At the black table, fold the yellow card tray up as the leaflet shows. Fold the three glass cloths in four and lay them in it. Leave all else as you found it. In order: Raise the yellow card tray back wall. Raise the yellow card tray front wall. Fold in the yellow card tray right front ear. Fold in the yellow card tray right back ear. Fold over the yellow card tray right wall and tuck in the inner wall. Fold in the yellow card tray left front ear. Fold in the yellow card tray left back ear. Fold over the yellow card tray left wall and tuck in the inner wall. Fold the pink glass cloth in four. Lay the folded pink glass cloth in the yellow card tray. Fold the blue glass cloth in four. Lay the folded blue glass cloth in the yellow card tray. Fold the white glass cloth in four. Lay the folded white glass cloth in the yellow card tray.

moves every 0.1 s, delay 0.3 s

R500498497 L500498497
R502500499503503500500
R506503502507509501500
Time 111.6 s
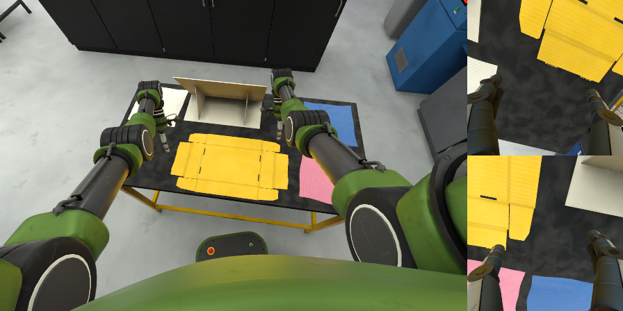C563 R550702392500600500486500599126t500425646i512574647m488574647e550616328 L422702376500600500514500401126t500575645i512426647m488426647e431614314

R509505504510514501500
R510504505512516501500
R509501504512517501500
R510498504511518502500
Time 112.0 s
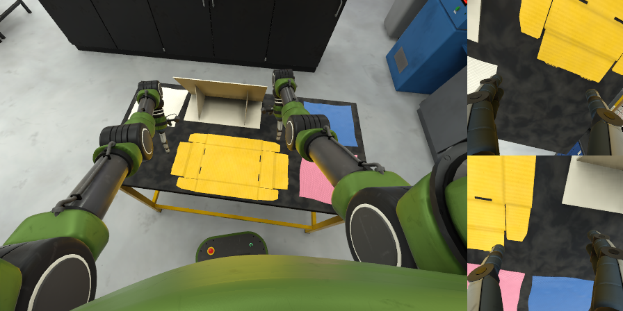C563 R551703393500600504492496600126t500425646i512574647m488574647e551619326 L422702376500600500514500401126t500575645i512426647m488426647e431613314

R510495504511518502500
R509492504511518502500
R509489503510518503500
R509485502510518503500
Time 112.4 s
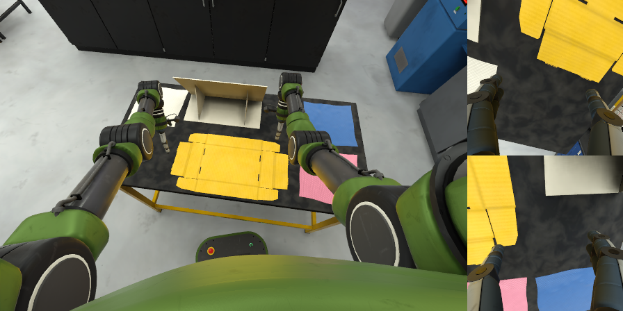C563 R555704396501598518513482598126t500425646i512574647m488574647e554627319 L422702377500600500514500401126t500575645i512426647m488426647e431613315

R508482501509518503500
R508480500509518504500
R509478499508518505500
R509476497508519505500
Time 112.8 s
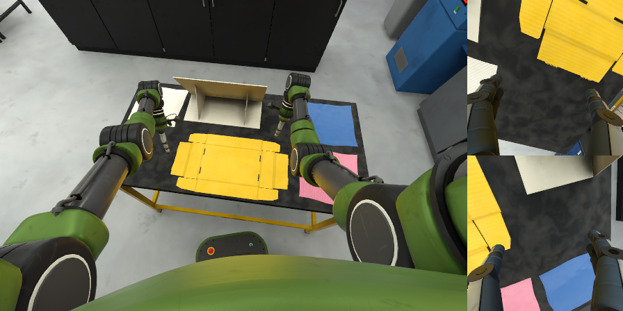C563 R558700398503596529534472590126t500425646i512574647m488574647e556634311 L422702377500600500514500401126t500575645i512426647m488426647e431613315

R508474496508519505500
R508473494507519506500
R506471493507518507500
R505469493506518507500
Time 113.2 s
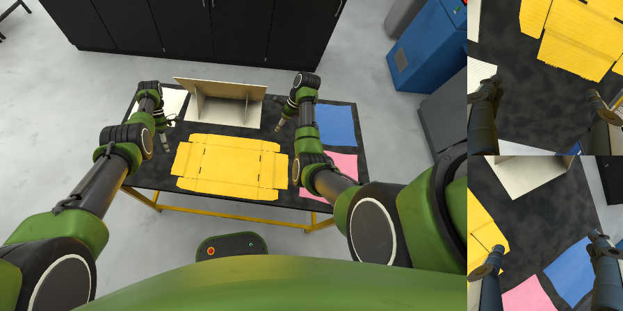C563 R560693398505593537552466579126t500425646i512574647m488574647e558638305 L422702377500600500514500401126t500575645i512426647m488426647e431613315

R502466494505519507500
R499463496504519508500
R494459499504518509500
R490454503504517509500
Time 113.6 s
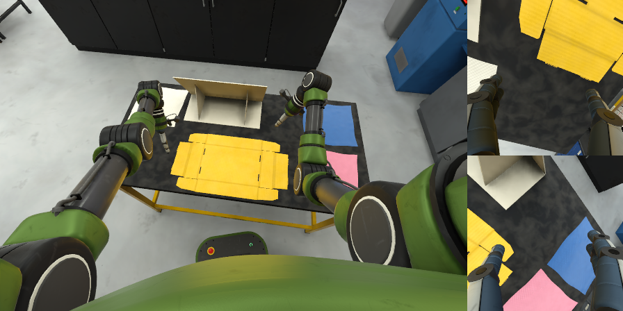C563 R563682396508590543572465560126t500425646i512574647m488574647e559642299 L422702377500600500514500401126t500575645i512426647m488426647e431613315

R487449506504517509500
R485447508503516509500
R484447510503514509500
R483448511502513509500
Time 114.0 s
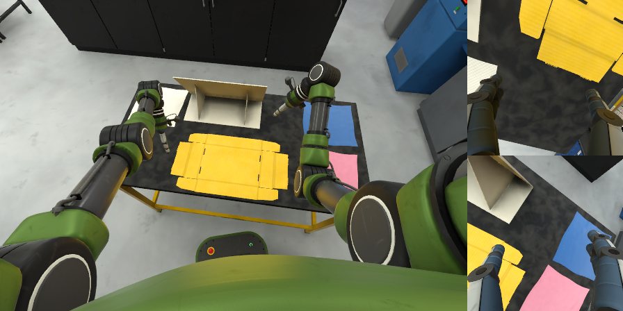C563 R561670396508589545585470543126t500425646i512574647m488574647e559643297 L422702377500600500514500401126t500575645i512426647m488426647e431613315

R482450515501513508500
R481452521500514507500
R479458527499514507500
R475465533497514507500
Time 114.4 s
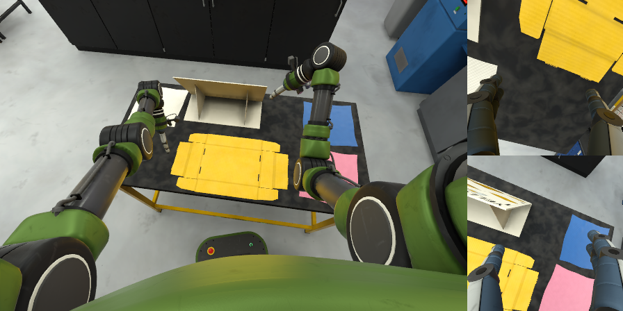C563 R555650401507588547595480524126t500425646i512574647m488574647e559640302 L422702377500600500514500401126t500575645i512426647m488426647e431613315

R472474537495513508500
R468480540493512508500
R466488540492511508500
R463494539491509507500
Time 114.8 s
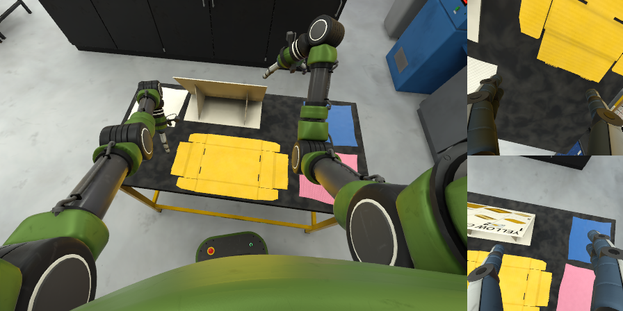C563 R549638409507589544599487510126t500425646i512574647m488574647e557632313 L422702377500600500514500401126t500575645i512426647m488426647e431613315

R460501537490509506500
R458506534489508505500
R456513527487507504500
R455519520487506503500
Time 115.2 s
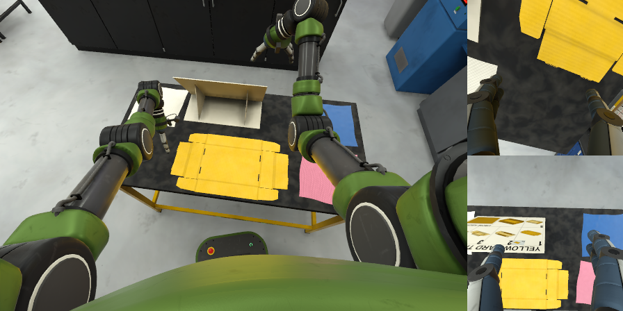C563 R536633424504594533600497496126t500425646i512574647m488574647e553620326 L422702377500600500514500401126t500575645i512426647m488426647e431613314

R463518512489504501500
R478511504
hold
hold
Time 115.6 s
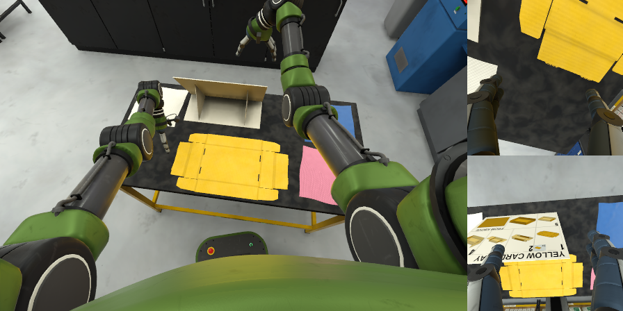C563 R521638434502598517599501487126t500425646i512574647m488574647e546603336 L422702376500600500514500401126t500575645i512426647m488426647e431613314

hold
R501500498
R500497496501499500500 L501498498502500500500
R497487486503496500500 L503500504507500501500
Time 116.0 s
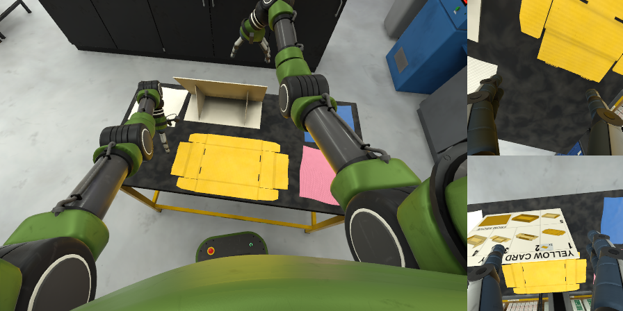C563 R518640435502599514599500486126t500425646i512574647m488574647e543597339 L422702376500600500514500401126t500575645i512426647m488426647e431613314

R494478474505493500500 L506502509513500503500
R490483461506492499500 L512503508518499504500
R488495454505492499500 L517502502520499504500
R486510452503493499500 L523502491520499503500
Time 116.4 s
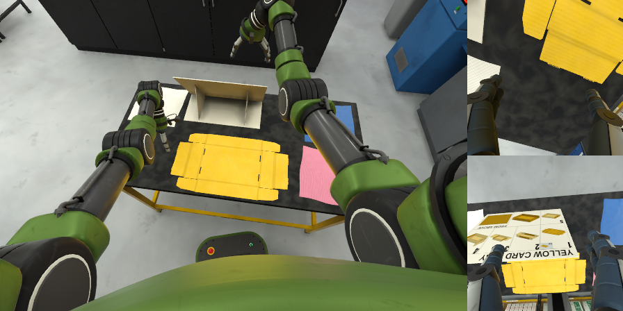C563 R517638433502599516599500489126t500425646i512574647m488574647e543599337 L422703378499600504514504401126t500575645i512426647m488426647e432616312

R486520454501494499500 L527502481519500503500
R486527458499495500500 L530502471517500502500
R487531460498496500500 L530501465515500502500
R488533462497497500500 L530499460512500501500
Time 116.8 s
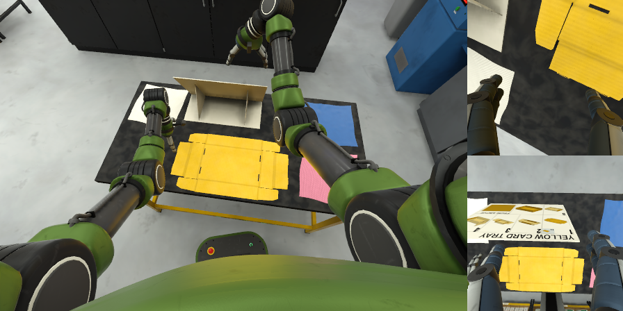C563 R513637419501598522600499498126t500425646i512574647m488574647e541615329 L428704379495596526514527405126t500575645i512426647m488426647e436632298

R488534463497497499500 L529498457510500501500
R488534463497497500500 L527498456508500500500
R488534464497497500500 L525498455506500500500
R487534464496498500500 L523499455505501500500
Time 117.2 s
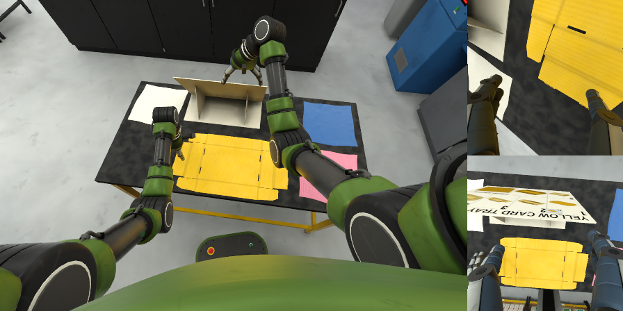C563 R508648405500598520600499503126t500425646i512574647m488574647e540627318 L439704368493590542513543411126t500575645i512426647m488426647e442646276

R487534464496498500500 L521499454
R486534464497498500500 L519500453502501500500
R486533463497498500500 L518501452502500500500
R487533462497498500500 L516502451
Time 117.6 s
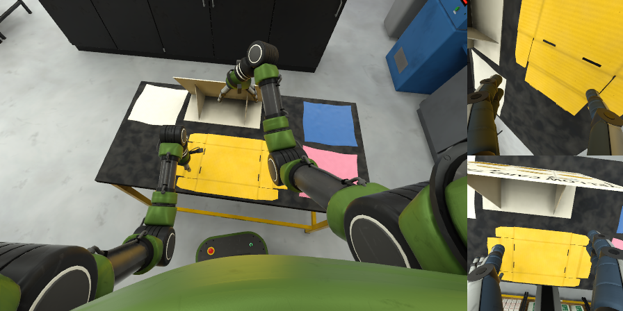C563 R504660393500599516600499506126t500425646i512574647m488574647e539636308 L447704353493587549513550414126t500575645i512426647m488426647e444653257

R487532462497498501500 L515502451501500500500
R488532462497498501500 L513501451
R489532462496498500500 L512501451501501500500
R490532461496498500500 L511501450
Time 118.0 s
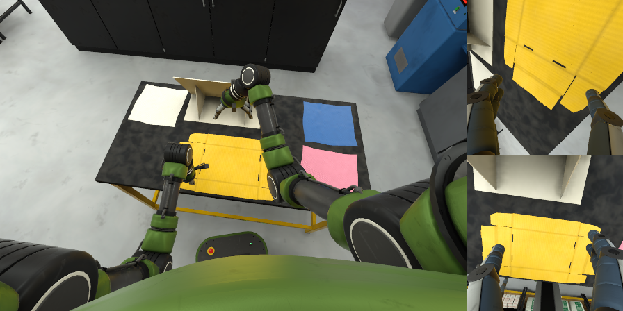C563 R499671381500599513600499508126t500425646i512574647m488574647e539642298 L453704337492586551513551415126t500575645i512426647m488426647e443655240

R491532461496498500500 L510500450
R492532460497498500500 L508500450501500500500
R494531460497498500500 L507499449
R495531459496498500500 L504499449
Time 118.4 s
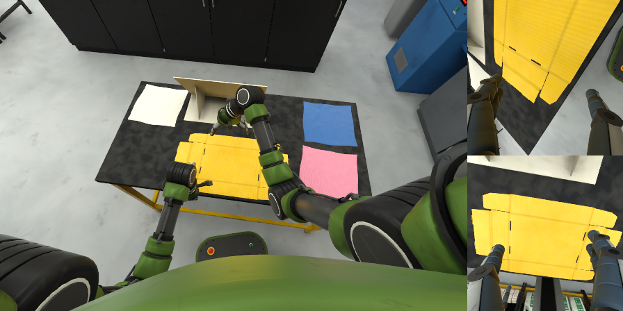C563 R495681370499600509599500510126t500425646i512574647m488574647e540647288 L457704322493585552512552416126t500575645i512426647m488426647e439653224

R496530459496499500500 L502499449
R497531459496499499500 L499499449
R498528462496499499500 L498499453
R500519473 L498498468
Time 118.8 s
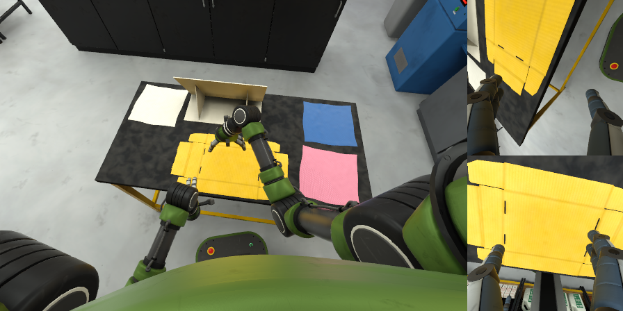C563 R492694355499600504599500513126t500425646i512574647m488574647e543651277 L459704303492585553512553416126t500575645i512426647m488426647e432649209

L499499484
hold
hold
hold
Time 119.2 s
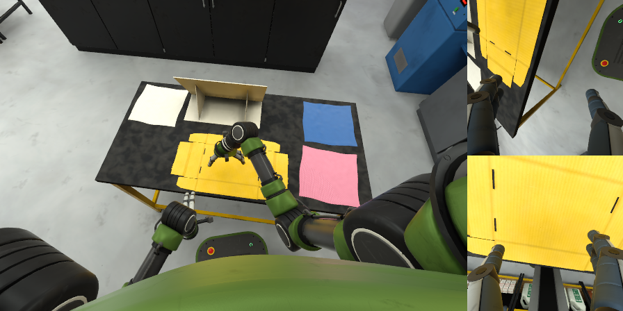C563 R492702344500600500599500514126t500425646i512574647m488574647e545653269 L459704289493585553512553416126t500575645i512426647m488426647e423643198

hold
hold
hold
R500499498 L501499498
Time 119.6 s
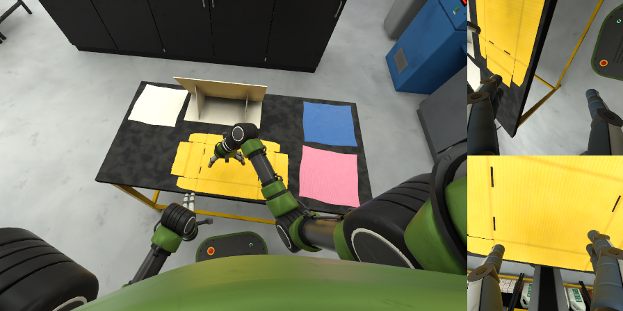C563 R492703343500600500599500514126t500425646i512574647m488574647e546653267 L458704288493585552512553416126t500575645i512426647m488426647e422642197

hold
hold
hold
B500501498
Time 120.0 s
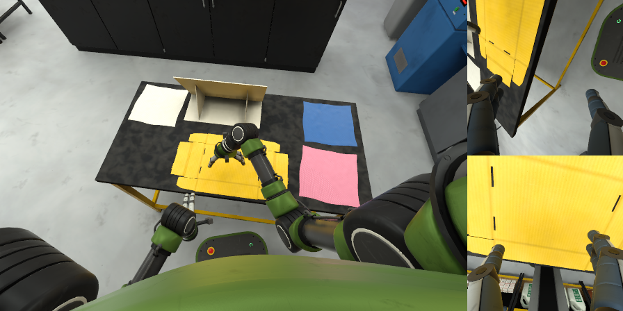C563 R492703343500600500599500514126t500425646i512574647m488574647e546653268 L459704288493585552512553416126t500575645i512426647m488426647e422642197

R501499499 B503505489
B507511472
B512517455
B515522444
B516524440
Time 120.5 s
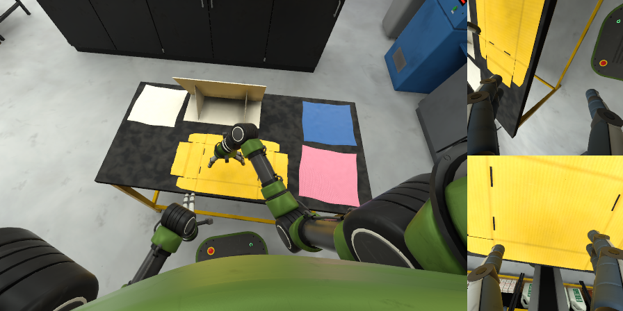C563 R491702343500600500599500514126t500425646i512574647m488574647e545653268 L458704289493585552512553416126t500575645i512426647m488426647e421642198

B515522443
B512518452
B508513466
B504506483
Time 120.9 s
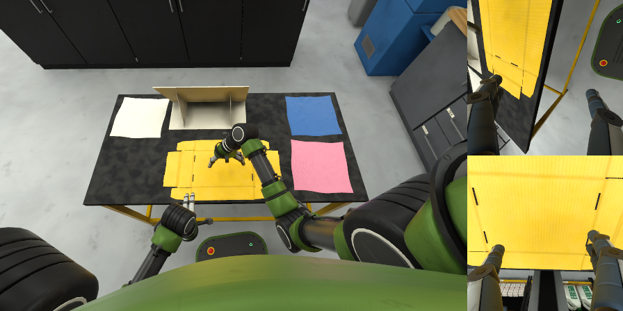C563 R492702343500600500599500514126t500425646i512574647m488574647e545653267 L458704289493585552512553416126t500575645i512426647m488426647e419642200

hold
hold
hold
hold
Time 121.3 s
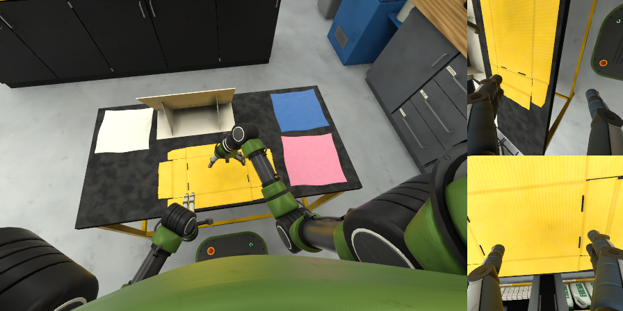C563 R493703342500600500599500514126t500425646i512574647m488574647e547653266 L459704288493585552512553416126t500575645i512426647m488426647e422642197

hold
hold
hold
hold
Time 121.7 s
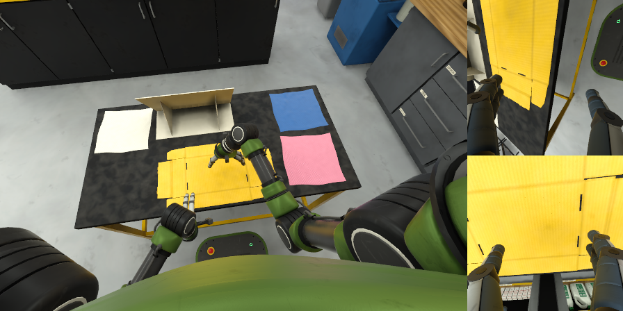C563 R492702343500600500599500514126t500425646i512574647m488574647e545653268 L458704288493585552512553416126t500575645i512426647m488426647e421642197

hold
hold
hold
hold
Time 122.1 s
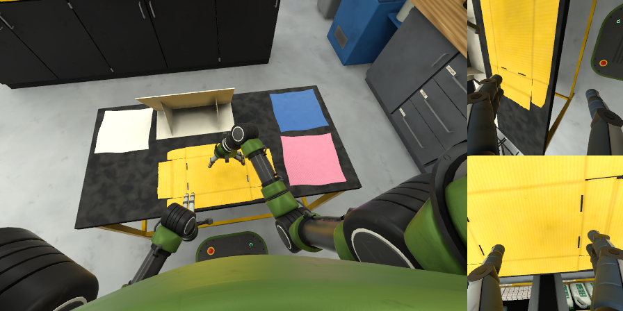C563 R492702343500600500599500514126t500425646i512574647m488574647e546653267 L459704288493585552512553416126t500575645i512426647m488426647e422642197

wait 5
R501503499t500502500i500498500m500498500 L501502498t500497500i500503500m500503500
R501506500t500511500i500489500m500489500 L502504498t500489500i500511500m500511500
R502508500t500512500i500488500m500488500 L503505497t500488500i500512500m500512500
R502508500t500511500i500489500m500489500 L504505497t500489500i500511500m500511500
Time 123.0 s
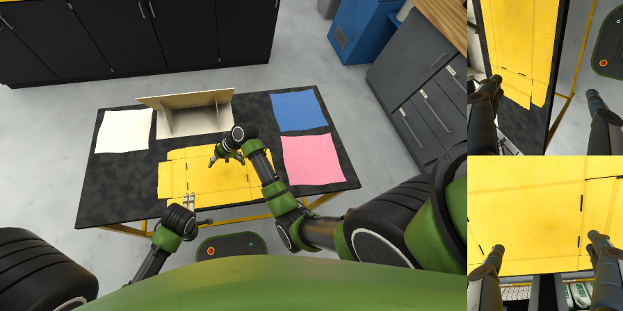C563 R492702343500600500599500514126t500425646i512574647m488574647e546653267 L459704288493585552512553416126t500575645i512426647m488426647e422642197

R502509499t500502500i500499500m500499500 L504505497t500489500i500511500m500511500
R502509499t500513501i500491501m500491501 L503506497t500489500i500511500m500511500
R502509500t500502500i500499500m500499500 L503506497t500489500i500511500m500511500
R502509500t500513501i500490501m500490501 L503506497t500489500i500511500m500511500
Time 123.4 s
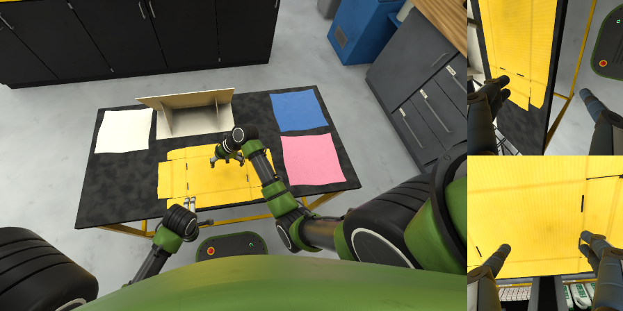C563 R492705343500600500599500514107t500437646i512562647m488562647e546653267 L459705288493585552512553416108t500563646i512438647m488438647e421642198

R502509500t500498499i500500499m500500499 L504505497t500489497i500511496m500511496
R502508500t500507500i500495500m500495500 L503505497t500489492i500511491m500511491
R502508500t500495499i500503499m500503499 L503505497t500488487i500512486m500512486
R502509499 L503506497t500488486i500511487m500511487
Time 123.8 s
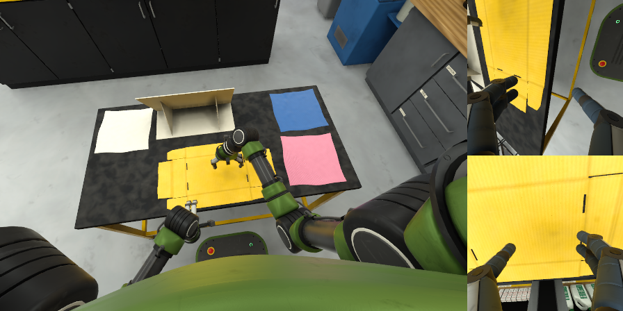C563 R493708343500600500599500514096t500444647i512557648m488557648e546653267 L460708287493585552512553416083t500551646i512451647m488451647e419642198

R502509499 L504506497t500497499i500501500m500501500
R502509499 L504505498t500490497i500506499m500506499
R502509500 L503505498t500499498i500500499m500500499
R502509500 L503505497t500492494i500507495m500507495
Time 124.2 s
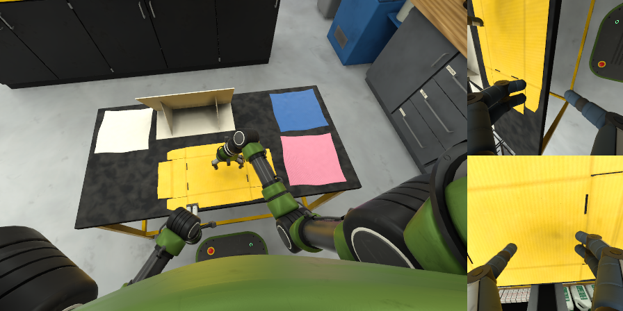C563 R493711343500600500599500514094t500444646i512556647m488556647e546653267 L461710286493585552512553416052t500535634i512466634m488466634e418642199

R501508500 L503506497t500487493i500510495m500510495
R501509500 L503506497t500502498i500500498m500500498
R502509500 L503506497t500505500
R502508500 L503505497
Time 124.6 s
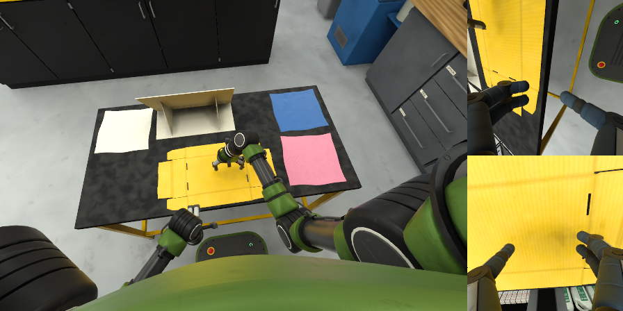C563 R494715343500600500599500514098t500442646i512557647m488557647e546653267 L462712286493585552512553416043t500530631i512470633m488470633e417643200

R502505499
Li500499500m500499500
L501500499
R500500499
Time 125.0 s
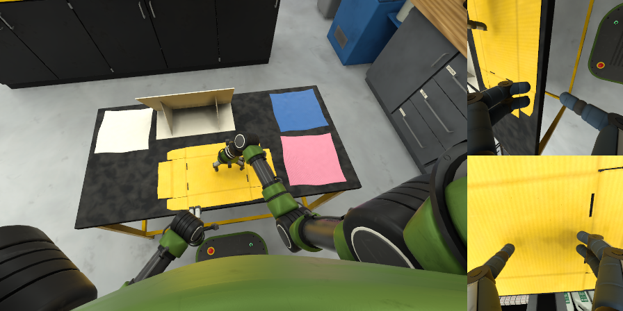C563 R494718344500600500599500514098t500442646i512557647m488557647e546653267 L463714285493585552512553416040t500529629i512472630m488472630e416643201

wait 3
R501504499
R501508499
R501510499
R500509499
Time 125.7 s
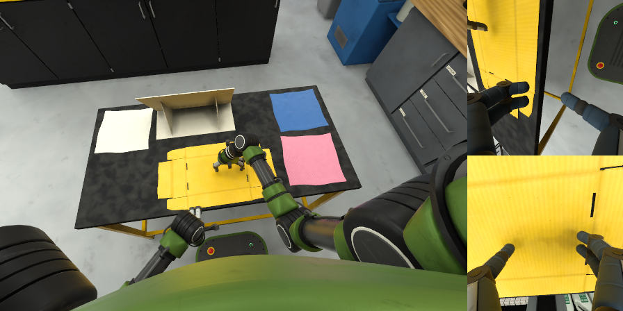C563 R494719344500600500599500514098t500442646i512557647m488557647e546653267 L463714285493585552512553416043t500531629i512470631m488470631e416643201

R500507499
R500505499
hold
hold
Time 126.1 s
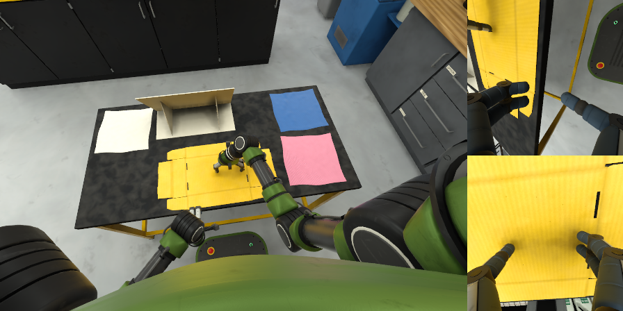C563 R494722344500600500599500514098t500442646i512557647m488557647e546653268 L463714285493585552512553416043t500531629i512470631m488470631e416643201

hold
R501502497 L500504502
R502502494 L498508505501500500500
R502502491t500499499 L497511506
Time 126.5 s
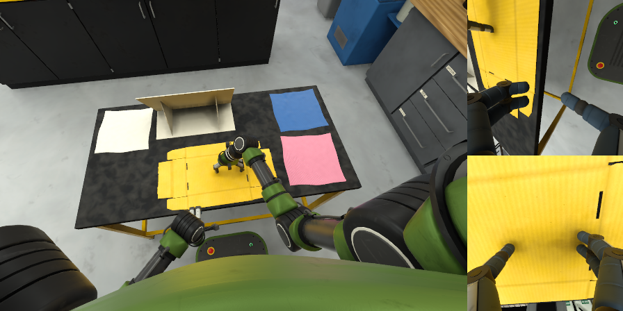C563 R494723344501600500599499514098t500442646i512558647m488558647e546653268 L463714285493585552512553416043t500531629i512470631m488470631e416643202

R503502489i500499500m500499500 L497511506
R502502489 L497511506501500501500
R502502489 L497511506
R502502490 L497512506
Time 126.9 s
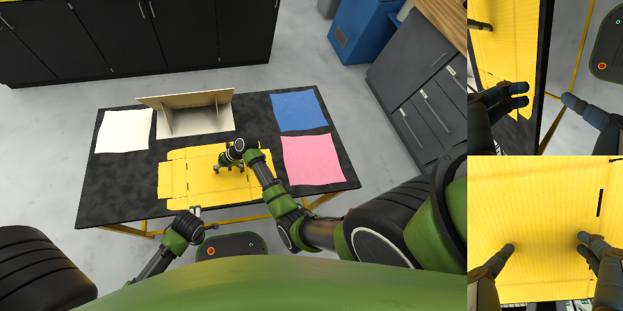C563 R494723342501600500599499514099t500441645i512558647m488558647e546653267 L463717286493585553512553416043t500531629i512470631m488470631e418643201

R502502490 L497512507501500500500
R503502489 L497512507
R503502489 L497511507502500500500
R503502489t500501501 L497511506
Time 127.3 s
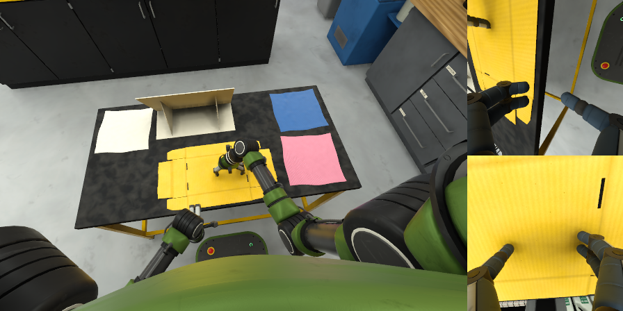C563 R495723339501600500599499514100t500441645i512558646m488558646e547654264 L461721289492584554512554417043t500531629i512470631m488470631e420644202

R502502490m500498501 L497511506
R502502492
hold
L500501500
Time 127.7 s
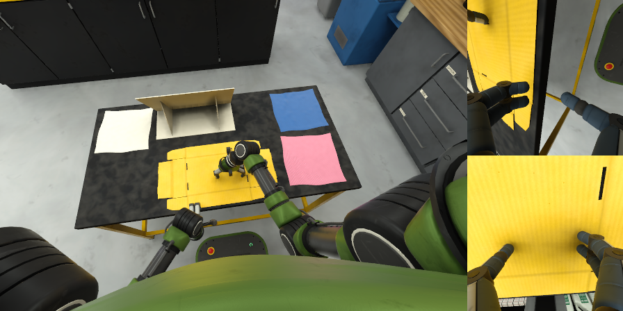C563 R495723336501600501599499514100t500441645i512558646m488558646e548654262 L460725291492583555512556418043t500531629i512470631m488470631e423645202

hold
hold
hold
R501503498m500497500 L500491502498500500500
R501504498 L500484505495500499500
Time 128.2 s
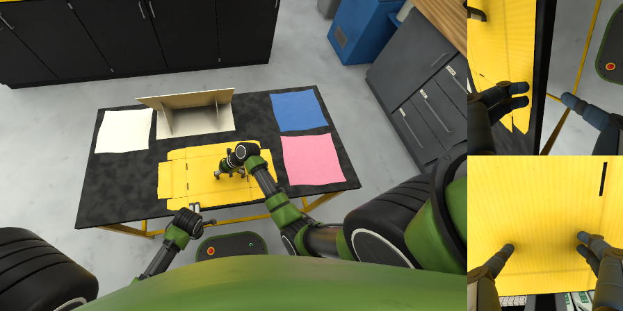C563 R495723335501600500599499514099t500441646i512558646m488558647e549654261 L460727292492583555512556418043t500531629i512470631m488470631e424646203

L500483509493500499500
L499487511493500499500
Rm500497501 L498492514493500499500
L497496517494500499500
L497498520494500499500
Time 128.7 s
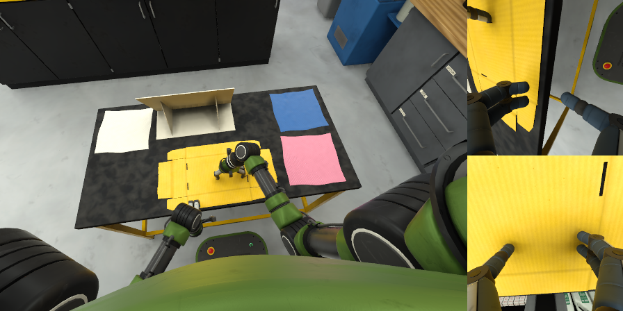C563 R495723336500600500599499514099t500441646i512558646m488558646e549654261 L460724294493585552512553416043t500531629i512470631m488470631e427646204

L497500521495500500500
L498502516
L499505508
Rt500501500m500496501 L500506502
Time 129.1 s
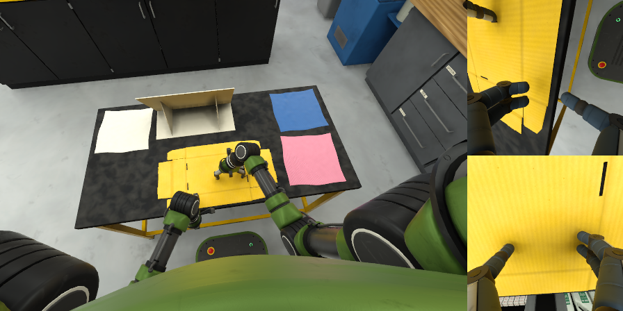C563 R495723336500600500599499514099t500441646i512558646m488558646e549654261 L459721299494589545513545412043t500531629i512470631m488470631e433649209

L500506500
Ri500499501
hold
hold
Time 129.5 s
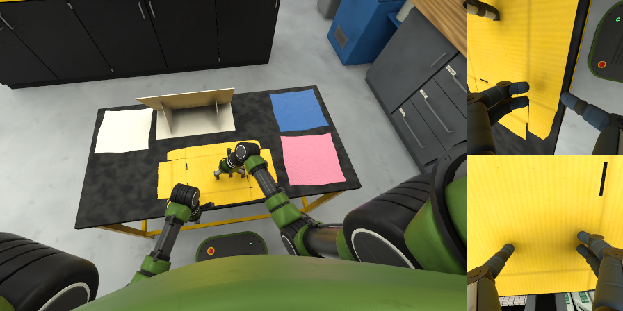C563 R495723335501600500599499514099t500441646i512558646m488558646e549654261 L458723303494590542513543410043t500531629i512470631m488470631e435651214

hold
L500501499
L500501500
Rm500496501 L500501501
L500501503
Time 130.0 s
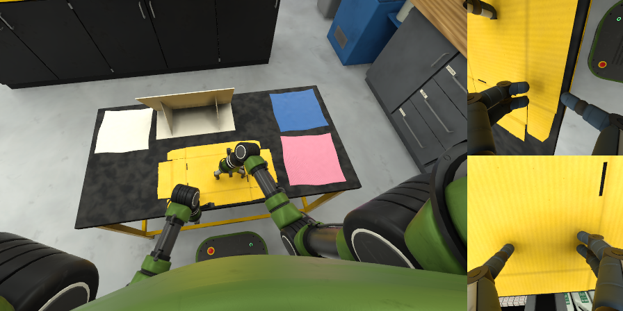C563 R495723336501600500599499514099t500441645i512558647m488558647e549654261 L458724303494590542513543410043t500531629i512470631m488470631e435651214

L500501504
L500501504
L500500504t500501501
L500500504500500500500
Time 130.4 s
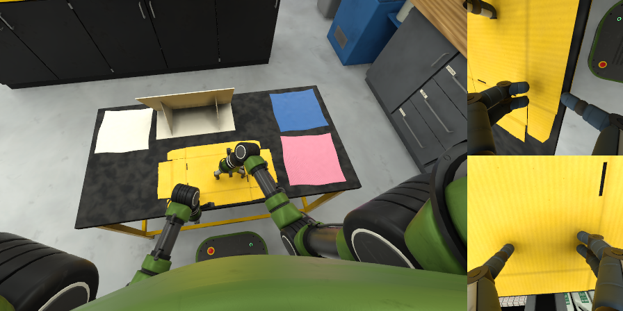C563 R495723336501600501599499514099t500441645i512557647m488558647e549654261 L458724304494590542513543410043t500530629i512470631m488470631e436651215

Rt500501500
hold
Lt500501501
hold
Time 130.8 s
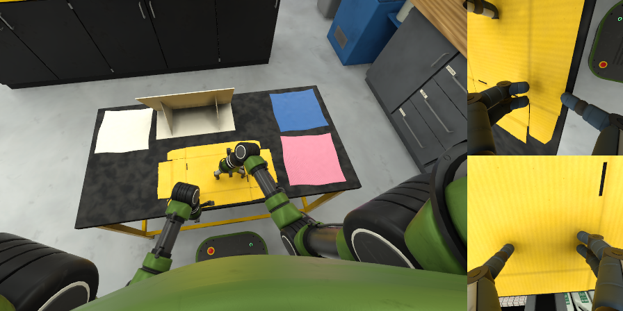C563 R495723336501600501599499514099t500441645i512557647m488558647e549654261 L458724305494591542513542410043t500531629i512470631m488470631e436652216

hold
Rm500495501 L500501503
L499501504
hold
L500501503
Ri500500499m500496500 L500499502t500500501
L500496502
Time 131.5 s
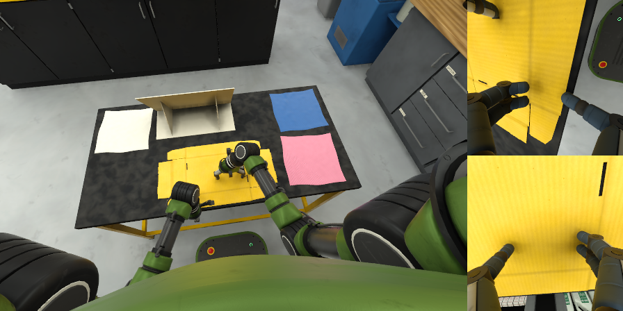C563 R495723336501600501599499514099t500441645i512557647m488558647e549654261 L458724306494591542513542410044t500531629i512470631m488470631e436652217

L500494501
L500493501
Rm500495501 L501492500t500498500
Ri500499500 L501491501t500498499
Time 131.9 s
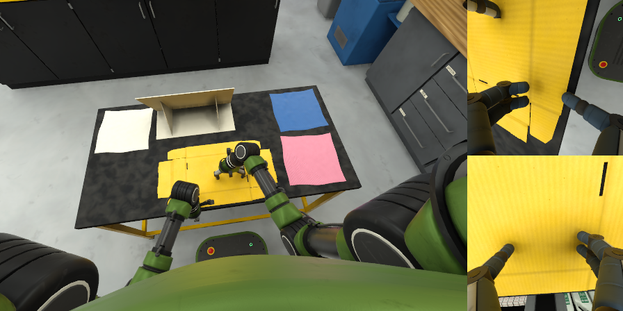C563 R495723336501600501599499514099t500441645i512558646m488558646e549654261 L458723306494591542513542410045t500532630i512470631m488470631e437652217

Ri500499501 L500491501
L500492502
Rt500501501 L500494501
Rm500495502
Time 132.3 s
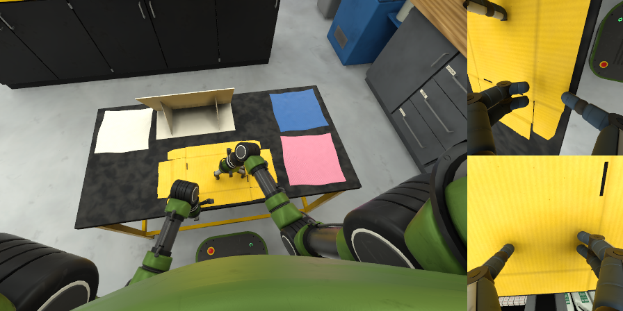C563 R495723335501600500599499514099t500441645i512558646m488558646e549654261 L458721306494591542513542410044t500531630i512470631m488470631e436652216

hold
hold
hold
Rm500496501
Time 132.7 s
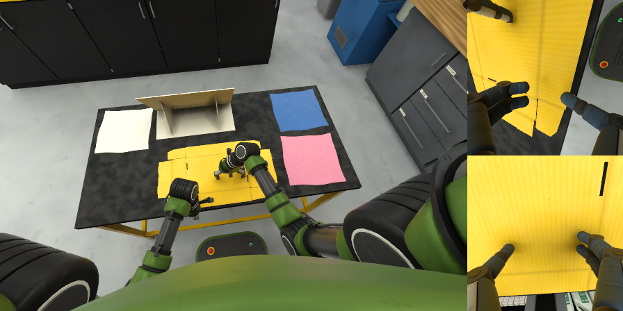C563 R495723336501600500599499514098t500442646i512558646m488557646e549654261 L458719307494591542513542410043t500531630i512470631m488470631e437652217

Ri500501500
R500502499t500490500i500510500m500506501 L501500496
R498499500t500483499i500515500m500515501 L501499491501500500500
R497496501t500481498i500513500m500517500 L502499486503500500500
R496495503t500487498i500509500m500517498 L502499483504500500500
R496495503t500496500m500506499 L502499482504500501500
R496497503t500501501m500500499 L503499483504500501500
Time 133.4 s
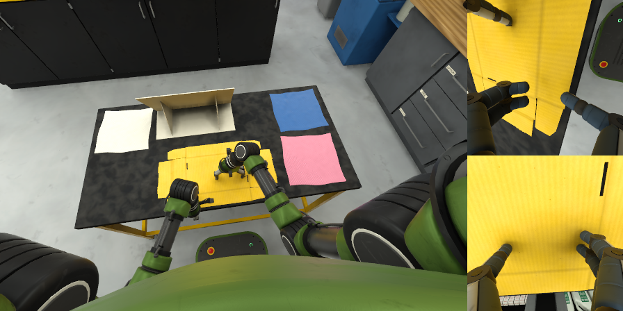C563 R495722335501600500599499514112t500434646i512565647m488562648e549654261 L458718306494590542513543410043t500531630i512470631m488470631e436651215

R497499502t500503501m500497500 L502499485
R498500502 L502500486503500500500
R499501500 L502500488504500500500
R500501500 L502500488
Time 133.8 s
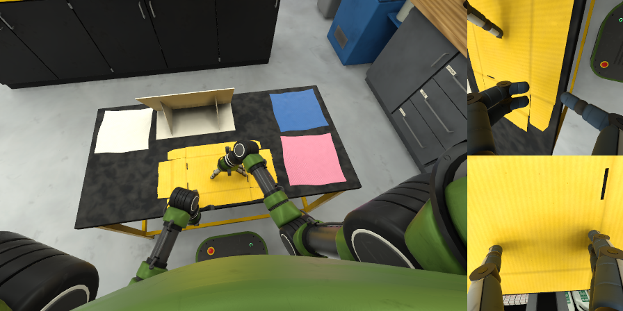C563 R494721337500600500599500514126t500422645i512575647m488576647e548654262 L458718300493588546512547413043t500531630i512470631m488470631e433649209

R500501499 L502500490503500500500
R501501499 L502502491503500501500
R501501499 L502505492503500501500
R501501499 L501508493
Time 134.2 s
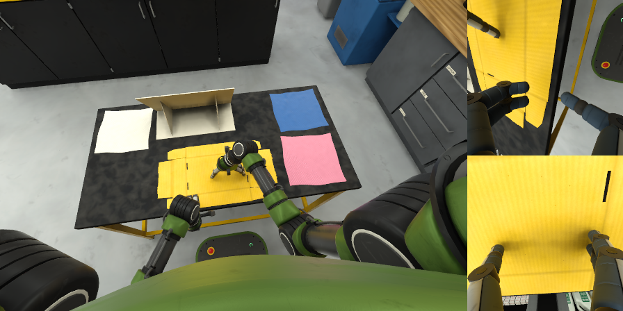C563 R493722337500600500599500514126t500424645i512574647m488574647e548654263 L459718296493587550512550414043t500531630i512470631m488470631e429647205

R500502499 L501511493502500500500
R500503499 L501513494502500500500
R500503499 L501516494503500500500
R500503499 L501517496
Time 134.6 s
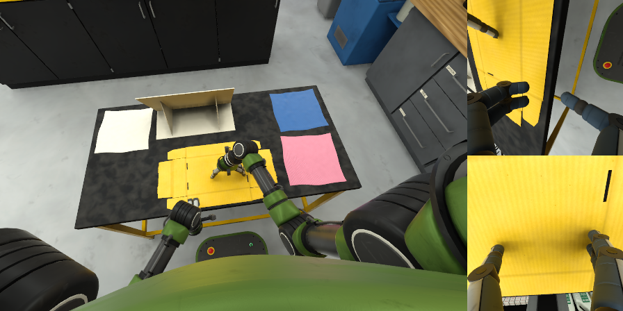C563 R493722337500600500599500514126t500424645i512574647m488574647e548654263 L460720294492585552512553416043t500531630i512470631m488470631e426646203

R501503499 L501514497502500500500
Rt500501500 L501508498
hold
Ri500499499 L500501499
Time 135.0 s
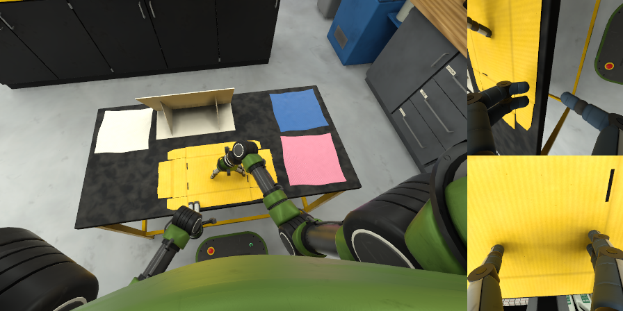C563 R493723337500600500599500514126t500424645i512575647m488574646e548654263 L460725292492583555512555417043t500531630i512470631m488470631e424645202

hold
Ri500498500
Rm500499501
hold
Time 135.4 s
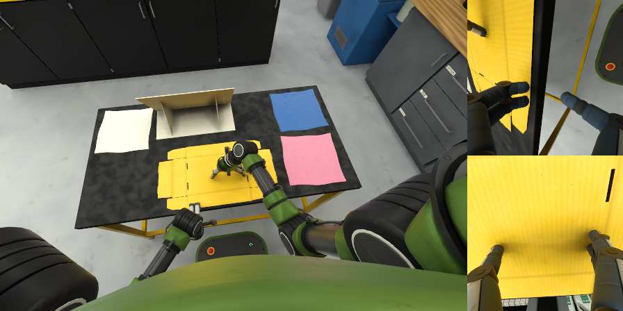C563 R493723337500600500599500514126t500424645i512575647m488574646e548654263 L460727292492583555512556418043t500531630i512470631m488470631e424645203

R501502498t500502501
R501502495i500498501
R502502492
R502502490t500502501i500498501m500498500
R502502489
R502502489i500498501
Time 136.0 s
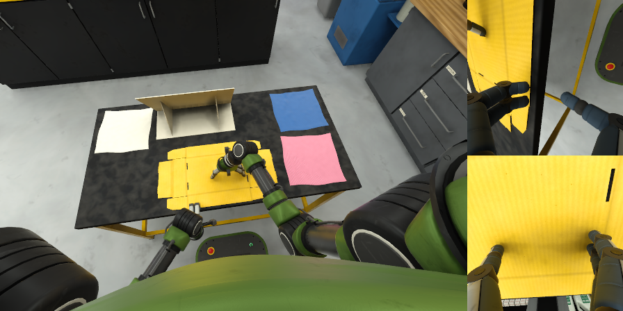C563 R493723337500600500599500514126t500425645i512574646m488575647e548654263 L460727292492583555512556418043t500531630i512470631m488470631e424645203

R502502489
R503502489
R503502489t500502501i500498501
R503502490m500498501
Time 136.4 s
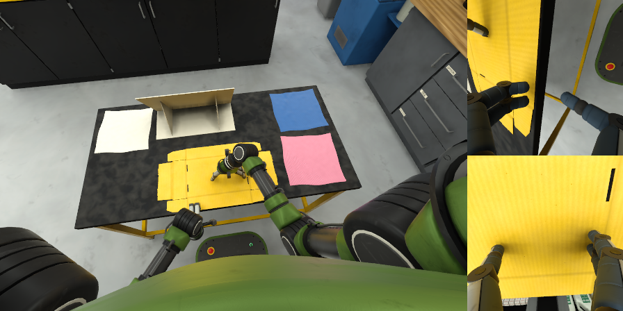C563 R493723334500600500599500514126t500425645i512574646m488574646e549654260 L460727292492583555512556418043t500531630i512470631m488470631e424645203

R502502490
R502502490i500498501
R502502491
R502502493
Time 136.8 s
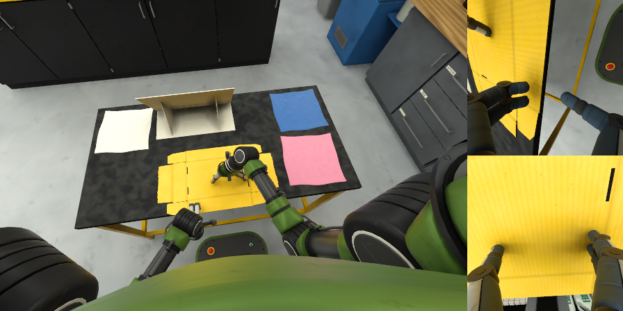C563 R494723331500600500599500514126t500425645i512574646m488574646e550655257 L460727292492583555512556418043t500531630i512470631m488470631e424645203

hold
hold
Rm500498501
hold
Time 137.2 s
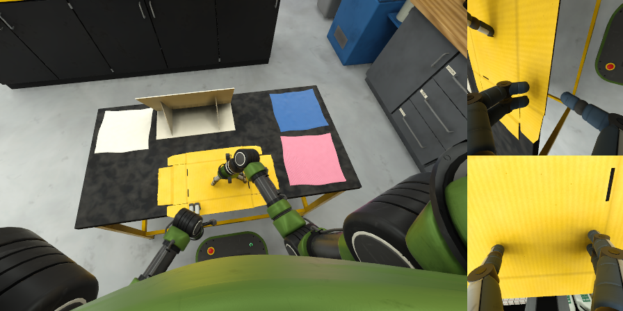C563 R494723329500600500599500514126t500425645i512574647m488574646e551655256 L460727292492583555512556418043t500531630i512470631m488470631e424645203

L500500501
R501503498 L500501507
R501504498 L499501514
L498501519
L497500520
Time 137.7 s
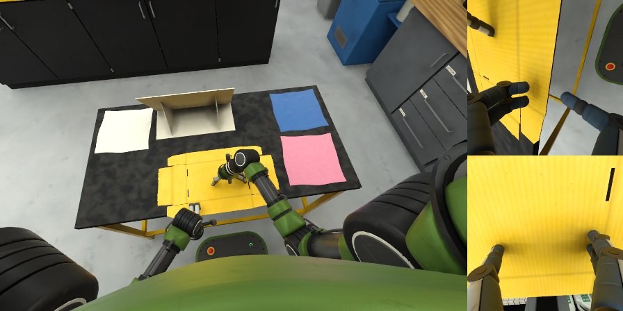C563 R494723329500600500599500514126t500425645i512574647m488574647e551655255 L460727292492583555512556418043t500531630i512470631m488470631e424645203

Rt500503502 L498495515
L499491508
L500488503
Rt500503501 L500487502
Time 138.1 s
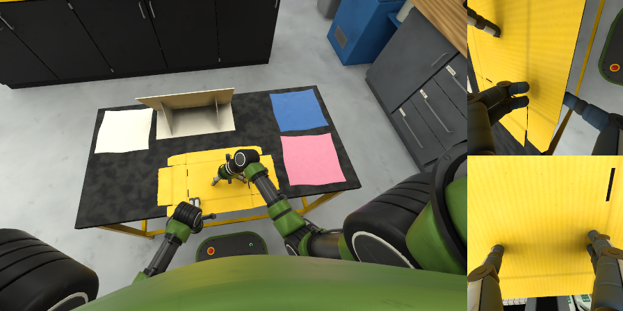C563 R494723329500600500599500514126t500425645i512574647m488574647e551655255 L459727298492583555512556418043t500531630i512470631m488470631e428647206

L500488503
L500488503499500500500
Rm500497501 L500489504t500496498
Rt500503501 L500488504
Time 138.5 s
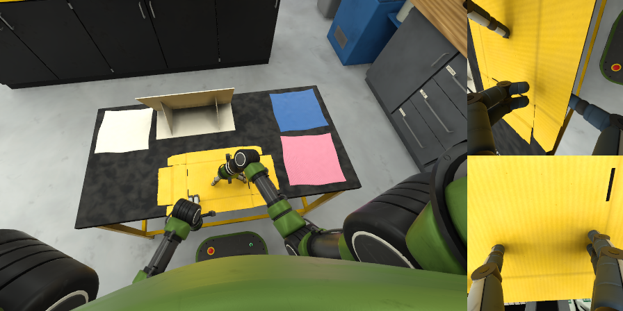C563 R494723329500600500599500514126t500425646i512574647m488574646e551655256 L459724300492583555512556418046t500533630i512470631m488470631e429648206

L500488505t500494498
L500488506t500494498
L500489507499500500500t500493497
L500490508
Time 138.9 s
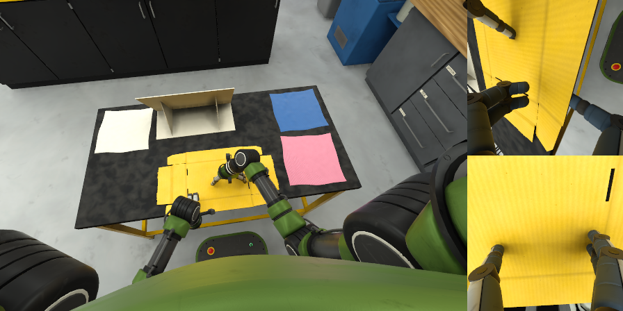C563 R494723329499600500599501513126t500424645i512574647m488574647e551655255 L458721301492583555512555418047t500534631i512470631m488470631e430648206

Rm500498501 L501490509t500492497
Rt500504501 L501490509t500492497
L501491509t500492497
Ri500499500 L500491510t500491497
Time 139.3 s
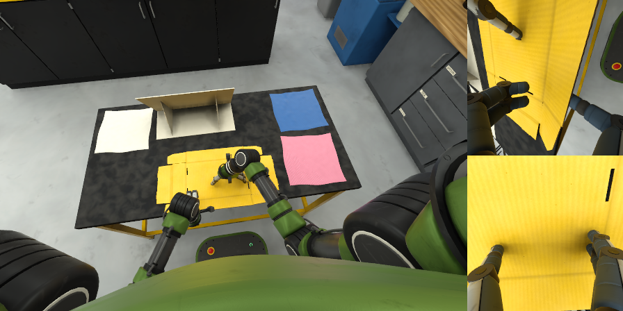C563 R494723329499600501599501513126t500424645i512574647m488574647e551655255 L458718302492584554511555417046t500534630i512470631m488470631e431648207

Rt500504502 L500492510499500500500
L500492511
Ri500499501 L500493511
L500494511t500493498
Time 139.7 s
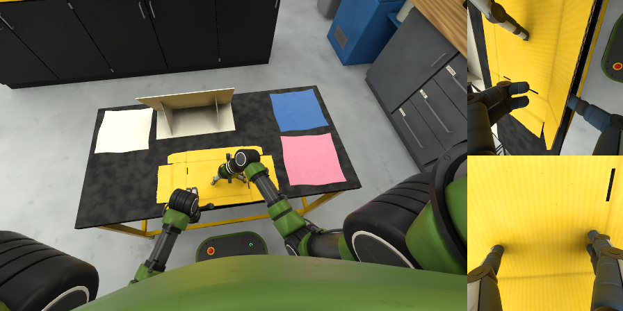C563 R494723329499600501599501513126t500424645i512574647m488574647e551655255 L458715305492584554511555417044t500532629i512470631m488470631e432649208

Rt500504502 L500495511
Ri500498501 L500495511
L500496511
L500496511t500494499
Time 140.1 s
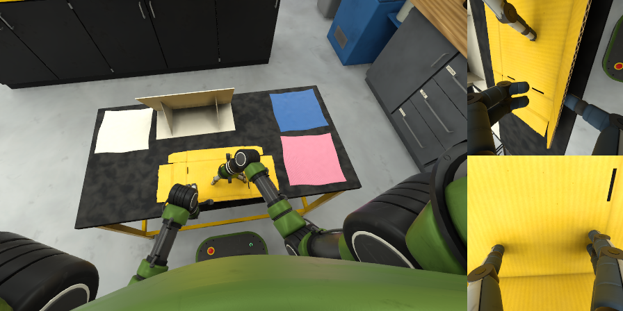C563 R494723329499600501599501513126t500425645i512575647m488574647e551655255 L457714308492584553511554417043t500530629i512470631m488470631e434650211

Ri500497501 L500497511499500499500
L500498511
L500499507t500496499
Ri500496501
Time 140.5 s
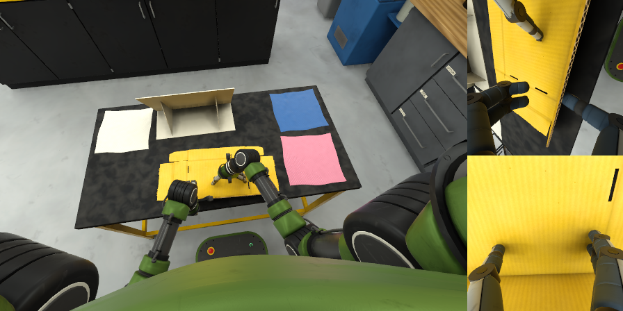C563 R494723329499600501599501513126t500426646i512575646m488574647e551655255 L457713312492584553511554417042t500529629i512470631m488470631e435651213

Rt500502500 Lt500497499
Ri500496501 Lt500498499
Rt500501500
Lt500499499
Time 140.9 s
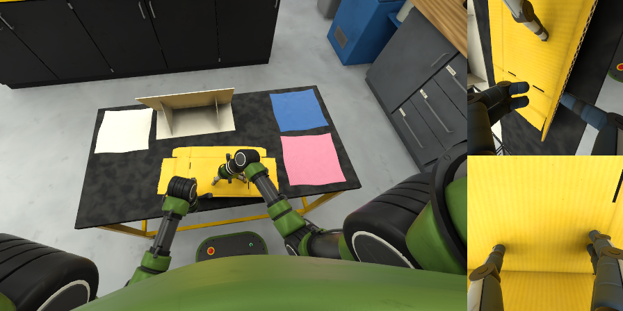C563 R494723329500600501599500513126t500426646i512575646m488574647e551655255 L456713314493585552511553416041t500528629i512470631m488470631e437652216

Ri500496502m500497502 L501499501t500499499
Lt500499499
Rt500501501
Rm500496501 L502500499500501500500t500499499
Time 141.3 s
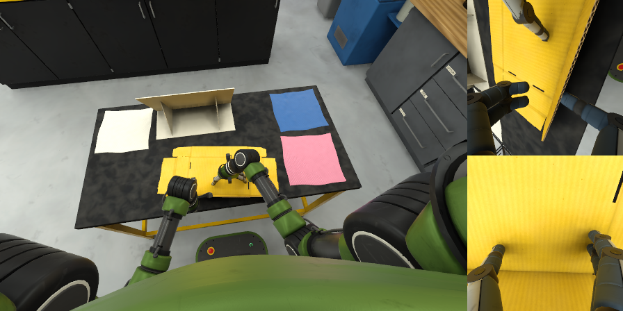C563 R494723329500600501599500513126t500426646i512574646m488574646e551655255 L457713314493585552511553416042t500529629i512470631m488470631e437652216

R501504498t500500501 L504502496500503500500
L506503493500504500500t500498500
R500503498 L506504492500505500500t500498500
R499500499t500500499 L506504491500506500500
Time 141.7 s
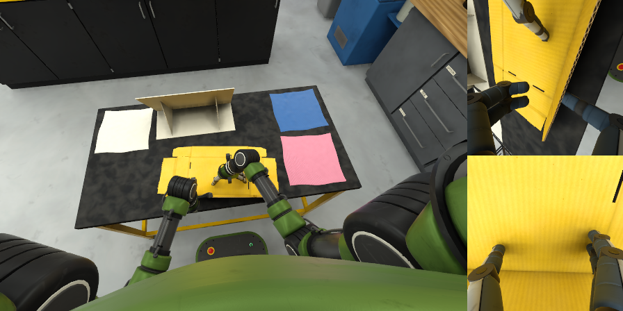C563 R494723329500600501599500513126t500426646i512574647m488574647e551655255 L457713314493585552511553416043t500531629i512470631m488470631e437652216

R496494501500500500500i500496501m500497501 L506504491500506500500
R492492506500501500500 L506504490500506500500
R487493512500503500500i500498500 L506504490500506500500
R483496517500504500500i500502500m500501500 L504503492500505500500
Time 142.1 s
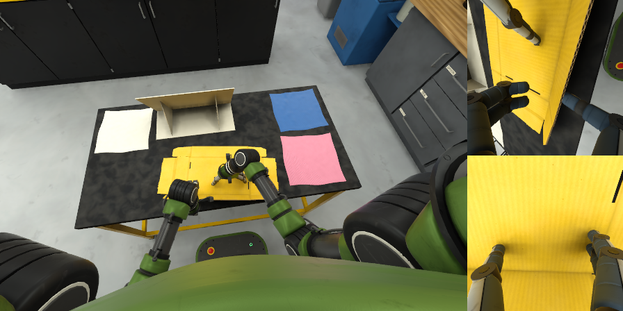C563 R494723329500600500599500513126t500426646i512573647m488573647e551655255 L458714311496585553506553415043t500531629i512470631m488470631e435651214

R480498520500505500500i500504499m500502499 Lt500501500
R477498523500505500500m500503499
R475499524500505500500m500502499
R475499524500505500500
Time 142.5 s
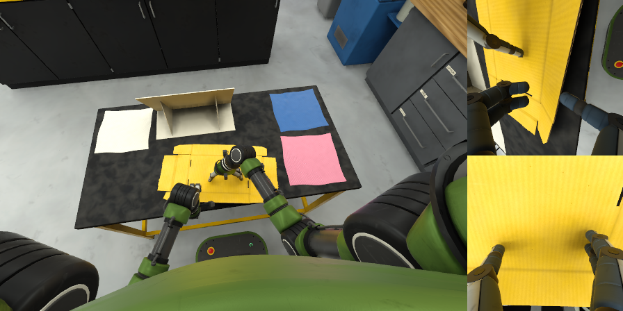C563 R490721333500600500600500510126t500425645i512572647m488572647e549654259 L460715308500585553500553415042t500529629i512470631m488470631e434650212

R477499524501505500500
R480501521501504501500
R484505518500504501500
R489508512
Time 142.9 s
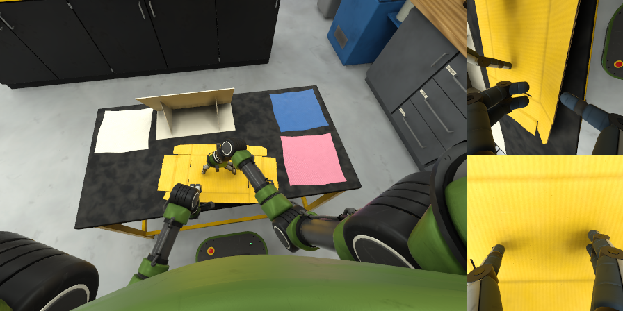C563 R481721342501600500600499504126t500425645i512574647m488574647e543653268 L460715308500585553500553415043t500530629i512470631m488470631e434650211

R495508507
R499507502 L501500499
R500506500501500500500t500499500
R501506499
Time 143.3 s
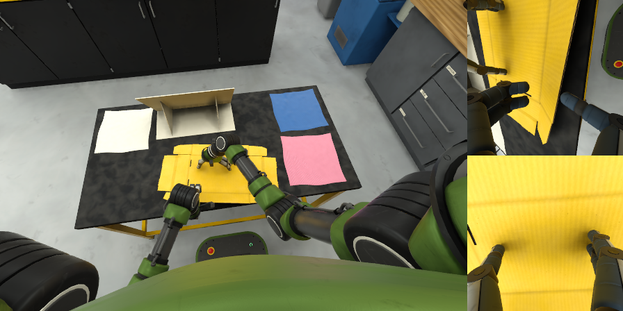C563 R476723348500600499600500500126t500425645i512574647m488574646e539651275 L460715308500585553500553415043t500530629i512470631m488470631e434650211

Rm500498501
Ri500498501
hold
Ri500497501m500497501
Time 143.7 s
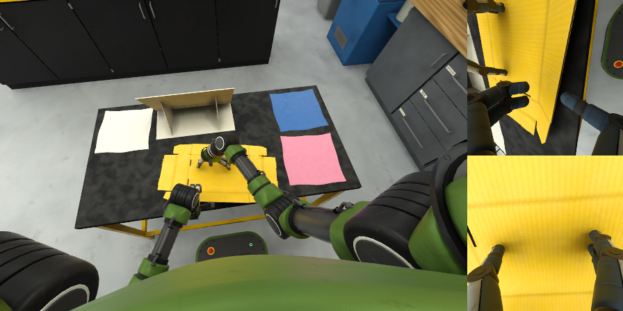C563 R475723349500600500600500499126t500425646i512575646m488575646e538651277 L460716308500585553500553415043t500530629i512470631m488470631e434650212

hold
Rt500499500
Ri500497501m500497502
L500499501
Rm500497502
Ri500497501
hold
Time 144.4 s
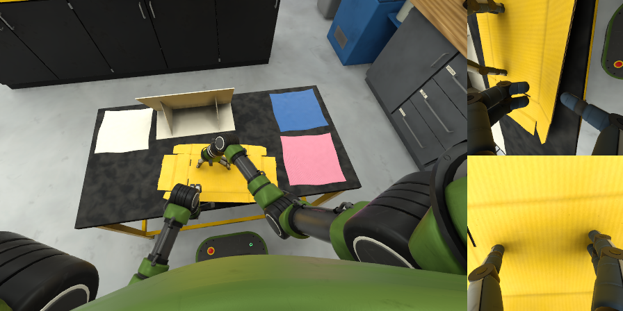C563 R475723349500600500600500499126t500425646i512575646m488575646e538651277 L460716308500585553500553415043t500530629i512470631m488470631e434650212

Rm500496501
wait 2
Ri500497502 L497506501500501500500
L494511503500502500500
L492511510500502500500
L493507516
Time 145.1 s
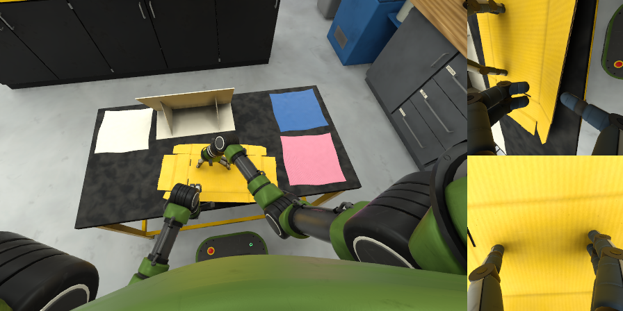C563 R475723349500600500600500500126t500424646i512574646m488574646e538651277 L460715308500585553500553415043t500530629i512470631m488470631e434650212

L495500517
Ri500497501 L498495513
L499491510
Rt500501500 L500490509
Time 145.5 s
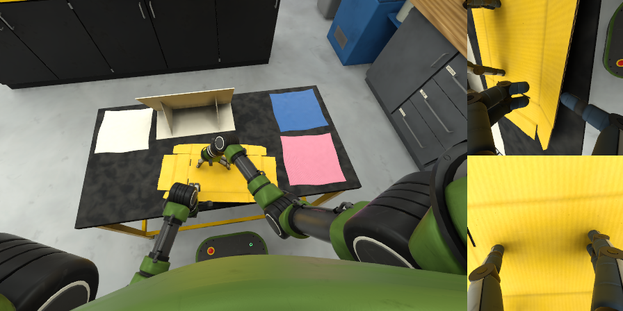C563 R475723349500600501600500500126t500424646i512574647m488574646e538651277 L458719311501585553498553415043t500530629i512470631m488470631e436651214

L500490509t500499500
L501491509
Rt500501500 L501492510t500498500
L501492511t500497500
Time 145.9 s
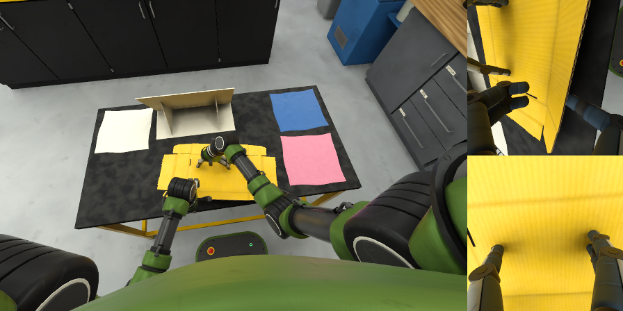C563 R475723349500600501600500499126t500424645i512574647m488574646e538651277 L457717315501585553498553415045t500532629i512470631m488470631e437652217

L501493512t500496499
L501493512t500495499
Rt500502501 L501494512
L501495513t500494498
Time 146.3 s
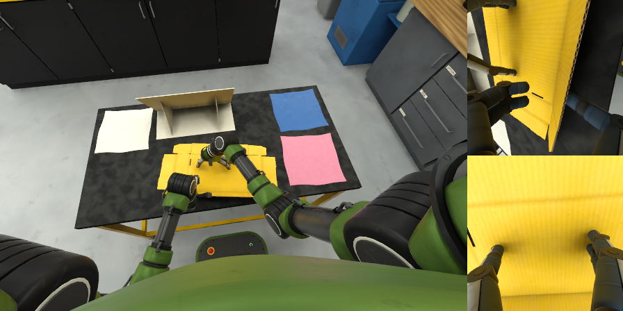C563 R475723349500600501600500499126t500424645i512574647m488574646e538651277 L458714318501585553498553415046t500534630i512470631m488470631e438653219

L501496513
Rm500497502 L501496514t500493498
Ri500497500 L501497514t500493498
Rt500502501 L501498514t500492498
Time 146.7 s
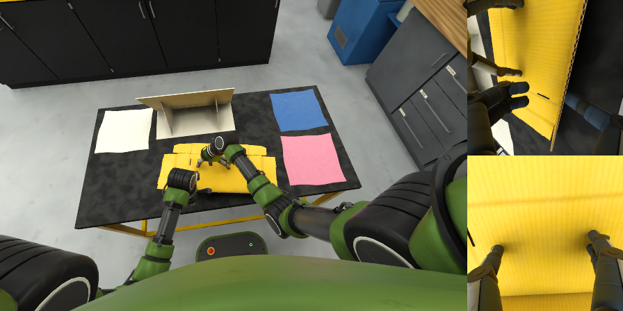C563 R475723349501600501600499499126t500424645i512574647m488574646e538651277 L458712321501585553498553415046t500534630i512470631m488470631e439653223

L501499513
L502500514t500492498
Ri500498501 L502501514
Rm500496501 L502502513
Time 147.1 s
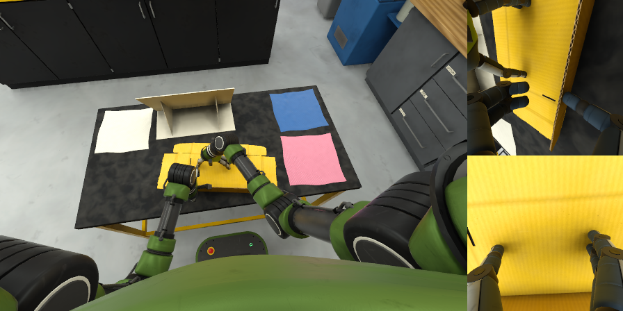C563 R475723349501600501600499499126t500424645i512574646m488574647e538651277 L458712325501585553498553415045t500533630i512470631m488470631e440654227

L501501510t500493498
Rt500502502
Rm500496501
Ri500499501
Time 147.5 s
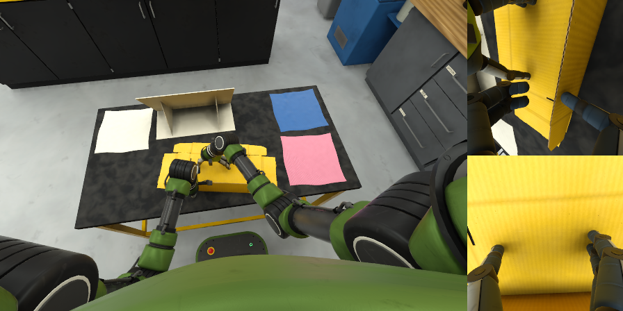C563 R475723349500600501600500499126t500425645i512573646m488574647e538651277 L458712329501585553498553415043t500531630i512470631m488470631e441654231

Rt500503501 Lt500497499
hold
Ri500499501 Lt500498500
Lt500499500
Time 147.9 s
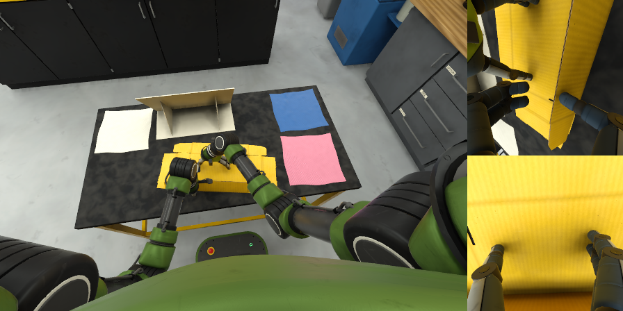C563 R475723349500600501600500499126t500424646i512573646m488574647e538651277 L458713331501585553498553415041t500528629i512470631m488470631e441654232

Rt500503500 L500499498
L499497492501502500500t500500501
L498496486
L497498482t500501500
Rm500496502 L498501481t500501500
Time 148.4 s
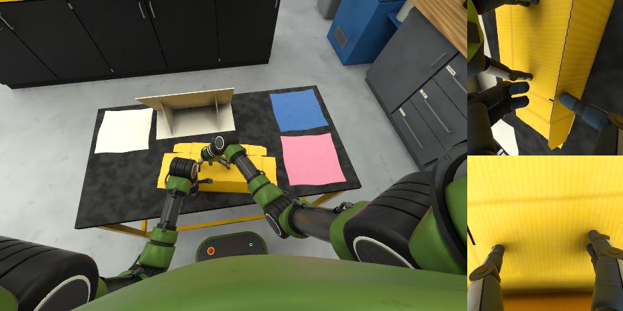C563 R475723349500600501600500499126t500425646i512574647m488574646e538651277 L458712331501585553498553415041t500528629i512470631m488470631e441654232

L499504480t500501500
Rt500503502 L500506481t500502501
L500508482
L500507487
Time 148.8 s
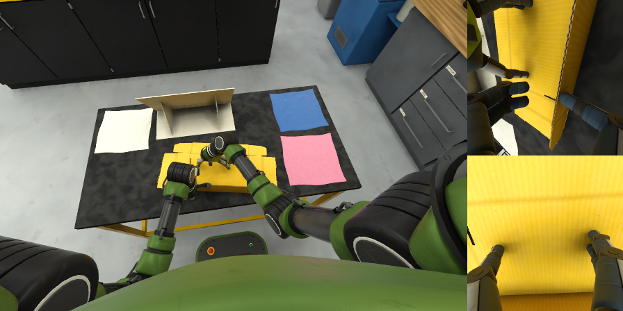C563 R475723349500600501600500499126t500425645i512574647m488574646e538651277 L457711326503585553496553415041t500529629i512470631m488470631e440654226

hold
hold
hold
hold
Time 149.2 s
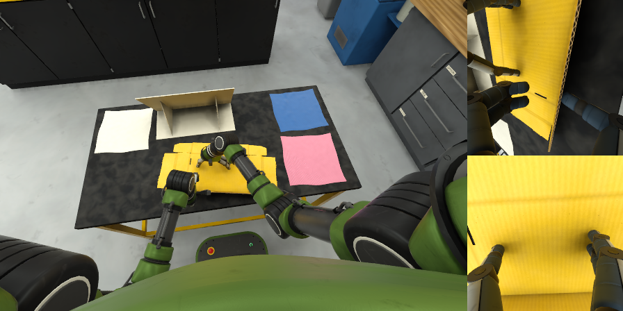C563 R475723349500600501600500499126t500425645i512574647m488574647e538651277 L457714319502585553496553415043t500531630i512470631m488470631e439653220

L500497502
L501494506501500500500
L501492511502500500500
L501492514503500500500
L501493516503500500500
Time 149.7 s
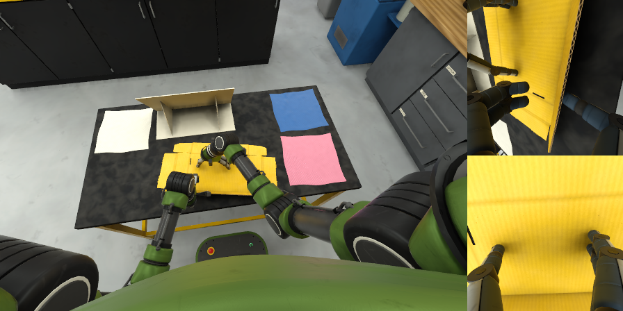C563 R475723349500600501600500499126t500425645i512574647m488574647e538651277 L457714319502585553496553415044t500531630i512470631m488470631e439653220

L501495516503500500500t500498499
Rt500502502m500495502 L501496517503500500500t500497499
L501498517503500500500t500496498
Rt500502501 L501501517t500495498
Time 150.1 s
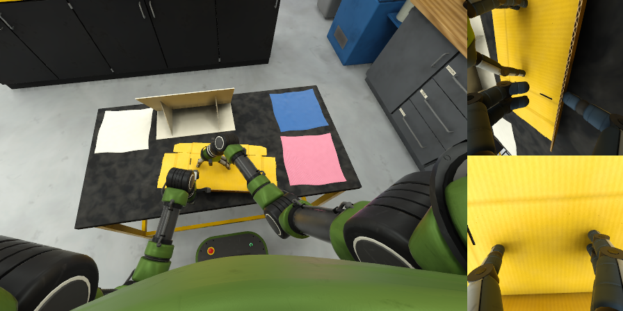C563 R475723349500600501600500499126t500425645i512574647m488574647e538651277 L457712323503583555496556417046t500533630i512470631m488470631e439653223

Ri500499500 L501503516502500500500t500494498
L501505516503500500500
L501507515503500500500t500494499
L501510514503500500500t500494499
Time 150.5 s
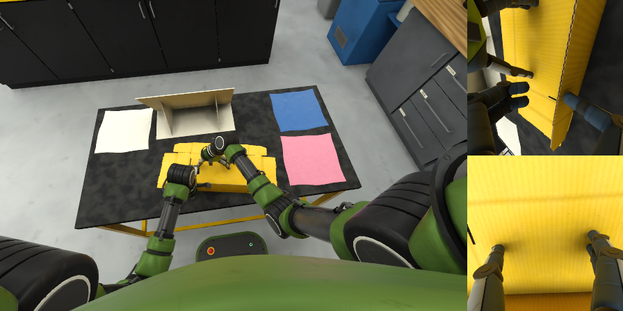C563 R475723349500600501600500499126t500425646i512574647m488574647e538651277 L457712329503582558496558418046t500534630i512470631m488470631e440654226

L501510513503500500500
L501508509t500496500
hold
Rt500502500 Lt500499502
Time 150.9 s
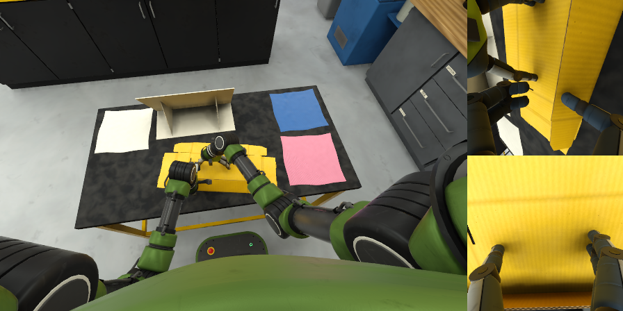C563 R475723349500600501600500499126t500425646i512574647m488574647e538651277 L457714334503580560496560420043t500531629i512470631m488470631e441654230

hold
Lt500501503
hold
Rm500495501 Lt500502504
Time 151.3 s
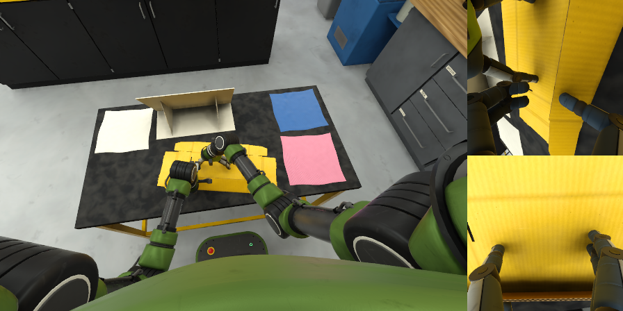C563 R475723350500600501600500499126t500425646i512574646m488574647e538651278 L457715335503580560496560420040t500528627i512470631m488470631e441654231

Ri500498501 Lt500503504
L501499502
Rm500495502 L500493499500502500500t500504504
L500490493498502500500
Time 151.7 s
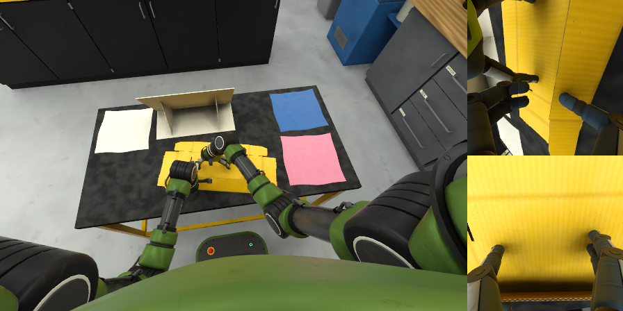C563 R475723350500600501600500500126t500425645i512574646m488574647e538651278 L457715335503580560496560420040t500528628i512470631m488470631e441654231

Rt500502501 L499491487497502500500
Ri500497501 L499494480497501500500
Rt500503502 L499497477497500500500t500501500
L499501476497500500500t500501499
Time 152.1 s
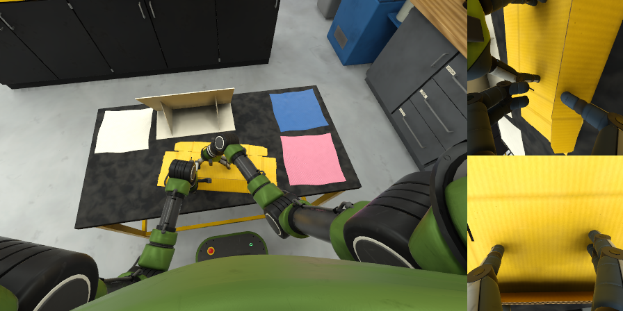C563 R475723349500600501600500500126t500425645i512575646m488574646e538651277 L457713334504580560495560420044t500531631i512470631m488470631e441654230

L499504476497500500500
Rm500495503 L498508478497500500500t500500499
Ri500497502 L498511479497500500500t500499499
L499510484t500499499
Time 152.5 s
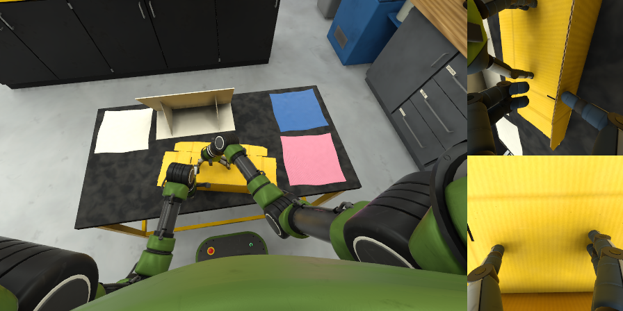C563 R475723349500600501600500500126t500425645i512574646m488574646e538651277 L457711327504582556494557418045t500532631i512470631m488470631e440654226

hold
Rt500502501 L500502495499500500500
hold
L500500499
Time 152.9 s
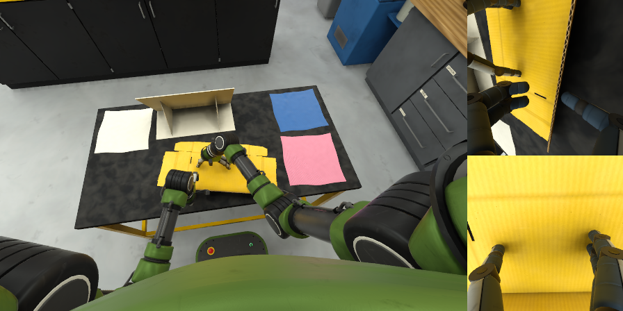C563 R475723349500600501600500500126t500425646i512575647m488574647e538651277 L456714320504584554494554416044t500531630i512470631m488470631e439653221

Ri500496501
Rm500494501 L500497499
R502505497 L497486497500503500500
R501504499t500502500 L494472495500506500500
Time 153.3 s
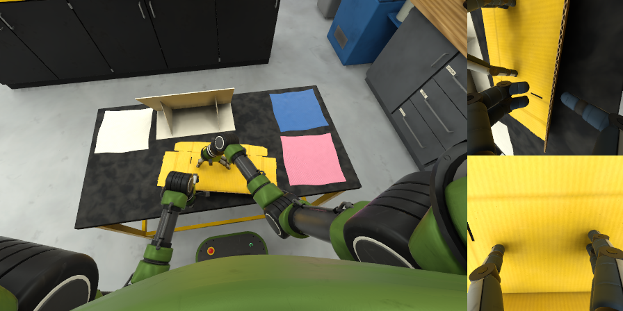C563 R475723349500600501600500500126t500425646i512574647m488574647e538651277 L456715319504585553494553415044t500531630i512470631m488470631e439653220

L491463493500508500500
R501503499 L490461492500510501500
Rm500495502 L489468493500514501500
L489477495500518501500
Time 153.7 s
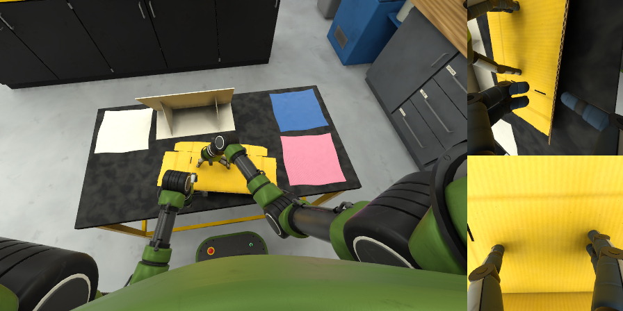C563 R475723349500600501600500500126t500425646i512574647m488574646e537651277 L455711319506585553492553416044t500531630i512470631m488470631e439653219

L488487499500520501500
R501502497 L487493503500521502500
R501502493500499500500 L486495507500522503500
R501503489500498500500t500502502 L485495509500522503500
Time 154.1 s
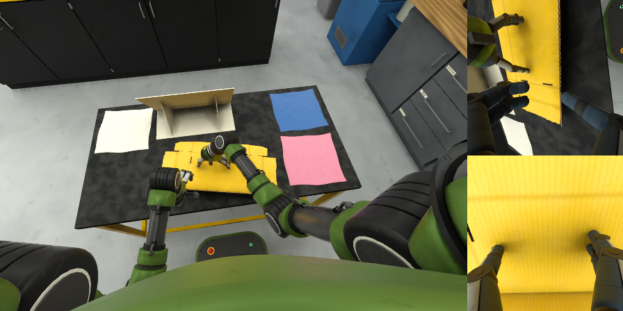C563 R475723350500600500600500499126t500425645i512574647m488574646e537650277 L451699317515585551476553419044t500531630i512470631m488470631e441652217

R501503484500497501500m500496502 L485495509499522504500
R502503482499497501500i500497501 L484494509499522504500
R502503482499497500500t500503501 L484494508499522504500
R502503482500497500500 L484493509498522504500
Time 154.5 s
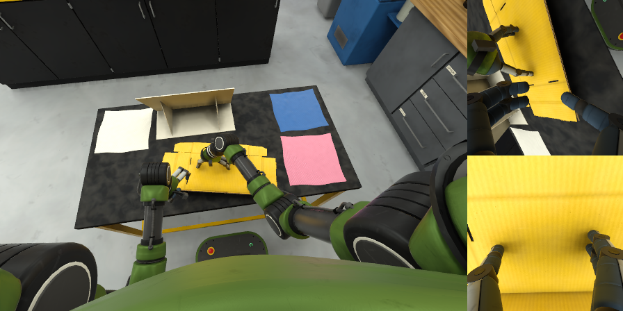C563 R475723348500600501600500501126t500424645i512573647m488573647e538651276 L447697319525585545454552428044t500531630i512470631m488470631e443653220

R502503482500497500500m500497501 L485493508498522504500
R503503482500497500500t500503501i500498501m500498501 L485493508497521503500
R503503483499497500500 L486493507497521503500
R503503482499497500500 L488493506497522503500
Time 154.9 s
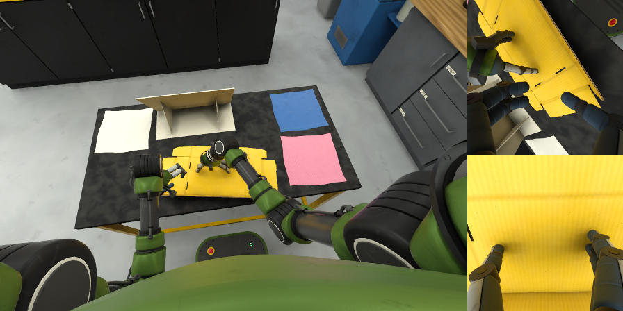C563 R475723343500600501600500504126t500425646i512573647m488573647e540652273 L441695322532587536434548442044t500531630i512470631m488470631e444654227

R502503482499497501500i500499501 L490493506497522502500
R502503482500497501500m500498501 L492493505496522501500
R502503482500497500500 L494493505496522501500
R502503482500496500500i500498500m500498500 L496494504496522500500
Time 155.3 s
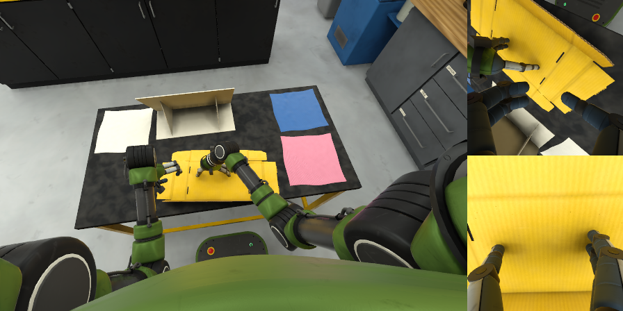C563 R476723338500600500600500507126t500425646i512574647m488573647e541653269 L437693324537590524420544459044t500531630i512470631m488470631e443654234

R502503482 L499495506497522500500
R502503482499497500500 L500496508498522499500
R502503482499497500500 L501498509498522499500
R502503482499496500500 L501499511499522499500
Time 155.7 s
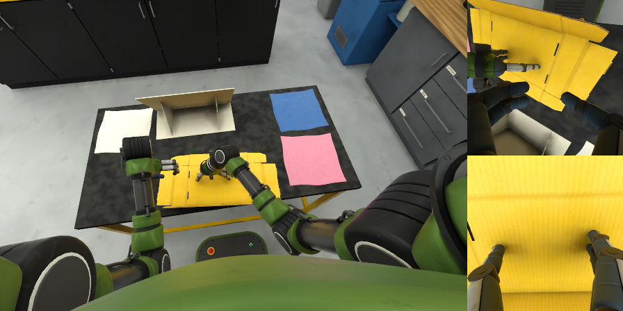C563 R476723332500600501599500511126t500426646i512574647m488574647e543653266 L435691326541591509412542480044t500531630i512470631m488470631e442655241

R503503482m500498501 L502501513499522499500
R503503482500497500500t500501500 L502502515500522499500
R503503482500497500500 L502503517500522499500
R502503482500496500500 L502504518501522498500
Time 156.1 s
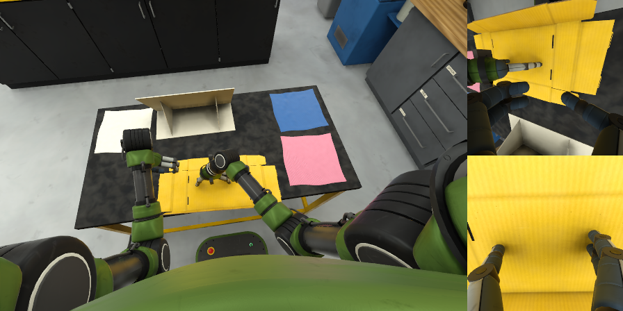C563 R476723327500600500599500515126t500425646i512574646m488574646e545654262 L435690329543590496410543503044t500531630i512470631m488470631e441654248

R502503482i500497501 L503505519501522498500
R502503483499497500500 L503507519501522499500
R503503487 L503508519501522499500
L504508520501522499500
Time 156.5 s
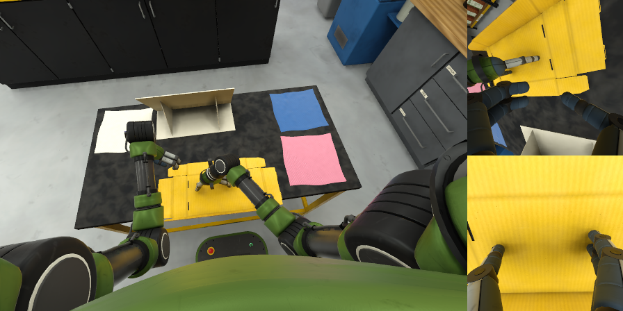C563 R476723323500600501598500518126t500425645i512574646m488574646e547654259 L435691334542589485414545523044t500531630i512470631m488470631e440653255

L504509520501522499500
Rt500501501i500498502m500498502 L505509520501522499500
L506510519501522499500
L508511517500522498500
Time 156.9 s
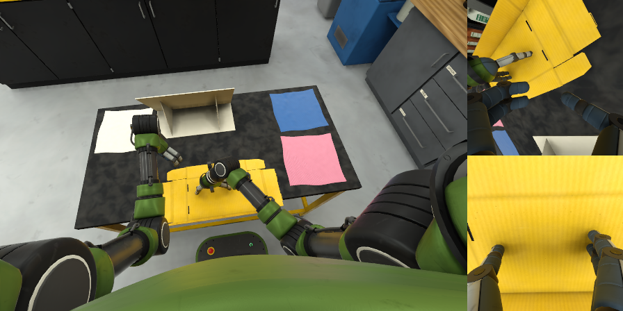C563 R476723319500600501598500520126t500425645i512574646m488574646e549654257 L436694341538589474425546548044t500531630i512470631m488470631e440651262

Ri500497501 L511513515499522498500
L514515514498521499500
Rm500498500 L518517511498521499500
L522518509497521499500
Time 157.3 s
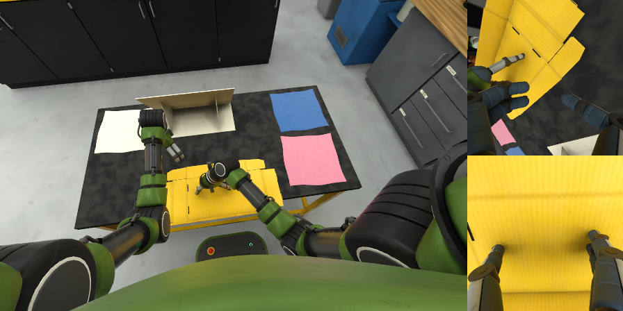C563 R476723319500600501598500520126t500425646i512574647m488574647e549654257 L438698347532588465439547564044t500531630i512470631m488470631e440649269

L526520506496522498500
Rm500498500 L529521504496522498500
Ri500498500 L531522501496521497500
L530521498495520497500
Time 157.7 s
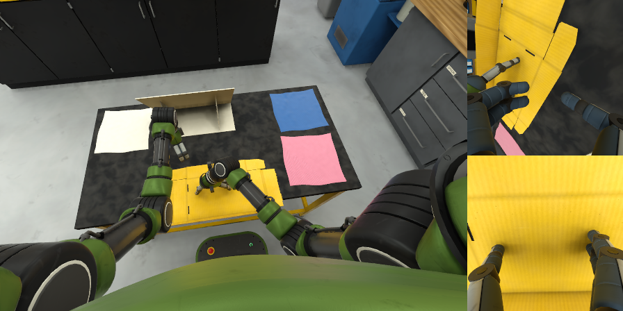C563 R476723319500600501598500520126t500425646i512574647m488574647e549654257 L444704352522586454461551577044t500531630i512470631m488470631e441646276

L522515498497514498500
hold
Rm500499501
hold
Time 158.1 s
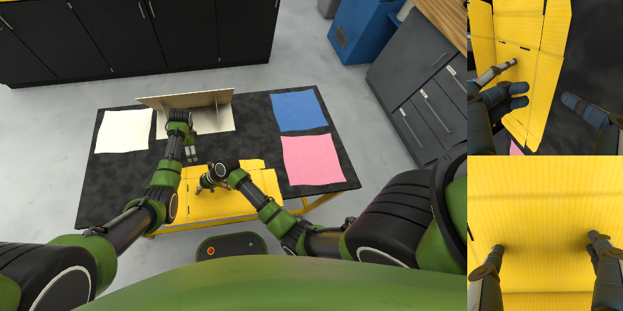C563 R476723319500600501598500520126t500425646i512574646m488574646e549654257 L454712352512582444483557580044t500531630i512470631m488470631e445643282

hold
Ri500498501
hold
L500499498
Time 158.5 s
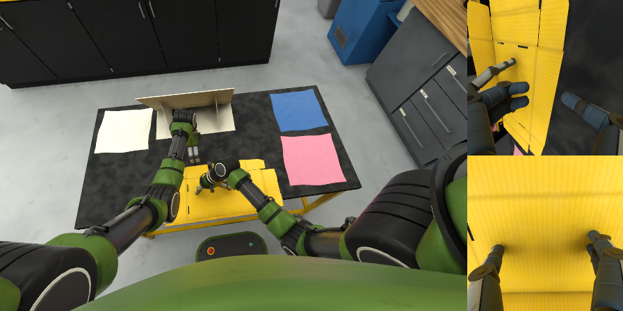C563 R476723319500600500598500520126t500425646i512574646m488574647e549654257 L456713352510582444486557581044t500531630i512470631m488470631e446643284

hold
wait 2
R502497495500501500500t500502500 L500502498
R503492493501501500500 L501505497
R503491490503502501500i500499501 L501506496
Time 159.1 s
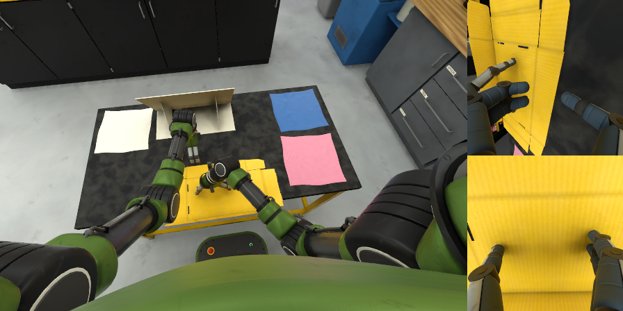C563 R476723319500600500598500520126t500425646i512574646m488574647e549654257 L456713351510582444486557581044t500531630i512470631m488470631e446643283

R504493487505502501500t500499500i500501500m500500499 L501506496
R505496482506502501500 L501507496
R505497478507501501500m500501500 L501507496
R505498475507501501500 L500507496
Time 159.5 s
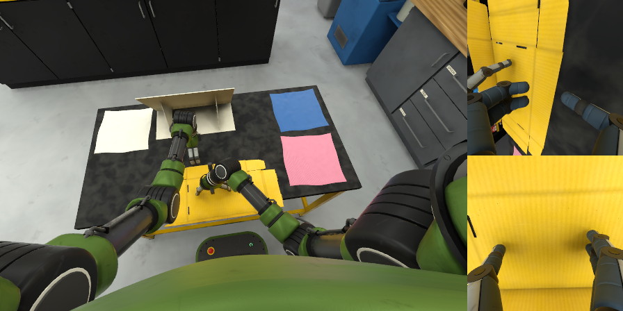C563 R477721317500600502598500519126t500427646i512573647m488573647e551655255 L456715350510582444486557581044t500531630i512470631m488470631e446643283

R505498473506501501500m500501500 L500507496
R505499471506502502500 L500508496
R505499470506502502500 L501508496
R506500471507502501500 L501507496
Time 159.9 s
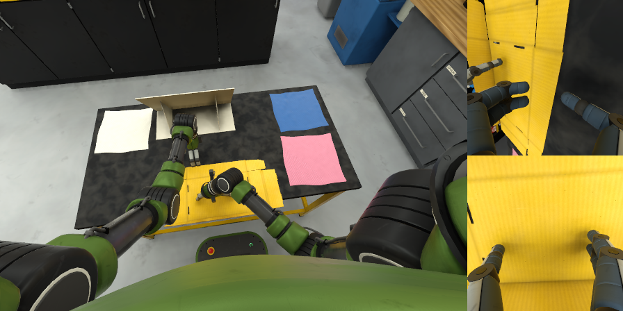C563 R478720310499599510599499517126t500425646i512573647m488574647e557654248 L456717350510582444486557581044t500531630i512470631m488470631e446643282

R505500473506501501500 L501506496
R504502476505501501500 L500505497
R503505480504501501500
R502506487
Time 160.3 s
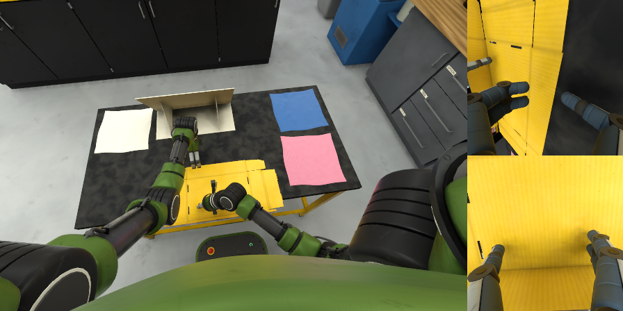C563 R480720300498598518599500515126t500425646i512573647m488574647e566653242 L456720349510582444486557581044t500531630i512470631m488470631e446644282

R501506493
R500505497
hold
R500503499 L500499499
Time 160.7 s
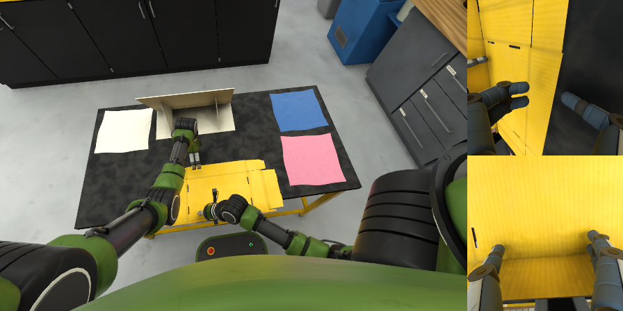C563 R481721294497597522599500514126t500425646i512573647m488574647e573651241 L456721348510582444486557581044t500531630i512470631m488470631e446644282

R500503499
hold
hold
Rm500499501
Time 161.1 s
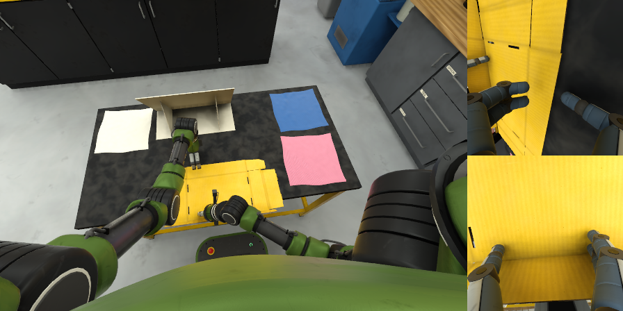C563 R481723294497597522599500514126t500425646i512573647m488575646e573651241 L456721348510582444486557581044t500531630i512470631m488470631e446644282

hold
hold
R500501499t500499500
R500502499
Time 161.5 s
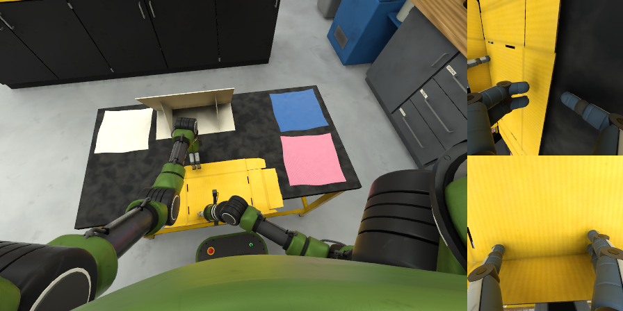C563 R481723294497597522599500514126t500425646i512573647m488575646e573651241 L456721348510582444486557581044t500531630i512470631m488470631e446644282

Rm500498501
Rm500498500
hold
hold
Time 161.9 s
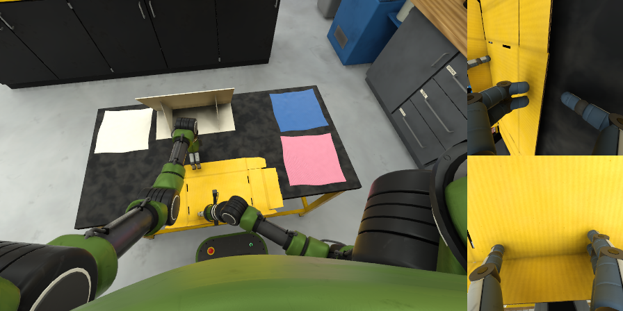C563 R481723294497597522599500514126t500425646i512573647m488575647e573651241 L456721348510582444486557581044t500531630i512470631m488470631e446644282

Rt500501499 L501499495
L501499490
L502500486
Ri500501500 L502500485
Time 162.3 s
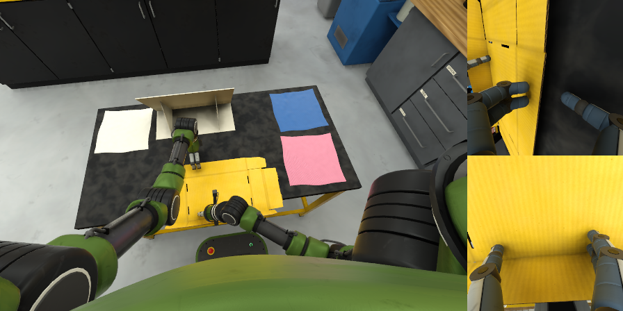C563 R481723294497597522599500514126t500424646i512573647m488574646e573651241 L456721348510582444486557581044t500531630i512470631m488470631e446644282

L502500485
Rt500500501 L502500485
L502500485
Rm500498501 L502500485
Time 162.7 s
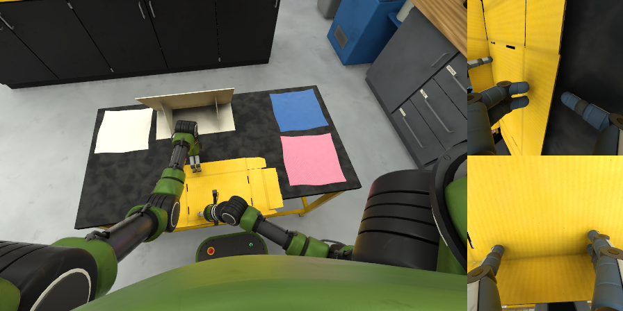C563 R481723294497597522599500514126t500425645i512574647m488574646e573651241 L457721344510582444486557581044t500531630i512470631m488470631e446646278

L502499490
L501499494
hold
Rt500501500
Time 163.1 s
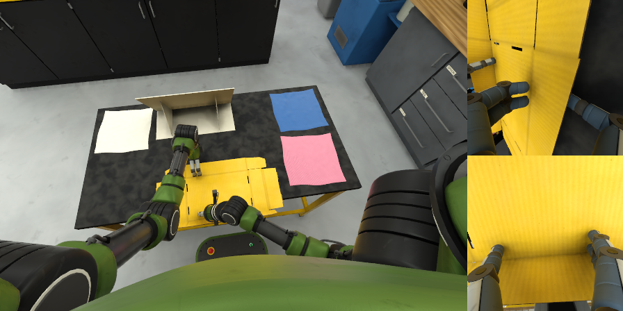C563 R481723294497597522599500514126t500425645i512574647m488574646e573651241 L457721339510582444486557581044t500531630i512470631m488470631e446648273

hold
hold
R500499499
R500498499t500501501
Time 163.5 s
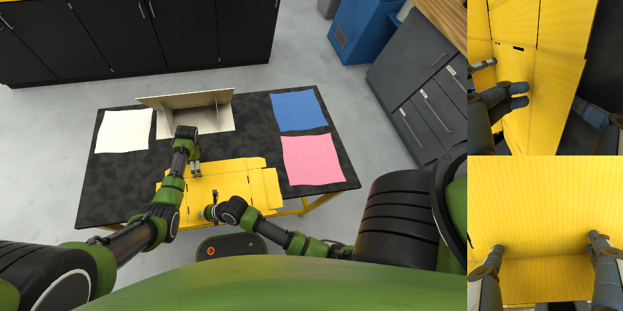C563 R481723294497597522599500514126t500425645i512574647m488574646e573651241 L458721339510582444486557581044t500531630i512470631m488470631e446649271

R500497499
R500496500
R499492503t500499500m500499501
R497488506t500499499m500501500
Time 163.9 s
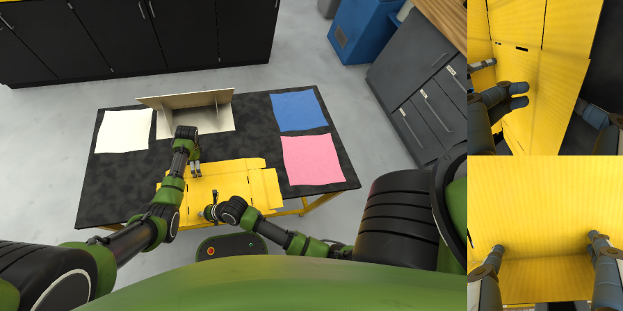C563 R481723294497597522599500514126t500425645i512574647m488574646e573651241 L458721339510582444486557581044t500531630i512470631m488470631e446649271

R496489509498500500500
R495493510495500499500
R495497511493500499500
R495499511493500499500
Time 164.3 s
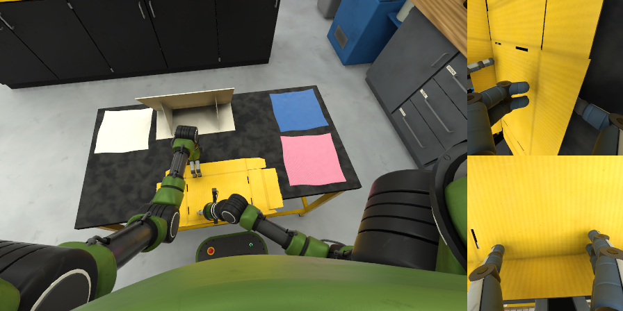C563 R480720296497598522599500514126t500425646i512574647m488573647e572651241 L458721339510582444486557581044t500531630i512470631m488470631e446649271

R495499512493500499500
R495499512493500499500
R495499512492500499500
R495500512492500499500
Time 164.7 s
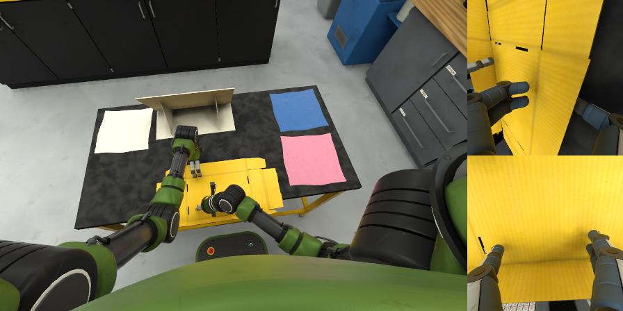C563 R479719299498599514599500514126t500425645i512574647m488574647e567653243 L458721339510582444486557581044t500531630i512470631m488470631e446649271

R495504511493500498500
R495507511494500497500
R496508507496500497500
R499507503
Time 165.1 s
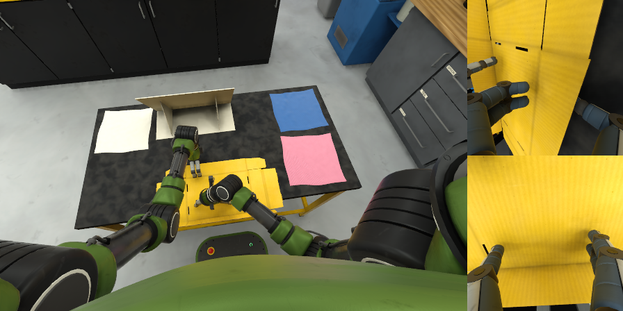C563 R477719304499600505599500514126t500425645i512574647m488574647e561654246 L458721339510582444486557581044t500531630i512470631m488470631e446649271

R500507500
R501507499
R501508499t500501501i500499500
R501509499 Lt500499499
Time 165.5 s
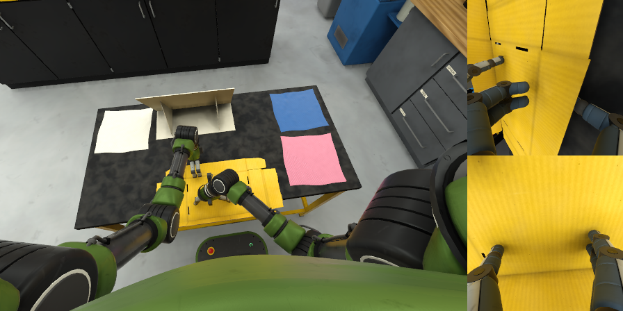C563 R476722306502600500599498514126t500424645i512575647m488574647e556654250 L458721338510582444486557581044t500531630i512470631m488470631e446649271

R501510499 Lt500498499
Rt500502501 Lt500497499
Ri500497501
Rm500499500
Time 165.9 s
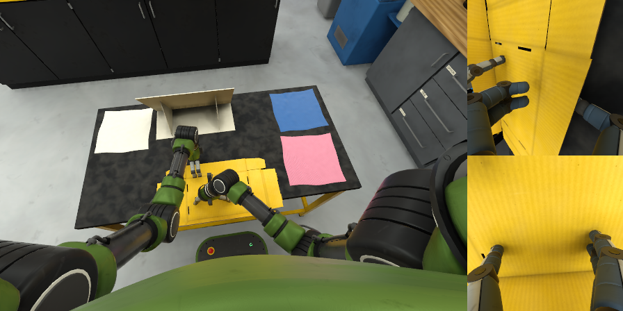C563 R476723306501600501599499514126t500424645i512576646m488574647e555655251 L457722339510582444486557581045t500533630i512470631m488470631e446649272

Ri500496501 Lt500496498
hold
Rt500502501i500495502
Lt500496499
R501509500i500494503m500498501 L500499502
R501509504 L499499505
R500509507i500493503 L499498509
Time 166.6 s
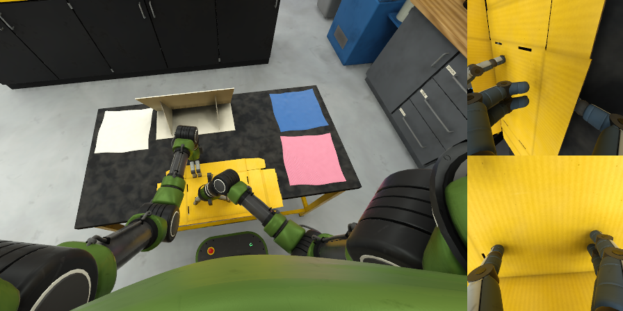C563 R475723307500600501599500514126t500424645i512576645m488575646e555655251 L457722339510582443486557581044t500531629i512470631m488470631e446648272

R500509510 L498498511
R500509510i500493503m500498501 L498498512
R500509510i500493503 L498499512
R500509510t500503502i500493503 L498498512
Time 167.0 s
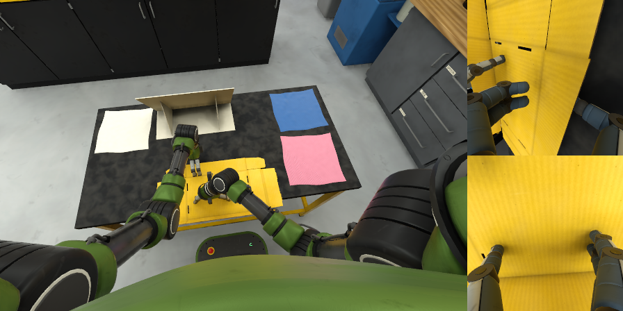C563 R475723308501600501599499514126t500424645i512576646m488575646e554655252 L457722340510582443486558581043t500530630i512470631m488470631e446648274

R501509510t500504502i500493503 L498498512
R501509510i500493503 L498497512
R501509509 L498497512
R501510507t500505502 L498498510
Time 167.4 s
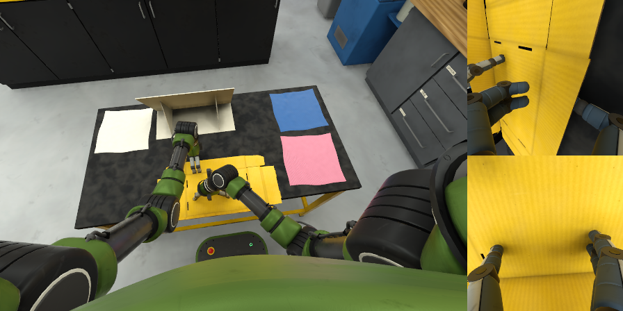C563 R475723312501600501599499513126t500423645i512575646m488574647e552655253 L457722344510582443486558580043t500531630i512470631m488470631e446646278

Lt500497498
Rt500506502m500499500
Ri500493502
hold
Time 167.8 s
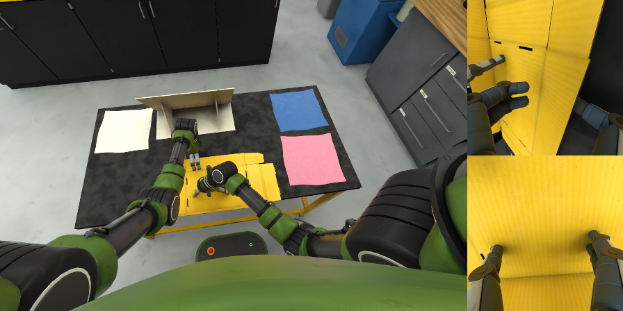C563 R474723315501600501599499513126t500423645i512574647m488574647e550655255 L456722348510582443486558580043t500531630i512470631m488470631e446644282

hold
Rt500507503 L500496501t500497497
Ri500492503 L499493501
L499490500
Rt500508503 L500488499
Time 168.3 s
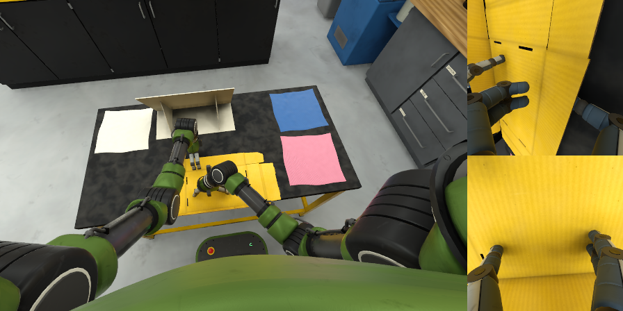C563 R474723316501600501599499513126t500423645i512574646m488574646e550655256 L456722348510582443486558580044t500531630i512470631m488470631e446644283

L500488498
Rm500499501 L500488497500500500500
Rt500508503 L500488496t500495498
Ri500491504m500499501 L500488495
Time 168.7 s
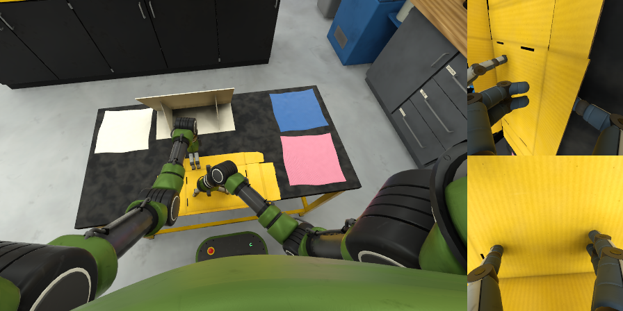C563 R474722316501600501599499513126t500424645i512575646m488574646e550655256 L456720348510582443486558581045t500532629i512470631m488470631e446644282

L501488494t500493497
Ri500490504 L501489493
Rt500508504 L501490492t500492497
L501490491t500491497
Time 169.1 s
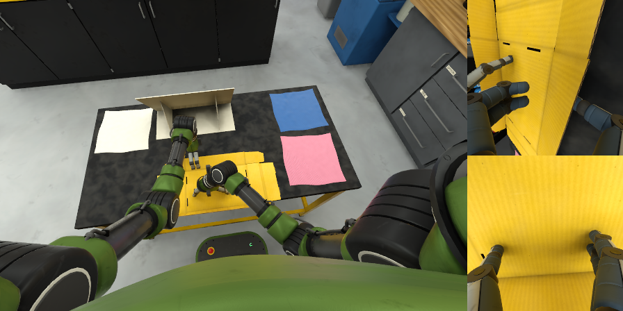C563 R474722315501600501599499513126t500424645i512575646m488574647e550655256 L456716347510581443486558580046t500534630i512470631m488470631e446645280

Rt500509504i500489504 L501491491
L501492490500500500500t500490496
L501493490t500490496
Rt500509503 L501494489t500489496
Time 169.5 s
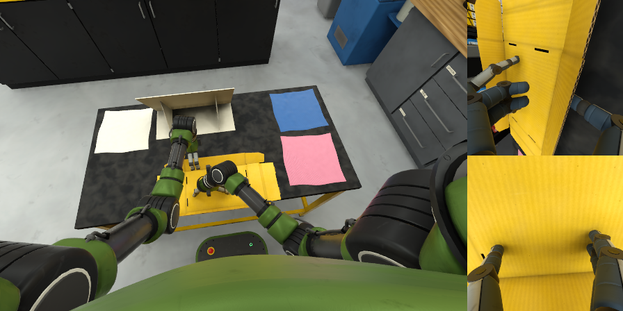C563 R474722315501600501599499513126t500424645i512575646m488574647e550655256 L456714344510581443486558580046t500534630i512470631m488470631e446647277

L501495488
Ri500490503 L502496486
L502497486
Rt500510504 L502499486499500500500t500494498
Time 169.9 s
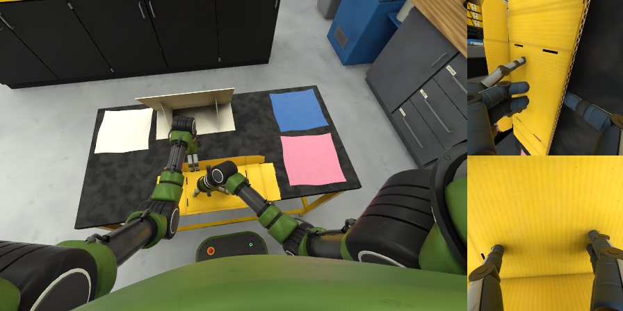C563 R474723315501600501599499513126t500424645i512574647m488574647e550655255 L457711341510581443486558580044t500531629i512470631m488470631e446648273

Rm500499500 L502500487498500500500
L502500488497500500500t500495499
Ri500491503 Lt500496499
L501501493t500496500
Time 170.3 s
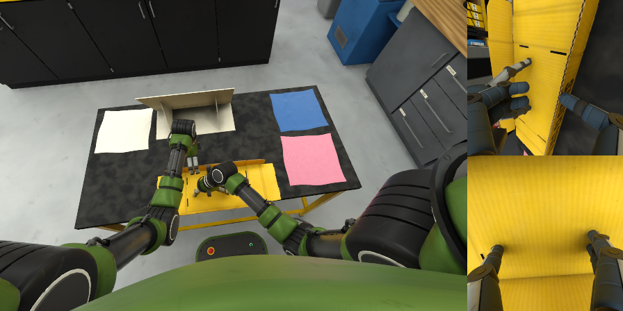C563 R474723315501600501599499513126t500424645i512573647m488574647e550655255 L457710337510581443486558580041t500528628i512470631m488470631e446649269

Rt500511504 Lt500497500
Lt500498500
Ri500492503 Lt500498500
Lt500499500
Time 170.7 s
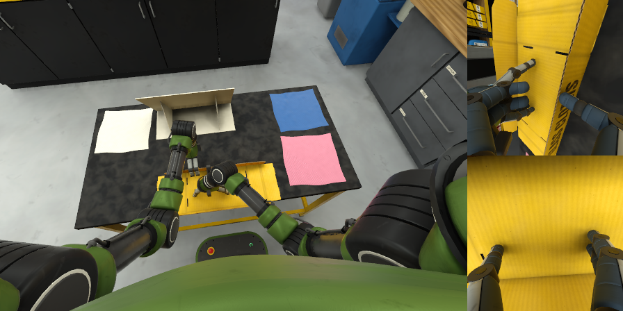C563 R474723315501600501599499513126t500424645i512573647m488574646e550655255 L457710335510580441486560579041t500528628i512470631m488470631e446650268

hold
Ri500492502 Lt500499500
L501503495498500500500t500500501
Rt500511504 L501506493497500499500
L501507491496500499500t500501501
Ri500492503 L501508490496500499500
Rm500498501 L502507489496500499500t500502501
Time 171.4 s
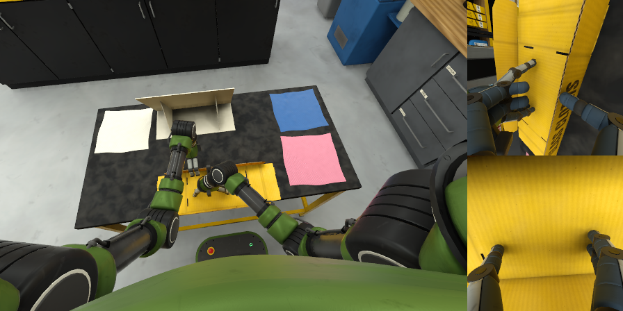C563 R474723315501600501599499513126t500424645i512574646m488574646e550655256 L457710335510580441486560579041t500529629i512470631m488470631e446650268

L502507488495499499500
L502507488495499499500t500502501
Rt500512504 L502508488495500500500t500503501
L501508489
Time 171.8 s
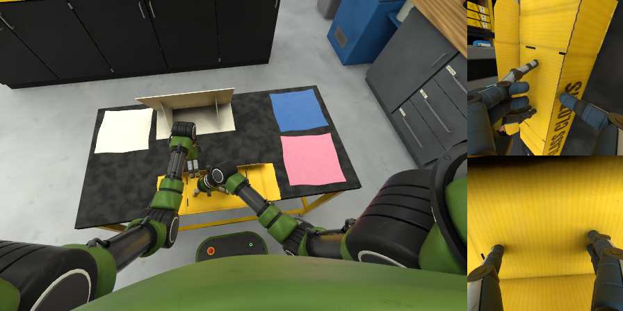C563 R474723315500600501599499513126t500425645i512574646m488574646e550655256 L458711334511578439487562577041t500529629i512470631m488470631e446650268

Ri500493503 L501508489t500503502
L501507491
Lt500503502
hold
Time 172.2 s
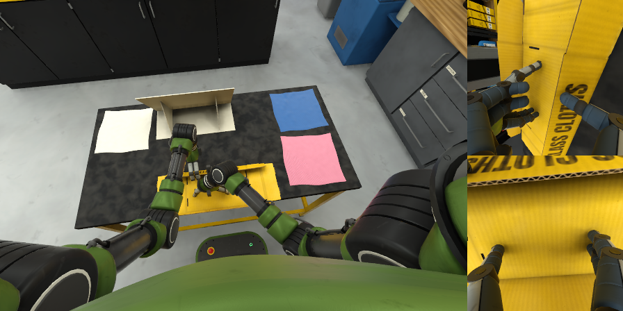C563 R474723315500600501599499513126t500425645i512574646m488574646e550655256 L458713330511575435487566574042t500530629i512470631m488470631e446650268

Rm500497501
Rt500511504 Lt500504502
hold
hold
L500500500498498499500
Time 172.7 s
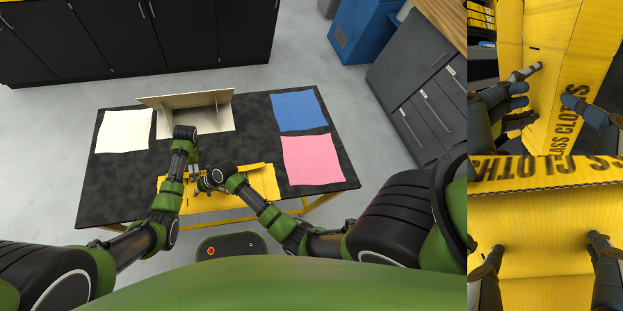C563 R474723316501600501599499513126t500425645i512574647m488574646e550655256 L458713329511576436487565575043t500530629i512470631m488470631e446650267

L500495505
L499493513
L498494519499499500500t500503502
L497497522
L497500523
L497503522
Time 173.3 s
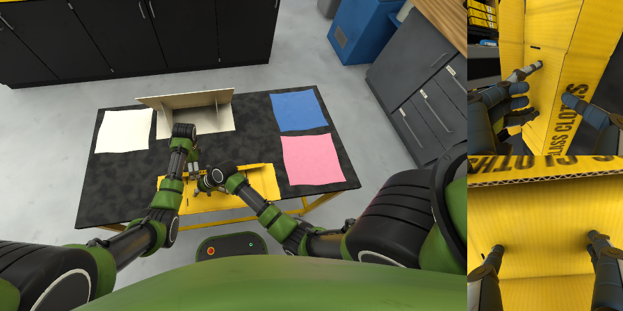C563 R474723316501600501599499513126t500425645i512574647m488574646e550655256 L458712331512575435486566574044t500531630i512470631m488470631e446649270

L497506520t500499500
L493509517t500499499
R503507498m500497502 L488509514500499500500t500498499
R503504498 L485507510500494499500t500498498
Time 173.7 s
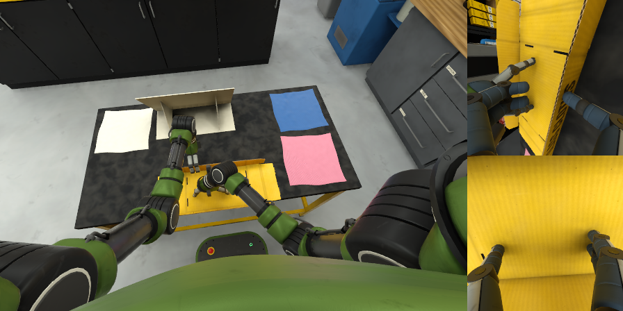C563 R474723315501600501599499513126t500425645i512574647m488574646e550655256 L457711339513574434486567573046t500534631i512470631m488470631e446646278

R504500499 L484505506499489499500
R510496501 L484503503498485499500
R516493504t500510504i500495502 L483502500497483499500
R522494507t500506503i500499500m500500499 L483500499497483499500
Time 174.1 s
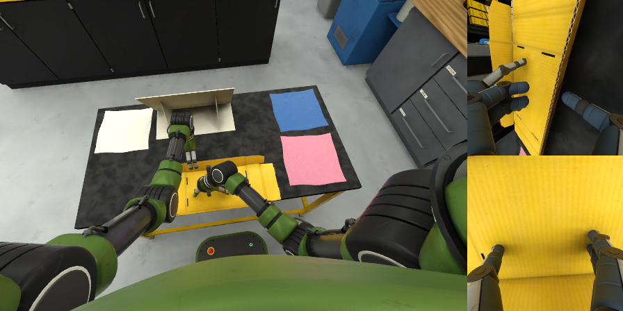C563 R474723315501600501599499513126t500425645i512573647m488574647e550655256 L454714344514574434485567572045t500532630i512470631m488470631e445643284

R525496510500500500500t500502501i500505498m500502499 L483500498497483499500
R527498511500501500500t500494498i500506498 L482500498497483499500
R528499511t500491496i500505498m500502499 L482500497497483499500
R528500511i500503499 L481500497498483498500
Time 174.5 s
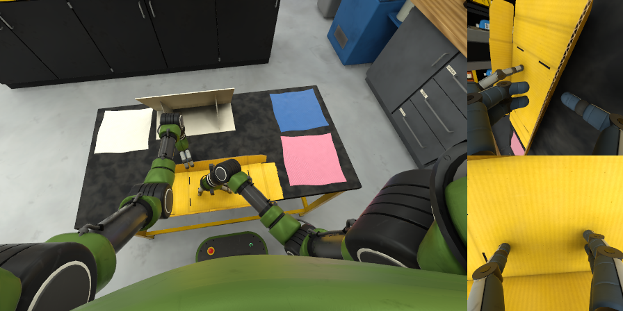C563 R478721316501600500599499514119t500434649i512568649m488572648e552655254 L449715345526572436474569567044t500531629i512470631m488470631e441642285

R526501511500501500500t500495497 L480500496498483498500
R523504509t500497499 L479500495498483498500
R519507506 L479500494497483498500
R513510503 L478500493497484498500
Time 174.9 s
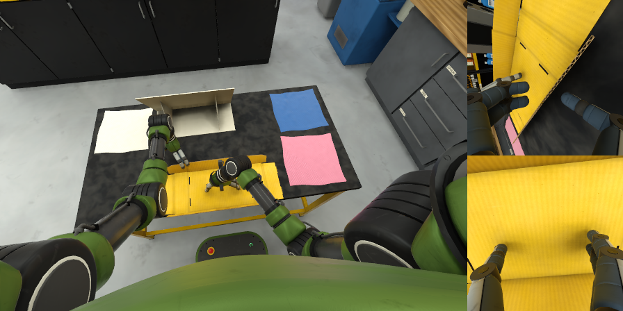C563 R488721320501600500599499513126t500427647i512573647m488573647e553655252 L442715345542569441461572557044t500531629i512470631m488470631e437642285

R506510501 L478500492497485498500
R502507500t500501500 L485499494498489498500
hold
Rt500503501 L498500499500498500500
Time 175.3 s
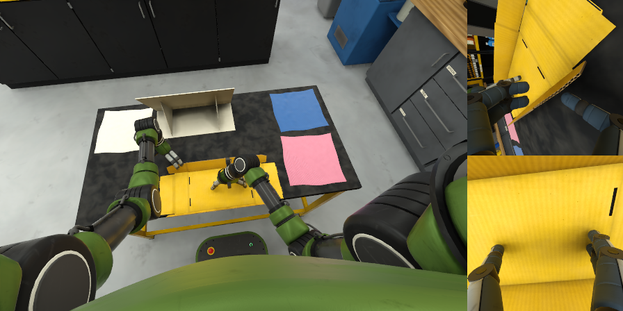C563 R495723323501600500599499512126t500424645i512574647m488574647e554655251 L435715343555566448452575546044t500531629i512470631m488470631e432643283

L500500500
Rt500504502
hold
L504499498
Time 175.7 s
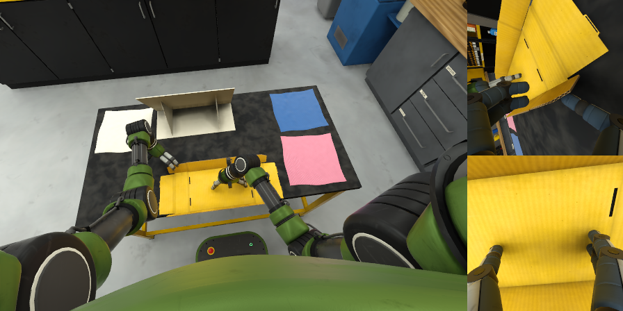C563 R495723324501600500599499512126t500423644i512574647m488574646e554655252 L432715343561564453450577540044t500531629i512470631m488470631e430643282

Rt500505502 L509497496
Ri500499500 L512496492500497500500
Rt500505502 L510495488500494500500
Rt500505502 L508495484500491500500
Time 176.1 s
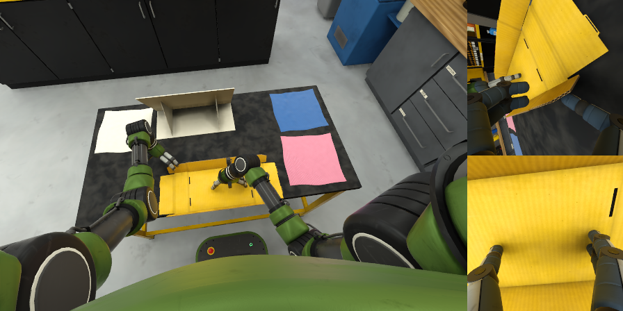C563 R495723324501600500599499512126t500423645i512574647m488574646e554655251 L432715342560564453449576540044t500531629i512470631m488470631e430643282

Rt500506502 L507494482500489500500
L507494482500488500500
Rt500506503 L509495483500488500500
Rt500506503 L510496484500489499500t500499500
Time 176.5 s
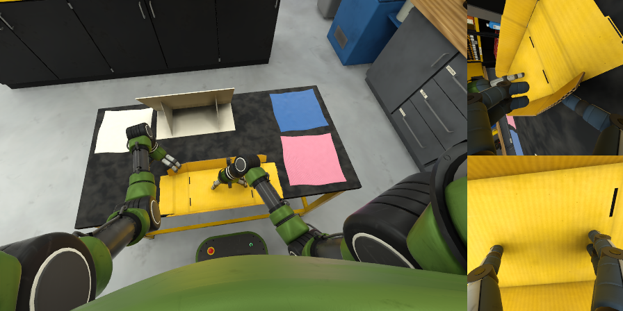C563 R495723324501600500599499512126t500423645i512574646m488574646e554655251 L435713339564565458446576536044t500531629i512470631m488470631e432646276

Rm500500501 L512496486500489499500t500499501
Rt500507503i500498501 L514496487499489499500
L515496489499488500500
Rt500507503 L517496491500488500500
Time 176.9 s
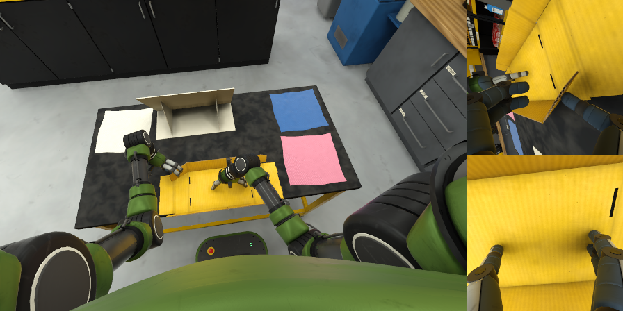C563 R495723324501600500599499512126t500424645i512575646m488574646e554655252 L438712333569565467442576528044t500531629i512470631m488470631e435650266

Rm500499500 L517496493500488500500
Rt500507503 L518496494500489500500
L519497496500489500500t500500499
Ri500497501m500499500 L520497498500489500500
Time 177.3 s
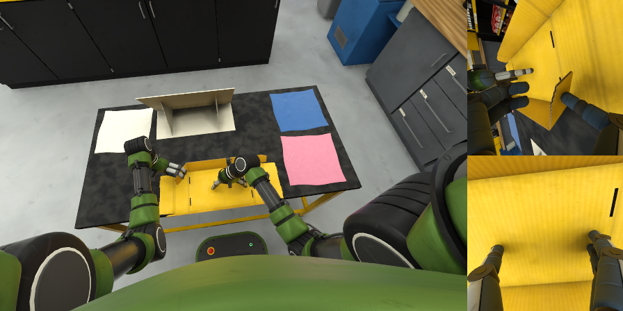C563 R495723324501600500599499512126t500424645i512575646m488575647e554655252 L443711330573565477439576520043t500531630i512470631m488470631e437653258

Rt500508503 L520498500500488499500
L520498502500488499500
L520498504500488500500t500499500
L519499507500489500500
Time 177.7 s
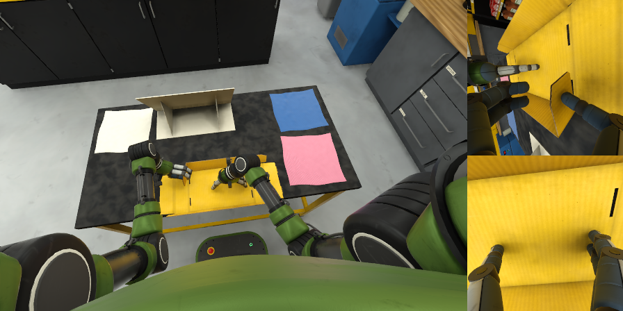C563 R495723324500600500599500512126t500424645i512574646m488574646e553655252 L449710329575565487436576511044t500531629i512470631m488470631e440654251

Rt500508503m500498501 L519500508500489500500
Ri500497502 L518501510500489500500
L517501511500489500500
L514501510500492500500
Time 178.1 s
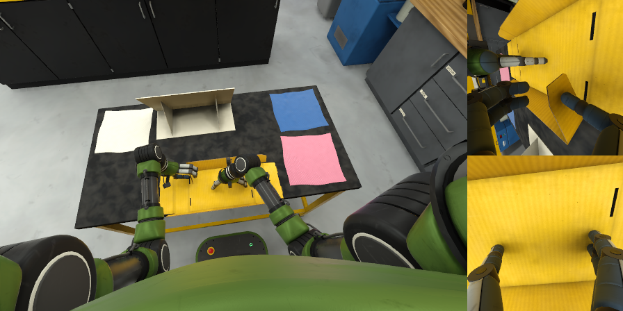C563 R495723324500600500599500512126t500424645i512575646m488575646e553655252 L456709331576565498436576502043t500531629i512470631m488470631e441654248

L509500506500495499500
Ri500496501
Rt500509503
Rm500498501
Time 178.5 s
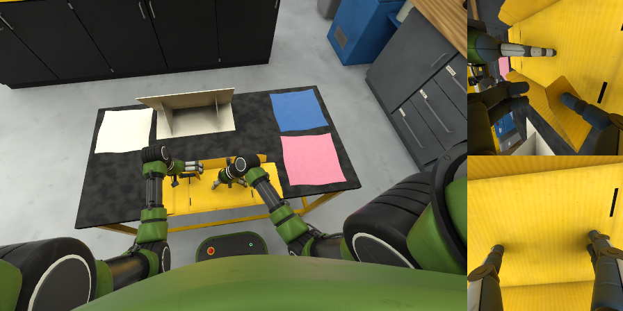C563 R495723324500600500599500512126t500424645i512575647m488574646e553655252 L461710334576565506436576495043t500531629i512470631m488470631e442654247

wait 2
Rm500497501
hold
L501501501
Ri500496502
Rt500509504 Lt500501500
L501500500
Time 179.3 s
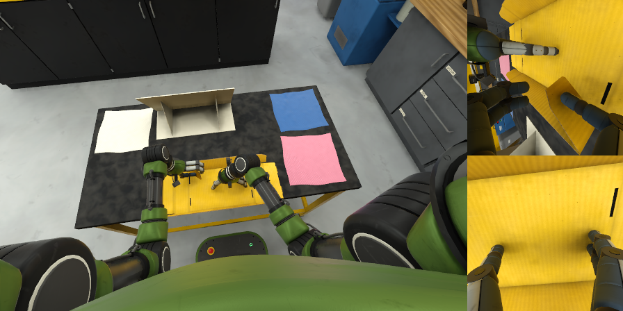C563 R495723324501600500599499512126t500424645i512574646m488574646e553655252 L462709335577564507436577494043t500530629i512470631m488470631e442654247

hold
Rt500510504
hold
Ri500495501 L496499497
L487497493
L478497490
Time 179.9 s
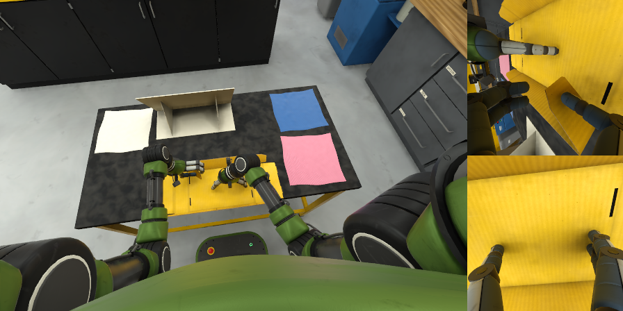C563 R495723324500600500599500512126t500424645i512574647m488574646e553655252 L462710335577564507436577494044t500531629i512470631m488470631e442654247

L473497490
L470499494
Ri500496502 L470501499
Rt500511503 L471503504
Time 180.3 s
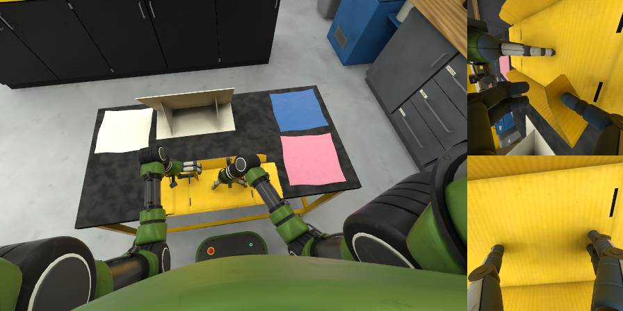C563 R495723324500600500599500512126t500424645i512574646m488574646e553655252 L458709333577564507436577494044t500531629i512470631m488470631e442654246

L474504507
L478500501500498501500
L482493488500494501500
Rt500510504m500496502 L486487474500490501500
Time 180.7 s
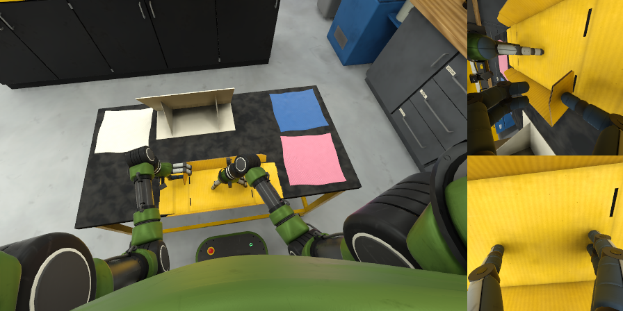C563 R495723324500600500599500512126t500425645i512574646m488574646e553655252 L448709332577564507437577494044t500531629i512470631m488470631e440654247

Ri500495503 L490485467500488500500
L493486465500487500500
L496489464500487500500
Ri500494502 L499492463500488500500
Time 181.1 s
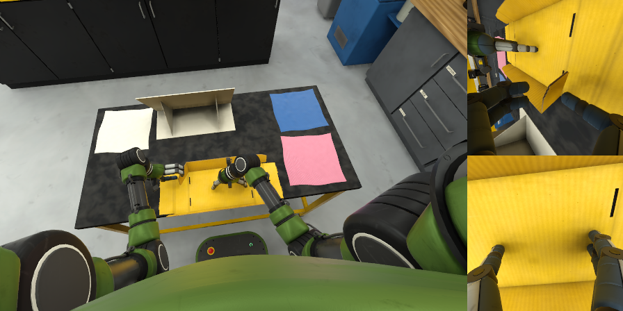C563 R495723324500600500599500512126t500425645i512575646m488575646e554655251 L441708330576564512437577490044t500531629i512470631m488470631e441654244

L502494462500488500500
L505495461500488500500
Ri500495501 L506496461500488500500
Rt500509504 L507497465500490500500
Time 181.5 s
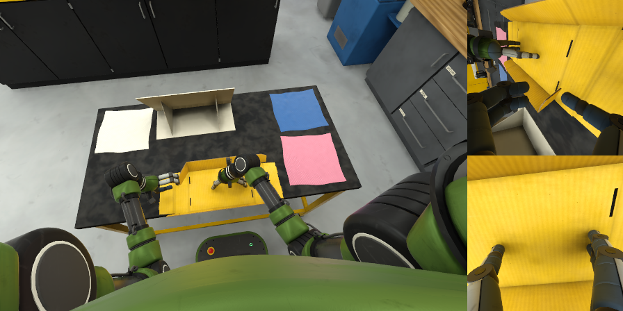C563 R495723324501600500599499512126t500425645i512574647m488574647e553655252 L438704319573564522438577482044t500531629i512470631m488470631e447654231

L505498476499493500500
hold
Rt500510504
hold
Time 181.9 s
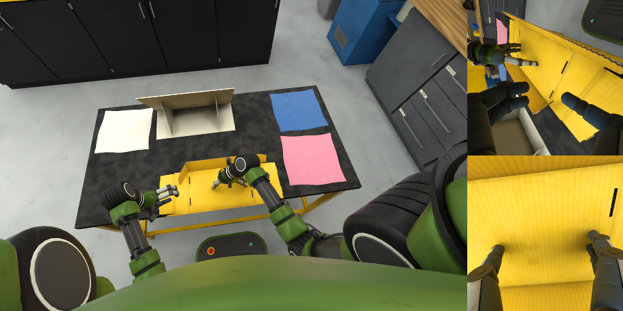C563 R495723324501600500599499512126t500425645i512574647m488574647e553655252 L439702305569564534442577473044t500531629i512470631m488470631e456651217

hold
hold
Rm500497501 L501499504
L501497508
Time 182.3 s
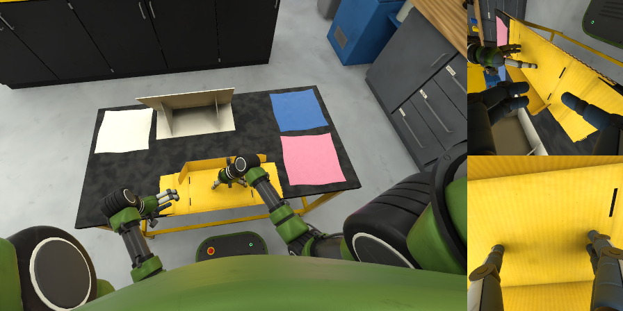C563 R495723324500600500599500512126t500425646i512574646m488574647e553655252 L440702302568564535443576470044t500531629i512470631m488470631e458650215

L501495513500503500500
Rt500510503 L502495516500506500500
Ri500496502 L503494518500507500500
L504495518500508500500
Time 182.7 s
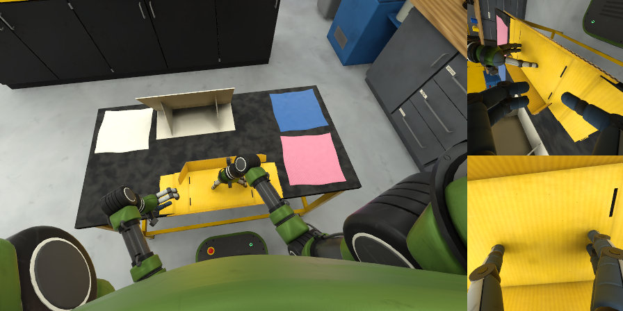C563 R495723324500600500599500512126t500425646i512574646m488574647e553655252 L440701304568564535443576470044t500531629i512470631m488470631e457650215

L506495517500508500500
Rt500509503m500496501 L508496516500508500500
L510495516500508500500
L512495515501508500500
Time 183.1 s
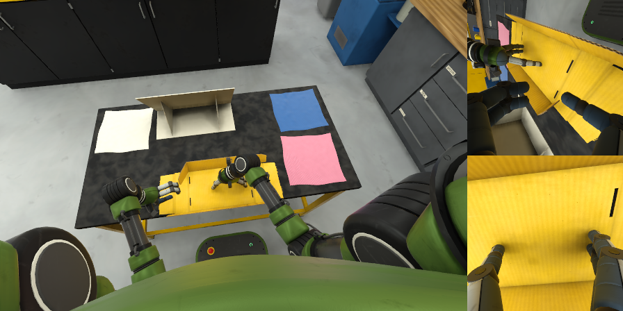C563 R495723324500600500599500512126t500425645i512574647m488574647e553655252 L441700309571564529440576475044t500531629i512470631m488470631e453652220

L514496513500508500500
Rt500509504 L514496511500508500500
Ri500495502 L515496509500508500500
L516496508500508500500
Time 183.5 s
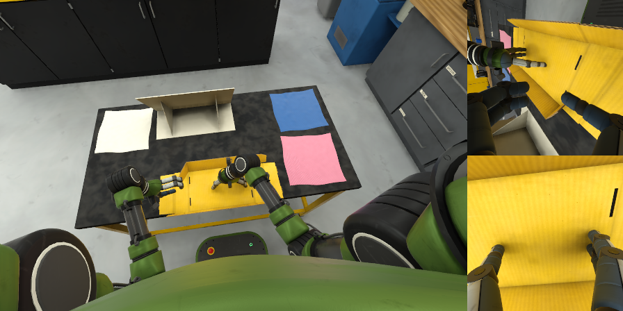C563 R495723324500600500599499512126t500425645i512574647m488574646e553655252 L444698314573564523438576481044t500531629i512470631m488470631e449653225

L518497506500508500500
L519497504500508500500
L519498502500508500500
L519498500500508499500
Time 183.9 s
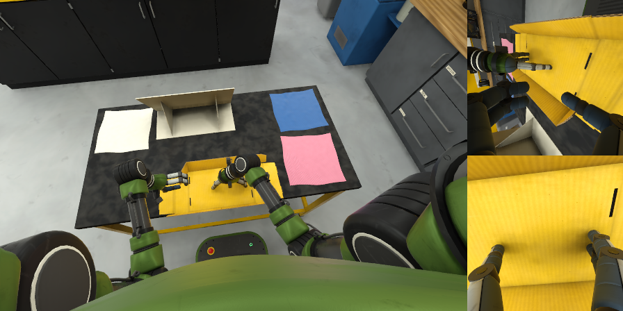C563 R495723324500600500599500512126t500425646i512574647m488574646e553655252 L450697317575565515437576487044t500531629i512470631m488470631e446654229

L519498498500508499500
L519499496500508500500
Ri500495501m500497502 L519500495500508500500
L519500493500508500500
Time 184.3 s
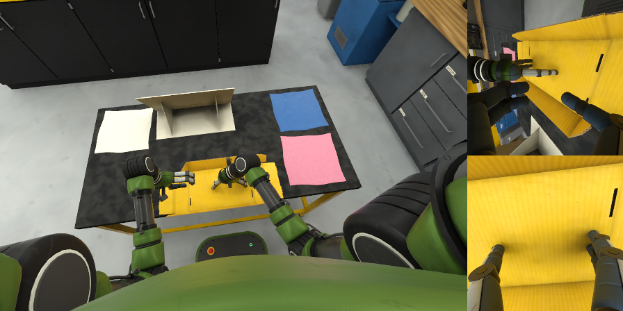C563 R495723324500600500599500512126t500425646i512574647m488574646e553655252 L455696318576565509436576493044t500531629i512470631m488470631e445654231

L518501491500508500500
L516501490500507500500
Ri500496502 L511501492
L504500496
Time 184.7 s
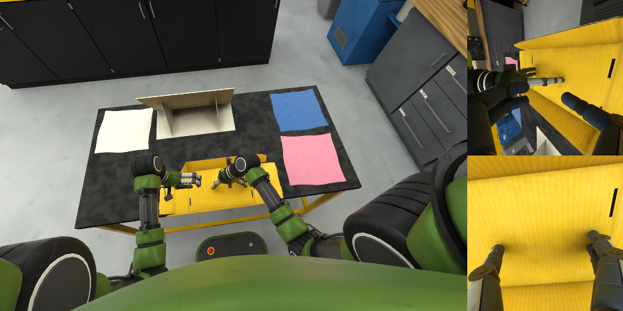C563 R495723324500600500599500512126t500425646i512574646m488574647e553655252 L462696315577564500436577500044t500531629i512470631m488470631e444654231

Rt500509503 L493498503
L482497508
L474497509
Rt500509503m500497501 L471498507
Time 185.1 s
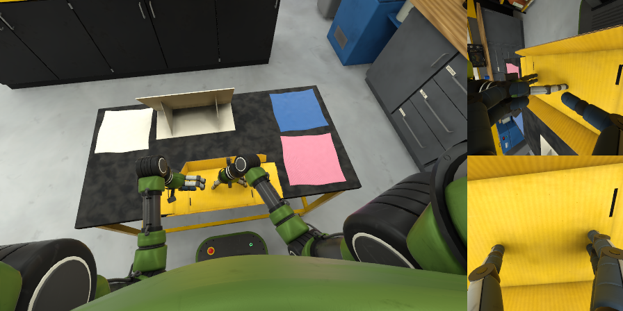C563 R495723324500600500599500512126t500425646i512574647m488574647e553655252 L466696313576564497436576503044t500531629i512470631m488470631e444654229

Ri500496502 L470500501
L470502497
L472504492
Ri500496501 L476504489
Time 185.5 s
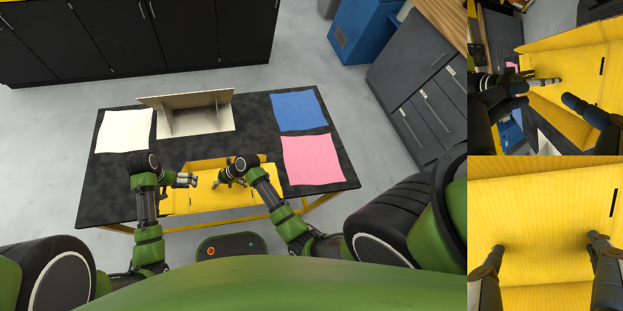C563 R495723324501600500599499512126t500425645i512574647m488574647e553655252 L457696316577564497436577503044t500531629i512470631m488470631e444654233

L484503491
hold
hold
Rm500496501
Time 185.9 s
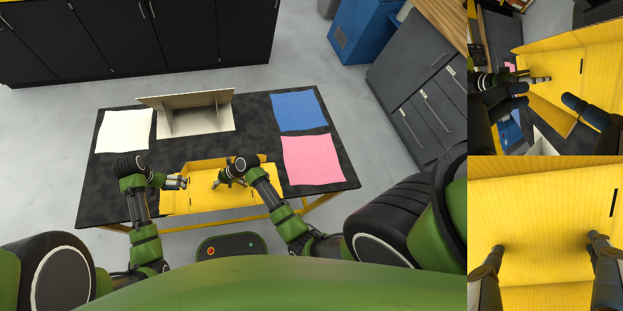C563 R495723324501600500599499512126t500425645i512574647m488574647e553655252 L447697313577564497436577503044t500531629i512470631m488470631e445654234

Ri500497502 L501500500
hold
R502506500 L501500501
R502506501 L501500503 B498500500
R502506504 L501500505 B496501500
R503506506 L501499507 B494501500
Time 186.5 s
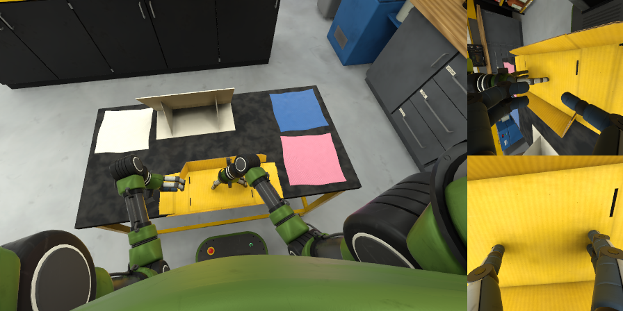C563 R495723324500600500599499512126t500425645i512574647m488574646e553655252 L446697312577564497436577503044t500531629i512470631m488470631e445654233

R503506508i500496501 L501499508 B492501501
R503506510 L501500511 B490501501
R503506512 L501500513 B489502500
R503506513t500508504 L501499515 B488502500
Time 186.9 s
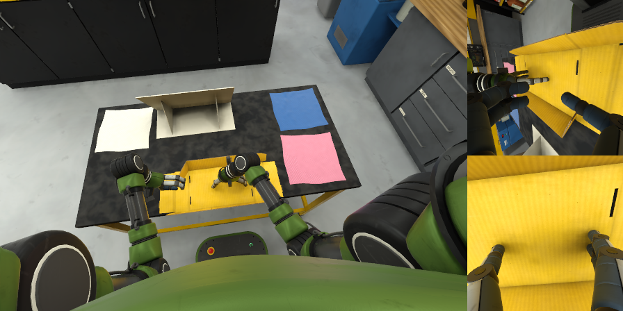C563 R495723325500600500599499512126t500425645i512574647m488574646e553655253 L446697314576564497436577503044t500531629i512470631m488470631e444654234

R503506514 L501499517 B486503501
R503506516 L501499518 B485503501
R502506516t500508503 L501499518 B485502501
R502506516m500496502 L501500519 B485502501
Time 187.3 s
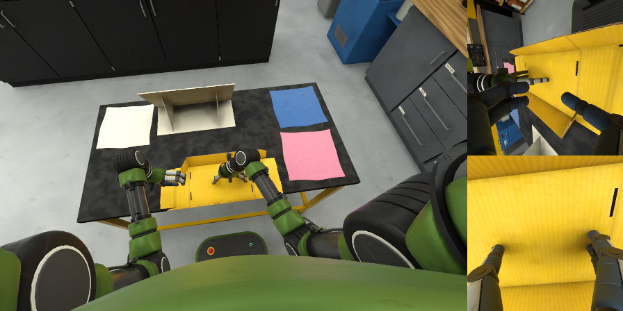C563 R495723331500600501599500512126t500425646i512574647m488574646e551655257 L446697319577564496436577503044t500531629i512470631m488470631e443655239

R503506516 L502500520 B485503501
R503506516t500507502 L502500520 B485503500
R502506516 L501500519500501500500 B485502500
R502506515 L501499518 B486502501
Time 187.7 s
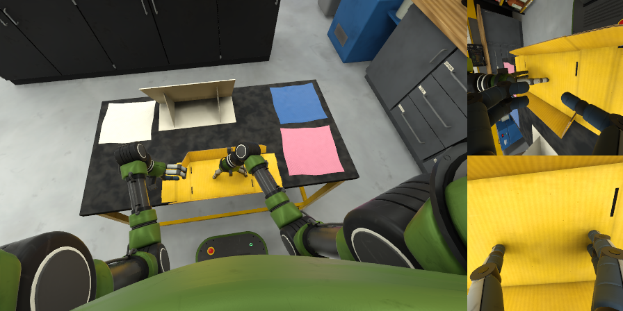C563 R495723337500600501599500512126t500426646i512574646m488575646e549654261 L447697324577564497436577503044t500531629i512470631m488470631e441654244

R503506514 L501499516 B487502501
R503506512m500495502 L501499515 B488502500
R502506511t500506502 L501500513 B490502500
R502506508 L501500511 B492501501
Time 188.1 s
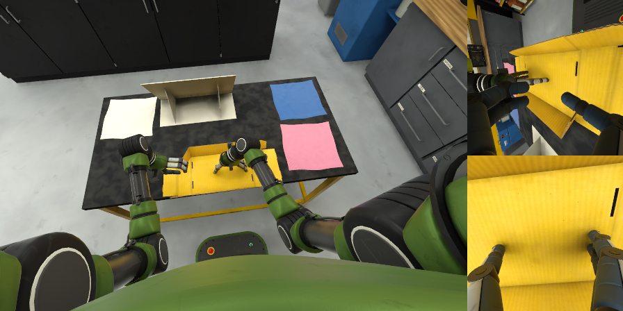C563 R496723344500600501599500512126t500426646i512574646m488575646e547654267 L447697332577564496436577503044t500531629i512470631m488470631e440654251

R502506507 L501500509 B494501501
R502506505m500495502 L501499507 B495501500
L501499505
hold
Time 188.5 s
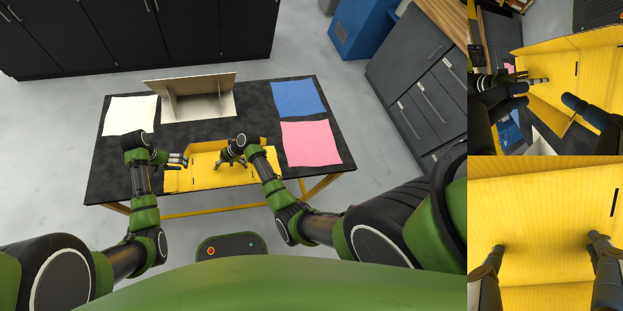C563 R496723349500600500599500512126t500425645i512574646m488574647e545653272 L447697337577564496436577503044t500531629i512470631m488470631e439653255

R501506499500500500500t500506503
hold
hold
hold
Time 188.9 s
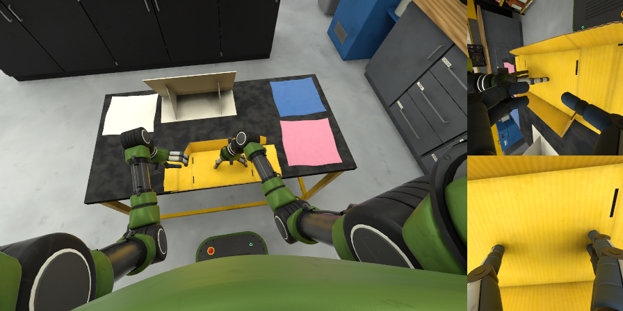C563 R496723350501600500599499512126t500425645i512574646m488574647e545652273 L447697339577564496436577503044t500531629i512470631m488470631e438653257

R500501500500500500500m500495502 L497500494500494500500
R500503500 L494501489500488500500
R501504500i500496502 L492502483500484500500
R501505499 L493502481500483500500
Rt500505502 L494503479500482500500
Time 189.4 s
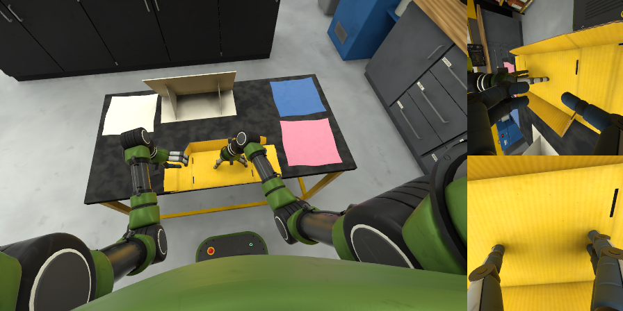C563 R496723350500600500599500512126t500425646i512574647m488574647e545652273 L447697338577564497436577502044t500531629i512470631m488470631e438653256

L496504478500482500500
L497506477500482500500
L498507476500483500500
Ri500496501m500495501 L499507475500483500500
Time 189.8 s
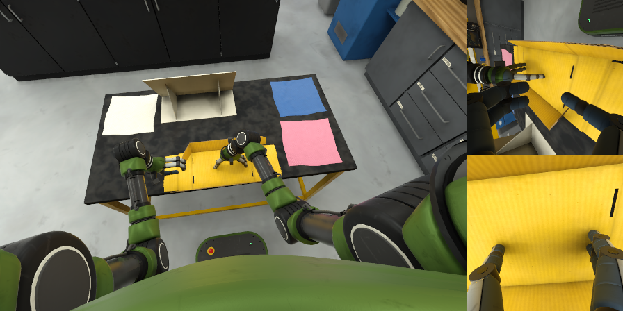C563 R496723350500600500599500512126t500426646i512574647m488574647e545652273 L444698332576564512437577490044t500531629i512470631m488470631e440654246

Rt500505501 L500508473500483500500
L502511469500485500500
L503515467500487500500
Rt500505502 L504519473500489500500
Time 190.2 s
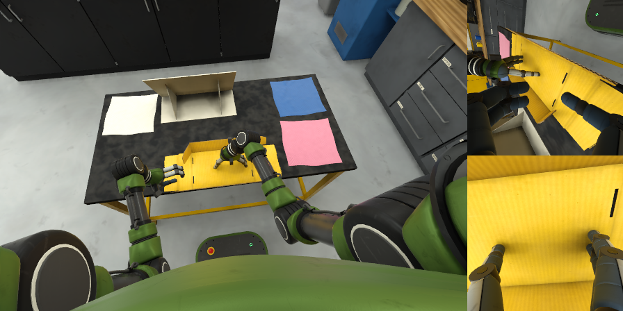C563 R496723350500600500599500512126t500425646i512574647m488574647e545652273 L443700325571564528440577476044t500531629i512470631m488470631e445654233

L503523483500491500500
L502528497500493500500
Rt500505502m500496502 L501531506500495500500
L500523508
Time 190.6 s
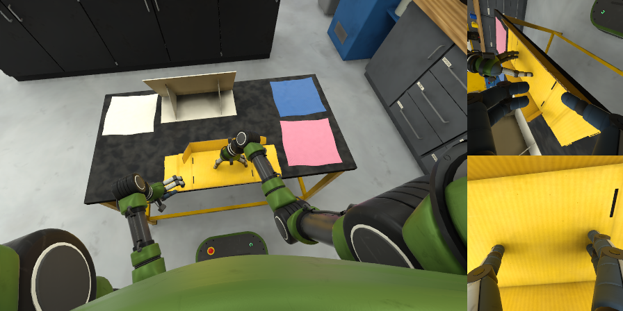C563 R496723350500600500599500512126t500425645i512574646m488574646e545652273 L443705315566564539445577467044t500531629i512470631m488470631e451652220

L500513505
hold
hold
hold
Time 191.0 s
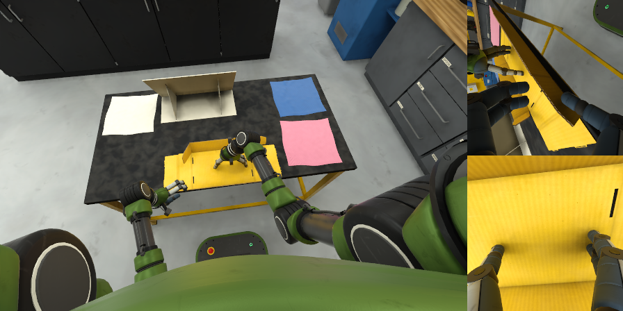C563 R496723350500600500599500512126t500425645i512574646m488574646e545652273 L444714315563564544448577463044t500531629i512470631m488470631e451652219

Rt500505503 L500498504
L499496508
L498495512500502500500
Rm500496502 L498495515500505500500
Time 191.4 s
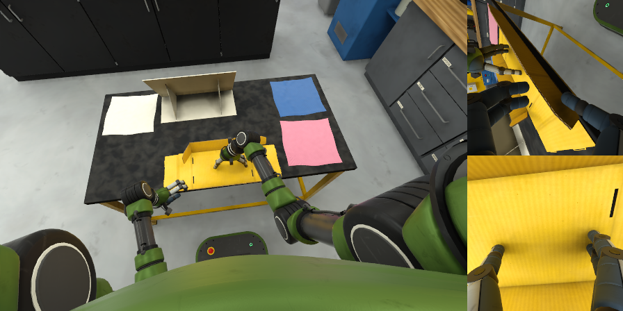C563 R496723350500600500599500512126t500425645i512574646m488574646e545652273 L444715316563564544448577463044t500531629i512470631m488470631e451652219

Ri500497502 L499495517500506500500
L500494519500507500500
Rt500504501 L502495518500507500500
L504495518500507500500t500499500
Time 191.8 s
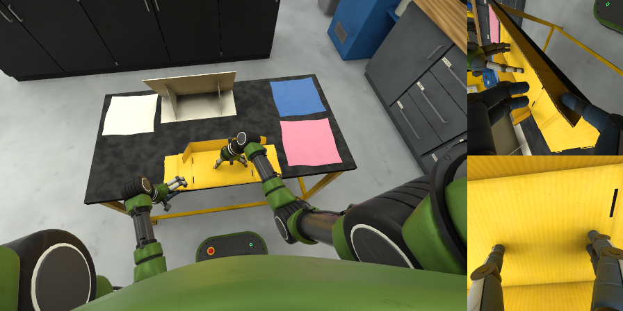C563 R496723350500600500599500512126t500425646i512574646m488574647e545652273 L443714320564564542446577465044t500531629i512470631m488470631e449653223

L507495518500507500500
L509496516500507500500
Ri500497501 L510496515500507500500
L511496514500507500500
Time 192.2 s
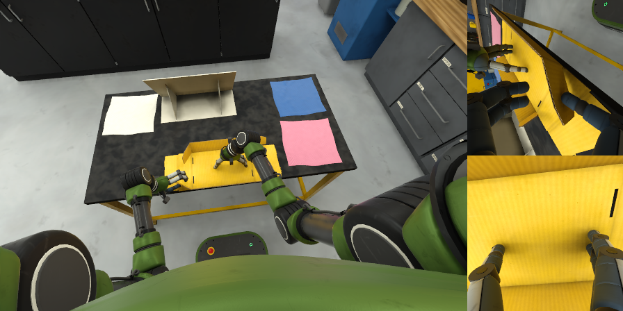C563 R496723350500600500599500512126t500425646i512574647m488574647e545652273 L444712326568564536444577469044t500531629i512470631m488470631e446654230

L513496512500507500500
L515496511500507500500
L516496509500507500500
Ri500497500 L517497507500507500500
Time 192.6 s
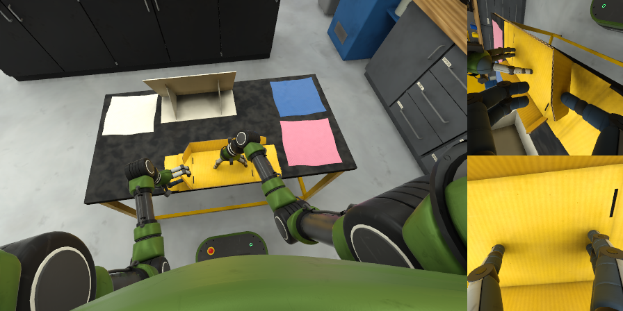C563 R496723350500600500599500512126t500425646i512574647m488574647e545652273 L447711331570564531441577474043t500531629i512470631m488470631e444655236

L518497506501507500500
L519498504500507500500
Ri500497501 L519498502500507500500
Rm500496501 L520499500500507500500
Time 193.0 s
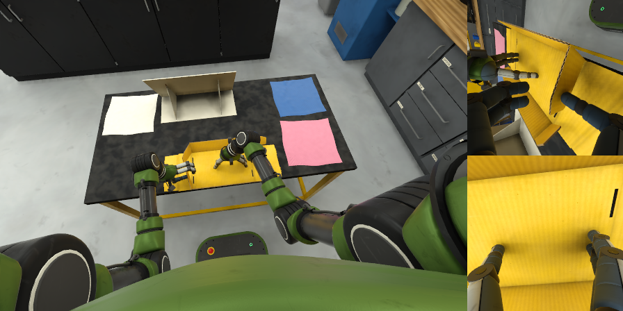C563 R496723350500600500599500512126t500425646i512574647m488574647e545652273 L452710334572564525440577478043t500531629i512470631m488470631e442655240

L520499498500507500500
L520500496500507500500
L519500494500507500500
Ri500497502 L518501493500506500500
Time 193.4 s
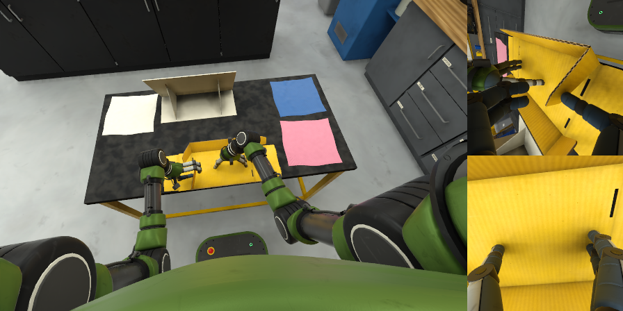C563 R496723350500600500599500512126t500425645i512574646m488574647e545652273 L460709335574564518438577484043t500531629i512470631m488470631e442655242

L513501494t500500501
L505500497
L492498501
L481497504
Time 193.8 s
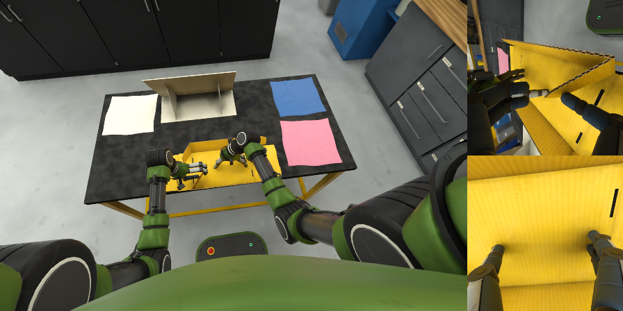C563 R496723350500600500599500512126t500425645i512574646m488574646e545652273 L466710333575564513436576489043t500531629i512470631m488470631e442655242

Rt500503502 L473497503
L470498499t500500499
L470500494
Rt500504501 L471502490
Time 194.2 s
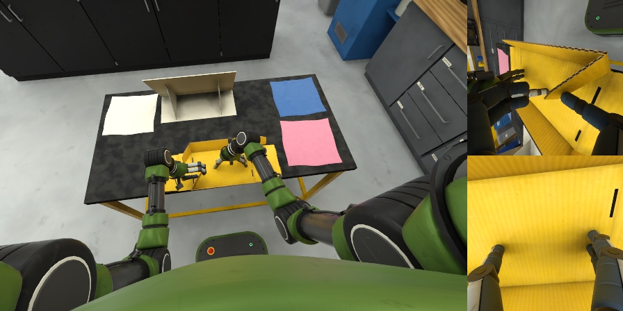C563 R496723350500600500599500512126t500425645i512574647m488574646e545652273 L463709333576564512437577490043t500531630i512470631m488470631e442655243

R500505499 L474503486
Rm500497502 L478504484
L486503488
Ri500497501
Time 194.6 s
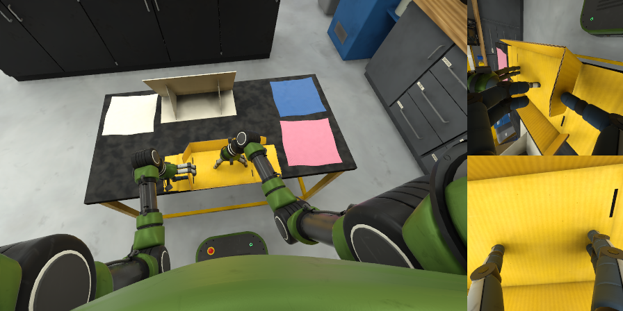C563 R496723350500600500599500512126t500425646i512574647m488574646e545652273 L452709331576564512437577489043t500531629i512470631m488470631e442655243

hold
hold
Rt500503501
hold
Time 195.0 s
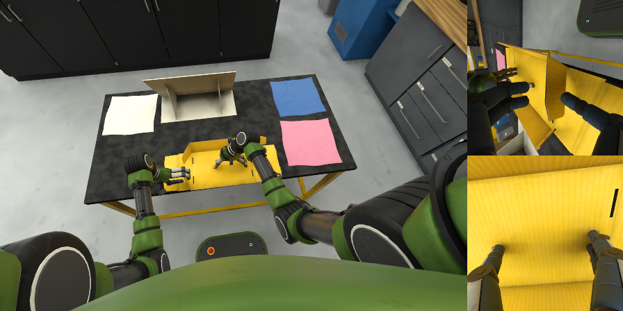C563 R496723350500600500599500512126t500425645i512574647m488574647e545652273 L448710328576564512437577489043t500531629i512470631m488470631e442655241

Rm500496501 L492497495
R500505498500498500500 L478493487501499499500
R500505497500497500500 L465491480501498498500
R500505496500496500500 L459491475501497498500
R499505496500496500500 L457494473500497498500
R499505495500495500500 L458497472500497498500
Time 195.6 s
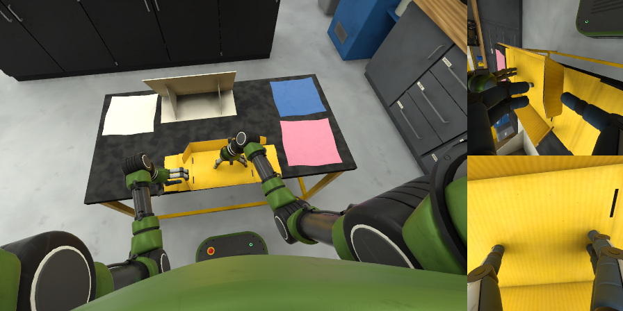C563 R496723350501600500599499512126t500425645i512574647m488574647e544652273 L445709326576564512437577489043t500531629i512470631m488470631e442655240

R499505495500495500500 L459501471500498497500
R499505494499494500500 L461505469501498497500
R499505494499494500500 L463509467501498497500
R500505495499495500500t500502502 L464513465500498497500
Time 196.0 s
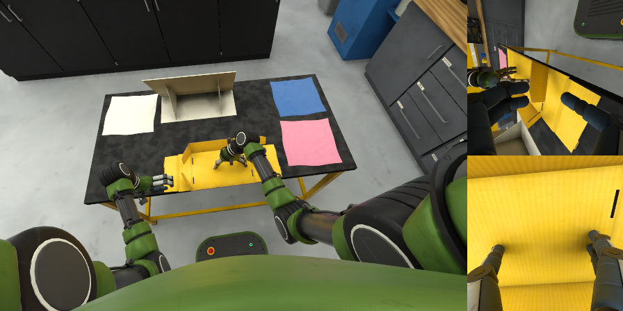C563 R496723349500600501599500515126t500425645i512574646m488574646e545652273 L430707318577562516439579488043t500531629i512470631m488470631e443655238

R500505495500496500500 L472513470500499497500
L483508482
L493504492500500500500
hold
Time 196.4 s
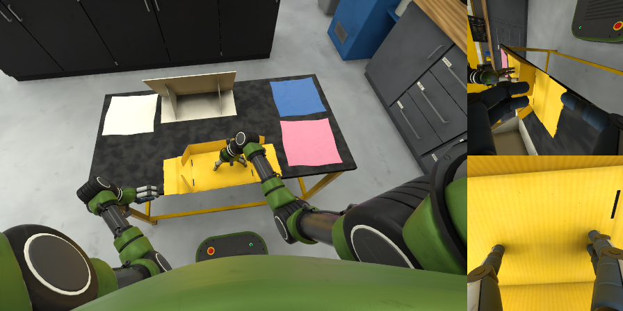C563 R495723348500600500598500520126t500425645i512574646m488574646e544652273 L417710307579558519443581487043t500531629i512470631m488470631e443655238

L501500499
Rt500502500
hold
Lt500506506i500495506m500495506
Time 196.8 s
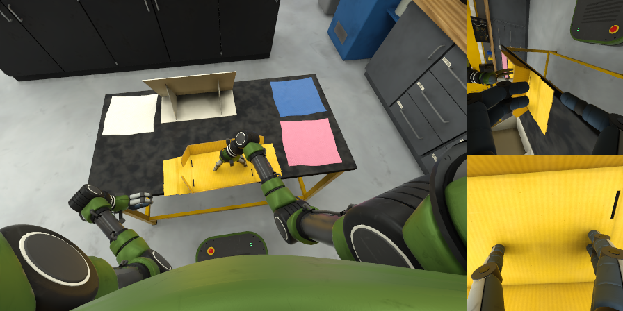C563 R495723348500600501598500521126t500425646i512574646m488574647e545652273 L412712302580557519445582487043t500531629i512470631m488470631e443655239

Ri500496502m500496502 Lt500520514i500481514m500481514
Lt500535516i500466516m500466516
Lt500535511i500463510m500463510
Lt500523504
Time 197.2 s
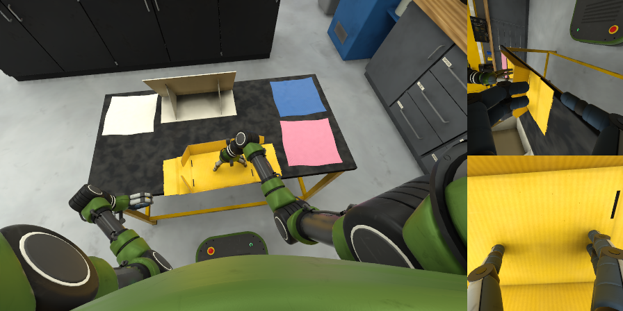C563 R495723348500600501598500521126t500425646i512574646m488574646e545652273 L412712302580557519444582487043t500531629i512470631m488470631e443655238

R500505497499498500500 Lt500511500i500487499m500487499
Ri500496501 Lt500506499
Li500499500m500499500
R501505496 Lt500497499i500505500m500505500
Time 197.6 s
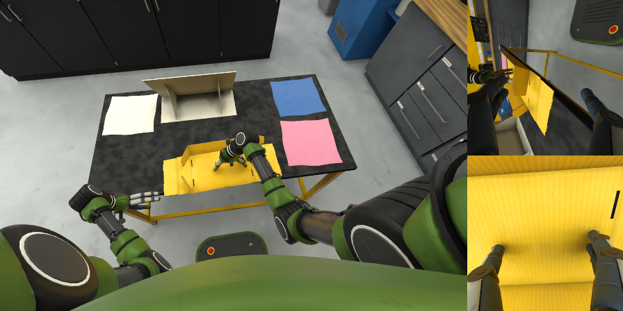C563 R495723348500600501598500521126t500425645i512574647m488574647e545652273 L412712302580557519444582487122t500569646i512430647m488430647e443655238

R501505494 L501501501t500488500i500513500m500513500
R501505492m500496501 L502502502t500488500
R501505491i500496501 L502503503500501500500t500489500i500511500m500511500
R501504490 L503503502t500489500i500512500m500512500
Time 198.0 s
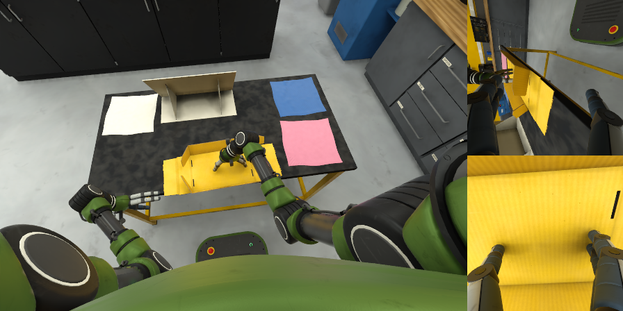C563 R495723348500600501598500521126t500425645i512574646m488574647e544652273 L412712302580557519444582487126t500574646i512427647m488427647e443655238

R501504490t500502501 L503504502t500489500i500512500m500512500
R502504490 L503504502t500489500i500512500m500512500
R502504491 L503504503t500489500i500512500m500512500
R502504491 L503503503500501500500t500489500i500512500m500512500
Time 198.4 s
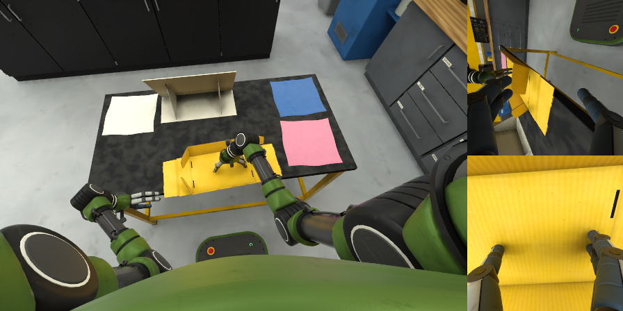C563 R496723347500600501598500522126t500425645i512573646m488574647e545653271 L413713303580557518444582487100t500560646i512442647m488442647e443655239

R502504491 L503503503t500489500i500511500m500511500
R502504491i500498501 L503503503t500490500i500505500m500505500
R501505494500501500500 L503504503t500495500i500504500m500504500
R501506496500502500500m500498501 L503504503
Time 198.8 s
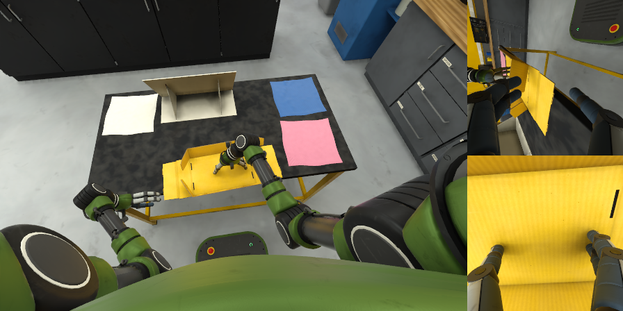C563 R496723345500600501597500522126t500424645i512573646m488573647e546653269 L414714304580557518444582487076t500548646i512455647m488455647e442655239

Ri500498501 L503504503500501500500t500492498i500508499m500508499
R501506497t500503501 L503503503t500497500i500502500m500502500
R501506498499501500500i500499502 L503503503t500499500
Rt500503502 L503503503t500503500i500498500m500498500
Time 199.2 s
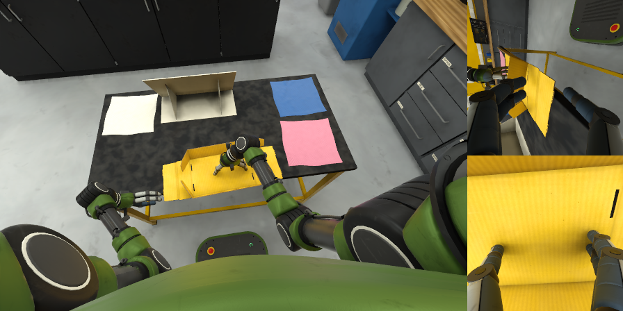C563 R496723343500600501598499522126t500424645i512573647m488574647e546653268 L415716305580557517444582488058t500538646i512463647m488463647e442655240

Rt500503502 L503504503t500502500i500498500m500498500
Ri500498501 L503504503500501500500
Rt500503501i500498500 L503504503
L503503503
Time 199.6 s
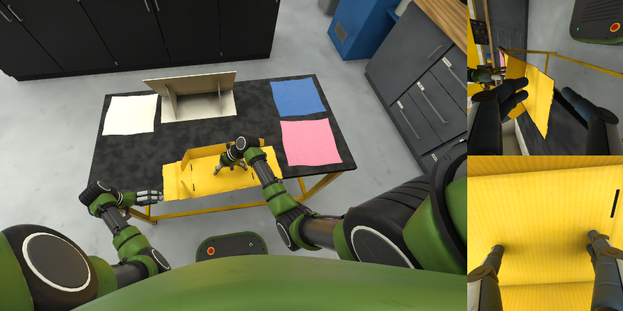C563 R496723344500600501598499522126t500425645i512574647m488574646e546653269 L416717307580557516444582488052t500535645i512466647m488466647e441655240

L503503503
L503503503500501501500
L503504503
L503504503
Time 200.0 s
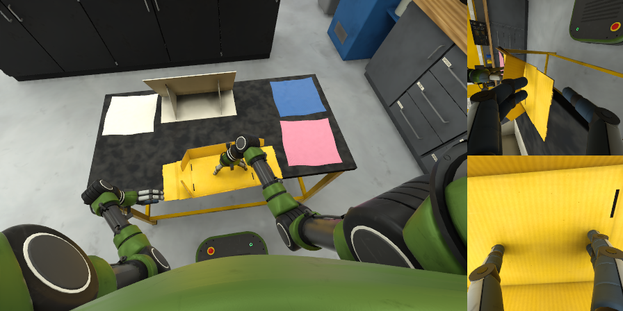C563 R496723344500600501598500522126t500425646i512574647m488574647e546653269 L416719308581557516444582488054t500536645i512465646m488465646e440655241

Ri500498500 L503504503500501500500
L503503503
Ri500499500 L503503503
L503503502
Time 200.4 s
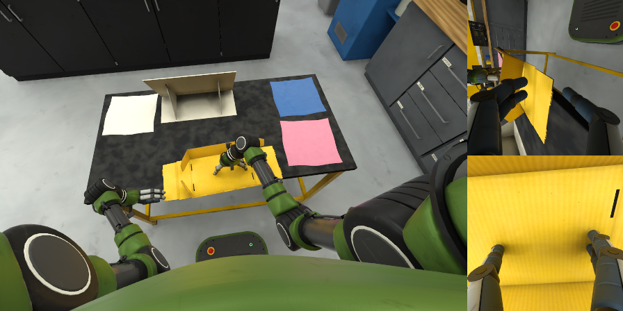C563 R496723344500600501598500522126t500425645i512574647m488574647e546653269 L417720309580558515444582489054t500536645i512465646m488465646e440655242

hold
Rt500504501 L502501501
hold
hold
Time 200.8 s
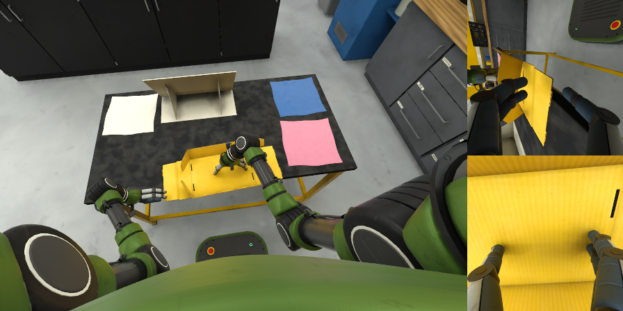C563 R496723344500600501598500522126t500425645i512574646m488574647e546653269 L418721310581557514444582489054t500536645i512465646m488465646e440654242

hold
Ri500498501m500497502 L509499500500499500500
L518499501500498500500
Rt500503502 L525499502
L525499503
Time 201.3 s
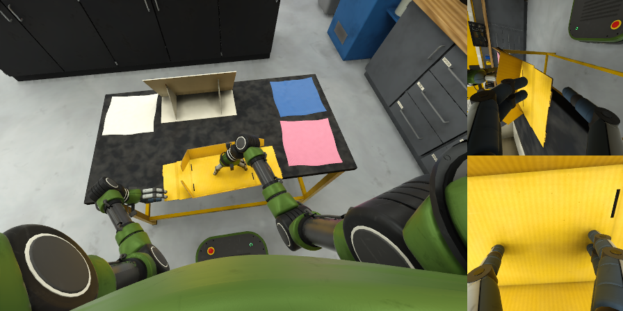C563 R496723344500600501598500522126t500425645i512574646m488574646e546653269 L418722310581557514444582489054t500536645i512465646m488465646e440654242

L518495503
Rm500497501 L510490502
L503485501
L502481501
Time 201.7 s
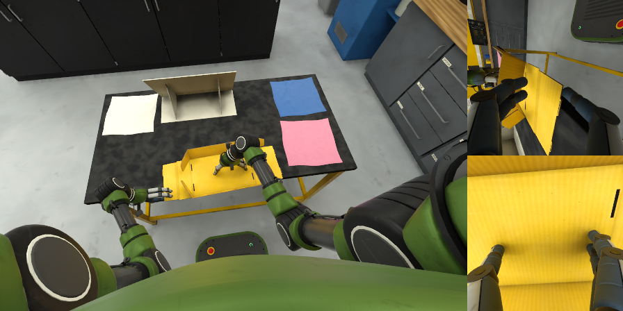C563 R496723344500600501598499521126t500425645i512574646m488574647e546653269 L425722311580558516444582488054t500536645i512465646m488465646e442655239

L503477501
L505475501
Rm500497501 L507473502
Ri500499502 L510472502
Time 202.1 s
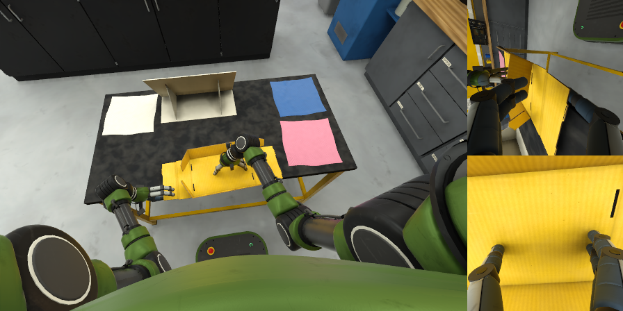C563 R496723344500600501598500521126t500425646i512574646m488574647e546653269 L427718312580558516444582488055t500536645i512465646m488465646e444655238

L513472503
Ri500499501 L515472504
Rt500504501 L518473505
L520474505t500498500
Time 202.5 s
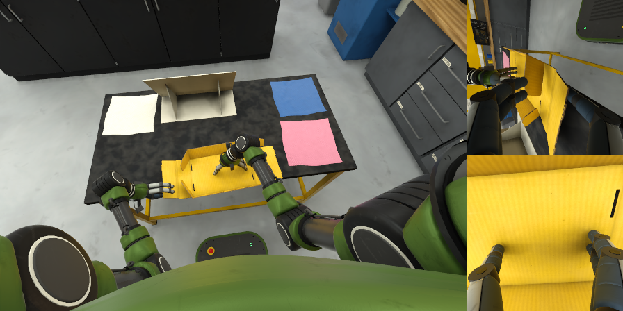C563 R496723344500600501598500521126t500425646i512574647m488574647e546653269 L429709312580558516444582488056t500538646i512465646m488465646e445655236

Rm500497500 L523476505
L525479506t500497500
Ri500498500 L527481506
Rt500503502m500497501 L528483507
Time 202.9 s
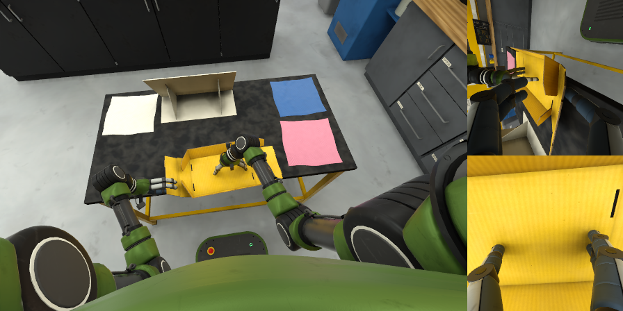C563 R496723344500600501598500521126t500425645i512574647m488574647e546653269 L435699314580558516443582488056t500538646i512465646m488465646e446654234

L529486506t500497500
Rm500497502 L527489506
L519494504t500497500
L510497502
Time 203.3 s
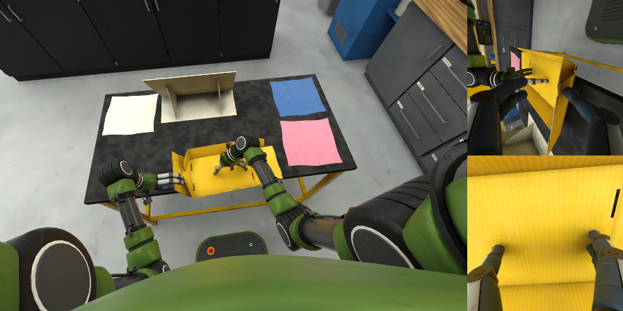C563 R496723344500600501598500521126t500425645i512574646m488574646e546653269 L443693316580558516443582488056t500538646i512465646m488465646e446654232

hold
R501506497
Ri500498501
Lt500498499
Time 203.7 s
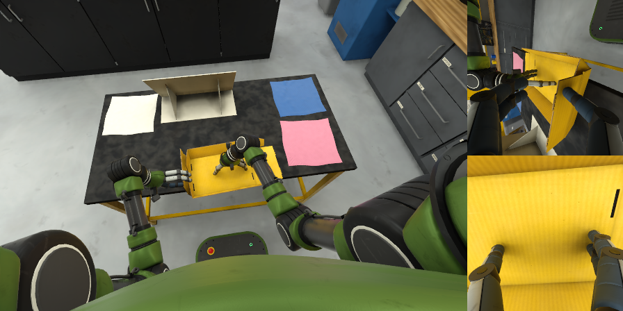C563 R496723344500600501598500521126t500425646i512574646m488574646e546653269 L450690318580558516444582488055t500537646i512465646m488465646e446654231

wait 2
L508498501
L515497502
L520497503t500499500
Rt500504501 L520499503
Ri500497501m500496502 L519500503
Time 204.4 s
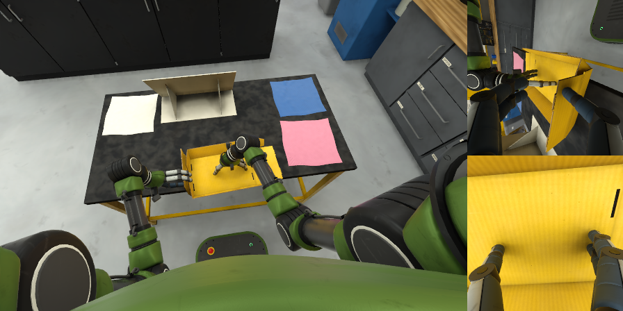C563 R496723344500600501598500521126t500425646i512574646m488574646e546653268 L451690318580557516444582488054t500536645i512465646m488465646e446654231

L518502503
Rt500503501 L517504503
L516505503
L511504502t500499501
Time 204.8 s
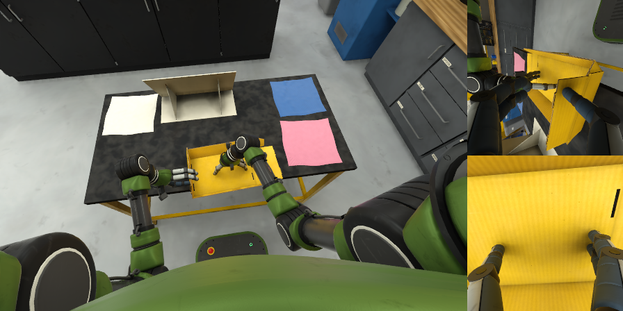C563 R496723344500600501598500521126t500425646i512574646m488574646e546653268 L457689319580558516444582488054t500536645i512465646m488465646e445654230

Lt500500501
hold
Ri500497502
hold
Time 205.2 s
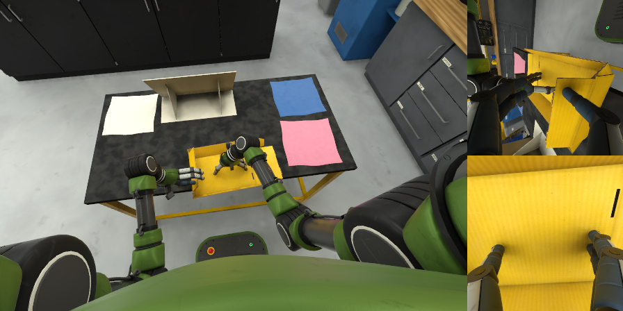C563 R496723344500600501598500521126t500425645i512574646m488574647e546653269 L462691320580558516443582488054t500536645i512465646m488465646e445654230

hold
L492497498
L481494496t500501500
L471495494
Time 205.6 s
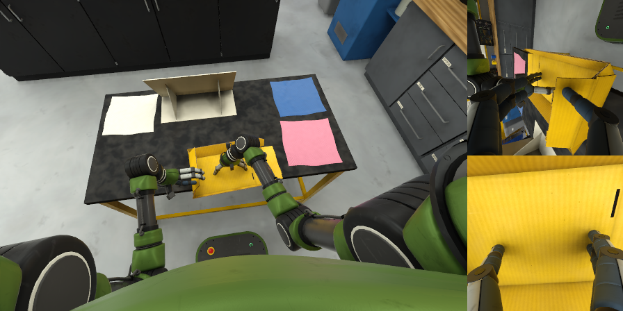C563 R496723344500600501598500521126t500425645i512574647m488574647e546653269 L463691320580558516444582488054t500536646i512465646m488465646e445654230

Ri500497501 L465499492
Rm500496501 L462504492t500501500
L460509491
Rt500503502 L461515491t500501500
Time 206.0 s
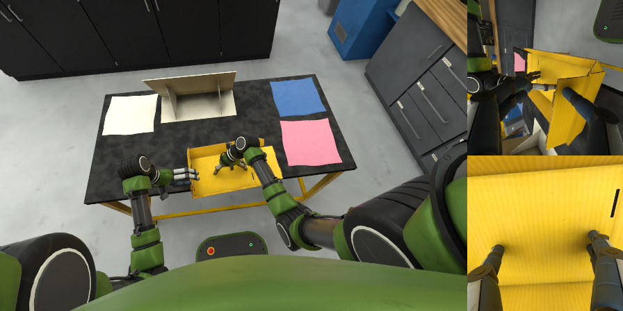C563 R496723344500600501598499521126t500425645i512574647m488574647e546653269 L456690319580557516444582488054t500536646i512465646m488465646e445654230

L462518492500500500500
L463516497501500497500
Ri500497500 L463511502502500494500
L465508507502500492500
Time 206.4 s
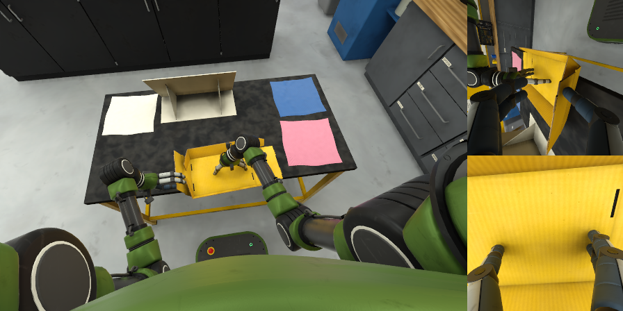C563 R496723344500600501598499521126t500425645i512574647m488574646e546653268 L442693316581557516444582488055t500537646i512465646m488465646e446654232

L468507510502500492500t500499500
L474509512502500491500
L480511514502500491500
L486514517502500491500
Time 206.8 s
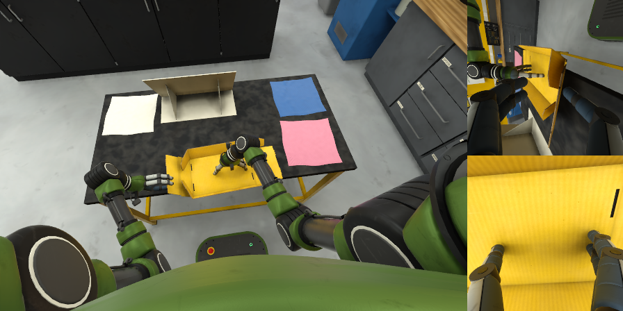C563 R496723344500600501598500521126t500425646i512574646m488574646e546653268 L430697317585551517450586490055t500537646i512465646m488465646e443655239

Ri500497502 L491517520502500492500
L494521521502500492500
Rt500503501m500496502 L498523520502500492500
L504524516501499494500
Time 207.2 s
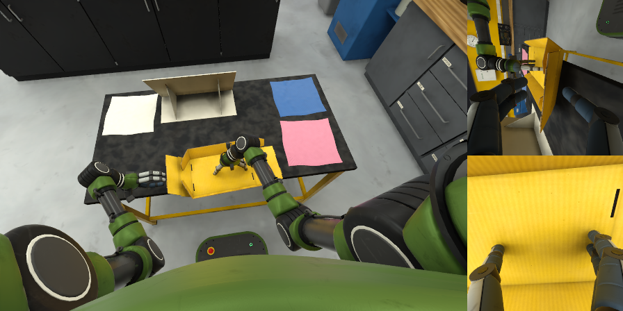C563 R496723343500600501598500521126t500425646i512574646m488574646e546653268 L423701322590540517461592492055t500536646i512465646m488465646e436654247

L509523512
L509516506500499499500
L506508502500500500500
hold
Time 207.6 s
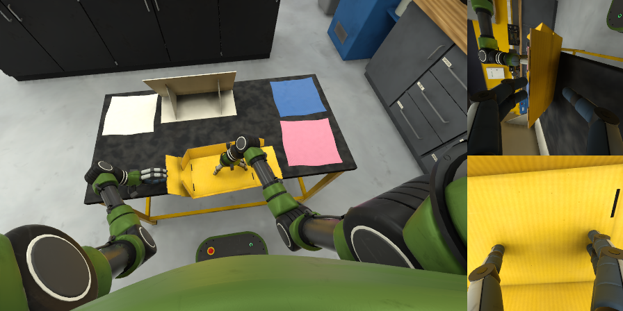C563 R496723343500600501598500521126t500425646i512574647m488574647e546653268 L423709329593531518469595494055t500536646i512465646m488465646e430652255

Rt500503501
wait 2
Rt500503501 L491494498500500501500
L482490496500500503500
L477489495499500504500
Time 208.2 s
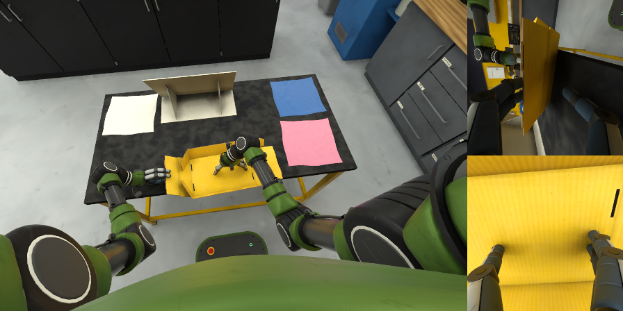C563 R496723343500600501598500521126t500425645i512574647m488574647e546653268 L425712330593531518470595494055t500536646i512464646m488464646e429652256

L479492495499500504500
L483496496499500505500
L487500497499500507500
L492508498498500509500
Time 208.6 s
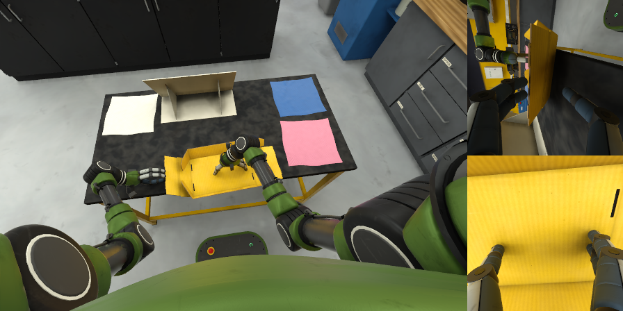C563 R496723343500600501598499521126t500425645i512574647m488574647e546653268 L420710329592533518467594493055t500536646i512464646m488464646e428652256

L497515499498500511500
L506516500498500510500
L514512502498500508500
L514507502
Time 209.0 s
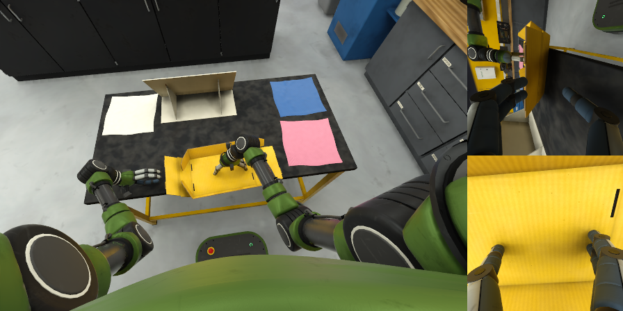C563 R496723343500600501598500521126t500425645i512574647m488574647e546653268 L414711328589542518459591492055t500536646i512464646m488464646e427652257

hold
hold
hold
hold
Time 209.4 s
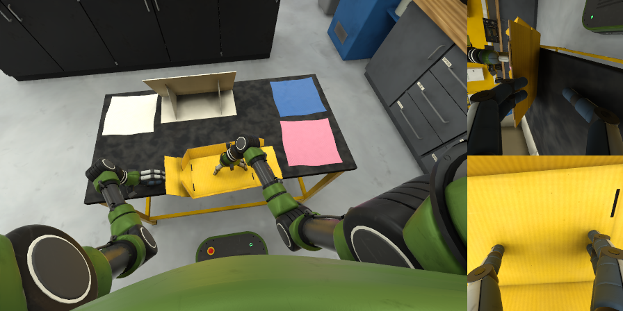C563 R496723343500600501598500521126t500425645i512574647m488574647e546653268 L417715329585550517451587490055t500536646i512464646m488464646e430652255

L505500501
Rt500503502 L509500502
Rm500495501 L513496502501500499500
L514492502501500498500
L516488502501500496500
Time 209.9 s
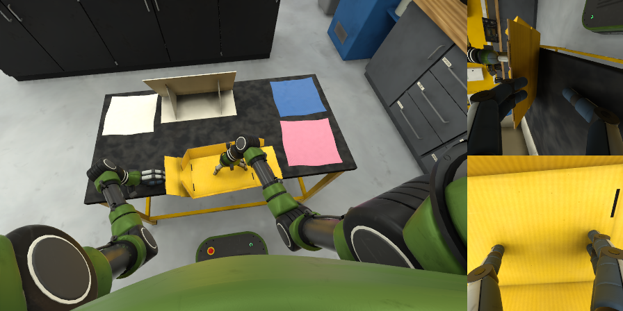C563 R496723343500600501598499521126t500425645i512574647m488574647e546653268 L418715329585550517451587490055t500536646i512464646m488464646e431652255

L518485503501500493500
Rm500496502 L522484504502500491500
L525484505502500490500
Rt500504501 L529485505502500490500
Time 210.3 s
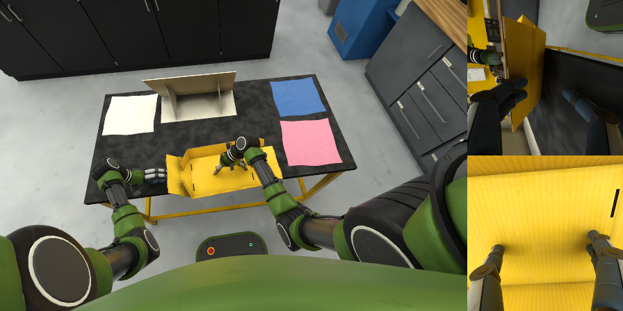C563 R496723343500600501598500521126t500425646i512574647m488574646e546653268 L422713330586548517453588491055t500536646i512465646m488464646e432653253

L531486506502500491500
L533488506502500492500
L533491506
L533495506501500497500
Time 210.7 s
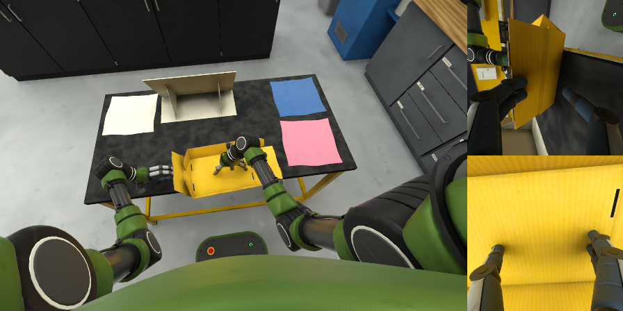C563 R496723343500600501598500521126t500425646i512574647m488574646e546653268 L429708331590539518461592492055t500536646i512465646m488464646e434653252

L530498506500500499500
L523499504499500504500
L516499502498500509500
L511499501498500512500
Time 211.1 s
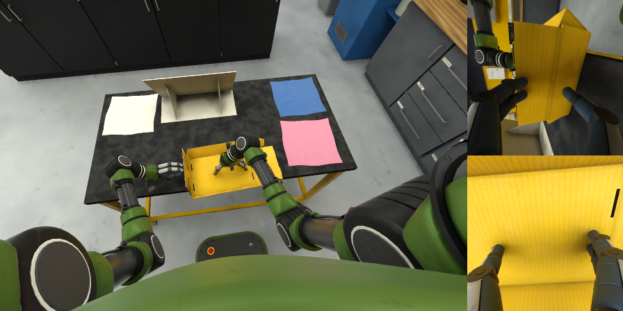C563 R496723343500600501598500521126t500425645i512574647m488574646e546653268 L441704333593532518469595494055t500536646i512465646m488465646e436654250

L508499501498500514500i500499501
L507500501497500514500
L507501501497500514500
L506501501497500513500
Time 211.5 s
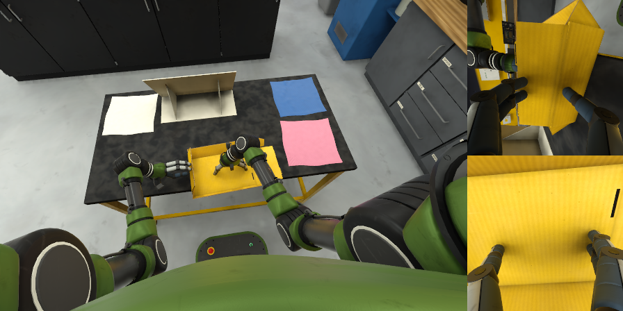C563 R496723343500600501598500521126t500425645i512574647m488574646e546653268 L448704335590539518462592492055t500536646i512465646m488465646e439654248

L505501501498500512500i500501500
L504501500499500509500
Li500503500
hold
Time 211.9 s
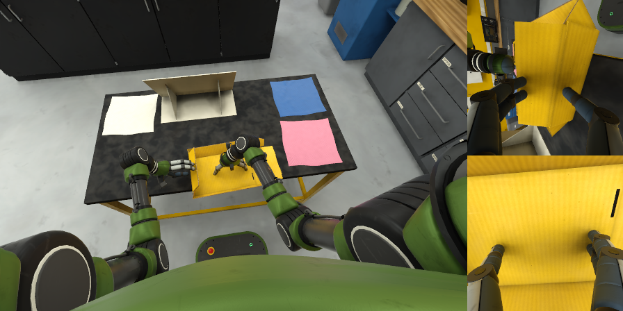C563 R496723343500600501598500521126t500425645i512574647m488574646e546653268 L450704335584552516449586490056t500536646i512463647m488464646e440654247

Rt500503502 Li500504499
Rm500496502
L501500500i500504499
Li500504500
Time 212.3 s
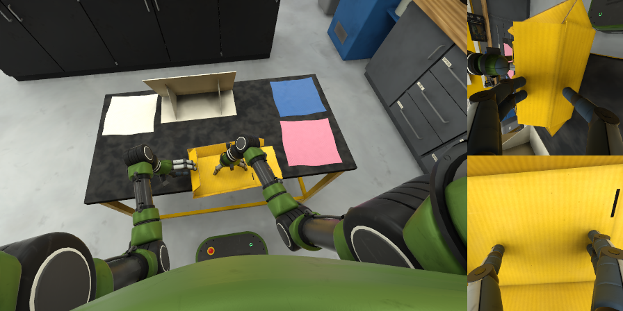C563 R496723343500600501598500521126t500425645i512574647m488574646e546653268 L450705335579560516441580489056t500536646i512462647m488464646e441654246

hold
L502501500499500503500
Rt500503501i500497501 L504502501498500508500i500501500
L505503501497500512500
L506504501497500514500i500501500
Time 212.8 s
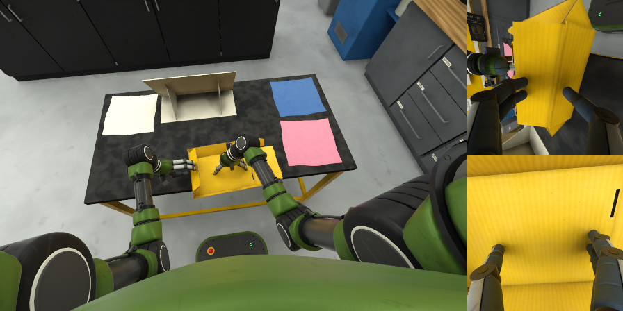C563 R496723344500600501598500521126t500425646i512574647m488574647e546653268 L450705335579560516441580489054t500536646i512466646m488464646e441654246

L506505500497500514500
Rt500503501 L506506500497500514500m500502501
L505506500498500512500i500501501
L504506500498500510500
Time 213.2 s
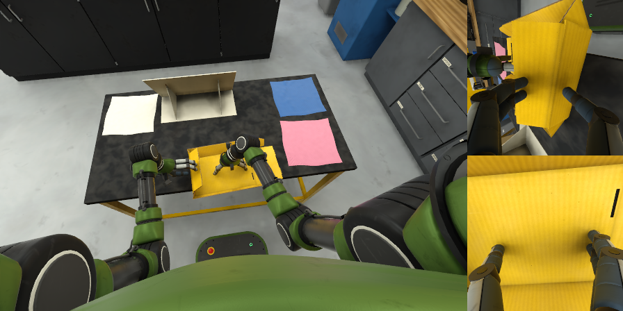C563 R496723344500600501598500521126t500425646i512574647m488574647e546653269 L451706336572568514433573487055t500536646i512465646m488463646e441654246

L503505500499500507500
Lm500504499
Li500502500
Lm500504499
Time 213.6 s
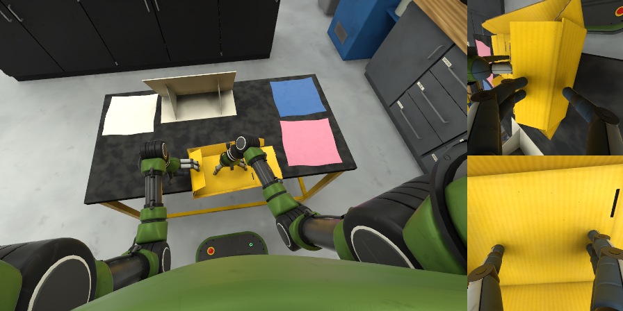C563 R496723344500600501598500521126t500425645i512574647m488574647e546653269 L452707336562578512424563485056t500536646i512464647m488462647e442654246

hold
Li500503500
Rt500504501 Li500503499
Li500504499
Lt500502500i500502499m500499500
L500504499500500500500
L500505499500500498500t500504500i500498500m500497500
L500507499500500497500
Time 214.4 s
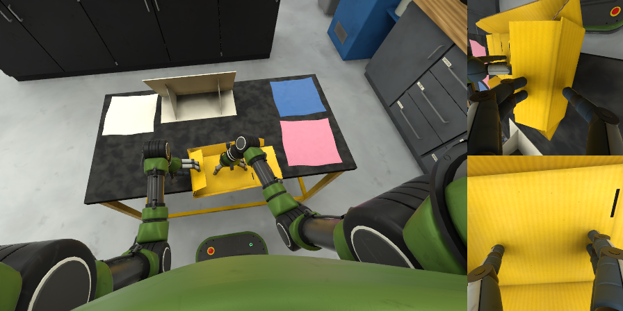C563 R496723344500600501598499521126t500425645i512574647m488574647e546653269 L453708336559580512422560485055t500536646i512464646m488465646e442654247

L500507499500500496500t500504500i500497501m500496501
L500508499501500495500i500498501m500496501
Rt500503502m500495501 L499508499501500494500t500503500i500496501m500495501
L499508499501500493500m500495500
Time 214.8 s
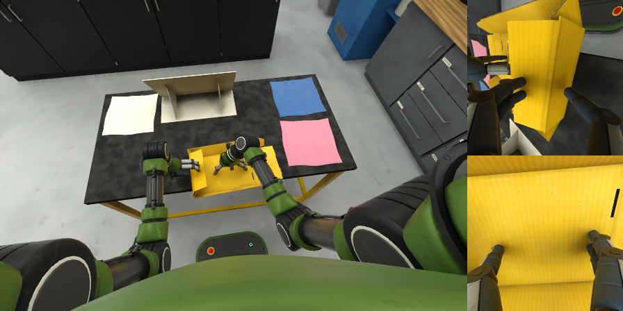C563 R496723344500600501598499521126t500425645i512574646m488574647e546653269 L452709336561578512423562485060t500540646i512462646m488462646e442654246

L500508499501500494500i500498500
L500507499501500495500
L501505499501500496500
Rm500496502 L500504499
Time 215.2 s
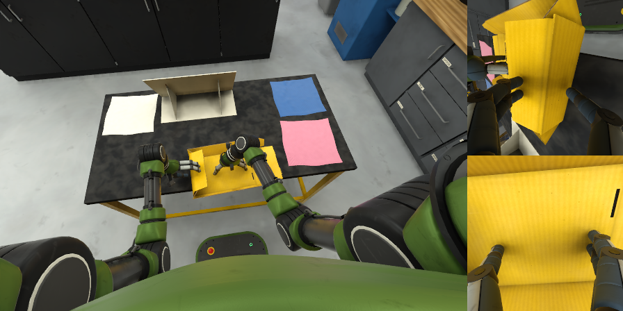C563 R496723344500600501598499521126t500425645i512574646m488574646e546653269 L452711336567573513428568486068t500543646i512457647m488457647e442654246

Rt500504502 L500504499501500498500i500503500m500501500
L499504499501500498500i500504500m500502500
L499504499500500498500i500505500m500504501
L499503499500500498500i500506500
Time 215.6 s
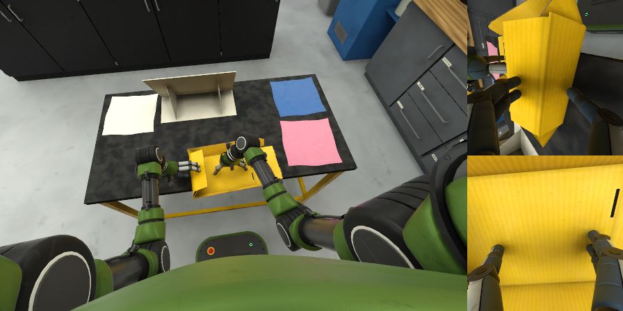C563 R496723344500600501598500521126t500425645i512574647m488574646e546653268 L452712336571569514432572487072t500543646i512454647m488454646e441654246

L499503499500500498500i500507500m500506501
Rt500504501 Li500508500m500507500
Li500509500m500508500
Li500509500m500509500
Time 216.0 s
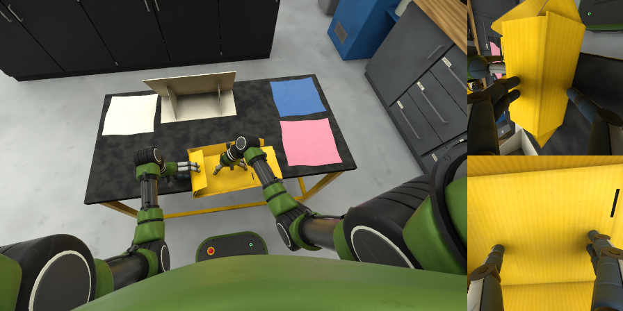C563 R496723344500600501598500521126t500425646i512574647m488574647e546653269 L451713336573567514434574487073t500543646i512453646m488453647e441654247

Li500510500m500509500
Lm500510499
Li500510500
Lm500510499
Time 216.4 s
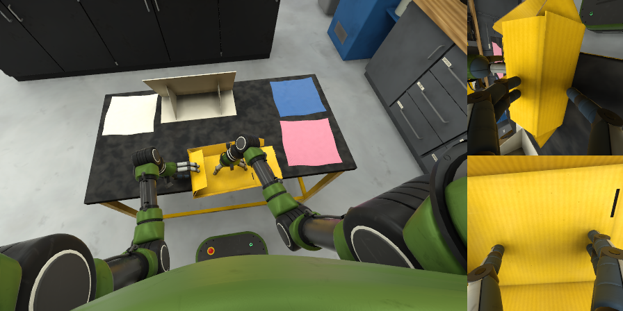C563 R496723344500600501598500521126t500425645i512574647m488574646e546653269 L451713336574565514436576488072t500543646i512455647m488454647e441654247

Li500510499
R501497497m500496502 Li500510499
R501482498t500504502 Li500510499m500509499
R500468502
R497460509500499500500t500499500i500501500m500501500 Lm500508500
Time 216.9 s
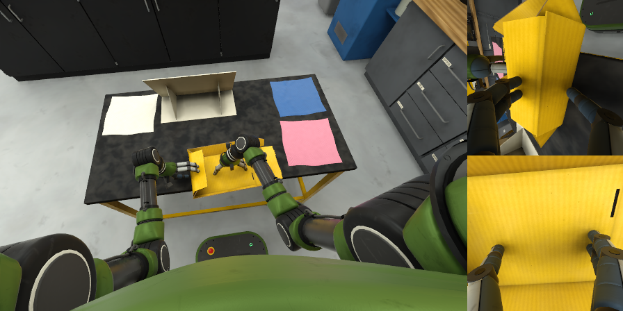C563 R496723344500600501598500521126t500425645i512574647m488574646e546653269 L451713336575565515436576488069t500543646i512456647m488457646e441654247

R493462519500498500500t500497499m500503499
R488467531500497500500i500502499 Li500509500
R484475539499497500500t500498499m500502499
R483484541499496500500 Li500508500
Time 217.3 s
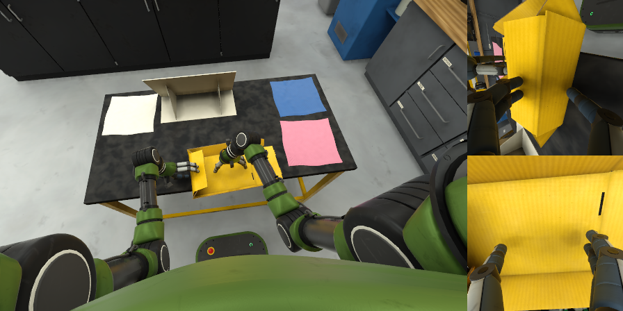C563 R496715344500600500598500521126t500428647i512572647m488571648e546653268 L451713336575565515436576488068t500543646i512458646m488458646e441654246

R482492542500495500500
R481496542500495501500
R480497542501495501500 Li500508500
R480498541501495500500 Lm500506500
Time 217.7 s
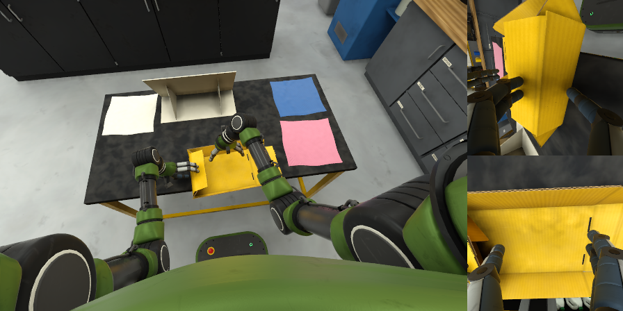C563 R491706356500600500597500525126t500425646i512573647m488573647e541650281 L451713336575565514436576488068t500543646i512458646m488458646e441654246

R476502536501496500500
R468508529 Li500507500
R464515517
R466523503
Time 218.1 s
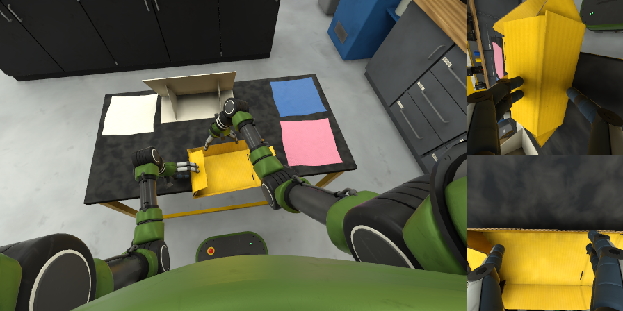C563 R485705369500600500595500530126t500425646i512574647m488574647e534642296 L451713336575565515436576488068t500543646i512458646m488458646e441654246

R475523493
R487515489
R496506489 Lm500506500
R501501489
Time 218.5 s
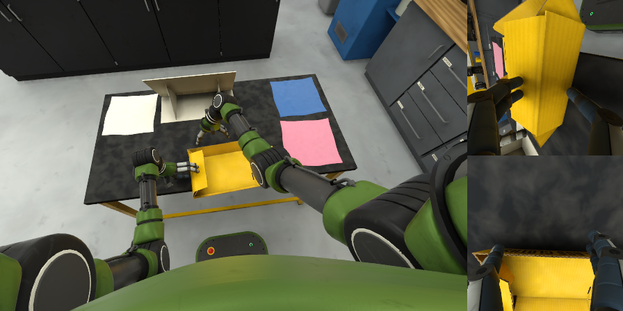C563 R473709378500600500595500533126t500425646i512574647m488574647e526633308 L451713335575565514436576488068t500543646i512458647m488458647e441654246

R503500489
R503500489 Li500507500
R503500488
R503500487 L501501499m500504500
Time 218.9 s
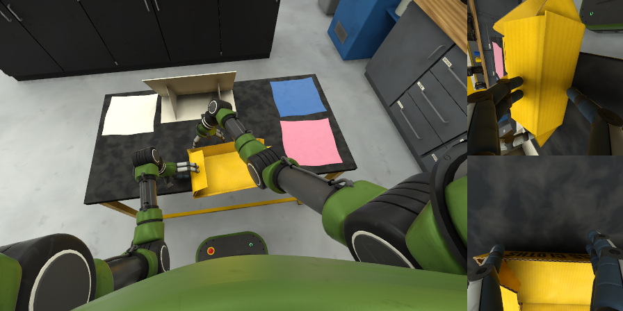C563 R470713375500600500595500532126t500425646i512574647m488574647e525633306 L451713335575565515436576488068t500543646i512458647m488458647e441654246

R503500489 Li500505500
Li500504500
Lm500502501
Li500503500
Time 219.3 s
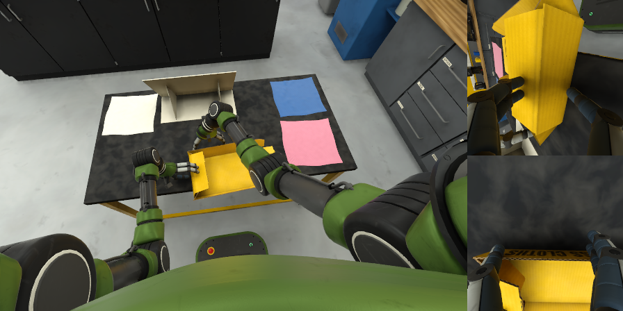C563 R470713372500600500595500532126t500425646i512574647m488574647e526636302 L451713335574565514436576488066t500543646i512460647m488460647e441654245

Li500502500m500501500
hold
R501499497499500500500 Li500501500
R499493499499506500500 Lm500501500
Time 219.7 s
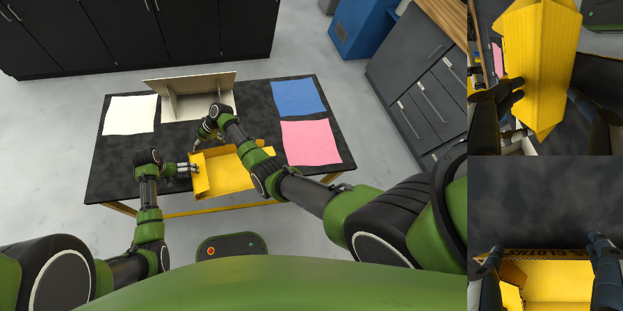C563 R471713370500600500595500532126t500425646i512574647m488574647e527637301 L451713335574565514436576488066t500543646i512460647m488459647e441654245

R497486500500513500500
R497482499500518500500 Li500501500m500501500
R500483496500521500500 Lm500501500
R502485493500522500500 Li500501500
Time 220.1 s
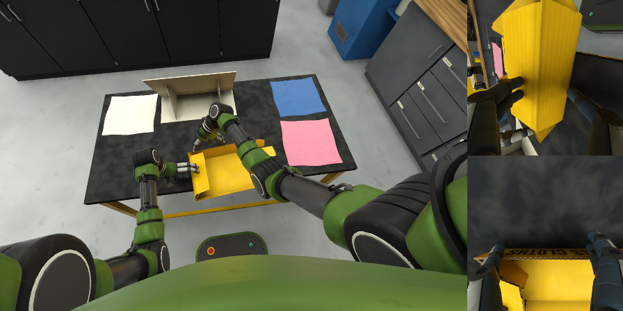C563 R471713370500600500595501531126t500425646i512574647m488574647e527638301 L451713335574565514436576488067t500543646i512459647m488459647e441654245

R504489490500522500500
R505493488501521502500
R506496485501521504500
R507500482502521506500 Li500501500m500501500
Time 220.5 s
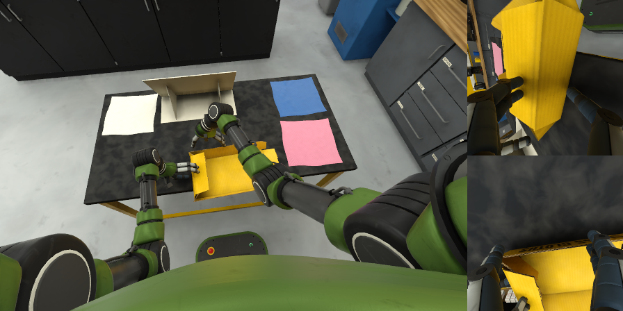C563 R470707370500600500600500507126t500425646i512574647m488574647e529641295 L451713335574565514436576488068t500543646i512458647m488458647e441654245

R507501479502520507500 L501500499
R507503478503520508500 L499496497500499500500m500501500
R506503479503520508500 L496492495500498500500m500501500
R505504483503520509500 L494490493500497500500i500501500m500501499
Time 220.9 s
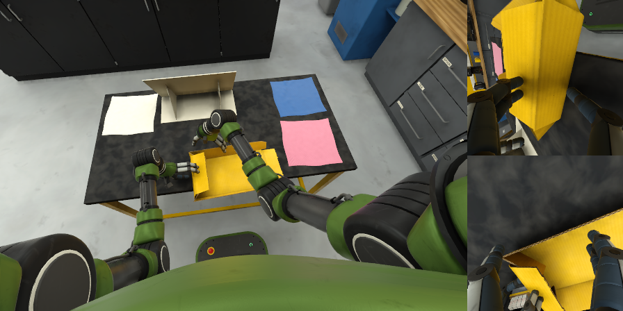C563 R472706365496600501598504482126t500425646i512574647m488574647e534647286 L451713335574565514436576487068t500543646i512458647m488458647e441654246

R503506489504519510500 L494489492500497501500
R502513493505518510500 L493489492
R502521496506516510500 L493488492m500499501
R502528497506511509500 L492488492m500499501
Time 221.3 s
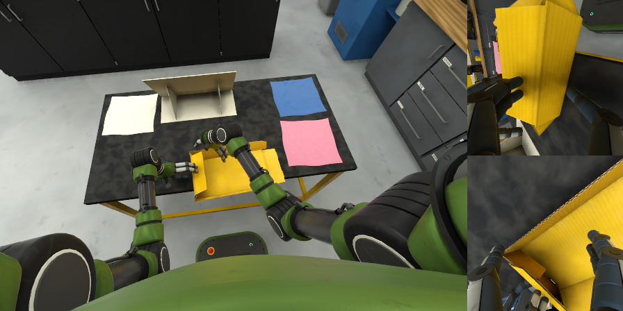C563 R473707358487599506590514459126t500425646i512574647m488574647e540652273 L450711334574565516436576486068t500543646i512458647m488458647e441654244

R502532497505505507500t500502500i500499500m500499500 L492489492i500500499
R502524496503500504500t500505502i500495502m500496502 L494492494i500499500
R502513495502496503500t500503500i500497500m500497500
R503508494502494502500t500505502i500494502m500494502
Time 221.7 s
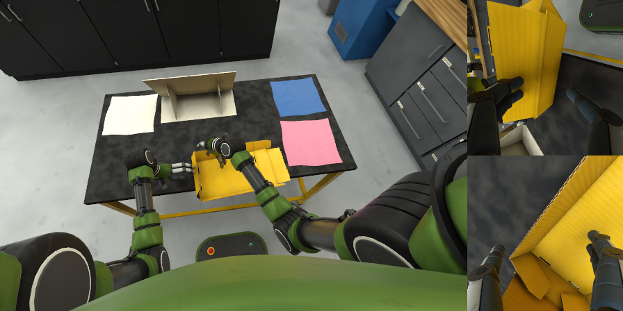C563 R473713357478596515578527444126t500425646i512574647m488574647e545653266 L447707332573566517436575485068t500543646i512459647m488458647e442655242

R503508493502493503500t500514504i500487504m500488504
R503507494503493504500t500526505i500479505m500480505
R503508493503493504500t500535503i500471505m500472505
R502508495503494504500t500530502
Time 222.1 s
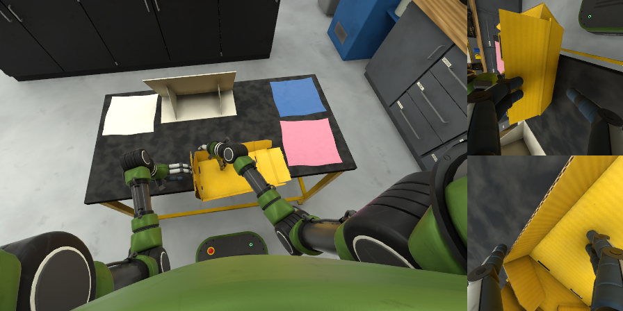C563 R473717357475595517578531445126t500429647i512572647m488572647e545654265 L445706331573566517436575485068t500543646i512458646m488458647e442655242

Rt500522499i500481501m500473503
Rt500508497i500493498m500477501
Rt500499498i500502498m500485501
Rt500504496i500487494m500473496
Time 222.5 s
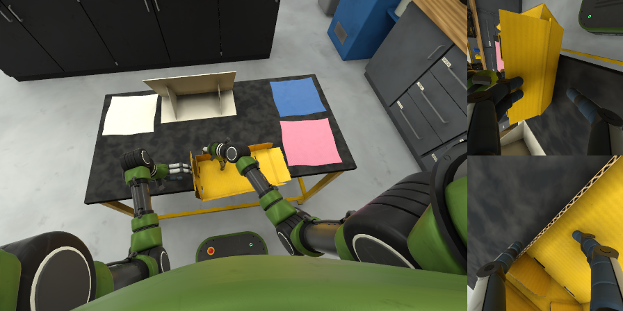C563 R474717355473595516581532451081t500458651i512548652m488565649e546654265 L445706331573566517436575485068t500543646i512458646m488458647e442655242

Rt500508495i500491495m500481496
Rt500507496i500493496m500487497
Rt500497498i500504499m500501499
Rt500484500i500514501m500512501
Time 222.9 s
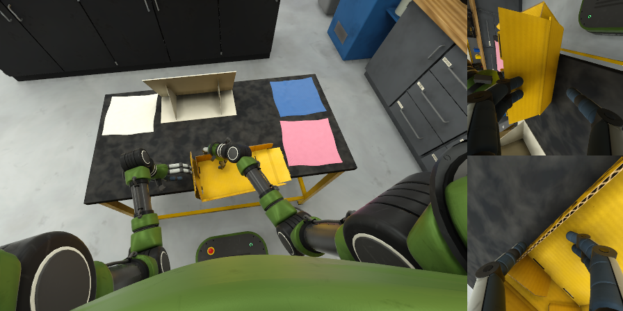C563 R474718355471594516581533452066t500461649i512540650m488548649e546654264 L445706331573566517436575485068t500543646i512458646m488458647e442655242

Rt500477501i500521501m500520501
Rt500474500i500526500m500525500
Rt500478500i500526499m500526499
R501501499t500485500i500526498m500527498
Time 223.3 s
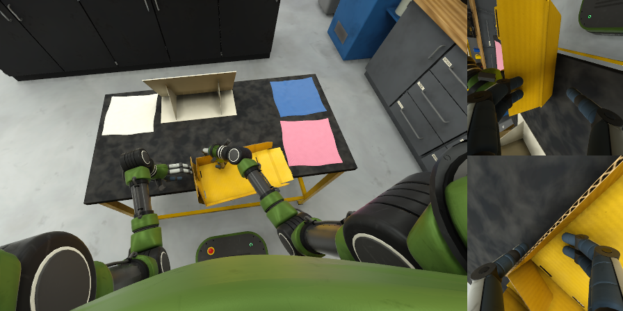C563 R474719354469594517581535453057t500462645i512536646m488537646e547654263 L446706330573566517436575485068t500543646i512458647m488458647e442655241

Ri500527496m500527496
Ri500525495m500525495
Ri500520494m500521494
hold
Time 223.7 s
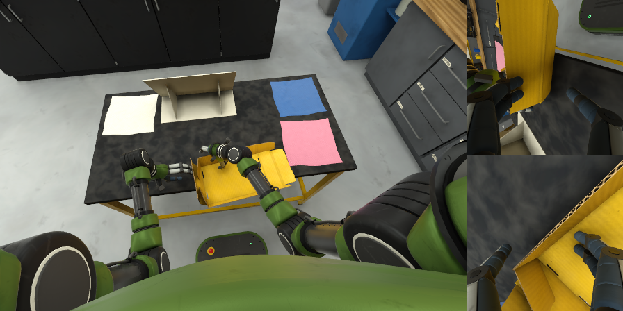C563 R474717355469594518581535453104t500435646i512556648m488556648e547654264 L446706331573566517436575485068t500543646i512458647m488458647e442655242

Ri500507497
Ri500493502m500507497
Ri500487504m500505498
Ri500487504m500504498
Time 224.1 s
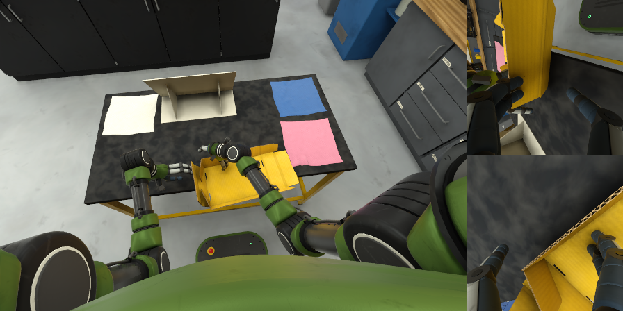C563 R474717356471594517581534453126t500432646i512579643m488574645e546654264 L446706331573566517436575485068t500543646i512458647m488458647e442655242

Rm500502498
Ri500496501m500501499
Ri500496501m500500499
Rm500499500e501497498 Le500497500
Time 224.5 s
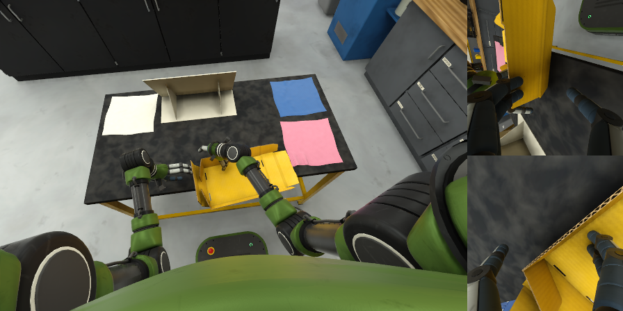C563 R474717356471594516581533453123t500432646i512571645m488574645e546654264 L446706331573566517436575485068t500543646i512458647m488458647e442655242

Ri500496502m500499501e501493499 Le500493500
R500506498m500498501e500488500 Le500488500
Ri500496502m500498502e499484502 Le500484501
R500507498m500496502e499480503 L500501500e500480501
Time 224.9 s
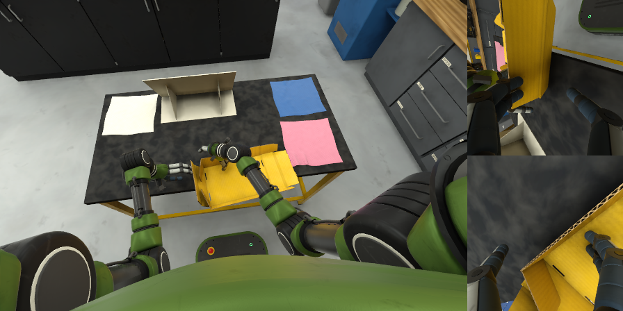C563 R474717355471594517582533453121t500432646i512568646m488572644e546654264 L445706331573566517436575485068t500543646i512458647m488458647e442655242

Rm500495502e498477504 Le500478502
Ri500495502m500494502e497475505 Le499476502
Rm500494502e497474506 Le499475502
Rm500493503e496473507 Le499474503
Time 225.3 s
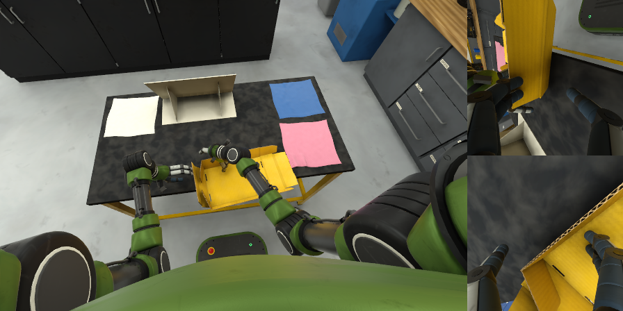C563 R474721356471594517582533453121t500432646i512568646m488572645e546653265 L445710331574566517436575485068t500543646i512458647m488458647e442654242

Rm500492503e496474508 Le499475503
R500506498i500495502m500491503e496476508 L501500500e499477504
Rm500490503e496479507 Le499480503
Re497482506 L500499500e499484503
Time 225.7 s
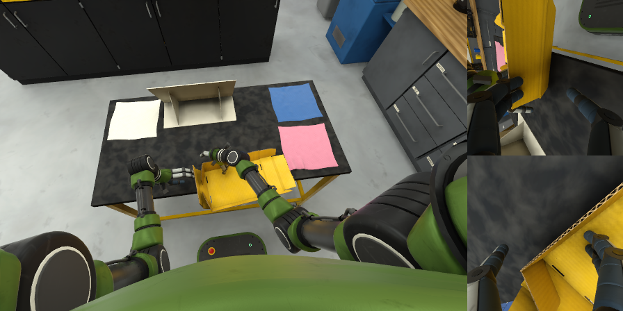C563 R474731356472595516582532452121t500432646i512568646m488571645e544653268 L445719331574566517436575485068t500543646i512458647m488458647e441655244

Rm500489503 L500499500e499488502
R499505498m500488503 Le500492501
Ri500495501
Rm500488503
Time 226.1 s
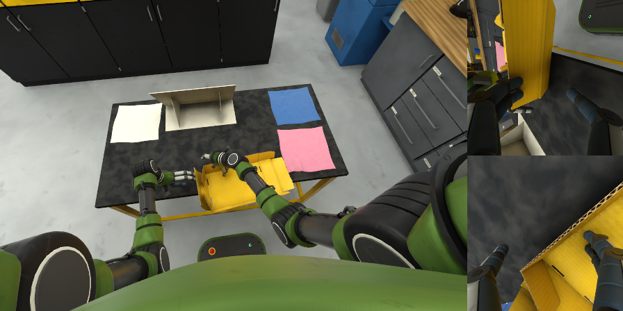C563 R474738356473595516582532452120t500432646i512567647m488571646e542653272 L445726331574566517436575485068t500543646i512458647m488458647e441654245

Rm500489502
Rm500489503
hold
Ri500495502m500489503
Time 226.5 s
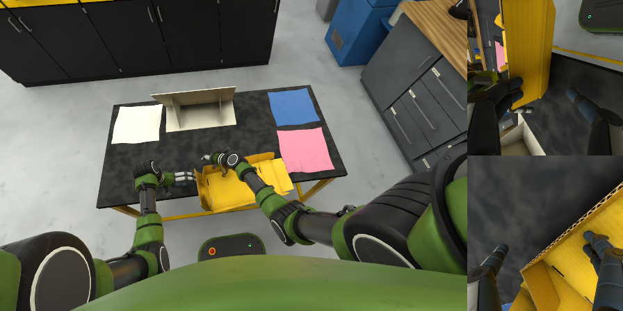C563 R474740356473595516582531452119t500432646i512567646m488568646e541652273 L445728331573566517436575485068t500543646i512458647m488458647e441654245

R499505498501499504500t500496500i500500502m500493504 L499500501500499501500t500504500i500496500m500496500
R495505500498500499500t500493500i500503503m500496505 L492499499499493504500t500513500i500487500m500487500
R492507503495501493500i500505502m500498504 L485499498497486507500t500521500i500479500m500479500
R491511504492501488500i500505501m500498503 L483499497496482508500t500525500i500477500m500479500
R494514503492502487500i500504500m500498502 L487499497495480508500m500483499
R497514501494502491500i500503499m500498501 L493499497494479505500t500510499i500489499m500489499
R500513498 L499499497494478503500
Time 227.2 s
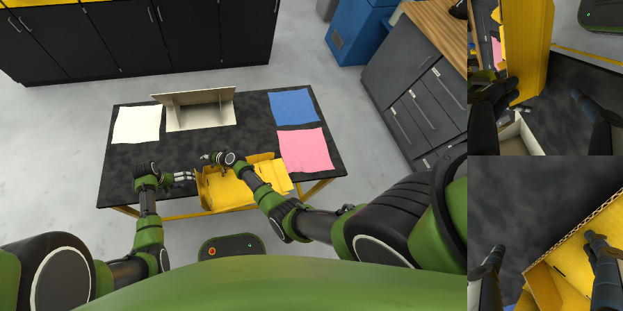C563 R473740357478597513583526450126t500425646i512570648m488570648e539651275 L443728331569569521434573480089t500554646i512447647m488447647e441655243

R502511496i500501499 L502499496493477500500i500497500
R502509496 L503499497493477499500
R500508499i500499500m500494502 L503499497493478499500
R497507502i500499499 L503500497493478499500
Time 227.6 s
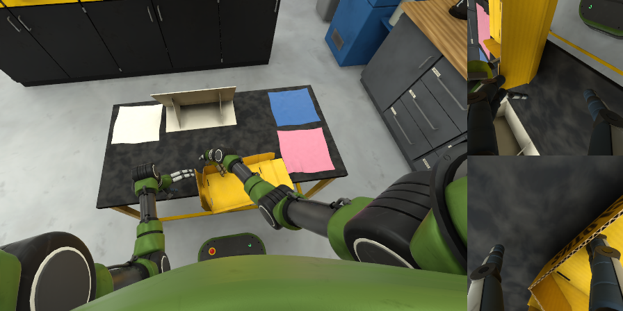C563 R472744358491599505584510447126t500424646i512575648m488574648e533648283 L440728330559575531436567462124t500572646i512431647m488431647e443655238

R494506506i500497500m500493502 L504500496493478499500
R493505508 L504500495493478499500
R492503510i500492503m500487504 L505500494493478499500
R491503510i500489504m500484505 L505499494493478499500
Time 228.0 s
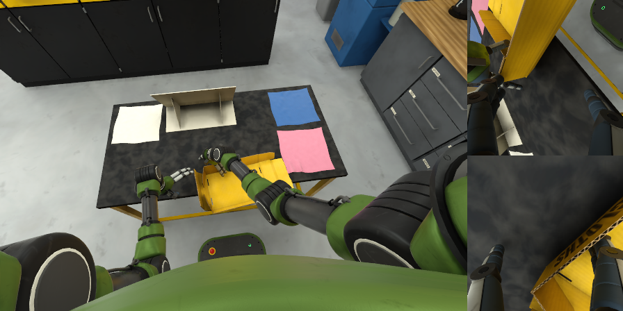C563 R471744359493600503584508446126t500424646i512577646m488577646e531646286 L440728329550577540450563441126t500572645i512428647m488429646e444655237

R490502510i500487505m500482506 L506499493493478499500
R490502510i500485506m500481507 L506500492493477499500
R490502510i500484507m500480508 L507500491493477499500
R489502509i500483507m500478508 L507500491493478499500
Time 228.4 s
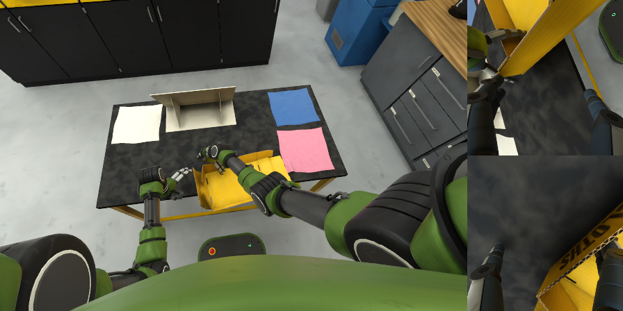C563 R468745362493600503584507446126t500424646i512582643m488582643e526643292 L441728327538581545471557423126t500572645i512429647m488429646e444654234

R488501509503499505500i500481508m500477509 L508500489492478499500
R492500508503500504500i500479508m500475509e480471529 L509501489492478499500i500503501
Ri500479508m500474509e487479520 L510501488492478499500
R499502503i500479507m500475508 L511501487492478498500i500507502
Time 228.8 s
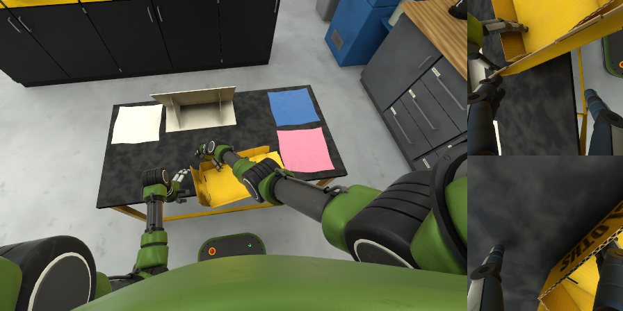C563 R464745367494600503584507447126t500424646i512581643m488581643e520636301 L443728325526584548494550414126t500572645i512426646m488429646e444654231

Rm500478506 L512501485493478499500i500508503
L513500484493478499500i500509503
Rm500483504 L514499484493478499500i500501500
Ri500490503m500485504 L513500484493479499500
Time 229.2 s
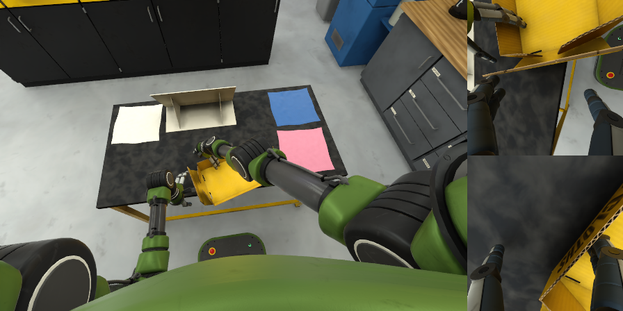C563 R462744368494600504584507446126t500424646i512573647m488573647e513624311 L446728321514588545519542411126t500572645i512423644m488429646e444654227

Ri500491503m500486504 L509500489495485499500i500498499
Ri500493502m500488503
Ri500494502m500489503 L502500498i500499500
Ri500494502m500489503 L501500499
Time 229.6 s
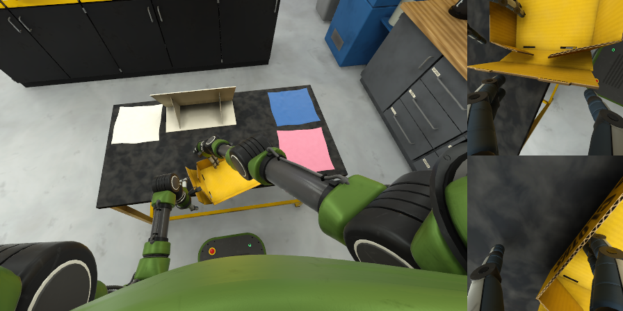C563 R462744369494600504584508447126t500424646i512569648m488569648e512624312 L450728315504592540542535416125t500572645i512430647m488429646e443653223

Ri500495502m500490503
Ri500496502m500491503
Ri500496501
R499505498502499504500i500497501m500492502
R498505498502498505500i500497501m500492502
R496503497502497506500i500498501m500493502e517526480
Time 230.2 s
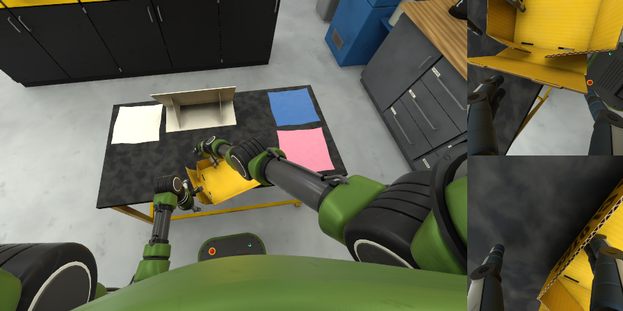C563 R462744369493600504584508447126t500424646i512570648m488570648e513624311 L451728313502592538548533419126t500572645i512429646m488429646e443653222

R495502496502497507500e521532474
R496499494502496507500m500492503e525537469
R498496492501496506500i500494502e527538465
R502493489501496505500e529538462
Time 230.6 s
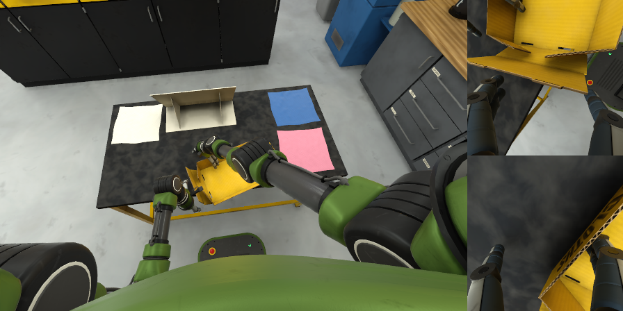C563 R461744369492600505585509448126t500424646i512573647m488573647e514626310 L451728313502592538548533418126t500572645i512429646m488429646e443653222

R507490488501497504500e529534462
R512487487501498502500
R515485487501499500500i500502499m500504498
R516486488501500498500i500504498m500507497
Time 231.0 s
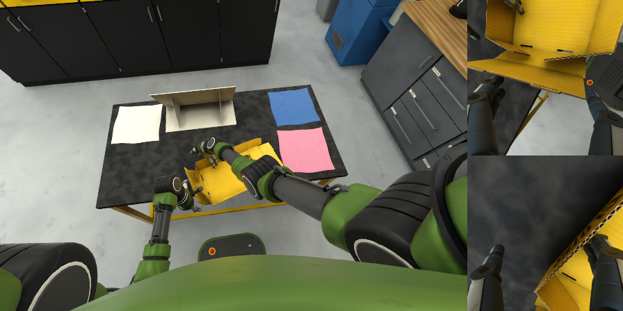C563 R460742367487599504587513453126t500425646i512571648m488568649e520636300 L451728313502593538548533418126t500572645i512429646m488429646e443653221

R516488490501501497500m500508497
R513490493i500503499
R509493495500501498500
R504496498500501499500
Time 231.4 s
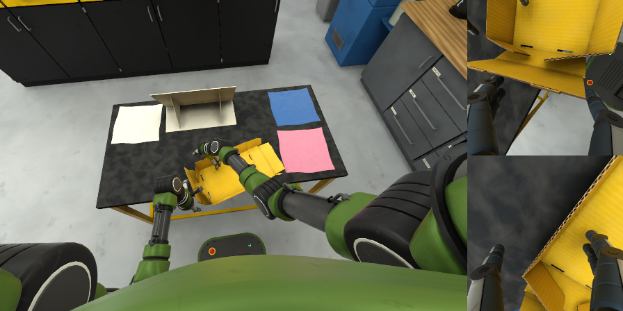C563 R465738363488599505588513454126t500425646i512572647m488570648e529645289 L451728313502592538548533418126t500572645i512429646m488429646e443653221

hold
hold
hold
R509500502502501502500t500503501i500498501m500498501 L506501496499496499500t500503500i500497500m500497500
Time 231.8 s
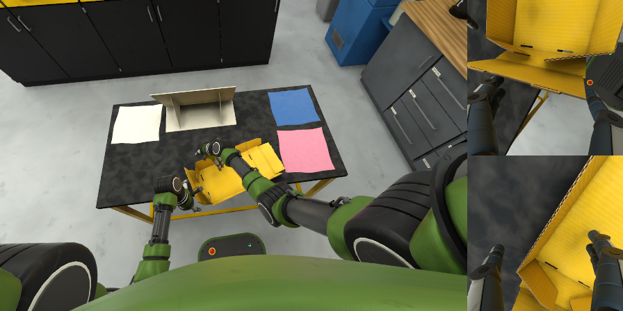C563 R468736361490599505587512453126t500425646i512574646m488574647e532647284 L451728313502592538548533418126t500572645i512429646m488429646e443653221

R518500504503502505500t500512504i500491503m500491503 L511502493497491498500
R524501506504502507500t500505500i500495500m500495500 L516503490496488497500i500498500
R525502506504502507500t500506498i500493499m500493499 L517503489496487497500
R522502506504503507500t500502499i500501499m500502499 L517503489496487497500
R520503504504503507500t500510502i500493502m500493502 L516503490496488497500
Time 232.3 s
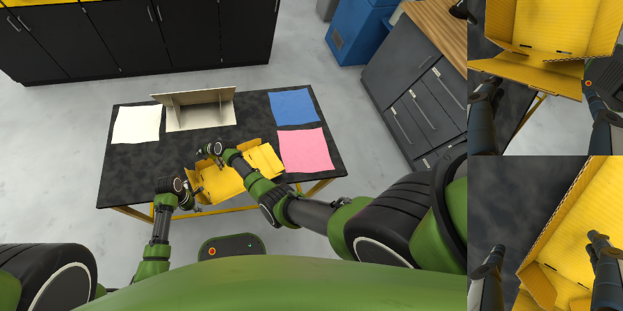C563 R470736362488599507587514452126t500428647i512572647m488572648e534648282 L452728312501593537551531420126t500575645i512426646m488426646e443653221

R518505503504503507500t500503499i500496499m500497499 L511502493497491497500
R516508502504502507500t500505498i500490499m500491499
R514513501504502506500t500504497m500493498 L502500498
R512517500503502505500t500506500i500497500m500497500
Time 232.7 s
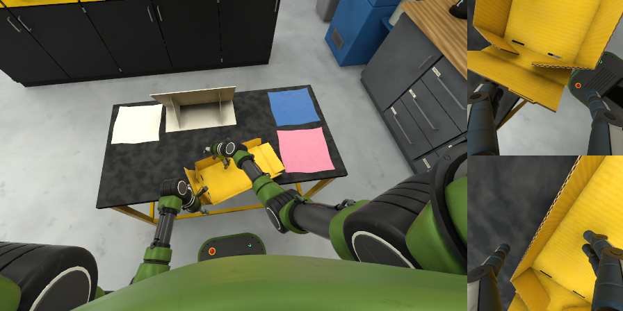C563 R477737365480597512584524450115t500435647i512567648m488567648e539650279 L458729309499595532564525428126t500575645i512426646m488426646e441653219

R508514499t500502500i500499500m500499500
R505508499502501502500i500499500m500499500
hold
hold
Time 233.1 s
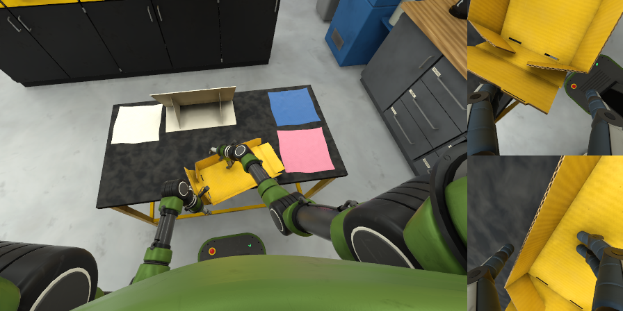C563 R482740366473595517580532450098t500442645i512557646m488557647e541651278 L459730308499595531568523430126t500575645i512426646m488426646e441653219

hold
Ri500503501m500503501
hold
Ri500504501
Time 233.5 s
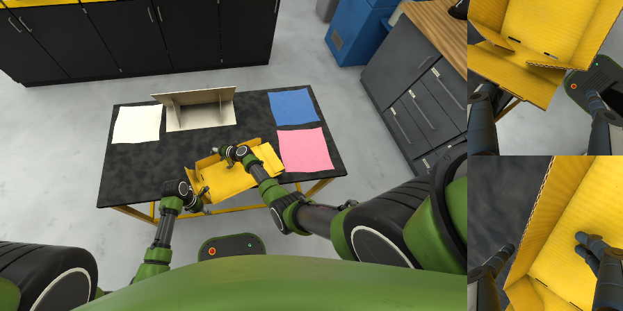C563 R483741367473595517579532448095t500442646i512554646m488555646e542651280 L459730309499595531568523430126t500575645i512426646m488426646e441653221

Rm500503501
Ri500505501m500504501
L501500503
R502507499502498502500
Ri500505500
Rm500504500
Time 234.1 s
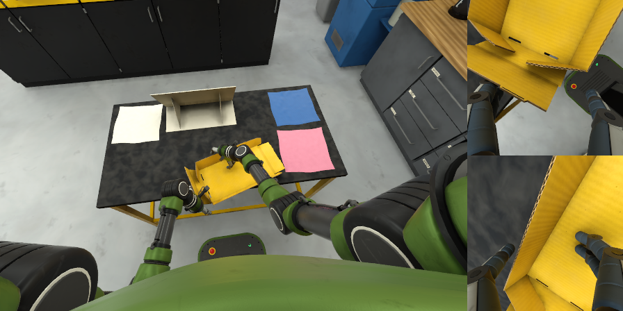C563 R483741367473595517579532448095t500442646i512555646m488555646e541651280 L459730309499595531568523430126t500575645i512426646m488426646e441653221

Ri500506500
hold
Ri500506500m500505500
L502499502502501502500
Ri500507500 L506498504504502504500
L511496506507501507500
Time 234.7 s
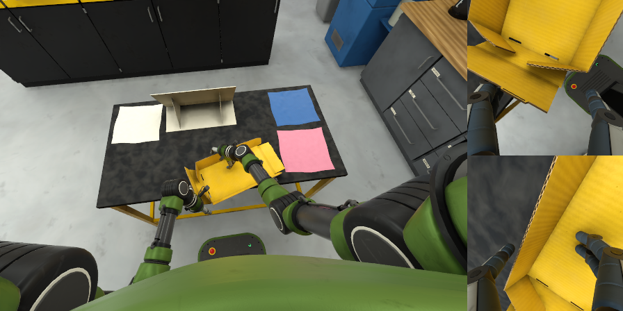C563 R483741367474595517579531448096t500442646i512555647m488556647e541651280 L459730309499595531568523430126t500575645i512426646m488426646e441653221

L517496509507500507500
L520496511508499507500
R503508498 L521498512507498507500
Rm500505500 L519499512506498506500t500497501i500502501m500502501
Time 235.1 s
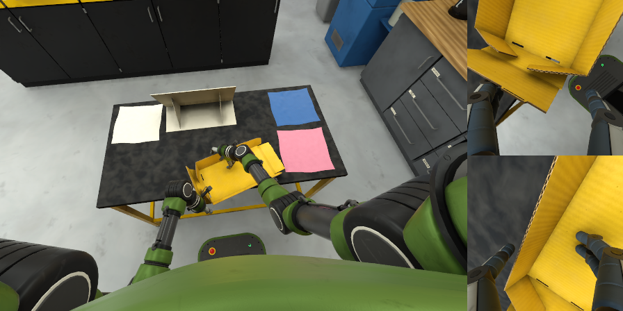C563 R483741367474595517579531448096t500442646i512556647m488556647e541651280 L461729310496594535566529430126t500575645i512426646m488426646e440653220

Ri500507500 L515500511506500506500t500490504i500508503m500508503
R503508497502497503500t500502500i500501500m500499500 L511500510506502505500t500481505i500515504m500514504
R504508496502496503500t500510501i500493501m500493501 L507501509505504505500t500471505i500523505m500523505
R505508495502494504500t500519501i500486501m500486501 L505501508504505504500t500467503i500526504m500525504
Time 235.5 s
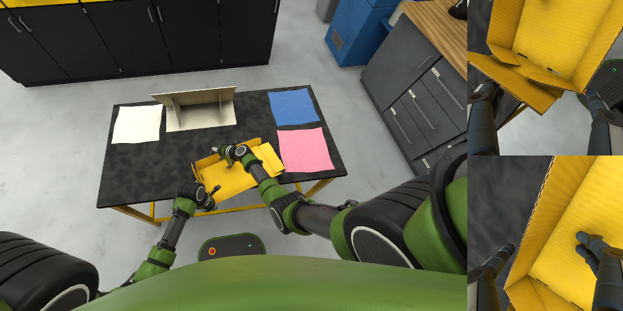C563 R483741367474595517579532448096t500442646i512556647m488556647e541651280 L468728314486589543564541435126t500574646i512426647m488426647e437653222

R504507495503493504500t500530498i500477500m500477500 L503501508504505504500i500520503
R503507495503492505500t500524497 L502500507504505503500t500481498i500516500m500514499
R502506494503492505500t500520496i500481498m500482498 L501500506504504503500t500492497i500507498m500505498
R502503494502493505500t500508498i500492499m500492499 L501500505503503502500t500500498i500501498m500499498
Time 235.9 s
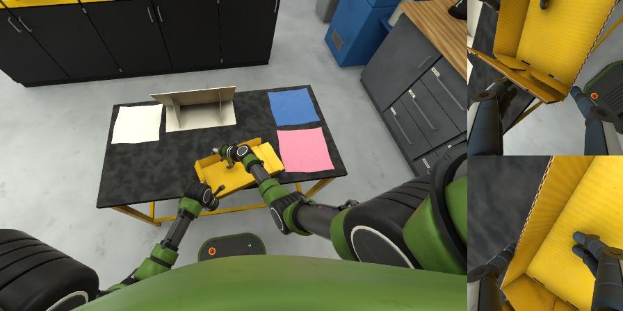C563 R484741366472595517581532451079t500452646i512549647m488548647e542651280 L470728317483585549558549435080t500546651i512448652m488450652e436653224

R502502491502493504500t500497500i500504500m500504500 L500499504503501502500t500500497i500499497m500497497
R502501490501494503500t500486501i500515501m500515501 L500499504503500502500t500500497i500498497m500497497
Rt500483501i500518501m500518501 L500499503t500504497i500495497m500494497
Rt500484501i500518501m500518501 Lt500507499i500492498m500491498
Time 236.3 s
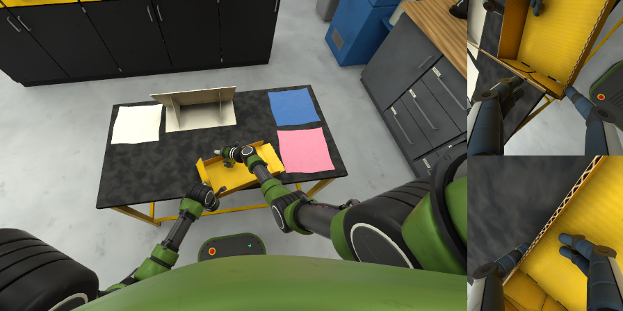C563 R485742365466593517583538458042t500470644i512529645m488529645e543650279 L470728317483583552554553434068t500542649i512457650m488458651e436653222

Rt500488500i500518500m500518500 Lt500498499i500502498m500502498
Rt500492500i500518500m500518500 Lt500494499i500505499m500505499
Ri500518500m500518500 Li500505499m500505499
Rt500499500i500518500m500519500 Lt500495500i500502500m500501500
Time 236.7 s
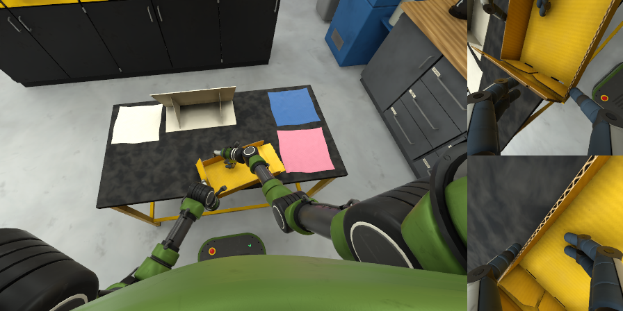C563 R484742364464592517583540462067t500454645i512538646m488537646e543651280 L470728318482582554553555435078t500548646i512453647m488453648e435653223

Rt500501500i500519500m500519500 Lt500497500m500499500
Rt500502500i500519499m500519499 Li500500501m500498500
Rt500503500i500519499m500519499 Lt500498500
R503507495t500504500i500519499m500520499 Lm500498500
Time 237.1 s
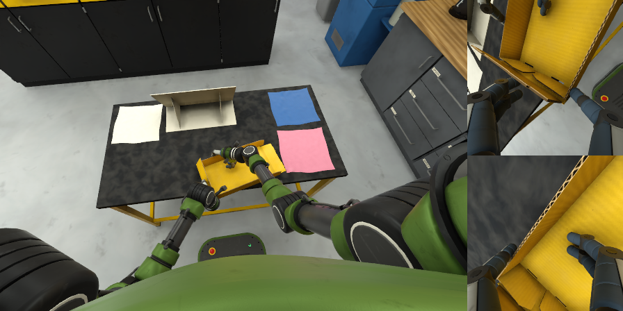C563 R484741364464592517583540462079t500446645i512543646m488543646e543651280 L470728318482582554553555435075t500548645i512455646m488457646e436653223

Rt500504500i500519499
Rm500519499 L501500500501501500500t500498500i500499499
R504508495500499500500t500503501m500519499 L503500500503505502500m500499500
Ri500518498m500519498 L504501500505509503500
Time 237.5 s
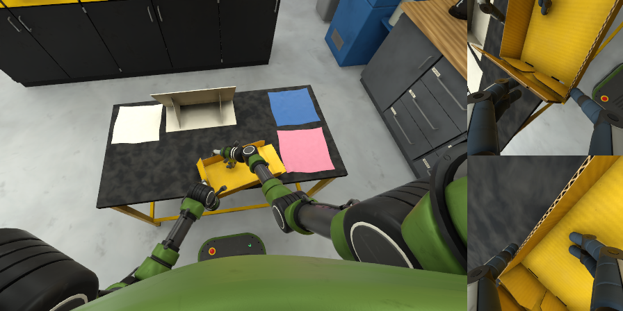C563 R484741365464592517584540462079t500449645i512546646m488545646e543651280 L470728318482582554553555435077t500549645i512454647m488455647e436653224

Rt500502500 L505501500505512504500
Rt500502500i500518499m500519498 L504501501504513503500t500499500
Ri500517499 L504501502501514501500
L503501504499514500500
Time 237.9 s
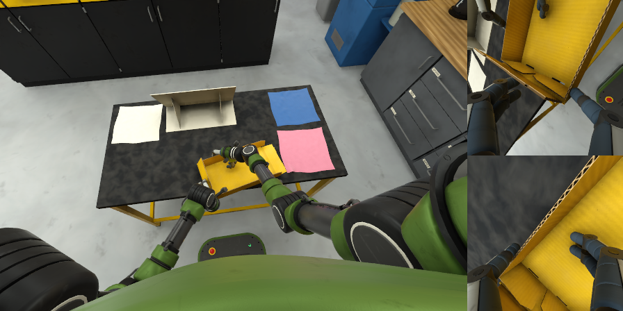C563 R484740365465592517584539462079t500451646i512547646m488547647e543651280 L471728319483580557549557434078t500549645i512453646m488454647e435653223

R504509494 L503502504496514499500
L503502505495514498500
Ri500516499 L503502505494513497500
L503502505493513497500
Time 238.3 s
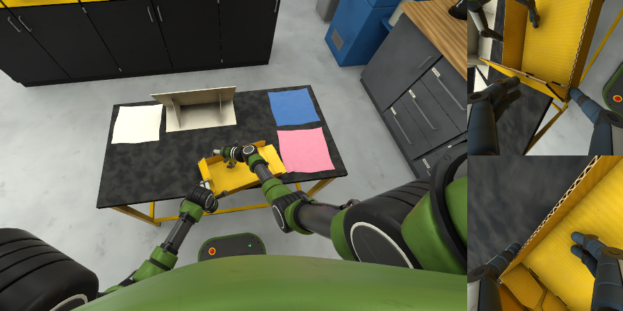C563 R484740365465592517584539462079t500452646i512548646m488548646e543651280 L472729319493579561536559428077t500548645i512453646m488454647e435653222

Rt500500499 L504503505492513498500
Rm500517499 L504503506491513498500
L504503505491513499500
Rt500499500i500515499 L505503505492513499500
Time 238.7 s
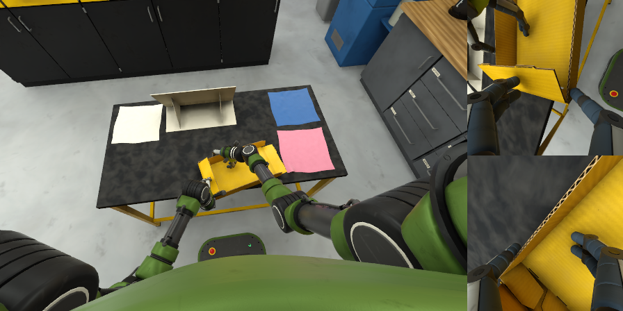C563 R484740365465592517584539462079t500452646i512548647m488548646e543651280 L473729320505583555525553419078t500548645i512453646m488454647e438653224

Rm500516499 L505503504493513499500
L506503504494514499500
L506503503494514500500
L506503503493514500500
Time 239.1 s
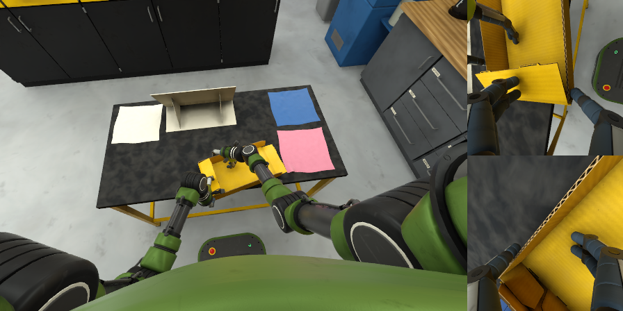C563 R484740365465592517584539462079t500452645i512548647m488548647e543651280 L474730321514588546513544411079t500549645i512452646m488454647e440654230

L506503503492513501500
Ri500514499m500516499 L505503504492511501500
L504503503494507501500
hold
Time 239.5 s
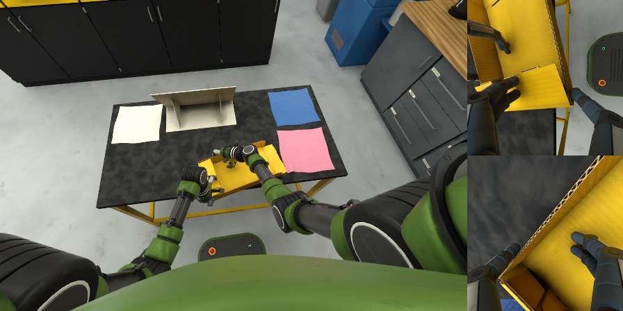C563 R484740365465592517584539462079t500451645i512548647m488548647e543651280 L476731322522591536499538407079t500549645i512452646m488453646e442655236

hold
hold
Ri500514499m500515499 L502502500497502500500t500498501i500500501m500500501
L503502500496503500500t500504501i500494501m500495501
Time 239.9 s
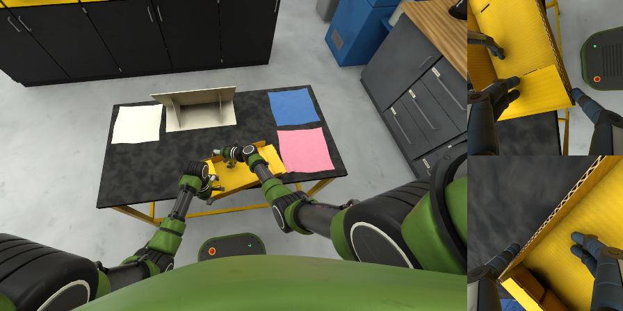C563 R484740365465592517584539462079t500451645i512548647m488548647e543651280 L476731322523593530492532406080t500550645i512453646m488452646e444655241

L503502499495503500500t500512501i500487501m500488501
L502502498495502500500t500516500i500484500m500485500
Ri500513499 L501502497i500487499m500486499
L500501496497501501500i500493499m500490499
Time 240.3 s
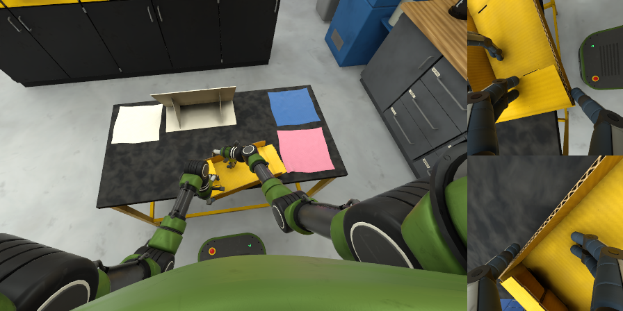C563 R484740365465592517584539462079t500451645i512548647m488548647e543651280 L477731322524593527490530405084t500551646i512450647m488450647e444655243

L500501496498501501500m500493500
L500501496498502501500m500495500
L499501497498504500500m500498500
L498501497498505500500
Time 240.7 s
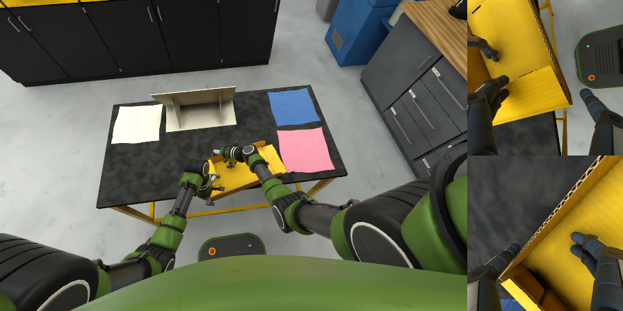C563 R484740365465592516584539462079t500451645i512548647m488548647e543651280 L476732321524594523488527404113t500566646i512436647m488434646e444654244

L497502497499507500500m500502500
L496502497500508501500
L494502498501511501500m500505501
L491503500502513502500t500499500i500501500m500507502
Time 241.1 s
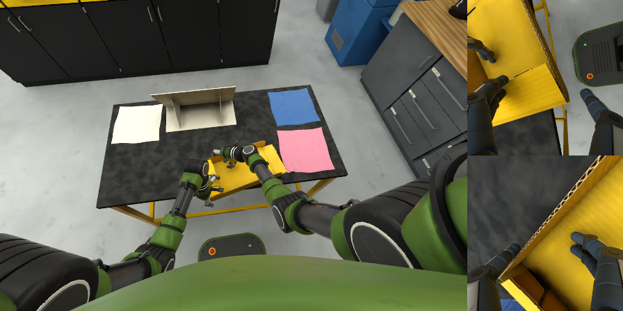C563 R484740365465592516584539462079t500451645i512548647m488548647e543651280 L476732320525595521484525405116t500566646i512436647m488430646e444654244

Ri500513499m500515499 L489503503503517503500t500496501i500504501
L488503506504518503500t500490502i500509502m500511503
L489503509505517503500t500479502i500518502m500519504
L491503510505515503500t500477501i500520502m500521504
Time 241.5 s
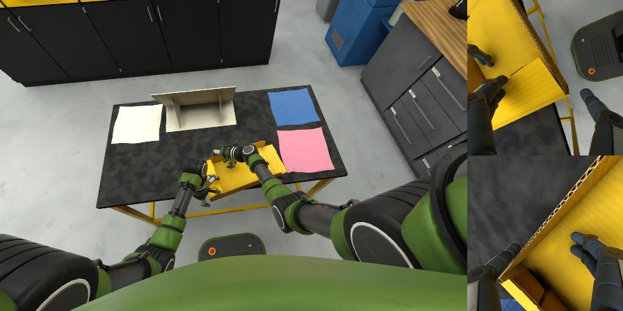C563 R484740365465592516584539462079t500451645i512548647m488548647e543651280 L473732320526594520471527408116t500565646i512434646m488430645e444654244

L493502510505513502500t500472498i500524500m500527502
L494502509505512501500t500480497i500519499m500523500
L495502509505511500500t500516498i500490498m500499497
L495503509505511500500t500514499i500492498m500503497
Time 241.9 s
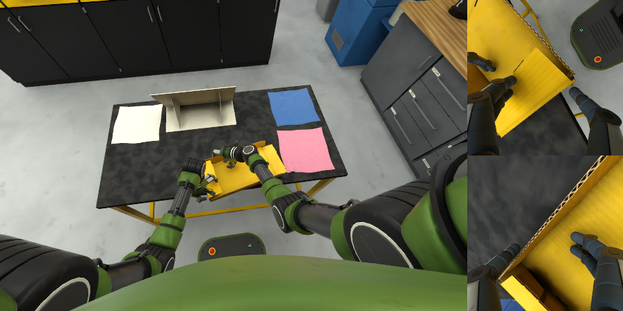C563 R484740365465592516584539462079t500451645i512548647m488547647e543651280 L470733322528594520454531417087t500548648i512447648m488440648e444654244

L496503509505511499500t500520500i500484499m500493498
Ri500513499 L497502509505511499500t500505499i500498499m500500498
L498502509506510499500t500503500i500499500m500498499
L498502509506509499500t500498500i500504500m500503500
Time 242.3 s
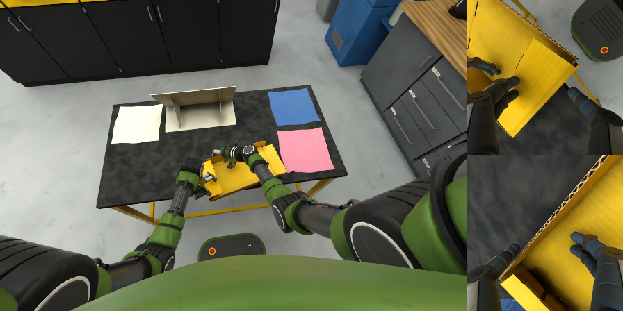C563 R484740365465592516584539462079t500451645i512548647m488548647e543651280 L468734326531592522442537427079t500547646i512452647m488451646e444654245

L498502508506510498500t500495500i500504500m500506501
L498501508506511497500t500488499i500509500m500511501
L498502509507512496500t500478497i500517499m500519500
L499502509507512495500t500476496i500520499m500522499
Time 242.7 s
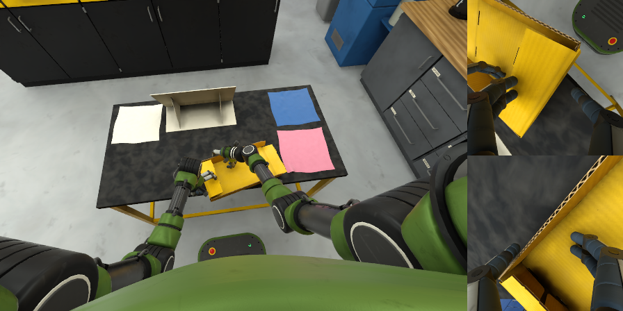C563 R484740365465592516584539462079t500451645i512548647m488548647e543651280 L467734329535590524435542437084t500551646i512450646m488449645e444654245

L499503510507514494500t500504501i500501501m500502501
L499503510508515493500t500510502i500497501m500499501
L499503511508515492500t500514502i500494501m500495501
L500503510507514491500t500504500i500497500
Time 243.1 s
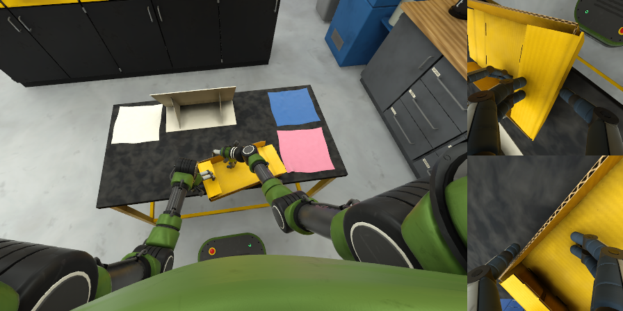C563 R484740365465592516584539462079t500451645i512548646m488547646e543651280 L466735332544586526429551452047t500529643i512465646m488464646e444654244

L500502507505510494500
L501501503502505497500
hold
hold
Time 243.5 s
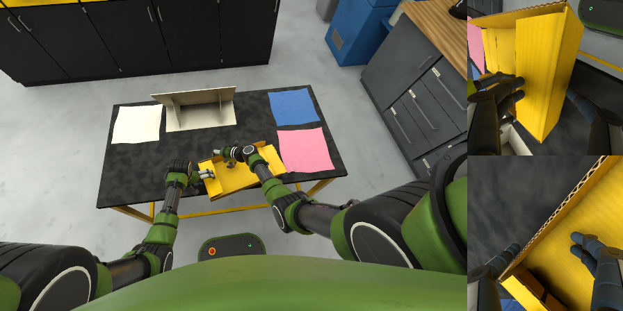C563 R484740365465592516584539462079t500451645i512548646m488547646e543651280 L466735336557578524428562469065t500542645i512460647m488460647e443654246

L501500500
Ri500512499 Li500501500
L502501501499500502500t500497500i500502500m500502500
L503502501498500506500t500494500i500505500m500505500
Ri500512500 L504504501496500510500t500494500
L504505501495500512500t500494500i500505500m500505500
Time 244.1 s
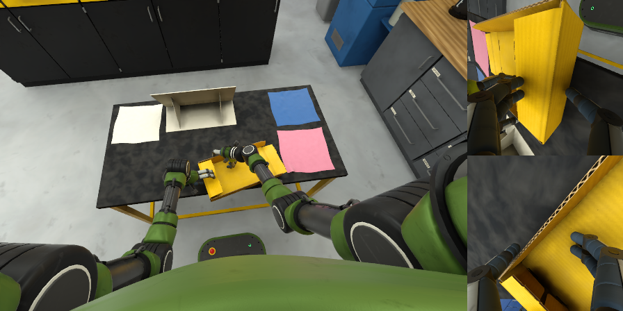C563 R484740365465592516584539462079t500451645i512548646m488547646e543651280 L466735336559577523428564472065t500541645i512459647m488460647e443654246

L503506501495500512500t500495499i500505499m500506499
L502507500495500511500t500495499i500506499m500506499
L502506500495500511500
L502506500495500512500
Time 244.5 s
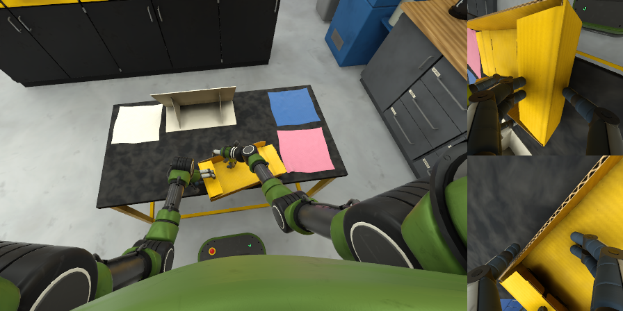C563 R484740365465592516584539462079t500451645i512548646m488547646e543651280 L467736336554582521424558470057t500536645i512462647m488463647e444654249

L502506500495500513500m500504500
Rm500516499 L501507500495500513500t500497500i500505500m500505500
L501506500495500513500t500497500
L500506499495500512500t500497500
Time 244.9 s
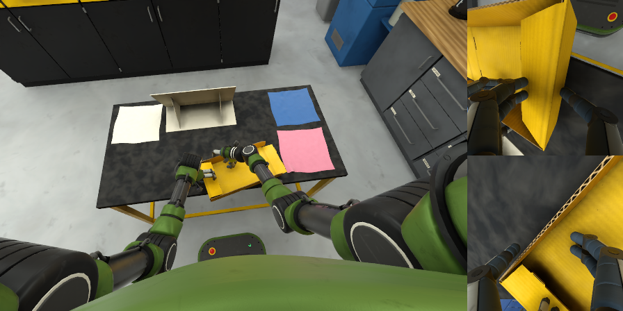C563 R484740365465592516584539462079t500451645i512547647m488547647e543651280 L467738336541590516416544467048t500532644i512466646m488466646e445654253

L500506499495500512500
L500506499495500512500
L500505499496500510500
hold
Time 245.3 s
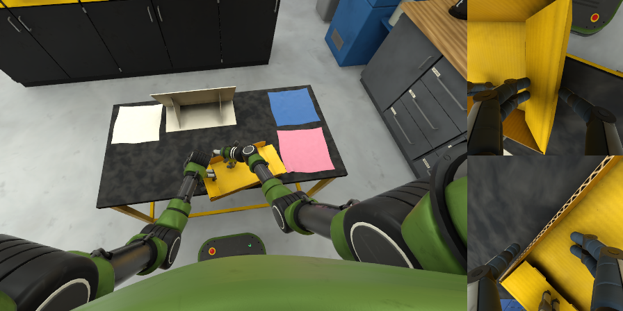C563 R484740365465592516584539462079t500451645i512547647m488547647e543651280 L466740336527596511411529466042t500529644i512470646m488470645e448653258

hold
L500502499
hold
hold
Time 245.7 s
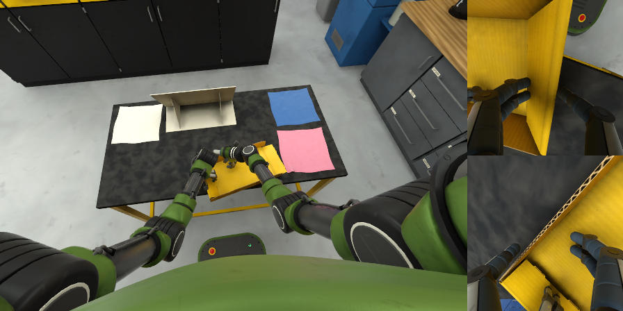C563 R484740365465592516584539462079t500451645i512547647m488547647e543651280 L466741336517598506408518465041t500528644i512470646m488470645e450651262

Ri500513499
Lt500497500i500504500m500504500
hold
Rm500517499
hold
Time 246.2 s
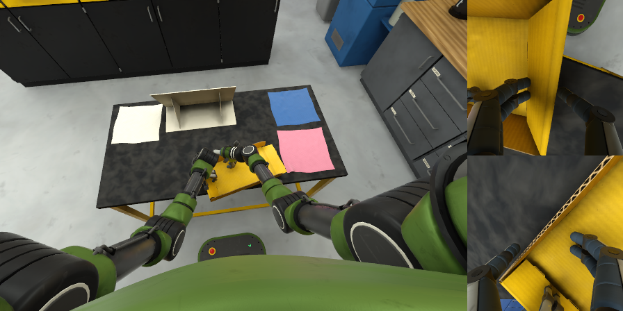C563 R484740365465592516584539462079t500451645i512547647m488547647e543651280 L466741336516599506408517465041t500528644i512470646m488470645e450651263

hold
hold
Lt500498500i500504500m500504500
hold
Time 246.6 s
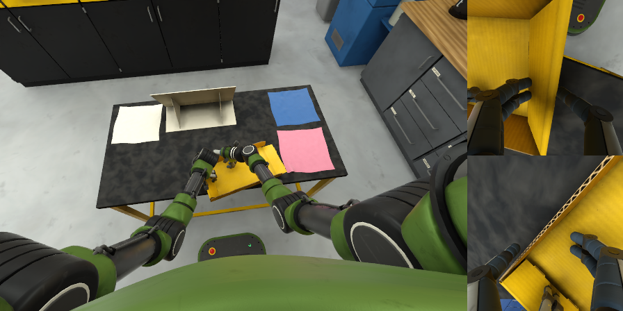C563 R484740365465592516584539462079t500451645i512547647m488547647e543651280 L466741336516599506408517465036t500526644i512472646m488472646e450651263

hold
L500502499499500502500
L499503499498500504500
L499504498498500506500
L498504498498500506500
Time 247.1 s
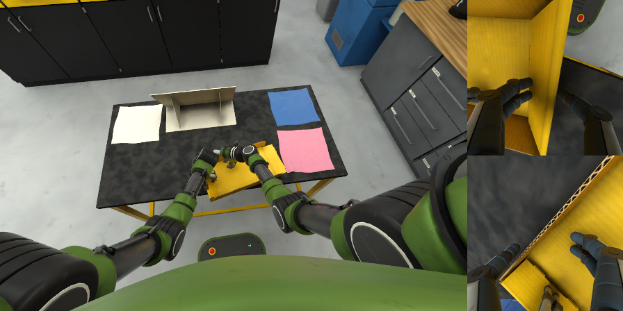C563 R484740365465592516584539462079t500451645i512547647m488547647e543651280 L466741336516599506408517464035t500525645i512473646m488473646e450651262

Lt500497500i500504500m500504500
hold
L499502499499500501500m500504500
Lt500497500i500504500m500504500
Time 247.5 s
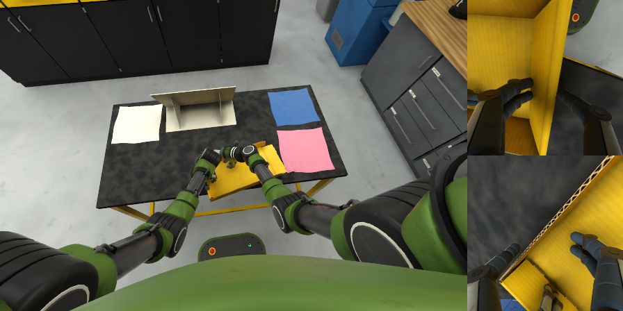C563 R484740365465592516584539462079t500451645i512547647m488547647e543651280 L465742336511599505407512464033t500524644i512474646m488474646e451651265

L500501499t500496499i500505499m500505499
Rm500518499 Lt500495499i500505499m500506499
Lt500494498i500506499m500507499
Lt500494498i500506499m500507499
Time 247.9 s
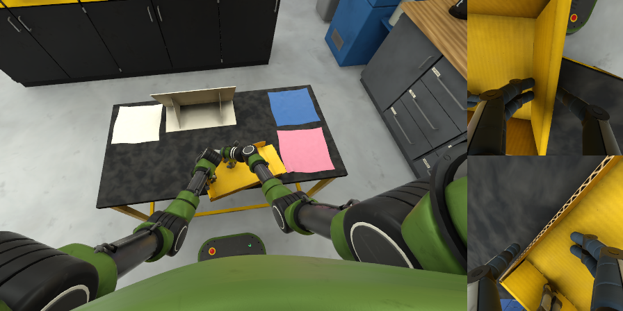C563 R484740365465592516584539462079t500451645i512547647m488547647e543651280 L465743336509600503407510464027t500521645i512477646m488477646e452650265

Lt500493498i500507499m500507499
Lt500492498m500507499
Lt500491497i500507498m500508498
L501500500500500501500t500490497i500508498m500509498
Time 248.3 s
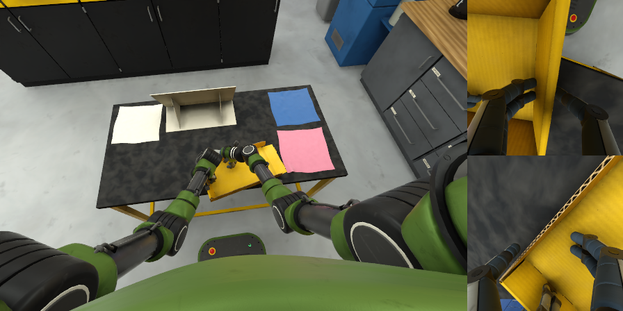C563 R484740364465592516584539462079t500451645i512548647m488547647e543651279 L465743336509600503407510464022t500519644i512479646m488480646e452650265

L501502500498500507500t500489496i500509497m500509497
L502503500496500511500t500488496m500510497
L501503500496500511500t500488496i500510497m500511497
L499502499t500486495m500511497
hold
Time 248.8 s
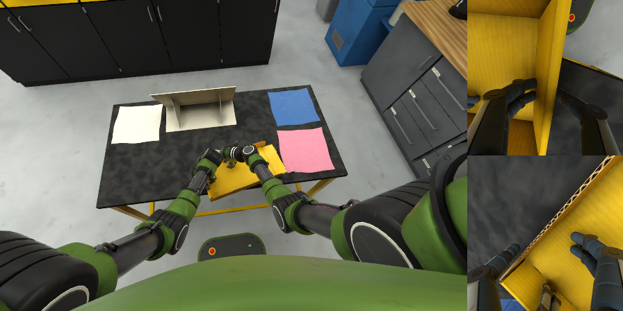C563 R484740365465592516584539462079t500451645i512548646m488547647e543651280 L465743336505600502407506464021t500518644i512481646m488481646e452650266

L497502498499500500500t500484494i500510497m500511497
L496502498
L496502498500500499500t500483493i500512497m500513496
Rm500518498 L496502498
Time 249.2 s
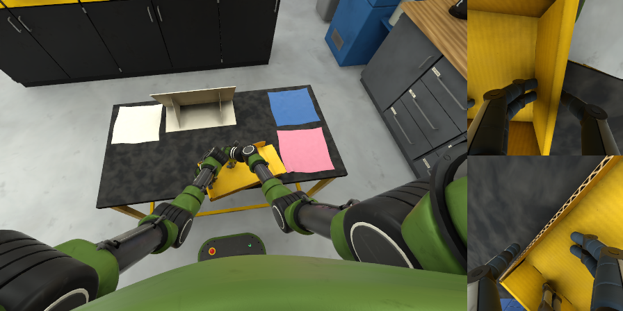C563 R484740365465592516584539462079t500451645i512548646m488547647e543651280 L465743336498600500407498464020t500519644i512481645m488481645e455648271

Lt500483492i500514496m500515495
L497502498500499500500
Lt500482492i500515495m500516495
Ri500513500
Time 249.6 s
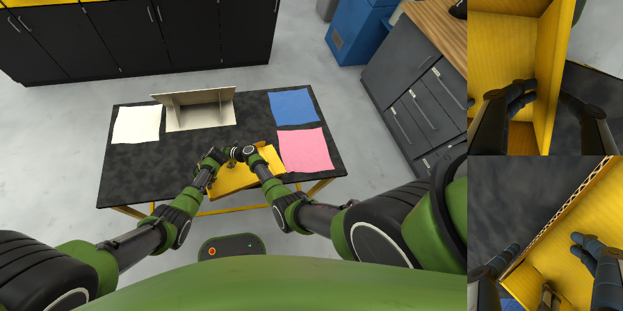C563 R484740365465592516584539462079t500451645i512548646m488547647e543651280 L464743336500600500407500464019t500517644i512481646m488481645e454649270

L497502498t500481491i500517494m500518494
Rm500519498
Lt500479490i500518494m500519493
hold
Lt500478489i500519493m500520492
hold
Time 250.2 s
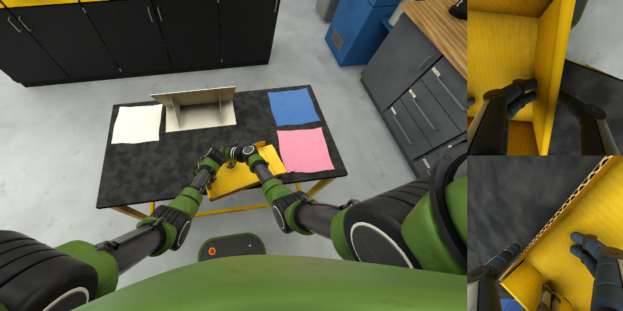C563 R484740365465592516584539462079t500451645i512547647m488547647e543651280 L464743336501600501407501464018t500517644i512481645m488481645e454649269

Lt500477488i500520493m500521492
hold
Lt500476487i500521492m500522491
hold
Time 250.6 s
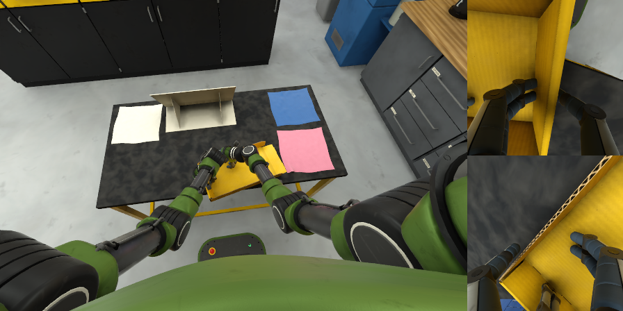C563 R484740365465592516584539462079t500451645i512547647m488547646e543651279 L464743336501600501407501464018t500516644i512481645m488481645e453649269

hold
hold
hold
L497501498500500500500
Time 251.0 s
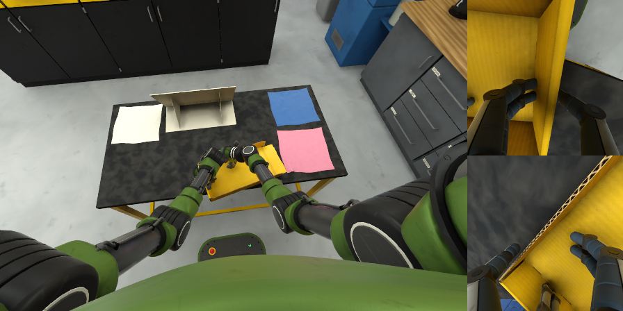C563 R484740365465592516584539462079t500451645i512547647m488547646e543651279 L464743336501600501407501464018t500516644i512481645m488481645e453649269

L497500498500500499500
Ri500514499 L497498498500500498500
L497497498501500497500
L497496498501500496500
L497495498502500496500
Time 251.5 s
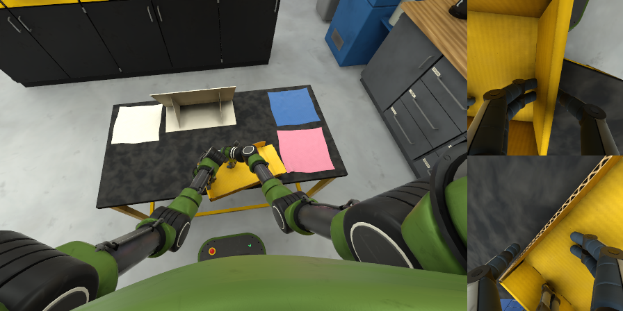C563 R484740364465592516584539462079t500451645i512547647m488548646e543651279 L464743335503600501407503464017t500516643i512481645m488481645e453649268

L498495499502500496500
L499494500t500479489i500520492m500521491
Rm500517499 L499494501501500498500
Ri500512499 L500494502t500481491m500517493
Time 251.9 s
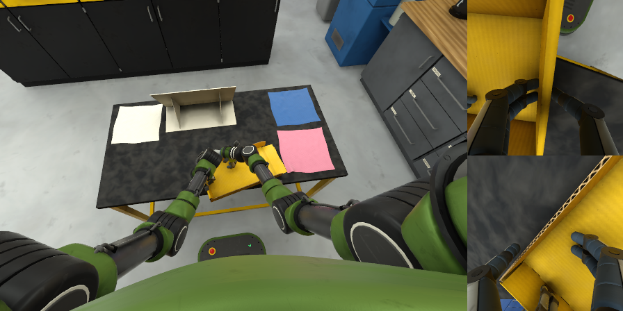C563 R484740364465592516584538462080t500451645i512548646m488548646e543651279 L464743335507600502407507464011t500513642i512484645m488484645e452650265

Lt500481490
Ri500511500m500516500 Lt500480490i500516493m500518492
Rm500515500 Li500517493
hold
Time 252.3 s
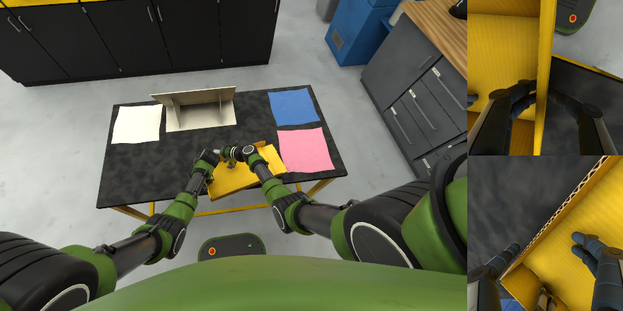C563 R484740364465592516584538462080t500451645i512549646m488549646e543651279 L464743335510599503407510465003t500509642i512489644m488489644e451651263

Ri500510499 Lt500479488i500518492m500519491
hold
Rm500515499 L501497501500500501500
L501498501499500503500
Ri500510500 L501500500498500505500
Rm500515500 L502501500497500507500
Ri500509500 L502502500497500508500
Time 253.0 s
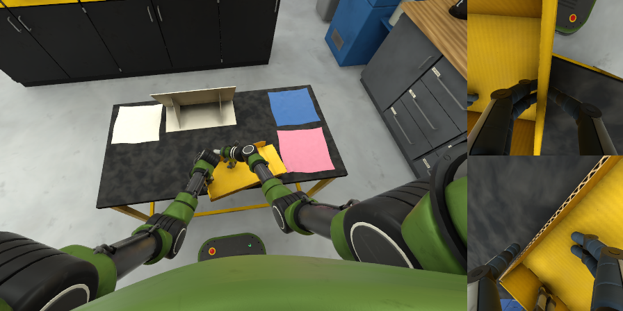C563 R484740364465593516584538462080t500451645i512549647m488548647e543651279 L463743335509600503407510464003t500510643i512489645m488490645e451651264

L502504500497500508500
Rm500514499 L502504500497500507500
L502505500498500506500
hold
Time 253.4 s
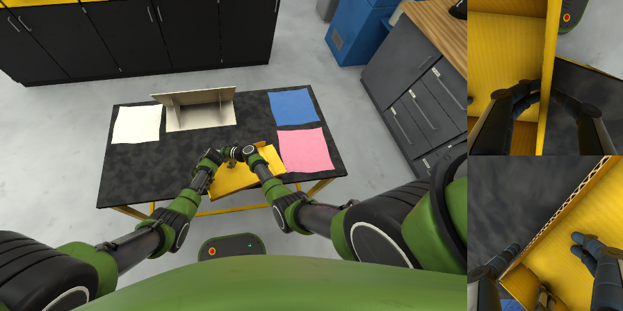C563 R484740365465592516584538462079t500451645i512548647m488548647e543651280 L463743335501600501407502464003t500510643i512490645m488490645e453650268

Ri500509500 L501505499499500502500
Ri500508500
hold
hold
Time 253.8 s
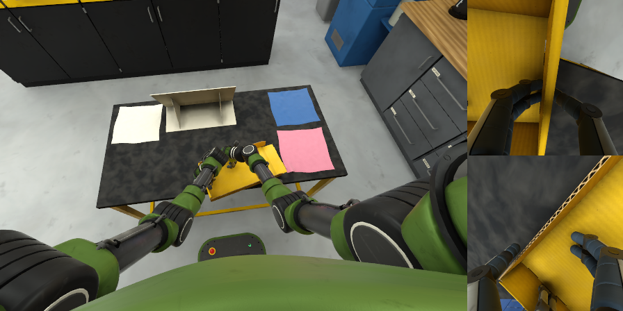C563 R484740365465592516584538462079t500451645i512548647m488548647e543651280 L464743336495600499407495464003t500511643i512490644m488490644e455648272

L500505499499500501500
L500506499499500502500
L501507499498500503500
L501508499
Ri500507500 L500509499
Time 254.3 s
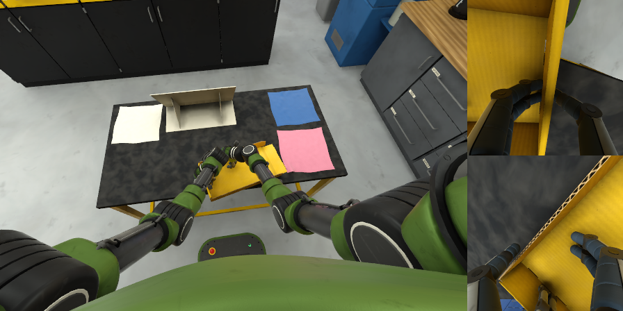C563 R484740365465592516584538462079t500451645i512548647m488548647e543651280 L464743336495600498407494464003t500511643i512490644m488490644e456648272

Ri500507499 L500509499499500501500t500476487
hold
hold
Rm500515499
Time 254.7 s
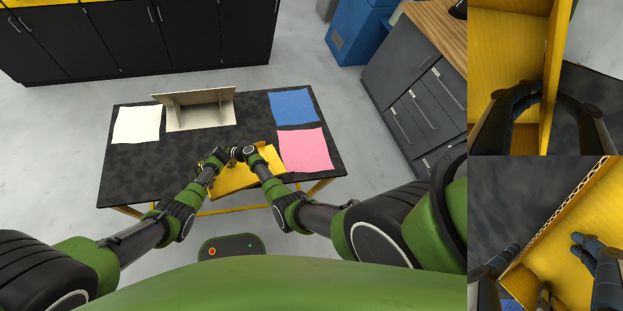C563 R484740365465592517584539462079t500451645i512548647m488548647e543651280 L464744336492600497407492464003t500511643i512491644m488491643e457647275

Ri500507500
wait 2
L499505499501500496500
Ri500506500 L499501499502500493500t500481491i500513495m500513495
L499500499502500493500t500493497i500505498m500505498
Rm500516498 L499499499502500495500t500501500i500499500m500499500
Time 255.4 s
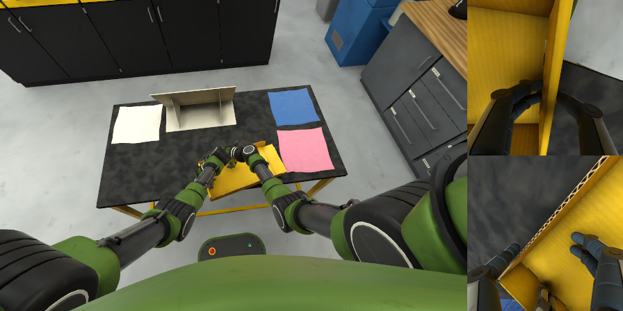C563 R484741365465592517584539463079t500451645i512548646m488547647e543651281 L464743336492600497407491464003t500511643i512491644m488491643e457646275

L500500499501500497500t500502500i500498500m500498500
Ri500506501 Lt500503500i500497500m500497500
Rm500516499 Lt500503500i500497500m500497500
Ri500505501 Lt500515501i500486501m500486501
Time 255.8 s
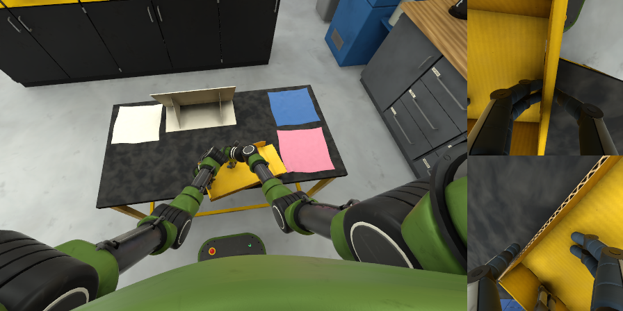C563 R485740365465592516584538462079t500451645i512548646m488547646e543651280 L464743335499600500407499464006t500513643i512489645m488489644e454649270

L500500498t500520502i500481502m500482502
Ri500505501 Lt500516502m500483502
L500498499i500489501
L500496499
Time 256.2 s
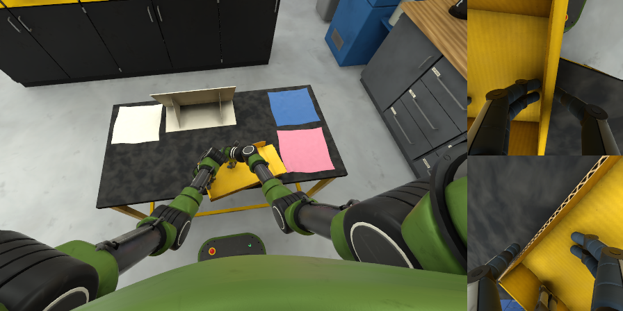C563 R484741364465592516584538462079t500451645i512548646m488547646e543651279 L464743335500600500407500464023t500521644i512482645m488482645e454649269

L500493499m500497500
Ri500505502 L500490499
L500487500
L500485500
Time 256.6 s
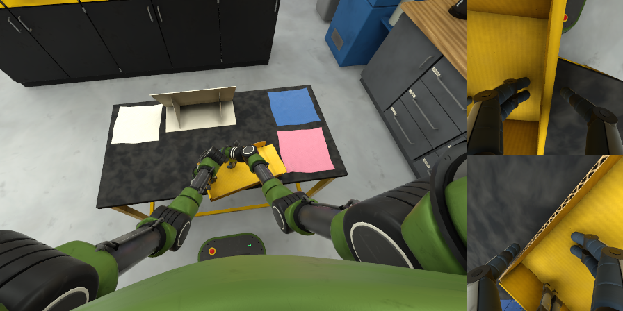C563 R484741364466592516584538462079t500451645i512548646m488547646e543651279 L464742335500600500407500464048t500533645i512468646m488468646e453649269

L500488500
Ri500505501
Rm500515500
hold
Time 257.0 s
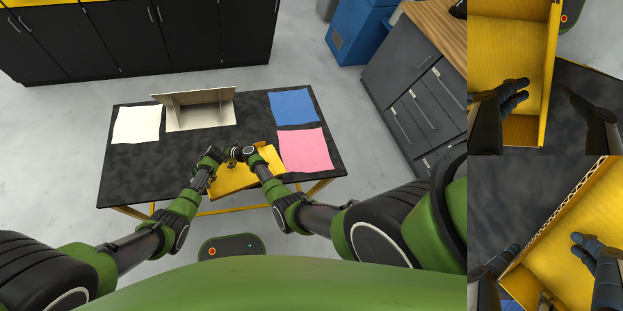C563 R485740365466592516584538462079t500451645i512548647m488548646e543651279 L463738335500600500407500464049t500533645i512468646m488467646e453650267

Rm500514500
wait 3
Ri500505500 L500500499
Rm500513499
hold
hold
L499495502t500505500i500496500m500496500
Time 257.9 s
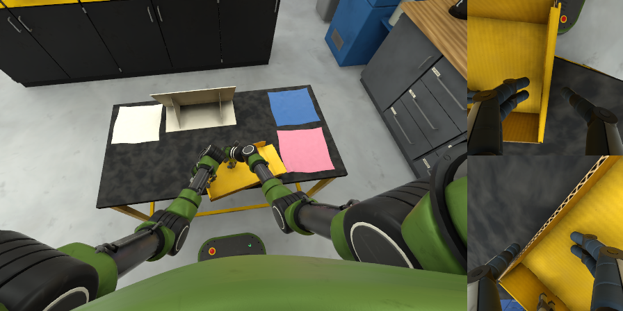C563 R485740365466593516584538462079t500451645i512548647m488548647e543651280 L463736335500600500407500464049t500533645i512468646m488467646e452650266

Ri500505500 L497489503t500513500i500487500m500488500
L496484503t500521500i500479500m500480500
L496482501t500525500i500474500m500474500
Rm500513500 L496481499t500527500i500472500m500474500
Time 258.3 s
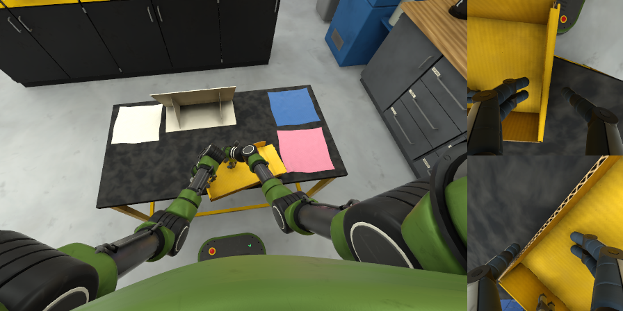C563 R485740365466593516584538462079t500451645i512547647m488548646e543651280 L463736335500600500407500464050t500534645i512467647m488466646e452650266

L495482497t500522500i500477500m500477500
L493485496i500486499
Rm500512500 L491489496t500506499
L490493496
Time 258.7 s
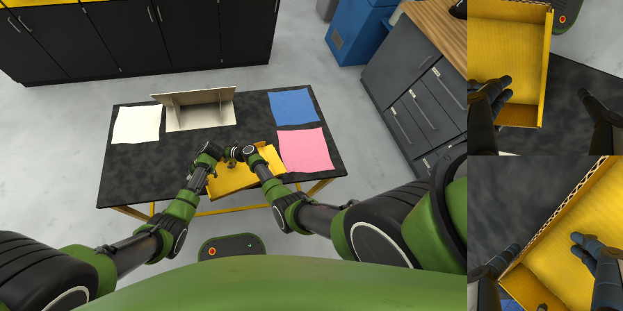C563 R485741365466593516584538462079t500451645i512547647m488548646e543651279 L462729336500600500407500464112t500565646i512436647m488437647e451651264

L490495496
L490497496
L490499496
L490500496
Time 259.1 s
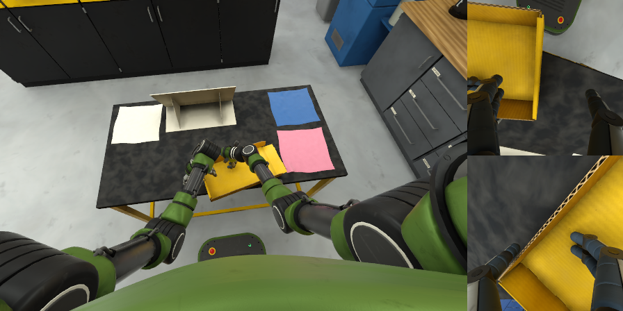C563 R485741365466593516584538462079t500451645i512547647m488548646e543651280 L459726334500600500407500464126t500575645i512426646m488426647e450652261

L490500496
L490500496
L490500496
L491501496
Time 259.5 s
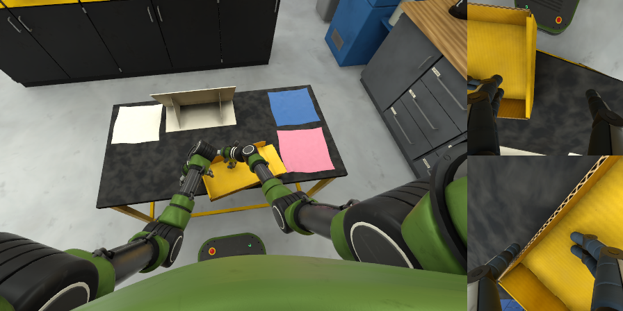C563 R485741365466593516584538462079t500451645i512547647m488548646e543651280 L455725333500600500407500464126t500575645i512426646m488426647e448652259

Rm500511501 L492501497
L493501497
L493501497
Ri500506500 L494502497
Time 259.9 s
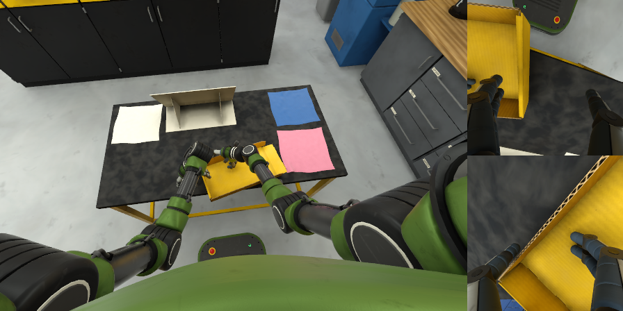C563 R485741365466593516584538462079t500451645i512547647m488548646e543651280 L452725332500600500407500464126t500575645i512426646m488426647e447653257

L494503498
L495503498
L495503498
L495503498
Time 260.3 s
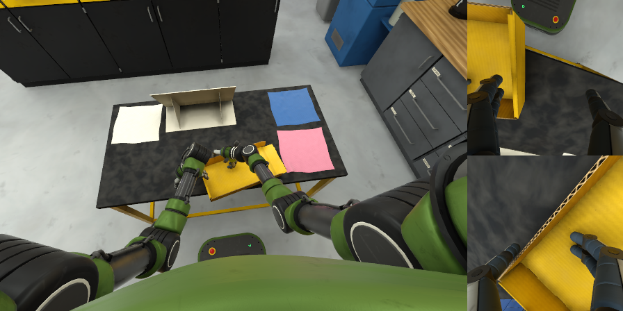C563 R485741365466593516584538462079t500451645i512547647m488548647e543651280 L450726331500600500407500464126t500575645i512426646m488426647e446653255

L495503498
L495503498
L496503498
L497503498
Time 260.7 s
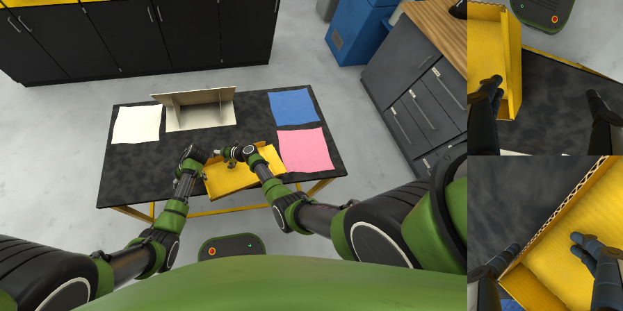C563 R485741365466593516584538462079t500451645i512547647m488548647e543651280 L448727330500600500407500464126t500575645i512426646m488426647e446653255

L498503499
L499503499
L500504500
L500504500
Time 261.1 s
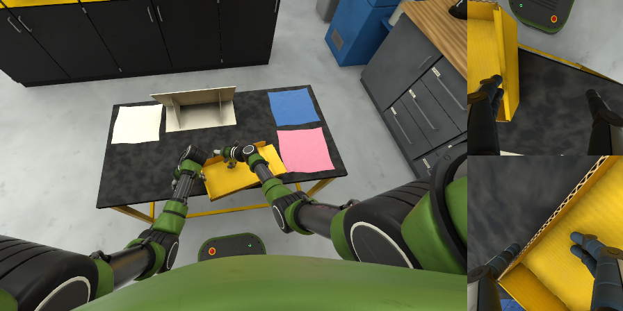C563 R485741365466593516584538462079t500451645i512547647m488548647e543651280 L446728330500600500407500464126t500575645i512426646m488426647e446653254

Ri500507500 L500505500
L500505500
L500506500
Rm500511500 L500507500
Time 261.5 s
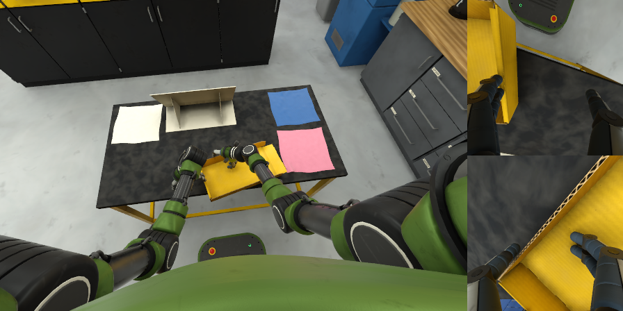C563 R485741365466593516584538462079t500451645i512547647m488548647e543651280 L446729330500600500407500464126t500575645i512426646m488426647e446653254

L500508500m500501500
L500508499i500501501
Rm500510500 L500509499
hold
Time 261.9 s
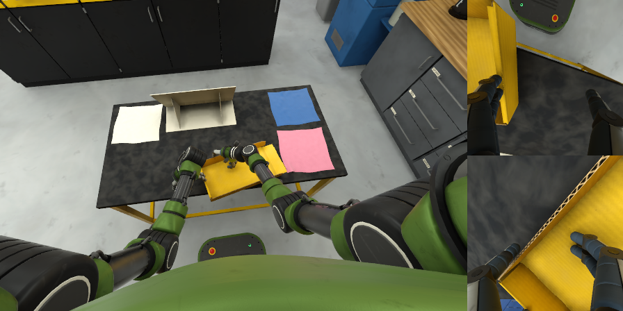C563 R485741365466593516584538462079t500451645i512547647m488548647e543651280 L446730330501600501407502464126t500575645i512425646m488425646e446653254

Ri500506499 Lm500503501
Li500503502
Li500504502m500504502
Rm500510501 Lm500504502
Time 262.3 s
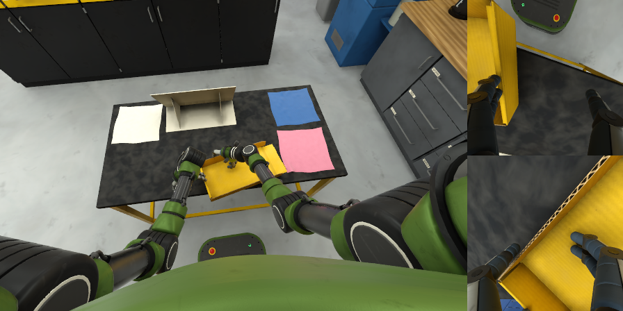C563 R485741365466592516584538462079t500451645i512548647m488548646e543651280 L446731330503600501407503464126t500575645i512424646m488424645e445653254

Ri500506500 Li500505502m500505502
Lm500505502
Ri500505500 Li500505502
R500505495t500494500i500511500m500517500 L500503499i500505502m500505502
R500498495i500512500m500518500 L500496499
R500488496i500513500m500519499 L500489499i500505502
R501476498t500498500m500518498 L501483499m500505502
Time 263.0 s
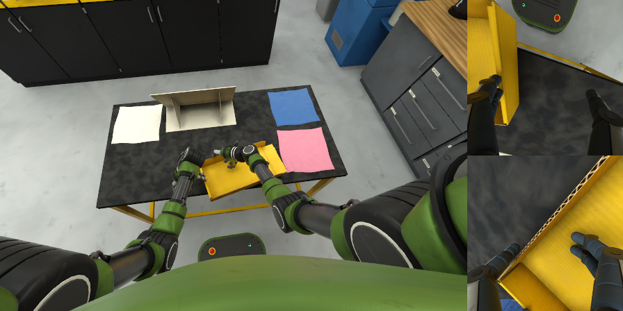C563 R485741365466592516584538462079t500451645i512548646m488548646e543651280 L446731330503600502407504464126t500575645i512425646m488425646e445653254

R502463500t500504500i500497500m500502499 L501482499i500502501m500502501
R505453499t500515500i500485501m500483501 L501487498i500498499m500498499
R513456501500496498500t500504500i500497500m500497500 Li500497499m500497499
R524466506498490495500t500508500i500493500m500494500 Lm500497499
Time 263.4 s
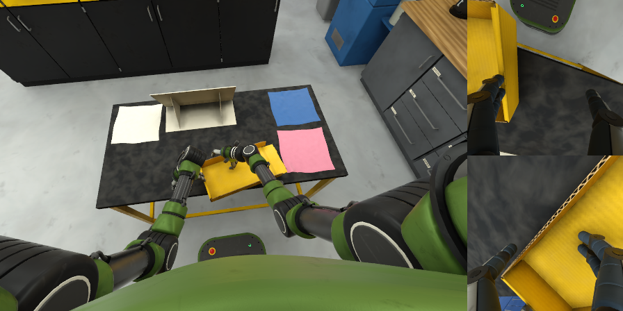C563 R485737363465592516584539462098t500446645i512560646m488563647e544652275 L446728329501600500407501464126t500575645i512429648m488429647e446653252

R536478511497484491500t500505500i500489499m500490499
R546484514497481488500t500505500i500489500m500489500
R551488512497480487500t500505500i500488500m500489500
R553490507497480486500t500505500i500495500m500488500
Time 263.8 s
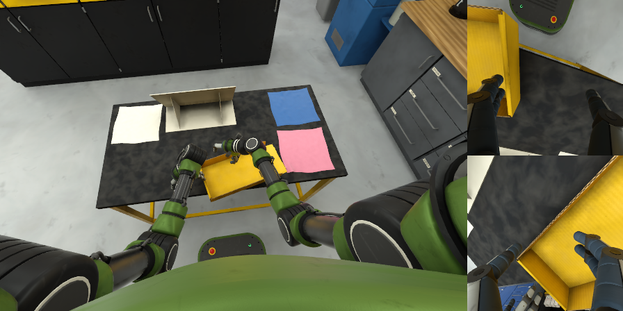C563 R488723364466593514586537466083t500454645i512553647m488556647e547653271 L446725329500600500407500464126t500575645i512427647m488427647e445654252

R552493501497480485500i500495500 L509500502500504500500
R548497495498481485500i500496500m500495500 L525500508500511500500
R542501492500481485500t500504500m500498500 L538500514500517500500
R536504492502480486500t500513498i500490499m500492499 L544500516500521500500
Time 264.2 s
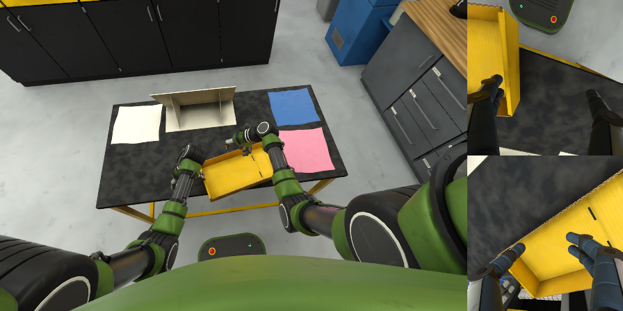C563 R503719368475597506595526483065t500460645i512541647m488544647e548651279 L446725329500600500407500464126t500575645i512426647m488426647e446653252

R530504493503480486500t500500501i500499500m500499500 L543500517500522500500
R526503495505480487500t500497500 L541500515500522500500
R523500497507480489500t500493501 L537500514501522499500
R520498499508479490500 L534500512501522499500
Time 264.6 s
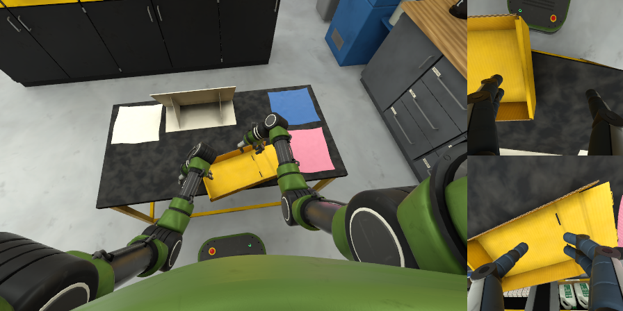C563 R521718366493600501599506509052t500467645i512535647m488536647e549650282 L457725333500600500402500480126t500575645i512426647m488426647e448653256

R519496501508479491500 L530500511501522499500
R516495502508479492500 L526501509500522500500
R515495503508479493500 L521501508500522500500
R513494503508478493500 L517501506500522500500
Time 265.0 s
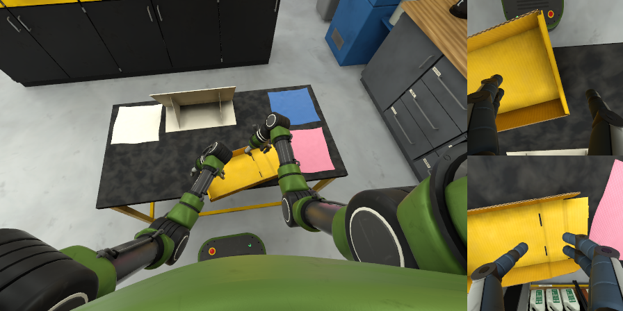C563 R529719365506599508594491532054t500464646i512535647m488535647e549650280 L470725338500600500400500506126t500575645i512426647m488426647e453651260

R511493503508478494500 L512502504500520499500
R509492503508478494500 L507503502500518499500
R507491504508478495500 L503511500501513499500
R505491503508478495500 L501523499
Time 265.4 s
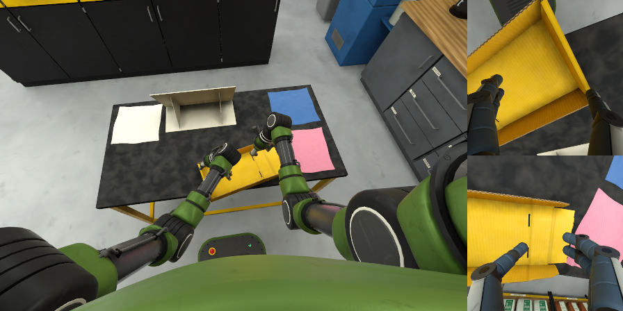C563 R535717367511597520582479554055t500464646i512535647m488536647e550651279 L478726341499600500405500532126t500575645i512426647m488426647e455651262

R504491503508478496500 L500538499501503500500
R502492503507477497500 L500549499
R501492504507477497500 L499547499500500500500
R499493503506477498500 L500533499
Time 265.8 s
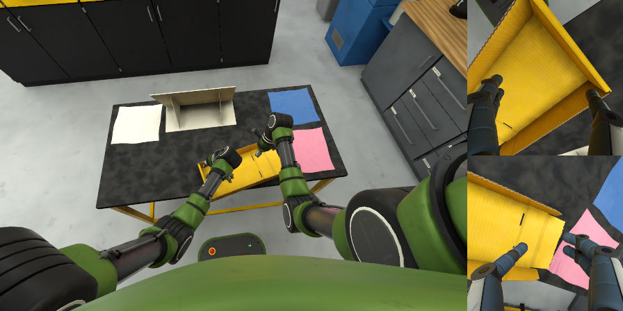C563 R538714369510594533563469571055t500463646i512535647m488536647e550652277 L480729342500600500412500548126t500575645i512426647m488426647e455651261

R497494503506477499500 L499517499
R494495502506477500500
R492496502506477501500 L497503498500501500500
R491497503505477501500 L494503499500503500500
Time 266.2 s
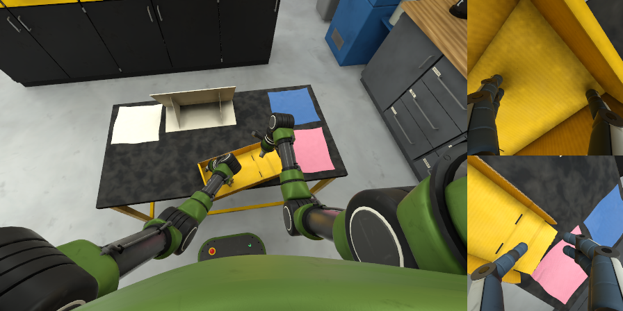C563 R539712370504591541544461581055t500463646i512535647m488536647e550652275 L480744342500600500413500549126t500575645i512426647m488426647e458649267

R491498504505477501500 L491503500500505501500t500500501
R491498504505476502500 L488503501500506501500i500501500
R490499503505476502500 L487503501500507500500
R490499503505476502500 L486503500500507500500t500501500i500502500
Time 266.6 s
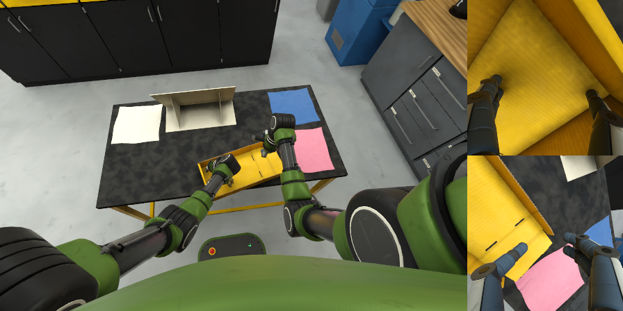C563 R536710372490587547518455587055t500463646i512535647m488536647e550652275 L480746343501600500413501549126t500575645i512425647m488426646e459648268

R490500503505477502500 L487503499500508500500
R491500503505477502500 L487503499500508500500
R491500503505477502500 L487503500499507500500t500501499i500502501m500502501
R492501503505477502500 L487503500499507500500
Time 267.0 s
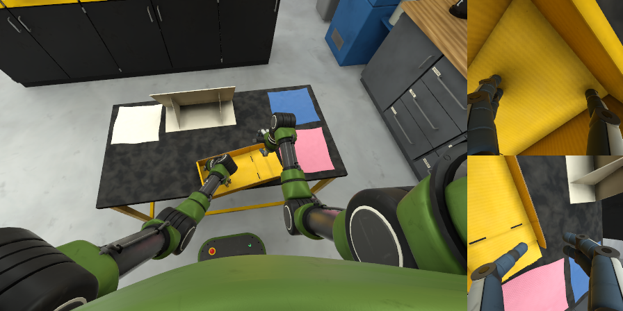C563 R533710373476585548496450587055t500463646i512535647m488536647e550652276 L477746344500600500416500554126t500574646i512425646m488425646e456649266

R492502503505477502500 L487503500499507500500t500502499
R493503503505476502500 L487503500500507500500i500503502
R494503503505476502500 L487503500500508500500
R495503503505477502500 L487503499500508500500m500502501
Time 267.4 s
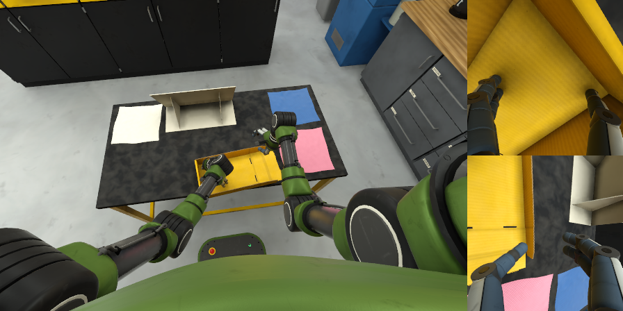C563 R529710375459581543472444578055t500463646i512535647m488536647e550651278 L473746345500600500421500561126t500574646i512425646m488425646e454650264

R495504503506477502500 L487503499500508500500i500503501
R496504503506477502500 L486503499500507501500t500501499
R498505503506477502500 L487503500500507501500i500503501m500502501
R499506504506477502500 L487503500500507501500
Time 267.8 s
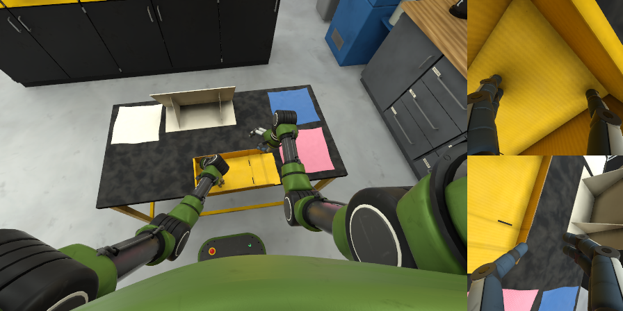C563 R527712376446577534453439564055t500463646i512535647m488536647e551650282 L469746346500600500426500567126t500575646i512425647m488425646e452651262

R500506504506477502500 L489503499500506500500i500504501m500503501
R501507503506477501500 L492503498
R502507503507477501500 L495503498500503501500
R503508503507477500500
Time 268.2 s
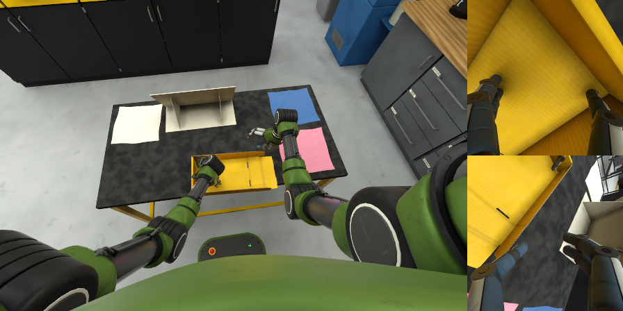C563 R526713377436573523440434544055t500463646i512535647m488536647e551649286 L466746346500600500431500573126t500575645i512425646m488425646e451651261

R504508504508477500500 Li500504502
R506509505508477500500
R505507504507481500500 Lm500503501
R503504502 Lt500500501
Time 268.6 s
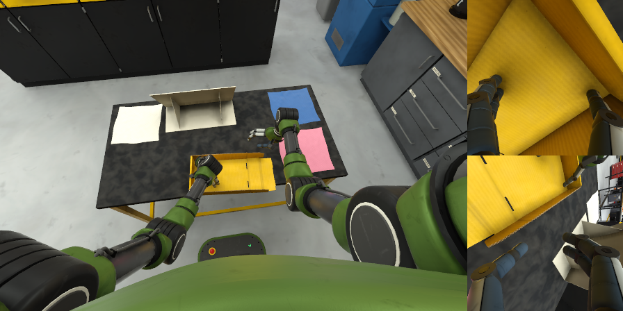C563 R527716378430571510432430521055t500463646i512535647m488536647e552646292 L465746347501600500434500575126t500576645i512426646m488426647e450652260

hold
hold
Lt500499500
hold
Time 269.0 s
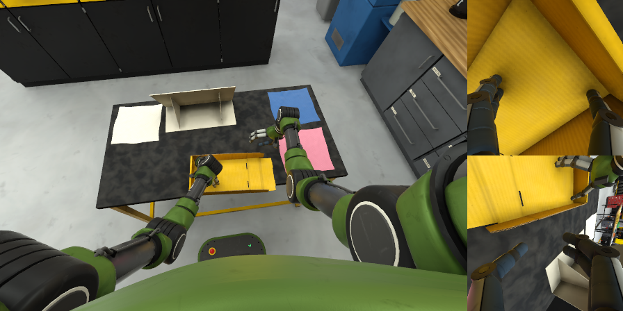C563 R528719379429570499430429499055t500463646i512535647m488536647e553644296 L464746347500600500434500575126t500576645i512426646m488426646e450652260

hold
Li500505502
hold
R498500499
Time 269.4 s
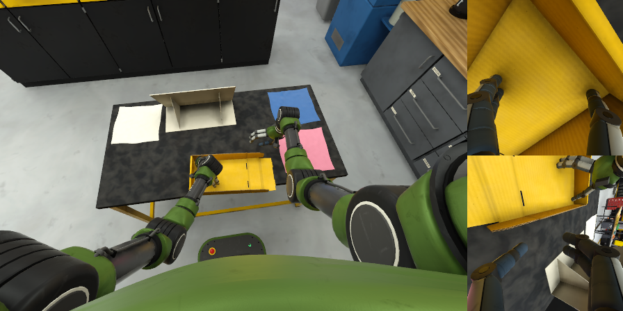C563 R529719379429571499429429499055t500463646i512535647m488536647e553644296 L464746347500600500434500575126t500576646i512426646m488426646e450652260

hold
Lt500499501
R498499500
hold
Lt500498500
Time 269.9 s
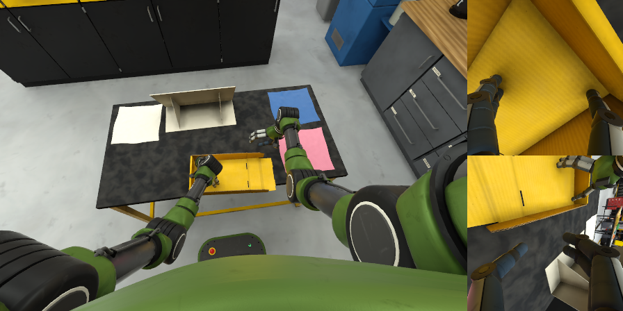C563 R528719379429571499429429499055t500463646i512535647m488536647e553644296 L464746347500600500434500575126t500576645i512426646m488426646e450652260

R499501499
R498512499500498500500 L497505497m500504502
R497524499500497500500 L497506497i500506502
R495533497
R495533494 Lt500498501
R499524486
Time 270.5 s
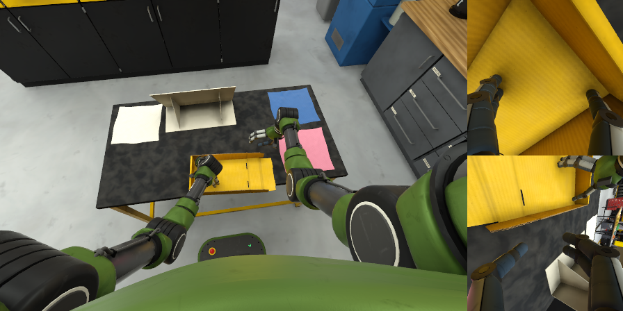C563 R528721379429571498429429498055t500463646i512535647m488536647e553644297 L464746347500600500434500575126t500575645i512425646m488425646e450652260

R502512479
R502504471
R499500467 Lt500498502i500507503
R493499465 Lm500505502
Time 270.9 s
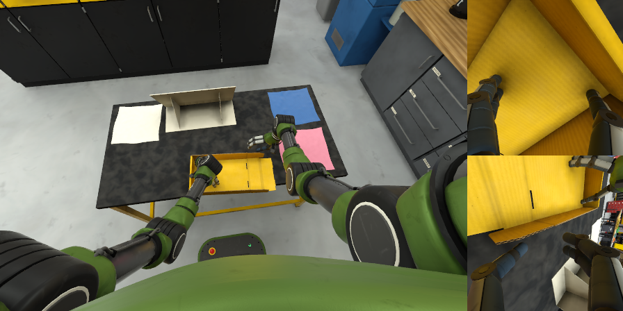C563 R527731377429570497430429497055t500463646i512535647m488536647e552642301 L464746347500600500434500575126t500575645i512425646m488425646e450652260

R486500465
R479500469
R473500473
R468500480
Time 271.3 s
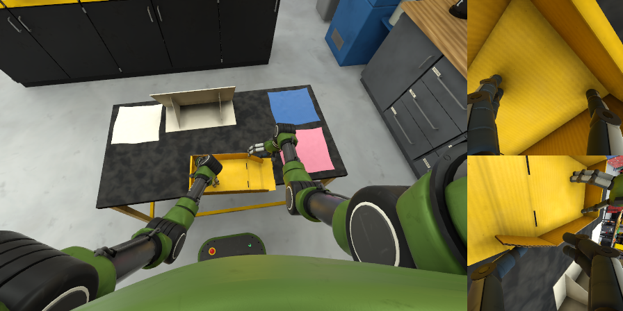C563 R526732366429571497429429497055t500464646i512535647m488536647e552648289 L464746347500600500434500575126t500576646i512426647m488426647e450652261

R465500486 Li500507502
R464499494 Lt500498500m500505501
R465499500
R467499507 Lt500497500
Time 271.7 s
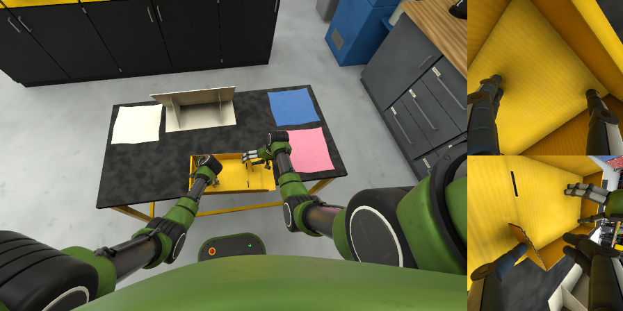C563 R517732358430571497429429497055t500463646i512535647m488536647e550651278 L464746347500600500434500575126t500575646i512426647m488426647e450652261

R470500511
R475500514
R480499514 Li500508503m500506502
R486499513t500501499 Lm500506503
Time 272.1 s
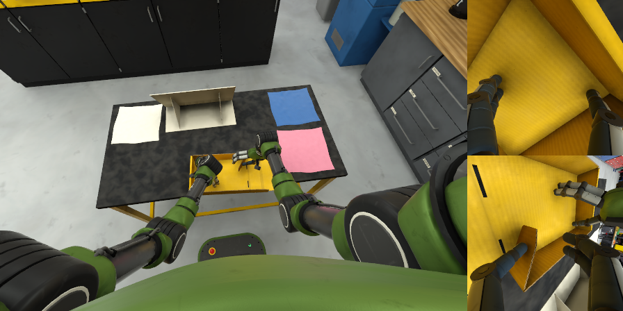C563 R506732358429571497429429497055t500463646i512535647m488536647e547651279 L464746347500600500434500575126t500575645i512425646m488426646e450652261

R491499510 Lt500497502
R494499506
R498497502t500501500 L498506497
R503486494 Li500508504
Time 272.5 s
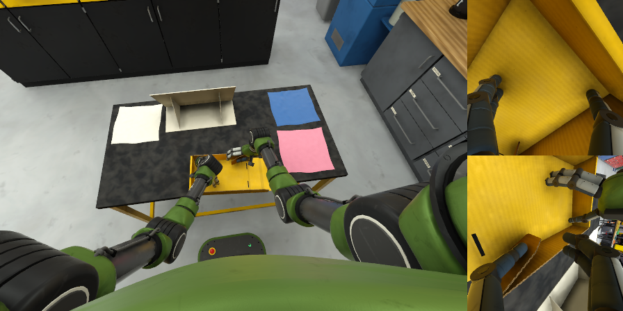C563 R499732363429571497429429497055t500463645i512535647m488536647e544649285 L464746347500600500434500575126t500575645i512425646m488425646e450652261

R509475486
R517470479 Li500509504
R524471475 Li500509503
R528479472
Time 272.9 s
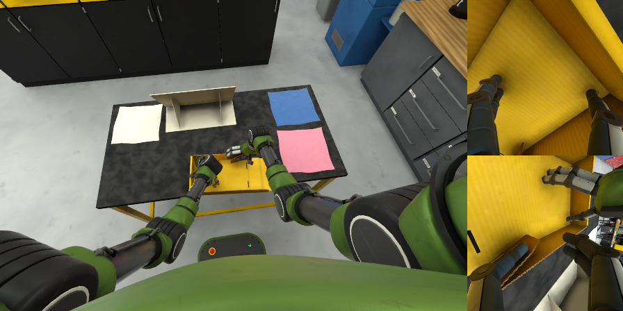C563 R499729363429571497429429497055t500464645i512535647m488536647e544649286 L465746347500600500434500575126t500575645i512425646m488425646e450652261

R529488469
R528495466t500499500 Li500509503
R528497464 Lm500506502
R528499462
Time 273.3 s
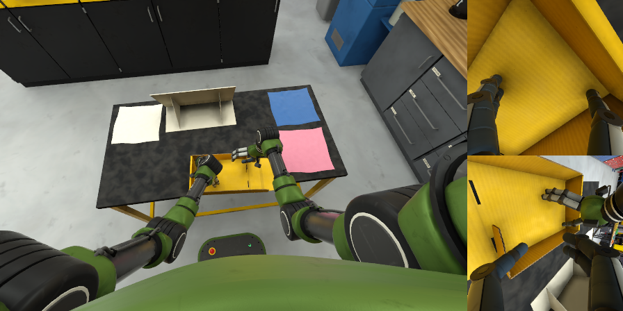C563 R507721355429571497429429497054t500464645i512535647m488536647e548652274 L465746347500600500434500575126t500575645i512426647m488426647e450652261

R527499461
R525499460
R524500459
R522501458 Lt500496502
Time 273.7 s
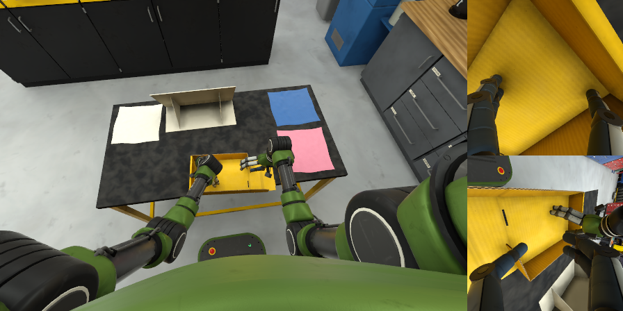C563 R517720343429571497429429497055t500463645i512535647m488536647e551654260 L465746347500600500434500575126t500575645i512426647m488426647e450652261

R520503457
R516509459
R512517463 Li500509502
R506529476
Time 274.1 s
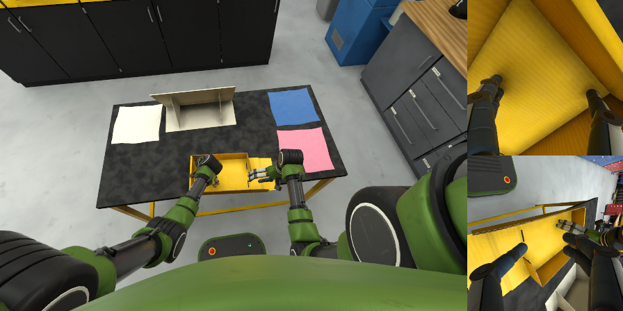C563 R526720328429571497429429497055t500463645i512535647m488536647e551654246 L464746347500600500434500575126t500576645i512426647m488426647e450652262

R501535491
R500528508
R501515520 Li500508503
R499505528
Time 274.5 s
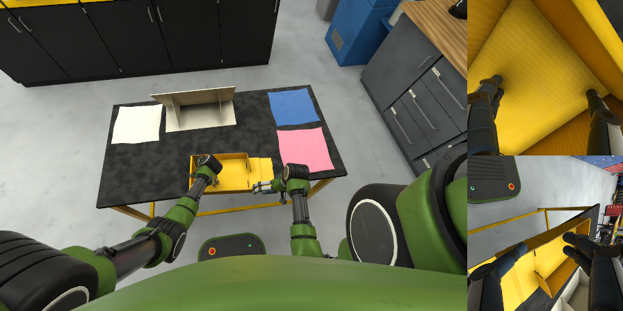C563 R530726317429570497430429497055t500463645i512535647m488536647e550653236 L465746348500600500434500575126t500576646i512427646m488426647e450652262

R496501532
R489500533 Lt500495501
R483500532
R476500528t500500501
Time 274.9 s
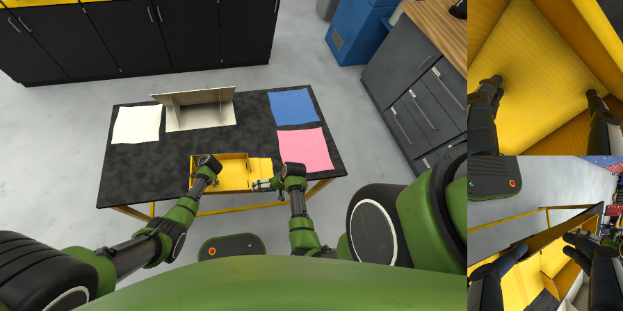C563 R530732324429570497430429497055t500463645i512535647m488536647e550654242 L464746347500600500434500575126t500575646i512426646m488426647e450652261

R471500524
R467499517 Li500508504
R464499510
R464499501t500501500
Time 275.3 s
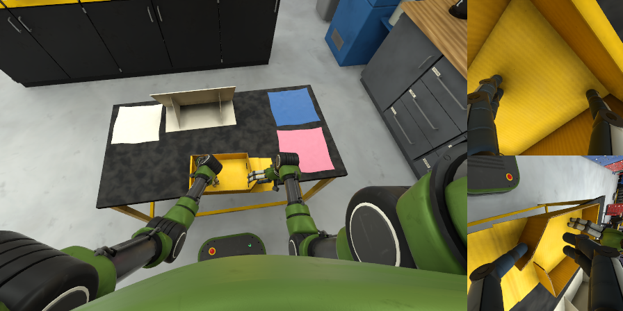C563 R525732333429571497429429497055t500463645i512535647m488536647e552655252 L464746347500600500434500575126t500575645i512426646m488426646e450651262

R465500495 Lt500496502
R468500489
R472500484 Lt500496503
R477499482
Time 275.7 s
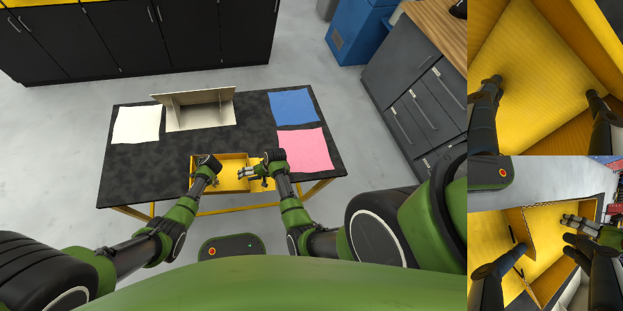C563 R512732337430571497429429497056t500463646i512535647m488536647e551655257 L464746347500600500434501575126t500575645i512426647m488426646e450651261

R483499483 Li500508502m500506503
R488500485t500502499 Lm500506503
R492500488
Lt500496501
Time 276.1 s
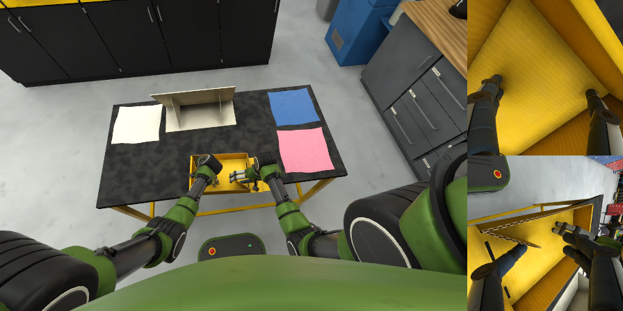C563 R504732333430571497429430497055t500463646i512535647m488536647e551655255 L464746347500600500434500575126t500575646i512426647m488426646e450651262

hold
R499500499
hold
Lm500507502
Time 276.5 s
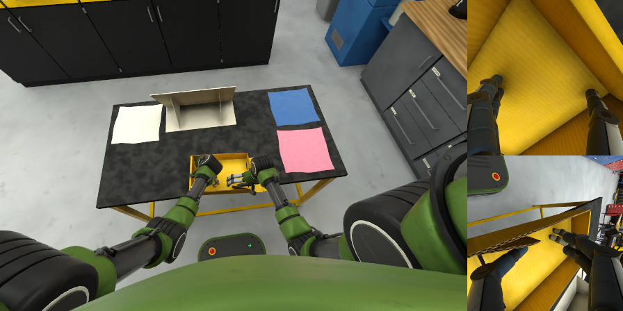C563 R500732329429571497429429497054t500464645i512535647m488536647e552655252 L465746348500600500434500575126t500575646i512426647m488426647e450652261

Rt500499500
hold
hold
Li500507503m500506502
R500501500t500500501
hold
Rt500499501
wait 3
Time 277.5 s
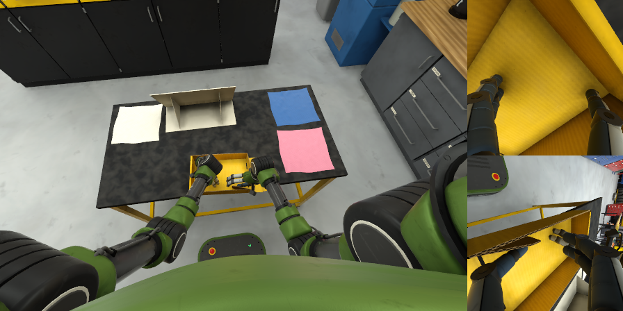C563 R500732329429571497429429497054t500464646i512535647m488536647e552655252 L465746347500600500434500575126t500575646i512426647m488426647e450652261

R500497501
R504486507
R510473513t500500499
R520468515
R529470513 Li500507502
R537480509500499501500 Lt500497501
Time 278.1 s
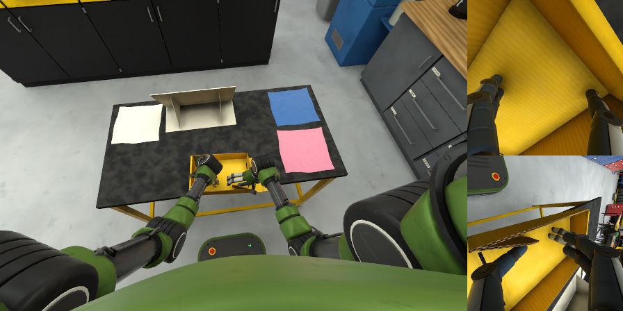C563 R501730330429571497429429497055t500463646i512535647m488536647e552655252 L465746347500600500434500575126t500575646i512426647m488426647e450652262

R542490505500499503500
R547498501499500503500
R549501498499500504500
R551503496500500503500
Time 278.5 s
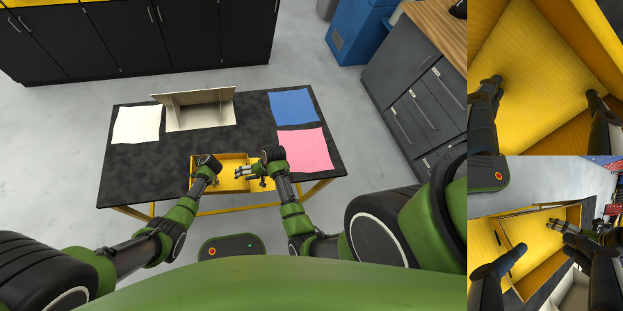C563 R512720334429570497430429496055t500463645i512535647m488536647e552655252 L465746347500600500434500575126t500575645i512426646m488426647e450652262

R550504494500500503500
R549505494500500503500
R546506494500500504500
R543512495500500505500
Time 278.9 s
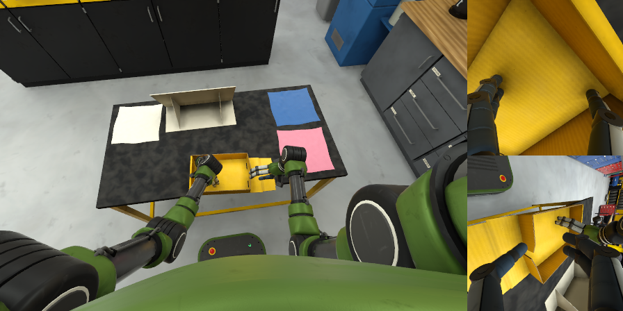C563 R529721334425566496434425497055t500463645i512535647m488536647e551655251 L464746347500600500434500575126t500575645i512426646m488426647e450652261

R540520495500500505500 Lt500496502
R538530495499500505500
R534534495499500505500 Li500506503
R523526497
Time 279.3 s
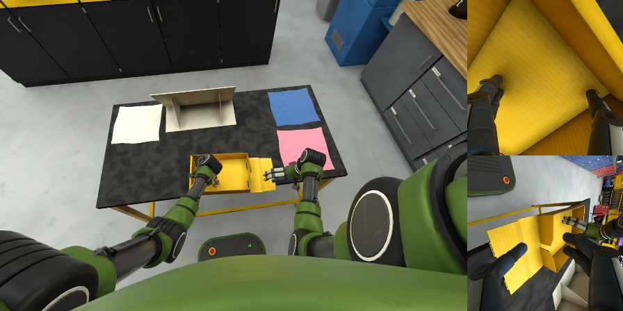C563 R543723332422563496437422497055t500463645i512535647m488536647e551655253 L464746347500600500434500575126t500575645i512426646m488426647e450652262

R511513498500500502500
R503504499
hold
hold
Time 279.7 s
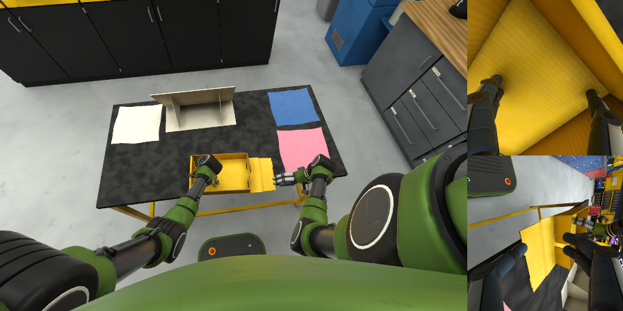C563 R555733330418557496443418498055t500463645i512535647m488536647e554654260 L464746347500600500434500575126t500575646i512426647m488426647e450652261

hold
R500510498
R500521497
R498527497
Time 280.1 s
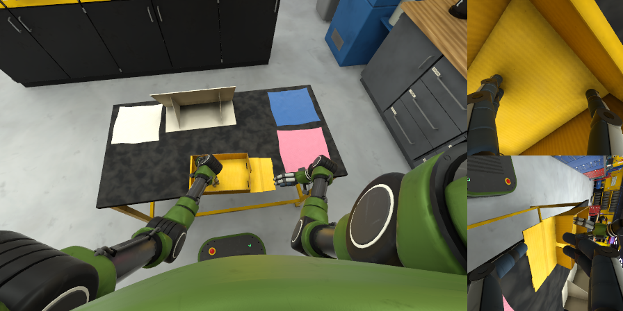C563 R556734330418557496443418497055t500463645i512535647m488536647e555654261 L464746347500600500434500575126t500575646i512426647m488426647e450651262

R494527498 Li500506502
R487519498
R481510498
R478503498
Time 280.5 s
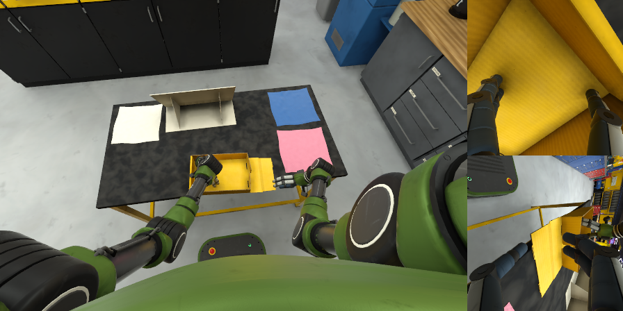C563 R555741329418557496443418497055t500463645i512535647m488536647e556654263 L464746347500600500434500575126t500575646i512426647m488426647e450652262

R478499499
R484494500 Li500506502
R491488500
R496483500
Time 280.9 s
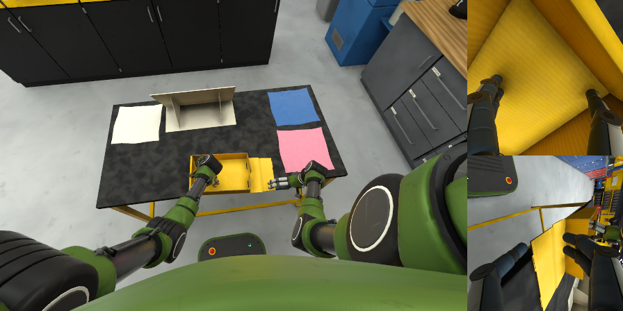C563 R549744329418557496443418497055t500463645i512535647m488536647e556654263 L464746347500600500434500575126t500575646i512426647m488426647e450652261

R497480500
R496476499
R494473499t500501501 Li500506502
R491471499 Lt500496501
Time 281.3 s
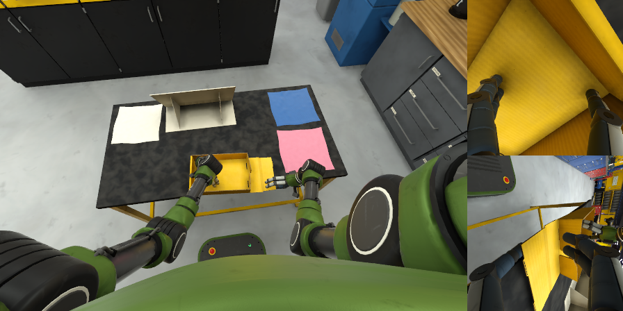C563 R546740329418557496443418497056t500463645i512535647m488536647e554654260 L464746347500600500434500575126t500575646i512426647m488426647e450652261

R487470499
R484471499t500503500
R482472499
R479474499
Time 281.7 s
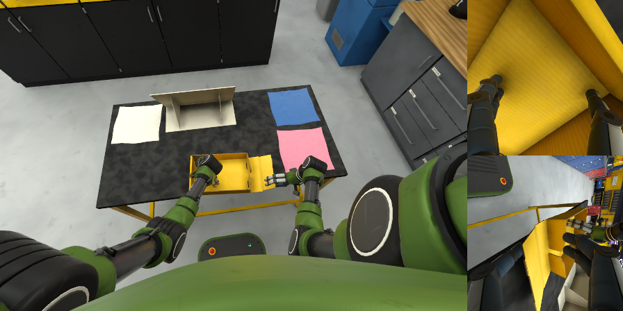C563 R545733329418557496443418497057t500462646i512535647m488536647e552655256 L464746347500600500434500575126t500575646i512426646m488426647e450651261

R477476498t500504499
R475478498
R473480498
R472483498 Lt500496502
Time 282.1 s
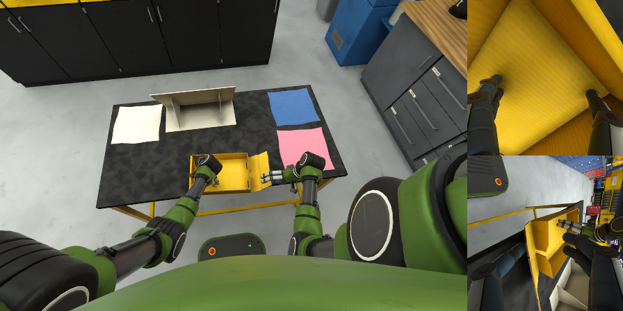C563 R538722329418558496443418497056t500462646i512535647m488536647e550655251 L464746347500600500434500575126t500575645i512426646m488426647e450651261

R470485498
R469488498
R469490498
R471493498
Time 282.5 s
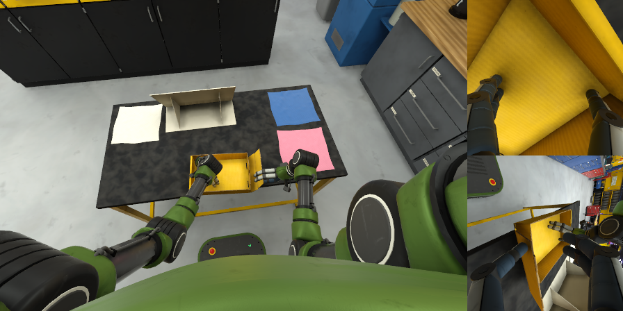C563 R529715328418557496443418497055t500464645i512535647m488536647e550654247 L464746347500600500434500575126t500575645i512426646m488426646e450652261

R474496499
R479498499
R484500499 Lt500496502
hold
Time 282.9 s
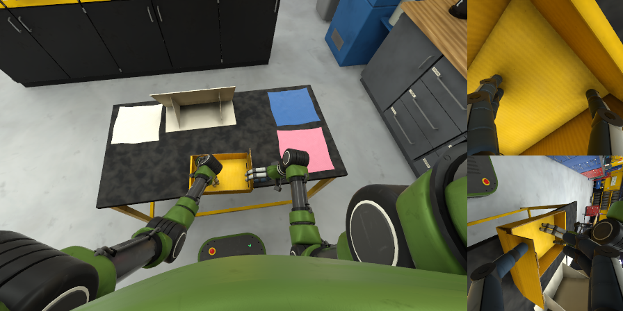C563 R519712328418557496443418497054t500464645i512535647m488536647e551654244 L464746347500600500434500575126t500575645i512426646m488426646e450652261

R497500500
R508500502
R518500504t500501500
R529503505t500501500
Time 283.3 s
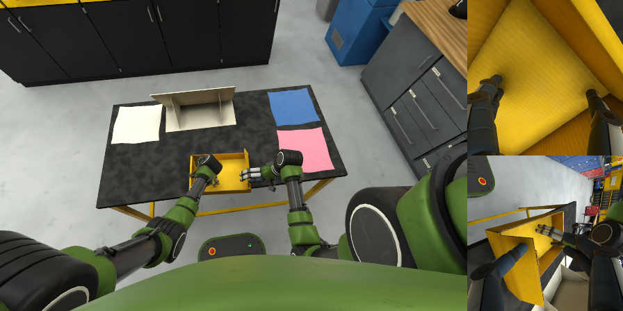C563 R514712328418557496443418497055t500464645i512535647m488536647e552654244 L464746347500600500434500575126t500575646i512426646m488426647e450652261

R535507504
R538513503
R537517502t500499500
R534520501 Li500506503
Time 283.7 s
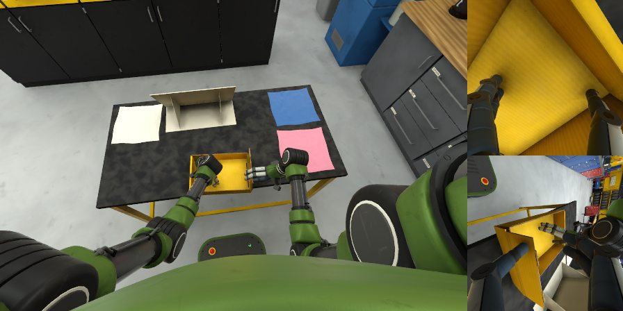C563 R520712329418557496443418497053t500465645i512535647m488536647e551654245 L465746348500600500434500575126t500575646i512426646m488426647e450652262

R529521501
R524522501
R521521501
R523515502t500499500
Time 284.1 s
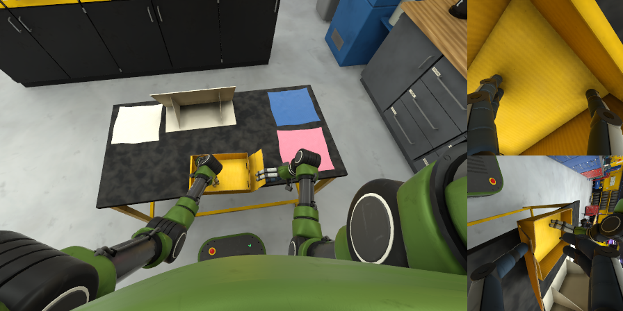C563 R534718330418557496443418497054t500464645i512535647m488536647e550654249 L464746347500600500434500575126t500575646i512426647m488426647e450652261

R526509503
R527504506500500500500 Li500506502
R526503507500500501500 Lm500506503
R525505508
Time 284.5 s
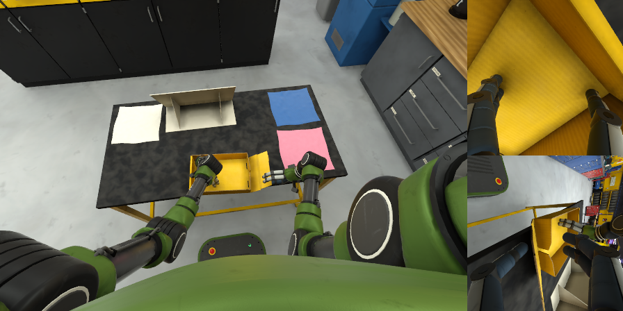C563 R542725330418557496443418497054t500464645i512535647m488536647e551655253 L464746347500600500434500575126t500575646i512426647m488426647e450652261

R523508508500500502500
R521513509500500502500
R518516509500500503500 Lt500497501m500506502
R512512507
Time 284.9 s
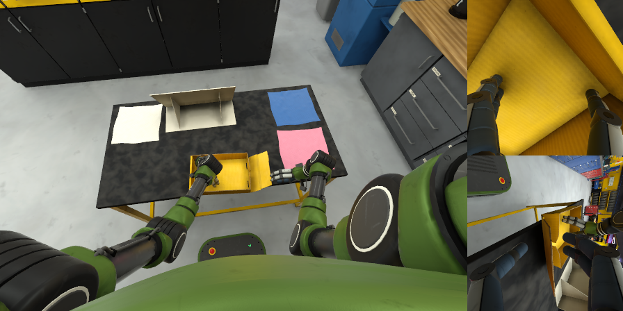C563 R551726332417555496445417497055t500463645i512535647m488536647e554654259 L464746347500600500434500575126t500575646i512426647m488426647e450652262

hold
Li500506502
R500500500 Lm500506502
Li500506501
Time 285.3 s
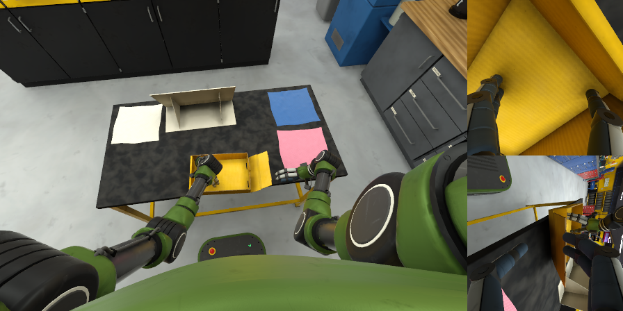C563 R557731335415553496447415497055t500463645i512535647m488536647e558654266 L464746347500600500434500575126t500575645i512426647m488426647e450652261

hold
R498504502
R496511507500500499500 Lm500506502
R492515512500500498500
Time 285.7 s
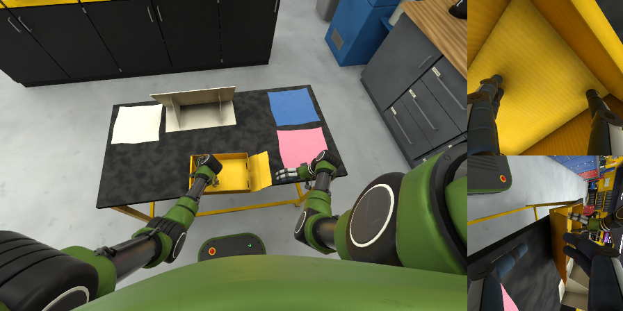C563 R558731336415553496447415497055t500463645i512535647m488536647e558653267 L464746347500600500434500575126t500575645i512426646m488426647e450652261

R488514515500500497500 Li500505502
R485509517 Lt500496502
R482504517 Lm500506502
R481499516500500500500 Li500505503
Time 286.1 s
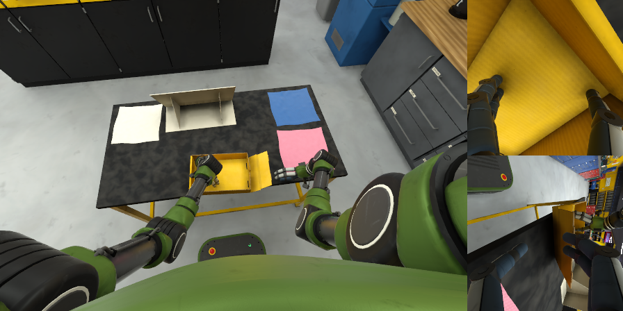C563 R556735338416554496446416497055t500463645i512535647m488536647e559653269 L464746347500600500434500575126t500575645i512427646m488426647e450652261

R480495515500500501500
R479491512500500503500
R478488509500500505500
R477487506500500506500
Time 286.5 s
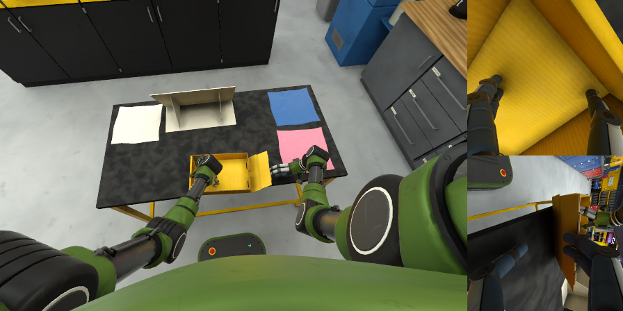C563 R550736344417555496445416497055t500463645i512535647m488536647e559652274 L464746347500600500434500575126t500575646i512426646m488426646e450652261

R476488504500500505500
R475489502500500505500 Lt500497501
R475490501500500504500
R474491499t500498500i500502500m500502500
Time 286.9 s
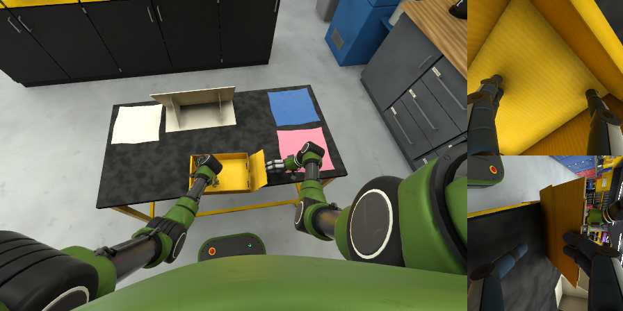C563 R543732347414550496450414497055t500463645i512535647m488536647e558652275 L464746347500600500434500575126t500575646i512426647m488426646e450652261

R473493498500500502500
R473495498t500497500i500503500m500505500
R473497498500500500500i500503500
R473499498500500497500t500496500i500505500m500508499
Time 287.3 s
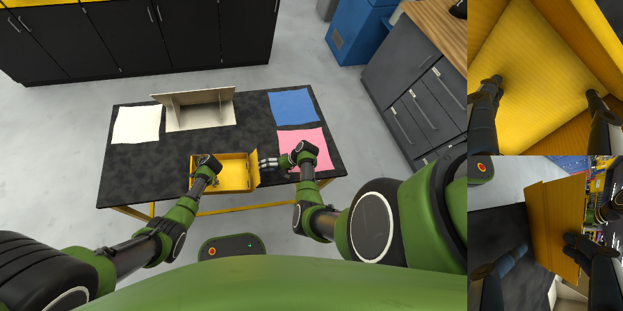C563 R534729348412547496453412497056t500463645i512536647m488536647e557652274 L464746347500600500434500575126t500575646i512426647m488426646e450651261

R474502498500500493500
R475505498501500490500t500496500i500505500m500509500
R477510498501500487500m500507500
R479512498501501485500t500499500m500504500 Li500505501
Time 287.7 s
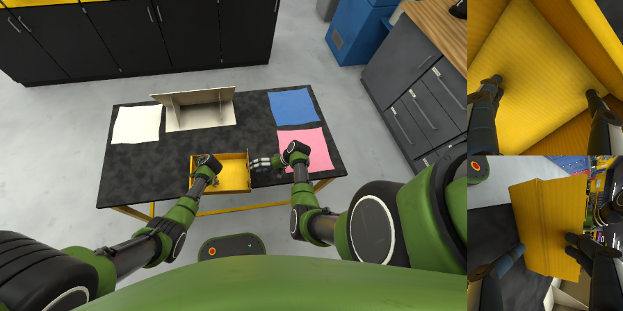C563 R527728347412547495453412497061t500460645i512538647m488539646e554653271 L464746347500600500434500575126t500575646i512426647m488426646e450651261

R483512499501501483500m500498500
R487511499501500482500t500502500i500500501m500495500
R490510499501500481500m500494500 Lm500506503
R493507499501500484500t500501500i500499500m500499500
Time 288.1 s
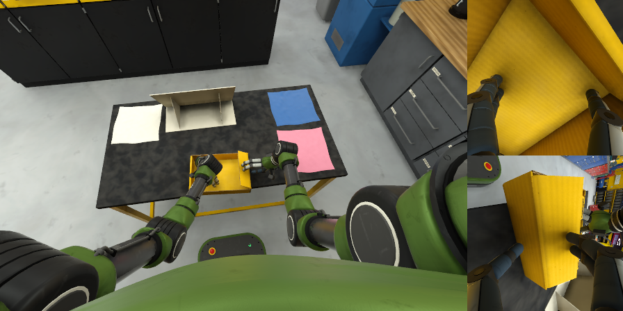C563 R518732347421561496439420497070t500457645i512541646m488547646e552654268 L464746347500600500434500575126t500575645i512426647m488426646e450651261

Rt500506500i500495500m500497500 Li500505502
R498502500t500506500m500497501
Rm500497500
Rt500497500i500499500
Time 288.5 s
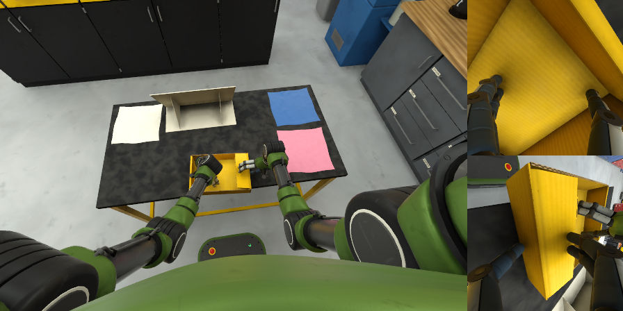C563 R516735347434575497425434496066t500458645i512541646m488542646e550654267 L464746347500600500434500575126t500575645i512426646m488426647e450652261

Rm500499500
R499501500500500499500t500502500i500498500m500498500
R498503499500500496500t500508499i500495500m500495500 Li500505503m500507502
R498505499500500492500
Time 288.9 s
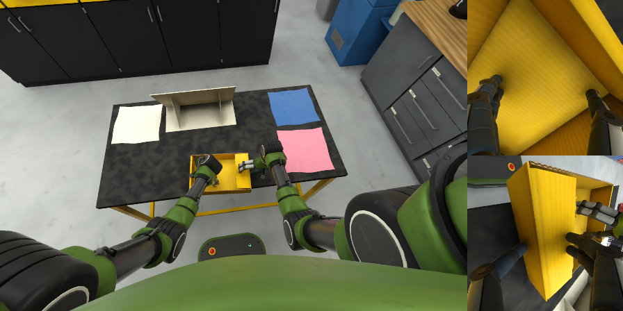C563 R516735347435576497424435496061t500462645i512540646m488540646e550654267 L464746347500600500434500575126t500575645i512426646m488426647e450652261

R498505499500500490500
R497505500501500489500t500505500i500495500m500495500 Li500505502
R498506500501500489500i500495500m500494500 Lm500506502
R498506499501500490500t500504500i500495499
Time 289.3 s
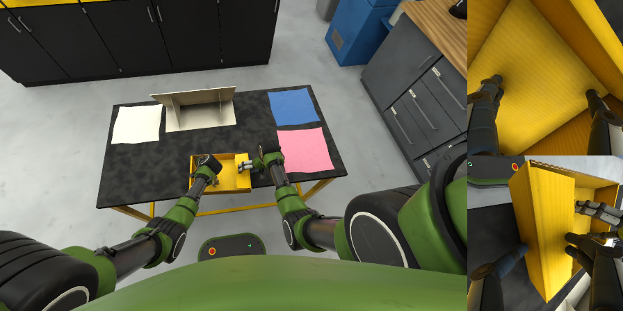C563 R515736347440580497420440496056t500466645i512539646m488539646e549654267 L464746347500600500434500575126t500575645i512426647m488426647e450652261

R498507499500500490500t500504500i500494499m500494499
R498507499500500490500
R499507500500500490500t500504500i500495500m500495499
R499506499501500490500m500496500
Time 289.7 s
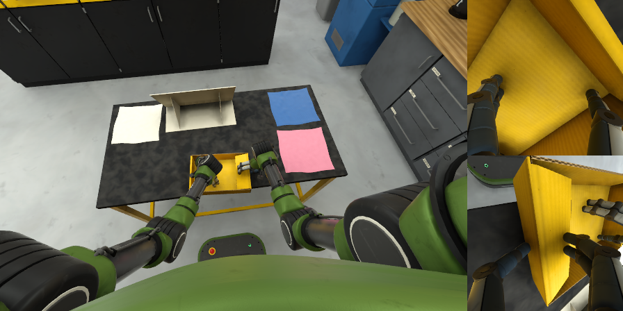C563 R515738347449586498414449496050t500469645i512536646m488536647e548653268 L464746348500600500434500575126t500575645i512426647m488426647e450651262

R499506499501500490500 Li500505501
R499506499500500490500
R500506500500500491500 Lt500498502
R500505500500500492500
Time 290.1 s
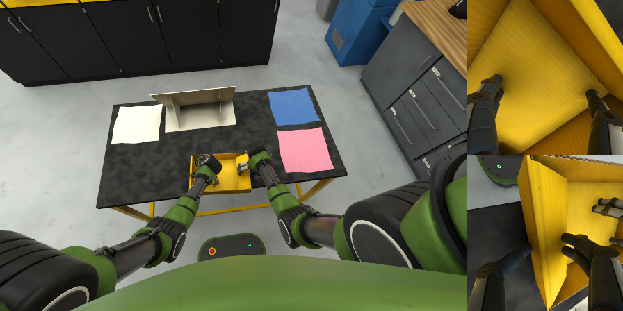C563 R516740347461592498408461495044t500472644i512533646m488533646e547653270 L464746348500600500434500575126t500575645i512426647m488426647e450651262

R501505499500500493500
R501505499500500493500 Lt500497501i500504502
R501505499500500492500i500499500 Lm500505502
R502505500500500491500 Lt500497500
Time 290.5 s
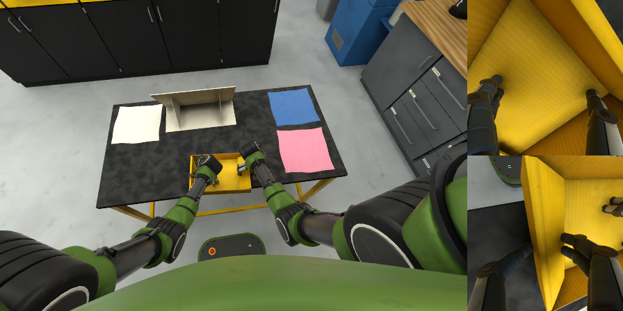C563 R516741347470595499405470495041t500473644i512532646m488532646e545653272 L465746348500600500434500575126t500575646i512426646m488426647e450652262

R502504500500500492500m500499500
R503503499500500494500t500503500i500496500m500496500
R503502499
R503502499t500503500
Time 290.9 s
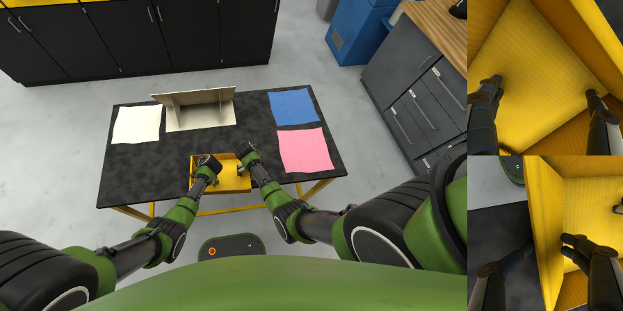C563 R516742347479598499402479495041t500473644i512532646m488532646e543652273 L465746347500600500434500575126t500575646i512426646m488426646e450652261

R504501500t500503500i500496500m500496500
R504500500i500496500m500496500 Lm500506502
R504499499500500501500t500502500i500495500
Rt500503499i500494499m500494499 Li500505502
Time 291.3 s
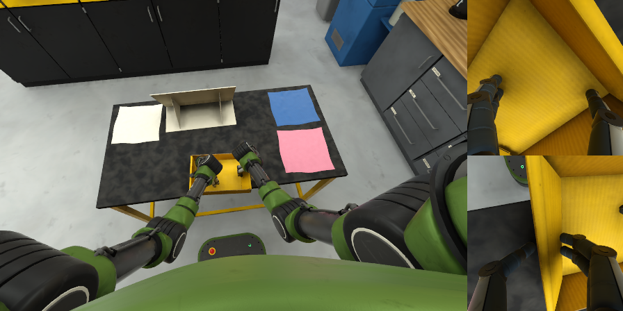C563 R517743347482598499402482495037t500476644i512530646m488530646e543652274 L465746347500600500434500575126t500575645i512426646m488426646e450651261

Rt500503499i500493499m500493499 Lt500498501
R502499500t500504499i500492499m500492499
Rt500504499i500491499m500492499 Lm500507503
R500500500t500505499i500491498m500492498 L500500500500500500500
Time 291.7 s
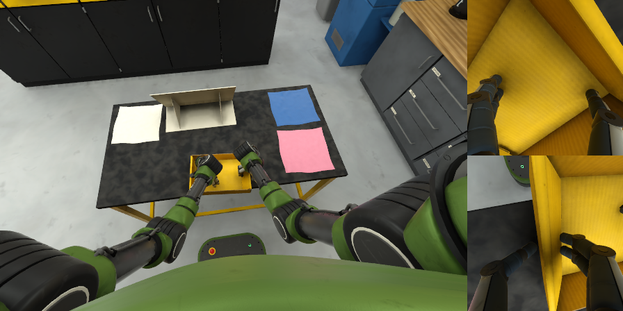C563 R518742347482598499402482495034t500479644i512530646m488530647e543652273 L465746347500600500434500575126t500575645i512426646m488426646e451652261

Rt500505499i500491498m500491498
Rt500506499i500490498m500491498 Li500505502
Rt500507498m500491498 Lm500505502
Rt500508497i500491498m500492498
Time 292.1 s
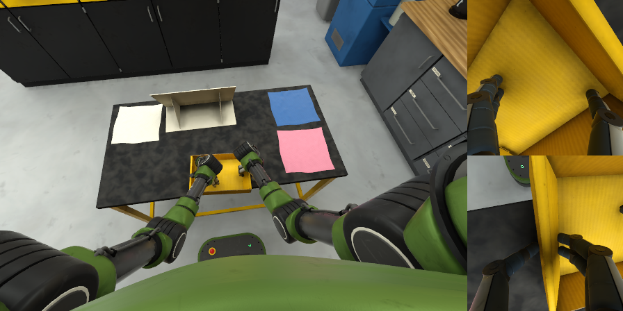C563 R518742347482598499402482495025t500483643i512526646m488526646e543652273 L465745347501600500434501575126t500575645i512427647m488427647e451651261

Rt500509497i500491498m500492498 Li500503501m500504501
Rt500510497i500491498m500491498
R500498498i500490498 Lm500503501
R501497498500500499500t500512496i500489497m500490498
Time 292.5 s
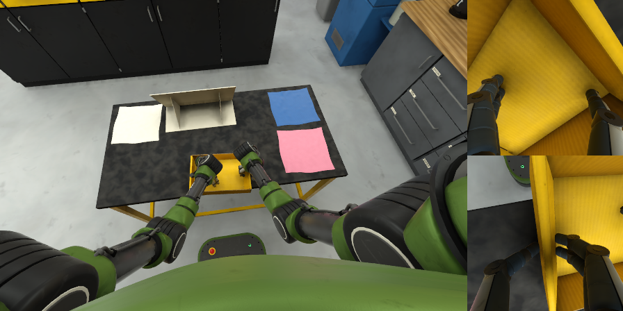C563 R518743347482598499402482495020t500485643i512522646m488522646e543652273 L465745347501600500434501575126t500575645i512427647m488428647e450652261

R501497498500500500500t500513495i500488497m500489497 Li500502501
R502496498500500501500t500514494i500487496m500488496 Lm500502501
R503496499500500502500t500515494i500486496m500487496
R502496499500500503500t500516493i500486495m500487496 Li500502501
R502496500500500503500 Lt500499501m500503501
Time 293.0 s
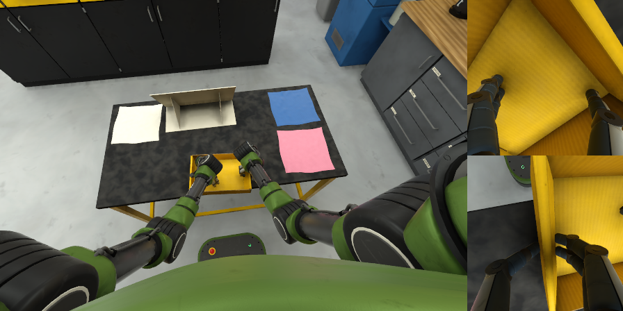C563 R518742346482598499402482495019t500485643i512521646m488521646e543652272 L465745347501600500434501575126t500575645i512427647m488427647e450651261

R502496500500500503500t500517492i500484494m500485495
R502497500500500503500
R502497499500500503500t500518492i500482494m500483494 Lm500503501
Li500503501
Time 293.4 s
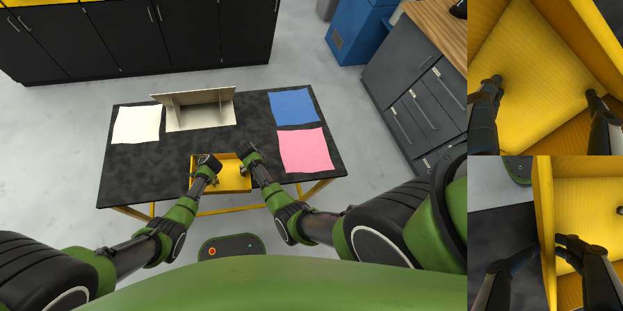C563 R519741346479598499402479495017t500487643i512521647m488521646e544653271 L465745347501600500434501575126t500574646i512426647m488426647e450651261

R501498499t500518491i500480493m500481493
Lt500500499
Rt500519490i500478491m500480492 Li500503500
Lt500501499
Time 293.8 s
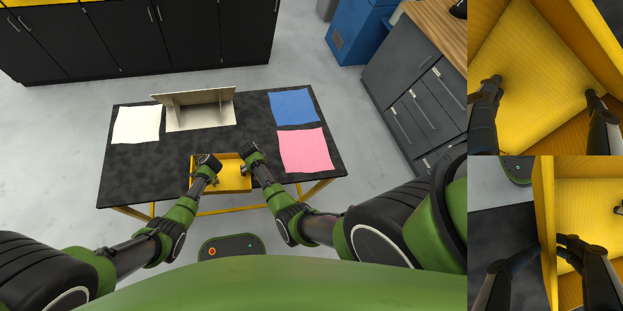C563 R519741346476597499403476495017t500488643i512522647m488522647e545653271 L465745347501600500434501575126t500574646i512426647m488426647e450651261

Rt500521489i500477491m500479492
Li500503501
Rt500522488i500476490m500477491
hold
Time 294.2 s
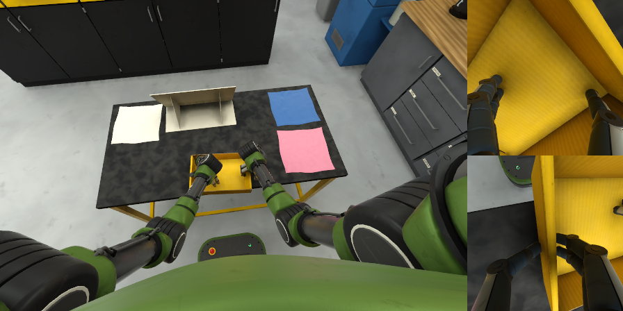C563 R519741346476597499403476495016t500488643i512522647m488521646e545653270 L465745347501600499434501575126t500574645i512426646m488426646e450651261

Lt500501500
hold
R501498500500500501500 L499503497501500502500i500502502
R501498499500500502500 L499504497502500503500
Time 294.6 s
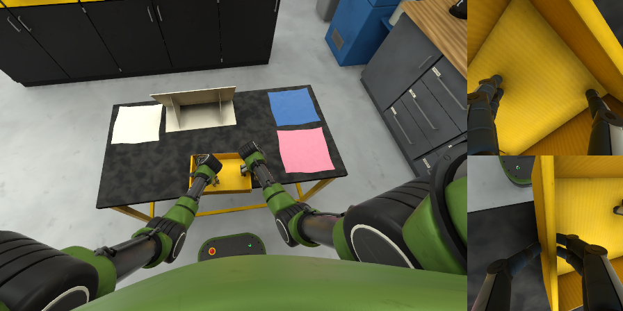C563 R519741346476597499403476495016t500488643i512521647m488521646e545653270 L465745347501600499434501575126t500575645i512426646m488426646e450651261

L499505497503500503500
R501498500500500503500 L499506497504499504500
R500498500500500504500 L500506496505499505500
R500497500500500504500 L500507496505499505500i500504502m500505502
R500497500500500504500 L500508496i500505502
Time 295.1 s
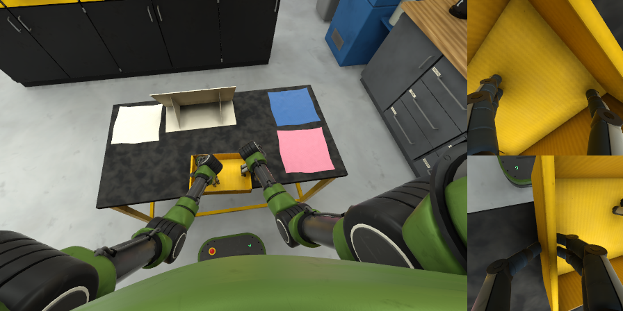C563 R519741346475597499403475495016t500488643i512521647m488521646e545653270 L465745348500600500435500576126t500575645i512425646m488425646e451652261

R500496501500500505500t500523487i500481491m500482492 L500509496505499504500m500506503
Rt500525487i500481492m500483493 Li500506502m500507503
Li500507502
Lm500508503
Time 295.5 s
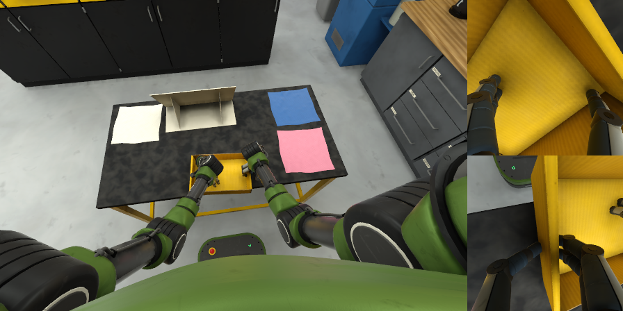C563 R519741346471596498405471496009t500488643i512515645m488515645e546653270 L465745348499600502435498576126t500575645i512424646m488424646e451652260

Rt500524487i500486494m500488495 L499509495504498505500i500508503
Lm500508503
Li500508503
Lm500509503
Li500509503
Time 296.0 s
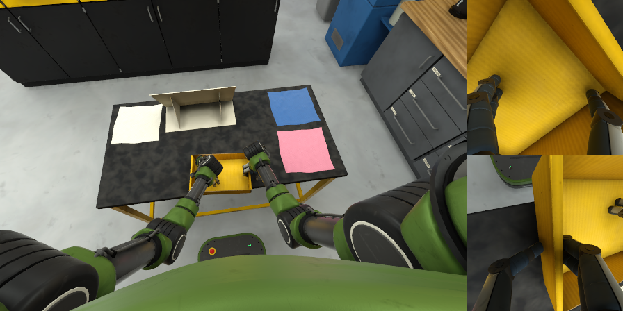C563 R520741346468595498405468496004t500490642i512512645m488511645e546653270 L465745348500600502436498576126t500575645i512424646m488424646e450652260

Lm500509504
Li500509504
Lm500510504
R497497501501500499500 L499508496504498504500i500509504
R497499501501499497500 L499507496503498504500i500510504
R497501500501499495500 L498506496502498503500m500510504
R496502500501500493500 L498505496502498503500
R496502499501500492500 L498504497502498502500
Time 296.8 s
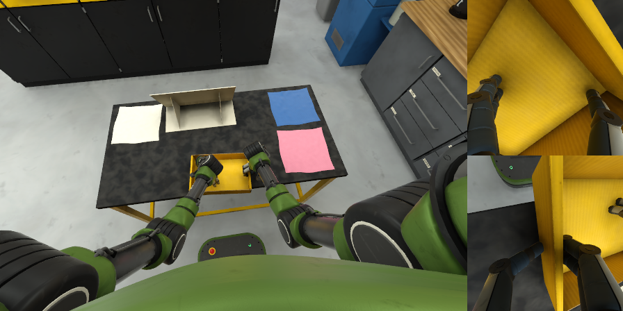C563 R520742346469595499405469496004t500491643i512512645m488512645e546653270 L465745348500600502436499576126t500575645i512425647m488425646e450652260

R496503499500500492500 L498503497501499501500
R497503498500500492500 L498502498501499500500t500499500
R497504498500500493500 L498501498500499500500i500505502m500506502
R498505498500500494500 L498501499t500498501i500504501m500504501
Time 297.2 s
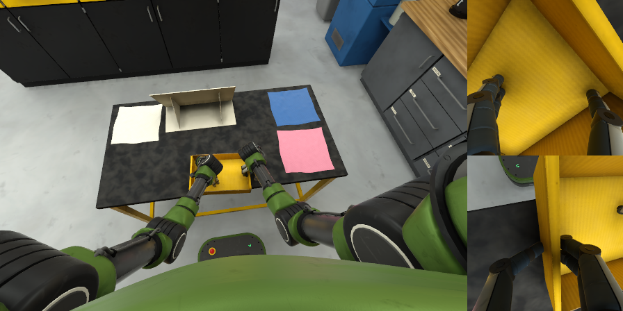C563 R519743347477597499403477495003t500491642i512512645m488512645e545653271 L465745347500600500435500576126t500576645i512428648m488428648e450652261

R498505498500500496500
Li500502500m500502500
Lt500497501i500502500m500501500
Li500501500m500501500
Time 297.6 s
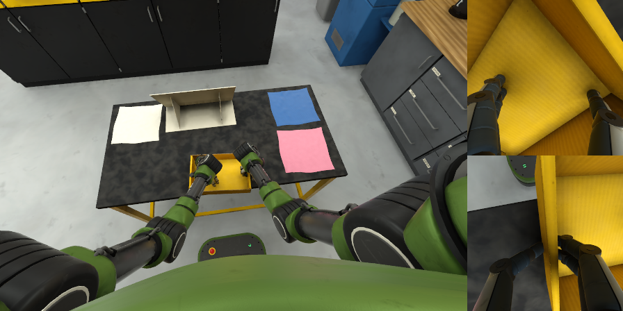C563 R519743347484599500401484495003t500492642i512512644m488512644e543652274 L465745347501600499435502576126t500576645i512430648m488430648e450651261

Li500501500m500501500
Li500501500m500501500
Rt500523486 Lt500498501i500501500m500499500
Li500499500
hold
R498503498 Lm500499500
R498500498 Lt500498501
R498498498t500512494i500492498m500493498 Li500499500
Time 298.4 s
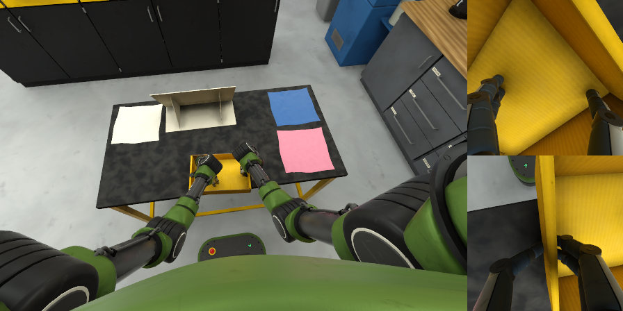C563 R519743347485599500401485495003t500492642i512512644m488512644e542652274 L465745348501600500434501576126t500575645i512427647m488428647e450651261

R499498498t500501500i500499500m500499500 Lm500499499
R499498498t500499500i500501500m500501500
Rt500498500i500503500m500503500 Lm500499499
R500499498500500499500t500498499i500504500m500504500 Lm500499500
R500499499500500498500t500491500i500509500m500509500 Lm500499500
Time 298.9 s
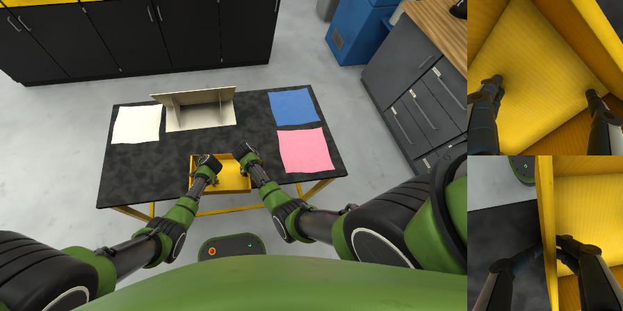C563 R519743346485599500401485495005t500490643i512513645m488513645e543652273 L465745347501600500434501575126t500575646i512427647m488427647e450651261

R499499499500500497500t500478501i500518501m500518501 Lm500499500
R499498499500500497500t500470502i500525502m500525502
R499498499500500497500t500469502i500529501m500529501 Lt500500501i500499499
R500497499500500497500t500471501i500530500m500530500 Lt500500501
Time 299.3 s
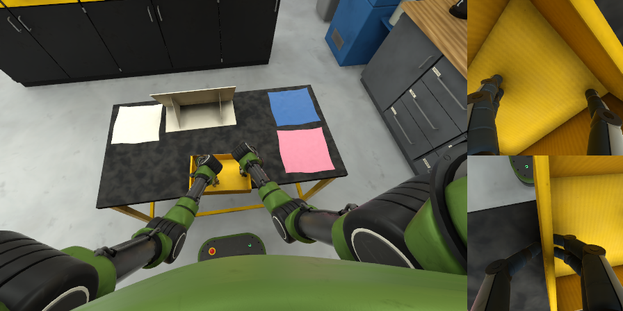C563 R519742346487599500401487495017t500484643i512519645m488519645e543652273 L465745347500600500434500575126t500574646i512426647m488426647e450652261

R500495499500500497500t500472500i500526500m500526500 Lt500501500
R500493499500500497500t500474500i500523500m500523500 Lt500500499
R499491500501500497500
R499489500501500497500t500490500i500512500m500512500 Lt500500499
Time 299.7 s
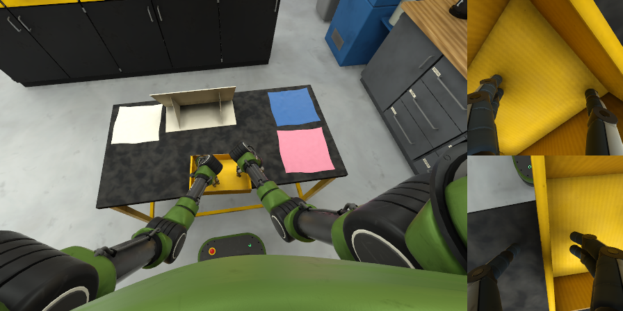C563 R519742346490600499401490495086t500448646i512551647m488551647e542652274 L465745347500600500434500575126t500574647i512426646m488426647e450652261

R499487499500500497500i500506500
R500485499500500497500t500499500
R500482499500500497500 Li500500501
R501481501500500496500 Li500501501
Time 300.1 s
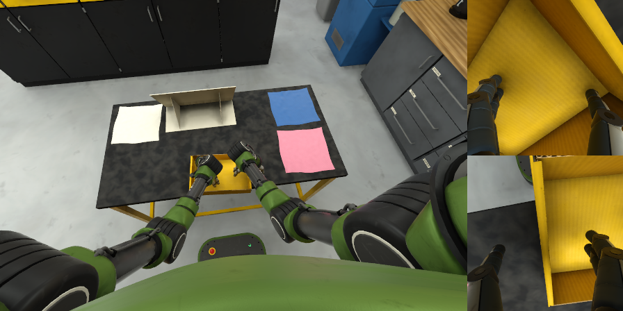C563 R519739346494600500400494495126t500426646i512571647m488570647e542652273 L465745347500600500434500575126t500575646i512425646m488426646e450652261

R502480502500500496500
R504480501 Lt500501500
R506482501
R509485499
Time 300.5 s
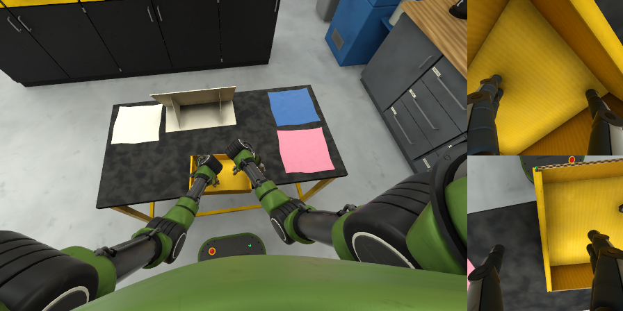C563 R519733347498600500400498495126t500425646i512574647m488574647e542652273 L465745347501600500434500575126t500575645i512426647m488426646e450652261

R511488499
R512491499
R512494501
R512497500
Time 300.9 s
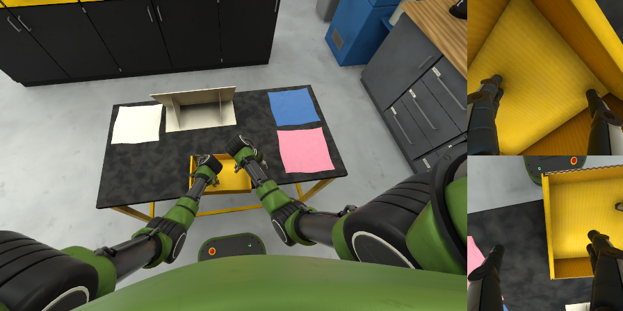C563 R521727347500600500400500495126t500425646i512574647m488574647e542652271 L465745347501600500434500575126t500575645i512426647m488426647e451652261

R511499500 Lm500501500
R511500500
R511500500 Li500500499
R511499500 Lt500499500
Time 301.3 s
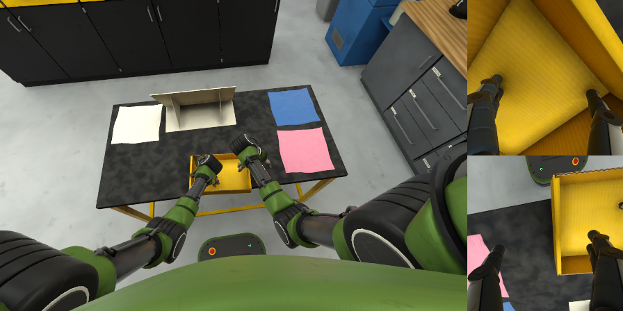C563 R525725347500600500400500495126t500425646i512574647m488574647e544653270 L465745347501600500434501575126t500575645i512426647m488426647e450652261

R510500500
R509500500
R508501500
R507501499 Lm500500501
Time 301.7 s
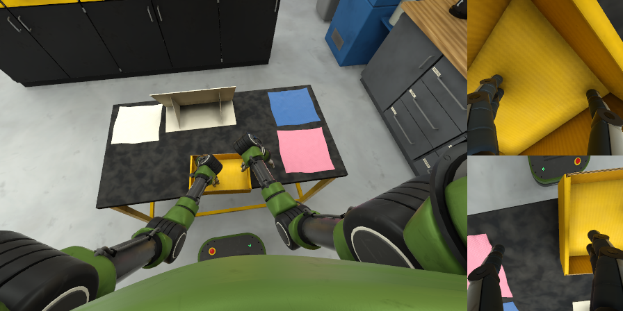C563 R529725347500600500400500495126t500425646i512574647m488574647e545653269 L465745347501600500434500575126t500576645i512427646m488426646e450652261

R507501499 Li500500501
R507501499 Lt500499501
R507502499
R507503499
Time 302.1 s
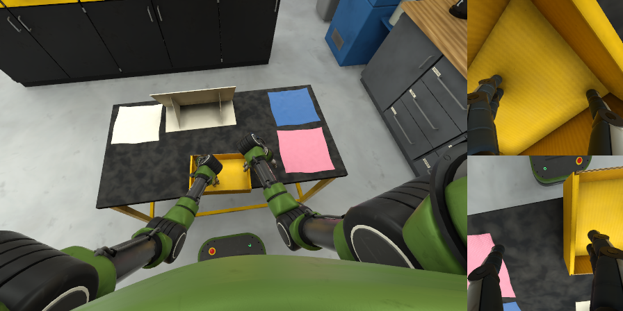C563 R532726348500600500400500495126t500425646i512574647m488574647e546653268 L465745347501600500434500575126t500575645i512426646m488426647e450652261

R506503500 Lm500501500
R505502500
R505502500
R504503499
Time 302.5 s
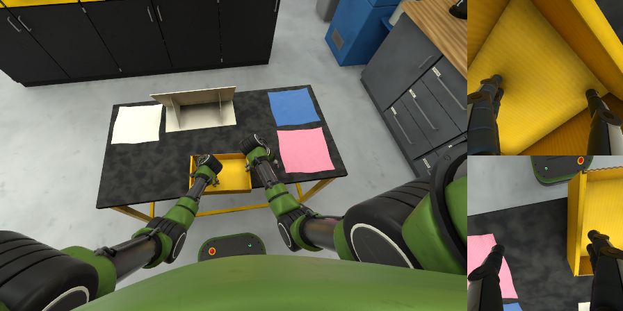C563 R535726348500600500400500495126t500425646i512574647m488574647e546653267 L465745347501600500434500575126t500575646i512426647m488426647e450652261

R504504499
R503504499
R502504499
R501505499
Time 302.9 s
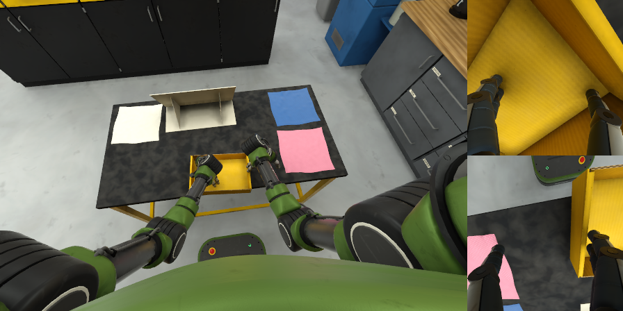C563 R536728348500600500400500495126t500425646i512574647m488574647e547653267 L465745347501600500434500575126t500575646i512426647m488426647e450652261

R500506499 Lm500501500
R500506500
R500506499m500499500 Lt500499500
R500507499i500499500
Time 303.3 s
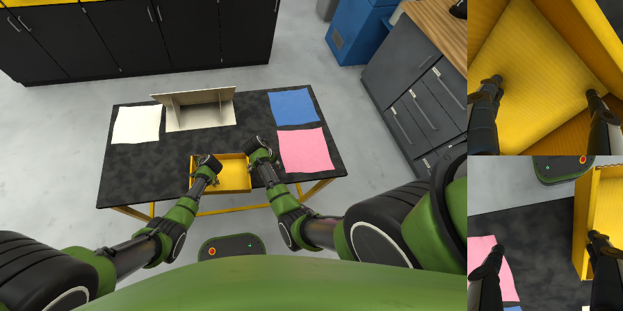C563 R537729348500600500400500495126t500425646i512574647m488574647e547653267 L465745347501600500434500575126t500575646i512426647m488426647e450652261

R499507499m500498500
R499508499
Rm500497501 Li500500499
Ri500497501m500496501 Lm500500499
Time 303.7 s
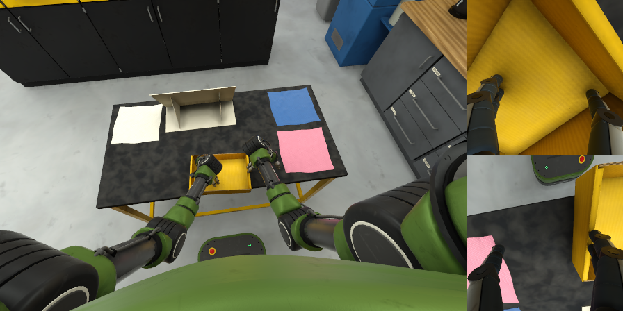C563 R537730348498600500400498495126t500425646i512576646m488576646e547653268 L465745348501600500434500575126t500575645i512426647m488426647e450651261

hold
Ri500496502m500495502 Li500499500
Lm500499500
Ri500496502 Lm500500501
Ri500495502m500495503
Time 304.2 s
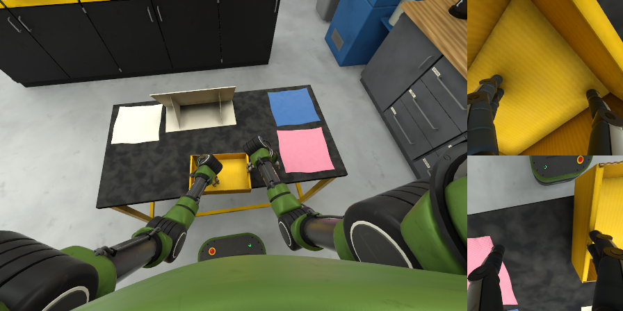C563 R537731349497600500400497495126t500425646i512576645m488576645e547653268 L465746348501600500434500575126t500576645i512426646m488426646e450651262

hold
R500505498m500494503
R500500498 Lt500498501
R500494498i500495503
R500485498 L499499498
R500476499i500496502m500495502 L499497498
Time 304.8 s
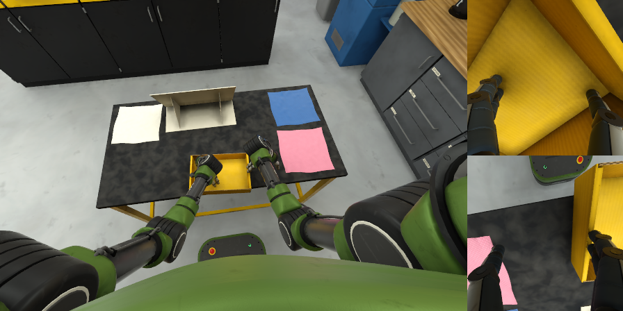C563 R537731349496600500400496495126t500425646i512575646m488575646e547653268 L465745348501600500434500575126t500575645i512426646m488426646e450651262

R500467499i500500499m500500499
R502462499500501499500i500503499m500503499
R511464499501506502500i500504498m500504498 L500498502500499500500
R521470500501512504500 L500499507500498500500t500501500
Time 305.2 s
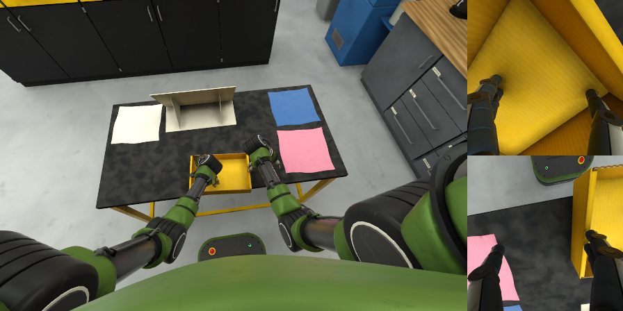C563 R537727348499600500400499495126t500425646i512571648m488570648e547654266 L465745347500600500434500575126t500575646i512425646m488426646e450652260

R529476501501516506500 L500499511500497500500
R532478501501518507500 L499499512500497500500
R533478501501518507500 L499499512500497500500
R532478501501518507500 L499499511
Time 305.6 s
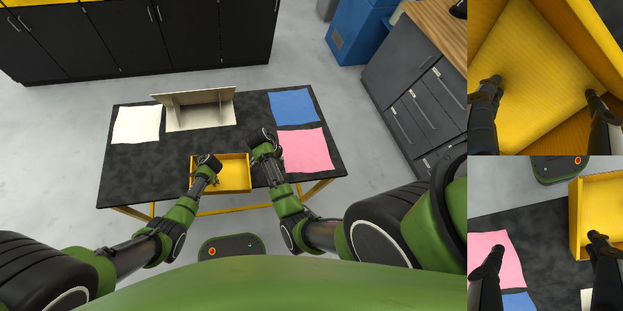C563 R540715348497600501400497501126t500425646i512573647m488573647e549654265 L465745348501600500434501575126t500574646i512426646m488426647e451651261

R532477501501518507500 L500499511500498500500
R530478501501517506500 L500499511500497500500
R521485500501512504500 L500499511501497500500
R511492500500506502500 L499499511501497500500
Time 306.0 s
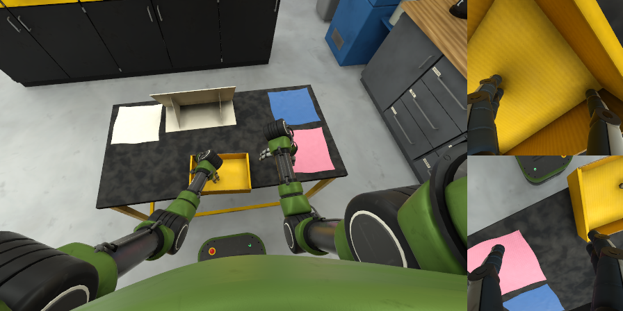C563 R551707349489599504403488522126t500425646i512574647m488574646e550654264 L464745352501600500431501572126t500575646i512426646m488426647e452650266

L499500511500497500500
L499499511
L499499507
L499499503
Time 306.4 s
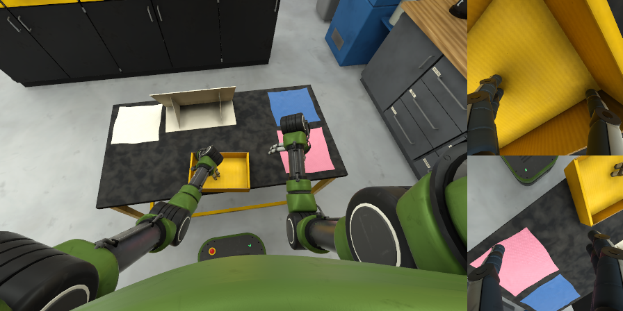C563 R559702349484598507409482537126t500425646i512574647m488574646e552654266 L464745356501600500429500570126t500575646i512426646m488426647e453648271

hold
hold
R499500498
hold
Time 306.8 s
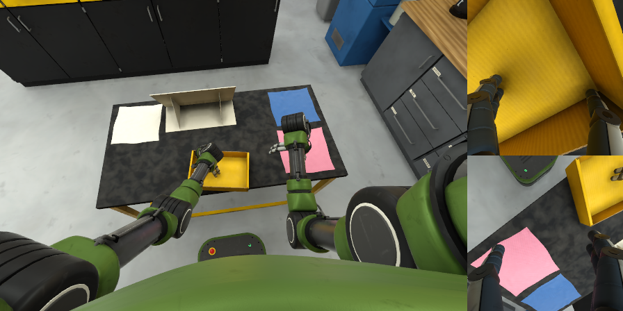C563 R559702349484598506409483537126t500425646i512574647m488574646e552654266 L464745359501600499427501569126t500575646i512426646m488426647e454646275

hold
L499499499
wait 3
L500503498
L500505498
L500505499
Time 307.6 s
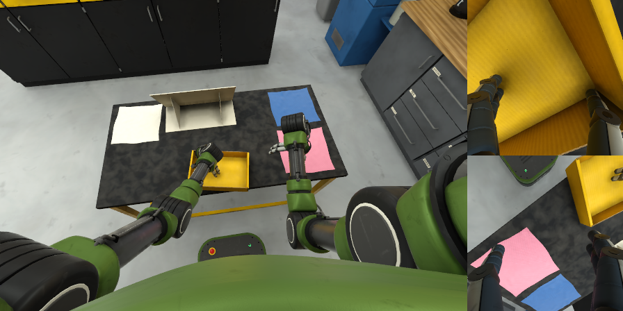C563 R559702349484598506409483537126t500425646i512574647m488574646e552654266 L464745359501600500427501569126t500575646i512426646m488426647e454646275

L499503499500499500500
L499503500500497500500i500501500
L500502502500495500500
L500502503500494500500
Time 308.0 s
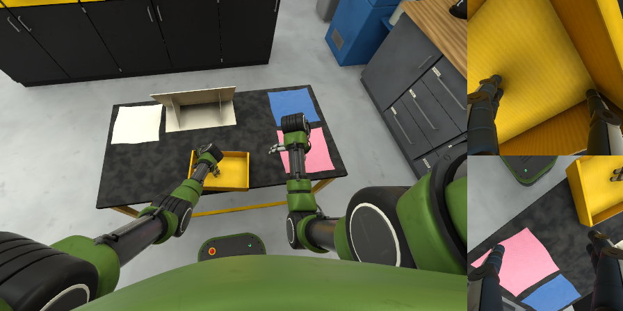C563 R559702349484598507409483537126t500425646i512574647m488574646e552654266 L464746360500600500427500569126t500575646i512425646m488426646e454646276

L500502503500493500500t500500499i500502501
L500502503500493500500
L500502503500493500500
L499502503500493500500m500502501
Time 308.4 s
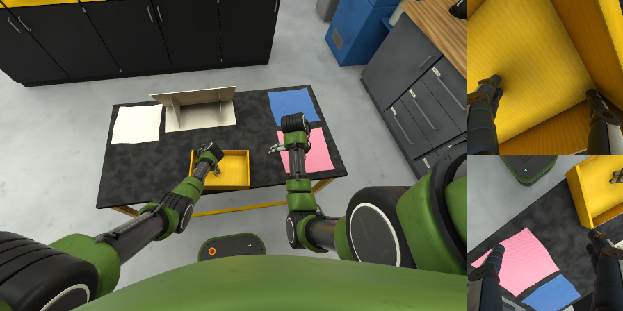C563 R559702349484598507409483537126t500425646i512574647m488574646e552654267 L464746361500600500425500566126t500575646i512425646m488425646e455645279

L499502503500493500500
L499502502500492500500i500503502
L500502502500493500500t500499501m500503501
L499502501500494500500
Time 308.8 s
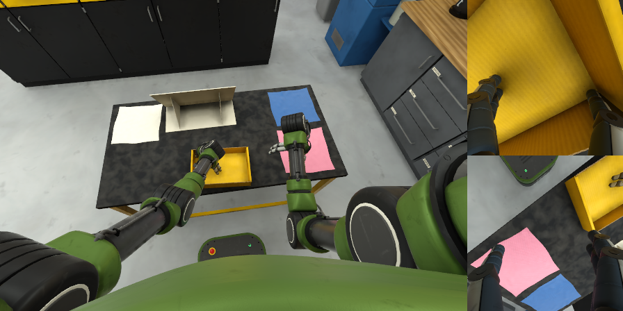C563 R559702349484598507409483537126t500425646i512574647m488574646e552654266 L465746362500600500420500560126t500575645i512425646m488425646e457642283

Li500504501
L499502498i500504501m500503501
hold
hold
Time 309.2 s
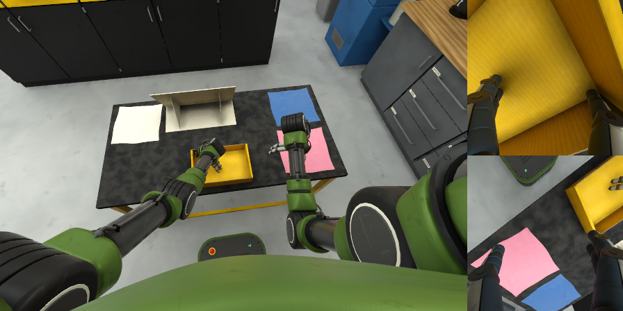C563 R559702349484598507409483537126t500425646i512574647m488574646e552654266 L465746364501600500416500554126t500575645i512425647m488425646e458640287

hold
R494501507503505502500t500508500i500491500m500491500 L498496498
R488502514505510504500t500512500i500488500m500488500 L499489498
R484503519506513505500t500511500i500488500m500488500 L501476496t500498501m500502501
R483503520506514505500t500510499i500489499m500489499 L504462496t500500501i500499500m500499500
R483503519506514505500t500511500i500489500m500489500 L504451494t500501500i500498499
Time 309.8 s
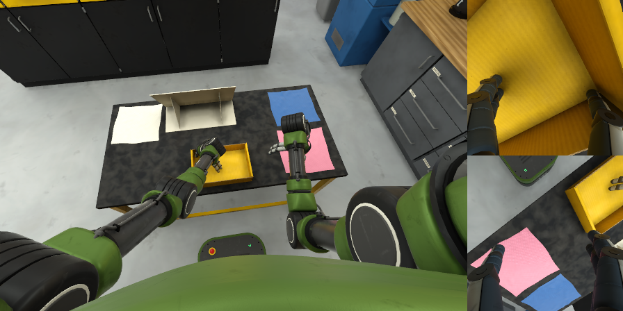C563 R558702350483598507409482538126t500427646i512572647m488572647e552654267 L465745364501600500416500554126t500576645i512426647m488426646e458639287

R484503518506515505500t500511500i500489500m500488500 L503448494500499499500t500496499i500502499m500503499
R485502518506515505500t500511500i500488500m500488500 L504460498501494496500t500488499i500511499m500511499
R485502518505515505500t500511500i500488500m500488500 L506476502503487492500i500511500m500511500
R485502517505515505500t500511500i500488500m500488500 L507488506504482489500t500489500i500511500m500511500
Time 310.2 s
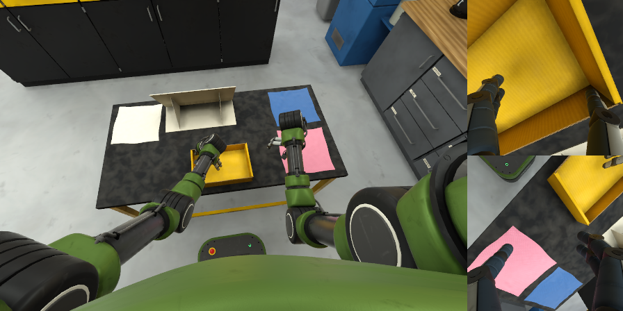C563 R553703357480596517418474551098t500441646i512556647m488556646e551653270 L466735362500600500415500553126t500575646i512427647m488427647e455645277

R485502517504515505500t500511500i500488500m500488500 L508492508504480488500t500488500i500511500m500512500
R485502515503515506500t500511500i500488500m500488500 L507492508504479488500t500488500i500511500m500511500
R486501514503515506500t500511500i500495500m500495500 L506492508504479488500t500489500i500511500m500511500
R487501513502515505500t500505500i500495500m500495500 L505491507504479488500t500489500i500511500m500512500
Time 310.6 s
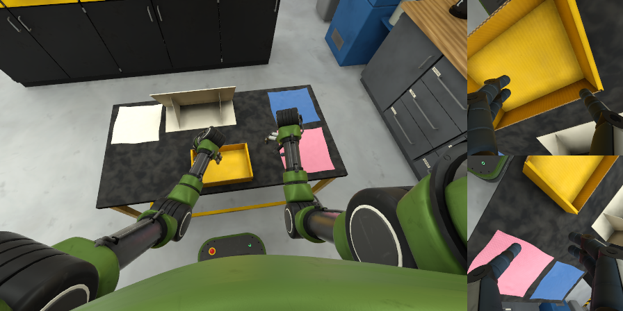C563 R548704364478594527430466562071t500454646i512543647m488542647e551652274 L468724363508600504410505542107t500563645i512439647m488438647e454647274

R487500513502516505500i500499500m500499500 L504491508504479489500t500488500i500511500m500512500
R487501512501516505500t500506498i500494499m500494499 L503491509504478489500t500488500i500511500m500512500
R487501511501516505500t500503500i500497500m500498500 L503491509503478489500t500488500i500512500m500512500
R488500511500516504500t500507498i500495499m500495499 L502491509503478490500t500489500i500512500m500511500
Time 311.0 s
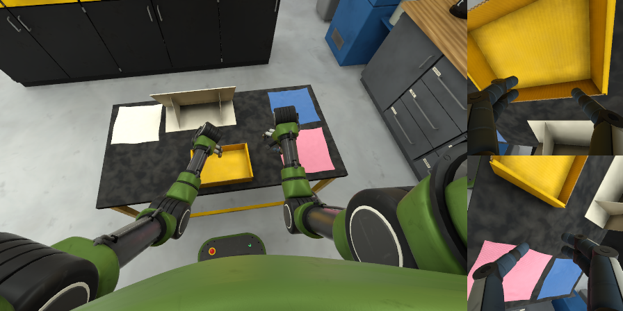C563 R543705369478591534445459573050t500466646i512533647m488533647e550652276 L471722366520597512403518519080t500549646i512452647m488452647e453646275

R488500510500515504500t500499500i500500501m500501500 L501490509502478490500t500492499i500506499m500506499
R488500508499515504500t500499500i500501500 L500490509502478490500t500497500i500503500m500503500
R488501508499516504500 L498490509502478490500t500493499i500505499m500505499
R489500507499516504500 L498491509502478491500t500485496i500512498m500512498
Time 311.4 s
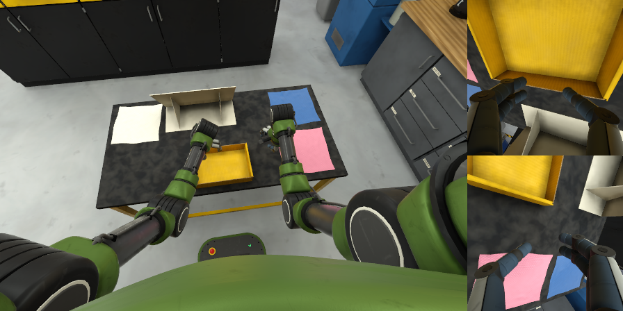C563 R539705374480590539462456581042t500470645i512529646m488529646e550651280 L472719370528593522405530495053t500535646i512465647m488466647e452646276

R489501506498516504500 L497491509501477491500t500496500i500503500m500503500
R489500505498515504500 L496492508501477492500t500505501i500498501m500498501
R489500504497515504500 L495492508500477492500i500495501
R489500504496515504500 L494492507500477492500
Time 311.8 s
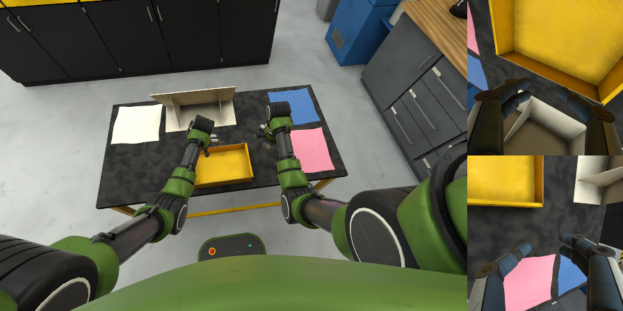C563 R535706377484590541480456587043t500469645i512530646m488530646e549650283 L472715374531589532413541471037t500526644i512472646m488472646e451646277

R489501503496516504500 L494492507499477492500
R489501502496516503500 L493493506499477492500
R490500501495515503500 L492493506499477492500
R490500500495515503500 L492494505498477493500
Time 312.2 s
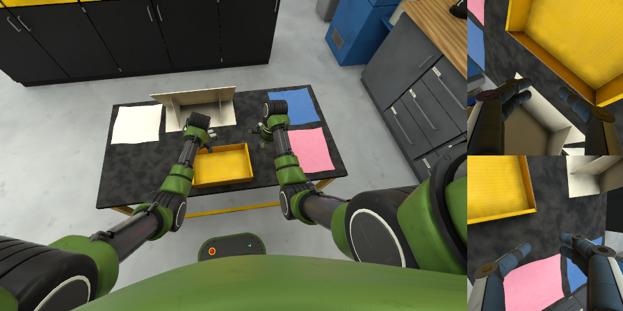C563 R531706379487590541498458591043t500469645i512530646m488530646e548648286 L471713377529586541429549449042t500530645i512471647m488471647e450645278

R489500499494515503500 L491494504498477493500
R489500498494515503500 L491495503497477493500
R489499498493515502500 L490496502497477493500
R489499497493514502500 L490496501496477494500
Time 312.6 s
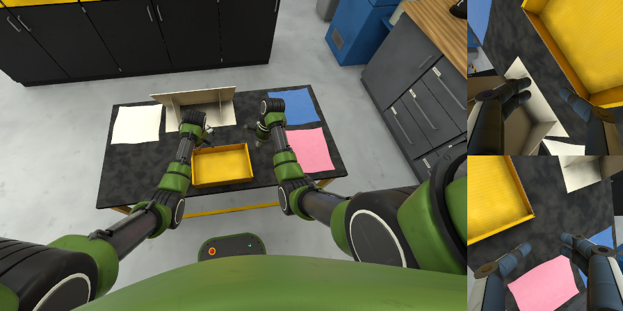C563 R528707380492592538517464592043t500469645i512530646m488530646e547647289 L468711380525584548450553431043t500531645i512470646m488471647e449644280

R489499497493514502500 L490497500495477494500
R489499496493514502500 L490497499495477494500
R488499495492514502500 L490497499495477494500
R488498494492514502500 L490497498494478494500
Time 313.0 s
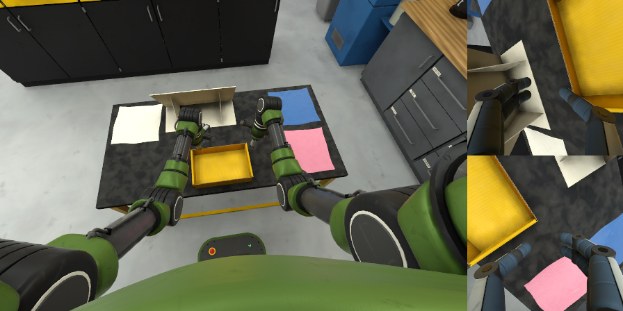C563 R524707380495595532534472590043t500469645i512530646m488530646e546646292 L465709381518584550476553419043t500531645i512470646m488471647e448644281

R488498493491514502500 L490498497493478494500
R488497493491514501500 L490498496493478495500
R488497492491513501500 L490499494493477495500
R488497492490513501500 L490499493492477495500
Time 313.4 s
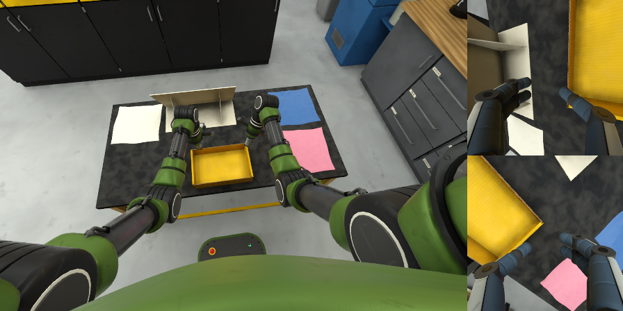C563 R520707378498597523550481585043t500469645i512530646m488530646e545644295 L461709381510587549503549413043t500531645i512470646m488471647e447643283

R488496491490513501500 L491499492491478495500
R487495491490513501500 L491498492491478495500
R488496491490512500500 L492498491490479495500
R491496493493508500500 L493498490490479495500
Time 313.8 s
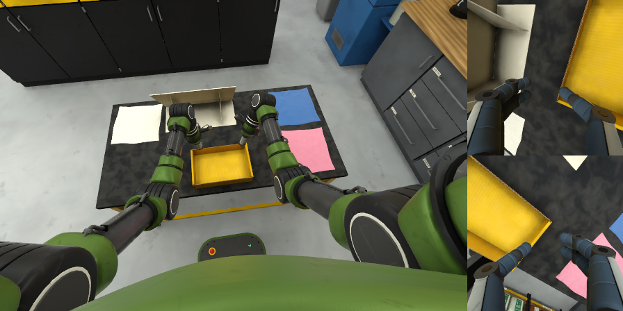C563 R516706376500599513563491577043t500469645i512530646m488530646e544643297 L458709379503590543529540413043t500531645i512470646m488471647e445642285

L493498489489479496500
L494498488488479496500
L494497487488479496500
L495496486487480495500
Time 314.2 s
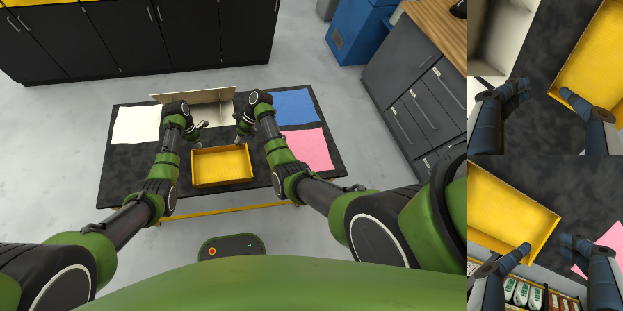C563 R512705373500600501573499568043t500469645i512530646m488530646e542642299 L455708377499595532553528420043t500531645i512470646m488471647e444641286

L496495486487480496500
L496494485486481496500
L497494485486482496500
L498495489490487497500
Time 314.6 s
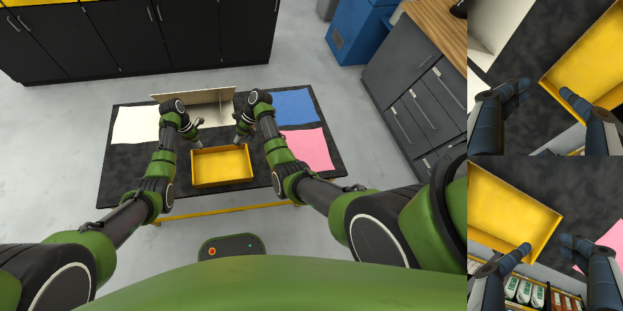C563 R512705373500600500574500567043t500469645i512530646m488530646e542642300 L453708373497598519571516431043t500531645i512470646m488471647e442640288

L499497494
hold
hold
hold
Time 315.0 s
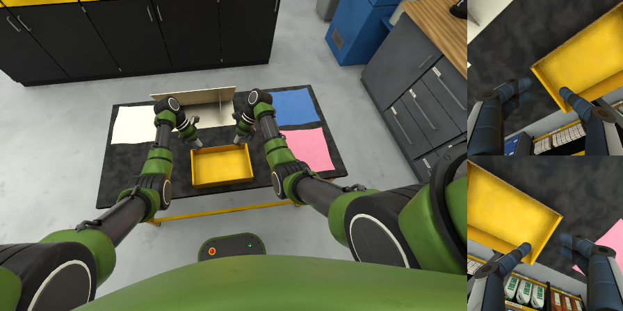C563 R512705373500600500574500567043t500469645i512530646m488530646e542642299 L451706367499600501586501449043t500531645i512470646m488471647e440639290

hold
hold
R501499498
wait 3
R500499499
B501496500
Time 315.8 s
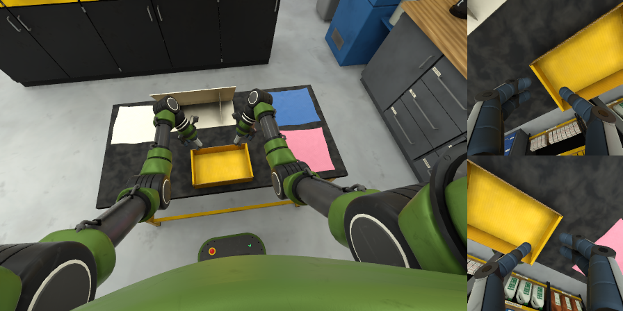C563 R512705372500600500574500567043t500469645i512530646m488530646e543642299 L451706367500600500587500450043t500531645i512470646m488471647e440639290

B503489500
B505480500
B506472499
B508465498
B510459498
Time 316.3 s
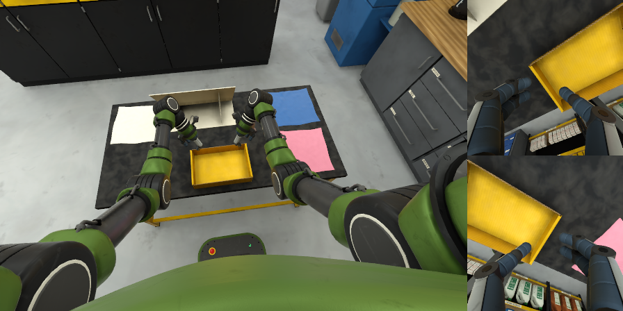C563 R513705373500600500574499567043t500469645i512530646m488530646e544642300 L452706367500600500587500450043t500531645i512470646m488471647e442639291

B511453499
B512448499
B513443498
B514440498
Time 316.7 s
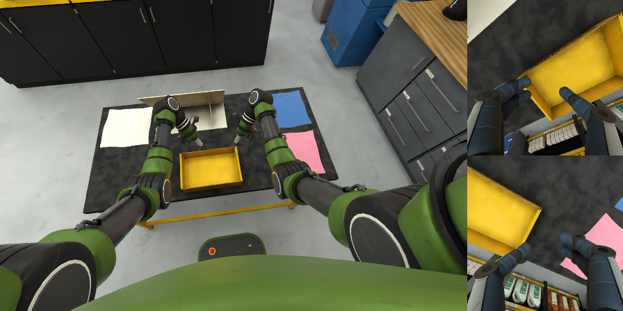C563 R513705373500600500574500567043t500469645i512530646m488530646e543642300 L452706368500600500587500450043t500531645i512470646m488471647e441639290

B515437498
B515435498
B515435498
B515435498
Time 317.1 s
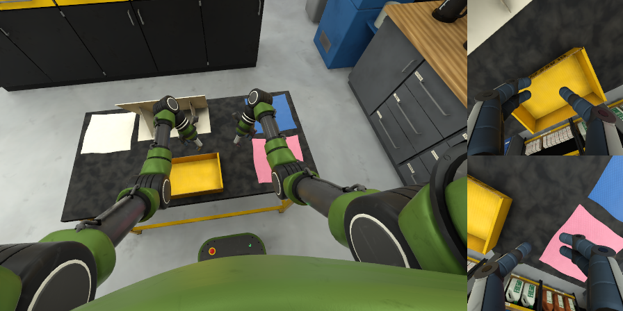C563 R513705373500600500574500567043t500469645i512530646m488530646e543642300 L452706367500600500587500450043t500531645i512470646m488471647e441639290

B515436498
B515439498
B514443498
B512446498
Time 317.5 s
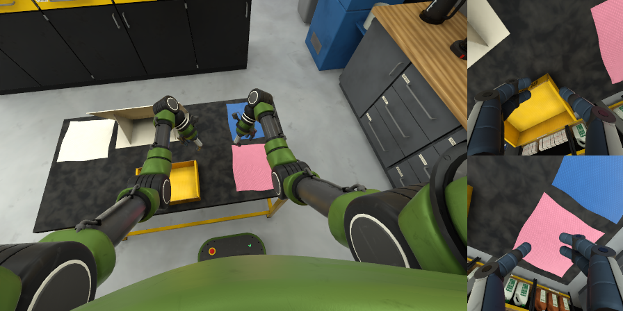C563 R512705372500600500574500567043t500469645i512530646m488530646e542642299 L451706367500600500587500450043t500531645i512470646m488471647e440639290

B511451499
B510457499
B509464499
B507470499
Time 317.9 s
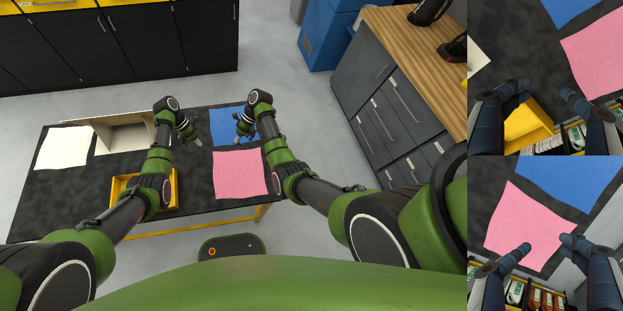C563 R512705372500600500574500567043t500469645i512530646m488530646e542642299 L451706367500600500587500450043t500531645i512470646m488471647e440639289

B505478499
B503486499
B502494500
hold
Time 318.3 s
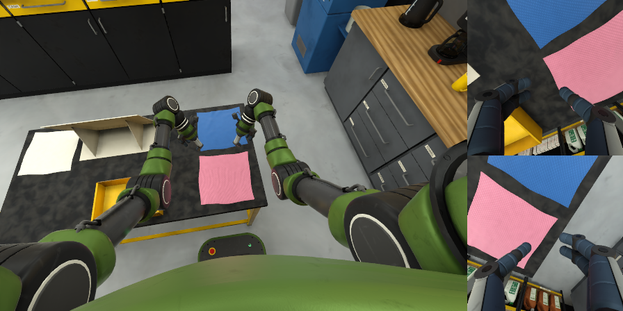C563 R511705372500600500574500567043t500469645i512530646m488530646e542642299 L450706367500600500587500450043t500531645i512470646m488471647e440639290

hold
hold
hold
hold
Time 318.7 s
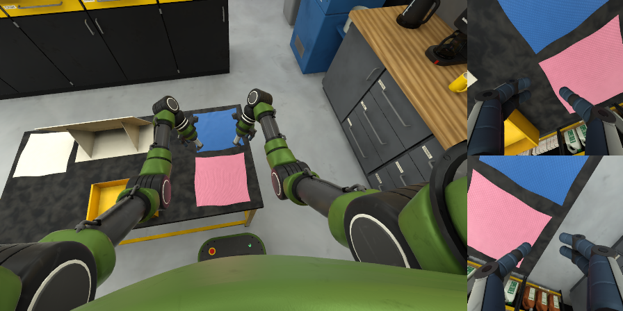C563 R511705372500600500574500567043t500469645i512530646m488530646e541642299 L451706367500600500587500450043t500531645i512470646m488471647e439639289

hold
R501503499e500502502 L501502499e500502503
R500509498e500509502 L500509498e500509502
R499518498e499517502 L499519498e500517503
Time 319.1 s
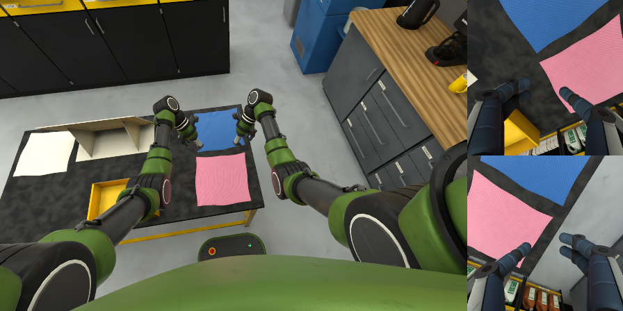C563 R512705373500600500574500567043t500469645i512530646m488530646e543642299 L452706367500600500587500450043t500531645i512470646m488471647e441639290

R499526499e499522503 L499527498e500522503
R500531499e499524503 L500531499e500524504
R500529500e499525503 L500529500e500524503
R501528499e500525502 L500527500e500525503
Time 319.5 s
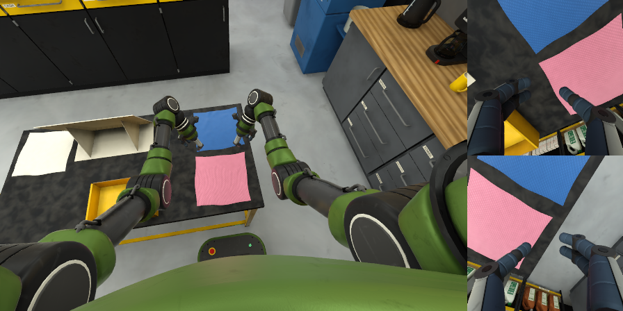C563 R512705372500600500574500567043t500469645i512530646m488530646e542642299 L451706367500600500587500450043t500531645i512470646m488471647e440639290

R500526499e500525502 L500526499e500525503
R500525498e500525502 L500525498e500525502
R500522498e500525502 L500522498e500525502
R500516498e500523502 L500516499e500523501
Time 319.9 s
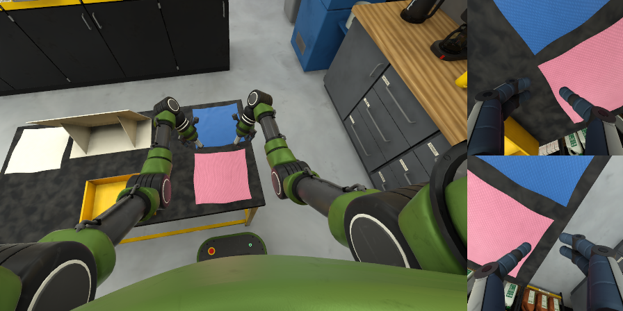C563 R512707373500600500574500567043t500469645i512530646m488530646e542641299 L451708367500600500587500450043t500531645i512470646m488471647e440638290

hold
hold
hold
hold
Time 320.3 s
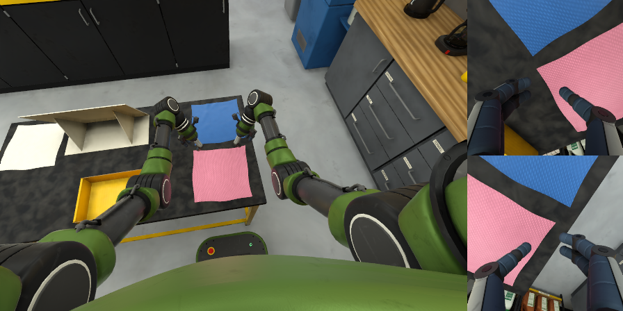C563 R512706372500600500574500567043t500469645i512530646m488530646e543642299 L451707367500600500587500450043t500531645i512470646m488471647e440639290

R500510505500498500500 L501509502
R500520510500496500500 L501518506500501500500
R500527512500495500500 L501526508
R500530510500494500500 L500528507500502500500
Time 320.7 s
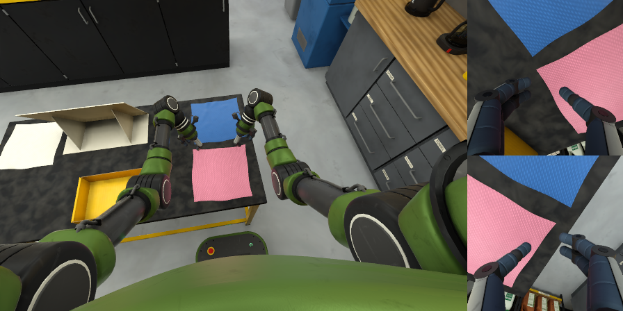C563 R512705372500600500574500567043t500469645i512530646m488530646e542642299 L451706367500600500587500450043t500531645i512470646m488471647e440639290

R500530506 L500528503
R500529502501497500500 L500527500
R500522499 L500521498
R500515498 L500514498
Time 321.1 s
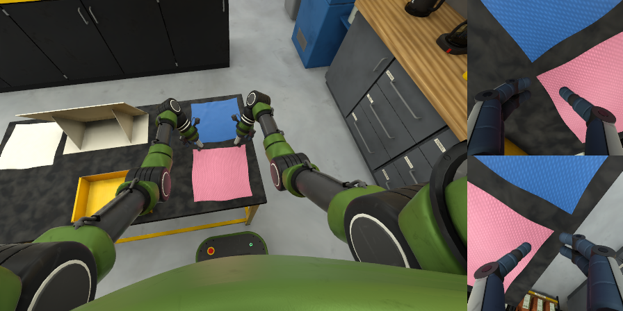C563 R512713376500600500570500571043t500469645i512530646m488530646e541637306 L451714370500600500586500449043t500531645i512470646m488471647e440635295

R500509498 L500508498
R500506498500500500500 L500505499
hold
hold
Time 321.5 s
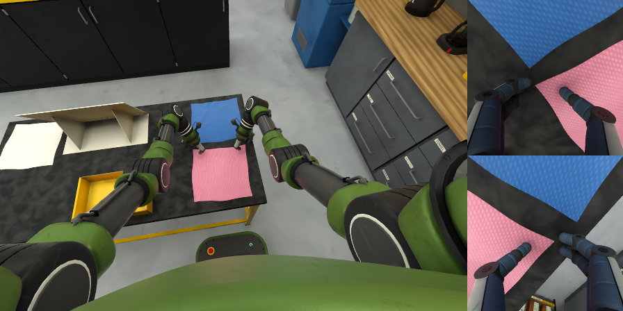C563 R512722377500600500568500573043t500469645i512530646m488530646e540634310 L451722370500600500586500448043t500531645i512470646m488471647e440631300

L500501498
Rt500499501
Lm500499500
hold
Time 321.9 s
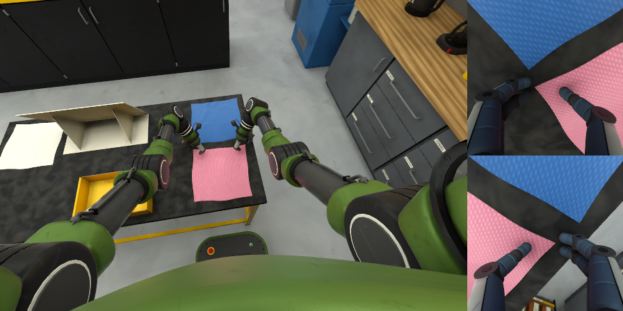C563 R512723377500600500568500573043t500470645i512530646m488530646e540633312 L451723371500600500586500448043t500531645i512470646m488471647e440630302

Rt500501500i500499500m500499500 L501501498t500498500i500501500m500502500
R500501498t500507498i500495499m500495499 Lt500493499i500505499m500506499
R499502497t500501500i500499500m500500501 L502501497t500486497i500511498m500511498
R498501496t500510498i500493499m500493499 L503501496t500478492i500518495m500518495
Rt500501501i500498501m500498501 Lt500478492i500517495m500517495
R498501496t500504500i500496500m500496500 L503499497t500486495i500512497m500513497
R499501496t500510497i500490498m500490498 L503499497t500512506i500492504m500492504
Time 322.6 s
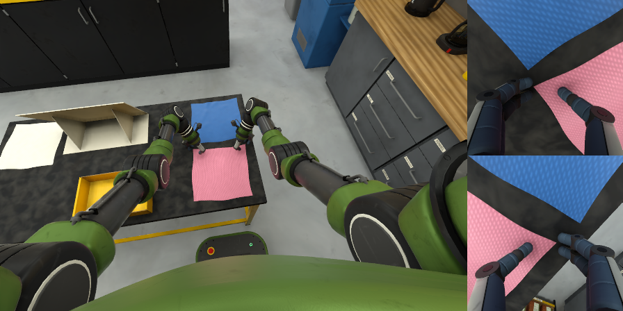C563 R512723377500600500568500573038t500472644i512528646m488528646e540633312 L452723371500600500586500448035t500527645i512474646m488475646e440630302

R498501495t500521492i500482495m500482495 L503499497i500489505
Rt500521492i500482495m500482495 L502499497t500513506i500491504m500490504
R498499496t500517493i500485495m500485495 L502500497t500504502m500494502
R498499497t500509498i500491498m500490498 L502501496t500499500i500500501m500500501
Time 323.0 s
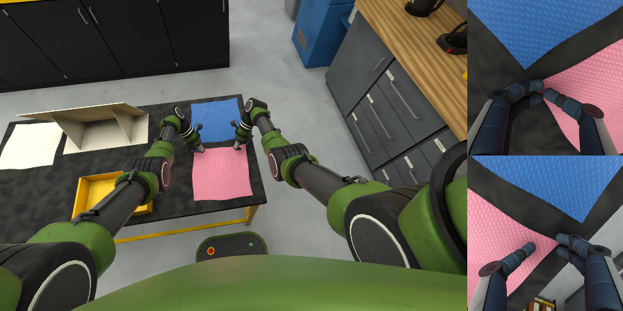C563 R511723376500600500568500573028t500478644i512523646m488524646e540634311 L453723370500600500586500448002t500509639i512489643m488490643e440631300

R498499496t500484508i500511505m500510505 L503501496t500491497i500506498m500506498
R498499497t500485508i500510505m500510505 L503501496t500482492i500514495m500514495
R498499496t500486507i500509504m500509504 L503501496t500475487i500520492m500521491
Rt500497502i500502502m500502502 L503500497t500479489i500518493m500518492
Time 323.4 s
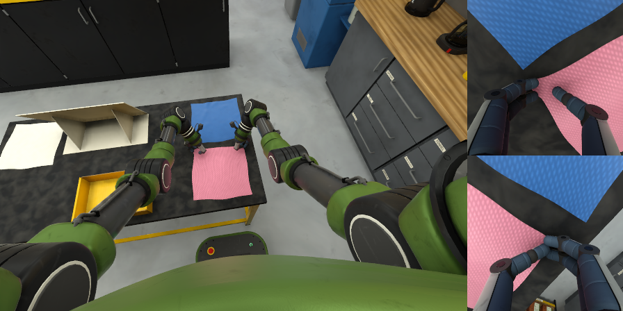C563 R510724375500600500568500573000t500498637i512506641m488506641e540635310 L453723369500600500586500448021t500520645i512482646m488482646e441632299

R499500496t500507498i500495499m500495499 L503499497t500488495i500512496m500512496
R498501496t500516493i500488496m500487496 Lt500515509i500490506m500490506
R498501496t500524487i500481491m500481491 L503499497t500508506i500495503m500496503
R498500496t500521488i500483492m500482492 Lt500510507i500494504m500494504
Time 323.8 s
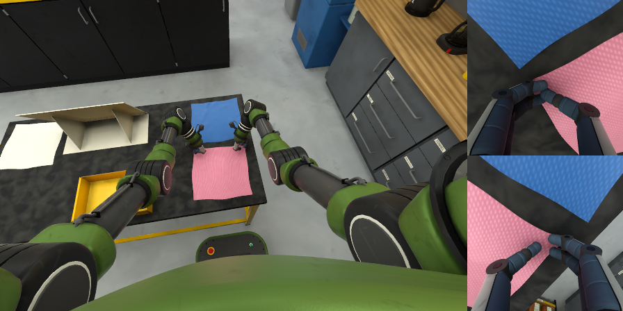C563 R510723375500600500568500573010t500486644i512513645m488513645e540635309 L454724369500600500586500448000t500501636i512496641m488496641e441632298

R498499496t500514492i500487494m500487494 L503499497t500501501i500499501m500499501
Rt500489508i500506505m500507505 L502499497t500491496i500507498m500507498
Rt500494504i500503502m500503502 Lt500481489i500515493m500515493
Rt500490506i500506503m500506503 Lt500484491i500513494m500513494
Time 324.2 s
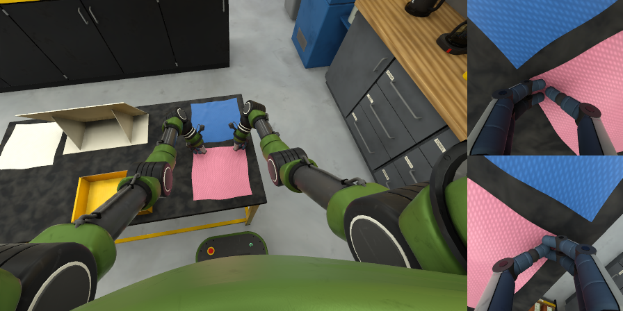C563 R509724374500600500568500573000t500500638i512504642m488503642e539636308 L455723368500600500586500449000t500509643i512492644m488492644e442633297

Ri500505502m500505502 Lt500491496i500508497m500509497
Rt500499502i500500502m500500502 Lt500486492i500513494m500513494
R500500498t500501502 Lt500508506i500496504m500496504
Ri500498502 Lt500506505i500498503m500499503
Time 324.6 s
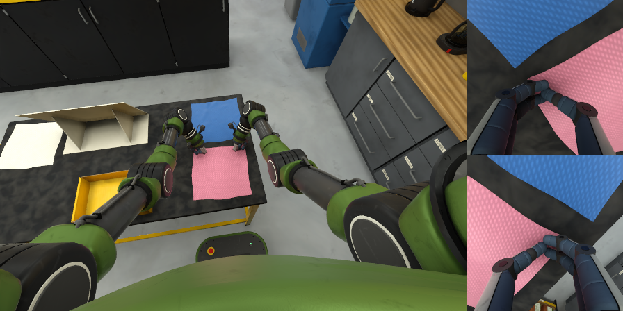C563 R509723373500600500568500573000t500494643i512506644m488505644e539636307 L456723368500600500586500448000t500502640i512497643m488497643e442634297

Rt500503501i500497501m500497501 Lt500504505i500499503
Rt500504500i500496500m500496500 Lt500500502i500502501m500502501
Rt500505500i500495500m500496500 L500501498t500498501i500503501m500503501
Rt500505497i500496498m500496498 Lt500496501i500504501
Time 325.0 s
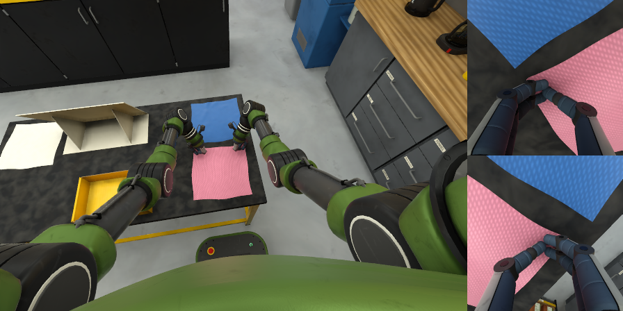C563 R509723374500600500568500573000t500493645i512506646m488506646e539636307 L456723368500600500586500448000t500506643i512496645m488497645e442634297

Rt500516491i500487494m500487494 Li500503500
Rt500526483i500479488m500479488 Lt500495498i500504498m500505498
Rt500528481i500477487m500477487 Lt500483491i500514493m500515493
L500503498t500474482i500522487m500523487
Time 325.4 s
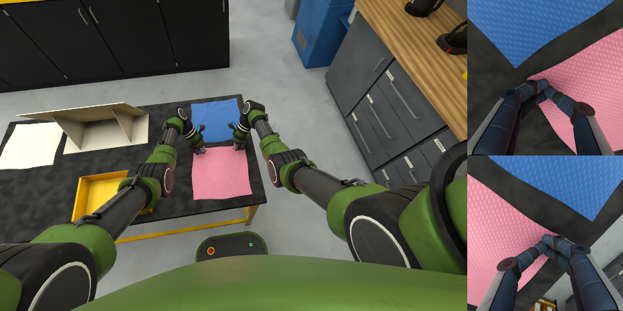C563 R508723374500600500568500573000t500495646i512504647m488504647e539636308 L456723368500600500586500448000t500506645i512497647m488498647e442634297

Rt500523484 Lt500471480i500525485m500524485
Rt500522485 Lt500473481i500523486m500523486
Rm500482489 Lt500476484i500521488
Ri500482489 Lt500478485i500518489m500518489
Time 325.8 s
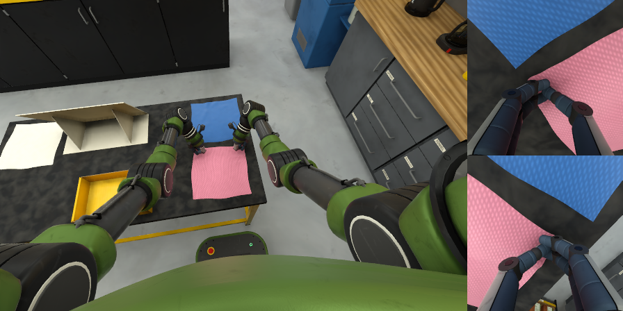C563 R508723374500600500568500573000t500501642i512499645m488499645e539636307 L456723368500600500586500448000t500503645i512499646m488500646e442634297

hold
hold
hold
R500499499 L500499499
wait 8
R500497499t500520486i500483490m500483490 L500497498t500479486i500517490m500517490
R500494498t500507494i500496496m500496496 L500494498t500493494i500503496m500503496
R500491498t500481503i500520502m500520502 L500491498t500519502i500484501m500485501
R500490498t500470503i500534502m500534502 L500490498t500530503i500471502m500464502
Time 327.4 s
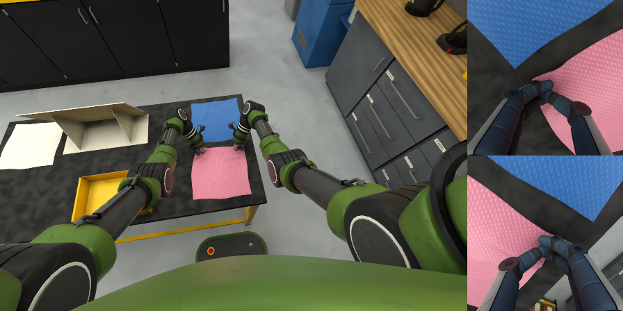C563 R509723373500600500568500573000t500502642i512498644m488499644e539636307 L456723368500600500586500448000t500498642i512504644m488504644e442634297

R500490499t500471504 L500490498t500535504i500465503
R501490499t500475502i500523501m500522501 L500490499
R501492499m500510500 L500492499m500486501
R501495499 L500494499m500494500
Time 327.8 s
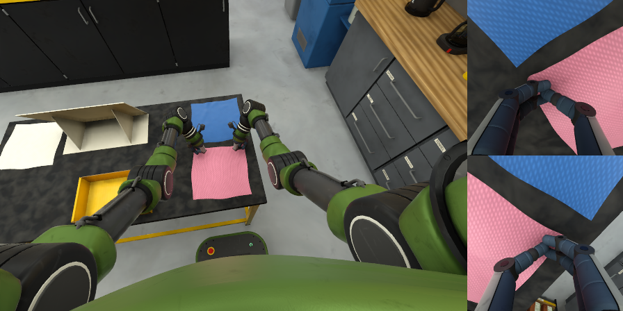C563 R508721373500600500568500573004t500490643i512511645m488512645e539637306 L456721367500600500586500449000t500505641i512496643m488496643e442635295

R500497499
hold
hold
hold
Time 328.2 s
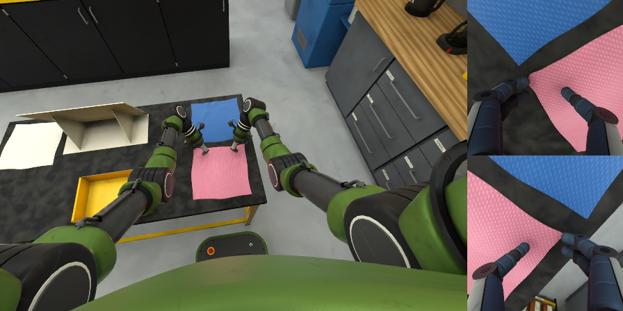C563 R509719373500600500568500573050t500466645i512534647m488533647e540638305 L456719368500600500586500449050t500534645i512467647m488467647e442636294

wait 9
L501499499
hold
hold
hold
L500498498
R500494499e499493503 L500494498e500494502
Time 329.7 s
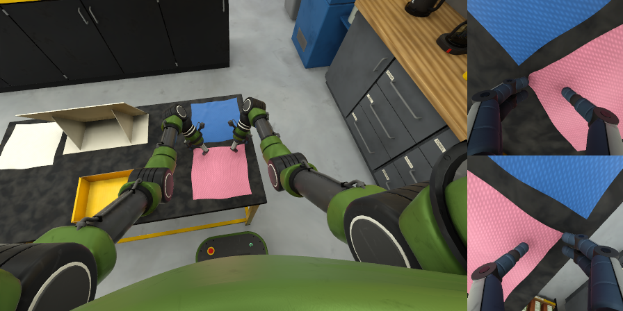C563 R509718373500600500568500573052t500465645i512534647m488534647e540638305 L456718368500600500586500448051t500535645i512467647m488466646e442636294

R500486499e499485503 L500486498e500485503
R500477499e500477502 L500477499e500477503
R500470498e500474501 L500470499e500474502
R500468498e500473501 L500468498e500473501
R500469498e500473502 L500469498e500472502
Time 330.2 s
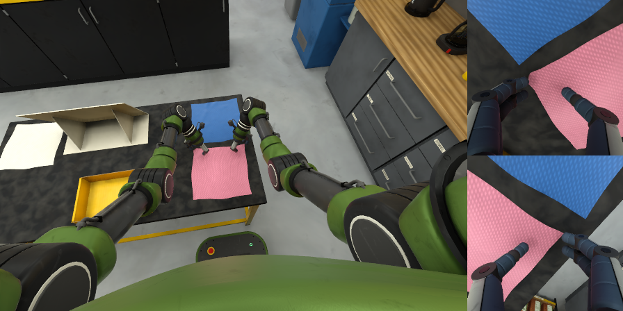C563 R509718373500600500568500573052t500465645i512534647m488534647e540638305 L456718367500600500586500448051t500535645i512467647m488466646e442636293

R500472499e499471503 L500472499e500471503
R500477499e499471504 L500477499e500470505
R500484499e499474506 L500484499e500474506
hold
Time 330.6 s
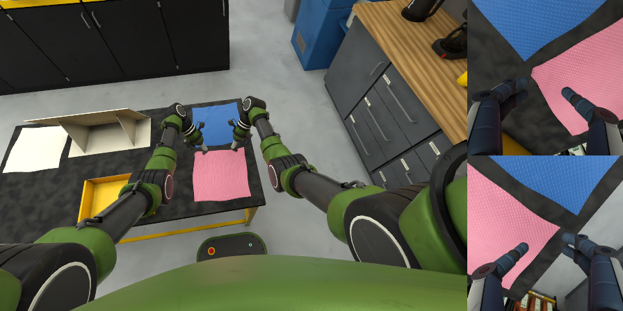C563 R508717373500600500568500573052t500465645i512534647m488534647e540638304 L456717367500600500586500448051t500535645i512467647m488466646e442637293

hold
hold
hold
R501501492501494500500t500496500i500504500m500504500 L501501492501507500500t500504500i500495500m500496500
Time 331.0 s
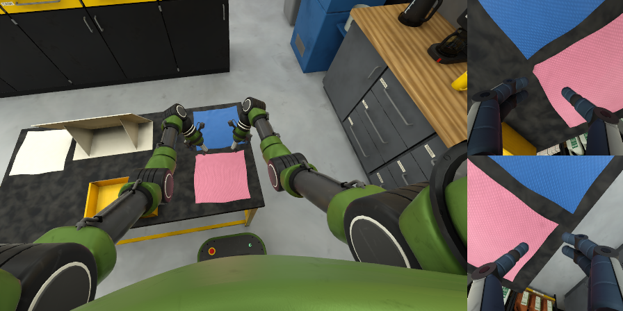C563 R508718373500600500568500573052t500465645i512534647m488534647e540637305 L456718367500600500586500448051t500535645i512467647m488466646e442635294

R501503485501488499500 L501503486501513501500
R501506479502484499500 L501505481501518501500i500496500
R501507478502483499500 L501506480502519501500
R501509478502482499500 L500508479502519501500
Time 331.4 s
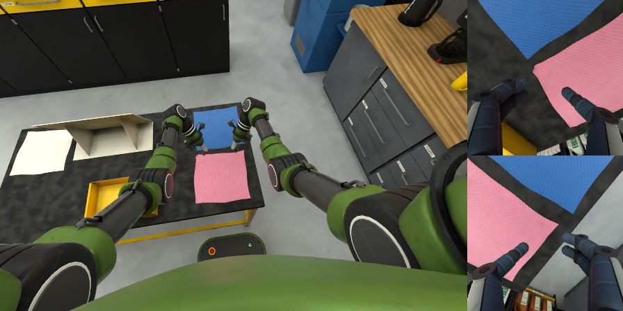C563 R509718373500600500567500574053t500465645i512535647m488534647e540638304 L456718367500600500585500447052t500535645i512466647m488466646e442636293

R501510479502482499500 L501510480502519502500
R501511479502482499500 L501511480501520502500
R501512480502482499500 L501512480501520502500
R501513480502482499500 L501513480501520501500
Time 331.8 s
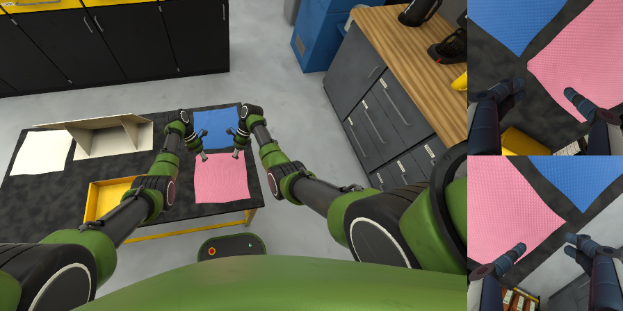C563 R509721366501600503551497586059t500461645i512538647m488537647e539642299 L456721361499600502571502430059t500539645i512462647m488463646e443639289

R501513480501482499500 L501513480502519501500
R502514479500482499500 L501514480501519501500
R502514481500483499500 L501515480500519501500
R501516481498483500500 L501516482498519500500
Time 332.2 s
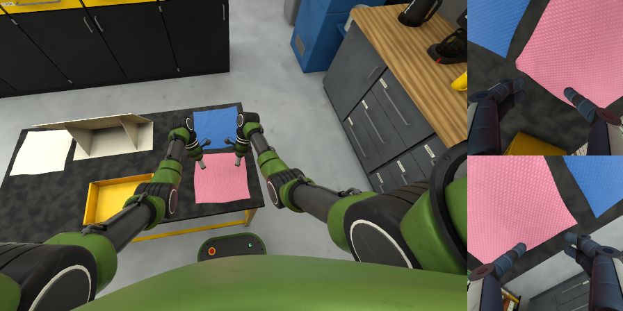C563 R509725360501600506532494595059t500461645i512538647m488537647e539644294 L456725354498600504553505415059t500539645i512462647m488462646e445642284

R501518482497483500500 L501519481497519499500
R501520482496483500500 L501521482496519499500
R501521484496483500500 L501521483495518499500
R501518488497488500500 L501518488497513500500
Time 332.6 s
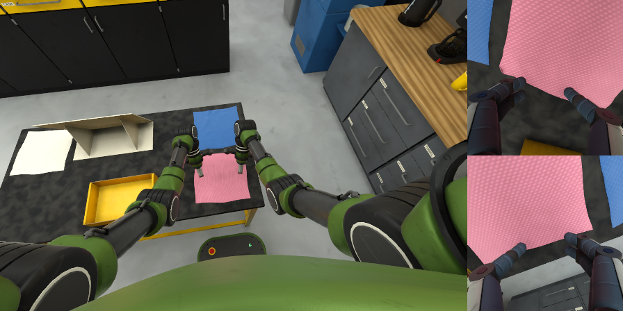C563 R510731353501600505511494599059t500461645i512538647m488537647e539646290 L457731348498600505532506405059t500539645i512462647m488462646e446644281

R501514493498494500500 L501514493498507500500
R501509497 L500509497
R500506499 L500506498
R500504499
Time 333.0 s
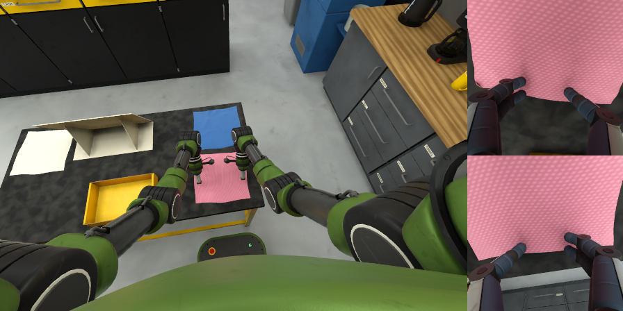C563 R510737348500600501493499600059t500461645i512538647m488537647e537645292 L457737343500600501513501401059t500539645i512462647m488462646e447643283

L500501499
hold
Rt500501500m500499500 Lt500499500i500501500
Rt500505500i500496500m500496500 Lt500496500i500503500m500503500
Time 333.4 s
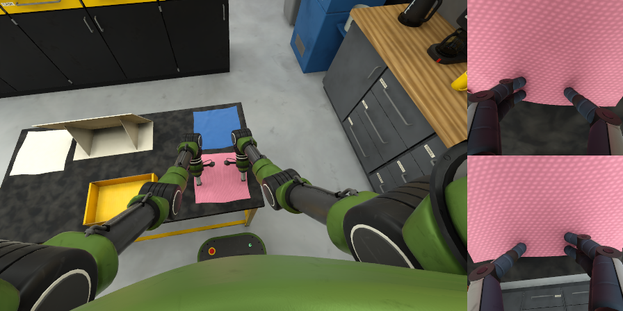C563 R510741347500600500490500600059t500461645i512538647m488537646e536644294 L457741342500600500509500400059t500539645i512462646m488463646e448642285

Rt500510498i500492499m500492499 L500501499t500499500i500502500m500502500
Rt500513498i500490499m500490499 Lt500495500i500504500m500504500
Lt500501500i500501500m500501500
Rt500505500i500495500m500495500
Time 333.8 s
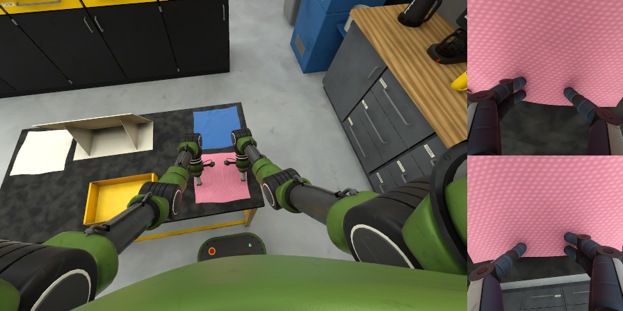C563 R510741348500600500490500600058t500462645i512537646m488537646e536644294 L457741343500600500509500400058t500538645i512463646m488463646e448642285

Rt500500501 Lt500498500i500502500m500502500
Rt500496502i500501501m500502501 Lt500492499i500506500m500506500
Rt500492501i500505501m500506501 Lt500487498i500509499m500509499
Rt500491501i500506501m500507501 Lt500487497i500510499m500510499
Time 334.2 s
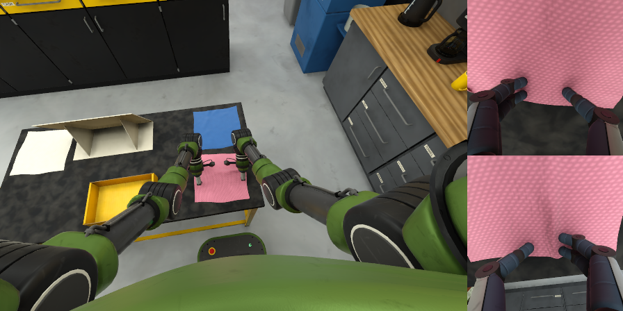C563 R510741348500600500490500600037t500474643i512529646m488528645e536644294 L457741343500600501509501400055t500536645i512464646m488464646e448642285

Rt500492501i500506501m500507501 Lt500492498
Rt500494501i500506501m500506501 Lt500497500i500504500m500504500
Rt500495501 Lm500502501
Rm500505501 Lt500501502i500501501
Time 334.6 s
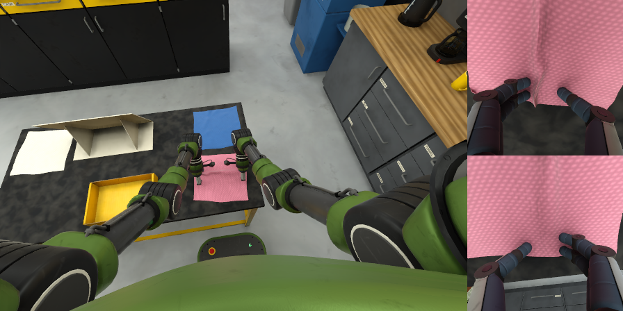C563 R510741348500600500490500600044t500469645i512530646m488530646e536644294 L457741342500600500509500400037t500526644i512471645m488471645e448642285

Rt500502500i500499500m500499500 Lt500502501i500500501m500500501
Rt500506499i500495499m500496500 Lt500505501i500497501m500497501
Rt500510498i500492499m500493499 Lt500508501i500494501m500494501
Rt500510498i500492499m500492499 Lt500509501i500493501m500493501
Rt500506499 Lt500506501i500493501m500493501
Rt500502500 Li500494501m500493501
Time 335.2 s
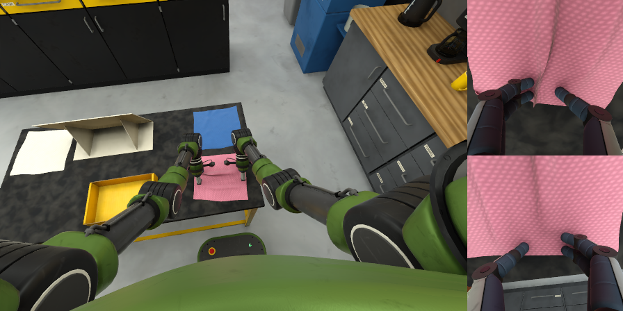C563 R510741348500600500490500600050t500466646i512533647m488533646e536644294 L457741343500600500509500400032t500524644i512475646m488475646e448642286

Rt500500501m500498501 Lt500502500i500494501m500494501
Rt500499501i500499501m500500501 Lm500495501
Rt500499501i500500501 Lt500497499i500501500m500501500
Rt500497501i500502501m500502501 Lt500492498i500506499m500506499
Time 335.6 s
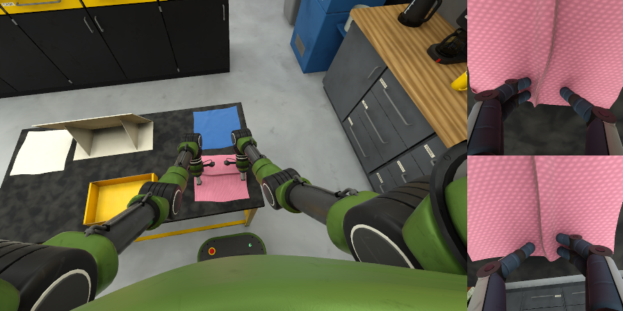C563 R510741348500600500490500600032t500475644i512525646m488525645e536644294 L457741343500600500509500400045t500532645i512470646m488470646e448642285

Rt500495501i500505501m500505501 Lt500486497i500511498m500510498
Rt500494501 Lt500485496i500512498m500512498
Ri500506500m500506500 Lt500491498
Rt500495500i500505500m500505500 Lt500497500i500504500m500504500
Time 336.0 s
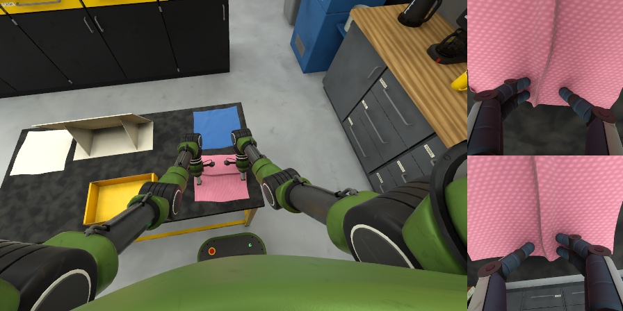C563 R510741348500600500490500600033t500474645i512525646m488525646e536644294 L457741343500600500509501400041t500528644i512471646m488471646e448642285

Ri500505500 Lt500501502i500501501m500501501
Rm500503500 Lt500503502
Rt500503500i500498500m500499500 Li500499501m500499501
Rt500512498i500491499m500492499 Lt500505501i500496501m500496501
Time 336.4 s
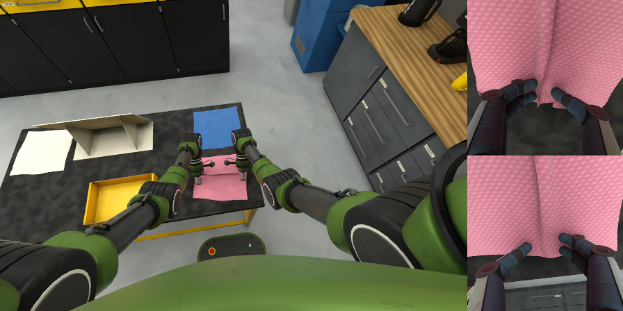C563 R510741347500600500490500600043t500469645i512530646m488530646e536644294 L457741342500600500509500400021t500518642i512480644m488480644e448642285

Rt500521494i500484496m500484497 Lt500508502i500493502m500493502
Rt500524491i500481495m500481495 Lt500508502i500492502m500492502
Rt500515495i500487497m500487497 Lt500506501i500492501m500492501
Rt500485505i500510503m500510503 Li500493501m500493501
Lt500503500i500494501m500494501
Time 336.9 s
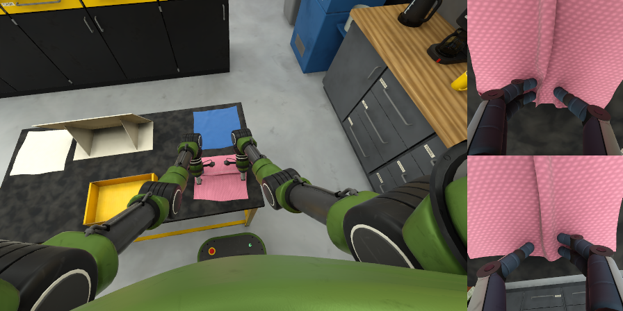C563 R510741347500600500490500600029t500478643i512524645m488524645e536644294 L457741342500600500509500400028t500523644i512478645m488478645e448642285

Li500495501m500495501
Ri500507502m500508502 Lt500501500
Ri500505501m500506501
R500500499t500498500m500505501 L500499499t500499500
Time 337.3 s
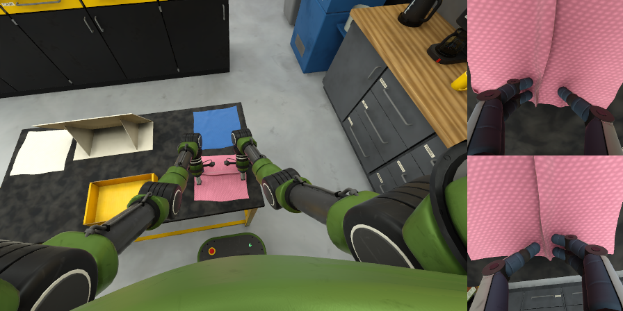C563 R510741347500600500490500600025t500479644i512521645m488521645e536644294 L457741342500600500509500400039t500529645i512473646m488473646e448642285

Rm500505501 Lm500497501
hold
R500500499t500498501 Li500499501m500499501
hold
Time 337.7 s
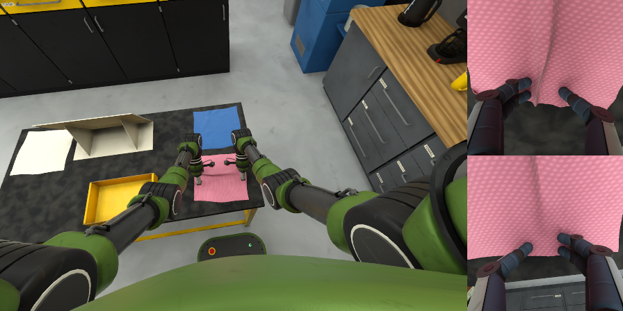C563 R510741348500600500490500600038t500472645i512527646m488527646e536644294 L457741342500600500509500400042t500530645i512470647m488470647e448642285

R500499499t500498501i500503501m500504501 L500500499
R500497498501500500500i500502500 L500502500501500500500i500501500m500500501
R500494497502500500500t500492500i500505500m500509500 L500503500502500500500m500501500
R499493496502500500500t500490499i500508499m500510499 Li500501500
R499493495502500500500t500492499m500506499
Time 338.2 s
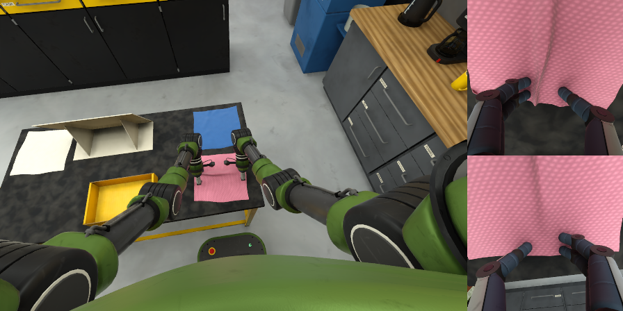C563 R510741348500600500490500600042t500470646i512530647m488530647e536644294 L457741342500600500510500400042t500529645i512470647m488470647e448642285

R498495495
R499498495t500499500i500502500 Li500501500
hold
R500502498
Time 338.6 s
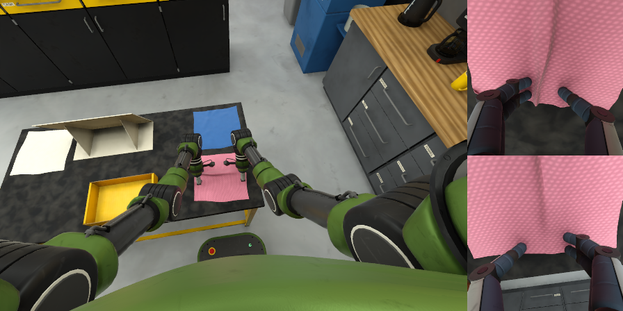C563 R509739347500600503490497600059t500461645i512537646m488538646e537646291 L457741343500600502510502400041t500529645i512471647m488471647e447642284

R500504499
R500506499
R500507499 Lt500500501
R500507500 Li500502500m500500499
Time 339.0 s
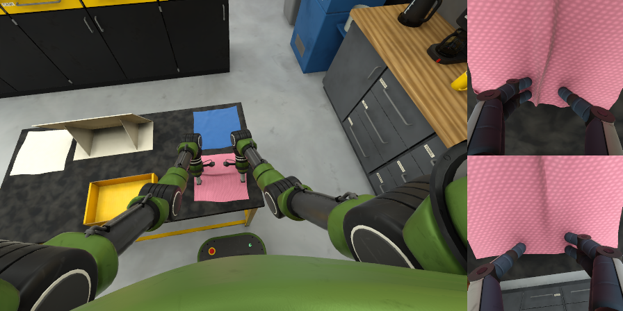C563 R509739346500600503490497599060t500461645i512538646m488538646e537646289 L457741343500600501510501400041t500529645i512471647m488472647e447642285

Li500502499
R500503500
Li500500499
Rt500501500 Li500499500
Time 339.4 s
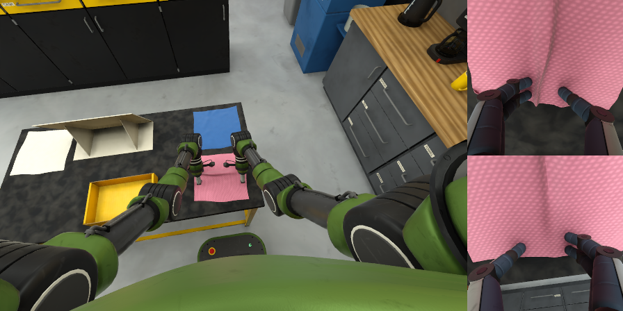C563 R509741346500600503490497599061t500460645i512538646m488538646e537646290 L457741343500600501509501400040t500529645i512472647m488472647e447642285

Ri500499500m500499500 Lm500500501
Rt500509499i500493499m500493499
Rt500517497i500487498m500487498
Rt500521496i500485498m500485498
Rt500518497i500487498m500487498
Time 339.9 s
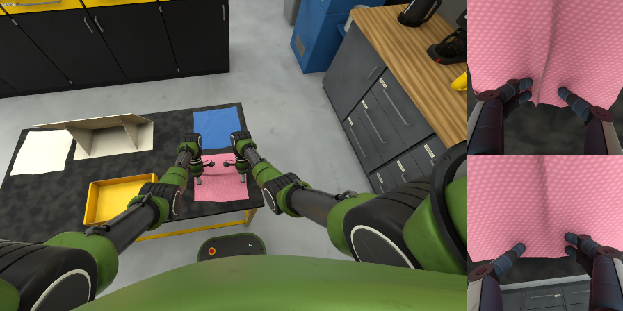C563 R509741346500600502490498600061t500460645i512538646m488538646e536645292 L457741343500600501509501400039t500528646i512473646m488472646e447642285

Rt500508499i500492499m500492499 Lt500501500
R500500498501500500500t500501502i500496501m500496501
Rt500498502
Rt500497503i500500502m500500502
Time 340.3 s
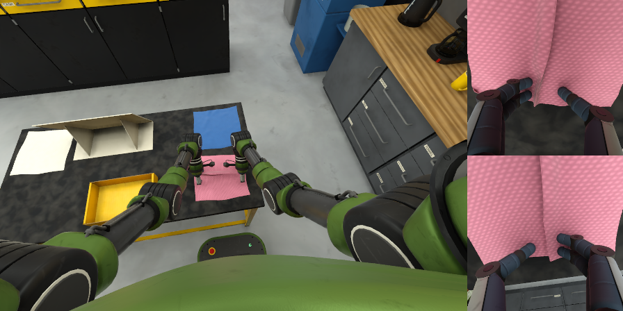C563 R509741346500600503490497600028t500479642i512524644m488524644e536645291 L457741343500600501509501400039t500529646i512472646m488472647e447642285

Rt500497502 Lt500501501
R500501499
Rt500494502i500503501m500503501
Rt500489502i500508501m500508501 Lm500500499
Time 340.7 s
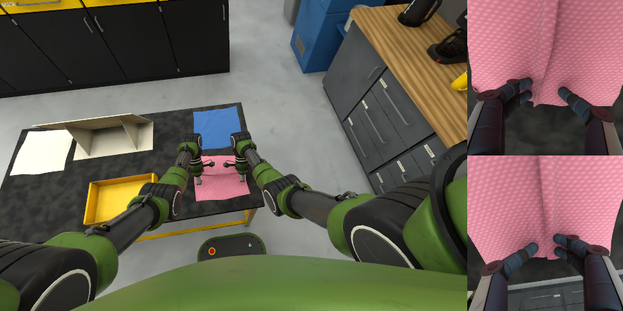C563 R509741346500600504490496599023t500481643i512521645m488521645e537646290 L457741343500600501509501400039t500529645i512472646m488472647e447642285

Rt500487502i500511501m500511501
Rt500486501i500511500m500510500
Rt500487501i500508500m500508500 Lm500499500
Rt500488501i500504500m500504500
Rt500490501i500501500m500501500 Lm500500501
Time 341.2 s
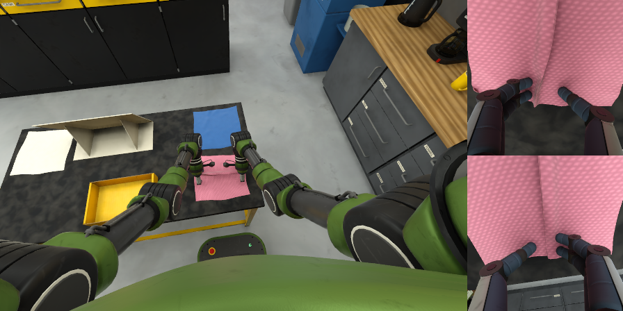C563 R509741346500600504490496599033t500476644i512526647m488526646e537646290 L457741343500600501509501400039t500529646i512472646m488472646e447642285

Rt500497501i500499500
Rt500508499i500493499m500493499
Rt500518496i500486497m500487497
Rt500525493i500482496m500482496
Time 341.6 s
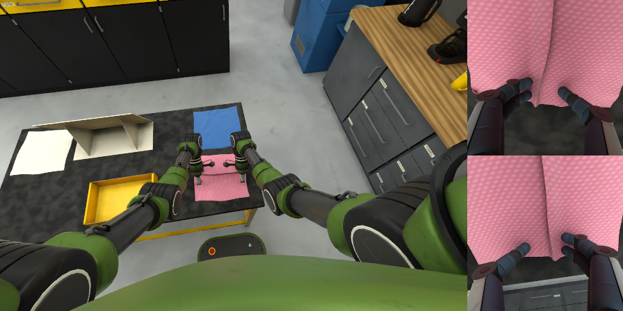C563 R509741346500600503490497599049t500467645i512533647m488533646e537646291 L457741343500600501509501400040t500529646i512472646m488472646e447642285

Rt500522493i500483496m500484496
Rt500511497i500490498m500490498
Rt500502501i500496500m500496500 Lt500499500m500502500
Rt500494504i500503502m500502502 L500503498502500500500t500495499i500503500m500504499
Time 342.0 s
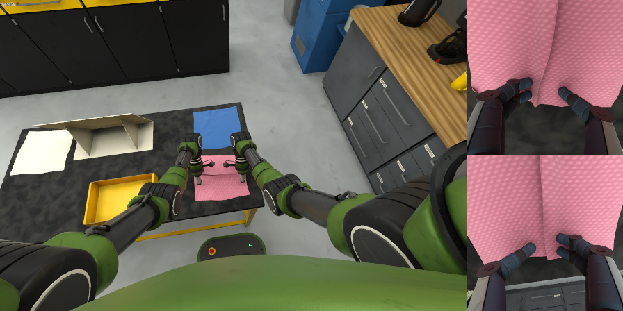C563 R509742346500600503490497599023t500481642i512522644m488522644e537646291 L457741343500600501509501400039t500529646i512472646m488472647e447642285

Rt500487506i500508504m500508504 Lt500489497i500508499m500508498
Rt500485506i500510504m500510504 Lt500481494i500514497m500514496
Rt500488504i500510503m500510503 L500502499t500480493i500516495m500516495
Rt500490503i500509502m500508502 Lt500488496i500511497m500511497
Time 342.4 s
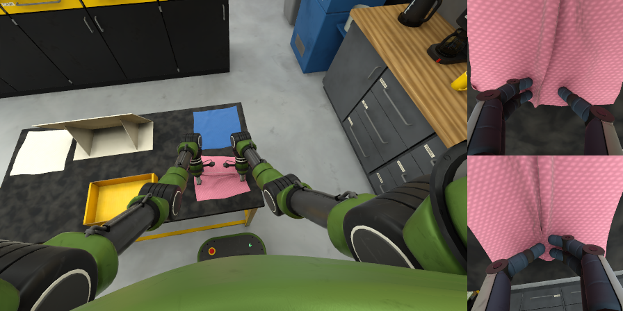C563 R509742346500600503490497599006t500491640i512513643m488514643e537646290 L457741343500600501509501400038t500528645i512473646m488473647e447642285

Rt500491502i500507501m500506501 Lt500498501i500504500m500504500
Rt500491502m500505501 Lt500504504i500499502m500499502
Lt500506504i500497502m500497503
Rt500492502 Lt500505503i500497502
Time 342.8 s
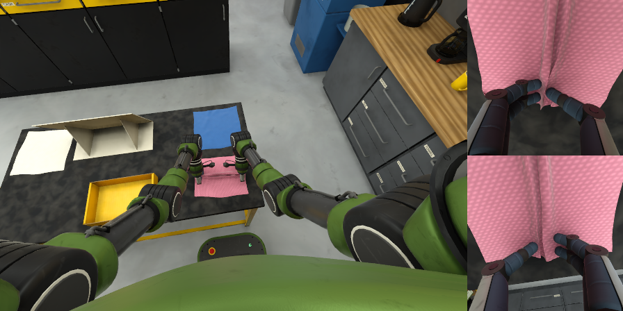C563 R509741346500600504490497599026t500479644i512523647m488523646e537646290 L457742342500600502509502400003t500509639i512488643m488488642e447643284

Rm500501500 Li500497502m500497502
Rt500493502i500499500 Lt500503502
Li500498501
Rt500501500i500496499m500497499
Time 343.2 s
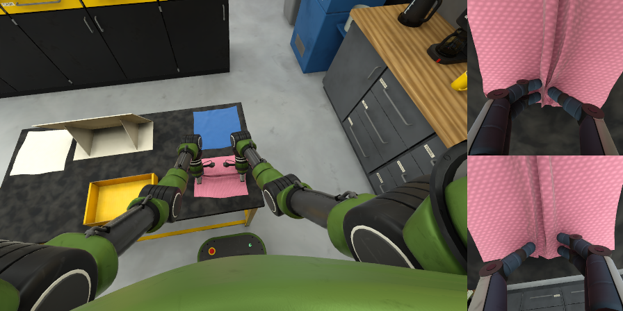C563 R509741346500600503490497599033t500476645i512527647m488527647e537646290 L457741342500600503509503400009t500513643i512486644m488487644e447643283

Rt500506498i500494498m500494498
Rt500507498i500494498m500493498 Lt500503501m500498501
Rm500495499
Rt500502500m500498500
Ri500499501
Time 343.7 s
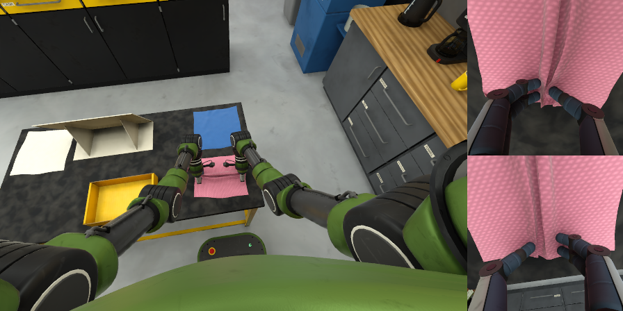C563 R509741346500600503490497599030t500477645i512524646m488525646e537646290 L457741343500600503509503400011t500514644i512485645m488486645e447643284

hold
Rt500502500i500498500m500498500 Lt500503501i500498501m500497501
Lt500505501i500496501m500496501
Rt500501500i500499500m500499500 Lt500506501i500495501m500494501
Rt500500501i500500501m500500501 Lt500506501
Rt500499501i500501501m500501501 Lt500506502i500496501m500495501
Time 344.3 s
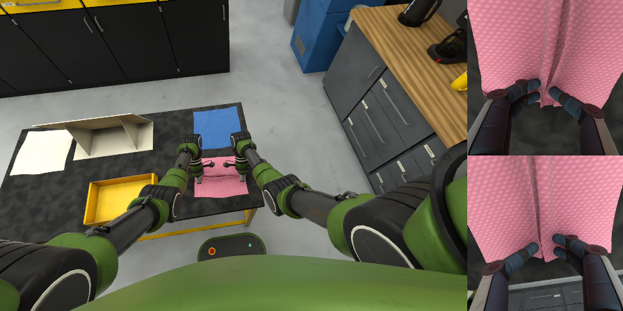C563 R509741346500600503490497599020t500482643i512519646m488520645e537646290 L457741343500600503509503400013t500515644i512485646m488486646e447643284

Rm500500501 Lt500504502i500498501m500498501
Rt500503500i500497500m500497500 Lt500498500i500502500m500502500
Ri500497499 Lt500493498i500507498m500507498
Ri500498500 Lt500490496i500509497m500509497
Rt500502500i500498500m500498500 Lt500490496i500509497m500509497
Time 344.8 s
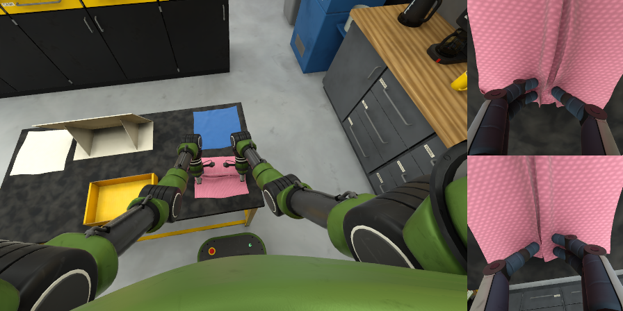C563 R509741346500600503490497599019t500482644i512519646m488519646e537646290 L457741343500600503509503400020t500519645i512481646m488481646e447643284

Rt500503499i500497499m500497499 L500501499t500490496i500509497m500508497
Rt500503500i500498500m500498500 Lt500494499i500505499m500505499
Rt500506498i500495499m500495499 Lt500492497i500507498m500507498
Rt500510497i500492498m500492498
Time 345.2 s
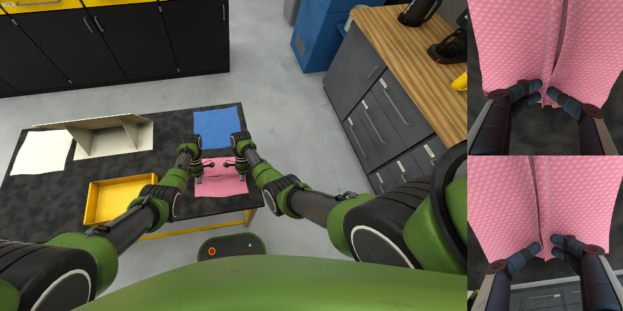C563 R509741346500600503490497599014t500485644i512516645m488517645e537646290 L457742343500600503509503400004t500510642i512488644m488489644e447643284

Rt500515493i500487496m500487496 Lt500488494i500511496m500511496
Rt500514494i500489496m500488496
Rt500515492i500488495m500487495 Lt500483490i500516493m500515493
Rt500513494m500488496 Lt500481489i500517492m500516492
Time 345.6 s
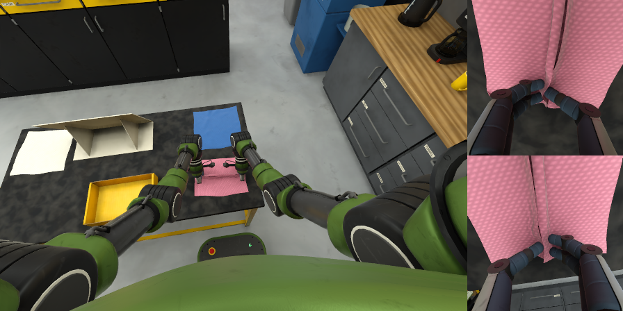C563 R509741346500600504490496599004t500490642i512512645m488512644e537646290 L457742342500600503509503400000t500507641i512491644m488491644e447643283

Rt500517490i500485493m500484493
Rt500518490i500484493m500483493 Lm500516492
Rt500519489m500483492
hold
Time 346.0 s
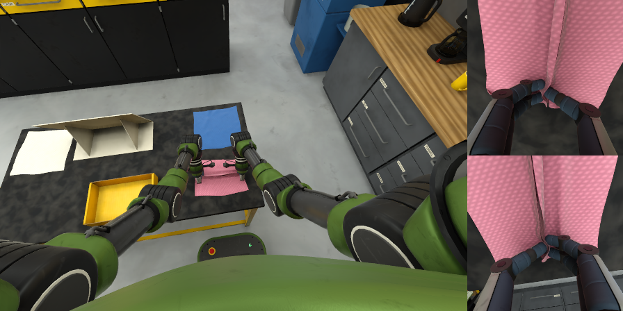C563 R509741346500600504490496599000t500494641i512508644m488510644e537646290 L457742342500600503509503400000t500507641i512492644m488492644e447643283

Rm500483492
Ri500484492
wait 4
R500493498502500501500 L500493499503500501500
R500485498505500501500 L501485498506500501500
R500479498508500501500 L501479498509500501500m500516493
R500477498509500501500 L501477497510500501500t500482490
R500478498510500501500 L500476498510500501500
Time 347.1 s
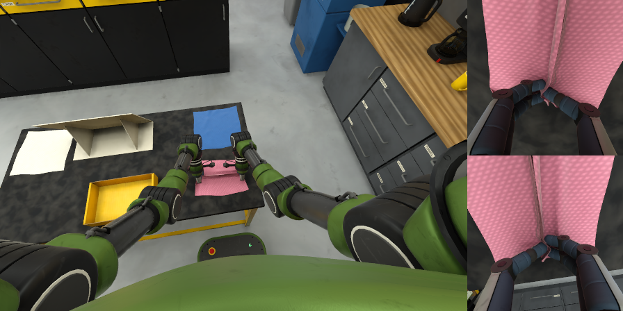C563 R509741346500600504490496599000t500495641i512508644m488509644e537646289 L457741342500600503510503401000t500506641i512492644m488493643e447643282

R500479499510500501500 L500477499511500501500m500516492
R500481500510500501500 L499477501511500501500t500481489i500516492
R500481501509500501500 L499478501511500501500
R500480502509500501500m500482492 L499477502510500501500
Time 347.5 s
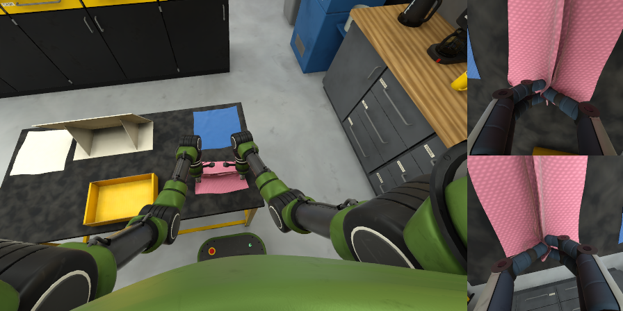C563 R509734346498599514490486599000t500495641i512508644m488509644e541650280 L457734343499599514509514401000t500506641i512493644m488493644e447649270

R500479501510500501500 L500478501510500501500
R500478502510500501500 L500478502510500501500
R500478503510500501500t500519489 L500478503509500501500
R499477504509500501500 L499478505509500501500
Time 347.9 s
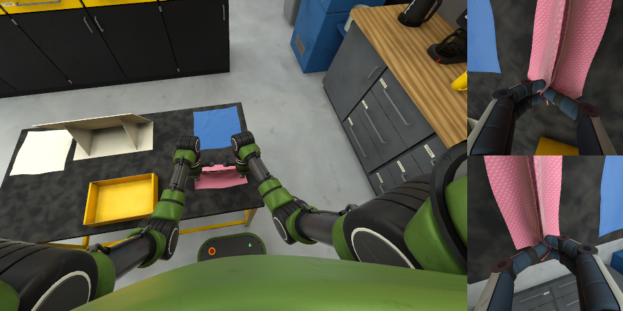C563 R509726347497596526491474596000t500495641i512508644m488509644e543652272 L457725343497596528509528404000t500506641i512493644m488493644e446652261

R499477505509500501500 L499479505509500501500
R499477506509500501500 L499479506508500501500
R499477507509500500500 L499479506508500501500
R499477507509500500500 L499479506508500501500
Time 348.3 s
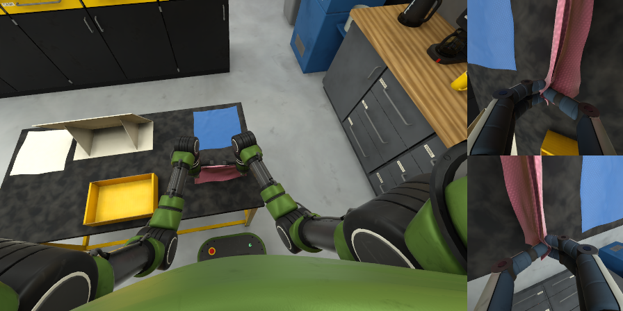C563 R508718348496593537491463592000t500495641i512508644m488509644e546653267 L457718345496592538509539408000t500506641i512493644m488493644e445653255

R499479507508500501500 L498480506507500501500
R499485505 L499486505505500500500
hold
R500497501501500500500 L500497500
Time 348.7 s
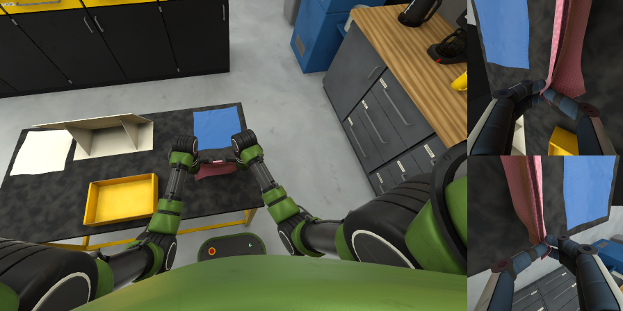C563 R508711351496588546491453588000t500495641i512508644m488509645e547654263 L456710348496588547508547412000t500505641i512493644m488493644e445654252

hold
L500499499
hold
hold
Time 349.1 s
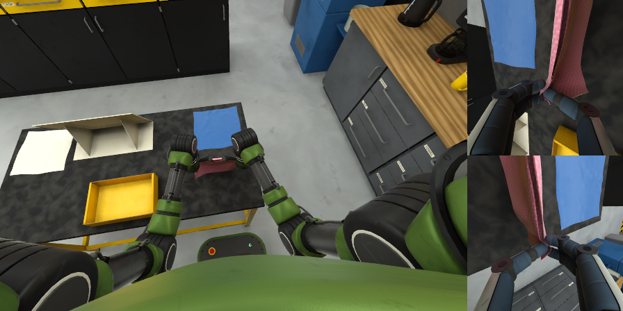C563 R508708353495587549492450586000t500495641i512508644m488509645e547654263 L456708349496587550508550414000t500505641i512493644m488493644e445654251

hold
hold
hold
hold
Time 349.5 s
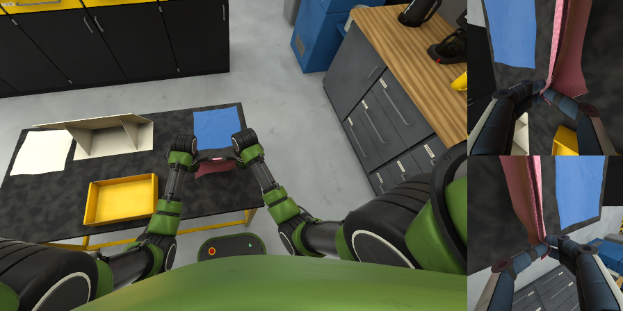C563 R508708353495587549492450586000t500495641i512508644m488509645e547654263 L456708349496587550508550414000t500505641i512493644m488493644e445654251

hold
hold
hold
hold
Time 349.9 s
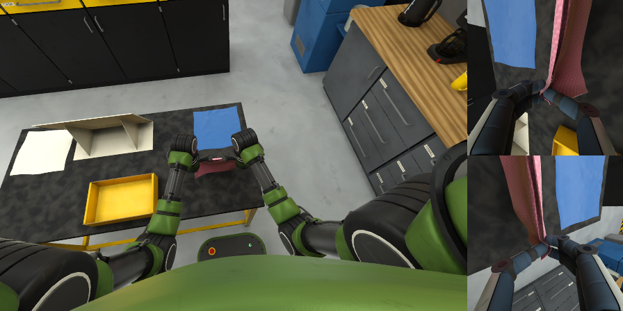C563 R508708353495587549492450586000t500495641i512508644m488509645e547654263 L456708349496587550508550414000t500505641i512493644m488493644e445654251

hold
hold
hold
R500507501499500500500 L499508502499500500500
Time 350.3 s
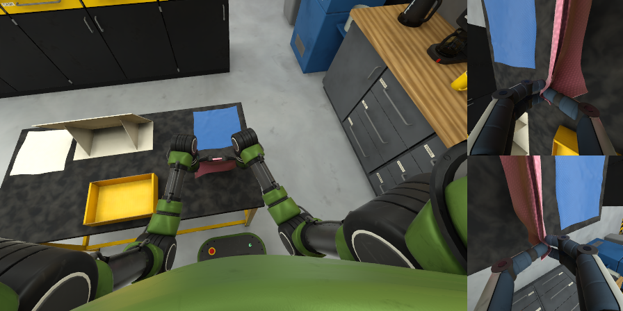C563 R508708353495587549492450586000t500495641i512508644m488509645e547654263 L456708349496587550508550414000t500505641i512493644m488493644e445654251

R499515504 L499515504498500500500
R499520504498500500500 L499520504498500500500
R500521502497500500500 L500520502498500500500
R501520496 L501520496
R502518490 L502518490499500500500
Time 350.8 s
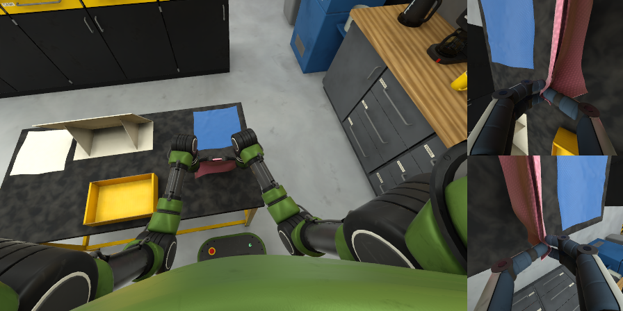C563 R507711354495587549492451587000t500495641i512508644m488509645e547654264 L456711350496587548508549413000t500505641i512493644m488493644e445653253

R503516484 L503517484
R503515480 L503515481
R503513479502500500500 L503513480501500500500
R503512480503500500500 L503512480502500500500
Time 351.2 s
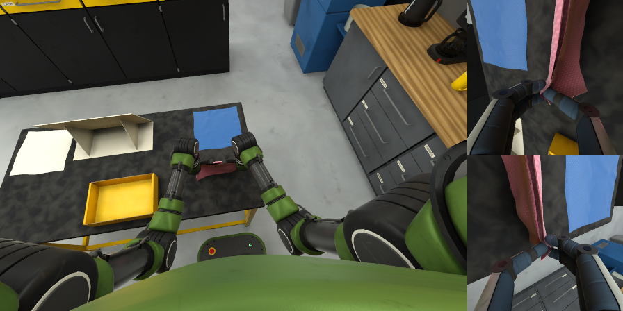C563 R508718352495588546492453588000t500495641i512508644m488509645e547654264 L456718349496588547508547412000t500505641i512493644m488493644e445653253

R504511480503500500500 L503511479503500500500
R504511479503500500500 L503511478503500500500
R504510479503500500500 L504510478504500500500
R504511478503500500500 L504510478504500501500
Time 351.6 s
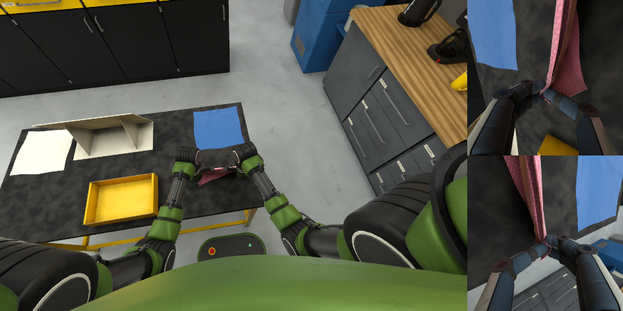C563 R509723346495587548492452587000t500495641i512508644m488509645e549654259 L457723343496588548509548413000t500505641i512493644m488493644e444654248

R503511478504500501500 L503511479504500501500
R503511479504500501500 L503512480504500500500
R503512480504500501500 L503512480504500500500
R503512480504500501500 L503512479504500500500
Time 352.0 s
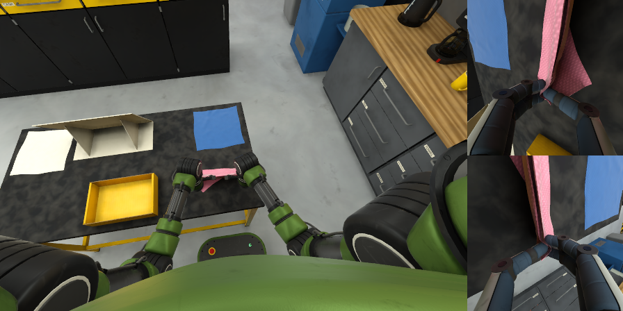C563 R510727339495586551492449585000t500495641i512508644m488509645e553655252 L458726336495585552508552415000t500505641i512493644m488493644e443655239

R503512480505500500500 L503512480505500500500
R504513479505500500500 L504513480505500500500
R504513480505500500500 L503513479505500501500
R504513479505500501500 L503513479505500501500
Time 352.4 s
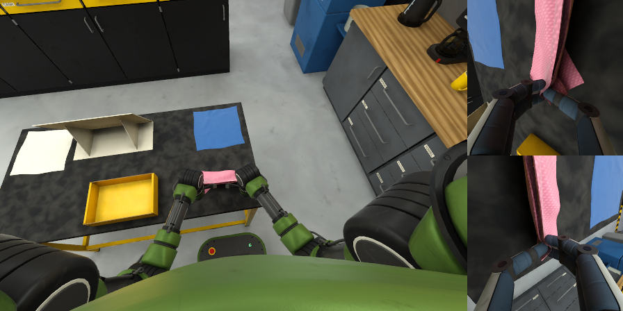C563 R511731332494583555492444583000t500495641i512508644m488509645e557654246 L459731329495583556508556417000t500505641i512493644m488493644e441654232

R503512479505500501500 L503512479505500501500
R503512480504500501500 L503512480504501500500
R504512480504499501500 L503512480504500500500
R504510481 L503511480
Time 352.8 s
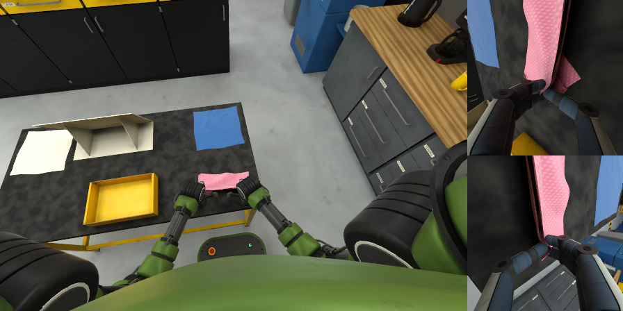C563 R512735327495580560492440580000t500495641i512508644m488509645e561653241 L460735323494580560508560421000t500505641i512493644m488493644e439654225

R503507485 L503507486502500500500
R501503492501500500500
hold
L500500499
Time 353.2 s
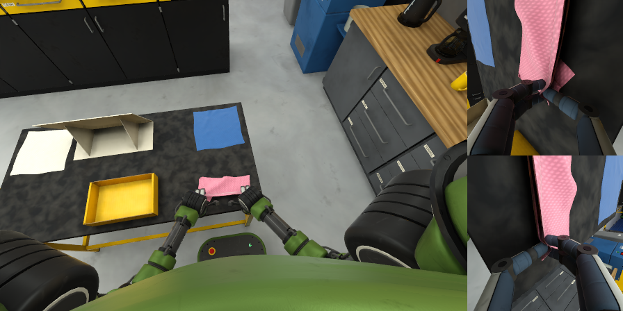C563 R513739319493577564493436577000t500495641i512508644m488509645e566652237 L461739316494577564508564424000t500505641i512493644m488493644e436652220

hold
hold
hold
hold
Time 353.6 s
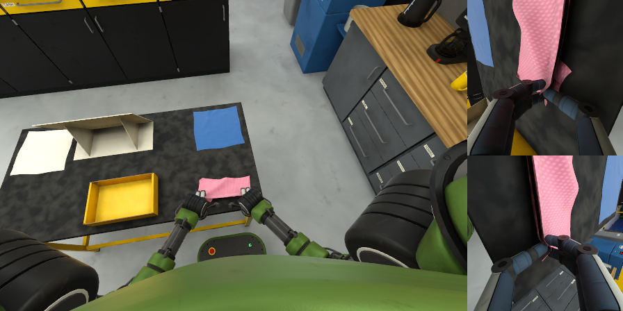C563 R513740318493577564492436576000t500495641i512508644m488509645e567652236 L462740315494576564508564424000t500505641i512493644m488493644e435652219

L500500500
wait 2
R500489499498500500500 L500489499498500500500
R501478497497500500500 L500478497497500500500
R501469495497500499500 L501469495497500500500
R501466494497500499500 L501467494497500500500
R501466493 L501466492497500500500
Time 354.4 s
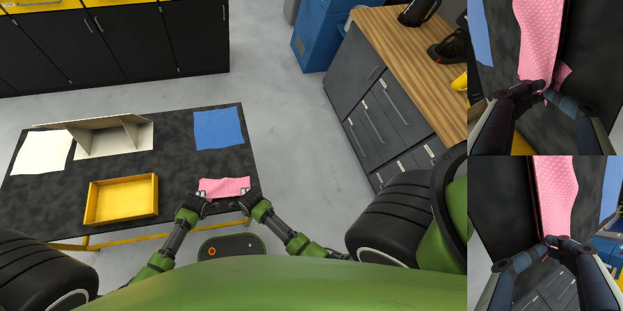C563 R513739318494577563492436577000t500495641i512508644m488509645e567652236 L461739315494577564507564423000t500505641i512493644m488493644e435652219

R502466492498500500500 L501466492
R502468490498500500500 L502468490498500500500
R502470488 L502470488
R502473484 L503473484
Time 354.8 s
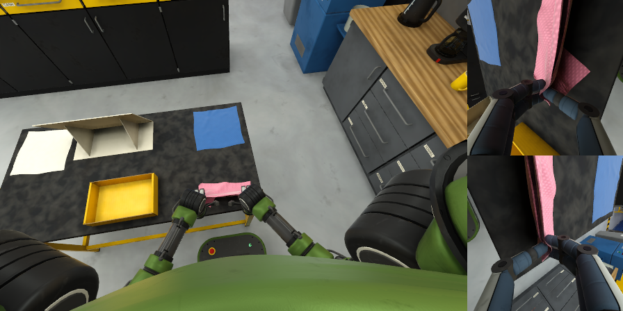C563 R514728316494579560492439579000t500495641i512508644m488509645e569651233 L462728313494579561508561421000t500505641i512493644m488493644e434651216

R503476480501500500500 L503477479501500500500
R504481474502500500500 L504481474502500500500
R505486470503500500500 L505486470503500500500
R506493466504500500500 L506492467504500500500
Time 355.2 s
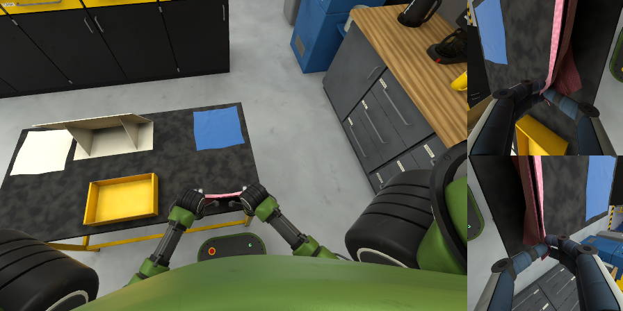C563 R514718312494581559492441580000t500495641i512508644m488509645e573649230 L462718309494580559508559420000t500505641i512493644m488493644e431650212

R506499465504500500500 L506499465505500500500
R506505466505500501500 L505505466505500501500
R505509469505500501500 L504509468505500501500
R504514475505500501500 L503514475505500500500
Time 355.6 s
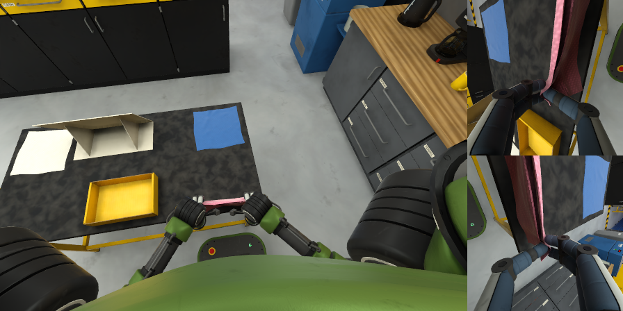C563 R516712303494579561492438578000t500495641i512508644m488509645e583645228 L464712300494579562508562422000t500505641i512493644m488493644e423646206

R503519482504500501500 L502519482504500500500
R502526488503500501500 L502526488503500500500
R501532493503500501500 L501532493502501500500
R500531501500500500500 L500532501500501500500
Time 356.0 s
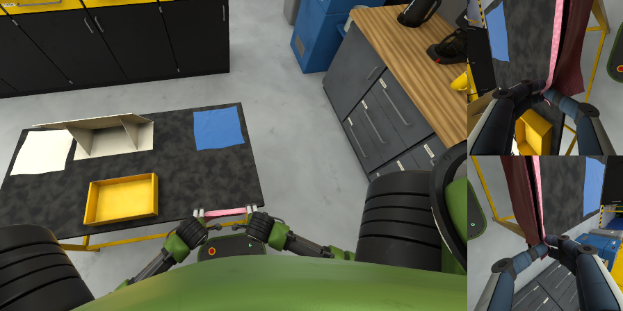C563 R517714293494575566493434575000t500495641i512508644m488509645e596641235 L465714290493575566507566425000t500505641i512493644m488493644e410642205

R499527509497500500500 L498528509498500499500
R498522515495500499500 L498522515496500499500
R497518518495500499500 L497517518495500499500
R497513520493500499500 L497513520493500499500
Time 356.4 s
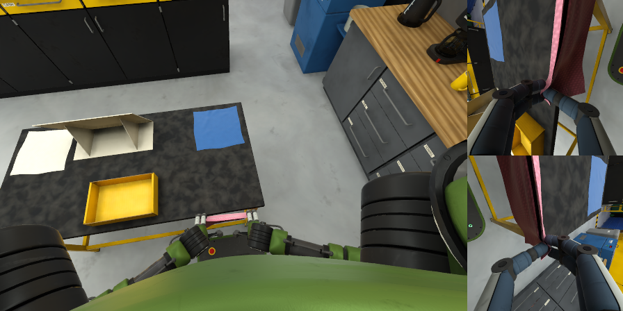C563 R518724290493572569493431572000t500495641i512508644m488509645e597642240 L466725286493573568507569428000t500505641i512493644m488493644e407642209

R496509523492500500500 L496509523491500499500
R496507525490500500500 L496507525490500499500
R496505527490500499500 L495505527490500499500
R496504527490500499500 L495504527490500499500
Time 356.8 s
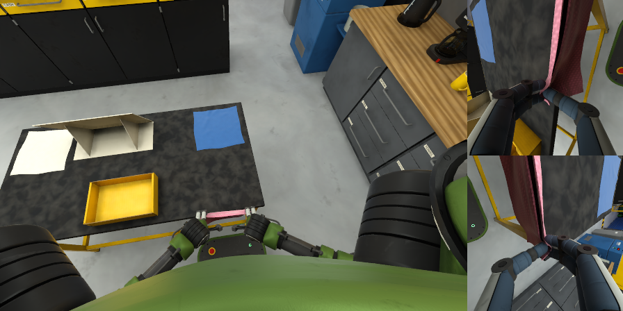C563 R517731295494577564493436576000t500495641i512508644m488509645e588645234 L465732292494576564508565424000t500505641i512493644m488493644e417645207

R496503527490500498500 L495503527490500499500
R496503527490500498500 L496503527489500500500
R495503527489500498500 L496502527489500500500
R495502527489500499500 L496502527489500499500
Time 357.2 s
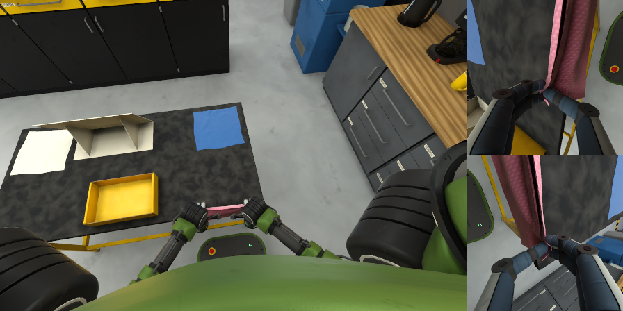C563 R515734304494584555492445583000t500495641i512508644m488509645e575649231 L464734301495583555508555417000t500505641i512493644m488493644e429650212

R496502527490500499500 L496502527490500499500
R496502526490500499500 L496502526490500499500
R496502526490500499500 L496502526490500499500
R496502526491500499500 L495502526491500499500
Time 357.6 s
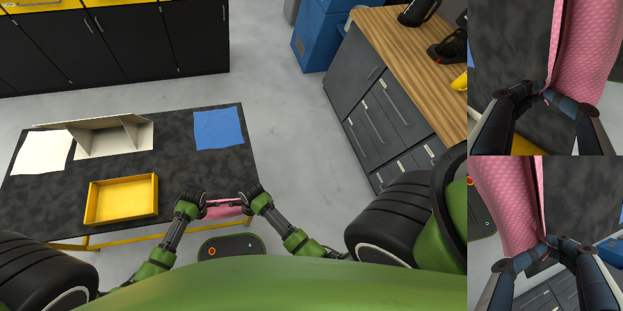C563 R514735312496589545491455589000t500495641i512508644m488509645e564652238 L463735309496589545508545411000t500505641i512493644m488493644e437653223

R496502526491500499500 L495502526491500500500
R495503526491500499500 L496503526491500500500
R495503526491500499500 L496503526491500500500
R496504525492500499500 L496504525491500499500
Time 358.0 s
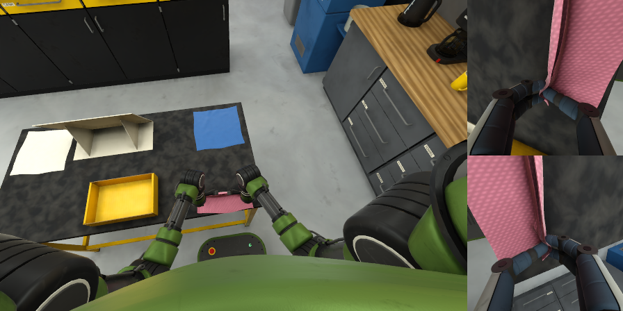C563 R513736322497595533491467594000t500495641i512508644m488509645e555654248 L461736319497594533509533406000t500505641i512493644m488493644e442655236

R496505525492500499500 L496505525491500499500
R496506525491500499500 L496506525492499499500
R496506524491500499500 L496506524492500499500
R497504516494500499500 L497504516
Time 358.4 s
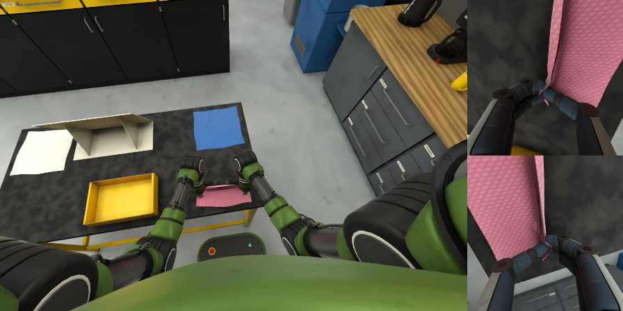C563 R511737330498597522490478597000t500495641i512508644m488509645e548654261 L460738327498597522509522403000t500505641i512493644m488493644e445654251

R499502508 L498501508497500500500
L500500501
hold
hold
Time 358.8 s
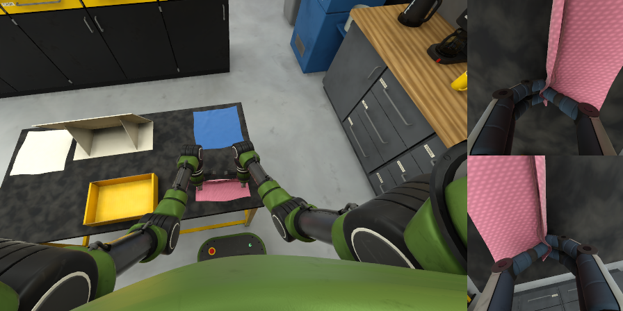C563 R510740338499599513490487599000t500495641i512508644m488509645e542652275 L458740335499599514510514401000t500505641i512493644m488493644e446650265

hold
Lm500517492
hold
R500499500t500515492i500487494m500485493 L500500500t500486492i500513494m500513494
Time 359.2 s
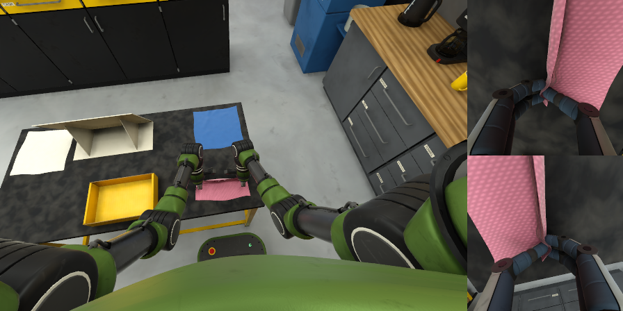C563 R510740339499599512490488599000t500496641i512508644m488509645e542651276 L458740336499599512510512401000t500505641i512493644m488493644e447650267

R500498501499500500500t500503499i500496499m500494498 L500499501t500497499i500504499m500504499
R500498502t500489504i500508502m500506501 L499499502499500500500t500511504i500492502m500492502
R499499503499500500500t500489505i500507503m500505502 L499499503t500511505i500492503
R499500503499500500500t500481504i500515502m500513501 L499499503498500499500t500519505i500485503m500484502
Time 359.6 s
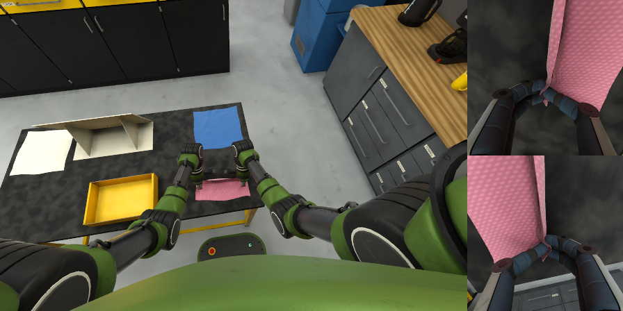C563 R510740339499599512490488599000t500495641i512508644m488509645e542651276 L458740336499599512510512401000t500505641i512493644m488493644e447650267

R499500504498500500500t500493502i500505501m500505501 L499499503t500507502i500495501m500494501
R500499503t500491500i500509500m500509500 L500499503498500500500t500509500i500491500m500491500
R499499503498500500500t500499500i500502500m500502500 L500500503t500502500i500499500m500499500
R499499503t500493500i500507500m500508500 L500500503498500500500t500509499i500492500m500493500
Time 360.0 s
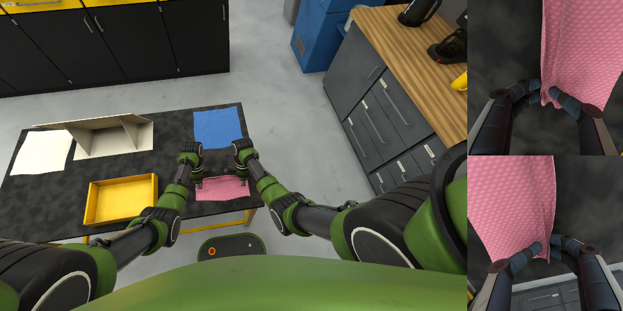C563 R510740340499599511490489599013t500484645i512515646m488515646e541651278 L458740337499599511510511401014t500516645i512485646m488485646e447649269

R499499503498500500500t500498500i500502500m500502500 L499499503t500505500i500498500m500498500
R500499503t500493500i500507500m500508500 L499499503t500511499i500492500m500492500
R500499503t500499500i500502500m500502500 L499499503499500500500t500505500i500497500m500497500
R500499503499500500500t500492500i500508500m500508500 L499499503498500500500t500506500i500492500m500492500
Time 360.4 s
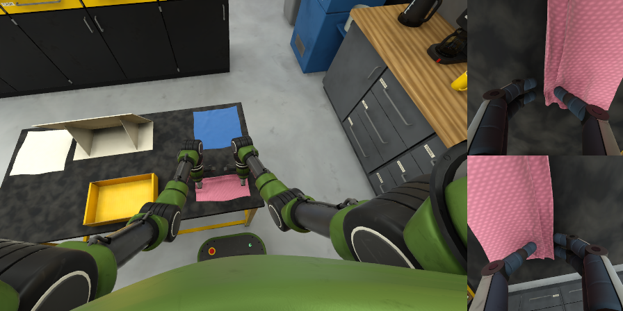C563 R509740341499600508490492599027t500477646i512522647m488521646e540650281 L458740338499600509510509401027t500523645i512479647m488479646e447648272

R499499503t500494500 L499499503t500502501
R500500502498500499500
R500500501
hold
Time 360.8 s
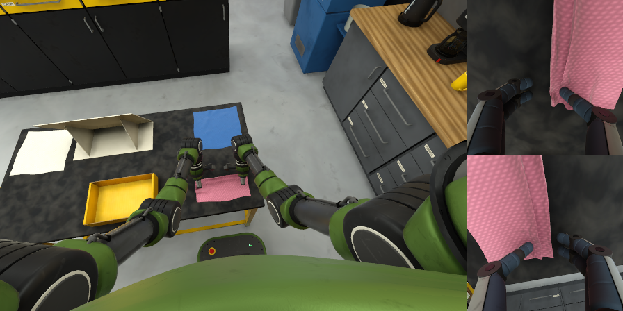C563 R509740343499600507490493599037t500472646i512527647m488527646e539649283 L458740339499600507510507401042t500532645i512472647m488473646e447647275

R500499499500500500500
hold
hold
R501491498506500501500 L502487499504496500500t500501499i500499500m500499500
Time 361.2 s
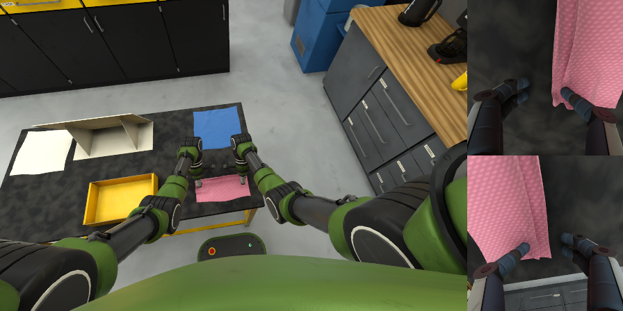C563 R509740343500600505490495599048t500467646i512532647m488532646e538648285 L457740340499600506510506401048t500533646i512468647m488468646e447646276

R502483497511500501500 L505476498507491501500t500504499i500496500m500496500
R503477496514500502500 L507475496507485501500t500504500
R504475497515500502500 L509481494504481501500
R504476500515500502500 L511489493502479500500
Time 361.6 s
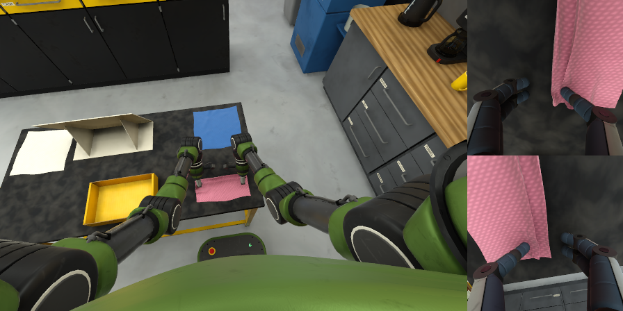C563 R509739343499600507490493599048t500467646i512532647m488532646e539648283 L458739340499600507511507401048t500533646i512468647m488468646e447647275

R504477505516500501500 L513493493500478500500
R505478509516500501500 L515495493499477499500
R506479513516500501500 L516495492499476499500
R507479516515500502500 L518496490499476499500
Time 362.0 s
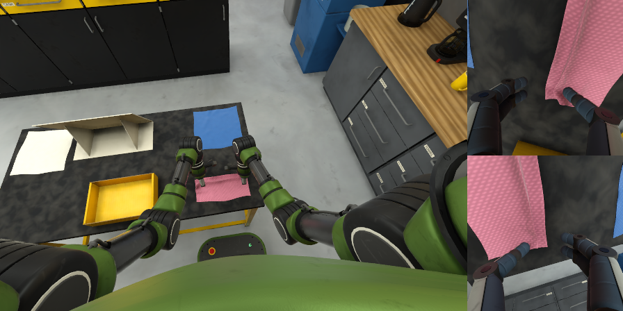C563 R510731344497597524491476597048t500467646i512532647m488532646e544653271 L460732340496599513530513406056t500537646i512464647m488464646e446650267

R507480520515500502500 L518496488499477499500
R508480523515500502500 L518497489499477499500
R508483525515500501500 L518499489499477499500
R505488519511500501500 L517499490500477499500
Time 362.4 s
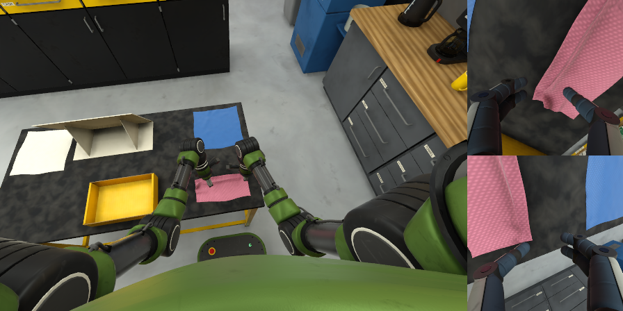C563 R512725347496592539491461592048t500467646i512532647m488532646e548654262 L465731337494599510552512416056t500537646i512464647m488464646e447651262

R503493510 L517500490500477498500
L517500490500477498500
L518501490499476497500
L519502490499476497500
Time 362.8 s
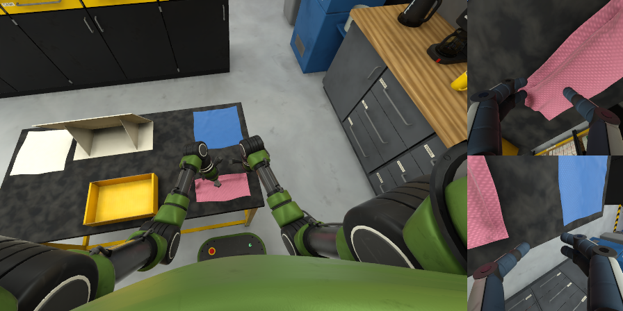C563 R515718357494583555492444583048t500467646i512532647m488532646e549654261 L472730333491599507576511436056t500537646i512464647m488464646e447652258

L519503491499477497500
L518504491500477497500
L516505492500477497500
L514507493500477497500
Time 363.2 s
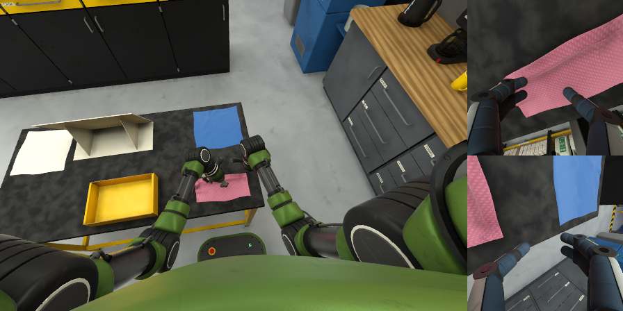C563 R515717357494582557492443582048t500467646i512532647m488532646e549654260 L478730330492600504591508460056t500537646i512464647m488464646e446653253

L510509494499477498500
L506514496500477498500
L503519497500478498500
L501519498500484499500
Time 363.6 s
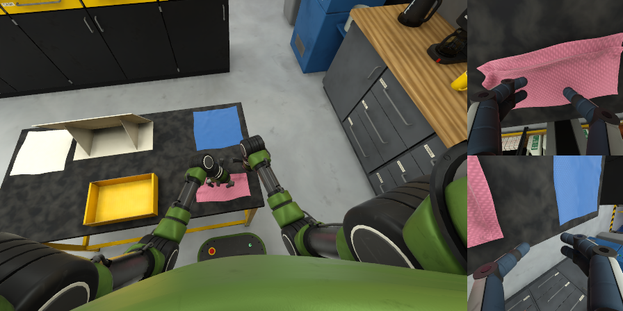C563 R515717357494582557492443582048t500467646i512532647m488532646e549654260 L484732327495600501599505486056t500537646i512464647m488464646e446654249

L501514499
L500510499
L500507499
L500505499
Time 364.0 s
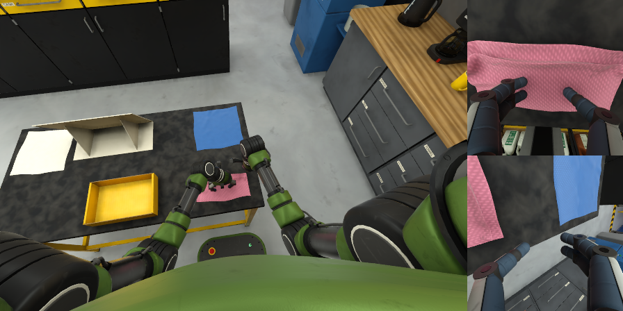C563 R515717357494582557492443582048t500467646i512532647m488532646e549654260 L485738327497600499599503512056t500537646i512464647m488464646e445654247

hold
L499503499
hold
hold
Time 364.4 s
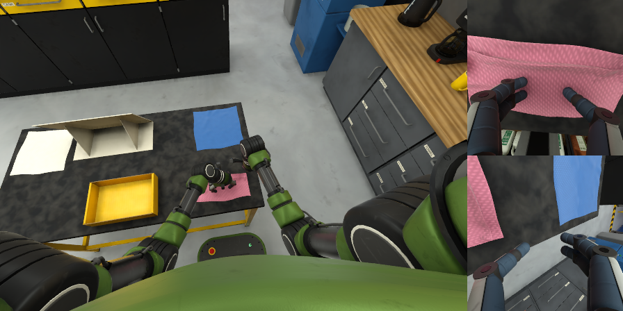C563 R515717358494582557492443582048t500467646i512532647m488532646e549654260 L486741327497600499599503514055t500537645i512464647m488464646e445654247

hold
Lt500495500i500504500m500504500
Lt500490498i500508499m500508499
Lt500486497i500511498m500510498
Lt500489498m500508499
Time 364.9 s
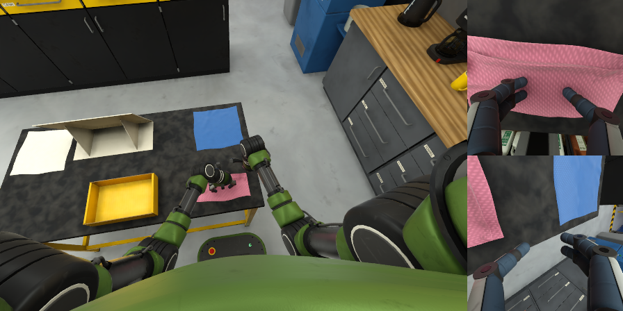C563 R515717358494582557492443582048t500467646i512532647m488532646e549654261 L486741327498600499599502514055t500536645i512464647m488464646e445654248

Lt500495500i500505500
hold
Lt500501502m500501501
hold
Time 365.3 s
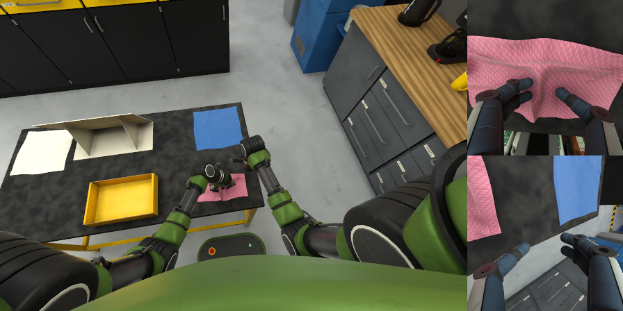C563 R515717358494582557492443582048t500467646i512532647m488532646e549654260 L486741327497600499599503514033t500524643i512474645m488474645e445654247

Lt500503502i500499501m500498501
Lt500507501i500496500m500495500
Lt500509501i500494500m500494500
Lt500509501i500494500m500495500
Lt500509501
Lt500508501
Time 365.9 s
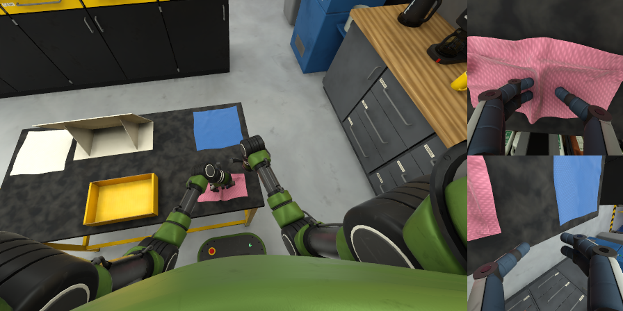C563 R515717358494582557492443582048t500467646i512532647m488532646e549654261 L486741327497600500599503514033t500524644i512474646m488473646e445654248

Lt500508501
Lt500504501
Lt500495500i500504500m500504500
Lt500487498i500509499m500509499
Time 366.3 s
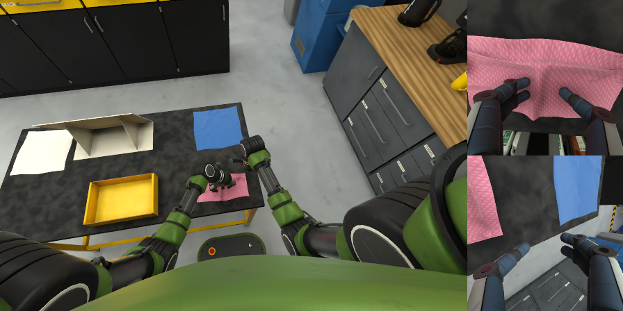C563 R515717358494582557492443582048t500467646i512532647m488532646e549654261 L486741327497600500599503514045t500531645i512468646m488469646e445654248

Lt500480495i500515497m500514497
Lt500480494i500515496m500515496
Lt500489497i500511498m500510498
Lt500498501i500504500m500504500
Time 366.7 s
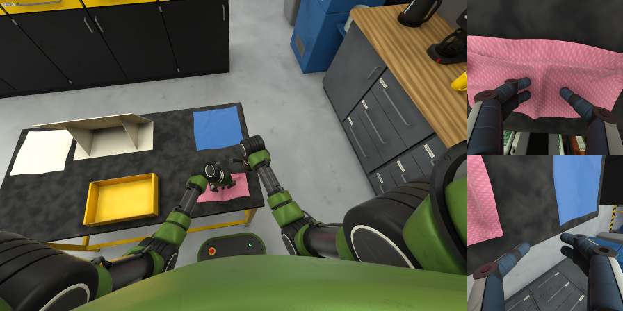C563 R515717358494582557492443582048t500467646i512532647m488532646e549654261 L486741327498600500599502514041t500529644i512471646m488472646e445654248

Lt500502503m500500502
Lt500505503i500497502m500497502
Lt500510503i500493502m500493502
Lt500513503i500490502m500490502
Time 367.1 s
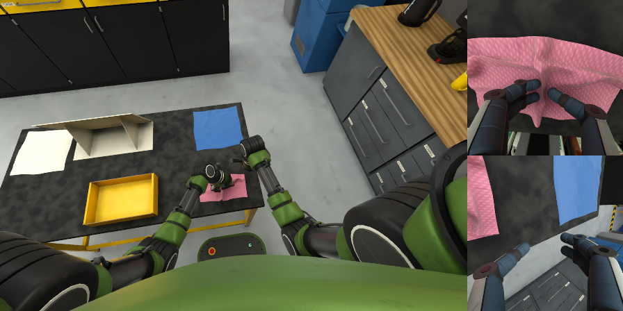C563 R515717357494582557492443582048t500467646i512532647m488532646e549654260 L485741327497600499599503514010t500512640i512485643m488485643e445654247

Lt500512503i500491502m500490502
Lt500511502i500493501
Lt500509503i500497501
Lt500501501i500502500m500502500
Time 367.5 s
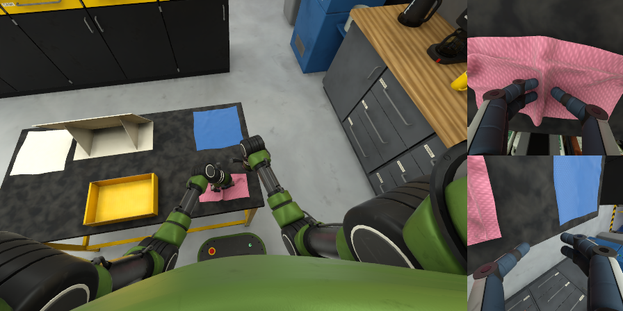C563 R515717358494582557492443582048t500467646i512532647m488532646e549654260 L485741327497600499599503514022t500519643i512480645m488480645e445654248

Lt500493499i500506499m500507499
Lt500487496i500511497m500511497
Lt500486496i500511497m500511497
Lt500488496i500510497m500510497
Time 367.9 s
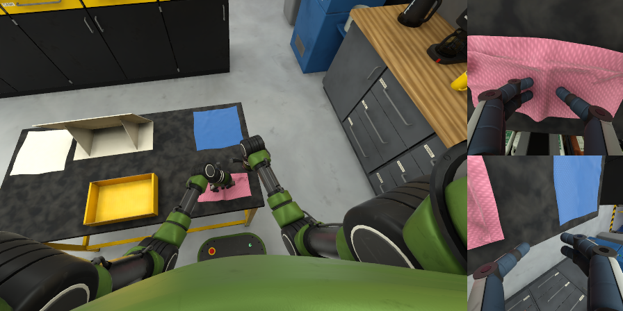C563 R515717358494582557492443582048t500467646i512532647m488532646e549654261 L486741327497600500599503514034t500526645i512474647m488474647e445654248

Lt500495499i500505499m500505499
Lt500500502i500501501m500501501
Lt500504503i500499502m500498502
Lt500504503i500498502
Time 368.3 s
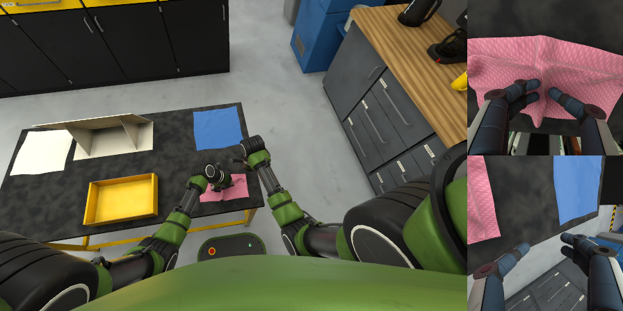C563 R515717358494582557492443582048t500467646i512532647m488532646e549654260 L485741327497600499599503514009t500512641i512485644m488486644e445654247

hold
Lt500503502m500499501
L500501499m500499501
Lt500503502i500498501
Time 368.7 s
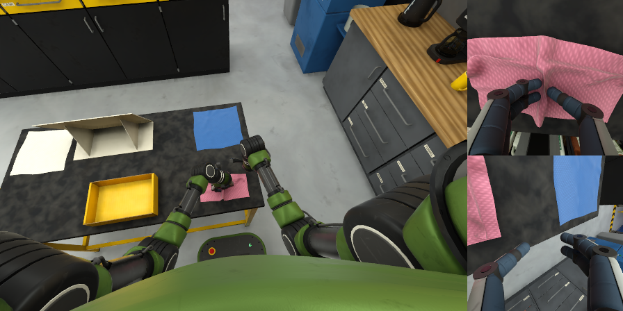C563 R515717358494582557492443582048t500467646i512532647m488532646e549654260 L485741327497600499599503514009t500512643i512486645m488486645e445654248

L500502499500500501500m500499501
L500503499500500502500i500499501
L500503499500500503500
L499504499500500503500
L498504499499500503500t500504501
L497504499499500503500
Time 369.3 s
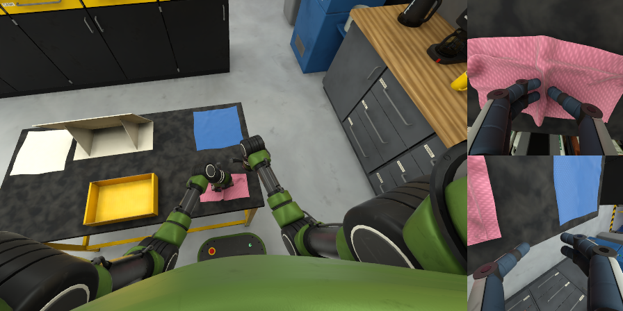C563 R515717358494582557492443582048t500467646i512532647m488532646e549654261 L486741327496600499599504514010t500512644i512485646m488485646e446654248

L497504498t500504502
L497504498t500501502i500503500m500503500
L496504498t500494499i500507498m500507498
L496505497t500483493i500516494m500516494
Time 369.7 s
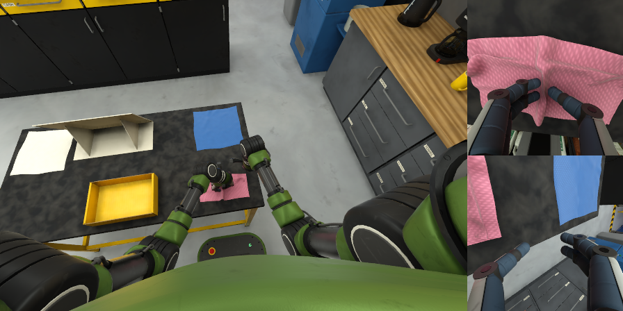C563 R515717358494582557492443582048t500467646i512532647m488532646e549654261 L485741327493600499599507514011t500513643i512485646m488485646e446654249

L496504497500500501500t500475486i500522490m500522490
hold
Li500519491
hold
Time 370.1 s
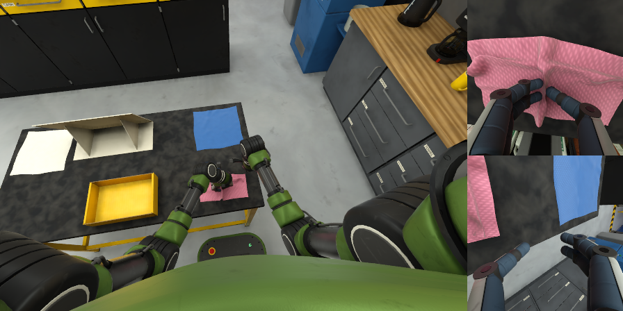C563 R515717358494582557492443582048t500467646i512532647m488532646e549654261 L484741327492600499599508514004t500510643i512488645m488489645e446654248

hold
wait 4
L499491498500500499500
L499479499500500497500
L499469500
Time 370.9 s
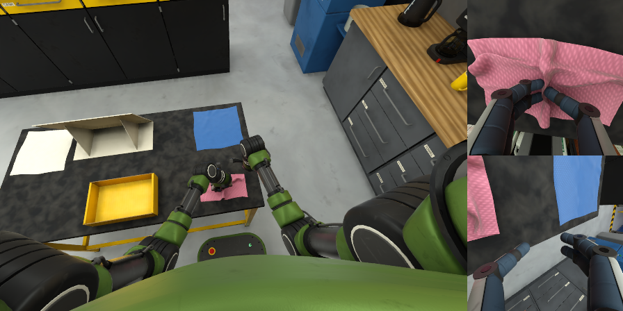C563 R515717358494582557492443582048t500467646i512532647m488532646e549654260 L484741327492600499599508514000t500507642i512490645m488492644e446654248

L498465500501500497500i500519491
L498464500
L497465499
L496465499500500499500
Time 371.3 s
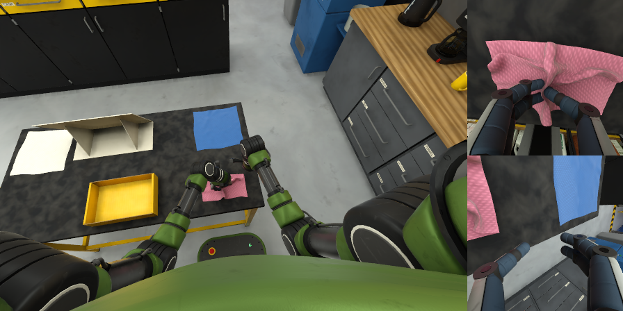C563 R515717357494582557492443582048t500467646i512532647m488532646e549654260 L484735326494600499599506514000t500507641i512491645m488493644e445654245

L495467499
L492468499500500499500
L489470499500500499500
L484471498500500498500
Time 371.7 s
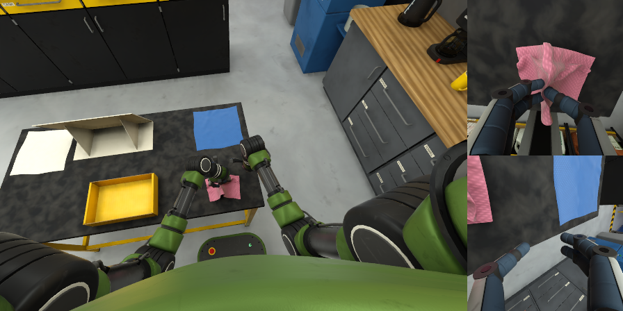C563 R515717357494582557492443582048t500467646i512532647m488532646e549654260 L483724327496600500599504514000t500507641i512491645m488493644e444654242

L480471498
L475473497500500498500
L472476497
L470482496500500499500
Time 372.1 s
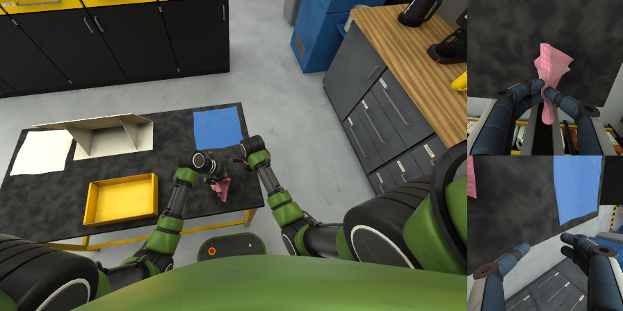C563 R515717357494582557492443582048t500467646i512532647m488532646e549654260 L478712327498600500599502514000t500507641i512491645m488493644e443655240

L470487496500500499500
L470492496
L470495496
L469497495
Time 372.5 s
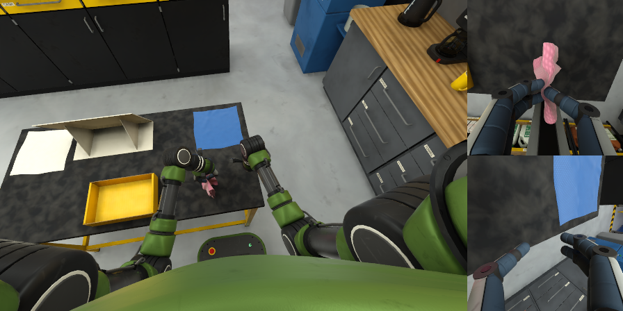C563 R515717358494582557492443582048t500467646i512532647m488532646e549654260 L469704326500600500599500514000t500507641i512491645m488493644e443655238

L468498495
L467498495
L466498495
L465498494
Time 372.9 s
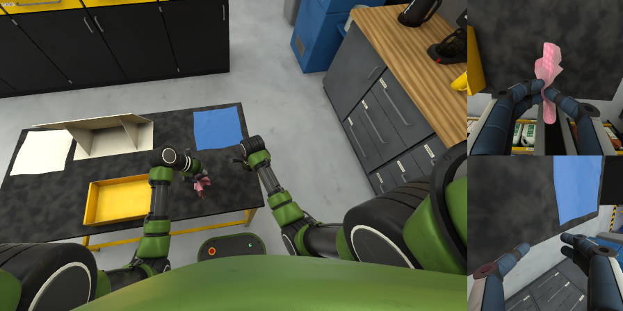C563 R515717357494582557492443582048t500467646i512532647m488532646e549654260 L458703325501600500599499514000t500507641i512491645m488493644e443655236

L466499494
L476499496
hold
hold
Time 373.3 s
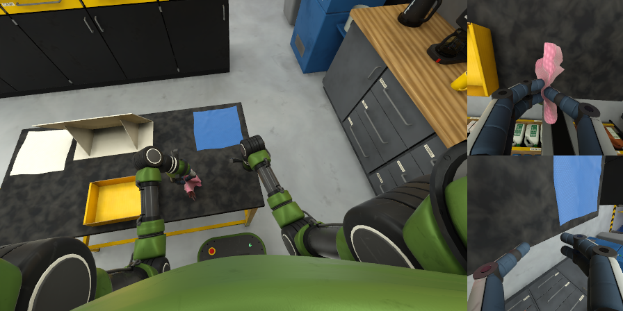C563 R515717358494582557492443582048t500467646i512532647m488532646e549654260 L446702323501600500599499514000t500507641i512491645m488493644e443655236

L499500499
hold
hold
hold
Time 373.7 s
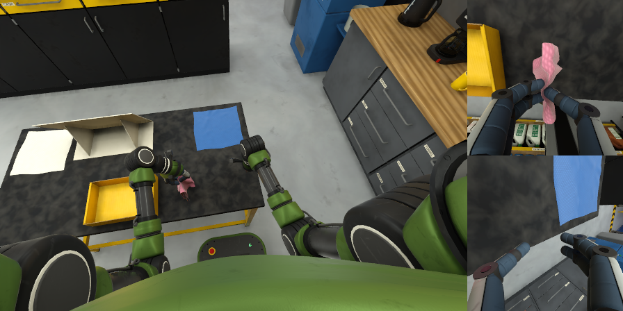C563 R515717358494582557492443582048t500467646i512532647m488532646e549654260 L442702323501600500599499514000t500507641i512491645m488493644e443655236

hold
hold
L501499499
hold
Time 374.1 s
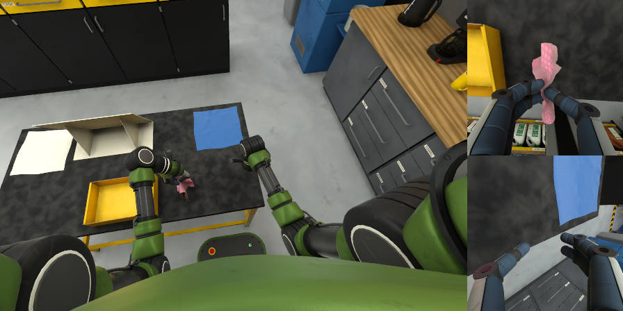C563 R515717358494582557492443582048t500467646i512532647m488532646e549654260 L442702323500600500599500514000t500507641i512491645m488493644e443655236

hold
hold
hold
hold
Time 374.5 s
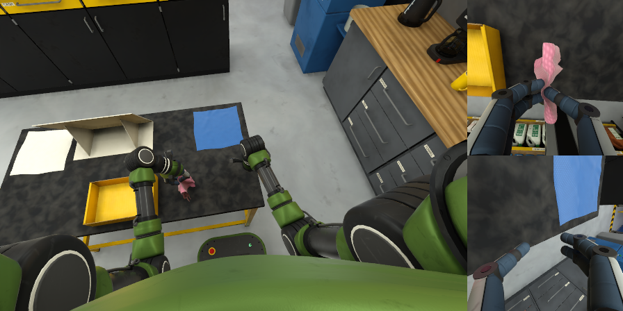C563 R515717357494582557492443582048t500467646i512532647m488532646e549654260 L442702323500600500599500514000t500507641i512491645m488493644e443655236

hold
hold
hold
hold
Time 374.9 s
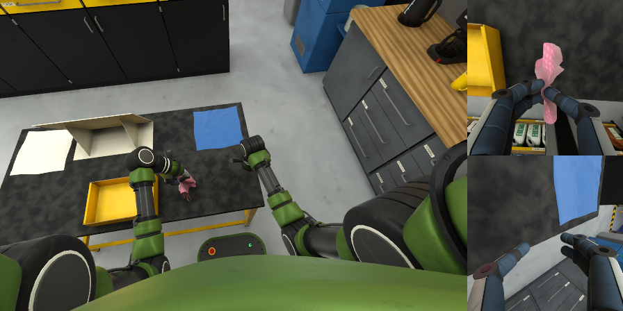C563 R515717358494582557492443582048t500467646i512532647m488532646e549654260 L442702323500600500599500514000t500507641i512491645m488493644e443655236

L491501497
L481503496500499501500
L474505495
L473506495
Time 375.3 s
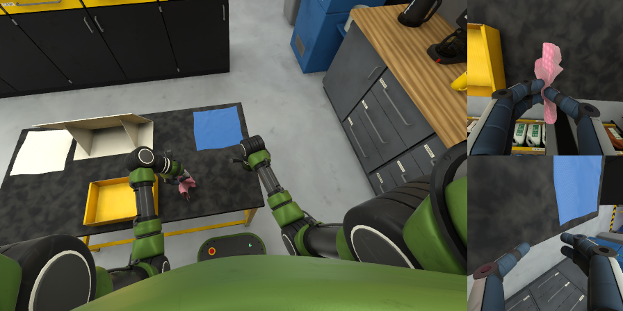C563 R515717358494582557492443582048t500467646i512532647m488532646e549654260 L442702323500600500599500514000t500507641i512491645m488493644e443655236

L473507495500500501500
L473507495500500502500
L473507496500499502500
L473508496
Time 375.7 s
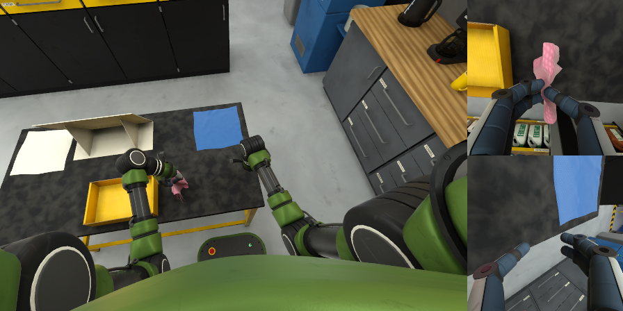C563 R515717358494582557492443582048t500467646i512532647m488532646e549654260 L433704321500600500599500515000t500507641i512491645m488493644e443655237

L474508495
L474508495499500502500
L474509495
L474509496500500503500
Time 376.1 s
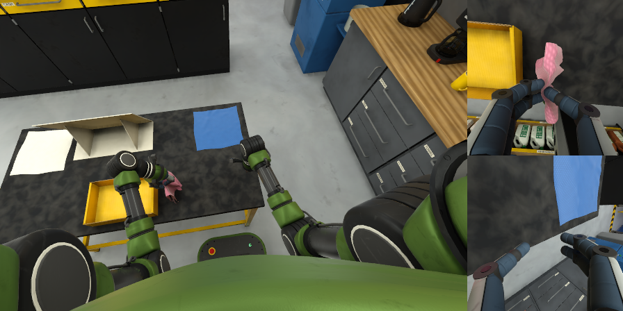C563 R515717358494582557492443582048t500467646i512532647m488532646e549654260 L424707320498600500599502515000t500507641i512491645m488493644e443655238

L474510496500499503500
L475511496500499503500
L475512495499500503500
L476512495499500503500
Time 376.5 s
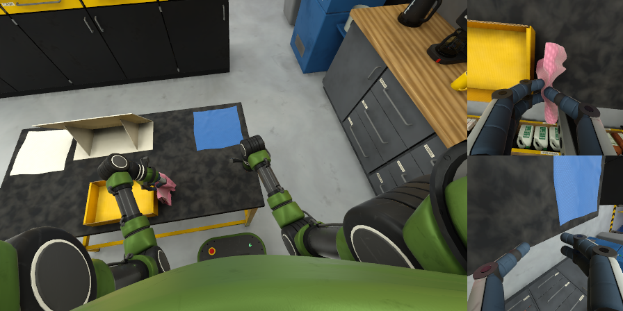C563 R515717357494582557492443582048t500467646i512532647m488532646e549654260 L415710319496600500599504515000t500507641i512491645m488493644e441655241

L475512495499500503500
L475512496500500503500
L475511496500500503500
L475511495500500504500
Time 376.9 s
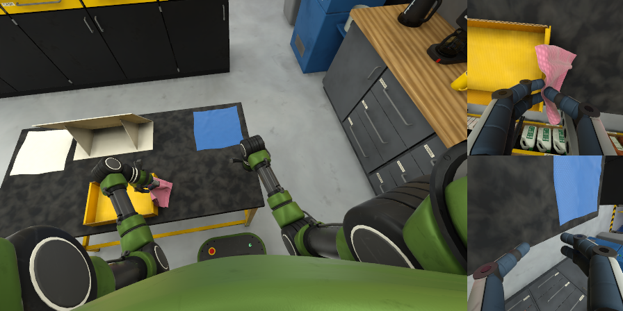C563 R515717357494582557492443582048t500467646i512532647m488532646e549654260 L407714318493600499599507516000t500507641i512491645m488493644e440654243

L475510495
L475510495499500504500
L475510495
L475510495499500503500
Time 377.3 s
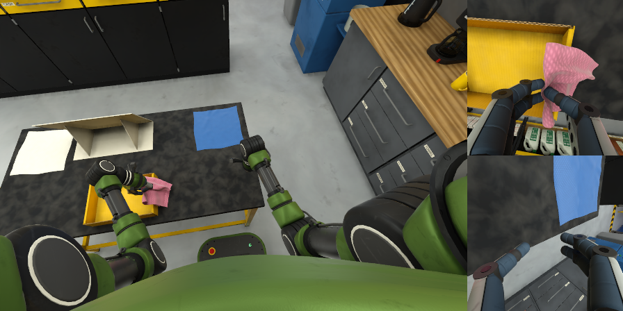C563 R515717357494582557492443582048t500467646i512532647m488532646e549654260 L397719317490599498598511516000t500507641i512491645m488493644e437654246

L475510495500500503500
L475511494500500503500
L475511495500500503500
L475511495500500503500
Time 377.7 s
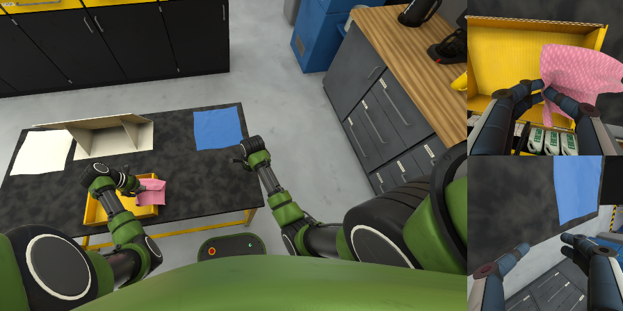C563 R515717357494582557492443582048t500467646i512532647m488532646e549654260 L388723315487599498598514516000t500507641i512491645m488493644e434654248

L475512495
L475512495500500502500
L476512495500500502500
L476512495500500502500
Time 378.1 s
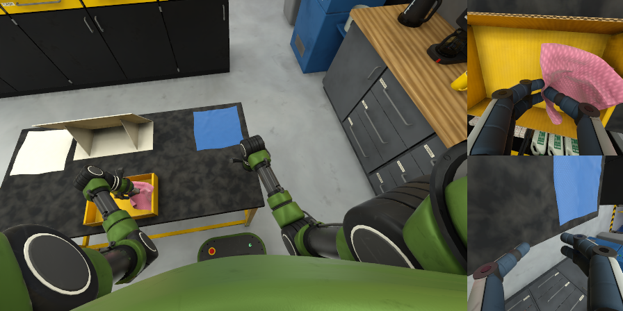C563 R515717357494582557492443582048t500467646i512532647m488532646e549654260 L379727314483599498597517515000t500507641i512491645m488493644e431653251

L477513495499500502500
L476513496
L477513495500500502500
L476513495
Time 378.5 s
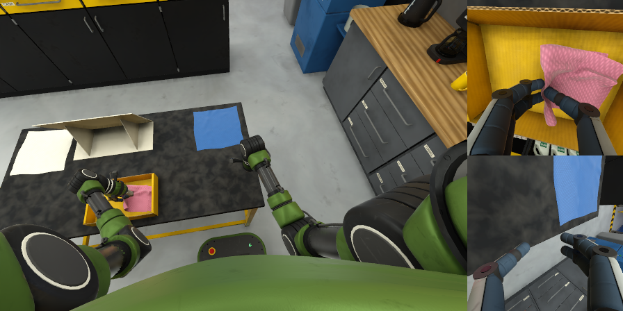C563 R515717357494582557492443582048t500467646i512532647m488532646e549654260 L370732312482598497597519515000t500507641i512491645m488493644e426652254

L476513495
L477511495
L484507496
L493503498
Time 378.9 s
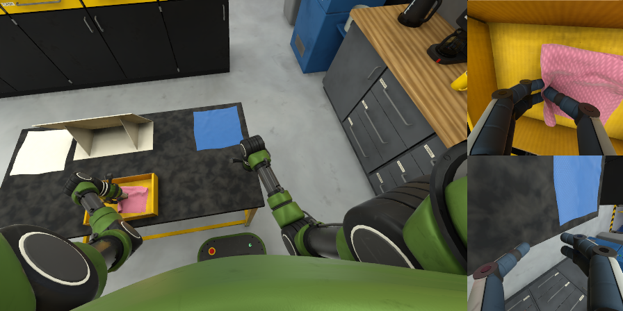C563 R515717357494582557492443582048t500467646i512532647m488532646e550654260 L362737311480598497597520515000t500507641i512491645m488493644e420650257

hold
hold
hold
hold
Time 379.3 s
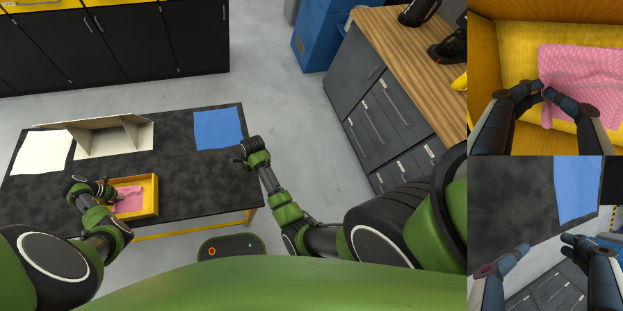C563 R515717357494582557492443582048t500467646i512532647m488532646e550654260 L357739310480598497597520515000t500507641i512491645m488493644e414647260

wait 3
L500498499t500483490i500517492m500515493
L499498499t500494497i500507497m500505498
L498498499t500507503i500496501m500493502
L497498499t500512504i500492502m500490502
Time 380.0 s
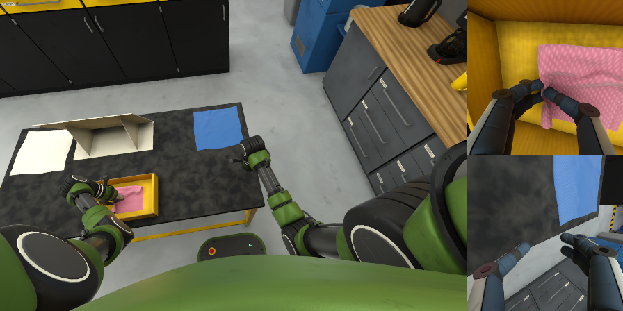C563 R515717357494582557492443582048t500467646i512532647m488532646e550654260 L357739310480598497597520515000t500507641i512491645m488493644e414647260

L497499499t500517504i500486502m500485502
L497499499t500510502i500492501m500492501
L497499498t500509501i500492501m500492501
L498500498t500507501i500496500m500496500
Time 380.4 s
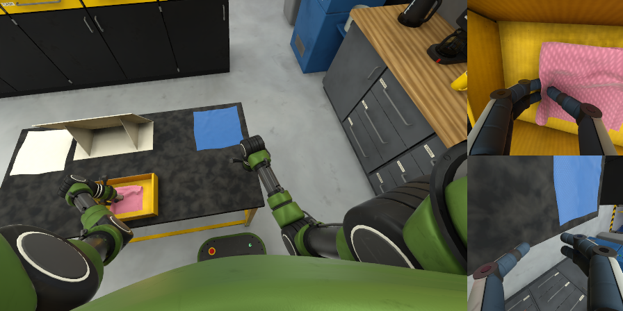C563 R515717357494582557492443582048t500467646i512532647m488532646e550654260 L356739310480598497597520515010t500514644i512487646m488487646e413647261

L498500498t500511501i500494500m500494500
L498500498i500497500m500497500
L498500498t500513500i500494500m500494500
L498501499t500512500
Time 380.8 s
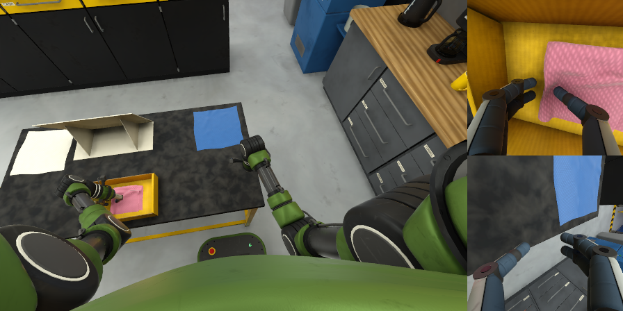C563 R515717357494582557492443582048t500467646i512532647m488532646e550654260 L354739310480598497597520515027t500522645i512478647m488478647e412646261

L498500499t500511500
L497500498
L496497498
L496493498t500504501
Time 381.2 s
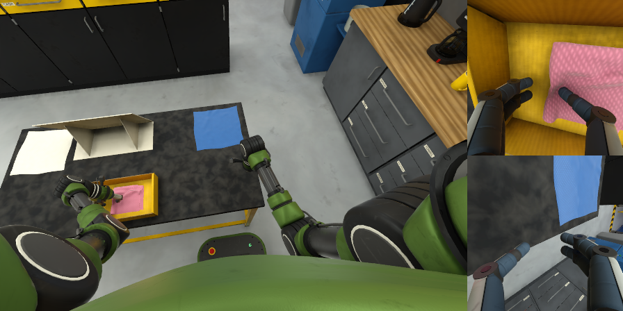C563 R515717358494582557492443582048t500467646i512532647m488532646e549654260 L353738310480598497597520515042t500531645i512472647m488472647e411646262

L497483498t500502501
L499473498t500498501
L504462498t500494500
L510455499t500494500
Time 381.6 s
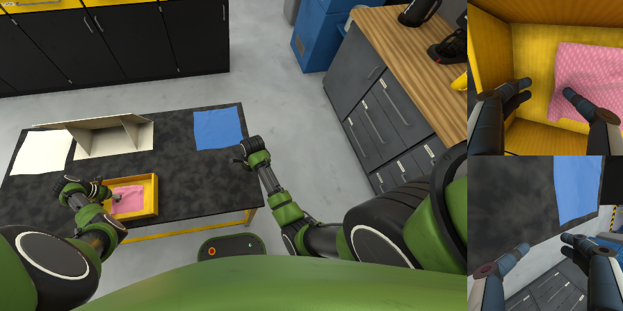C563 R515717357494582557492443582048t500467646i512532647m488532646e550654260 L351738309480598497597520515048t500537645i512471647m488471647e410645262

L519455500500502500500t500495500
L524460502499504500500
L520474502
L512486501
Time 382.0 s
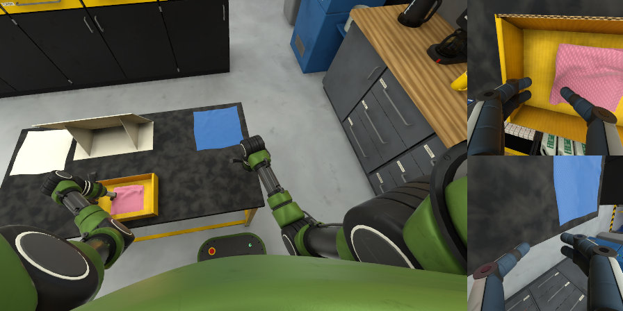C563 R515717357494582557492443582048t500467646i512532647m488532646e550654260 L352727309480598497597520516045t500533646i512471647m488471647e415648259

hold
hold
hold
R501500499 L500500499
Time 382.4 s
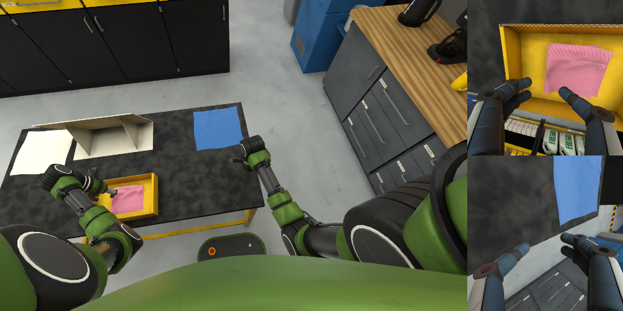C563 R515717357494582557492443582048t500467646i512532647m488532646e549654260 L358716310479598497597521512042t500530646i512471647m488471647e420650256

R501504499e499504501 L501504499e499504500
R501510499e499510501 L501509499e500510500
R501513499e499514501 L501513500e500514500
R501511500e500512501 L501510500e500512500
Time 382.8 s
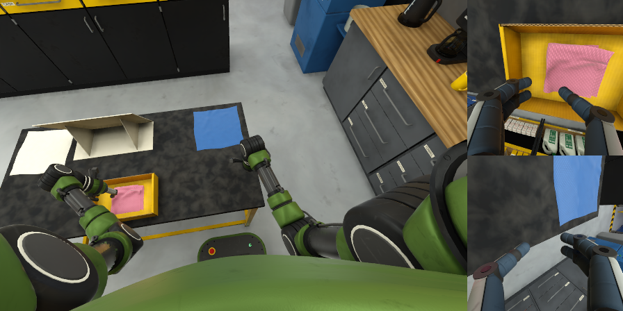C563 R515717357494582557492443582048t500467646i512532647m488532646e550654260 L358716310480598497597520512042t500530646i512471647m488471647e420650256

hold
R501501499
hold
hold
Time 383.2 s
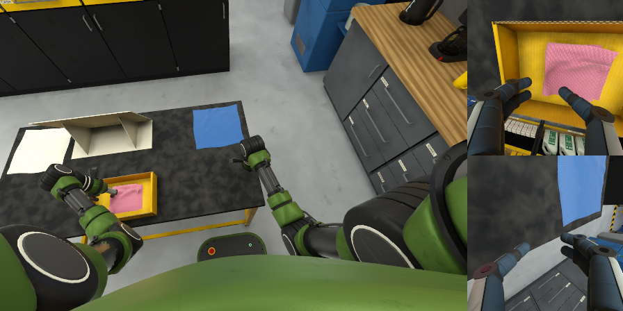C563 R515717357494582557492443582048t500467646i512532647m488532646e550654260 L358716310480598497597521512042t500530646i512471647m488471647e420650256

hold
hold
L518495507501506502500t500504500i500496500m500496500
L535490515501512505500
L549486520501516507500
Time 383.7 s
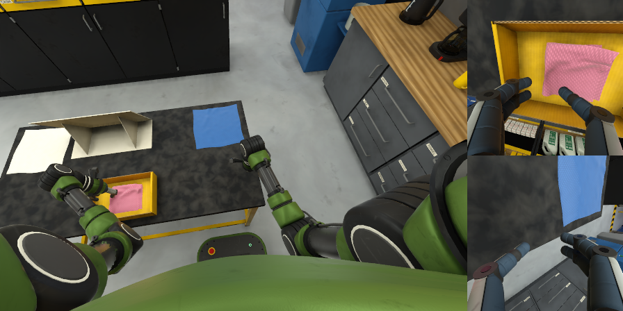C563 R515717357494582557492443582048t500467646i512532647m488532646e550654260 L358716310480598497597520512042t500530646i512471647m488471647e420650256

L553485521501517507500
L554485519501518507500
L554485517501518507500
L554485515502519507500
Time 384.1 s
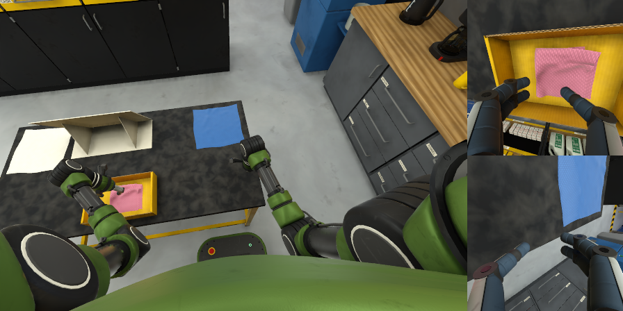C563 R515717357494582557492443582048t500467646i512532647m488532646e550654260 L367714314475597500597525502048t500533646i512468647m488468647e427652254

L553485514502519507500
L552487514502519506500
L550489515501520506500
L547493517501520506500
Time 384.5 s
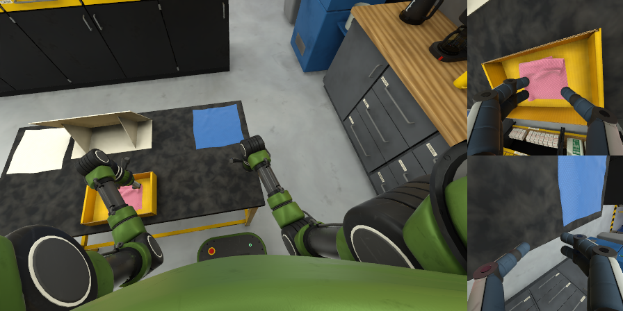C563 R515717357494582557492443582048t500467646i512532647m488532646e549654260 L385709321467594508592533481049t500534646i512467647m488467647e436654248

L543497521501520506500
L540502526502519505500
L538505530503520505500
L537508534504520504500
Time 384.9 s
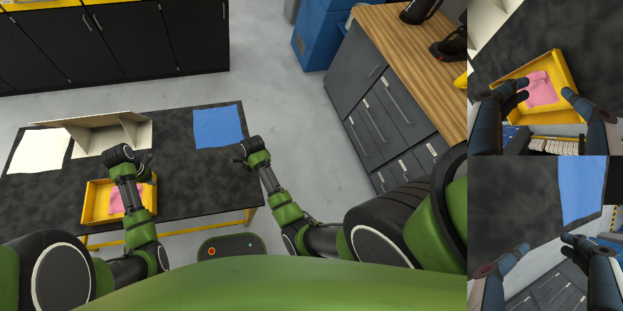C563 R515717357494582557492443582048t500467646i512532647m488532646e549654260 L402705327463591517583541461049t500534646i512467647m488467647e440654244

R500500502t500499500i500501500m500501500 L536509537505520504500
R498502514502500500500 L535511540506519504500
R496503527503499500500 L534512542507518504500
R494504537505499500500 L533514543507518503500
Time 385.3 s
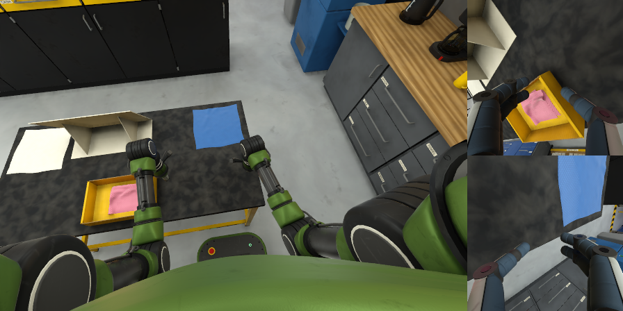C563 R515717357494582557492443582048t500467646i512532647m488532646e549654260 L416706337462588529568547444049t500534646i512467647m488467647e441654246

R494505541505498501500 L532514544507518503500
R494505542505498501500 L531514544507518503500
R494505542505498501500 L530514544507517503500
R494505541505499501500 L530515544507517503500
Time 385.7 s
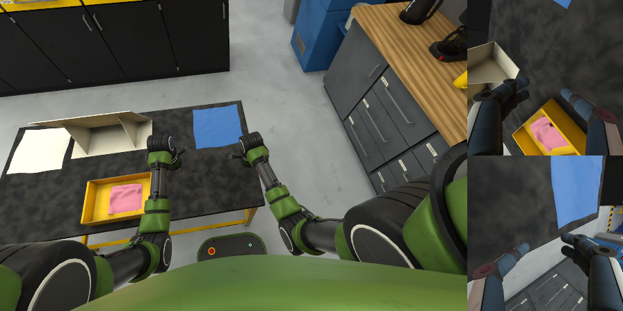C563 R514718365494580559491440580049t500466646i512533647m488533646e547654266 L428710352466584543552555435049t500534646i512467647m488467647e442653253

R494505541505499501500 L530515544507517502500
R494505541505499500500 L529515545507517502500
R494505542505498500500 L527514545507517503500
R493505542505498500500 L526513546507517503500
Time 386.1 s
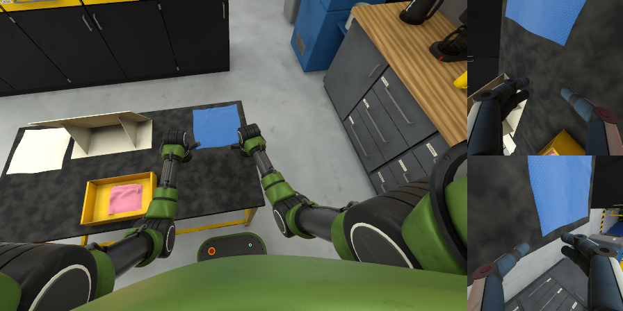C563 R511720380492577564490436576049t500466646i512533647m488533646e543651277 L438716367473579555536562430049t500534646i512467647m488467647e444651263

R494506539505498501500 L524514544506517503500
R496511527 L516517531504512502500
R498518513 L509520515
R499520503 L503521503
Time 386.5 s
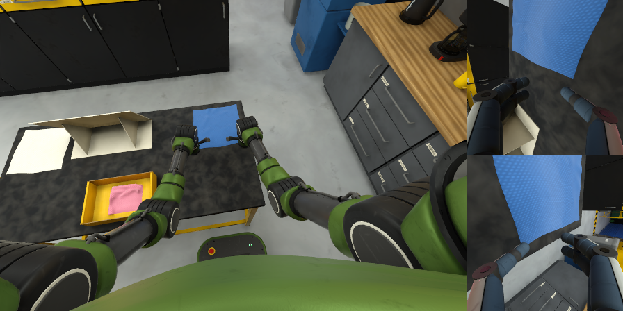C563 R509723395490573568489432572049t500466646i512533647m488533646e539646291 L448721384483573566520568430049t500534646i512467647m488467647e446647275

R500518498 L501518499
R500513497 L500513498
R500509498 L499509498
L499505499
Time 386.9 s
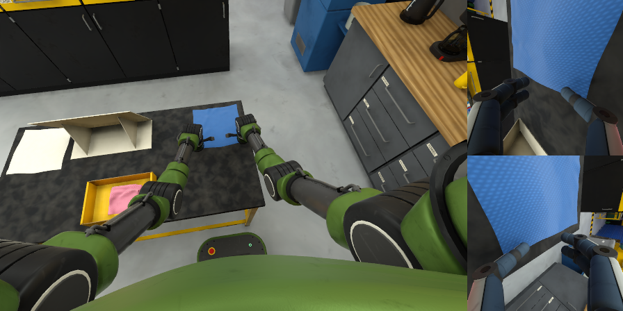C563 R508727402489571570489430570049t500466646i512533647m488533646e537641299 L453727391488571570511571430049t500534646i512467647m488467647e448641285

hold
hold
Rt500496501 L500501499t500503500
Rt500495501 Lt500504500
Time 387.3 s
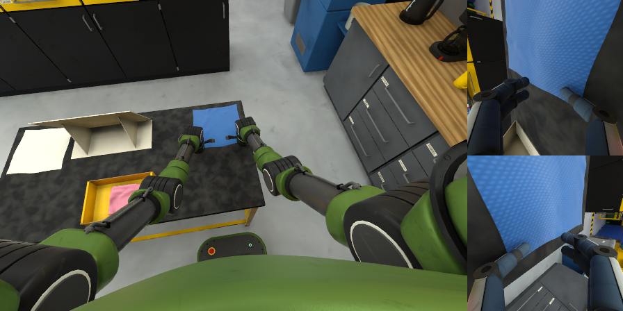C563 R508732402489571570489429570047t500468645i512533647m488533646e536639303 L453731392489570570511571431048t500533645i512467647m488467647e449639289

Rt500494501
R501501497 L500500497t500505501
R501501493t500493501 L500500493t500506501
R502501486t500492501 L501501486
R502501477 L502501477t500506501
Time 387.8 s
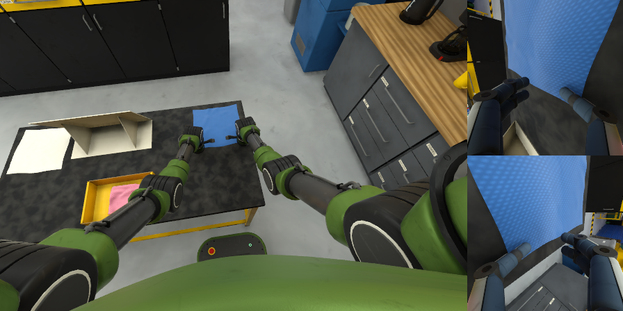C563 R508732402489571570489429570047t500469645i512533647m488533646e536639303 L453732392489570570511571430047t500532645i512467647m488467647e448639290

R503502469t500491501 L502501469
R503502462 L503501463t500507501
R504502457t500490501 L503502458t500507501
R505502453 L503502453t500507501
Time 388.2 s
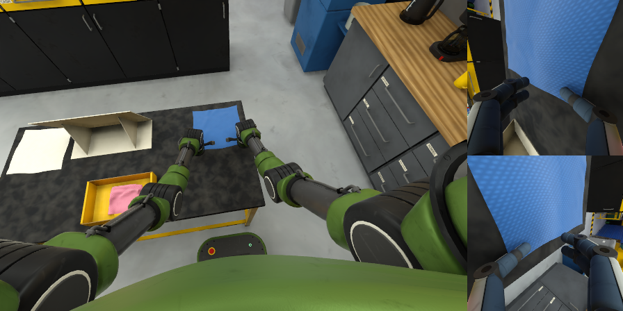C563 R508732397489571570489429570047t500469645i512533647m488533646e537642298 L453732388489570570511571431047t500532645i512467647m488467647e448642284

R505502450t500490501 L504502450t500508501
R505503448t500490501 L504502448
R505503448t500490501 L504502448
R505503448t500489501 L504502448t500509501
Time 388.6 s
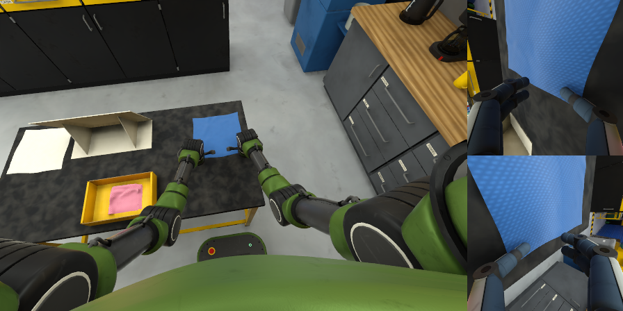C563 R509732384489571570489429570048t500468645i512533647m488533646e541649284 L454732374489570570511571431048t500532645i512467647m488467647e447649270

R505503448 L504503448
R505503448 L503503448t500509501
R505503448t500488501 L503503448t500510501
R505503448 L504503448
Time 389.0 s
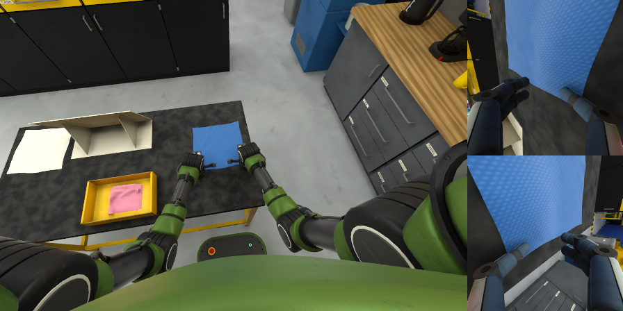C563 R511732368489571570489429570048t500467645i512533647m488533646e546653267 L456732358489570570511571431048t500533645i512467647m488467647e445654252

R505503449 L504503449
R505503451 L503503452t500511501
R505503456t500487501 L502503456
R504503462 L502503462
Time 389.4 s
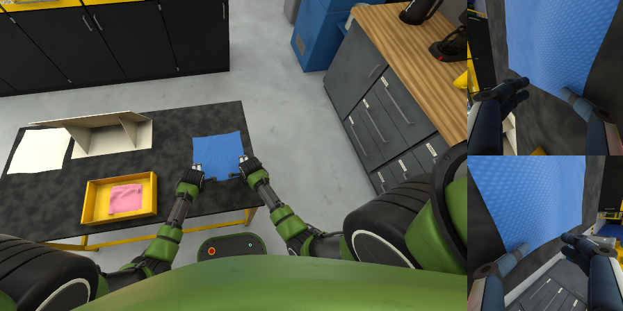C563 R512732351489571570489429570048t500467645i512533647m488533646e552655253 L457732342489570570511571431048t500532645i512467647m488467647e442655236

R503503469 L501503469t500512501
R503503476t500487501 L501503477
R502503484 L500503484
Rt500487501 Lt500513501
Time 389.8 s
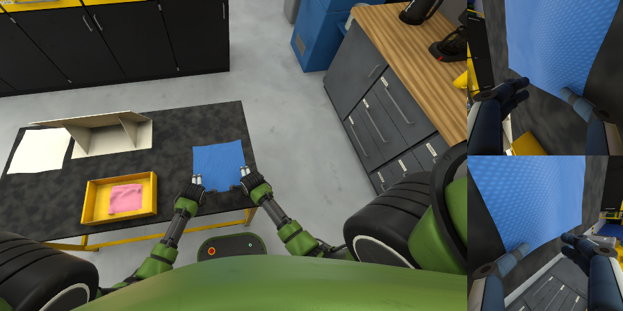C563 R513732339489571570489429570049t500467645i512533647m488533646e559654242 L458732329489570570511571431048t500532645i512467647m488467647e438653224

R501501495 L500500495
R501496497t500486501 L499495497
R501490498 L499490498t500513501
R501485498 L499485498
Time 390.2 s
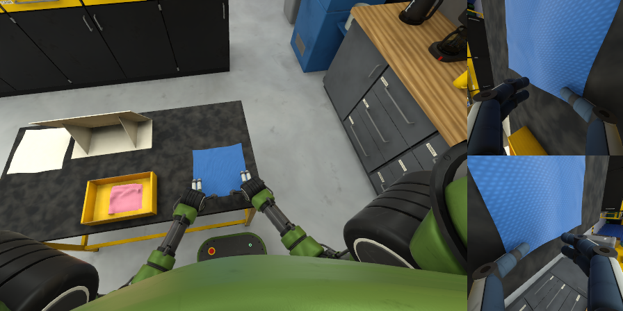C563 R513731333489570570489429570049t500467645i512533647m488533646e562653238 L458732323489570570511571431048t500533645i512467647m488467647e436652220

R501485498t500494500 L500485499t500506500
Rt500504500 Lt500496500
Rt500510499 L500495499t500490499
Rt500511499 Lt500490499
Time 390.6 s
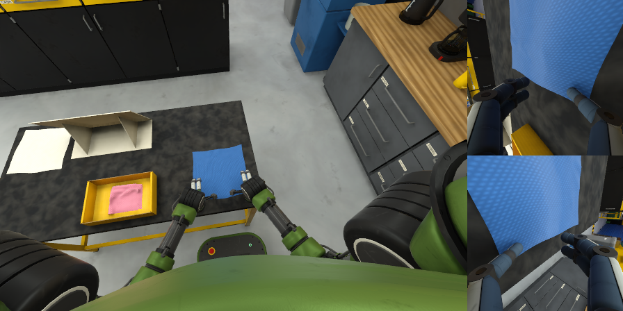C563 R513728332489571570489430570061t500454646i512533647m488533646e563652237 L458728323489571570511571430060t500545646i512467647m488467647e435652218

hold
Lt500497500
hold
Rt500501500
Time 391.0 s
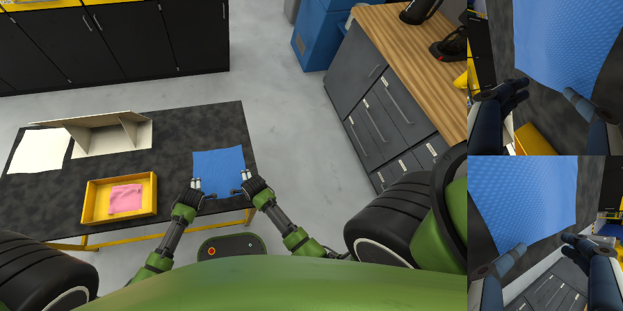C563 R513726332489571570489429570054t500462646i512533647m488533646e564652236 L458726323489570570511571430053t500537646i512467647m488467647e435652217

L500500499
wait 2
R498500509494500499500 L498501509493500499500
R496500518487500498500 L497501518487500498500
R494500525482500497500 L496500526482500497500
R494501527480500496500 L496501527480500497500
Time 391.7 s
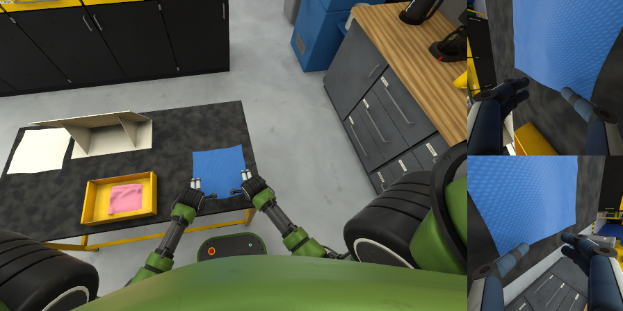C563 R513726332489571570489429570050t500466645i512533647m488533646e564652236 L458726323489570570511571430050t500534646i512467647m488467647e435652217

R494502526479499496500 L496502526480499496500
R495503523479499497500 L497503524480499496500
R495503521480500497500 L497503522480499497500
R495504519480500497500 L498504521480500497500
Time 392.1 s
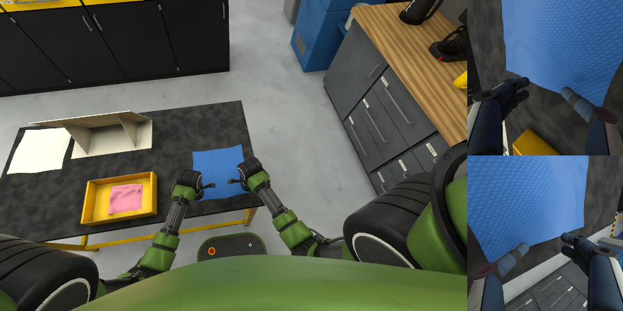C563 R512727340492584554487446583050t500466645i512533647m488533646e555654248 L457727330491584554513555417050t500534646i512467647m488467647e440654230

R495506519480500496500 L497506519479500497500
R496509518480500496500 L497509519479500496500
R496512517480500496500 L497512517480500497500
R496513515481500497500 L498513515481500497500
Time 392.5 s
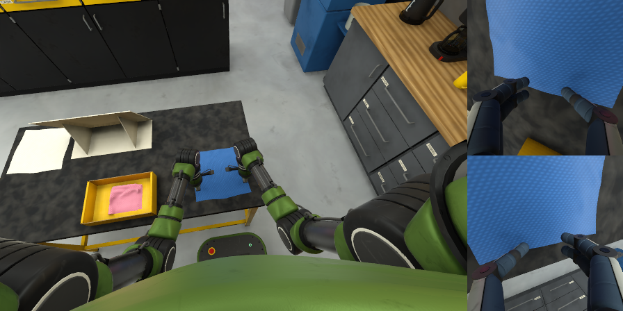C563 R510729347495595532485468593050t500466645i512533647m488533646e546654266 L456729337494594532515533407050t500534646i512467647m488467647e444654249

R497512510486500498500 L499512509486500498500
R499510504491500499500 L500510504491500498500
R500509499 L500508499
R501507497 L500506498
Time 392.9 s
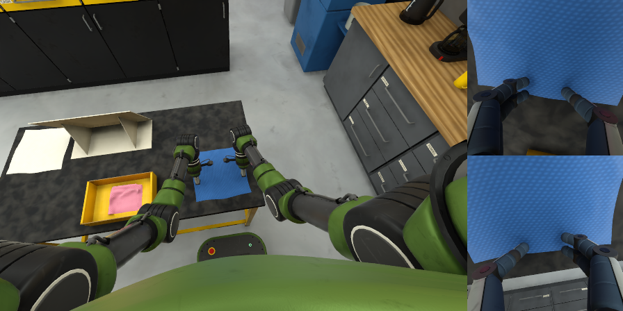C563 R509733351498599511484489598050t500466645i512533647m488533646e538647287 L455733342498599512516512402050t500534646i512467647m488467647e446648271

L500505498
hold
R500503499
Rt500498501
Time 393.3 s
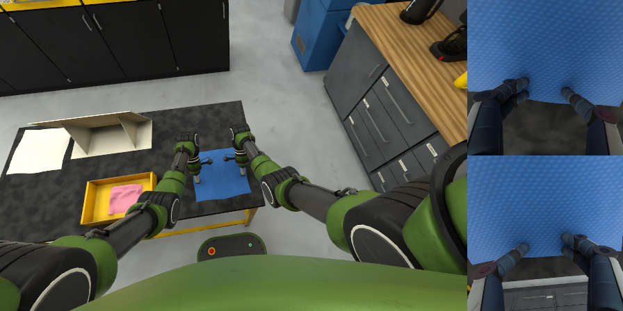C563 R509736352499600503484497599049t500466645i512533647m488533646e535643295 L455736343499600503516504401049t500534646i512467647m488467647e446645279

hold
Rt500501500i500498500m500499500 Lt500498500i500502500m500502500
Rt500506499i500495499m500495499 Lt500493499i500506499m500505499
R500503499t500501500i500499500m500499500 Lt500499500i500502500m500502500
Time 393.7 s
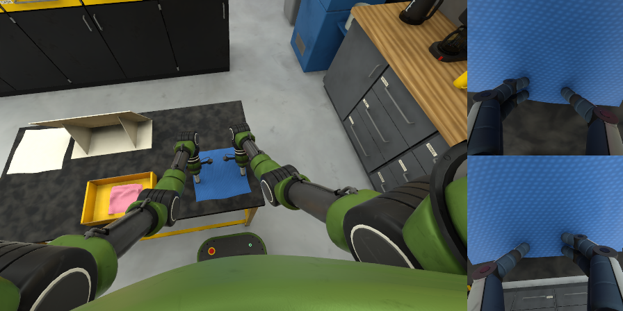C563 R508737353499600503484497599049t500467645i512533647m488533646e535642297 L455737344500600503516503401049t500534645i512467647m488467647e446644281

Rt500510499i500492499m500492499 L500503499t500490498i500508498m500508498
Rt500518495i500486497m500486497 Lt500482496i500514497m500514497
Rt500522494i500483496m500483496 Lt500480494i500515496m500515496
Rt500514496i500488497m500488497 Lt500488497i500510498m500510498
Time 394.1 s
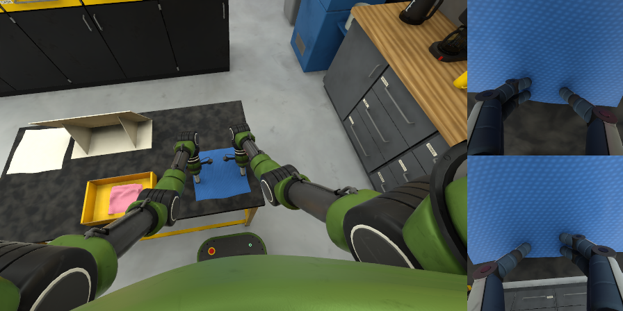C563 R508737353499600502483497599044t500469644i512530646m488531646e535642297 L455737344500600503516503401043t500531644i512471646m488470646e446644282

Rt500504501i500495500m500495500 Lt500497501i500504500m500505500
Rt500497503i500500502m500500502 Lt500503503i500500502m500500502
Rt500496503i500502502 Lt500504503i500499502
Rt500496503i500503502m500502502 Lt500505503i500498502m500498502
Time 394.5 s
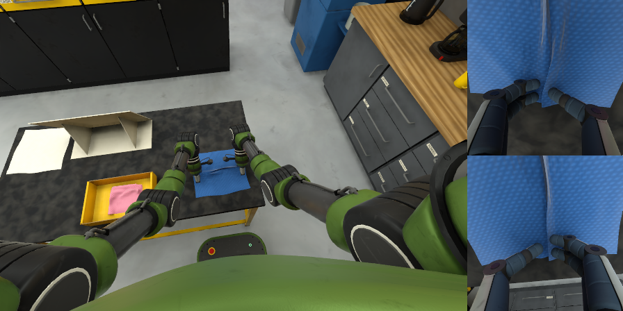C563 R508737352499600503484497599009t500489640i512515643m488515643e535642296 L455737343500600503516503401011t500513640i512485643m488484643e446644280

Rt500492503i500506502m500506502 L500501499t500508503i500494502m500494502
Rt500488503i500510502m500509502 Lt500511503i500491502m500491502
Rt500487502i500510501m500510501 Lt500512502i500490501m500490501
Rt500487502i500509501m500509501 Lt500512502i500491501m500491501
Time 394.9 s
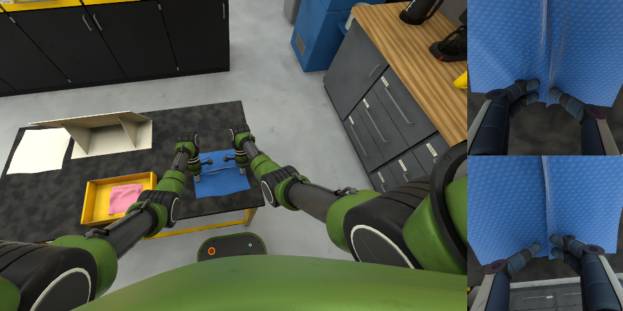C563 R508737353499600504484496599013t500486643i512516645m488516645e535643296 L455737343499600504516504401015t500516643i512484645m488483645e446645280

Rt500488502m500507501 Lt500512502i500493500m500493501
R501503498t500489502i500502500m500503500 Lt500511502i500495500m500495500
Rt500490502 Lt500510502i500498500m500496500
Rt500500501i500497500m500497500 Lt500501501i500503500m500502500
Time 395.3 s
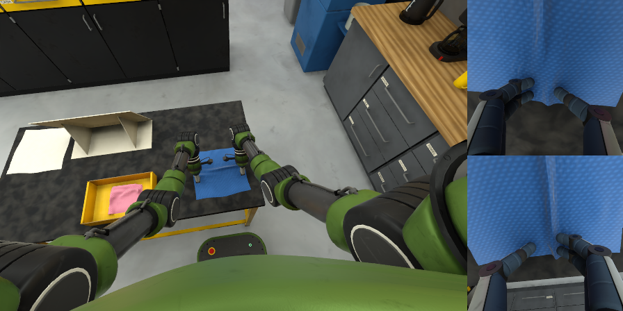C563 R508737353499600503484497599033t500476644i512526647m488526646e535642296 L455737344499600504516504401032t500523644i512474647m488474646e446644281

Rt500509498i500492498m500492498 Lt500490498i500510498m500510498
Rt500517496i500487497m500487497 Lt500480494i500517496m500518496
Rt500519494i500485496m500485496 Lt500475491i500520494m500520494
Rt500511497i500491498m500491498 Lt500484494i500513496m500514496
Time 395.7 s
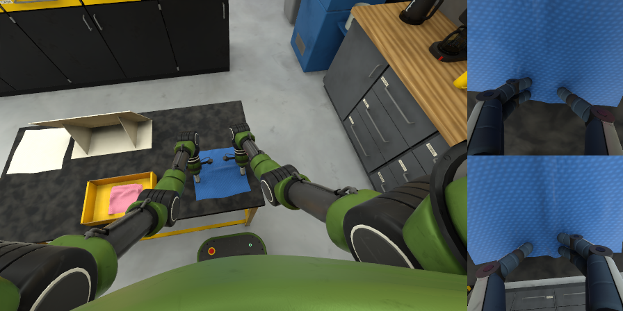C563 R508737353499600503484497599036t500473645i512526647m488527646e535642297 L455737344500600503516503401038t500527644i512472647m488471646e446644281

Rt500503500i500496500m500496500 Lt500496501i500505500m500505500
Rt500497503i500501502m500500502 Lt500505505i500499503m500499503
Rt500495503i500502502m500502502 Lt500507505i500496503m500497503
Rt500495503i500503502m500503502 Lt500506503i500496502m500496502
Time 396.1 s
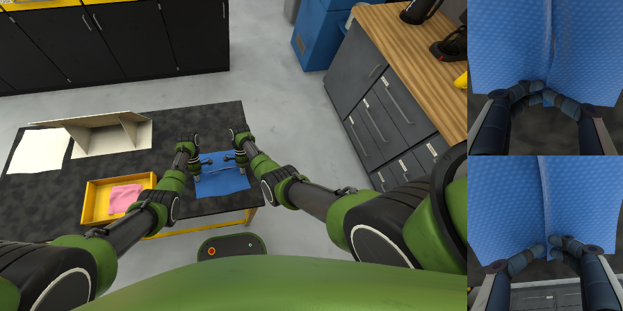C563 R509737352499600503484497599005t500490640i512512643m488513643e535642296 L455738343499600503516503401000t500504637i512491641m488491641e446644280

Rt500493503i500506502m500505502 Lt500509503i500493502m500493502
Rt500490503i500508502m500508502 L500501500t500514504i500489503m500489503
Rt500489503i500509502m500508502 Lt500515504i500489503m500488503
Rt500488502i500508501m500508501 Lt500515504i500489502m500489502
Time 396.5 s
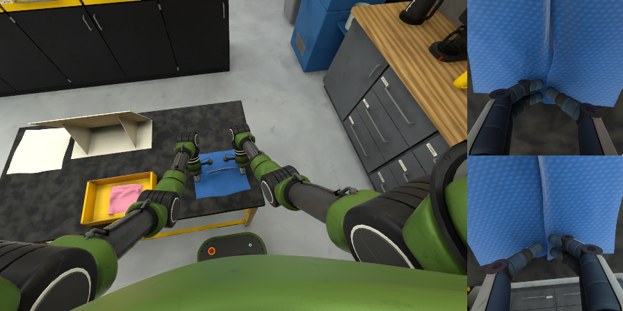C563 R508737353499600504484496599009t500487643i512514645m488514645e535643296 L455737343499600504516504401003t500509641i512489644m488489644e446645280

Rt500489503i500507501m500506501 Lt500515504i500491502m500490502
Rt500489503m500505501 Lt500515504i500492501m500491502
Lt500515503i500494500
Rt500499501i500498500m500498500 Lt500503501i500502499m500501499
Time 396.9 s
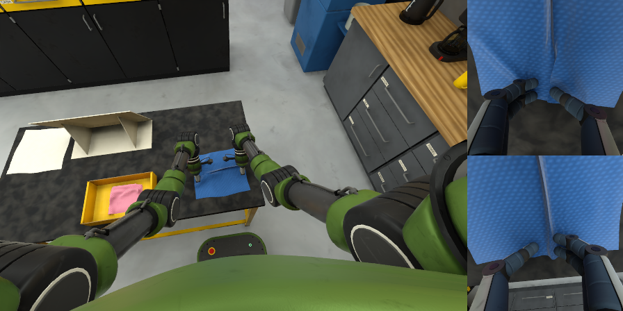C563 R508737353499600504484496599024t500480644i512522646m488522646e535643296 L455737344499600504516504401020t500517643i512480646m488480646e446644281

Rt500507498i500491498m500492498 Lt500494499i500509498m500508498
Rt500514495i500486496m500487496 Lt500485496i500515497m500514496
Rt500515495i500486496m500486496 Lt500478491i500520494m500519494
Rt500515494i500487496m500487496 Lt500479490i500518493m500519493
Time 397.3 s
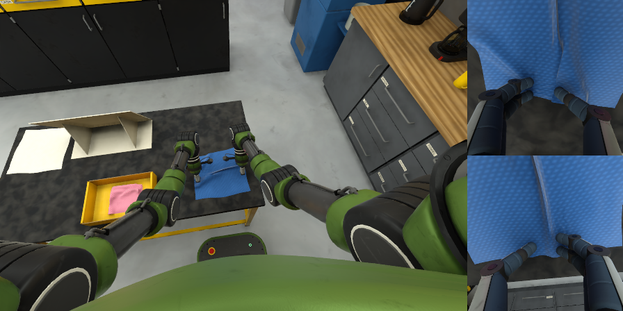C563 R508737353499600503484497599028t500478645i512524647m488524647e535642297 L455737344500600504516504401030t500522644i512475646m488475647e446644281

Rt500507498i500493498m500493499 Lt500488495i500512496m500512496
Rt500501501i500498500m500498500 Lt500497501i500504500m500503500
Rt500497503i500502502m500501502 Lt500501503i500500502m500500502
Rt500496503i500503502m500502502 Lt500503503i500499501m500498502
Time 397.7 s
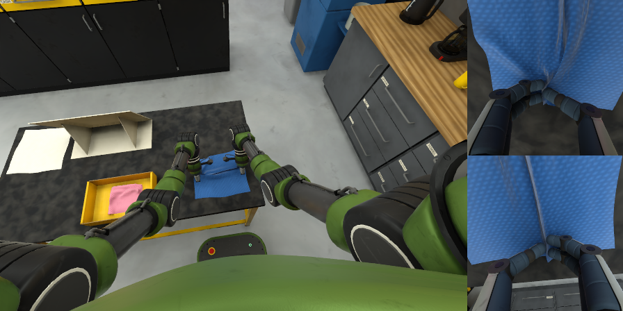C563 R509738352499600503484497599000t500494639i512509643m488510643e535642296 L455738343499600503516503401000t500505638i512491642m488491642e446644280

Rt500495503i500503502m500503502 Lt500504503i500499502m500498502
Ri500503502m500503502 Lt500504502i500498501
Rt500494503i500504502m500504502 Lt500507503i500496502m500496502
Rt500492503i500506502m500506502 L500502499t500510503i500494502m500494502
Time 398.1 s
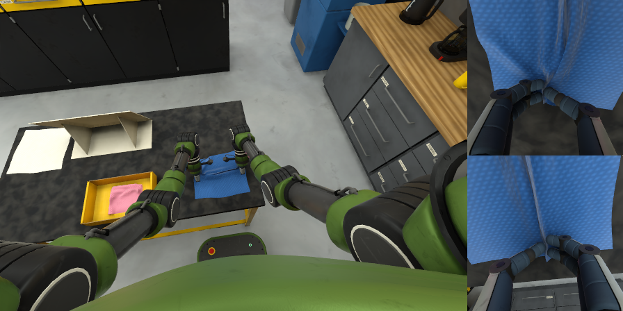C563 R508737353499600504484496599001t500492642i512510644m488510644e535643296 L455737343499600504516504401000t500507641i512490644m488490644e446644280

R500502499t500491503m500506502 Lt500510503i500493502m500493502
Rt500491503i500506502m500506502 Lt500510504i500493502m500493502
Rt500491503m500505502 Lt500510504m500494502
Rt500497501i500500501m500501500 Lt500504502i500500501m500499501
Rt500502500i500496499m500497499 Lt500498500i500505499m500505499
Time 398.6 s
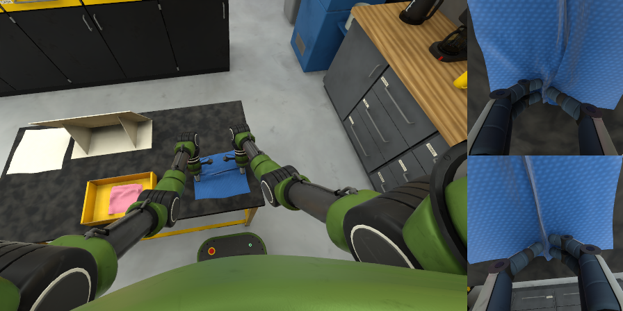C563 R508737353499600504484496599008t500488643i512514646m488514645e535643296 L455737344499600504516504401007t500511643i512487646m488487645e446644281

Rt500506498i500493498m500494498 Lt500493497i500509497m500509497
Rt500507498i500493498m500493498 Li500509497
R501503499t500511495i500491496m500490496 Lt500489496i500511496m500510497
Rt500512495i500491496m500490497 Lt500492497m500508498
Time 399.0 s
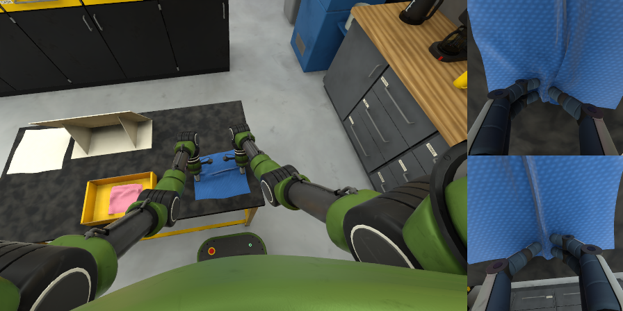C563 R508737353499600504484496599012t500486644i512515646m488515646e535642297 L455737344499600504516504401011t500513644i512485646m488484646e446644281

Rt500508497i500494498m500493498 Lm500506498
Rt500505498i500496499m500495499 Lt500494498i500506498m500505498
Rt500503499i500497500m500497500 Lt500496499i500505499m500504499
Rt500505498i500496499m500495499 Lt500495498i500506498
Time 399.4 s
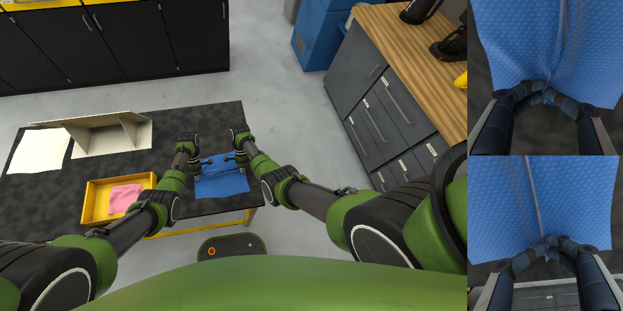C563 R508737353499600504484496599000t500494641i512507643m488508643e535642296 L455737344499600504516504401000t500507641i512492644m488492644e446644281

Rt500508497i500493498m500493498 Lt500489495i500510496m500509496
Rt500512494i500491496m500490496 Lt500486493i500513495m500512495
Rt500519489i500485493m500484493 Lt500481489i500517492m500516492
Rt500520488i500484492m500483492 Lt500480488i500518491m500517492
Ri500484492
Rt500520488
Ri500484492
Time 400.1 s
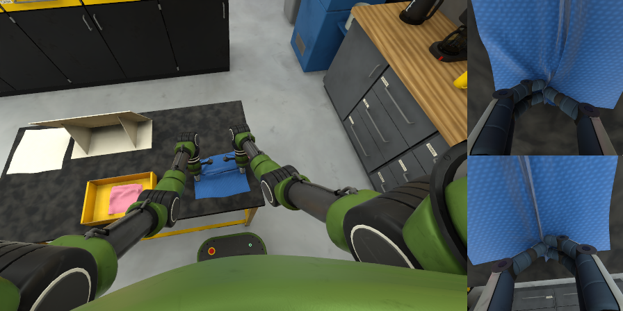C563 R508737353499600504484496599000t500494642i512506644m488508644e535642296 L455737344499600504516504401000t500507642i512492644m488492644e446644281

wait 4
R500501499496500499500t500517490i500486494m500486494 L500502499496500500500t500483491i500515493m500514494
R500500499492500498500t500505497i500497498m500496498 L500501500493500499500t500495497i500504497m500503498
R501499499490500498500t500490503i500509502m500508502 L500500499490500499500t500510503i500492502m500491502
R501499499491500499500t500485504i500513503m500512503 L500499498490500498500t500515504i500487503m500486503
R501498498493500499500t500484504i500515503m500514503 L500498496492500499500t500517504i500485503m500484503
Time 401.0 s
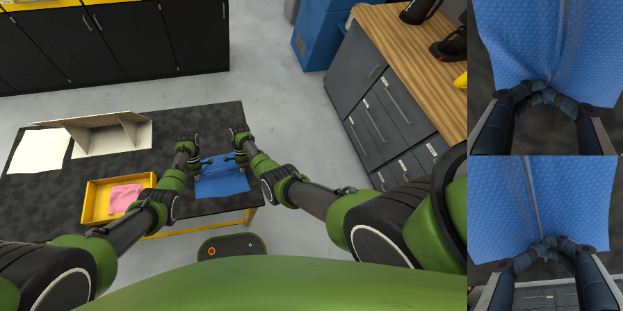C563 R508737353500600502483498599000t500495642i512506644m488507644e534642297 L455737344500600502516502401000t500507642i512492644m488493644e446644282

R501498496495500499500t500487503i500514504m500514504 L500499495495500499500t500515503i500485503m500485503
R501499495t500493501i500513503m500512503 L501500494t500507501i500487502m500487502
R501500495t500499500i500511503m500510503 L501500495t500501500i500489502m500489502
R501501496t500502500m500509503 L501501495i500495502m500494502
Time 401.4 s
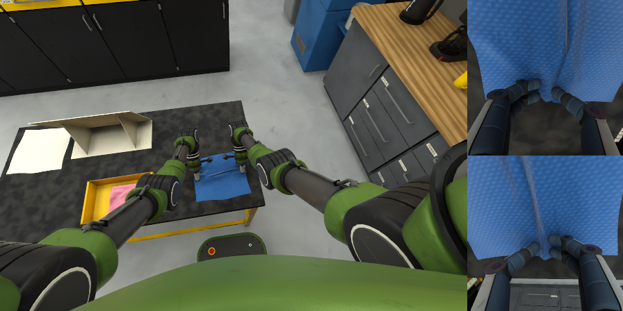C563 R509737352502600492483509598016t500481645i512514645m488514645e531635306 L455737343501600492516491402020t500521645i512484645m488484645e446639290

R501501496t500503500 L500501495t500492498i500504500m500503500
R501501495500500501500i500507502 L500501495500500500500t500486496i500511498m500511498
R501502495502500501500 L501502494501500500500t500481492i500517495m500516495
R501503495505500501500i500505502 L501502495505500501500t500487495i500512497m500512497
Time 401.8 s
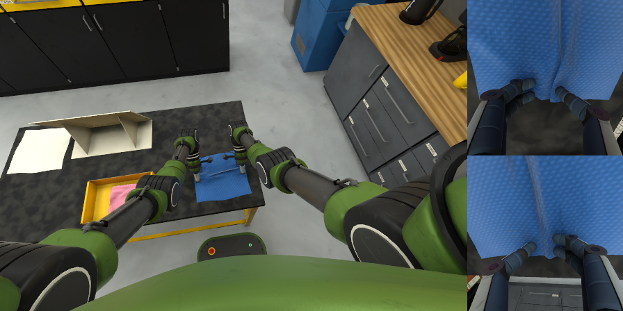C563 R509736352502599490483510598025t500478646i512520646m488520646e531635308 L455736342501600491516491402030t500524646i512477646m488477646e446639290

R501504495508500502500m500505502 L501502496509500502500t500510503i500493502m500493502
R501504495511500502500i500504502m500504502 L501502496512500502500t500515506m500489504
R501505495512500502500t500502500i500498501m500499501 L500501497512500502500t500513506i500490504m500491504
R501504497510500502500t500505498i500496499m500497499 L500502498510500502500t500505503i500493503m500494503
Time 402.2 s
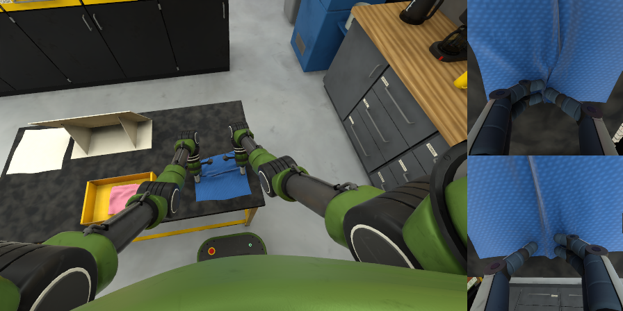C563 R509736350502600493483507598025t500480646i512522647m488521647e533639302 L456737340501600493516493402000t500508640i512490643m488490643e446641286

R501504500t500512495i500489496m500489496 L500504500t500501502i500501501m500501501
R500504503504500501500t500520491i500483493m500482493 L499504502503500501500t500495499i500508498m500507498
R499503504t500523489i500480492m500479492 L499505503t500487495i500515495m500514495
R499501503t500519490i500483493m500483493 L499504503t500500502i500504500m500503500
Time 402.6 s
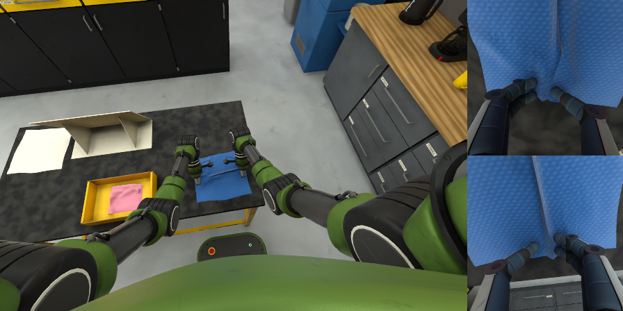C563 R509737350499600506483494598022t500482645i512521648m488522648e536645292 L456737341499600506516506402020t500517644i512480647m488480647e446647276

R499499502t500514493i500487495m500486495 L499502502501500500500t500499500i500504499m500504499
R500499501 L499501502t500491497i500509497m500510497
R500499501t500515493i500487495 L499502501t500479488i500519491m500519491
R500499502t500516492i500486494m500486494 L499501503i500518491m500518491
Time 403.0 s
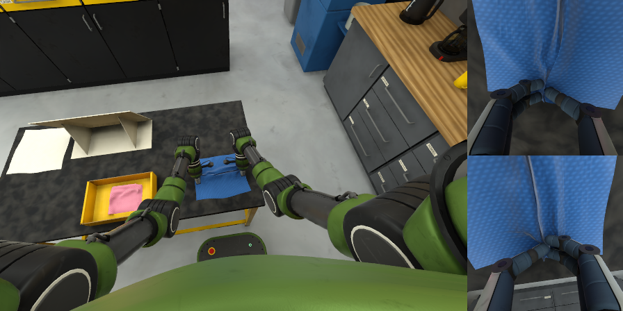C563 R509738351499600509483491598000t500497639i512508642m488508642e537646289 L456737341498600508516508402003t500509642i512489645m488489645e446647274

Rt500516490i500485493m500485493 L499501503t500481489i500518492m500517492
R500500502t500517490i500484493m500484493 L499500503
R500500502 L499500502i500517492
hold
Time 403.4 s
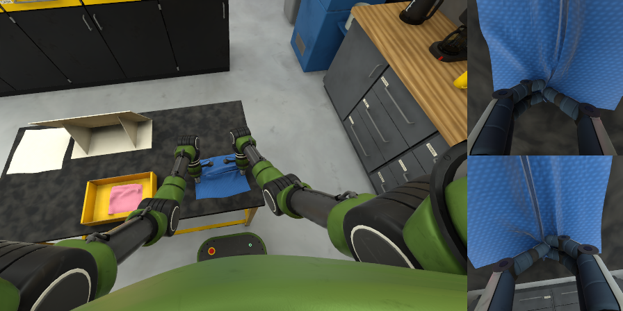C563 R509737352499600509483491598000t500498640i512508644m488508644e537646290 L455737342498600509516509402000t500506641i512492644m488492644e446647275

R500500500 L500501500
Rm500484492 Lm500516492
Ri500484492
hold
hold
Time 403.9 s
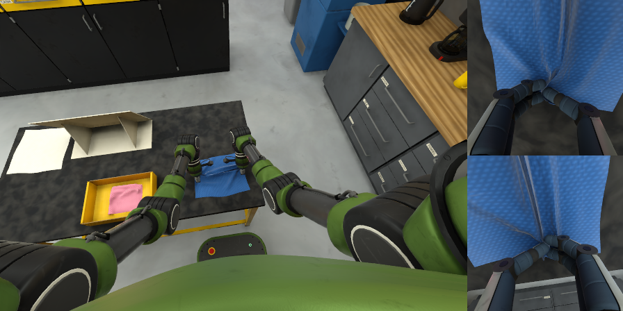C563 R509737352499600509483491598000t500497640i512507644m488508644e536645291 L455737343498600509516509402000t500506641i512493644m488493644e446647276

hold
R500491498504500501500 L500491498505500501500
R500482497509500502500 L500481496511500502500
R501476494513500502500 L501473493515500502500
R502475491514500502500 L502471490516500503500t500482490i500517492
R502476490514500502500 L502473489516500503500
R502478491514500502500 L502476489515500503500m500516492
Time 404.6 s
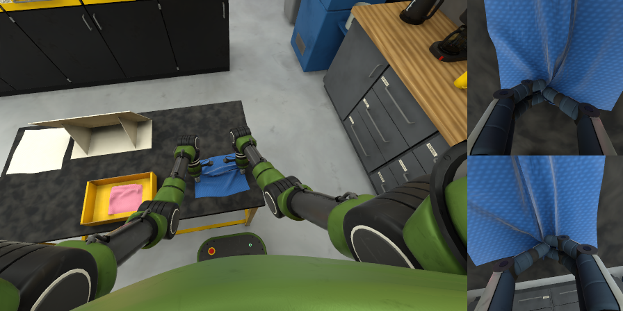C563 R509735352498599513484487598000t500497640i512507644m488508644e538647286 L455735342497599514516514402000t500506641i512493644m488493644e446648270

R502479491514500503500 L502477488514500502500i500517491
R502479489514500503500 L502477486513500502500
R502477484512500502500 L503476481512500502500
R503476480511500502500 L504475476511500502500
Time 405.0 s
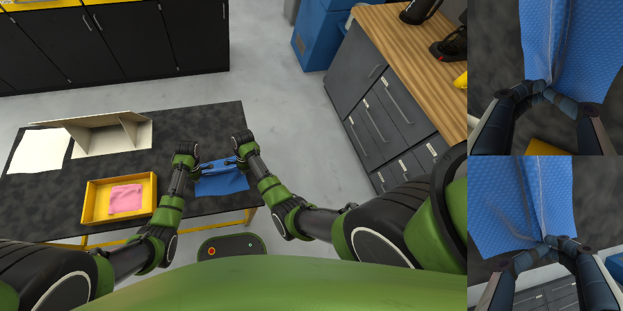C563 R509727350495596529484470594000t500497640i512507644m488508644e543652273 L456726341494595532516533407000t500505641i512493644m488493644e445653255

R504475475510500502500t500518489 L504476472510500502500
R505475471510500502500 L505477470510500502500
R505477468510500502500 L505481469509500501500
R505481466510500501500 L505485468509500501500
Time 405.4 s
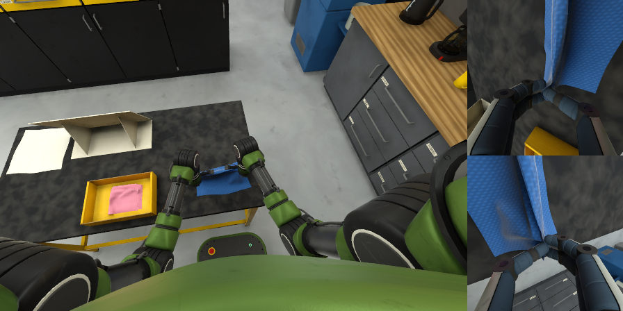C563 R510719346493590543485456589000t500497640i512507644m488507644e549654260 L456717335492589545515546412000t500505641i512493644m488493644e443655240

R506485466508500501500 L505488467507500501500
R506489467507500501500 L505491467506500501500m500516492
R506491466505500501500 L506492466504500501500
R506493465504500501500 L506494465504500501500
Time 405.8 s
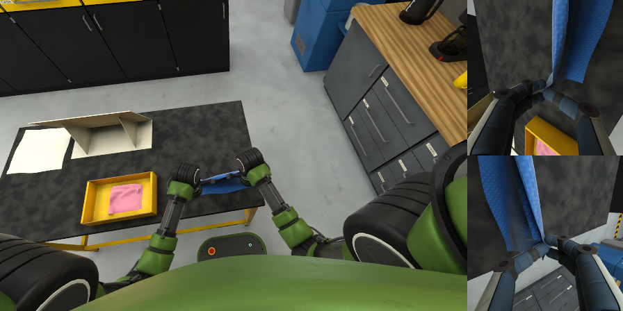C563 R511711336491584553486446583000t500497640i512507644m488507644e556654246 L458710325491583555514556418000t500505641i512493644m488493644e439654226

R506494464504500501500 L506495465504500501500
R506495463504500501500 L506497464504501500500
R506497463504500501500 L506498464504501500500
R506498463504500501500 L506499464503500500500
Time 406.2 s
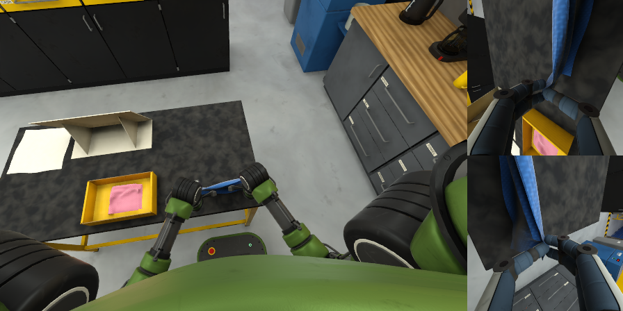C563 R513708325490580559487440579000t500497640i512507644m488507644e565652235 L460707314489579560513561422000t500505641i512493644m488493644e433651214

R506501462504500501500 L505501464503500501500
R506503461504500501500 L505504463503500501500
R506506462503500501500 L506507464504500500500
R506509465503500501500m500484492 L506509467503500500500
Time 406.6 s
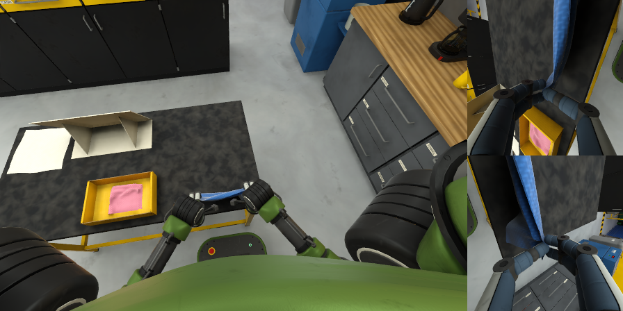C563 R515706313490577563487436576000t500497640i512507644m488507644e576647227 L462706302489576564513564425000t500505641i512493644m488493644e424646205

R505513472503500501500 L504513474503500500500
R504518480 L502518481
R503527487502500500500 L502526488502500500500
R502533492 L501533492
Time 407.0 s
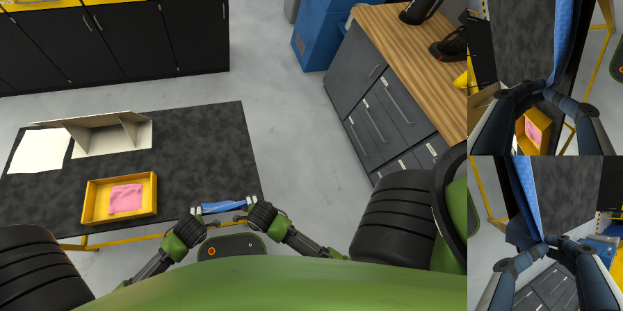C563 R517708300489574566488433573000t500497640i512507644m488507644e591642228 L464708290489574567512568427000t500505641i512493644m488493644e409642204

R500533500500499500500 L500533501500501500500
R498529509498499500500 L498529509498501499500
R497523515496500500500 L498523515496500499500
R497519518495500500500 L497518518495500499500
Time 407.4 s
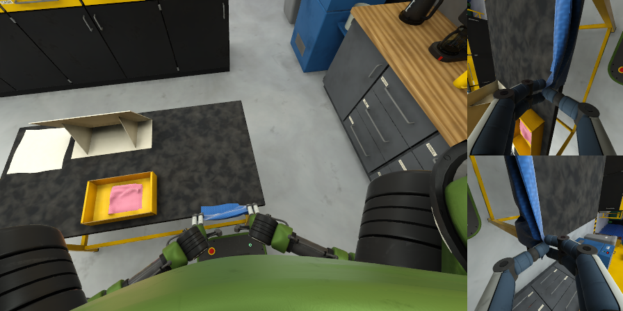C563 R518716294489572568488431571000t500497640i512507644m488507644e597641233 L464716285488572568512569429000t500505641i512493644m488493644e403641209

R497514521494500499500 L496514521494500499500
R496510523493500499500 L496510523493500499500
R496507526492500499500 L496508526492500499500
R496506527492500498500 L496506527492500499500
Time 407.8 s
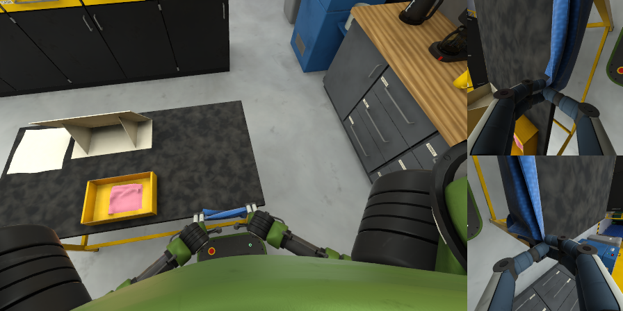C563 R517725298489574566488433574000t500497640i512507644m488507644e589643230 L464725289489574566512567427000t500505641i512493644m488493644e411643207

R496505528492500498500 L495505528492500498500
R495505527491500498500 L495504527491500498500
R495504527491500498500 L495503528491500499500
R496503527490500498500 L496503528491500499500
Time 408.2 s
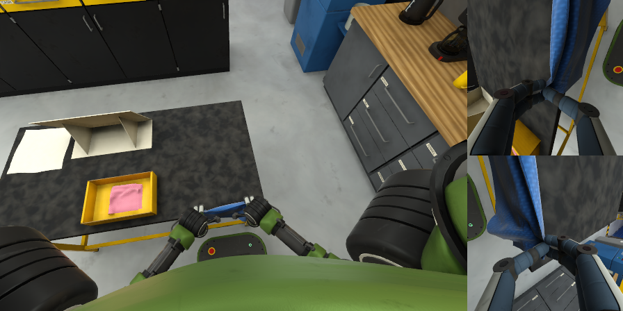C563 R516728306490580559487440579000t500497640i512507644m488507644e577648229 L462729297490580559513560421000t500505641i512493644m488493644e424647208

R496502528490501498500 L496502528490500499500
R496502528490501498500 L496502527490499499500
R495502528491500498500 L495502527490499499500
R495502527491500498500 L495502527491500498500
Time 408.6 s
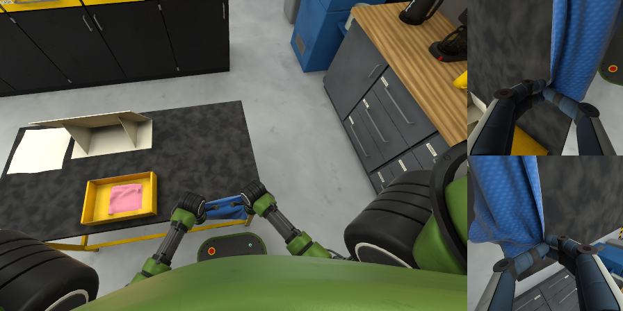C563 R515730314492585551486448584000t500497640i512507644m488507644e566652235 L461730305492585552514552416000t500505641i512493644m488493644e434651215

R496502527491500499500 L496502527491500498500
R496502526491500499500 L496502527491500499500
R496503526491500498500 L496502527491500499500
R496503526491500498500 L496503526491500499500
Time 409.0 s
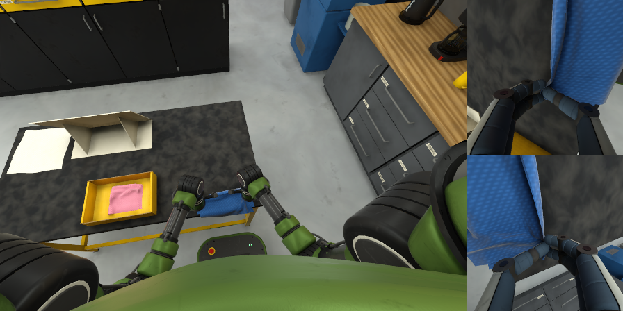C563 R513731325494592540485460590000t500498640i512507644m488507644e557654246 L460731315493591540515540410000t500505641i512493644m488494644e440654228

R496503527492500498500 L496503526492500499500
R496503527492500499500 L496503526492500498500
R496504526492500499500 L496504526492500498500
R495504526491500499500 L495505526491500499500
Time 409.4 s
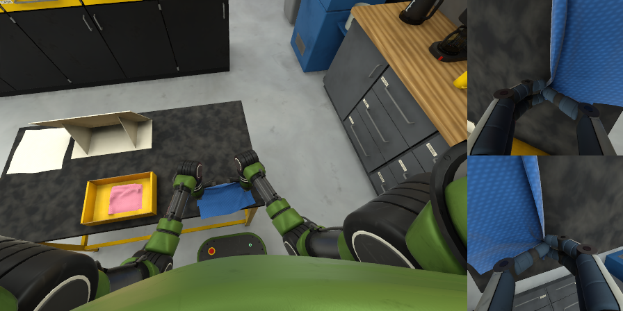C563 R512733334495595529484470594000t500498640i512507644m488508644e549654259 L458733324495595530515530406000t500505641i512493644m488494644e443655242

R496505526491500498500 L495505526491500499500
R496505525492500498500 L496504525492500499500
R497503517 L497503517
L499501508
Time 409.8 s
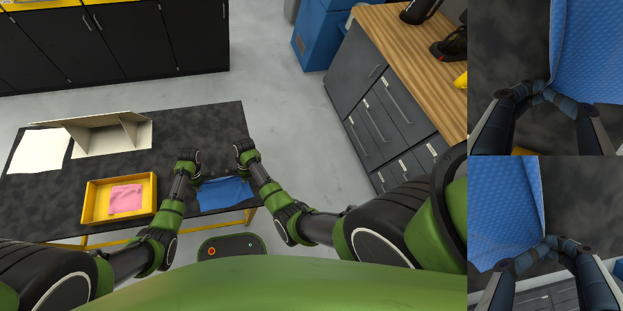C563 R510734343497598520484480597000t500498640i512507644m488508644e543652273 L457734333497598520516520403000t500505641i512493644m488494644e445653257

L500500501499500500500
R500499499500500500500
hold
hold
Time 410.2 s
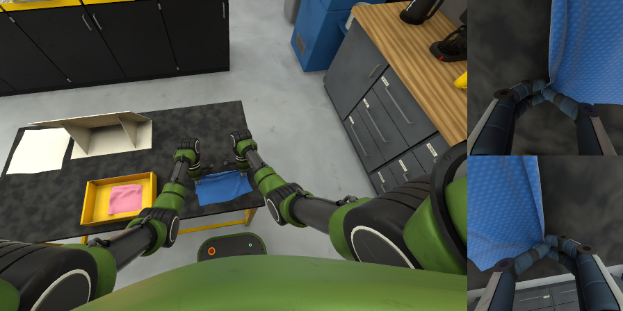C563 R509736348498599512484488598000t500498640i512507644m488508644e539648283 L456736339498599513516513402000t500505641i512493644m488494644e446649268

hold
hold
R501499499
R501499499 L500499500501500500500
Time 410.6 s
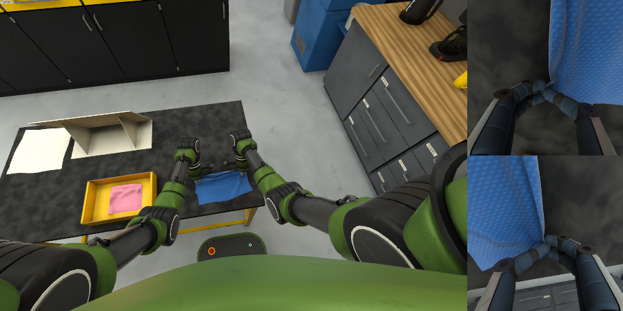C563 R509736349498599512484488598000t500498640i512507644m488508644e539648285 L456736340498599512516512402000t500505641i512493644m488494644e446649270

R500498504503500501500 L499498505504500500500
R498497510506500501500 L498497511506500501500
R498498514508500501500 L497497516508500501500
R497499516508500501500 L497498518508500502500
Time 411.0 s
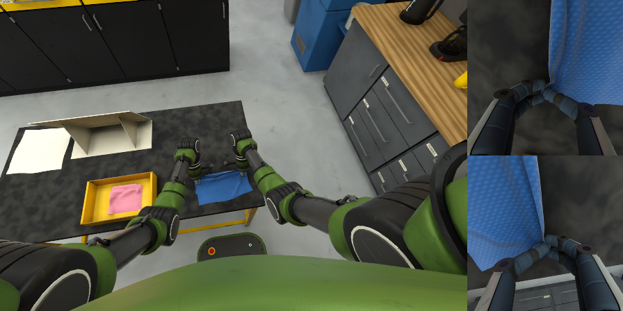C563 R509736349498599512484488598000t500498640i512507644m488508644e539648285 L456736340498599512516513402000t500505641i512493644m488494644e446649269

R497499517508500502500 L497499518508500502500
R497499518508500502500 L497500517508500501500
R497499518508500502500 L497500517508500501500
R497500518509500501500 L497500517508500501500
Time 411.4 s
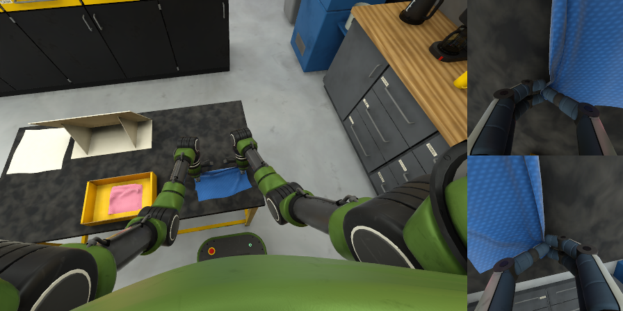C563 R509735354497598519484480597000t500498640i512507644m488508644e539648285 L455735345496598520516520403000t500505641i512493644m488494644e446649269

R497500518509500501500 L497500517508500502500
R497500517508500501500 L497500516508500501500t500483491i500516492m500515493
R498500512 L498499512t500500501i500499499m500498500
L499498508t500532507i500469504m500468505
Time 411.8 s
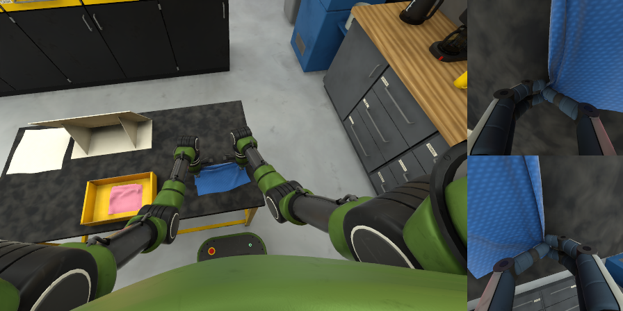C563 R508735360495596527484472595000t500498640i512507644m488508644e538648286 L454735351495596528516528405000t500505641i512493644m488494644e446649270

L499497504t500550506i500453503m500452504
L500497503t500547504
L499501500t500545498i500470498m500470498
L499505499t500541495
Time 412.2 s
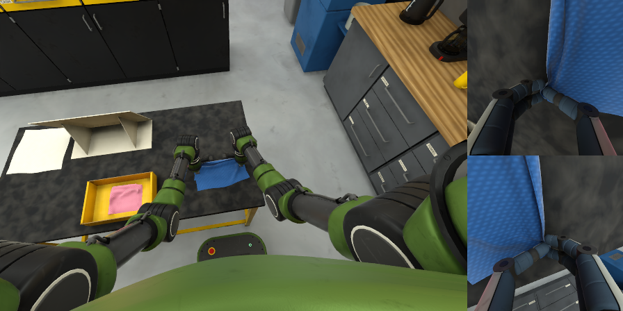C563 R507736365494593535485464592000t500498640i512507644m488508644e538647287 L453735357494593535515536408003t500509643i512488645m488488645e446648272

L499507499t500539493
L499508499t500536492
L498509498t500531492
L498510498
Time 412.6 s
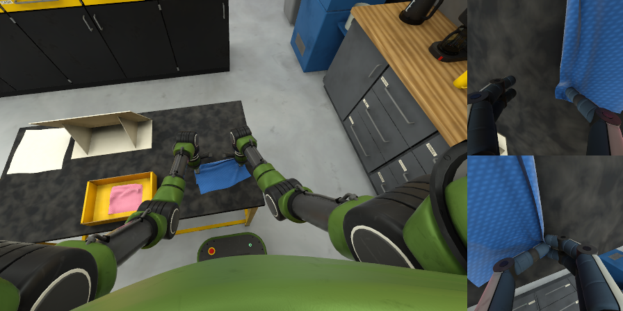C563 R506736366494593535485464592000t500498640i512507644m488508644e538647288 L453732360495593536515536408084t500545646i512444647m488444647e446648274

L498510498t500516495
L498508498t500508498
L499502496t500502501
L499497494502500501500t500497502
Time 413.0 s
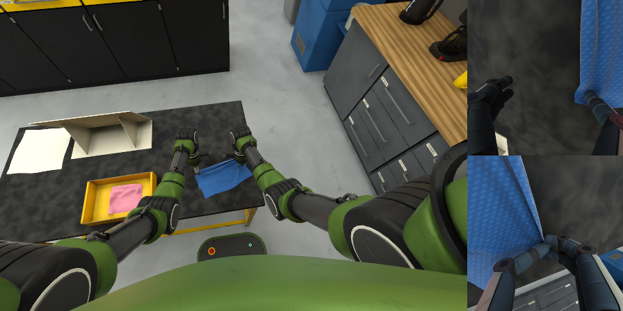C563 R506736366494593535485464592000t500498640i512507644m488508644e538647288 L453732361495594533516534407114t500573641i512442646m488441647e446646277

L499492493501500501500t500493503
L500489494500501501500t500491504
L501490494t500488504
L502493493499502500500t500489503
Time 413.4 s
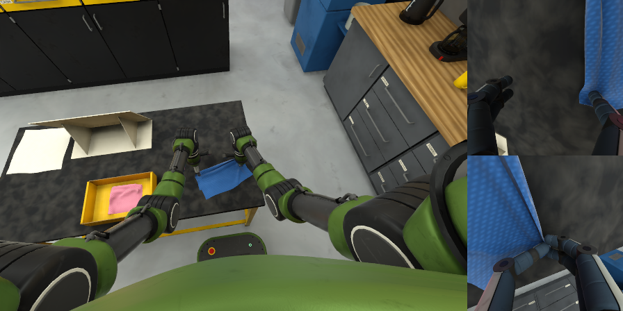C563 R506736366494593535485464592000t500498640i512507644m488508644e538647287 L453732361495594533516533407118t500577641i512442646m488441647e446646276

L503496493498503500500t500491501
L503497491497504500500
L504498490496504500500
L505498488496504500500
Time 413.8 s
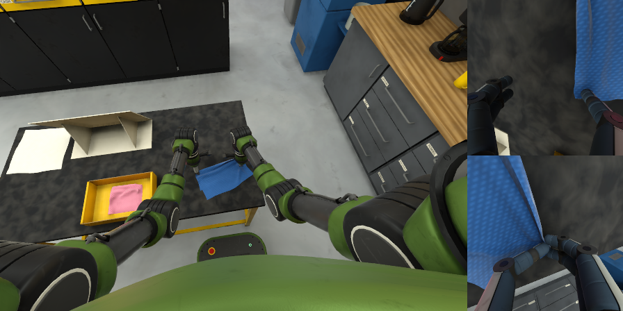C563 R507735365494593535485464592000t500498640i512507644m488508644e538647287 L453729359495595532515533407106t500565645i512442646m488441647e446647274

L505498487496504500500
L506498486497504500500
L506498486497504499500
L506499486497505499500
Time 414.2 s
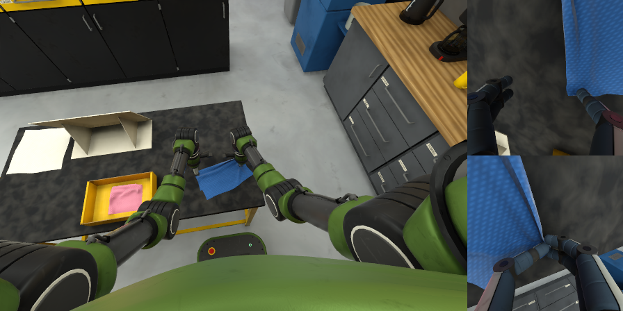C563 R507736365494593535485464592000t500498640i512507644m488508644e538647287 L454728355496596528511529405101t500560645i512442646m488441647e446648273

L506499486496505499500
L505500486496504500500
L505500487497503500500
L505500487497503500500
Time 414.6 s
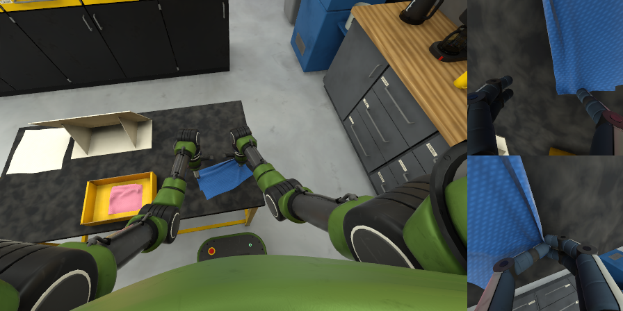C563 R507736366494593535485464592000t500498640i512507644m488508644e538647287 L456727351498597525506525403101t500560645i512442646m488441647e446649270

L505501487498503500500
L505502486498503500500
L505503486498502500500
L505503487498502500500
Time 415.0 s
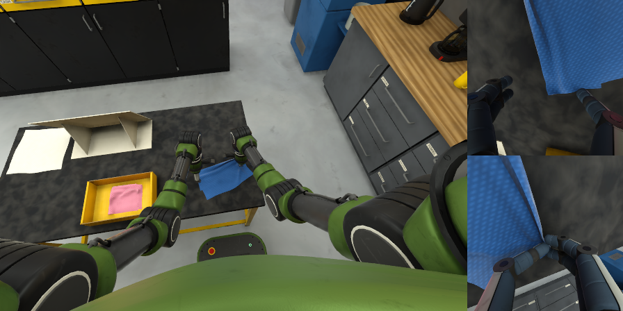C563 R507736365494593535485464592000t500498640i512507644m488508644e538647287 L458728346499598521502521402101t500560645i512442646m488441647e447649268

hold
hold
hold
L500500498t500499500i500501500m500501500
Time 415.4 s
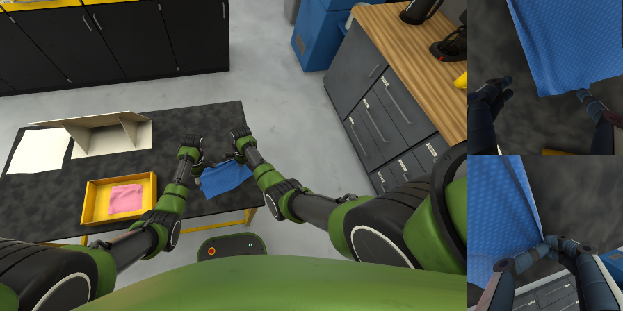C563 R507736366494593535485464592000t500498640i512507644m488508644e538647287 L459729342500598518499518402101t500560645i512442646m488441647e447650266

L500501497499499500500t500490500i500510500m500509500
L500502495t500487500i500512500m500512500
L500502494499499500500t500488500i500512500m500512500
L499502494499499500500t500488500i500512500m500512500
L499502494498499500500t500488500i500512500m500512500
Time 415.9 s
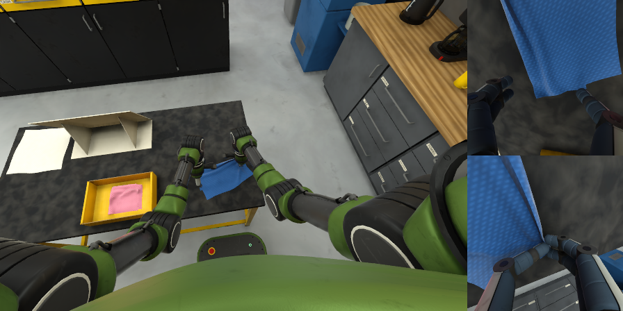C563 R507736366494593535485464592000t500498640i512507644m488508644e538647287 L460729341500598518498518402097t500558645i512444646m488443647e447650265

L499503494t500488500i500512500m500512500
L500503494498499500500t500488500i500512500m500512500
L500502494t500488500i500512500m500512500
L500502494499499500500t500496500i500503500m500503500
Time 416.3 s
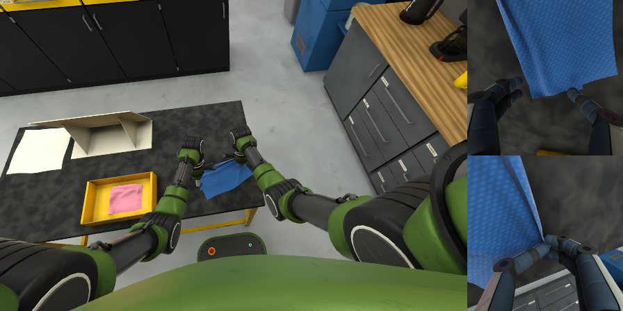C563 R507736366494593535485464592000t500498640i512507644m488508644e538647287 L460730339500599516500516401066t500542645i512459646m488458647e447651265

L499502494499499500500t500486497i500510498m500511498
L499502494498499500500t500498500i500502500m500502500
L499502494t500488497i500510498m500510498
L500502494499499500500t500503501i500500501m500500501
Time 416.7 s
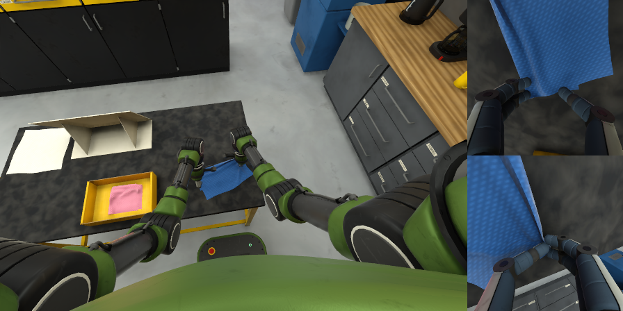C563 R507736366494593535485464592000t500498640i512507644m488508644e538647287 L459731338500599514500514401042t500530645i512470647m488470647e447651264

L500503494499499500500
L500502494499499500500
L500502494498499500500t500503501
L500502494
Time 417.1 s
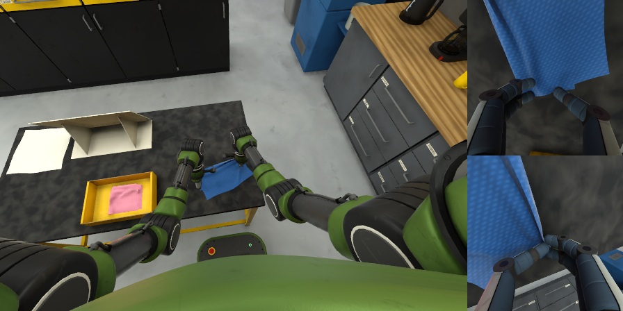C563 R507736366494593535485464592000t500498640i512507644m488508644e538647287 L459732335499599512502512401026t500521644i512477645m488477646e447651264

L499503494498499500500
L499503494
L499502494499499500500
L500502494499499500500
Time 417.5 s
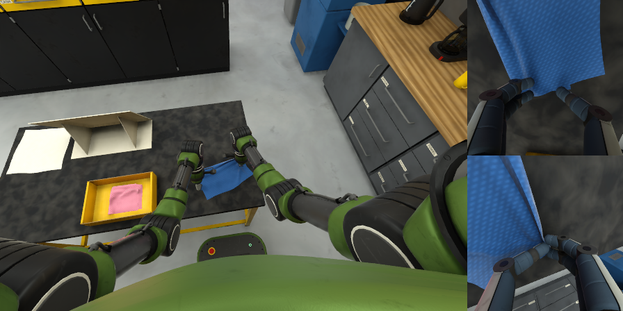C563 R507736366494593535485464592000t500498640i512507644m488508644e538647287 L459733334499599510503510401034t500526645i512475647m488475647e447651263

L500502494498499500500
L500503493498499500500
L500502494
L500501496499499500500
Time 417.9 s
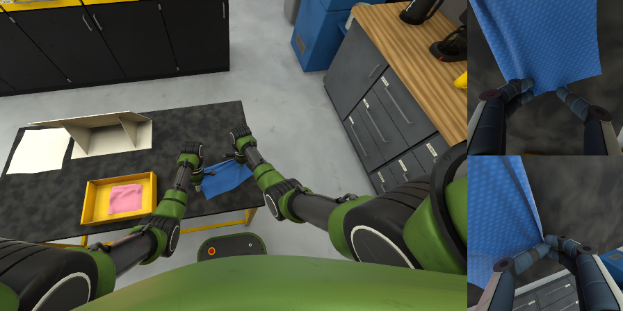C563 R507736366494593535485464592000t500498640i512507644m488508644e538647287 L459734332499600509504509400034t500526645i512475647m488475647e446651263

hold
L500500498
hold
hold
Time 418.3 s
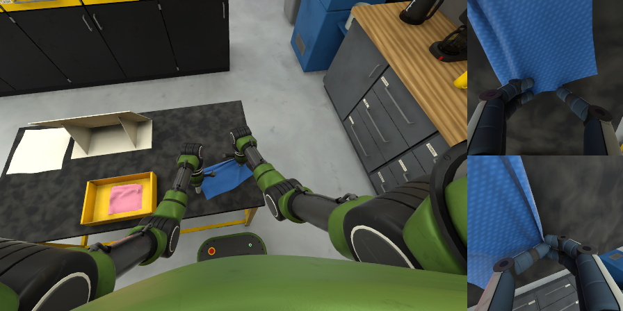C563 R507736366494593535485464592000t500498640i512507644m488508644e538647287 L459735330499600507505507400034t500526645i512475647m488475647e446651262

hold
L500501499
L500503499
L500505500501501500500
L500505500
L500504499
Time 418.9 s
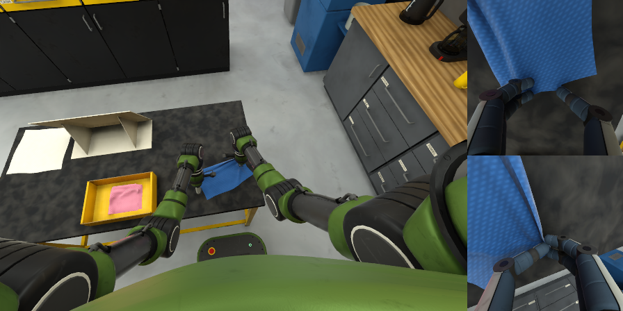C563 R507736366494593535485464592000t500498640i512507644m488508644e538647287 L459736330499600506505507400034t500526645i512475647m488475647e446651262

Lt500502500i500498500m500498500
L499504500500499500500
L499504502500497500500t500505501i500497500m500497500
L498503502500496500500t500506501
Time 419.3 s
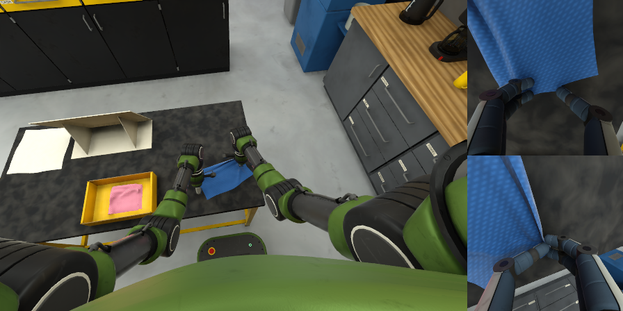C563 R506736366494593535485464592000t500498640i512507644m488508644e538647288 L459736330499600507504507400034t500526645i512475647m488475647e446651263

L498503502500496500500t500507502i500496500m500496500
L498503501500496500500t500507502i500497500
L499503501501496500500t500508501i500496500m500496500
L499504500501496500500
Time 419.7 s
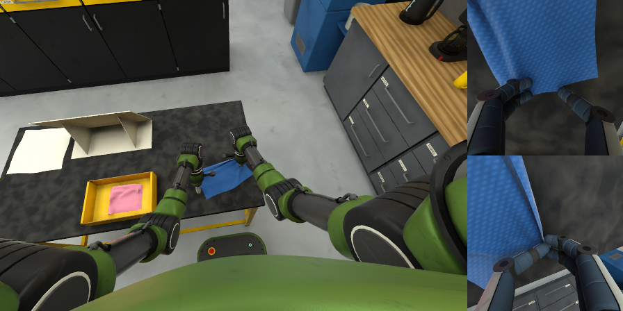C563 R506736366494593535485464592000t500498640i512507644m488508644e538647288 L458736331499600506507506400039t500529645i512472647m488473647e446651265

L499504500501497500500t500509501i500496500m500496500
L499504500500497500500
L499504500500497500500t500510501i500496500m500496500
L499504500500497500500
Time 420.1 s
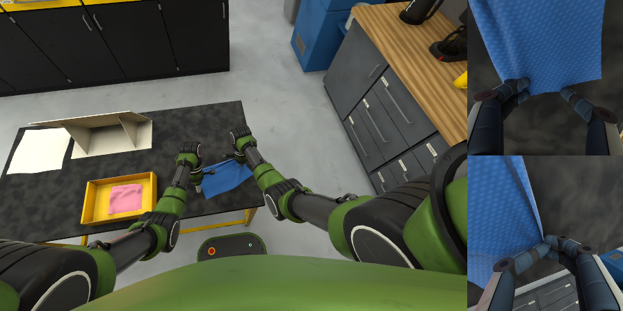C563 R507736366494593535485464592000t500498640i512507644m488508644e538647287 L458736332499600505512506401047t500533645i512469647m488469647e446650266

L499504500501497500500t500508501
Lt500507501
L499503498
Lt500505501
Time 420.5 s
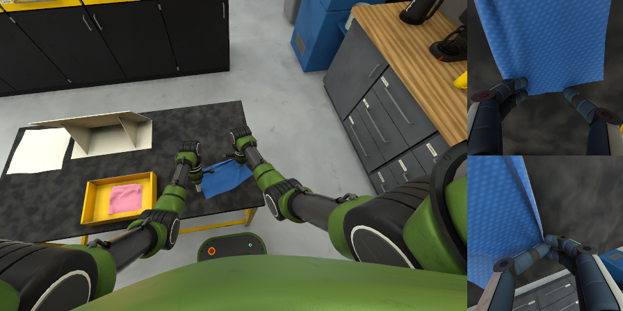C563 R507736366494593535485464592000t500498640i512507644m488508644e538647287 L458736333499600504515504401056t500538645i512465647m488465647e446650267

Lt500503501
Lt500499500i500502500m500502500
L500504497t500493499i500505499m500505499
L500504498499501500500t500489498i500508499m500508499
L499504499496501500500i500507499m500507499
L499503501495502499500
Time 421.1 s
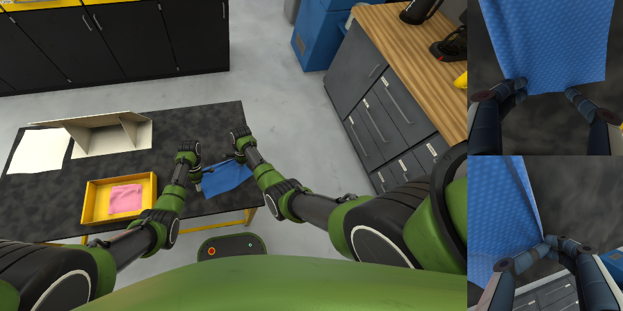C563 R506736366494593535485464592000t500498640i512507644m488508644e538647287 L457736333499600504517504402058t500540646i512464647m488465647e446650267

Lt500497500i500503500m500504500
Lt500500501
Li500501501m500501501
hold
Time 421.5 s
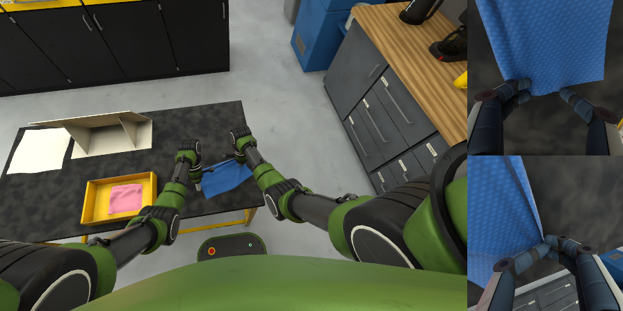C563 R507736366494593535485464592000t500498640i512507644m488508644e538647287 L457737333500600501516501401042t500530644i512472645m488471645e446649270

hold
hold
L500503497
Lt500501501i500500501
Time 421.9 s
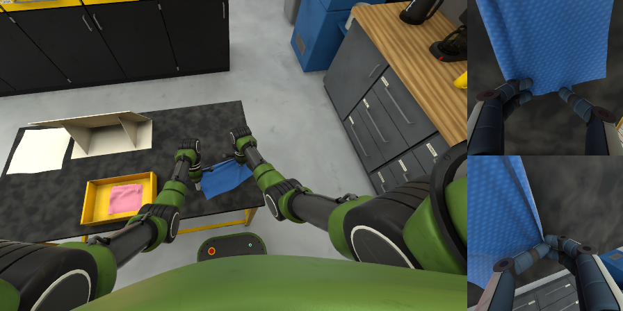C563 R507736366494593535485464592000t500498640i512507644m488508644e538647287 L457737333500600500515500401040t500530645i512473646m488473645e446649271

L500503498499499500500t500503501i500497501m500498501
L499503498499498500500i500495501m500496501
L499503499t500510500i500488500m500488501
L498503500499498500500t500503500i500493501m500493501
L498503501499498500500t500511500i500485500m500485501
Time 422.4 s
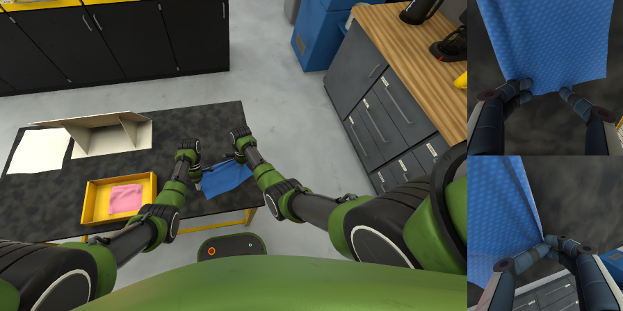C563 R507736366494593535485464592000t500498640i512507644m488508644e538647287 L457737334500600500516500401041t500531645i512473646m488473646e446649271

L498503501500498500500t500509500i500486501m500485501
L499503500500498500500t500510500i500485500m500484501
Lt500503500i500488500m500487501
Lt500499500m500490501
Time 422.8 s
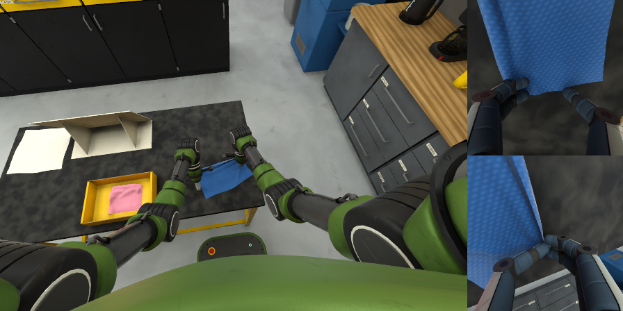C563 R506736366494593535485464592000t500498640i512507644m488508644e538647288 L457737334500600500518500402056t500539646i512465646m488466646e446648272

Lt500498500i500497501m500497501
Lt500492499i500509500m500508500
Lt500484498i500517499m500516499
Lt500478496i500522498m500522498
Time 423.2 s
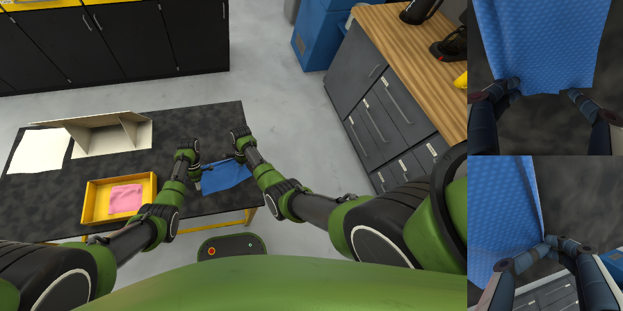C563 R506736366494593535485464592000t500498640i512507644m488508644e538647288 L457737334500600501519501402073t500544646i512453646m488454646e446649271

Li500518498m500520498
Lt500488498i500514499m500516499
Lt500495500
Lt500501502i500503501m500504501
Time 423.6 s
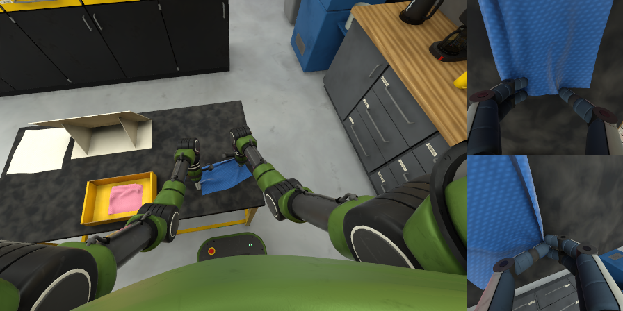C563 R507736366494593535485464592000t500498640i512507644m488508644e538647287 L457737334500600501519501402041t500527643i512469645m488468645e446648271

L500497497502500501500
L500493497505499501500t500503502m500500502
L500490496509499502500i500500501
L501489496510498502500t500502501i500500501
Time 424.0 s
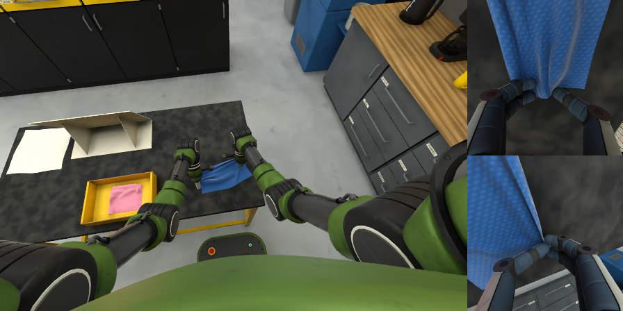C563 R506736366494593535485464592000t500498640i512507644m488508644e538647287 L457737334500600501519501402025t500521643i512478645m488479644e446648271

L504492495509499502500
L506495494508499502500t500509501i500491501m500491501
L509497493507500501500t500517501i500483501m500482501
L507498495505500501500t500518500i500482500m500481500
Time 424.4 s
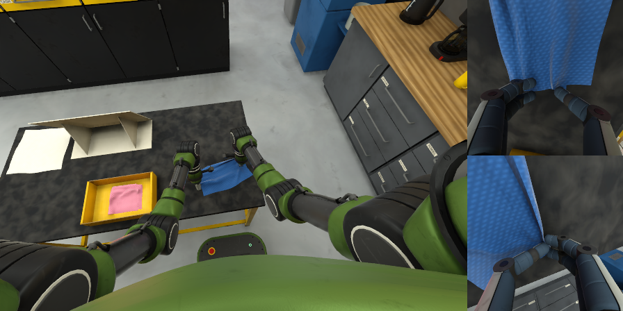C563 R507736365494593535485464592000t500498640i512507644m488508644e538647287 L457734333498599510520510403028t500523645i512478646m488479646e446651264

L505499497t500512500
hold
hold
hold
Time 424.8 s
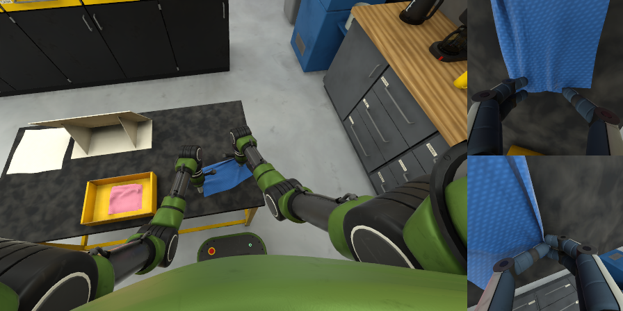C563 R507736366494593535485464592000t500498640i512507644m488508644e538647287 L459733332496598518521518404059t500539645i512463647m488463647e445653257

L502499498501500500500
L504498496502500500500
L507498495503500500500
L509500494504500501500
L509503494504500501500
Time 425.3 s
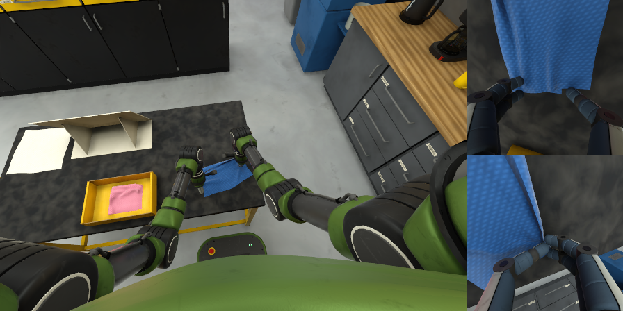C563 R507736366494593535485464592000t500498640i512507644m488508644e538647287 L460733332496598518521519404066t500542645i512459646m488459646e446653256

L507507495503500501500
L504506496
L501504499
L499502501
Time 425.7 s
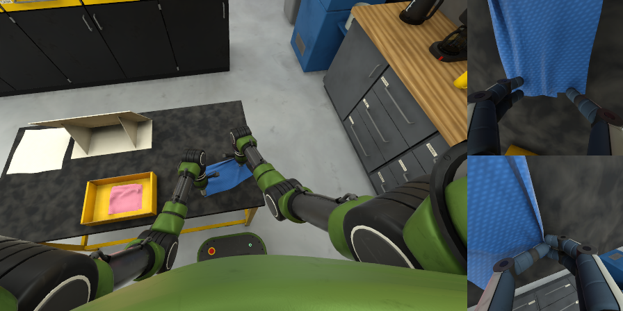C563 R507736366494593535485464592000t500498640i512507644m488508644e538647287 L462733330495597522520523405066t500542645i512459646m488459646e445653253

L497502504
L496501506501500500500t500501500
L495501507
L495502507t500501501
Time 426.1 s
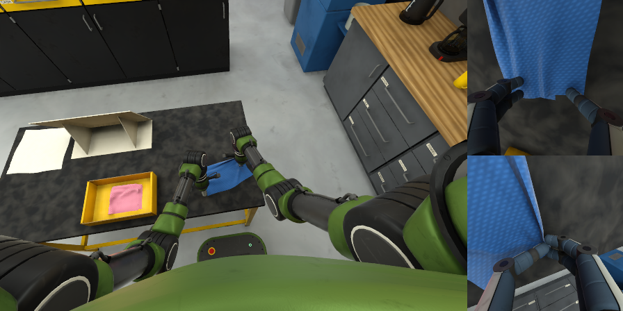C563 R507736366494593535485464592000t500498640i512507644m488508644e538647287 L463734330495597523520523405066t500542645i512459646m488459646e446653252

L495502507t500501501
L495502507
L494502507
L494502507
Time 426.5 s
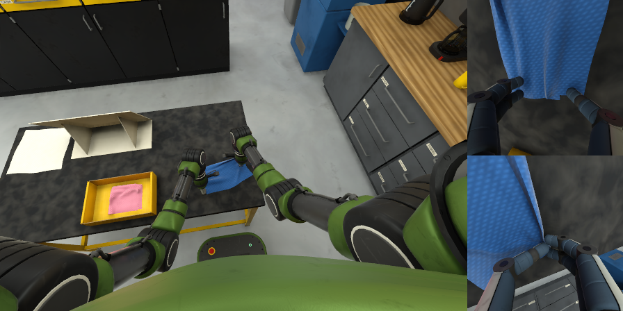C563 R507736366494593535485464592000t500498640i512507644m488508644e538647287 L462734333495597523520523405067t500543645i512459646m488459646e446653254

L494502507
L495502507
L495502507t500499500
L496502505
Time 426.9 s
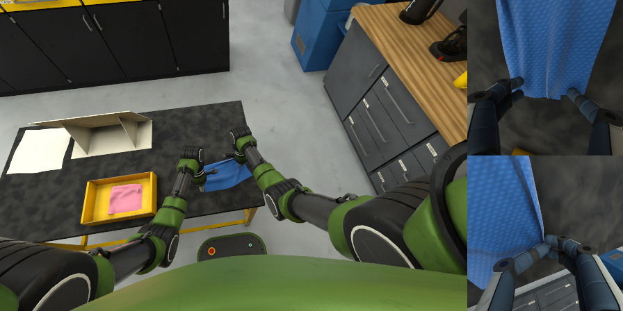C563 R506736366494593535485464592000t500498640i512507644m488508644e538647288 L460734335495597523520523405068t500544646i512459646m488459646e446653257

Lt500498500
hold
Lt500499501
hold
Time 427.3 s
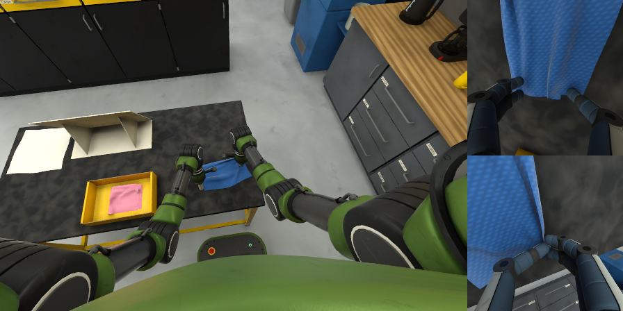C563 R507736366494593535485464592000t500498640i512507644m488508644e538647287 L459734338495597523520523405067t500543645i512459646m488459646e446652259

hold
L500502497502501501500t500497500i500502500m500502500
L500502495503502501500t500491499i500507500m500507500
L501502494t500481496i500515498m500515498
L500501495504501501500t500478495i500518497m500518497
L501500496504500501500t500479495i500518497m500518497
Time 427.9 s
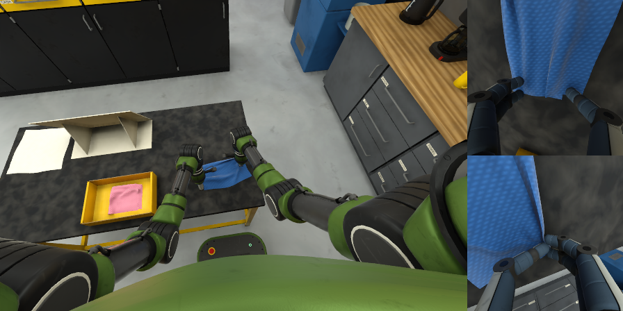C563 R507736366494593535485464592000t500498640i512507644m488508644e538647287 L459734337495597524520524405064t500541646i512459646m488459646e446652259

L501500495504500501500t500507503i500497502m500497502
L501499495504500500500
L501499495504500500500t500513504i500492502m500492502
L501500495504500501500
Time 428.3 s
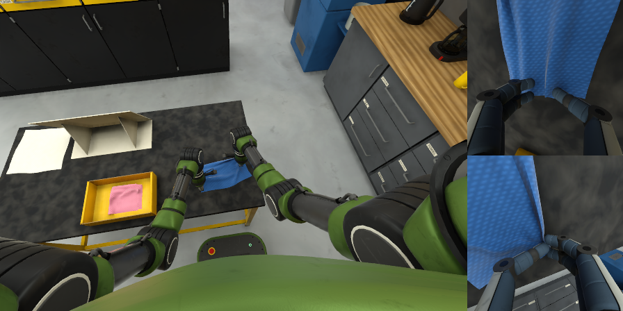C563 R507736366494593535485464592000t500498640i512507644m488508644e538647287 L459735336494596527518528406022t500517641i512478644m488478644e446653255

L501501495504500501500t500501501i500501500m500501500
L500501495504500501500t500497500i500503500m500503500
L500502494504500501500t500500501
L501501494505500501500t500497500i500503500m500503500
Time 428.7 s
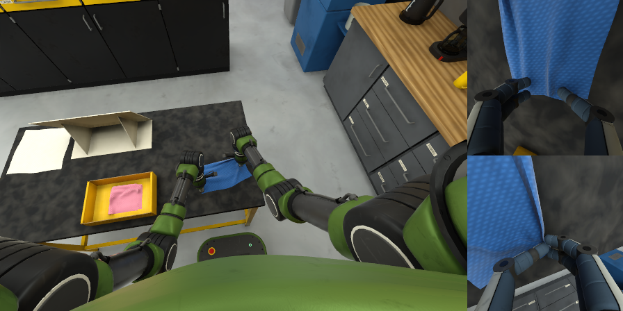C563 R507736366494593535485464592000t500498640i512507644m488508644e538647287 L459734335494595532518532407041t500528645i512470646m488470646e445654252

L501501495505501501500t500492498i500508498m500508498
L501501495506501501500t500500501i500501500m500501500
L500501495506501501500t500495499i500505499m500506499
L501500495506500501500t500503502i500501501m500501501
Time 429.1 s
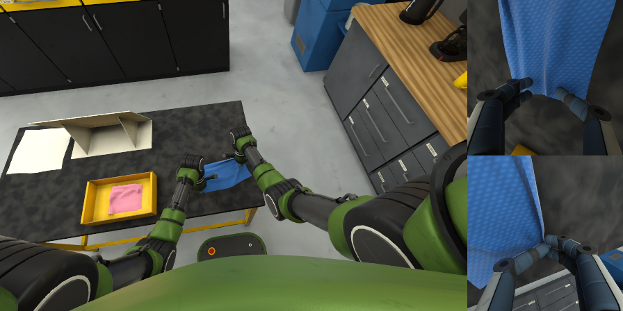C563 R507736366494593535485464592000t500498640i512507644m488508644e538647287 L459734333493593537518537409033t500523645i512473646m488473646e444654248

L501500495506500501500t500497500i500503500m500503500
L501500496506500501500t500489497i500509498m500509498
L501501495506500501500t500500501i500504500m500504500
L501501496506500501500i500503501m500503501
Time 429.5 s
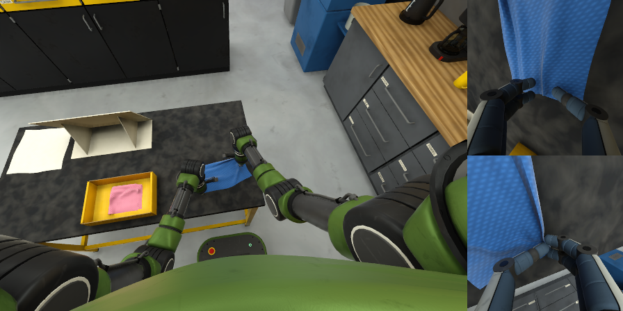C563 R507736366494593535485464592000t500498640i512507644m488508644e538647287 L460735332492590543517544412025t500519644i512477646m488477646e444654243

L501501495506500501500t500501501i500500501m500500501
L501501495506501501500t500501501i500501501m500501501
L501501495t500497499i500503499m500503499
L500501497500502500500t500489496i500510497m500510497
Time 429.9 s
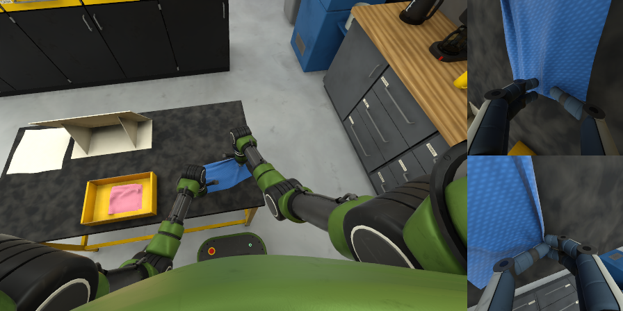C563 R507736366494593535485464592000t500498640i512507644m488508644e538647287 L460735331491587549516550415017t500516644i512482646m488482646e443655238

L500501498494502499500t500501501i500502500m500502500
L500501500489502498500t500497499i500504499m500504499
L500501501486501498500t500505503i500499502m500499502
L500501502484501498500t500497499i500503499m500503499
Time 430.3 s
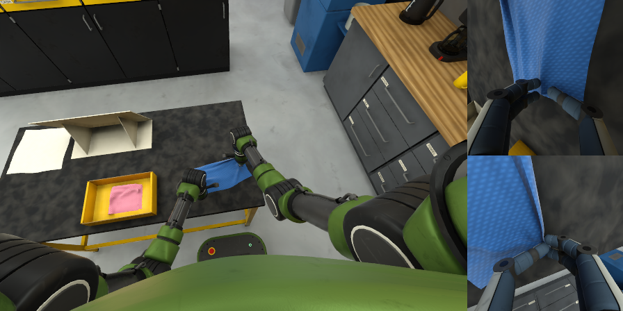C563 R507736366494593535485464592000t500498640i512507644m488508644e538647288 L460735330491585552514552416006t500510642i512487645m488487645e442655235

L500501502483500498500t500504502i500499501m500499501
L500501503482500497500t500505503
L500501503483500497500t500509503i500496501m500496501
L499501503485500497500t500510503
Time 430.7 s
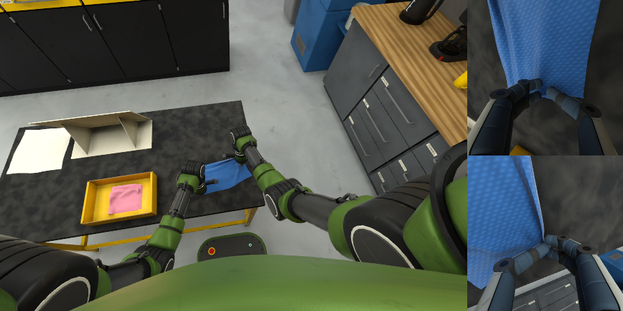C563 R507736366494593535485464592000t500498640i512507644m488508644e538647287 L460736330494593537514537408004t500510643i512488646m488488646e444654243

L499502503488500498500t500513503i500496501m500495501
L499502502491500499500t500513502i500497500m500497500
L500502501493500499500t500514502i500496500m500496500
L499503501495501499500t500514502m500497500
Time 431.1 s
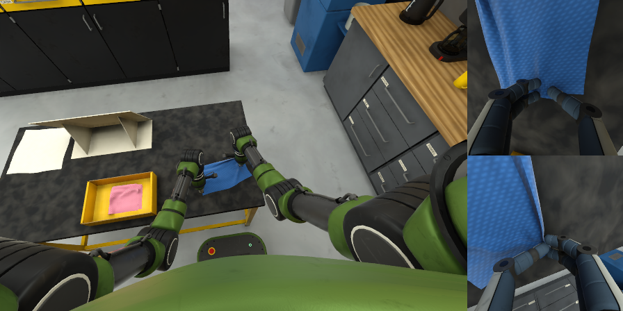C563 R507736366494593535485464592000t500498640i512507644m488508644e538647287 L460736331497598521515521403010t500512644i512485646m488485646e445653255

L499503501496501500500t500514502i500495500m500496500
L499503501t500512502
L499503501498500500500t500513501i500495500m500495500
L499503501
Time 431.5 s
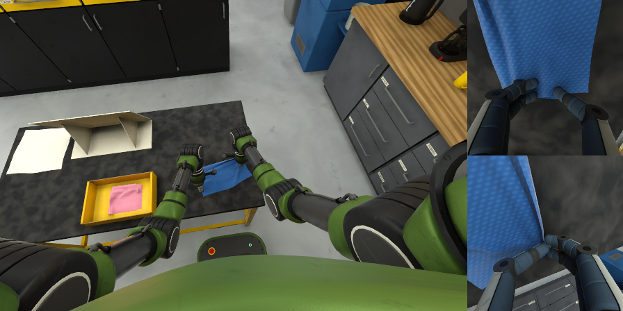C563 R507736366494593535485464592000t500498640i512507644m488508644e538647287 L460736332499599511515511402022t500521645i512482646m488481647e446651262

L500504501499500500500t500512501i500496500m500495500
L500504501499501500500t500509501i500497500
L500503501t500509501i500496500m500496500
L499503501m500497500
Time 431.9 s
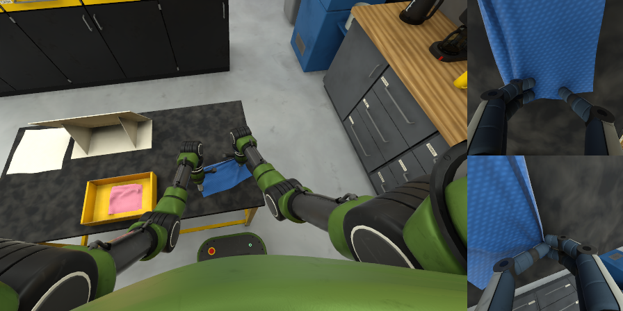C563 R507736366494593535485464592000t500498640i512507644m488508644e538647287 L460736334499600508515508401037t500530645i512476647m488476647e446650265

L499503501500500500500t500505501
Lt500504500i500501500m500501500
Lt500494499i500506499m500506499
Lt500486497i500510498m500510498
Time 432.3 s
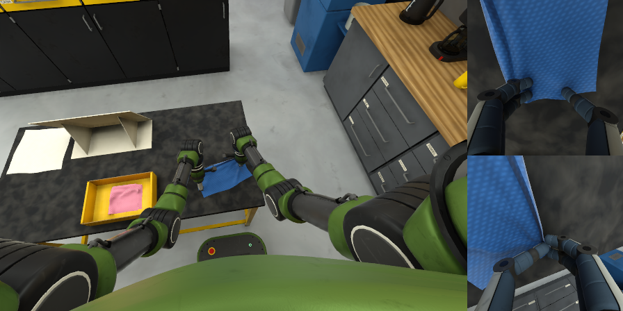C563 R507736366494593535485464592000t500498640i512507644m488508644e538647287 L460736335499600506514506401045t500535646i512472647m488472647e447650268

Lt500480495i500514496m500514496
L500502499t500485497i500510498
Lt500494499m500506499
Lt500501502i500501501m500501501
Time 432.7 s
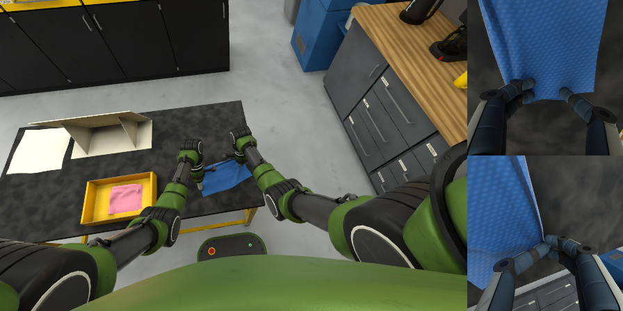C563 R507736366494593535485464592000t500498640i512507644m488508644e538647287 L459736335500600505514505401032t500528644i512479645m488479646e447649269

Lm500499502
L500498499t500504503i500498502m500498502
L500495498t500504502
L501492497501499501500
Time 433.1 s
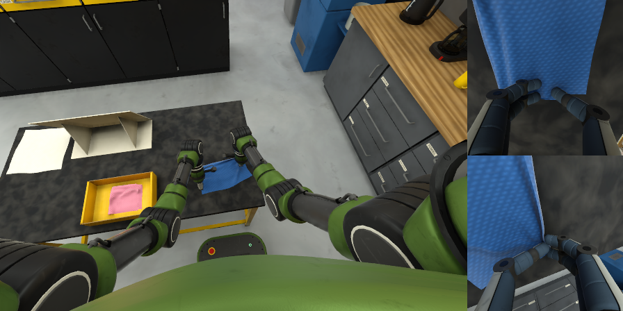C563 R507736366494593535485464592000t500498640i512507644m488508644e538647287 L460737335499600506514506401015t500518642i512486644m488486644e447649268

L501491496502499501500t500502501i500495501m500495501
L502492496502499500500t500508501i500487501m500487501
L503495495502499500500
L504498493
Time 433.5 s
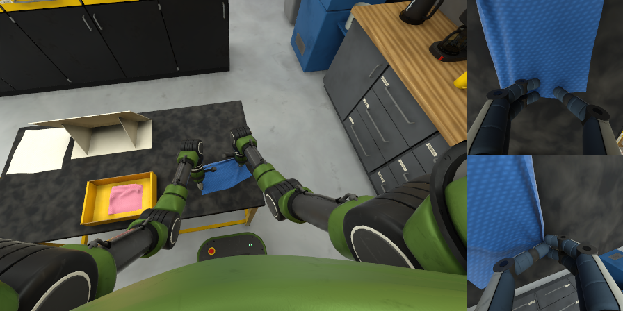C563 R507736365494593535485464592000t500498640i512507644m488508644e538647287 L460735334499600507515507401021t500522645i512484646m488484646e447650267

L504500490
L505500490
L505500489
L506501489
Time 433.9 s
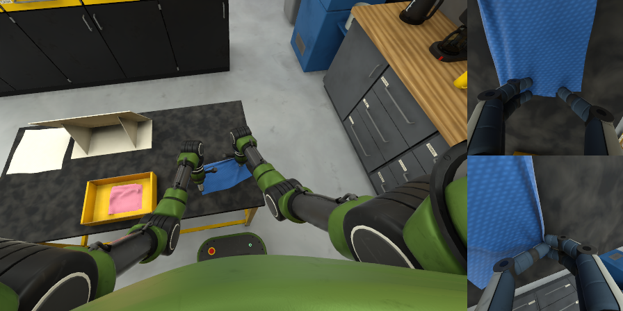C563 R507736366494593535485464592000t500498640i512507644m488508644e538647287 L461734333499600509515509402040t500529645i512472647m488472647e446651264

L505502490499500500500
L504503492498500500500
L502503495
hold
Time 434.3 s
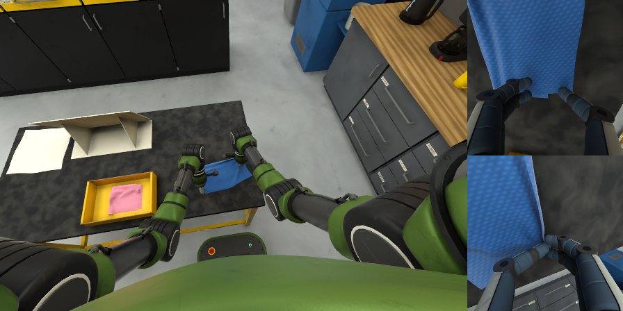C563 R507736366494593535485464592000t500498640i512507644m488508644e538647287 L462734330499600509516509402041t500529645i512471647m488471647e446652260

hold
hold
L501502498
L501504498
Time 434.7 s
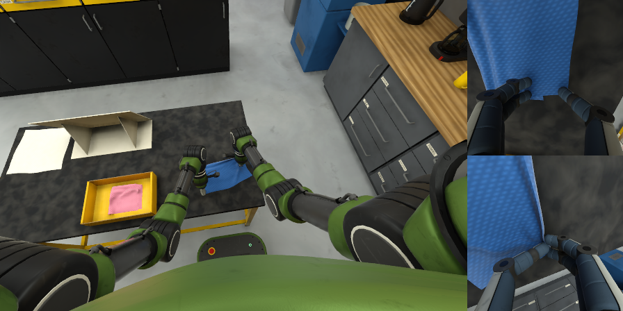C563 R507736366494593535485464592000t500498640i512507644m488508644e538647287 L463735328498600507516507401041t500529645i512471647m488471647e447652260

L501505497
L500505498499500499500
hold
hold
L499503501t500502501
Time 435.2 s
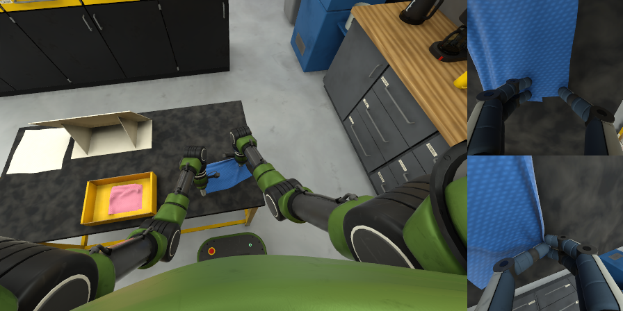C563 R507736366494593535485464592000t500498640i512507644m488508644e538647287 L463736328498600507516507401041t500529645i512471647m488471647e447652260

L498503503
L498503504t500502501
L497503505501500501500
L497503505
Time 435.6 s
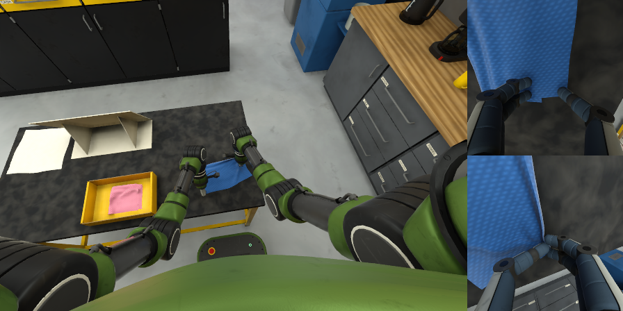C563 R507736366494593535485464592000t500498640i512507644m488508644e538647287 L463736328499600505516505401040t500529645i512471647m488471647e447652262

L497503505
L497503505
L497503505
L497503505
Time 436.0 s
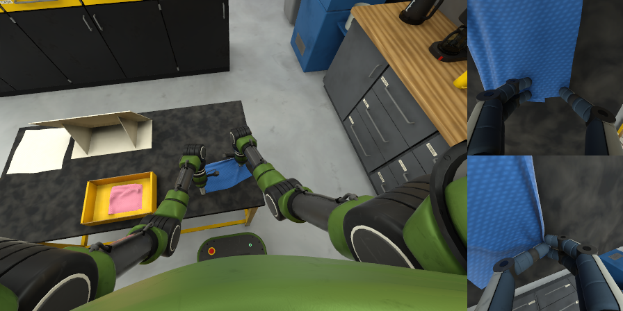C563 R506736366494593535485464592000t500498640i512507644m488508644e538647288 L462736330499600505515505401042t500531645i512471647m488471647e447651264

L497503505t500499501
L497503505
L497503505
L497504505t500498500
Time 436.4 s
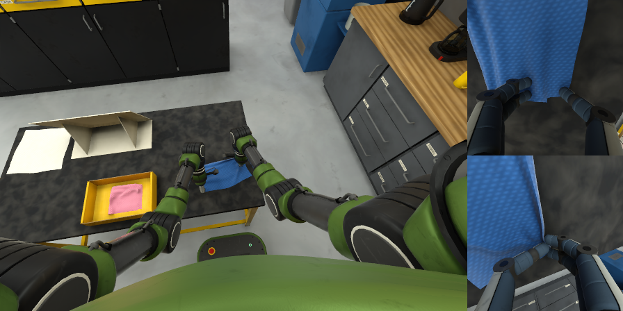C563 R506736366494593535485464592000t500498640i512507644m488508644e538647288 L462736331499600505515505401042t500531645i512471647m488471647e447650266

L497504505
L497504506t500497500
L497503505t500498500
hold
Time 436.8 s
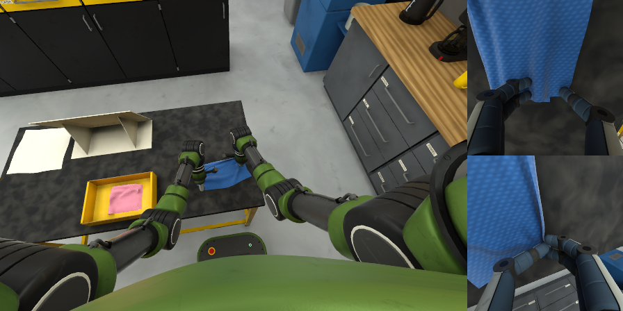C563 R506736366494593535485464592000t500498640i512507644m488508644e538647288 L461736333499600505515505401042t500531646i512471647m488471647e447650268

hold
L499503500
hold
hold
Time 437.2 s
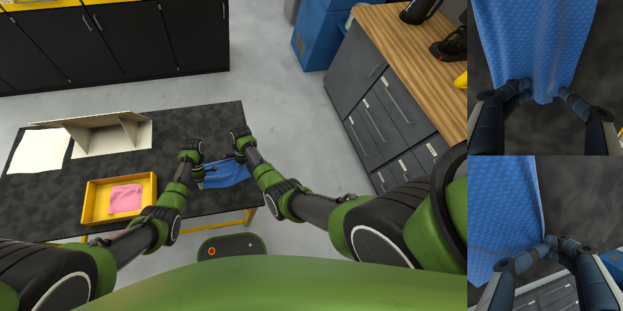C563 R506736366494593535485464592000t500498640i512507644m488508644e538647287 L460736335499600505515505401041t500529645i512471647m488471647e447649270

L500503499502500500500t500497499i500503499m500502499
L500503497503500500500t500492498i500507498m500507498
L500503496504500500500t500484495i500514496m500513497
L500502496t500476491i500519494m500519494
L500501496t500476490i500520494m500520494
L501500496502500501500t500484494
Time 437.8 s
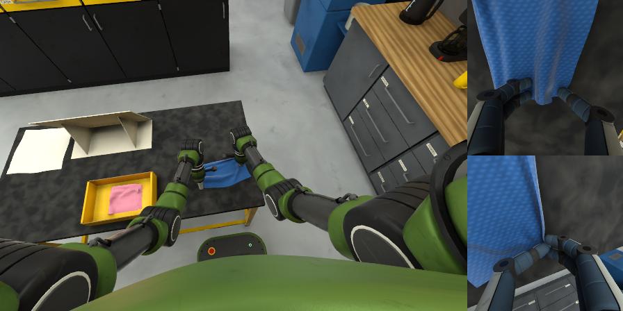C563 R506736366494593535485464592000t500498640i512507644m488508644e538647287 L460736335499600506515506401036t500526644i512474646m488473646e447649269

L501499496t500495500i500508499m500507500
L501500496502500501500t500500503i500504501m500503501
L500500496t500501503i500502501m500502501
L500500495501500500500t500501503m500501501
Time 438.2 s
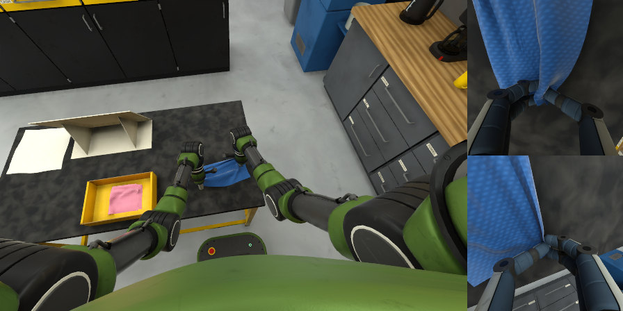C563 R507736366494593535485464592000t500498640i512507644m488508644e538647287 L460737334499600509515509402000t500506637i512489642m488490642e447650266

L500500496501500500500t500502502i500501501m500500501
L501500496
L501500496501500500500t500501501
L501500496501500500500t500500501i500502500m500502500
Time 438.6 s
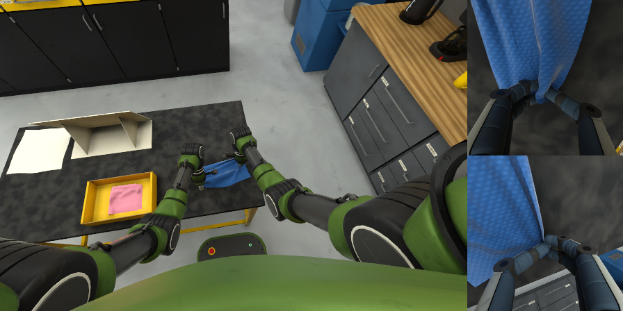C563 R507736366494593535485464592000t500498640i512507644m488508644e538647287 L460737333498599510515511402001t500508641i512490644m488490644e446651264

L500501496t500495499i500505499m500505499
L500501496t500492497i500508497m500508498
L500501496t500486493i500513494m500513495
L500501496499500500500t500484491i500516493m500515494
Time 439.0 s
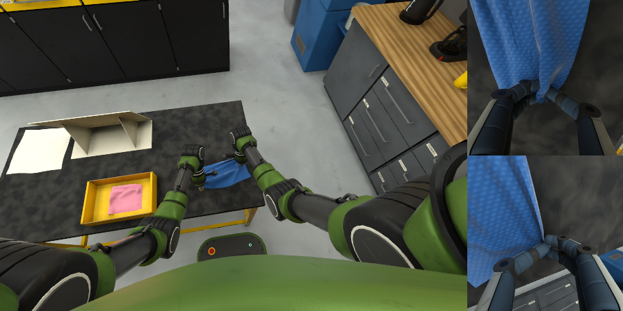C563 R507736366494593535485464592000t500498640i512507644m488508644e538647287 L461737332498599512515512402002t500509642i512490645m488489645e446651262

L501501496498500500500t500480488i500519491m500518491
L501501496t500479488m500518491
L501501496m500518491
L500502496i500518491
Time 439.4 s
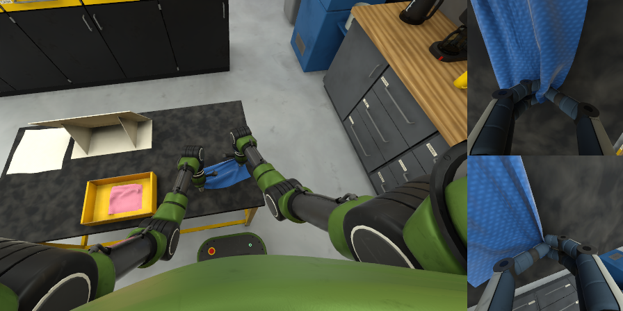C563 R507736366494593535485464592000t500498640i512507644m488508644e538647287 L461737331498599512515512402000t500507642i512491645m488492645e446652261

hold
hold
hold
hold
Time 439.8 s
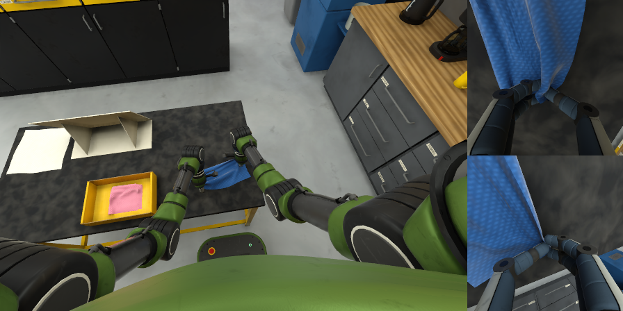C563 R507736366494593535485464592000t500498640i512507644m488508644e538647287 L461737330498599510515511402000t500506642i512492644m488492644e446652261

Lt500480488
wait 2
L500497500502500500500
L499492501505500501500
L499489503507500501500
L499486504508500501500
L500486504508500501500i500518491
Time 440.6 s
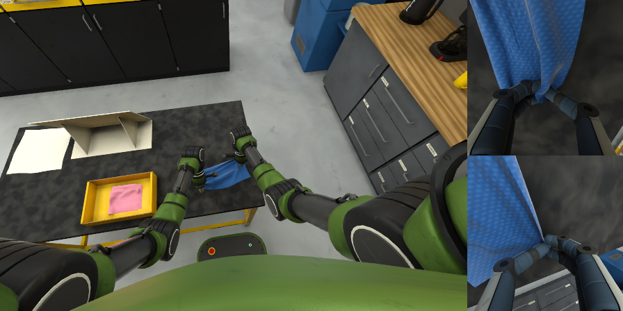C563 R506736366494593535485464592000t500498640i512507644m488508644e538647287 L461737330498599511515511402000t500506642i512492644m488492644e446652260

L500486504508500501500
L500486504508500501500
L500486505509500502500
L500486505509500502500
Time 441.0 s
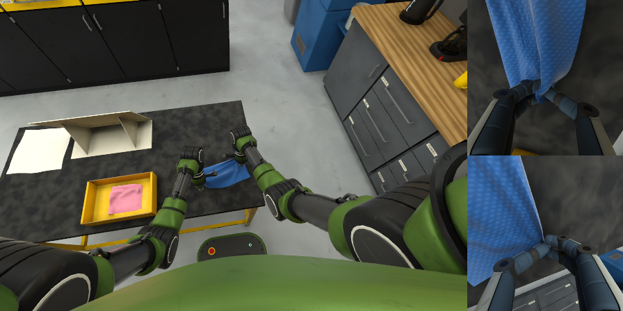C563 R507736366494593535485464592000t500498640i512507644m488508644e538647287 L460733332497598520515520403000t500506642i512492644m488492644e446653255

L501487505508500501500
L501490503506500501500
hold
L500498500
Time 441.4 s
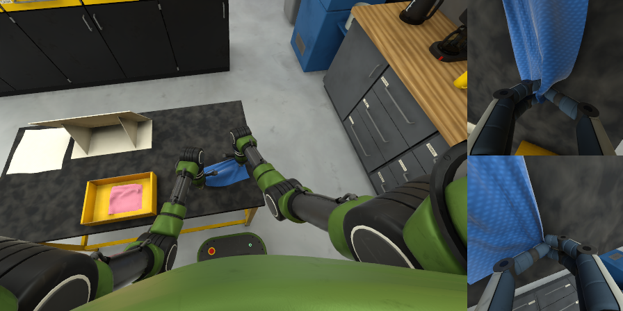C563 R507736366494593535485464592000t500498640i512507644m488508644e538647287 L460728334495596529515530406000t500506642i512492644m488492644e445654250

hold
hold
L500503496497500499500
L500507494495500499500
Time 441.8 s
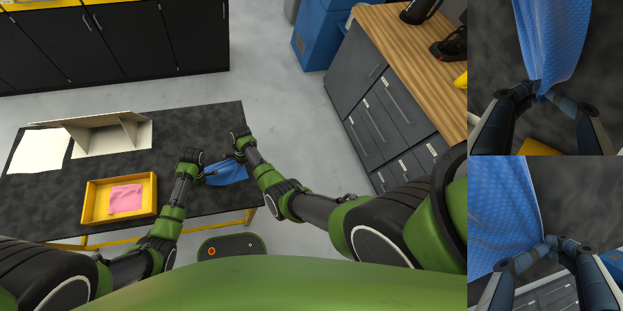C563 R507736366494593535485464592000t500498640i512507644m488508644e538647287 L461726335494594534515535407000t500506642i512492644m488492644e445654248

L501510493493500499500
L501512492493500499500
L501512492492500499500
L500512491492500498500
L500512492491500498500
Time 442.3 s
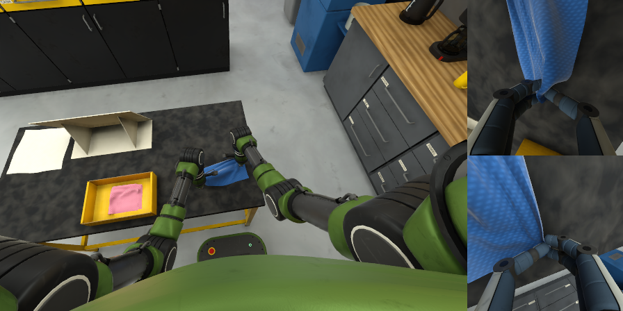C563 R507736366494593535485464592000t500498640i512507644m488508644e538647287 L461728334495595530515530406000t500506642i512492644m488492644e445654250

L500512493491500498500
L500512496490500499500
L500511501490500499500t500482489i500516492m500516492
L499508504492500499500t500487493i500512495m500512495
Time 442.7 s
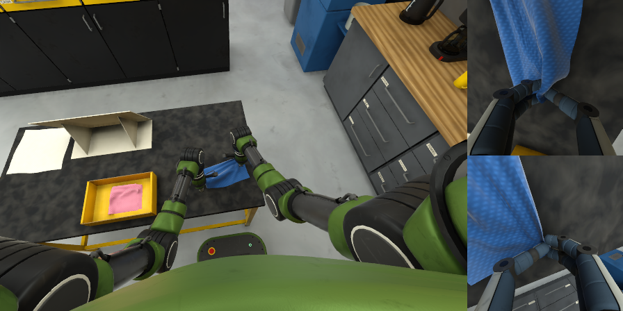C563 R507736366494593535485464592000t500498640i512507644m488508644e538647287 L461732331497598522515522404000t500506642i512492644m488492644e445653254

L499504505495500499500t500489495i500510496m500510496
L499501504497500499500t500493498i500507498m500507498
L499501503498500500500t500504501i500498500m500498500
L499501503498500500500t500510503i500492502m500492502
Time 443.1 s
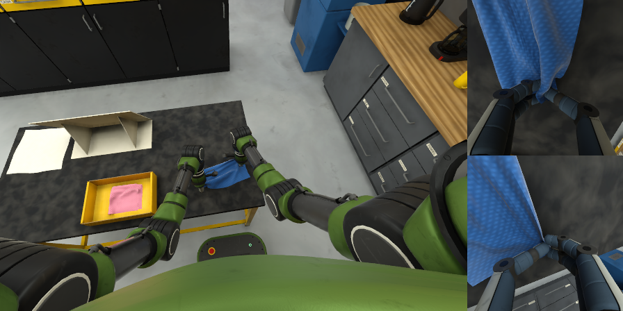C563 R507736366494593535485464592000t500498640i512507644m488508644e538647287 L461736331498600509516509402000t500506642i512492644m488492644e446651262

L499501503t500511503
L500500504t500514503i500489502m500488502
L500501503499500500500t500511502i500490501m500489502
L500501502t500513502i500488501m500487501
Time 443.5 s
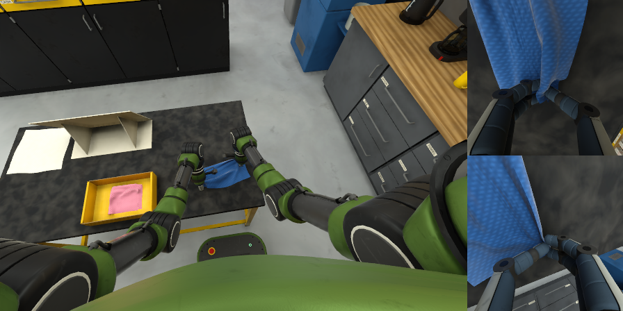C563 R507736366494593535485464592000t500498640i512507644m488508644e538647287 L460737332499600506516506401002t500509643i512490645m488490645e447650266

L499501502499500499500t500512501i500490500m500490500
L499502502t500513501i500495500m500490500
L499502502t500513501i500497500m500490500
L500502502500500500500i500499500
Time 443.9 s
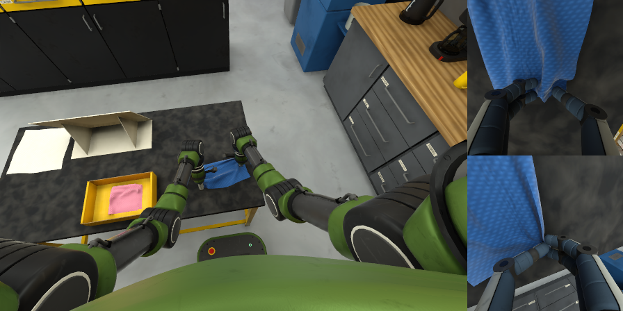C563 R507736366494593535485464592000t500498640i512507644m488508644e538647287 L460736334499600504516504401024t500520645i512479647m488479647e447649268

L500502502t500510501i500497500m500493500
L500502502t500508500
L500502502500500500500t500509500i500496500m500495500
L500502502t500507500
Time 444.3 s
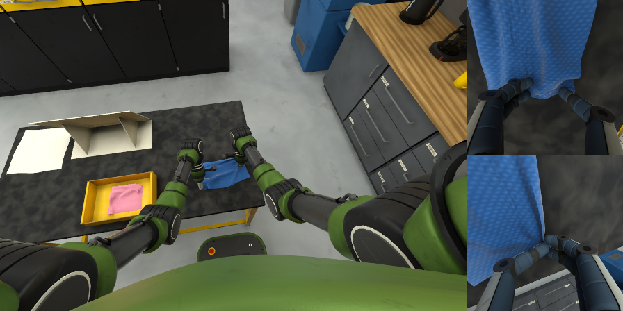C563 R507736366494593535485464592000t500498640i512507644m488508644e538647287 L460736335500600503516503401043t500531645i512473647m488468647e447649270

L499502502t500506500i500502500m500495500
L499502502t500501500i500501500m500498500
L499501502500500500500i500496500m500499500
L500501502t500498501i500492500
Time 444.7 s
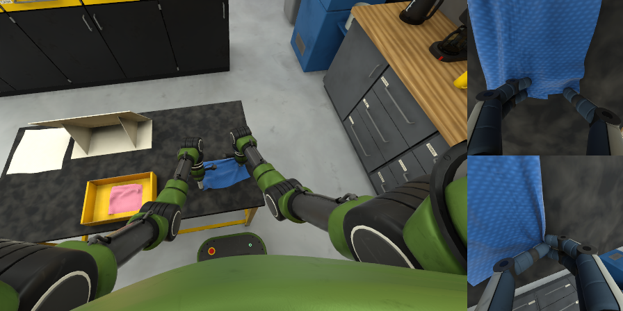C563 R507736366494593535485464592000t500498640i512507644m488508644e538647287 L460736336500600502516502401053t500538645i512470647m488465646e447648272

L500501503t500500501i500489500m500497501
L500501503i500489500
L499502503t500501500i500491499
L499501502i500496500m500497500
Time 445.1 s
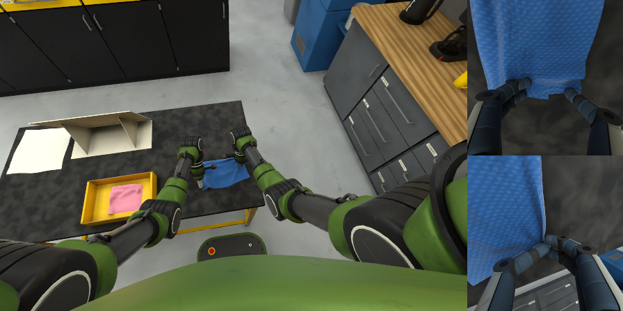C563 R507736366494593535485464592000t500498640i512507644m488508644e538647287 L460737337500600502516502401055t500539645i512471647m488464646e447647274

L500500501i500501500m500496500
L501497498503499501500
L502493497505498501500m500495500
L502491495506497501500m500497500
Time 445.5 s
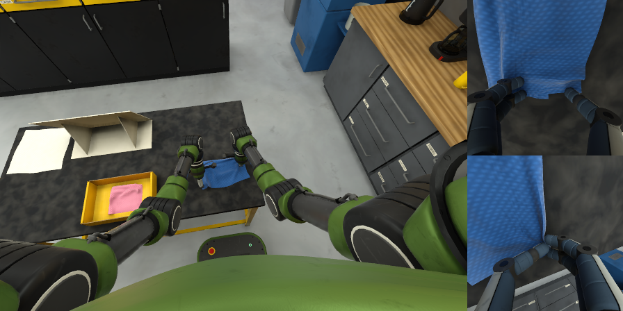C563 R507736366494593535485464592000t500498640i512507644m488508644e538647287 L459736338500600502516502401061t500540645i512459646m488463647e447647276

L503489494507496501500m500501500
L503489494507496501500
L503490495506496501500
L502493496504497501500
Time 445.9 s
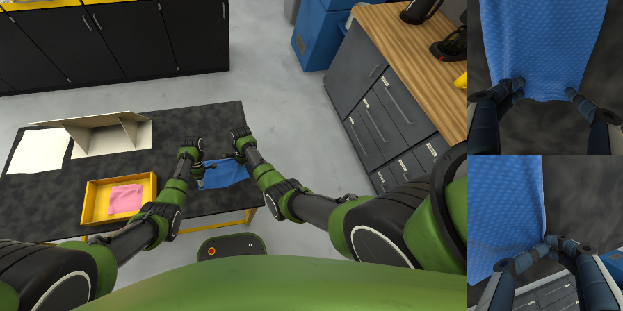C563 R507736365494593535485464592000t500498640i512507644m488508644e538647287 L460735337499600506518506402063t500540645i512461647m488459646e447648271

hold
hold
hold
hold
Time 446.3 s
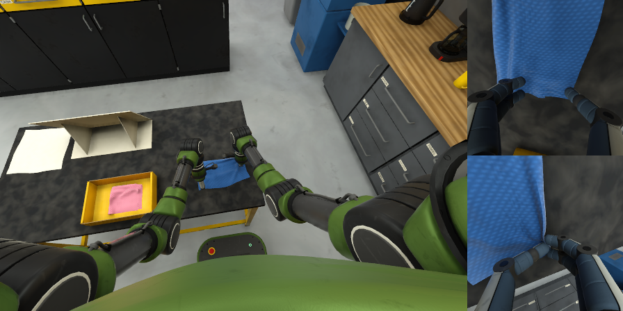C563 R507736366494593535485464592000t500498640i512507644m488508644e538647287 L461732337497599513522513403062t500540645i512461647m488461647e446651264

L501499498500494500500t500495500i500505500m500505500
L502499497500487500500
L502499496499482499500t500495500i500505500m500505500
L502499495499480499500t500495500i500505500m500505500
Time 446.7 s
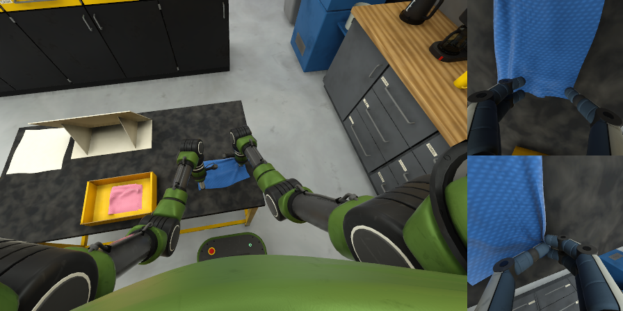C563 R507736366494593535485464592000t500498640i512507644m488508644e538647287 L461731336497599513523514404062t500540645i512461647m488461647e446651263

L502498496499479499500t500499500i500501500m500501500
L503499496499479499500t500492498i500506499m500506499
L503499496499480499500t500498500i500502500m500503500
L503499495499480500500t500493499i500506499m500506499
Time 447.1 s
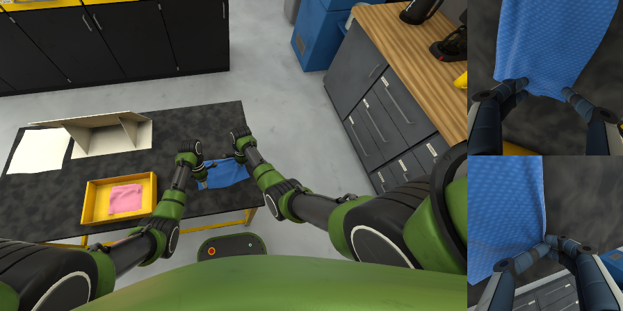C563 R507736366494593535485464592000t500498640i512507644m488508644e538647287 L461731335495599512542513410050t500534646i512467647m488467647e446651262

L503499495499480500500t500501501i500500501m500500501
L503499496500480499500
L502500496500480499500
L502500495500480499500t500502500
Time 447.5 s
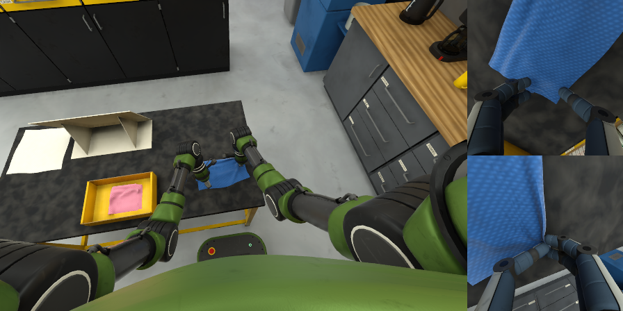C563 R507736366494593535485464592000t500498640i512507644m488508644e538647287 L462731334493599509563511423041t500529645i512471646m488471646e445652260

L503499495500480499500
L503500495500480498500
L503500495500480498500
L504500495500480498500
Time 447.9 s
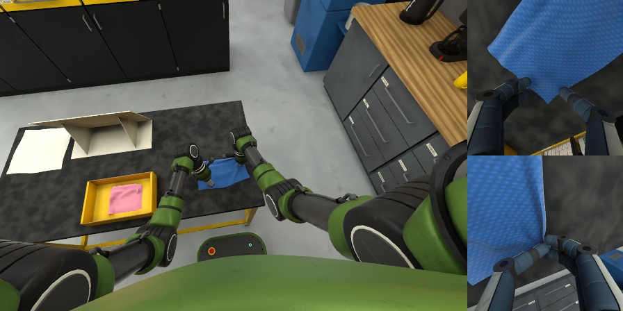C563 R507736366494593535485464592000t500498640i512507644m488508644e538647287 L463731333492599506580510440044t500531645i512470647m488469647e445653257

L504501494499480499500
L504502494500480499500
L503502495500480499500
L503502495500480498500
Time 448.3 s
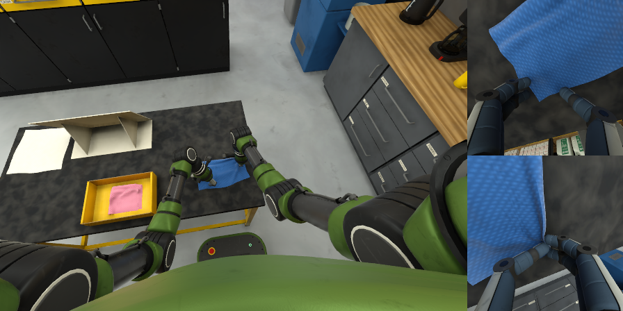C563 R507736366494593535485464592000t500498640i512507644m488508644e538647287 L464731331492600504592508461045t500532645i512470647m488469647e444653253

L502502496500480498500
L502502496500480498500
L502503496500480499500
L502503497500480499500
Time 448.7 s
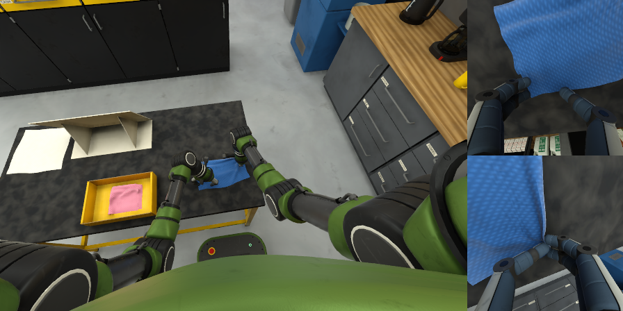C563 R507736366494593535485464592000t500498640i512507644m488508644e538647287 L465732330493600502598507484045t500532645i512470647m488469647e444654249

L501504498500483499500
L501506498500487499500
L500509499500492499500
L500511499
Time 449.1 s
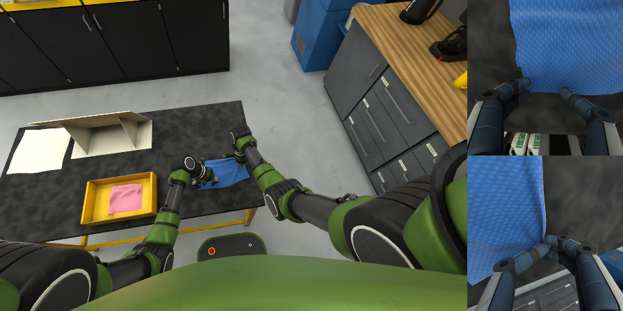C563 R507736366494593535485464592000t500498640i512507644m488508644e538647287 L466733329495600500600505508045t500532645i512470647m488469647e443654245

L500509499
Li500501499m500501499
Lt500496500i500505499m500505499
L500502499500500501500t500490498i500509498m500509498
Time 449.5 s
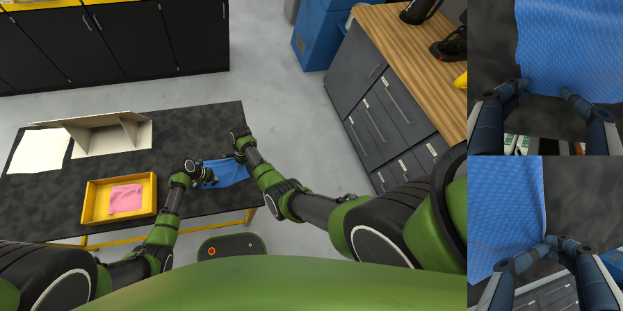C563 R507736366494593535485464592000t500498640i512507644m488508644e538647287 L466736329496600499598504517045t500531645i512470647m488469647e443654244

Lt500481494i500516496m500516496
L499502499500500502500t500472489i500522493m500522493
Lt500478491i500518494m500518494
Lt500489498i500510498m500510498
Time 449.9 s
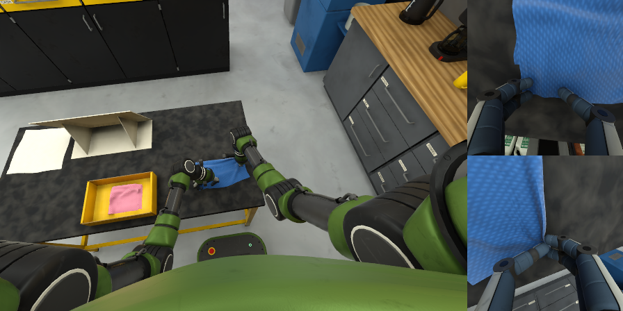C563 R506736366494593535485464592000t500498640i512507644m488508644e538647288 L466737329496600499598504517034t500526644i512475646m488475646e443654244

L501499499500500501500t500501504i500502502m500502502
Lt500504505i500499503m500499503
L501499499500500501500t500507504i500496502m500497502
Lt500510505i500493503m500493503
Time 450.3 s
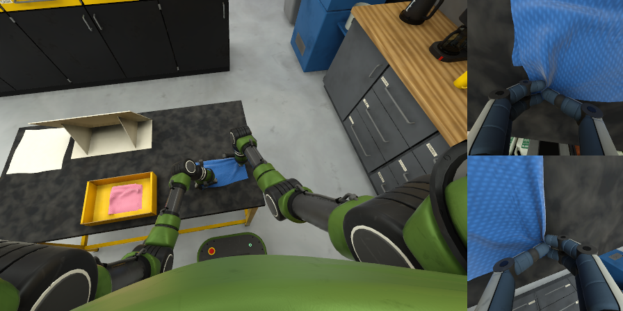C563 R507736366494593535485464592000t500498640i512507644m488508644e538647287 L466737329495600499598505518000t500505637i512492641m488491642e443654244

L500500499500500501500t500511504i500491503m500491503
Lt500508504i500495503m500495503
L500501499500500501500t500507503m500498501
hold
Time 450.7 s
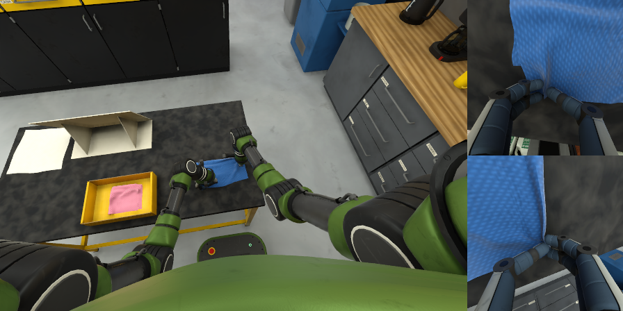C563 R507736366494593535485464592000t500498640i512507644m488508644e538647287 L466737329494600499598506518007t500511642i512488645m488488645e443654244

L500502499499500501500t500500501i500503499m500503499
Lt500498500i500504499m500504499
Lt500494498i500507497m500507498
Lt500490496i500510496m500510496
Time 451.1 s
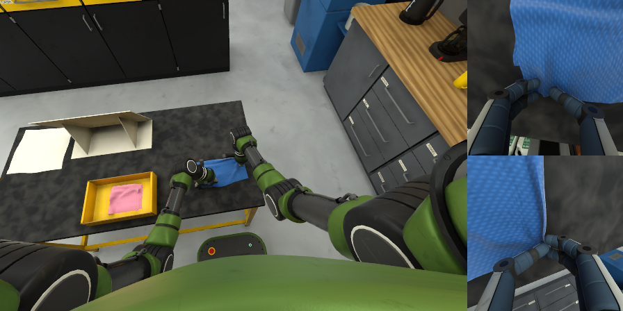C563 R507736366494593535485464592000t500498640i512507644m488508644e538647288 L466737329493600499598507518013t500514644i512484647m488484646e443654244

Lt500492497i500507497m500507497
Lt500497499i500503499m500503499
Lt500501501i500499501m500500501
Lt500498500i500502500m500503500
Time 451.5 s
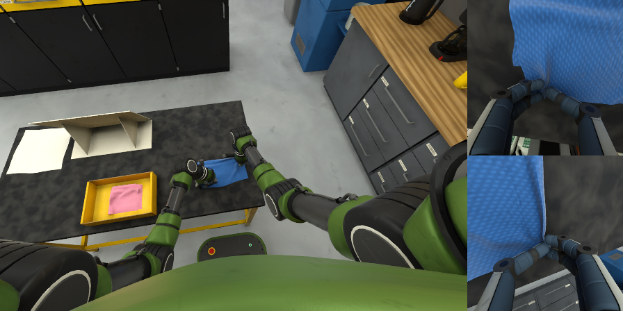C563 R506736366494593535485464592000t500498640i512507644m488508644e538647287 L466737329492600498598508517000t500507641i512492644m488492644e443654244

Lt500497499i500503499m500504499
Lt500490496i500509497m500509497
Lt500488494i500510496m500511495
Lt500482489i500515493m500516492
L500501499t500480488i500516492m500517491
Li500516492
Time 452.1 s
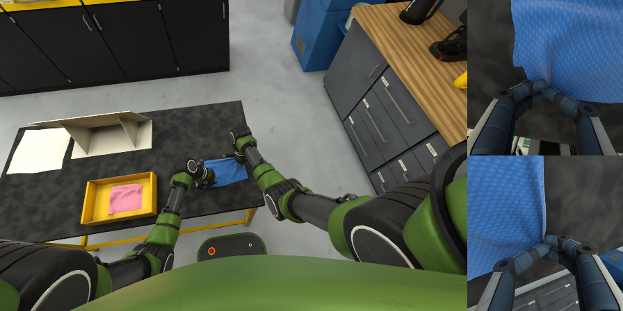C563 R507736366494593535485464592000t500498640i512507644m488508644e538647287 L466737329492600498598508518000t500506642i512494644m488493644e443654244

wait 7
L500494500
L500488502
L500484505501500499500
L500483506
L500484507
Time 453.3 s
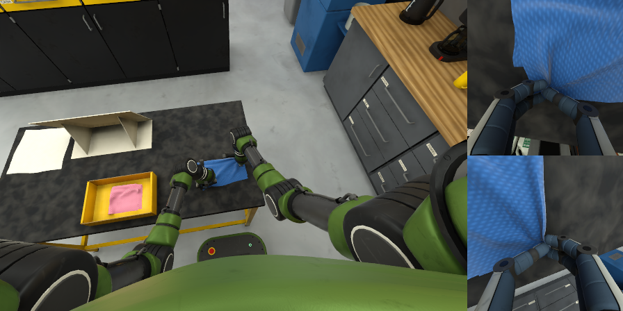C563 R507736366494593535485464592000t500498640i512507644m488508644e538647287 L466737329492600498598508518000t500505641i512495644m488494644e443654245

L500484509
L500485511
L501486512
L501486512
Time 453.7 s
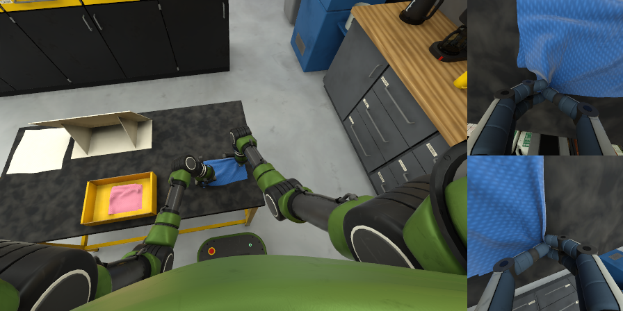C563 R507736366494593535485464592000t500498640i512507644m488508644e538647287 L466732331493600499598507518000t500505641i512495644m488494644e443654245

L501487512
L500488512
L500488513
L500488513
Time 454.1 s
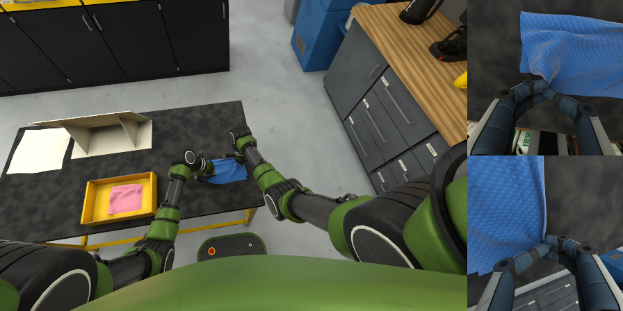C563 R507736366494593535485464592000t500498640i512507644m488508644e538647287 L466727335493600499598507518000t500505641i512495644m488494644e444654248

L500489514
L500490514
L500491514
L500494510
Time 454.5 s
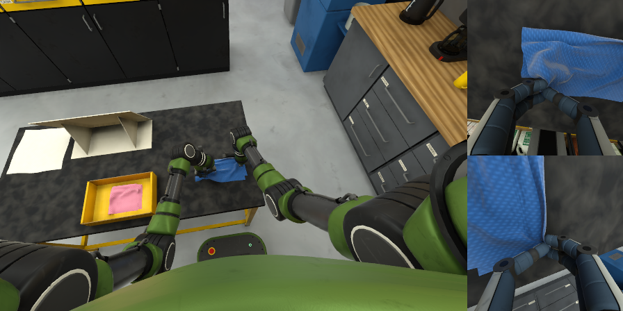C563 R507736366494593535485464592000t500498640i512507644m488508644e538647287 L466723339493600499598507518000t500505641i512495644m488494644e444654252

L500496505
hold
hold
hold
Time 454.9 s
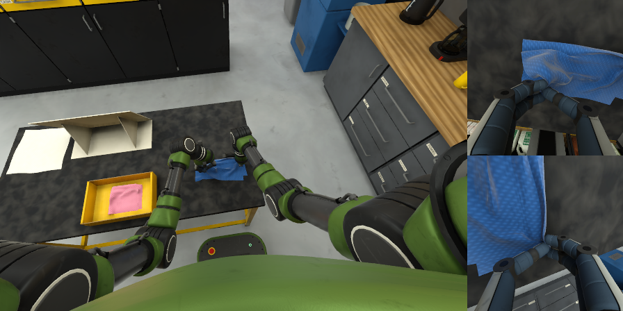C563 R507736366494593535485464592000t500498640i512507644m488508644e538647287 L466720344493600499598507518000t500505641i512495644m488494644e444653256

hold
L501499500
L501496504
L502492509
L503489513
L503488515
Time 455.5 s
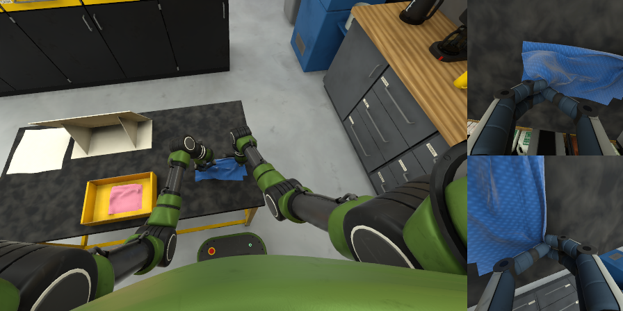C563 R507736366494593535485464592000t500498640i512507644m488508644e538647287 L466720345493600499598507518000t500505641i512495644m488494644e444653257

L503488516
L502488516
L502489516
L501489515
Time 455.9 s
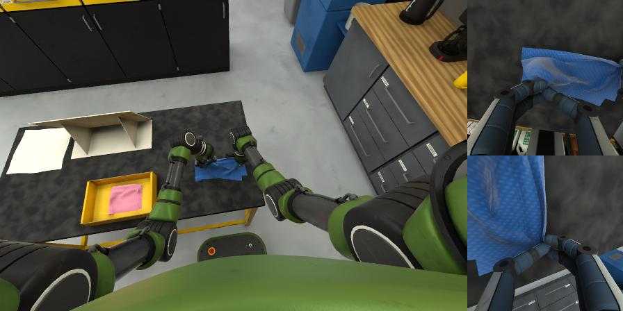C563 R507736366494593535485464592000t500498640i512507644m488508644e538647287 L467717349493600499598507518000t500505641i512495644m488494644e445652260

L501490516
L500490516
L500491517
L500491516
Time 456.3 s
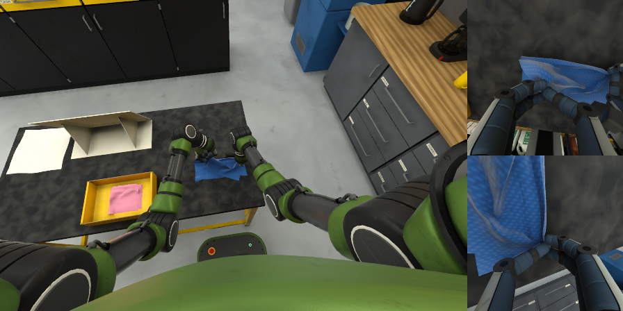C563 R507736366494593535485464592000t500498640i512507644m488508644e538647287 L467713355493600499598507518000t500505641i512495644m488494644e445650266

L500494511
hold
L500498501
hold
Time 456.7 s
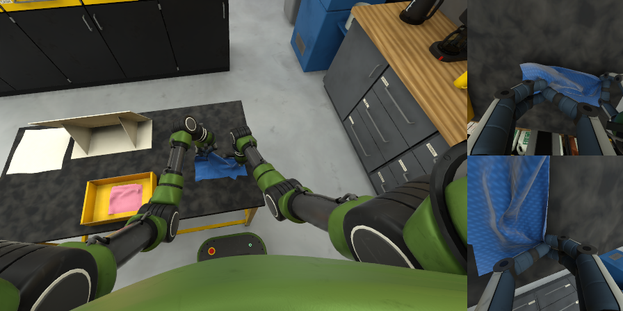C563 R507736365494593535485464592000t500498640i512507644m488508644e538647287 L467710361493600499598507518000t500505641i512495644m488494644e446648272

hold
hold
R499496504t500515491i500486493m500486493
R498492507t500504498i500495498m500495498
R498492508t500488504i500507502m500507502
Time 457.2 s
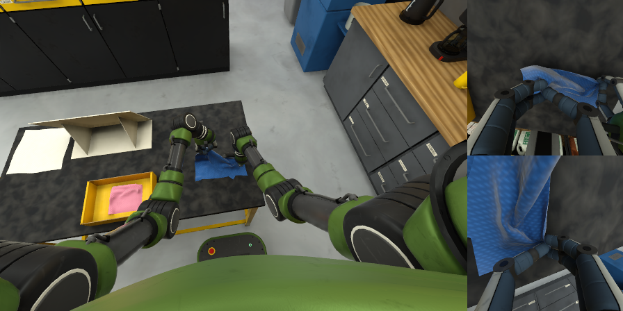C563 R507736365494593535485464592000t500498640i512507644m488508644e538647287 L467709362493600499598507518000t500505641i512495644m488494644e446648273

R499494506t500485505i500509503m500509503
R499496504t500477505i500516503m500516503
R499496503t500489503i500508502m500507502
R499495503t500490500i500510500m500510500
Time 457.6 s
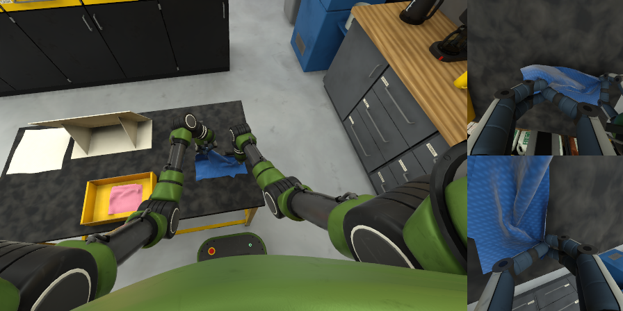C563 R506734367494593535485464592000t500496641i512508644m488508644e537646288 L467709362493600499598507518000t500505641i512495644m488494644e446648273

R499494503t500498500i500503500m500503500
R500492503t500493500i500508500m500508500
R500490503t500495500
R500489502
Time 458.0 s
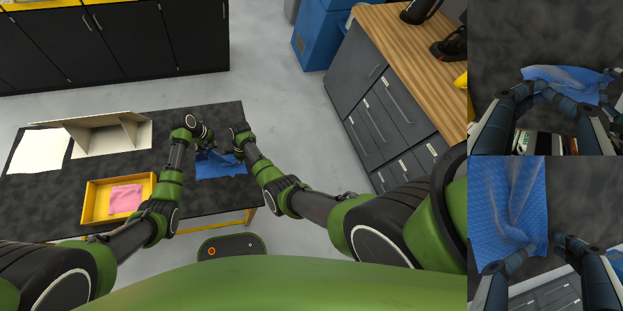C563 R506733369494593535485464592028t500477646i512522647m488522647e537646290 L467709362493600499598507518000t500505641i512495644m488494644e446648273

R500489499
R499490491502501501500
R498492483504502501500
R497495478505503501500
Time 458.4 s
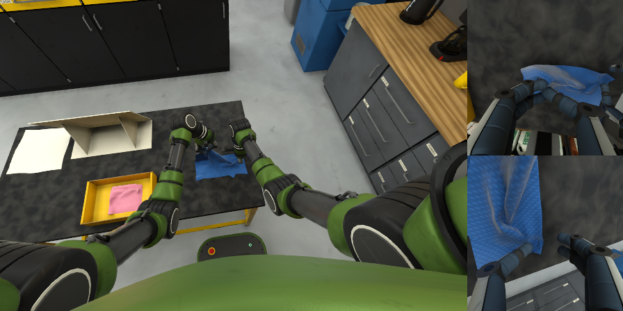C563 R506730370494593535485464592039t500471646i512527647m488527647e537646290 L467709362493600499598507518000t500505641i512495644m488494644e446648273

R497496476506504501500
R497498476506504501500
R496499476505504501500
R494500477504504500500
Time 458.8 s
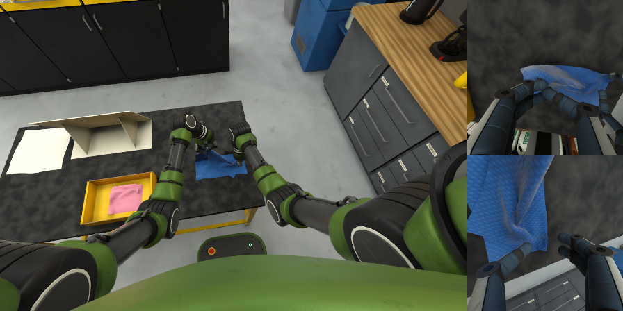C563 R505727366494592538487461591040t500471645i512528647m488528647e539649283 L467709362493600499598507518000t500505641i512495644m488494644e446648273

R493501477504504500500
R493503476504504500500
R493504476503504500500
R493505477503504501500
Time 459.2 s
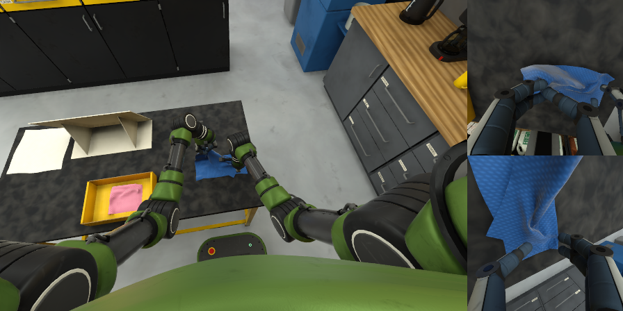C563 R503727358496589545492455589040t500471645i512528647m488528647e542652274 L467709362493600499598507518000t500505641i512495644m488494644e446648273

R493506479503504501500
R493509481
R494511483501502500500
R496509488
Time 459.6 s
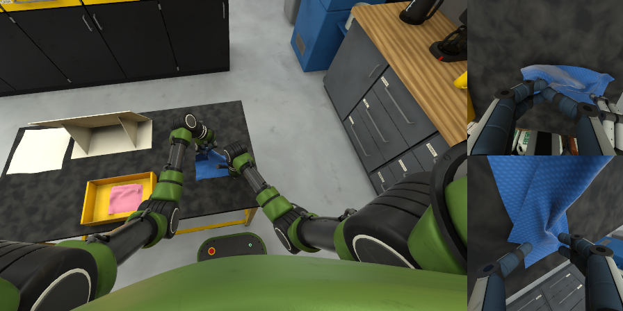C563 R501728350498587549496451587040t500471645i512528647m488528647e544653266 L467709362493600499598507518000t500505641i512495644m488494644e446648274

R498505493
hold
hold
hold
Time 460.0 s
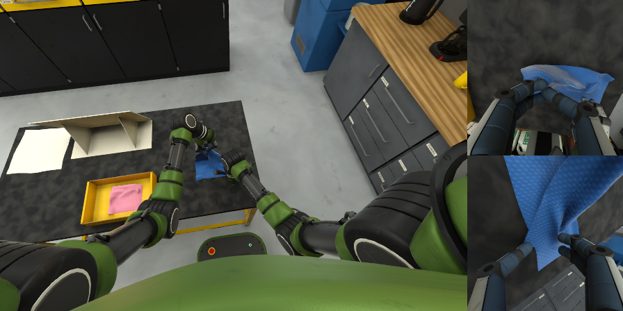C563 R499731346499587550499450587040t500471645i512528647m488528647e545654263 L467709362493600499598507518000t500505641i512495644m488494644e446647274

R501502502
R502504505
R502505505
R501506503 L500500500
L499503504
L498506508
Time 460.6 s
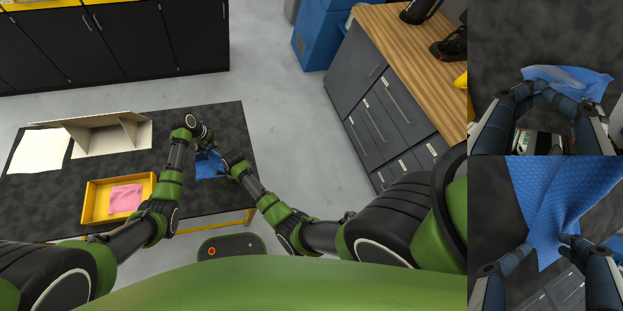C563 R499733346499587550499450587040t500471645i512528647m488528647e545654264 L467709362493600499598507518000t500505641i512495644m488494644e446648274

L498508510
Rt500497501 L498509510
Rt500496501 L499510506
R501501499501500500500 L499510504
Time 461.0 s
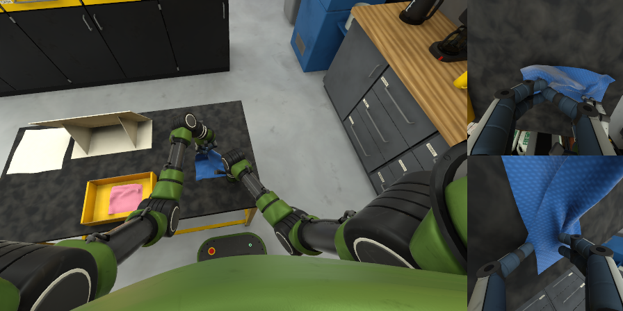C563 R499734347499587550499450587038t500473645i512528647m488528647e545654265 L467710364493600499598507518000t500505641i512495644m488494644e446647275

R503501497t500495502 L500511500
R505501495t500495502 L500512497
R508502494t500494502 L500512494
R510502494 L500511492
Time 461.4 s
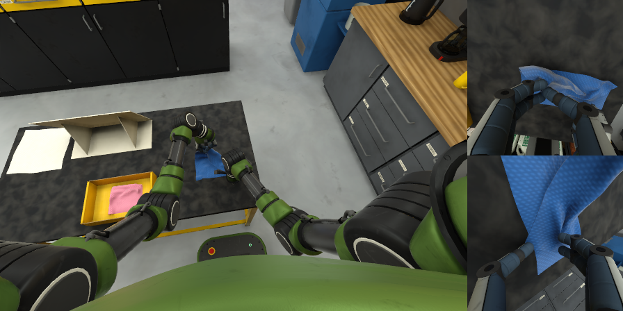C563 R499734347499587550499450587038t500473645i512528647m488528647e545654264 L467714366493600499598507518000t500505641i512495644m488494644e446645278

R511502494t500493501 L500510491
R511502495t500492501 L500509491
R511502497 L500508490
R512502498t500492501 L501507489
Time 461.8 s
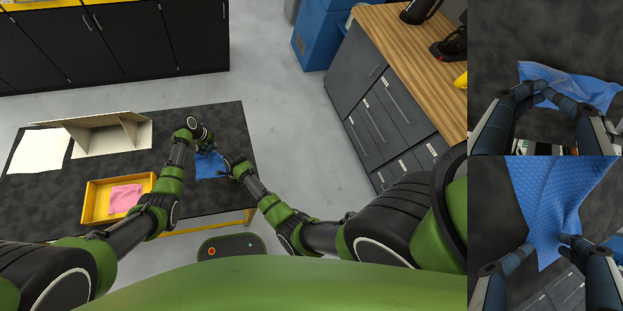C563 R501734346499587550499450587037t500473645i512528647m488528647e546654263 L467718365493600499598507518000t500505641i512495644m488494644e446646278

R513502498t500492501 L501506488
R513503499 L501506487
R513503500 L501506487
R512503500 L502506486
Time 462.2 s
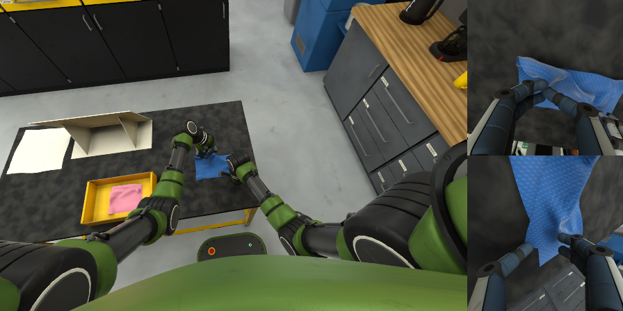C563 R504733345499587550499450587039t500472645i512528647m488528647e548654261 L466721362493600499598507518000t500505641i512495644m488494644e446647275

R511503500 L502505487
R510503500t500492502 L502505487
R508503500 L501504490
hold
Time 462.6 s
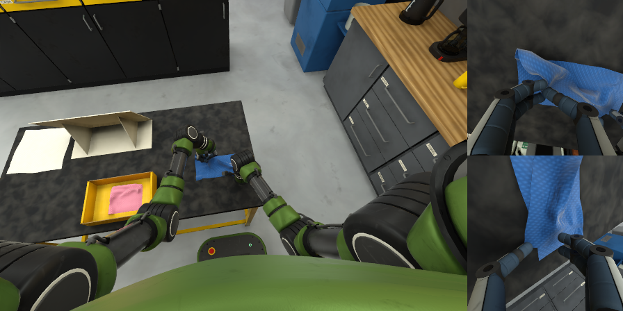C563 R508733346499587550499450587039t500471645i512528647m488528647e549654260 L467724358493600499598507518000t500505641i512495644m488494644e446649271

hold
hold
hold
hold
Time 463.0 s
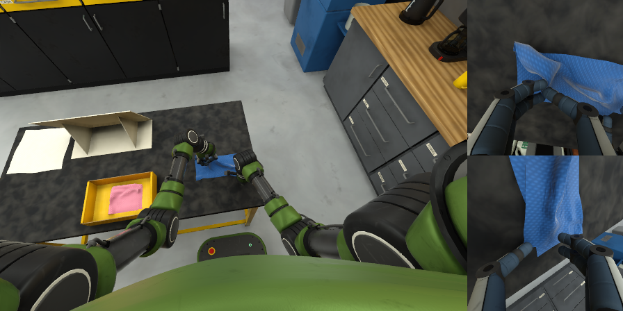C563 R510733346499587550499450587040t500471646i512528647m488528647e549654259 L467725355493600499598507518000t500505641i512495644m488494644e446650268

R504503499 L500501495
R506503499 L500502491
R507503499 L500503488
R507503499 L500503488
R506503499t500493501 L500503488
R505503499 L499504487
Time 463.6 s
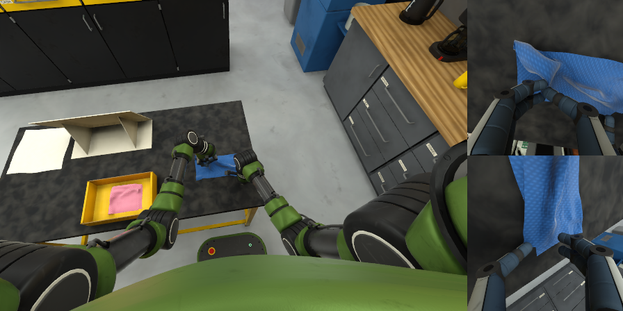C563 R511733346499587550499450587040t500471646i512528647m488528647e549654259 L467726353493600499598507518000t500505641i512495644m488494644e445650267

R504503499 L499504487
R504503499 L499504487
L499504487
Rt500494501 L499504487
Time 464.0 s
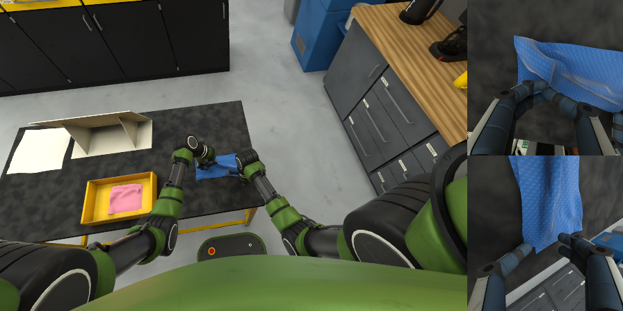C563 R512733346499587550499450587040t500470646i512528647m488528647e550654259 L467727350493600499598507518000t500505641i512495644m488494644e445651263

L499504486
L499504486
L499504485
L498504485
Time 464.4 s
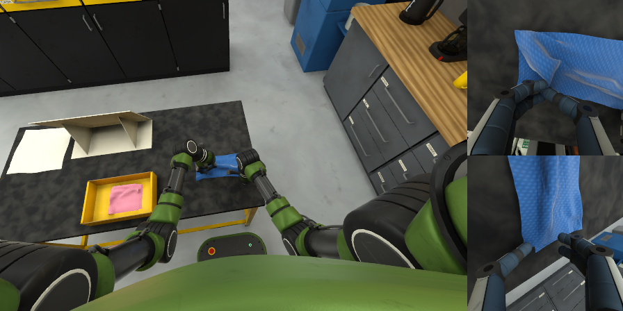C563 R513733347499587550499450587040t500470646i512528647m488528647e550654259 L466728345493600499598507518000t500505641i512495644m488494644e445652259

L498504486
R502503499t500494501 L499504489
R503503499 L501506493500500501500
R504503499 L503507497
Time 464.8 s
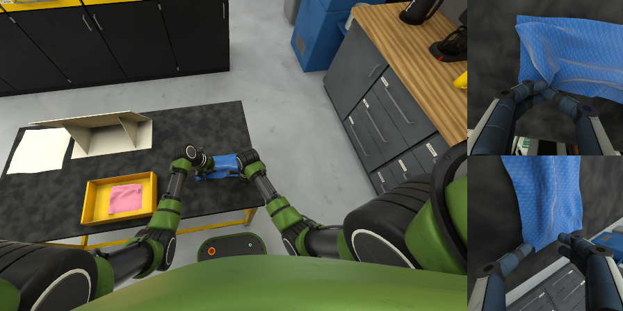C563 R513733347499587550499450587040t500470646i512528647m488528647e550654259 L466730340493600499598507518000t500505641i512495644m488494644e444653254

R506503501 L505509500499500502500
R508503502 L508509503
R509503502 L509510504499500502500
R508503502t500495501 L508509504500500502500
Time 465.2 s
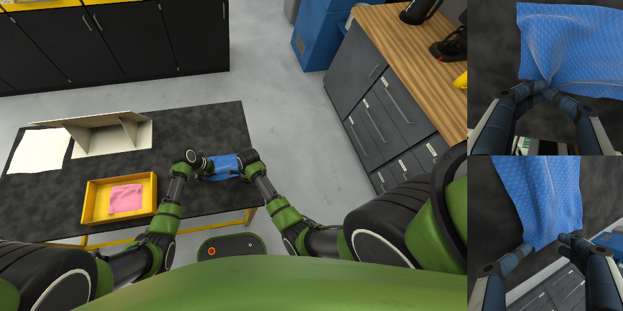C563 R513733347499587550499450587040t500471646i512528647m488528647e550654259 L466732338493600499598507518000t500505641i512495644m488494644e444654252

L505506502
Li500516492
hold
L501500500
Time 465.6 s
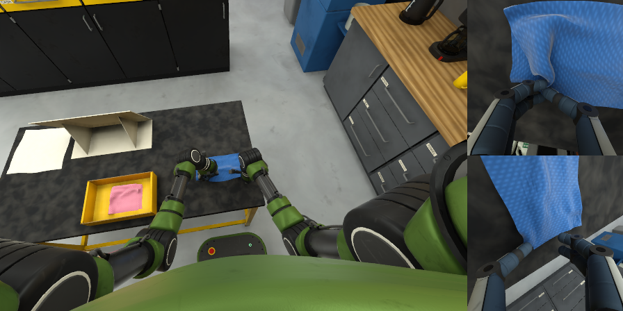C563 R515733348499587550499450587040t500471646i512528647m488528647e550654259 L468735339490600498598510518000t500505641i512495643m488494644e445653255

hold
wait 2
L497500499t500483490i500514493m500515493
L494500498500500499500t500486493i500512495m500512495
L493500497500500498500t500491496i500507497m500508497
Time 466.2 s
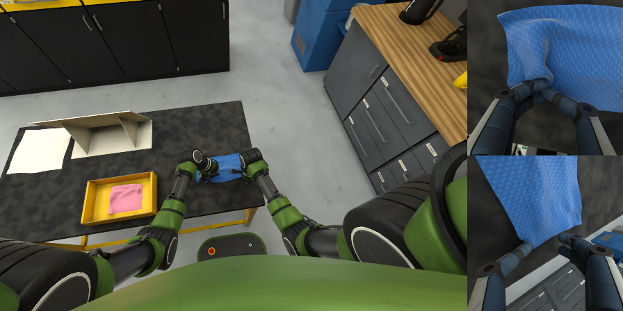C563 R516733348499587550499450587040t500471645i512528647m488528647e550654259 L469736339490599498598510518000t500505641i512495643m488494644e445653256

L494500497501500497500t500503501i500497501m500498501
L495500498t500511504i500490503m500491503
L496500498500500498500t500512504i500489503m500490503
L497500499500500498500t500514503i500488502m500488502
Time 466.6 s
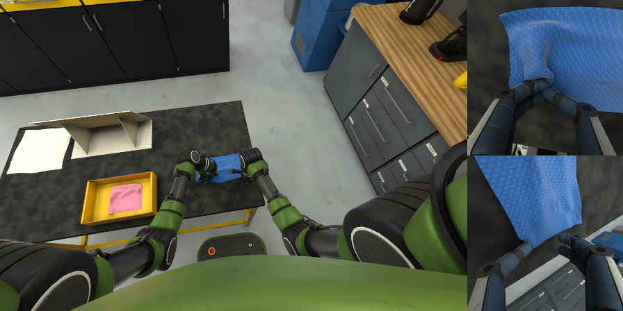C563 R516733348499587550499450587040t500471645i512528647m488528647e550654259 L467736339492600498598509518000t500505642i512495644m488494644e445653255

L497500499t500507502i500494501m500494501
L496501499t500509501i500494500m500492500
L496501498500500499500t500508501m500493500
L496501498t500511501i500495500m500491500
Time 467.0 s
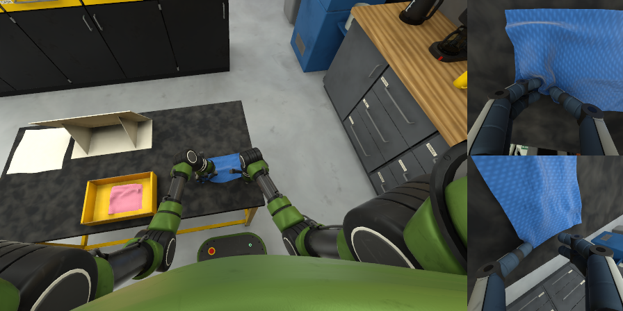C563 R516733348499587550499450587040t500471645i512528647m488528647e550654259 L466736339494600499598506518016t500517645i512483647m488484647e444653254

L497501498500500499500t500509500m500496500
L497501498t500511500i500495500m500496500
L497501498t500510500i500495500m500497500
L497501499t500510500i500495500m500496500
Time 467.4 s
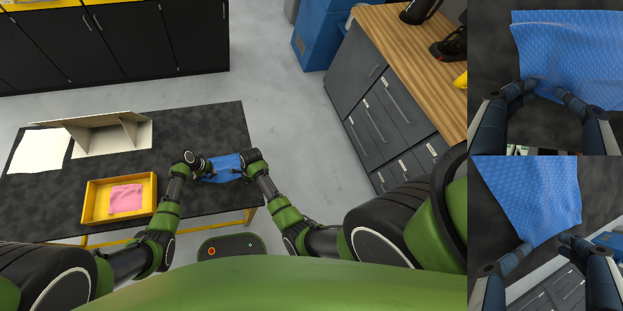C563 R516733348499587550499450587040t500471645i512528647m488528647e550654259 L464736339495600499598505518027t500523645i512479647m488478647e444653254

L497501499500500500500t500509500i500494500m500495500
L497501499t500507500
L497501498500500499500t500507500i500494500m500495500
L497501498t500505500
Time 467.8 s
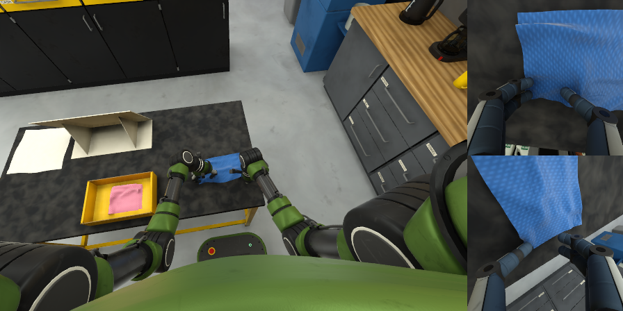C563 R516733348499587550499450587040t500471645i512528647m488528647e550654259 L463736338496600499598504518042t500533645i512474647m488473647e444653253

R501502499 L497501498t500506500i500494500m500495500
R502497499 L497500499t500503500i500496500
R502491499 L497500499
R503485499 Lt500500501
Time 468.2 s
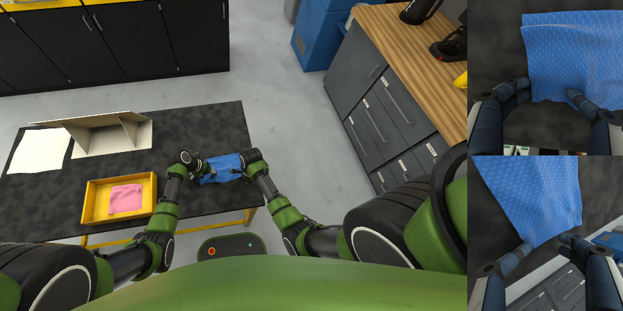C563 R516733348499587550499450587040t500471645i512528647m488528647e550654259 L462736338497600499598503518055t500540645i512468647m488468647e443653253

R503482499502500500500t500500501 L499498499t500498501
R505482498t500504499 L499494499t500497501
R506483497502500500500 L499490499t500496501
R507484497502500500500 L500488500t500496500
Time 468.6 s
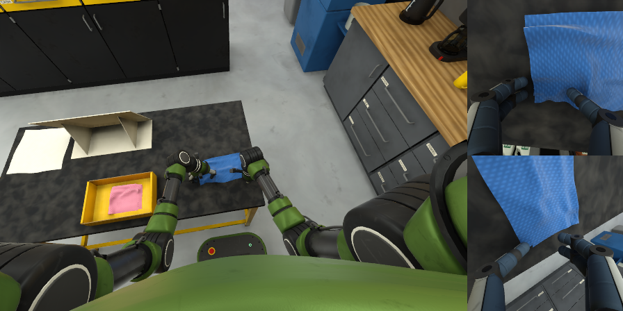C563 R516730348499587550499450587045t500466646i512528647m488528647e550654258 L461736337498600499598503517061t500543645i512465647m488465647e443653252

R509484497502500500500 L502488501500500501500
R510485497502500500500t500501500 L504489503500500502500
R512485496502500500500 L505490504
R513485496502500500500 L508491507500500502500t500499500
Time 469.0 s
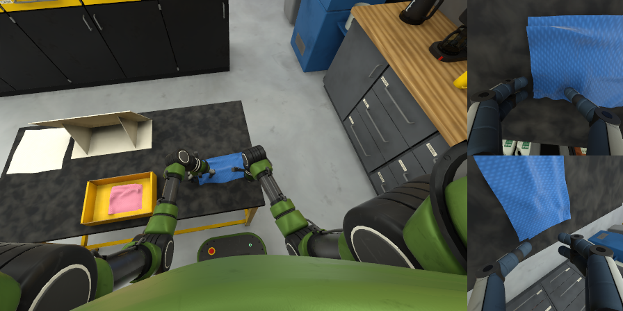C563 R518724347499585552499448585041t500470646i512528647m488528647e552655255 L461733338497600499598503517057t500539646i512465647m488465647e443654252

R515486495503500500500 L509492508
R516487495 L511493511500500502500
R516488495502500500500 L511495511
R512491496 L509496508
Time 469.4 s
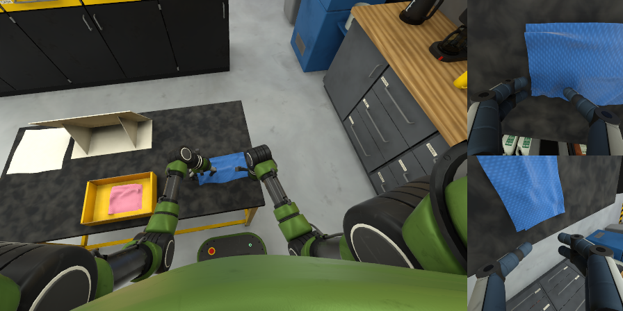C563 R522719346499584554499446584040t500471646i512528647m488528647e553655251 L463730340495600499598505517055t500537646i512465647m488465647e443654252

hold
hold
L500500499
hold
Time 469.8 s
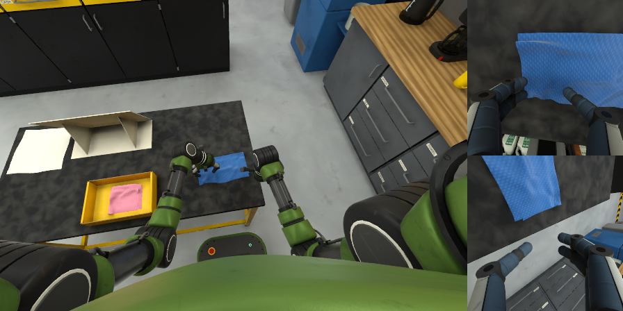C563 R527716345499583556499444583040t500471646i512528647m488528647e554654246 L466728343493600499598507518055t500537646i512465647m488465647e444653256

hold
L507500502
L514500506
L519501509500499499500
L520501509
L519502509500498499500
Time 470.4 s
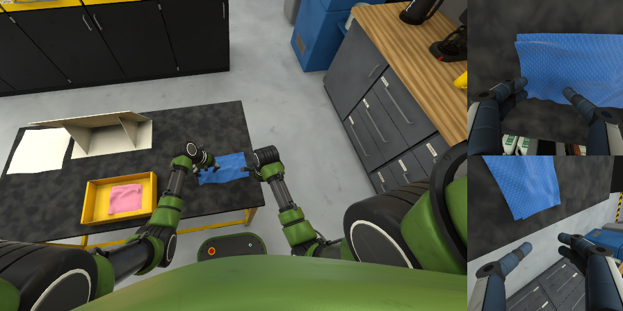C563 R528715345499583556499444583040t500471646i512528647m488528647e554654246 L467729343494600499598507518055t500537646i512465647m488465647e444653257

L519502508
L518503508501499499500
L518504507501499498500
L517505508
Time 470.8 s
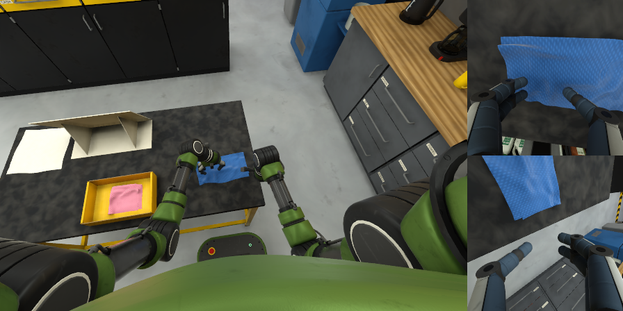C563 R527715345499583556499444583040t500471646i512528647m488528647e554654246 L473729346494600499598506519055t500537646i512465647m488465647e446652261

L517505508500499499500
L517508508500498499500
L516510508
L512513505
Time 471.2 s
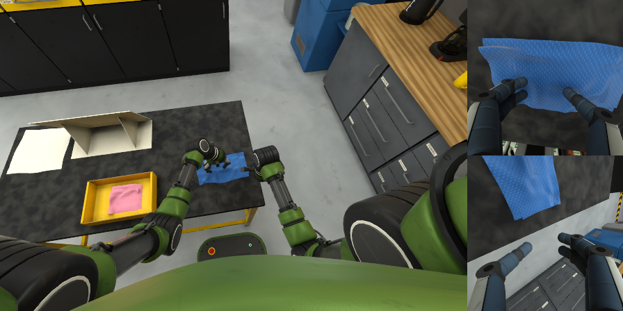C563 R527715345499583556499444583040t500471646i512528647m488528647e554654246 L480731350496600499598504520055t500537646i512465647m488465647e448651265

L507515503501499500500
L503511500
Lt500499500i500501500m500501500
Lt500495499i500504499m500505499
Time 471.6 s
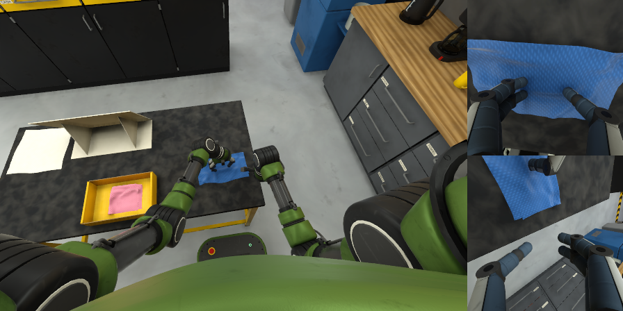C563 R527715345499583556499444583040t500471646i512528647m488528647e554654246 L485734352496600499598504522055t500537646i512465647m488465647e450649270

Lt500490498i500509498m500509498
L499503499t500482496i500514497m500514497
L499502499499500501500t500477493i500518496m500518496
Lt500482495i500515497
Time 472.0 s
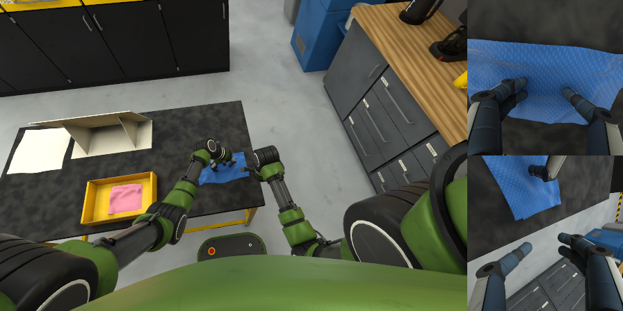C563 R527715345499583556499444583040t500471646i512528647m488528647e554654246 L486736353497600500597503522052t500535645i512465647m488466647e451648272

Lt500491498i500509499m500509499
L499499498500500501500t500502502i500500501m500500501
Lt500511505i500493503m500493503
L500499499t500515506i500489504m500489504
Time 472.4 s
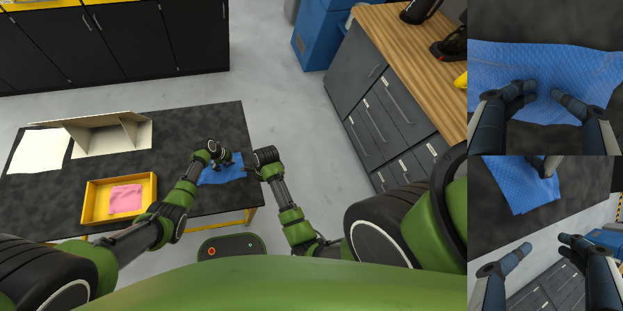C563 R527715345499583556499444583040t500471646i512528647m488528647e554654246 L486737353496600499597504522019t500516640i512480643m488481644e451648272

Lt500511505i500493503m500492503
L500500499500500501500t500509504m500494502
Lt500505502m500499500
Lt500498500i500504499m500504499
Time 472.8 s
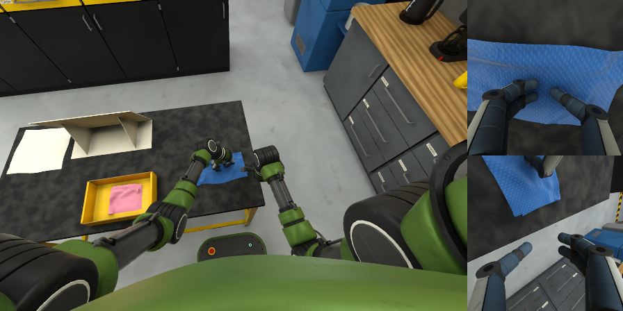C563 R527715345499583556499444583040t500471646i512528647m488528647e554654246 L486737353496600499597505522020t500518642i512480645m488481645e451648272

Lt500492498i500508498m500509498
L500503498499500501500t500484494i500514496m500514496
L500502498499500502500t500477489i500519493m500519493
Lt500480491i500517494m500517494
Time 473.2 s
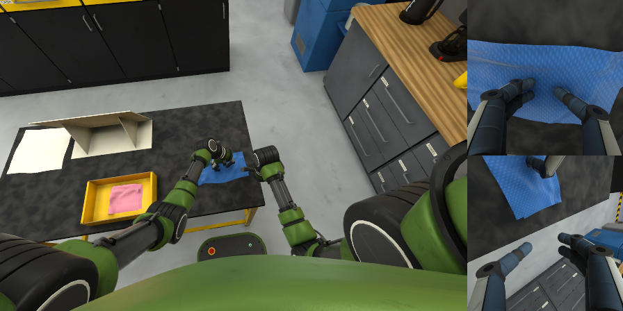C563 R528715345499583556499444583040t500471646i512528647m488528647e554654246 L486736353495600499597505523029t500522645i512476647m488476647e451648272

Lt500489495i500511496
L500499499500500501500t500497501i500505500m500505500
Lt500516509i500490506m500490506
L500500499500500501500t500513508i500491505m500491505
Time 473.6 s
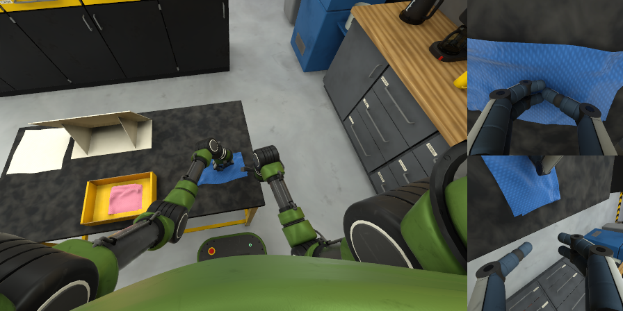C563 R527715345499583556499444583040t500471646i512528647m488528647e554654246 L486737353494600498597506522000t500504638i512492642m488492642e452648272

Lt500512506
Lt500507503
Lt500507503i500497501m500497501
Lt500503501i500501500m500501500
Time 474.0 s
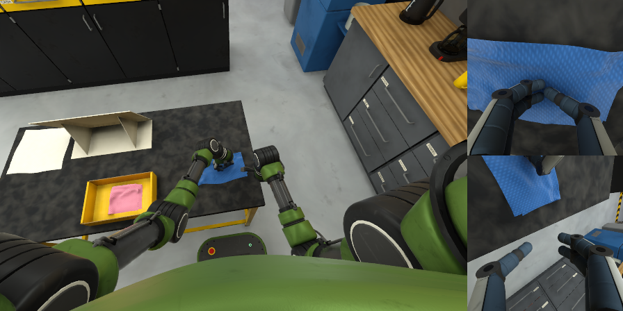C563 R527715345499583556499444583040t500471646i512528647m488528647e554654246 L486737353493600498597508522001t500509642i512490645m488490645e452648273

Lt500496499i500506498m500505498
Lt500490496i500510496m500510496
Lt500489495i500511496m500510496
Lt500485492i500513494m500513494
Lm500511496
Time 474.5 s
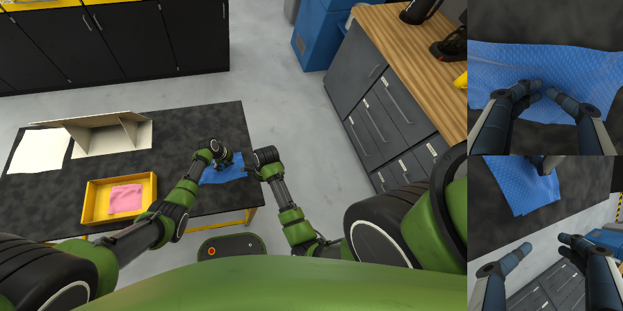C563 R527715345499583556499444583040t500471646i512528647m488528647e554654246 L486737353492600498597508522002t500509643i512489645m488490645e452648273

Lt500485491i500514494m500514494
Lt500485490i500514493m500514493
Lt500508506i500495504m500496504
Lt500507506i500497504m500498504
Lt500506505i500498503
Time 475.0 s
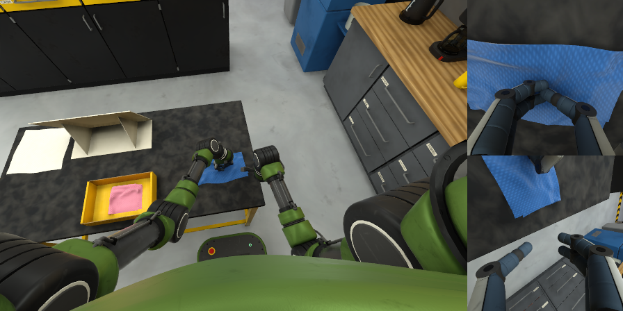C563 R527715345499583556499444583040t500471646i512528647m488528647e554654246 L486737353492600498597508522000t500501640i512497643m488497643e452648272

Lt500501503i500501502m500501502
L499502499t500499502i500503501m500503501
Lt500498502i500504501m500503501
Lt500497501i500504500
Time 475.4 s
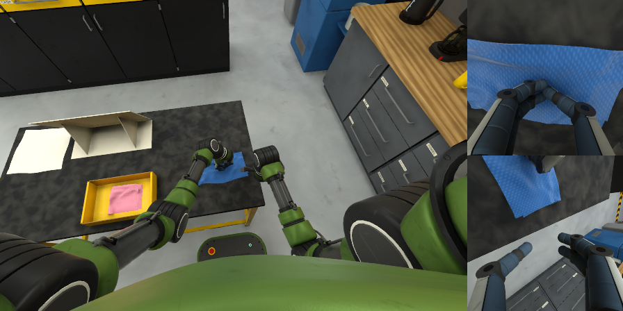C563 R527715345499583556499444583040t500471646i512528647m488528647e554654246 L486737353492600498597508522000t500505644i512495646m488496646e452648273

Lt500489494i500510495m500510495
Lt500478486i500519489m500520489
Lt500472480i500525485m500526485
Lm500524486
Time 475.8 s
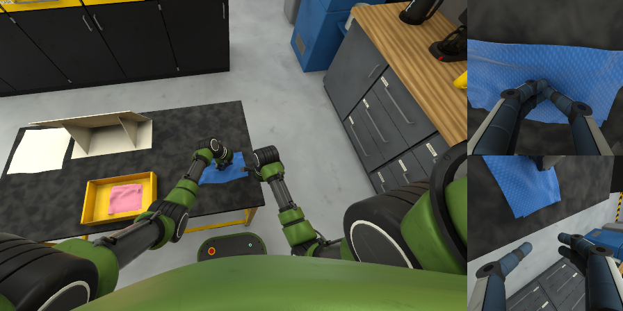C563 R527715345499583556499444583040t500471646i512528647m488528647e554654247 L486736353492600498597508522000t500504646i512496648m488497648e452648273

Lt500476483
Lt500478484i500520488
Lt500478485
Li500519489
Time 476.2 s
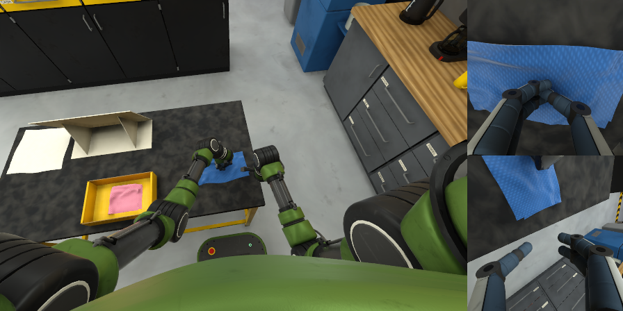C563 R528715345499583556499444583040t500471646i512528647m488528647e554654246 L486737353492600498597508522000t500498642i512502645m488503645e452647273

L500499499
hold
hold
hold
hold
hold
L500501499
L499501498
L499501498m500519489
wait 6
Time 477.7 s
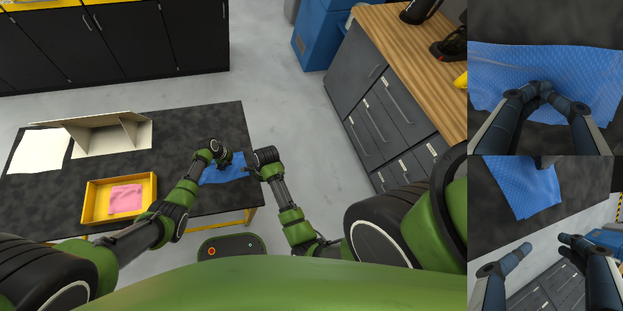C563 R527715345499583556499444583040t500471646i512528647m488528647e554654246 L486737353492600498597508522000t500498642i512503644m488504644e452648273

hold
hold
hold
hold
hold
hold
hold
Lm500518489
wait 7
L499498498501500497500t500482488i500515491m500514491
L499496498501500495500t500502498i500496499m500495499
L499495499t500523503i500472502m500473502
L499495500501500498500t500536503i500467502m500467502
Lt500535505i500470503m500470503
L500498499t500525502i500478501m500476501
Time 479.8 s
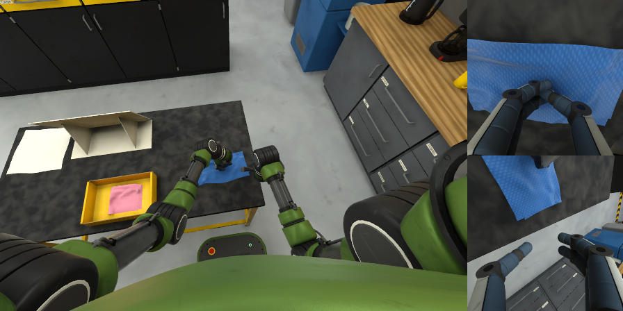C563 R527715345499583556499444583040t500471646i512528647m488528647e554654246 L486736352496600499597505522000t500499642i512500644m488502644e451648271

hold
hold
Lm500497500
Li500499500
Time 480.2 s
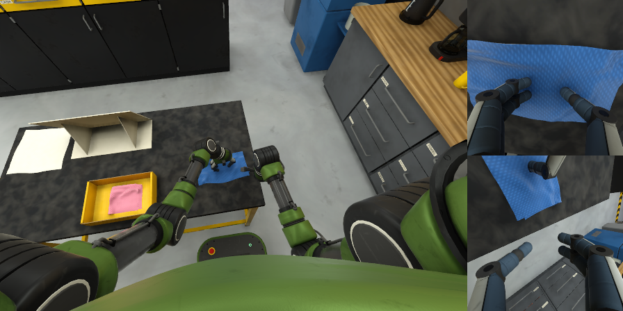C563 R528715345499583556499444583040t500471646i512528647m488528647e554654246 L486735353497600500597503523044t500532645i512470647m488472646e451648271

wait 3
L500500499
hold
L499500499
L499500499
L499501499
L500501499
L500501499
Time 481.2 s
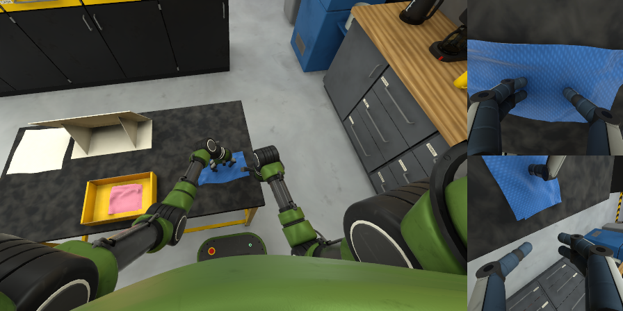C563 R527715345499583556499444583040t500471646i512528647m488528647e554654246 L486736353497600500597503523056t500537645i512464647m488464646e451648271

L500502499
L500502499
L500502499
L500503499
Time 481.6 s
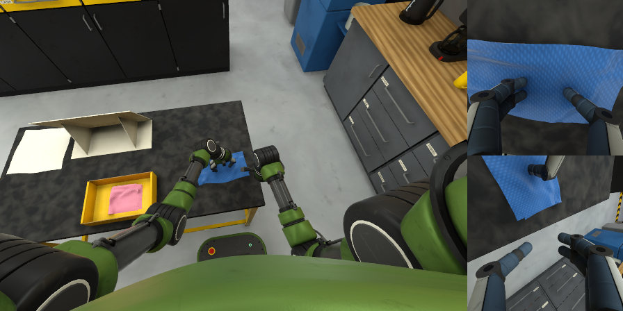C563 R527715345499583556499444583040t500471646i512528647m488528647e554654246 L486736353497600499597503523056t500537645i512464647m488464646e451648271

L499503499500500500500
hold
L499502499500500500500
hold
Lt500502501
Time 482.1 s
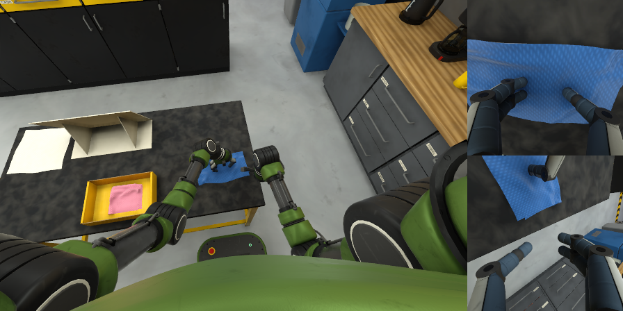C563 R527715345499583556499444583040t500471646i512528647m488528647e554654246 L486737353498600500597502523055t500536645i512464647m488464646e451648271

Lt500500501i500501500
Lt500495500i500504500m500504500
Lt500490498i500508499m500507499
Lt500488498i500509499m500509499
Lt500490498i500509499m500508499
Lt500495500m500506500
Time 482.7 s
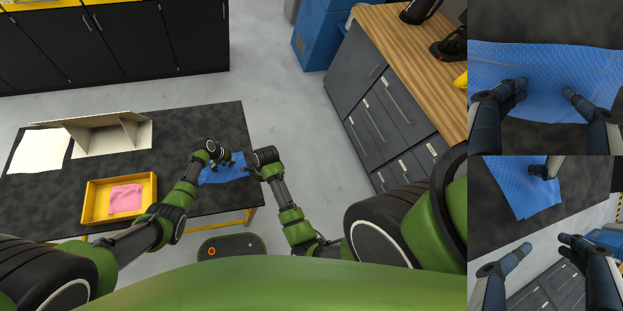C563 R527715345499583556499444583040t500471646i512528647m488528647e554654246 L486737353498600500597502522052t500535645i512466647m488465646e451648271

hold
Lt500500501
Lt500501501i500500501m500500501
Lt500504501i500497501m500498501
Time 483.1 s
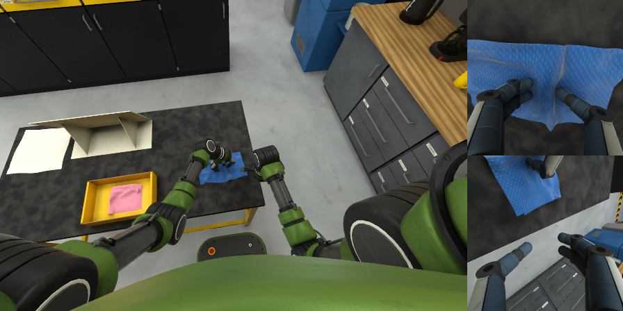C563 R527715345499583556499444583040t500471646i512528647m488528647e554654246 L486737353497600500597503523033t500524644i512474646m488474645e451648271

Lt500506501i500495501m500495501
Lt500507501i500495500
Lt500507501i500495500m500495500
Lt500506501i500495500m500495500
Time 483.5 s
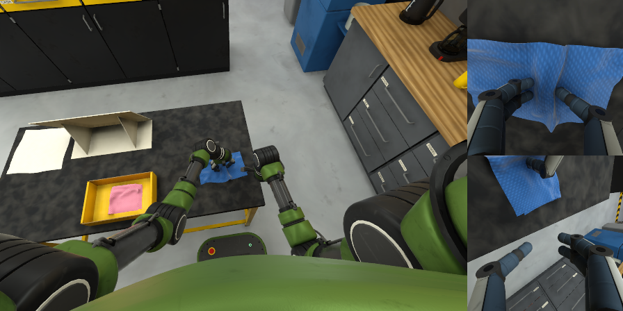C563 R527715345499583556499444583040t500471646i512528647m488528647e554654246 L486737353498600500597502523034t500525644i512474646m488474646e451648271

Lt500506501i500497500
Li500499500
Lt500499500i500502500m500502500
Lt500490498i500508499m500508499
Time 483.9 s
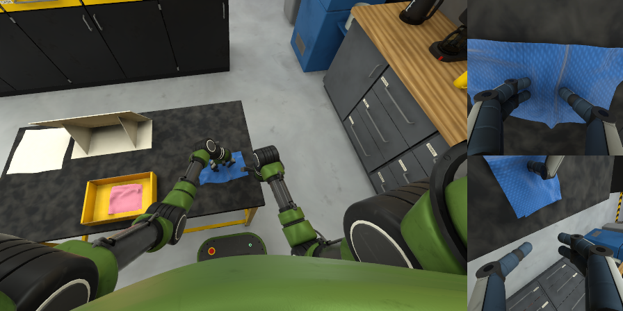C563 R527715345499583556499444583040t500471646i512528647m488528647e554654246 L486737353498600500597502523043t500530645i512470646m488470646e451648271

L500503498t500481495i500514497m500515497
Lt500478493i500516496m500517496
Lt500484495i500513497m500514497
Lt500495500i500506500m500506500
Lt500502503i500501501m500501501
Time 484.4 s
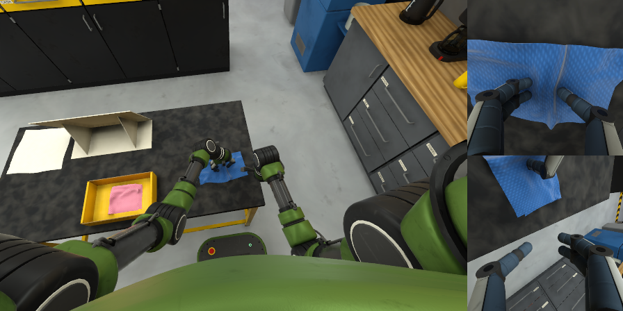C563 R527715345499583556499444583040t500471646i512528647m488528647e554654246 L486737353498600500597502523032t500524643i512474645m488474645e451648271

Lt500504504i500499502m500498502
Lt500508503i500495502m500495502
Lt500512504i500491503m500490503
Lt500514503i500490502m500490502
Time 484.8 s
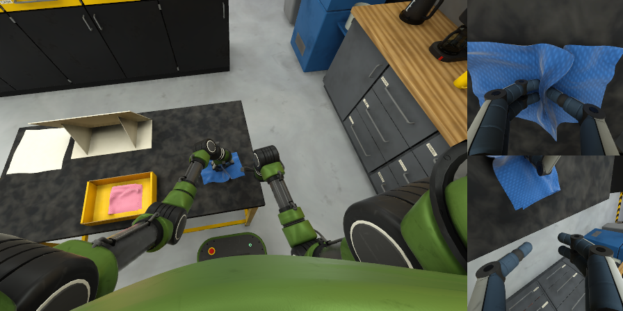C563 R527715345499583556499444583040t500471646i512528647m488528647e554654246 L486737353497600500597503523008t500511640i512485643m488486643e451648271

Lt500513503i500491502m500490502
Lt500511502i500493501m500492501
Lt500510502i500494501m500494501
Lt500509502m500496501
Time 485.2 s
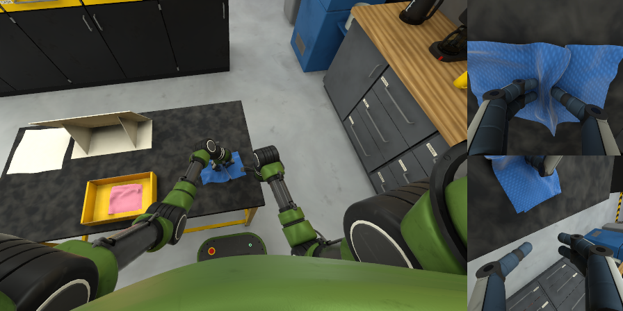C563 R527715345499583556499444583040t500471646i512528647m488528647e554654246 L486737353497600500597502523019t500518643i512481645m488481645e451648271

Lt500500501i500502500m500502500
Lt500489498i500510498m500510498
Lt500479493i500518495m500517495
Lt500475490i500520493m500520493
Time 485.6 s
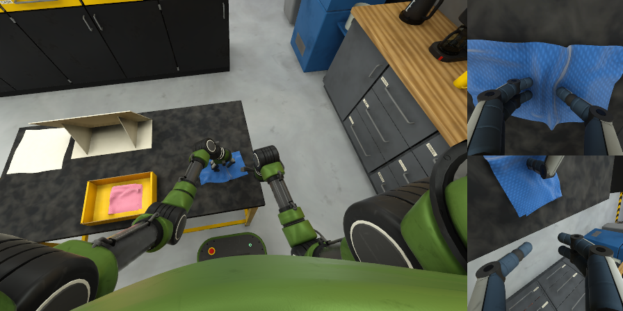C563 R528715345499583556499444583040t500471646i512528647m488528647e554654246 L486737353498600500597502523037t500527645i512472647m488472647e451648271

Lt500485494i500513496m500513496
Lt500498501i500504501m500504501
Lt500503504i500500502m500499502
Lt500505504i500499502m500498502
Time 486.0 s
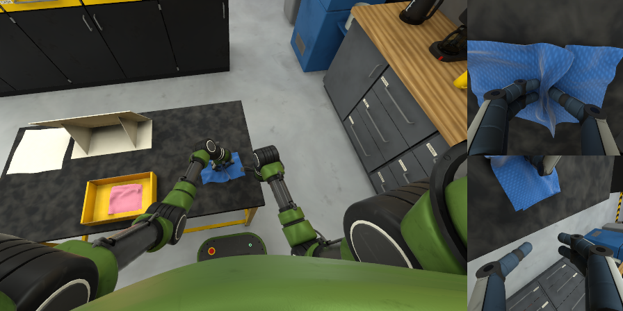C563 R527715345499583556499444583040t500471646i512528647m488528647e554654246 L486737353498600500597502523006t500510640i512487643m488486643e451648271

Lt500504503m500498502
Li500498502m500498502
Lt500503502m500497502
L499501499i500498502
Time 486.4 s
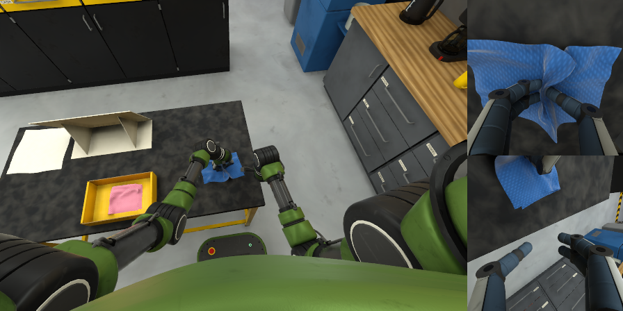C563 R527715345499583556499444583040t500471646i512528647m488528647e554654246 L486737353497600500597503523004t500510642i512489644m488488644e451648271

Lt500496499i500502500m500502500
Lt500486494i500510496m500510496
L499502499t500477487i500518492m500518492
Lt500478487i500519491m500519491
Lm500517492
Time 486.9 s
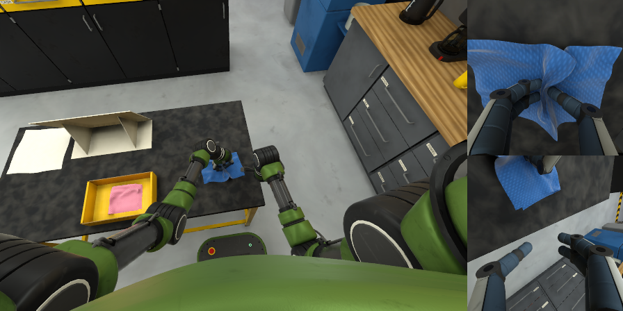C563 R527715345499583556499444583040t500471646i512528647m488528647e554654246 L486737353497600500597503523005t500511643i512489645m488488645e451648271

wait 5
L500498499
L499492498
L499486498
L498481499500500501500
L498479498
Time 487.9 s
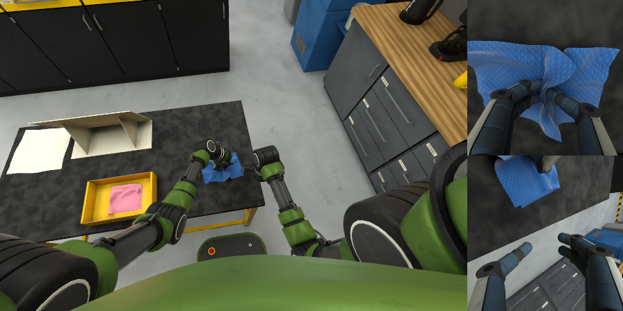C563 R527715345499583556499444583040t500471646i512528647m488528647e554654246 L486737353497600500597503523000t500508642i512490644m488491644e451648271

L499479498500501500500
L499479498
L498480499500501500500
L498480498
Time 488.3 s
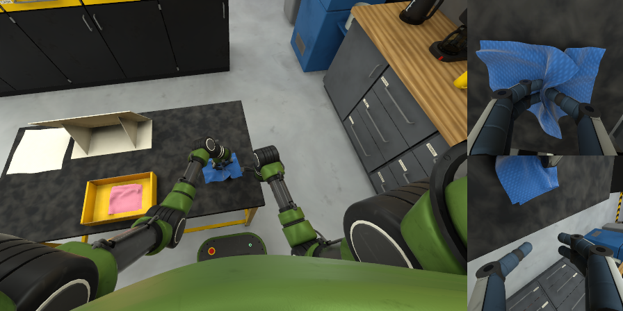C563 R527715345499583556499444583040t500471646i512528647m488528647e554654246 L485732353497600500597503522000t500508642i512491644m488491644e450649269

L498480498
L499482498500501500500
hold
hold
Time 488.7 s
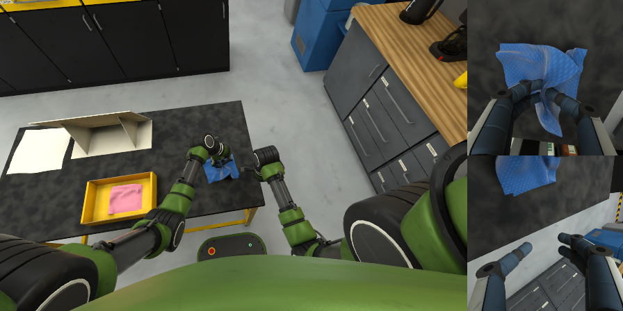C563 R527715345499583556499444583040t500471646i512528647m488528647e554654246 L485725352497600500598503521000t500508642i512491644m488491644e449650266

hold
L500499499
hold
L500497499
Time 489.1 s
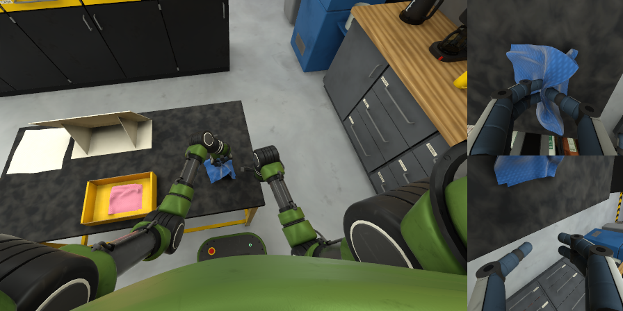C563 R527715345499583556499444583040t500471646i512528647m488528647e554654246 L484720352497600500598503521000t500508642i512491644m488491644e449650265

L498487498
L497475497500501500500
L494467496
L492466494
L488467491500501500500
L484468489500502500500
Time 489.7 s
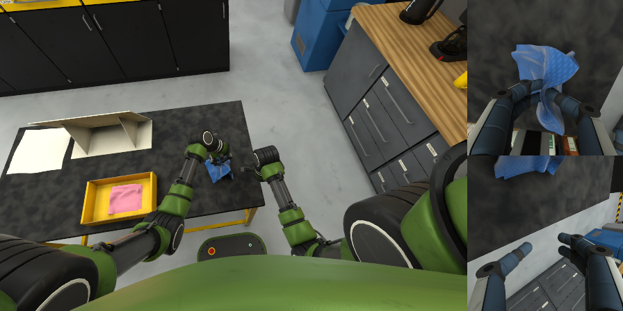C563 R527715345499583556499444583040t500471646i512528647m488528647e554654246 L484717352497600500598503520000t500508642i512491644m488491644e449651265

L479472486
L476477483
L474484481499501500500
L472490480499501501500
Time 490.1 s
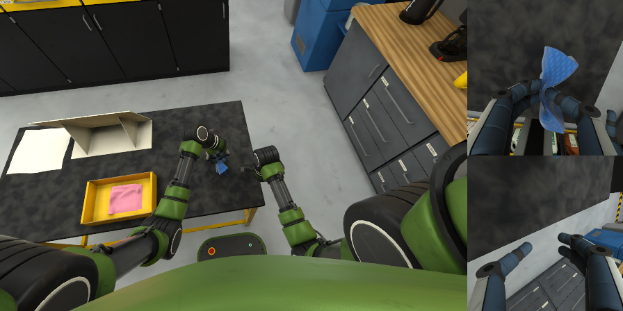C563 R527715345499583556499444583040t500471646i512528647m488528647e554654246 L480705350497600500598503519000t500508642i512491644m488491644e447652261

L471494480
L470497480500501501500
L469497479
L468498479500501501500
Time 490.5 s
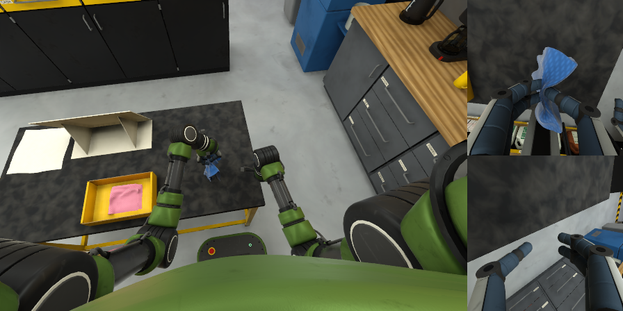C563 R528715345499583556499444583040t500471646i512528647m488528647e554654246 L472699344497600500598503517000t500508642i512491644m488491644e445653256

L467498479
L467499480
L467499481499501501500
L467500482
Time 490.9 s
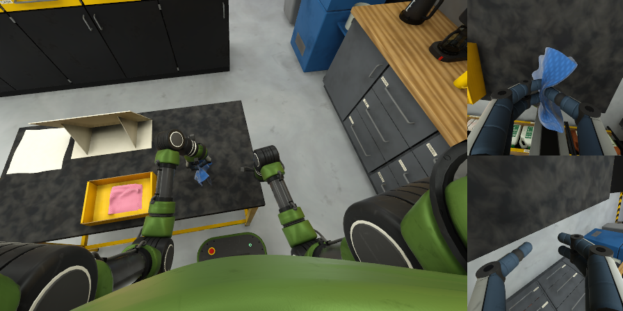C563 R528715345499583556499444583040t500471646i512528647m488528647e554654246 L461698337496600500599504516000t500508642i512491644m488491644e443654249

L467501483
L467502484500500501500
L467502484
L467503484
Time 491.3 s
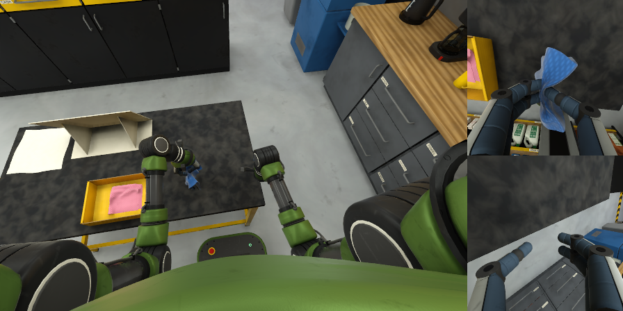C563 R528715345499583556499444583040t500471646i512528647m488528647e554654246 L451698332496600500599504516000t500508642i512491644m488491644e442654243

L467504485500500502500
L467506486
L466506486
L467507487
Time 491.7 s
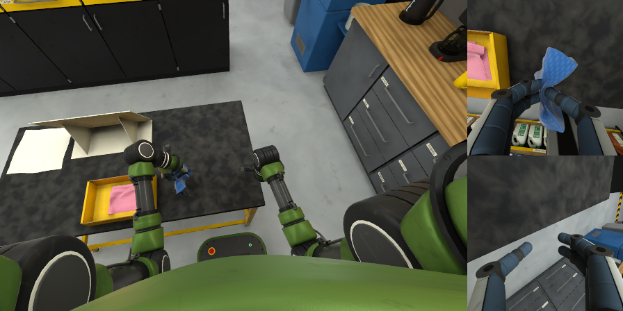C563 R528715345499583556499444583040t500471646i512528647m488528647e554654246 L438699326495600500599505516000t500508642i512491644m488491644e442655240

L476505490
hold
hold
hold
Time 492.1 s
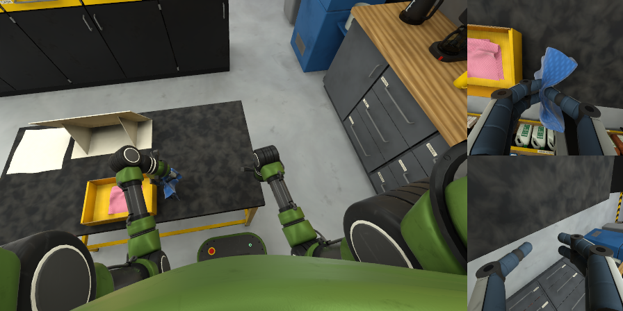C563 R528715345499583556499444583040t500471646i512528647m488528647e554654246 L426701321494600500599506516000t500508642i512491644m488491644e443655239

hold
hold
hold
hold
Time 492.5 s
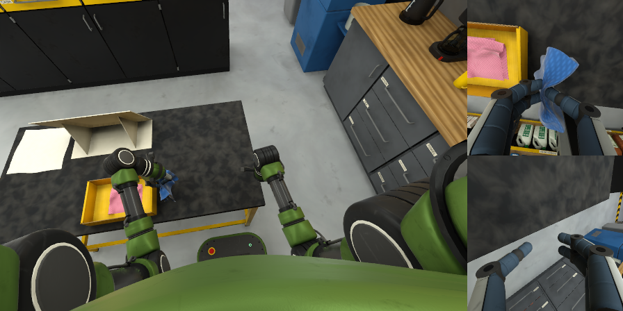C563 R528715345499583556499444583040t500471646i512528647m488528647e554654246 L423702320494600499599506515000t500508642i512491644m488491644e443655239

hold
L500499499
hold
hold
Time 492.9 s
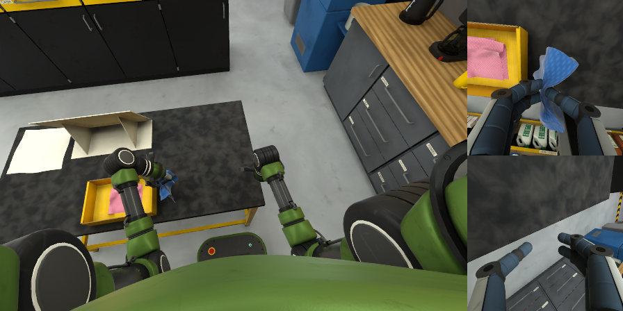C563 R528715345499583556499444583040t500471646i512528647m488528647e554654246 L423702320493600499599507515000t500508642i512491644m488491644e443655239

hold
hold
hold
hold
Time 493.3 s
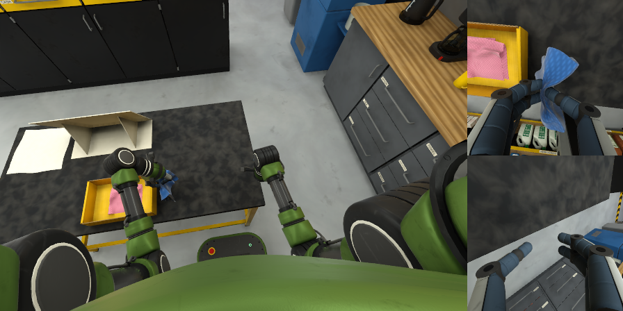C563 R528715345499583556499444583040t500471646i512528647m488528647e554654246 L423702320493600499599507515000t500508642i512491644m488491644e443655239

hold
hold
hold
hold
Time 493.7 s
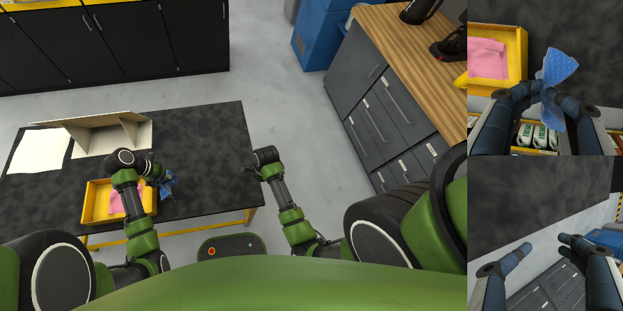C563 R528715345499583556499444583040t500471646i512528647m488528647e554654246 L423702320493600499599507515000t500508642i512491644m488491644e443655239

hold
hold
L492503499
L484507498500500501500
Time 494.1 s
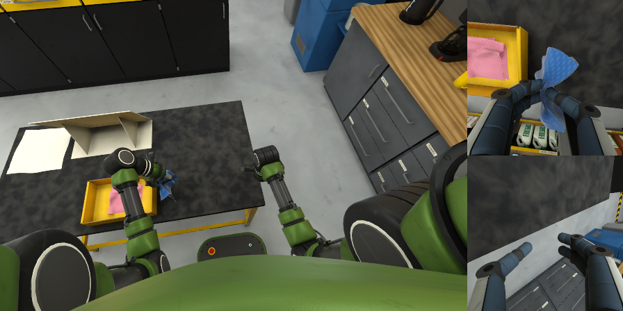C563 R528715345499583556499444583040t500471646i512528647m488528647e554654246 L423702320493600499599507515000t500508642i512491644m488491644e443655239

L478510497
L476511496
L476510496500500501500
L476510496500500502500
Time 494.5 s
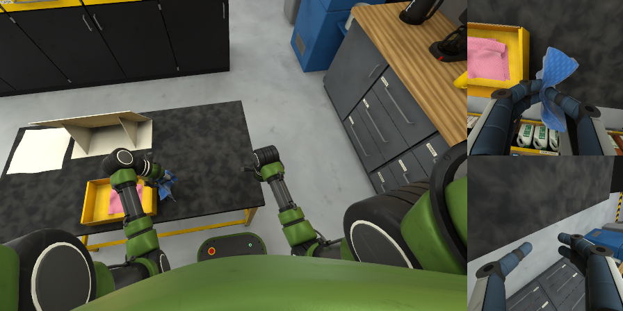C563 R528715345499583556499444583040t500471646i512528647m488528647e554654246 L421703320493600499599507515000t500508642i512491644m488491644e442655239

L477510496
L477511496499500502500
L477511496
L476510496
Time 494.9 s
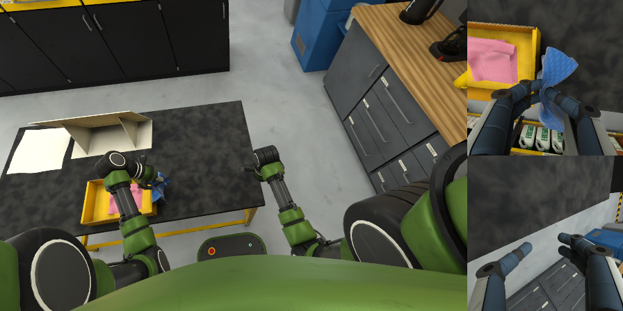C563 R528715345499583556499444583040t500471646i512528647m488528647e554654246 L412707319492600499598508516000t500508642i512491644m488491644e441655241

L476510496500500502500
L476510496
L476510496500500502500
L476510496500500502500
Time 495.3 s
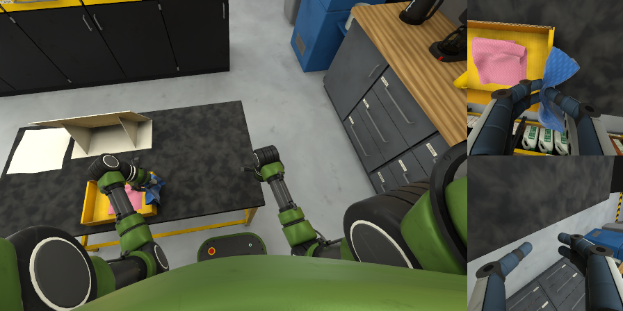C563 R528715345499583556499444583040t500471646i512528647m488528647e554654246 L404711318491600498598509515000t500507642i512491644m488491644e439654244

L476510496500500503500
L477510495
L477509496500500502500
L476509496500500502500
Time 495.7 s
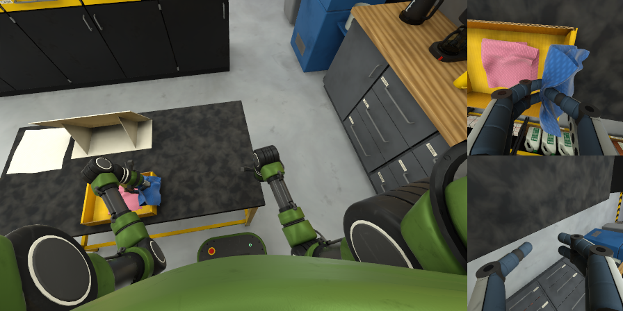C563 R528715345499583556499444583040t500471646i512528647m488528647e554654246 L396714317489599498598511515000t500507642i512491644m488491644e437654246

L476510495499500502500
L476510495499500502500
L477510495500500503500
L477510495
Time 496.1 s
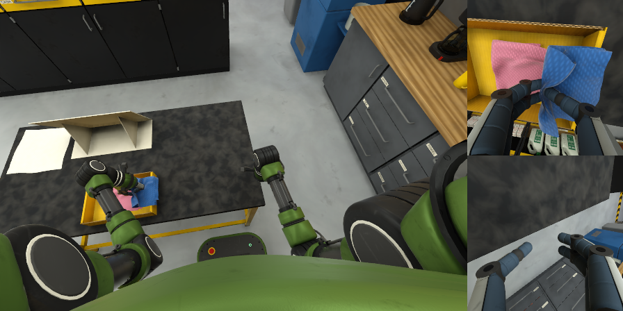C563 R528715345499583556499444583040t500471646i512528647m488528647e554654246 L387718316486599498598514515000t500507642i512491644m488491644e434654249

L477510495500500502500
L477510495500500502500
L478511496
L477512496500500502500
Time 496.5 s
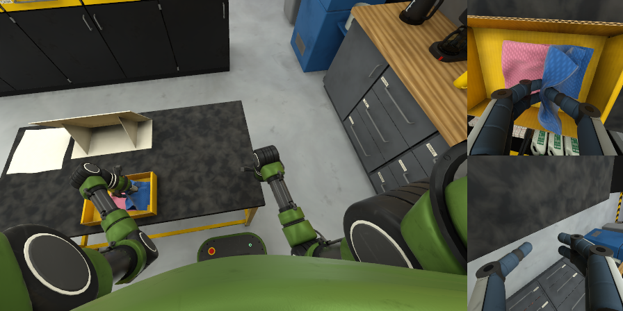C563 R528715345499583556499444583040t500471646i512528647m488528647e555654246 L379722314484599498598516515000t500507642i512491644m488491644e430653251

L478512496
L477511495499500502500
L478511495499500502500
L478510495500500502500
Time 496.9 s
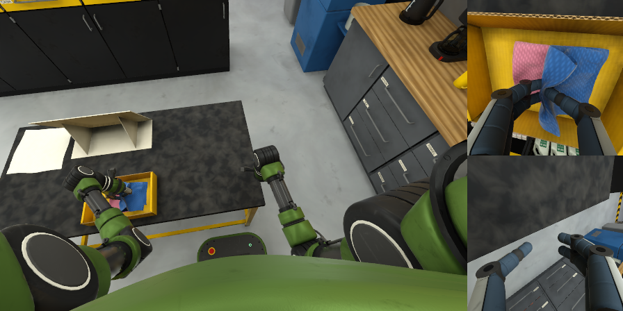C563 R528715345499583556499444583040t500471646i512528647m488528647e555654246 L371726313482598498597518515000t500507642i512491644m488491644e426652254

L485507496
L493502498500500501500
L499500499
hold
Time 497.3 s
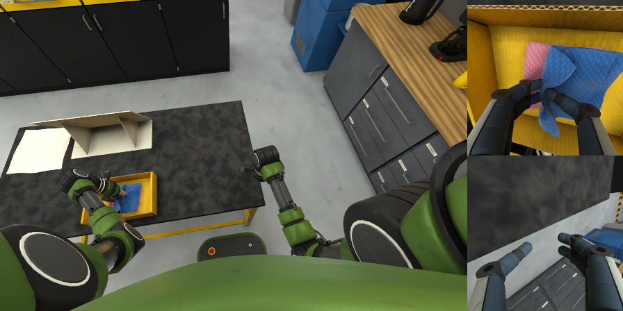C563 R528715345499583556499444583040t500471646i512528647m488528647e555654246 L363730312481598497597520515000t500507641i512491644m488491644e421650257

hold
hold
hold
L502500499501500499500
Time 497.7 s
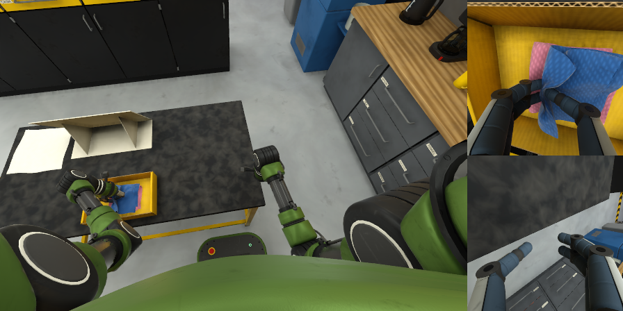C563 R528715345499583556499444583040t500471646i512528647m488528647e555654246 L361731312480598497597520515000t500507641i512491644m488491644e419649258

L503502500501500497500
L505503500501500496500
L505502500501500495500
L505502500501500495500
L505501500501500495500
L505501500501500495500
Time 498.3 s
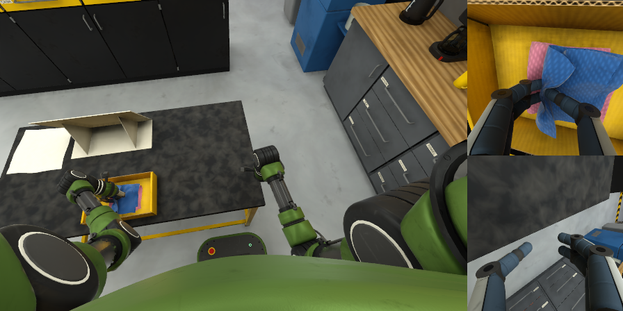C563 R528715345499583556499444583040t500471646i512528647m488528647e555654246 L362732312482598498597518515000t500507641i512491644m488491644e419649258

L506501500501500495500
hold
hold
hold
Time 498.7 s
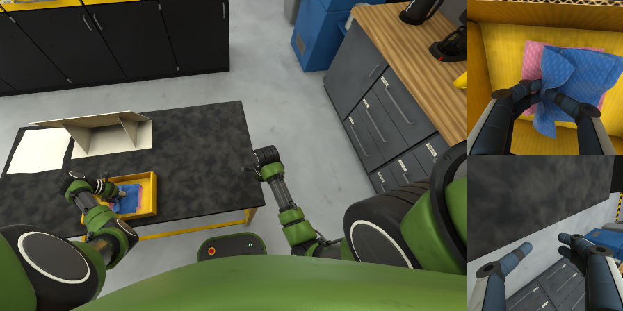C563 R528715345499583556499444583040t500471646i512528647m488528647e555654246 L363733312488599499598512515000t500507641i512491644m488491644e417649259

hold
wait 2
L497498499500500502500t500482491i500516493m500515494
L494496498499500503500t500493497i500506497m500506498
L493496498499500504500t500507502i500495501m500495501
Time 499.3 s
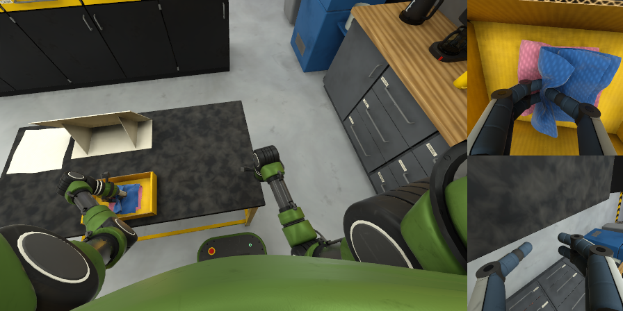C563 R528715345499583556499444583040t500471646i512528647m488528647e555654246 L364733312491600499598509515000t500507642i512491644m488491644e416648259

L494496498499500504500t500512503i500491502m500491502
L495497499500500504500t500517504i500487502m500487502
L496497499500500503500t500511503i500492502m500492502
L496497499500500503500t500508501i500492501m500492501
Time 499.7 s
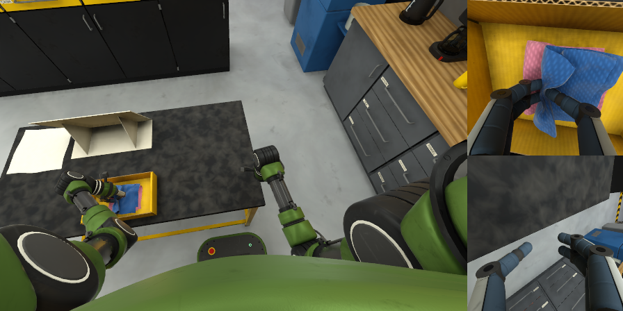C563 R528715345499583556499444583040t500471646i512528647m488528647e555654246 L362732312489599498598512515001t500508642i512490644m488490644e416648259

L495496498
L494496498500500502500t500505500i500494500m500494500
L493497498t500503500m500497500
L492497498t500505500i500495500m500495500
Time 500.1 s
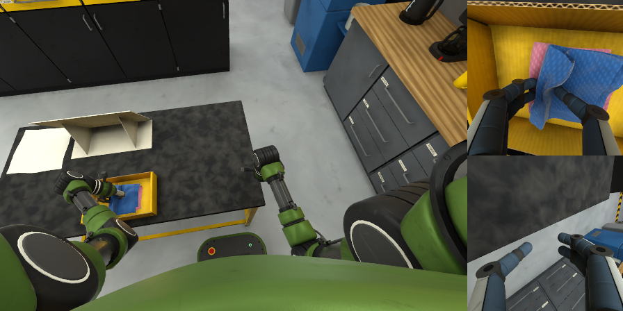C563 R528715345499583556499444583040t500471646i512528647m488528647e555654246 L361731312485599498598515515027t500523646i512479647m488479647e417649259

L492497498
L493497498
L493497498t500501500
L494498498
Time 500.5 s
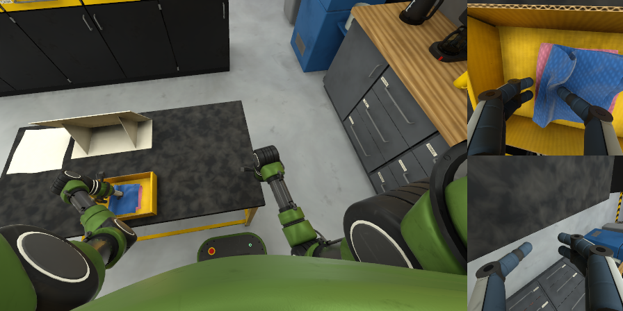C563 R528715345499583556499444583040t500471646i512528647m488528647e555654246 L358731311483599498597517515038t500529646i512473647m488473647e416648259

L494498498
L496498498
hold
hold
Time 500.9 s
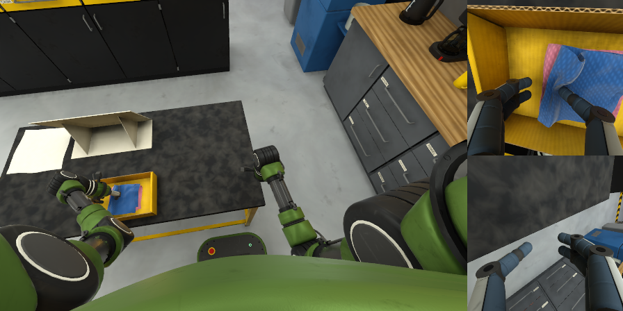C563 R528715345499583556499444583040t500471646i512528647m488528647e555654246 L355730311483599498597517515042t500530646i512471647m488471647e414647260

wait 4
L502498499
hold
hold
hold
L506497502499500502500
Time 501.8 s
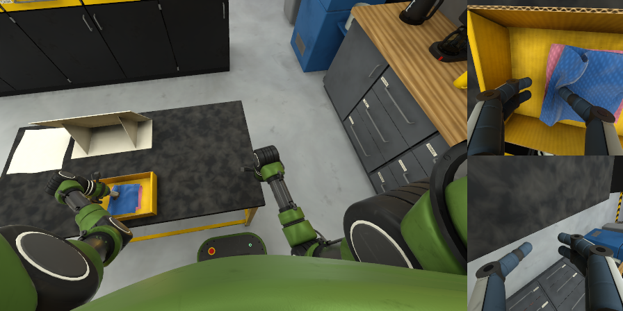C563 R528715345499583556499444583040t500471646i512528647m488528647e555654246 L354730311483599498597517515042t500530646i512471647m488471647e413647260

L511496504499500504500
L514495505499500505500
L515495505499500505500
L513495506500500504500
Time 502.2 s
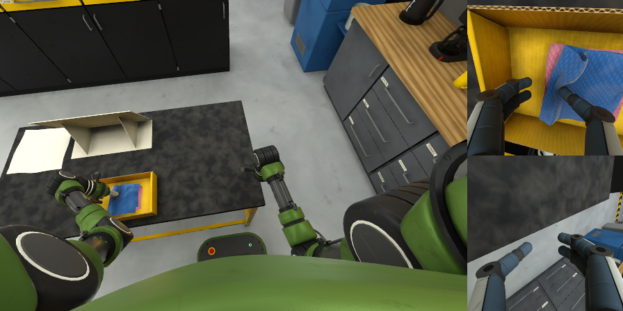C563 R528715345499583556499444583040t500471646i512528647m488528647e555654246 L354729311483599498597517515042t500530646i512471647m488471647e414647260

L513497507500500504500
L510498510500500504500
L509498512499500503500
L506498515499500503500
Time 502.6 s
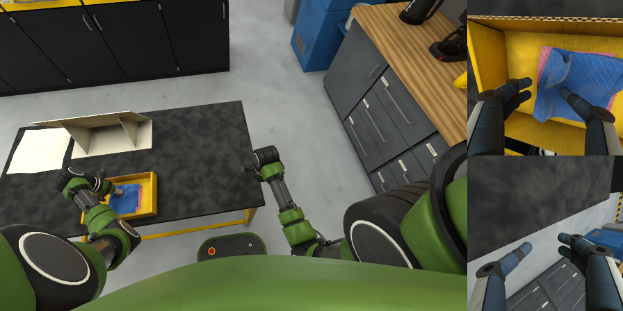C563 R528715345499583556499444583040t500471646i512528647m488528647e555654246 L358728313478597496596523515042t500530646i512471647m488471647e419649258

L505498516500500503500
L502499516500500504500
L500499514
L495499511500500503500
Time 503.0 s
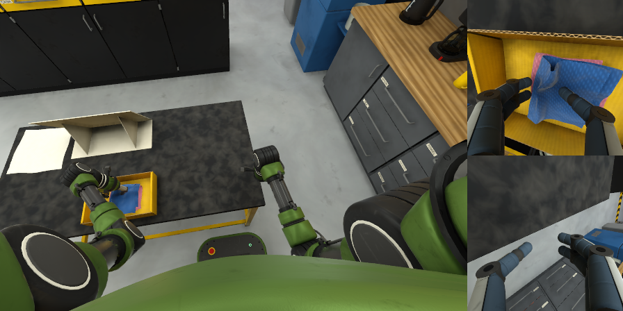C563 R528715345499583556499444583040t500471646i512528647m488528647e555654246 L362727317473596496595527515042t500530646i512471647m488471647e421650259

L491500508500500503500
L488500505500500503500
L486501502500500503500
L485500500
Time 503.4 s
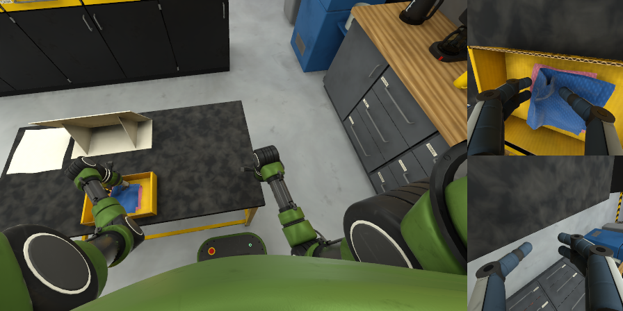C563 R528715345499583556499444583040t500471646i512528647m488528647e555654246 L361727322470595495594531515042t500530646i512471647m488471647e420649261

L486499499
L486499498
L486499497
L485499496
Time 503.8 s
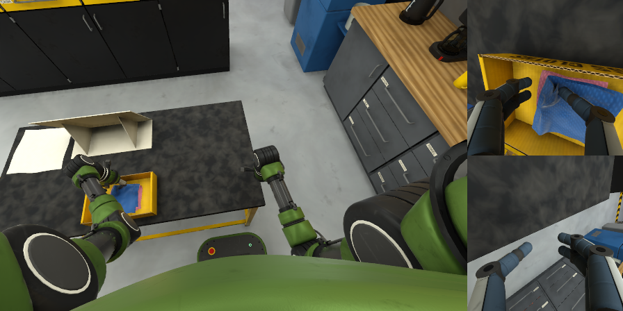C563 R528715345499583556499444583040t500471646i512528647m488528647e555654246 L357728324467594495593534515042t500530646i512471647m488471647e418647264

L486497495
L489488495
L493479494
L498472493499501501500
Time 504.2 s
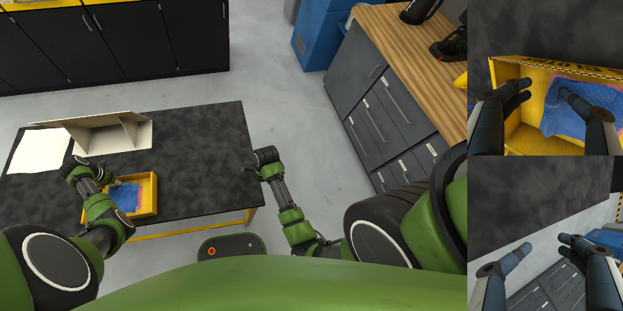C563 R528715345499583556499444583040t500471646i512528647m488528647e555654246 L352728323466594495593534515042t500530646i512471647m488471647e414646265

L501469493499503501500
L504469494
L505469494500504501500
L507469494500504502500
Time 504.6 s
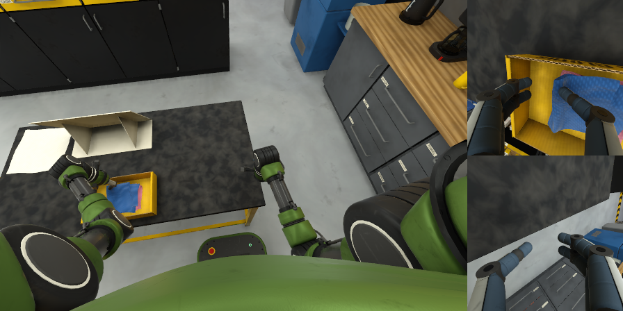C563 R528715345499583556499444583040t500471646i512528647m488528647e555654246 L348723321466594495593534515042t500530646i512471647m488471647e414646264

L508469494500504502500
L511469493500503502500
L511471494500503501500
L509479495
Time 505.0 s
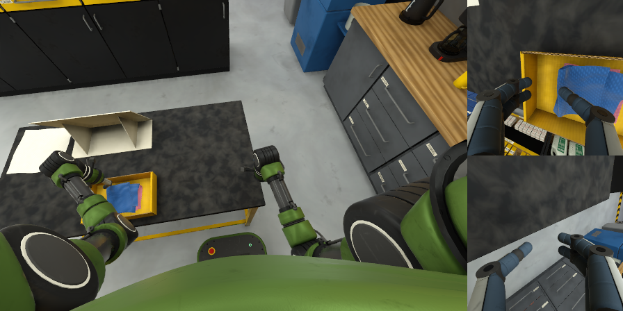C563 R528715345499583556499444583040t500471646i512528647m488528647e555654246 L349713320465594496593535511042t500530646i512471647m488471647e417648262

hold
hold
hold
hold
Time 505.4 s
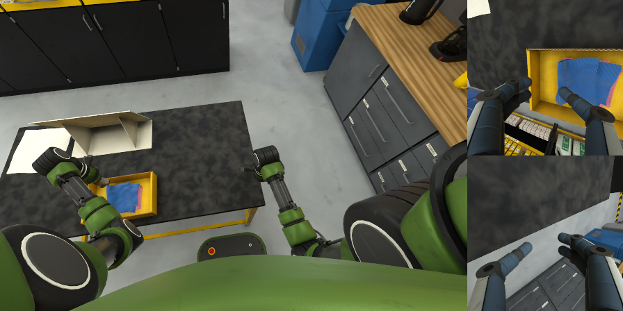C563 R528715345499583556499444583040t500471646i512528647m488528647e555654246 L353702318463593498593537507042t500530646i512471647m488471647e420649259

L506505502500499496500t500495500i500505500m500505500
L511511505501499491500
L514516506501499488500t500495500i500506500m500505500
L515518507501498487500t500495500i500506500m500506500
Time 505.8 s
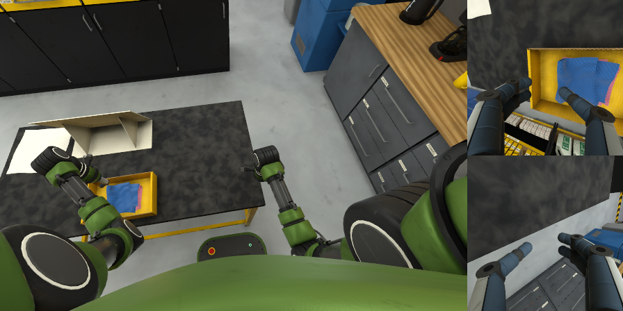C563 R528715345499583556499444583040t500471646i512528647m488528647e555654246 L353702318463593498593537507042t500530646i512471647m488471647e421649259

L515519506501498486500t500496499i500503499m500503499
L514520506502498486500t500487496i500510497m500510497
L514519506502498486500t500497499i500503499m500503499
L514520506502498486500t500491497i500507498m500507498
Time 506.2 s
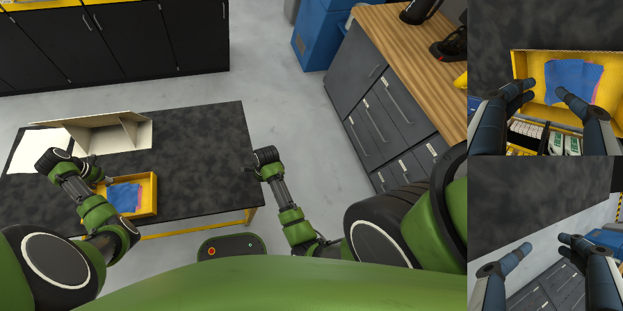C563 R528715345499583556499444583040t500471646i512528647m488528647e555654246 L358708320476597498597524509029t500524646i512478647m488477647e418648261

L513520506502498486500t500504502i500497501m500497501
L512520505502499486500t500504502
L512521504502499486500i500496502m500496502
L512521503502500486500
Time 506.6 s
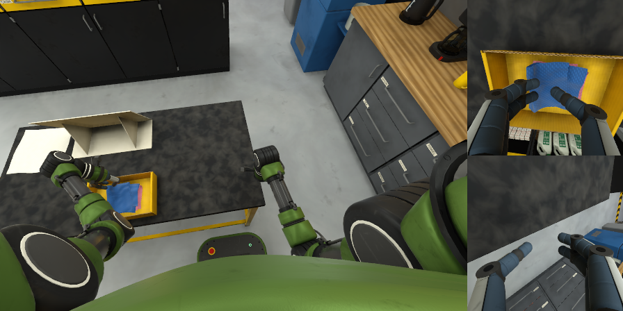C563 R528715345499583556499444583040t500471646i512528647m488528647e555654246 L362714322491600499599509511017t500517644i512483645m488483645e414646264

L512522502502500486500
L511522502502500487500
L510523501502500489500
L509521501501500492500
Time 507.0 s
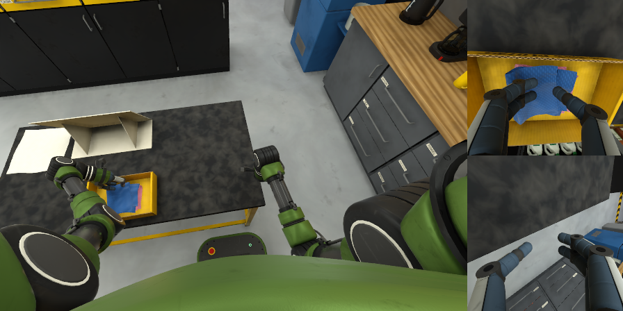C563 R528715345499583556499444583040t500471646i512528647m488528647e555654246 L367722324508600501599492512023t500521645i512480647m488480647e408643268

L507514500501500495500
L505506499
L505501498
L506499499
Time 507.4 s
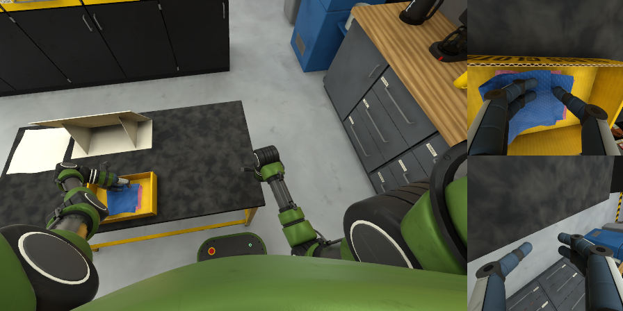C563 R528715345499583556499444583040t500471646i512528647m488528647e555654246 L371731325523597503597477512024t500521645i512480647m488480647e399635274

L508499499
L508499499
L508499499
L508499499
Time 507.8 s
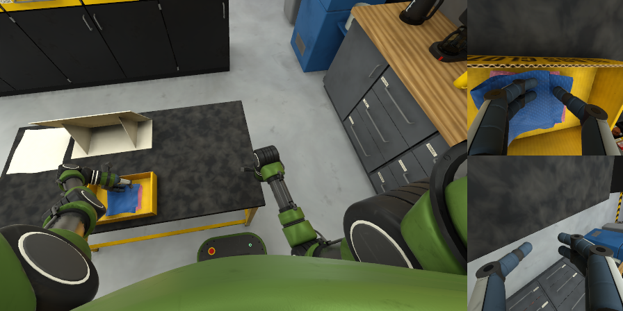C563 R528715345499583556499444583040t500471646i512528647m488528647e555654246 L372732325524597503596476512024t500521645i512480647m488480647e397634275

L508499499
L508499499
hold
hold
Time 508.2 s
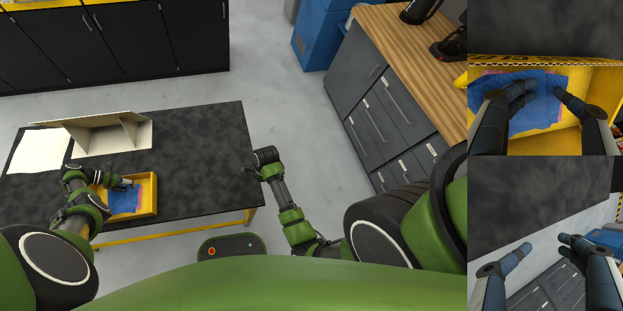C563 R528715345499583556499444583040t500471646i512528647m488528647e555654246 L374732325524597503596476512024t500521645i512480647m488480647e400637274

L502499499
hold
hold
L500500499
L499502499
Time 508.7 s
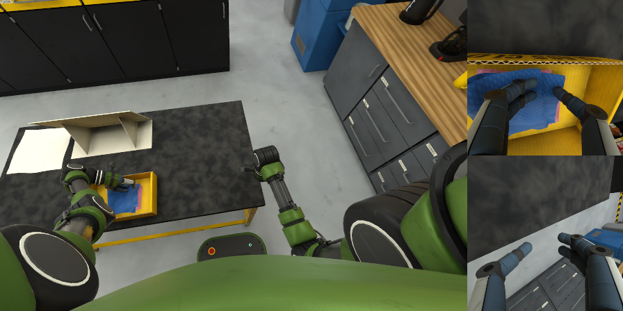C563 R528715345499583556499444583040t500471646i512528647m488528647e555654246 L376732325524597503596476512024t500521645i512480647m488480647e402638273

hold
hold
L502499499
L504499499
L506499499
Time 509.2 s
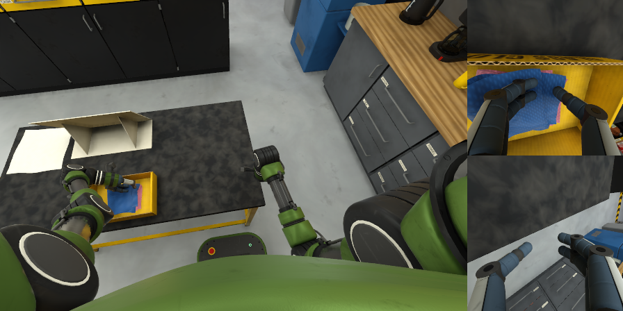C563 R528715345499583556499444583040t500471646i512528647m488528647e555654246 L375732325524597503596476512024t500521645i512480647m488480647e401637273

L507499499
L507499499
L506499498
L504499499
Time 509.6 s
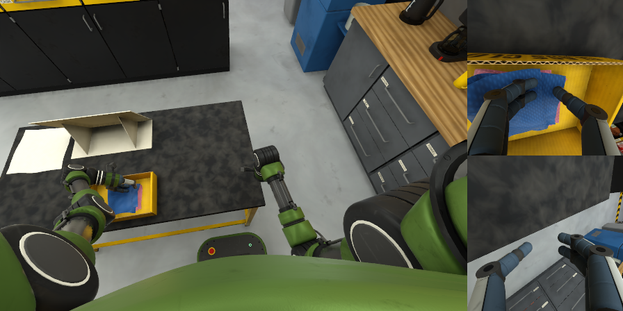C563 R528715345499583556499444583040t500471646i512528647m488528647e555654246 L376732325524597503596476512024t500521645i512480647m488480647e402638273

hold
L502499499
hold
hold
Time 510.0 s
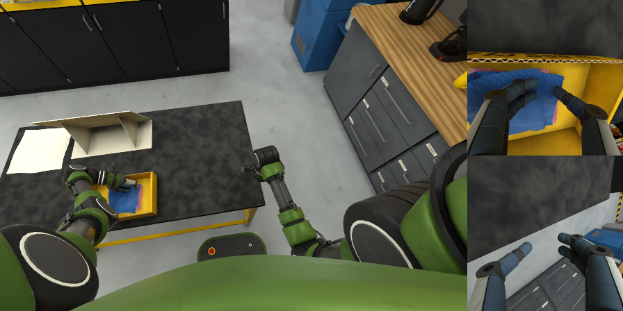C563 R528715345499583556499444583040t500471646i512528647m488528647e555654246 L378732325524597503596476512024t500521645i512480647m488480647e404639272

hold
L501498499500500502500t500508500i500492500m500492500
L501497499499500505500t500514500i500487500m500487500
L502497499499500507500
L502497499499500508500
L502497499499500508500
L502497500499500508500
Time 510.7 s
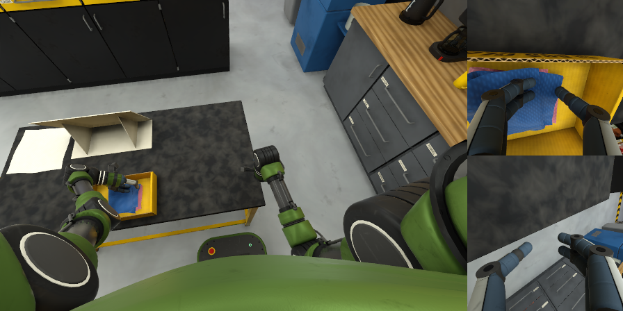C563 R528715345499583556499444583040t500471646i512528647m488528647e555654246 L378732325522598503597478512035t500527646i512475647m488475647e406641270

L501498500499500508500
L501499499499500508500
L501498499500500508500
L502498499500500508500
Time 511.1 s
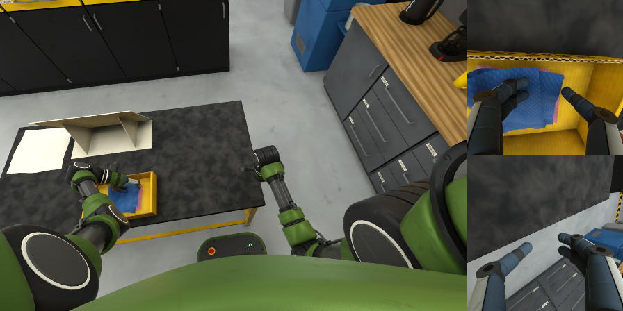C563 R528715345499583556499444583040t500471646i512528647m488528647e555654246 L378731325513599502598487512050t500535645i512467647m488467647e412644267

L501498499499500508500
L501499499499500508500
L499499500499500508500
L499501499499500508500
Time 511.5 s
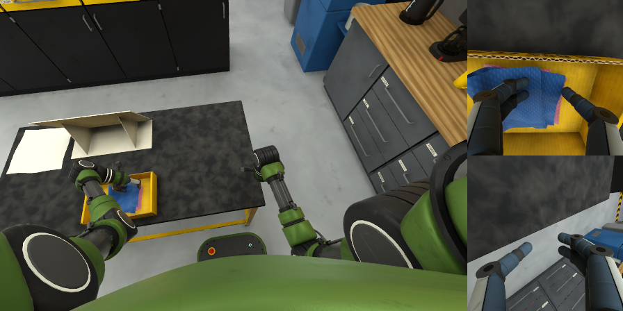C563 R528715345499583556499444583040t500471646i512528647m488528647e555654246 L378731325503600501599497512050t500535645i512467647m488467647e416647264

L497506499499500506500
L497510499500500504500
L498509498
Li500501500m500501500
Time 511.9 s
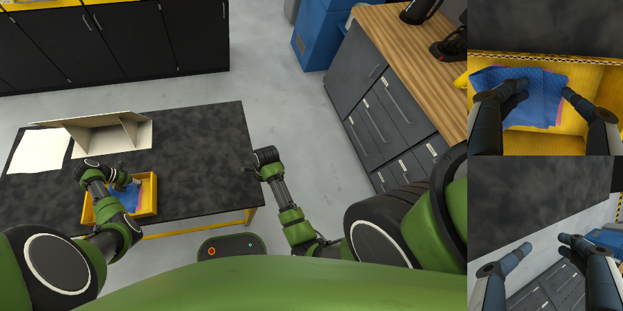C563 R528715345499583556499444583040t500471646i512528647m488528647e555654246 L377731325494600499599506512050t500535645i512467647m488467647e420648263

L501501499t500495499i500504499m500504499
L502500500500500501500t500489498i500508498m500508498
L503500500t500481495i500514497m500514497
L503499500t500476492i500519495m500519495
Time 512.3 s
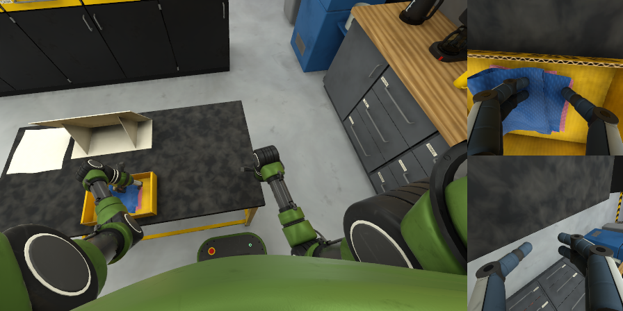C563 R528715345499583556499444583040t500471646i512528647m488528647e555654246 L376734324490600499599510512050t500535645i512467647m488467647e420648263

L503499500500500501500t500483495i500515497m500515497
L504499500t500492499i500509499m500508499
L504500499500500501500t500503502i500500501m500500501
L504499499500500501500t500511505i500492503m500493503
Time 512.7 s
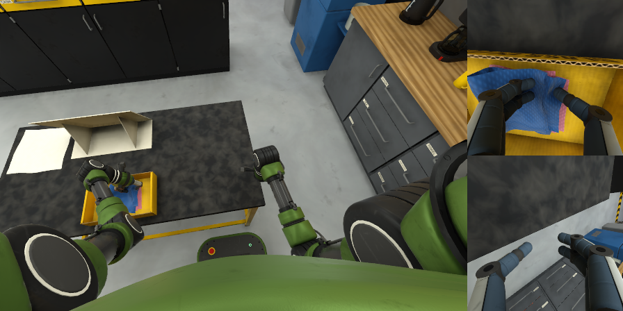C563 R528715345499583556499444583040t500471646i512528647m488528647e555654246 L377734325490599499599510512021t500518641i512480644m488480644e420648263

L504499499500500502500t500515506i500489504m500489504
Lt500511505i500492503m500492503
L503500500500500502500t500508503
L503500500t500502501i500499500m500500501
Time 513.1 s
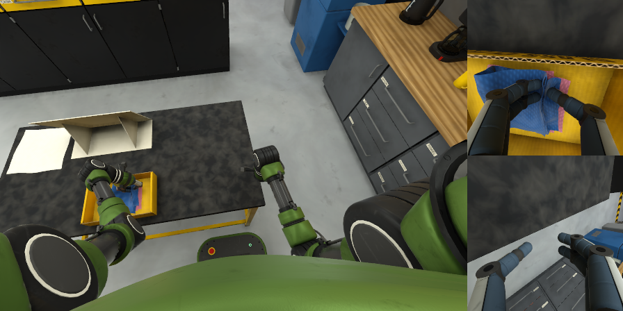C563 R528715345499583556499444583040t500471646i512528647m488528647e555654246 L378734325489599499599511512011t500513641i512486644m488485644e421649262

L504500499500500502500t500497499i500503499m500503499
L504500499t500493498i500506499m500506499
Lt500493498i500507499m500506498
L502500499500500501500i500505499
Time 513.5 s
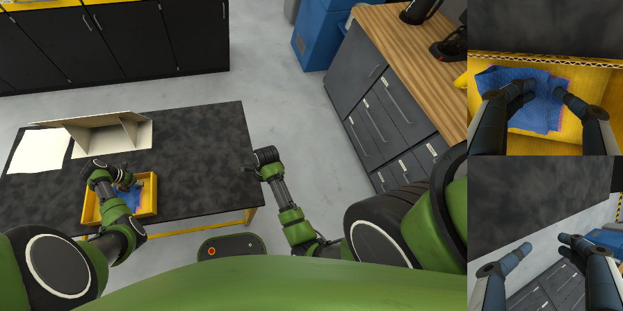C563 R528715345499583556499444583040t500471646i512528647m488528647e555654246 L378734325487599499598513512028t500523645i512478646m488478646e422649262

L501499499t500498500i500502500m500502500
Lt500500501
Lt500502501i500499501m500500501
hold
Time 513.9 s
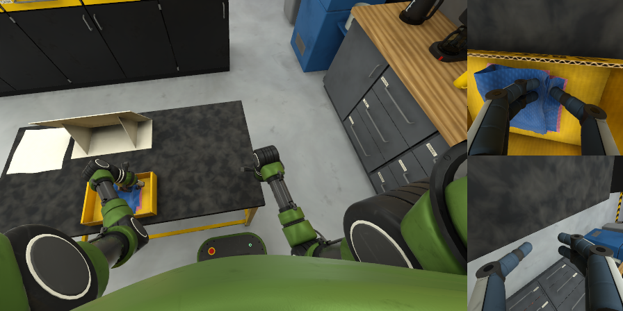C563 R528715345499583556499444583040t500471646i512528647m488528647e554654246 L379734325485599499598515512016t500516643i512484645m488483645e424650261

hold
L503499500500500499500t500503501i500497500m500498500
L504499500500500497500t500507501i500493500m500494500
L504499500500499497500t500508501i500492500m500493500
L503499500500499496500t500510501i500492501m500492501
L503499500501499496500t500509500i500495500
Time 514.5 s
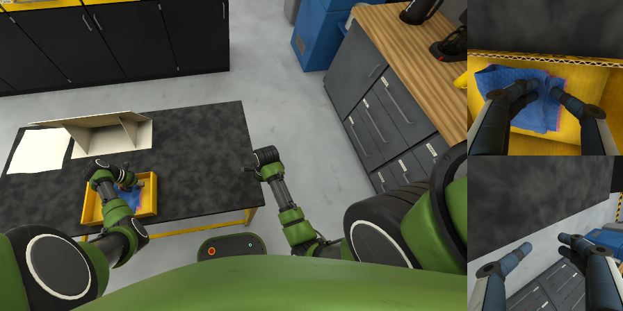C563 R528715345499583556499444583040t500471646i512528647m488528647e555654246 L379734325485599499598515512017t500517644i512483646m488483646e424650261

L503498500501500494500t500509500i500495500m500495500
L502497499502500491500t500505500
L501492499501500491500t500501500
L500483499501500495500
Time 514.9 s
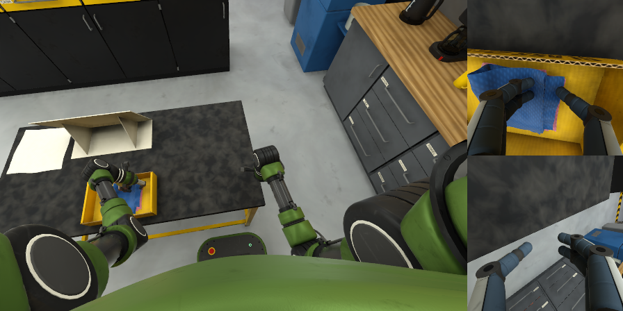C563 R528715345499583556499444583040t500471646i512528647m488528647e555654246 L381734325489599499599511513033t500526645i512475647m488475647e423649261

L499477498500500501500t500498500
L495474497499500506500
L491474495499501508500
L487474494499501509500
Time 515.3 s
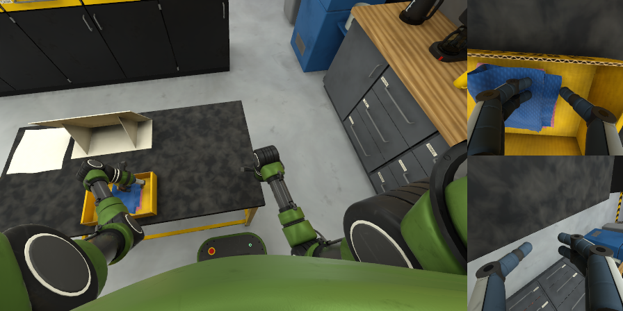C563 R528715345499583556499444583040t500471646i512528647m488528647e555654246 L381732325498600500599501513042t500531645i512471646m488472646e420649262

L485475494499501510500
L485475494499501509500
L485475494499502508500
L485476494499503507500
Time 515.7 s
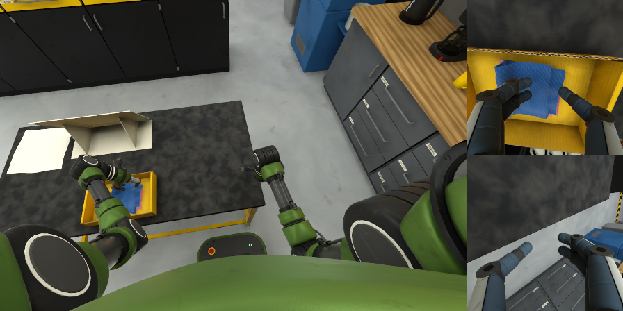C563 R528715345499583556499444583040t500471646i512528647m488528647e554654246 L378723324491600500599509512041t500530645i512471646m488472646e423650259

L485476495499503507500
L484476495499503507500
L484477495499503508500
L483477494499503508500
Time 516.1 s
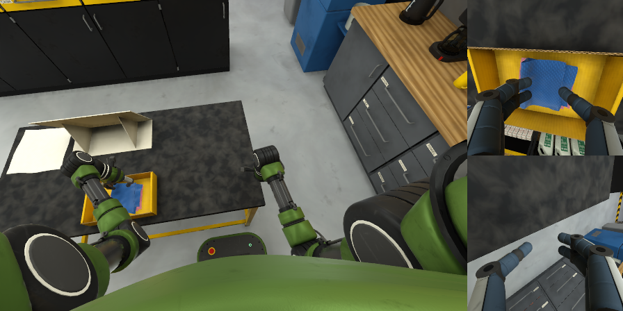C563 R528715345499583556499444583040t500471646i512528647m488528647e555654246 L372715322481598499598519510041t500530645i512471646m488472646e425651258

L486481495499502506500
hold
L497495498
L500498499500500501500
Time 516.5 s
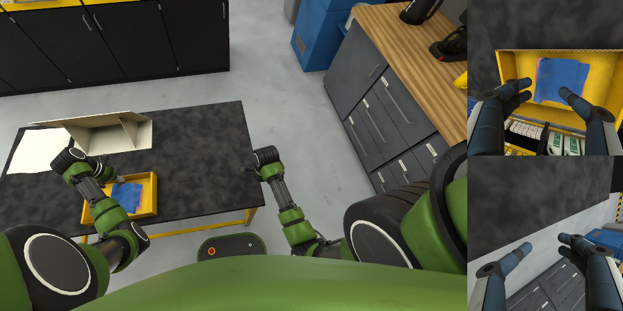C563 R528715345499583556499444583040t500471646i512528647m488528647e555654246 L366707321472596499596528506041t500530645i512471646m488472646e425651258

hold
hold
R497498502501499500500t500496500i500504500m500504500 L515498504501507502500t500504500i500496500m500495500
R493497505t500495500i500505500m500505500 L529496508501514504500
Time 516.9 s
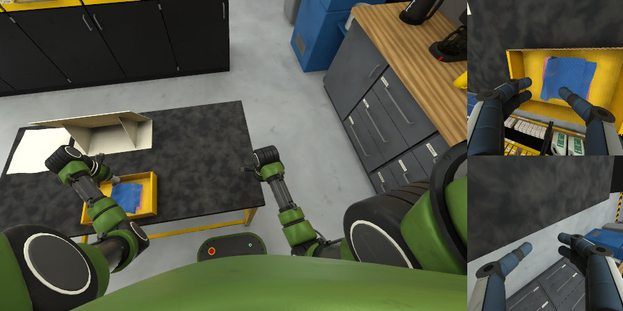C563 R528715345499583556499444583040t500471646i512528647m488528647e555654246 L364704320469595498595531505041t500530645i512471646m488472646e424651258

R491496508502498500500 L539495511502518506500
R490495509 L542495513502520506500
R490495509502498501500 L543496513502520506500
R490495508502498501500 L543496513502520506500
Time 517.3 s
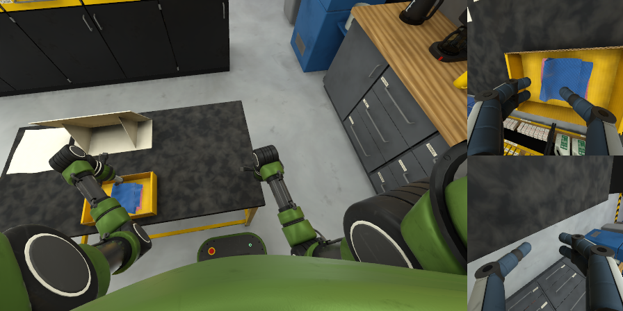C563 R527715346499583556498444583045t500468646i512531647m488531647e555654247 L368704321467595501595533499046t500532645i512469646m488469646e427651256

R489495508502498500500 L543497513502520506500
R489495509502498500500 L543498514502520506500
R489495509502498500500 L543498515502520506500
R490496508502498500500 L543499515502520506500
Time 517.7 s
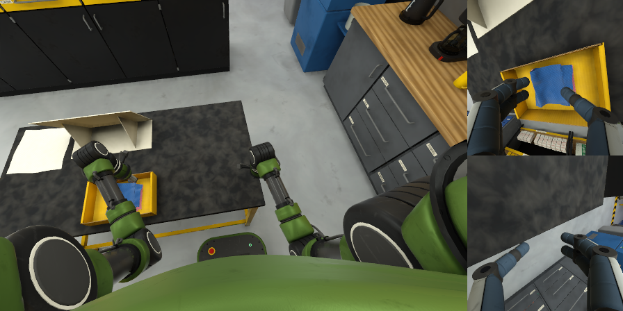C563 R523714349497582558497442581049t500466646i512533647m488533647e553655250 L382702326462592512589540478049t500534645i512468646m488467646e434653251

R490495508502498500500 L543499516502520505500
R490495509503498501500 L543500516503521505500
R489495509503498501500 L542500516504521504500
R489496508 L542501516504520503500
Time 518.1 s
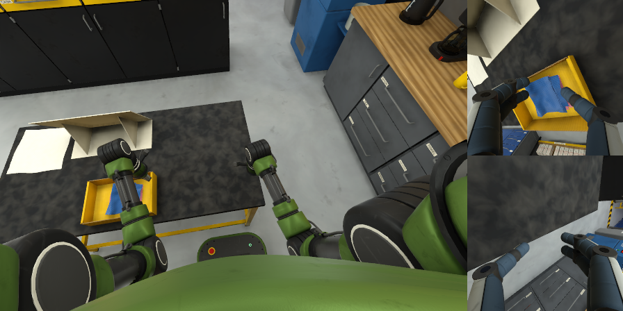C563 R519712352496580560495440580049t500466646i512533647m488533647e552655253 L397702332459588523578547459049t500534645i512467646m488467646e439654247

R489495508502498500500 L542501516505520503500
R490495509502498500500 L543502517505520503500
R489495509502498500500 L543503517505521503500
R489496508502498500500 L543503517505521502500
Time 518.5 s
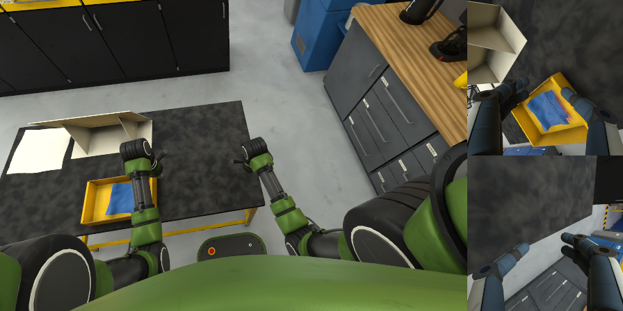C563 R515711356494578562493438578049t500466646i512533647m488533647e551655255 L411702338462585536563553443049t500534645i512467646m488467646e441654244

R489495508502498500500 L543504517505521502500
R490495508502498500500 L543505518505520503500
R490495508502498501500 L544506518505520503500
R489495509502498501500 L544506519505520503500
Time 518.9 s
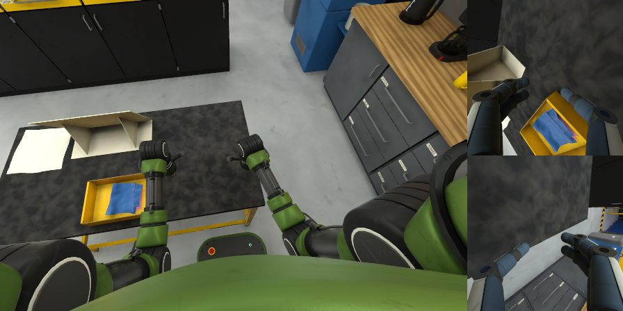C563 R512709359493577563492436577049t500466646i512533647m488533647e550654258 L424703344468582548548558434049t500534645i512467646m488467646e442654243

R489495509502498501500 L544506519505521502500
R489496508502498500500 L541506518505520502500
R493497505 L529505511503514501500
R496498502501499500500 L515502505
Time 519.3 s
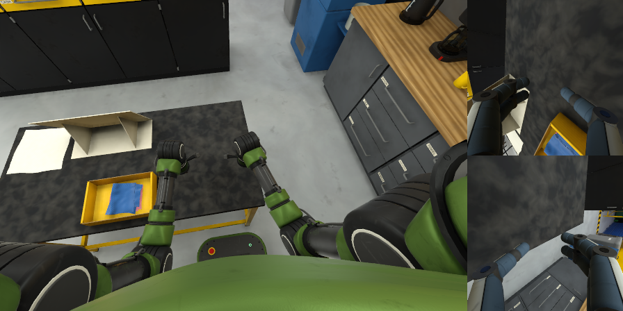C563 R508708362491576565490435575049t500466646i512533647m488533647e548654261 L442705351479577560527564428049t500534645i512467646m488467646e443654244

hold
R500499499
L500499499
hold
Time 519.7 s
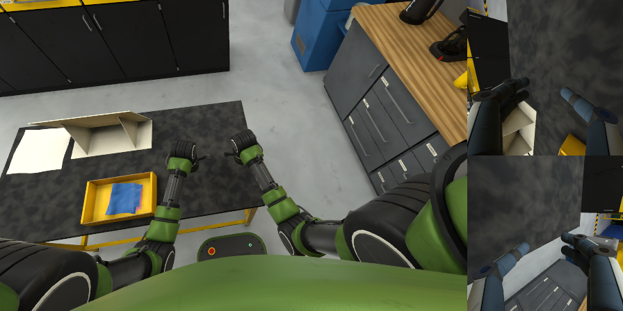C563 R505707364490575566489433574049t500466646i512533647m488533647e547654263 L453707356489574566512567427049t500534645i512467646m488467646e444654246

hold
hold
L499500499
hold
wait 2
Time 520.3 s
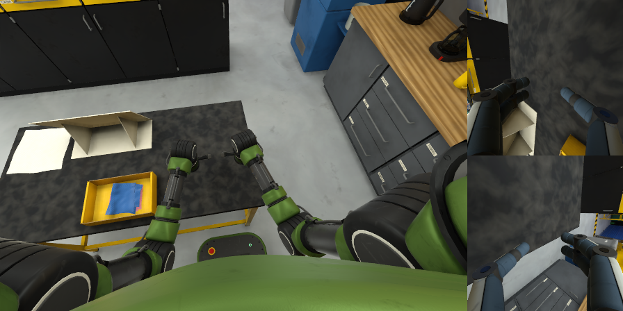C563 R505707365489574566488433573049t500466646i512533647m488533647e547654263 L453707356490574566512567427049t500534645i512467646m488467646e444654247

hold
B500502500
B500507500
B500512500
B500516501
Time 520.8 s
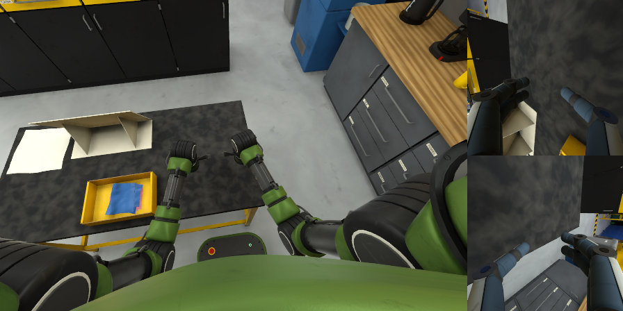C563 R505707365489574566489433573049t500466646i512533647m488533647e547654263 L453707356490574566512567427049t500534645i512467646m488467646e444654247

B500521501
B500526501
B500530500
B500533501
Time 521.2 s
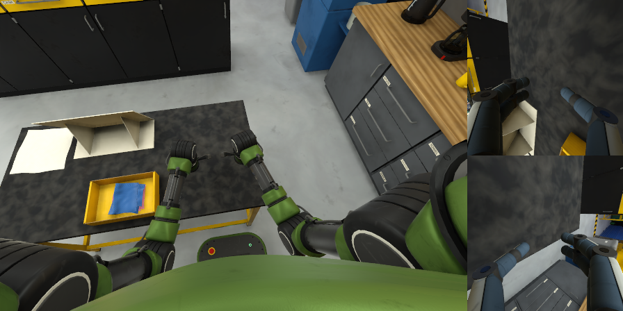C563 R504707365489574566489433573049t500466646i512533647m488533647e546654263 L452707356489574566512567427049t500534645i512467646m488467646e443654247

B500537501
B500542501
B500546501
B500549501
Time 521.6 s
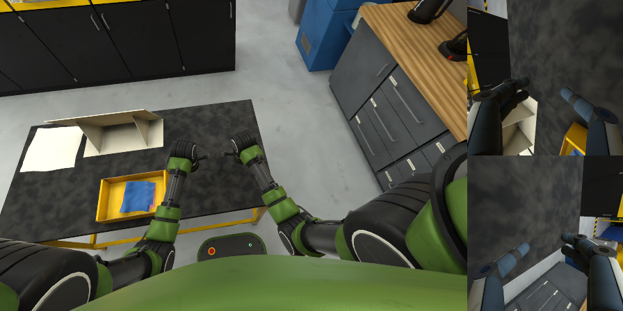C563 R504707365489574566489433573049t500466646i512533647m488533647e547654263 L452707356490574566512567427049t500534645i512467646m488467646e443654247

B500552502
B500555502
B500558501
B500561501
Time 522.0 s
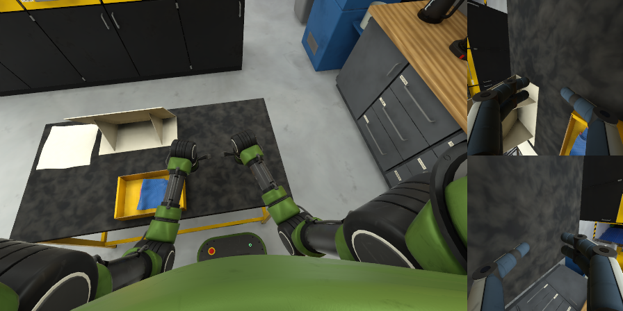C563 R504707365489574566489433573049t500466646i512533647m488533647e546654263 L452707356490574566512567427049t500534645i512467646m488467646e443654247

B500563502
B500565502
B500566502
B500568502
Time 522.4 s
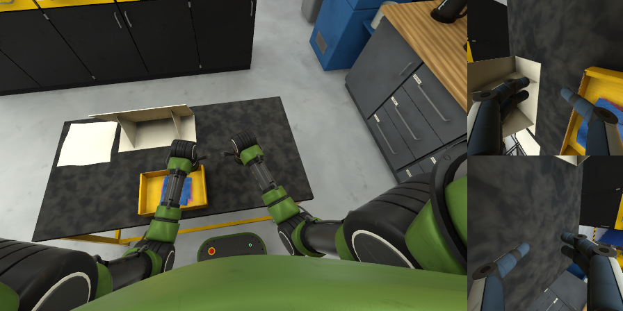C563 R504707365489574566489433573049t500466646i512533647m488533647e546654263 L452707356490574566512567427049t500534645i512467646m488467646e443654247

B500569502
B500570502
B500570502
B500570502
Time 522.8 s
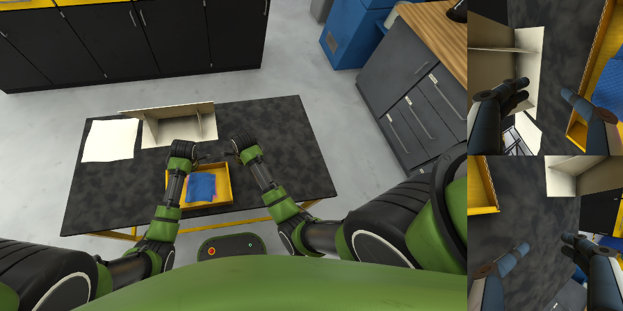C563 R505707365489574566489433573049t500466646i512533647m488533647e547654263 L453707356490574566512567427049t500534645i512467646m488467646e444654247

B500570501
B500570501
B499569502
B499567502
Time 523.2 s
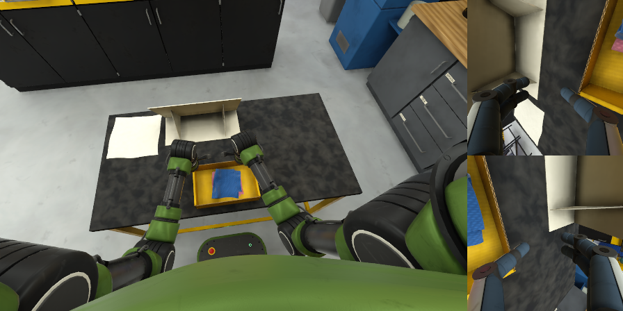C563 R505707365489574566488433573049t500466646i512533647m488533647e547654263 L453707356490574566512567427049t500534645i512467646m488467646e444654247

B500566502
B500564502
B500562502
B500560501
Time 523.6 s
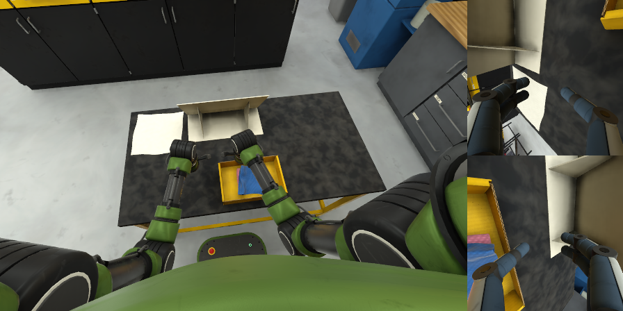C563 R505707365489574566488433573049t500466646i512533647m488533647e547654263 L453707356490574566512567427049t500534645i512467646m488467646e444654247

B500558501
B500555502
B500551502
B500548501
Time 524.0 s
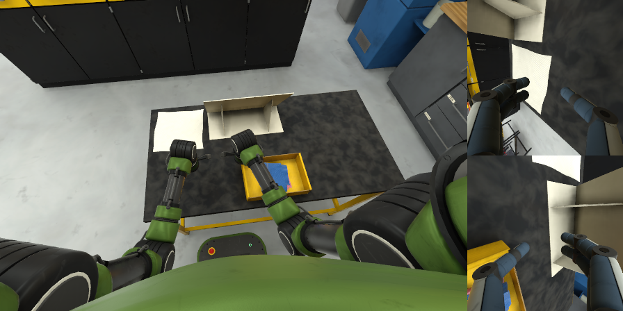C563 R505707365489574566488433573049t500466646i512533647m488533647e547654263 L453707356490574566512567427049t500534645i512467646m488467646e444654247

B500544501
B500541501
B500537501
B500533501
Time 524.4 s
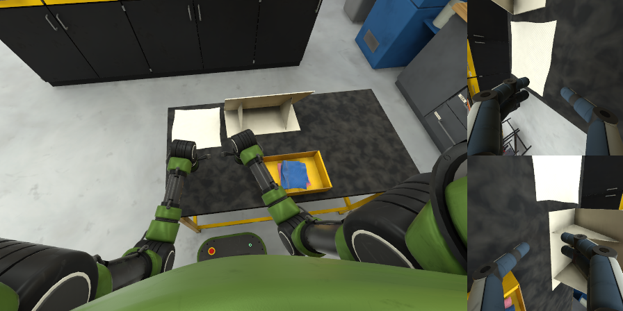C563 R505707365490574566488433573049t500466646i512533647m488533647e545654263 L453707356490574566512567427049t500534645i512467646m488467646e442654246

B500528501
B500524500
B500519500
B500515501
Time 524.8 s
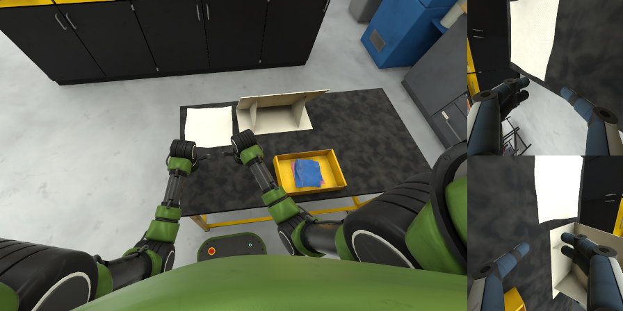C563 R505707365490574566488433573049t500466646i512533647m488533647e546654263 L453707356490574566512567427049t500534645i512467646m488467646e443654247

B500510501
B500505500
hold
hold
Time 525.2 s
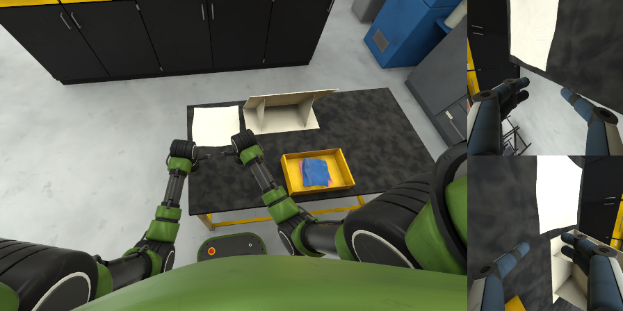C563 R505707365490574566488433573049t500466646i512533647m488533647e548654263 L453707356490574566512567427049t500534645i512467646m488467646e445654247

R501502511 L503500513
R499504523501501500500 L503502527501501500500
R498507531 L503505537
R498510533502501500500 L503508538502501500500
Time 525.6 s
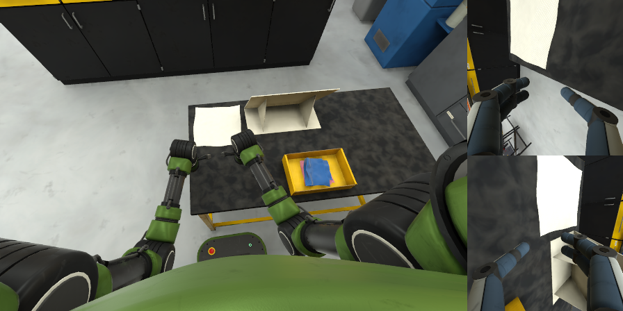C563 R505707365489574566488433573049t500466646i512533647m488533647e547654263 L453707356490574566512567427049t500534645i512467646m488467646e444654247

R499512531502501500500 L503510536
R499513529 L503511533502501501500
R499513526502502500500 L503512531502502501500
R499515525 L502514529
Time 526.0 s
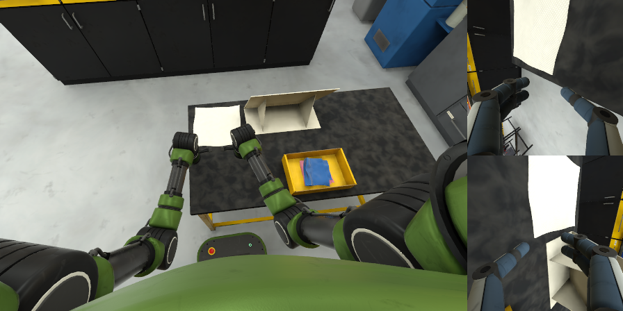C563 R504709374490574567489432573050t500466646i512533647m488533647e544653271 L454709367490574567511568427049t500534645i512467646m488467646e445653257

R499516524502502501500 L501516528
R498518523 L500518527501501500500
R498518521 L500518525502501500500
R498519520501501500500 L499519523
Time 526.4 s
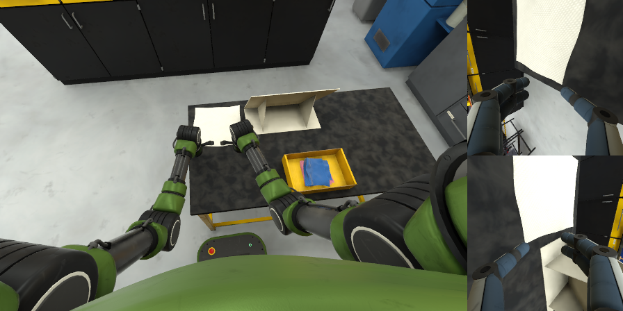C563 R504714384491572569491431572050t500466646i512533647m488533647e541650279 L455713379491572569510569429049t500534645i512467646m488467646e447650268

R498521519 L499521522501501500500
R498524518 L498524521
R498526513501500500500 L498528516
R499526507 L498529509
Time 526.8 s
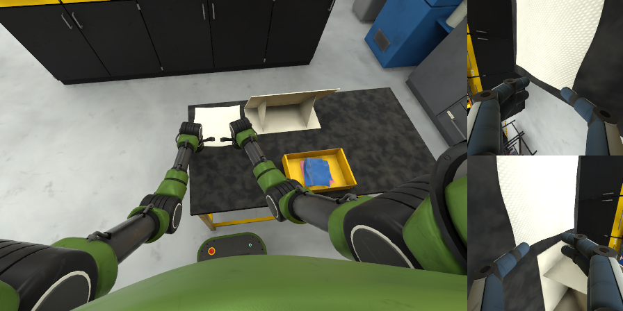C563 R503720391491571570492430571050t500466646i512533647m488533647e538647287 L455719387491571570509570429049t500534645i512467646m488467646e448645278

R500519502 L499521503
hold
hold
Lt500503501
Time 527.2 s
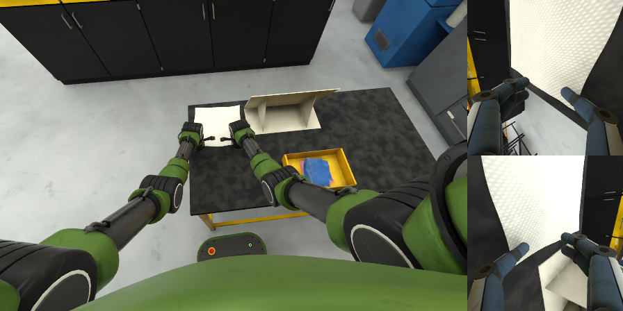C563 R503729397492571570492429570050t500466646i512533647m488533647e535642296 L454728394492571570508571430049t500534645i512467646m488467646e449638290

Rt500496501 Lt500504501
Rt500495501
R501501496499500500500 L501500496t500505501
R502501490t500494501 L501501490499500500500t500506501
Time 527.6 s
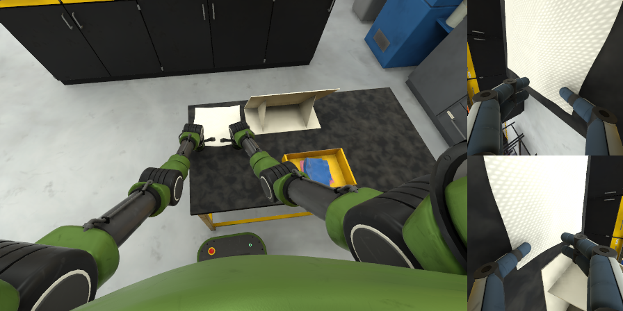C563 R502732398492570571492429570047t500469645i512533647m488533647e534641299 L454732395492571570508571430047t500531645i512467646m488467646e449636294

R503501484498500500500 L502501483
R503501478497500500500t500493501 L503501477498500500500t500507501
R504501474497500499500t500492501 L504501472497500500500
R504501471497500499500t500492501 L504501470496500500500t500508501
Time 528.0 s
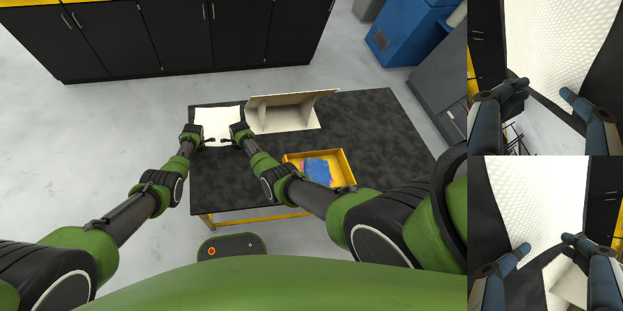C563 R503732397492571570492429570047t500469645i512533647m488533647e534641298 L454732394492571570508571430047t500531645i512467646m488467646e449637292

R505502468496500499500t500491501 L504501467496500500500t500508501
R505502466496500500500 L504501465496500499500t500509501
R505502464495500500500 L505502463496500499500
R506503462495500499500t500491501 L506502461495500499500t500509501
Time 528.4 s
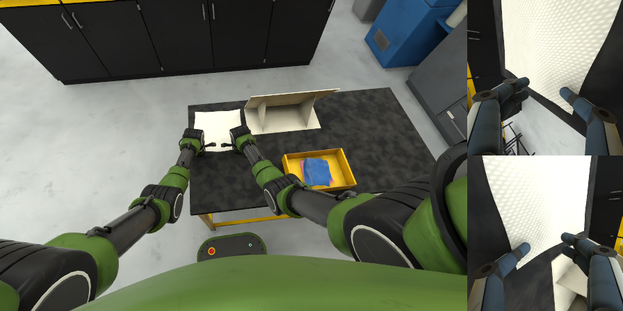C563 R504732389492573568492432573048t500468645i512533647m488533647e537646291 L455732385492573567508568427048t500532645i512467646m488467646e448643283

R506503460495500499500 L506503459495500500500
R506503459495500499500t500490501 L506503457495500500500
R506503458495500500500 L505503456495500500500
R506503458495500500500 L506503456495500499500t500510500
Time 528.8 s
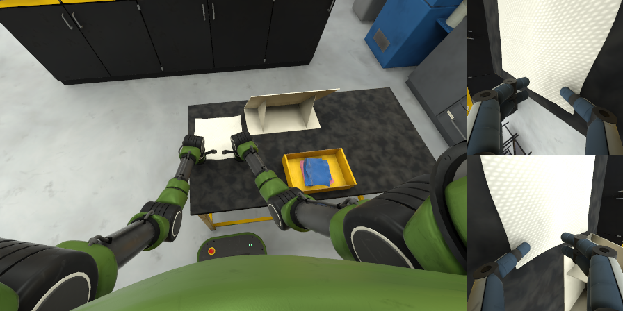C563 R505732379493576564492435576048t500468645i512533647m488533647e540650281 L457732375492576564509565424048t500533645i512467646m488467646e448648272

R507504457495500499500t500490500 L506503456495500499500
R507504457495500499500t500489500 L506503456495500499500t500510501
R507504458495500499500 L505504456495500500500
R506503458495500499500 L505504457494501500500
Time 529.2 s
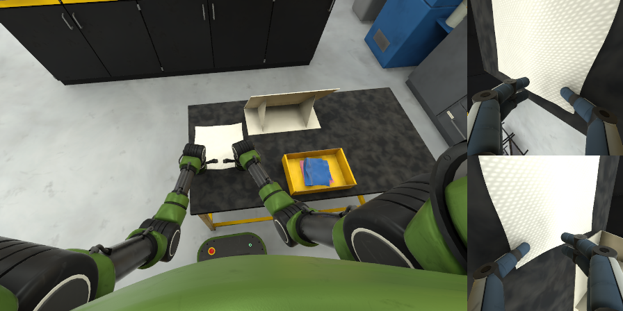C563 R507732366493580560492439579048t500467645i512533647m488533647e544653271 L459732362493580560509561421048t500533645i512467646m488467646e447652261

R506504459494500499500t500489501 L505504458494501499500
R506504461495500500500 L505503459495500499500t500510501
R506504463495500500500 L505503461496500499500t500511501
R506504465496499500500t500489502 L505503463496500500500
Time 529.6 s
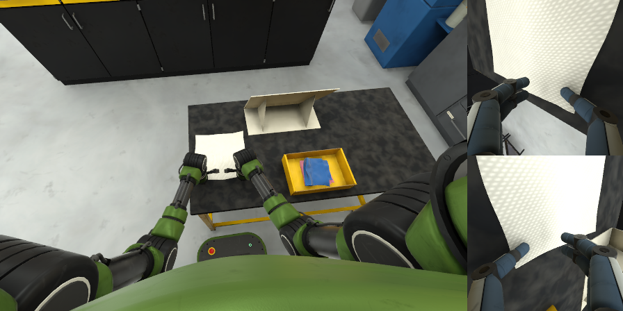C563 R509733351494583555491445583049t500466645i512533647m488533647e548654262 L461732346493583555509555417049t500533645i512467646m488467646e445654250

R505504467496499499500 L504503466496500500500
R505504470496500499500 L504504469496500500500
R504504473 L503504473
R505504476497500500500 L503504476497500500500
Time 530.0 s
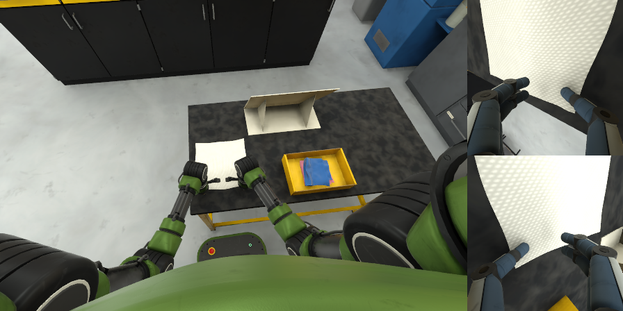C563 R510733339494586551491449586049t500467645i512533647m488533647e552655254 L463733334494586550510551414049t500533645i512467646m488467646e443655241

R504504482 L502504481t500511502
R503504488
Rt500488502 L500503493
hold
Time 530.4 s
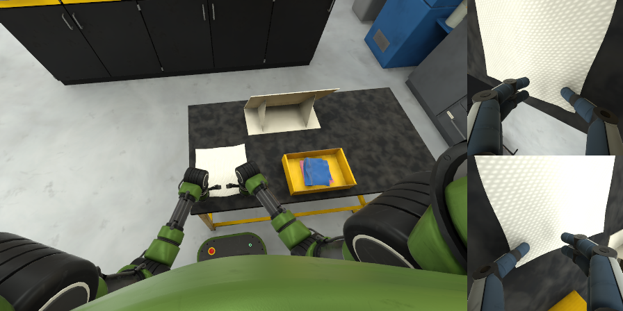C563 R511733331494588547490452587049t500467645i512533647m488533647e555654249 L464733326494588547510548413049t500533645i512467646m488467646e441655235

Lt500512501
Rt500487501
R501503497 L499503497
R501497499499500499500 L499497499499500500500t500512501
R501492501498500499500t500486501 L499492501498500500500
R500491504496500499500 L498491504496500499500
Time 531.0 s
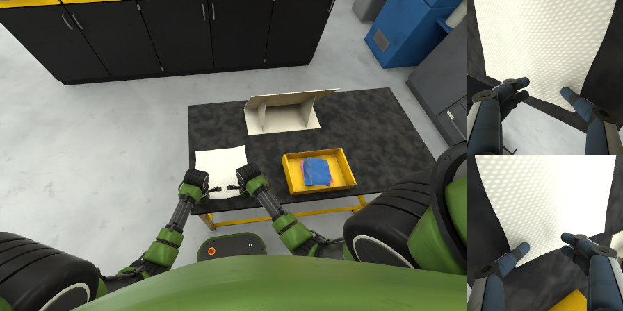C563 R512733330494588547490453588049t500467646i512533647m488533647e556654247 L464733324494588547510547412049t500534646i512467646m488467646e441654234

R500493508494500500500t500494500 L498493507495500499500t500505500
R500495512493500500500t500504499 L497495511493500499500t500495499
R502497514493500499500t500510499 L496497513493500499500t500491499
R502497516493500499500t500511499 L495497515492500499500t500491499
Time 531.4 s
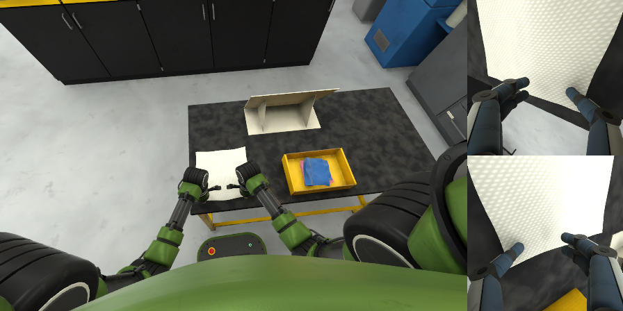C563 R512731330495589544490455589060t500455647i512533647m488533647e555654248 L464731324495589544510545411059t500544647i512467646m488467646e441655235

R502498517492500499500 L495498516492500499500t500494499
R502498518492500499500 L495498517492500499500
R502499519492500499500 L495499517493500499500
R501499518492500499500 L495499517493500500500t500499500
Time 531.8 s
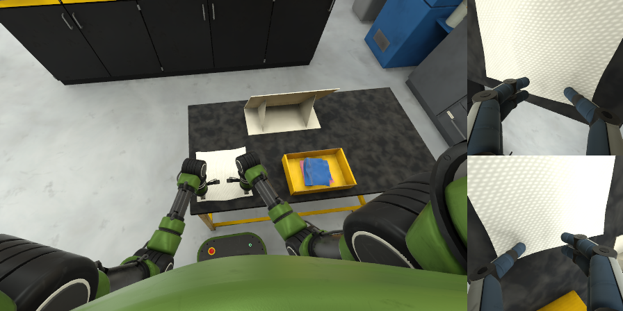C563 R512730334496593537490463592054t500462646i512533647m488533647e551655255 L462730329496593537511537408053t500537646i512467646m488467646e443655242

R500500517492500499500 L496499516493500500500
R499501516492500499500 L496500516492500499500
R499502516493500499500 L497502516492500499500
R499504516493500499500 L497504516492500499500
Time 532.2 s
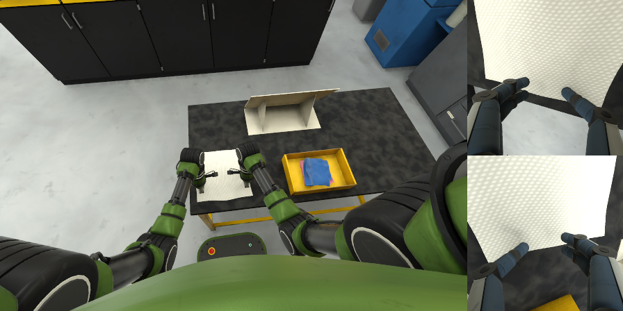C563 R513730341496596528489472595050t500465646i512533647m488533647e547654265 L461730334497596528511528405050t500535645i512467646m488467646e445653252

R498506516492500499500 L498507515492500499500
R498509514492500499500 L498509513493500499500
R498510511492500499500 L499510511493500499500
R499513506493500499500 L500512506493500499500
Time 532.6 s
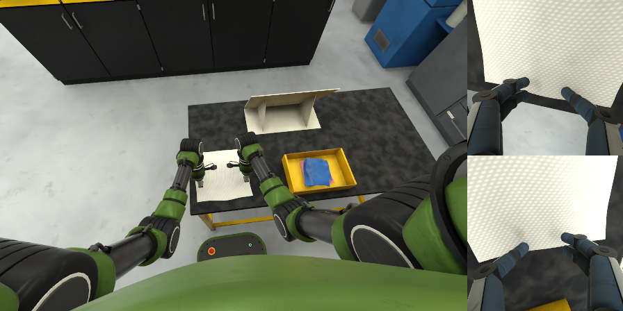C563 R513731346497598519489481598050t500465646i512533647m488533647e543652275 L460731340498598519511519402050t500534645i512467646m488467646e446651264

R500514502493500499500 L500514503493500499500
R500510500 L500511500
R500505499
hold
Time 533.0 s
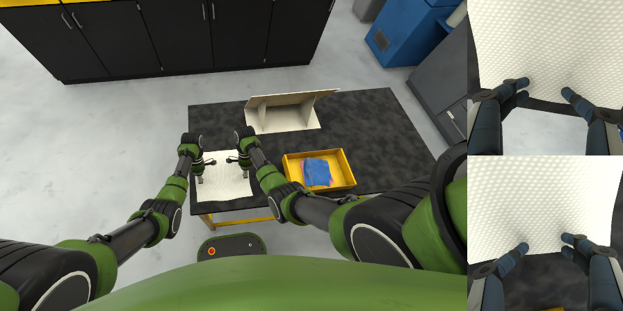C563 R512735350499600509489491599050t500465646i512533647m488533647e539648286 L459734344499599510512510401050t500534645i512467646m488467646e447647275

Rt500502500i500497499m500497499 Lt500499500i500501500m500501500
Rt500507499i500494499m500493499 Lt500494499i500505499m500505499
Rt500512498i500490498m500490498 Lt500498500i500502500m500502500
Rm500491498 Lt500493499i500506499m500506499
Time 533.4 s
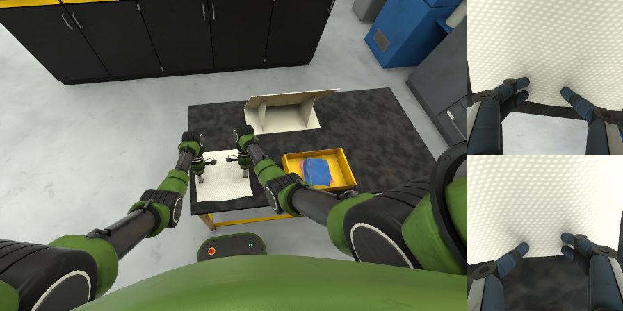C563 R512737351499600504489496599049t500466645i512533647m488533647e538645292 L459737345499600505512505401049t500533645i512467646m488467646e448644281

Rt500511498i500491498m500491498 Lt500500501i500501500m500500501
Rt500505500i500495500m500495500 Lt500494500i500505500m500505500
Rt500501501 Lt500502502i500498501m500499501
R500501499t500498502m500500501 Lt500503502i500498501
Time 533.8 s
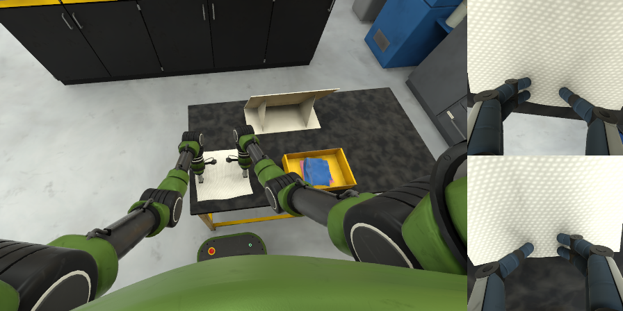C563 R512737351499600504489496599032t500476643i512525645m488524645e538645292 L459737345500600505512505401043t500530644i512471646m488470646e448644281

Ri500500501
Lt500502501i500501500m500501500
Rt500496502i500502501m500502501 Lt500502501
Rt500493502i500505501m500505501
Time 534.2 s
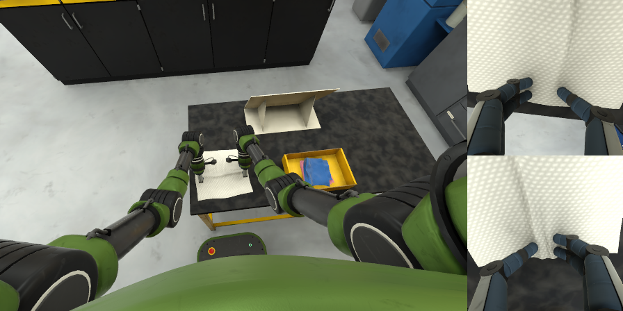C563 R512737351499600505489495599023t500480643i512520645m488520645e538645292 L459737345500600505512505401039t500528644i512472646m488472647e448644281

Rt500491502i500507501m500507501
Rt500491502m500507501 Lt500502502
Rt500491502m500506501
Rt500491502m500502500 Lt500503502
Rt500491502
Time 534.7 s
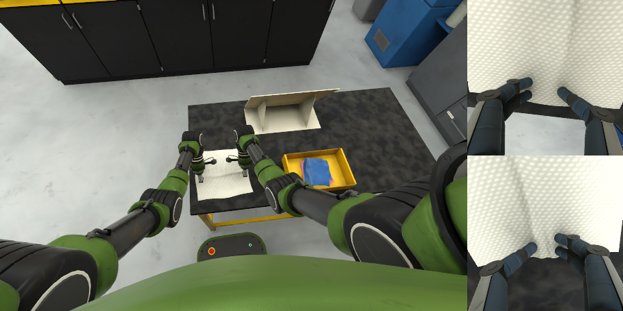C563 R512737351499600505489495599028t500478644i512524647m488524646e538645292 L459736345500600505512505401039t500528645i512472647m488472647e448644281

Rt500495502i500499500 Lt500500501
Rt500502500i500496499m500497499 Li500502500m500502500
Rt500507499i500493498m500494499
Rt500510498i500491498m500491499
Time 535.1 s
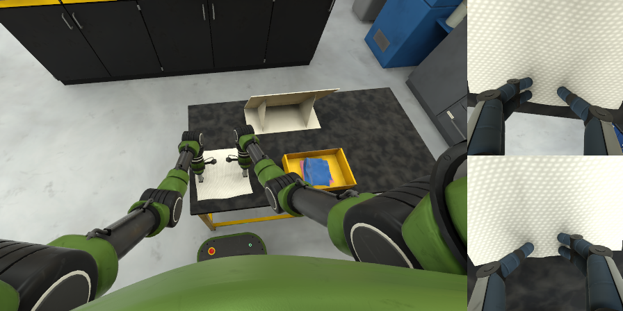C563 R512737351499600505489495599037t500473644i512527647m488528647e538645292 L459736345500600505512505401038t500528646i512472647m488472647e448644281

Rt500499502i500500501m500499501 Lt500499500i500502500m500502500
Rt500502501i500497500m500497500 Lt500496499i500502500m500503500
Rt500506499i500494499m500494499 Lt500497500i500503500m500503500
Ri500492498m500493498 Lt500494498i500504499m500504499
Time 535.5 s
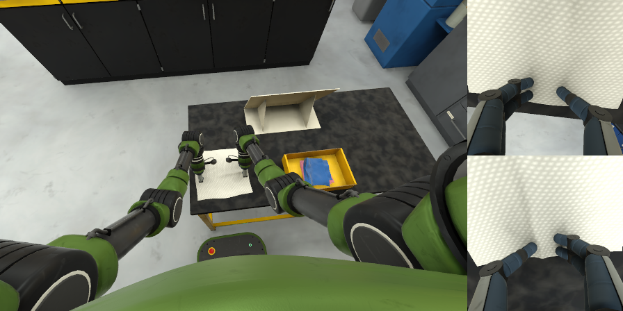C563 R512737351499600504489496599024t500480643i512520645m488522646e538645292 L459736345500600505512505401036t500527646i512474647m488474647e448644281

Rt500504499i500495499m500496499 Lt500499500i500502500m500501500
R500502499t500500501i500499500m500498500 Lt500495499i500504499m500505499
Rt500498502i500501501m500500501 Lt500503501i500499500m500499500
Rt500497502i500502501 Lt500498500i500503499m500503499
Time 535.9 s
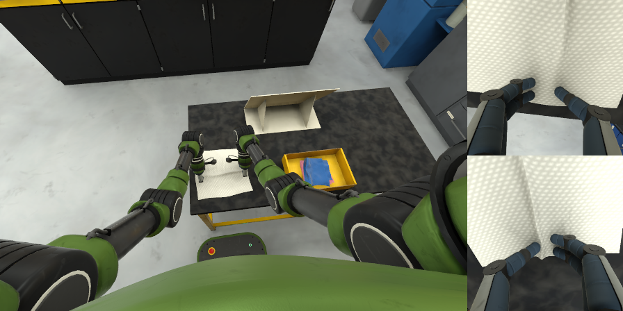C563 R512737351499600505489495599015t500485643i512516645m488518645e538645292 L459737344500600505512505401028t500522644i512477646m488477646e448644281

Lt500503502i500499501m500498501
Ri500501501 Lt500504502
Rm500501501
Rt500496502 Lt500505502i500499500
hold
L500501498500500500500t500514502i500492500m500492500
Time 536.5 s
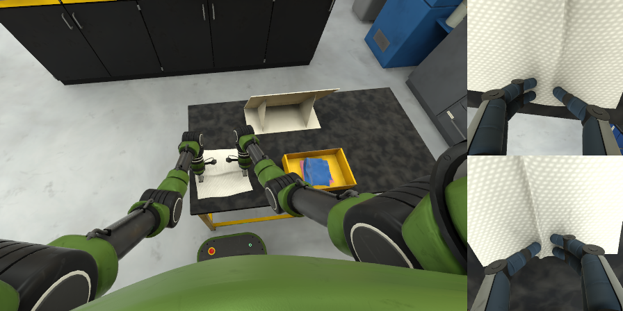C563 R512737351499600505489495599015t500485643i512516645m488518646e538645292 L459737344500600505512505401025t500521644i512479646m488479646e448644281

Rt500496501i500502500 L500499498t500521501i500487500m500488500
Rt500496502 L500497498t500523501
Rm500500501 L499495498t500518500i500493500
Rt500499501i500499500m500499500 L499495498t500511499
Rt500506498i500493498m500494498 L500495499t500498500
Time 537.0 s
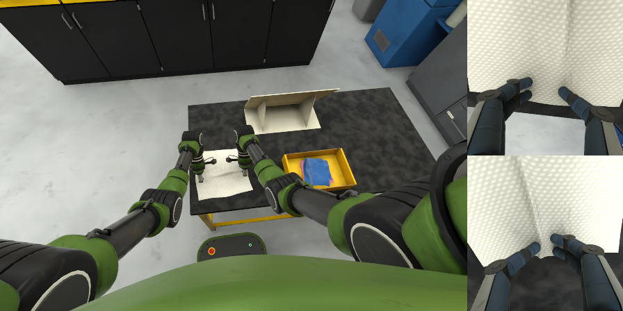C563 R512737351499600505489495599016t500484644i512517646m488518646e538645292 L459736344500600505512505401047t500534646i512470647m488470647e448644281

Rt500512495i500488496m500489496 Lt500491500
Rt500512495i500489496m500489496 Lt500490500
Rt500508497i500493498m500492498
Rt500501500i500498500m500498500
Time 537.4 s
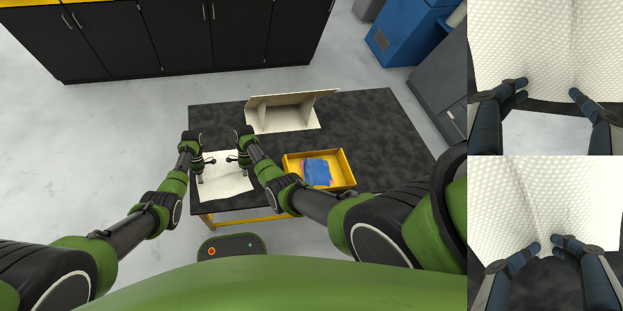C563 R512737351499600505489495599012t500486643i512515645m488517646e538645291 L459735344500600505512505401062t500545646i512465647m488466647e448645279

Rt500502500i500497500m500498500
R500501498 Lt500499500
Rt500508497i500492498m500492498
Rt500512494i500489495m500489496
Rt500517491i500485493m500485494
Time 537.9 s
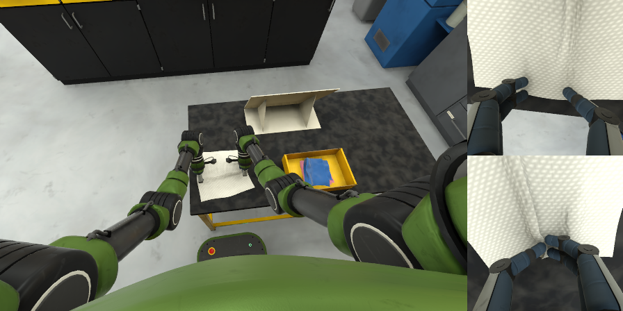C563 R512737351499600505489495599000t500493641i512508644m488510644e538645291 L459735344500600505512505401054t500537646i512465647m488466647e448645279

Rt500518490i500484492m500484493
hold
Rm500485493
Rt500517490
hold
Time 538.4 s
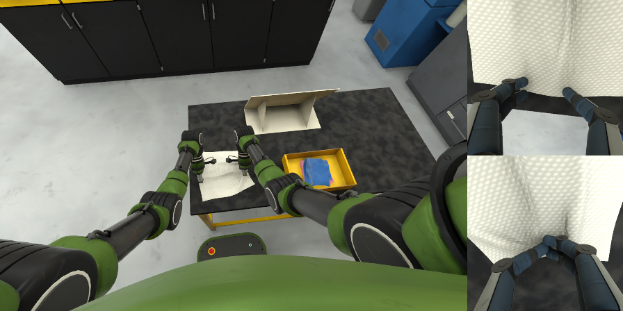C563 R512737351499600505489495599000t500497640i512505643m488507643e538645291 L459735344500600505512505401054t500536646i512465647m488466647e448645279

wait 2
L505500497
L510500495
L511501494
L510502495
L506504497
Ri500485493 L503506498
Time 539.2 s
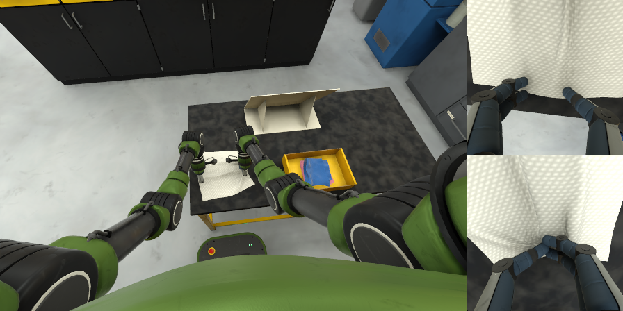C563 R512737351499600505489495599000t500497640i512504643m488507643e538645291 L461735344499600505512505401054t500536646i512465647m488466647e448645279

hold
hold
Rm500484492 L500502499500500500500
hold
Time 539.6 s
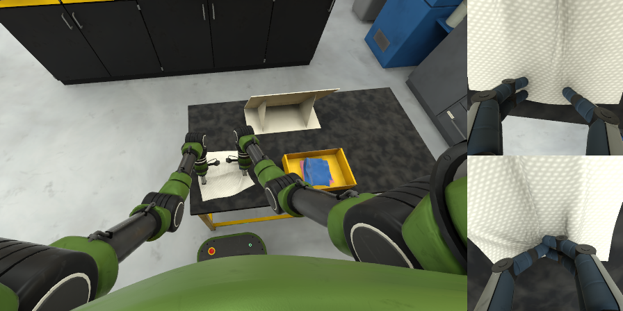C563 R512737351499600505489495599000t500497640i512504643m488507643e538645291 L463736343499600505512505401054t500536646i512465647m488466647e449645278

hold
Lt500499500i500501500m500501500
Lt500496499i500503499m500504499
Lt500497500i500503500m500503500
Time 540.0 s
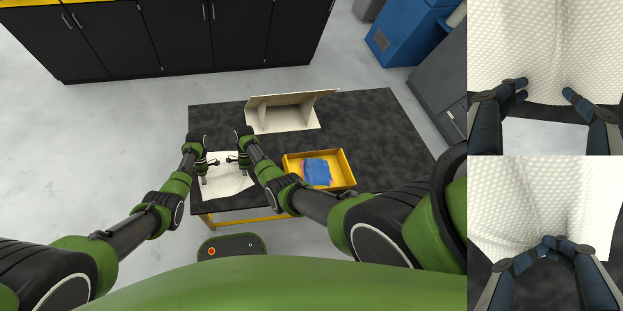C563 R512737351499600505489495599000t500497640i512504643m488506643e538645292 L463736343500600505511505401053t500536645i512465647m488466647e449645279

Lt500494499i500505499m500505499
L500501500t500499501i500501500m500501500
Lt500495499i500504499m500505499
Lt500501501i500499500m500499500
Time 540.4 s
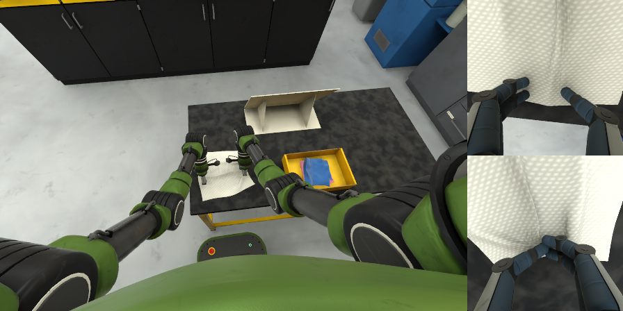C563 R512737351499600505489495599000t500497640i512504643m488506643e538645292 L463736343500600504511504401048t500533645i512468646m488468647e449645279

Lt500497500i500502500m500502500
Lt500502501i500499501m500499501
Lt500495500i500504500m500504500
Lt500499501i500502501m500501501
Lt500494499i500505499m500505499
Lt500500501i500500501m500499500
Lt500499501i500501500m500502500
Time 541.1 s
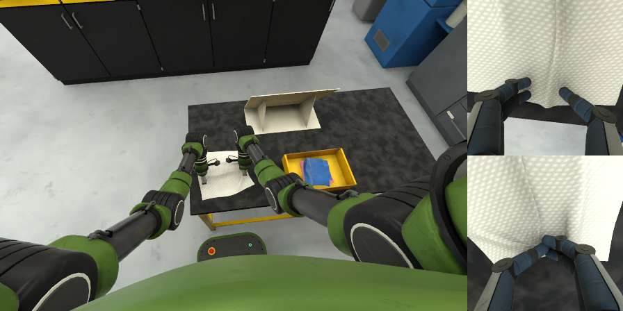C563 R512737351499600505489495599000t500497640i512504643m488506643e538645292 L463736343500600505512505401043t500531645i512470646m488471647e449645279

Lt500496500i500503500m500504500
Lt500499500i500502500m500502500
Lt500491498i500508498m500507498
Lt500498500i500502500m500502500
Lt500501501i500500501m500499500
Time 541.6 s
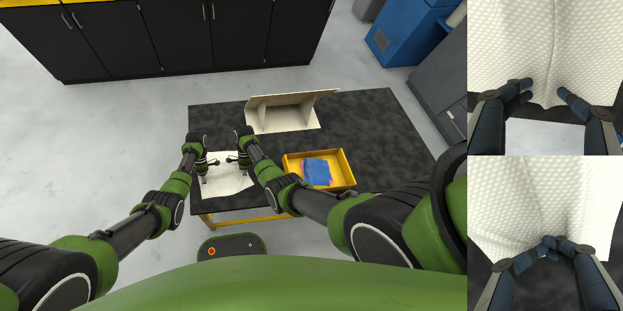C563 R512737351499600505489495599000t500497640i512504643m488506643e538645291 L463736343500600505512505401037t500527645i512473647m488474647e449645279

Lt500505502i500497501m500497501
L500501499t500505502
Lt500505502i500499500
Lt500505502
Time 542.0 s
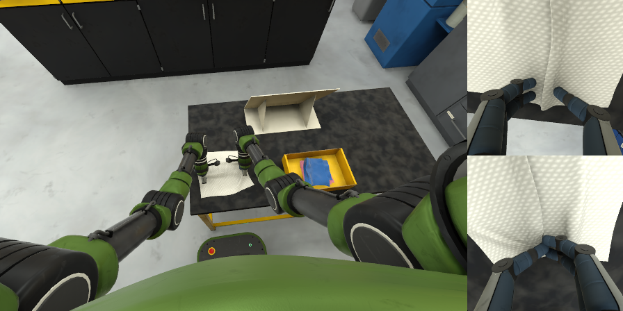C563 R512737351499600505489495599000t500497640i512504643m488506643e538645291 L463737343500600505512505401027t500522644i512477646m488478646e449645279

Lt500508501i500498500m500497500
L499501499t500509501
L499501501t500510501i500497500m500497500
L499501502t500509501i500497500m500497500
L499501502t500510501i500496500m500496500
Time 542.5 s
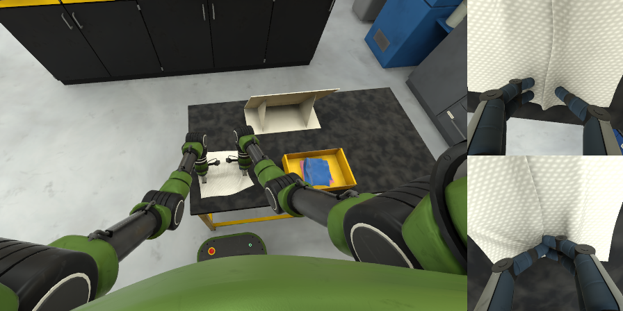C563 R512737351499600505489495599000t500497640i512504643m488506643e538645291 L463736343500600505512505401033t500525645i512475647m488475647e449645280

L500501502
L500502501499500500500
L500502501498500500500t500504500
L499502500498500500500i500499500
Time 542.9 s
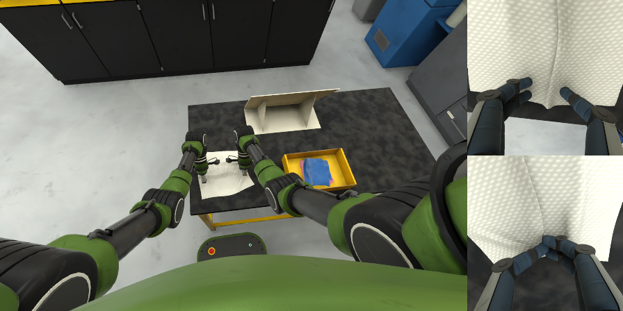C563 R512737351499600505489495599000t500497640i512504643m488506643e538645291 L463736344500600505512505401045t500533646i512471647m488471647e449644281

L499502500498500500500t500501500
L500502499498500500500
Lt500499500
Li500502500m500501500
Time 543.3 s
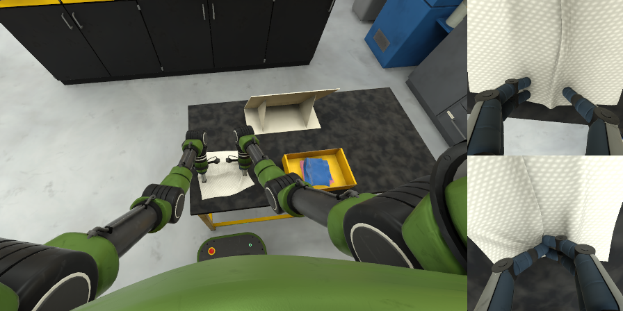C563 R512737351499600505489495599000t500497640i512504643m488506643e538645291 L463736345500600502512502401050t500537646i512470647m488470647e450643283

Lt500492499i500507499m500506499
Lt500485497i500512498m500511498
Lt500476493i500518495m500518495
Lt500480494i500516496m500516496
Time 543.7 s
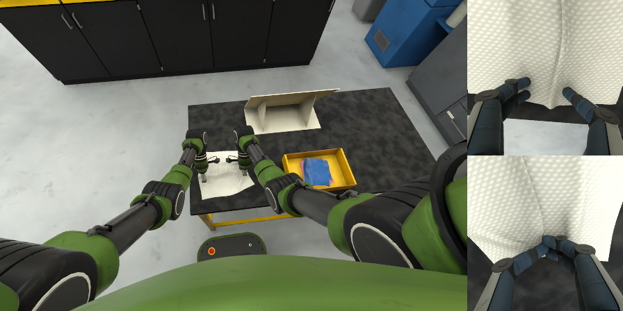C563 R512737351499600505489495599000t500497640i512504643m488506643e538645291 L463737345500600501512501401049t500536646i512470647m488470647e450641285

Lt500490498i500510498m500510498
Lt500513505i500487504m500488504
hold
Li500486503
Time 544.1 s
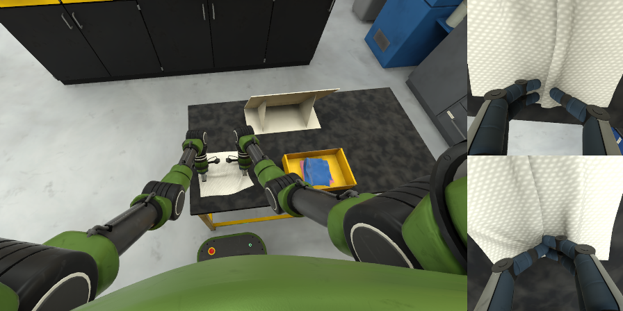C563 R512737351499600505489495599000t500497640i512504643m488506643e538645291 L463737344500600501512501401013t500516640i512485643m488485643e450641285

Li500492501m500493501
Lt500504501i500495500m500495500
Li500496500
Lt500501500i500499500m500499500
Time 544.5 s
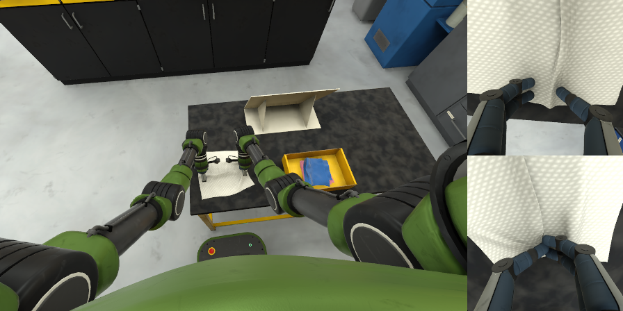C563 R512737351499600505489495599000t500497640i512504643m488506643e538645291 L463737345500600501512501401034t500527645i512475646m488475646e450642285

Lt500496499i500505499m500505499
Lt500489497i500510498m500510498
Lt500483495i500514497m500515497
Lt500482494i500514496m500515496
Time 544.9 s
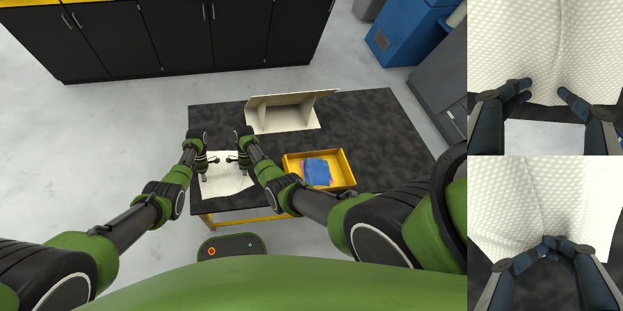C563 R512737351499600505489495599000t500497640i512504643m488506643e538645291 L463737345500600501512501401039t500528645i512472646m488472646e450641285

Lt500489497i500510498m500510498
Lt500496500i500505500
Lt500503502i500499501m500499501
Lt500510504i500493503m500493503
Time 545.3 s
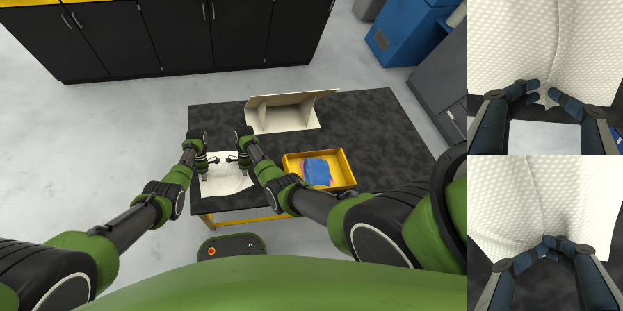C563 R512737351499600505489495599000t500497640i512504643m488506643e538645291 L463737344500600501512501401007t500510640i512486643m488487643e450641285

Lt500514505i500490503m500489504
Li500491503
L500500499m500493502
Lt500504501i500496501m500495501
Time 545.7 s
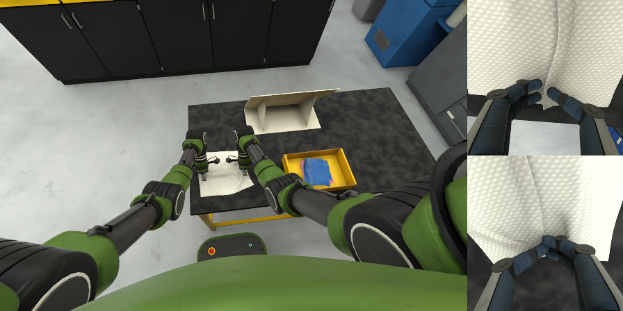C563 R512737351499600505489495599000t500497640i512504643m488506643e538645291 L463737344500600501512501401007t500512641i512487644m488487644e450642285

Lt500501500i500499500m500499500
hold
Lt500496499i500503499m500503499
Lt500492498i500506499m500506499
Lt500488497i500509498m500509498
Lt500491497
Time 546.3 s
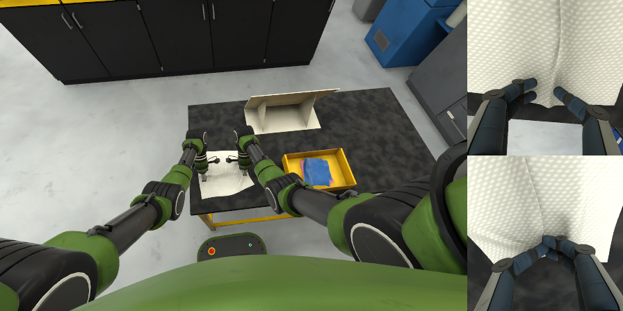C563 R512737351499600505489495599000t500497640i512504643m488506643e538645291 L463737345500600501512501401025t500522645i512479646m488480646e450642285

Lt500496499i500504499m500504499
Lt500501501i500501501m500501501
Lt500503502i500499501m500499501
Lt500503502i500498501m500498501
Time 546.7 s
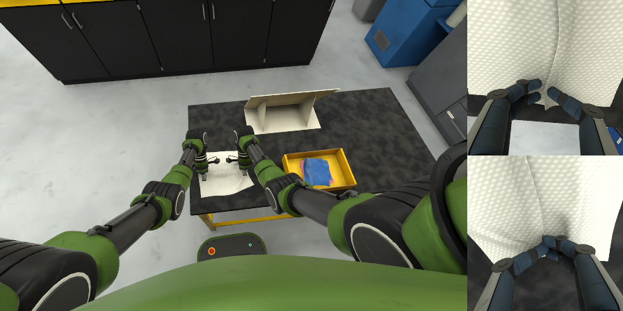C563 R512737351499600505489495599000t500497640i512504643m488506643e538645291 L463737344500600501512501401006t500511642i512487644m488487644e450642285

Lm500498501
Lt500502501i500498501
Lt500502501
L500500499501500500500i500498501m500498501
L500500497t500503501i500497501m500497501
L500501496t500501501i500499501m500499501
L500501495t500497499i500502500m500502500
L500501495t500489496i500508498m500508498
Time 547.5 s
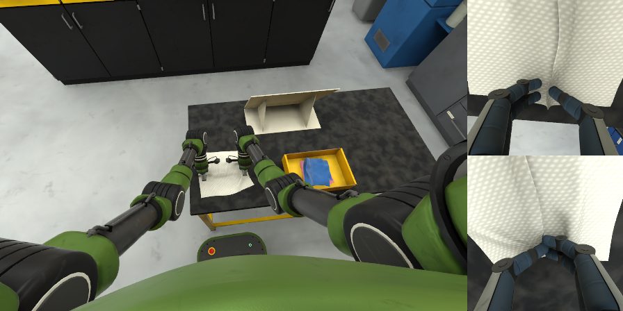C563 R512737351499600505489495599000t500497640i512504643m488506643e538645291 L463737345500600501512501401010t500514644i512486645m488487645e450642285

L500502495t500480490i500516493m500516493
Lt500479488i500518492m500518492
Lt500487493i500513495m500512495
Lt500487494i500512495m500512495
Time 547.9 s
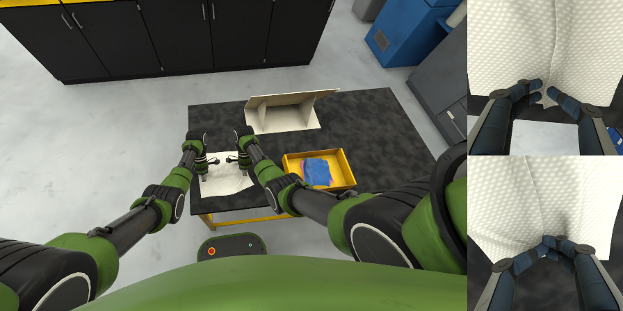C563 R512737351499600505489495599000t500497640i512504643m488506643e538645291 L463737343500600502512502401002t500509642i512489645m488490645e450643283

L500500499t500485492i500514494m500514494
L500500498t500483491i500515493m500515493
Lt500483490i500516492m500516492
hold
L500501499t500483490m500516492
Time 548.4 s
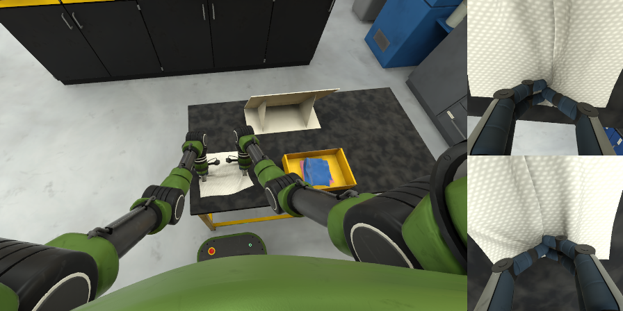C563 R512737351499600505489495599000t500497640i512504643m488506643e538645291 L463737343500600501512501401000t500503640i512494644m488494644e449643283

hold
Li500516492
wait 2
R501495498505500501500 L500496498506500501500
R501488497509500501500 L500490497511500502500
R501482495513500501500 L500484495515500502500
R501478494514500501500t500514492i500487493 L501479493516500502500i500516492
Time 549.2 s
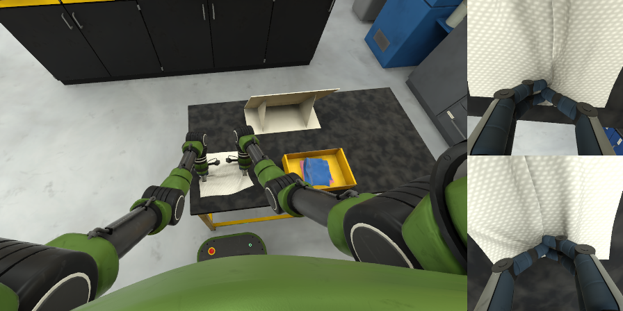C563 R512737351499600505489495599000t500497640i512504643m488506643e538645291 L463737343500600501512502401000t500503640i512494644m488495644e449643282

R501477492515500502500m500487494 L502476491516500502500t500485491i500516492m500514493
R501478492515500502500 L501475490516500502500
R501479490514500502500t500492507i500503504m500503504 L501475490517500502500
R501478490514500502500m500502504 L501474488516500502500i500516492
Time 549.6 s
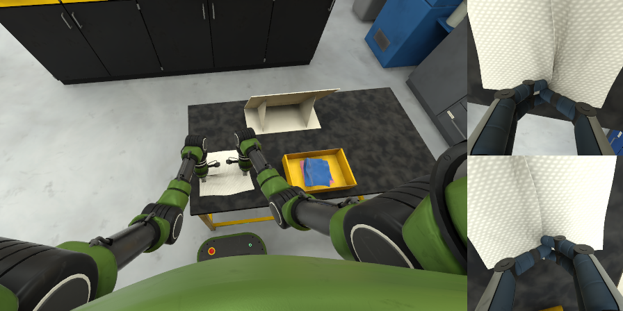C563 R512733350498598517489483598000t500501638i512502642m488503642e541650280 L463733342498599516511516402000t500500639i512495644m488497643e448649268

R502476487513500502500t500494506i500501503m500501503 L502473485515500502500t500485491m500515493
R502475484513500501500t500499501i500498499m500498499 L502472482513500501500
R502476482511500501500i500498499m500498499 L503475481511500501500
R501483487507500501500t500501499i500498499m500497499 L502483486507500501500t500484490m500515492
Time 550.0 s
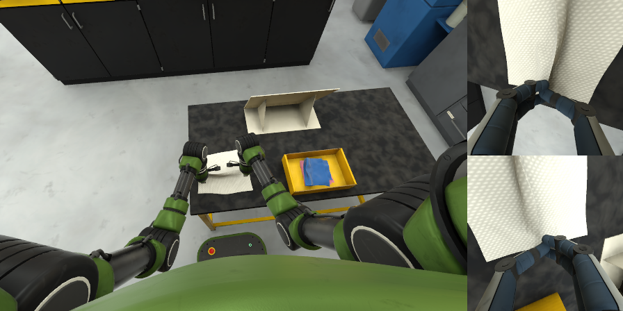C563 R512725348496594534489466593000t500498642i512504646m488505646e546653267 L463724339496594535511535407000t500500639i512498643m488497643e446653253

Rt500501500
hold
Li500515492
hold
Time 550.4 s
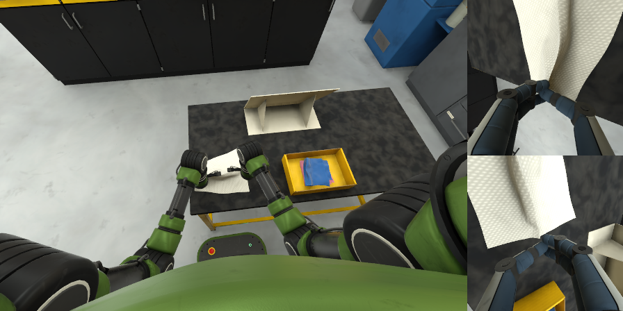C563 R513717343495589546490454588000t500495644i512504646m488505646e551655256 L464716334494588547510547412000t500500639i512498643m488497644e443655240

hold
hold
hold
R500493493503500500500 L499494493503500500500
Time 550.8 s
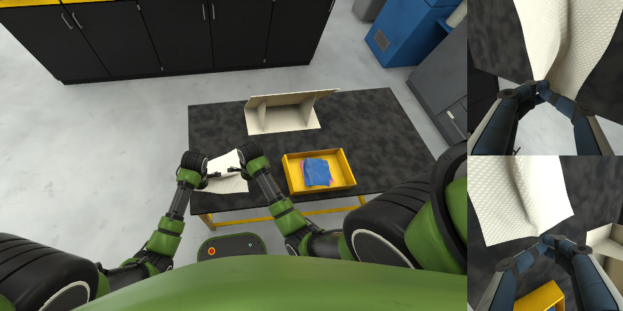C563 R513717343494588546490453588000t500495644i512504646m488504646e551655254 L464715334494588548510548413000t500500639i512498643m488497644e443655239

R500488488505500500500 L499489488505500500500
R500488488 L499490488
hold
hold
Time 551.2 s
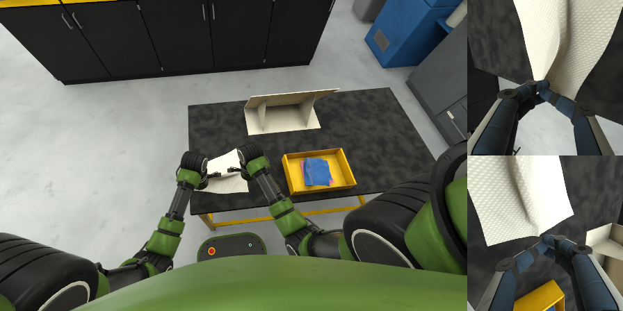C563 R513716342494588547490453588000t500495644i512504646m488504646e552655254 L464715333494587548510549413000t500500639i512498643m488497644e443655239

hold
hold
hold
L500499499
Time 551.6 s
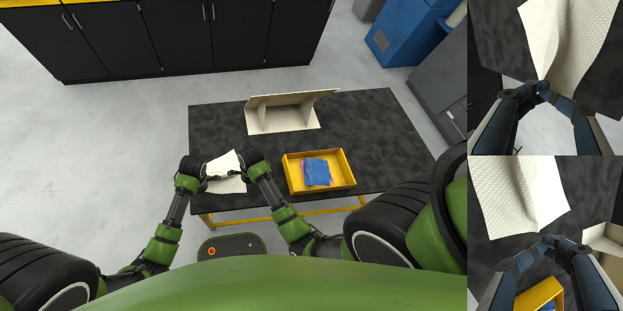C563 R513713340494586550490449586000t500495644i512504646m488504646e554655251 L464712331494586551510552415000t500500639i512498643m488497644e441655235

hold
hold
hold
hold
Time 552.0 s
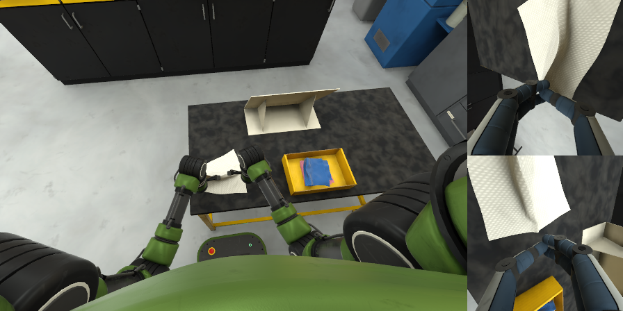C563 R513713340494586550490450586000t500495644i512504646m488504646e554654250 L464712331494586551510552415000t500500639i512498643m488497644e441654234

R497504503498499500500t500500499i500499500m500500499
R495508506495498499500t500490501i500509501m500510501
R494510507493497499500t500478502i500518501m500522501
R494511507492497499500t500471502i500531501m500527501
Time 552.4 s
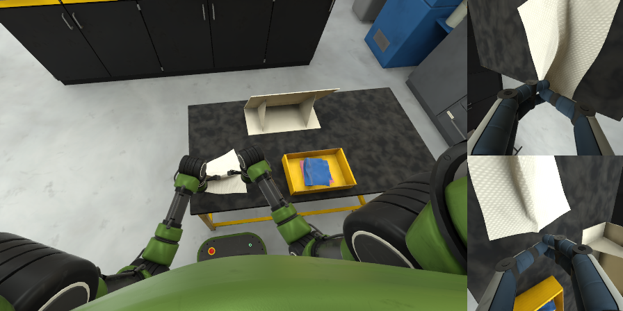C563 R513713340494586550490450586000t500495644i512504646m488504646e554655250 L464712331494586551510552415000t500500639i512498643m488497644e441654234

R494511507492497499500t500475500i500525500m500525500
R494510508492497498500i500518499m500516499
R494510507492496498500i500508499
R495510506492496499500
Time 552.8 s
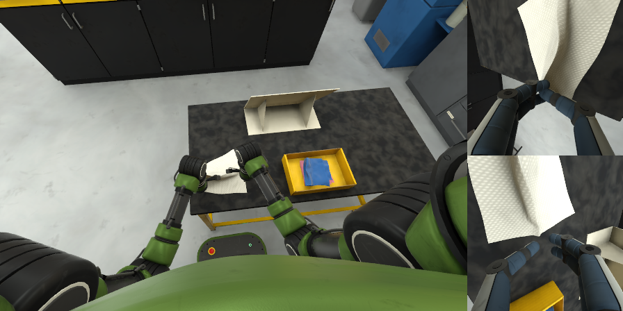C563 R511716342494590544487456589025t500477646i512519647m488521647e551655256 L464712331494586551510552415000t500500639i512498643m488497644e441654234

R495510505492497499500
R495509505492497499500
R495509505492497498500
R496508505492497498500
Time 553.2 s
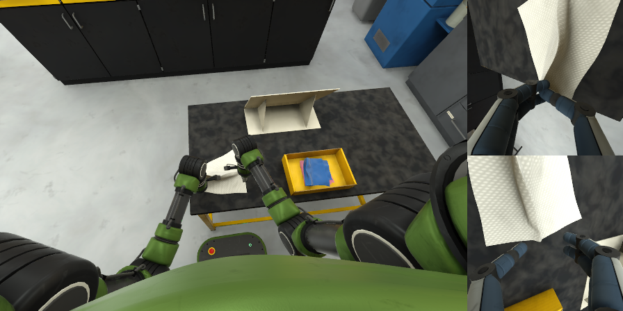C563 R509720344494594535483465592057t500462645i512536647m488536647e547654264 L464712331494586551510552415000t500500639i512498643m488497644e441654234

R496508505492498498500
R496507505492498498500
R496508504492498498500
R497508503492497498500
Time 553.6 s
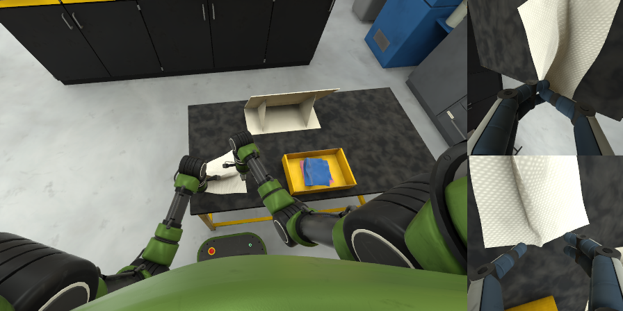C563 R507724346495597525479474594057t500462645i512537647m488537647e543652272 L464712331494586551510552415000t500500639i512498643m488497644e441654234

R498509503492497498500
R498510502493498498500
R499513501494499498500
R500516500495499499500
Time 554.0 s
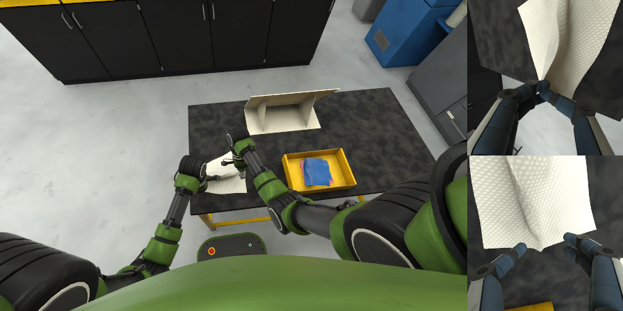C563 R506727348496599515476484596057t500462645i512537647m488537647e540650280 L464712331494586551510552415000t500500639i512498643m488497644e441654234

R500519500496499499500
R501520499497500499500
R500515499
R500508499
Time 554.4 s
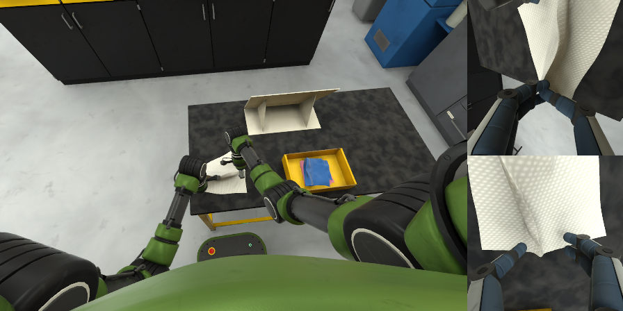C563 R505732348498600508473492596057t500462645i512537647m488537647e536647287 L464712331494586551510552415000t500500639i512498643m488497644e441654234

hold
Rt500503500i500498500m500498500
Rt500509499i500493499m500493499
Rt500514498i500489498m500489498
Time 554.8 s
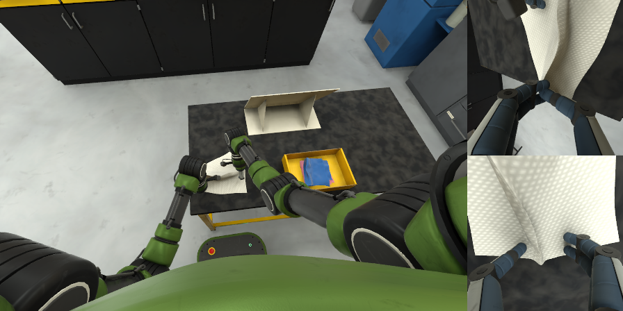C563 R505736349499600504473496596057t500462645i512537647m488537647e534645291 L464712331494586551510552415000t500500639i512498643m488497644e441654234

Rt500514498i500489498m500489498
Rt500512499i500490499m500490499
Rt500505500i500494500m500494500
Rt500501501i500497501m500497501
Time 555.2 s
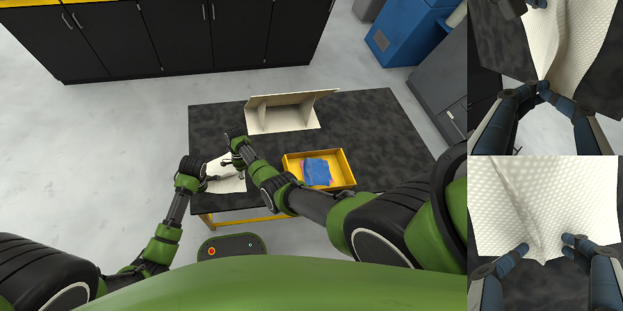C563 R505737349499600504473496596046t500468644i512531646m488531646e534644292 L464712331494586551510552415000t500500639i512498643m488497644e441655234

Rt500497502i500501501m500501501
Rt500492502i500506501m500506501
Rt500490502i500508501m500508501
Rt500489502i500507501m500507501
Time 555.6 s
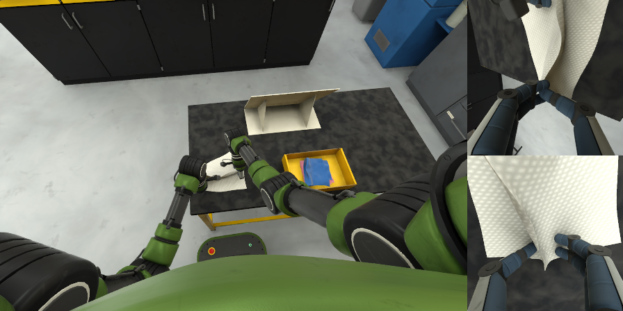C563 R505737348499600504473496596026t500479643i512522645m488522645e534645292 L464712331494586551510552415000t500500639i512498643m488497644e441654234

Rt500489503
R501502498t500490502
Rt500490502
Rt500496502i500499500m500499500
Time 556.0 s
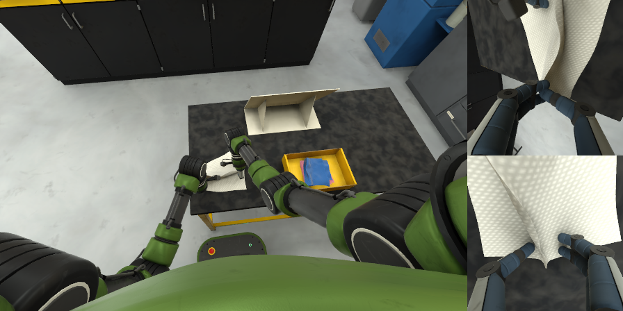C563 R505737349499600505473495596038t500474644i512529646m488529646e534645292 L464712331494586551510552415000t500500639i512498643m488497644e442654234

Rt500503500i500497499m500497499
Rt500509499i500493499m500493499
Rt500513497i500491498m500491498
Rt500500501i500499501m500499501
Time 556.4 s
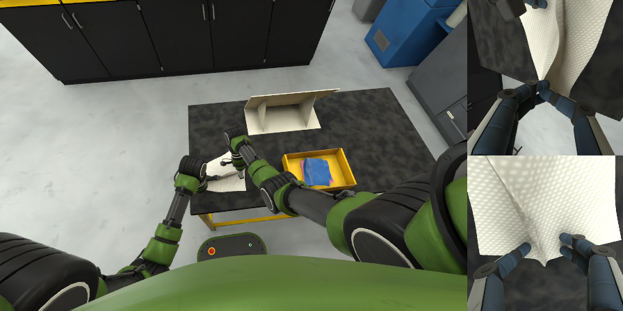C563 R505736349499600504473496596044t500469645i512530647m488530647e534644292 L464712331494586551510552415000t500500639i512498643m488497644e442654234

Ri500502501m500502501
Rt500491503
Rt500495502i500500501m500500501
Rt500495502i500499500m500499500
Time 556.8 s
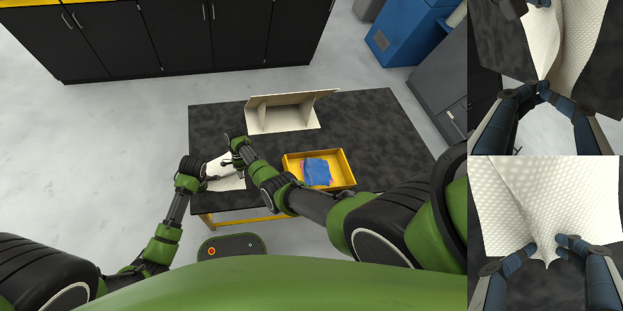C563 R505737349499600504473496596029t500478643i512524646m488524646e534645292 L464712331494586551510552415000t500500639i512498643m488497644e441654234

Rt500500501i500497499m500497499
Rt500510497i500490497m500490497
Rt500518494i500484495m500484495
hold
Rt500508498i500492499m500492499
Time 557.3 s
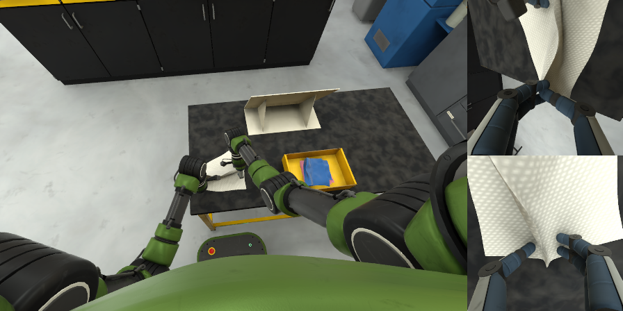C563 R505737349499600505473495596031t500477644i512525647m488525647e534645292 L464712331494586551510552415000t500500639i512498643m488497644e441654234

Rt500500502i500499501m500499501
Rt500496503m500502502
Rt500492504i500505502m500505502
Rt500489504i500508503m500508503
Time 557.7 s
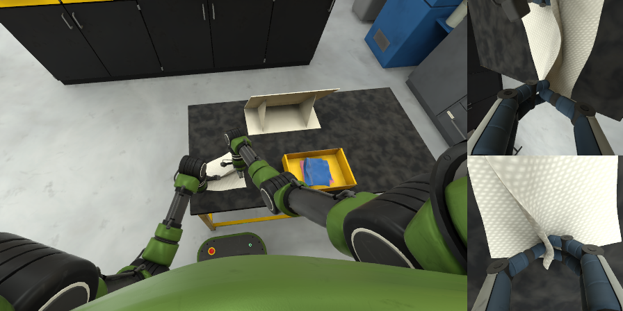C563 R505737348499600505473495596001t500493639i512511642m488511642e534645291 L464712331494586551510552415000t500500639i512498643m488497644e441654234

Rt500488504i500509503m500509503
Rt500488504
R501502498t500489503
Rt500489503
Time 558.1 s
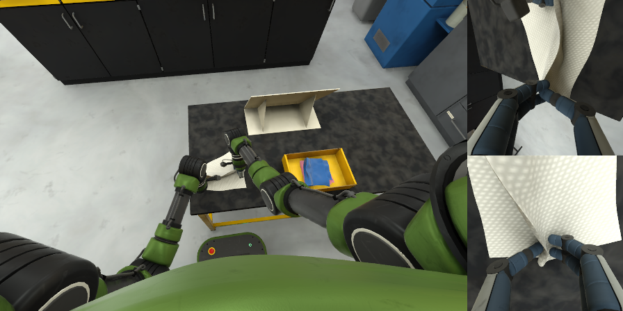C563 R505737349499600505473495596010t500488642i512515645m488515645e534645291 L464712331494586551510552415000t500500639i512498643m488497644e441654234

hold
Rt500499501i500498499m500498499
Rt500505499i500495498m500495498
Rt500509497i500492497m500491497
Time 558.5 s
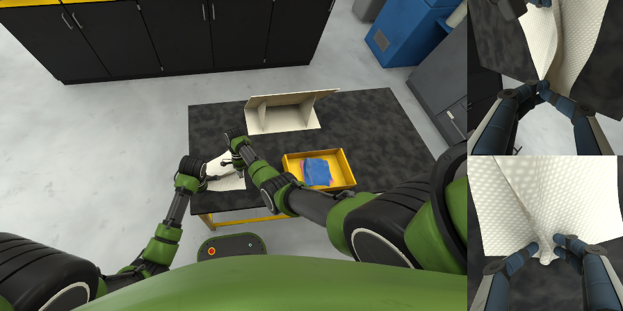C563 R505737349499600505473495596023t500480644i512521647m488521647e534645292 L464712331494586551510552415000t500500639i512498643m488497644e442654234

Rt500498501i500501500m500501500
Rt500502500i500498500m500498500
Rt500508497i500493498m500493498
Rt500515494i500487496m500487496
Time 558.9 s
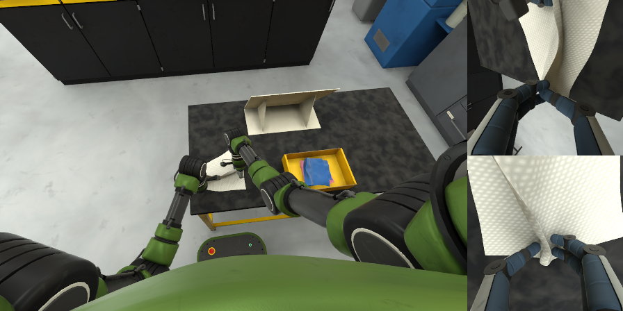C563 R505737348499600505473495596012t500486643i512515645m488515645e534645292 L464712331494586551510552415000t500500639i512498643m488497644e441654234

Rt500512495
Rt500505499i500494499m500494499
Rt500502501i500497500m500497500
Rt500501501i500498500m500498500
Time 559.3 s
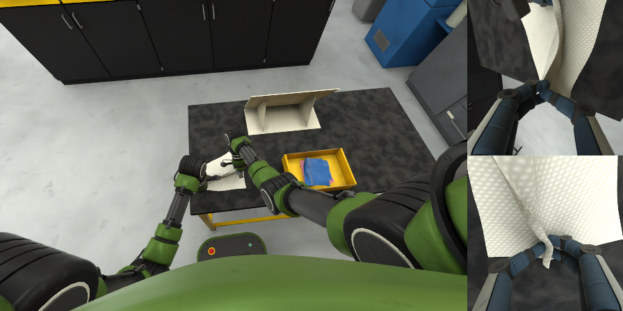C563 R505737348499600505473495596001t500492641i512511643m488511644e534645291 L464712331494586551510552415000t500500639i512498643m488497644e441654234

Rt500500501i500499500m500498500 Lm500516492
Rt500506498i500494498m500494498
Rt500508497i500492498m500492498
Rt500515492i500486494m500486494 Lt500483490
R500501499t500520489i500483492m500482492
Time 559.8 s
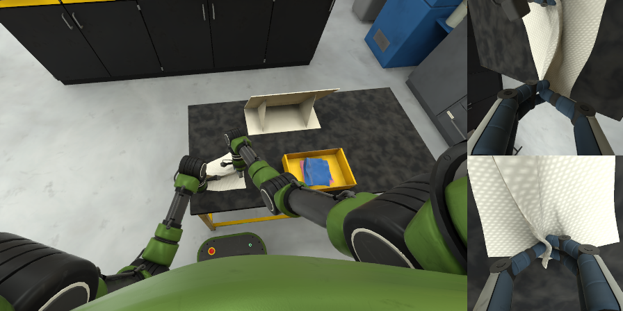C563 R505737348499600505473495596000t500493642i512509644m488509644e534645291 L464712331494586551510552415000t500500640i512498643m488498644e441654234

Rt500521487i500482491m500482491
Lm500516491
Li500515492
Rt500518489m500483492
hold
Lt500483489
hold
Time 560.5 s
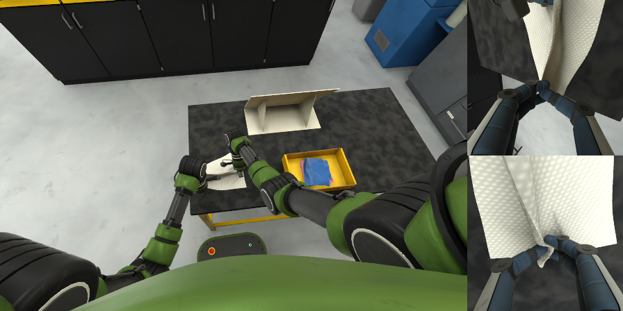C563 R505737349499600505473495596000t500495641i512507644m488507644e534645291 L464712331494586551510552415000t500500640i512498643m488497644e441654234

hold
R500499500505497502500
R499498501509494503500t500516491i500486493m500485493
R499497501510495503500t500510495i500491496m500490496
R499497502507497502500t500497501i500502500m500501500
R499498502504499502500t500487504i500510502m500509502
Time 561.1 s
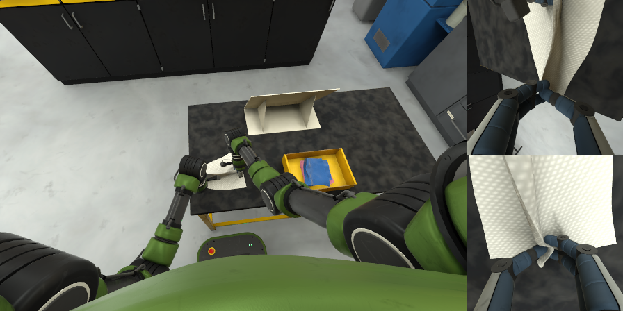C563 R505737349498600506473494596000t500495641i512507644m488507644e535645290 L464712331494586551510552415000t500500640i512498644m488497644e441654234

R498499503503500501500t500486505i500511503m500510503
R498499503t500484504i500513503m500514502
R499499503t500491502i500507501m500507501
R499500503t500487501i500507500m500508500
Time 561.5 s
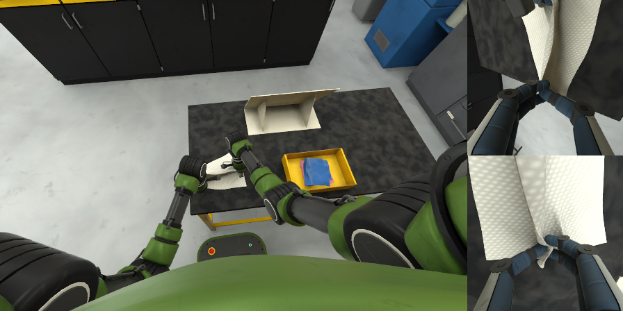C563 R505737350495599515469484594000t500492642i512509644m488509644e537648285 L464712331494586551510552415000t500499640i512498644m488497644e441654234

R499500503499500500500t500489501i500503500m500503500
R499501503498500499500t500485501i500506500m500506500
R499501502497500499500t500487501
R499502502497500499500t500486501i500506500m500506500
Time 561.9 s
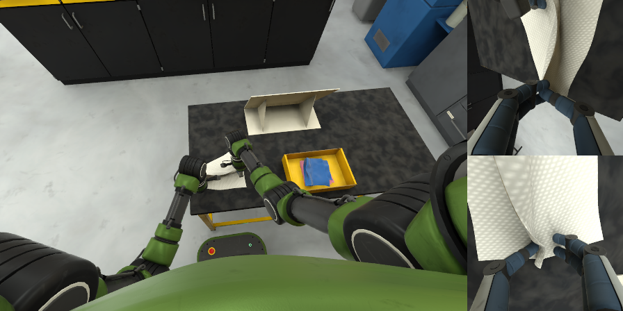C563 R504736351495598517469482593023t500480645i512521647m488521647e537648285 L464712331494586551510552415000t500499640i512498644m488497644e441654234

R500502501497500499500
Rt500491501
R501502499t500494501
Rt500496501
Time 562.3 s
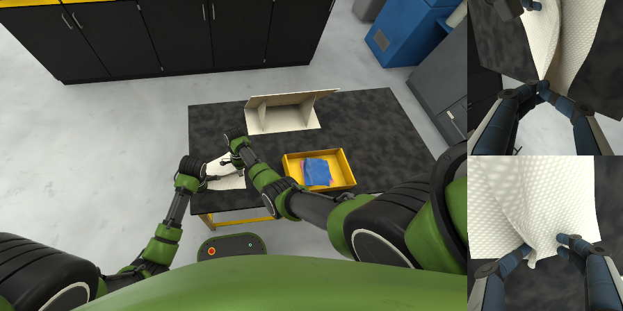C563 R504736353496599514469485594039t500469645i512526647m488526647e535646289 L464712331494586551510552415000t500499640i512498644m488497644e441654234

Rt500498501
hold
Rt500500502
R501503498498499500500t500503501m500499500
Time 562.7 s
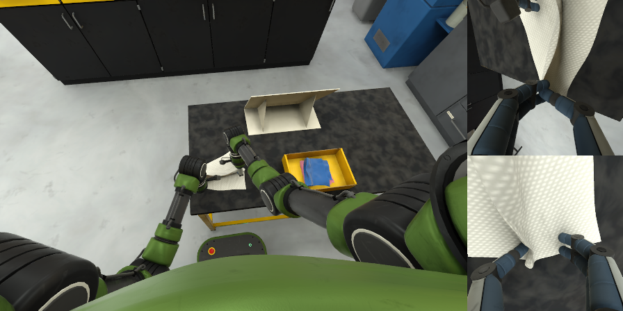C563 R503736354496599512469487594046t500465645i512529647m488529647e534645291 L464712331494586551510552415000t500499640i512498644m488497644e442654234

R501504498494498498500t500501500
R500505499492498497500t500507498i500493499m500493499
R500505499491499497500t500504500i500498500m500498500
R501503498493500498500t500504500i500497500m500498500
R501502497496500499500t500501500i500499500m500499500
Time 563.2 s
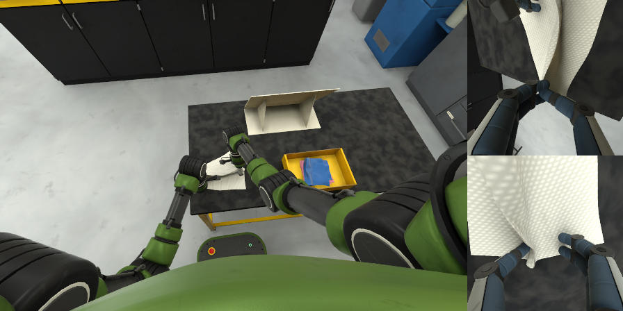C563 R503736353497600508467492594043t500468645i512529647m488528647e533644293 L464712331494586551510552415000t500499640i512498644m488497644e441655234

R502502496t500512497i500490498m500490498
Rt500522492i500482494m500482494
R502501495t500528488i500477492m500477492
R502500496t500521491i500481494m500481494
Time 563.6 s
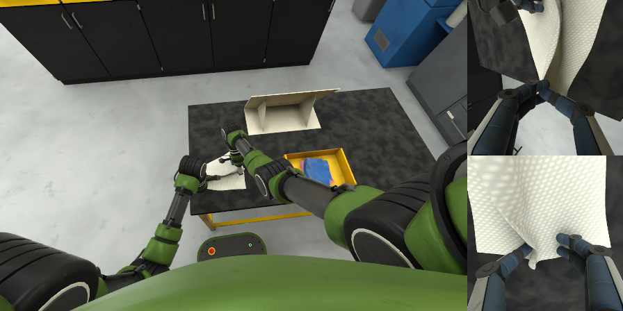C563 R504737353500600500467500594036t500472645i512525646m488525646e530639300 L464712331494586551510552415000t500499640i512498644m488497644e442654234

Rt500509498i500490498m500490498
R501499497499500500500t500503501i500495500m500494500
R501500496t500500502i500497500m500496500
R501500496t500498503i500499501m500498501
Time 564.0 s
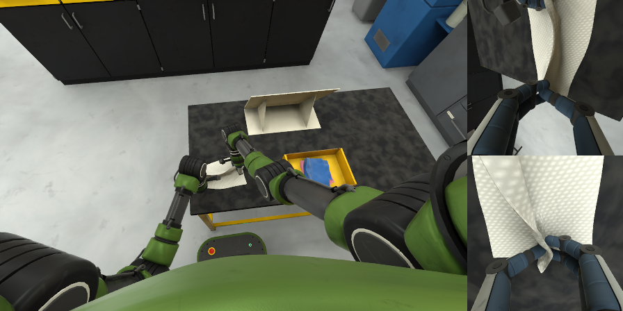C563 R504737352500600500467500594000t500493637i512508642m488508642e530639300 L464712331494586551510552415000t500499640i512498644m488497644e441654234

Rt500496503i500500501m500500501
R501500497t500495503i500501501m500501501
Rt500496502i500502501m500502501
R501500499t500497502i500502501
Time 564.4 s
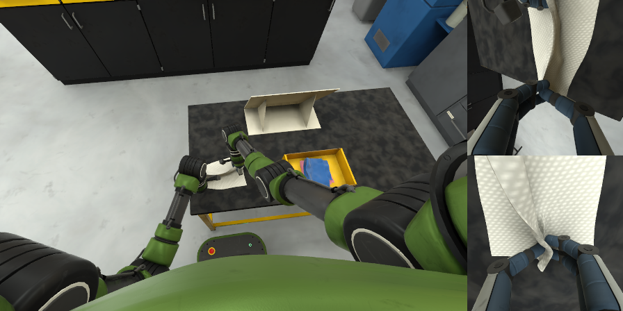C563 R504737351500600499467501594000t500491641i512508644m488508644e531640299 L464712331494586551510552415000t500499640i512498644m488497644e441654234

Rt500497502i500503502m500503502
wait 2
Rt500498501
hold
R500501499502500500500
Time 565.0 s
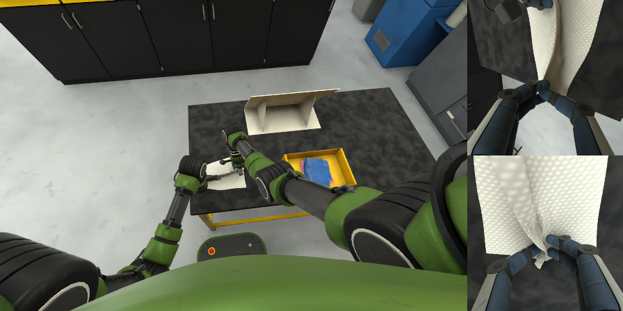C563 R504737351500600499467501594006t500486644i512510646m488509645e531640299 L464712331494586551510552415000t500499640i512498644m488497644e441654234

R500501498508500502500
R501500497512500504500
R501500496513500505500t500498501i500503501m500503501
R501499496510500504500i500501500m500501500
R501500496t500501500i500497499m500498499
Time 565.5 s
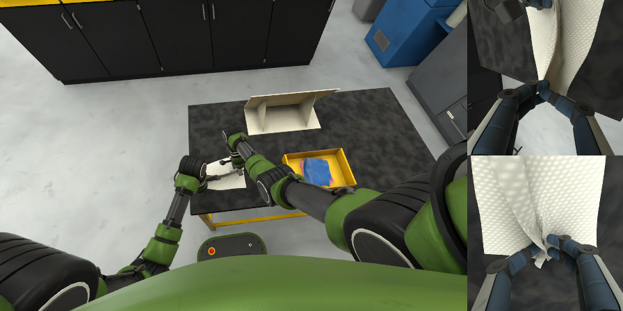C563 R504737351499600504467496594008t500485644i512511646m488510646e532642296 L464712331494586551510552415000t500499640i512498644m488497644e442654234

R501501496t500508497i500492497m500492497
R501501497500500500500t500517492i500485494m500485494
R501500497499500500500t500524486i500479490m500479490
R501500498498500499500t500522487
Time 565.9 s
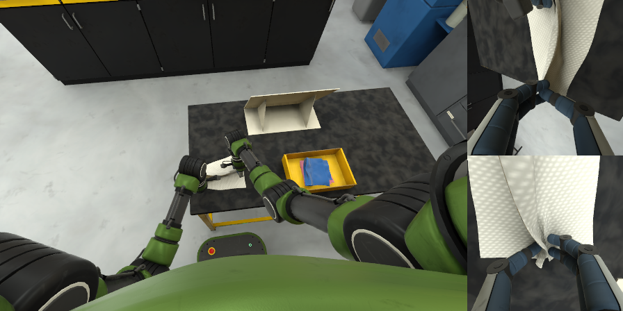C563 R504736350495599514467485593007t500486644i512511646m488511646e536647287 L464712331494586551510552415000t500499640i512498644m488497644e441655234

R501500498498500499500
Rt500519489
R500500499
hold
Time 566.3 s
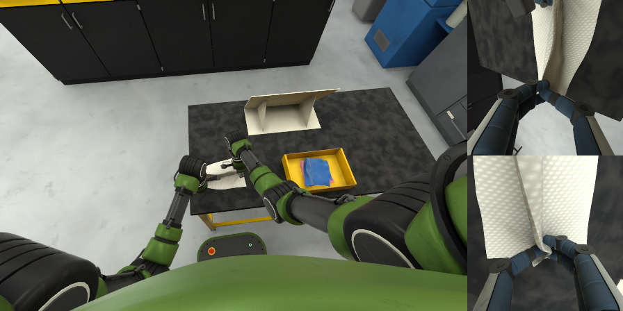C563 R505737349496599513467487593000t500493641i512505644m488506644e536647286 L464712331494586551510552415000t500499640i512498644m488497644e441654234

hold
R501495499502501501500 L500503502498500500500
R501490498503502501500 L499507504495500499500
R502486498505503502500 L498509506493500499500
R502485498505503502500 L497510507493500499500
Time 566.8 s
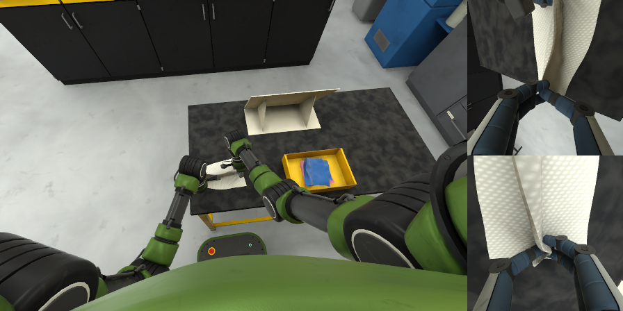C563 R505737349496599512467488594000t500493641i512505644m488506644e536647287 L464712331494586551510552415000t500499640i512498644m488497644e441654234

R502486498505503502500 L497510507492500499500
R502486497505503502500 L498511507492500499500
R502487497505503501500 L498510507492500499500
R502487497506503501500i500483491 L498511506493500499500
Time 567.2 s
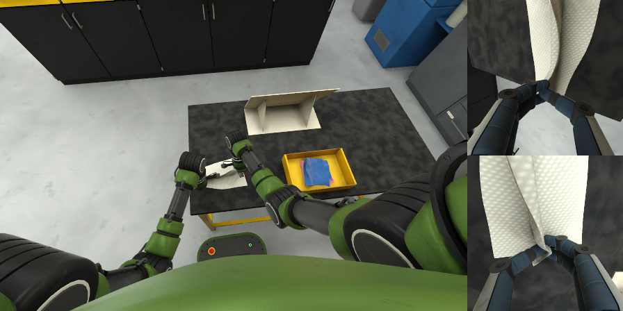C563 R505733349495598516470483594000t500493641i512505644m488505644e538649282 L463715332495589545510546412000t500499640i512498644m488497644e443655239

R502488497506504501500 L498510506493500500500
R502488497506504502500 L498511506492500500500
R502488496505503502500 L498511506492500499500
R502488496505503501500 L498511507492500499500
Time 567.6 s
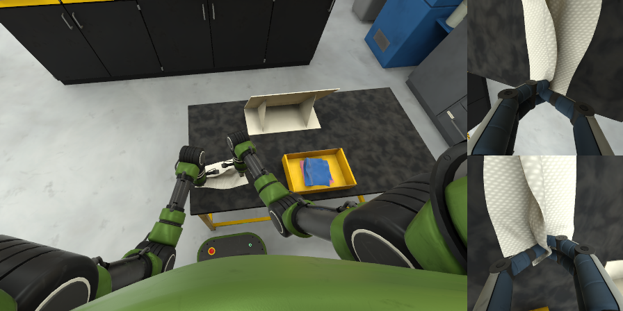C563 R506728348494597523473477594000t500493641i512505644m488505644e541651276 L462719335496593537511537408000t500499640i512498644m488498644e444654246

R502489496505503501500 L498511506493500499500
R501489497505503501500m500483491 L498510506493500499500
R502490496505503501500 L498510506493500499500
R502491496505503501500 L498510506493500499500
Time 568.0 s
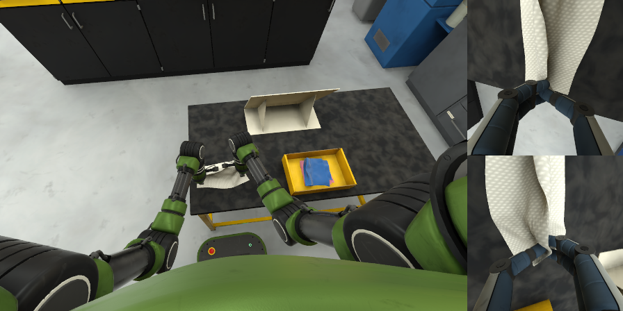C563 R506725348493596528478471593000t500493641i512505644m488505644e543653271 L462723337497596529511529405000t500499640i512498644m488498644e446653254

R501494497504502501500
hold
R500498499 L500500499499500500500
L500500499
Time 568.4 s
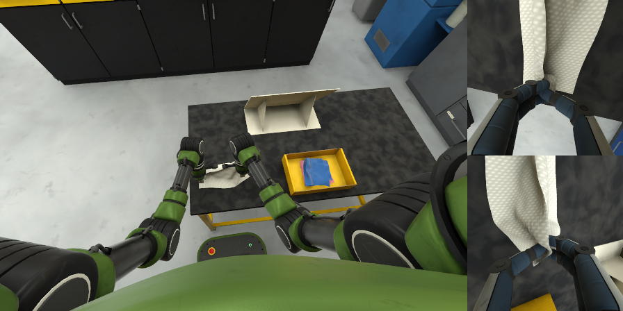C563 R507721347493593535482464592000t500493641i512505644m488505644e545653266 L461727339498598520511520403000t500499640i512498644m488498644e447651262

hold
hold
hold
hold
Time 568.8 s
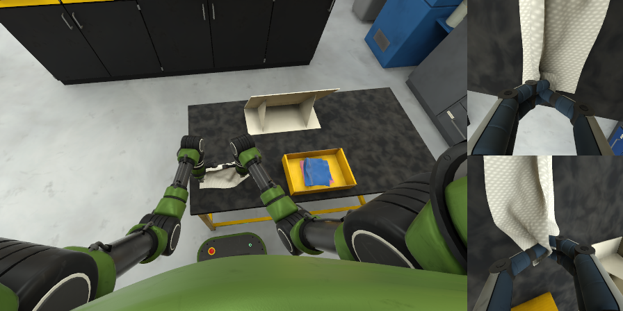C563 R507720347493593537483463591000t500493641i512505644m488505644e546654265 L461728340498598517511518402000t500499640i512498644m488498644e447651264

L500497499
L500495499t500490494i500509495m500510495
L500494499t500512503i500489501m500489501
L500493499t500531506i500473503m500477503
L500492499t500537506i500467503m500471503
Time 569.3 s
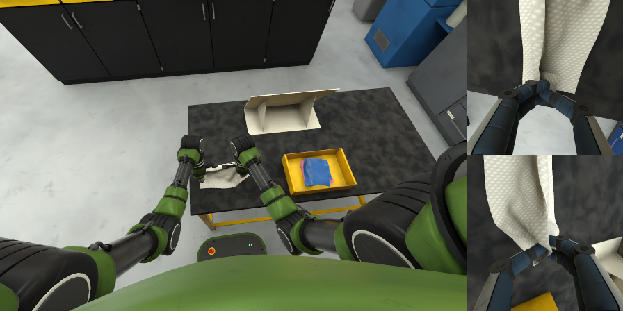C563 R507720346493593537483463591000t500493641i512505644m488505644e546654265 L461728340498598517511517402000t500499640i512498644m488498644e447651264

L500492499t500530503i500473502m500473502
L500493499t500515500
L500494499
hold
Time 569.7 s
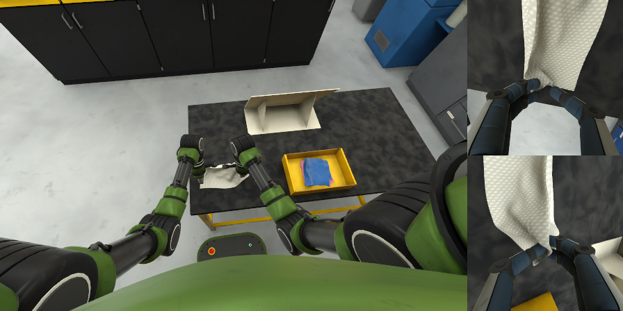C563 R507720347493593537483463591000t500493641i512505644m488505644e546654265 L461726340498598517511517402014t500516644i512484646m488485646e447651264

L500497500501500500500
hold
hold
hold
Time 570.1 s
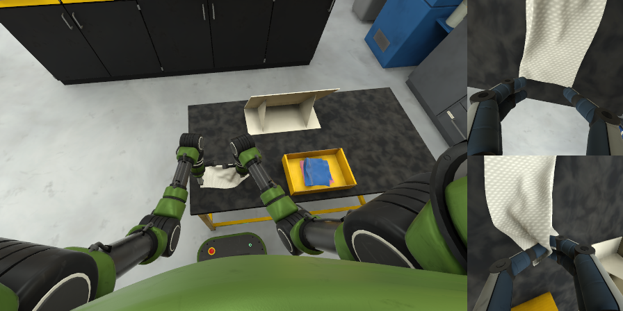C563 R507720347493593537483463591000t500493641i512505644m488505644e546654265 L461724340498598517511517402057t500538645i512463647m488464647e447651263

hold
hold
hold
hold
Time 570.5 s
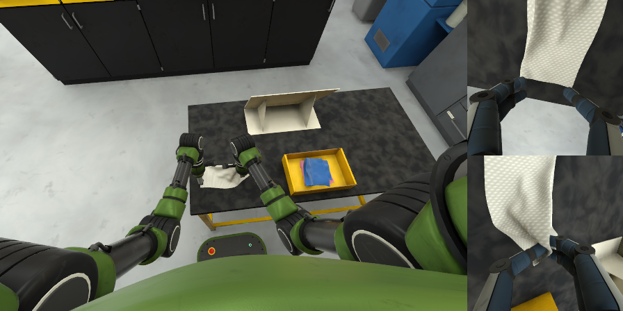C563 R507720347493593537483463591000t500493641i512505644m488505644e546654265 L461724340498598518511518402057t500538645i512463647m488464647e447651263

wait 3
L501500498503500500500
L502500496506500501500
L502503495509500501500
L502505495510500501500
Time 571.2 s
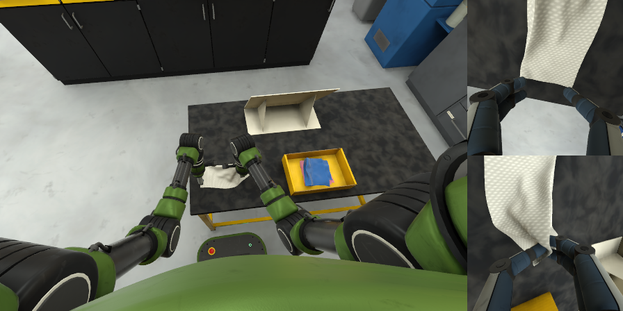C563 R507720347493593537483463591000t500493641i512505644m488505644e546654265 L461724340498598518511518402057t500538645i512463647m488464647e447651263

L503508497511500501500
L503510498511500501500
L503512498511500502500
L503512498510500502500
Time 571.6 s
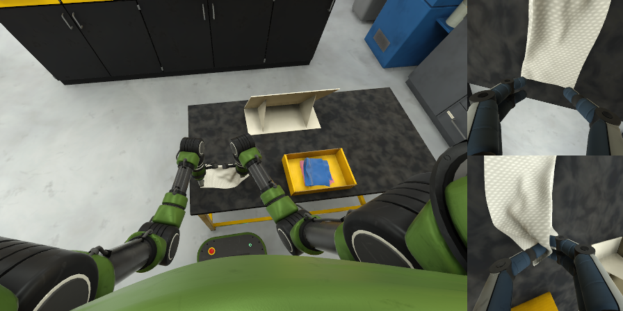C563 R507720347493593537483463591000t500493641i512505644m488505644e546654265 L461725339497596526511526404057t500538645i512463647m488464647e446653257

L503515498510500501500
L503516499510500501500
L502513498
hold
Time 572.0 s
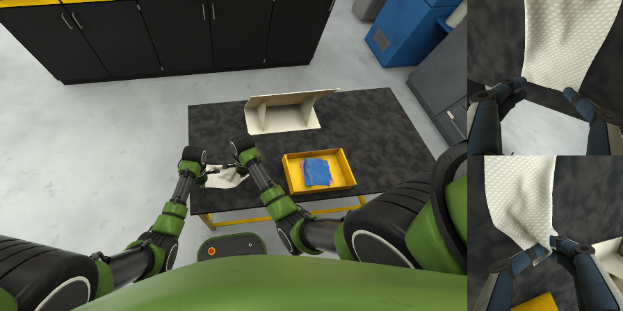C563 R507720347493593537483463591000t500493641i512505644m488505644e546654265 L462728339496593537511537408057t500538645i512463647m488464647e445654251

L501502495502500500500
L501502492
L501502489t500503501
L501501488
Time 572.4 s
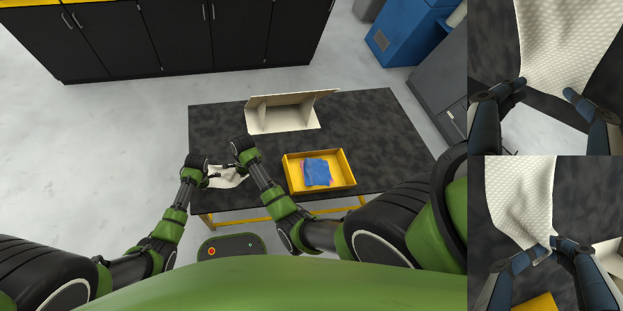C563 R507720347493593537483463591000t500493641i512505644m488505644e546654265 L463733339494589546510546412056t500537645i512463647m488464647e445654248

L501501487t500506501
L501501486t500506501
L500501486t500507501
L500501487t500508501
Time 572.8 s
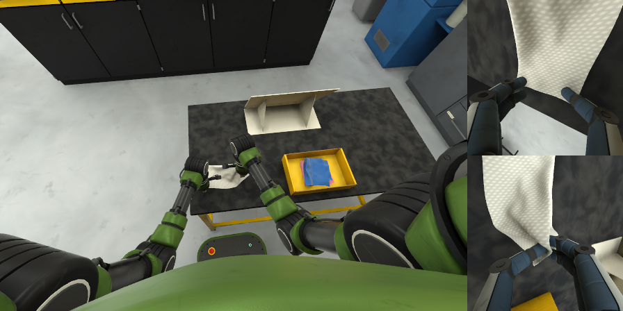C563 R507720347493593537483463591000t500493641i512505644m488505644e546654265 L463733337494588547510547413054t500534645i512463647m488464647e444654245

L500502487t500508500
L501502487t500508500
L501502487t500509500
L501502486
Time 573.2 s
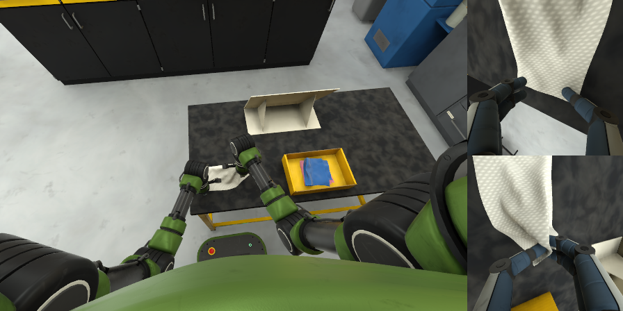C563 R507720347493593537483463591000t500493641i512505644m488505644e546654265 L464733333494588547510547413055t500535646i512463647m488464647e443655241

L500502486
L500502486t500508501
L500503487t500508501
L500503487
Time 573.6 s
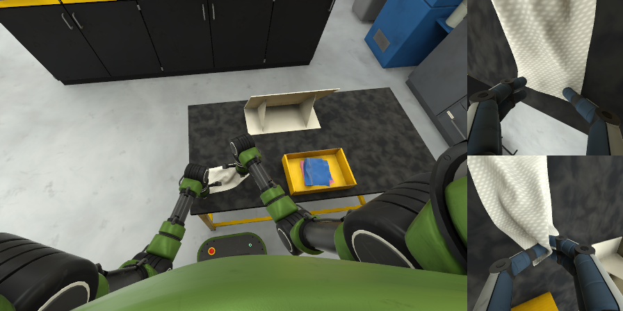C563 R507720347493593537483463591000t500493641i512505644m488505644e546654265 L464732329494588547510547413056t500537645i512463647m488464647e442655238

L500503490
Lt500509501
hold
hold
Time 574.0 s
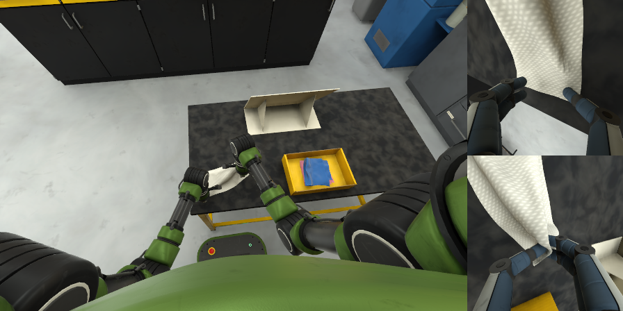C563 R507720347493593537483463591000t500493641i512505644m488505644e546654265 L464732326495588547510547413056t500537645i512463647m488464647e441655234

Lt500509501
L500500498t500513501i500497500m500497500
L500493499499500500500
L499487500497500500500t500513500m500497500
L499488503495500499500t500510499
L500491506493500499500t500499499
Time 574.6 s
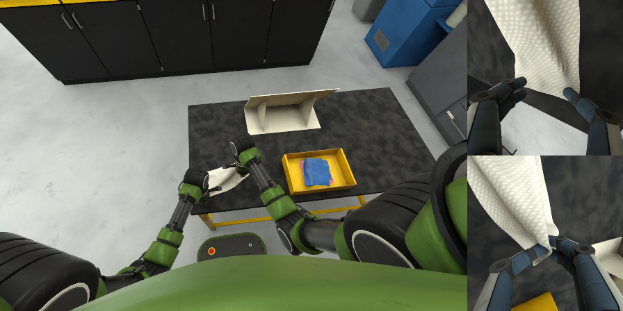C563 R507720347493593537483463591000t500493641i512505644m488505644e546654265 L464732325495588547510547413057t500537645i512463647m488463647e441654233

L501496507492500499500t500493500
L502498509491500499500t500491500
L502498510490500499500
L502498511490500499500
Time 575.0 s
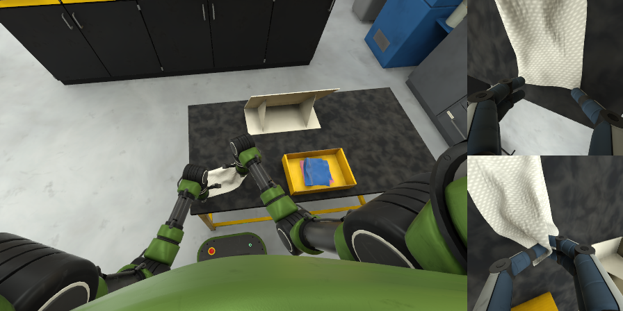C563 R507720347493593537483463591000t500493641i512505644m488505644e546654265 L464729325495591542511543410072t500550645i512461647m488461647e442655236

L502499511490500499500
L502499511491500499500t500499500
L501500511491500499500
L501500512491500499500
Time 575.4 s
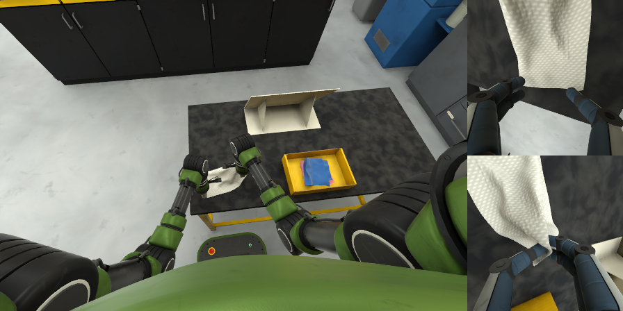C563 R507720347493593537483463591000t500493641i512505644m488505644e546654265 L465728328496595532511532406064t500542645i512461647m488461647e444654245

L500502512490500499500
L500503512490500499500
L500504513491500499500
L500504512492500499500
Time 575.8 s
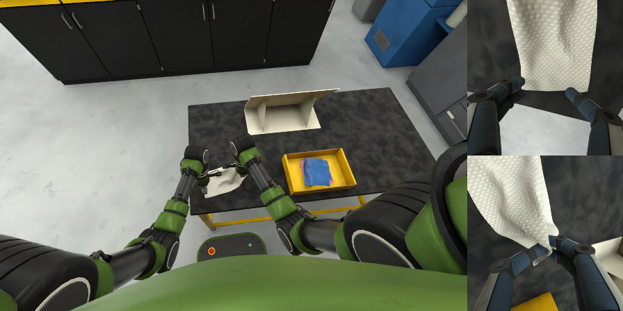C563 R507720347493593537483463591000t500493641i512505644m488505644e546654265 L465729332497598521511521403063t500541646i512461647m488461647e446653255

hold
L500500503497500499500
hold
L500499499
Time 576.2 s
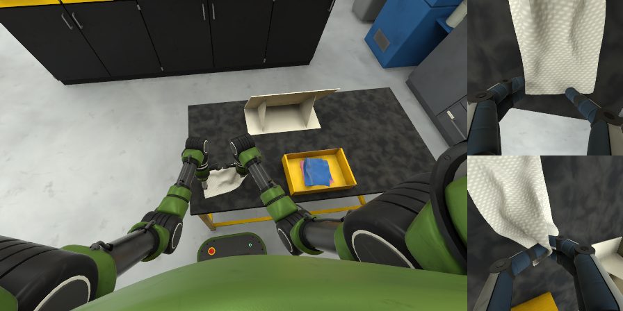C563 R507720347493593537483463591000t500493641i512505644m488505644e546654265 L465730337499599510512510401063t500541646i512461647m488461647e448650266

hold
hold
L502500500500499500500
L505500502499496500500
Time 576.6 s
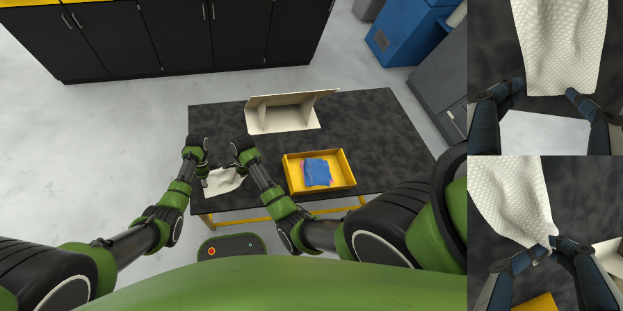C563 R507720346493593537483463591000t500493641i512505644m488505644e546654265 L465730337499600507512507401063t500541646i512461647m488461647e448649269

L508501503498494500500
L509501504497493500500
L510502504497493500500
L510502504498493499500
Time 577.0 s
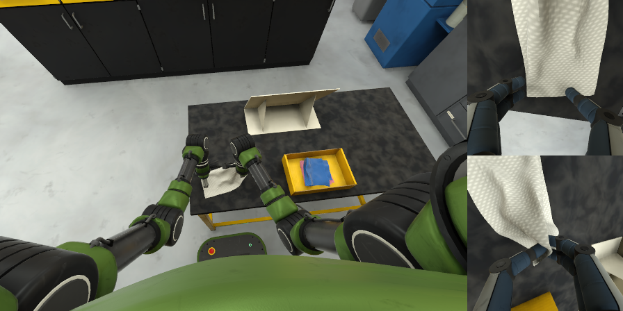C563 R507720347493593537483463591000t500493641i512505644m488505644e546654265 L466731338499600507514507401063t500541646i512461647m488461647e449649270

L510503503498494499500
L510502503498495499500
L511503503498496499500
L511504502498496499500
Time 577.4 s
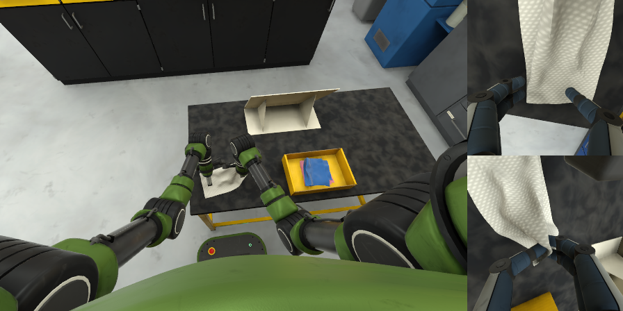C563 R507720346493593537483463591000t500493641i512505644m488505644e546654265 L469732339499600503522503403063t500541646i512461647m488461647e450647274

L510504501498497499500
L508505499498497500500
L506505497498497500500
L504505494
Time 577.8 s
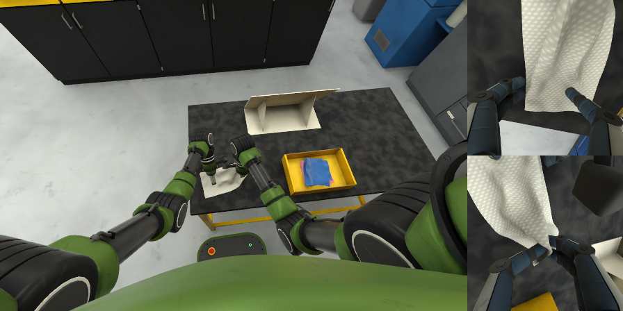C563 R507720346493593537483463591000t500493641i512505644m488505644e546654265 L473733341500600501527501404063t500541646i512461647m488461647e451645278

L503506493500499500500
L502508493502500500500
hold
L500504497t500501500i500498500m500498500
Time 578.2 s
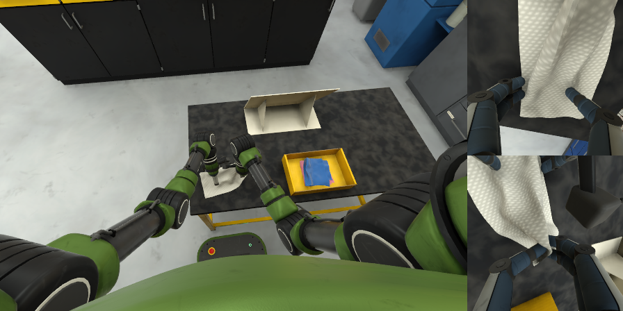C563 R507720346493593537483463591000t500493641i512505644m488505644e546654265 L475735340500600498530498405063t500541646i512461647m488461647e452644280

L500502499t500502500i500498500m500498500
L500502500i500498500m500498500
L499501502t500504500i500495500m500495500
Lt500502500i500496500m500496500
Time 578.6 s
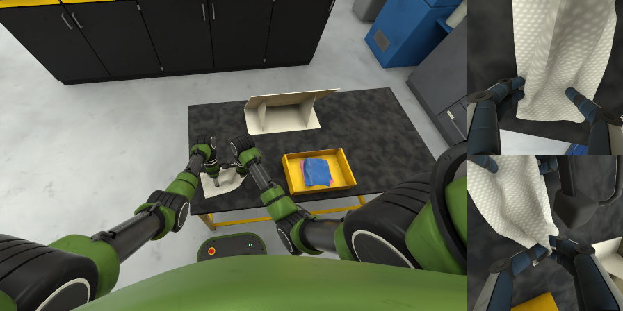C563 R507720347493593537483463591000t500493641i512505644m488505644e546654265 L476737339500600500530500405064t500541646i512460646m488460647e452645279

L499501502t500506500i500492500m500492500
L499501502t500503500i500495500m500494500
L498501502t500507500i500491500m500491500
L498501502
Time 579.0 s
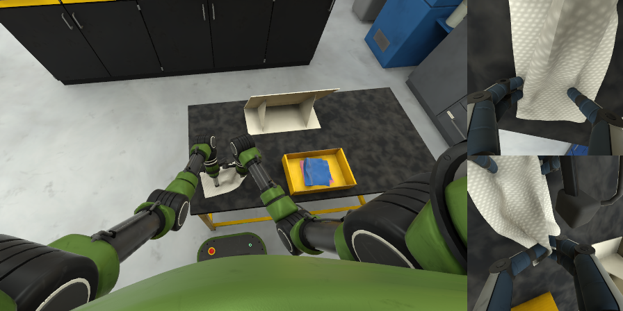C563 R507720347493593537483463591000t500493641i512505644m488505644e546654265 L475737339500600500530500405070t500544645i512457646m488457646e452644280

Lt500508500i500491500m500491500
L499501501i500493500m500493500
L499501502t500507499i500493500m500493500
L498501502t500506499i500494500m500494500
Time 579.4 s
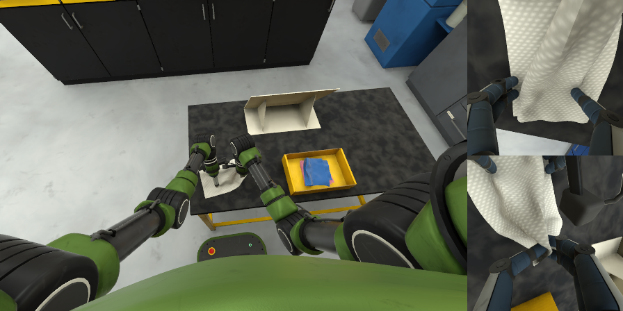C563 R507720347493593537483463591000t500493641i512505644m488505644e546654265 L475737341500600500530500405084t500551645i512450646m488450646e452644281

L498501502
L498500502t500502500i500496500m500495500
Lt500499501m500497500
L499500502t500498501
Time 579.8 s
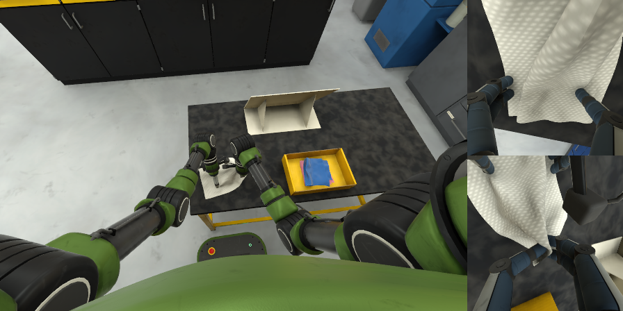C563 R507720347493593537483463591000t500493641i512505644m488505644e546654265 L475737341500600501530501405097t500557645i512443646m488443646e452643282

Lt500493501i500504501m500505501
Lt500488501i500510501m500510501
Lt500481500i500516501m500516501
Lt500483500i500516501m500515501
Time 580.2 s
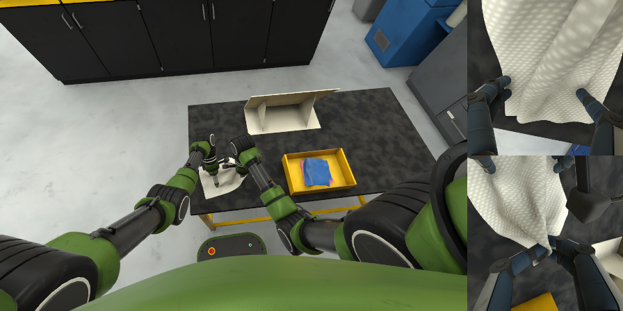C563 R507720347493593537483463591000t500493641i512505644m488505644e546654265 L475737342500600500530500405102t500558645i512439646m488439646e453643283

Lt500489499i500511500m500511500
Lt500493499i500509499m500510499
Li500507499
Lt500497500i500507500m500507500
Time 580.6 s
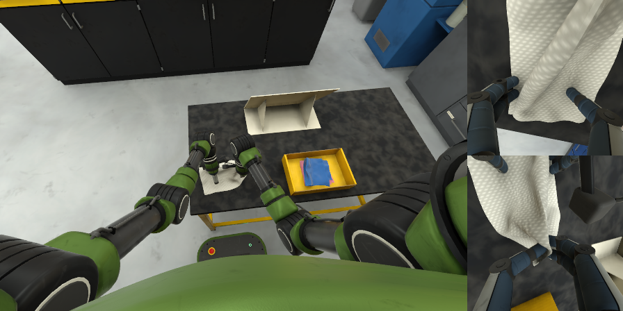C563 R507720347493593537483463591000t500493641i512505644m488505644e546654265 L475737343500600501530501405071t500541646i512453647m488452647e453642284

L499501498t500497500i500506500m500506500
Lt500498500i500504500
Li500503500
Lt500499500
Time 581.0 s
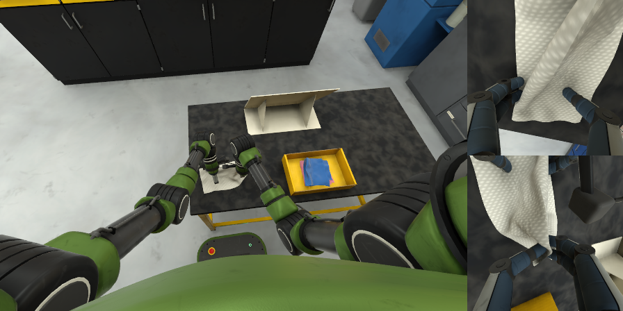C563 R507720346493593537483463591000t500493641i512505644m488505644e546654265 L475737343500600501530501405059t500536645i512460646m488460646e453642283

L499500499t500498500i500503500m500503500
R500498499501501500500 L499495501498500500500t500492499i500507500m500507500
R500497499 L498490503497500499500t500486498i500511499m500511499
R500495499502500501500 L498487506496500499500t500486497i500512498m500512498
R501495499 L497487507497501499500t500507501i500498500m500498500
R501495499502500500500 L495489506498503499500i500494501m500494501
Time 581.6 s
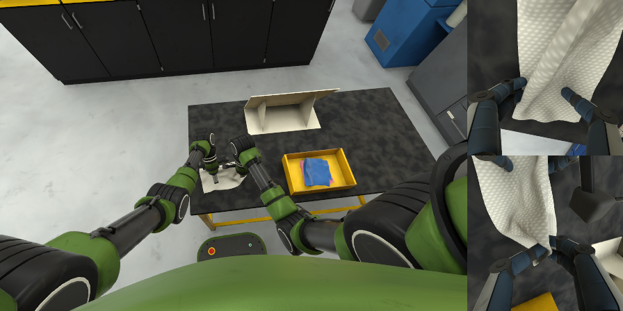C563 R507720347493593537483462591000t500493641i512505644m488505644e546654265 L474736343500600500530500405051t500533645i512465646m488464646e453642284

R501496499502500500500 L495492503499504499500
R500497499 Lm500497501
hold
hold
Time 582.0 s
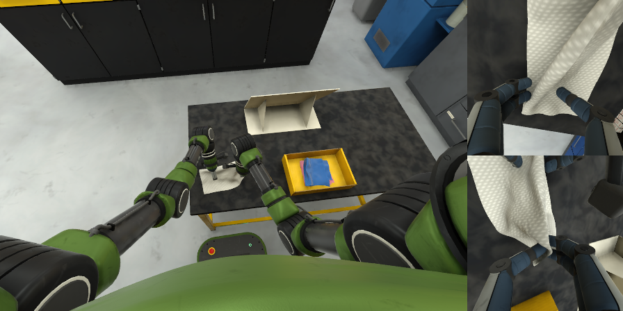C563 R507719346493592539483461590000t500493641i512505644m488505644e547654263 L474733345501600496529496404043t500530645i512469646m488469646e452640287

hold
L499499500500501500500
R500498499 L498498501
R500497499501500500500 L495496502500503500500
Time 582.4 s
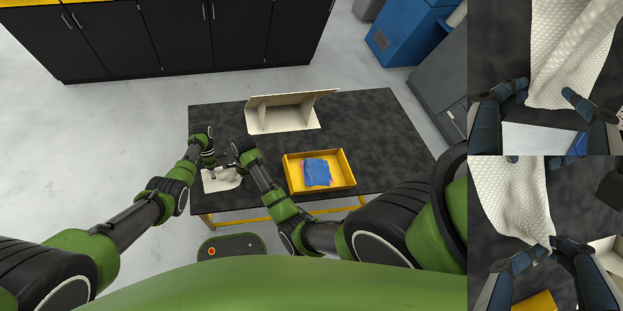C563 R507718347493591540483460590000t500493641i512505644m488505644e547654263 L473731346502600496526495404051t500535645i512466646m488466647e452640288

R500496499502500500500 L493495503500505500500
R500495499 L492495503500506500500
R500495499502500501500 L492496503500507501500
R501495499502500501500 L493497503500507501500
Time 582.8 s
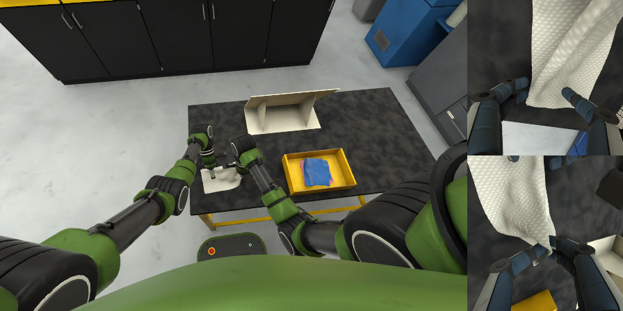C563 R507718346493591540483459590000t500493641i512505644m488505644e547654263 L472731346502600496525495403051t500535645i512466646m488466647e452639288

R501495499 L494498503501507500500
L494499502501507500500
R500498498501500500500 L495499501501506500500
L496499501501506500500
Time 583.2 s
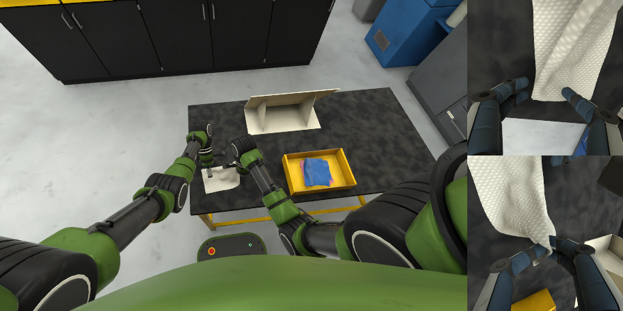C563 R507716347492590542484457589000t500493641i512505644m488505644e548654262 L469730348501600495517495402051t500535645i512466646m488466647e452638290

L496499501501506500500
R500499499
hold
hold
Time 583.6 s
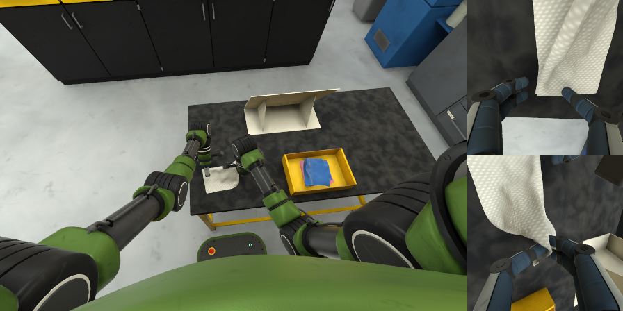C563 R507715347492590543484456588000t500493641i512505644m488505644e548654261 L468730348501600496511496401051t500535645i512466646m488466647e452638291

hold
L500499499501501500500t500499500i500501500m500501500
L502500499501502500500t500498500i500502500m500502500
L504502500501504500500t500492499i500506499m500506499
L506503500502504500500t500497500i500502500m500502500
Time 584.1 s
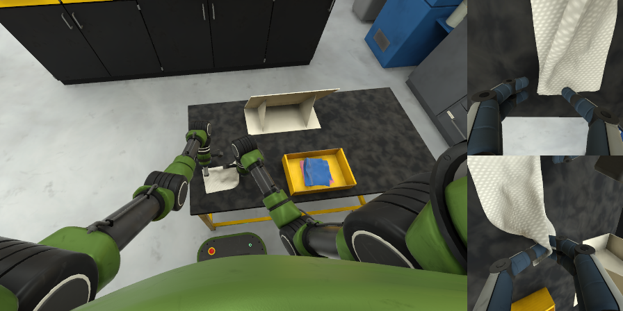C563 R507715346492590543484456588000t500493641i512505644m488505644e548654261 L467730349501600497506497400051t500535645i512466646m488466647e452638291

L506503501502505500500t500500501
L506504500502505500500t500503501i500498501
L506505501502505500500m500499500
L505506501501505500500
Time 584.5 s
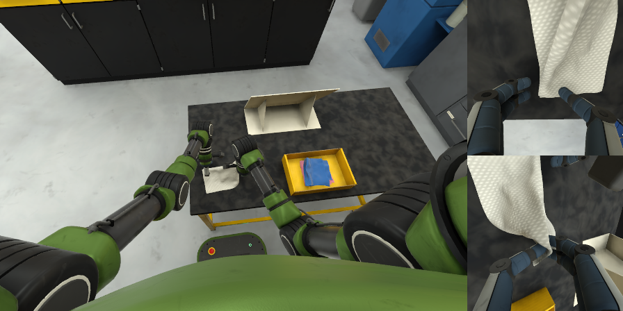C563 R507715347492590543484456588000t500493641i512505644m488505644e548654261 L468731349501600499502499400043t500530645i512470646m488470646e453637291

L505506501501505500500
L504507500501505500500
L504508500501505500500t500499500i500501500
L502505499500503500500t500495499i500504499m500503499
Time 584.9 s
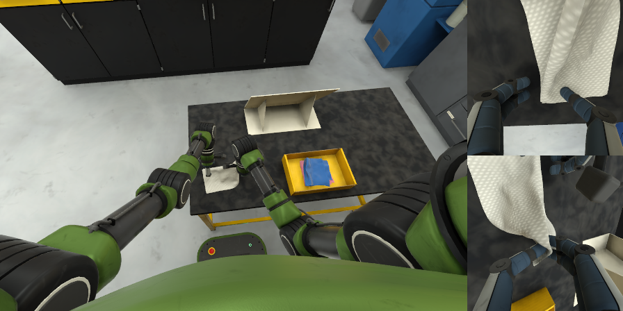C563 R507715347492590543484456588000t500493641i512505644m488505644e548654261 L470732350500600500497500400047t500533646i512468647m488469647e454636293

L501502497499502500500t500496500i500504500m500503500
L500500496t500494498i500505499m500504499
Lt500487496i500510498m500510498
L499499496t500499500i500501500m500501500
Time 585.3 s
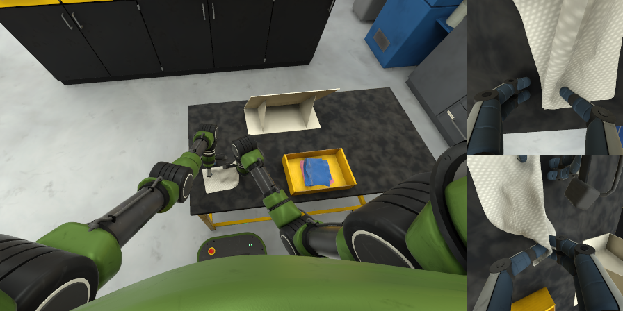C563 R507715346492590543484456588000t500493641i512505644m488505644e548654261 L471735350500600500491501400043t500530645i512470646m488470646e456633296

L499499496t500494499i500505499m500505499
L499499496t500502502i500500501m500500501
L500499496t500498500i500502500m500502500
L500499496t500489497i500509498m500509499
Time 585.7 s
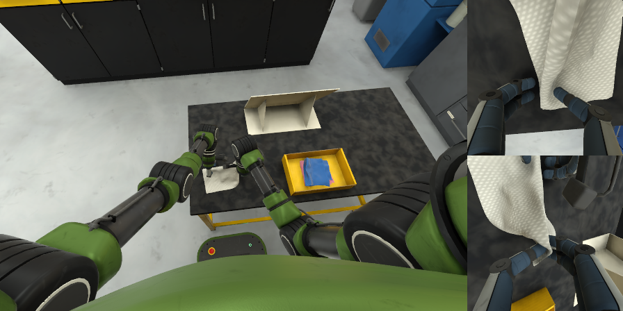C563 R507715346492590543484456588000t500493641i512505644m488505644e548654261 L471735349500600500490500400030t500523644i512476646m488475645e456633296

L500499496t500497501i500503501m500503501
L500499496i500503501m500502501
Lt500501503i500501502m500502502
L499499496i500503500
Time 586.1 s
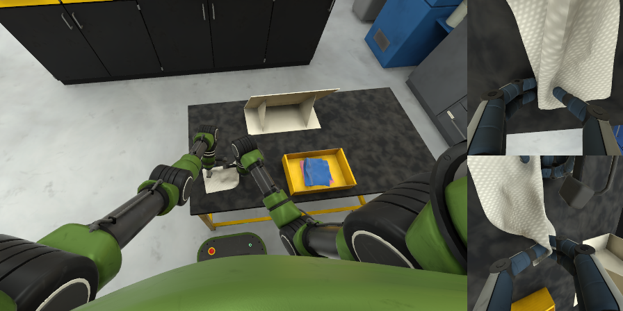C563 R507715346492590543484456588000t500493641i512505644m488505644e548654261 L471736349500600500490500400020t500518643i512480645m488480645e456635294

L499499496t500490497i500508498m500508498
Lt500479490i500517493m500517493
L500499496t500472484i500523490m500523490
L500499496
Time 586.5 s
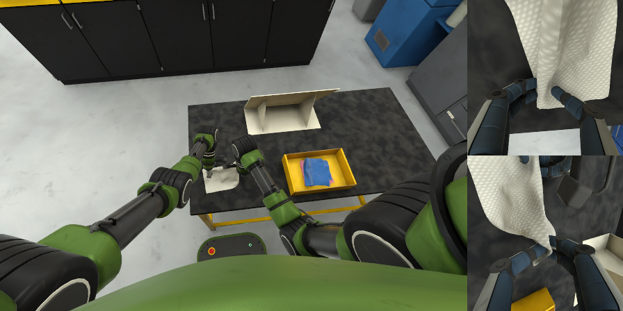C563 R507715346492590543484456588000t500493641i512505644m488505644e548654261 L471735348500600500490500400019t500518646i512482647m488481647e456636293

Lt500484491
L500499497t500484491i500516493
L500499497m500513494
L500500497t500483491
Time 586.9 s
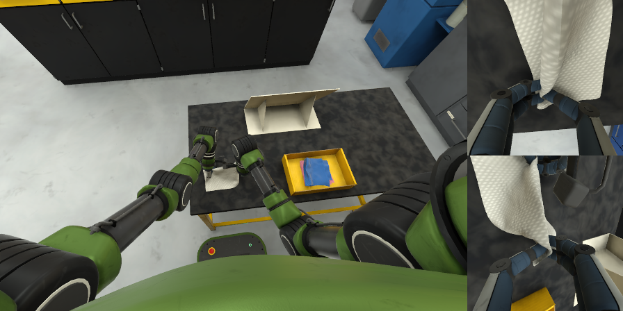C563 R507715347492590543484456588000t500493641i512505644m488505644e548654261 L471735347500600500490500400000t500504640i512492643m488493643e455637291

Lm500514494
L499501498
Li500517492
Lt500482490m500515493
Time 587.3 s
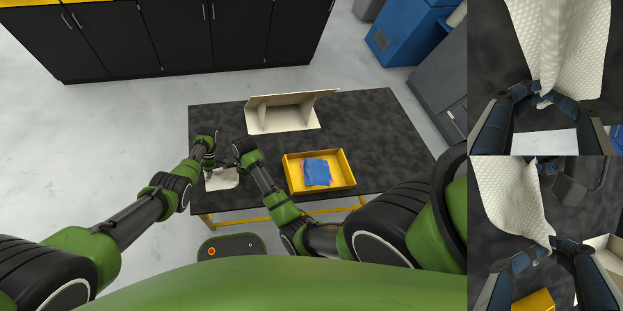C563 R507715347492590543484456588000t500493641i512505644m488505644e548654261 L471736346500600500490500400000t500504640i512492644m488493643e455638290

L500499499
Li500518492
hold
Lt500482489
hold
Lm500516492
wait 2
R500499499500503500500 L499498498505500500500t500481489
R500499499499505500500 L499496497511500499500
R499499499499507500500 L498494494515500499500
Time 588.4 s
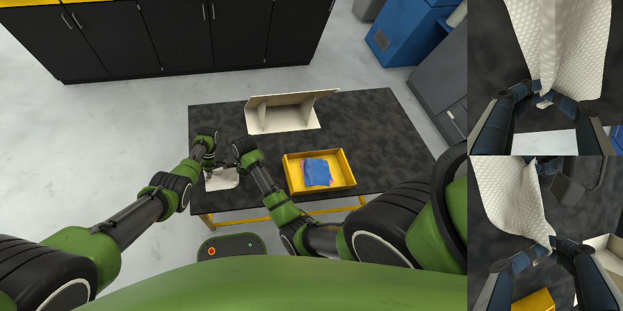C563 R507715347492590543484456588000t500493641i512505644m488505644e548654261 L471736346500600500490500400000t500504641i512492644m488493644e455638290

R499499499499507500500 L497491493516500499500i500519491
R499499498499507500500 L497489493516500499500
R499499499498507500500 L497488493516500499500
R500499499498508499500 L497487493516500498500
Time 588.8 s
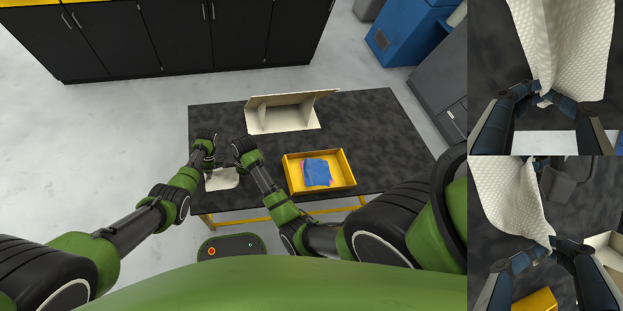C563 R507715346494590543488457589000t500493641i512505644m488505644e548654261 L471735346501600509490510401000t500504641i512491644m488493644e453644280

R500498500499508499500 L496486492517500498500
R499496498500507500500 L495484491517500498500
R499494495501507500500 L494481489517500499500
R500491490502506500500 L494477487516500499500
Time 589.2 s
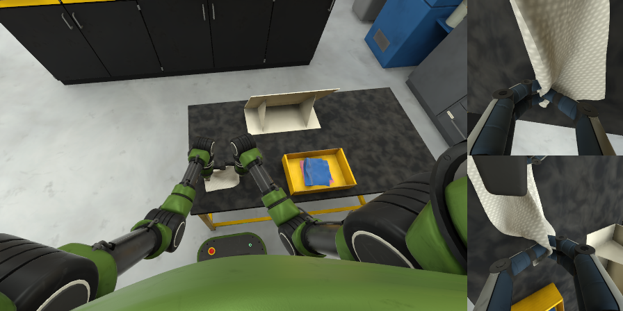C563 R507715347498591541496459591000t500493641i512505644m488505644e547654263 L470731345503596528491528404000t500504641i512492645m488493644e449650265

R501490487503505500500 L494475486516500499500
R501490485504503500500 L495473484513499499500
R502491484504501500500 L496471482511498499500
R502492482504500500500 L497468479508497499500
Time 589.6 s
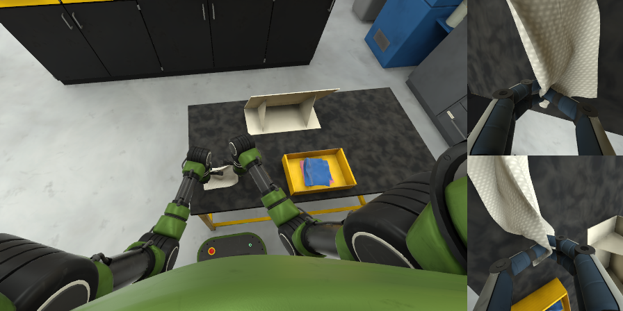C563 R507714346501591542503458591000t500493641i512505644m488505644e547654262 L468726342504590544491544411000t500504641i512492645m488493644e445654249

R503492479504500500500 L499468475505497499500
R504492474504500500500 L501475471504498500500
R504492469504500500500 L503483467504499500500
R504493466504500500500 L504490465504500500500
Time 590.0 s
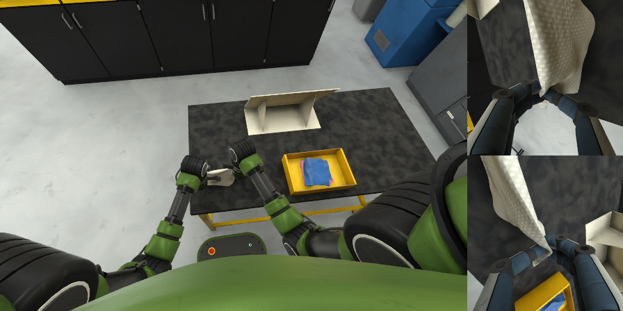C563 R508710341503589546505454589000t500493641i512505644m488505644e551655256 L467715336505581558494558419000t500504641i512492645m488493644e442655235

R504495464504500500500 L504494464504500500500
R504496465504500500500 L504496464503500500500
R505497465504500500500 L504498465503500500500
R504498465504500500500 L504498465503500499500
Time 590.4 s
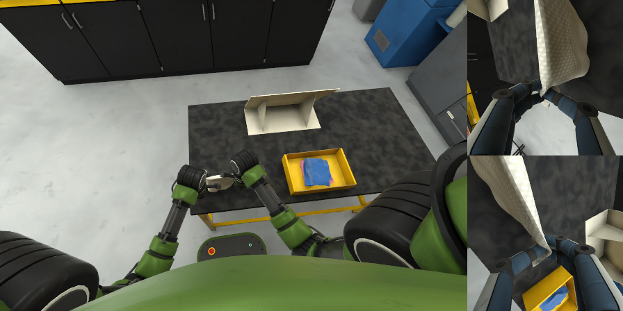C563 R509708333503587550505450587000t500493641i512505644m488505644e556654247 L467708328504579562495562421000t500504641i512492645m488493644e437653224

R504499467503500500500 L504499467504500499500
R503499477502500500500 L502499476
hold
R501500496
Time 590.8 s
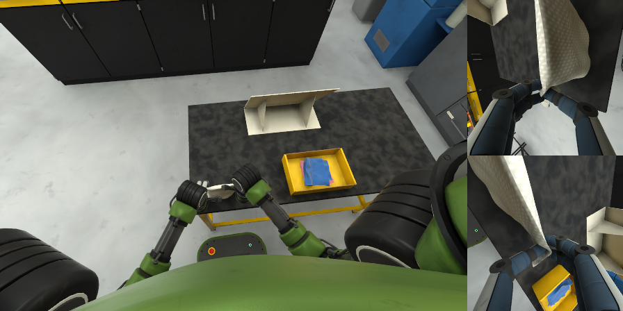C563 R510707319503584554505446584000t500493641i512505644m488505644e565652238 L468707315504576565495565424000t500504641i512492645m488493644e431650214

hold
hold
hold
hold
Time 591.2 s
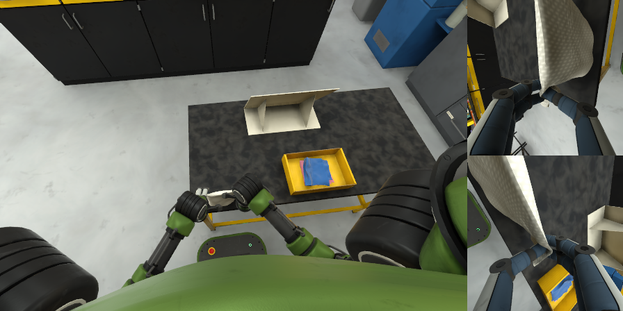C563 R511706314503583556505444583000t500493641i512505644m488505644e570651236 L469706309504574567496567426000t500504641i512492645m488493644e426648209

hold
L501500499
hold
hold
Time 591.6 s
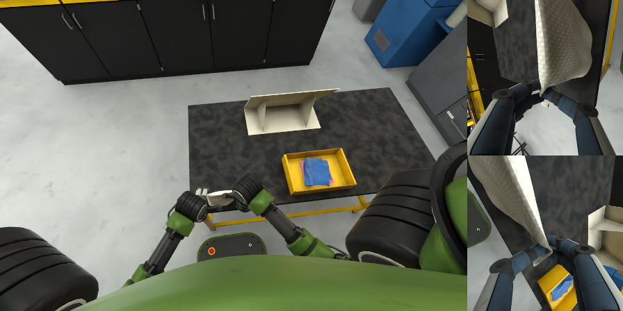C563 R511707314503583556505444583000t500493641i512505644m488505644e570651235 L469707309504574567496567426000t500504641i512492645m488493644e426648209

hold
L501500499
hold
hold
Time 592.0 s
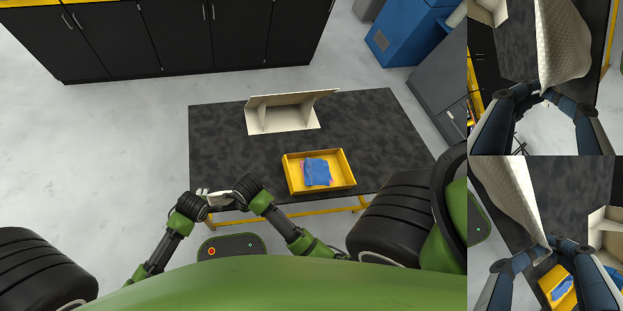C563 R511707314503583556505444583000t500493641i512505644m488505644e570651235 L469707309504574567496567426000t500504641i512492645m488493644e426648209

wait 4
R501500488502500500500 L501500488501500500500
R502500476503500500500 L503500476502500500500
R504501465503500499500 L504502466503500500500
R504502462504500500500 L505503462504500500500
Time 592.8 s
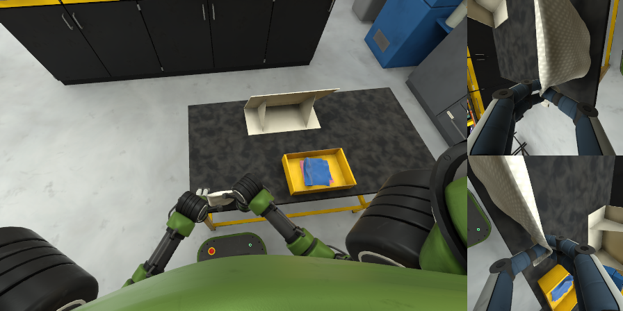C563 R511707314503583556505444583000t500493641i512505644m488505644e570651235 L469707309504574567496567426000t500504641i512492645m488493644e426648209

R505506462504500500500 L504505462504500500500
R504508466 L504508466504500500500
R504513473503499500500 L503513474503500499500
R503518481 L502518481502501499500
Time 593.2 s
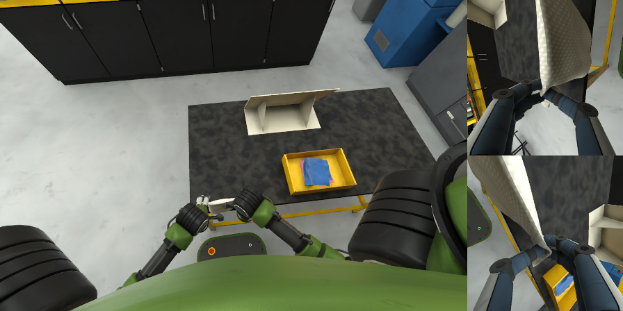C563 R512707304504581559505441581000t500493641i512505644m488505644e579648233 L470707299504572569496569428000t500504641i512492645m488493644e417645205

R502526487502500500500 L501526487502501500500
R501532492 L501532492
R500532500500500500500 L500532500500500500500
R499528509498500500500 L499528508498500500500
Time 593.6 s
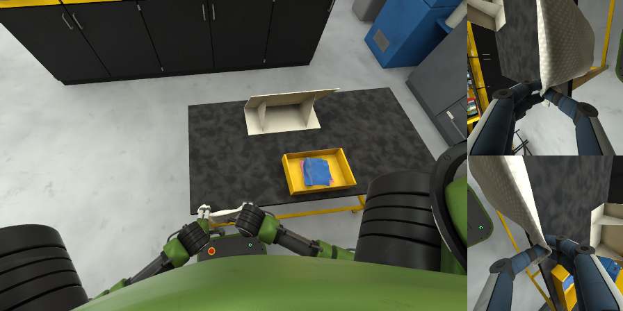C563 R513711294504578562504438578000t500493641i512505644m488505644e589645236 L471711289504569572496572431000t500504641i512492645m488493644e405641208

R498522515496500501500 L498522515496500500500
R498518518495500501500 L498518518495500500500
R498513520494500501500 L498513520494500500500
R498510522494500500500 L498510522493500500500
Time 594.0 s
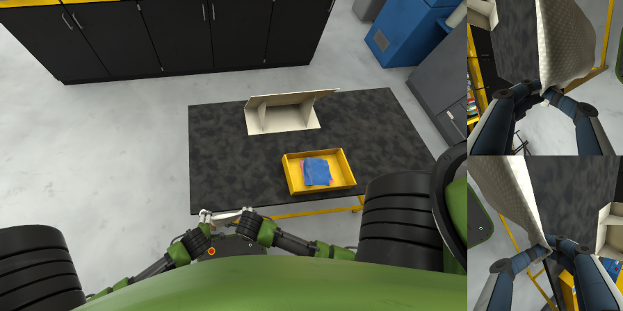C563 R513722294504578562505438578000t500493641i512505644m488505644e587646238 L472722289504569572496573431000t500504641i512492645m488493644e406642210

R497507525493500500500 L497507524493500500500
R497506526493500500500 L497506526493500500500
R497505527492500501500 L497505527493500501500
R497504527492500500500 L497504527492500501500
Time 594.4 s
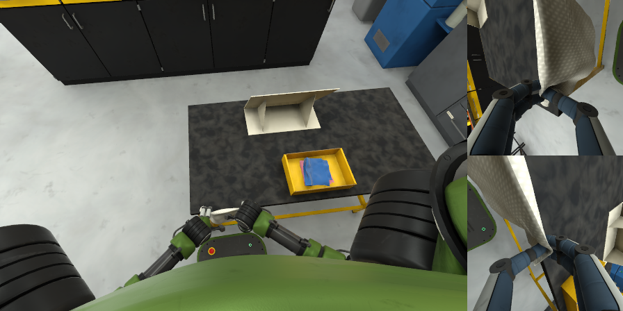C563 R512727300504582557505443582000t500493641i512505644m488505644e579649235 L471727295504574568496568427000t500504641i512492645m488493644e417646208

R497503527492500500500 L497503526491499501500
R497503526492500500500 L497502526491499501500
R497502526491500500500 L497502526491500501500
R497502526491500501500 L497502526491500501500
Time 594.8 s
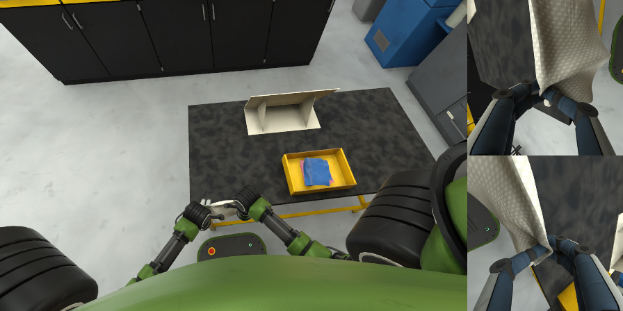C563 R511729309503587549506451587000t500493641i512505644m488505644e569652237 L470729304504579561495561421000t500504641i512492645m488493644e427650212

R497502527490500501500 L497502527491500501500
R497502526491500500500 L497502527491500501500
R497502526491500500500 L497502526491500501500
R497502526491500500500 L497502526491500500500
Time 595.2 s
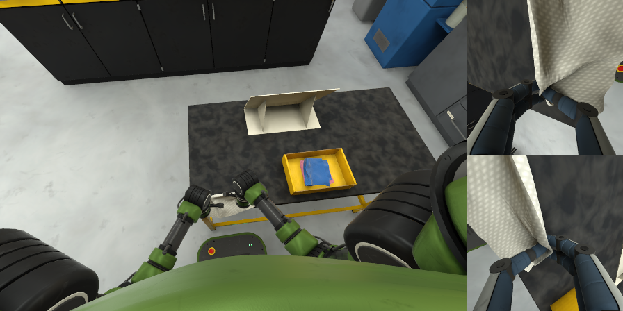C563 R510730318503592540506460591000t500493641i512505644m488505644e559654244 L469730313503585552495552415000t500504641i512492645m488493644e435653222

R497503526491500500500 L497503525491500500500
R497503526492500501500 L497503525491500500500
R498503525492500500500 L497503525492500501500
R498502525492500500500 L497502526492500501500
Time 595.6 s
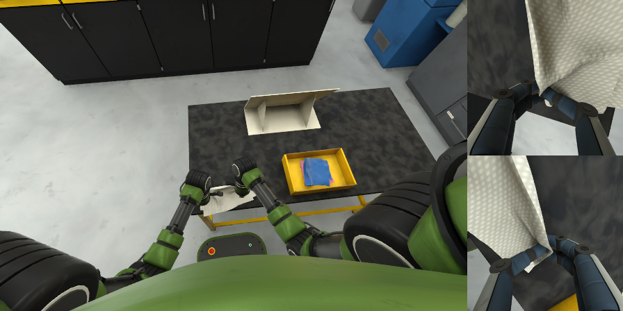C563 R509732327502596529506471595000t500493641i512505644m488505644e551655254 L468732322502591542494543410000t500504641i512492645m488493644e441654234

R497502525493500500500 L497503526493500501500
R497503526494500501500 L497503526494500500500
R497503525494500501500 L497503525494500500500
R497503525494500500500 L497503525494500501500
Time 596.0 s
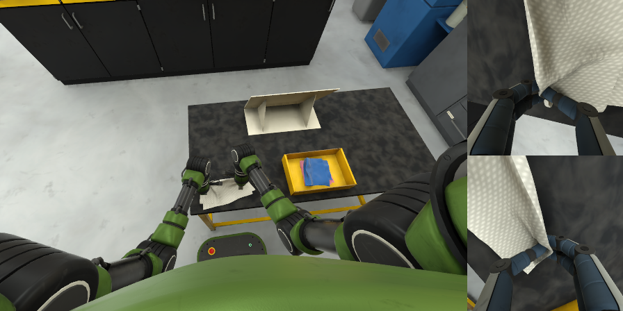C563 R508733336502598520506480598000t500493641i512505644m488505644e545653267 L467733330502594533494533406000t500504641i512492645m488493644e445654247

R497503525494500500500 L497503525494500501500
R497503524495500500500 L497502523495500501500
R498502517 L498501516
hold
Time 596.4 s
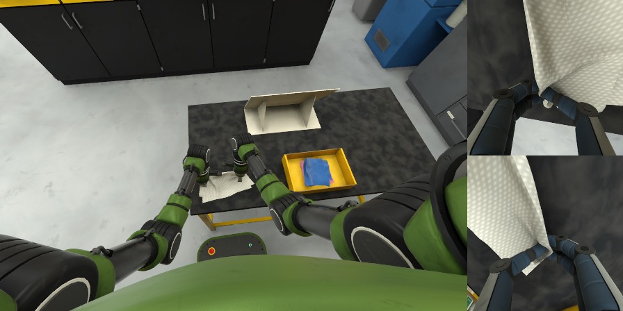C563 R508734343501599513506487599000t500493641i512505644m488505644e541650279 L466734338502596526494527404000t500504641i512492645m488493644e448652261

hold
L500499499500500500500
hold
hold
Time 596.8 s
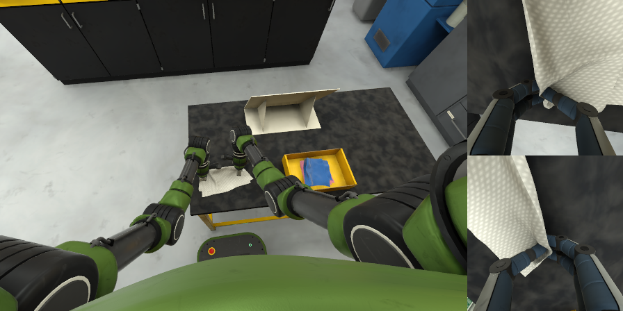C563 R507735350501600507506493600000t500493641i512505644m488505644e537646289 L465735345501598521494521402000t500504641i512492645m488493644e449648270

hold
hold
hold
hold
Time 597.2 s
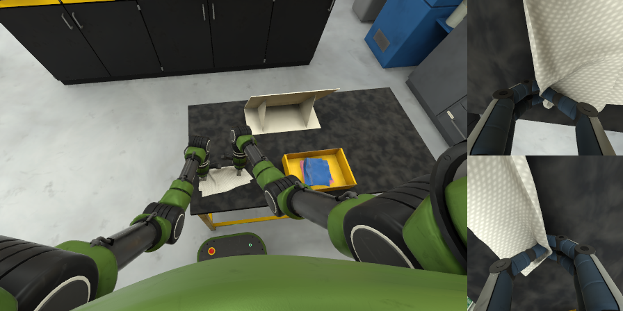C563 R507735351501600507506493600000t500493641i512505644m488505644e537646290 L465735346501598521494521402000t500504641i512492645m488493644e449648271

hold
R500499502t500517492i500485493m500485493 L501498503t500484491i500517492m500514493
R501498505t500506498i500496498m500496498 L501497506t500495498i500507497m500505498
R501498506t500493503i500508501m500509501 L501496508t500510503i500495501m500493502
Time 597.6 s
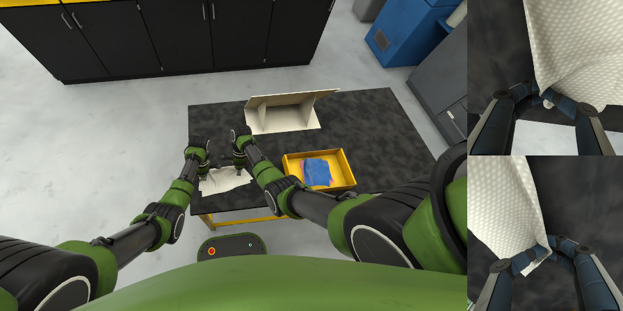C563 R507735351501600507506493600000t500493641i512505644m488505644e537646289 L465735346501598521494521402000t500504641i512492645m488493644e449648271

R501498505501500500500t500489504i500511502m500511502 L500497506t500513505i500492502m500491503
R500498505502500500500t500482504i500517502m500517502 L500498504t500520505i500486502m500484503
R500498505503500500500t500490503i500509502m500509502 L500498503t500510502i500492501m500492501
R500498505t500491501i500510501m500510501 L501498503t500510500i500491500m500491500
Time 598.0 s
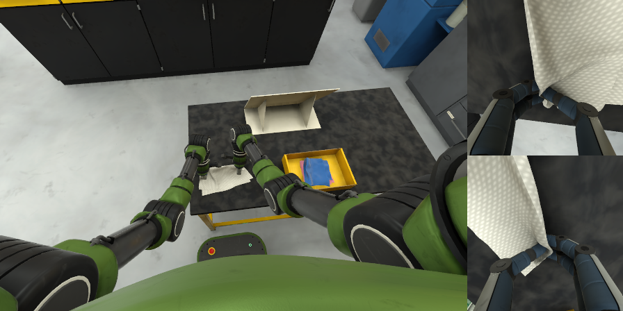C563 R507735352501600507506493600000t500493641i512506645m488506644e537645291 L465735348501598521494521402000t500505641i512491645m488492644e450648273

R500498505503500500500t500496500i500504500m500504500 L501498503t500502500i500497500m500497500
R501498506t500494500i500507500m500507500 L501498503t500507500i500493500m500493500
R501498507502500500500t500497500i500503500m500503500 L500498503t500504500i500496500m500496500
R501498508502500500500t500494500i500507500m500507500 L500498503t500507500i500492500m500493500
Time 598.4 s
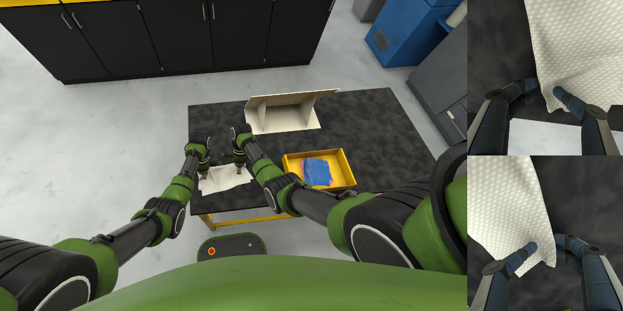C563 R507735354501600510506490599024t500478646i512520647m488520647e537645291 L465734349501598521494521402024t500521645i512480647m488480647e450647274

R500498508503500500500t500496500i500504500m500503500 L500498503t500503500i500496500m500496500
R500498507503500500500t500494500i500506500m500506500 L500498503t500506500i500494500m500494500
R500498506503500500500 Lt500504500
R500498505 L500499501
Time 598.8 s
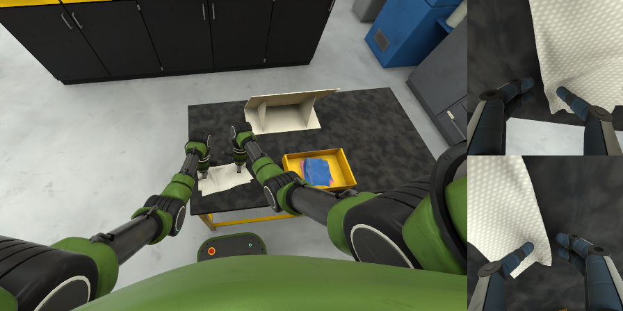C563 R507734357501599512506488599036t500473646i512526647m488526647e537645292 L465734350501598521494521402036t500528645i512474647m488474647e450646276

R500498504502500500500
hold
hold
hold
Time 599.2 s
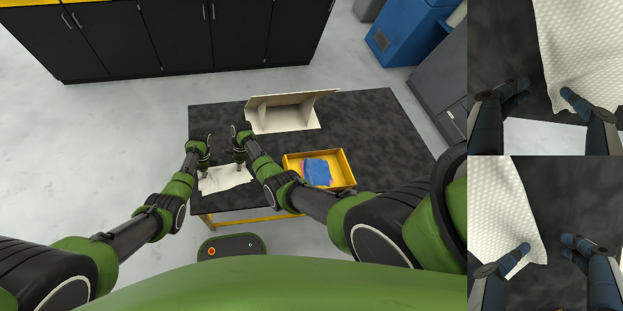C563 R507734360501599515506485599046t500468646i512531647m488531647e536644293 L465734352501598521494521402047t500533645i512469647m488469647e450646277

hold
hold
L500499498
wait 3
R501486498501501500500t500496500i500504500m500504500 L499489498502500499500
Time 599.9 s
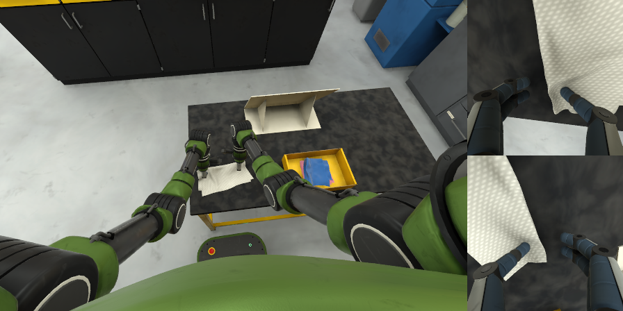C563 R507734360501599516506484598047t500467646i512532647m488532647e536644293 L465734352501598521494521402047t500533645i512468647m488468647e450646277

R501474498501503500500 L498479498503500499500
R500473496500508500500i500504500 L496473496505499500500
R499480494498512500500t500498500 L493473494507498500500
R498487491497516500500 L489476491508497500500
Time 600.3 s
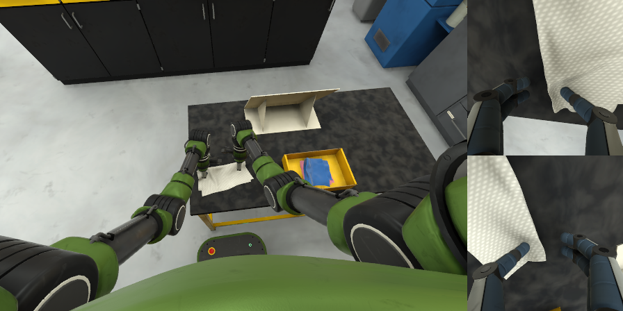C563 R507732360501599517506483598050t500466646i512533647m488533647e537645292 L465732351501598522494522403047t500533645i512468647m488468647e450646276

R497491490497517501500 L484478489509496500500
R497493488497517501500 L480480486509496500500
R496494487498517501500 L478480484509496500500
R496495487498517501500 L477482483509496500500
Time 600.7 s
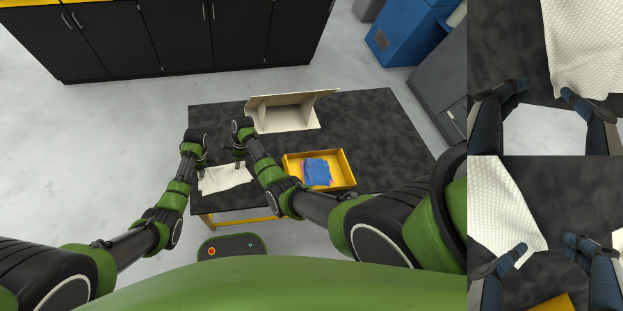C563 R507725359503599515518485597055t500463646i512536647m488535647e538646289 L463724350501596528496528404047t500533645i512468647m488468647e448650267

R496496488498517501500 L476484484509496500500
R497497490498518501500 L476486485508497500500
R498497491498518501500 L476487486507497501500
R498498492498518501500 L477488486505497501500
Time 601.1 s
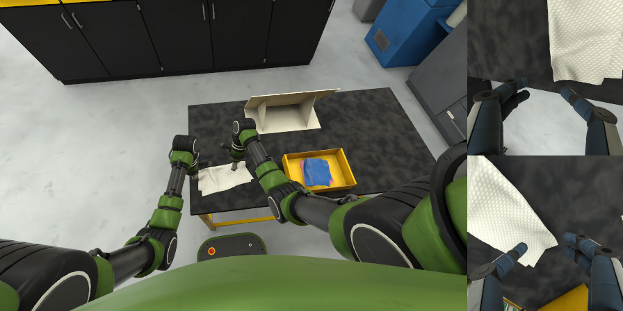C563 R505723354505599511540488591055t500463646i512536647m488535647e540648285 L455716345500592540501540408047t500533645i512468647m488468647e445653255

R498498492499517502500 L477489486505497501500
R498497493499517502500 L476490486505497501500
R498498492499517502500 L475491486505497501500
R498498493499517501500 L474492485505497500500
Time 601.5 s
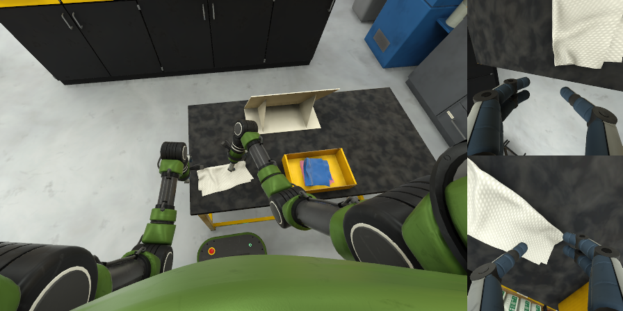C563 R505722352506600507559491580055t500463646i512536647m488535647e541649282 L447712341498588547504547412047t500533645i512468647m488468647e443654245

R498498494499517501500 L474492485505497500500
R498499495499518501500 L473493485505497500500
R499499495499517502500 L474495486504497501500
R499499496499512501500 L482497491503498501500
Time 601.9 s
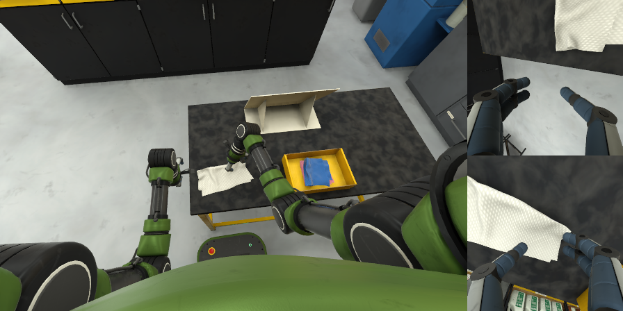C563 R504722350505600505574493567055t500463646i512536647m488535647e543651279 L438709336496586552507552415047t500533645i512468647m488468647e443655237

hold
L497499498
L500499499
hold
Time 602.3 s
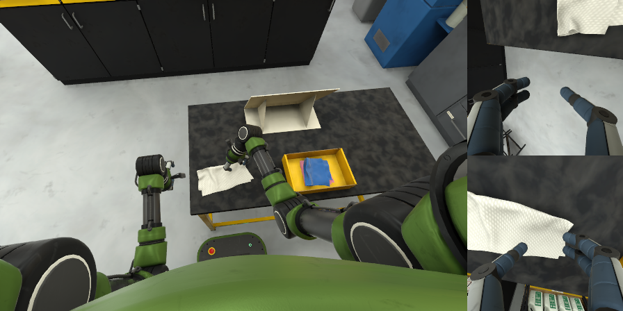C563 R503722348505600503585494553055t500463646i512536647m488535647e544652276 L430707333494583555509556417047t500533645i512468647m488468647e444654231

hold
R494501496500503501500
R488503493500506501500
R483506491500508501500
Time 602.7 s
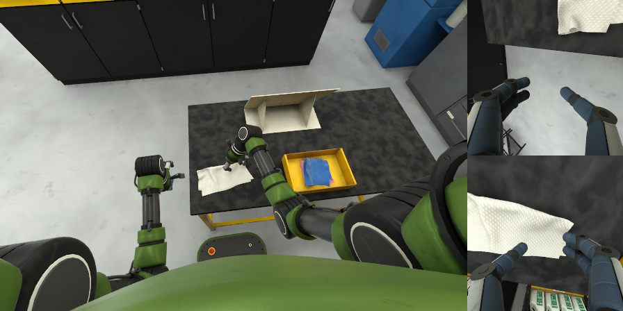C563 R503722348505600503585495552055t500463646i512536647m488535647e544652275 L430707333494583556509556418047t500533645i512468647m488468647e444654231

R482507492500508500500
R483509492500509500500
R484510492500509501500
R486511492500509501500
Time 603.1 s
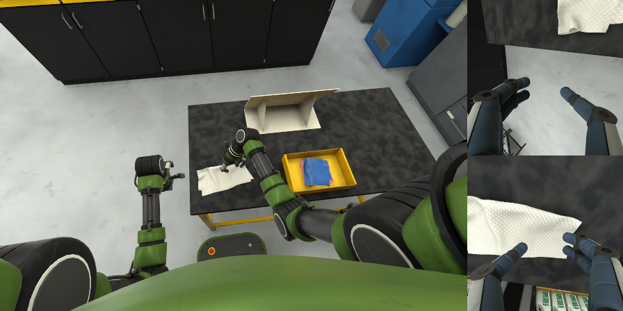C563 R499723346504600502589495546055t500463646i512536647m488535647e544652274 L430707333494583556509556418047t500533645i512468647m488468647e444654231

R487511492500508501500
R488512492500508501500
R489513492500507501500
R489515493500507501500
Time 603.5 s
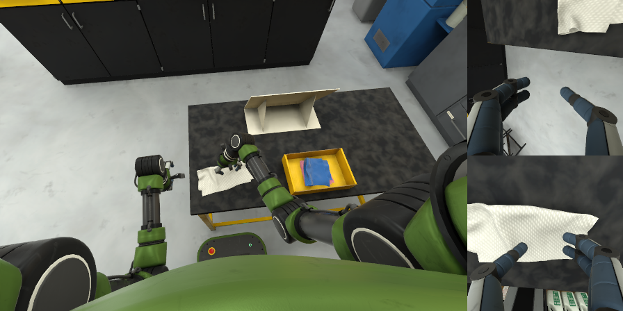C563 R493727344504600501593496537055t500463646i512536647m488535647e543652273 L430707333494583555509556418047t500533645i512468647m488468647e444654231

R491516494500506500500
R494518496501505500500
R497517497
R499512498
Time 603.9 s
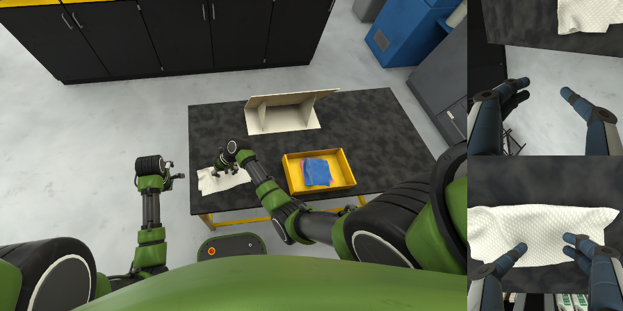C563 R489732342504600501596496528055t500463646i512536647m488535647e543652272 L430707333494583556509556418047t500533645i512468647m488468647e444654231

hold
Rt500501500i500499500m500499500
R502503499t500504500i500496500m500496500
Rt500508499i500493499m500494499
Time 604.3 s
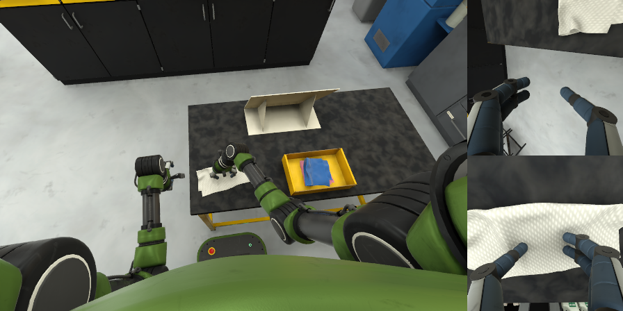C563 R488736341503600501597496525054t500464645i512536647m488535647e542652273 L430707333494583556509556418047t500533645i512468647m488468647e444654231

Rt500509499i500493499m500493499
hold
Ri500497500
Ri500498500m500498500
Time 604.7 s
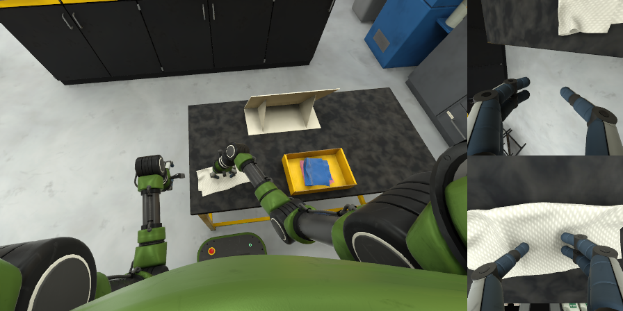C563 R488736341503600501597497525050t500466645i512533647m488533647e542652273 L430707333494583556509556418047t500533645i512468647m488468647e444654231

Rt500501501
Rt500499501i500501500m500500501
Rt500497502i500501501m500501501
hold
Rt500501501i500498500m500498500
Rt500506499i500494499m500494499
Rt500510498i500491498m500491498
Rt500508498
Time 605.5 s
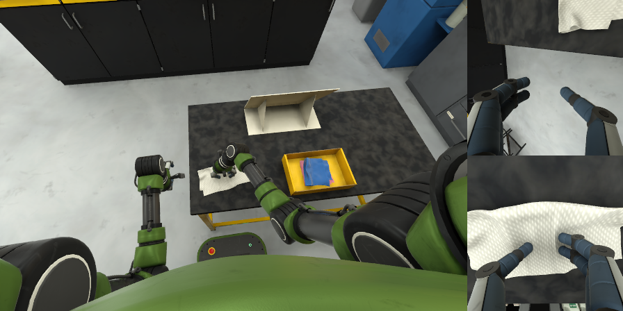C563 R488736341503600502597497525039t500472645i512529647m488528647e542652273 L430707333494583556509556418047t500533645i512468647m488468647e444654231

R501502499t500507499i500494499m500494499
Rt500503500
Rt500501501i500499501m500498501
Rt500499501m500500501
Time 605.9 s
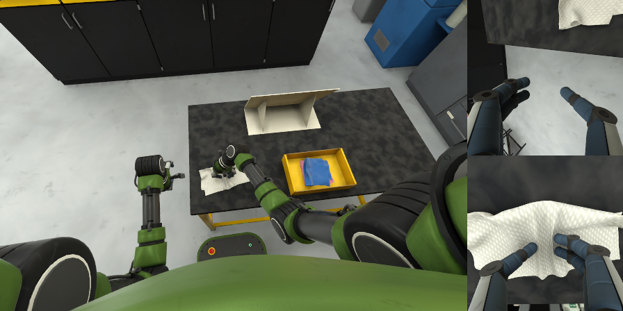C563 R488737341503600501597497525024t500480643i512521645m488521645e542652273 L430707333494583556509556418047t500533645i512468647m488468647e444654231

hold
Rt500498502
Ri500501501
Rt500497502m500501501
Rt500498501
Rm500500501
Rm500499500
R502503499499500500500t500497501
R502503499499500501500
Rm500501500
R501503498
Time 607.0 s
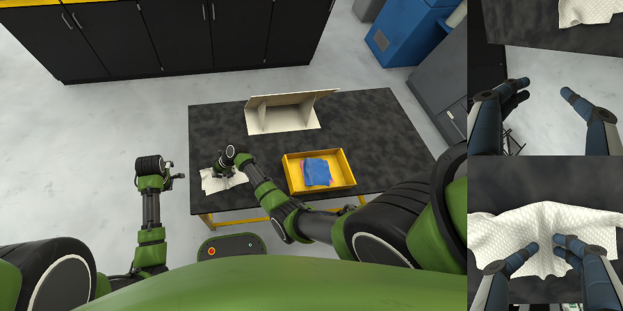C563 R488737341503600502597496525021t500482644i512520646m488520646e542652273 L430707333494583556509556418047t500533645i512468647m488468647e444654231

Rt500503499i500496499m500496499
Rt500509497i500492498m500491498
Rt500514495i500488496m500487496
hold
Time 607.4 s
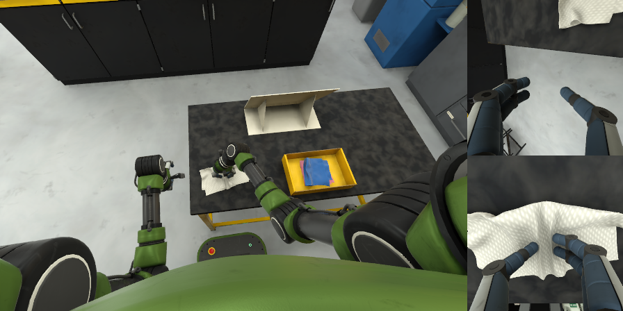C563 R488737342502600501597498525022t500481644i512520646m488520646e542652273 L430707333494583556509556418047t500533645i512468647m488468647e444654231

Rt500506499i500494499m500494499
Rt500500501i500498501m500499501
Ri500499501
Rt500499502m500500501
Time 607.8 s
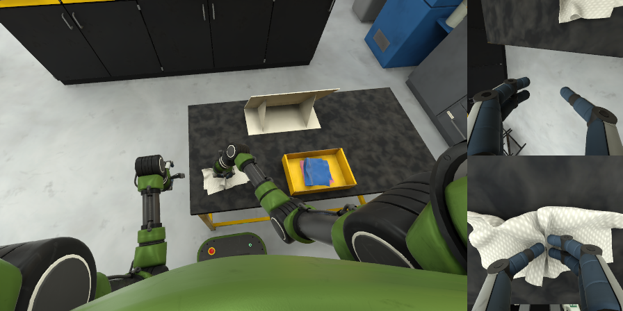C563 R488737341502600501597497525003t500491641i512512644m488511644e542652273 L430707333494583556509556418047t500533645i512468647m488468647e444654231

R501502499t500501501i500498500m500499500
hold
Rt500507497i500493498m500493498
Rt500514493i500488495m500488495
Rt500520488i500482492m500482492
Rt500521488i500481492m500482492
Rt500521488i500482491
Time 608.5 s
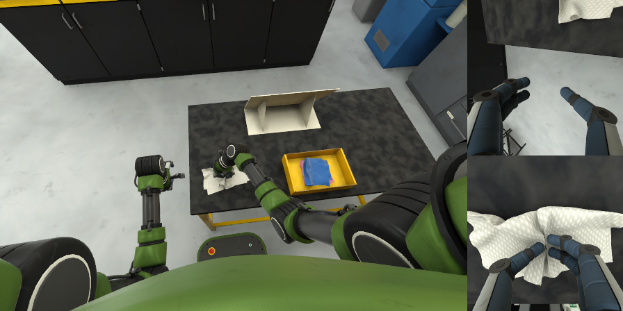C563 R488737341502600501597497525002t500491642i512511645m488510645e542652273 L430707333494583556509556418047t500533645i512468647m488468647e444654231

hold
Ri500482491m500482491
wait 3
R501497498
R501493498
R500489499
R500486499
R500485499
R501486499
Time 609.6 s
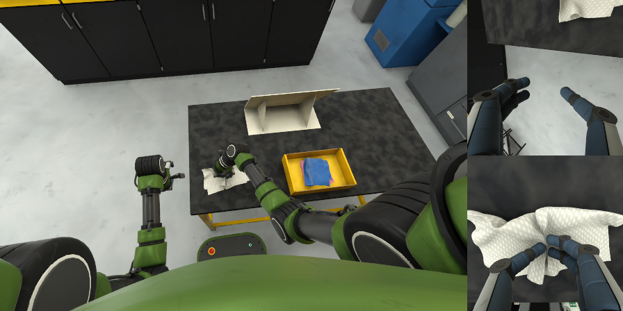C563 R488736341503600501597497525000t500492642i512510645m488510644e542652273 L430707333494583555509556418047t500533645i512468647m488468647e444654231

R501486499
R501486500
R500490499
hold
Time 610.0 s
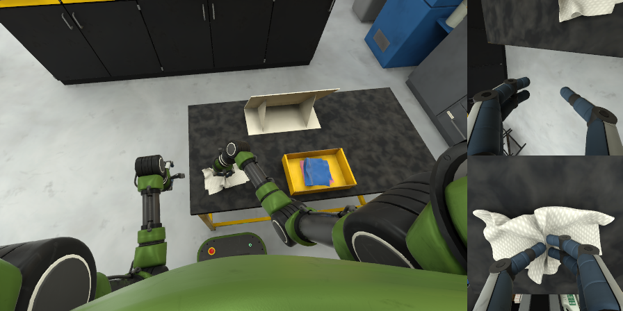C563 R488732341502600501597498525000t500492642i512510645m488510644e543652271 L430707333494583556509556418047t500533645i512468647m488468647e444654231

hold
hold
hold
hold
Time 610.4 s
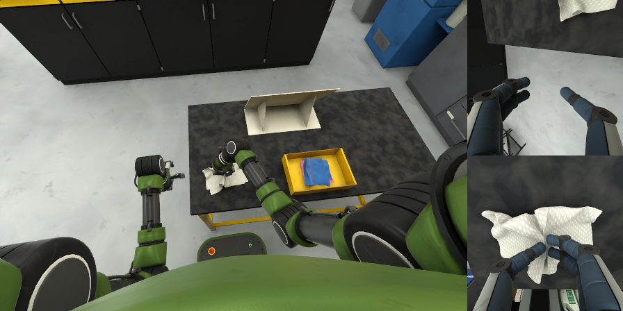C563 R488728341502600501597497525000t500492642i512510645m488510644e543653270 L430707333494583556509556418047t500533645i512468647m488468647e444654231

R501504500
R501509500
R501513499
R500514499
R500513499
R500511499t500519489i500483492m500482492
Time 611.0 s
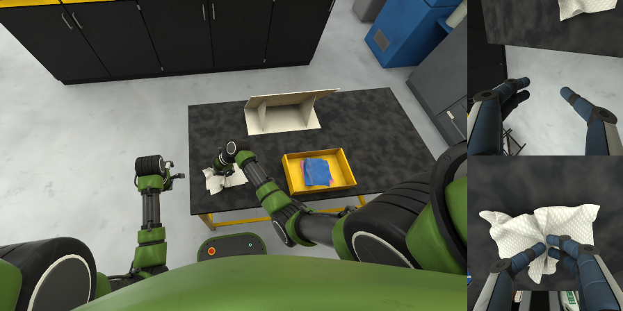C563 R488730341502600501597497525000t500492642i512510645m488510644e543653271 L430707333494583556509556418047t500533645i512468647m488468647e444654231

R500508499t500506497i500495498m500495498
Rt500478504i500521503m500521503
R501502499t500462505i500539502m500532503
Rt500460505i500538502m500539502
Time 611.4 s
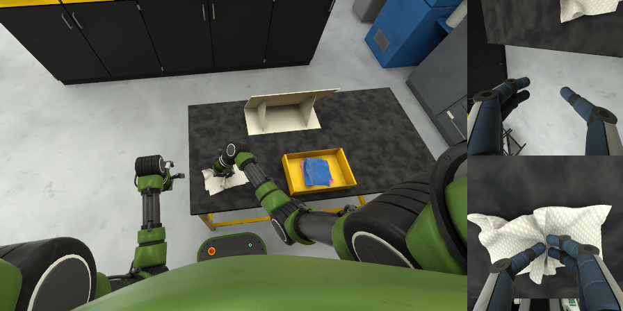C563 R488735341503600501597497525000t500492642i512510645m488510645e542652272 L430707333494583556509556418047t500533645i512468647m488468647e444654231

Rt500471500i500527499
Ri500512499
Rm500506499
hold
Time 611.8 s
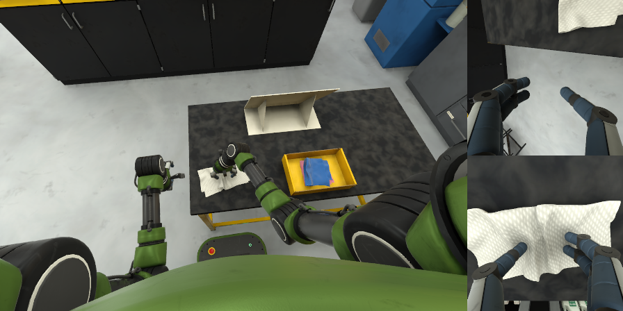C563 R488736341502600501597497525067t500458647i512543648m488541648e542652272 L430707333494583556509556418047t500533645i512468647m488468647e444654231

R500499499t500499500
hold
hold
hold
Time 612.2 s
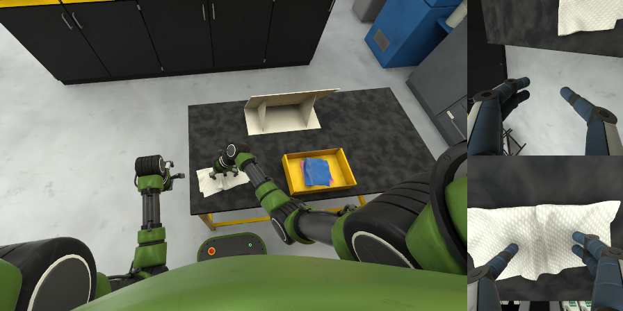C563 R488736341502600501597497525085t500448645i512550647m488550647e542652272 L430707333494583556509556418047t500533645i512468647m488468647e444654231

hold
R500499499
hold
R500498499
hold
hold
R501499499
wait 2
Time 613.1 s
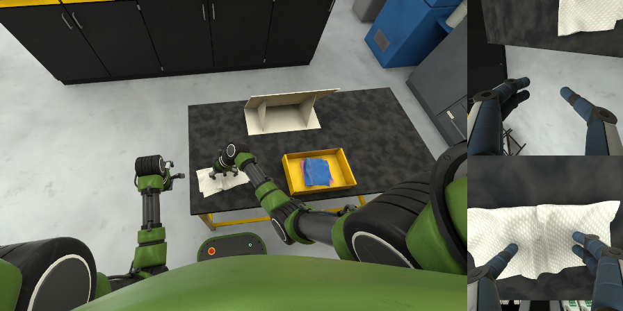C563 R488735341502600501597497525086t500448645i512551647m488551647e542652272 L430707333494583556509556418047t500533645i512468647m488468647e444654231

R501498499
hold
hold
R500499499
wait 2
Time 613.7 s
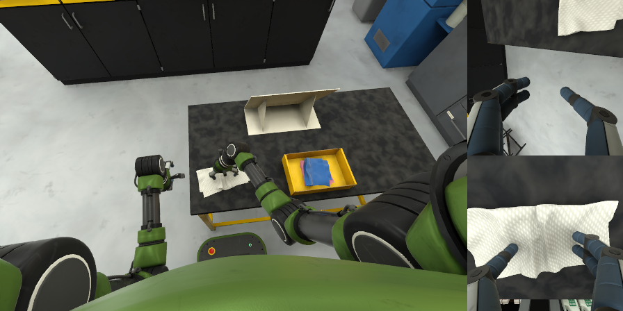C563 R488735341502600501597497525086t500448645i512551647m488551647e542652272 L430707333494583556509556418047t500533645i512468647m488468647e444654231

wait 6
R498501497
R497503495500500501500
R497506495
R499507497
hold
hold
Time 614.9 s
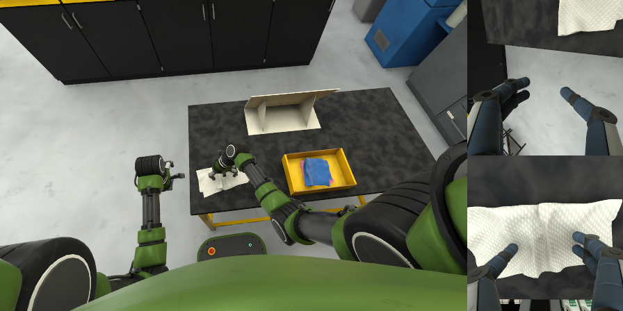C563 R487735340502600501597498525086t500448645i512551647m488551647e542652272 L430707333494583556509556418047t500533645i512468647m488468647e444654231

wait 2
Rt500504500i500498500m500498500
Rt500510500i500493500m500493500
Rt500517500i500488500m500488500
Rt500516500i500488500m500488500
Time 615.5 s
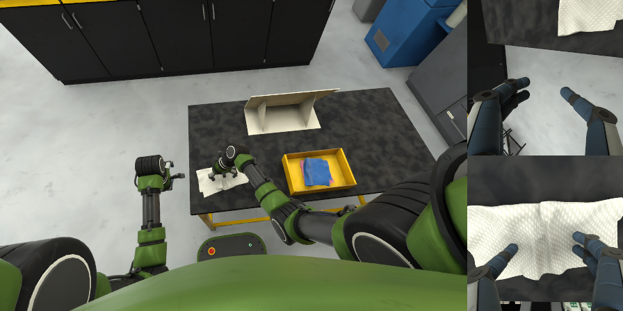C563 R487737340501600500597499525086t500448645i512551647m488551647e542652272 L430707333494583556509556418047t500533645i512468647m488468647e444654231

R501502499t500512499i500490499m500490499
R501502499t500508499i500492499m500492499
Rt500504500i500495500m500495500
Rt500497501i500501501m500501501
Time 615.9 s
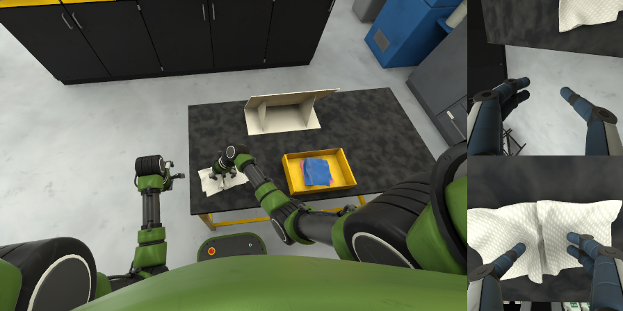C563 R487736340501600501597499525061t500462645i512540647m488540647e542652272 L430707333494583556509556418047t500533645i512468647m488468647e444654231

Rt500490501i500507501m500508501
Rt500488501i500509501m500509501
Rt500488500i500509500m500509500
Rt500490500i500507499m500507499
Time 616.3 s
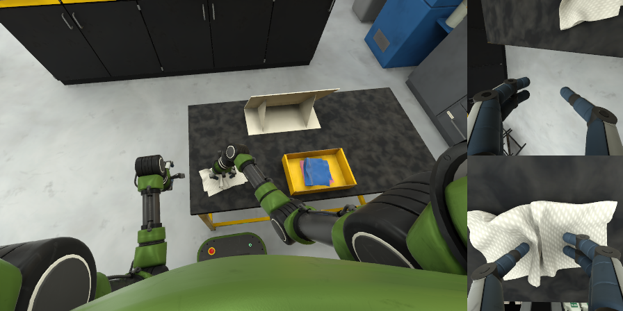C563 R487737340501600501597499525053t500466645i512536647m488536646e542652272 L430707333494583556509556418047t500533645i512468647m488468647e444654231

Rt500492500i500506499m500506499
hold
Rt500504500i500497500m500497500
Rt500515499i500489500m500489500
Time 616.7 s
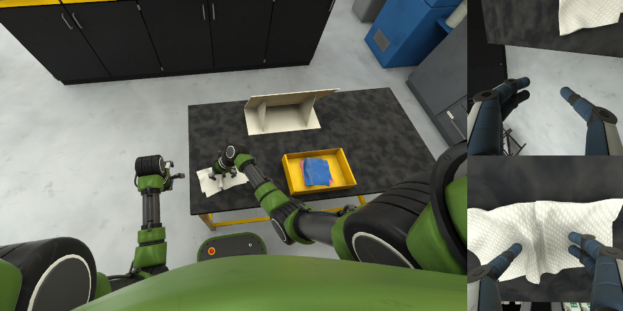C563 R487737340501600501597499525075t500453645i512545646m488545646e542652272 L430707333494583556509556418047t500533645i512468647m488468647e444654231

Rt500527497i500480499m500480499
Rt500532494i500476497m500476497
Ri500480497m500480497
Rt500511498i500487498m500487498
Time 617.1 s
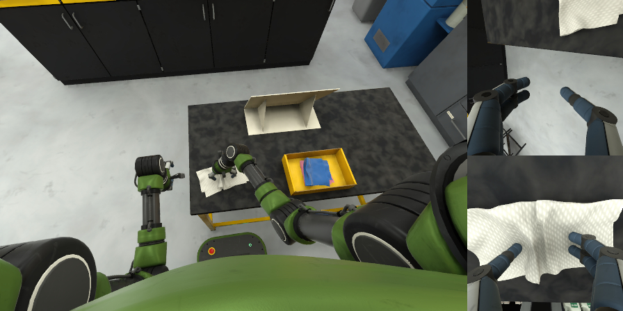C563 R487737340501600500597499525066t500458645i512542646m488542646e542652272 L430707333494583556509556418047t500533645i512468647m488468647e444654231

Rt500502501i500494500m500494500
Rt500497503i500499501m500499501
Rt500489504i500508503m500508503
Rt500480504i500516503m500517503
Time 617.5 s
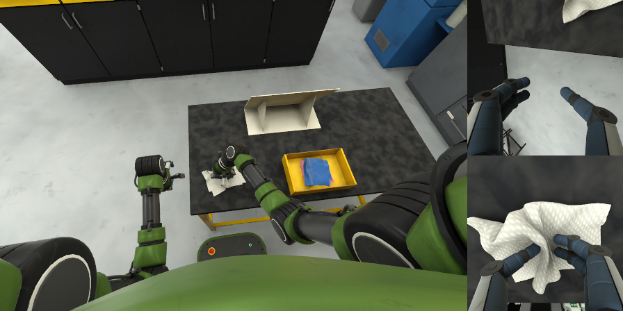C563 R487737340502600500597498525018t500485640i512520644m488520643e542652272 L430707333494583556509556418047t500533645i512468647m488468647e444654231

Rt500479503i500518502m500518502
Rt500481502i500517501m500517501
Rt500485501i500513500m500513500
Rt500488500i500509500m500509500
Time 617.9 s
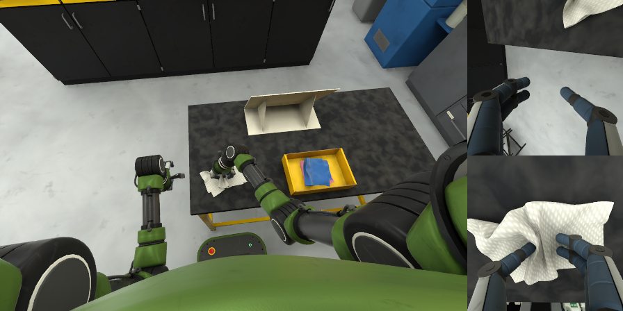C563 R487737340501600501597498525038t500473644i512528646m488528646e542652272 L430707333494583556509556418047t500533645i512468647m488468647e444654231

hold
Rt500501500i500498500m500498500
Rt500504500i500496500m500496500
Rt500505500i500495500m500495500
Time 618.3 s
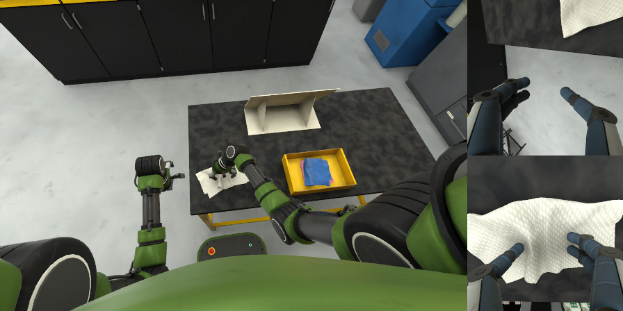C563 R487737340501600501597499525069t500456645i512543647m488543647e542652272 L430707333494583556509556418047t500533645i512468647m488468647e444654231

Rt500505500i500495500m500495500
Rt500501500i500499500m500499500
Rt500513499i500491499m500491499
Rt500524495i500482497m500482497
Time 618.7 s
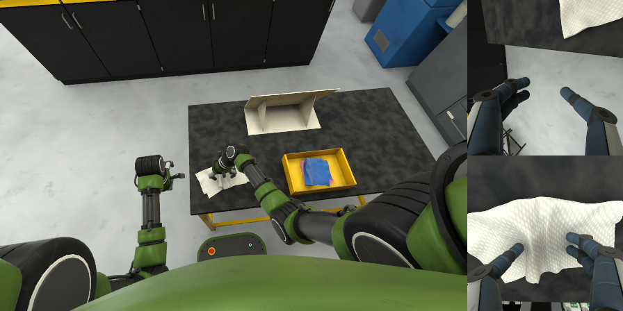C563 R487737340501600501597499525065t500458645i512540647m488540646e542652272 L430707333494583556509556418047t500533645i512468647m488468647e444654231

Rt500528493i500479496m500479496
Rt500519495i500484497m500484497
Rt500507500i500491500m500491500
Rt500500503i500497501m500497501
Rt500494504i500502502m500503502
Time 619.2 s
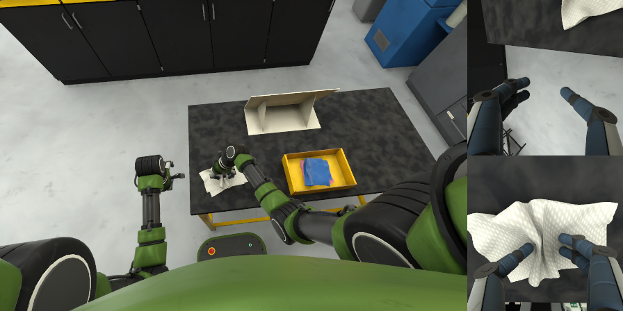C563 R487737340501600500597498525030t500478642i512525644m488525644e542652272 L430707333494583556509556418047t500533645i512468647m488468647e444654231

Rt500490504i500506502m500507502
Rt500485503i500512502m500513502
Rt500490503i500508502m500508502
R501501499500500499500t500490502i500508501m500508501
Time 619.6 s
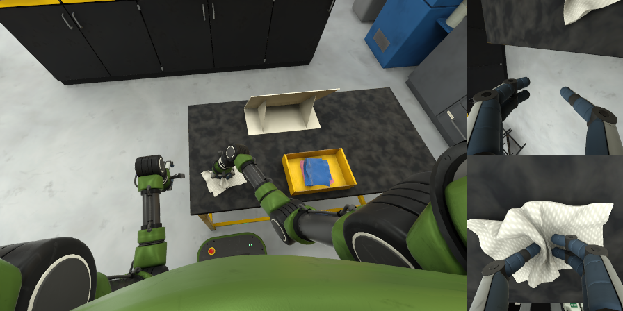C563 R487737340502600501597498525016t500484642i512518644m488517644e542652272 L430707333494583556509556418047t500533645i512468647m488468647e444654231

Rt500494502i500504501m500503501
hold
Rt500498501i500500501
Rt500504499i500496499m500496499
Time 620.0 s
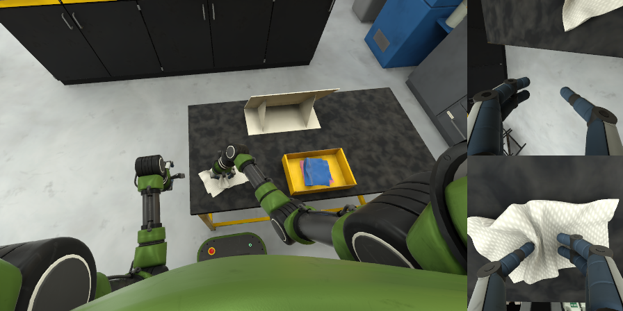C563 R487737340502600501597498525036t500474645i512527646m488527646e542652272 L430707333494583556509556418047t500533645i512468647m488468647e444654231

Rt500508498i500492498m500493498
Rt500510498i500491498m500492498
Rt500507499i500494499
Rt500502500m500497500
Rt500500501m500499501
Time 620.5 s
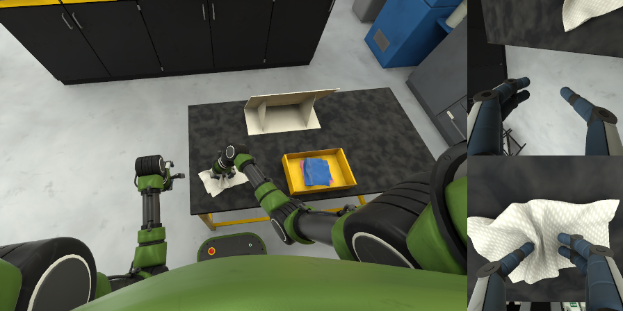C563 R487737340502600501597498525034t500475644i512526646m488527646e542652273 L430707333494583556509556418047t500533645i512468647m488468647e444654231

Rt500499501i500500501
Rt500498501m500500501
Rt500498501i500501501
Rt500497502i500500501
R500502498t500499501i500499500m500499500
Rt500504499i500496499m500496499
Rt500506498i500494498m500494498
Rt500504499i500496499m500496499
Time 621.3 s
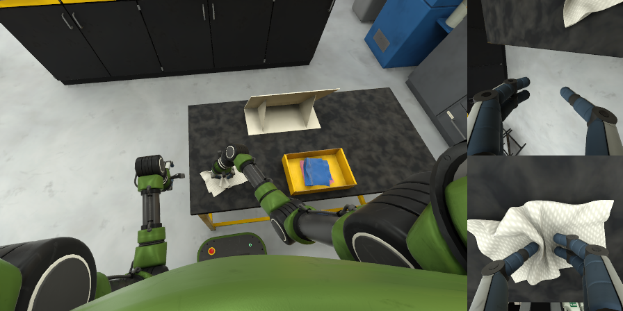C563 R487737340502600501597498525023t500481644i512521646m488521646e542652272 L430707333494583556509556418047t500533645i512468647m488468647e444654231

Rt500501500m500499500
Rt500502500i500498500m500498500
Rt500506498i500494499m500494499
Rt500512495i500489497m500489497
Rt500519491i500483494m500484494
Rt500520490i500483493m500483493
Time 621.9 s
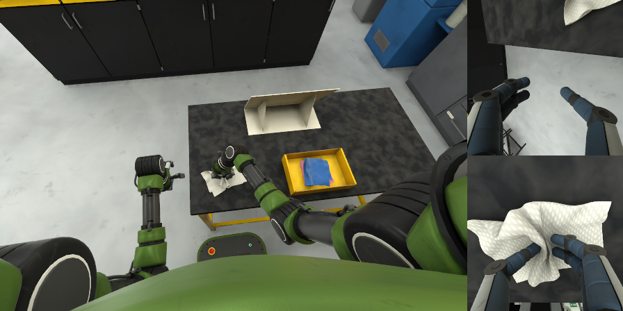C563 R487737340502600501597498525015t500485643i512517645m488517645e542652272 L430707333494583556509556418047t500533645i512468647m488468647e444654231

Rt500518491i500484493m500484494
hold
Rt500518490i500484493m500484493
Rt500519490i500483493m500483493
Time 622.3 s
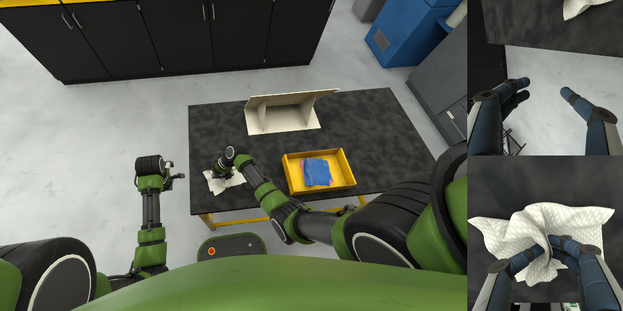C563 R487737340502600501597497525001t500492641i512510644m488511644e542652272 L430707333494583556509556418047t500533645i512468647m488468647e444654231

R501502500
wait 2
R500500499
R500494499t500520489
R500487499
R501482499
R501480499500501500500
R501480499
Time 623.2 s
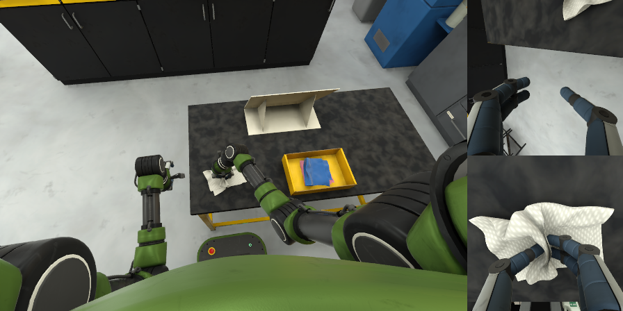C563 R487736340503600501597497525001t500492641i512510644m488511644e542652272 L430707333494583555509556418047t500533645i512468647m488468647e444654231

R501479499501502499500
R501480499
R501480499500502499500
R501480499i500483492m500482492
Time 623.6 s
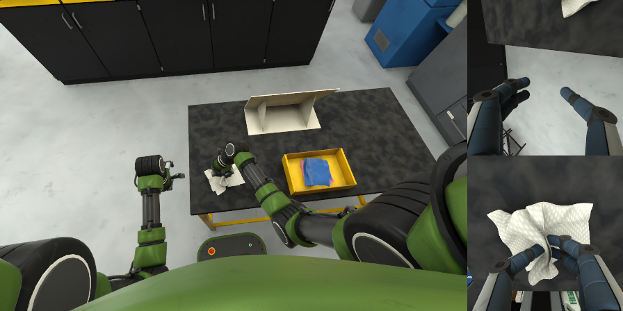C563 R487730340503600501597497524001t500492641i512510644m488511644e543653270 L430707333494583556509556418047t500533645i512468647m488468647e444654231

R501482500500502500500
R501488500
hold
R501498499
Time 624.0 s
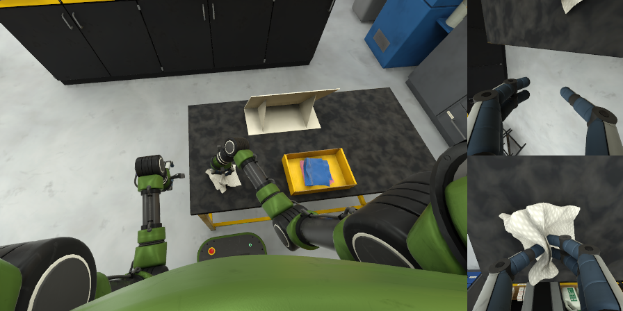C563 R487724340504600501597496523001t500492641i512510644m488511644e544653269 L430707333494583556509556418047t500533645i512468647m488468647e444654231

hold
hold
R503487498500501500500
R506475497500502500500
R510469496500504500500
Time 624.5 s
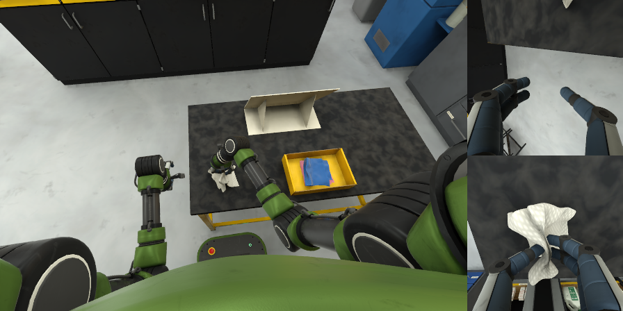C563 R487721340503600501598496521001t500492641i512510644m488511644e544653268 L430707333494583556509556418047t500533645i512468647m488468647e444654231

R514471496500504500500
R518476496500504500500
R522480496500503500500
R527484496500503500500
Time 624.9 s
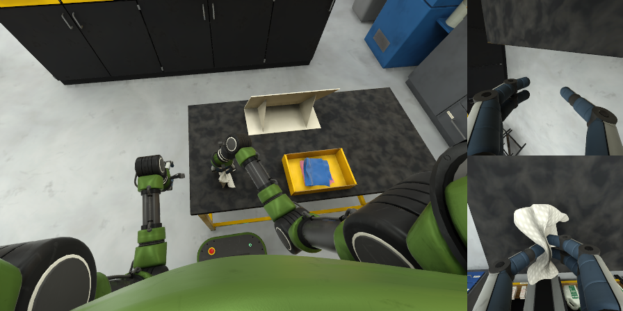C563 R489714339503600501598496519001t500492641i512510644m488511644e545653266 L430707333494583556509556418047t500533645i512468647m488468647e444654231

R531486497500503500500
R534489497500503500500
R535491497
R535494498500502499500
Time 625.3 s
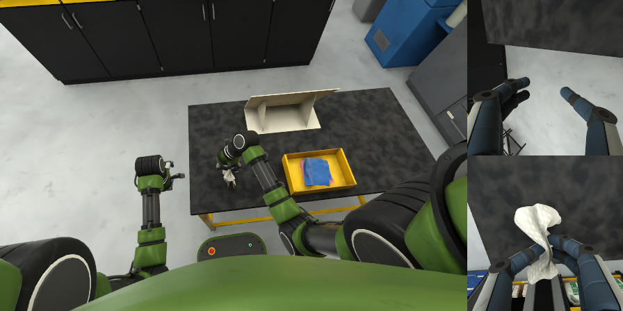C563 R496707338503600501599497515001t500492641i512510644m488511644e548654262 L430707333494583556509556418047t500533645i512468647m488468647e444654231

R534497499
R533499499
R533500500
R533500500
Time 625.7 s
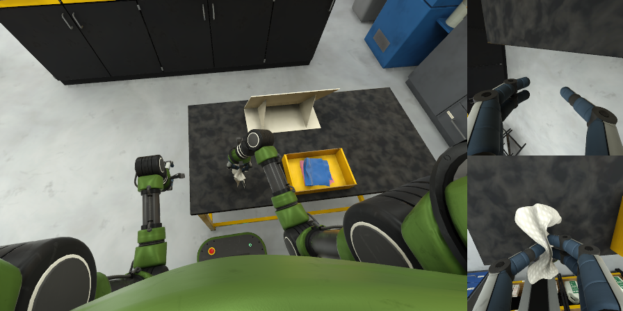C563 R506704338503600501599497512001t500492641i512510644m488511644e551654258 L430707333494583556509556418047t500533645i512468647m488468647e444654231

R533500501
R533500501
R533501501
R533502502
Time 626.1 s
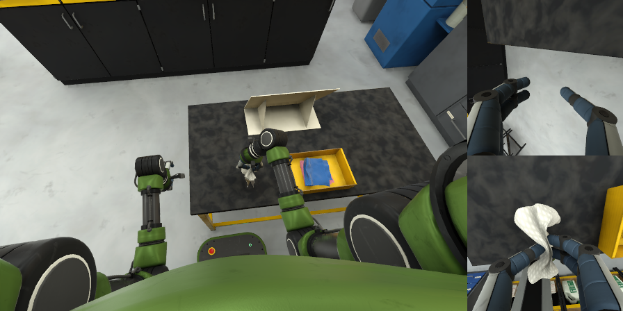C563 R519704338503600501599496512001t500492641i512510644m488511644e552655255 L430707333494583556509556418047t500533645i512468647m488468647e444654231

R533503502
R534503503
R534504503
R534505504
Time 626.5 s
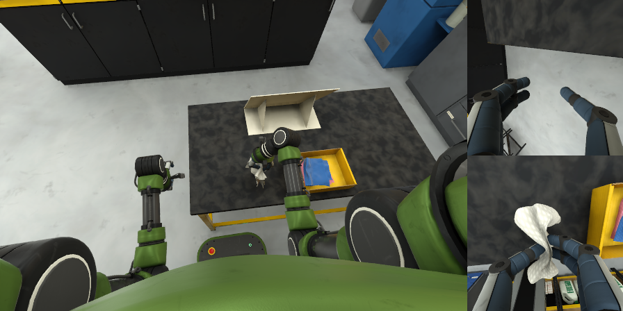C563 R529704338503600501599497512001t500492641i512510644m488511644e552655254 L430707333494583556509556418047t500533645i512468647m488468647e444654231

R533506504
R530506504500500500500
R527507503
R524507502
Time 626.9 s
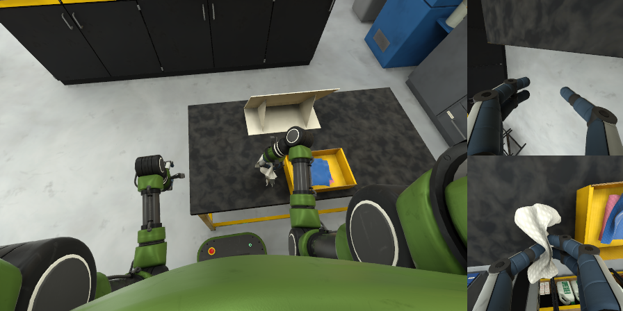C563 R542706340503600501599497512001t500492641i512510644m488511644e552655255 L429707333494583556509556418047t500533645i512468647m488468647e444654231

R523507501500500500500
R523507502
R523507502
R523507502500500501500
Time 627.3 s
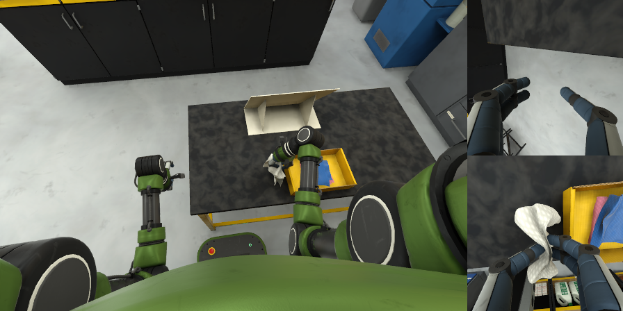C563 R552708341503600501599497512001t500492641i512510644m488511644e553654258 L429707333494583556509556418047t500533645i512468647m488468647e444654231

R523507502
R523508502
R522508502
R522507501500500501500
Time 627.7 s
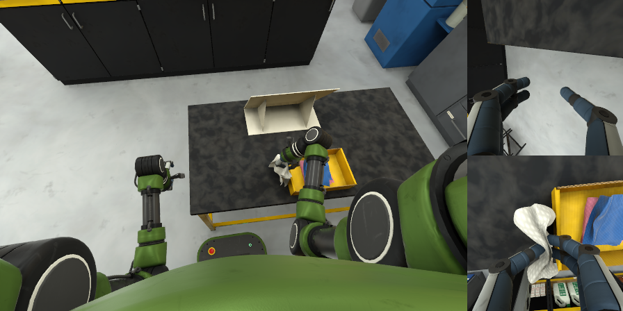C563 R559711342503600501599497512001t500492641i512510644m488511644e554654260 L429707333494583556509556418047t500533645i512468647m488468647e444654231

R523507501499500502500
R523507502499500503500
R523507502500500503500
R523508502500500503500
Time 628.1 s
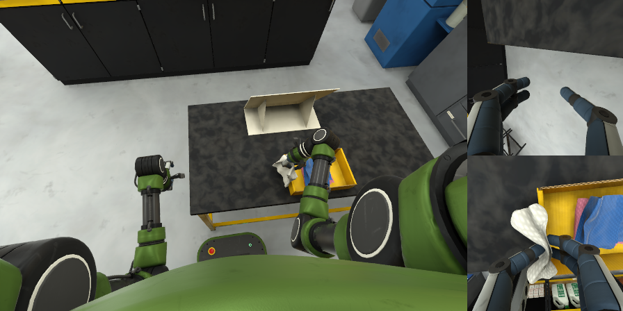C563 R568714343501600501599499512001t500492641i512510644m488511644e555654263 L429707333494583556509556418047t500533645i512468647m488468647e444654231

R523507502500500503500
R523507501499500503500
R523507502499500504500
R523508502499500504500
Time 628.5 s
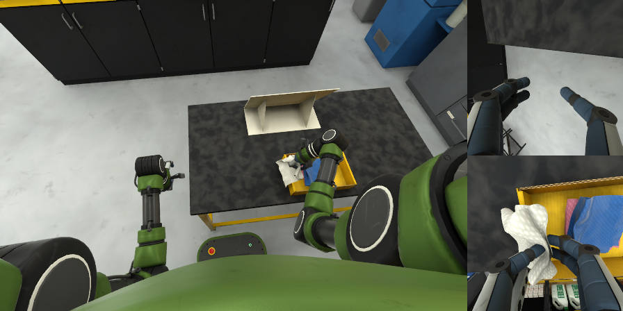C563 R574716344498600500599502512001t500492641i512510644m488511644e558653268 L429707333494583556509556418047t500533645i512468647m488468647e444654231

R523508502500501505500
R523507501500501505500
R523507501500500506500
R523507502499500506500
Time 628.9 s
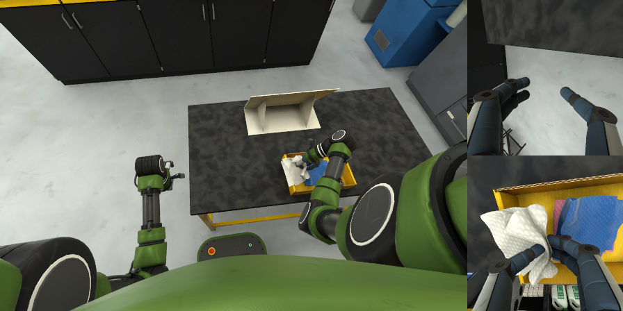C563 R583720345493600499599507512001t500492641i512510644m488511644e563652273 L429707333494583556509556418047t500533645i512468647m488468647e443654231

R523507502499500506500
R523507502499500506500
R523507502499500506500
R524508502499500506500
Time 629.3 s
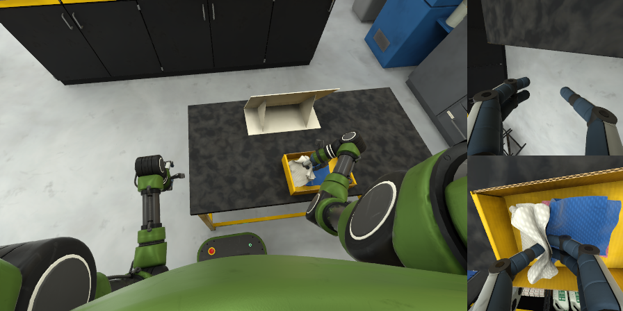C563 R591722346486599499598514511001t500492641i512510644m488511644e569649279 L429707333494583556509556418047t500533645i512468647m488468647e443654231

R523508502500500507500
R523509502500500507500
R521508502499500507500
R514505500499500505500
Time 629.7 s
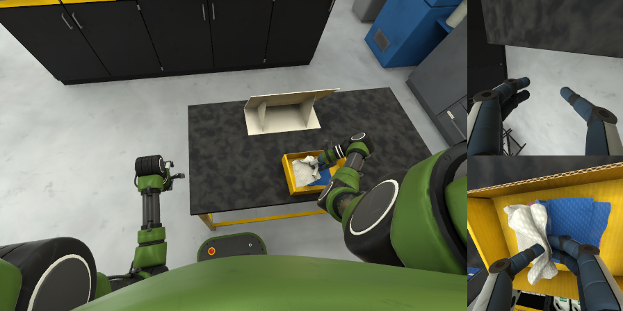C563 R598725346479598497597521511001t500492641i512510644m488510644e578644287 L429707333494583556509556418047t500533645i512468647m488468647e443654231

hold
hold
hold
hold
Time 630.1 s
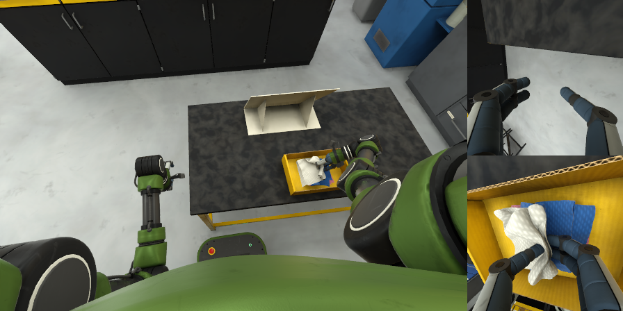C563 R606728348471596497595530511001t500492641i512510644m488510644e591634297 L429707333494583556509556418047t500533645i512468647m488468647e443654231

R499499499
hold
hold
hold
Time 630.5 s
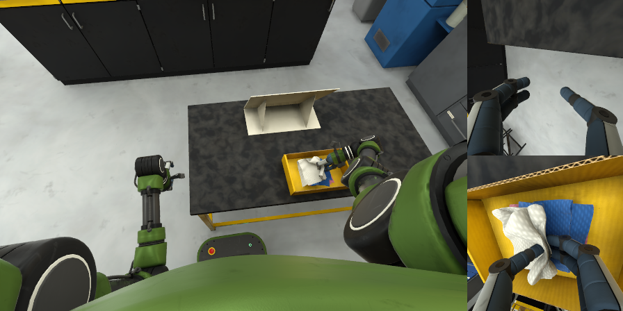C563 R607729347469595497595531511001t500492641i512510644m488510644e592633298 L429707333494583556509556418047t500533645i512468647m488468647e443654231

R503499499501500498500t500518490i500485493m500485493
R506500499501500496500t500507498i500495498m500494498
R507502499501500494500t500493503i500505502m500505502
R506502499501500492500t500488504i500510502m500509502
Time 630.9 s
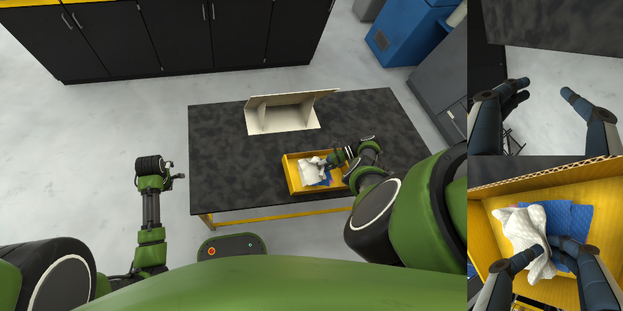C563 R607729347469595496595531511001t500492641i512510644m488510644e592632298 L429707333494583555509556418047t500533645i512468647m488468647e443654230

R505502500501500491500t500483504i500514502m500513502
R503501499501500491500t500491502i500508501m500507501
R503500500501500491500t500492500i500508500m500508500
R503499499501500491500t500497500i500503500m500504500
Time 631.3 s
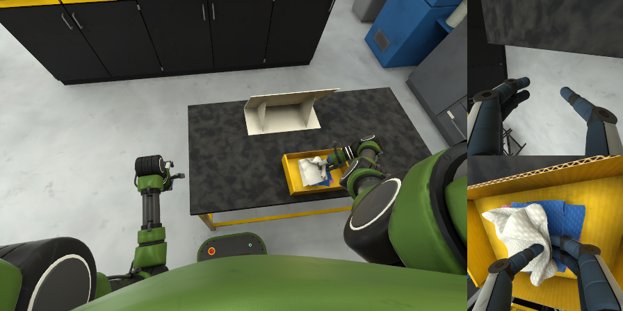C563 R609730348475597497596525511009t500487644i512513645m488514646e591635296 L429707333494583556509556418047t500533645i512468647m488468647e443654231

R504498499501500491500t500494500i500506500m500507500
R504497499501500492500t500496500m500504500
R503497499501500493500t500495500i500506500m500505500
R502497500501500494500
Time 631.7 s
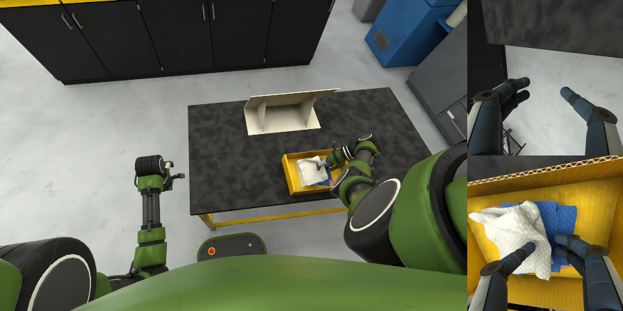C563 R611730348486599498598515511031t500475645i512523646m488523646e585639292 L429707333494583555509556418047t500533645i512468647m488468647e443654231

R501498500501500495500
Rt500499500
R500499499t500499500
hold
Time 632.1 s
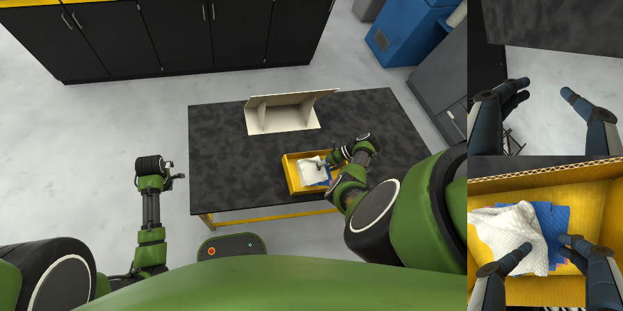C563 R613730348494600499599506511041t500470646i512529646m488529647e582642289 L429707333494583555509556418047t500533645i512468647m488468647e443654231

hold
R499491499500500497500
R497482499501500494500
R495476499501500493500
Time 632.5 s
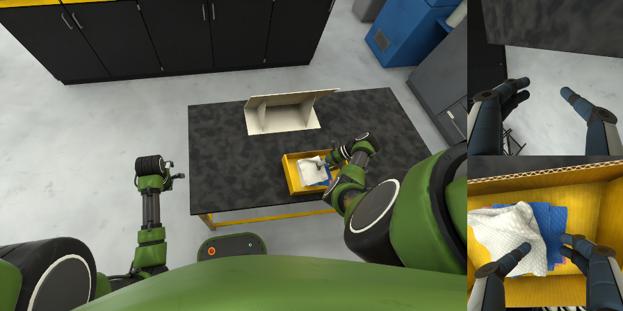C563 R613729348497600500599503511044t500469646i512530646m488530647e581643288 L429707333494583555509556418047t500533645i512468647m488468647e443654231

R494474498501500493500
R493475498501500493500
R492475498501500493500
R490476499501500494500
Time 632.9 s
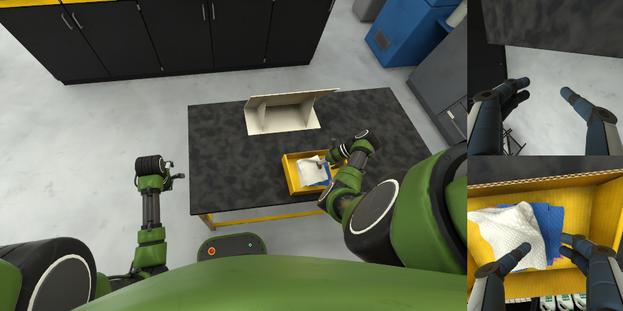C563 R612725348502600500599498511044t500469646i512530646m488530647e577645285 L429707333494583555509556418047t500533645i512468647m488468647e443654230

R488476499500500494500
R487477499500500494500
R486478498501500494500
R490484498501500496500
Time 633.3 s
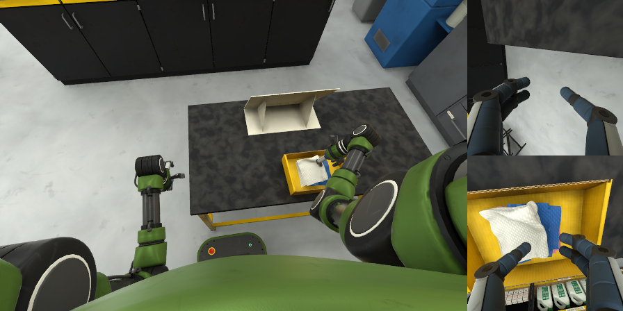C563 R610716348511599502599489511044t500469646i512530646m488530647e571649280 L429707333494583555509556418047t500533645i512468647m488468647e443654231

hold
R498497499
hold
hold
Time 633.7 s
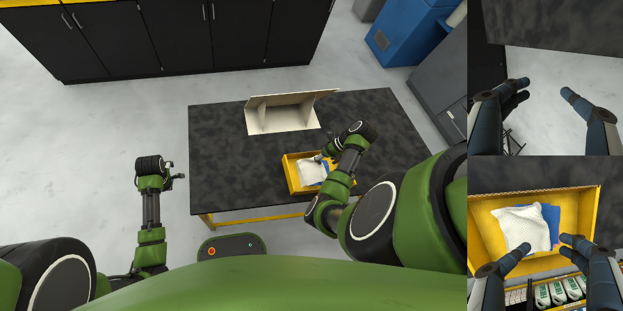C563 R606709348517599502598483511044t500469646i512530646m488530647e567651276 L429707333494583555509556418047t500533645i512468647m488468647e444654231

R494501503500500501500
R488502506500500503500
R485504509499500504500
R486505509499500505500
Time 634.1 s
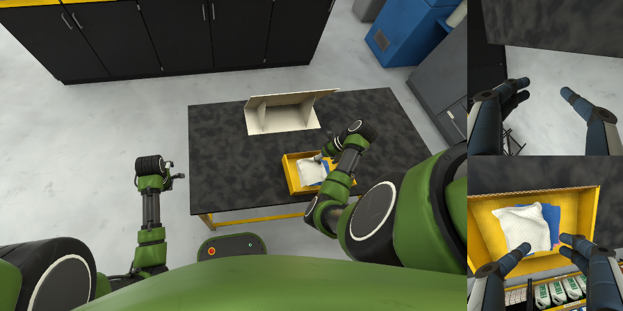C563 R606709348517599502598483511044t500469646i512530646m488530647e566651276 L429707333494583555509556418047t500533645i512468647m488468647e443654231

R488506509499500505500
R489507509500500505500
R491508508500500505500
R492508508500500505500
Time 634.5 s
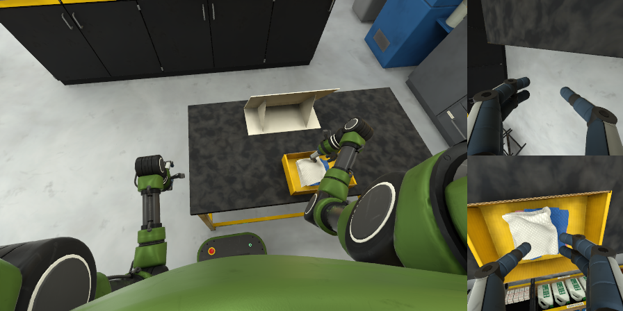C563 R601711351512599501599488511044t500469646i512530646m488530647e567650278 L429707333494583556509556418047t500533645i512468647m488468647e443654231

R494508507500500505500
R494508506500500505500
R496509505500500504500
R497509505500500504500
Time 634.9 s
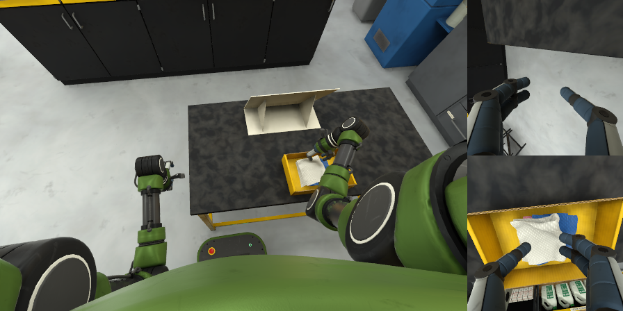C563 R598714354507600501599493511044t500469646i512530646m488530647e568649281 L429707333494583556509556418047t500533645i512468647m488468647e443654231

R499511505499500505500
R500511505499500506500
R503512504500500506500
R504512503500500506500
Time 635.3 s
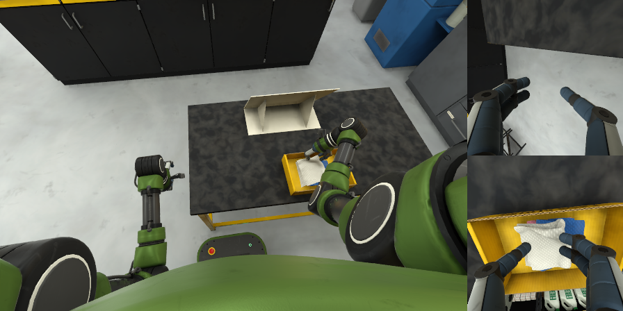C563 R597717356501600500599499511044t500469646i512530646m488530647e570647284 L429707333494583556509556418047t500533645i512468647m488468647e443654231

R506512502500500505500
R506512501500500504500
R506513499
R506512499500500501500
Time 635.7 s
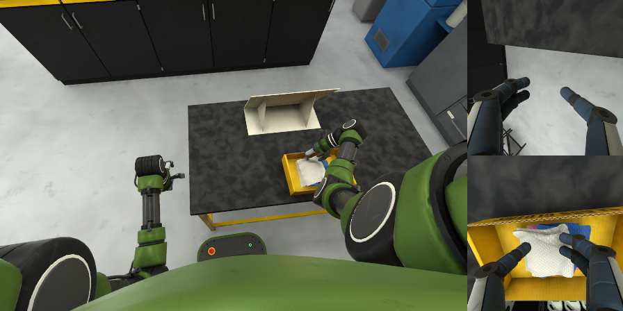C563 R598722358494600499599506511044t500469646i512530646m488530647e574645289 L429707333494583555509556418047t500533645i512468647m488468647e443654230

R506512499
R506512500500500498500
R504513499501500496500
R501512499501500494500
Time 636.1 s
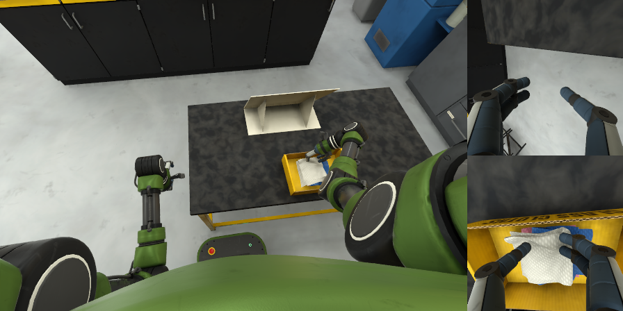C563 R600726358491600499599509511044t500469646i512530646m488530647e578642293 L429707333494583556509556418047t500533645i512468647m488468647e443654230

R500508499
hold
hold
Ri500500501m500501500
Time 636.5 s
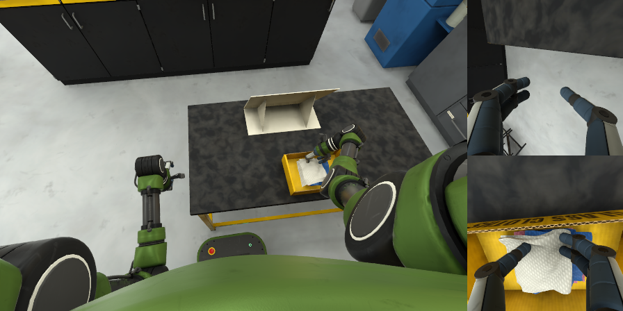C563 R601731358495600500599505511044t500469646i512530646m488529647e579641294 L429707332494583555509556418047t500533645i512468647m488468647e443654230

hold
R499499499
R499492499500500499500
R499483498500500498500
R498476497501500496500
R498473497501500495500
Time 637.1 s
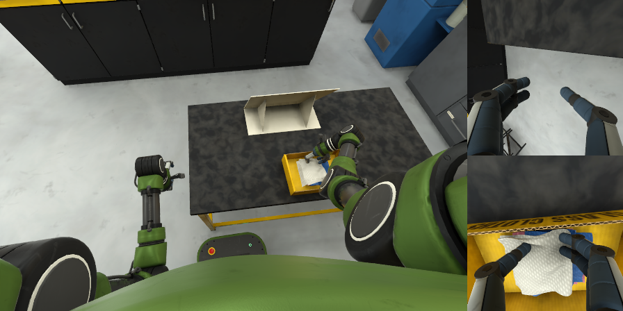C563 R602731359497600500599503511043t500469646i512530647m488530646e578641294 L429707333494583555509556418047t500533645i512468647m488468647e443654231

R497473495501500495500
R496473494500500495500
R494476494500500495500
R492480495500499496500
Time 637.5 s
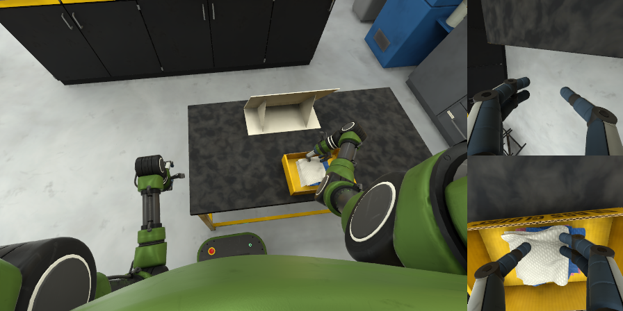C563 R601726358500600500599500511044t500469646i512530647m488530646e574644289 L429707332494583555509556418047t500533645i512468647m488468647e443654230

R490483495501499496500
R488484495501499497500
R484486494500499497500
R480487493500499497500
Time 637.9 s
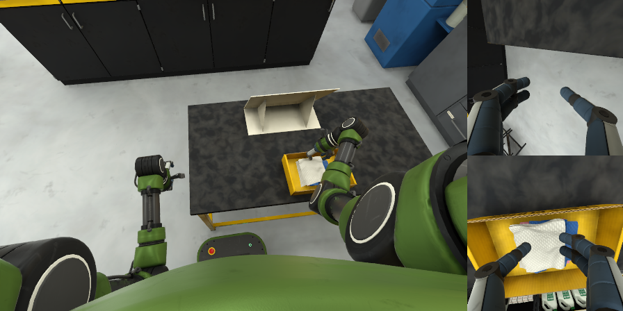C563 R600717357506600501599494511044t500469646i512530647m488530646e570647285 L429707333494583555509556418047t500533645i512468647m488468647e443654231

R476489492500499497500
R473490492501499498500
R471493492501499498500
R471495492500498498500
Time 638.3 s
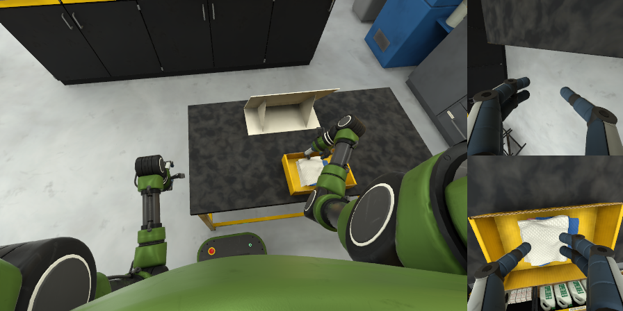C563 R595712355510599501599490513044t500469646i512530647m488530646e566649280 L429707333494583555509556418047t500533645i512468647m488468647e443654231

R479497494500499498500
hold
R496499499
R499499499
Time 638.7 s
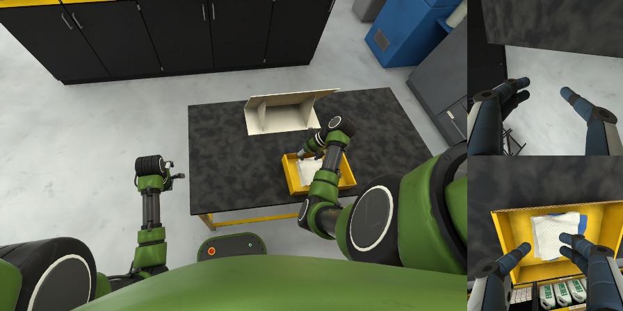C563 R587709353513599502598487514044t500469646i512530647m488530646e561652275 L429707333494583555509556418047t500533645i512468647m488468647e443654231

hold
hold
R491497497501495498500t500492500i500508499m500508500 L500498496501500500500t500508500i500492500m500492500
R482494495502491496500t500483500i500516499m500516500 L501497493t500517500i500483500m500483500
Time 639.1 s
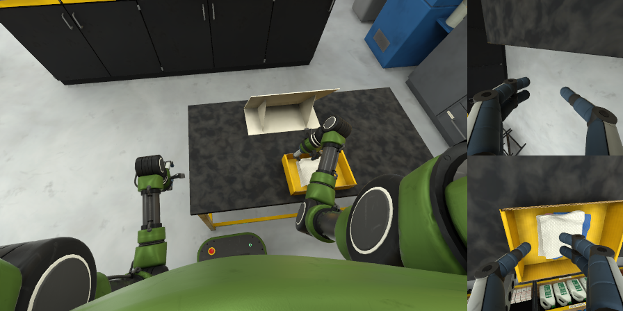C563 R583709352514599502598486514044t500469646i512530647m488530646e560652273 L429707333494583555509556418047t500533645i512468647m488468647e444654231

R475492493502488494500t500476500i500524500m500524500 L501496490502500500500t500524500i500476500m500476500
R474491492503487494500t500473500i500527500m500527500 L501495489502500500500t500527500i500473500m500473500
R474491491503487494500t500473500i500526500m500526500 L501495489503500500500t500528500i500472500m500472500
R475492491503487494500t500480500i500521500m500521500 L502496489t500519499
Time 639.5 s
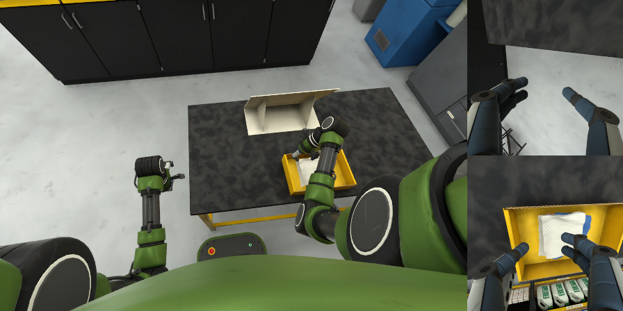C563 R580708352516599504597484519056t500462646i512536647m488536647e559652272 L429707332494583556509556418060t500539646i512462647m488462647e443654229

R476493490502487494500t500487499i500514499m500514499 L502496490502500500500t500511499i500489499m500489499
R477493491502487494500 L502495490502500500500
R478493490502487494500 L502495490502500500500t500501500
R478493490503487494500 L502495490502500501500
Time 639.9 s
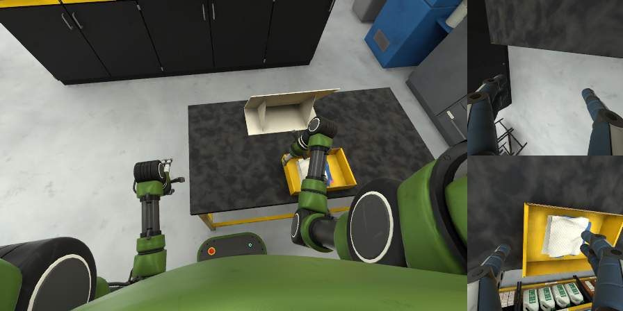C563 R572705349522597510591476533120t500430646i512567647m488568647e555654266 L430705329494581558509558419126t500572646i512429647m488429647e444654225

R479493490503487494500 L502496489502500501500
R479494490503487494500 L502495489502500500500
R480494490503487495500 L502495489502500500500
R481495490504487496500 L502495490502500500500
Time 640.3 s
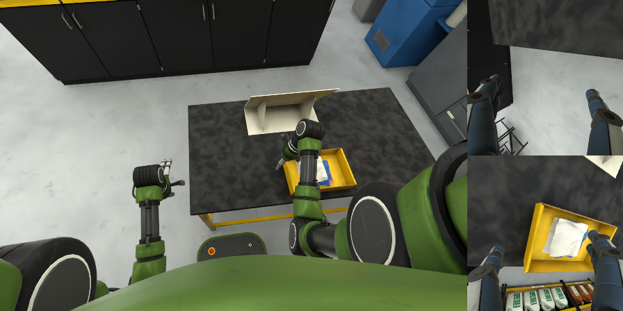C563 R564703347527595516583468546126t500425645i512574647m488574646e553654260 L431704325493580560509560421126t500575645i512426647m488426647e445653221

R482495489505487496500 L502495490502500500500
R483495488506486496500 L502496490502500500500
R483495487506487497500 L502496490503500500500
R484495486506487497500 L502496490
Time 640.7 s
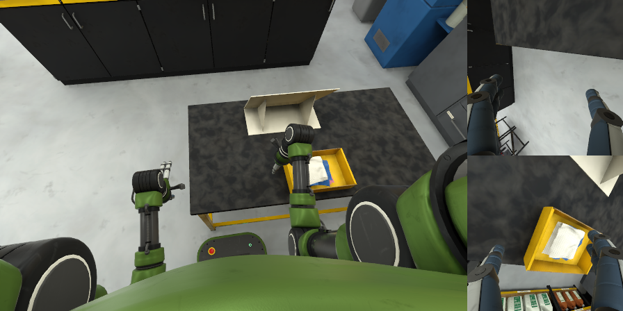C563 R557701344530592525573461556126t500425645i512574647m488574646e552655255 L432702322493578562509562422126t500575645i512426647m488426647e446652216

R484495486506487497500 L502495489502500500500
R485496485506487496500 L502495490502500501500
R486496484506487496500 L502495489502500501500
R487496484506487497500 L502495489502500500500
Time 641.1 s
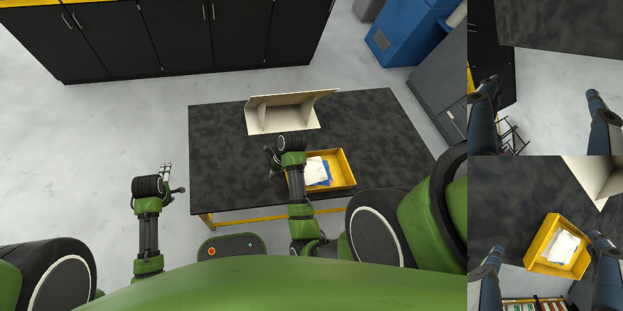C563 R551699340530589536561454564126t500425645i512574647m488574646e552654247 L432701319493577564509564424126t500575645i512426647m488426647e446651212

R487496484506487497500 L502495490502500500500
R488496483506487497500 L503496490502500500500
R488496482506487496500 L503496490502500500500
R489497482506487496500 L502496490502500500500
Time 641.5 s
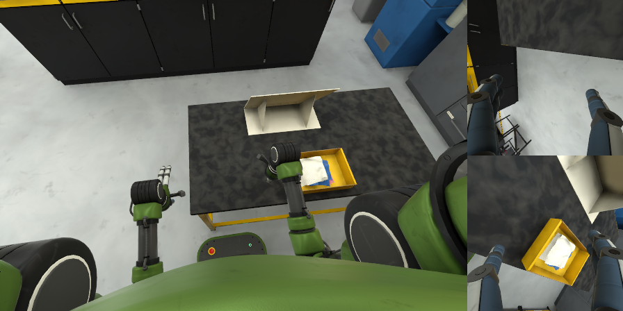C563 R546698336527584546548447569126t500425645i512574647m488574646e555653238 L433699316493575565508566425126t500575645i512426647m488426647e447649207

R490497482506487497500 L502496490502500500500
R491497481506487497500 L502495490503500501500
R491497481506487497500 L502495490
R491498480506487497500 L502495490502500500500
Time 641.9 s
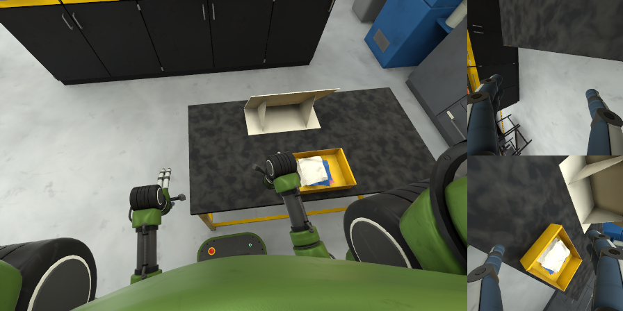C563 R542697330523580556535440572126t500425645i512574647m488574646e559651229 L434698313493574567508567427126t500575645i512426647m488426647e447647203

R492498480506486496500 L502495490502500500500
R493499481506487497500 L502496491502500500500
R496499487504491498500 L502498493
hold
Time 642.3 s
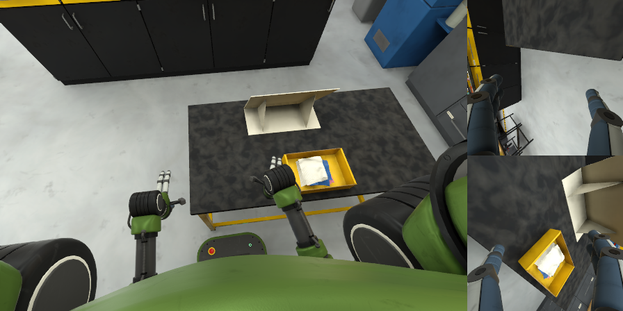C563 R538696324516575565521433572126t500425645i512574647m488574646e565648221 L434697310492572569508569428126t500575645i512426647m488426647e447645198

hold
hold
R500500500
hold
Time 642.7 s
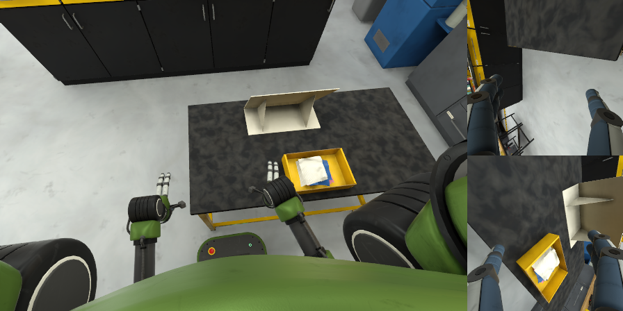C563 R536695320510571570511429570126t500425645i512574647m488574646e571644216 L435695307492571570508571430126t500575645i512426647m488426647e447644195

hold
hold
L500500500
hold
hold
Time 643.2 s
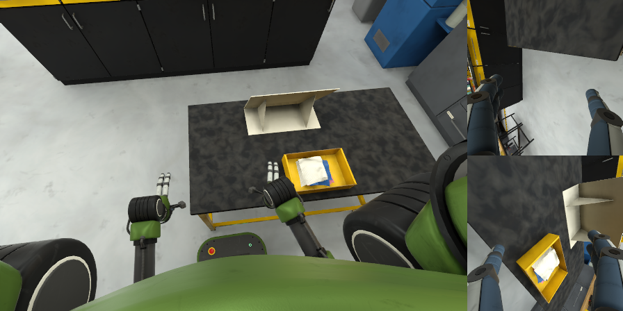C563 R536695319510571570511429570126t500425645i512574647m488574646e571644216 L435696307492571570508571430126t500575645i512426647m488426647e448644195

hold
hold
hold
hold
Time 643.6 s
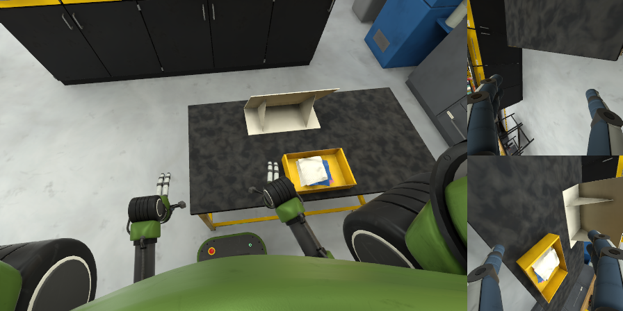C563 R536695319510571570511429570126t500425645i512574647m488574646e571644216 L435696307492571570508571430126t500575645i512426647m488426647e447644195

hold
hold
hold
hold
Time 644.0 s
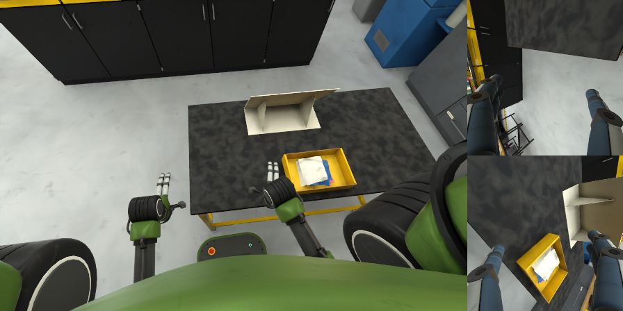C563 R536695319510571570511429570126t500425645i512574647m488574646e571644216 L435696307492571570508571430126t500575645i512426647m488426647e447644195

done
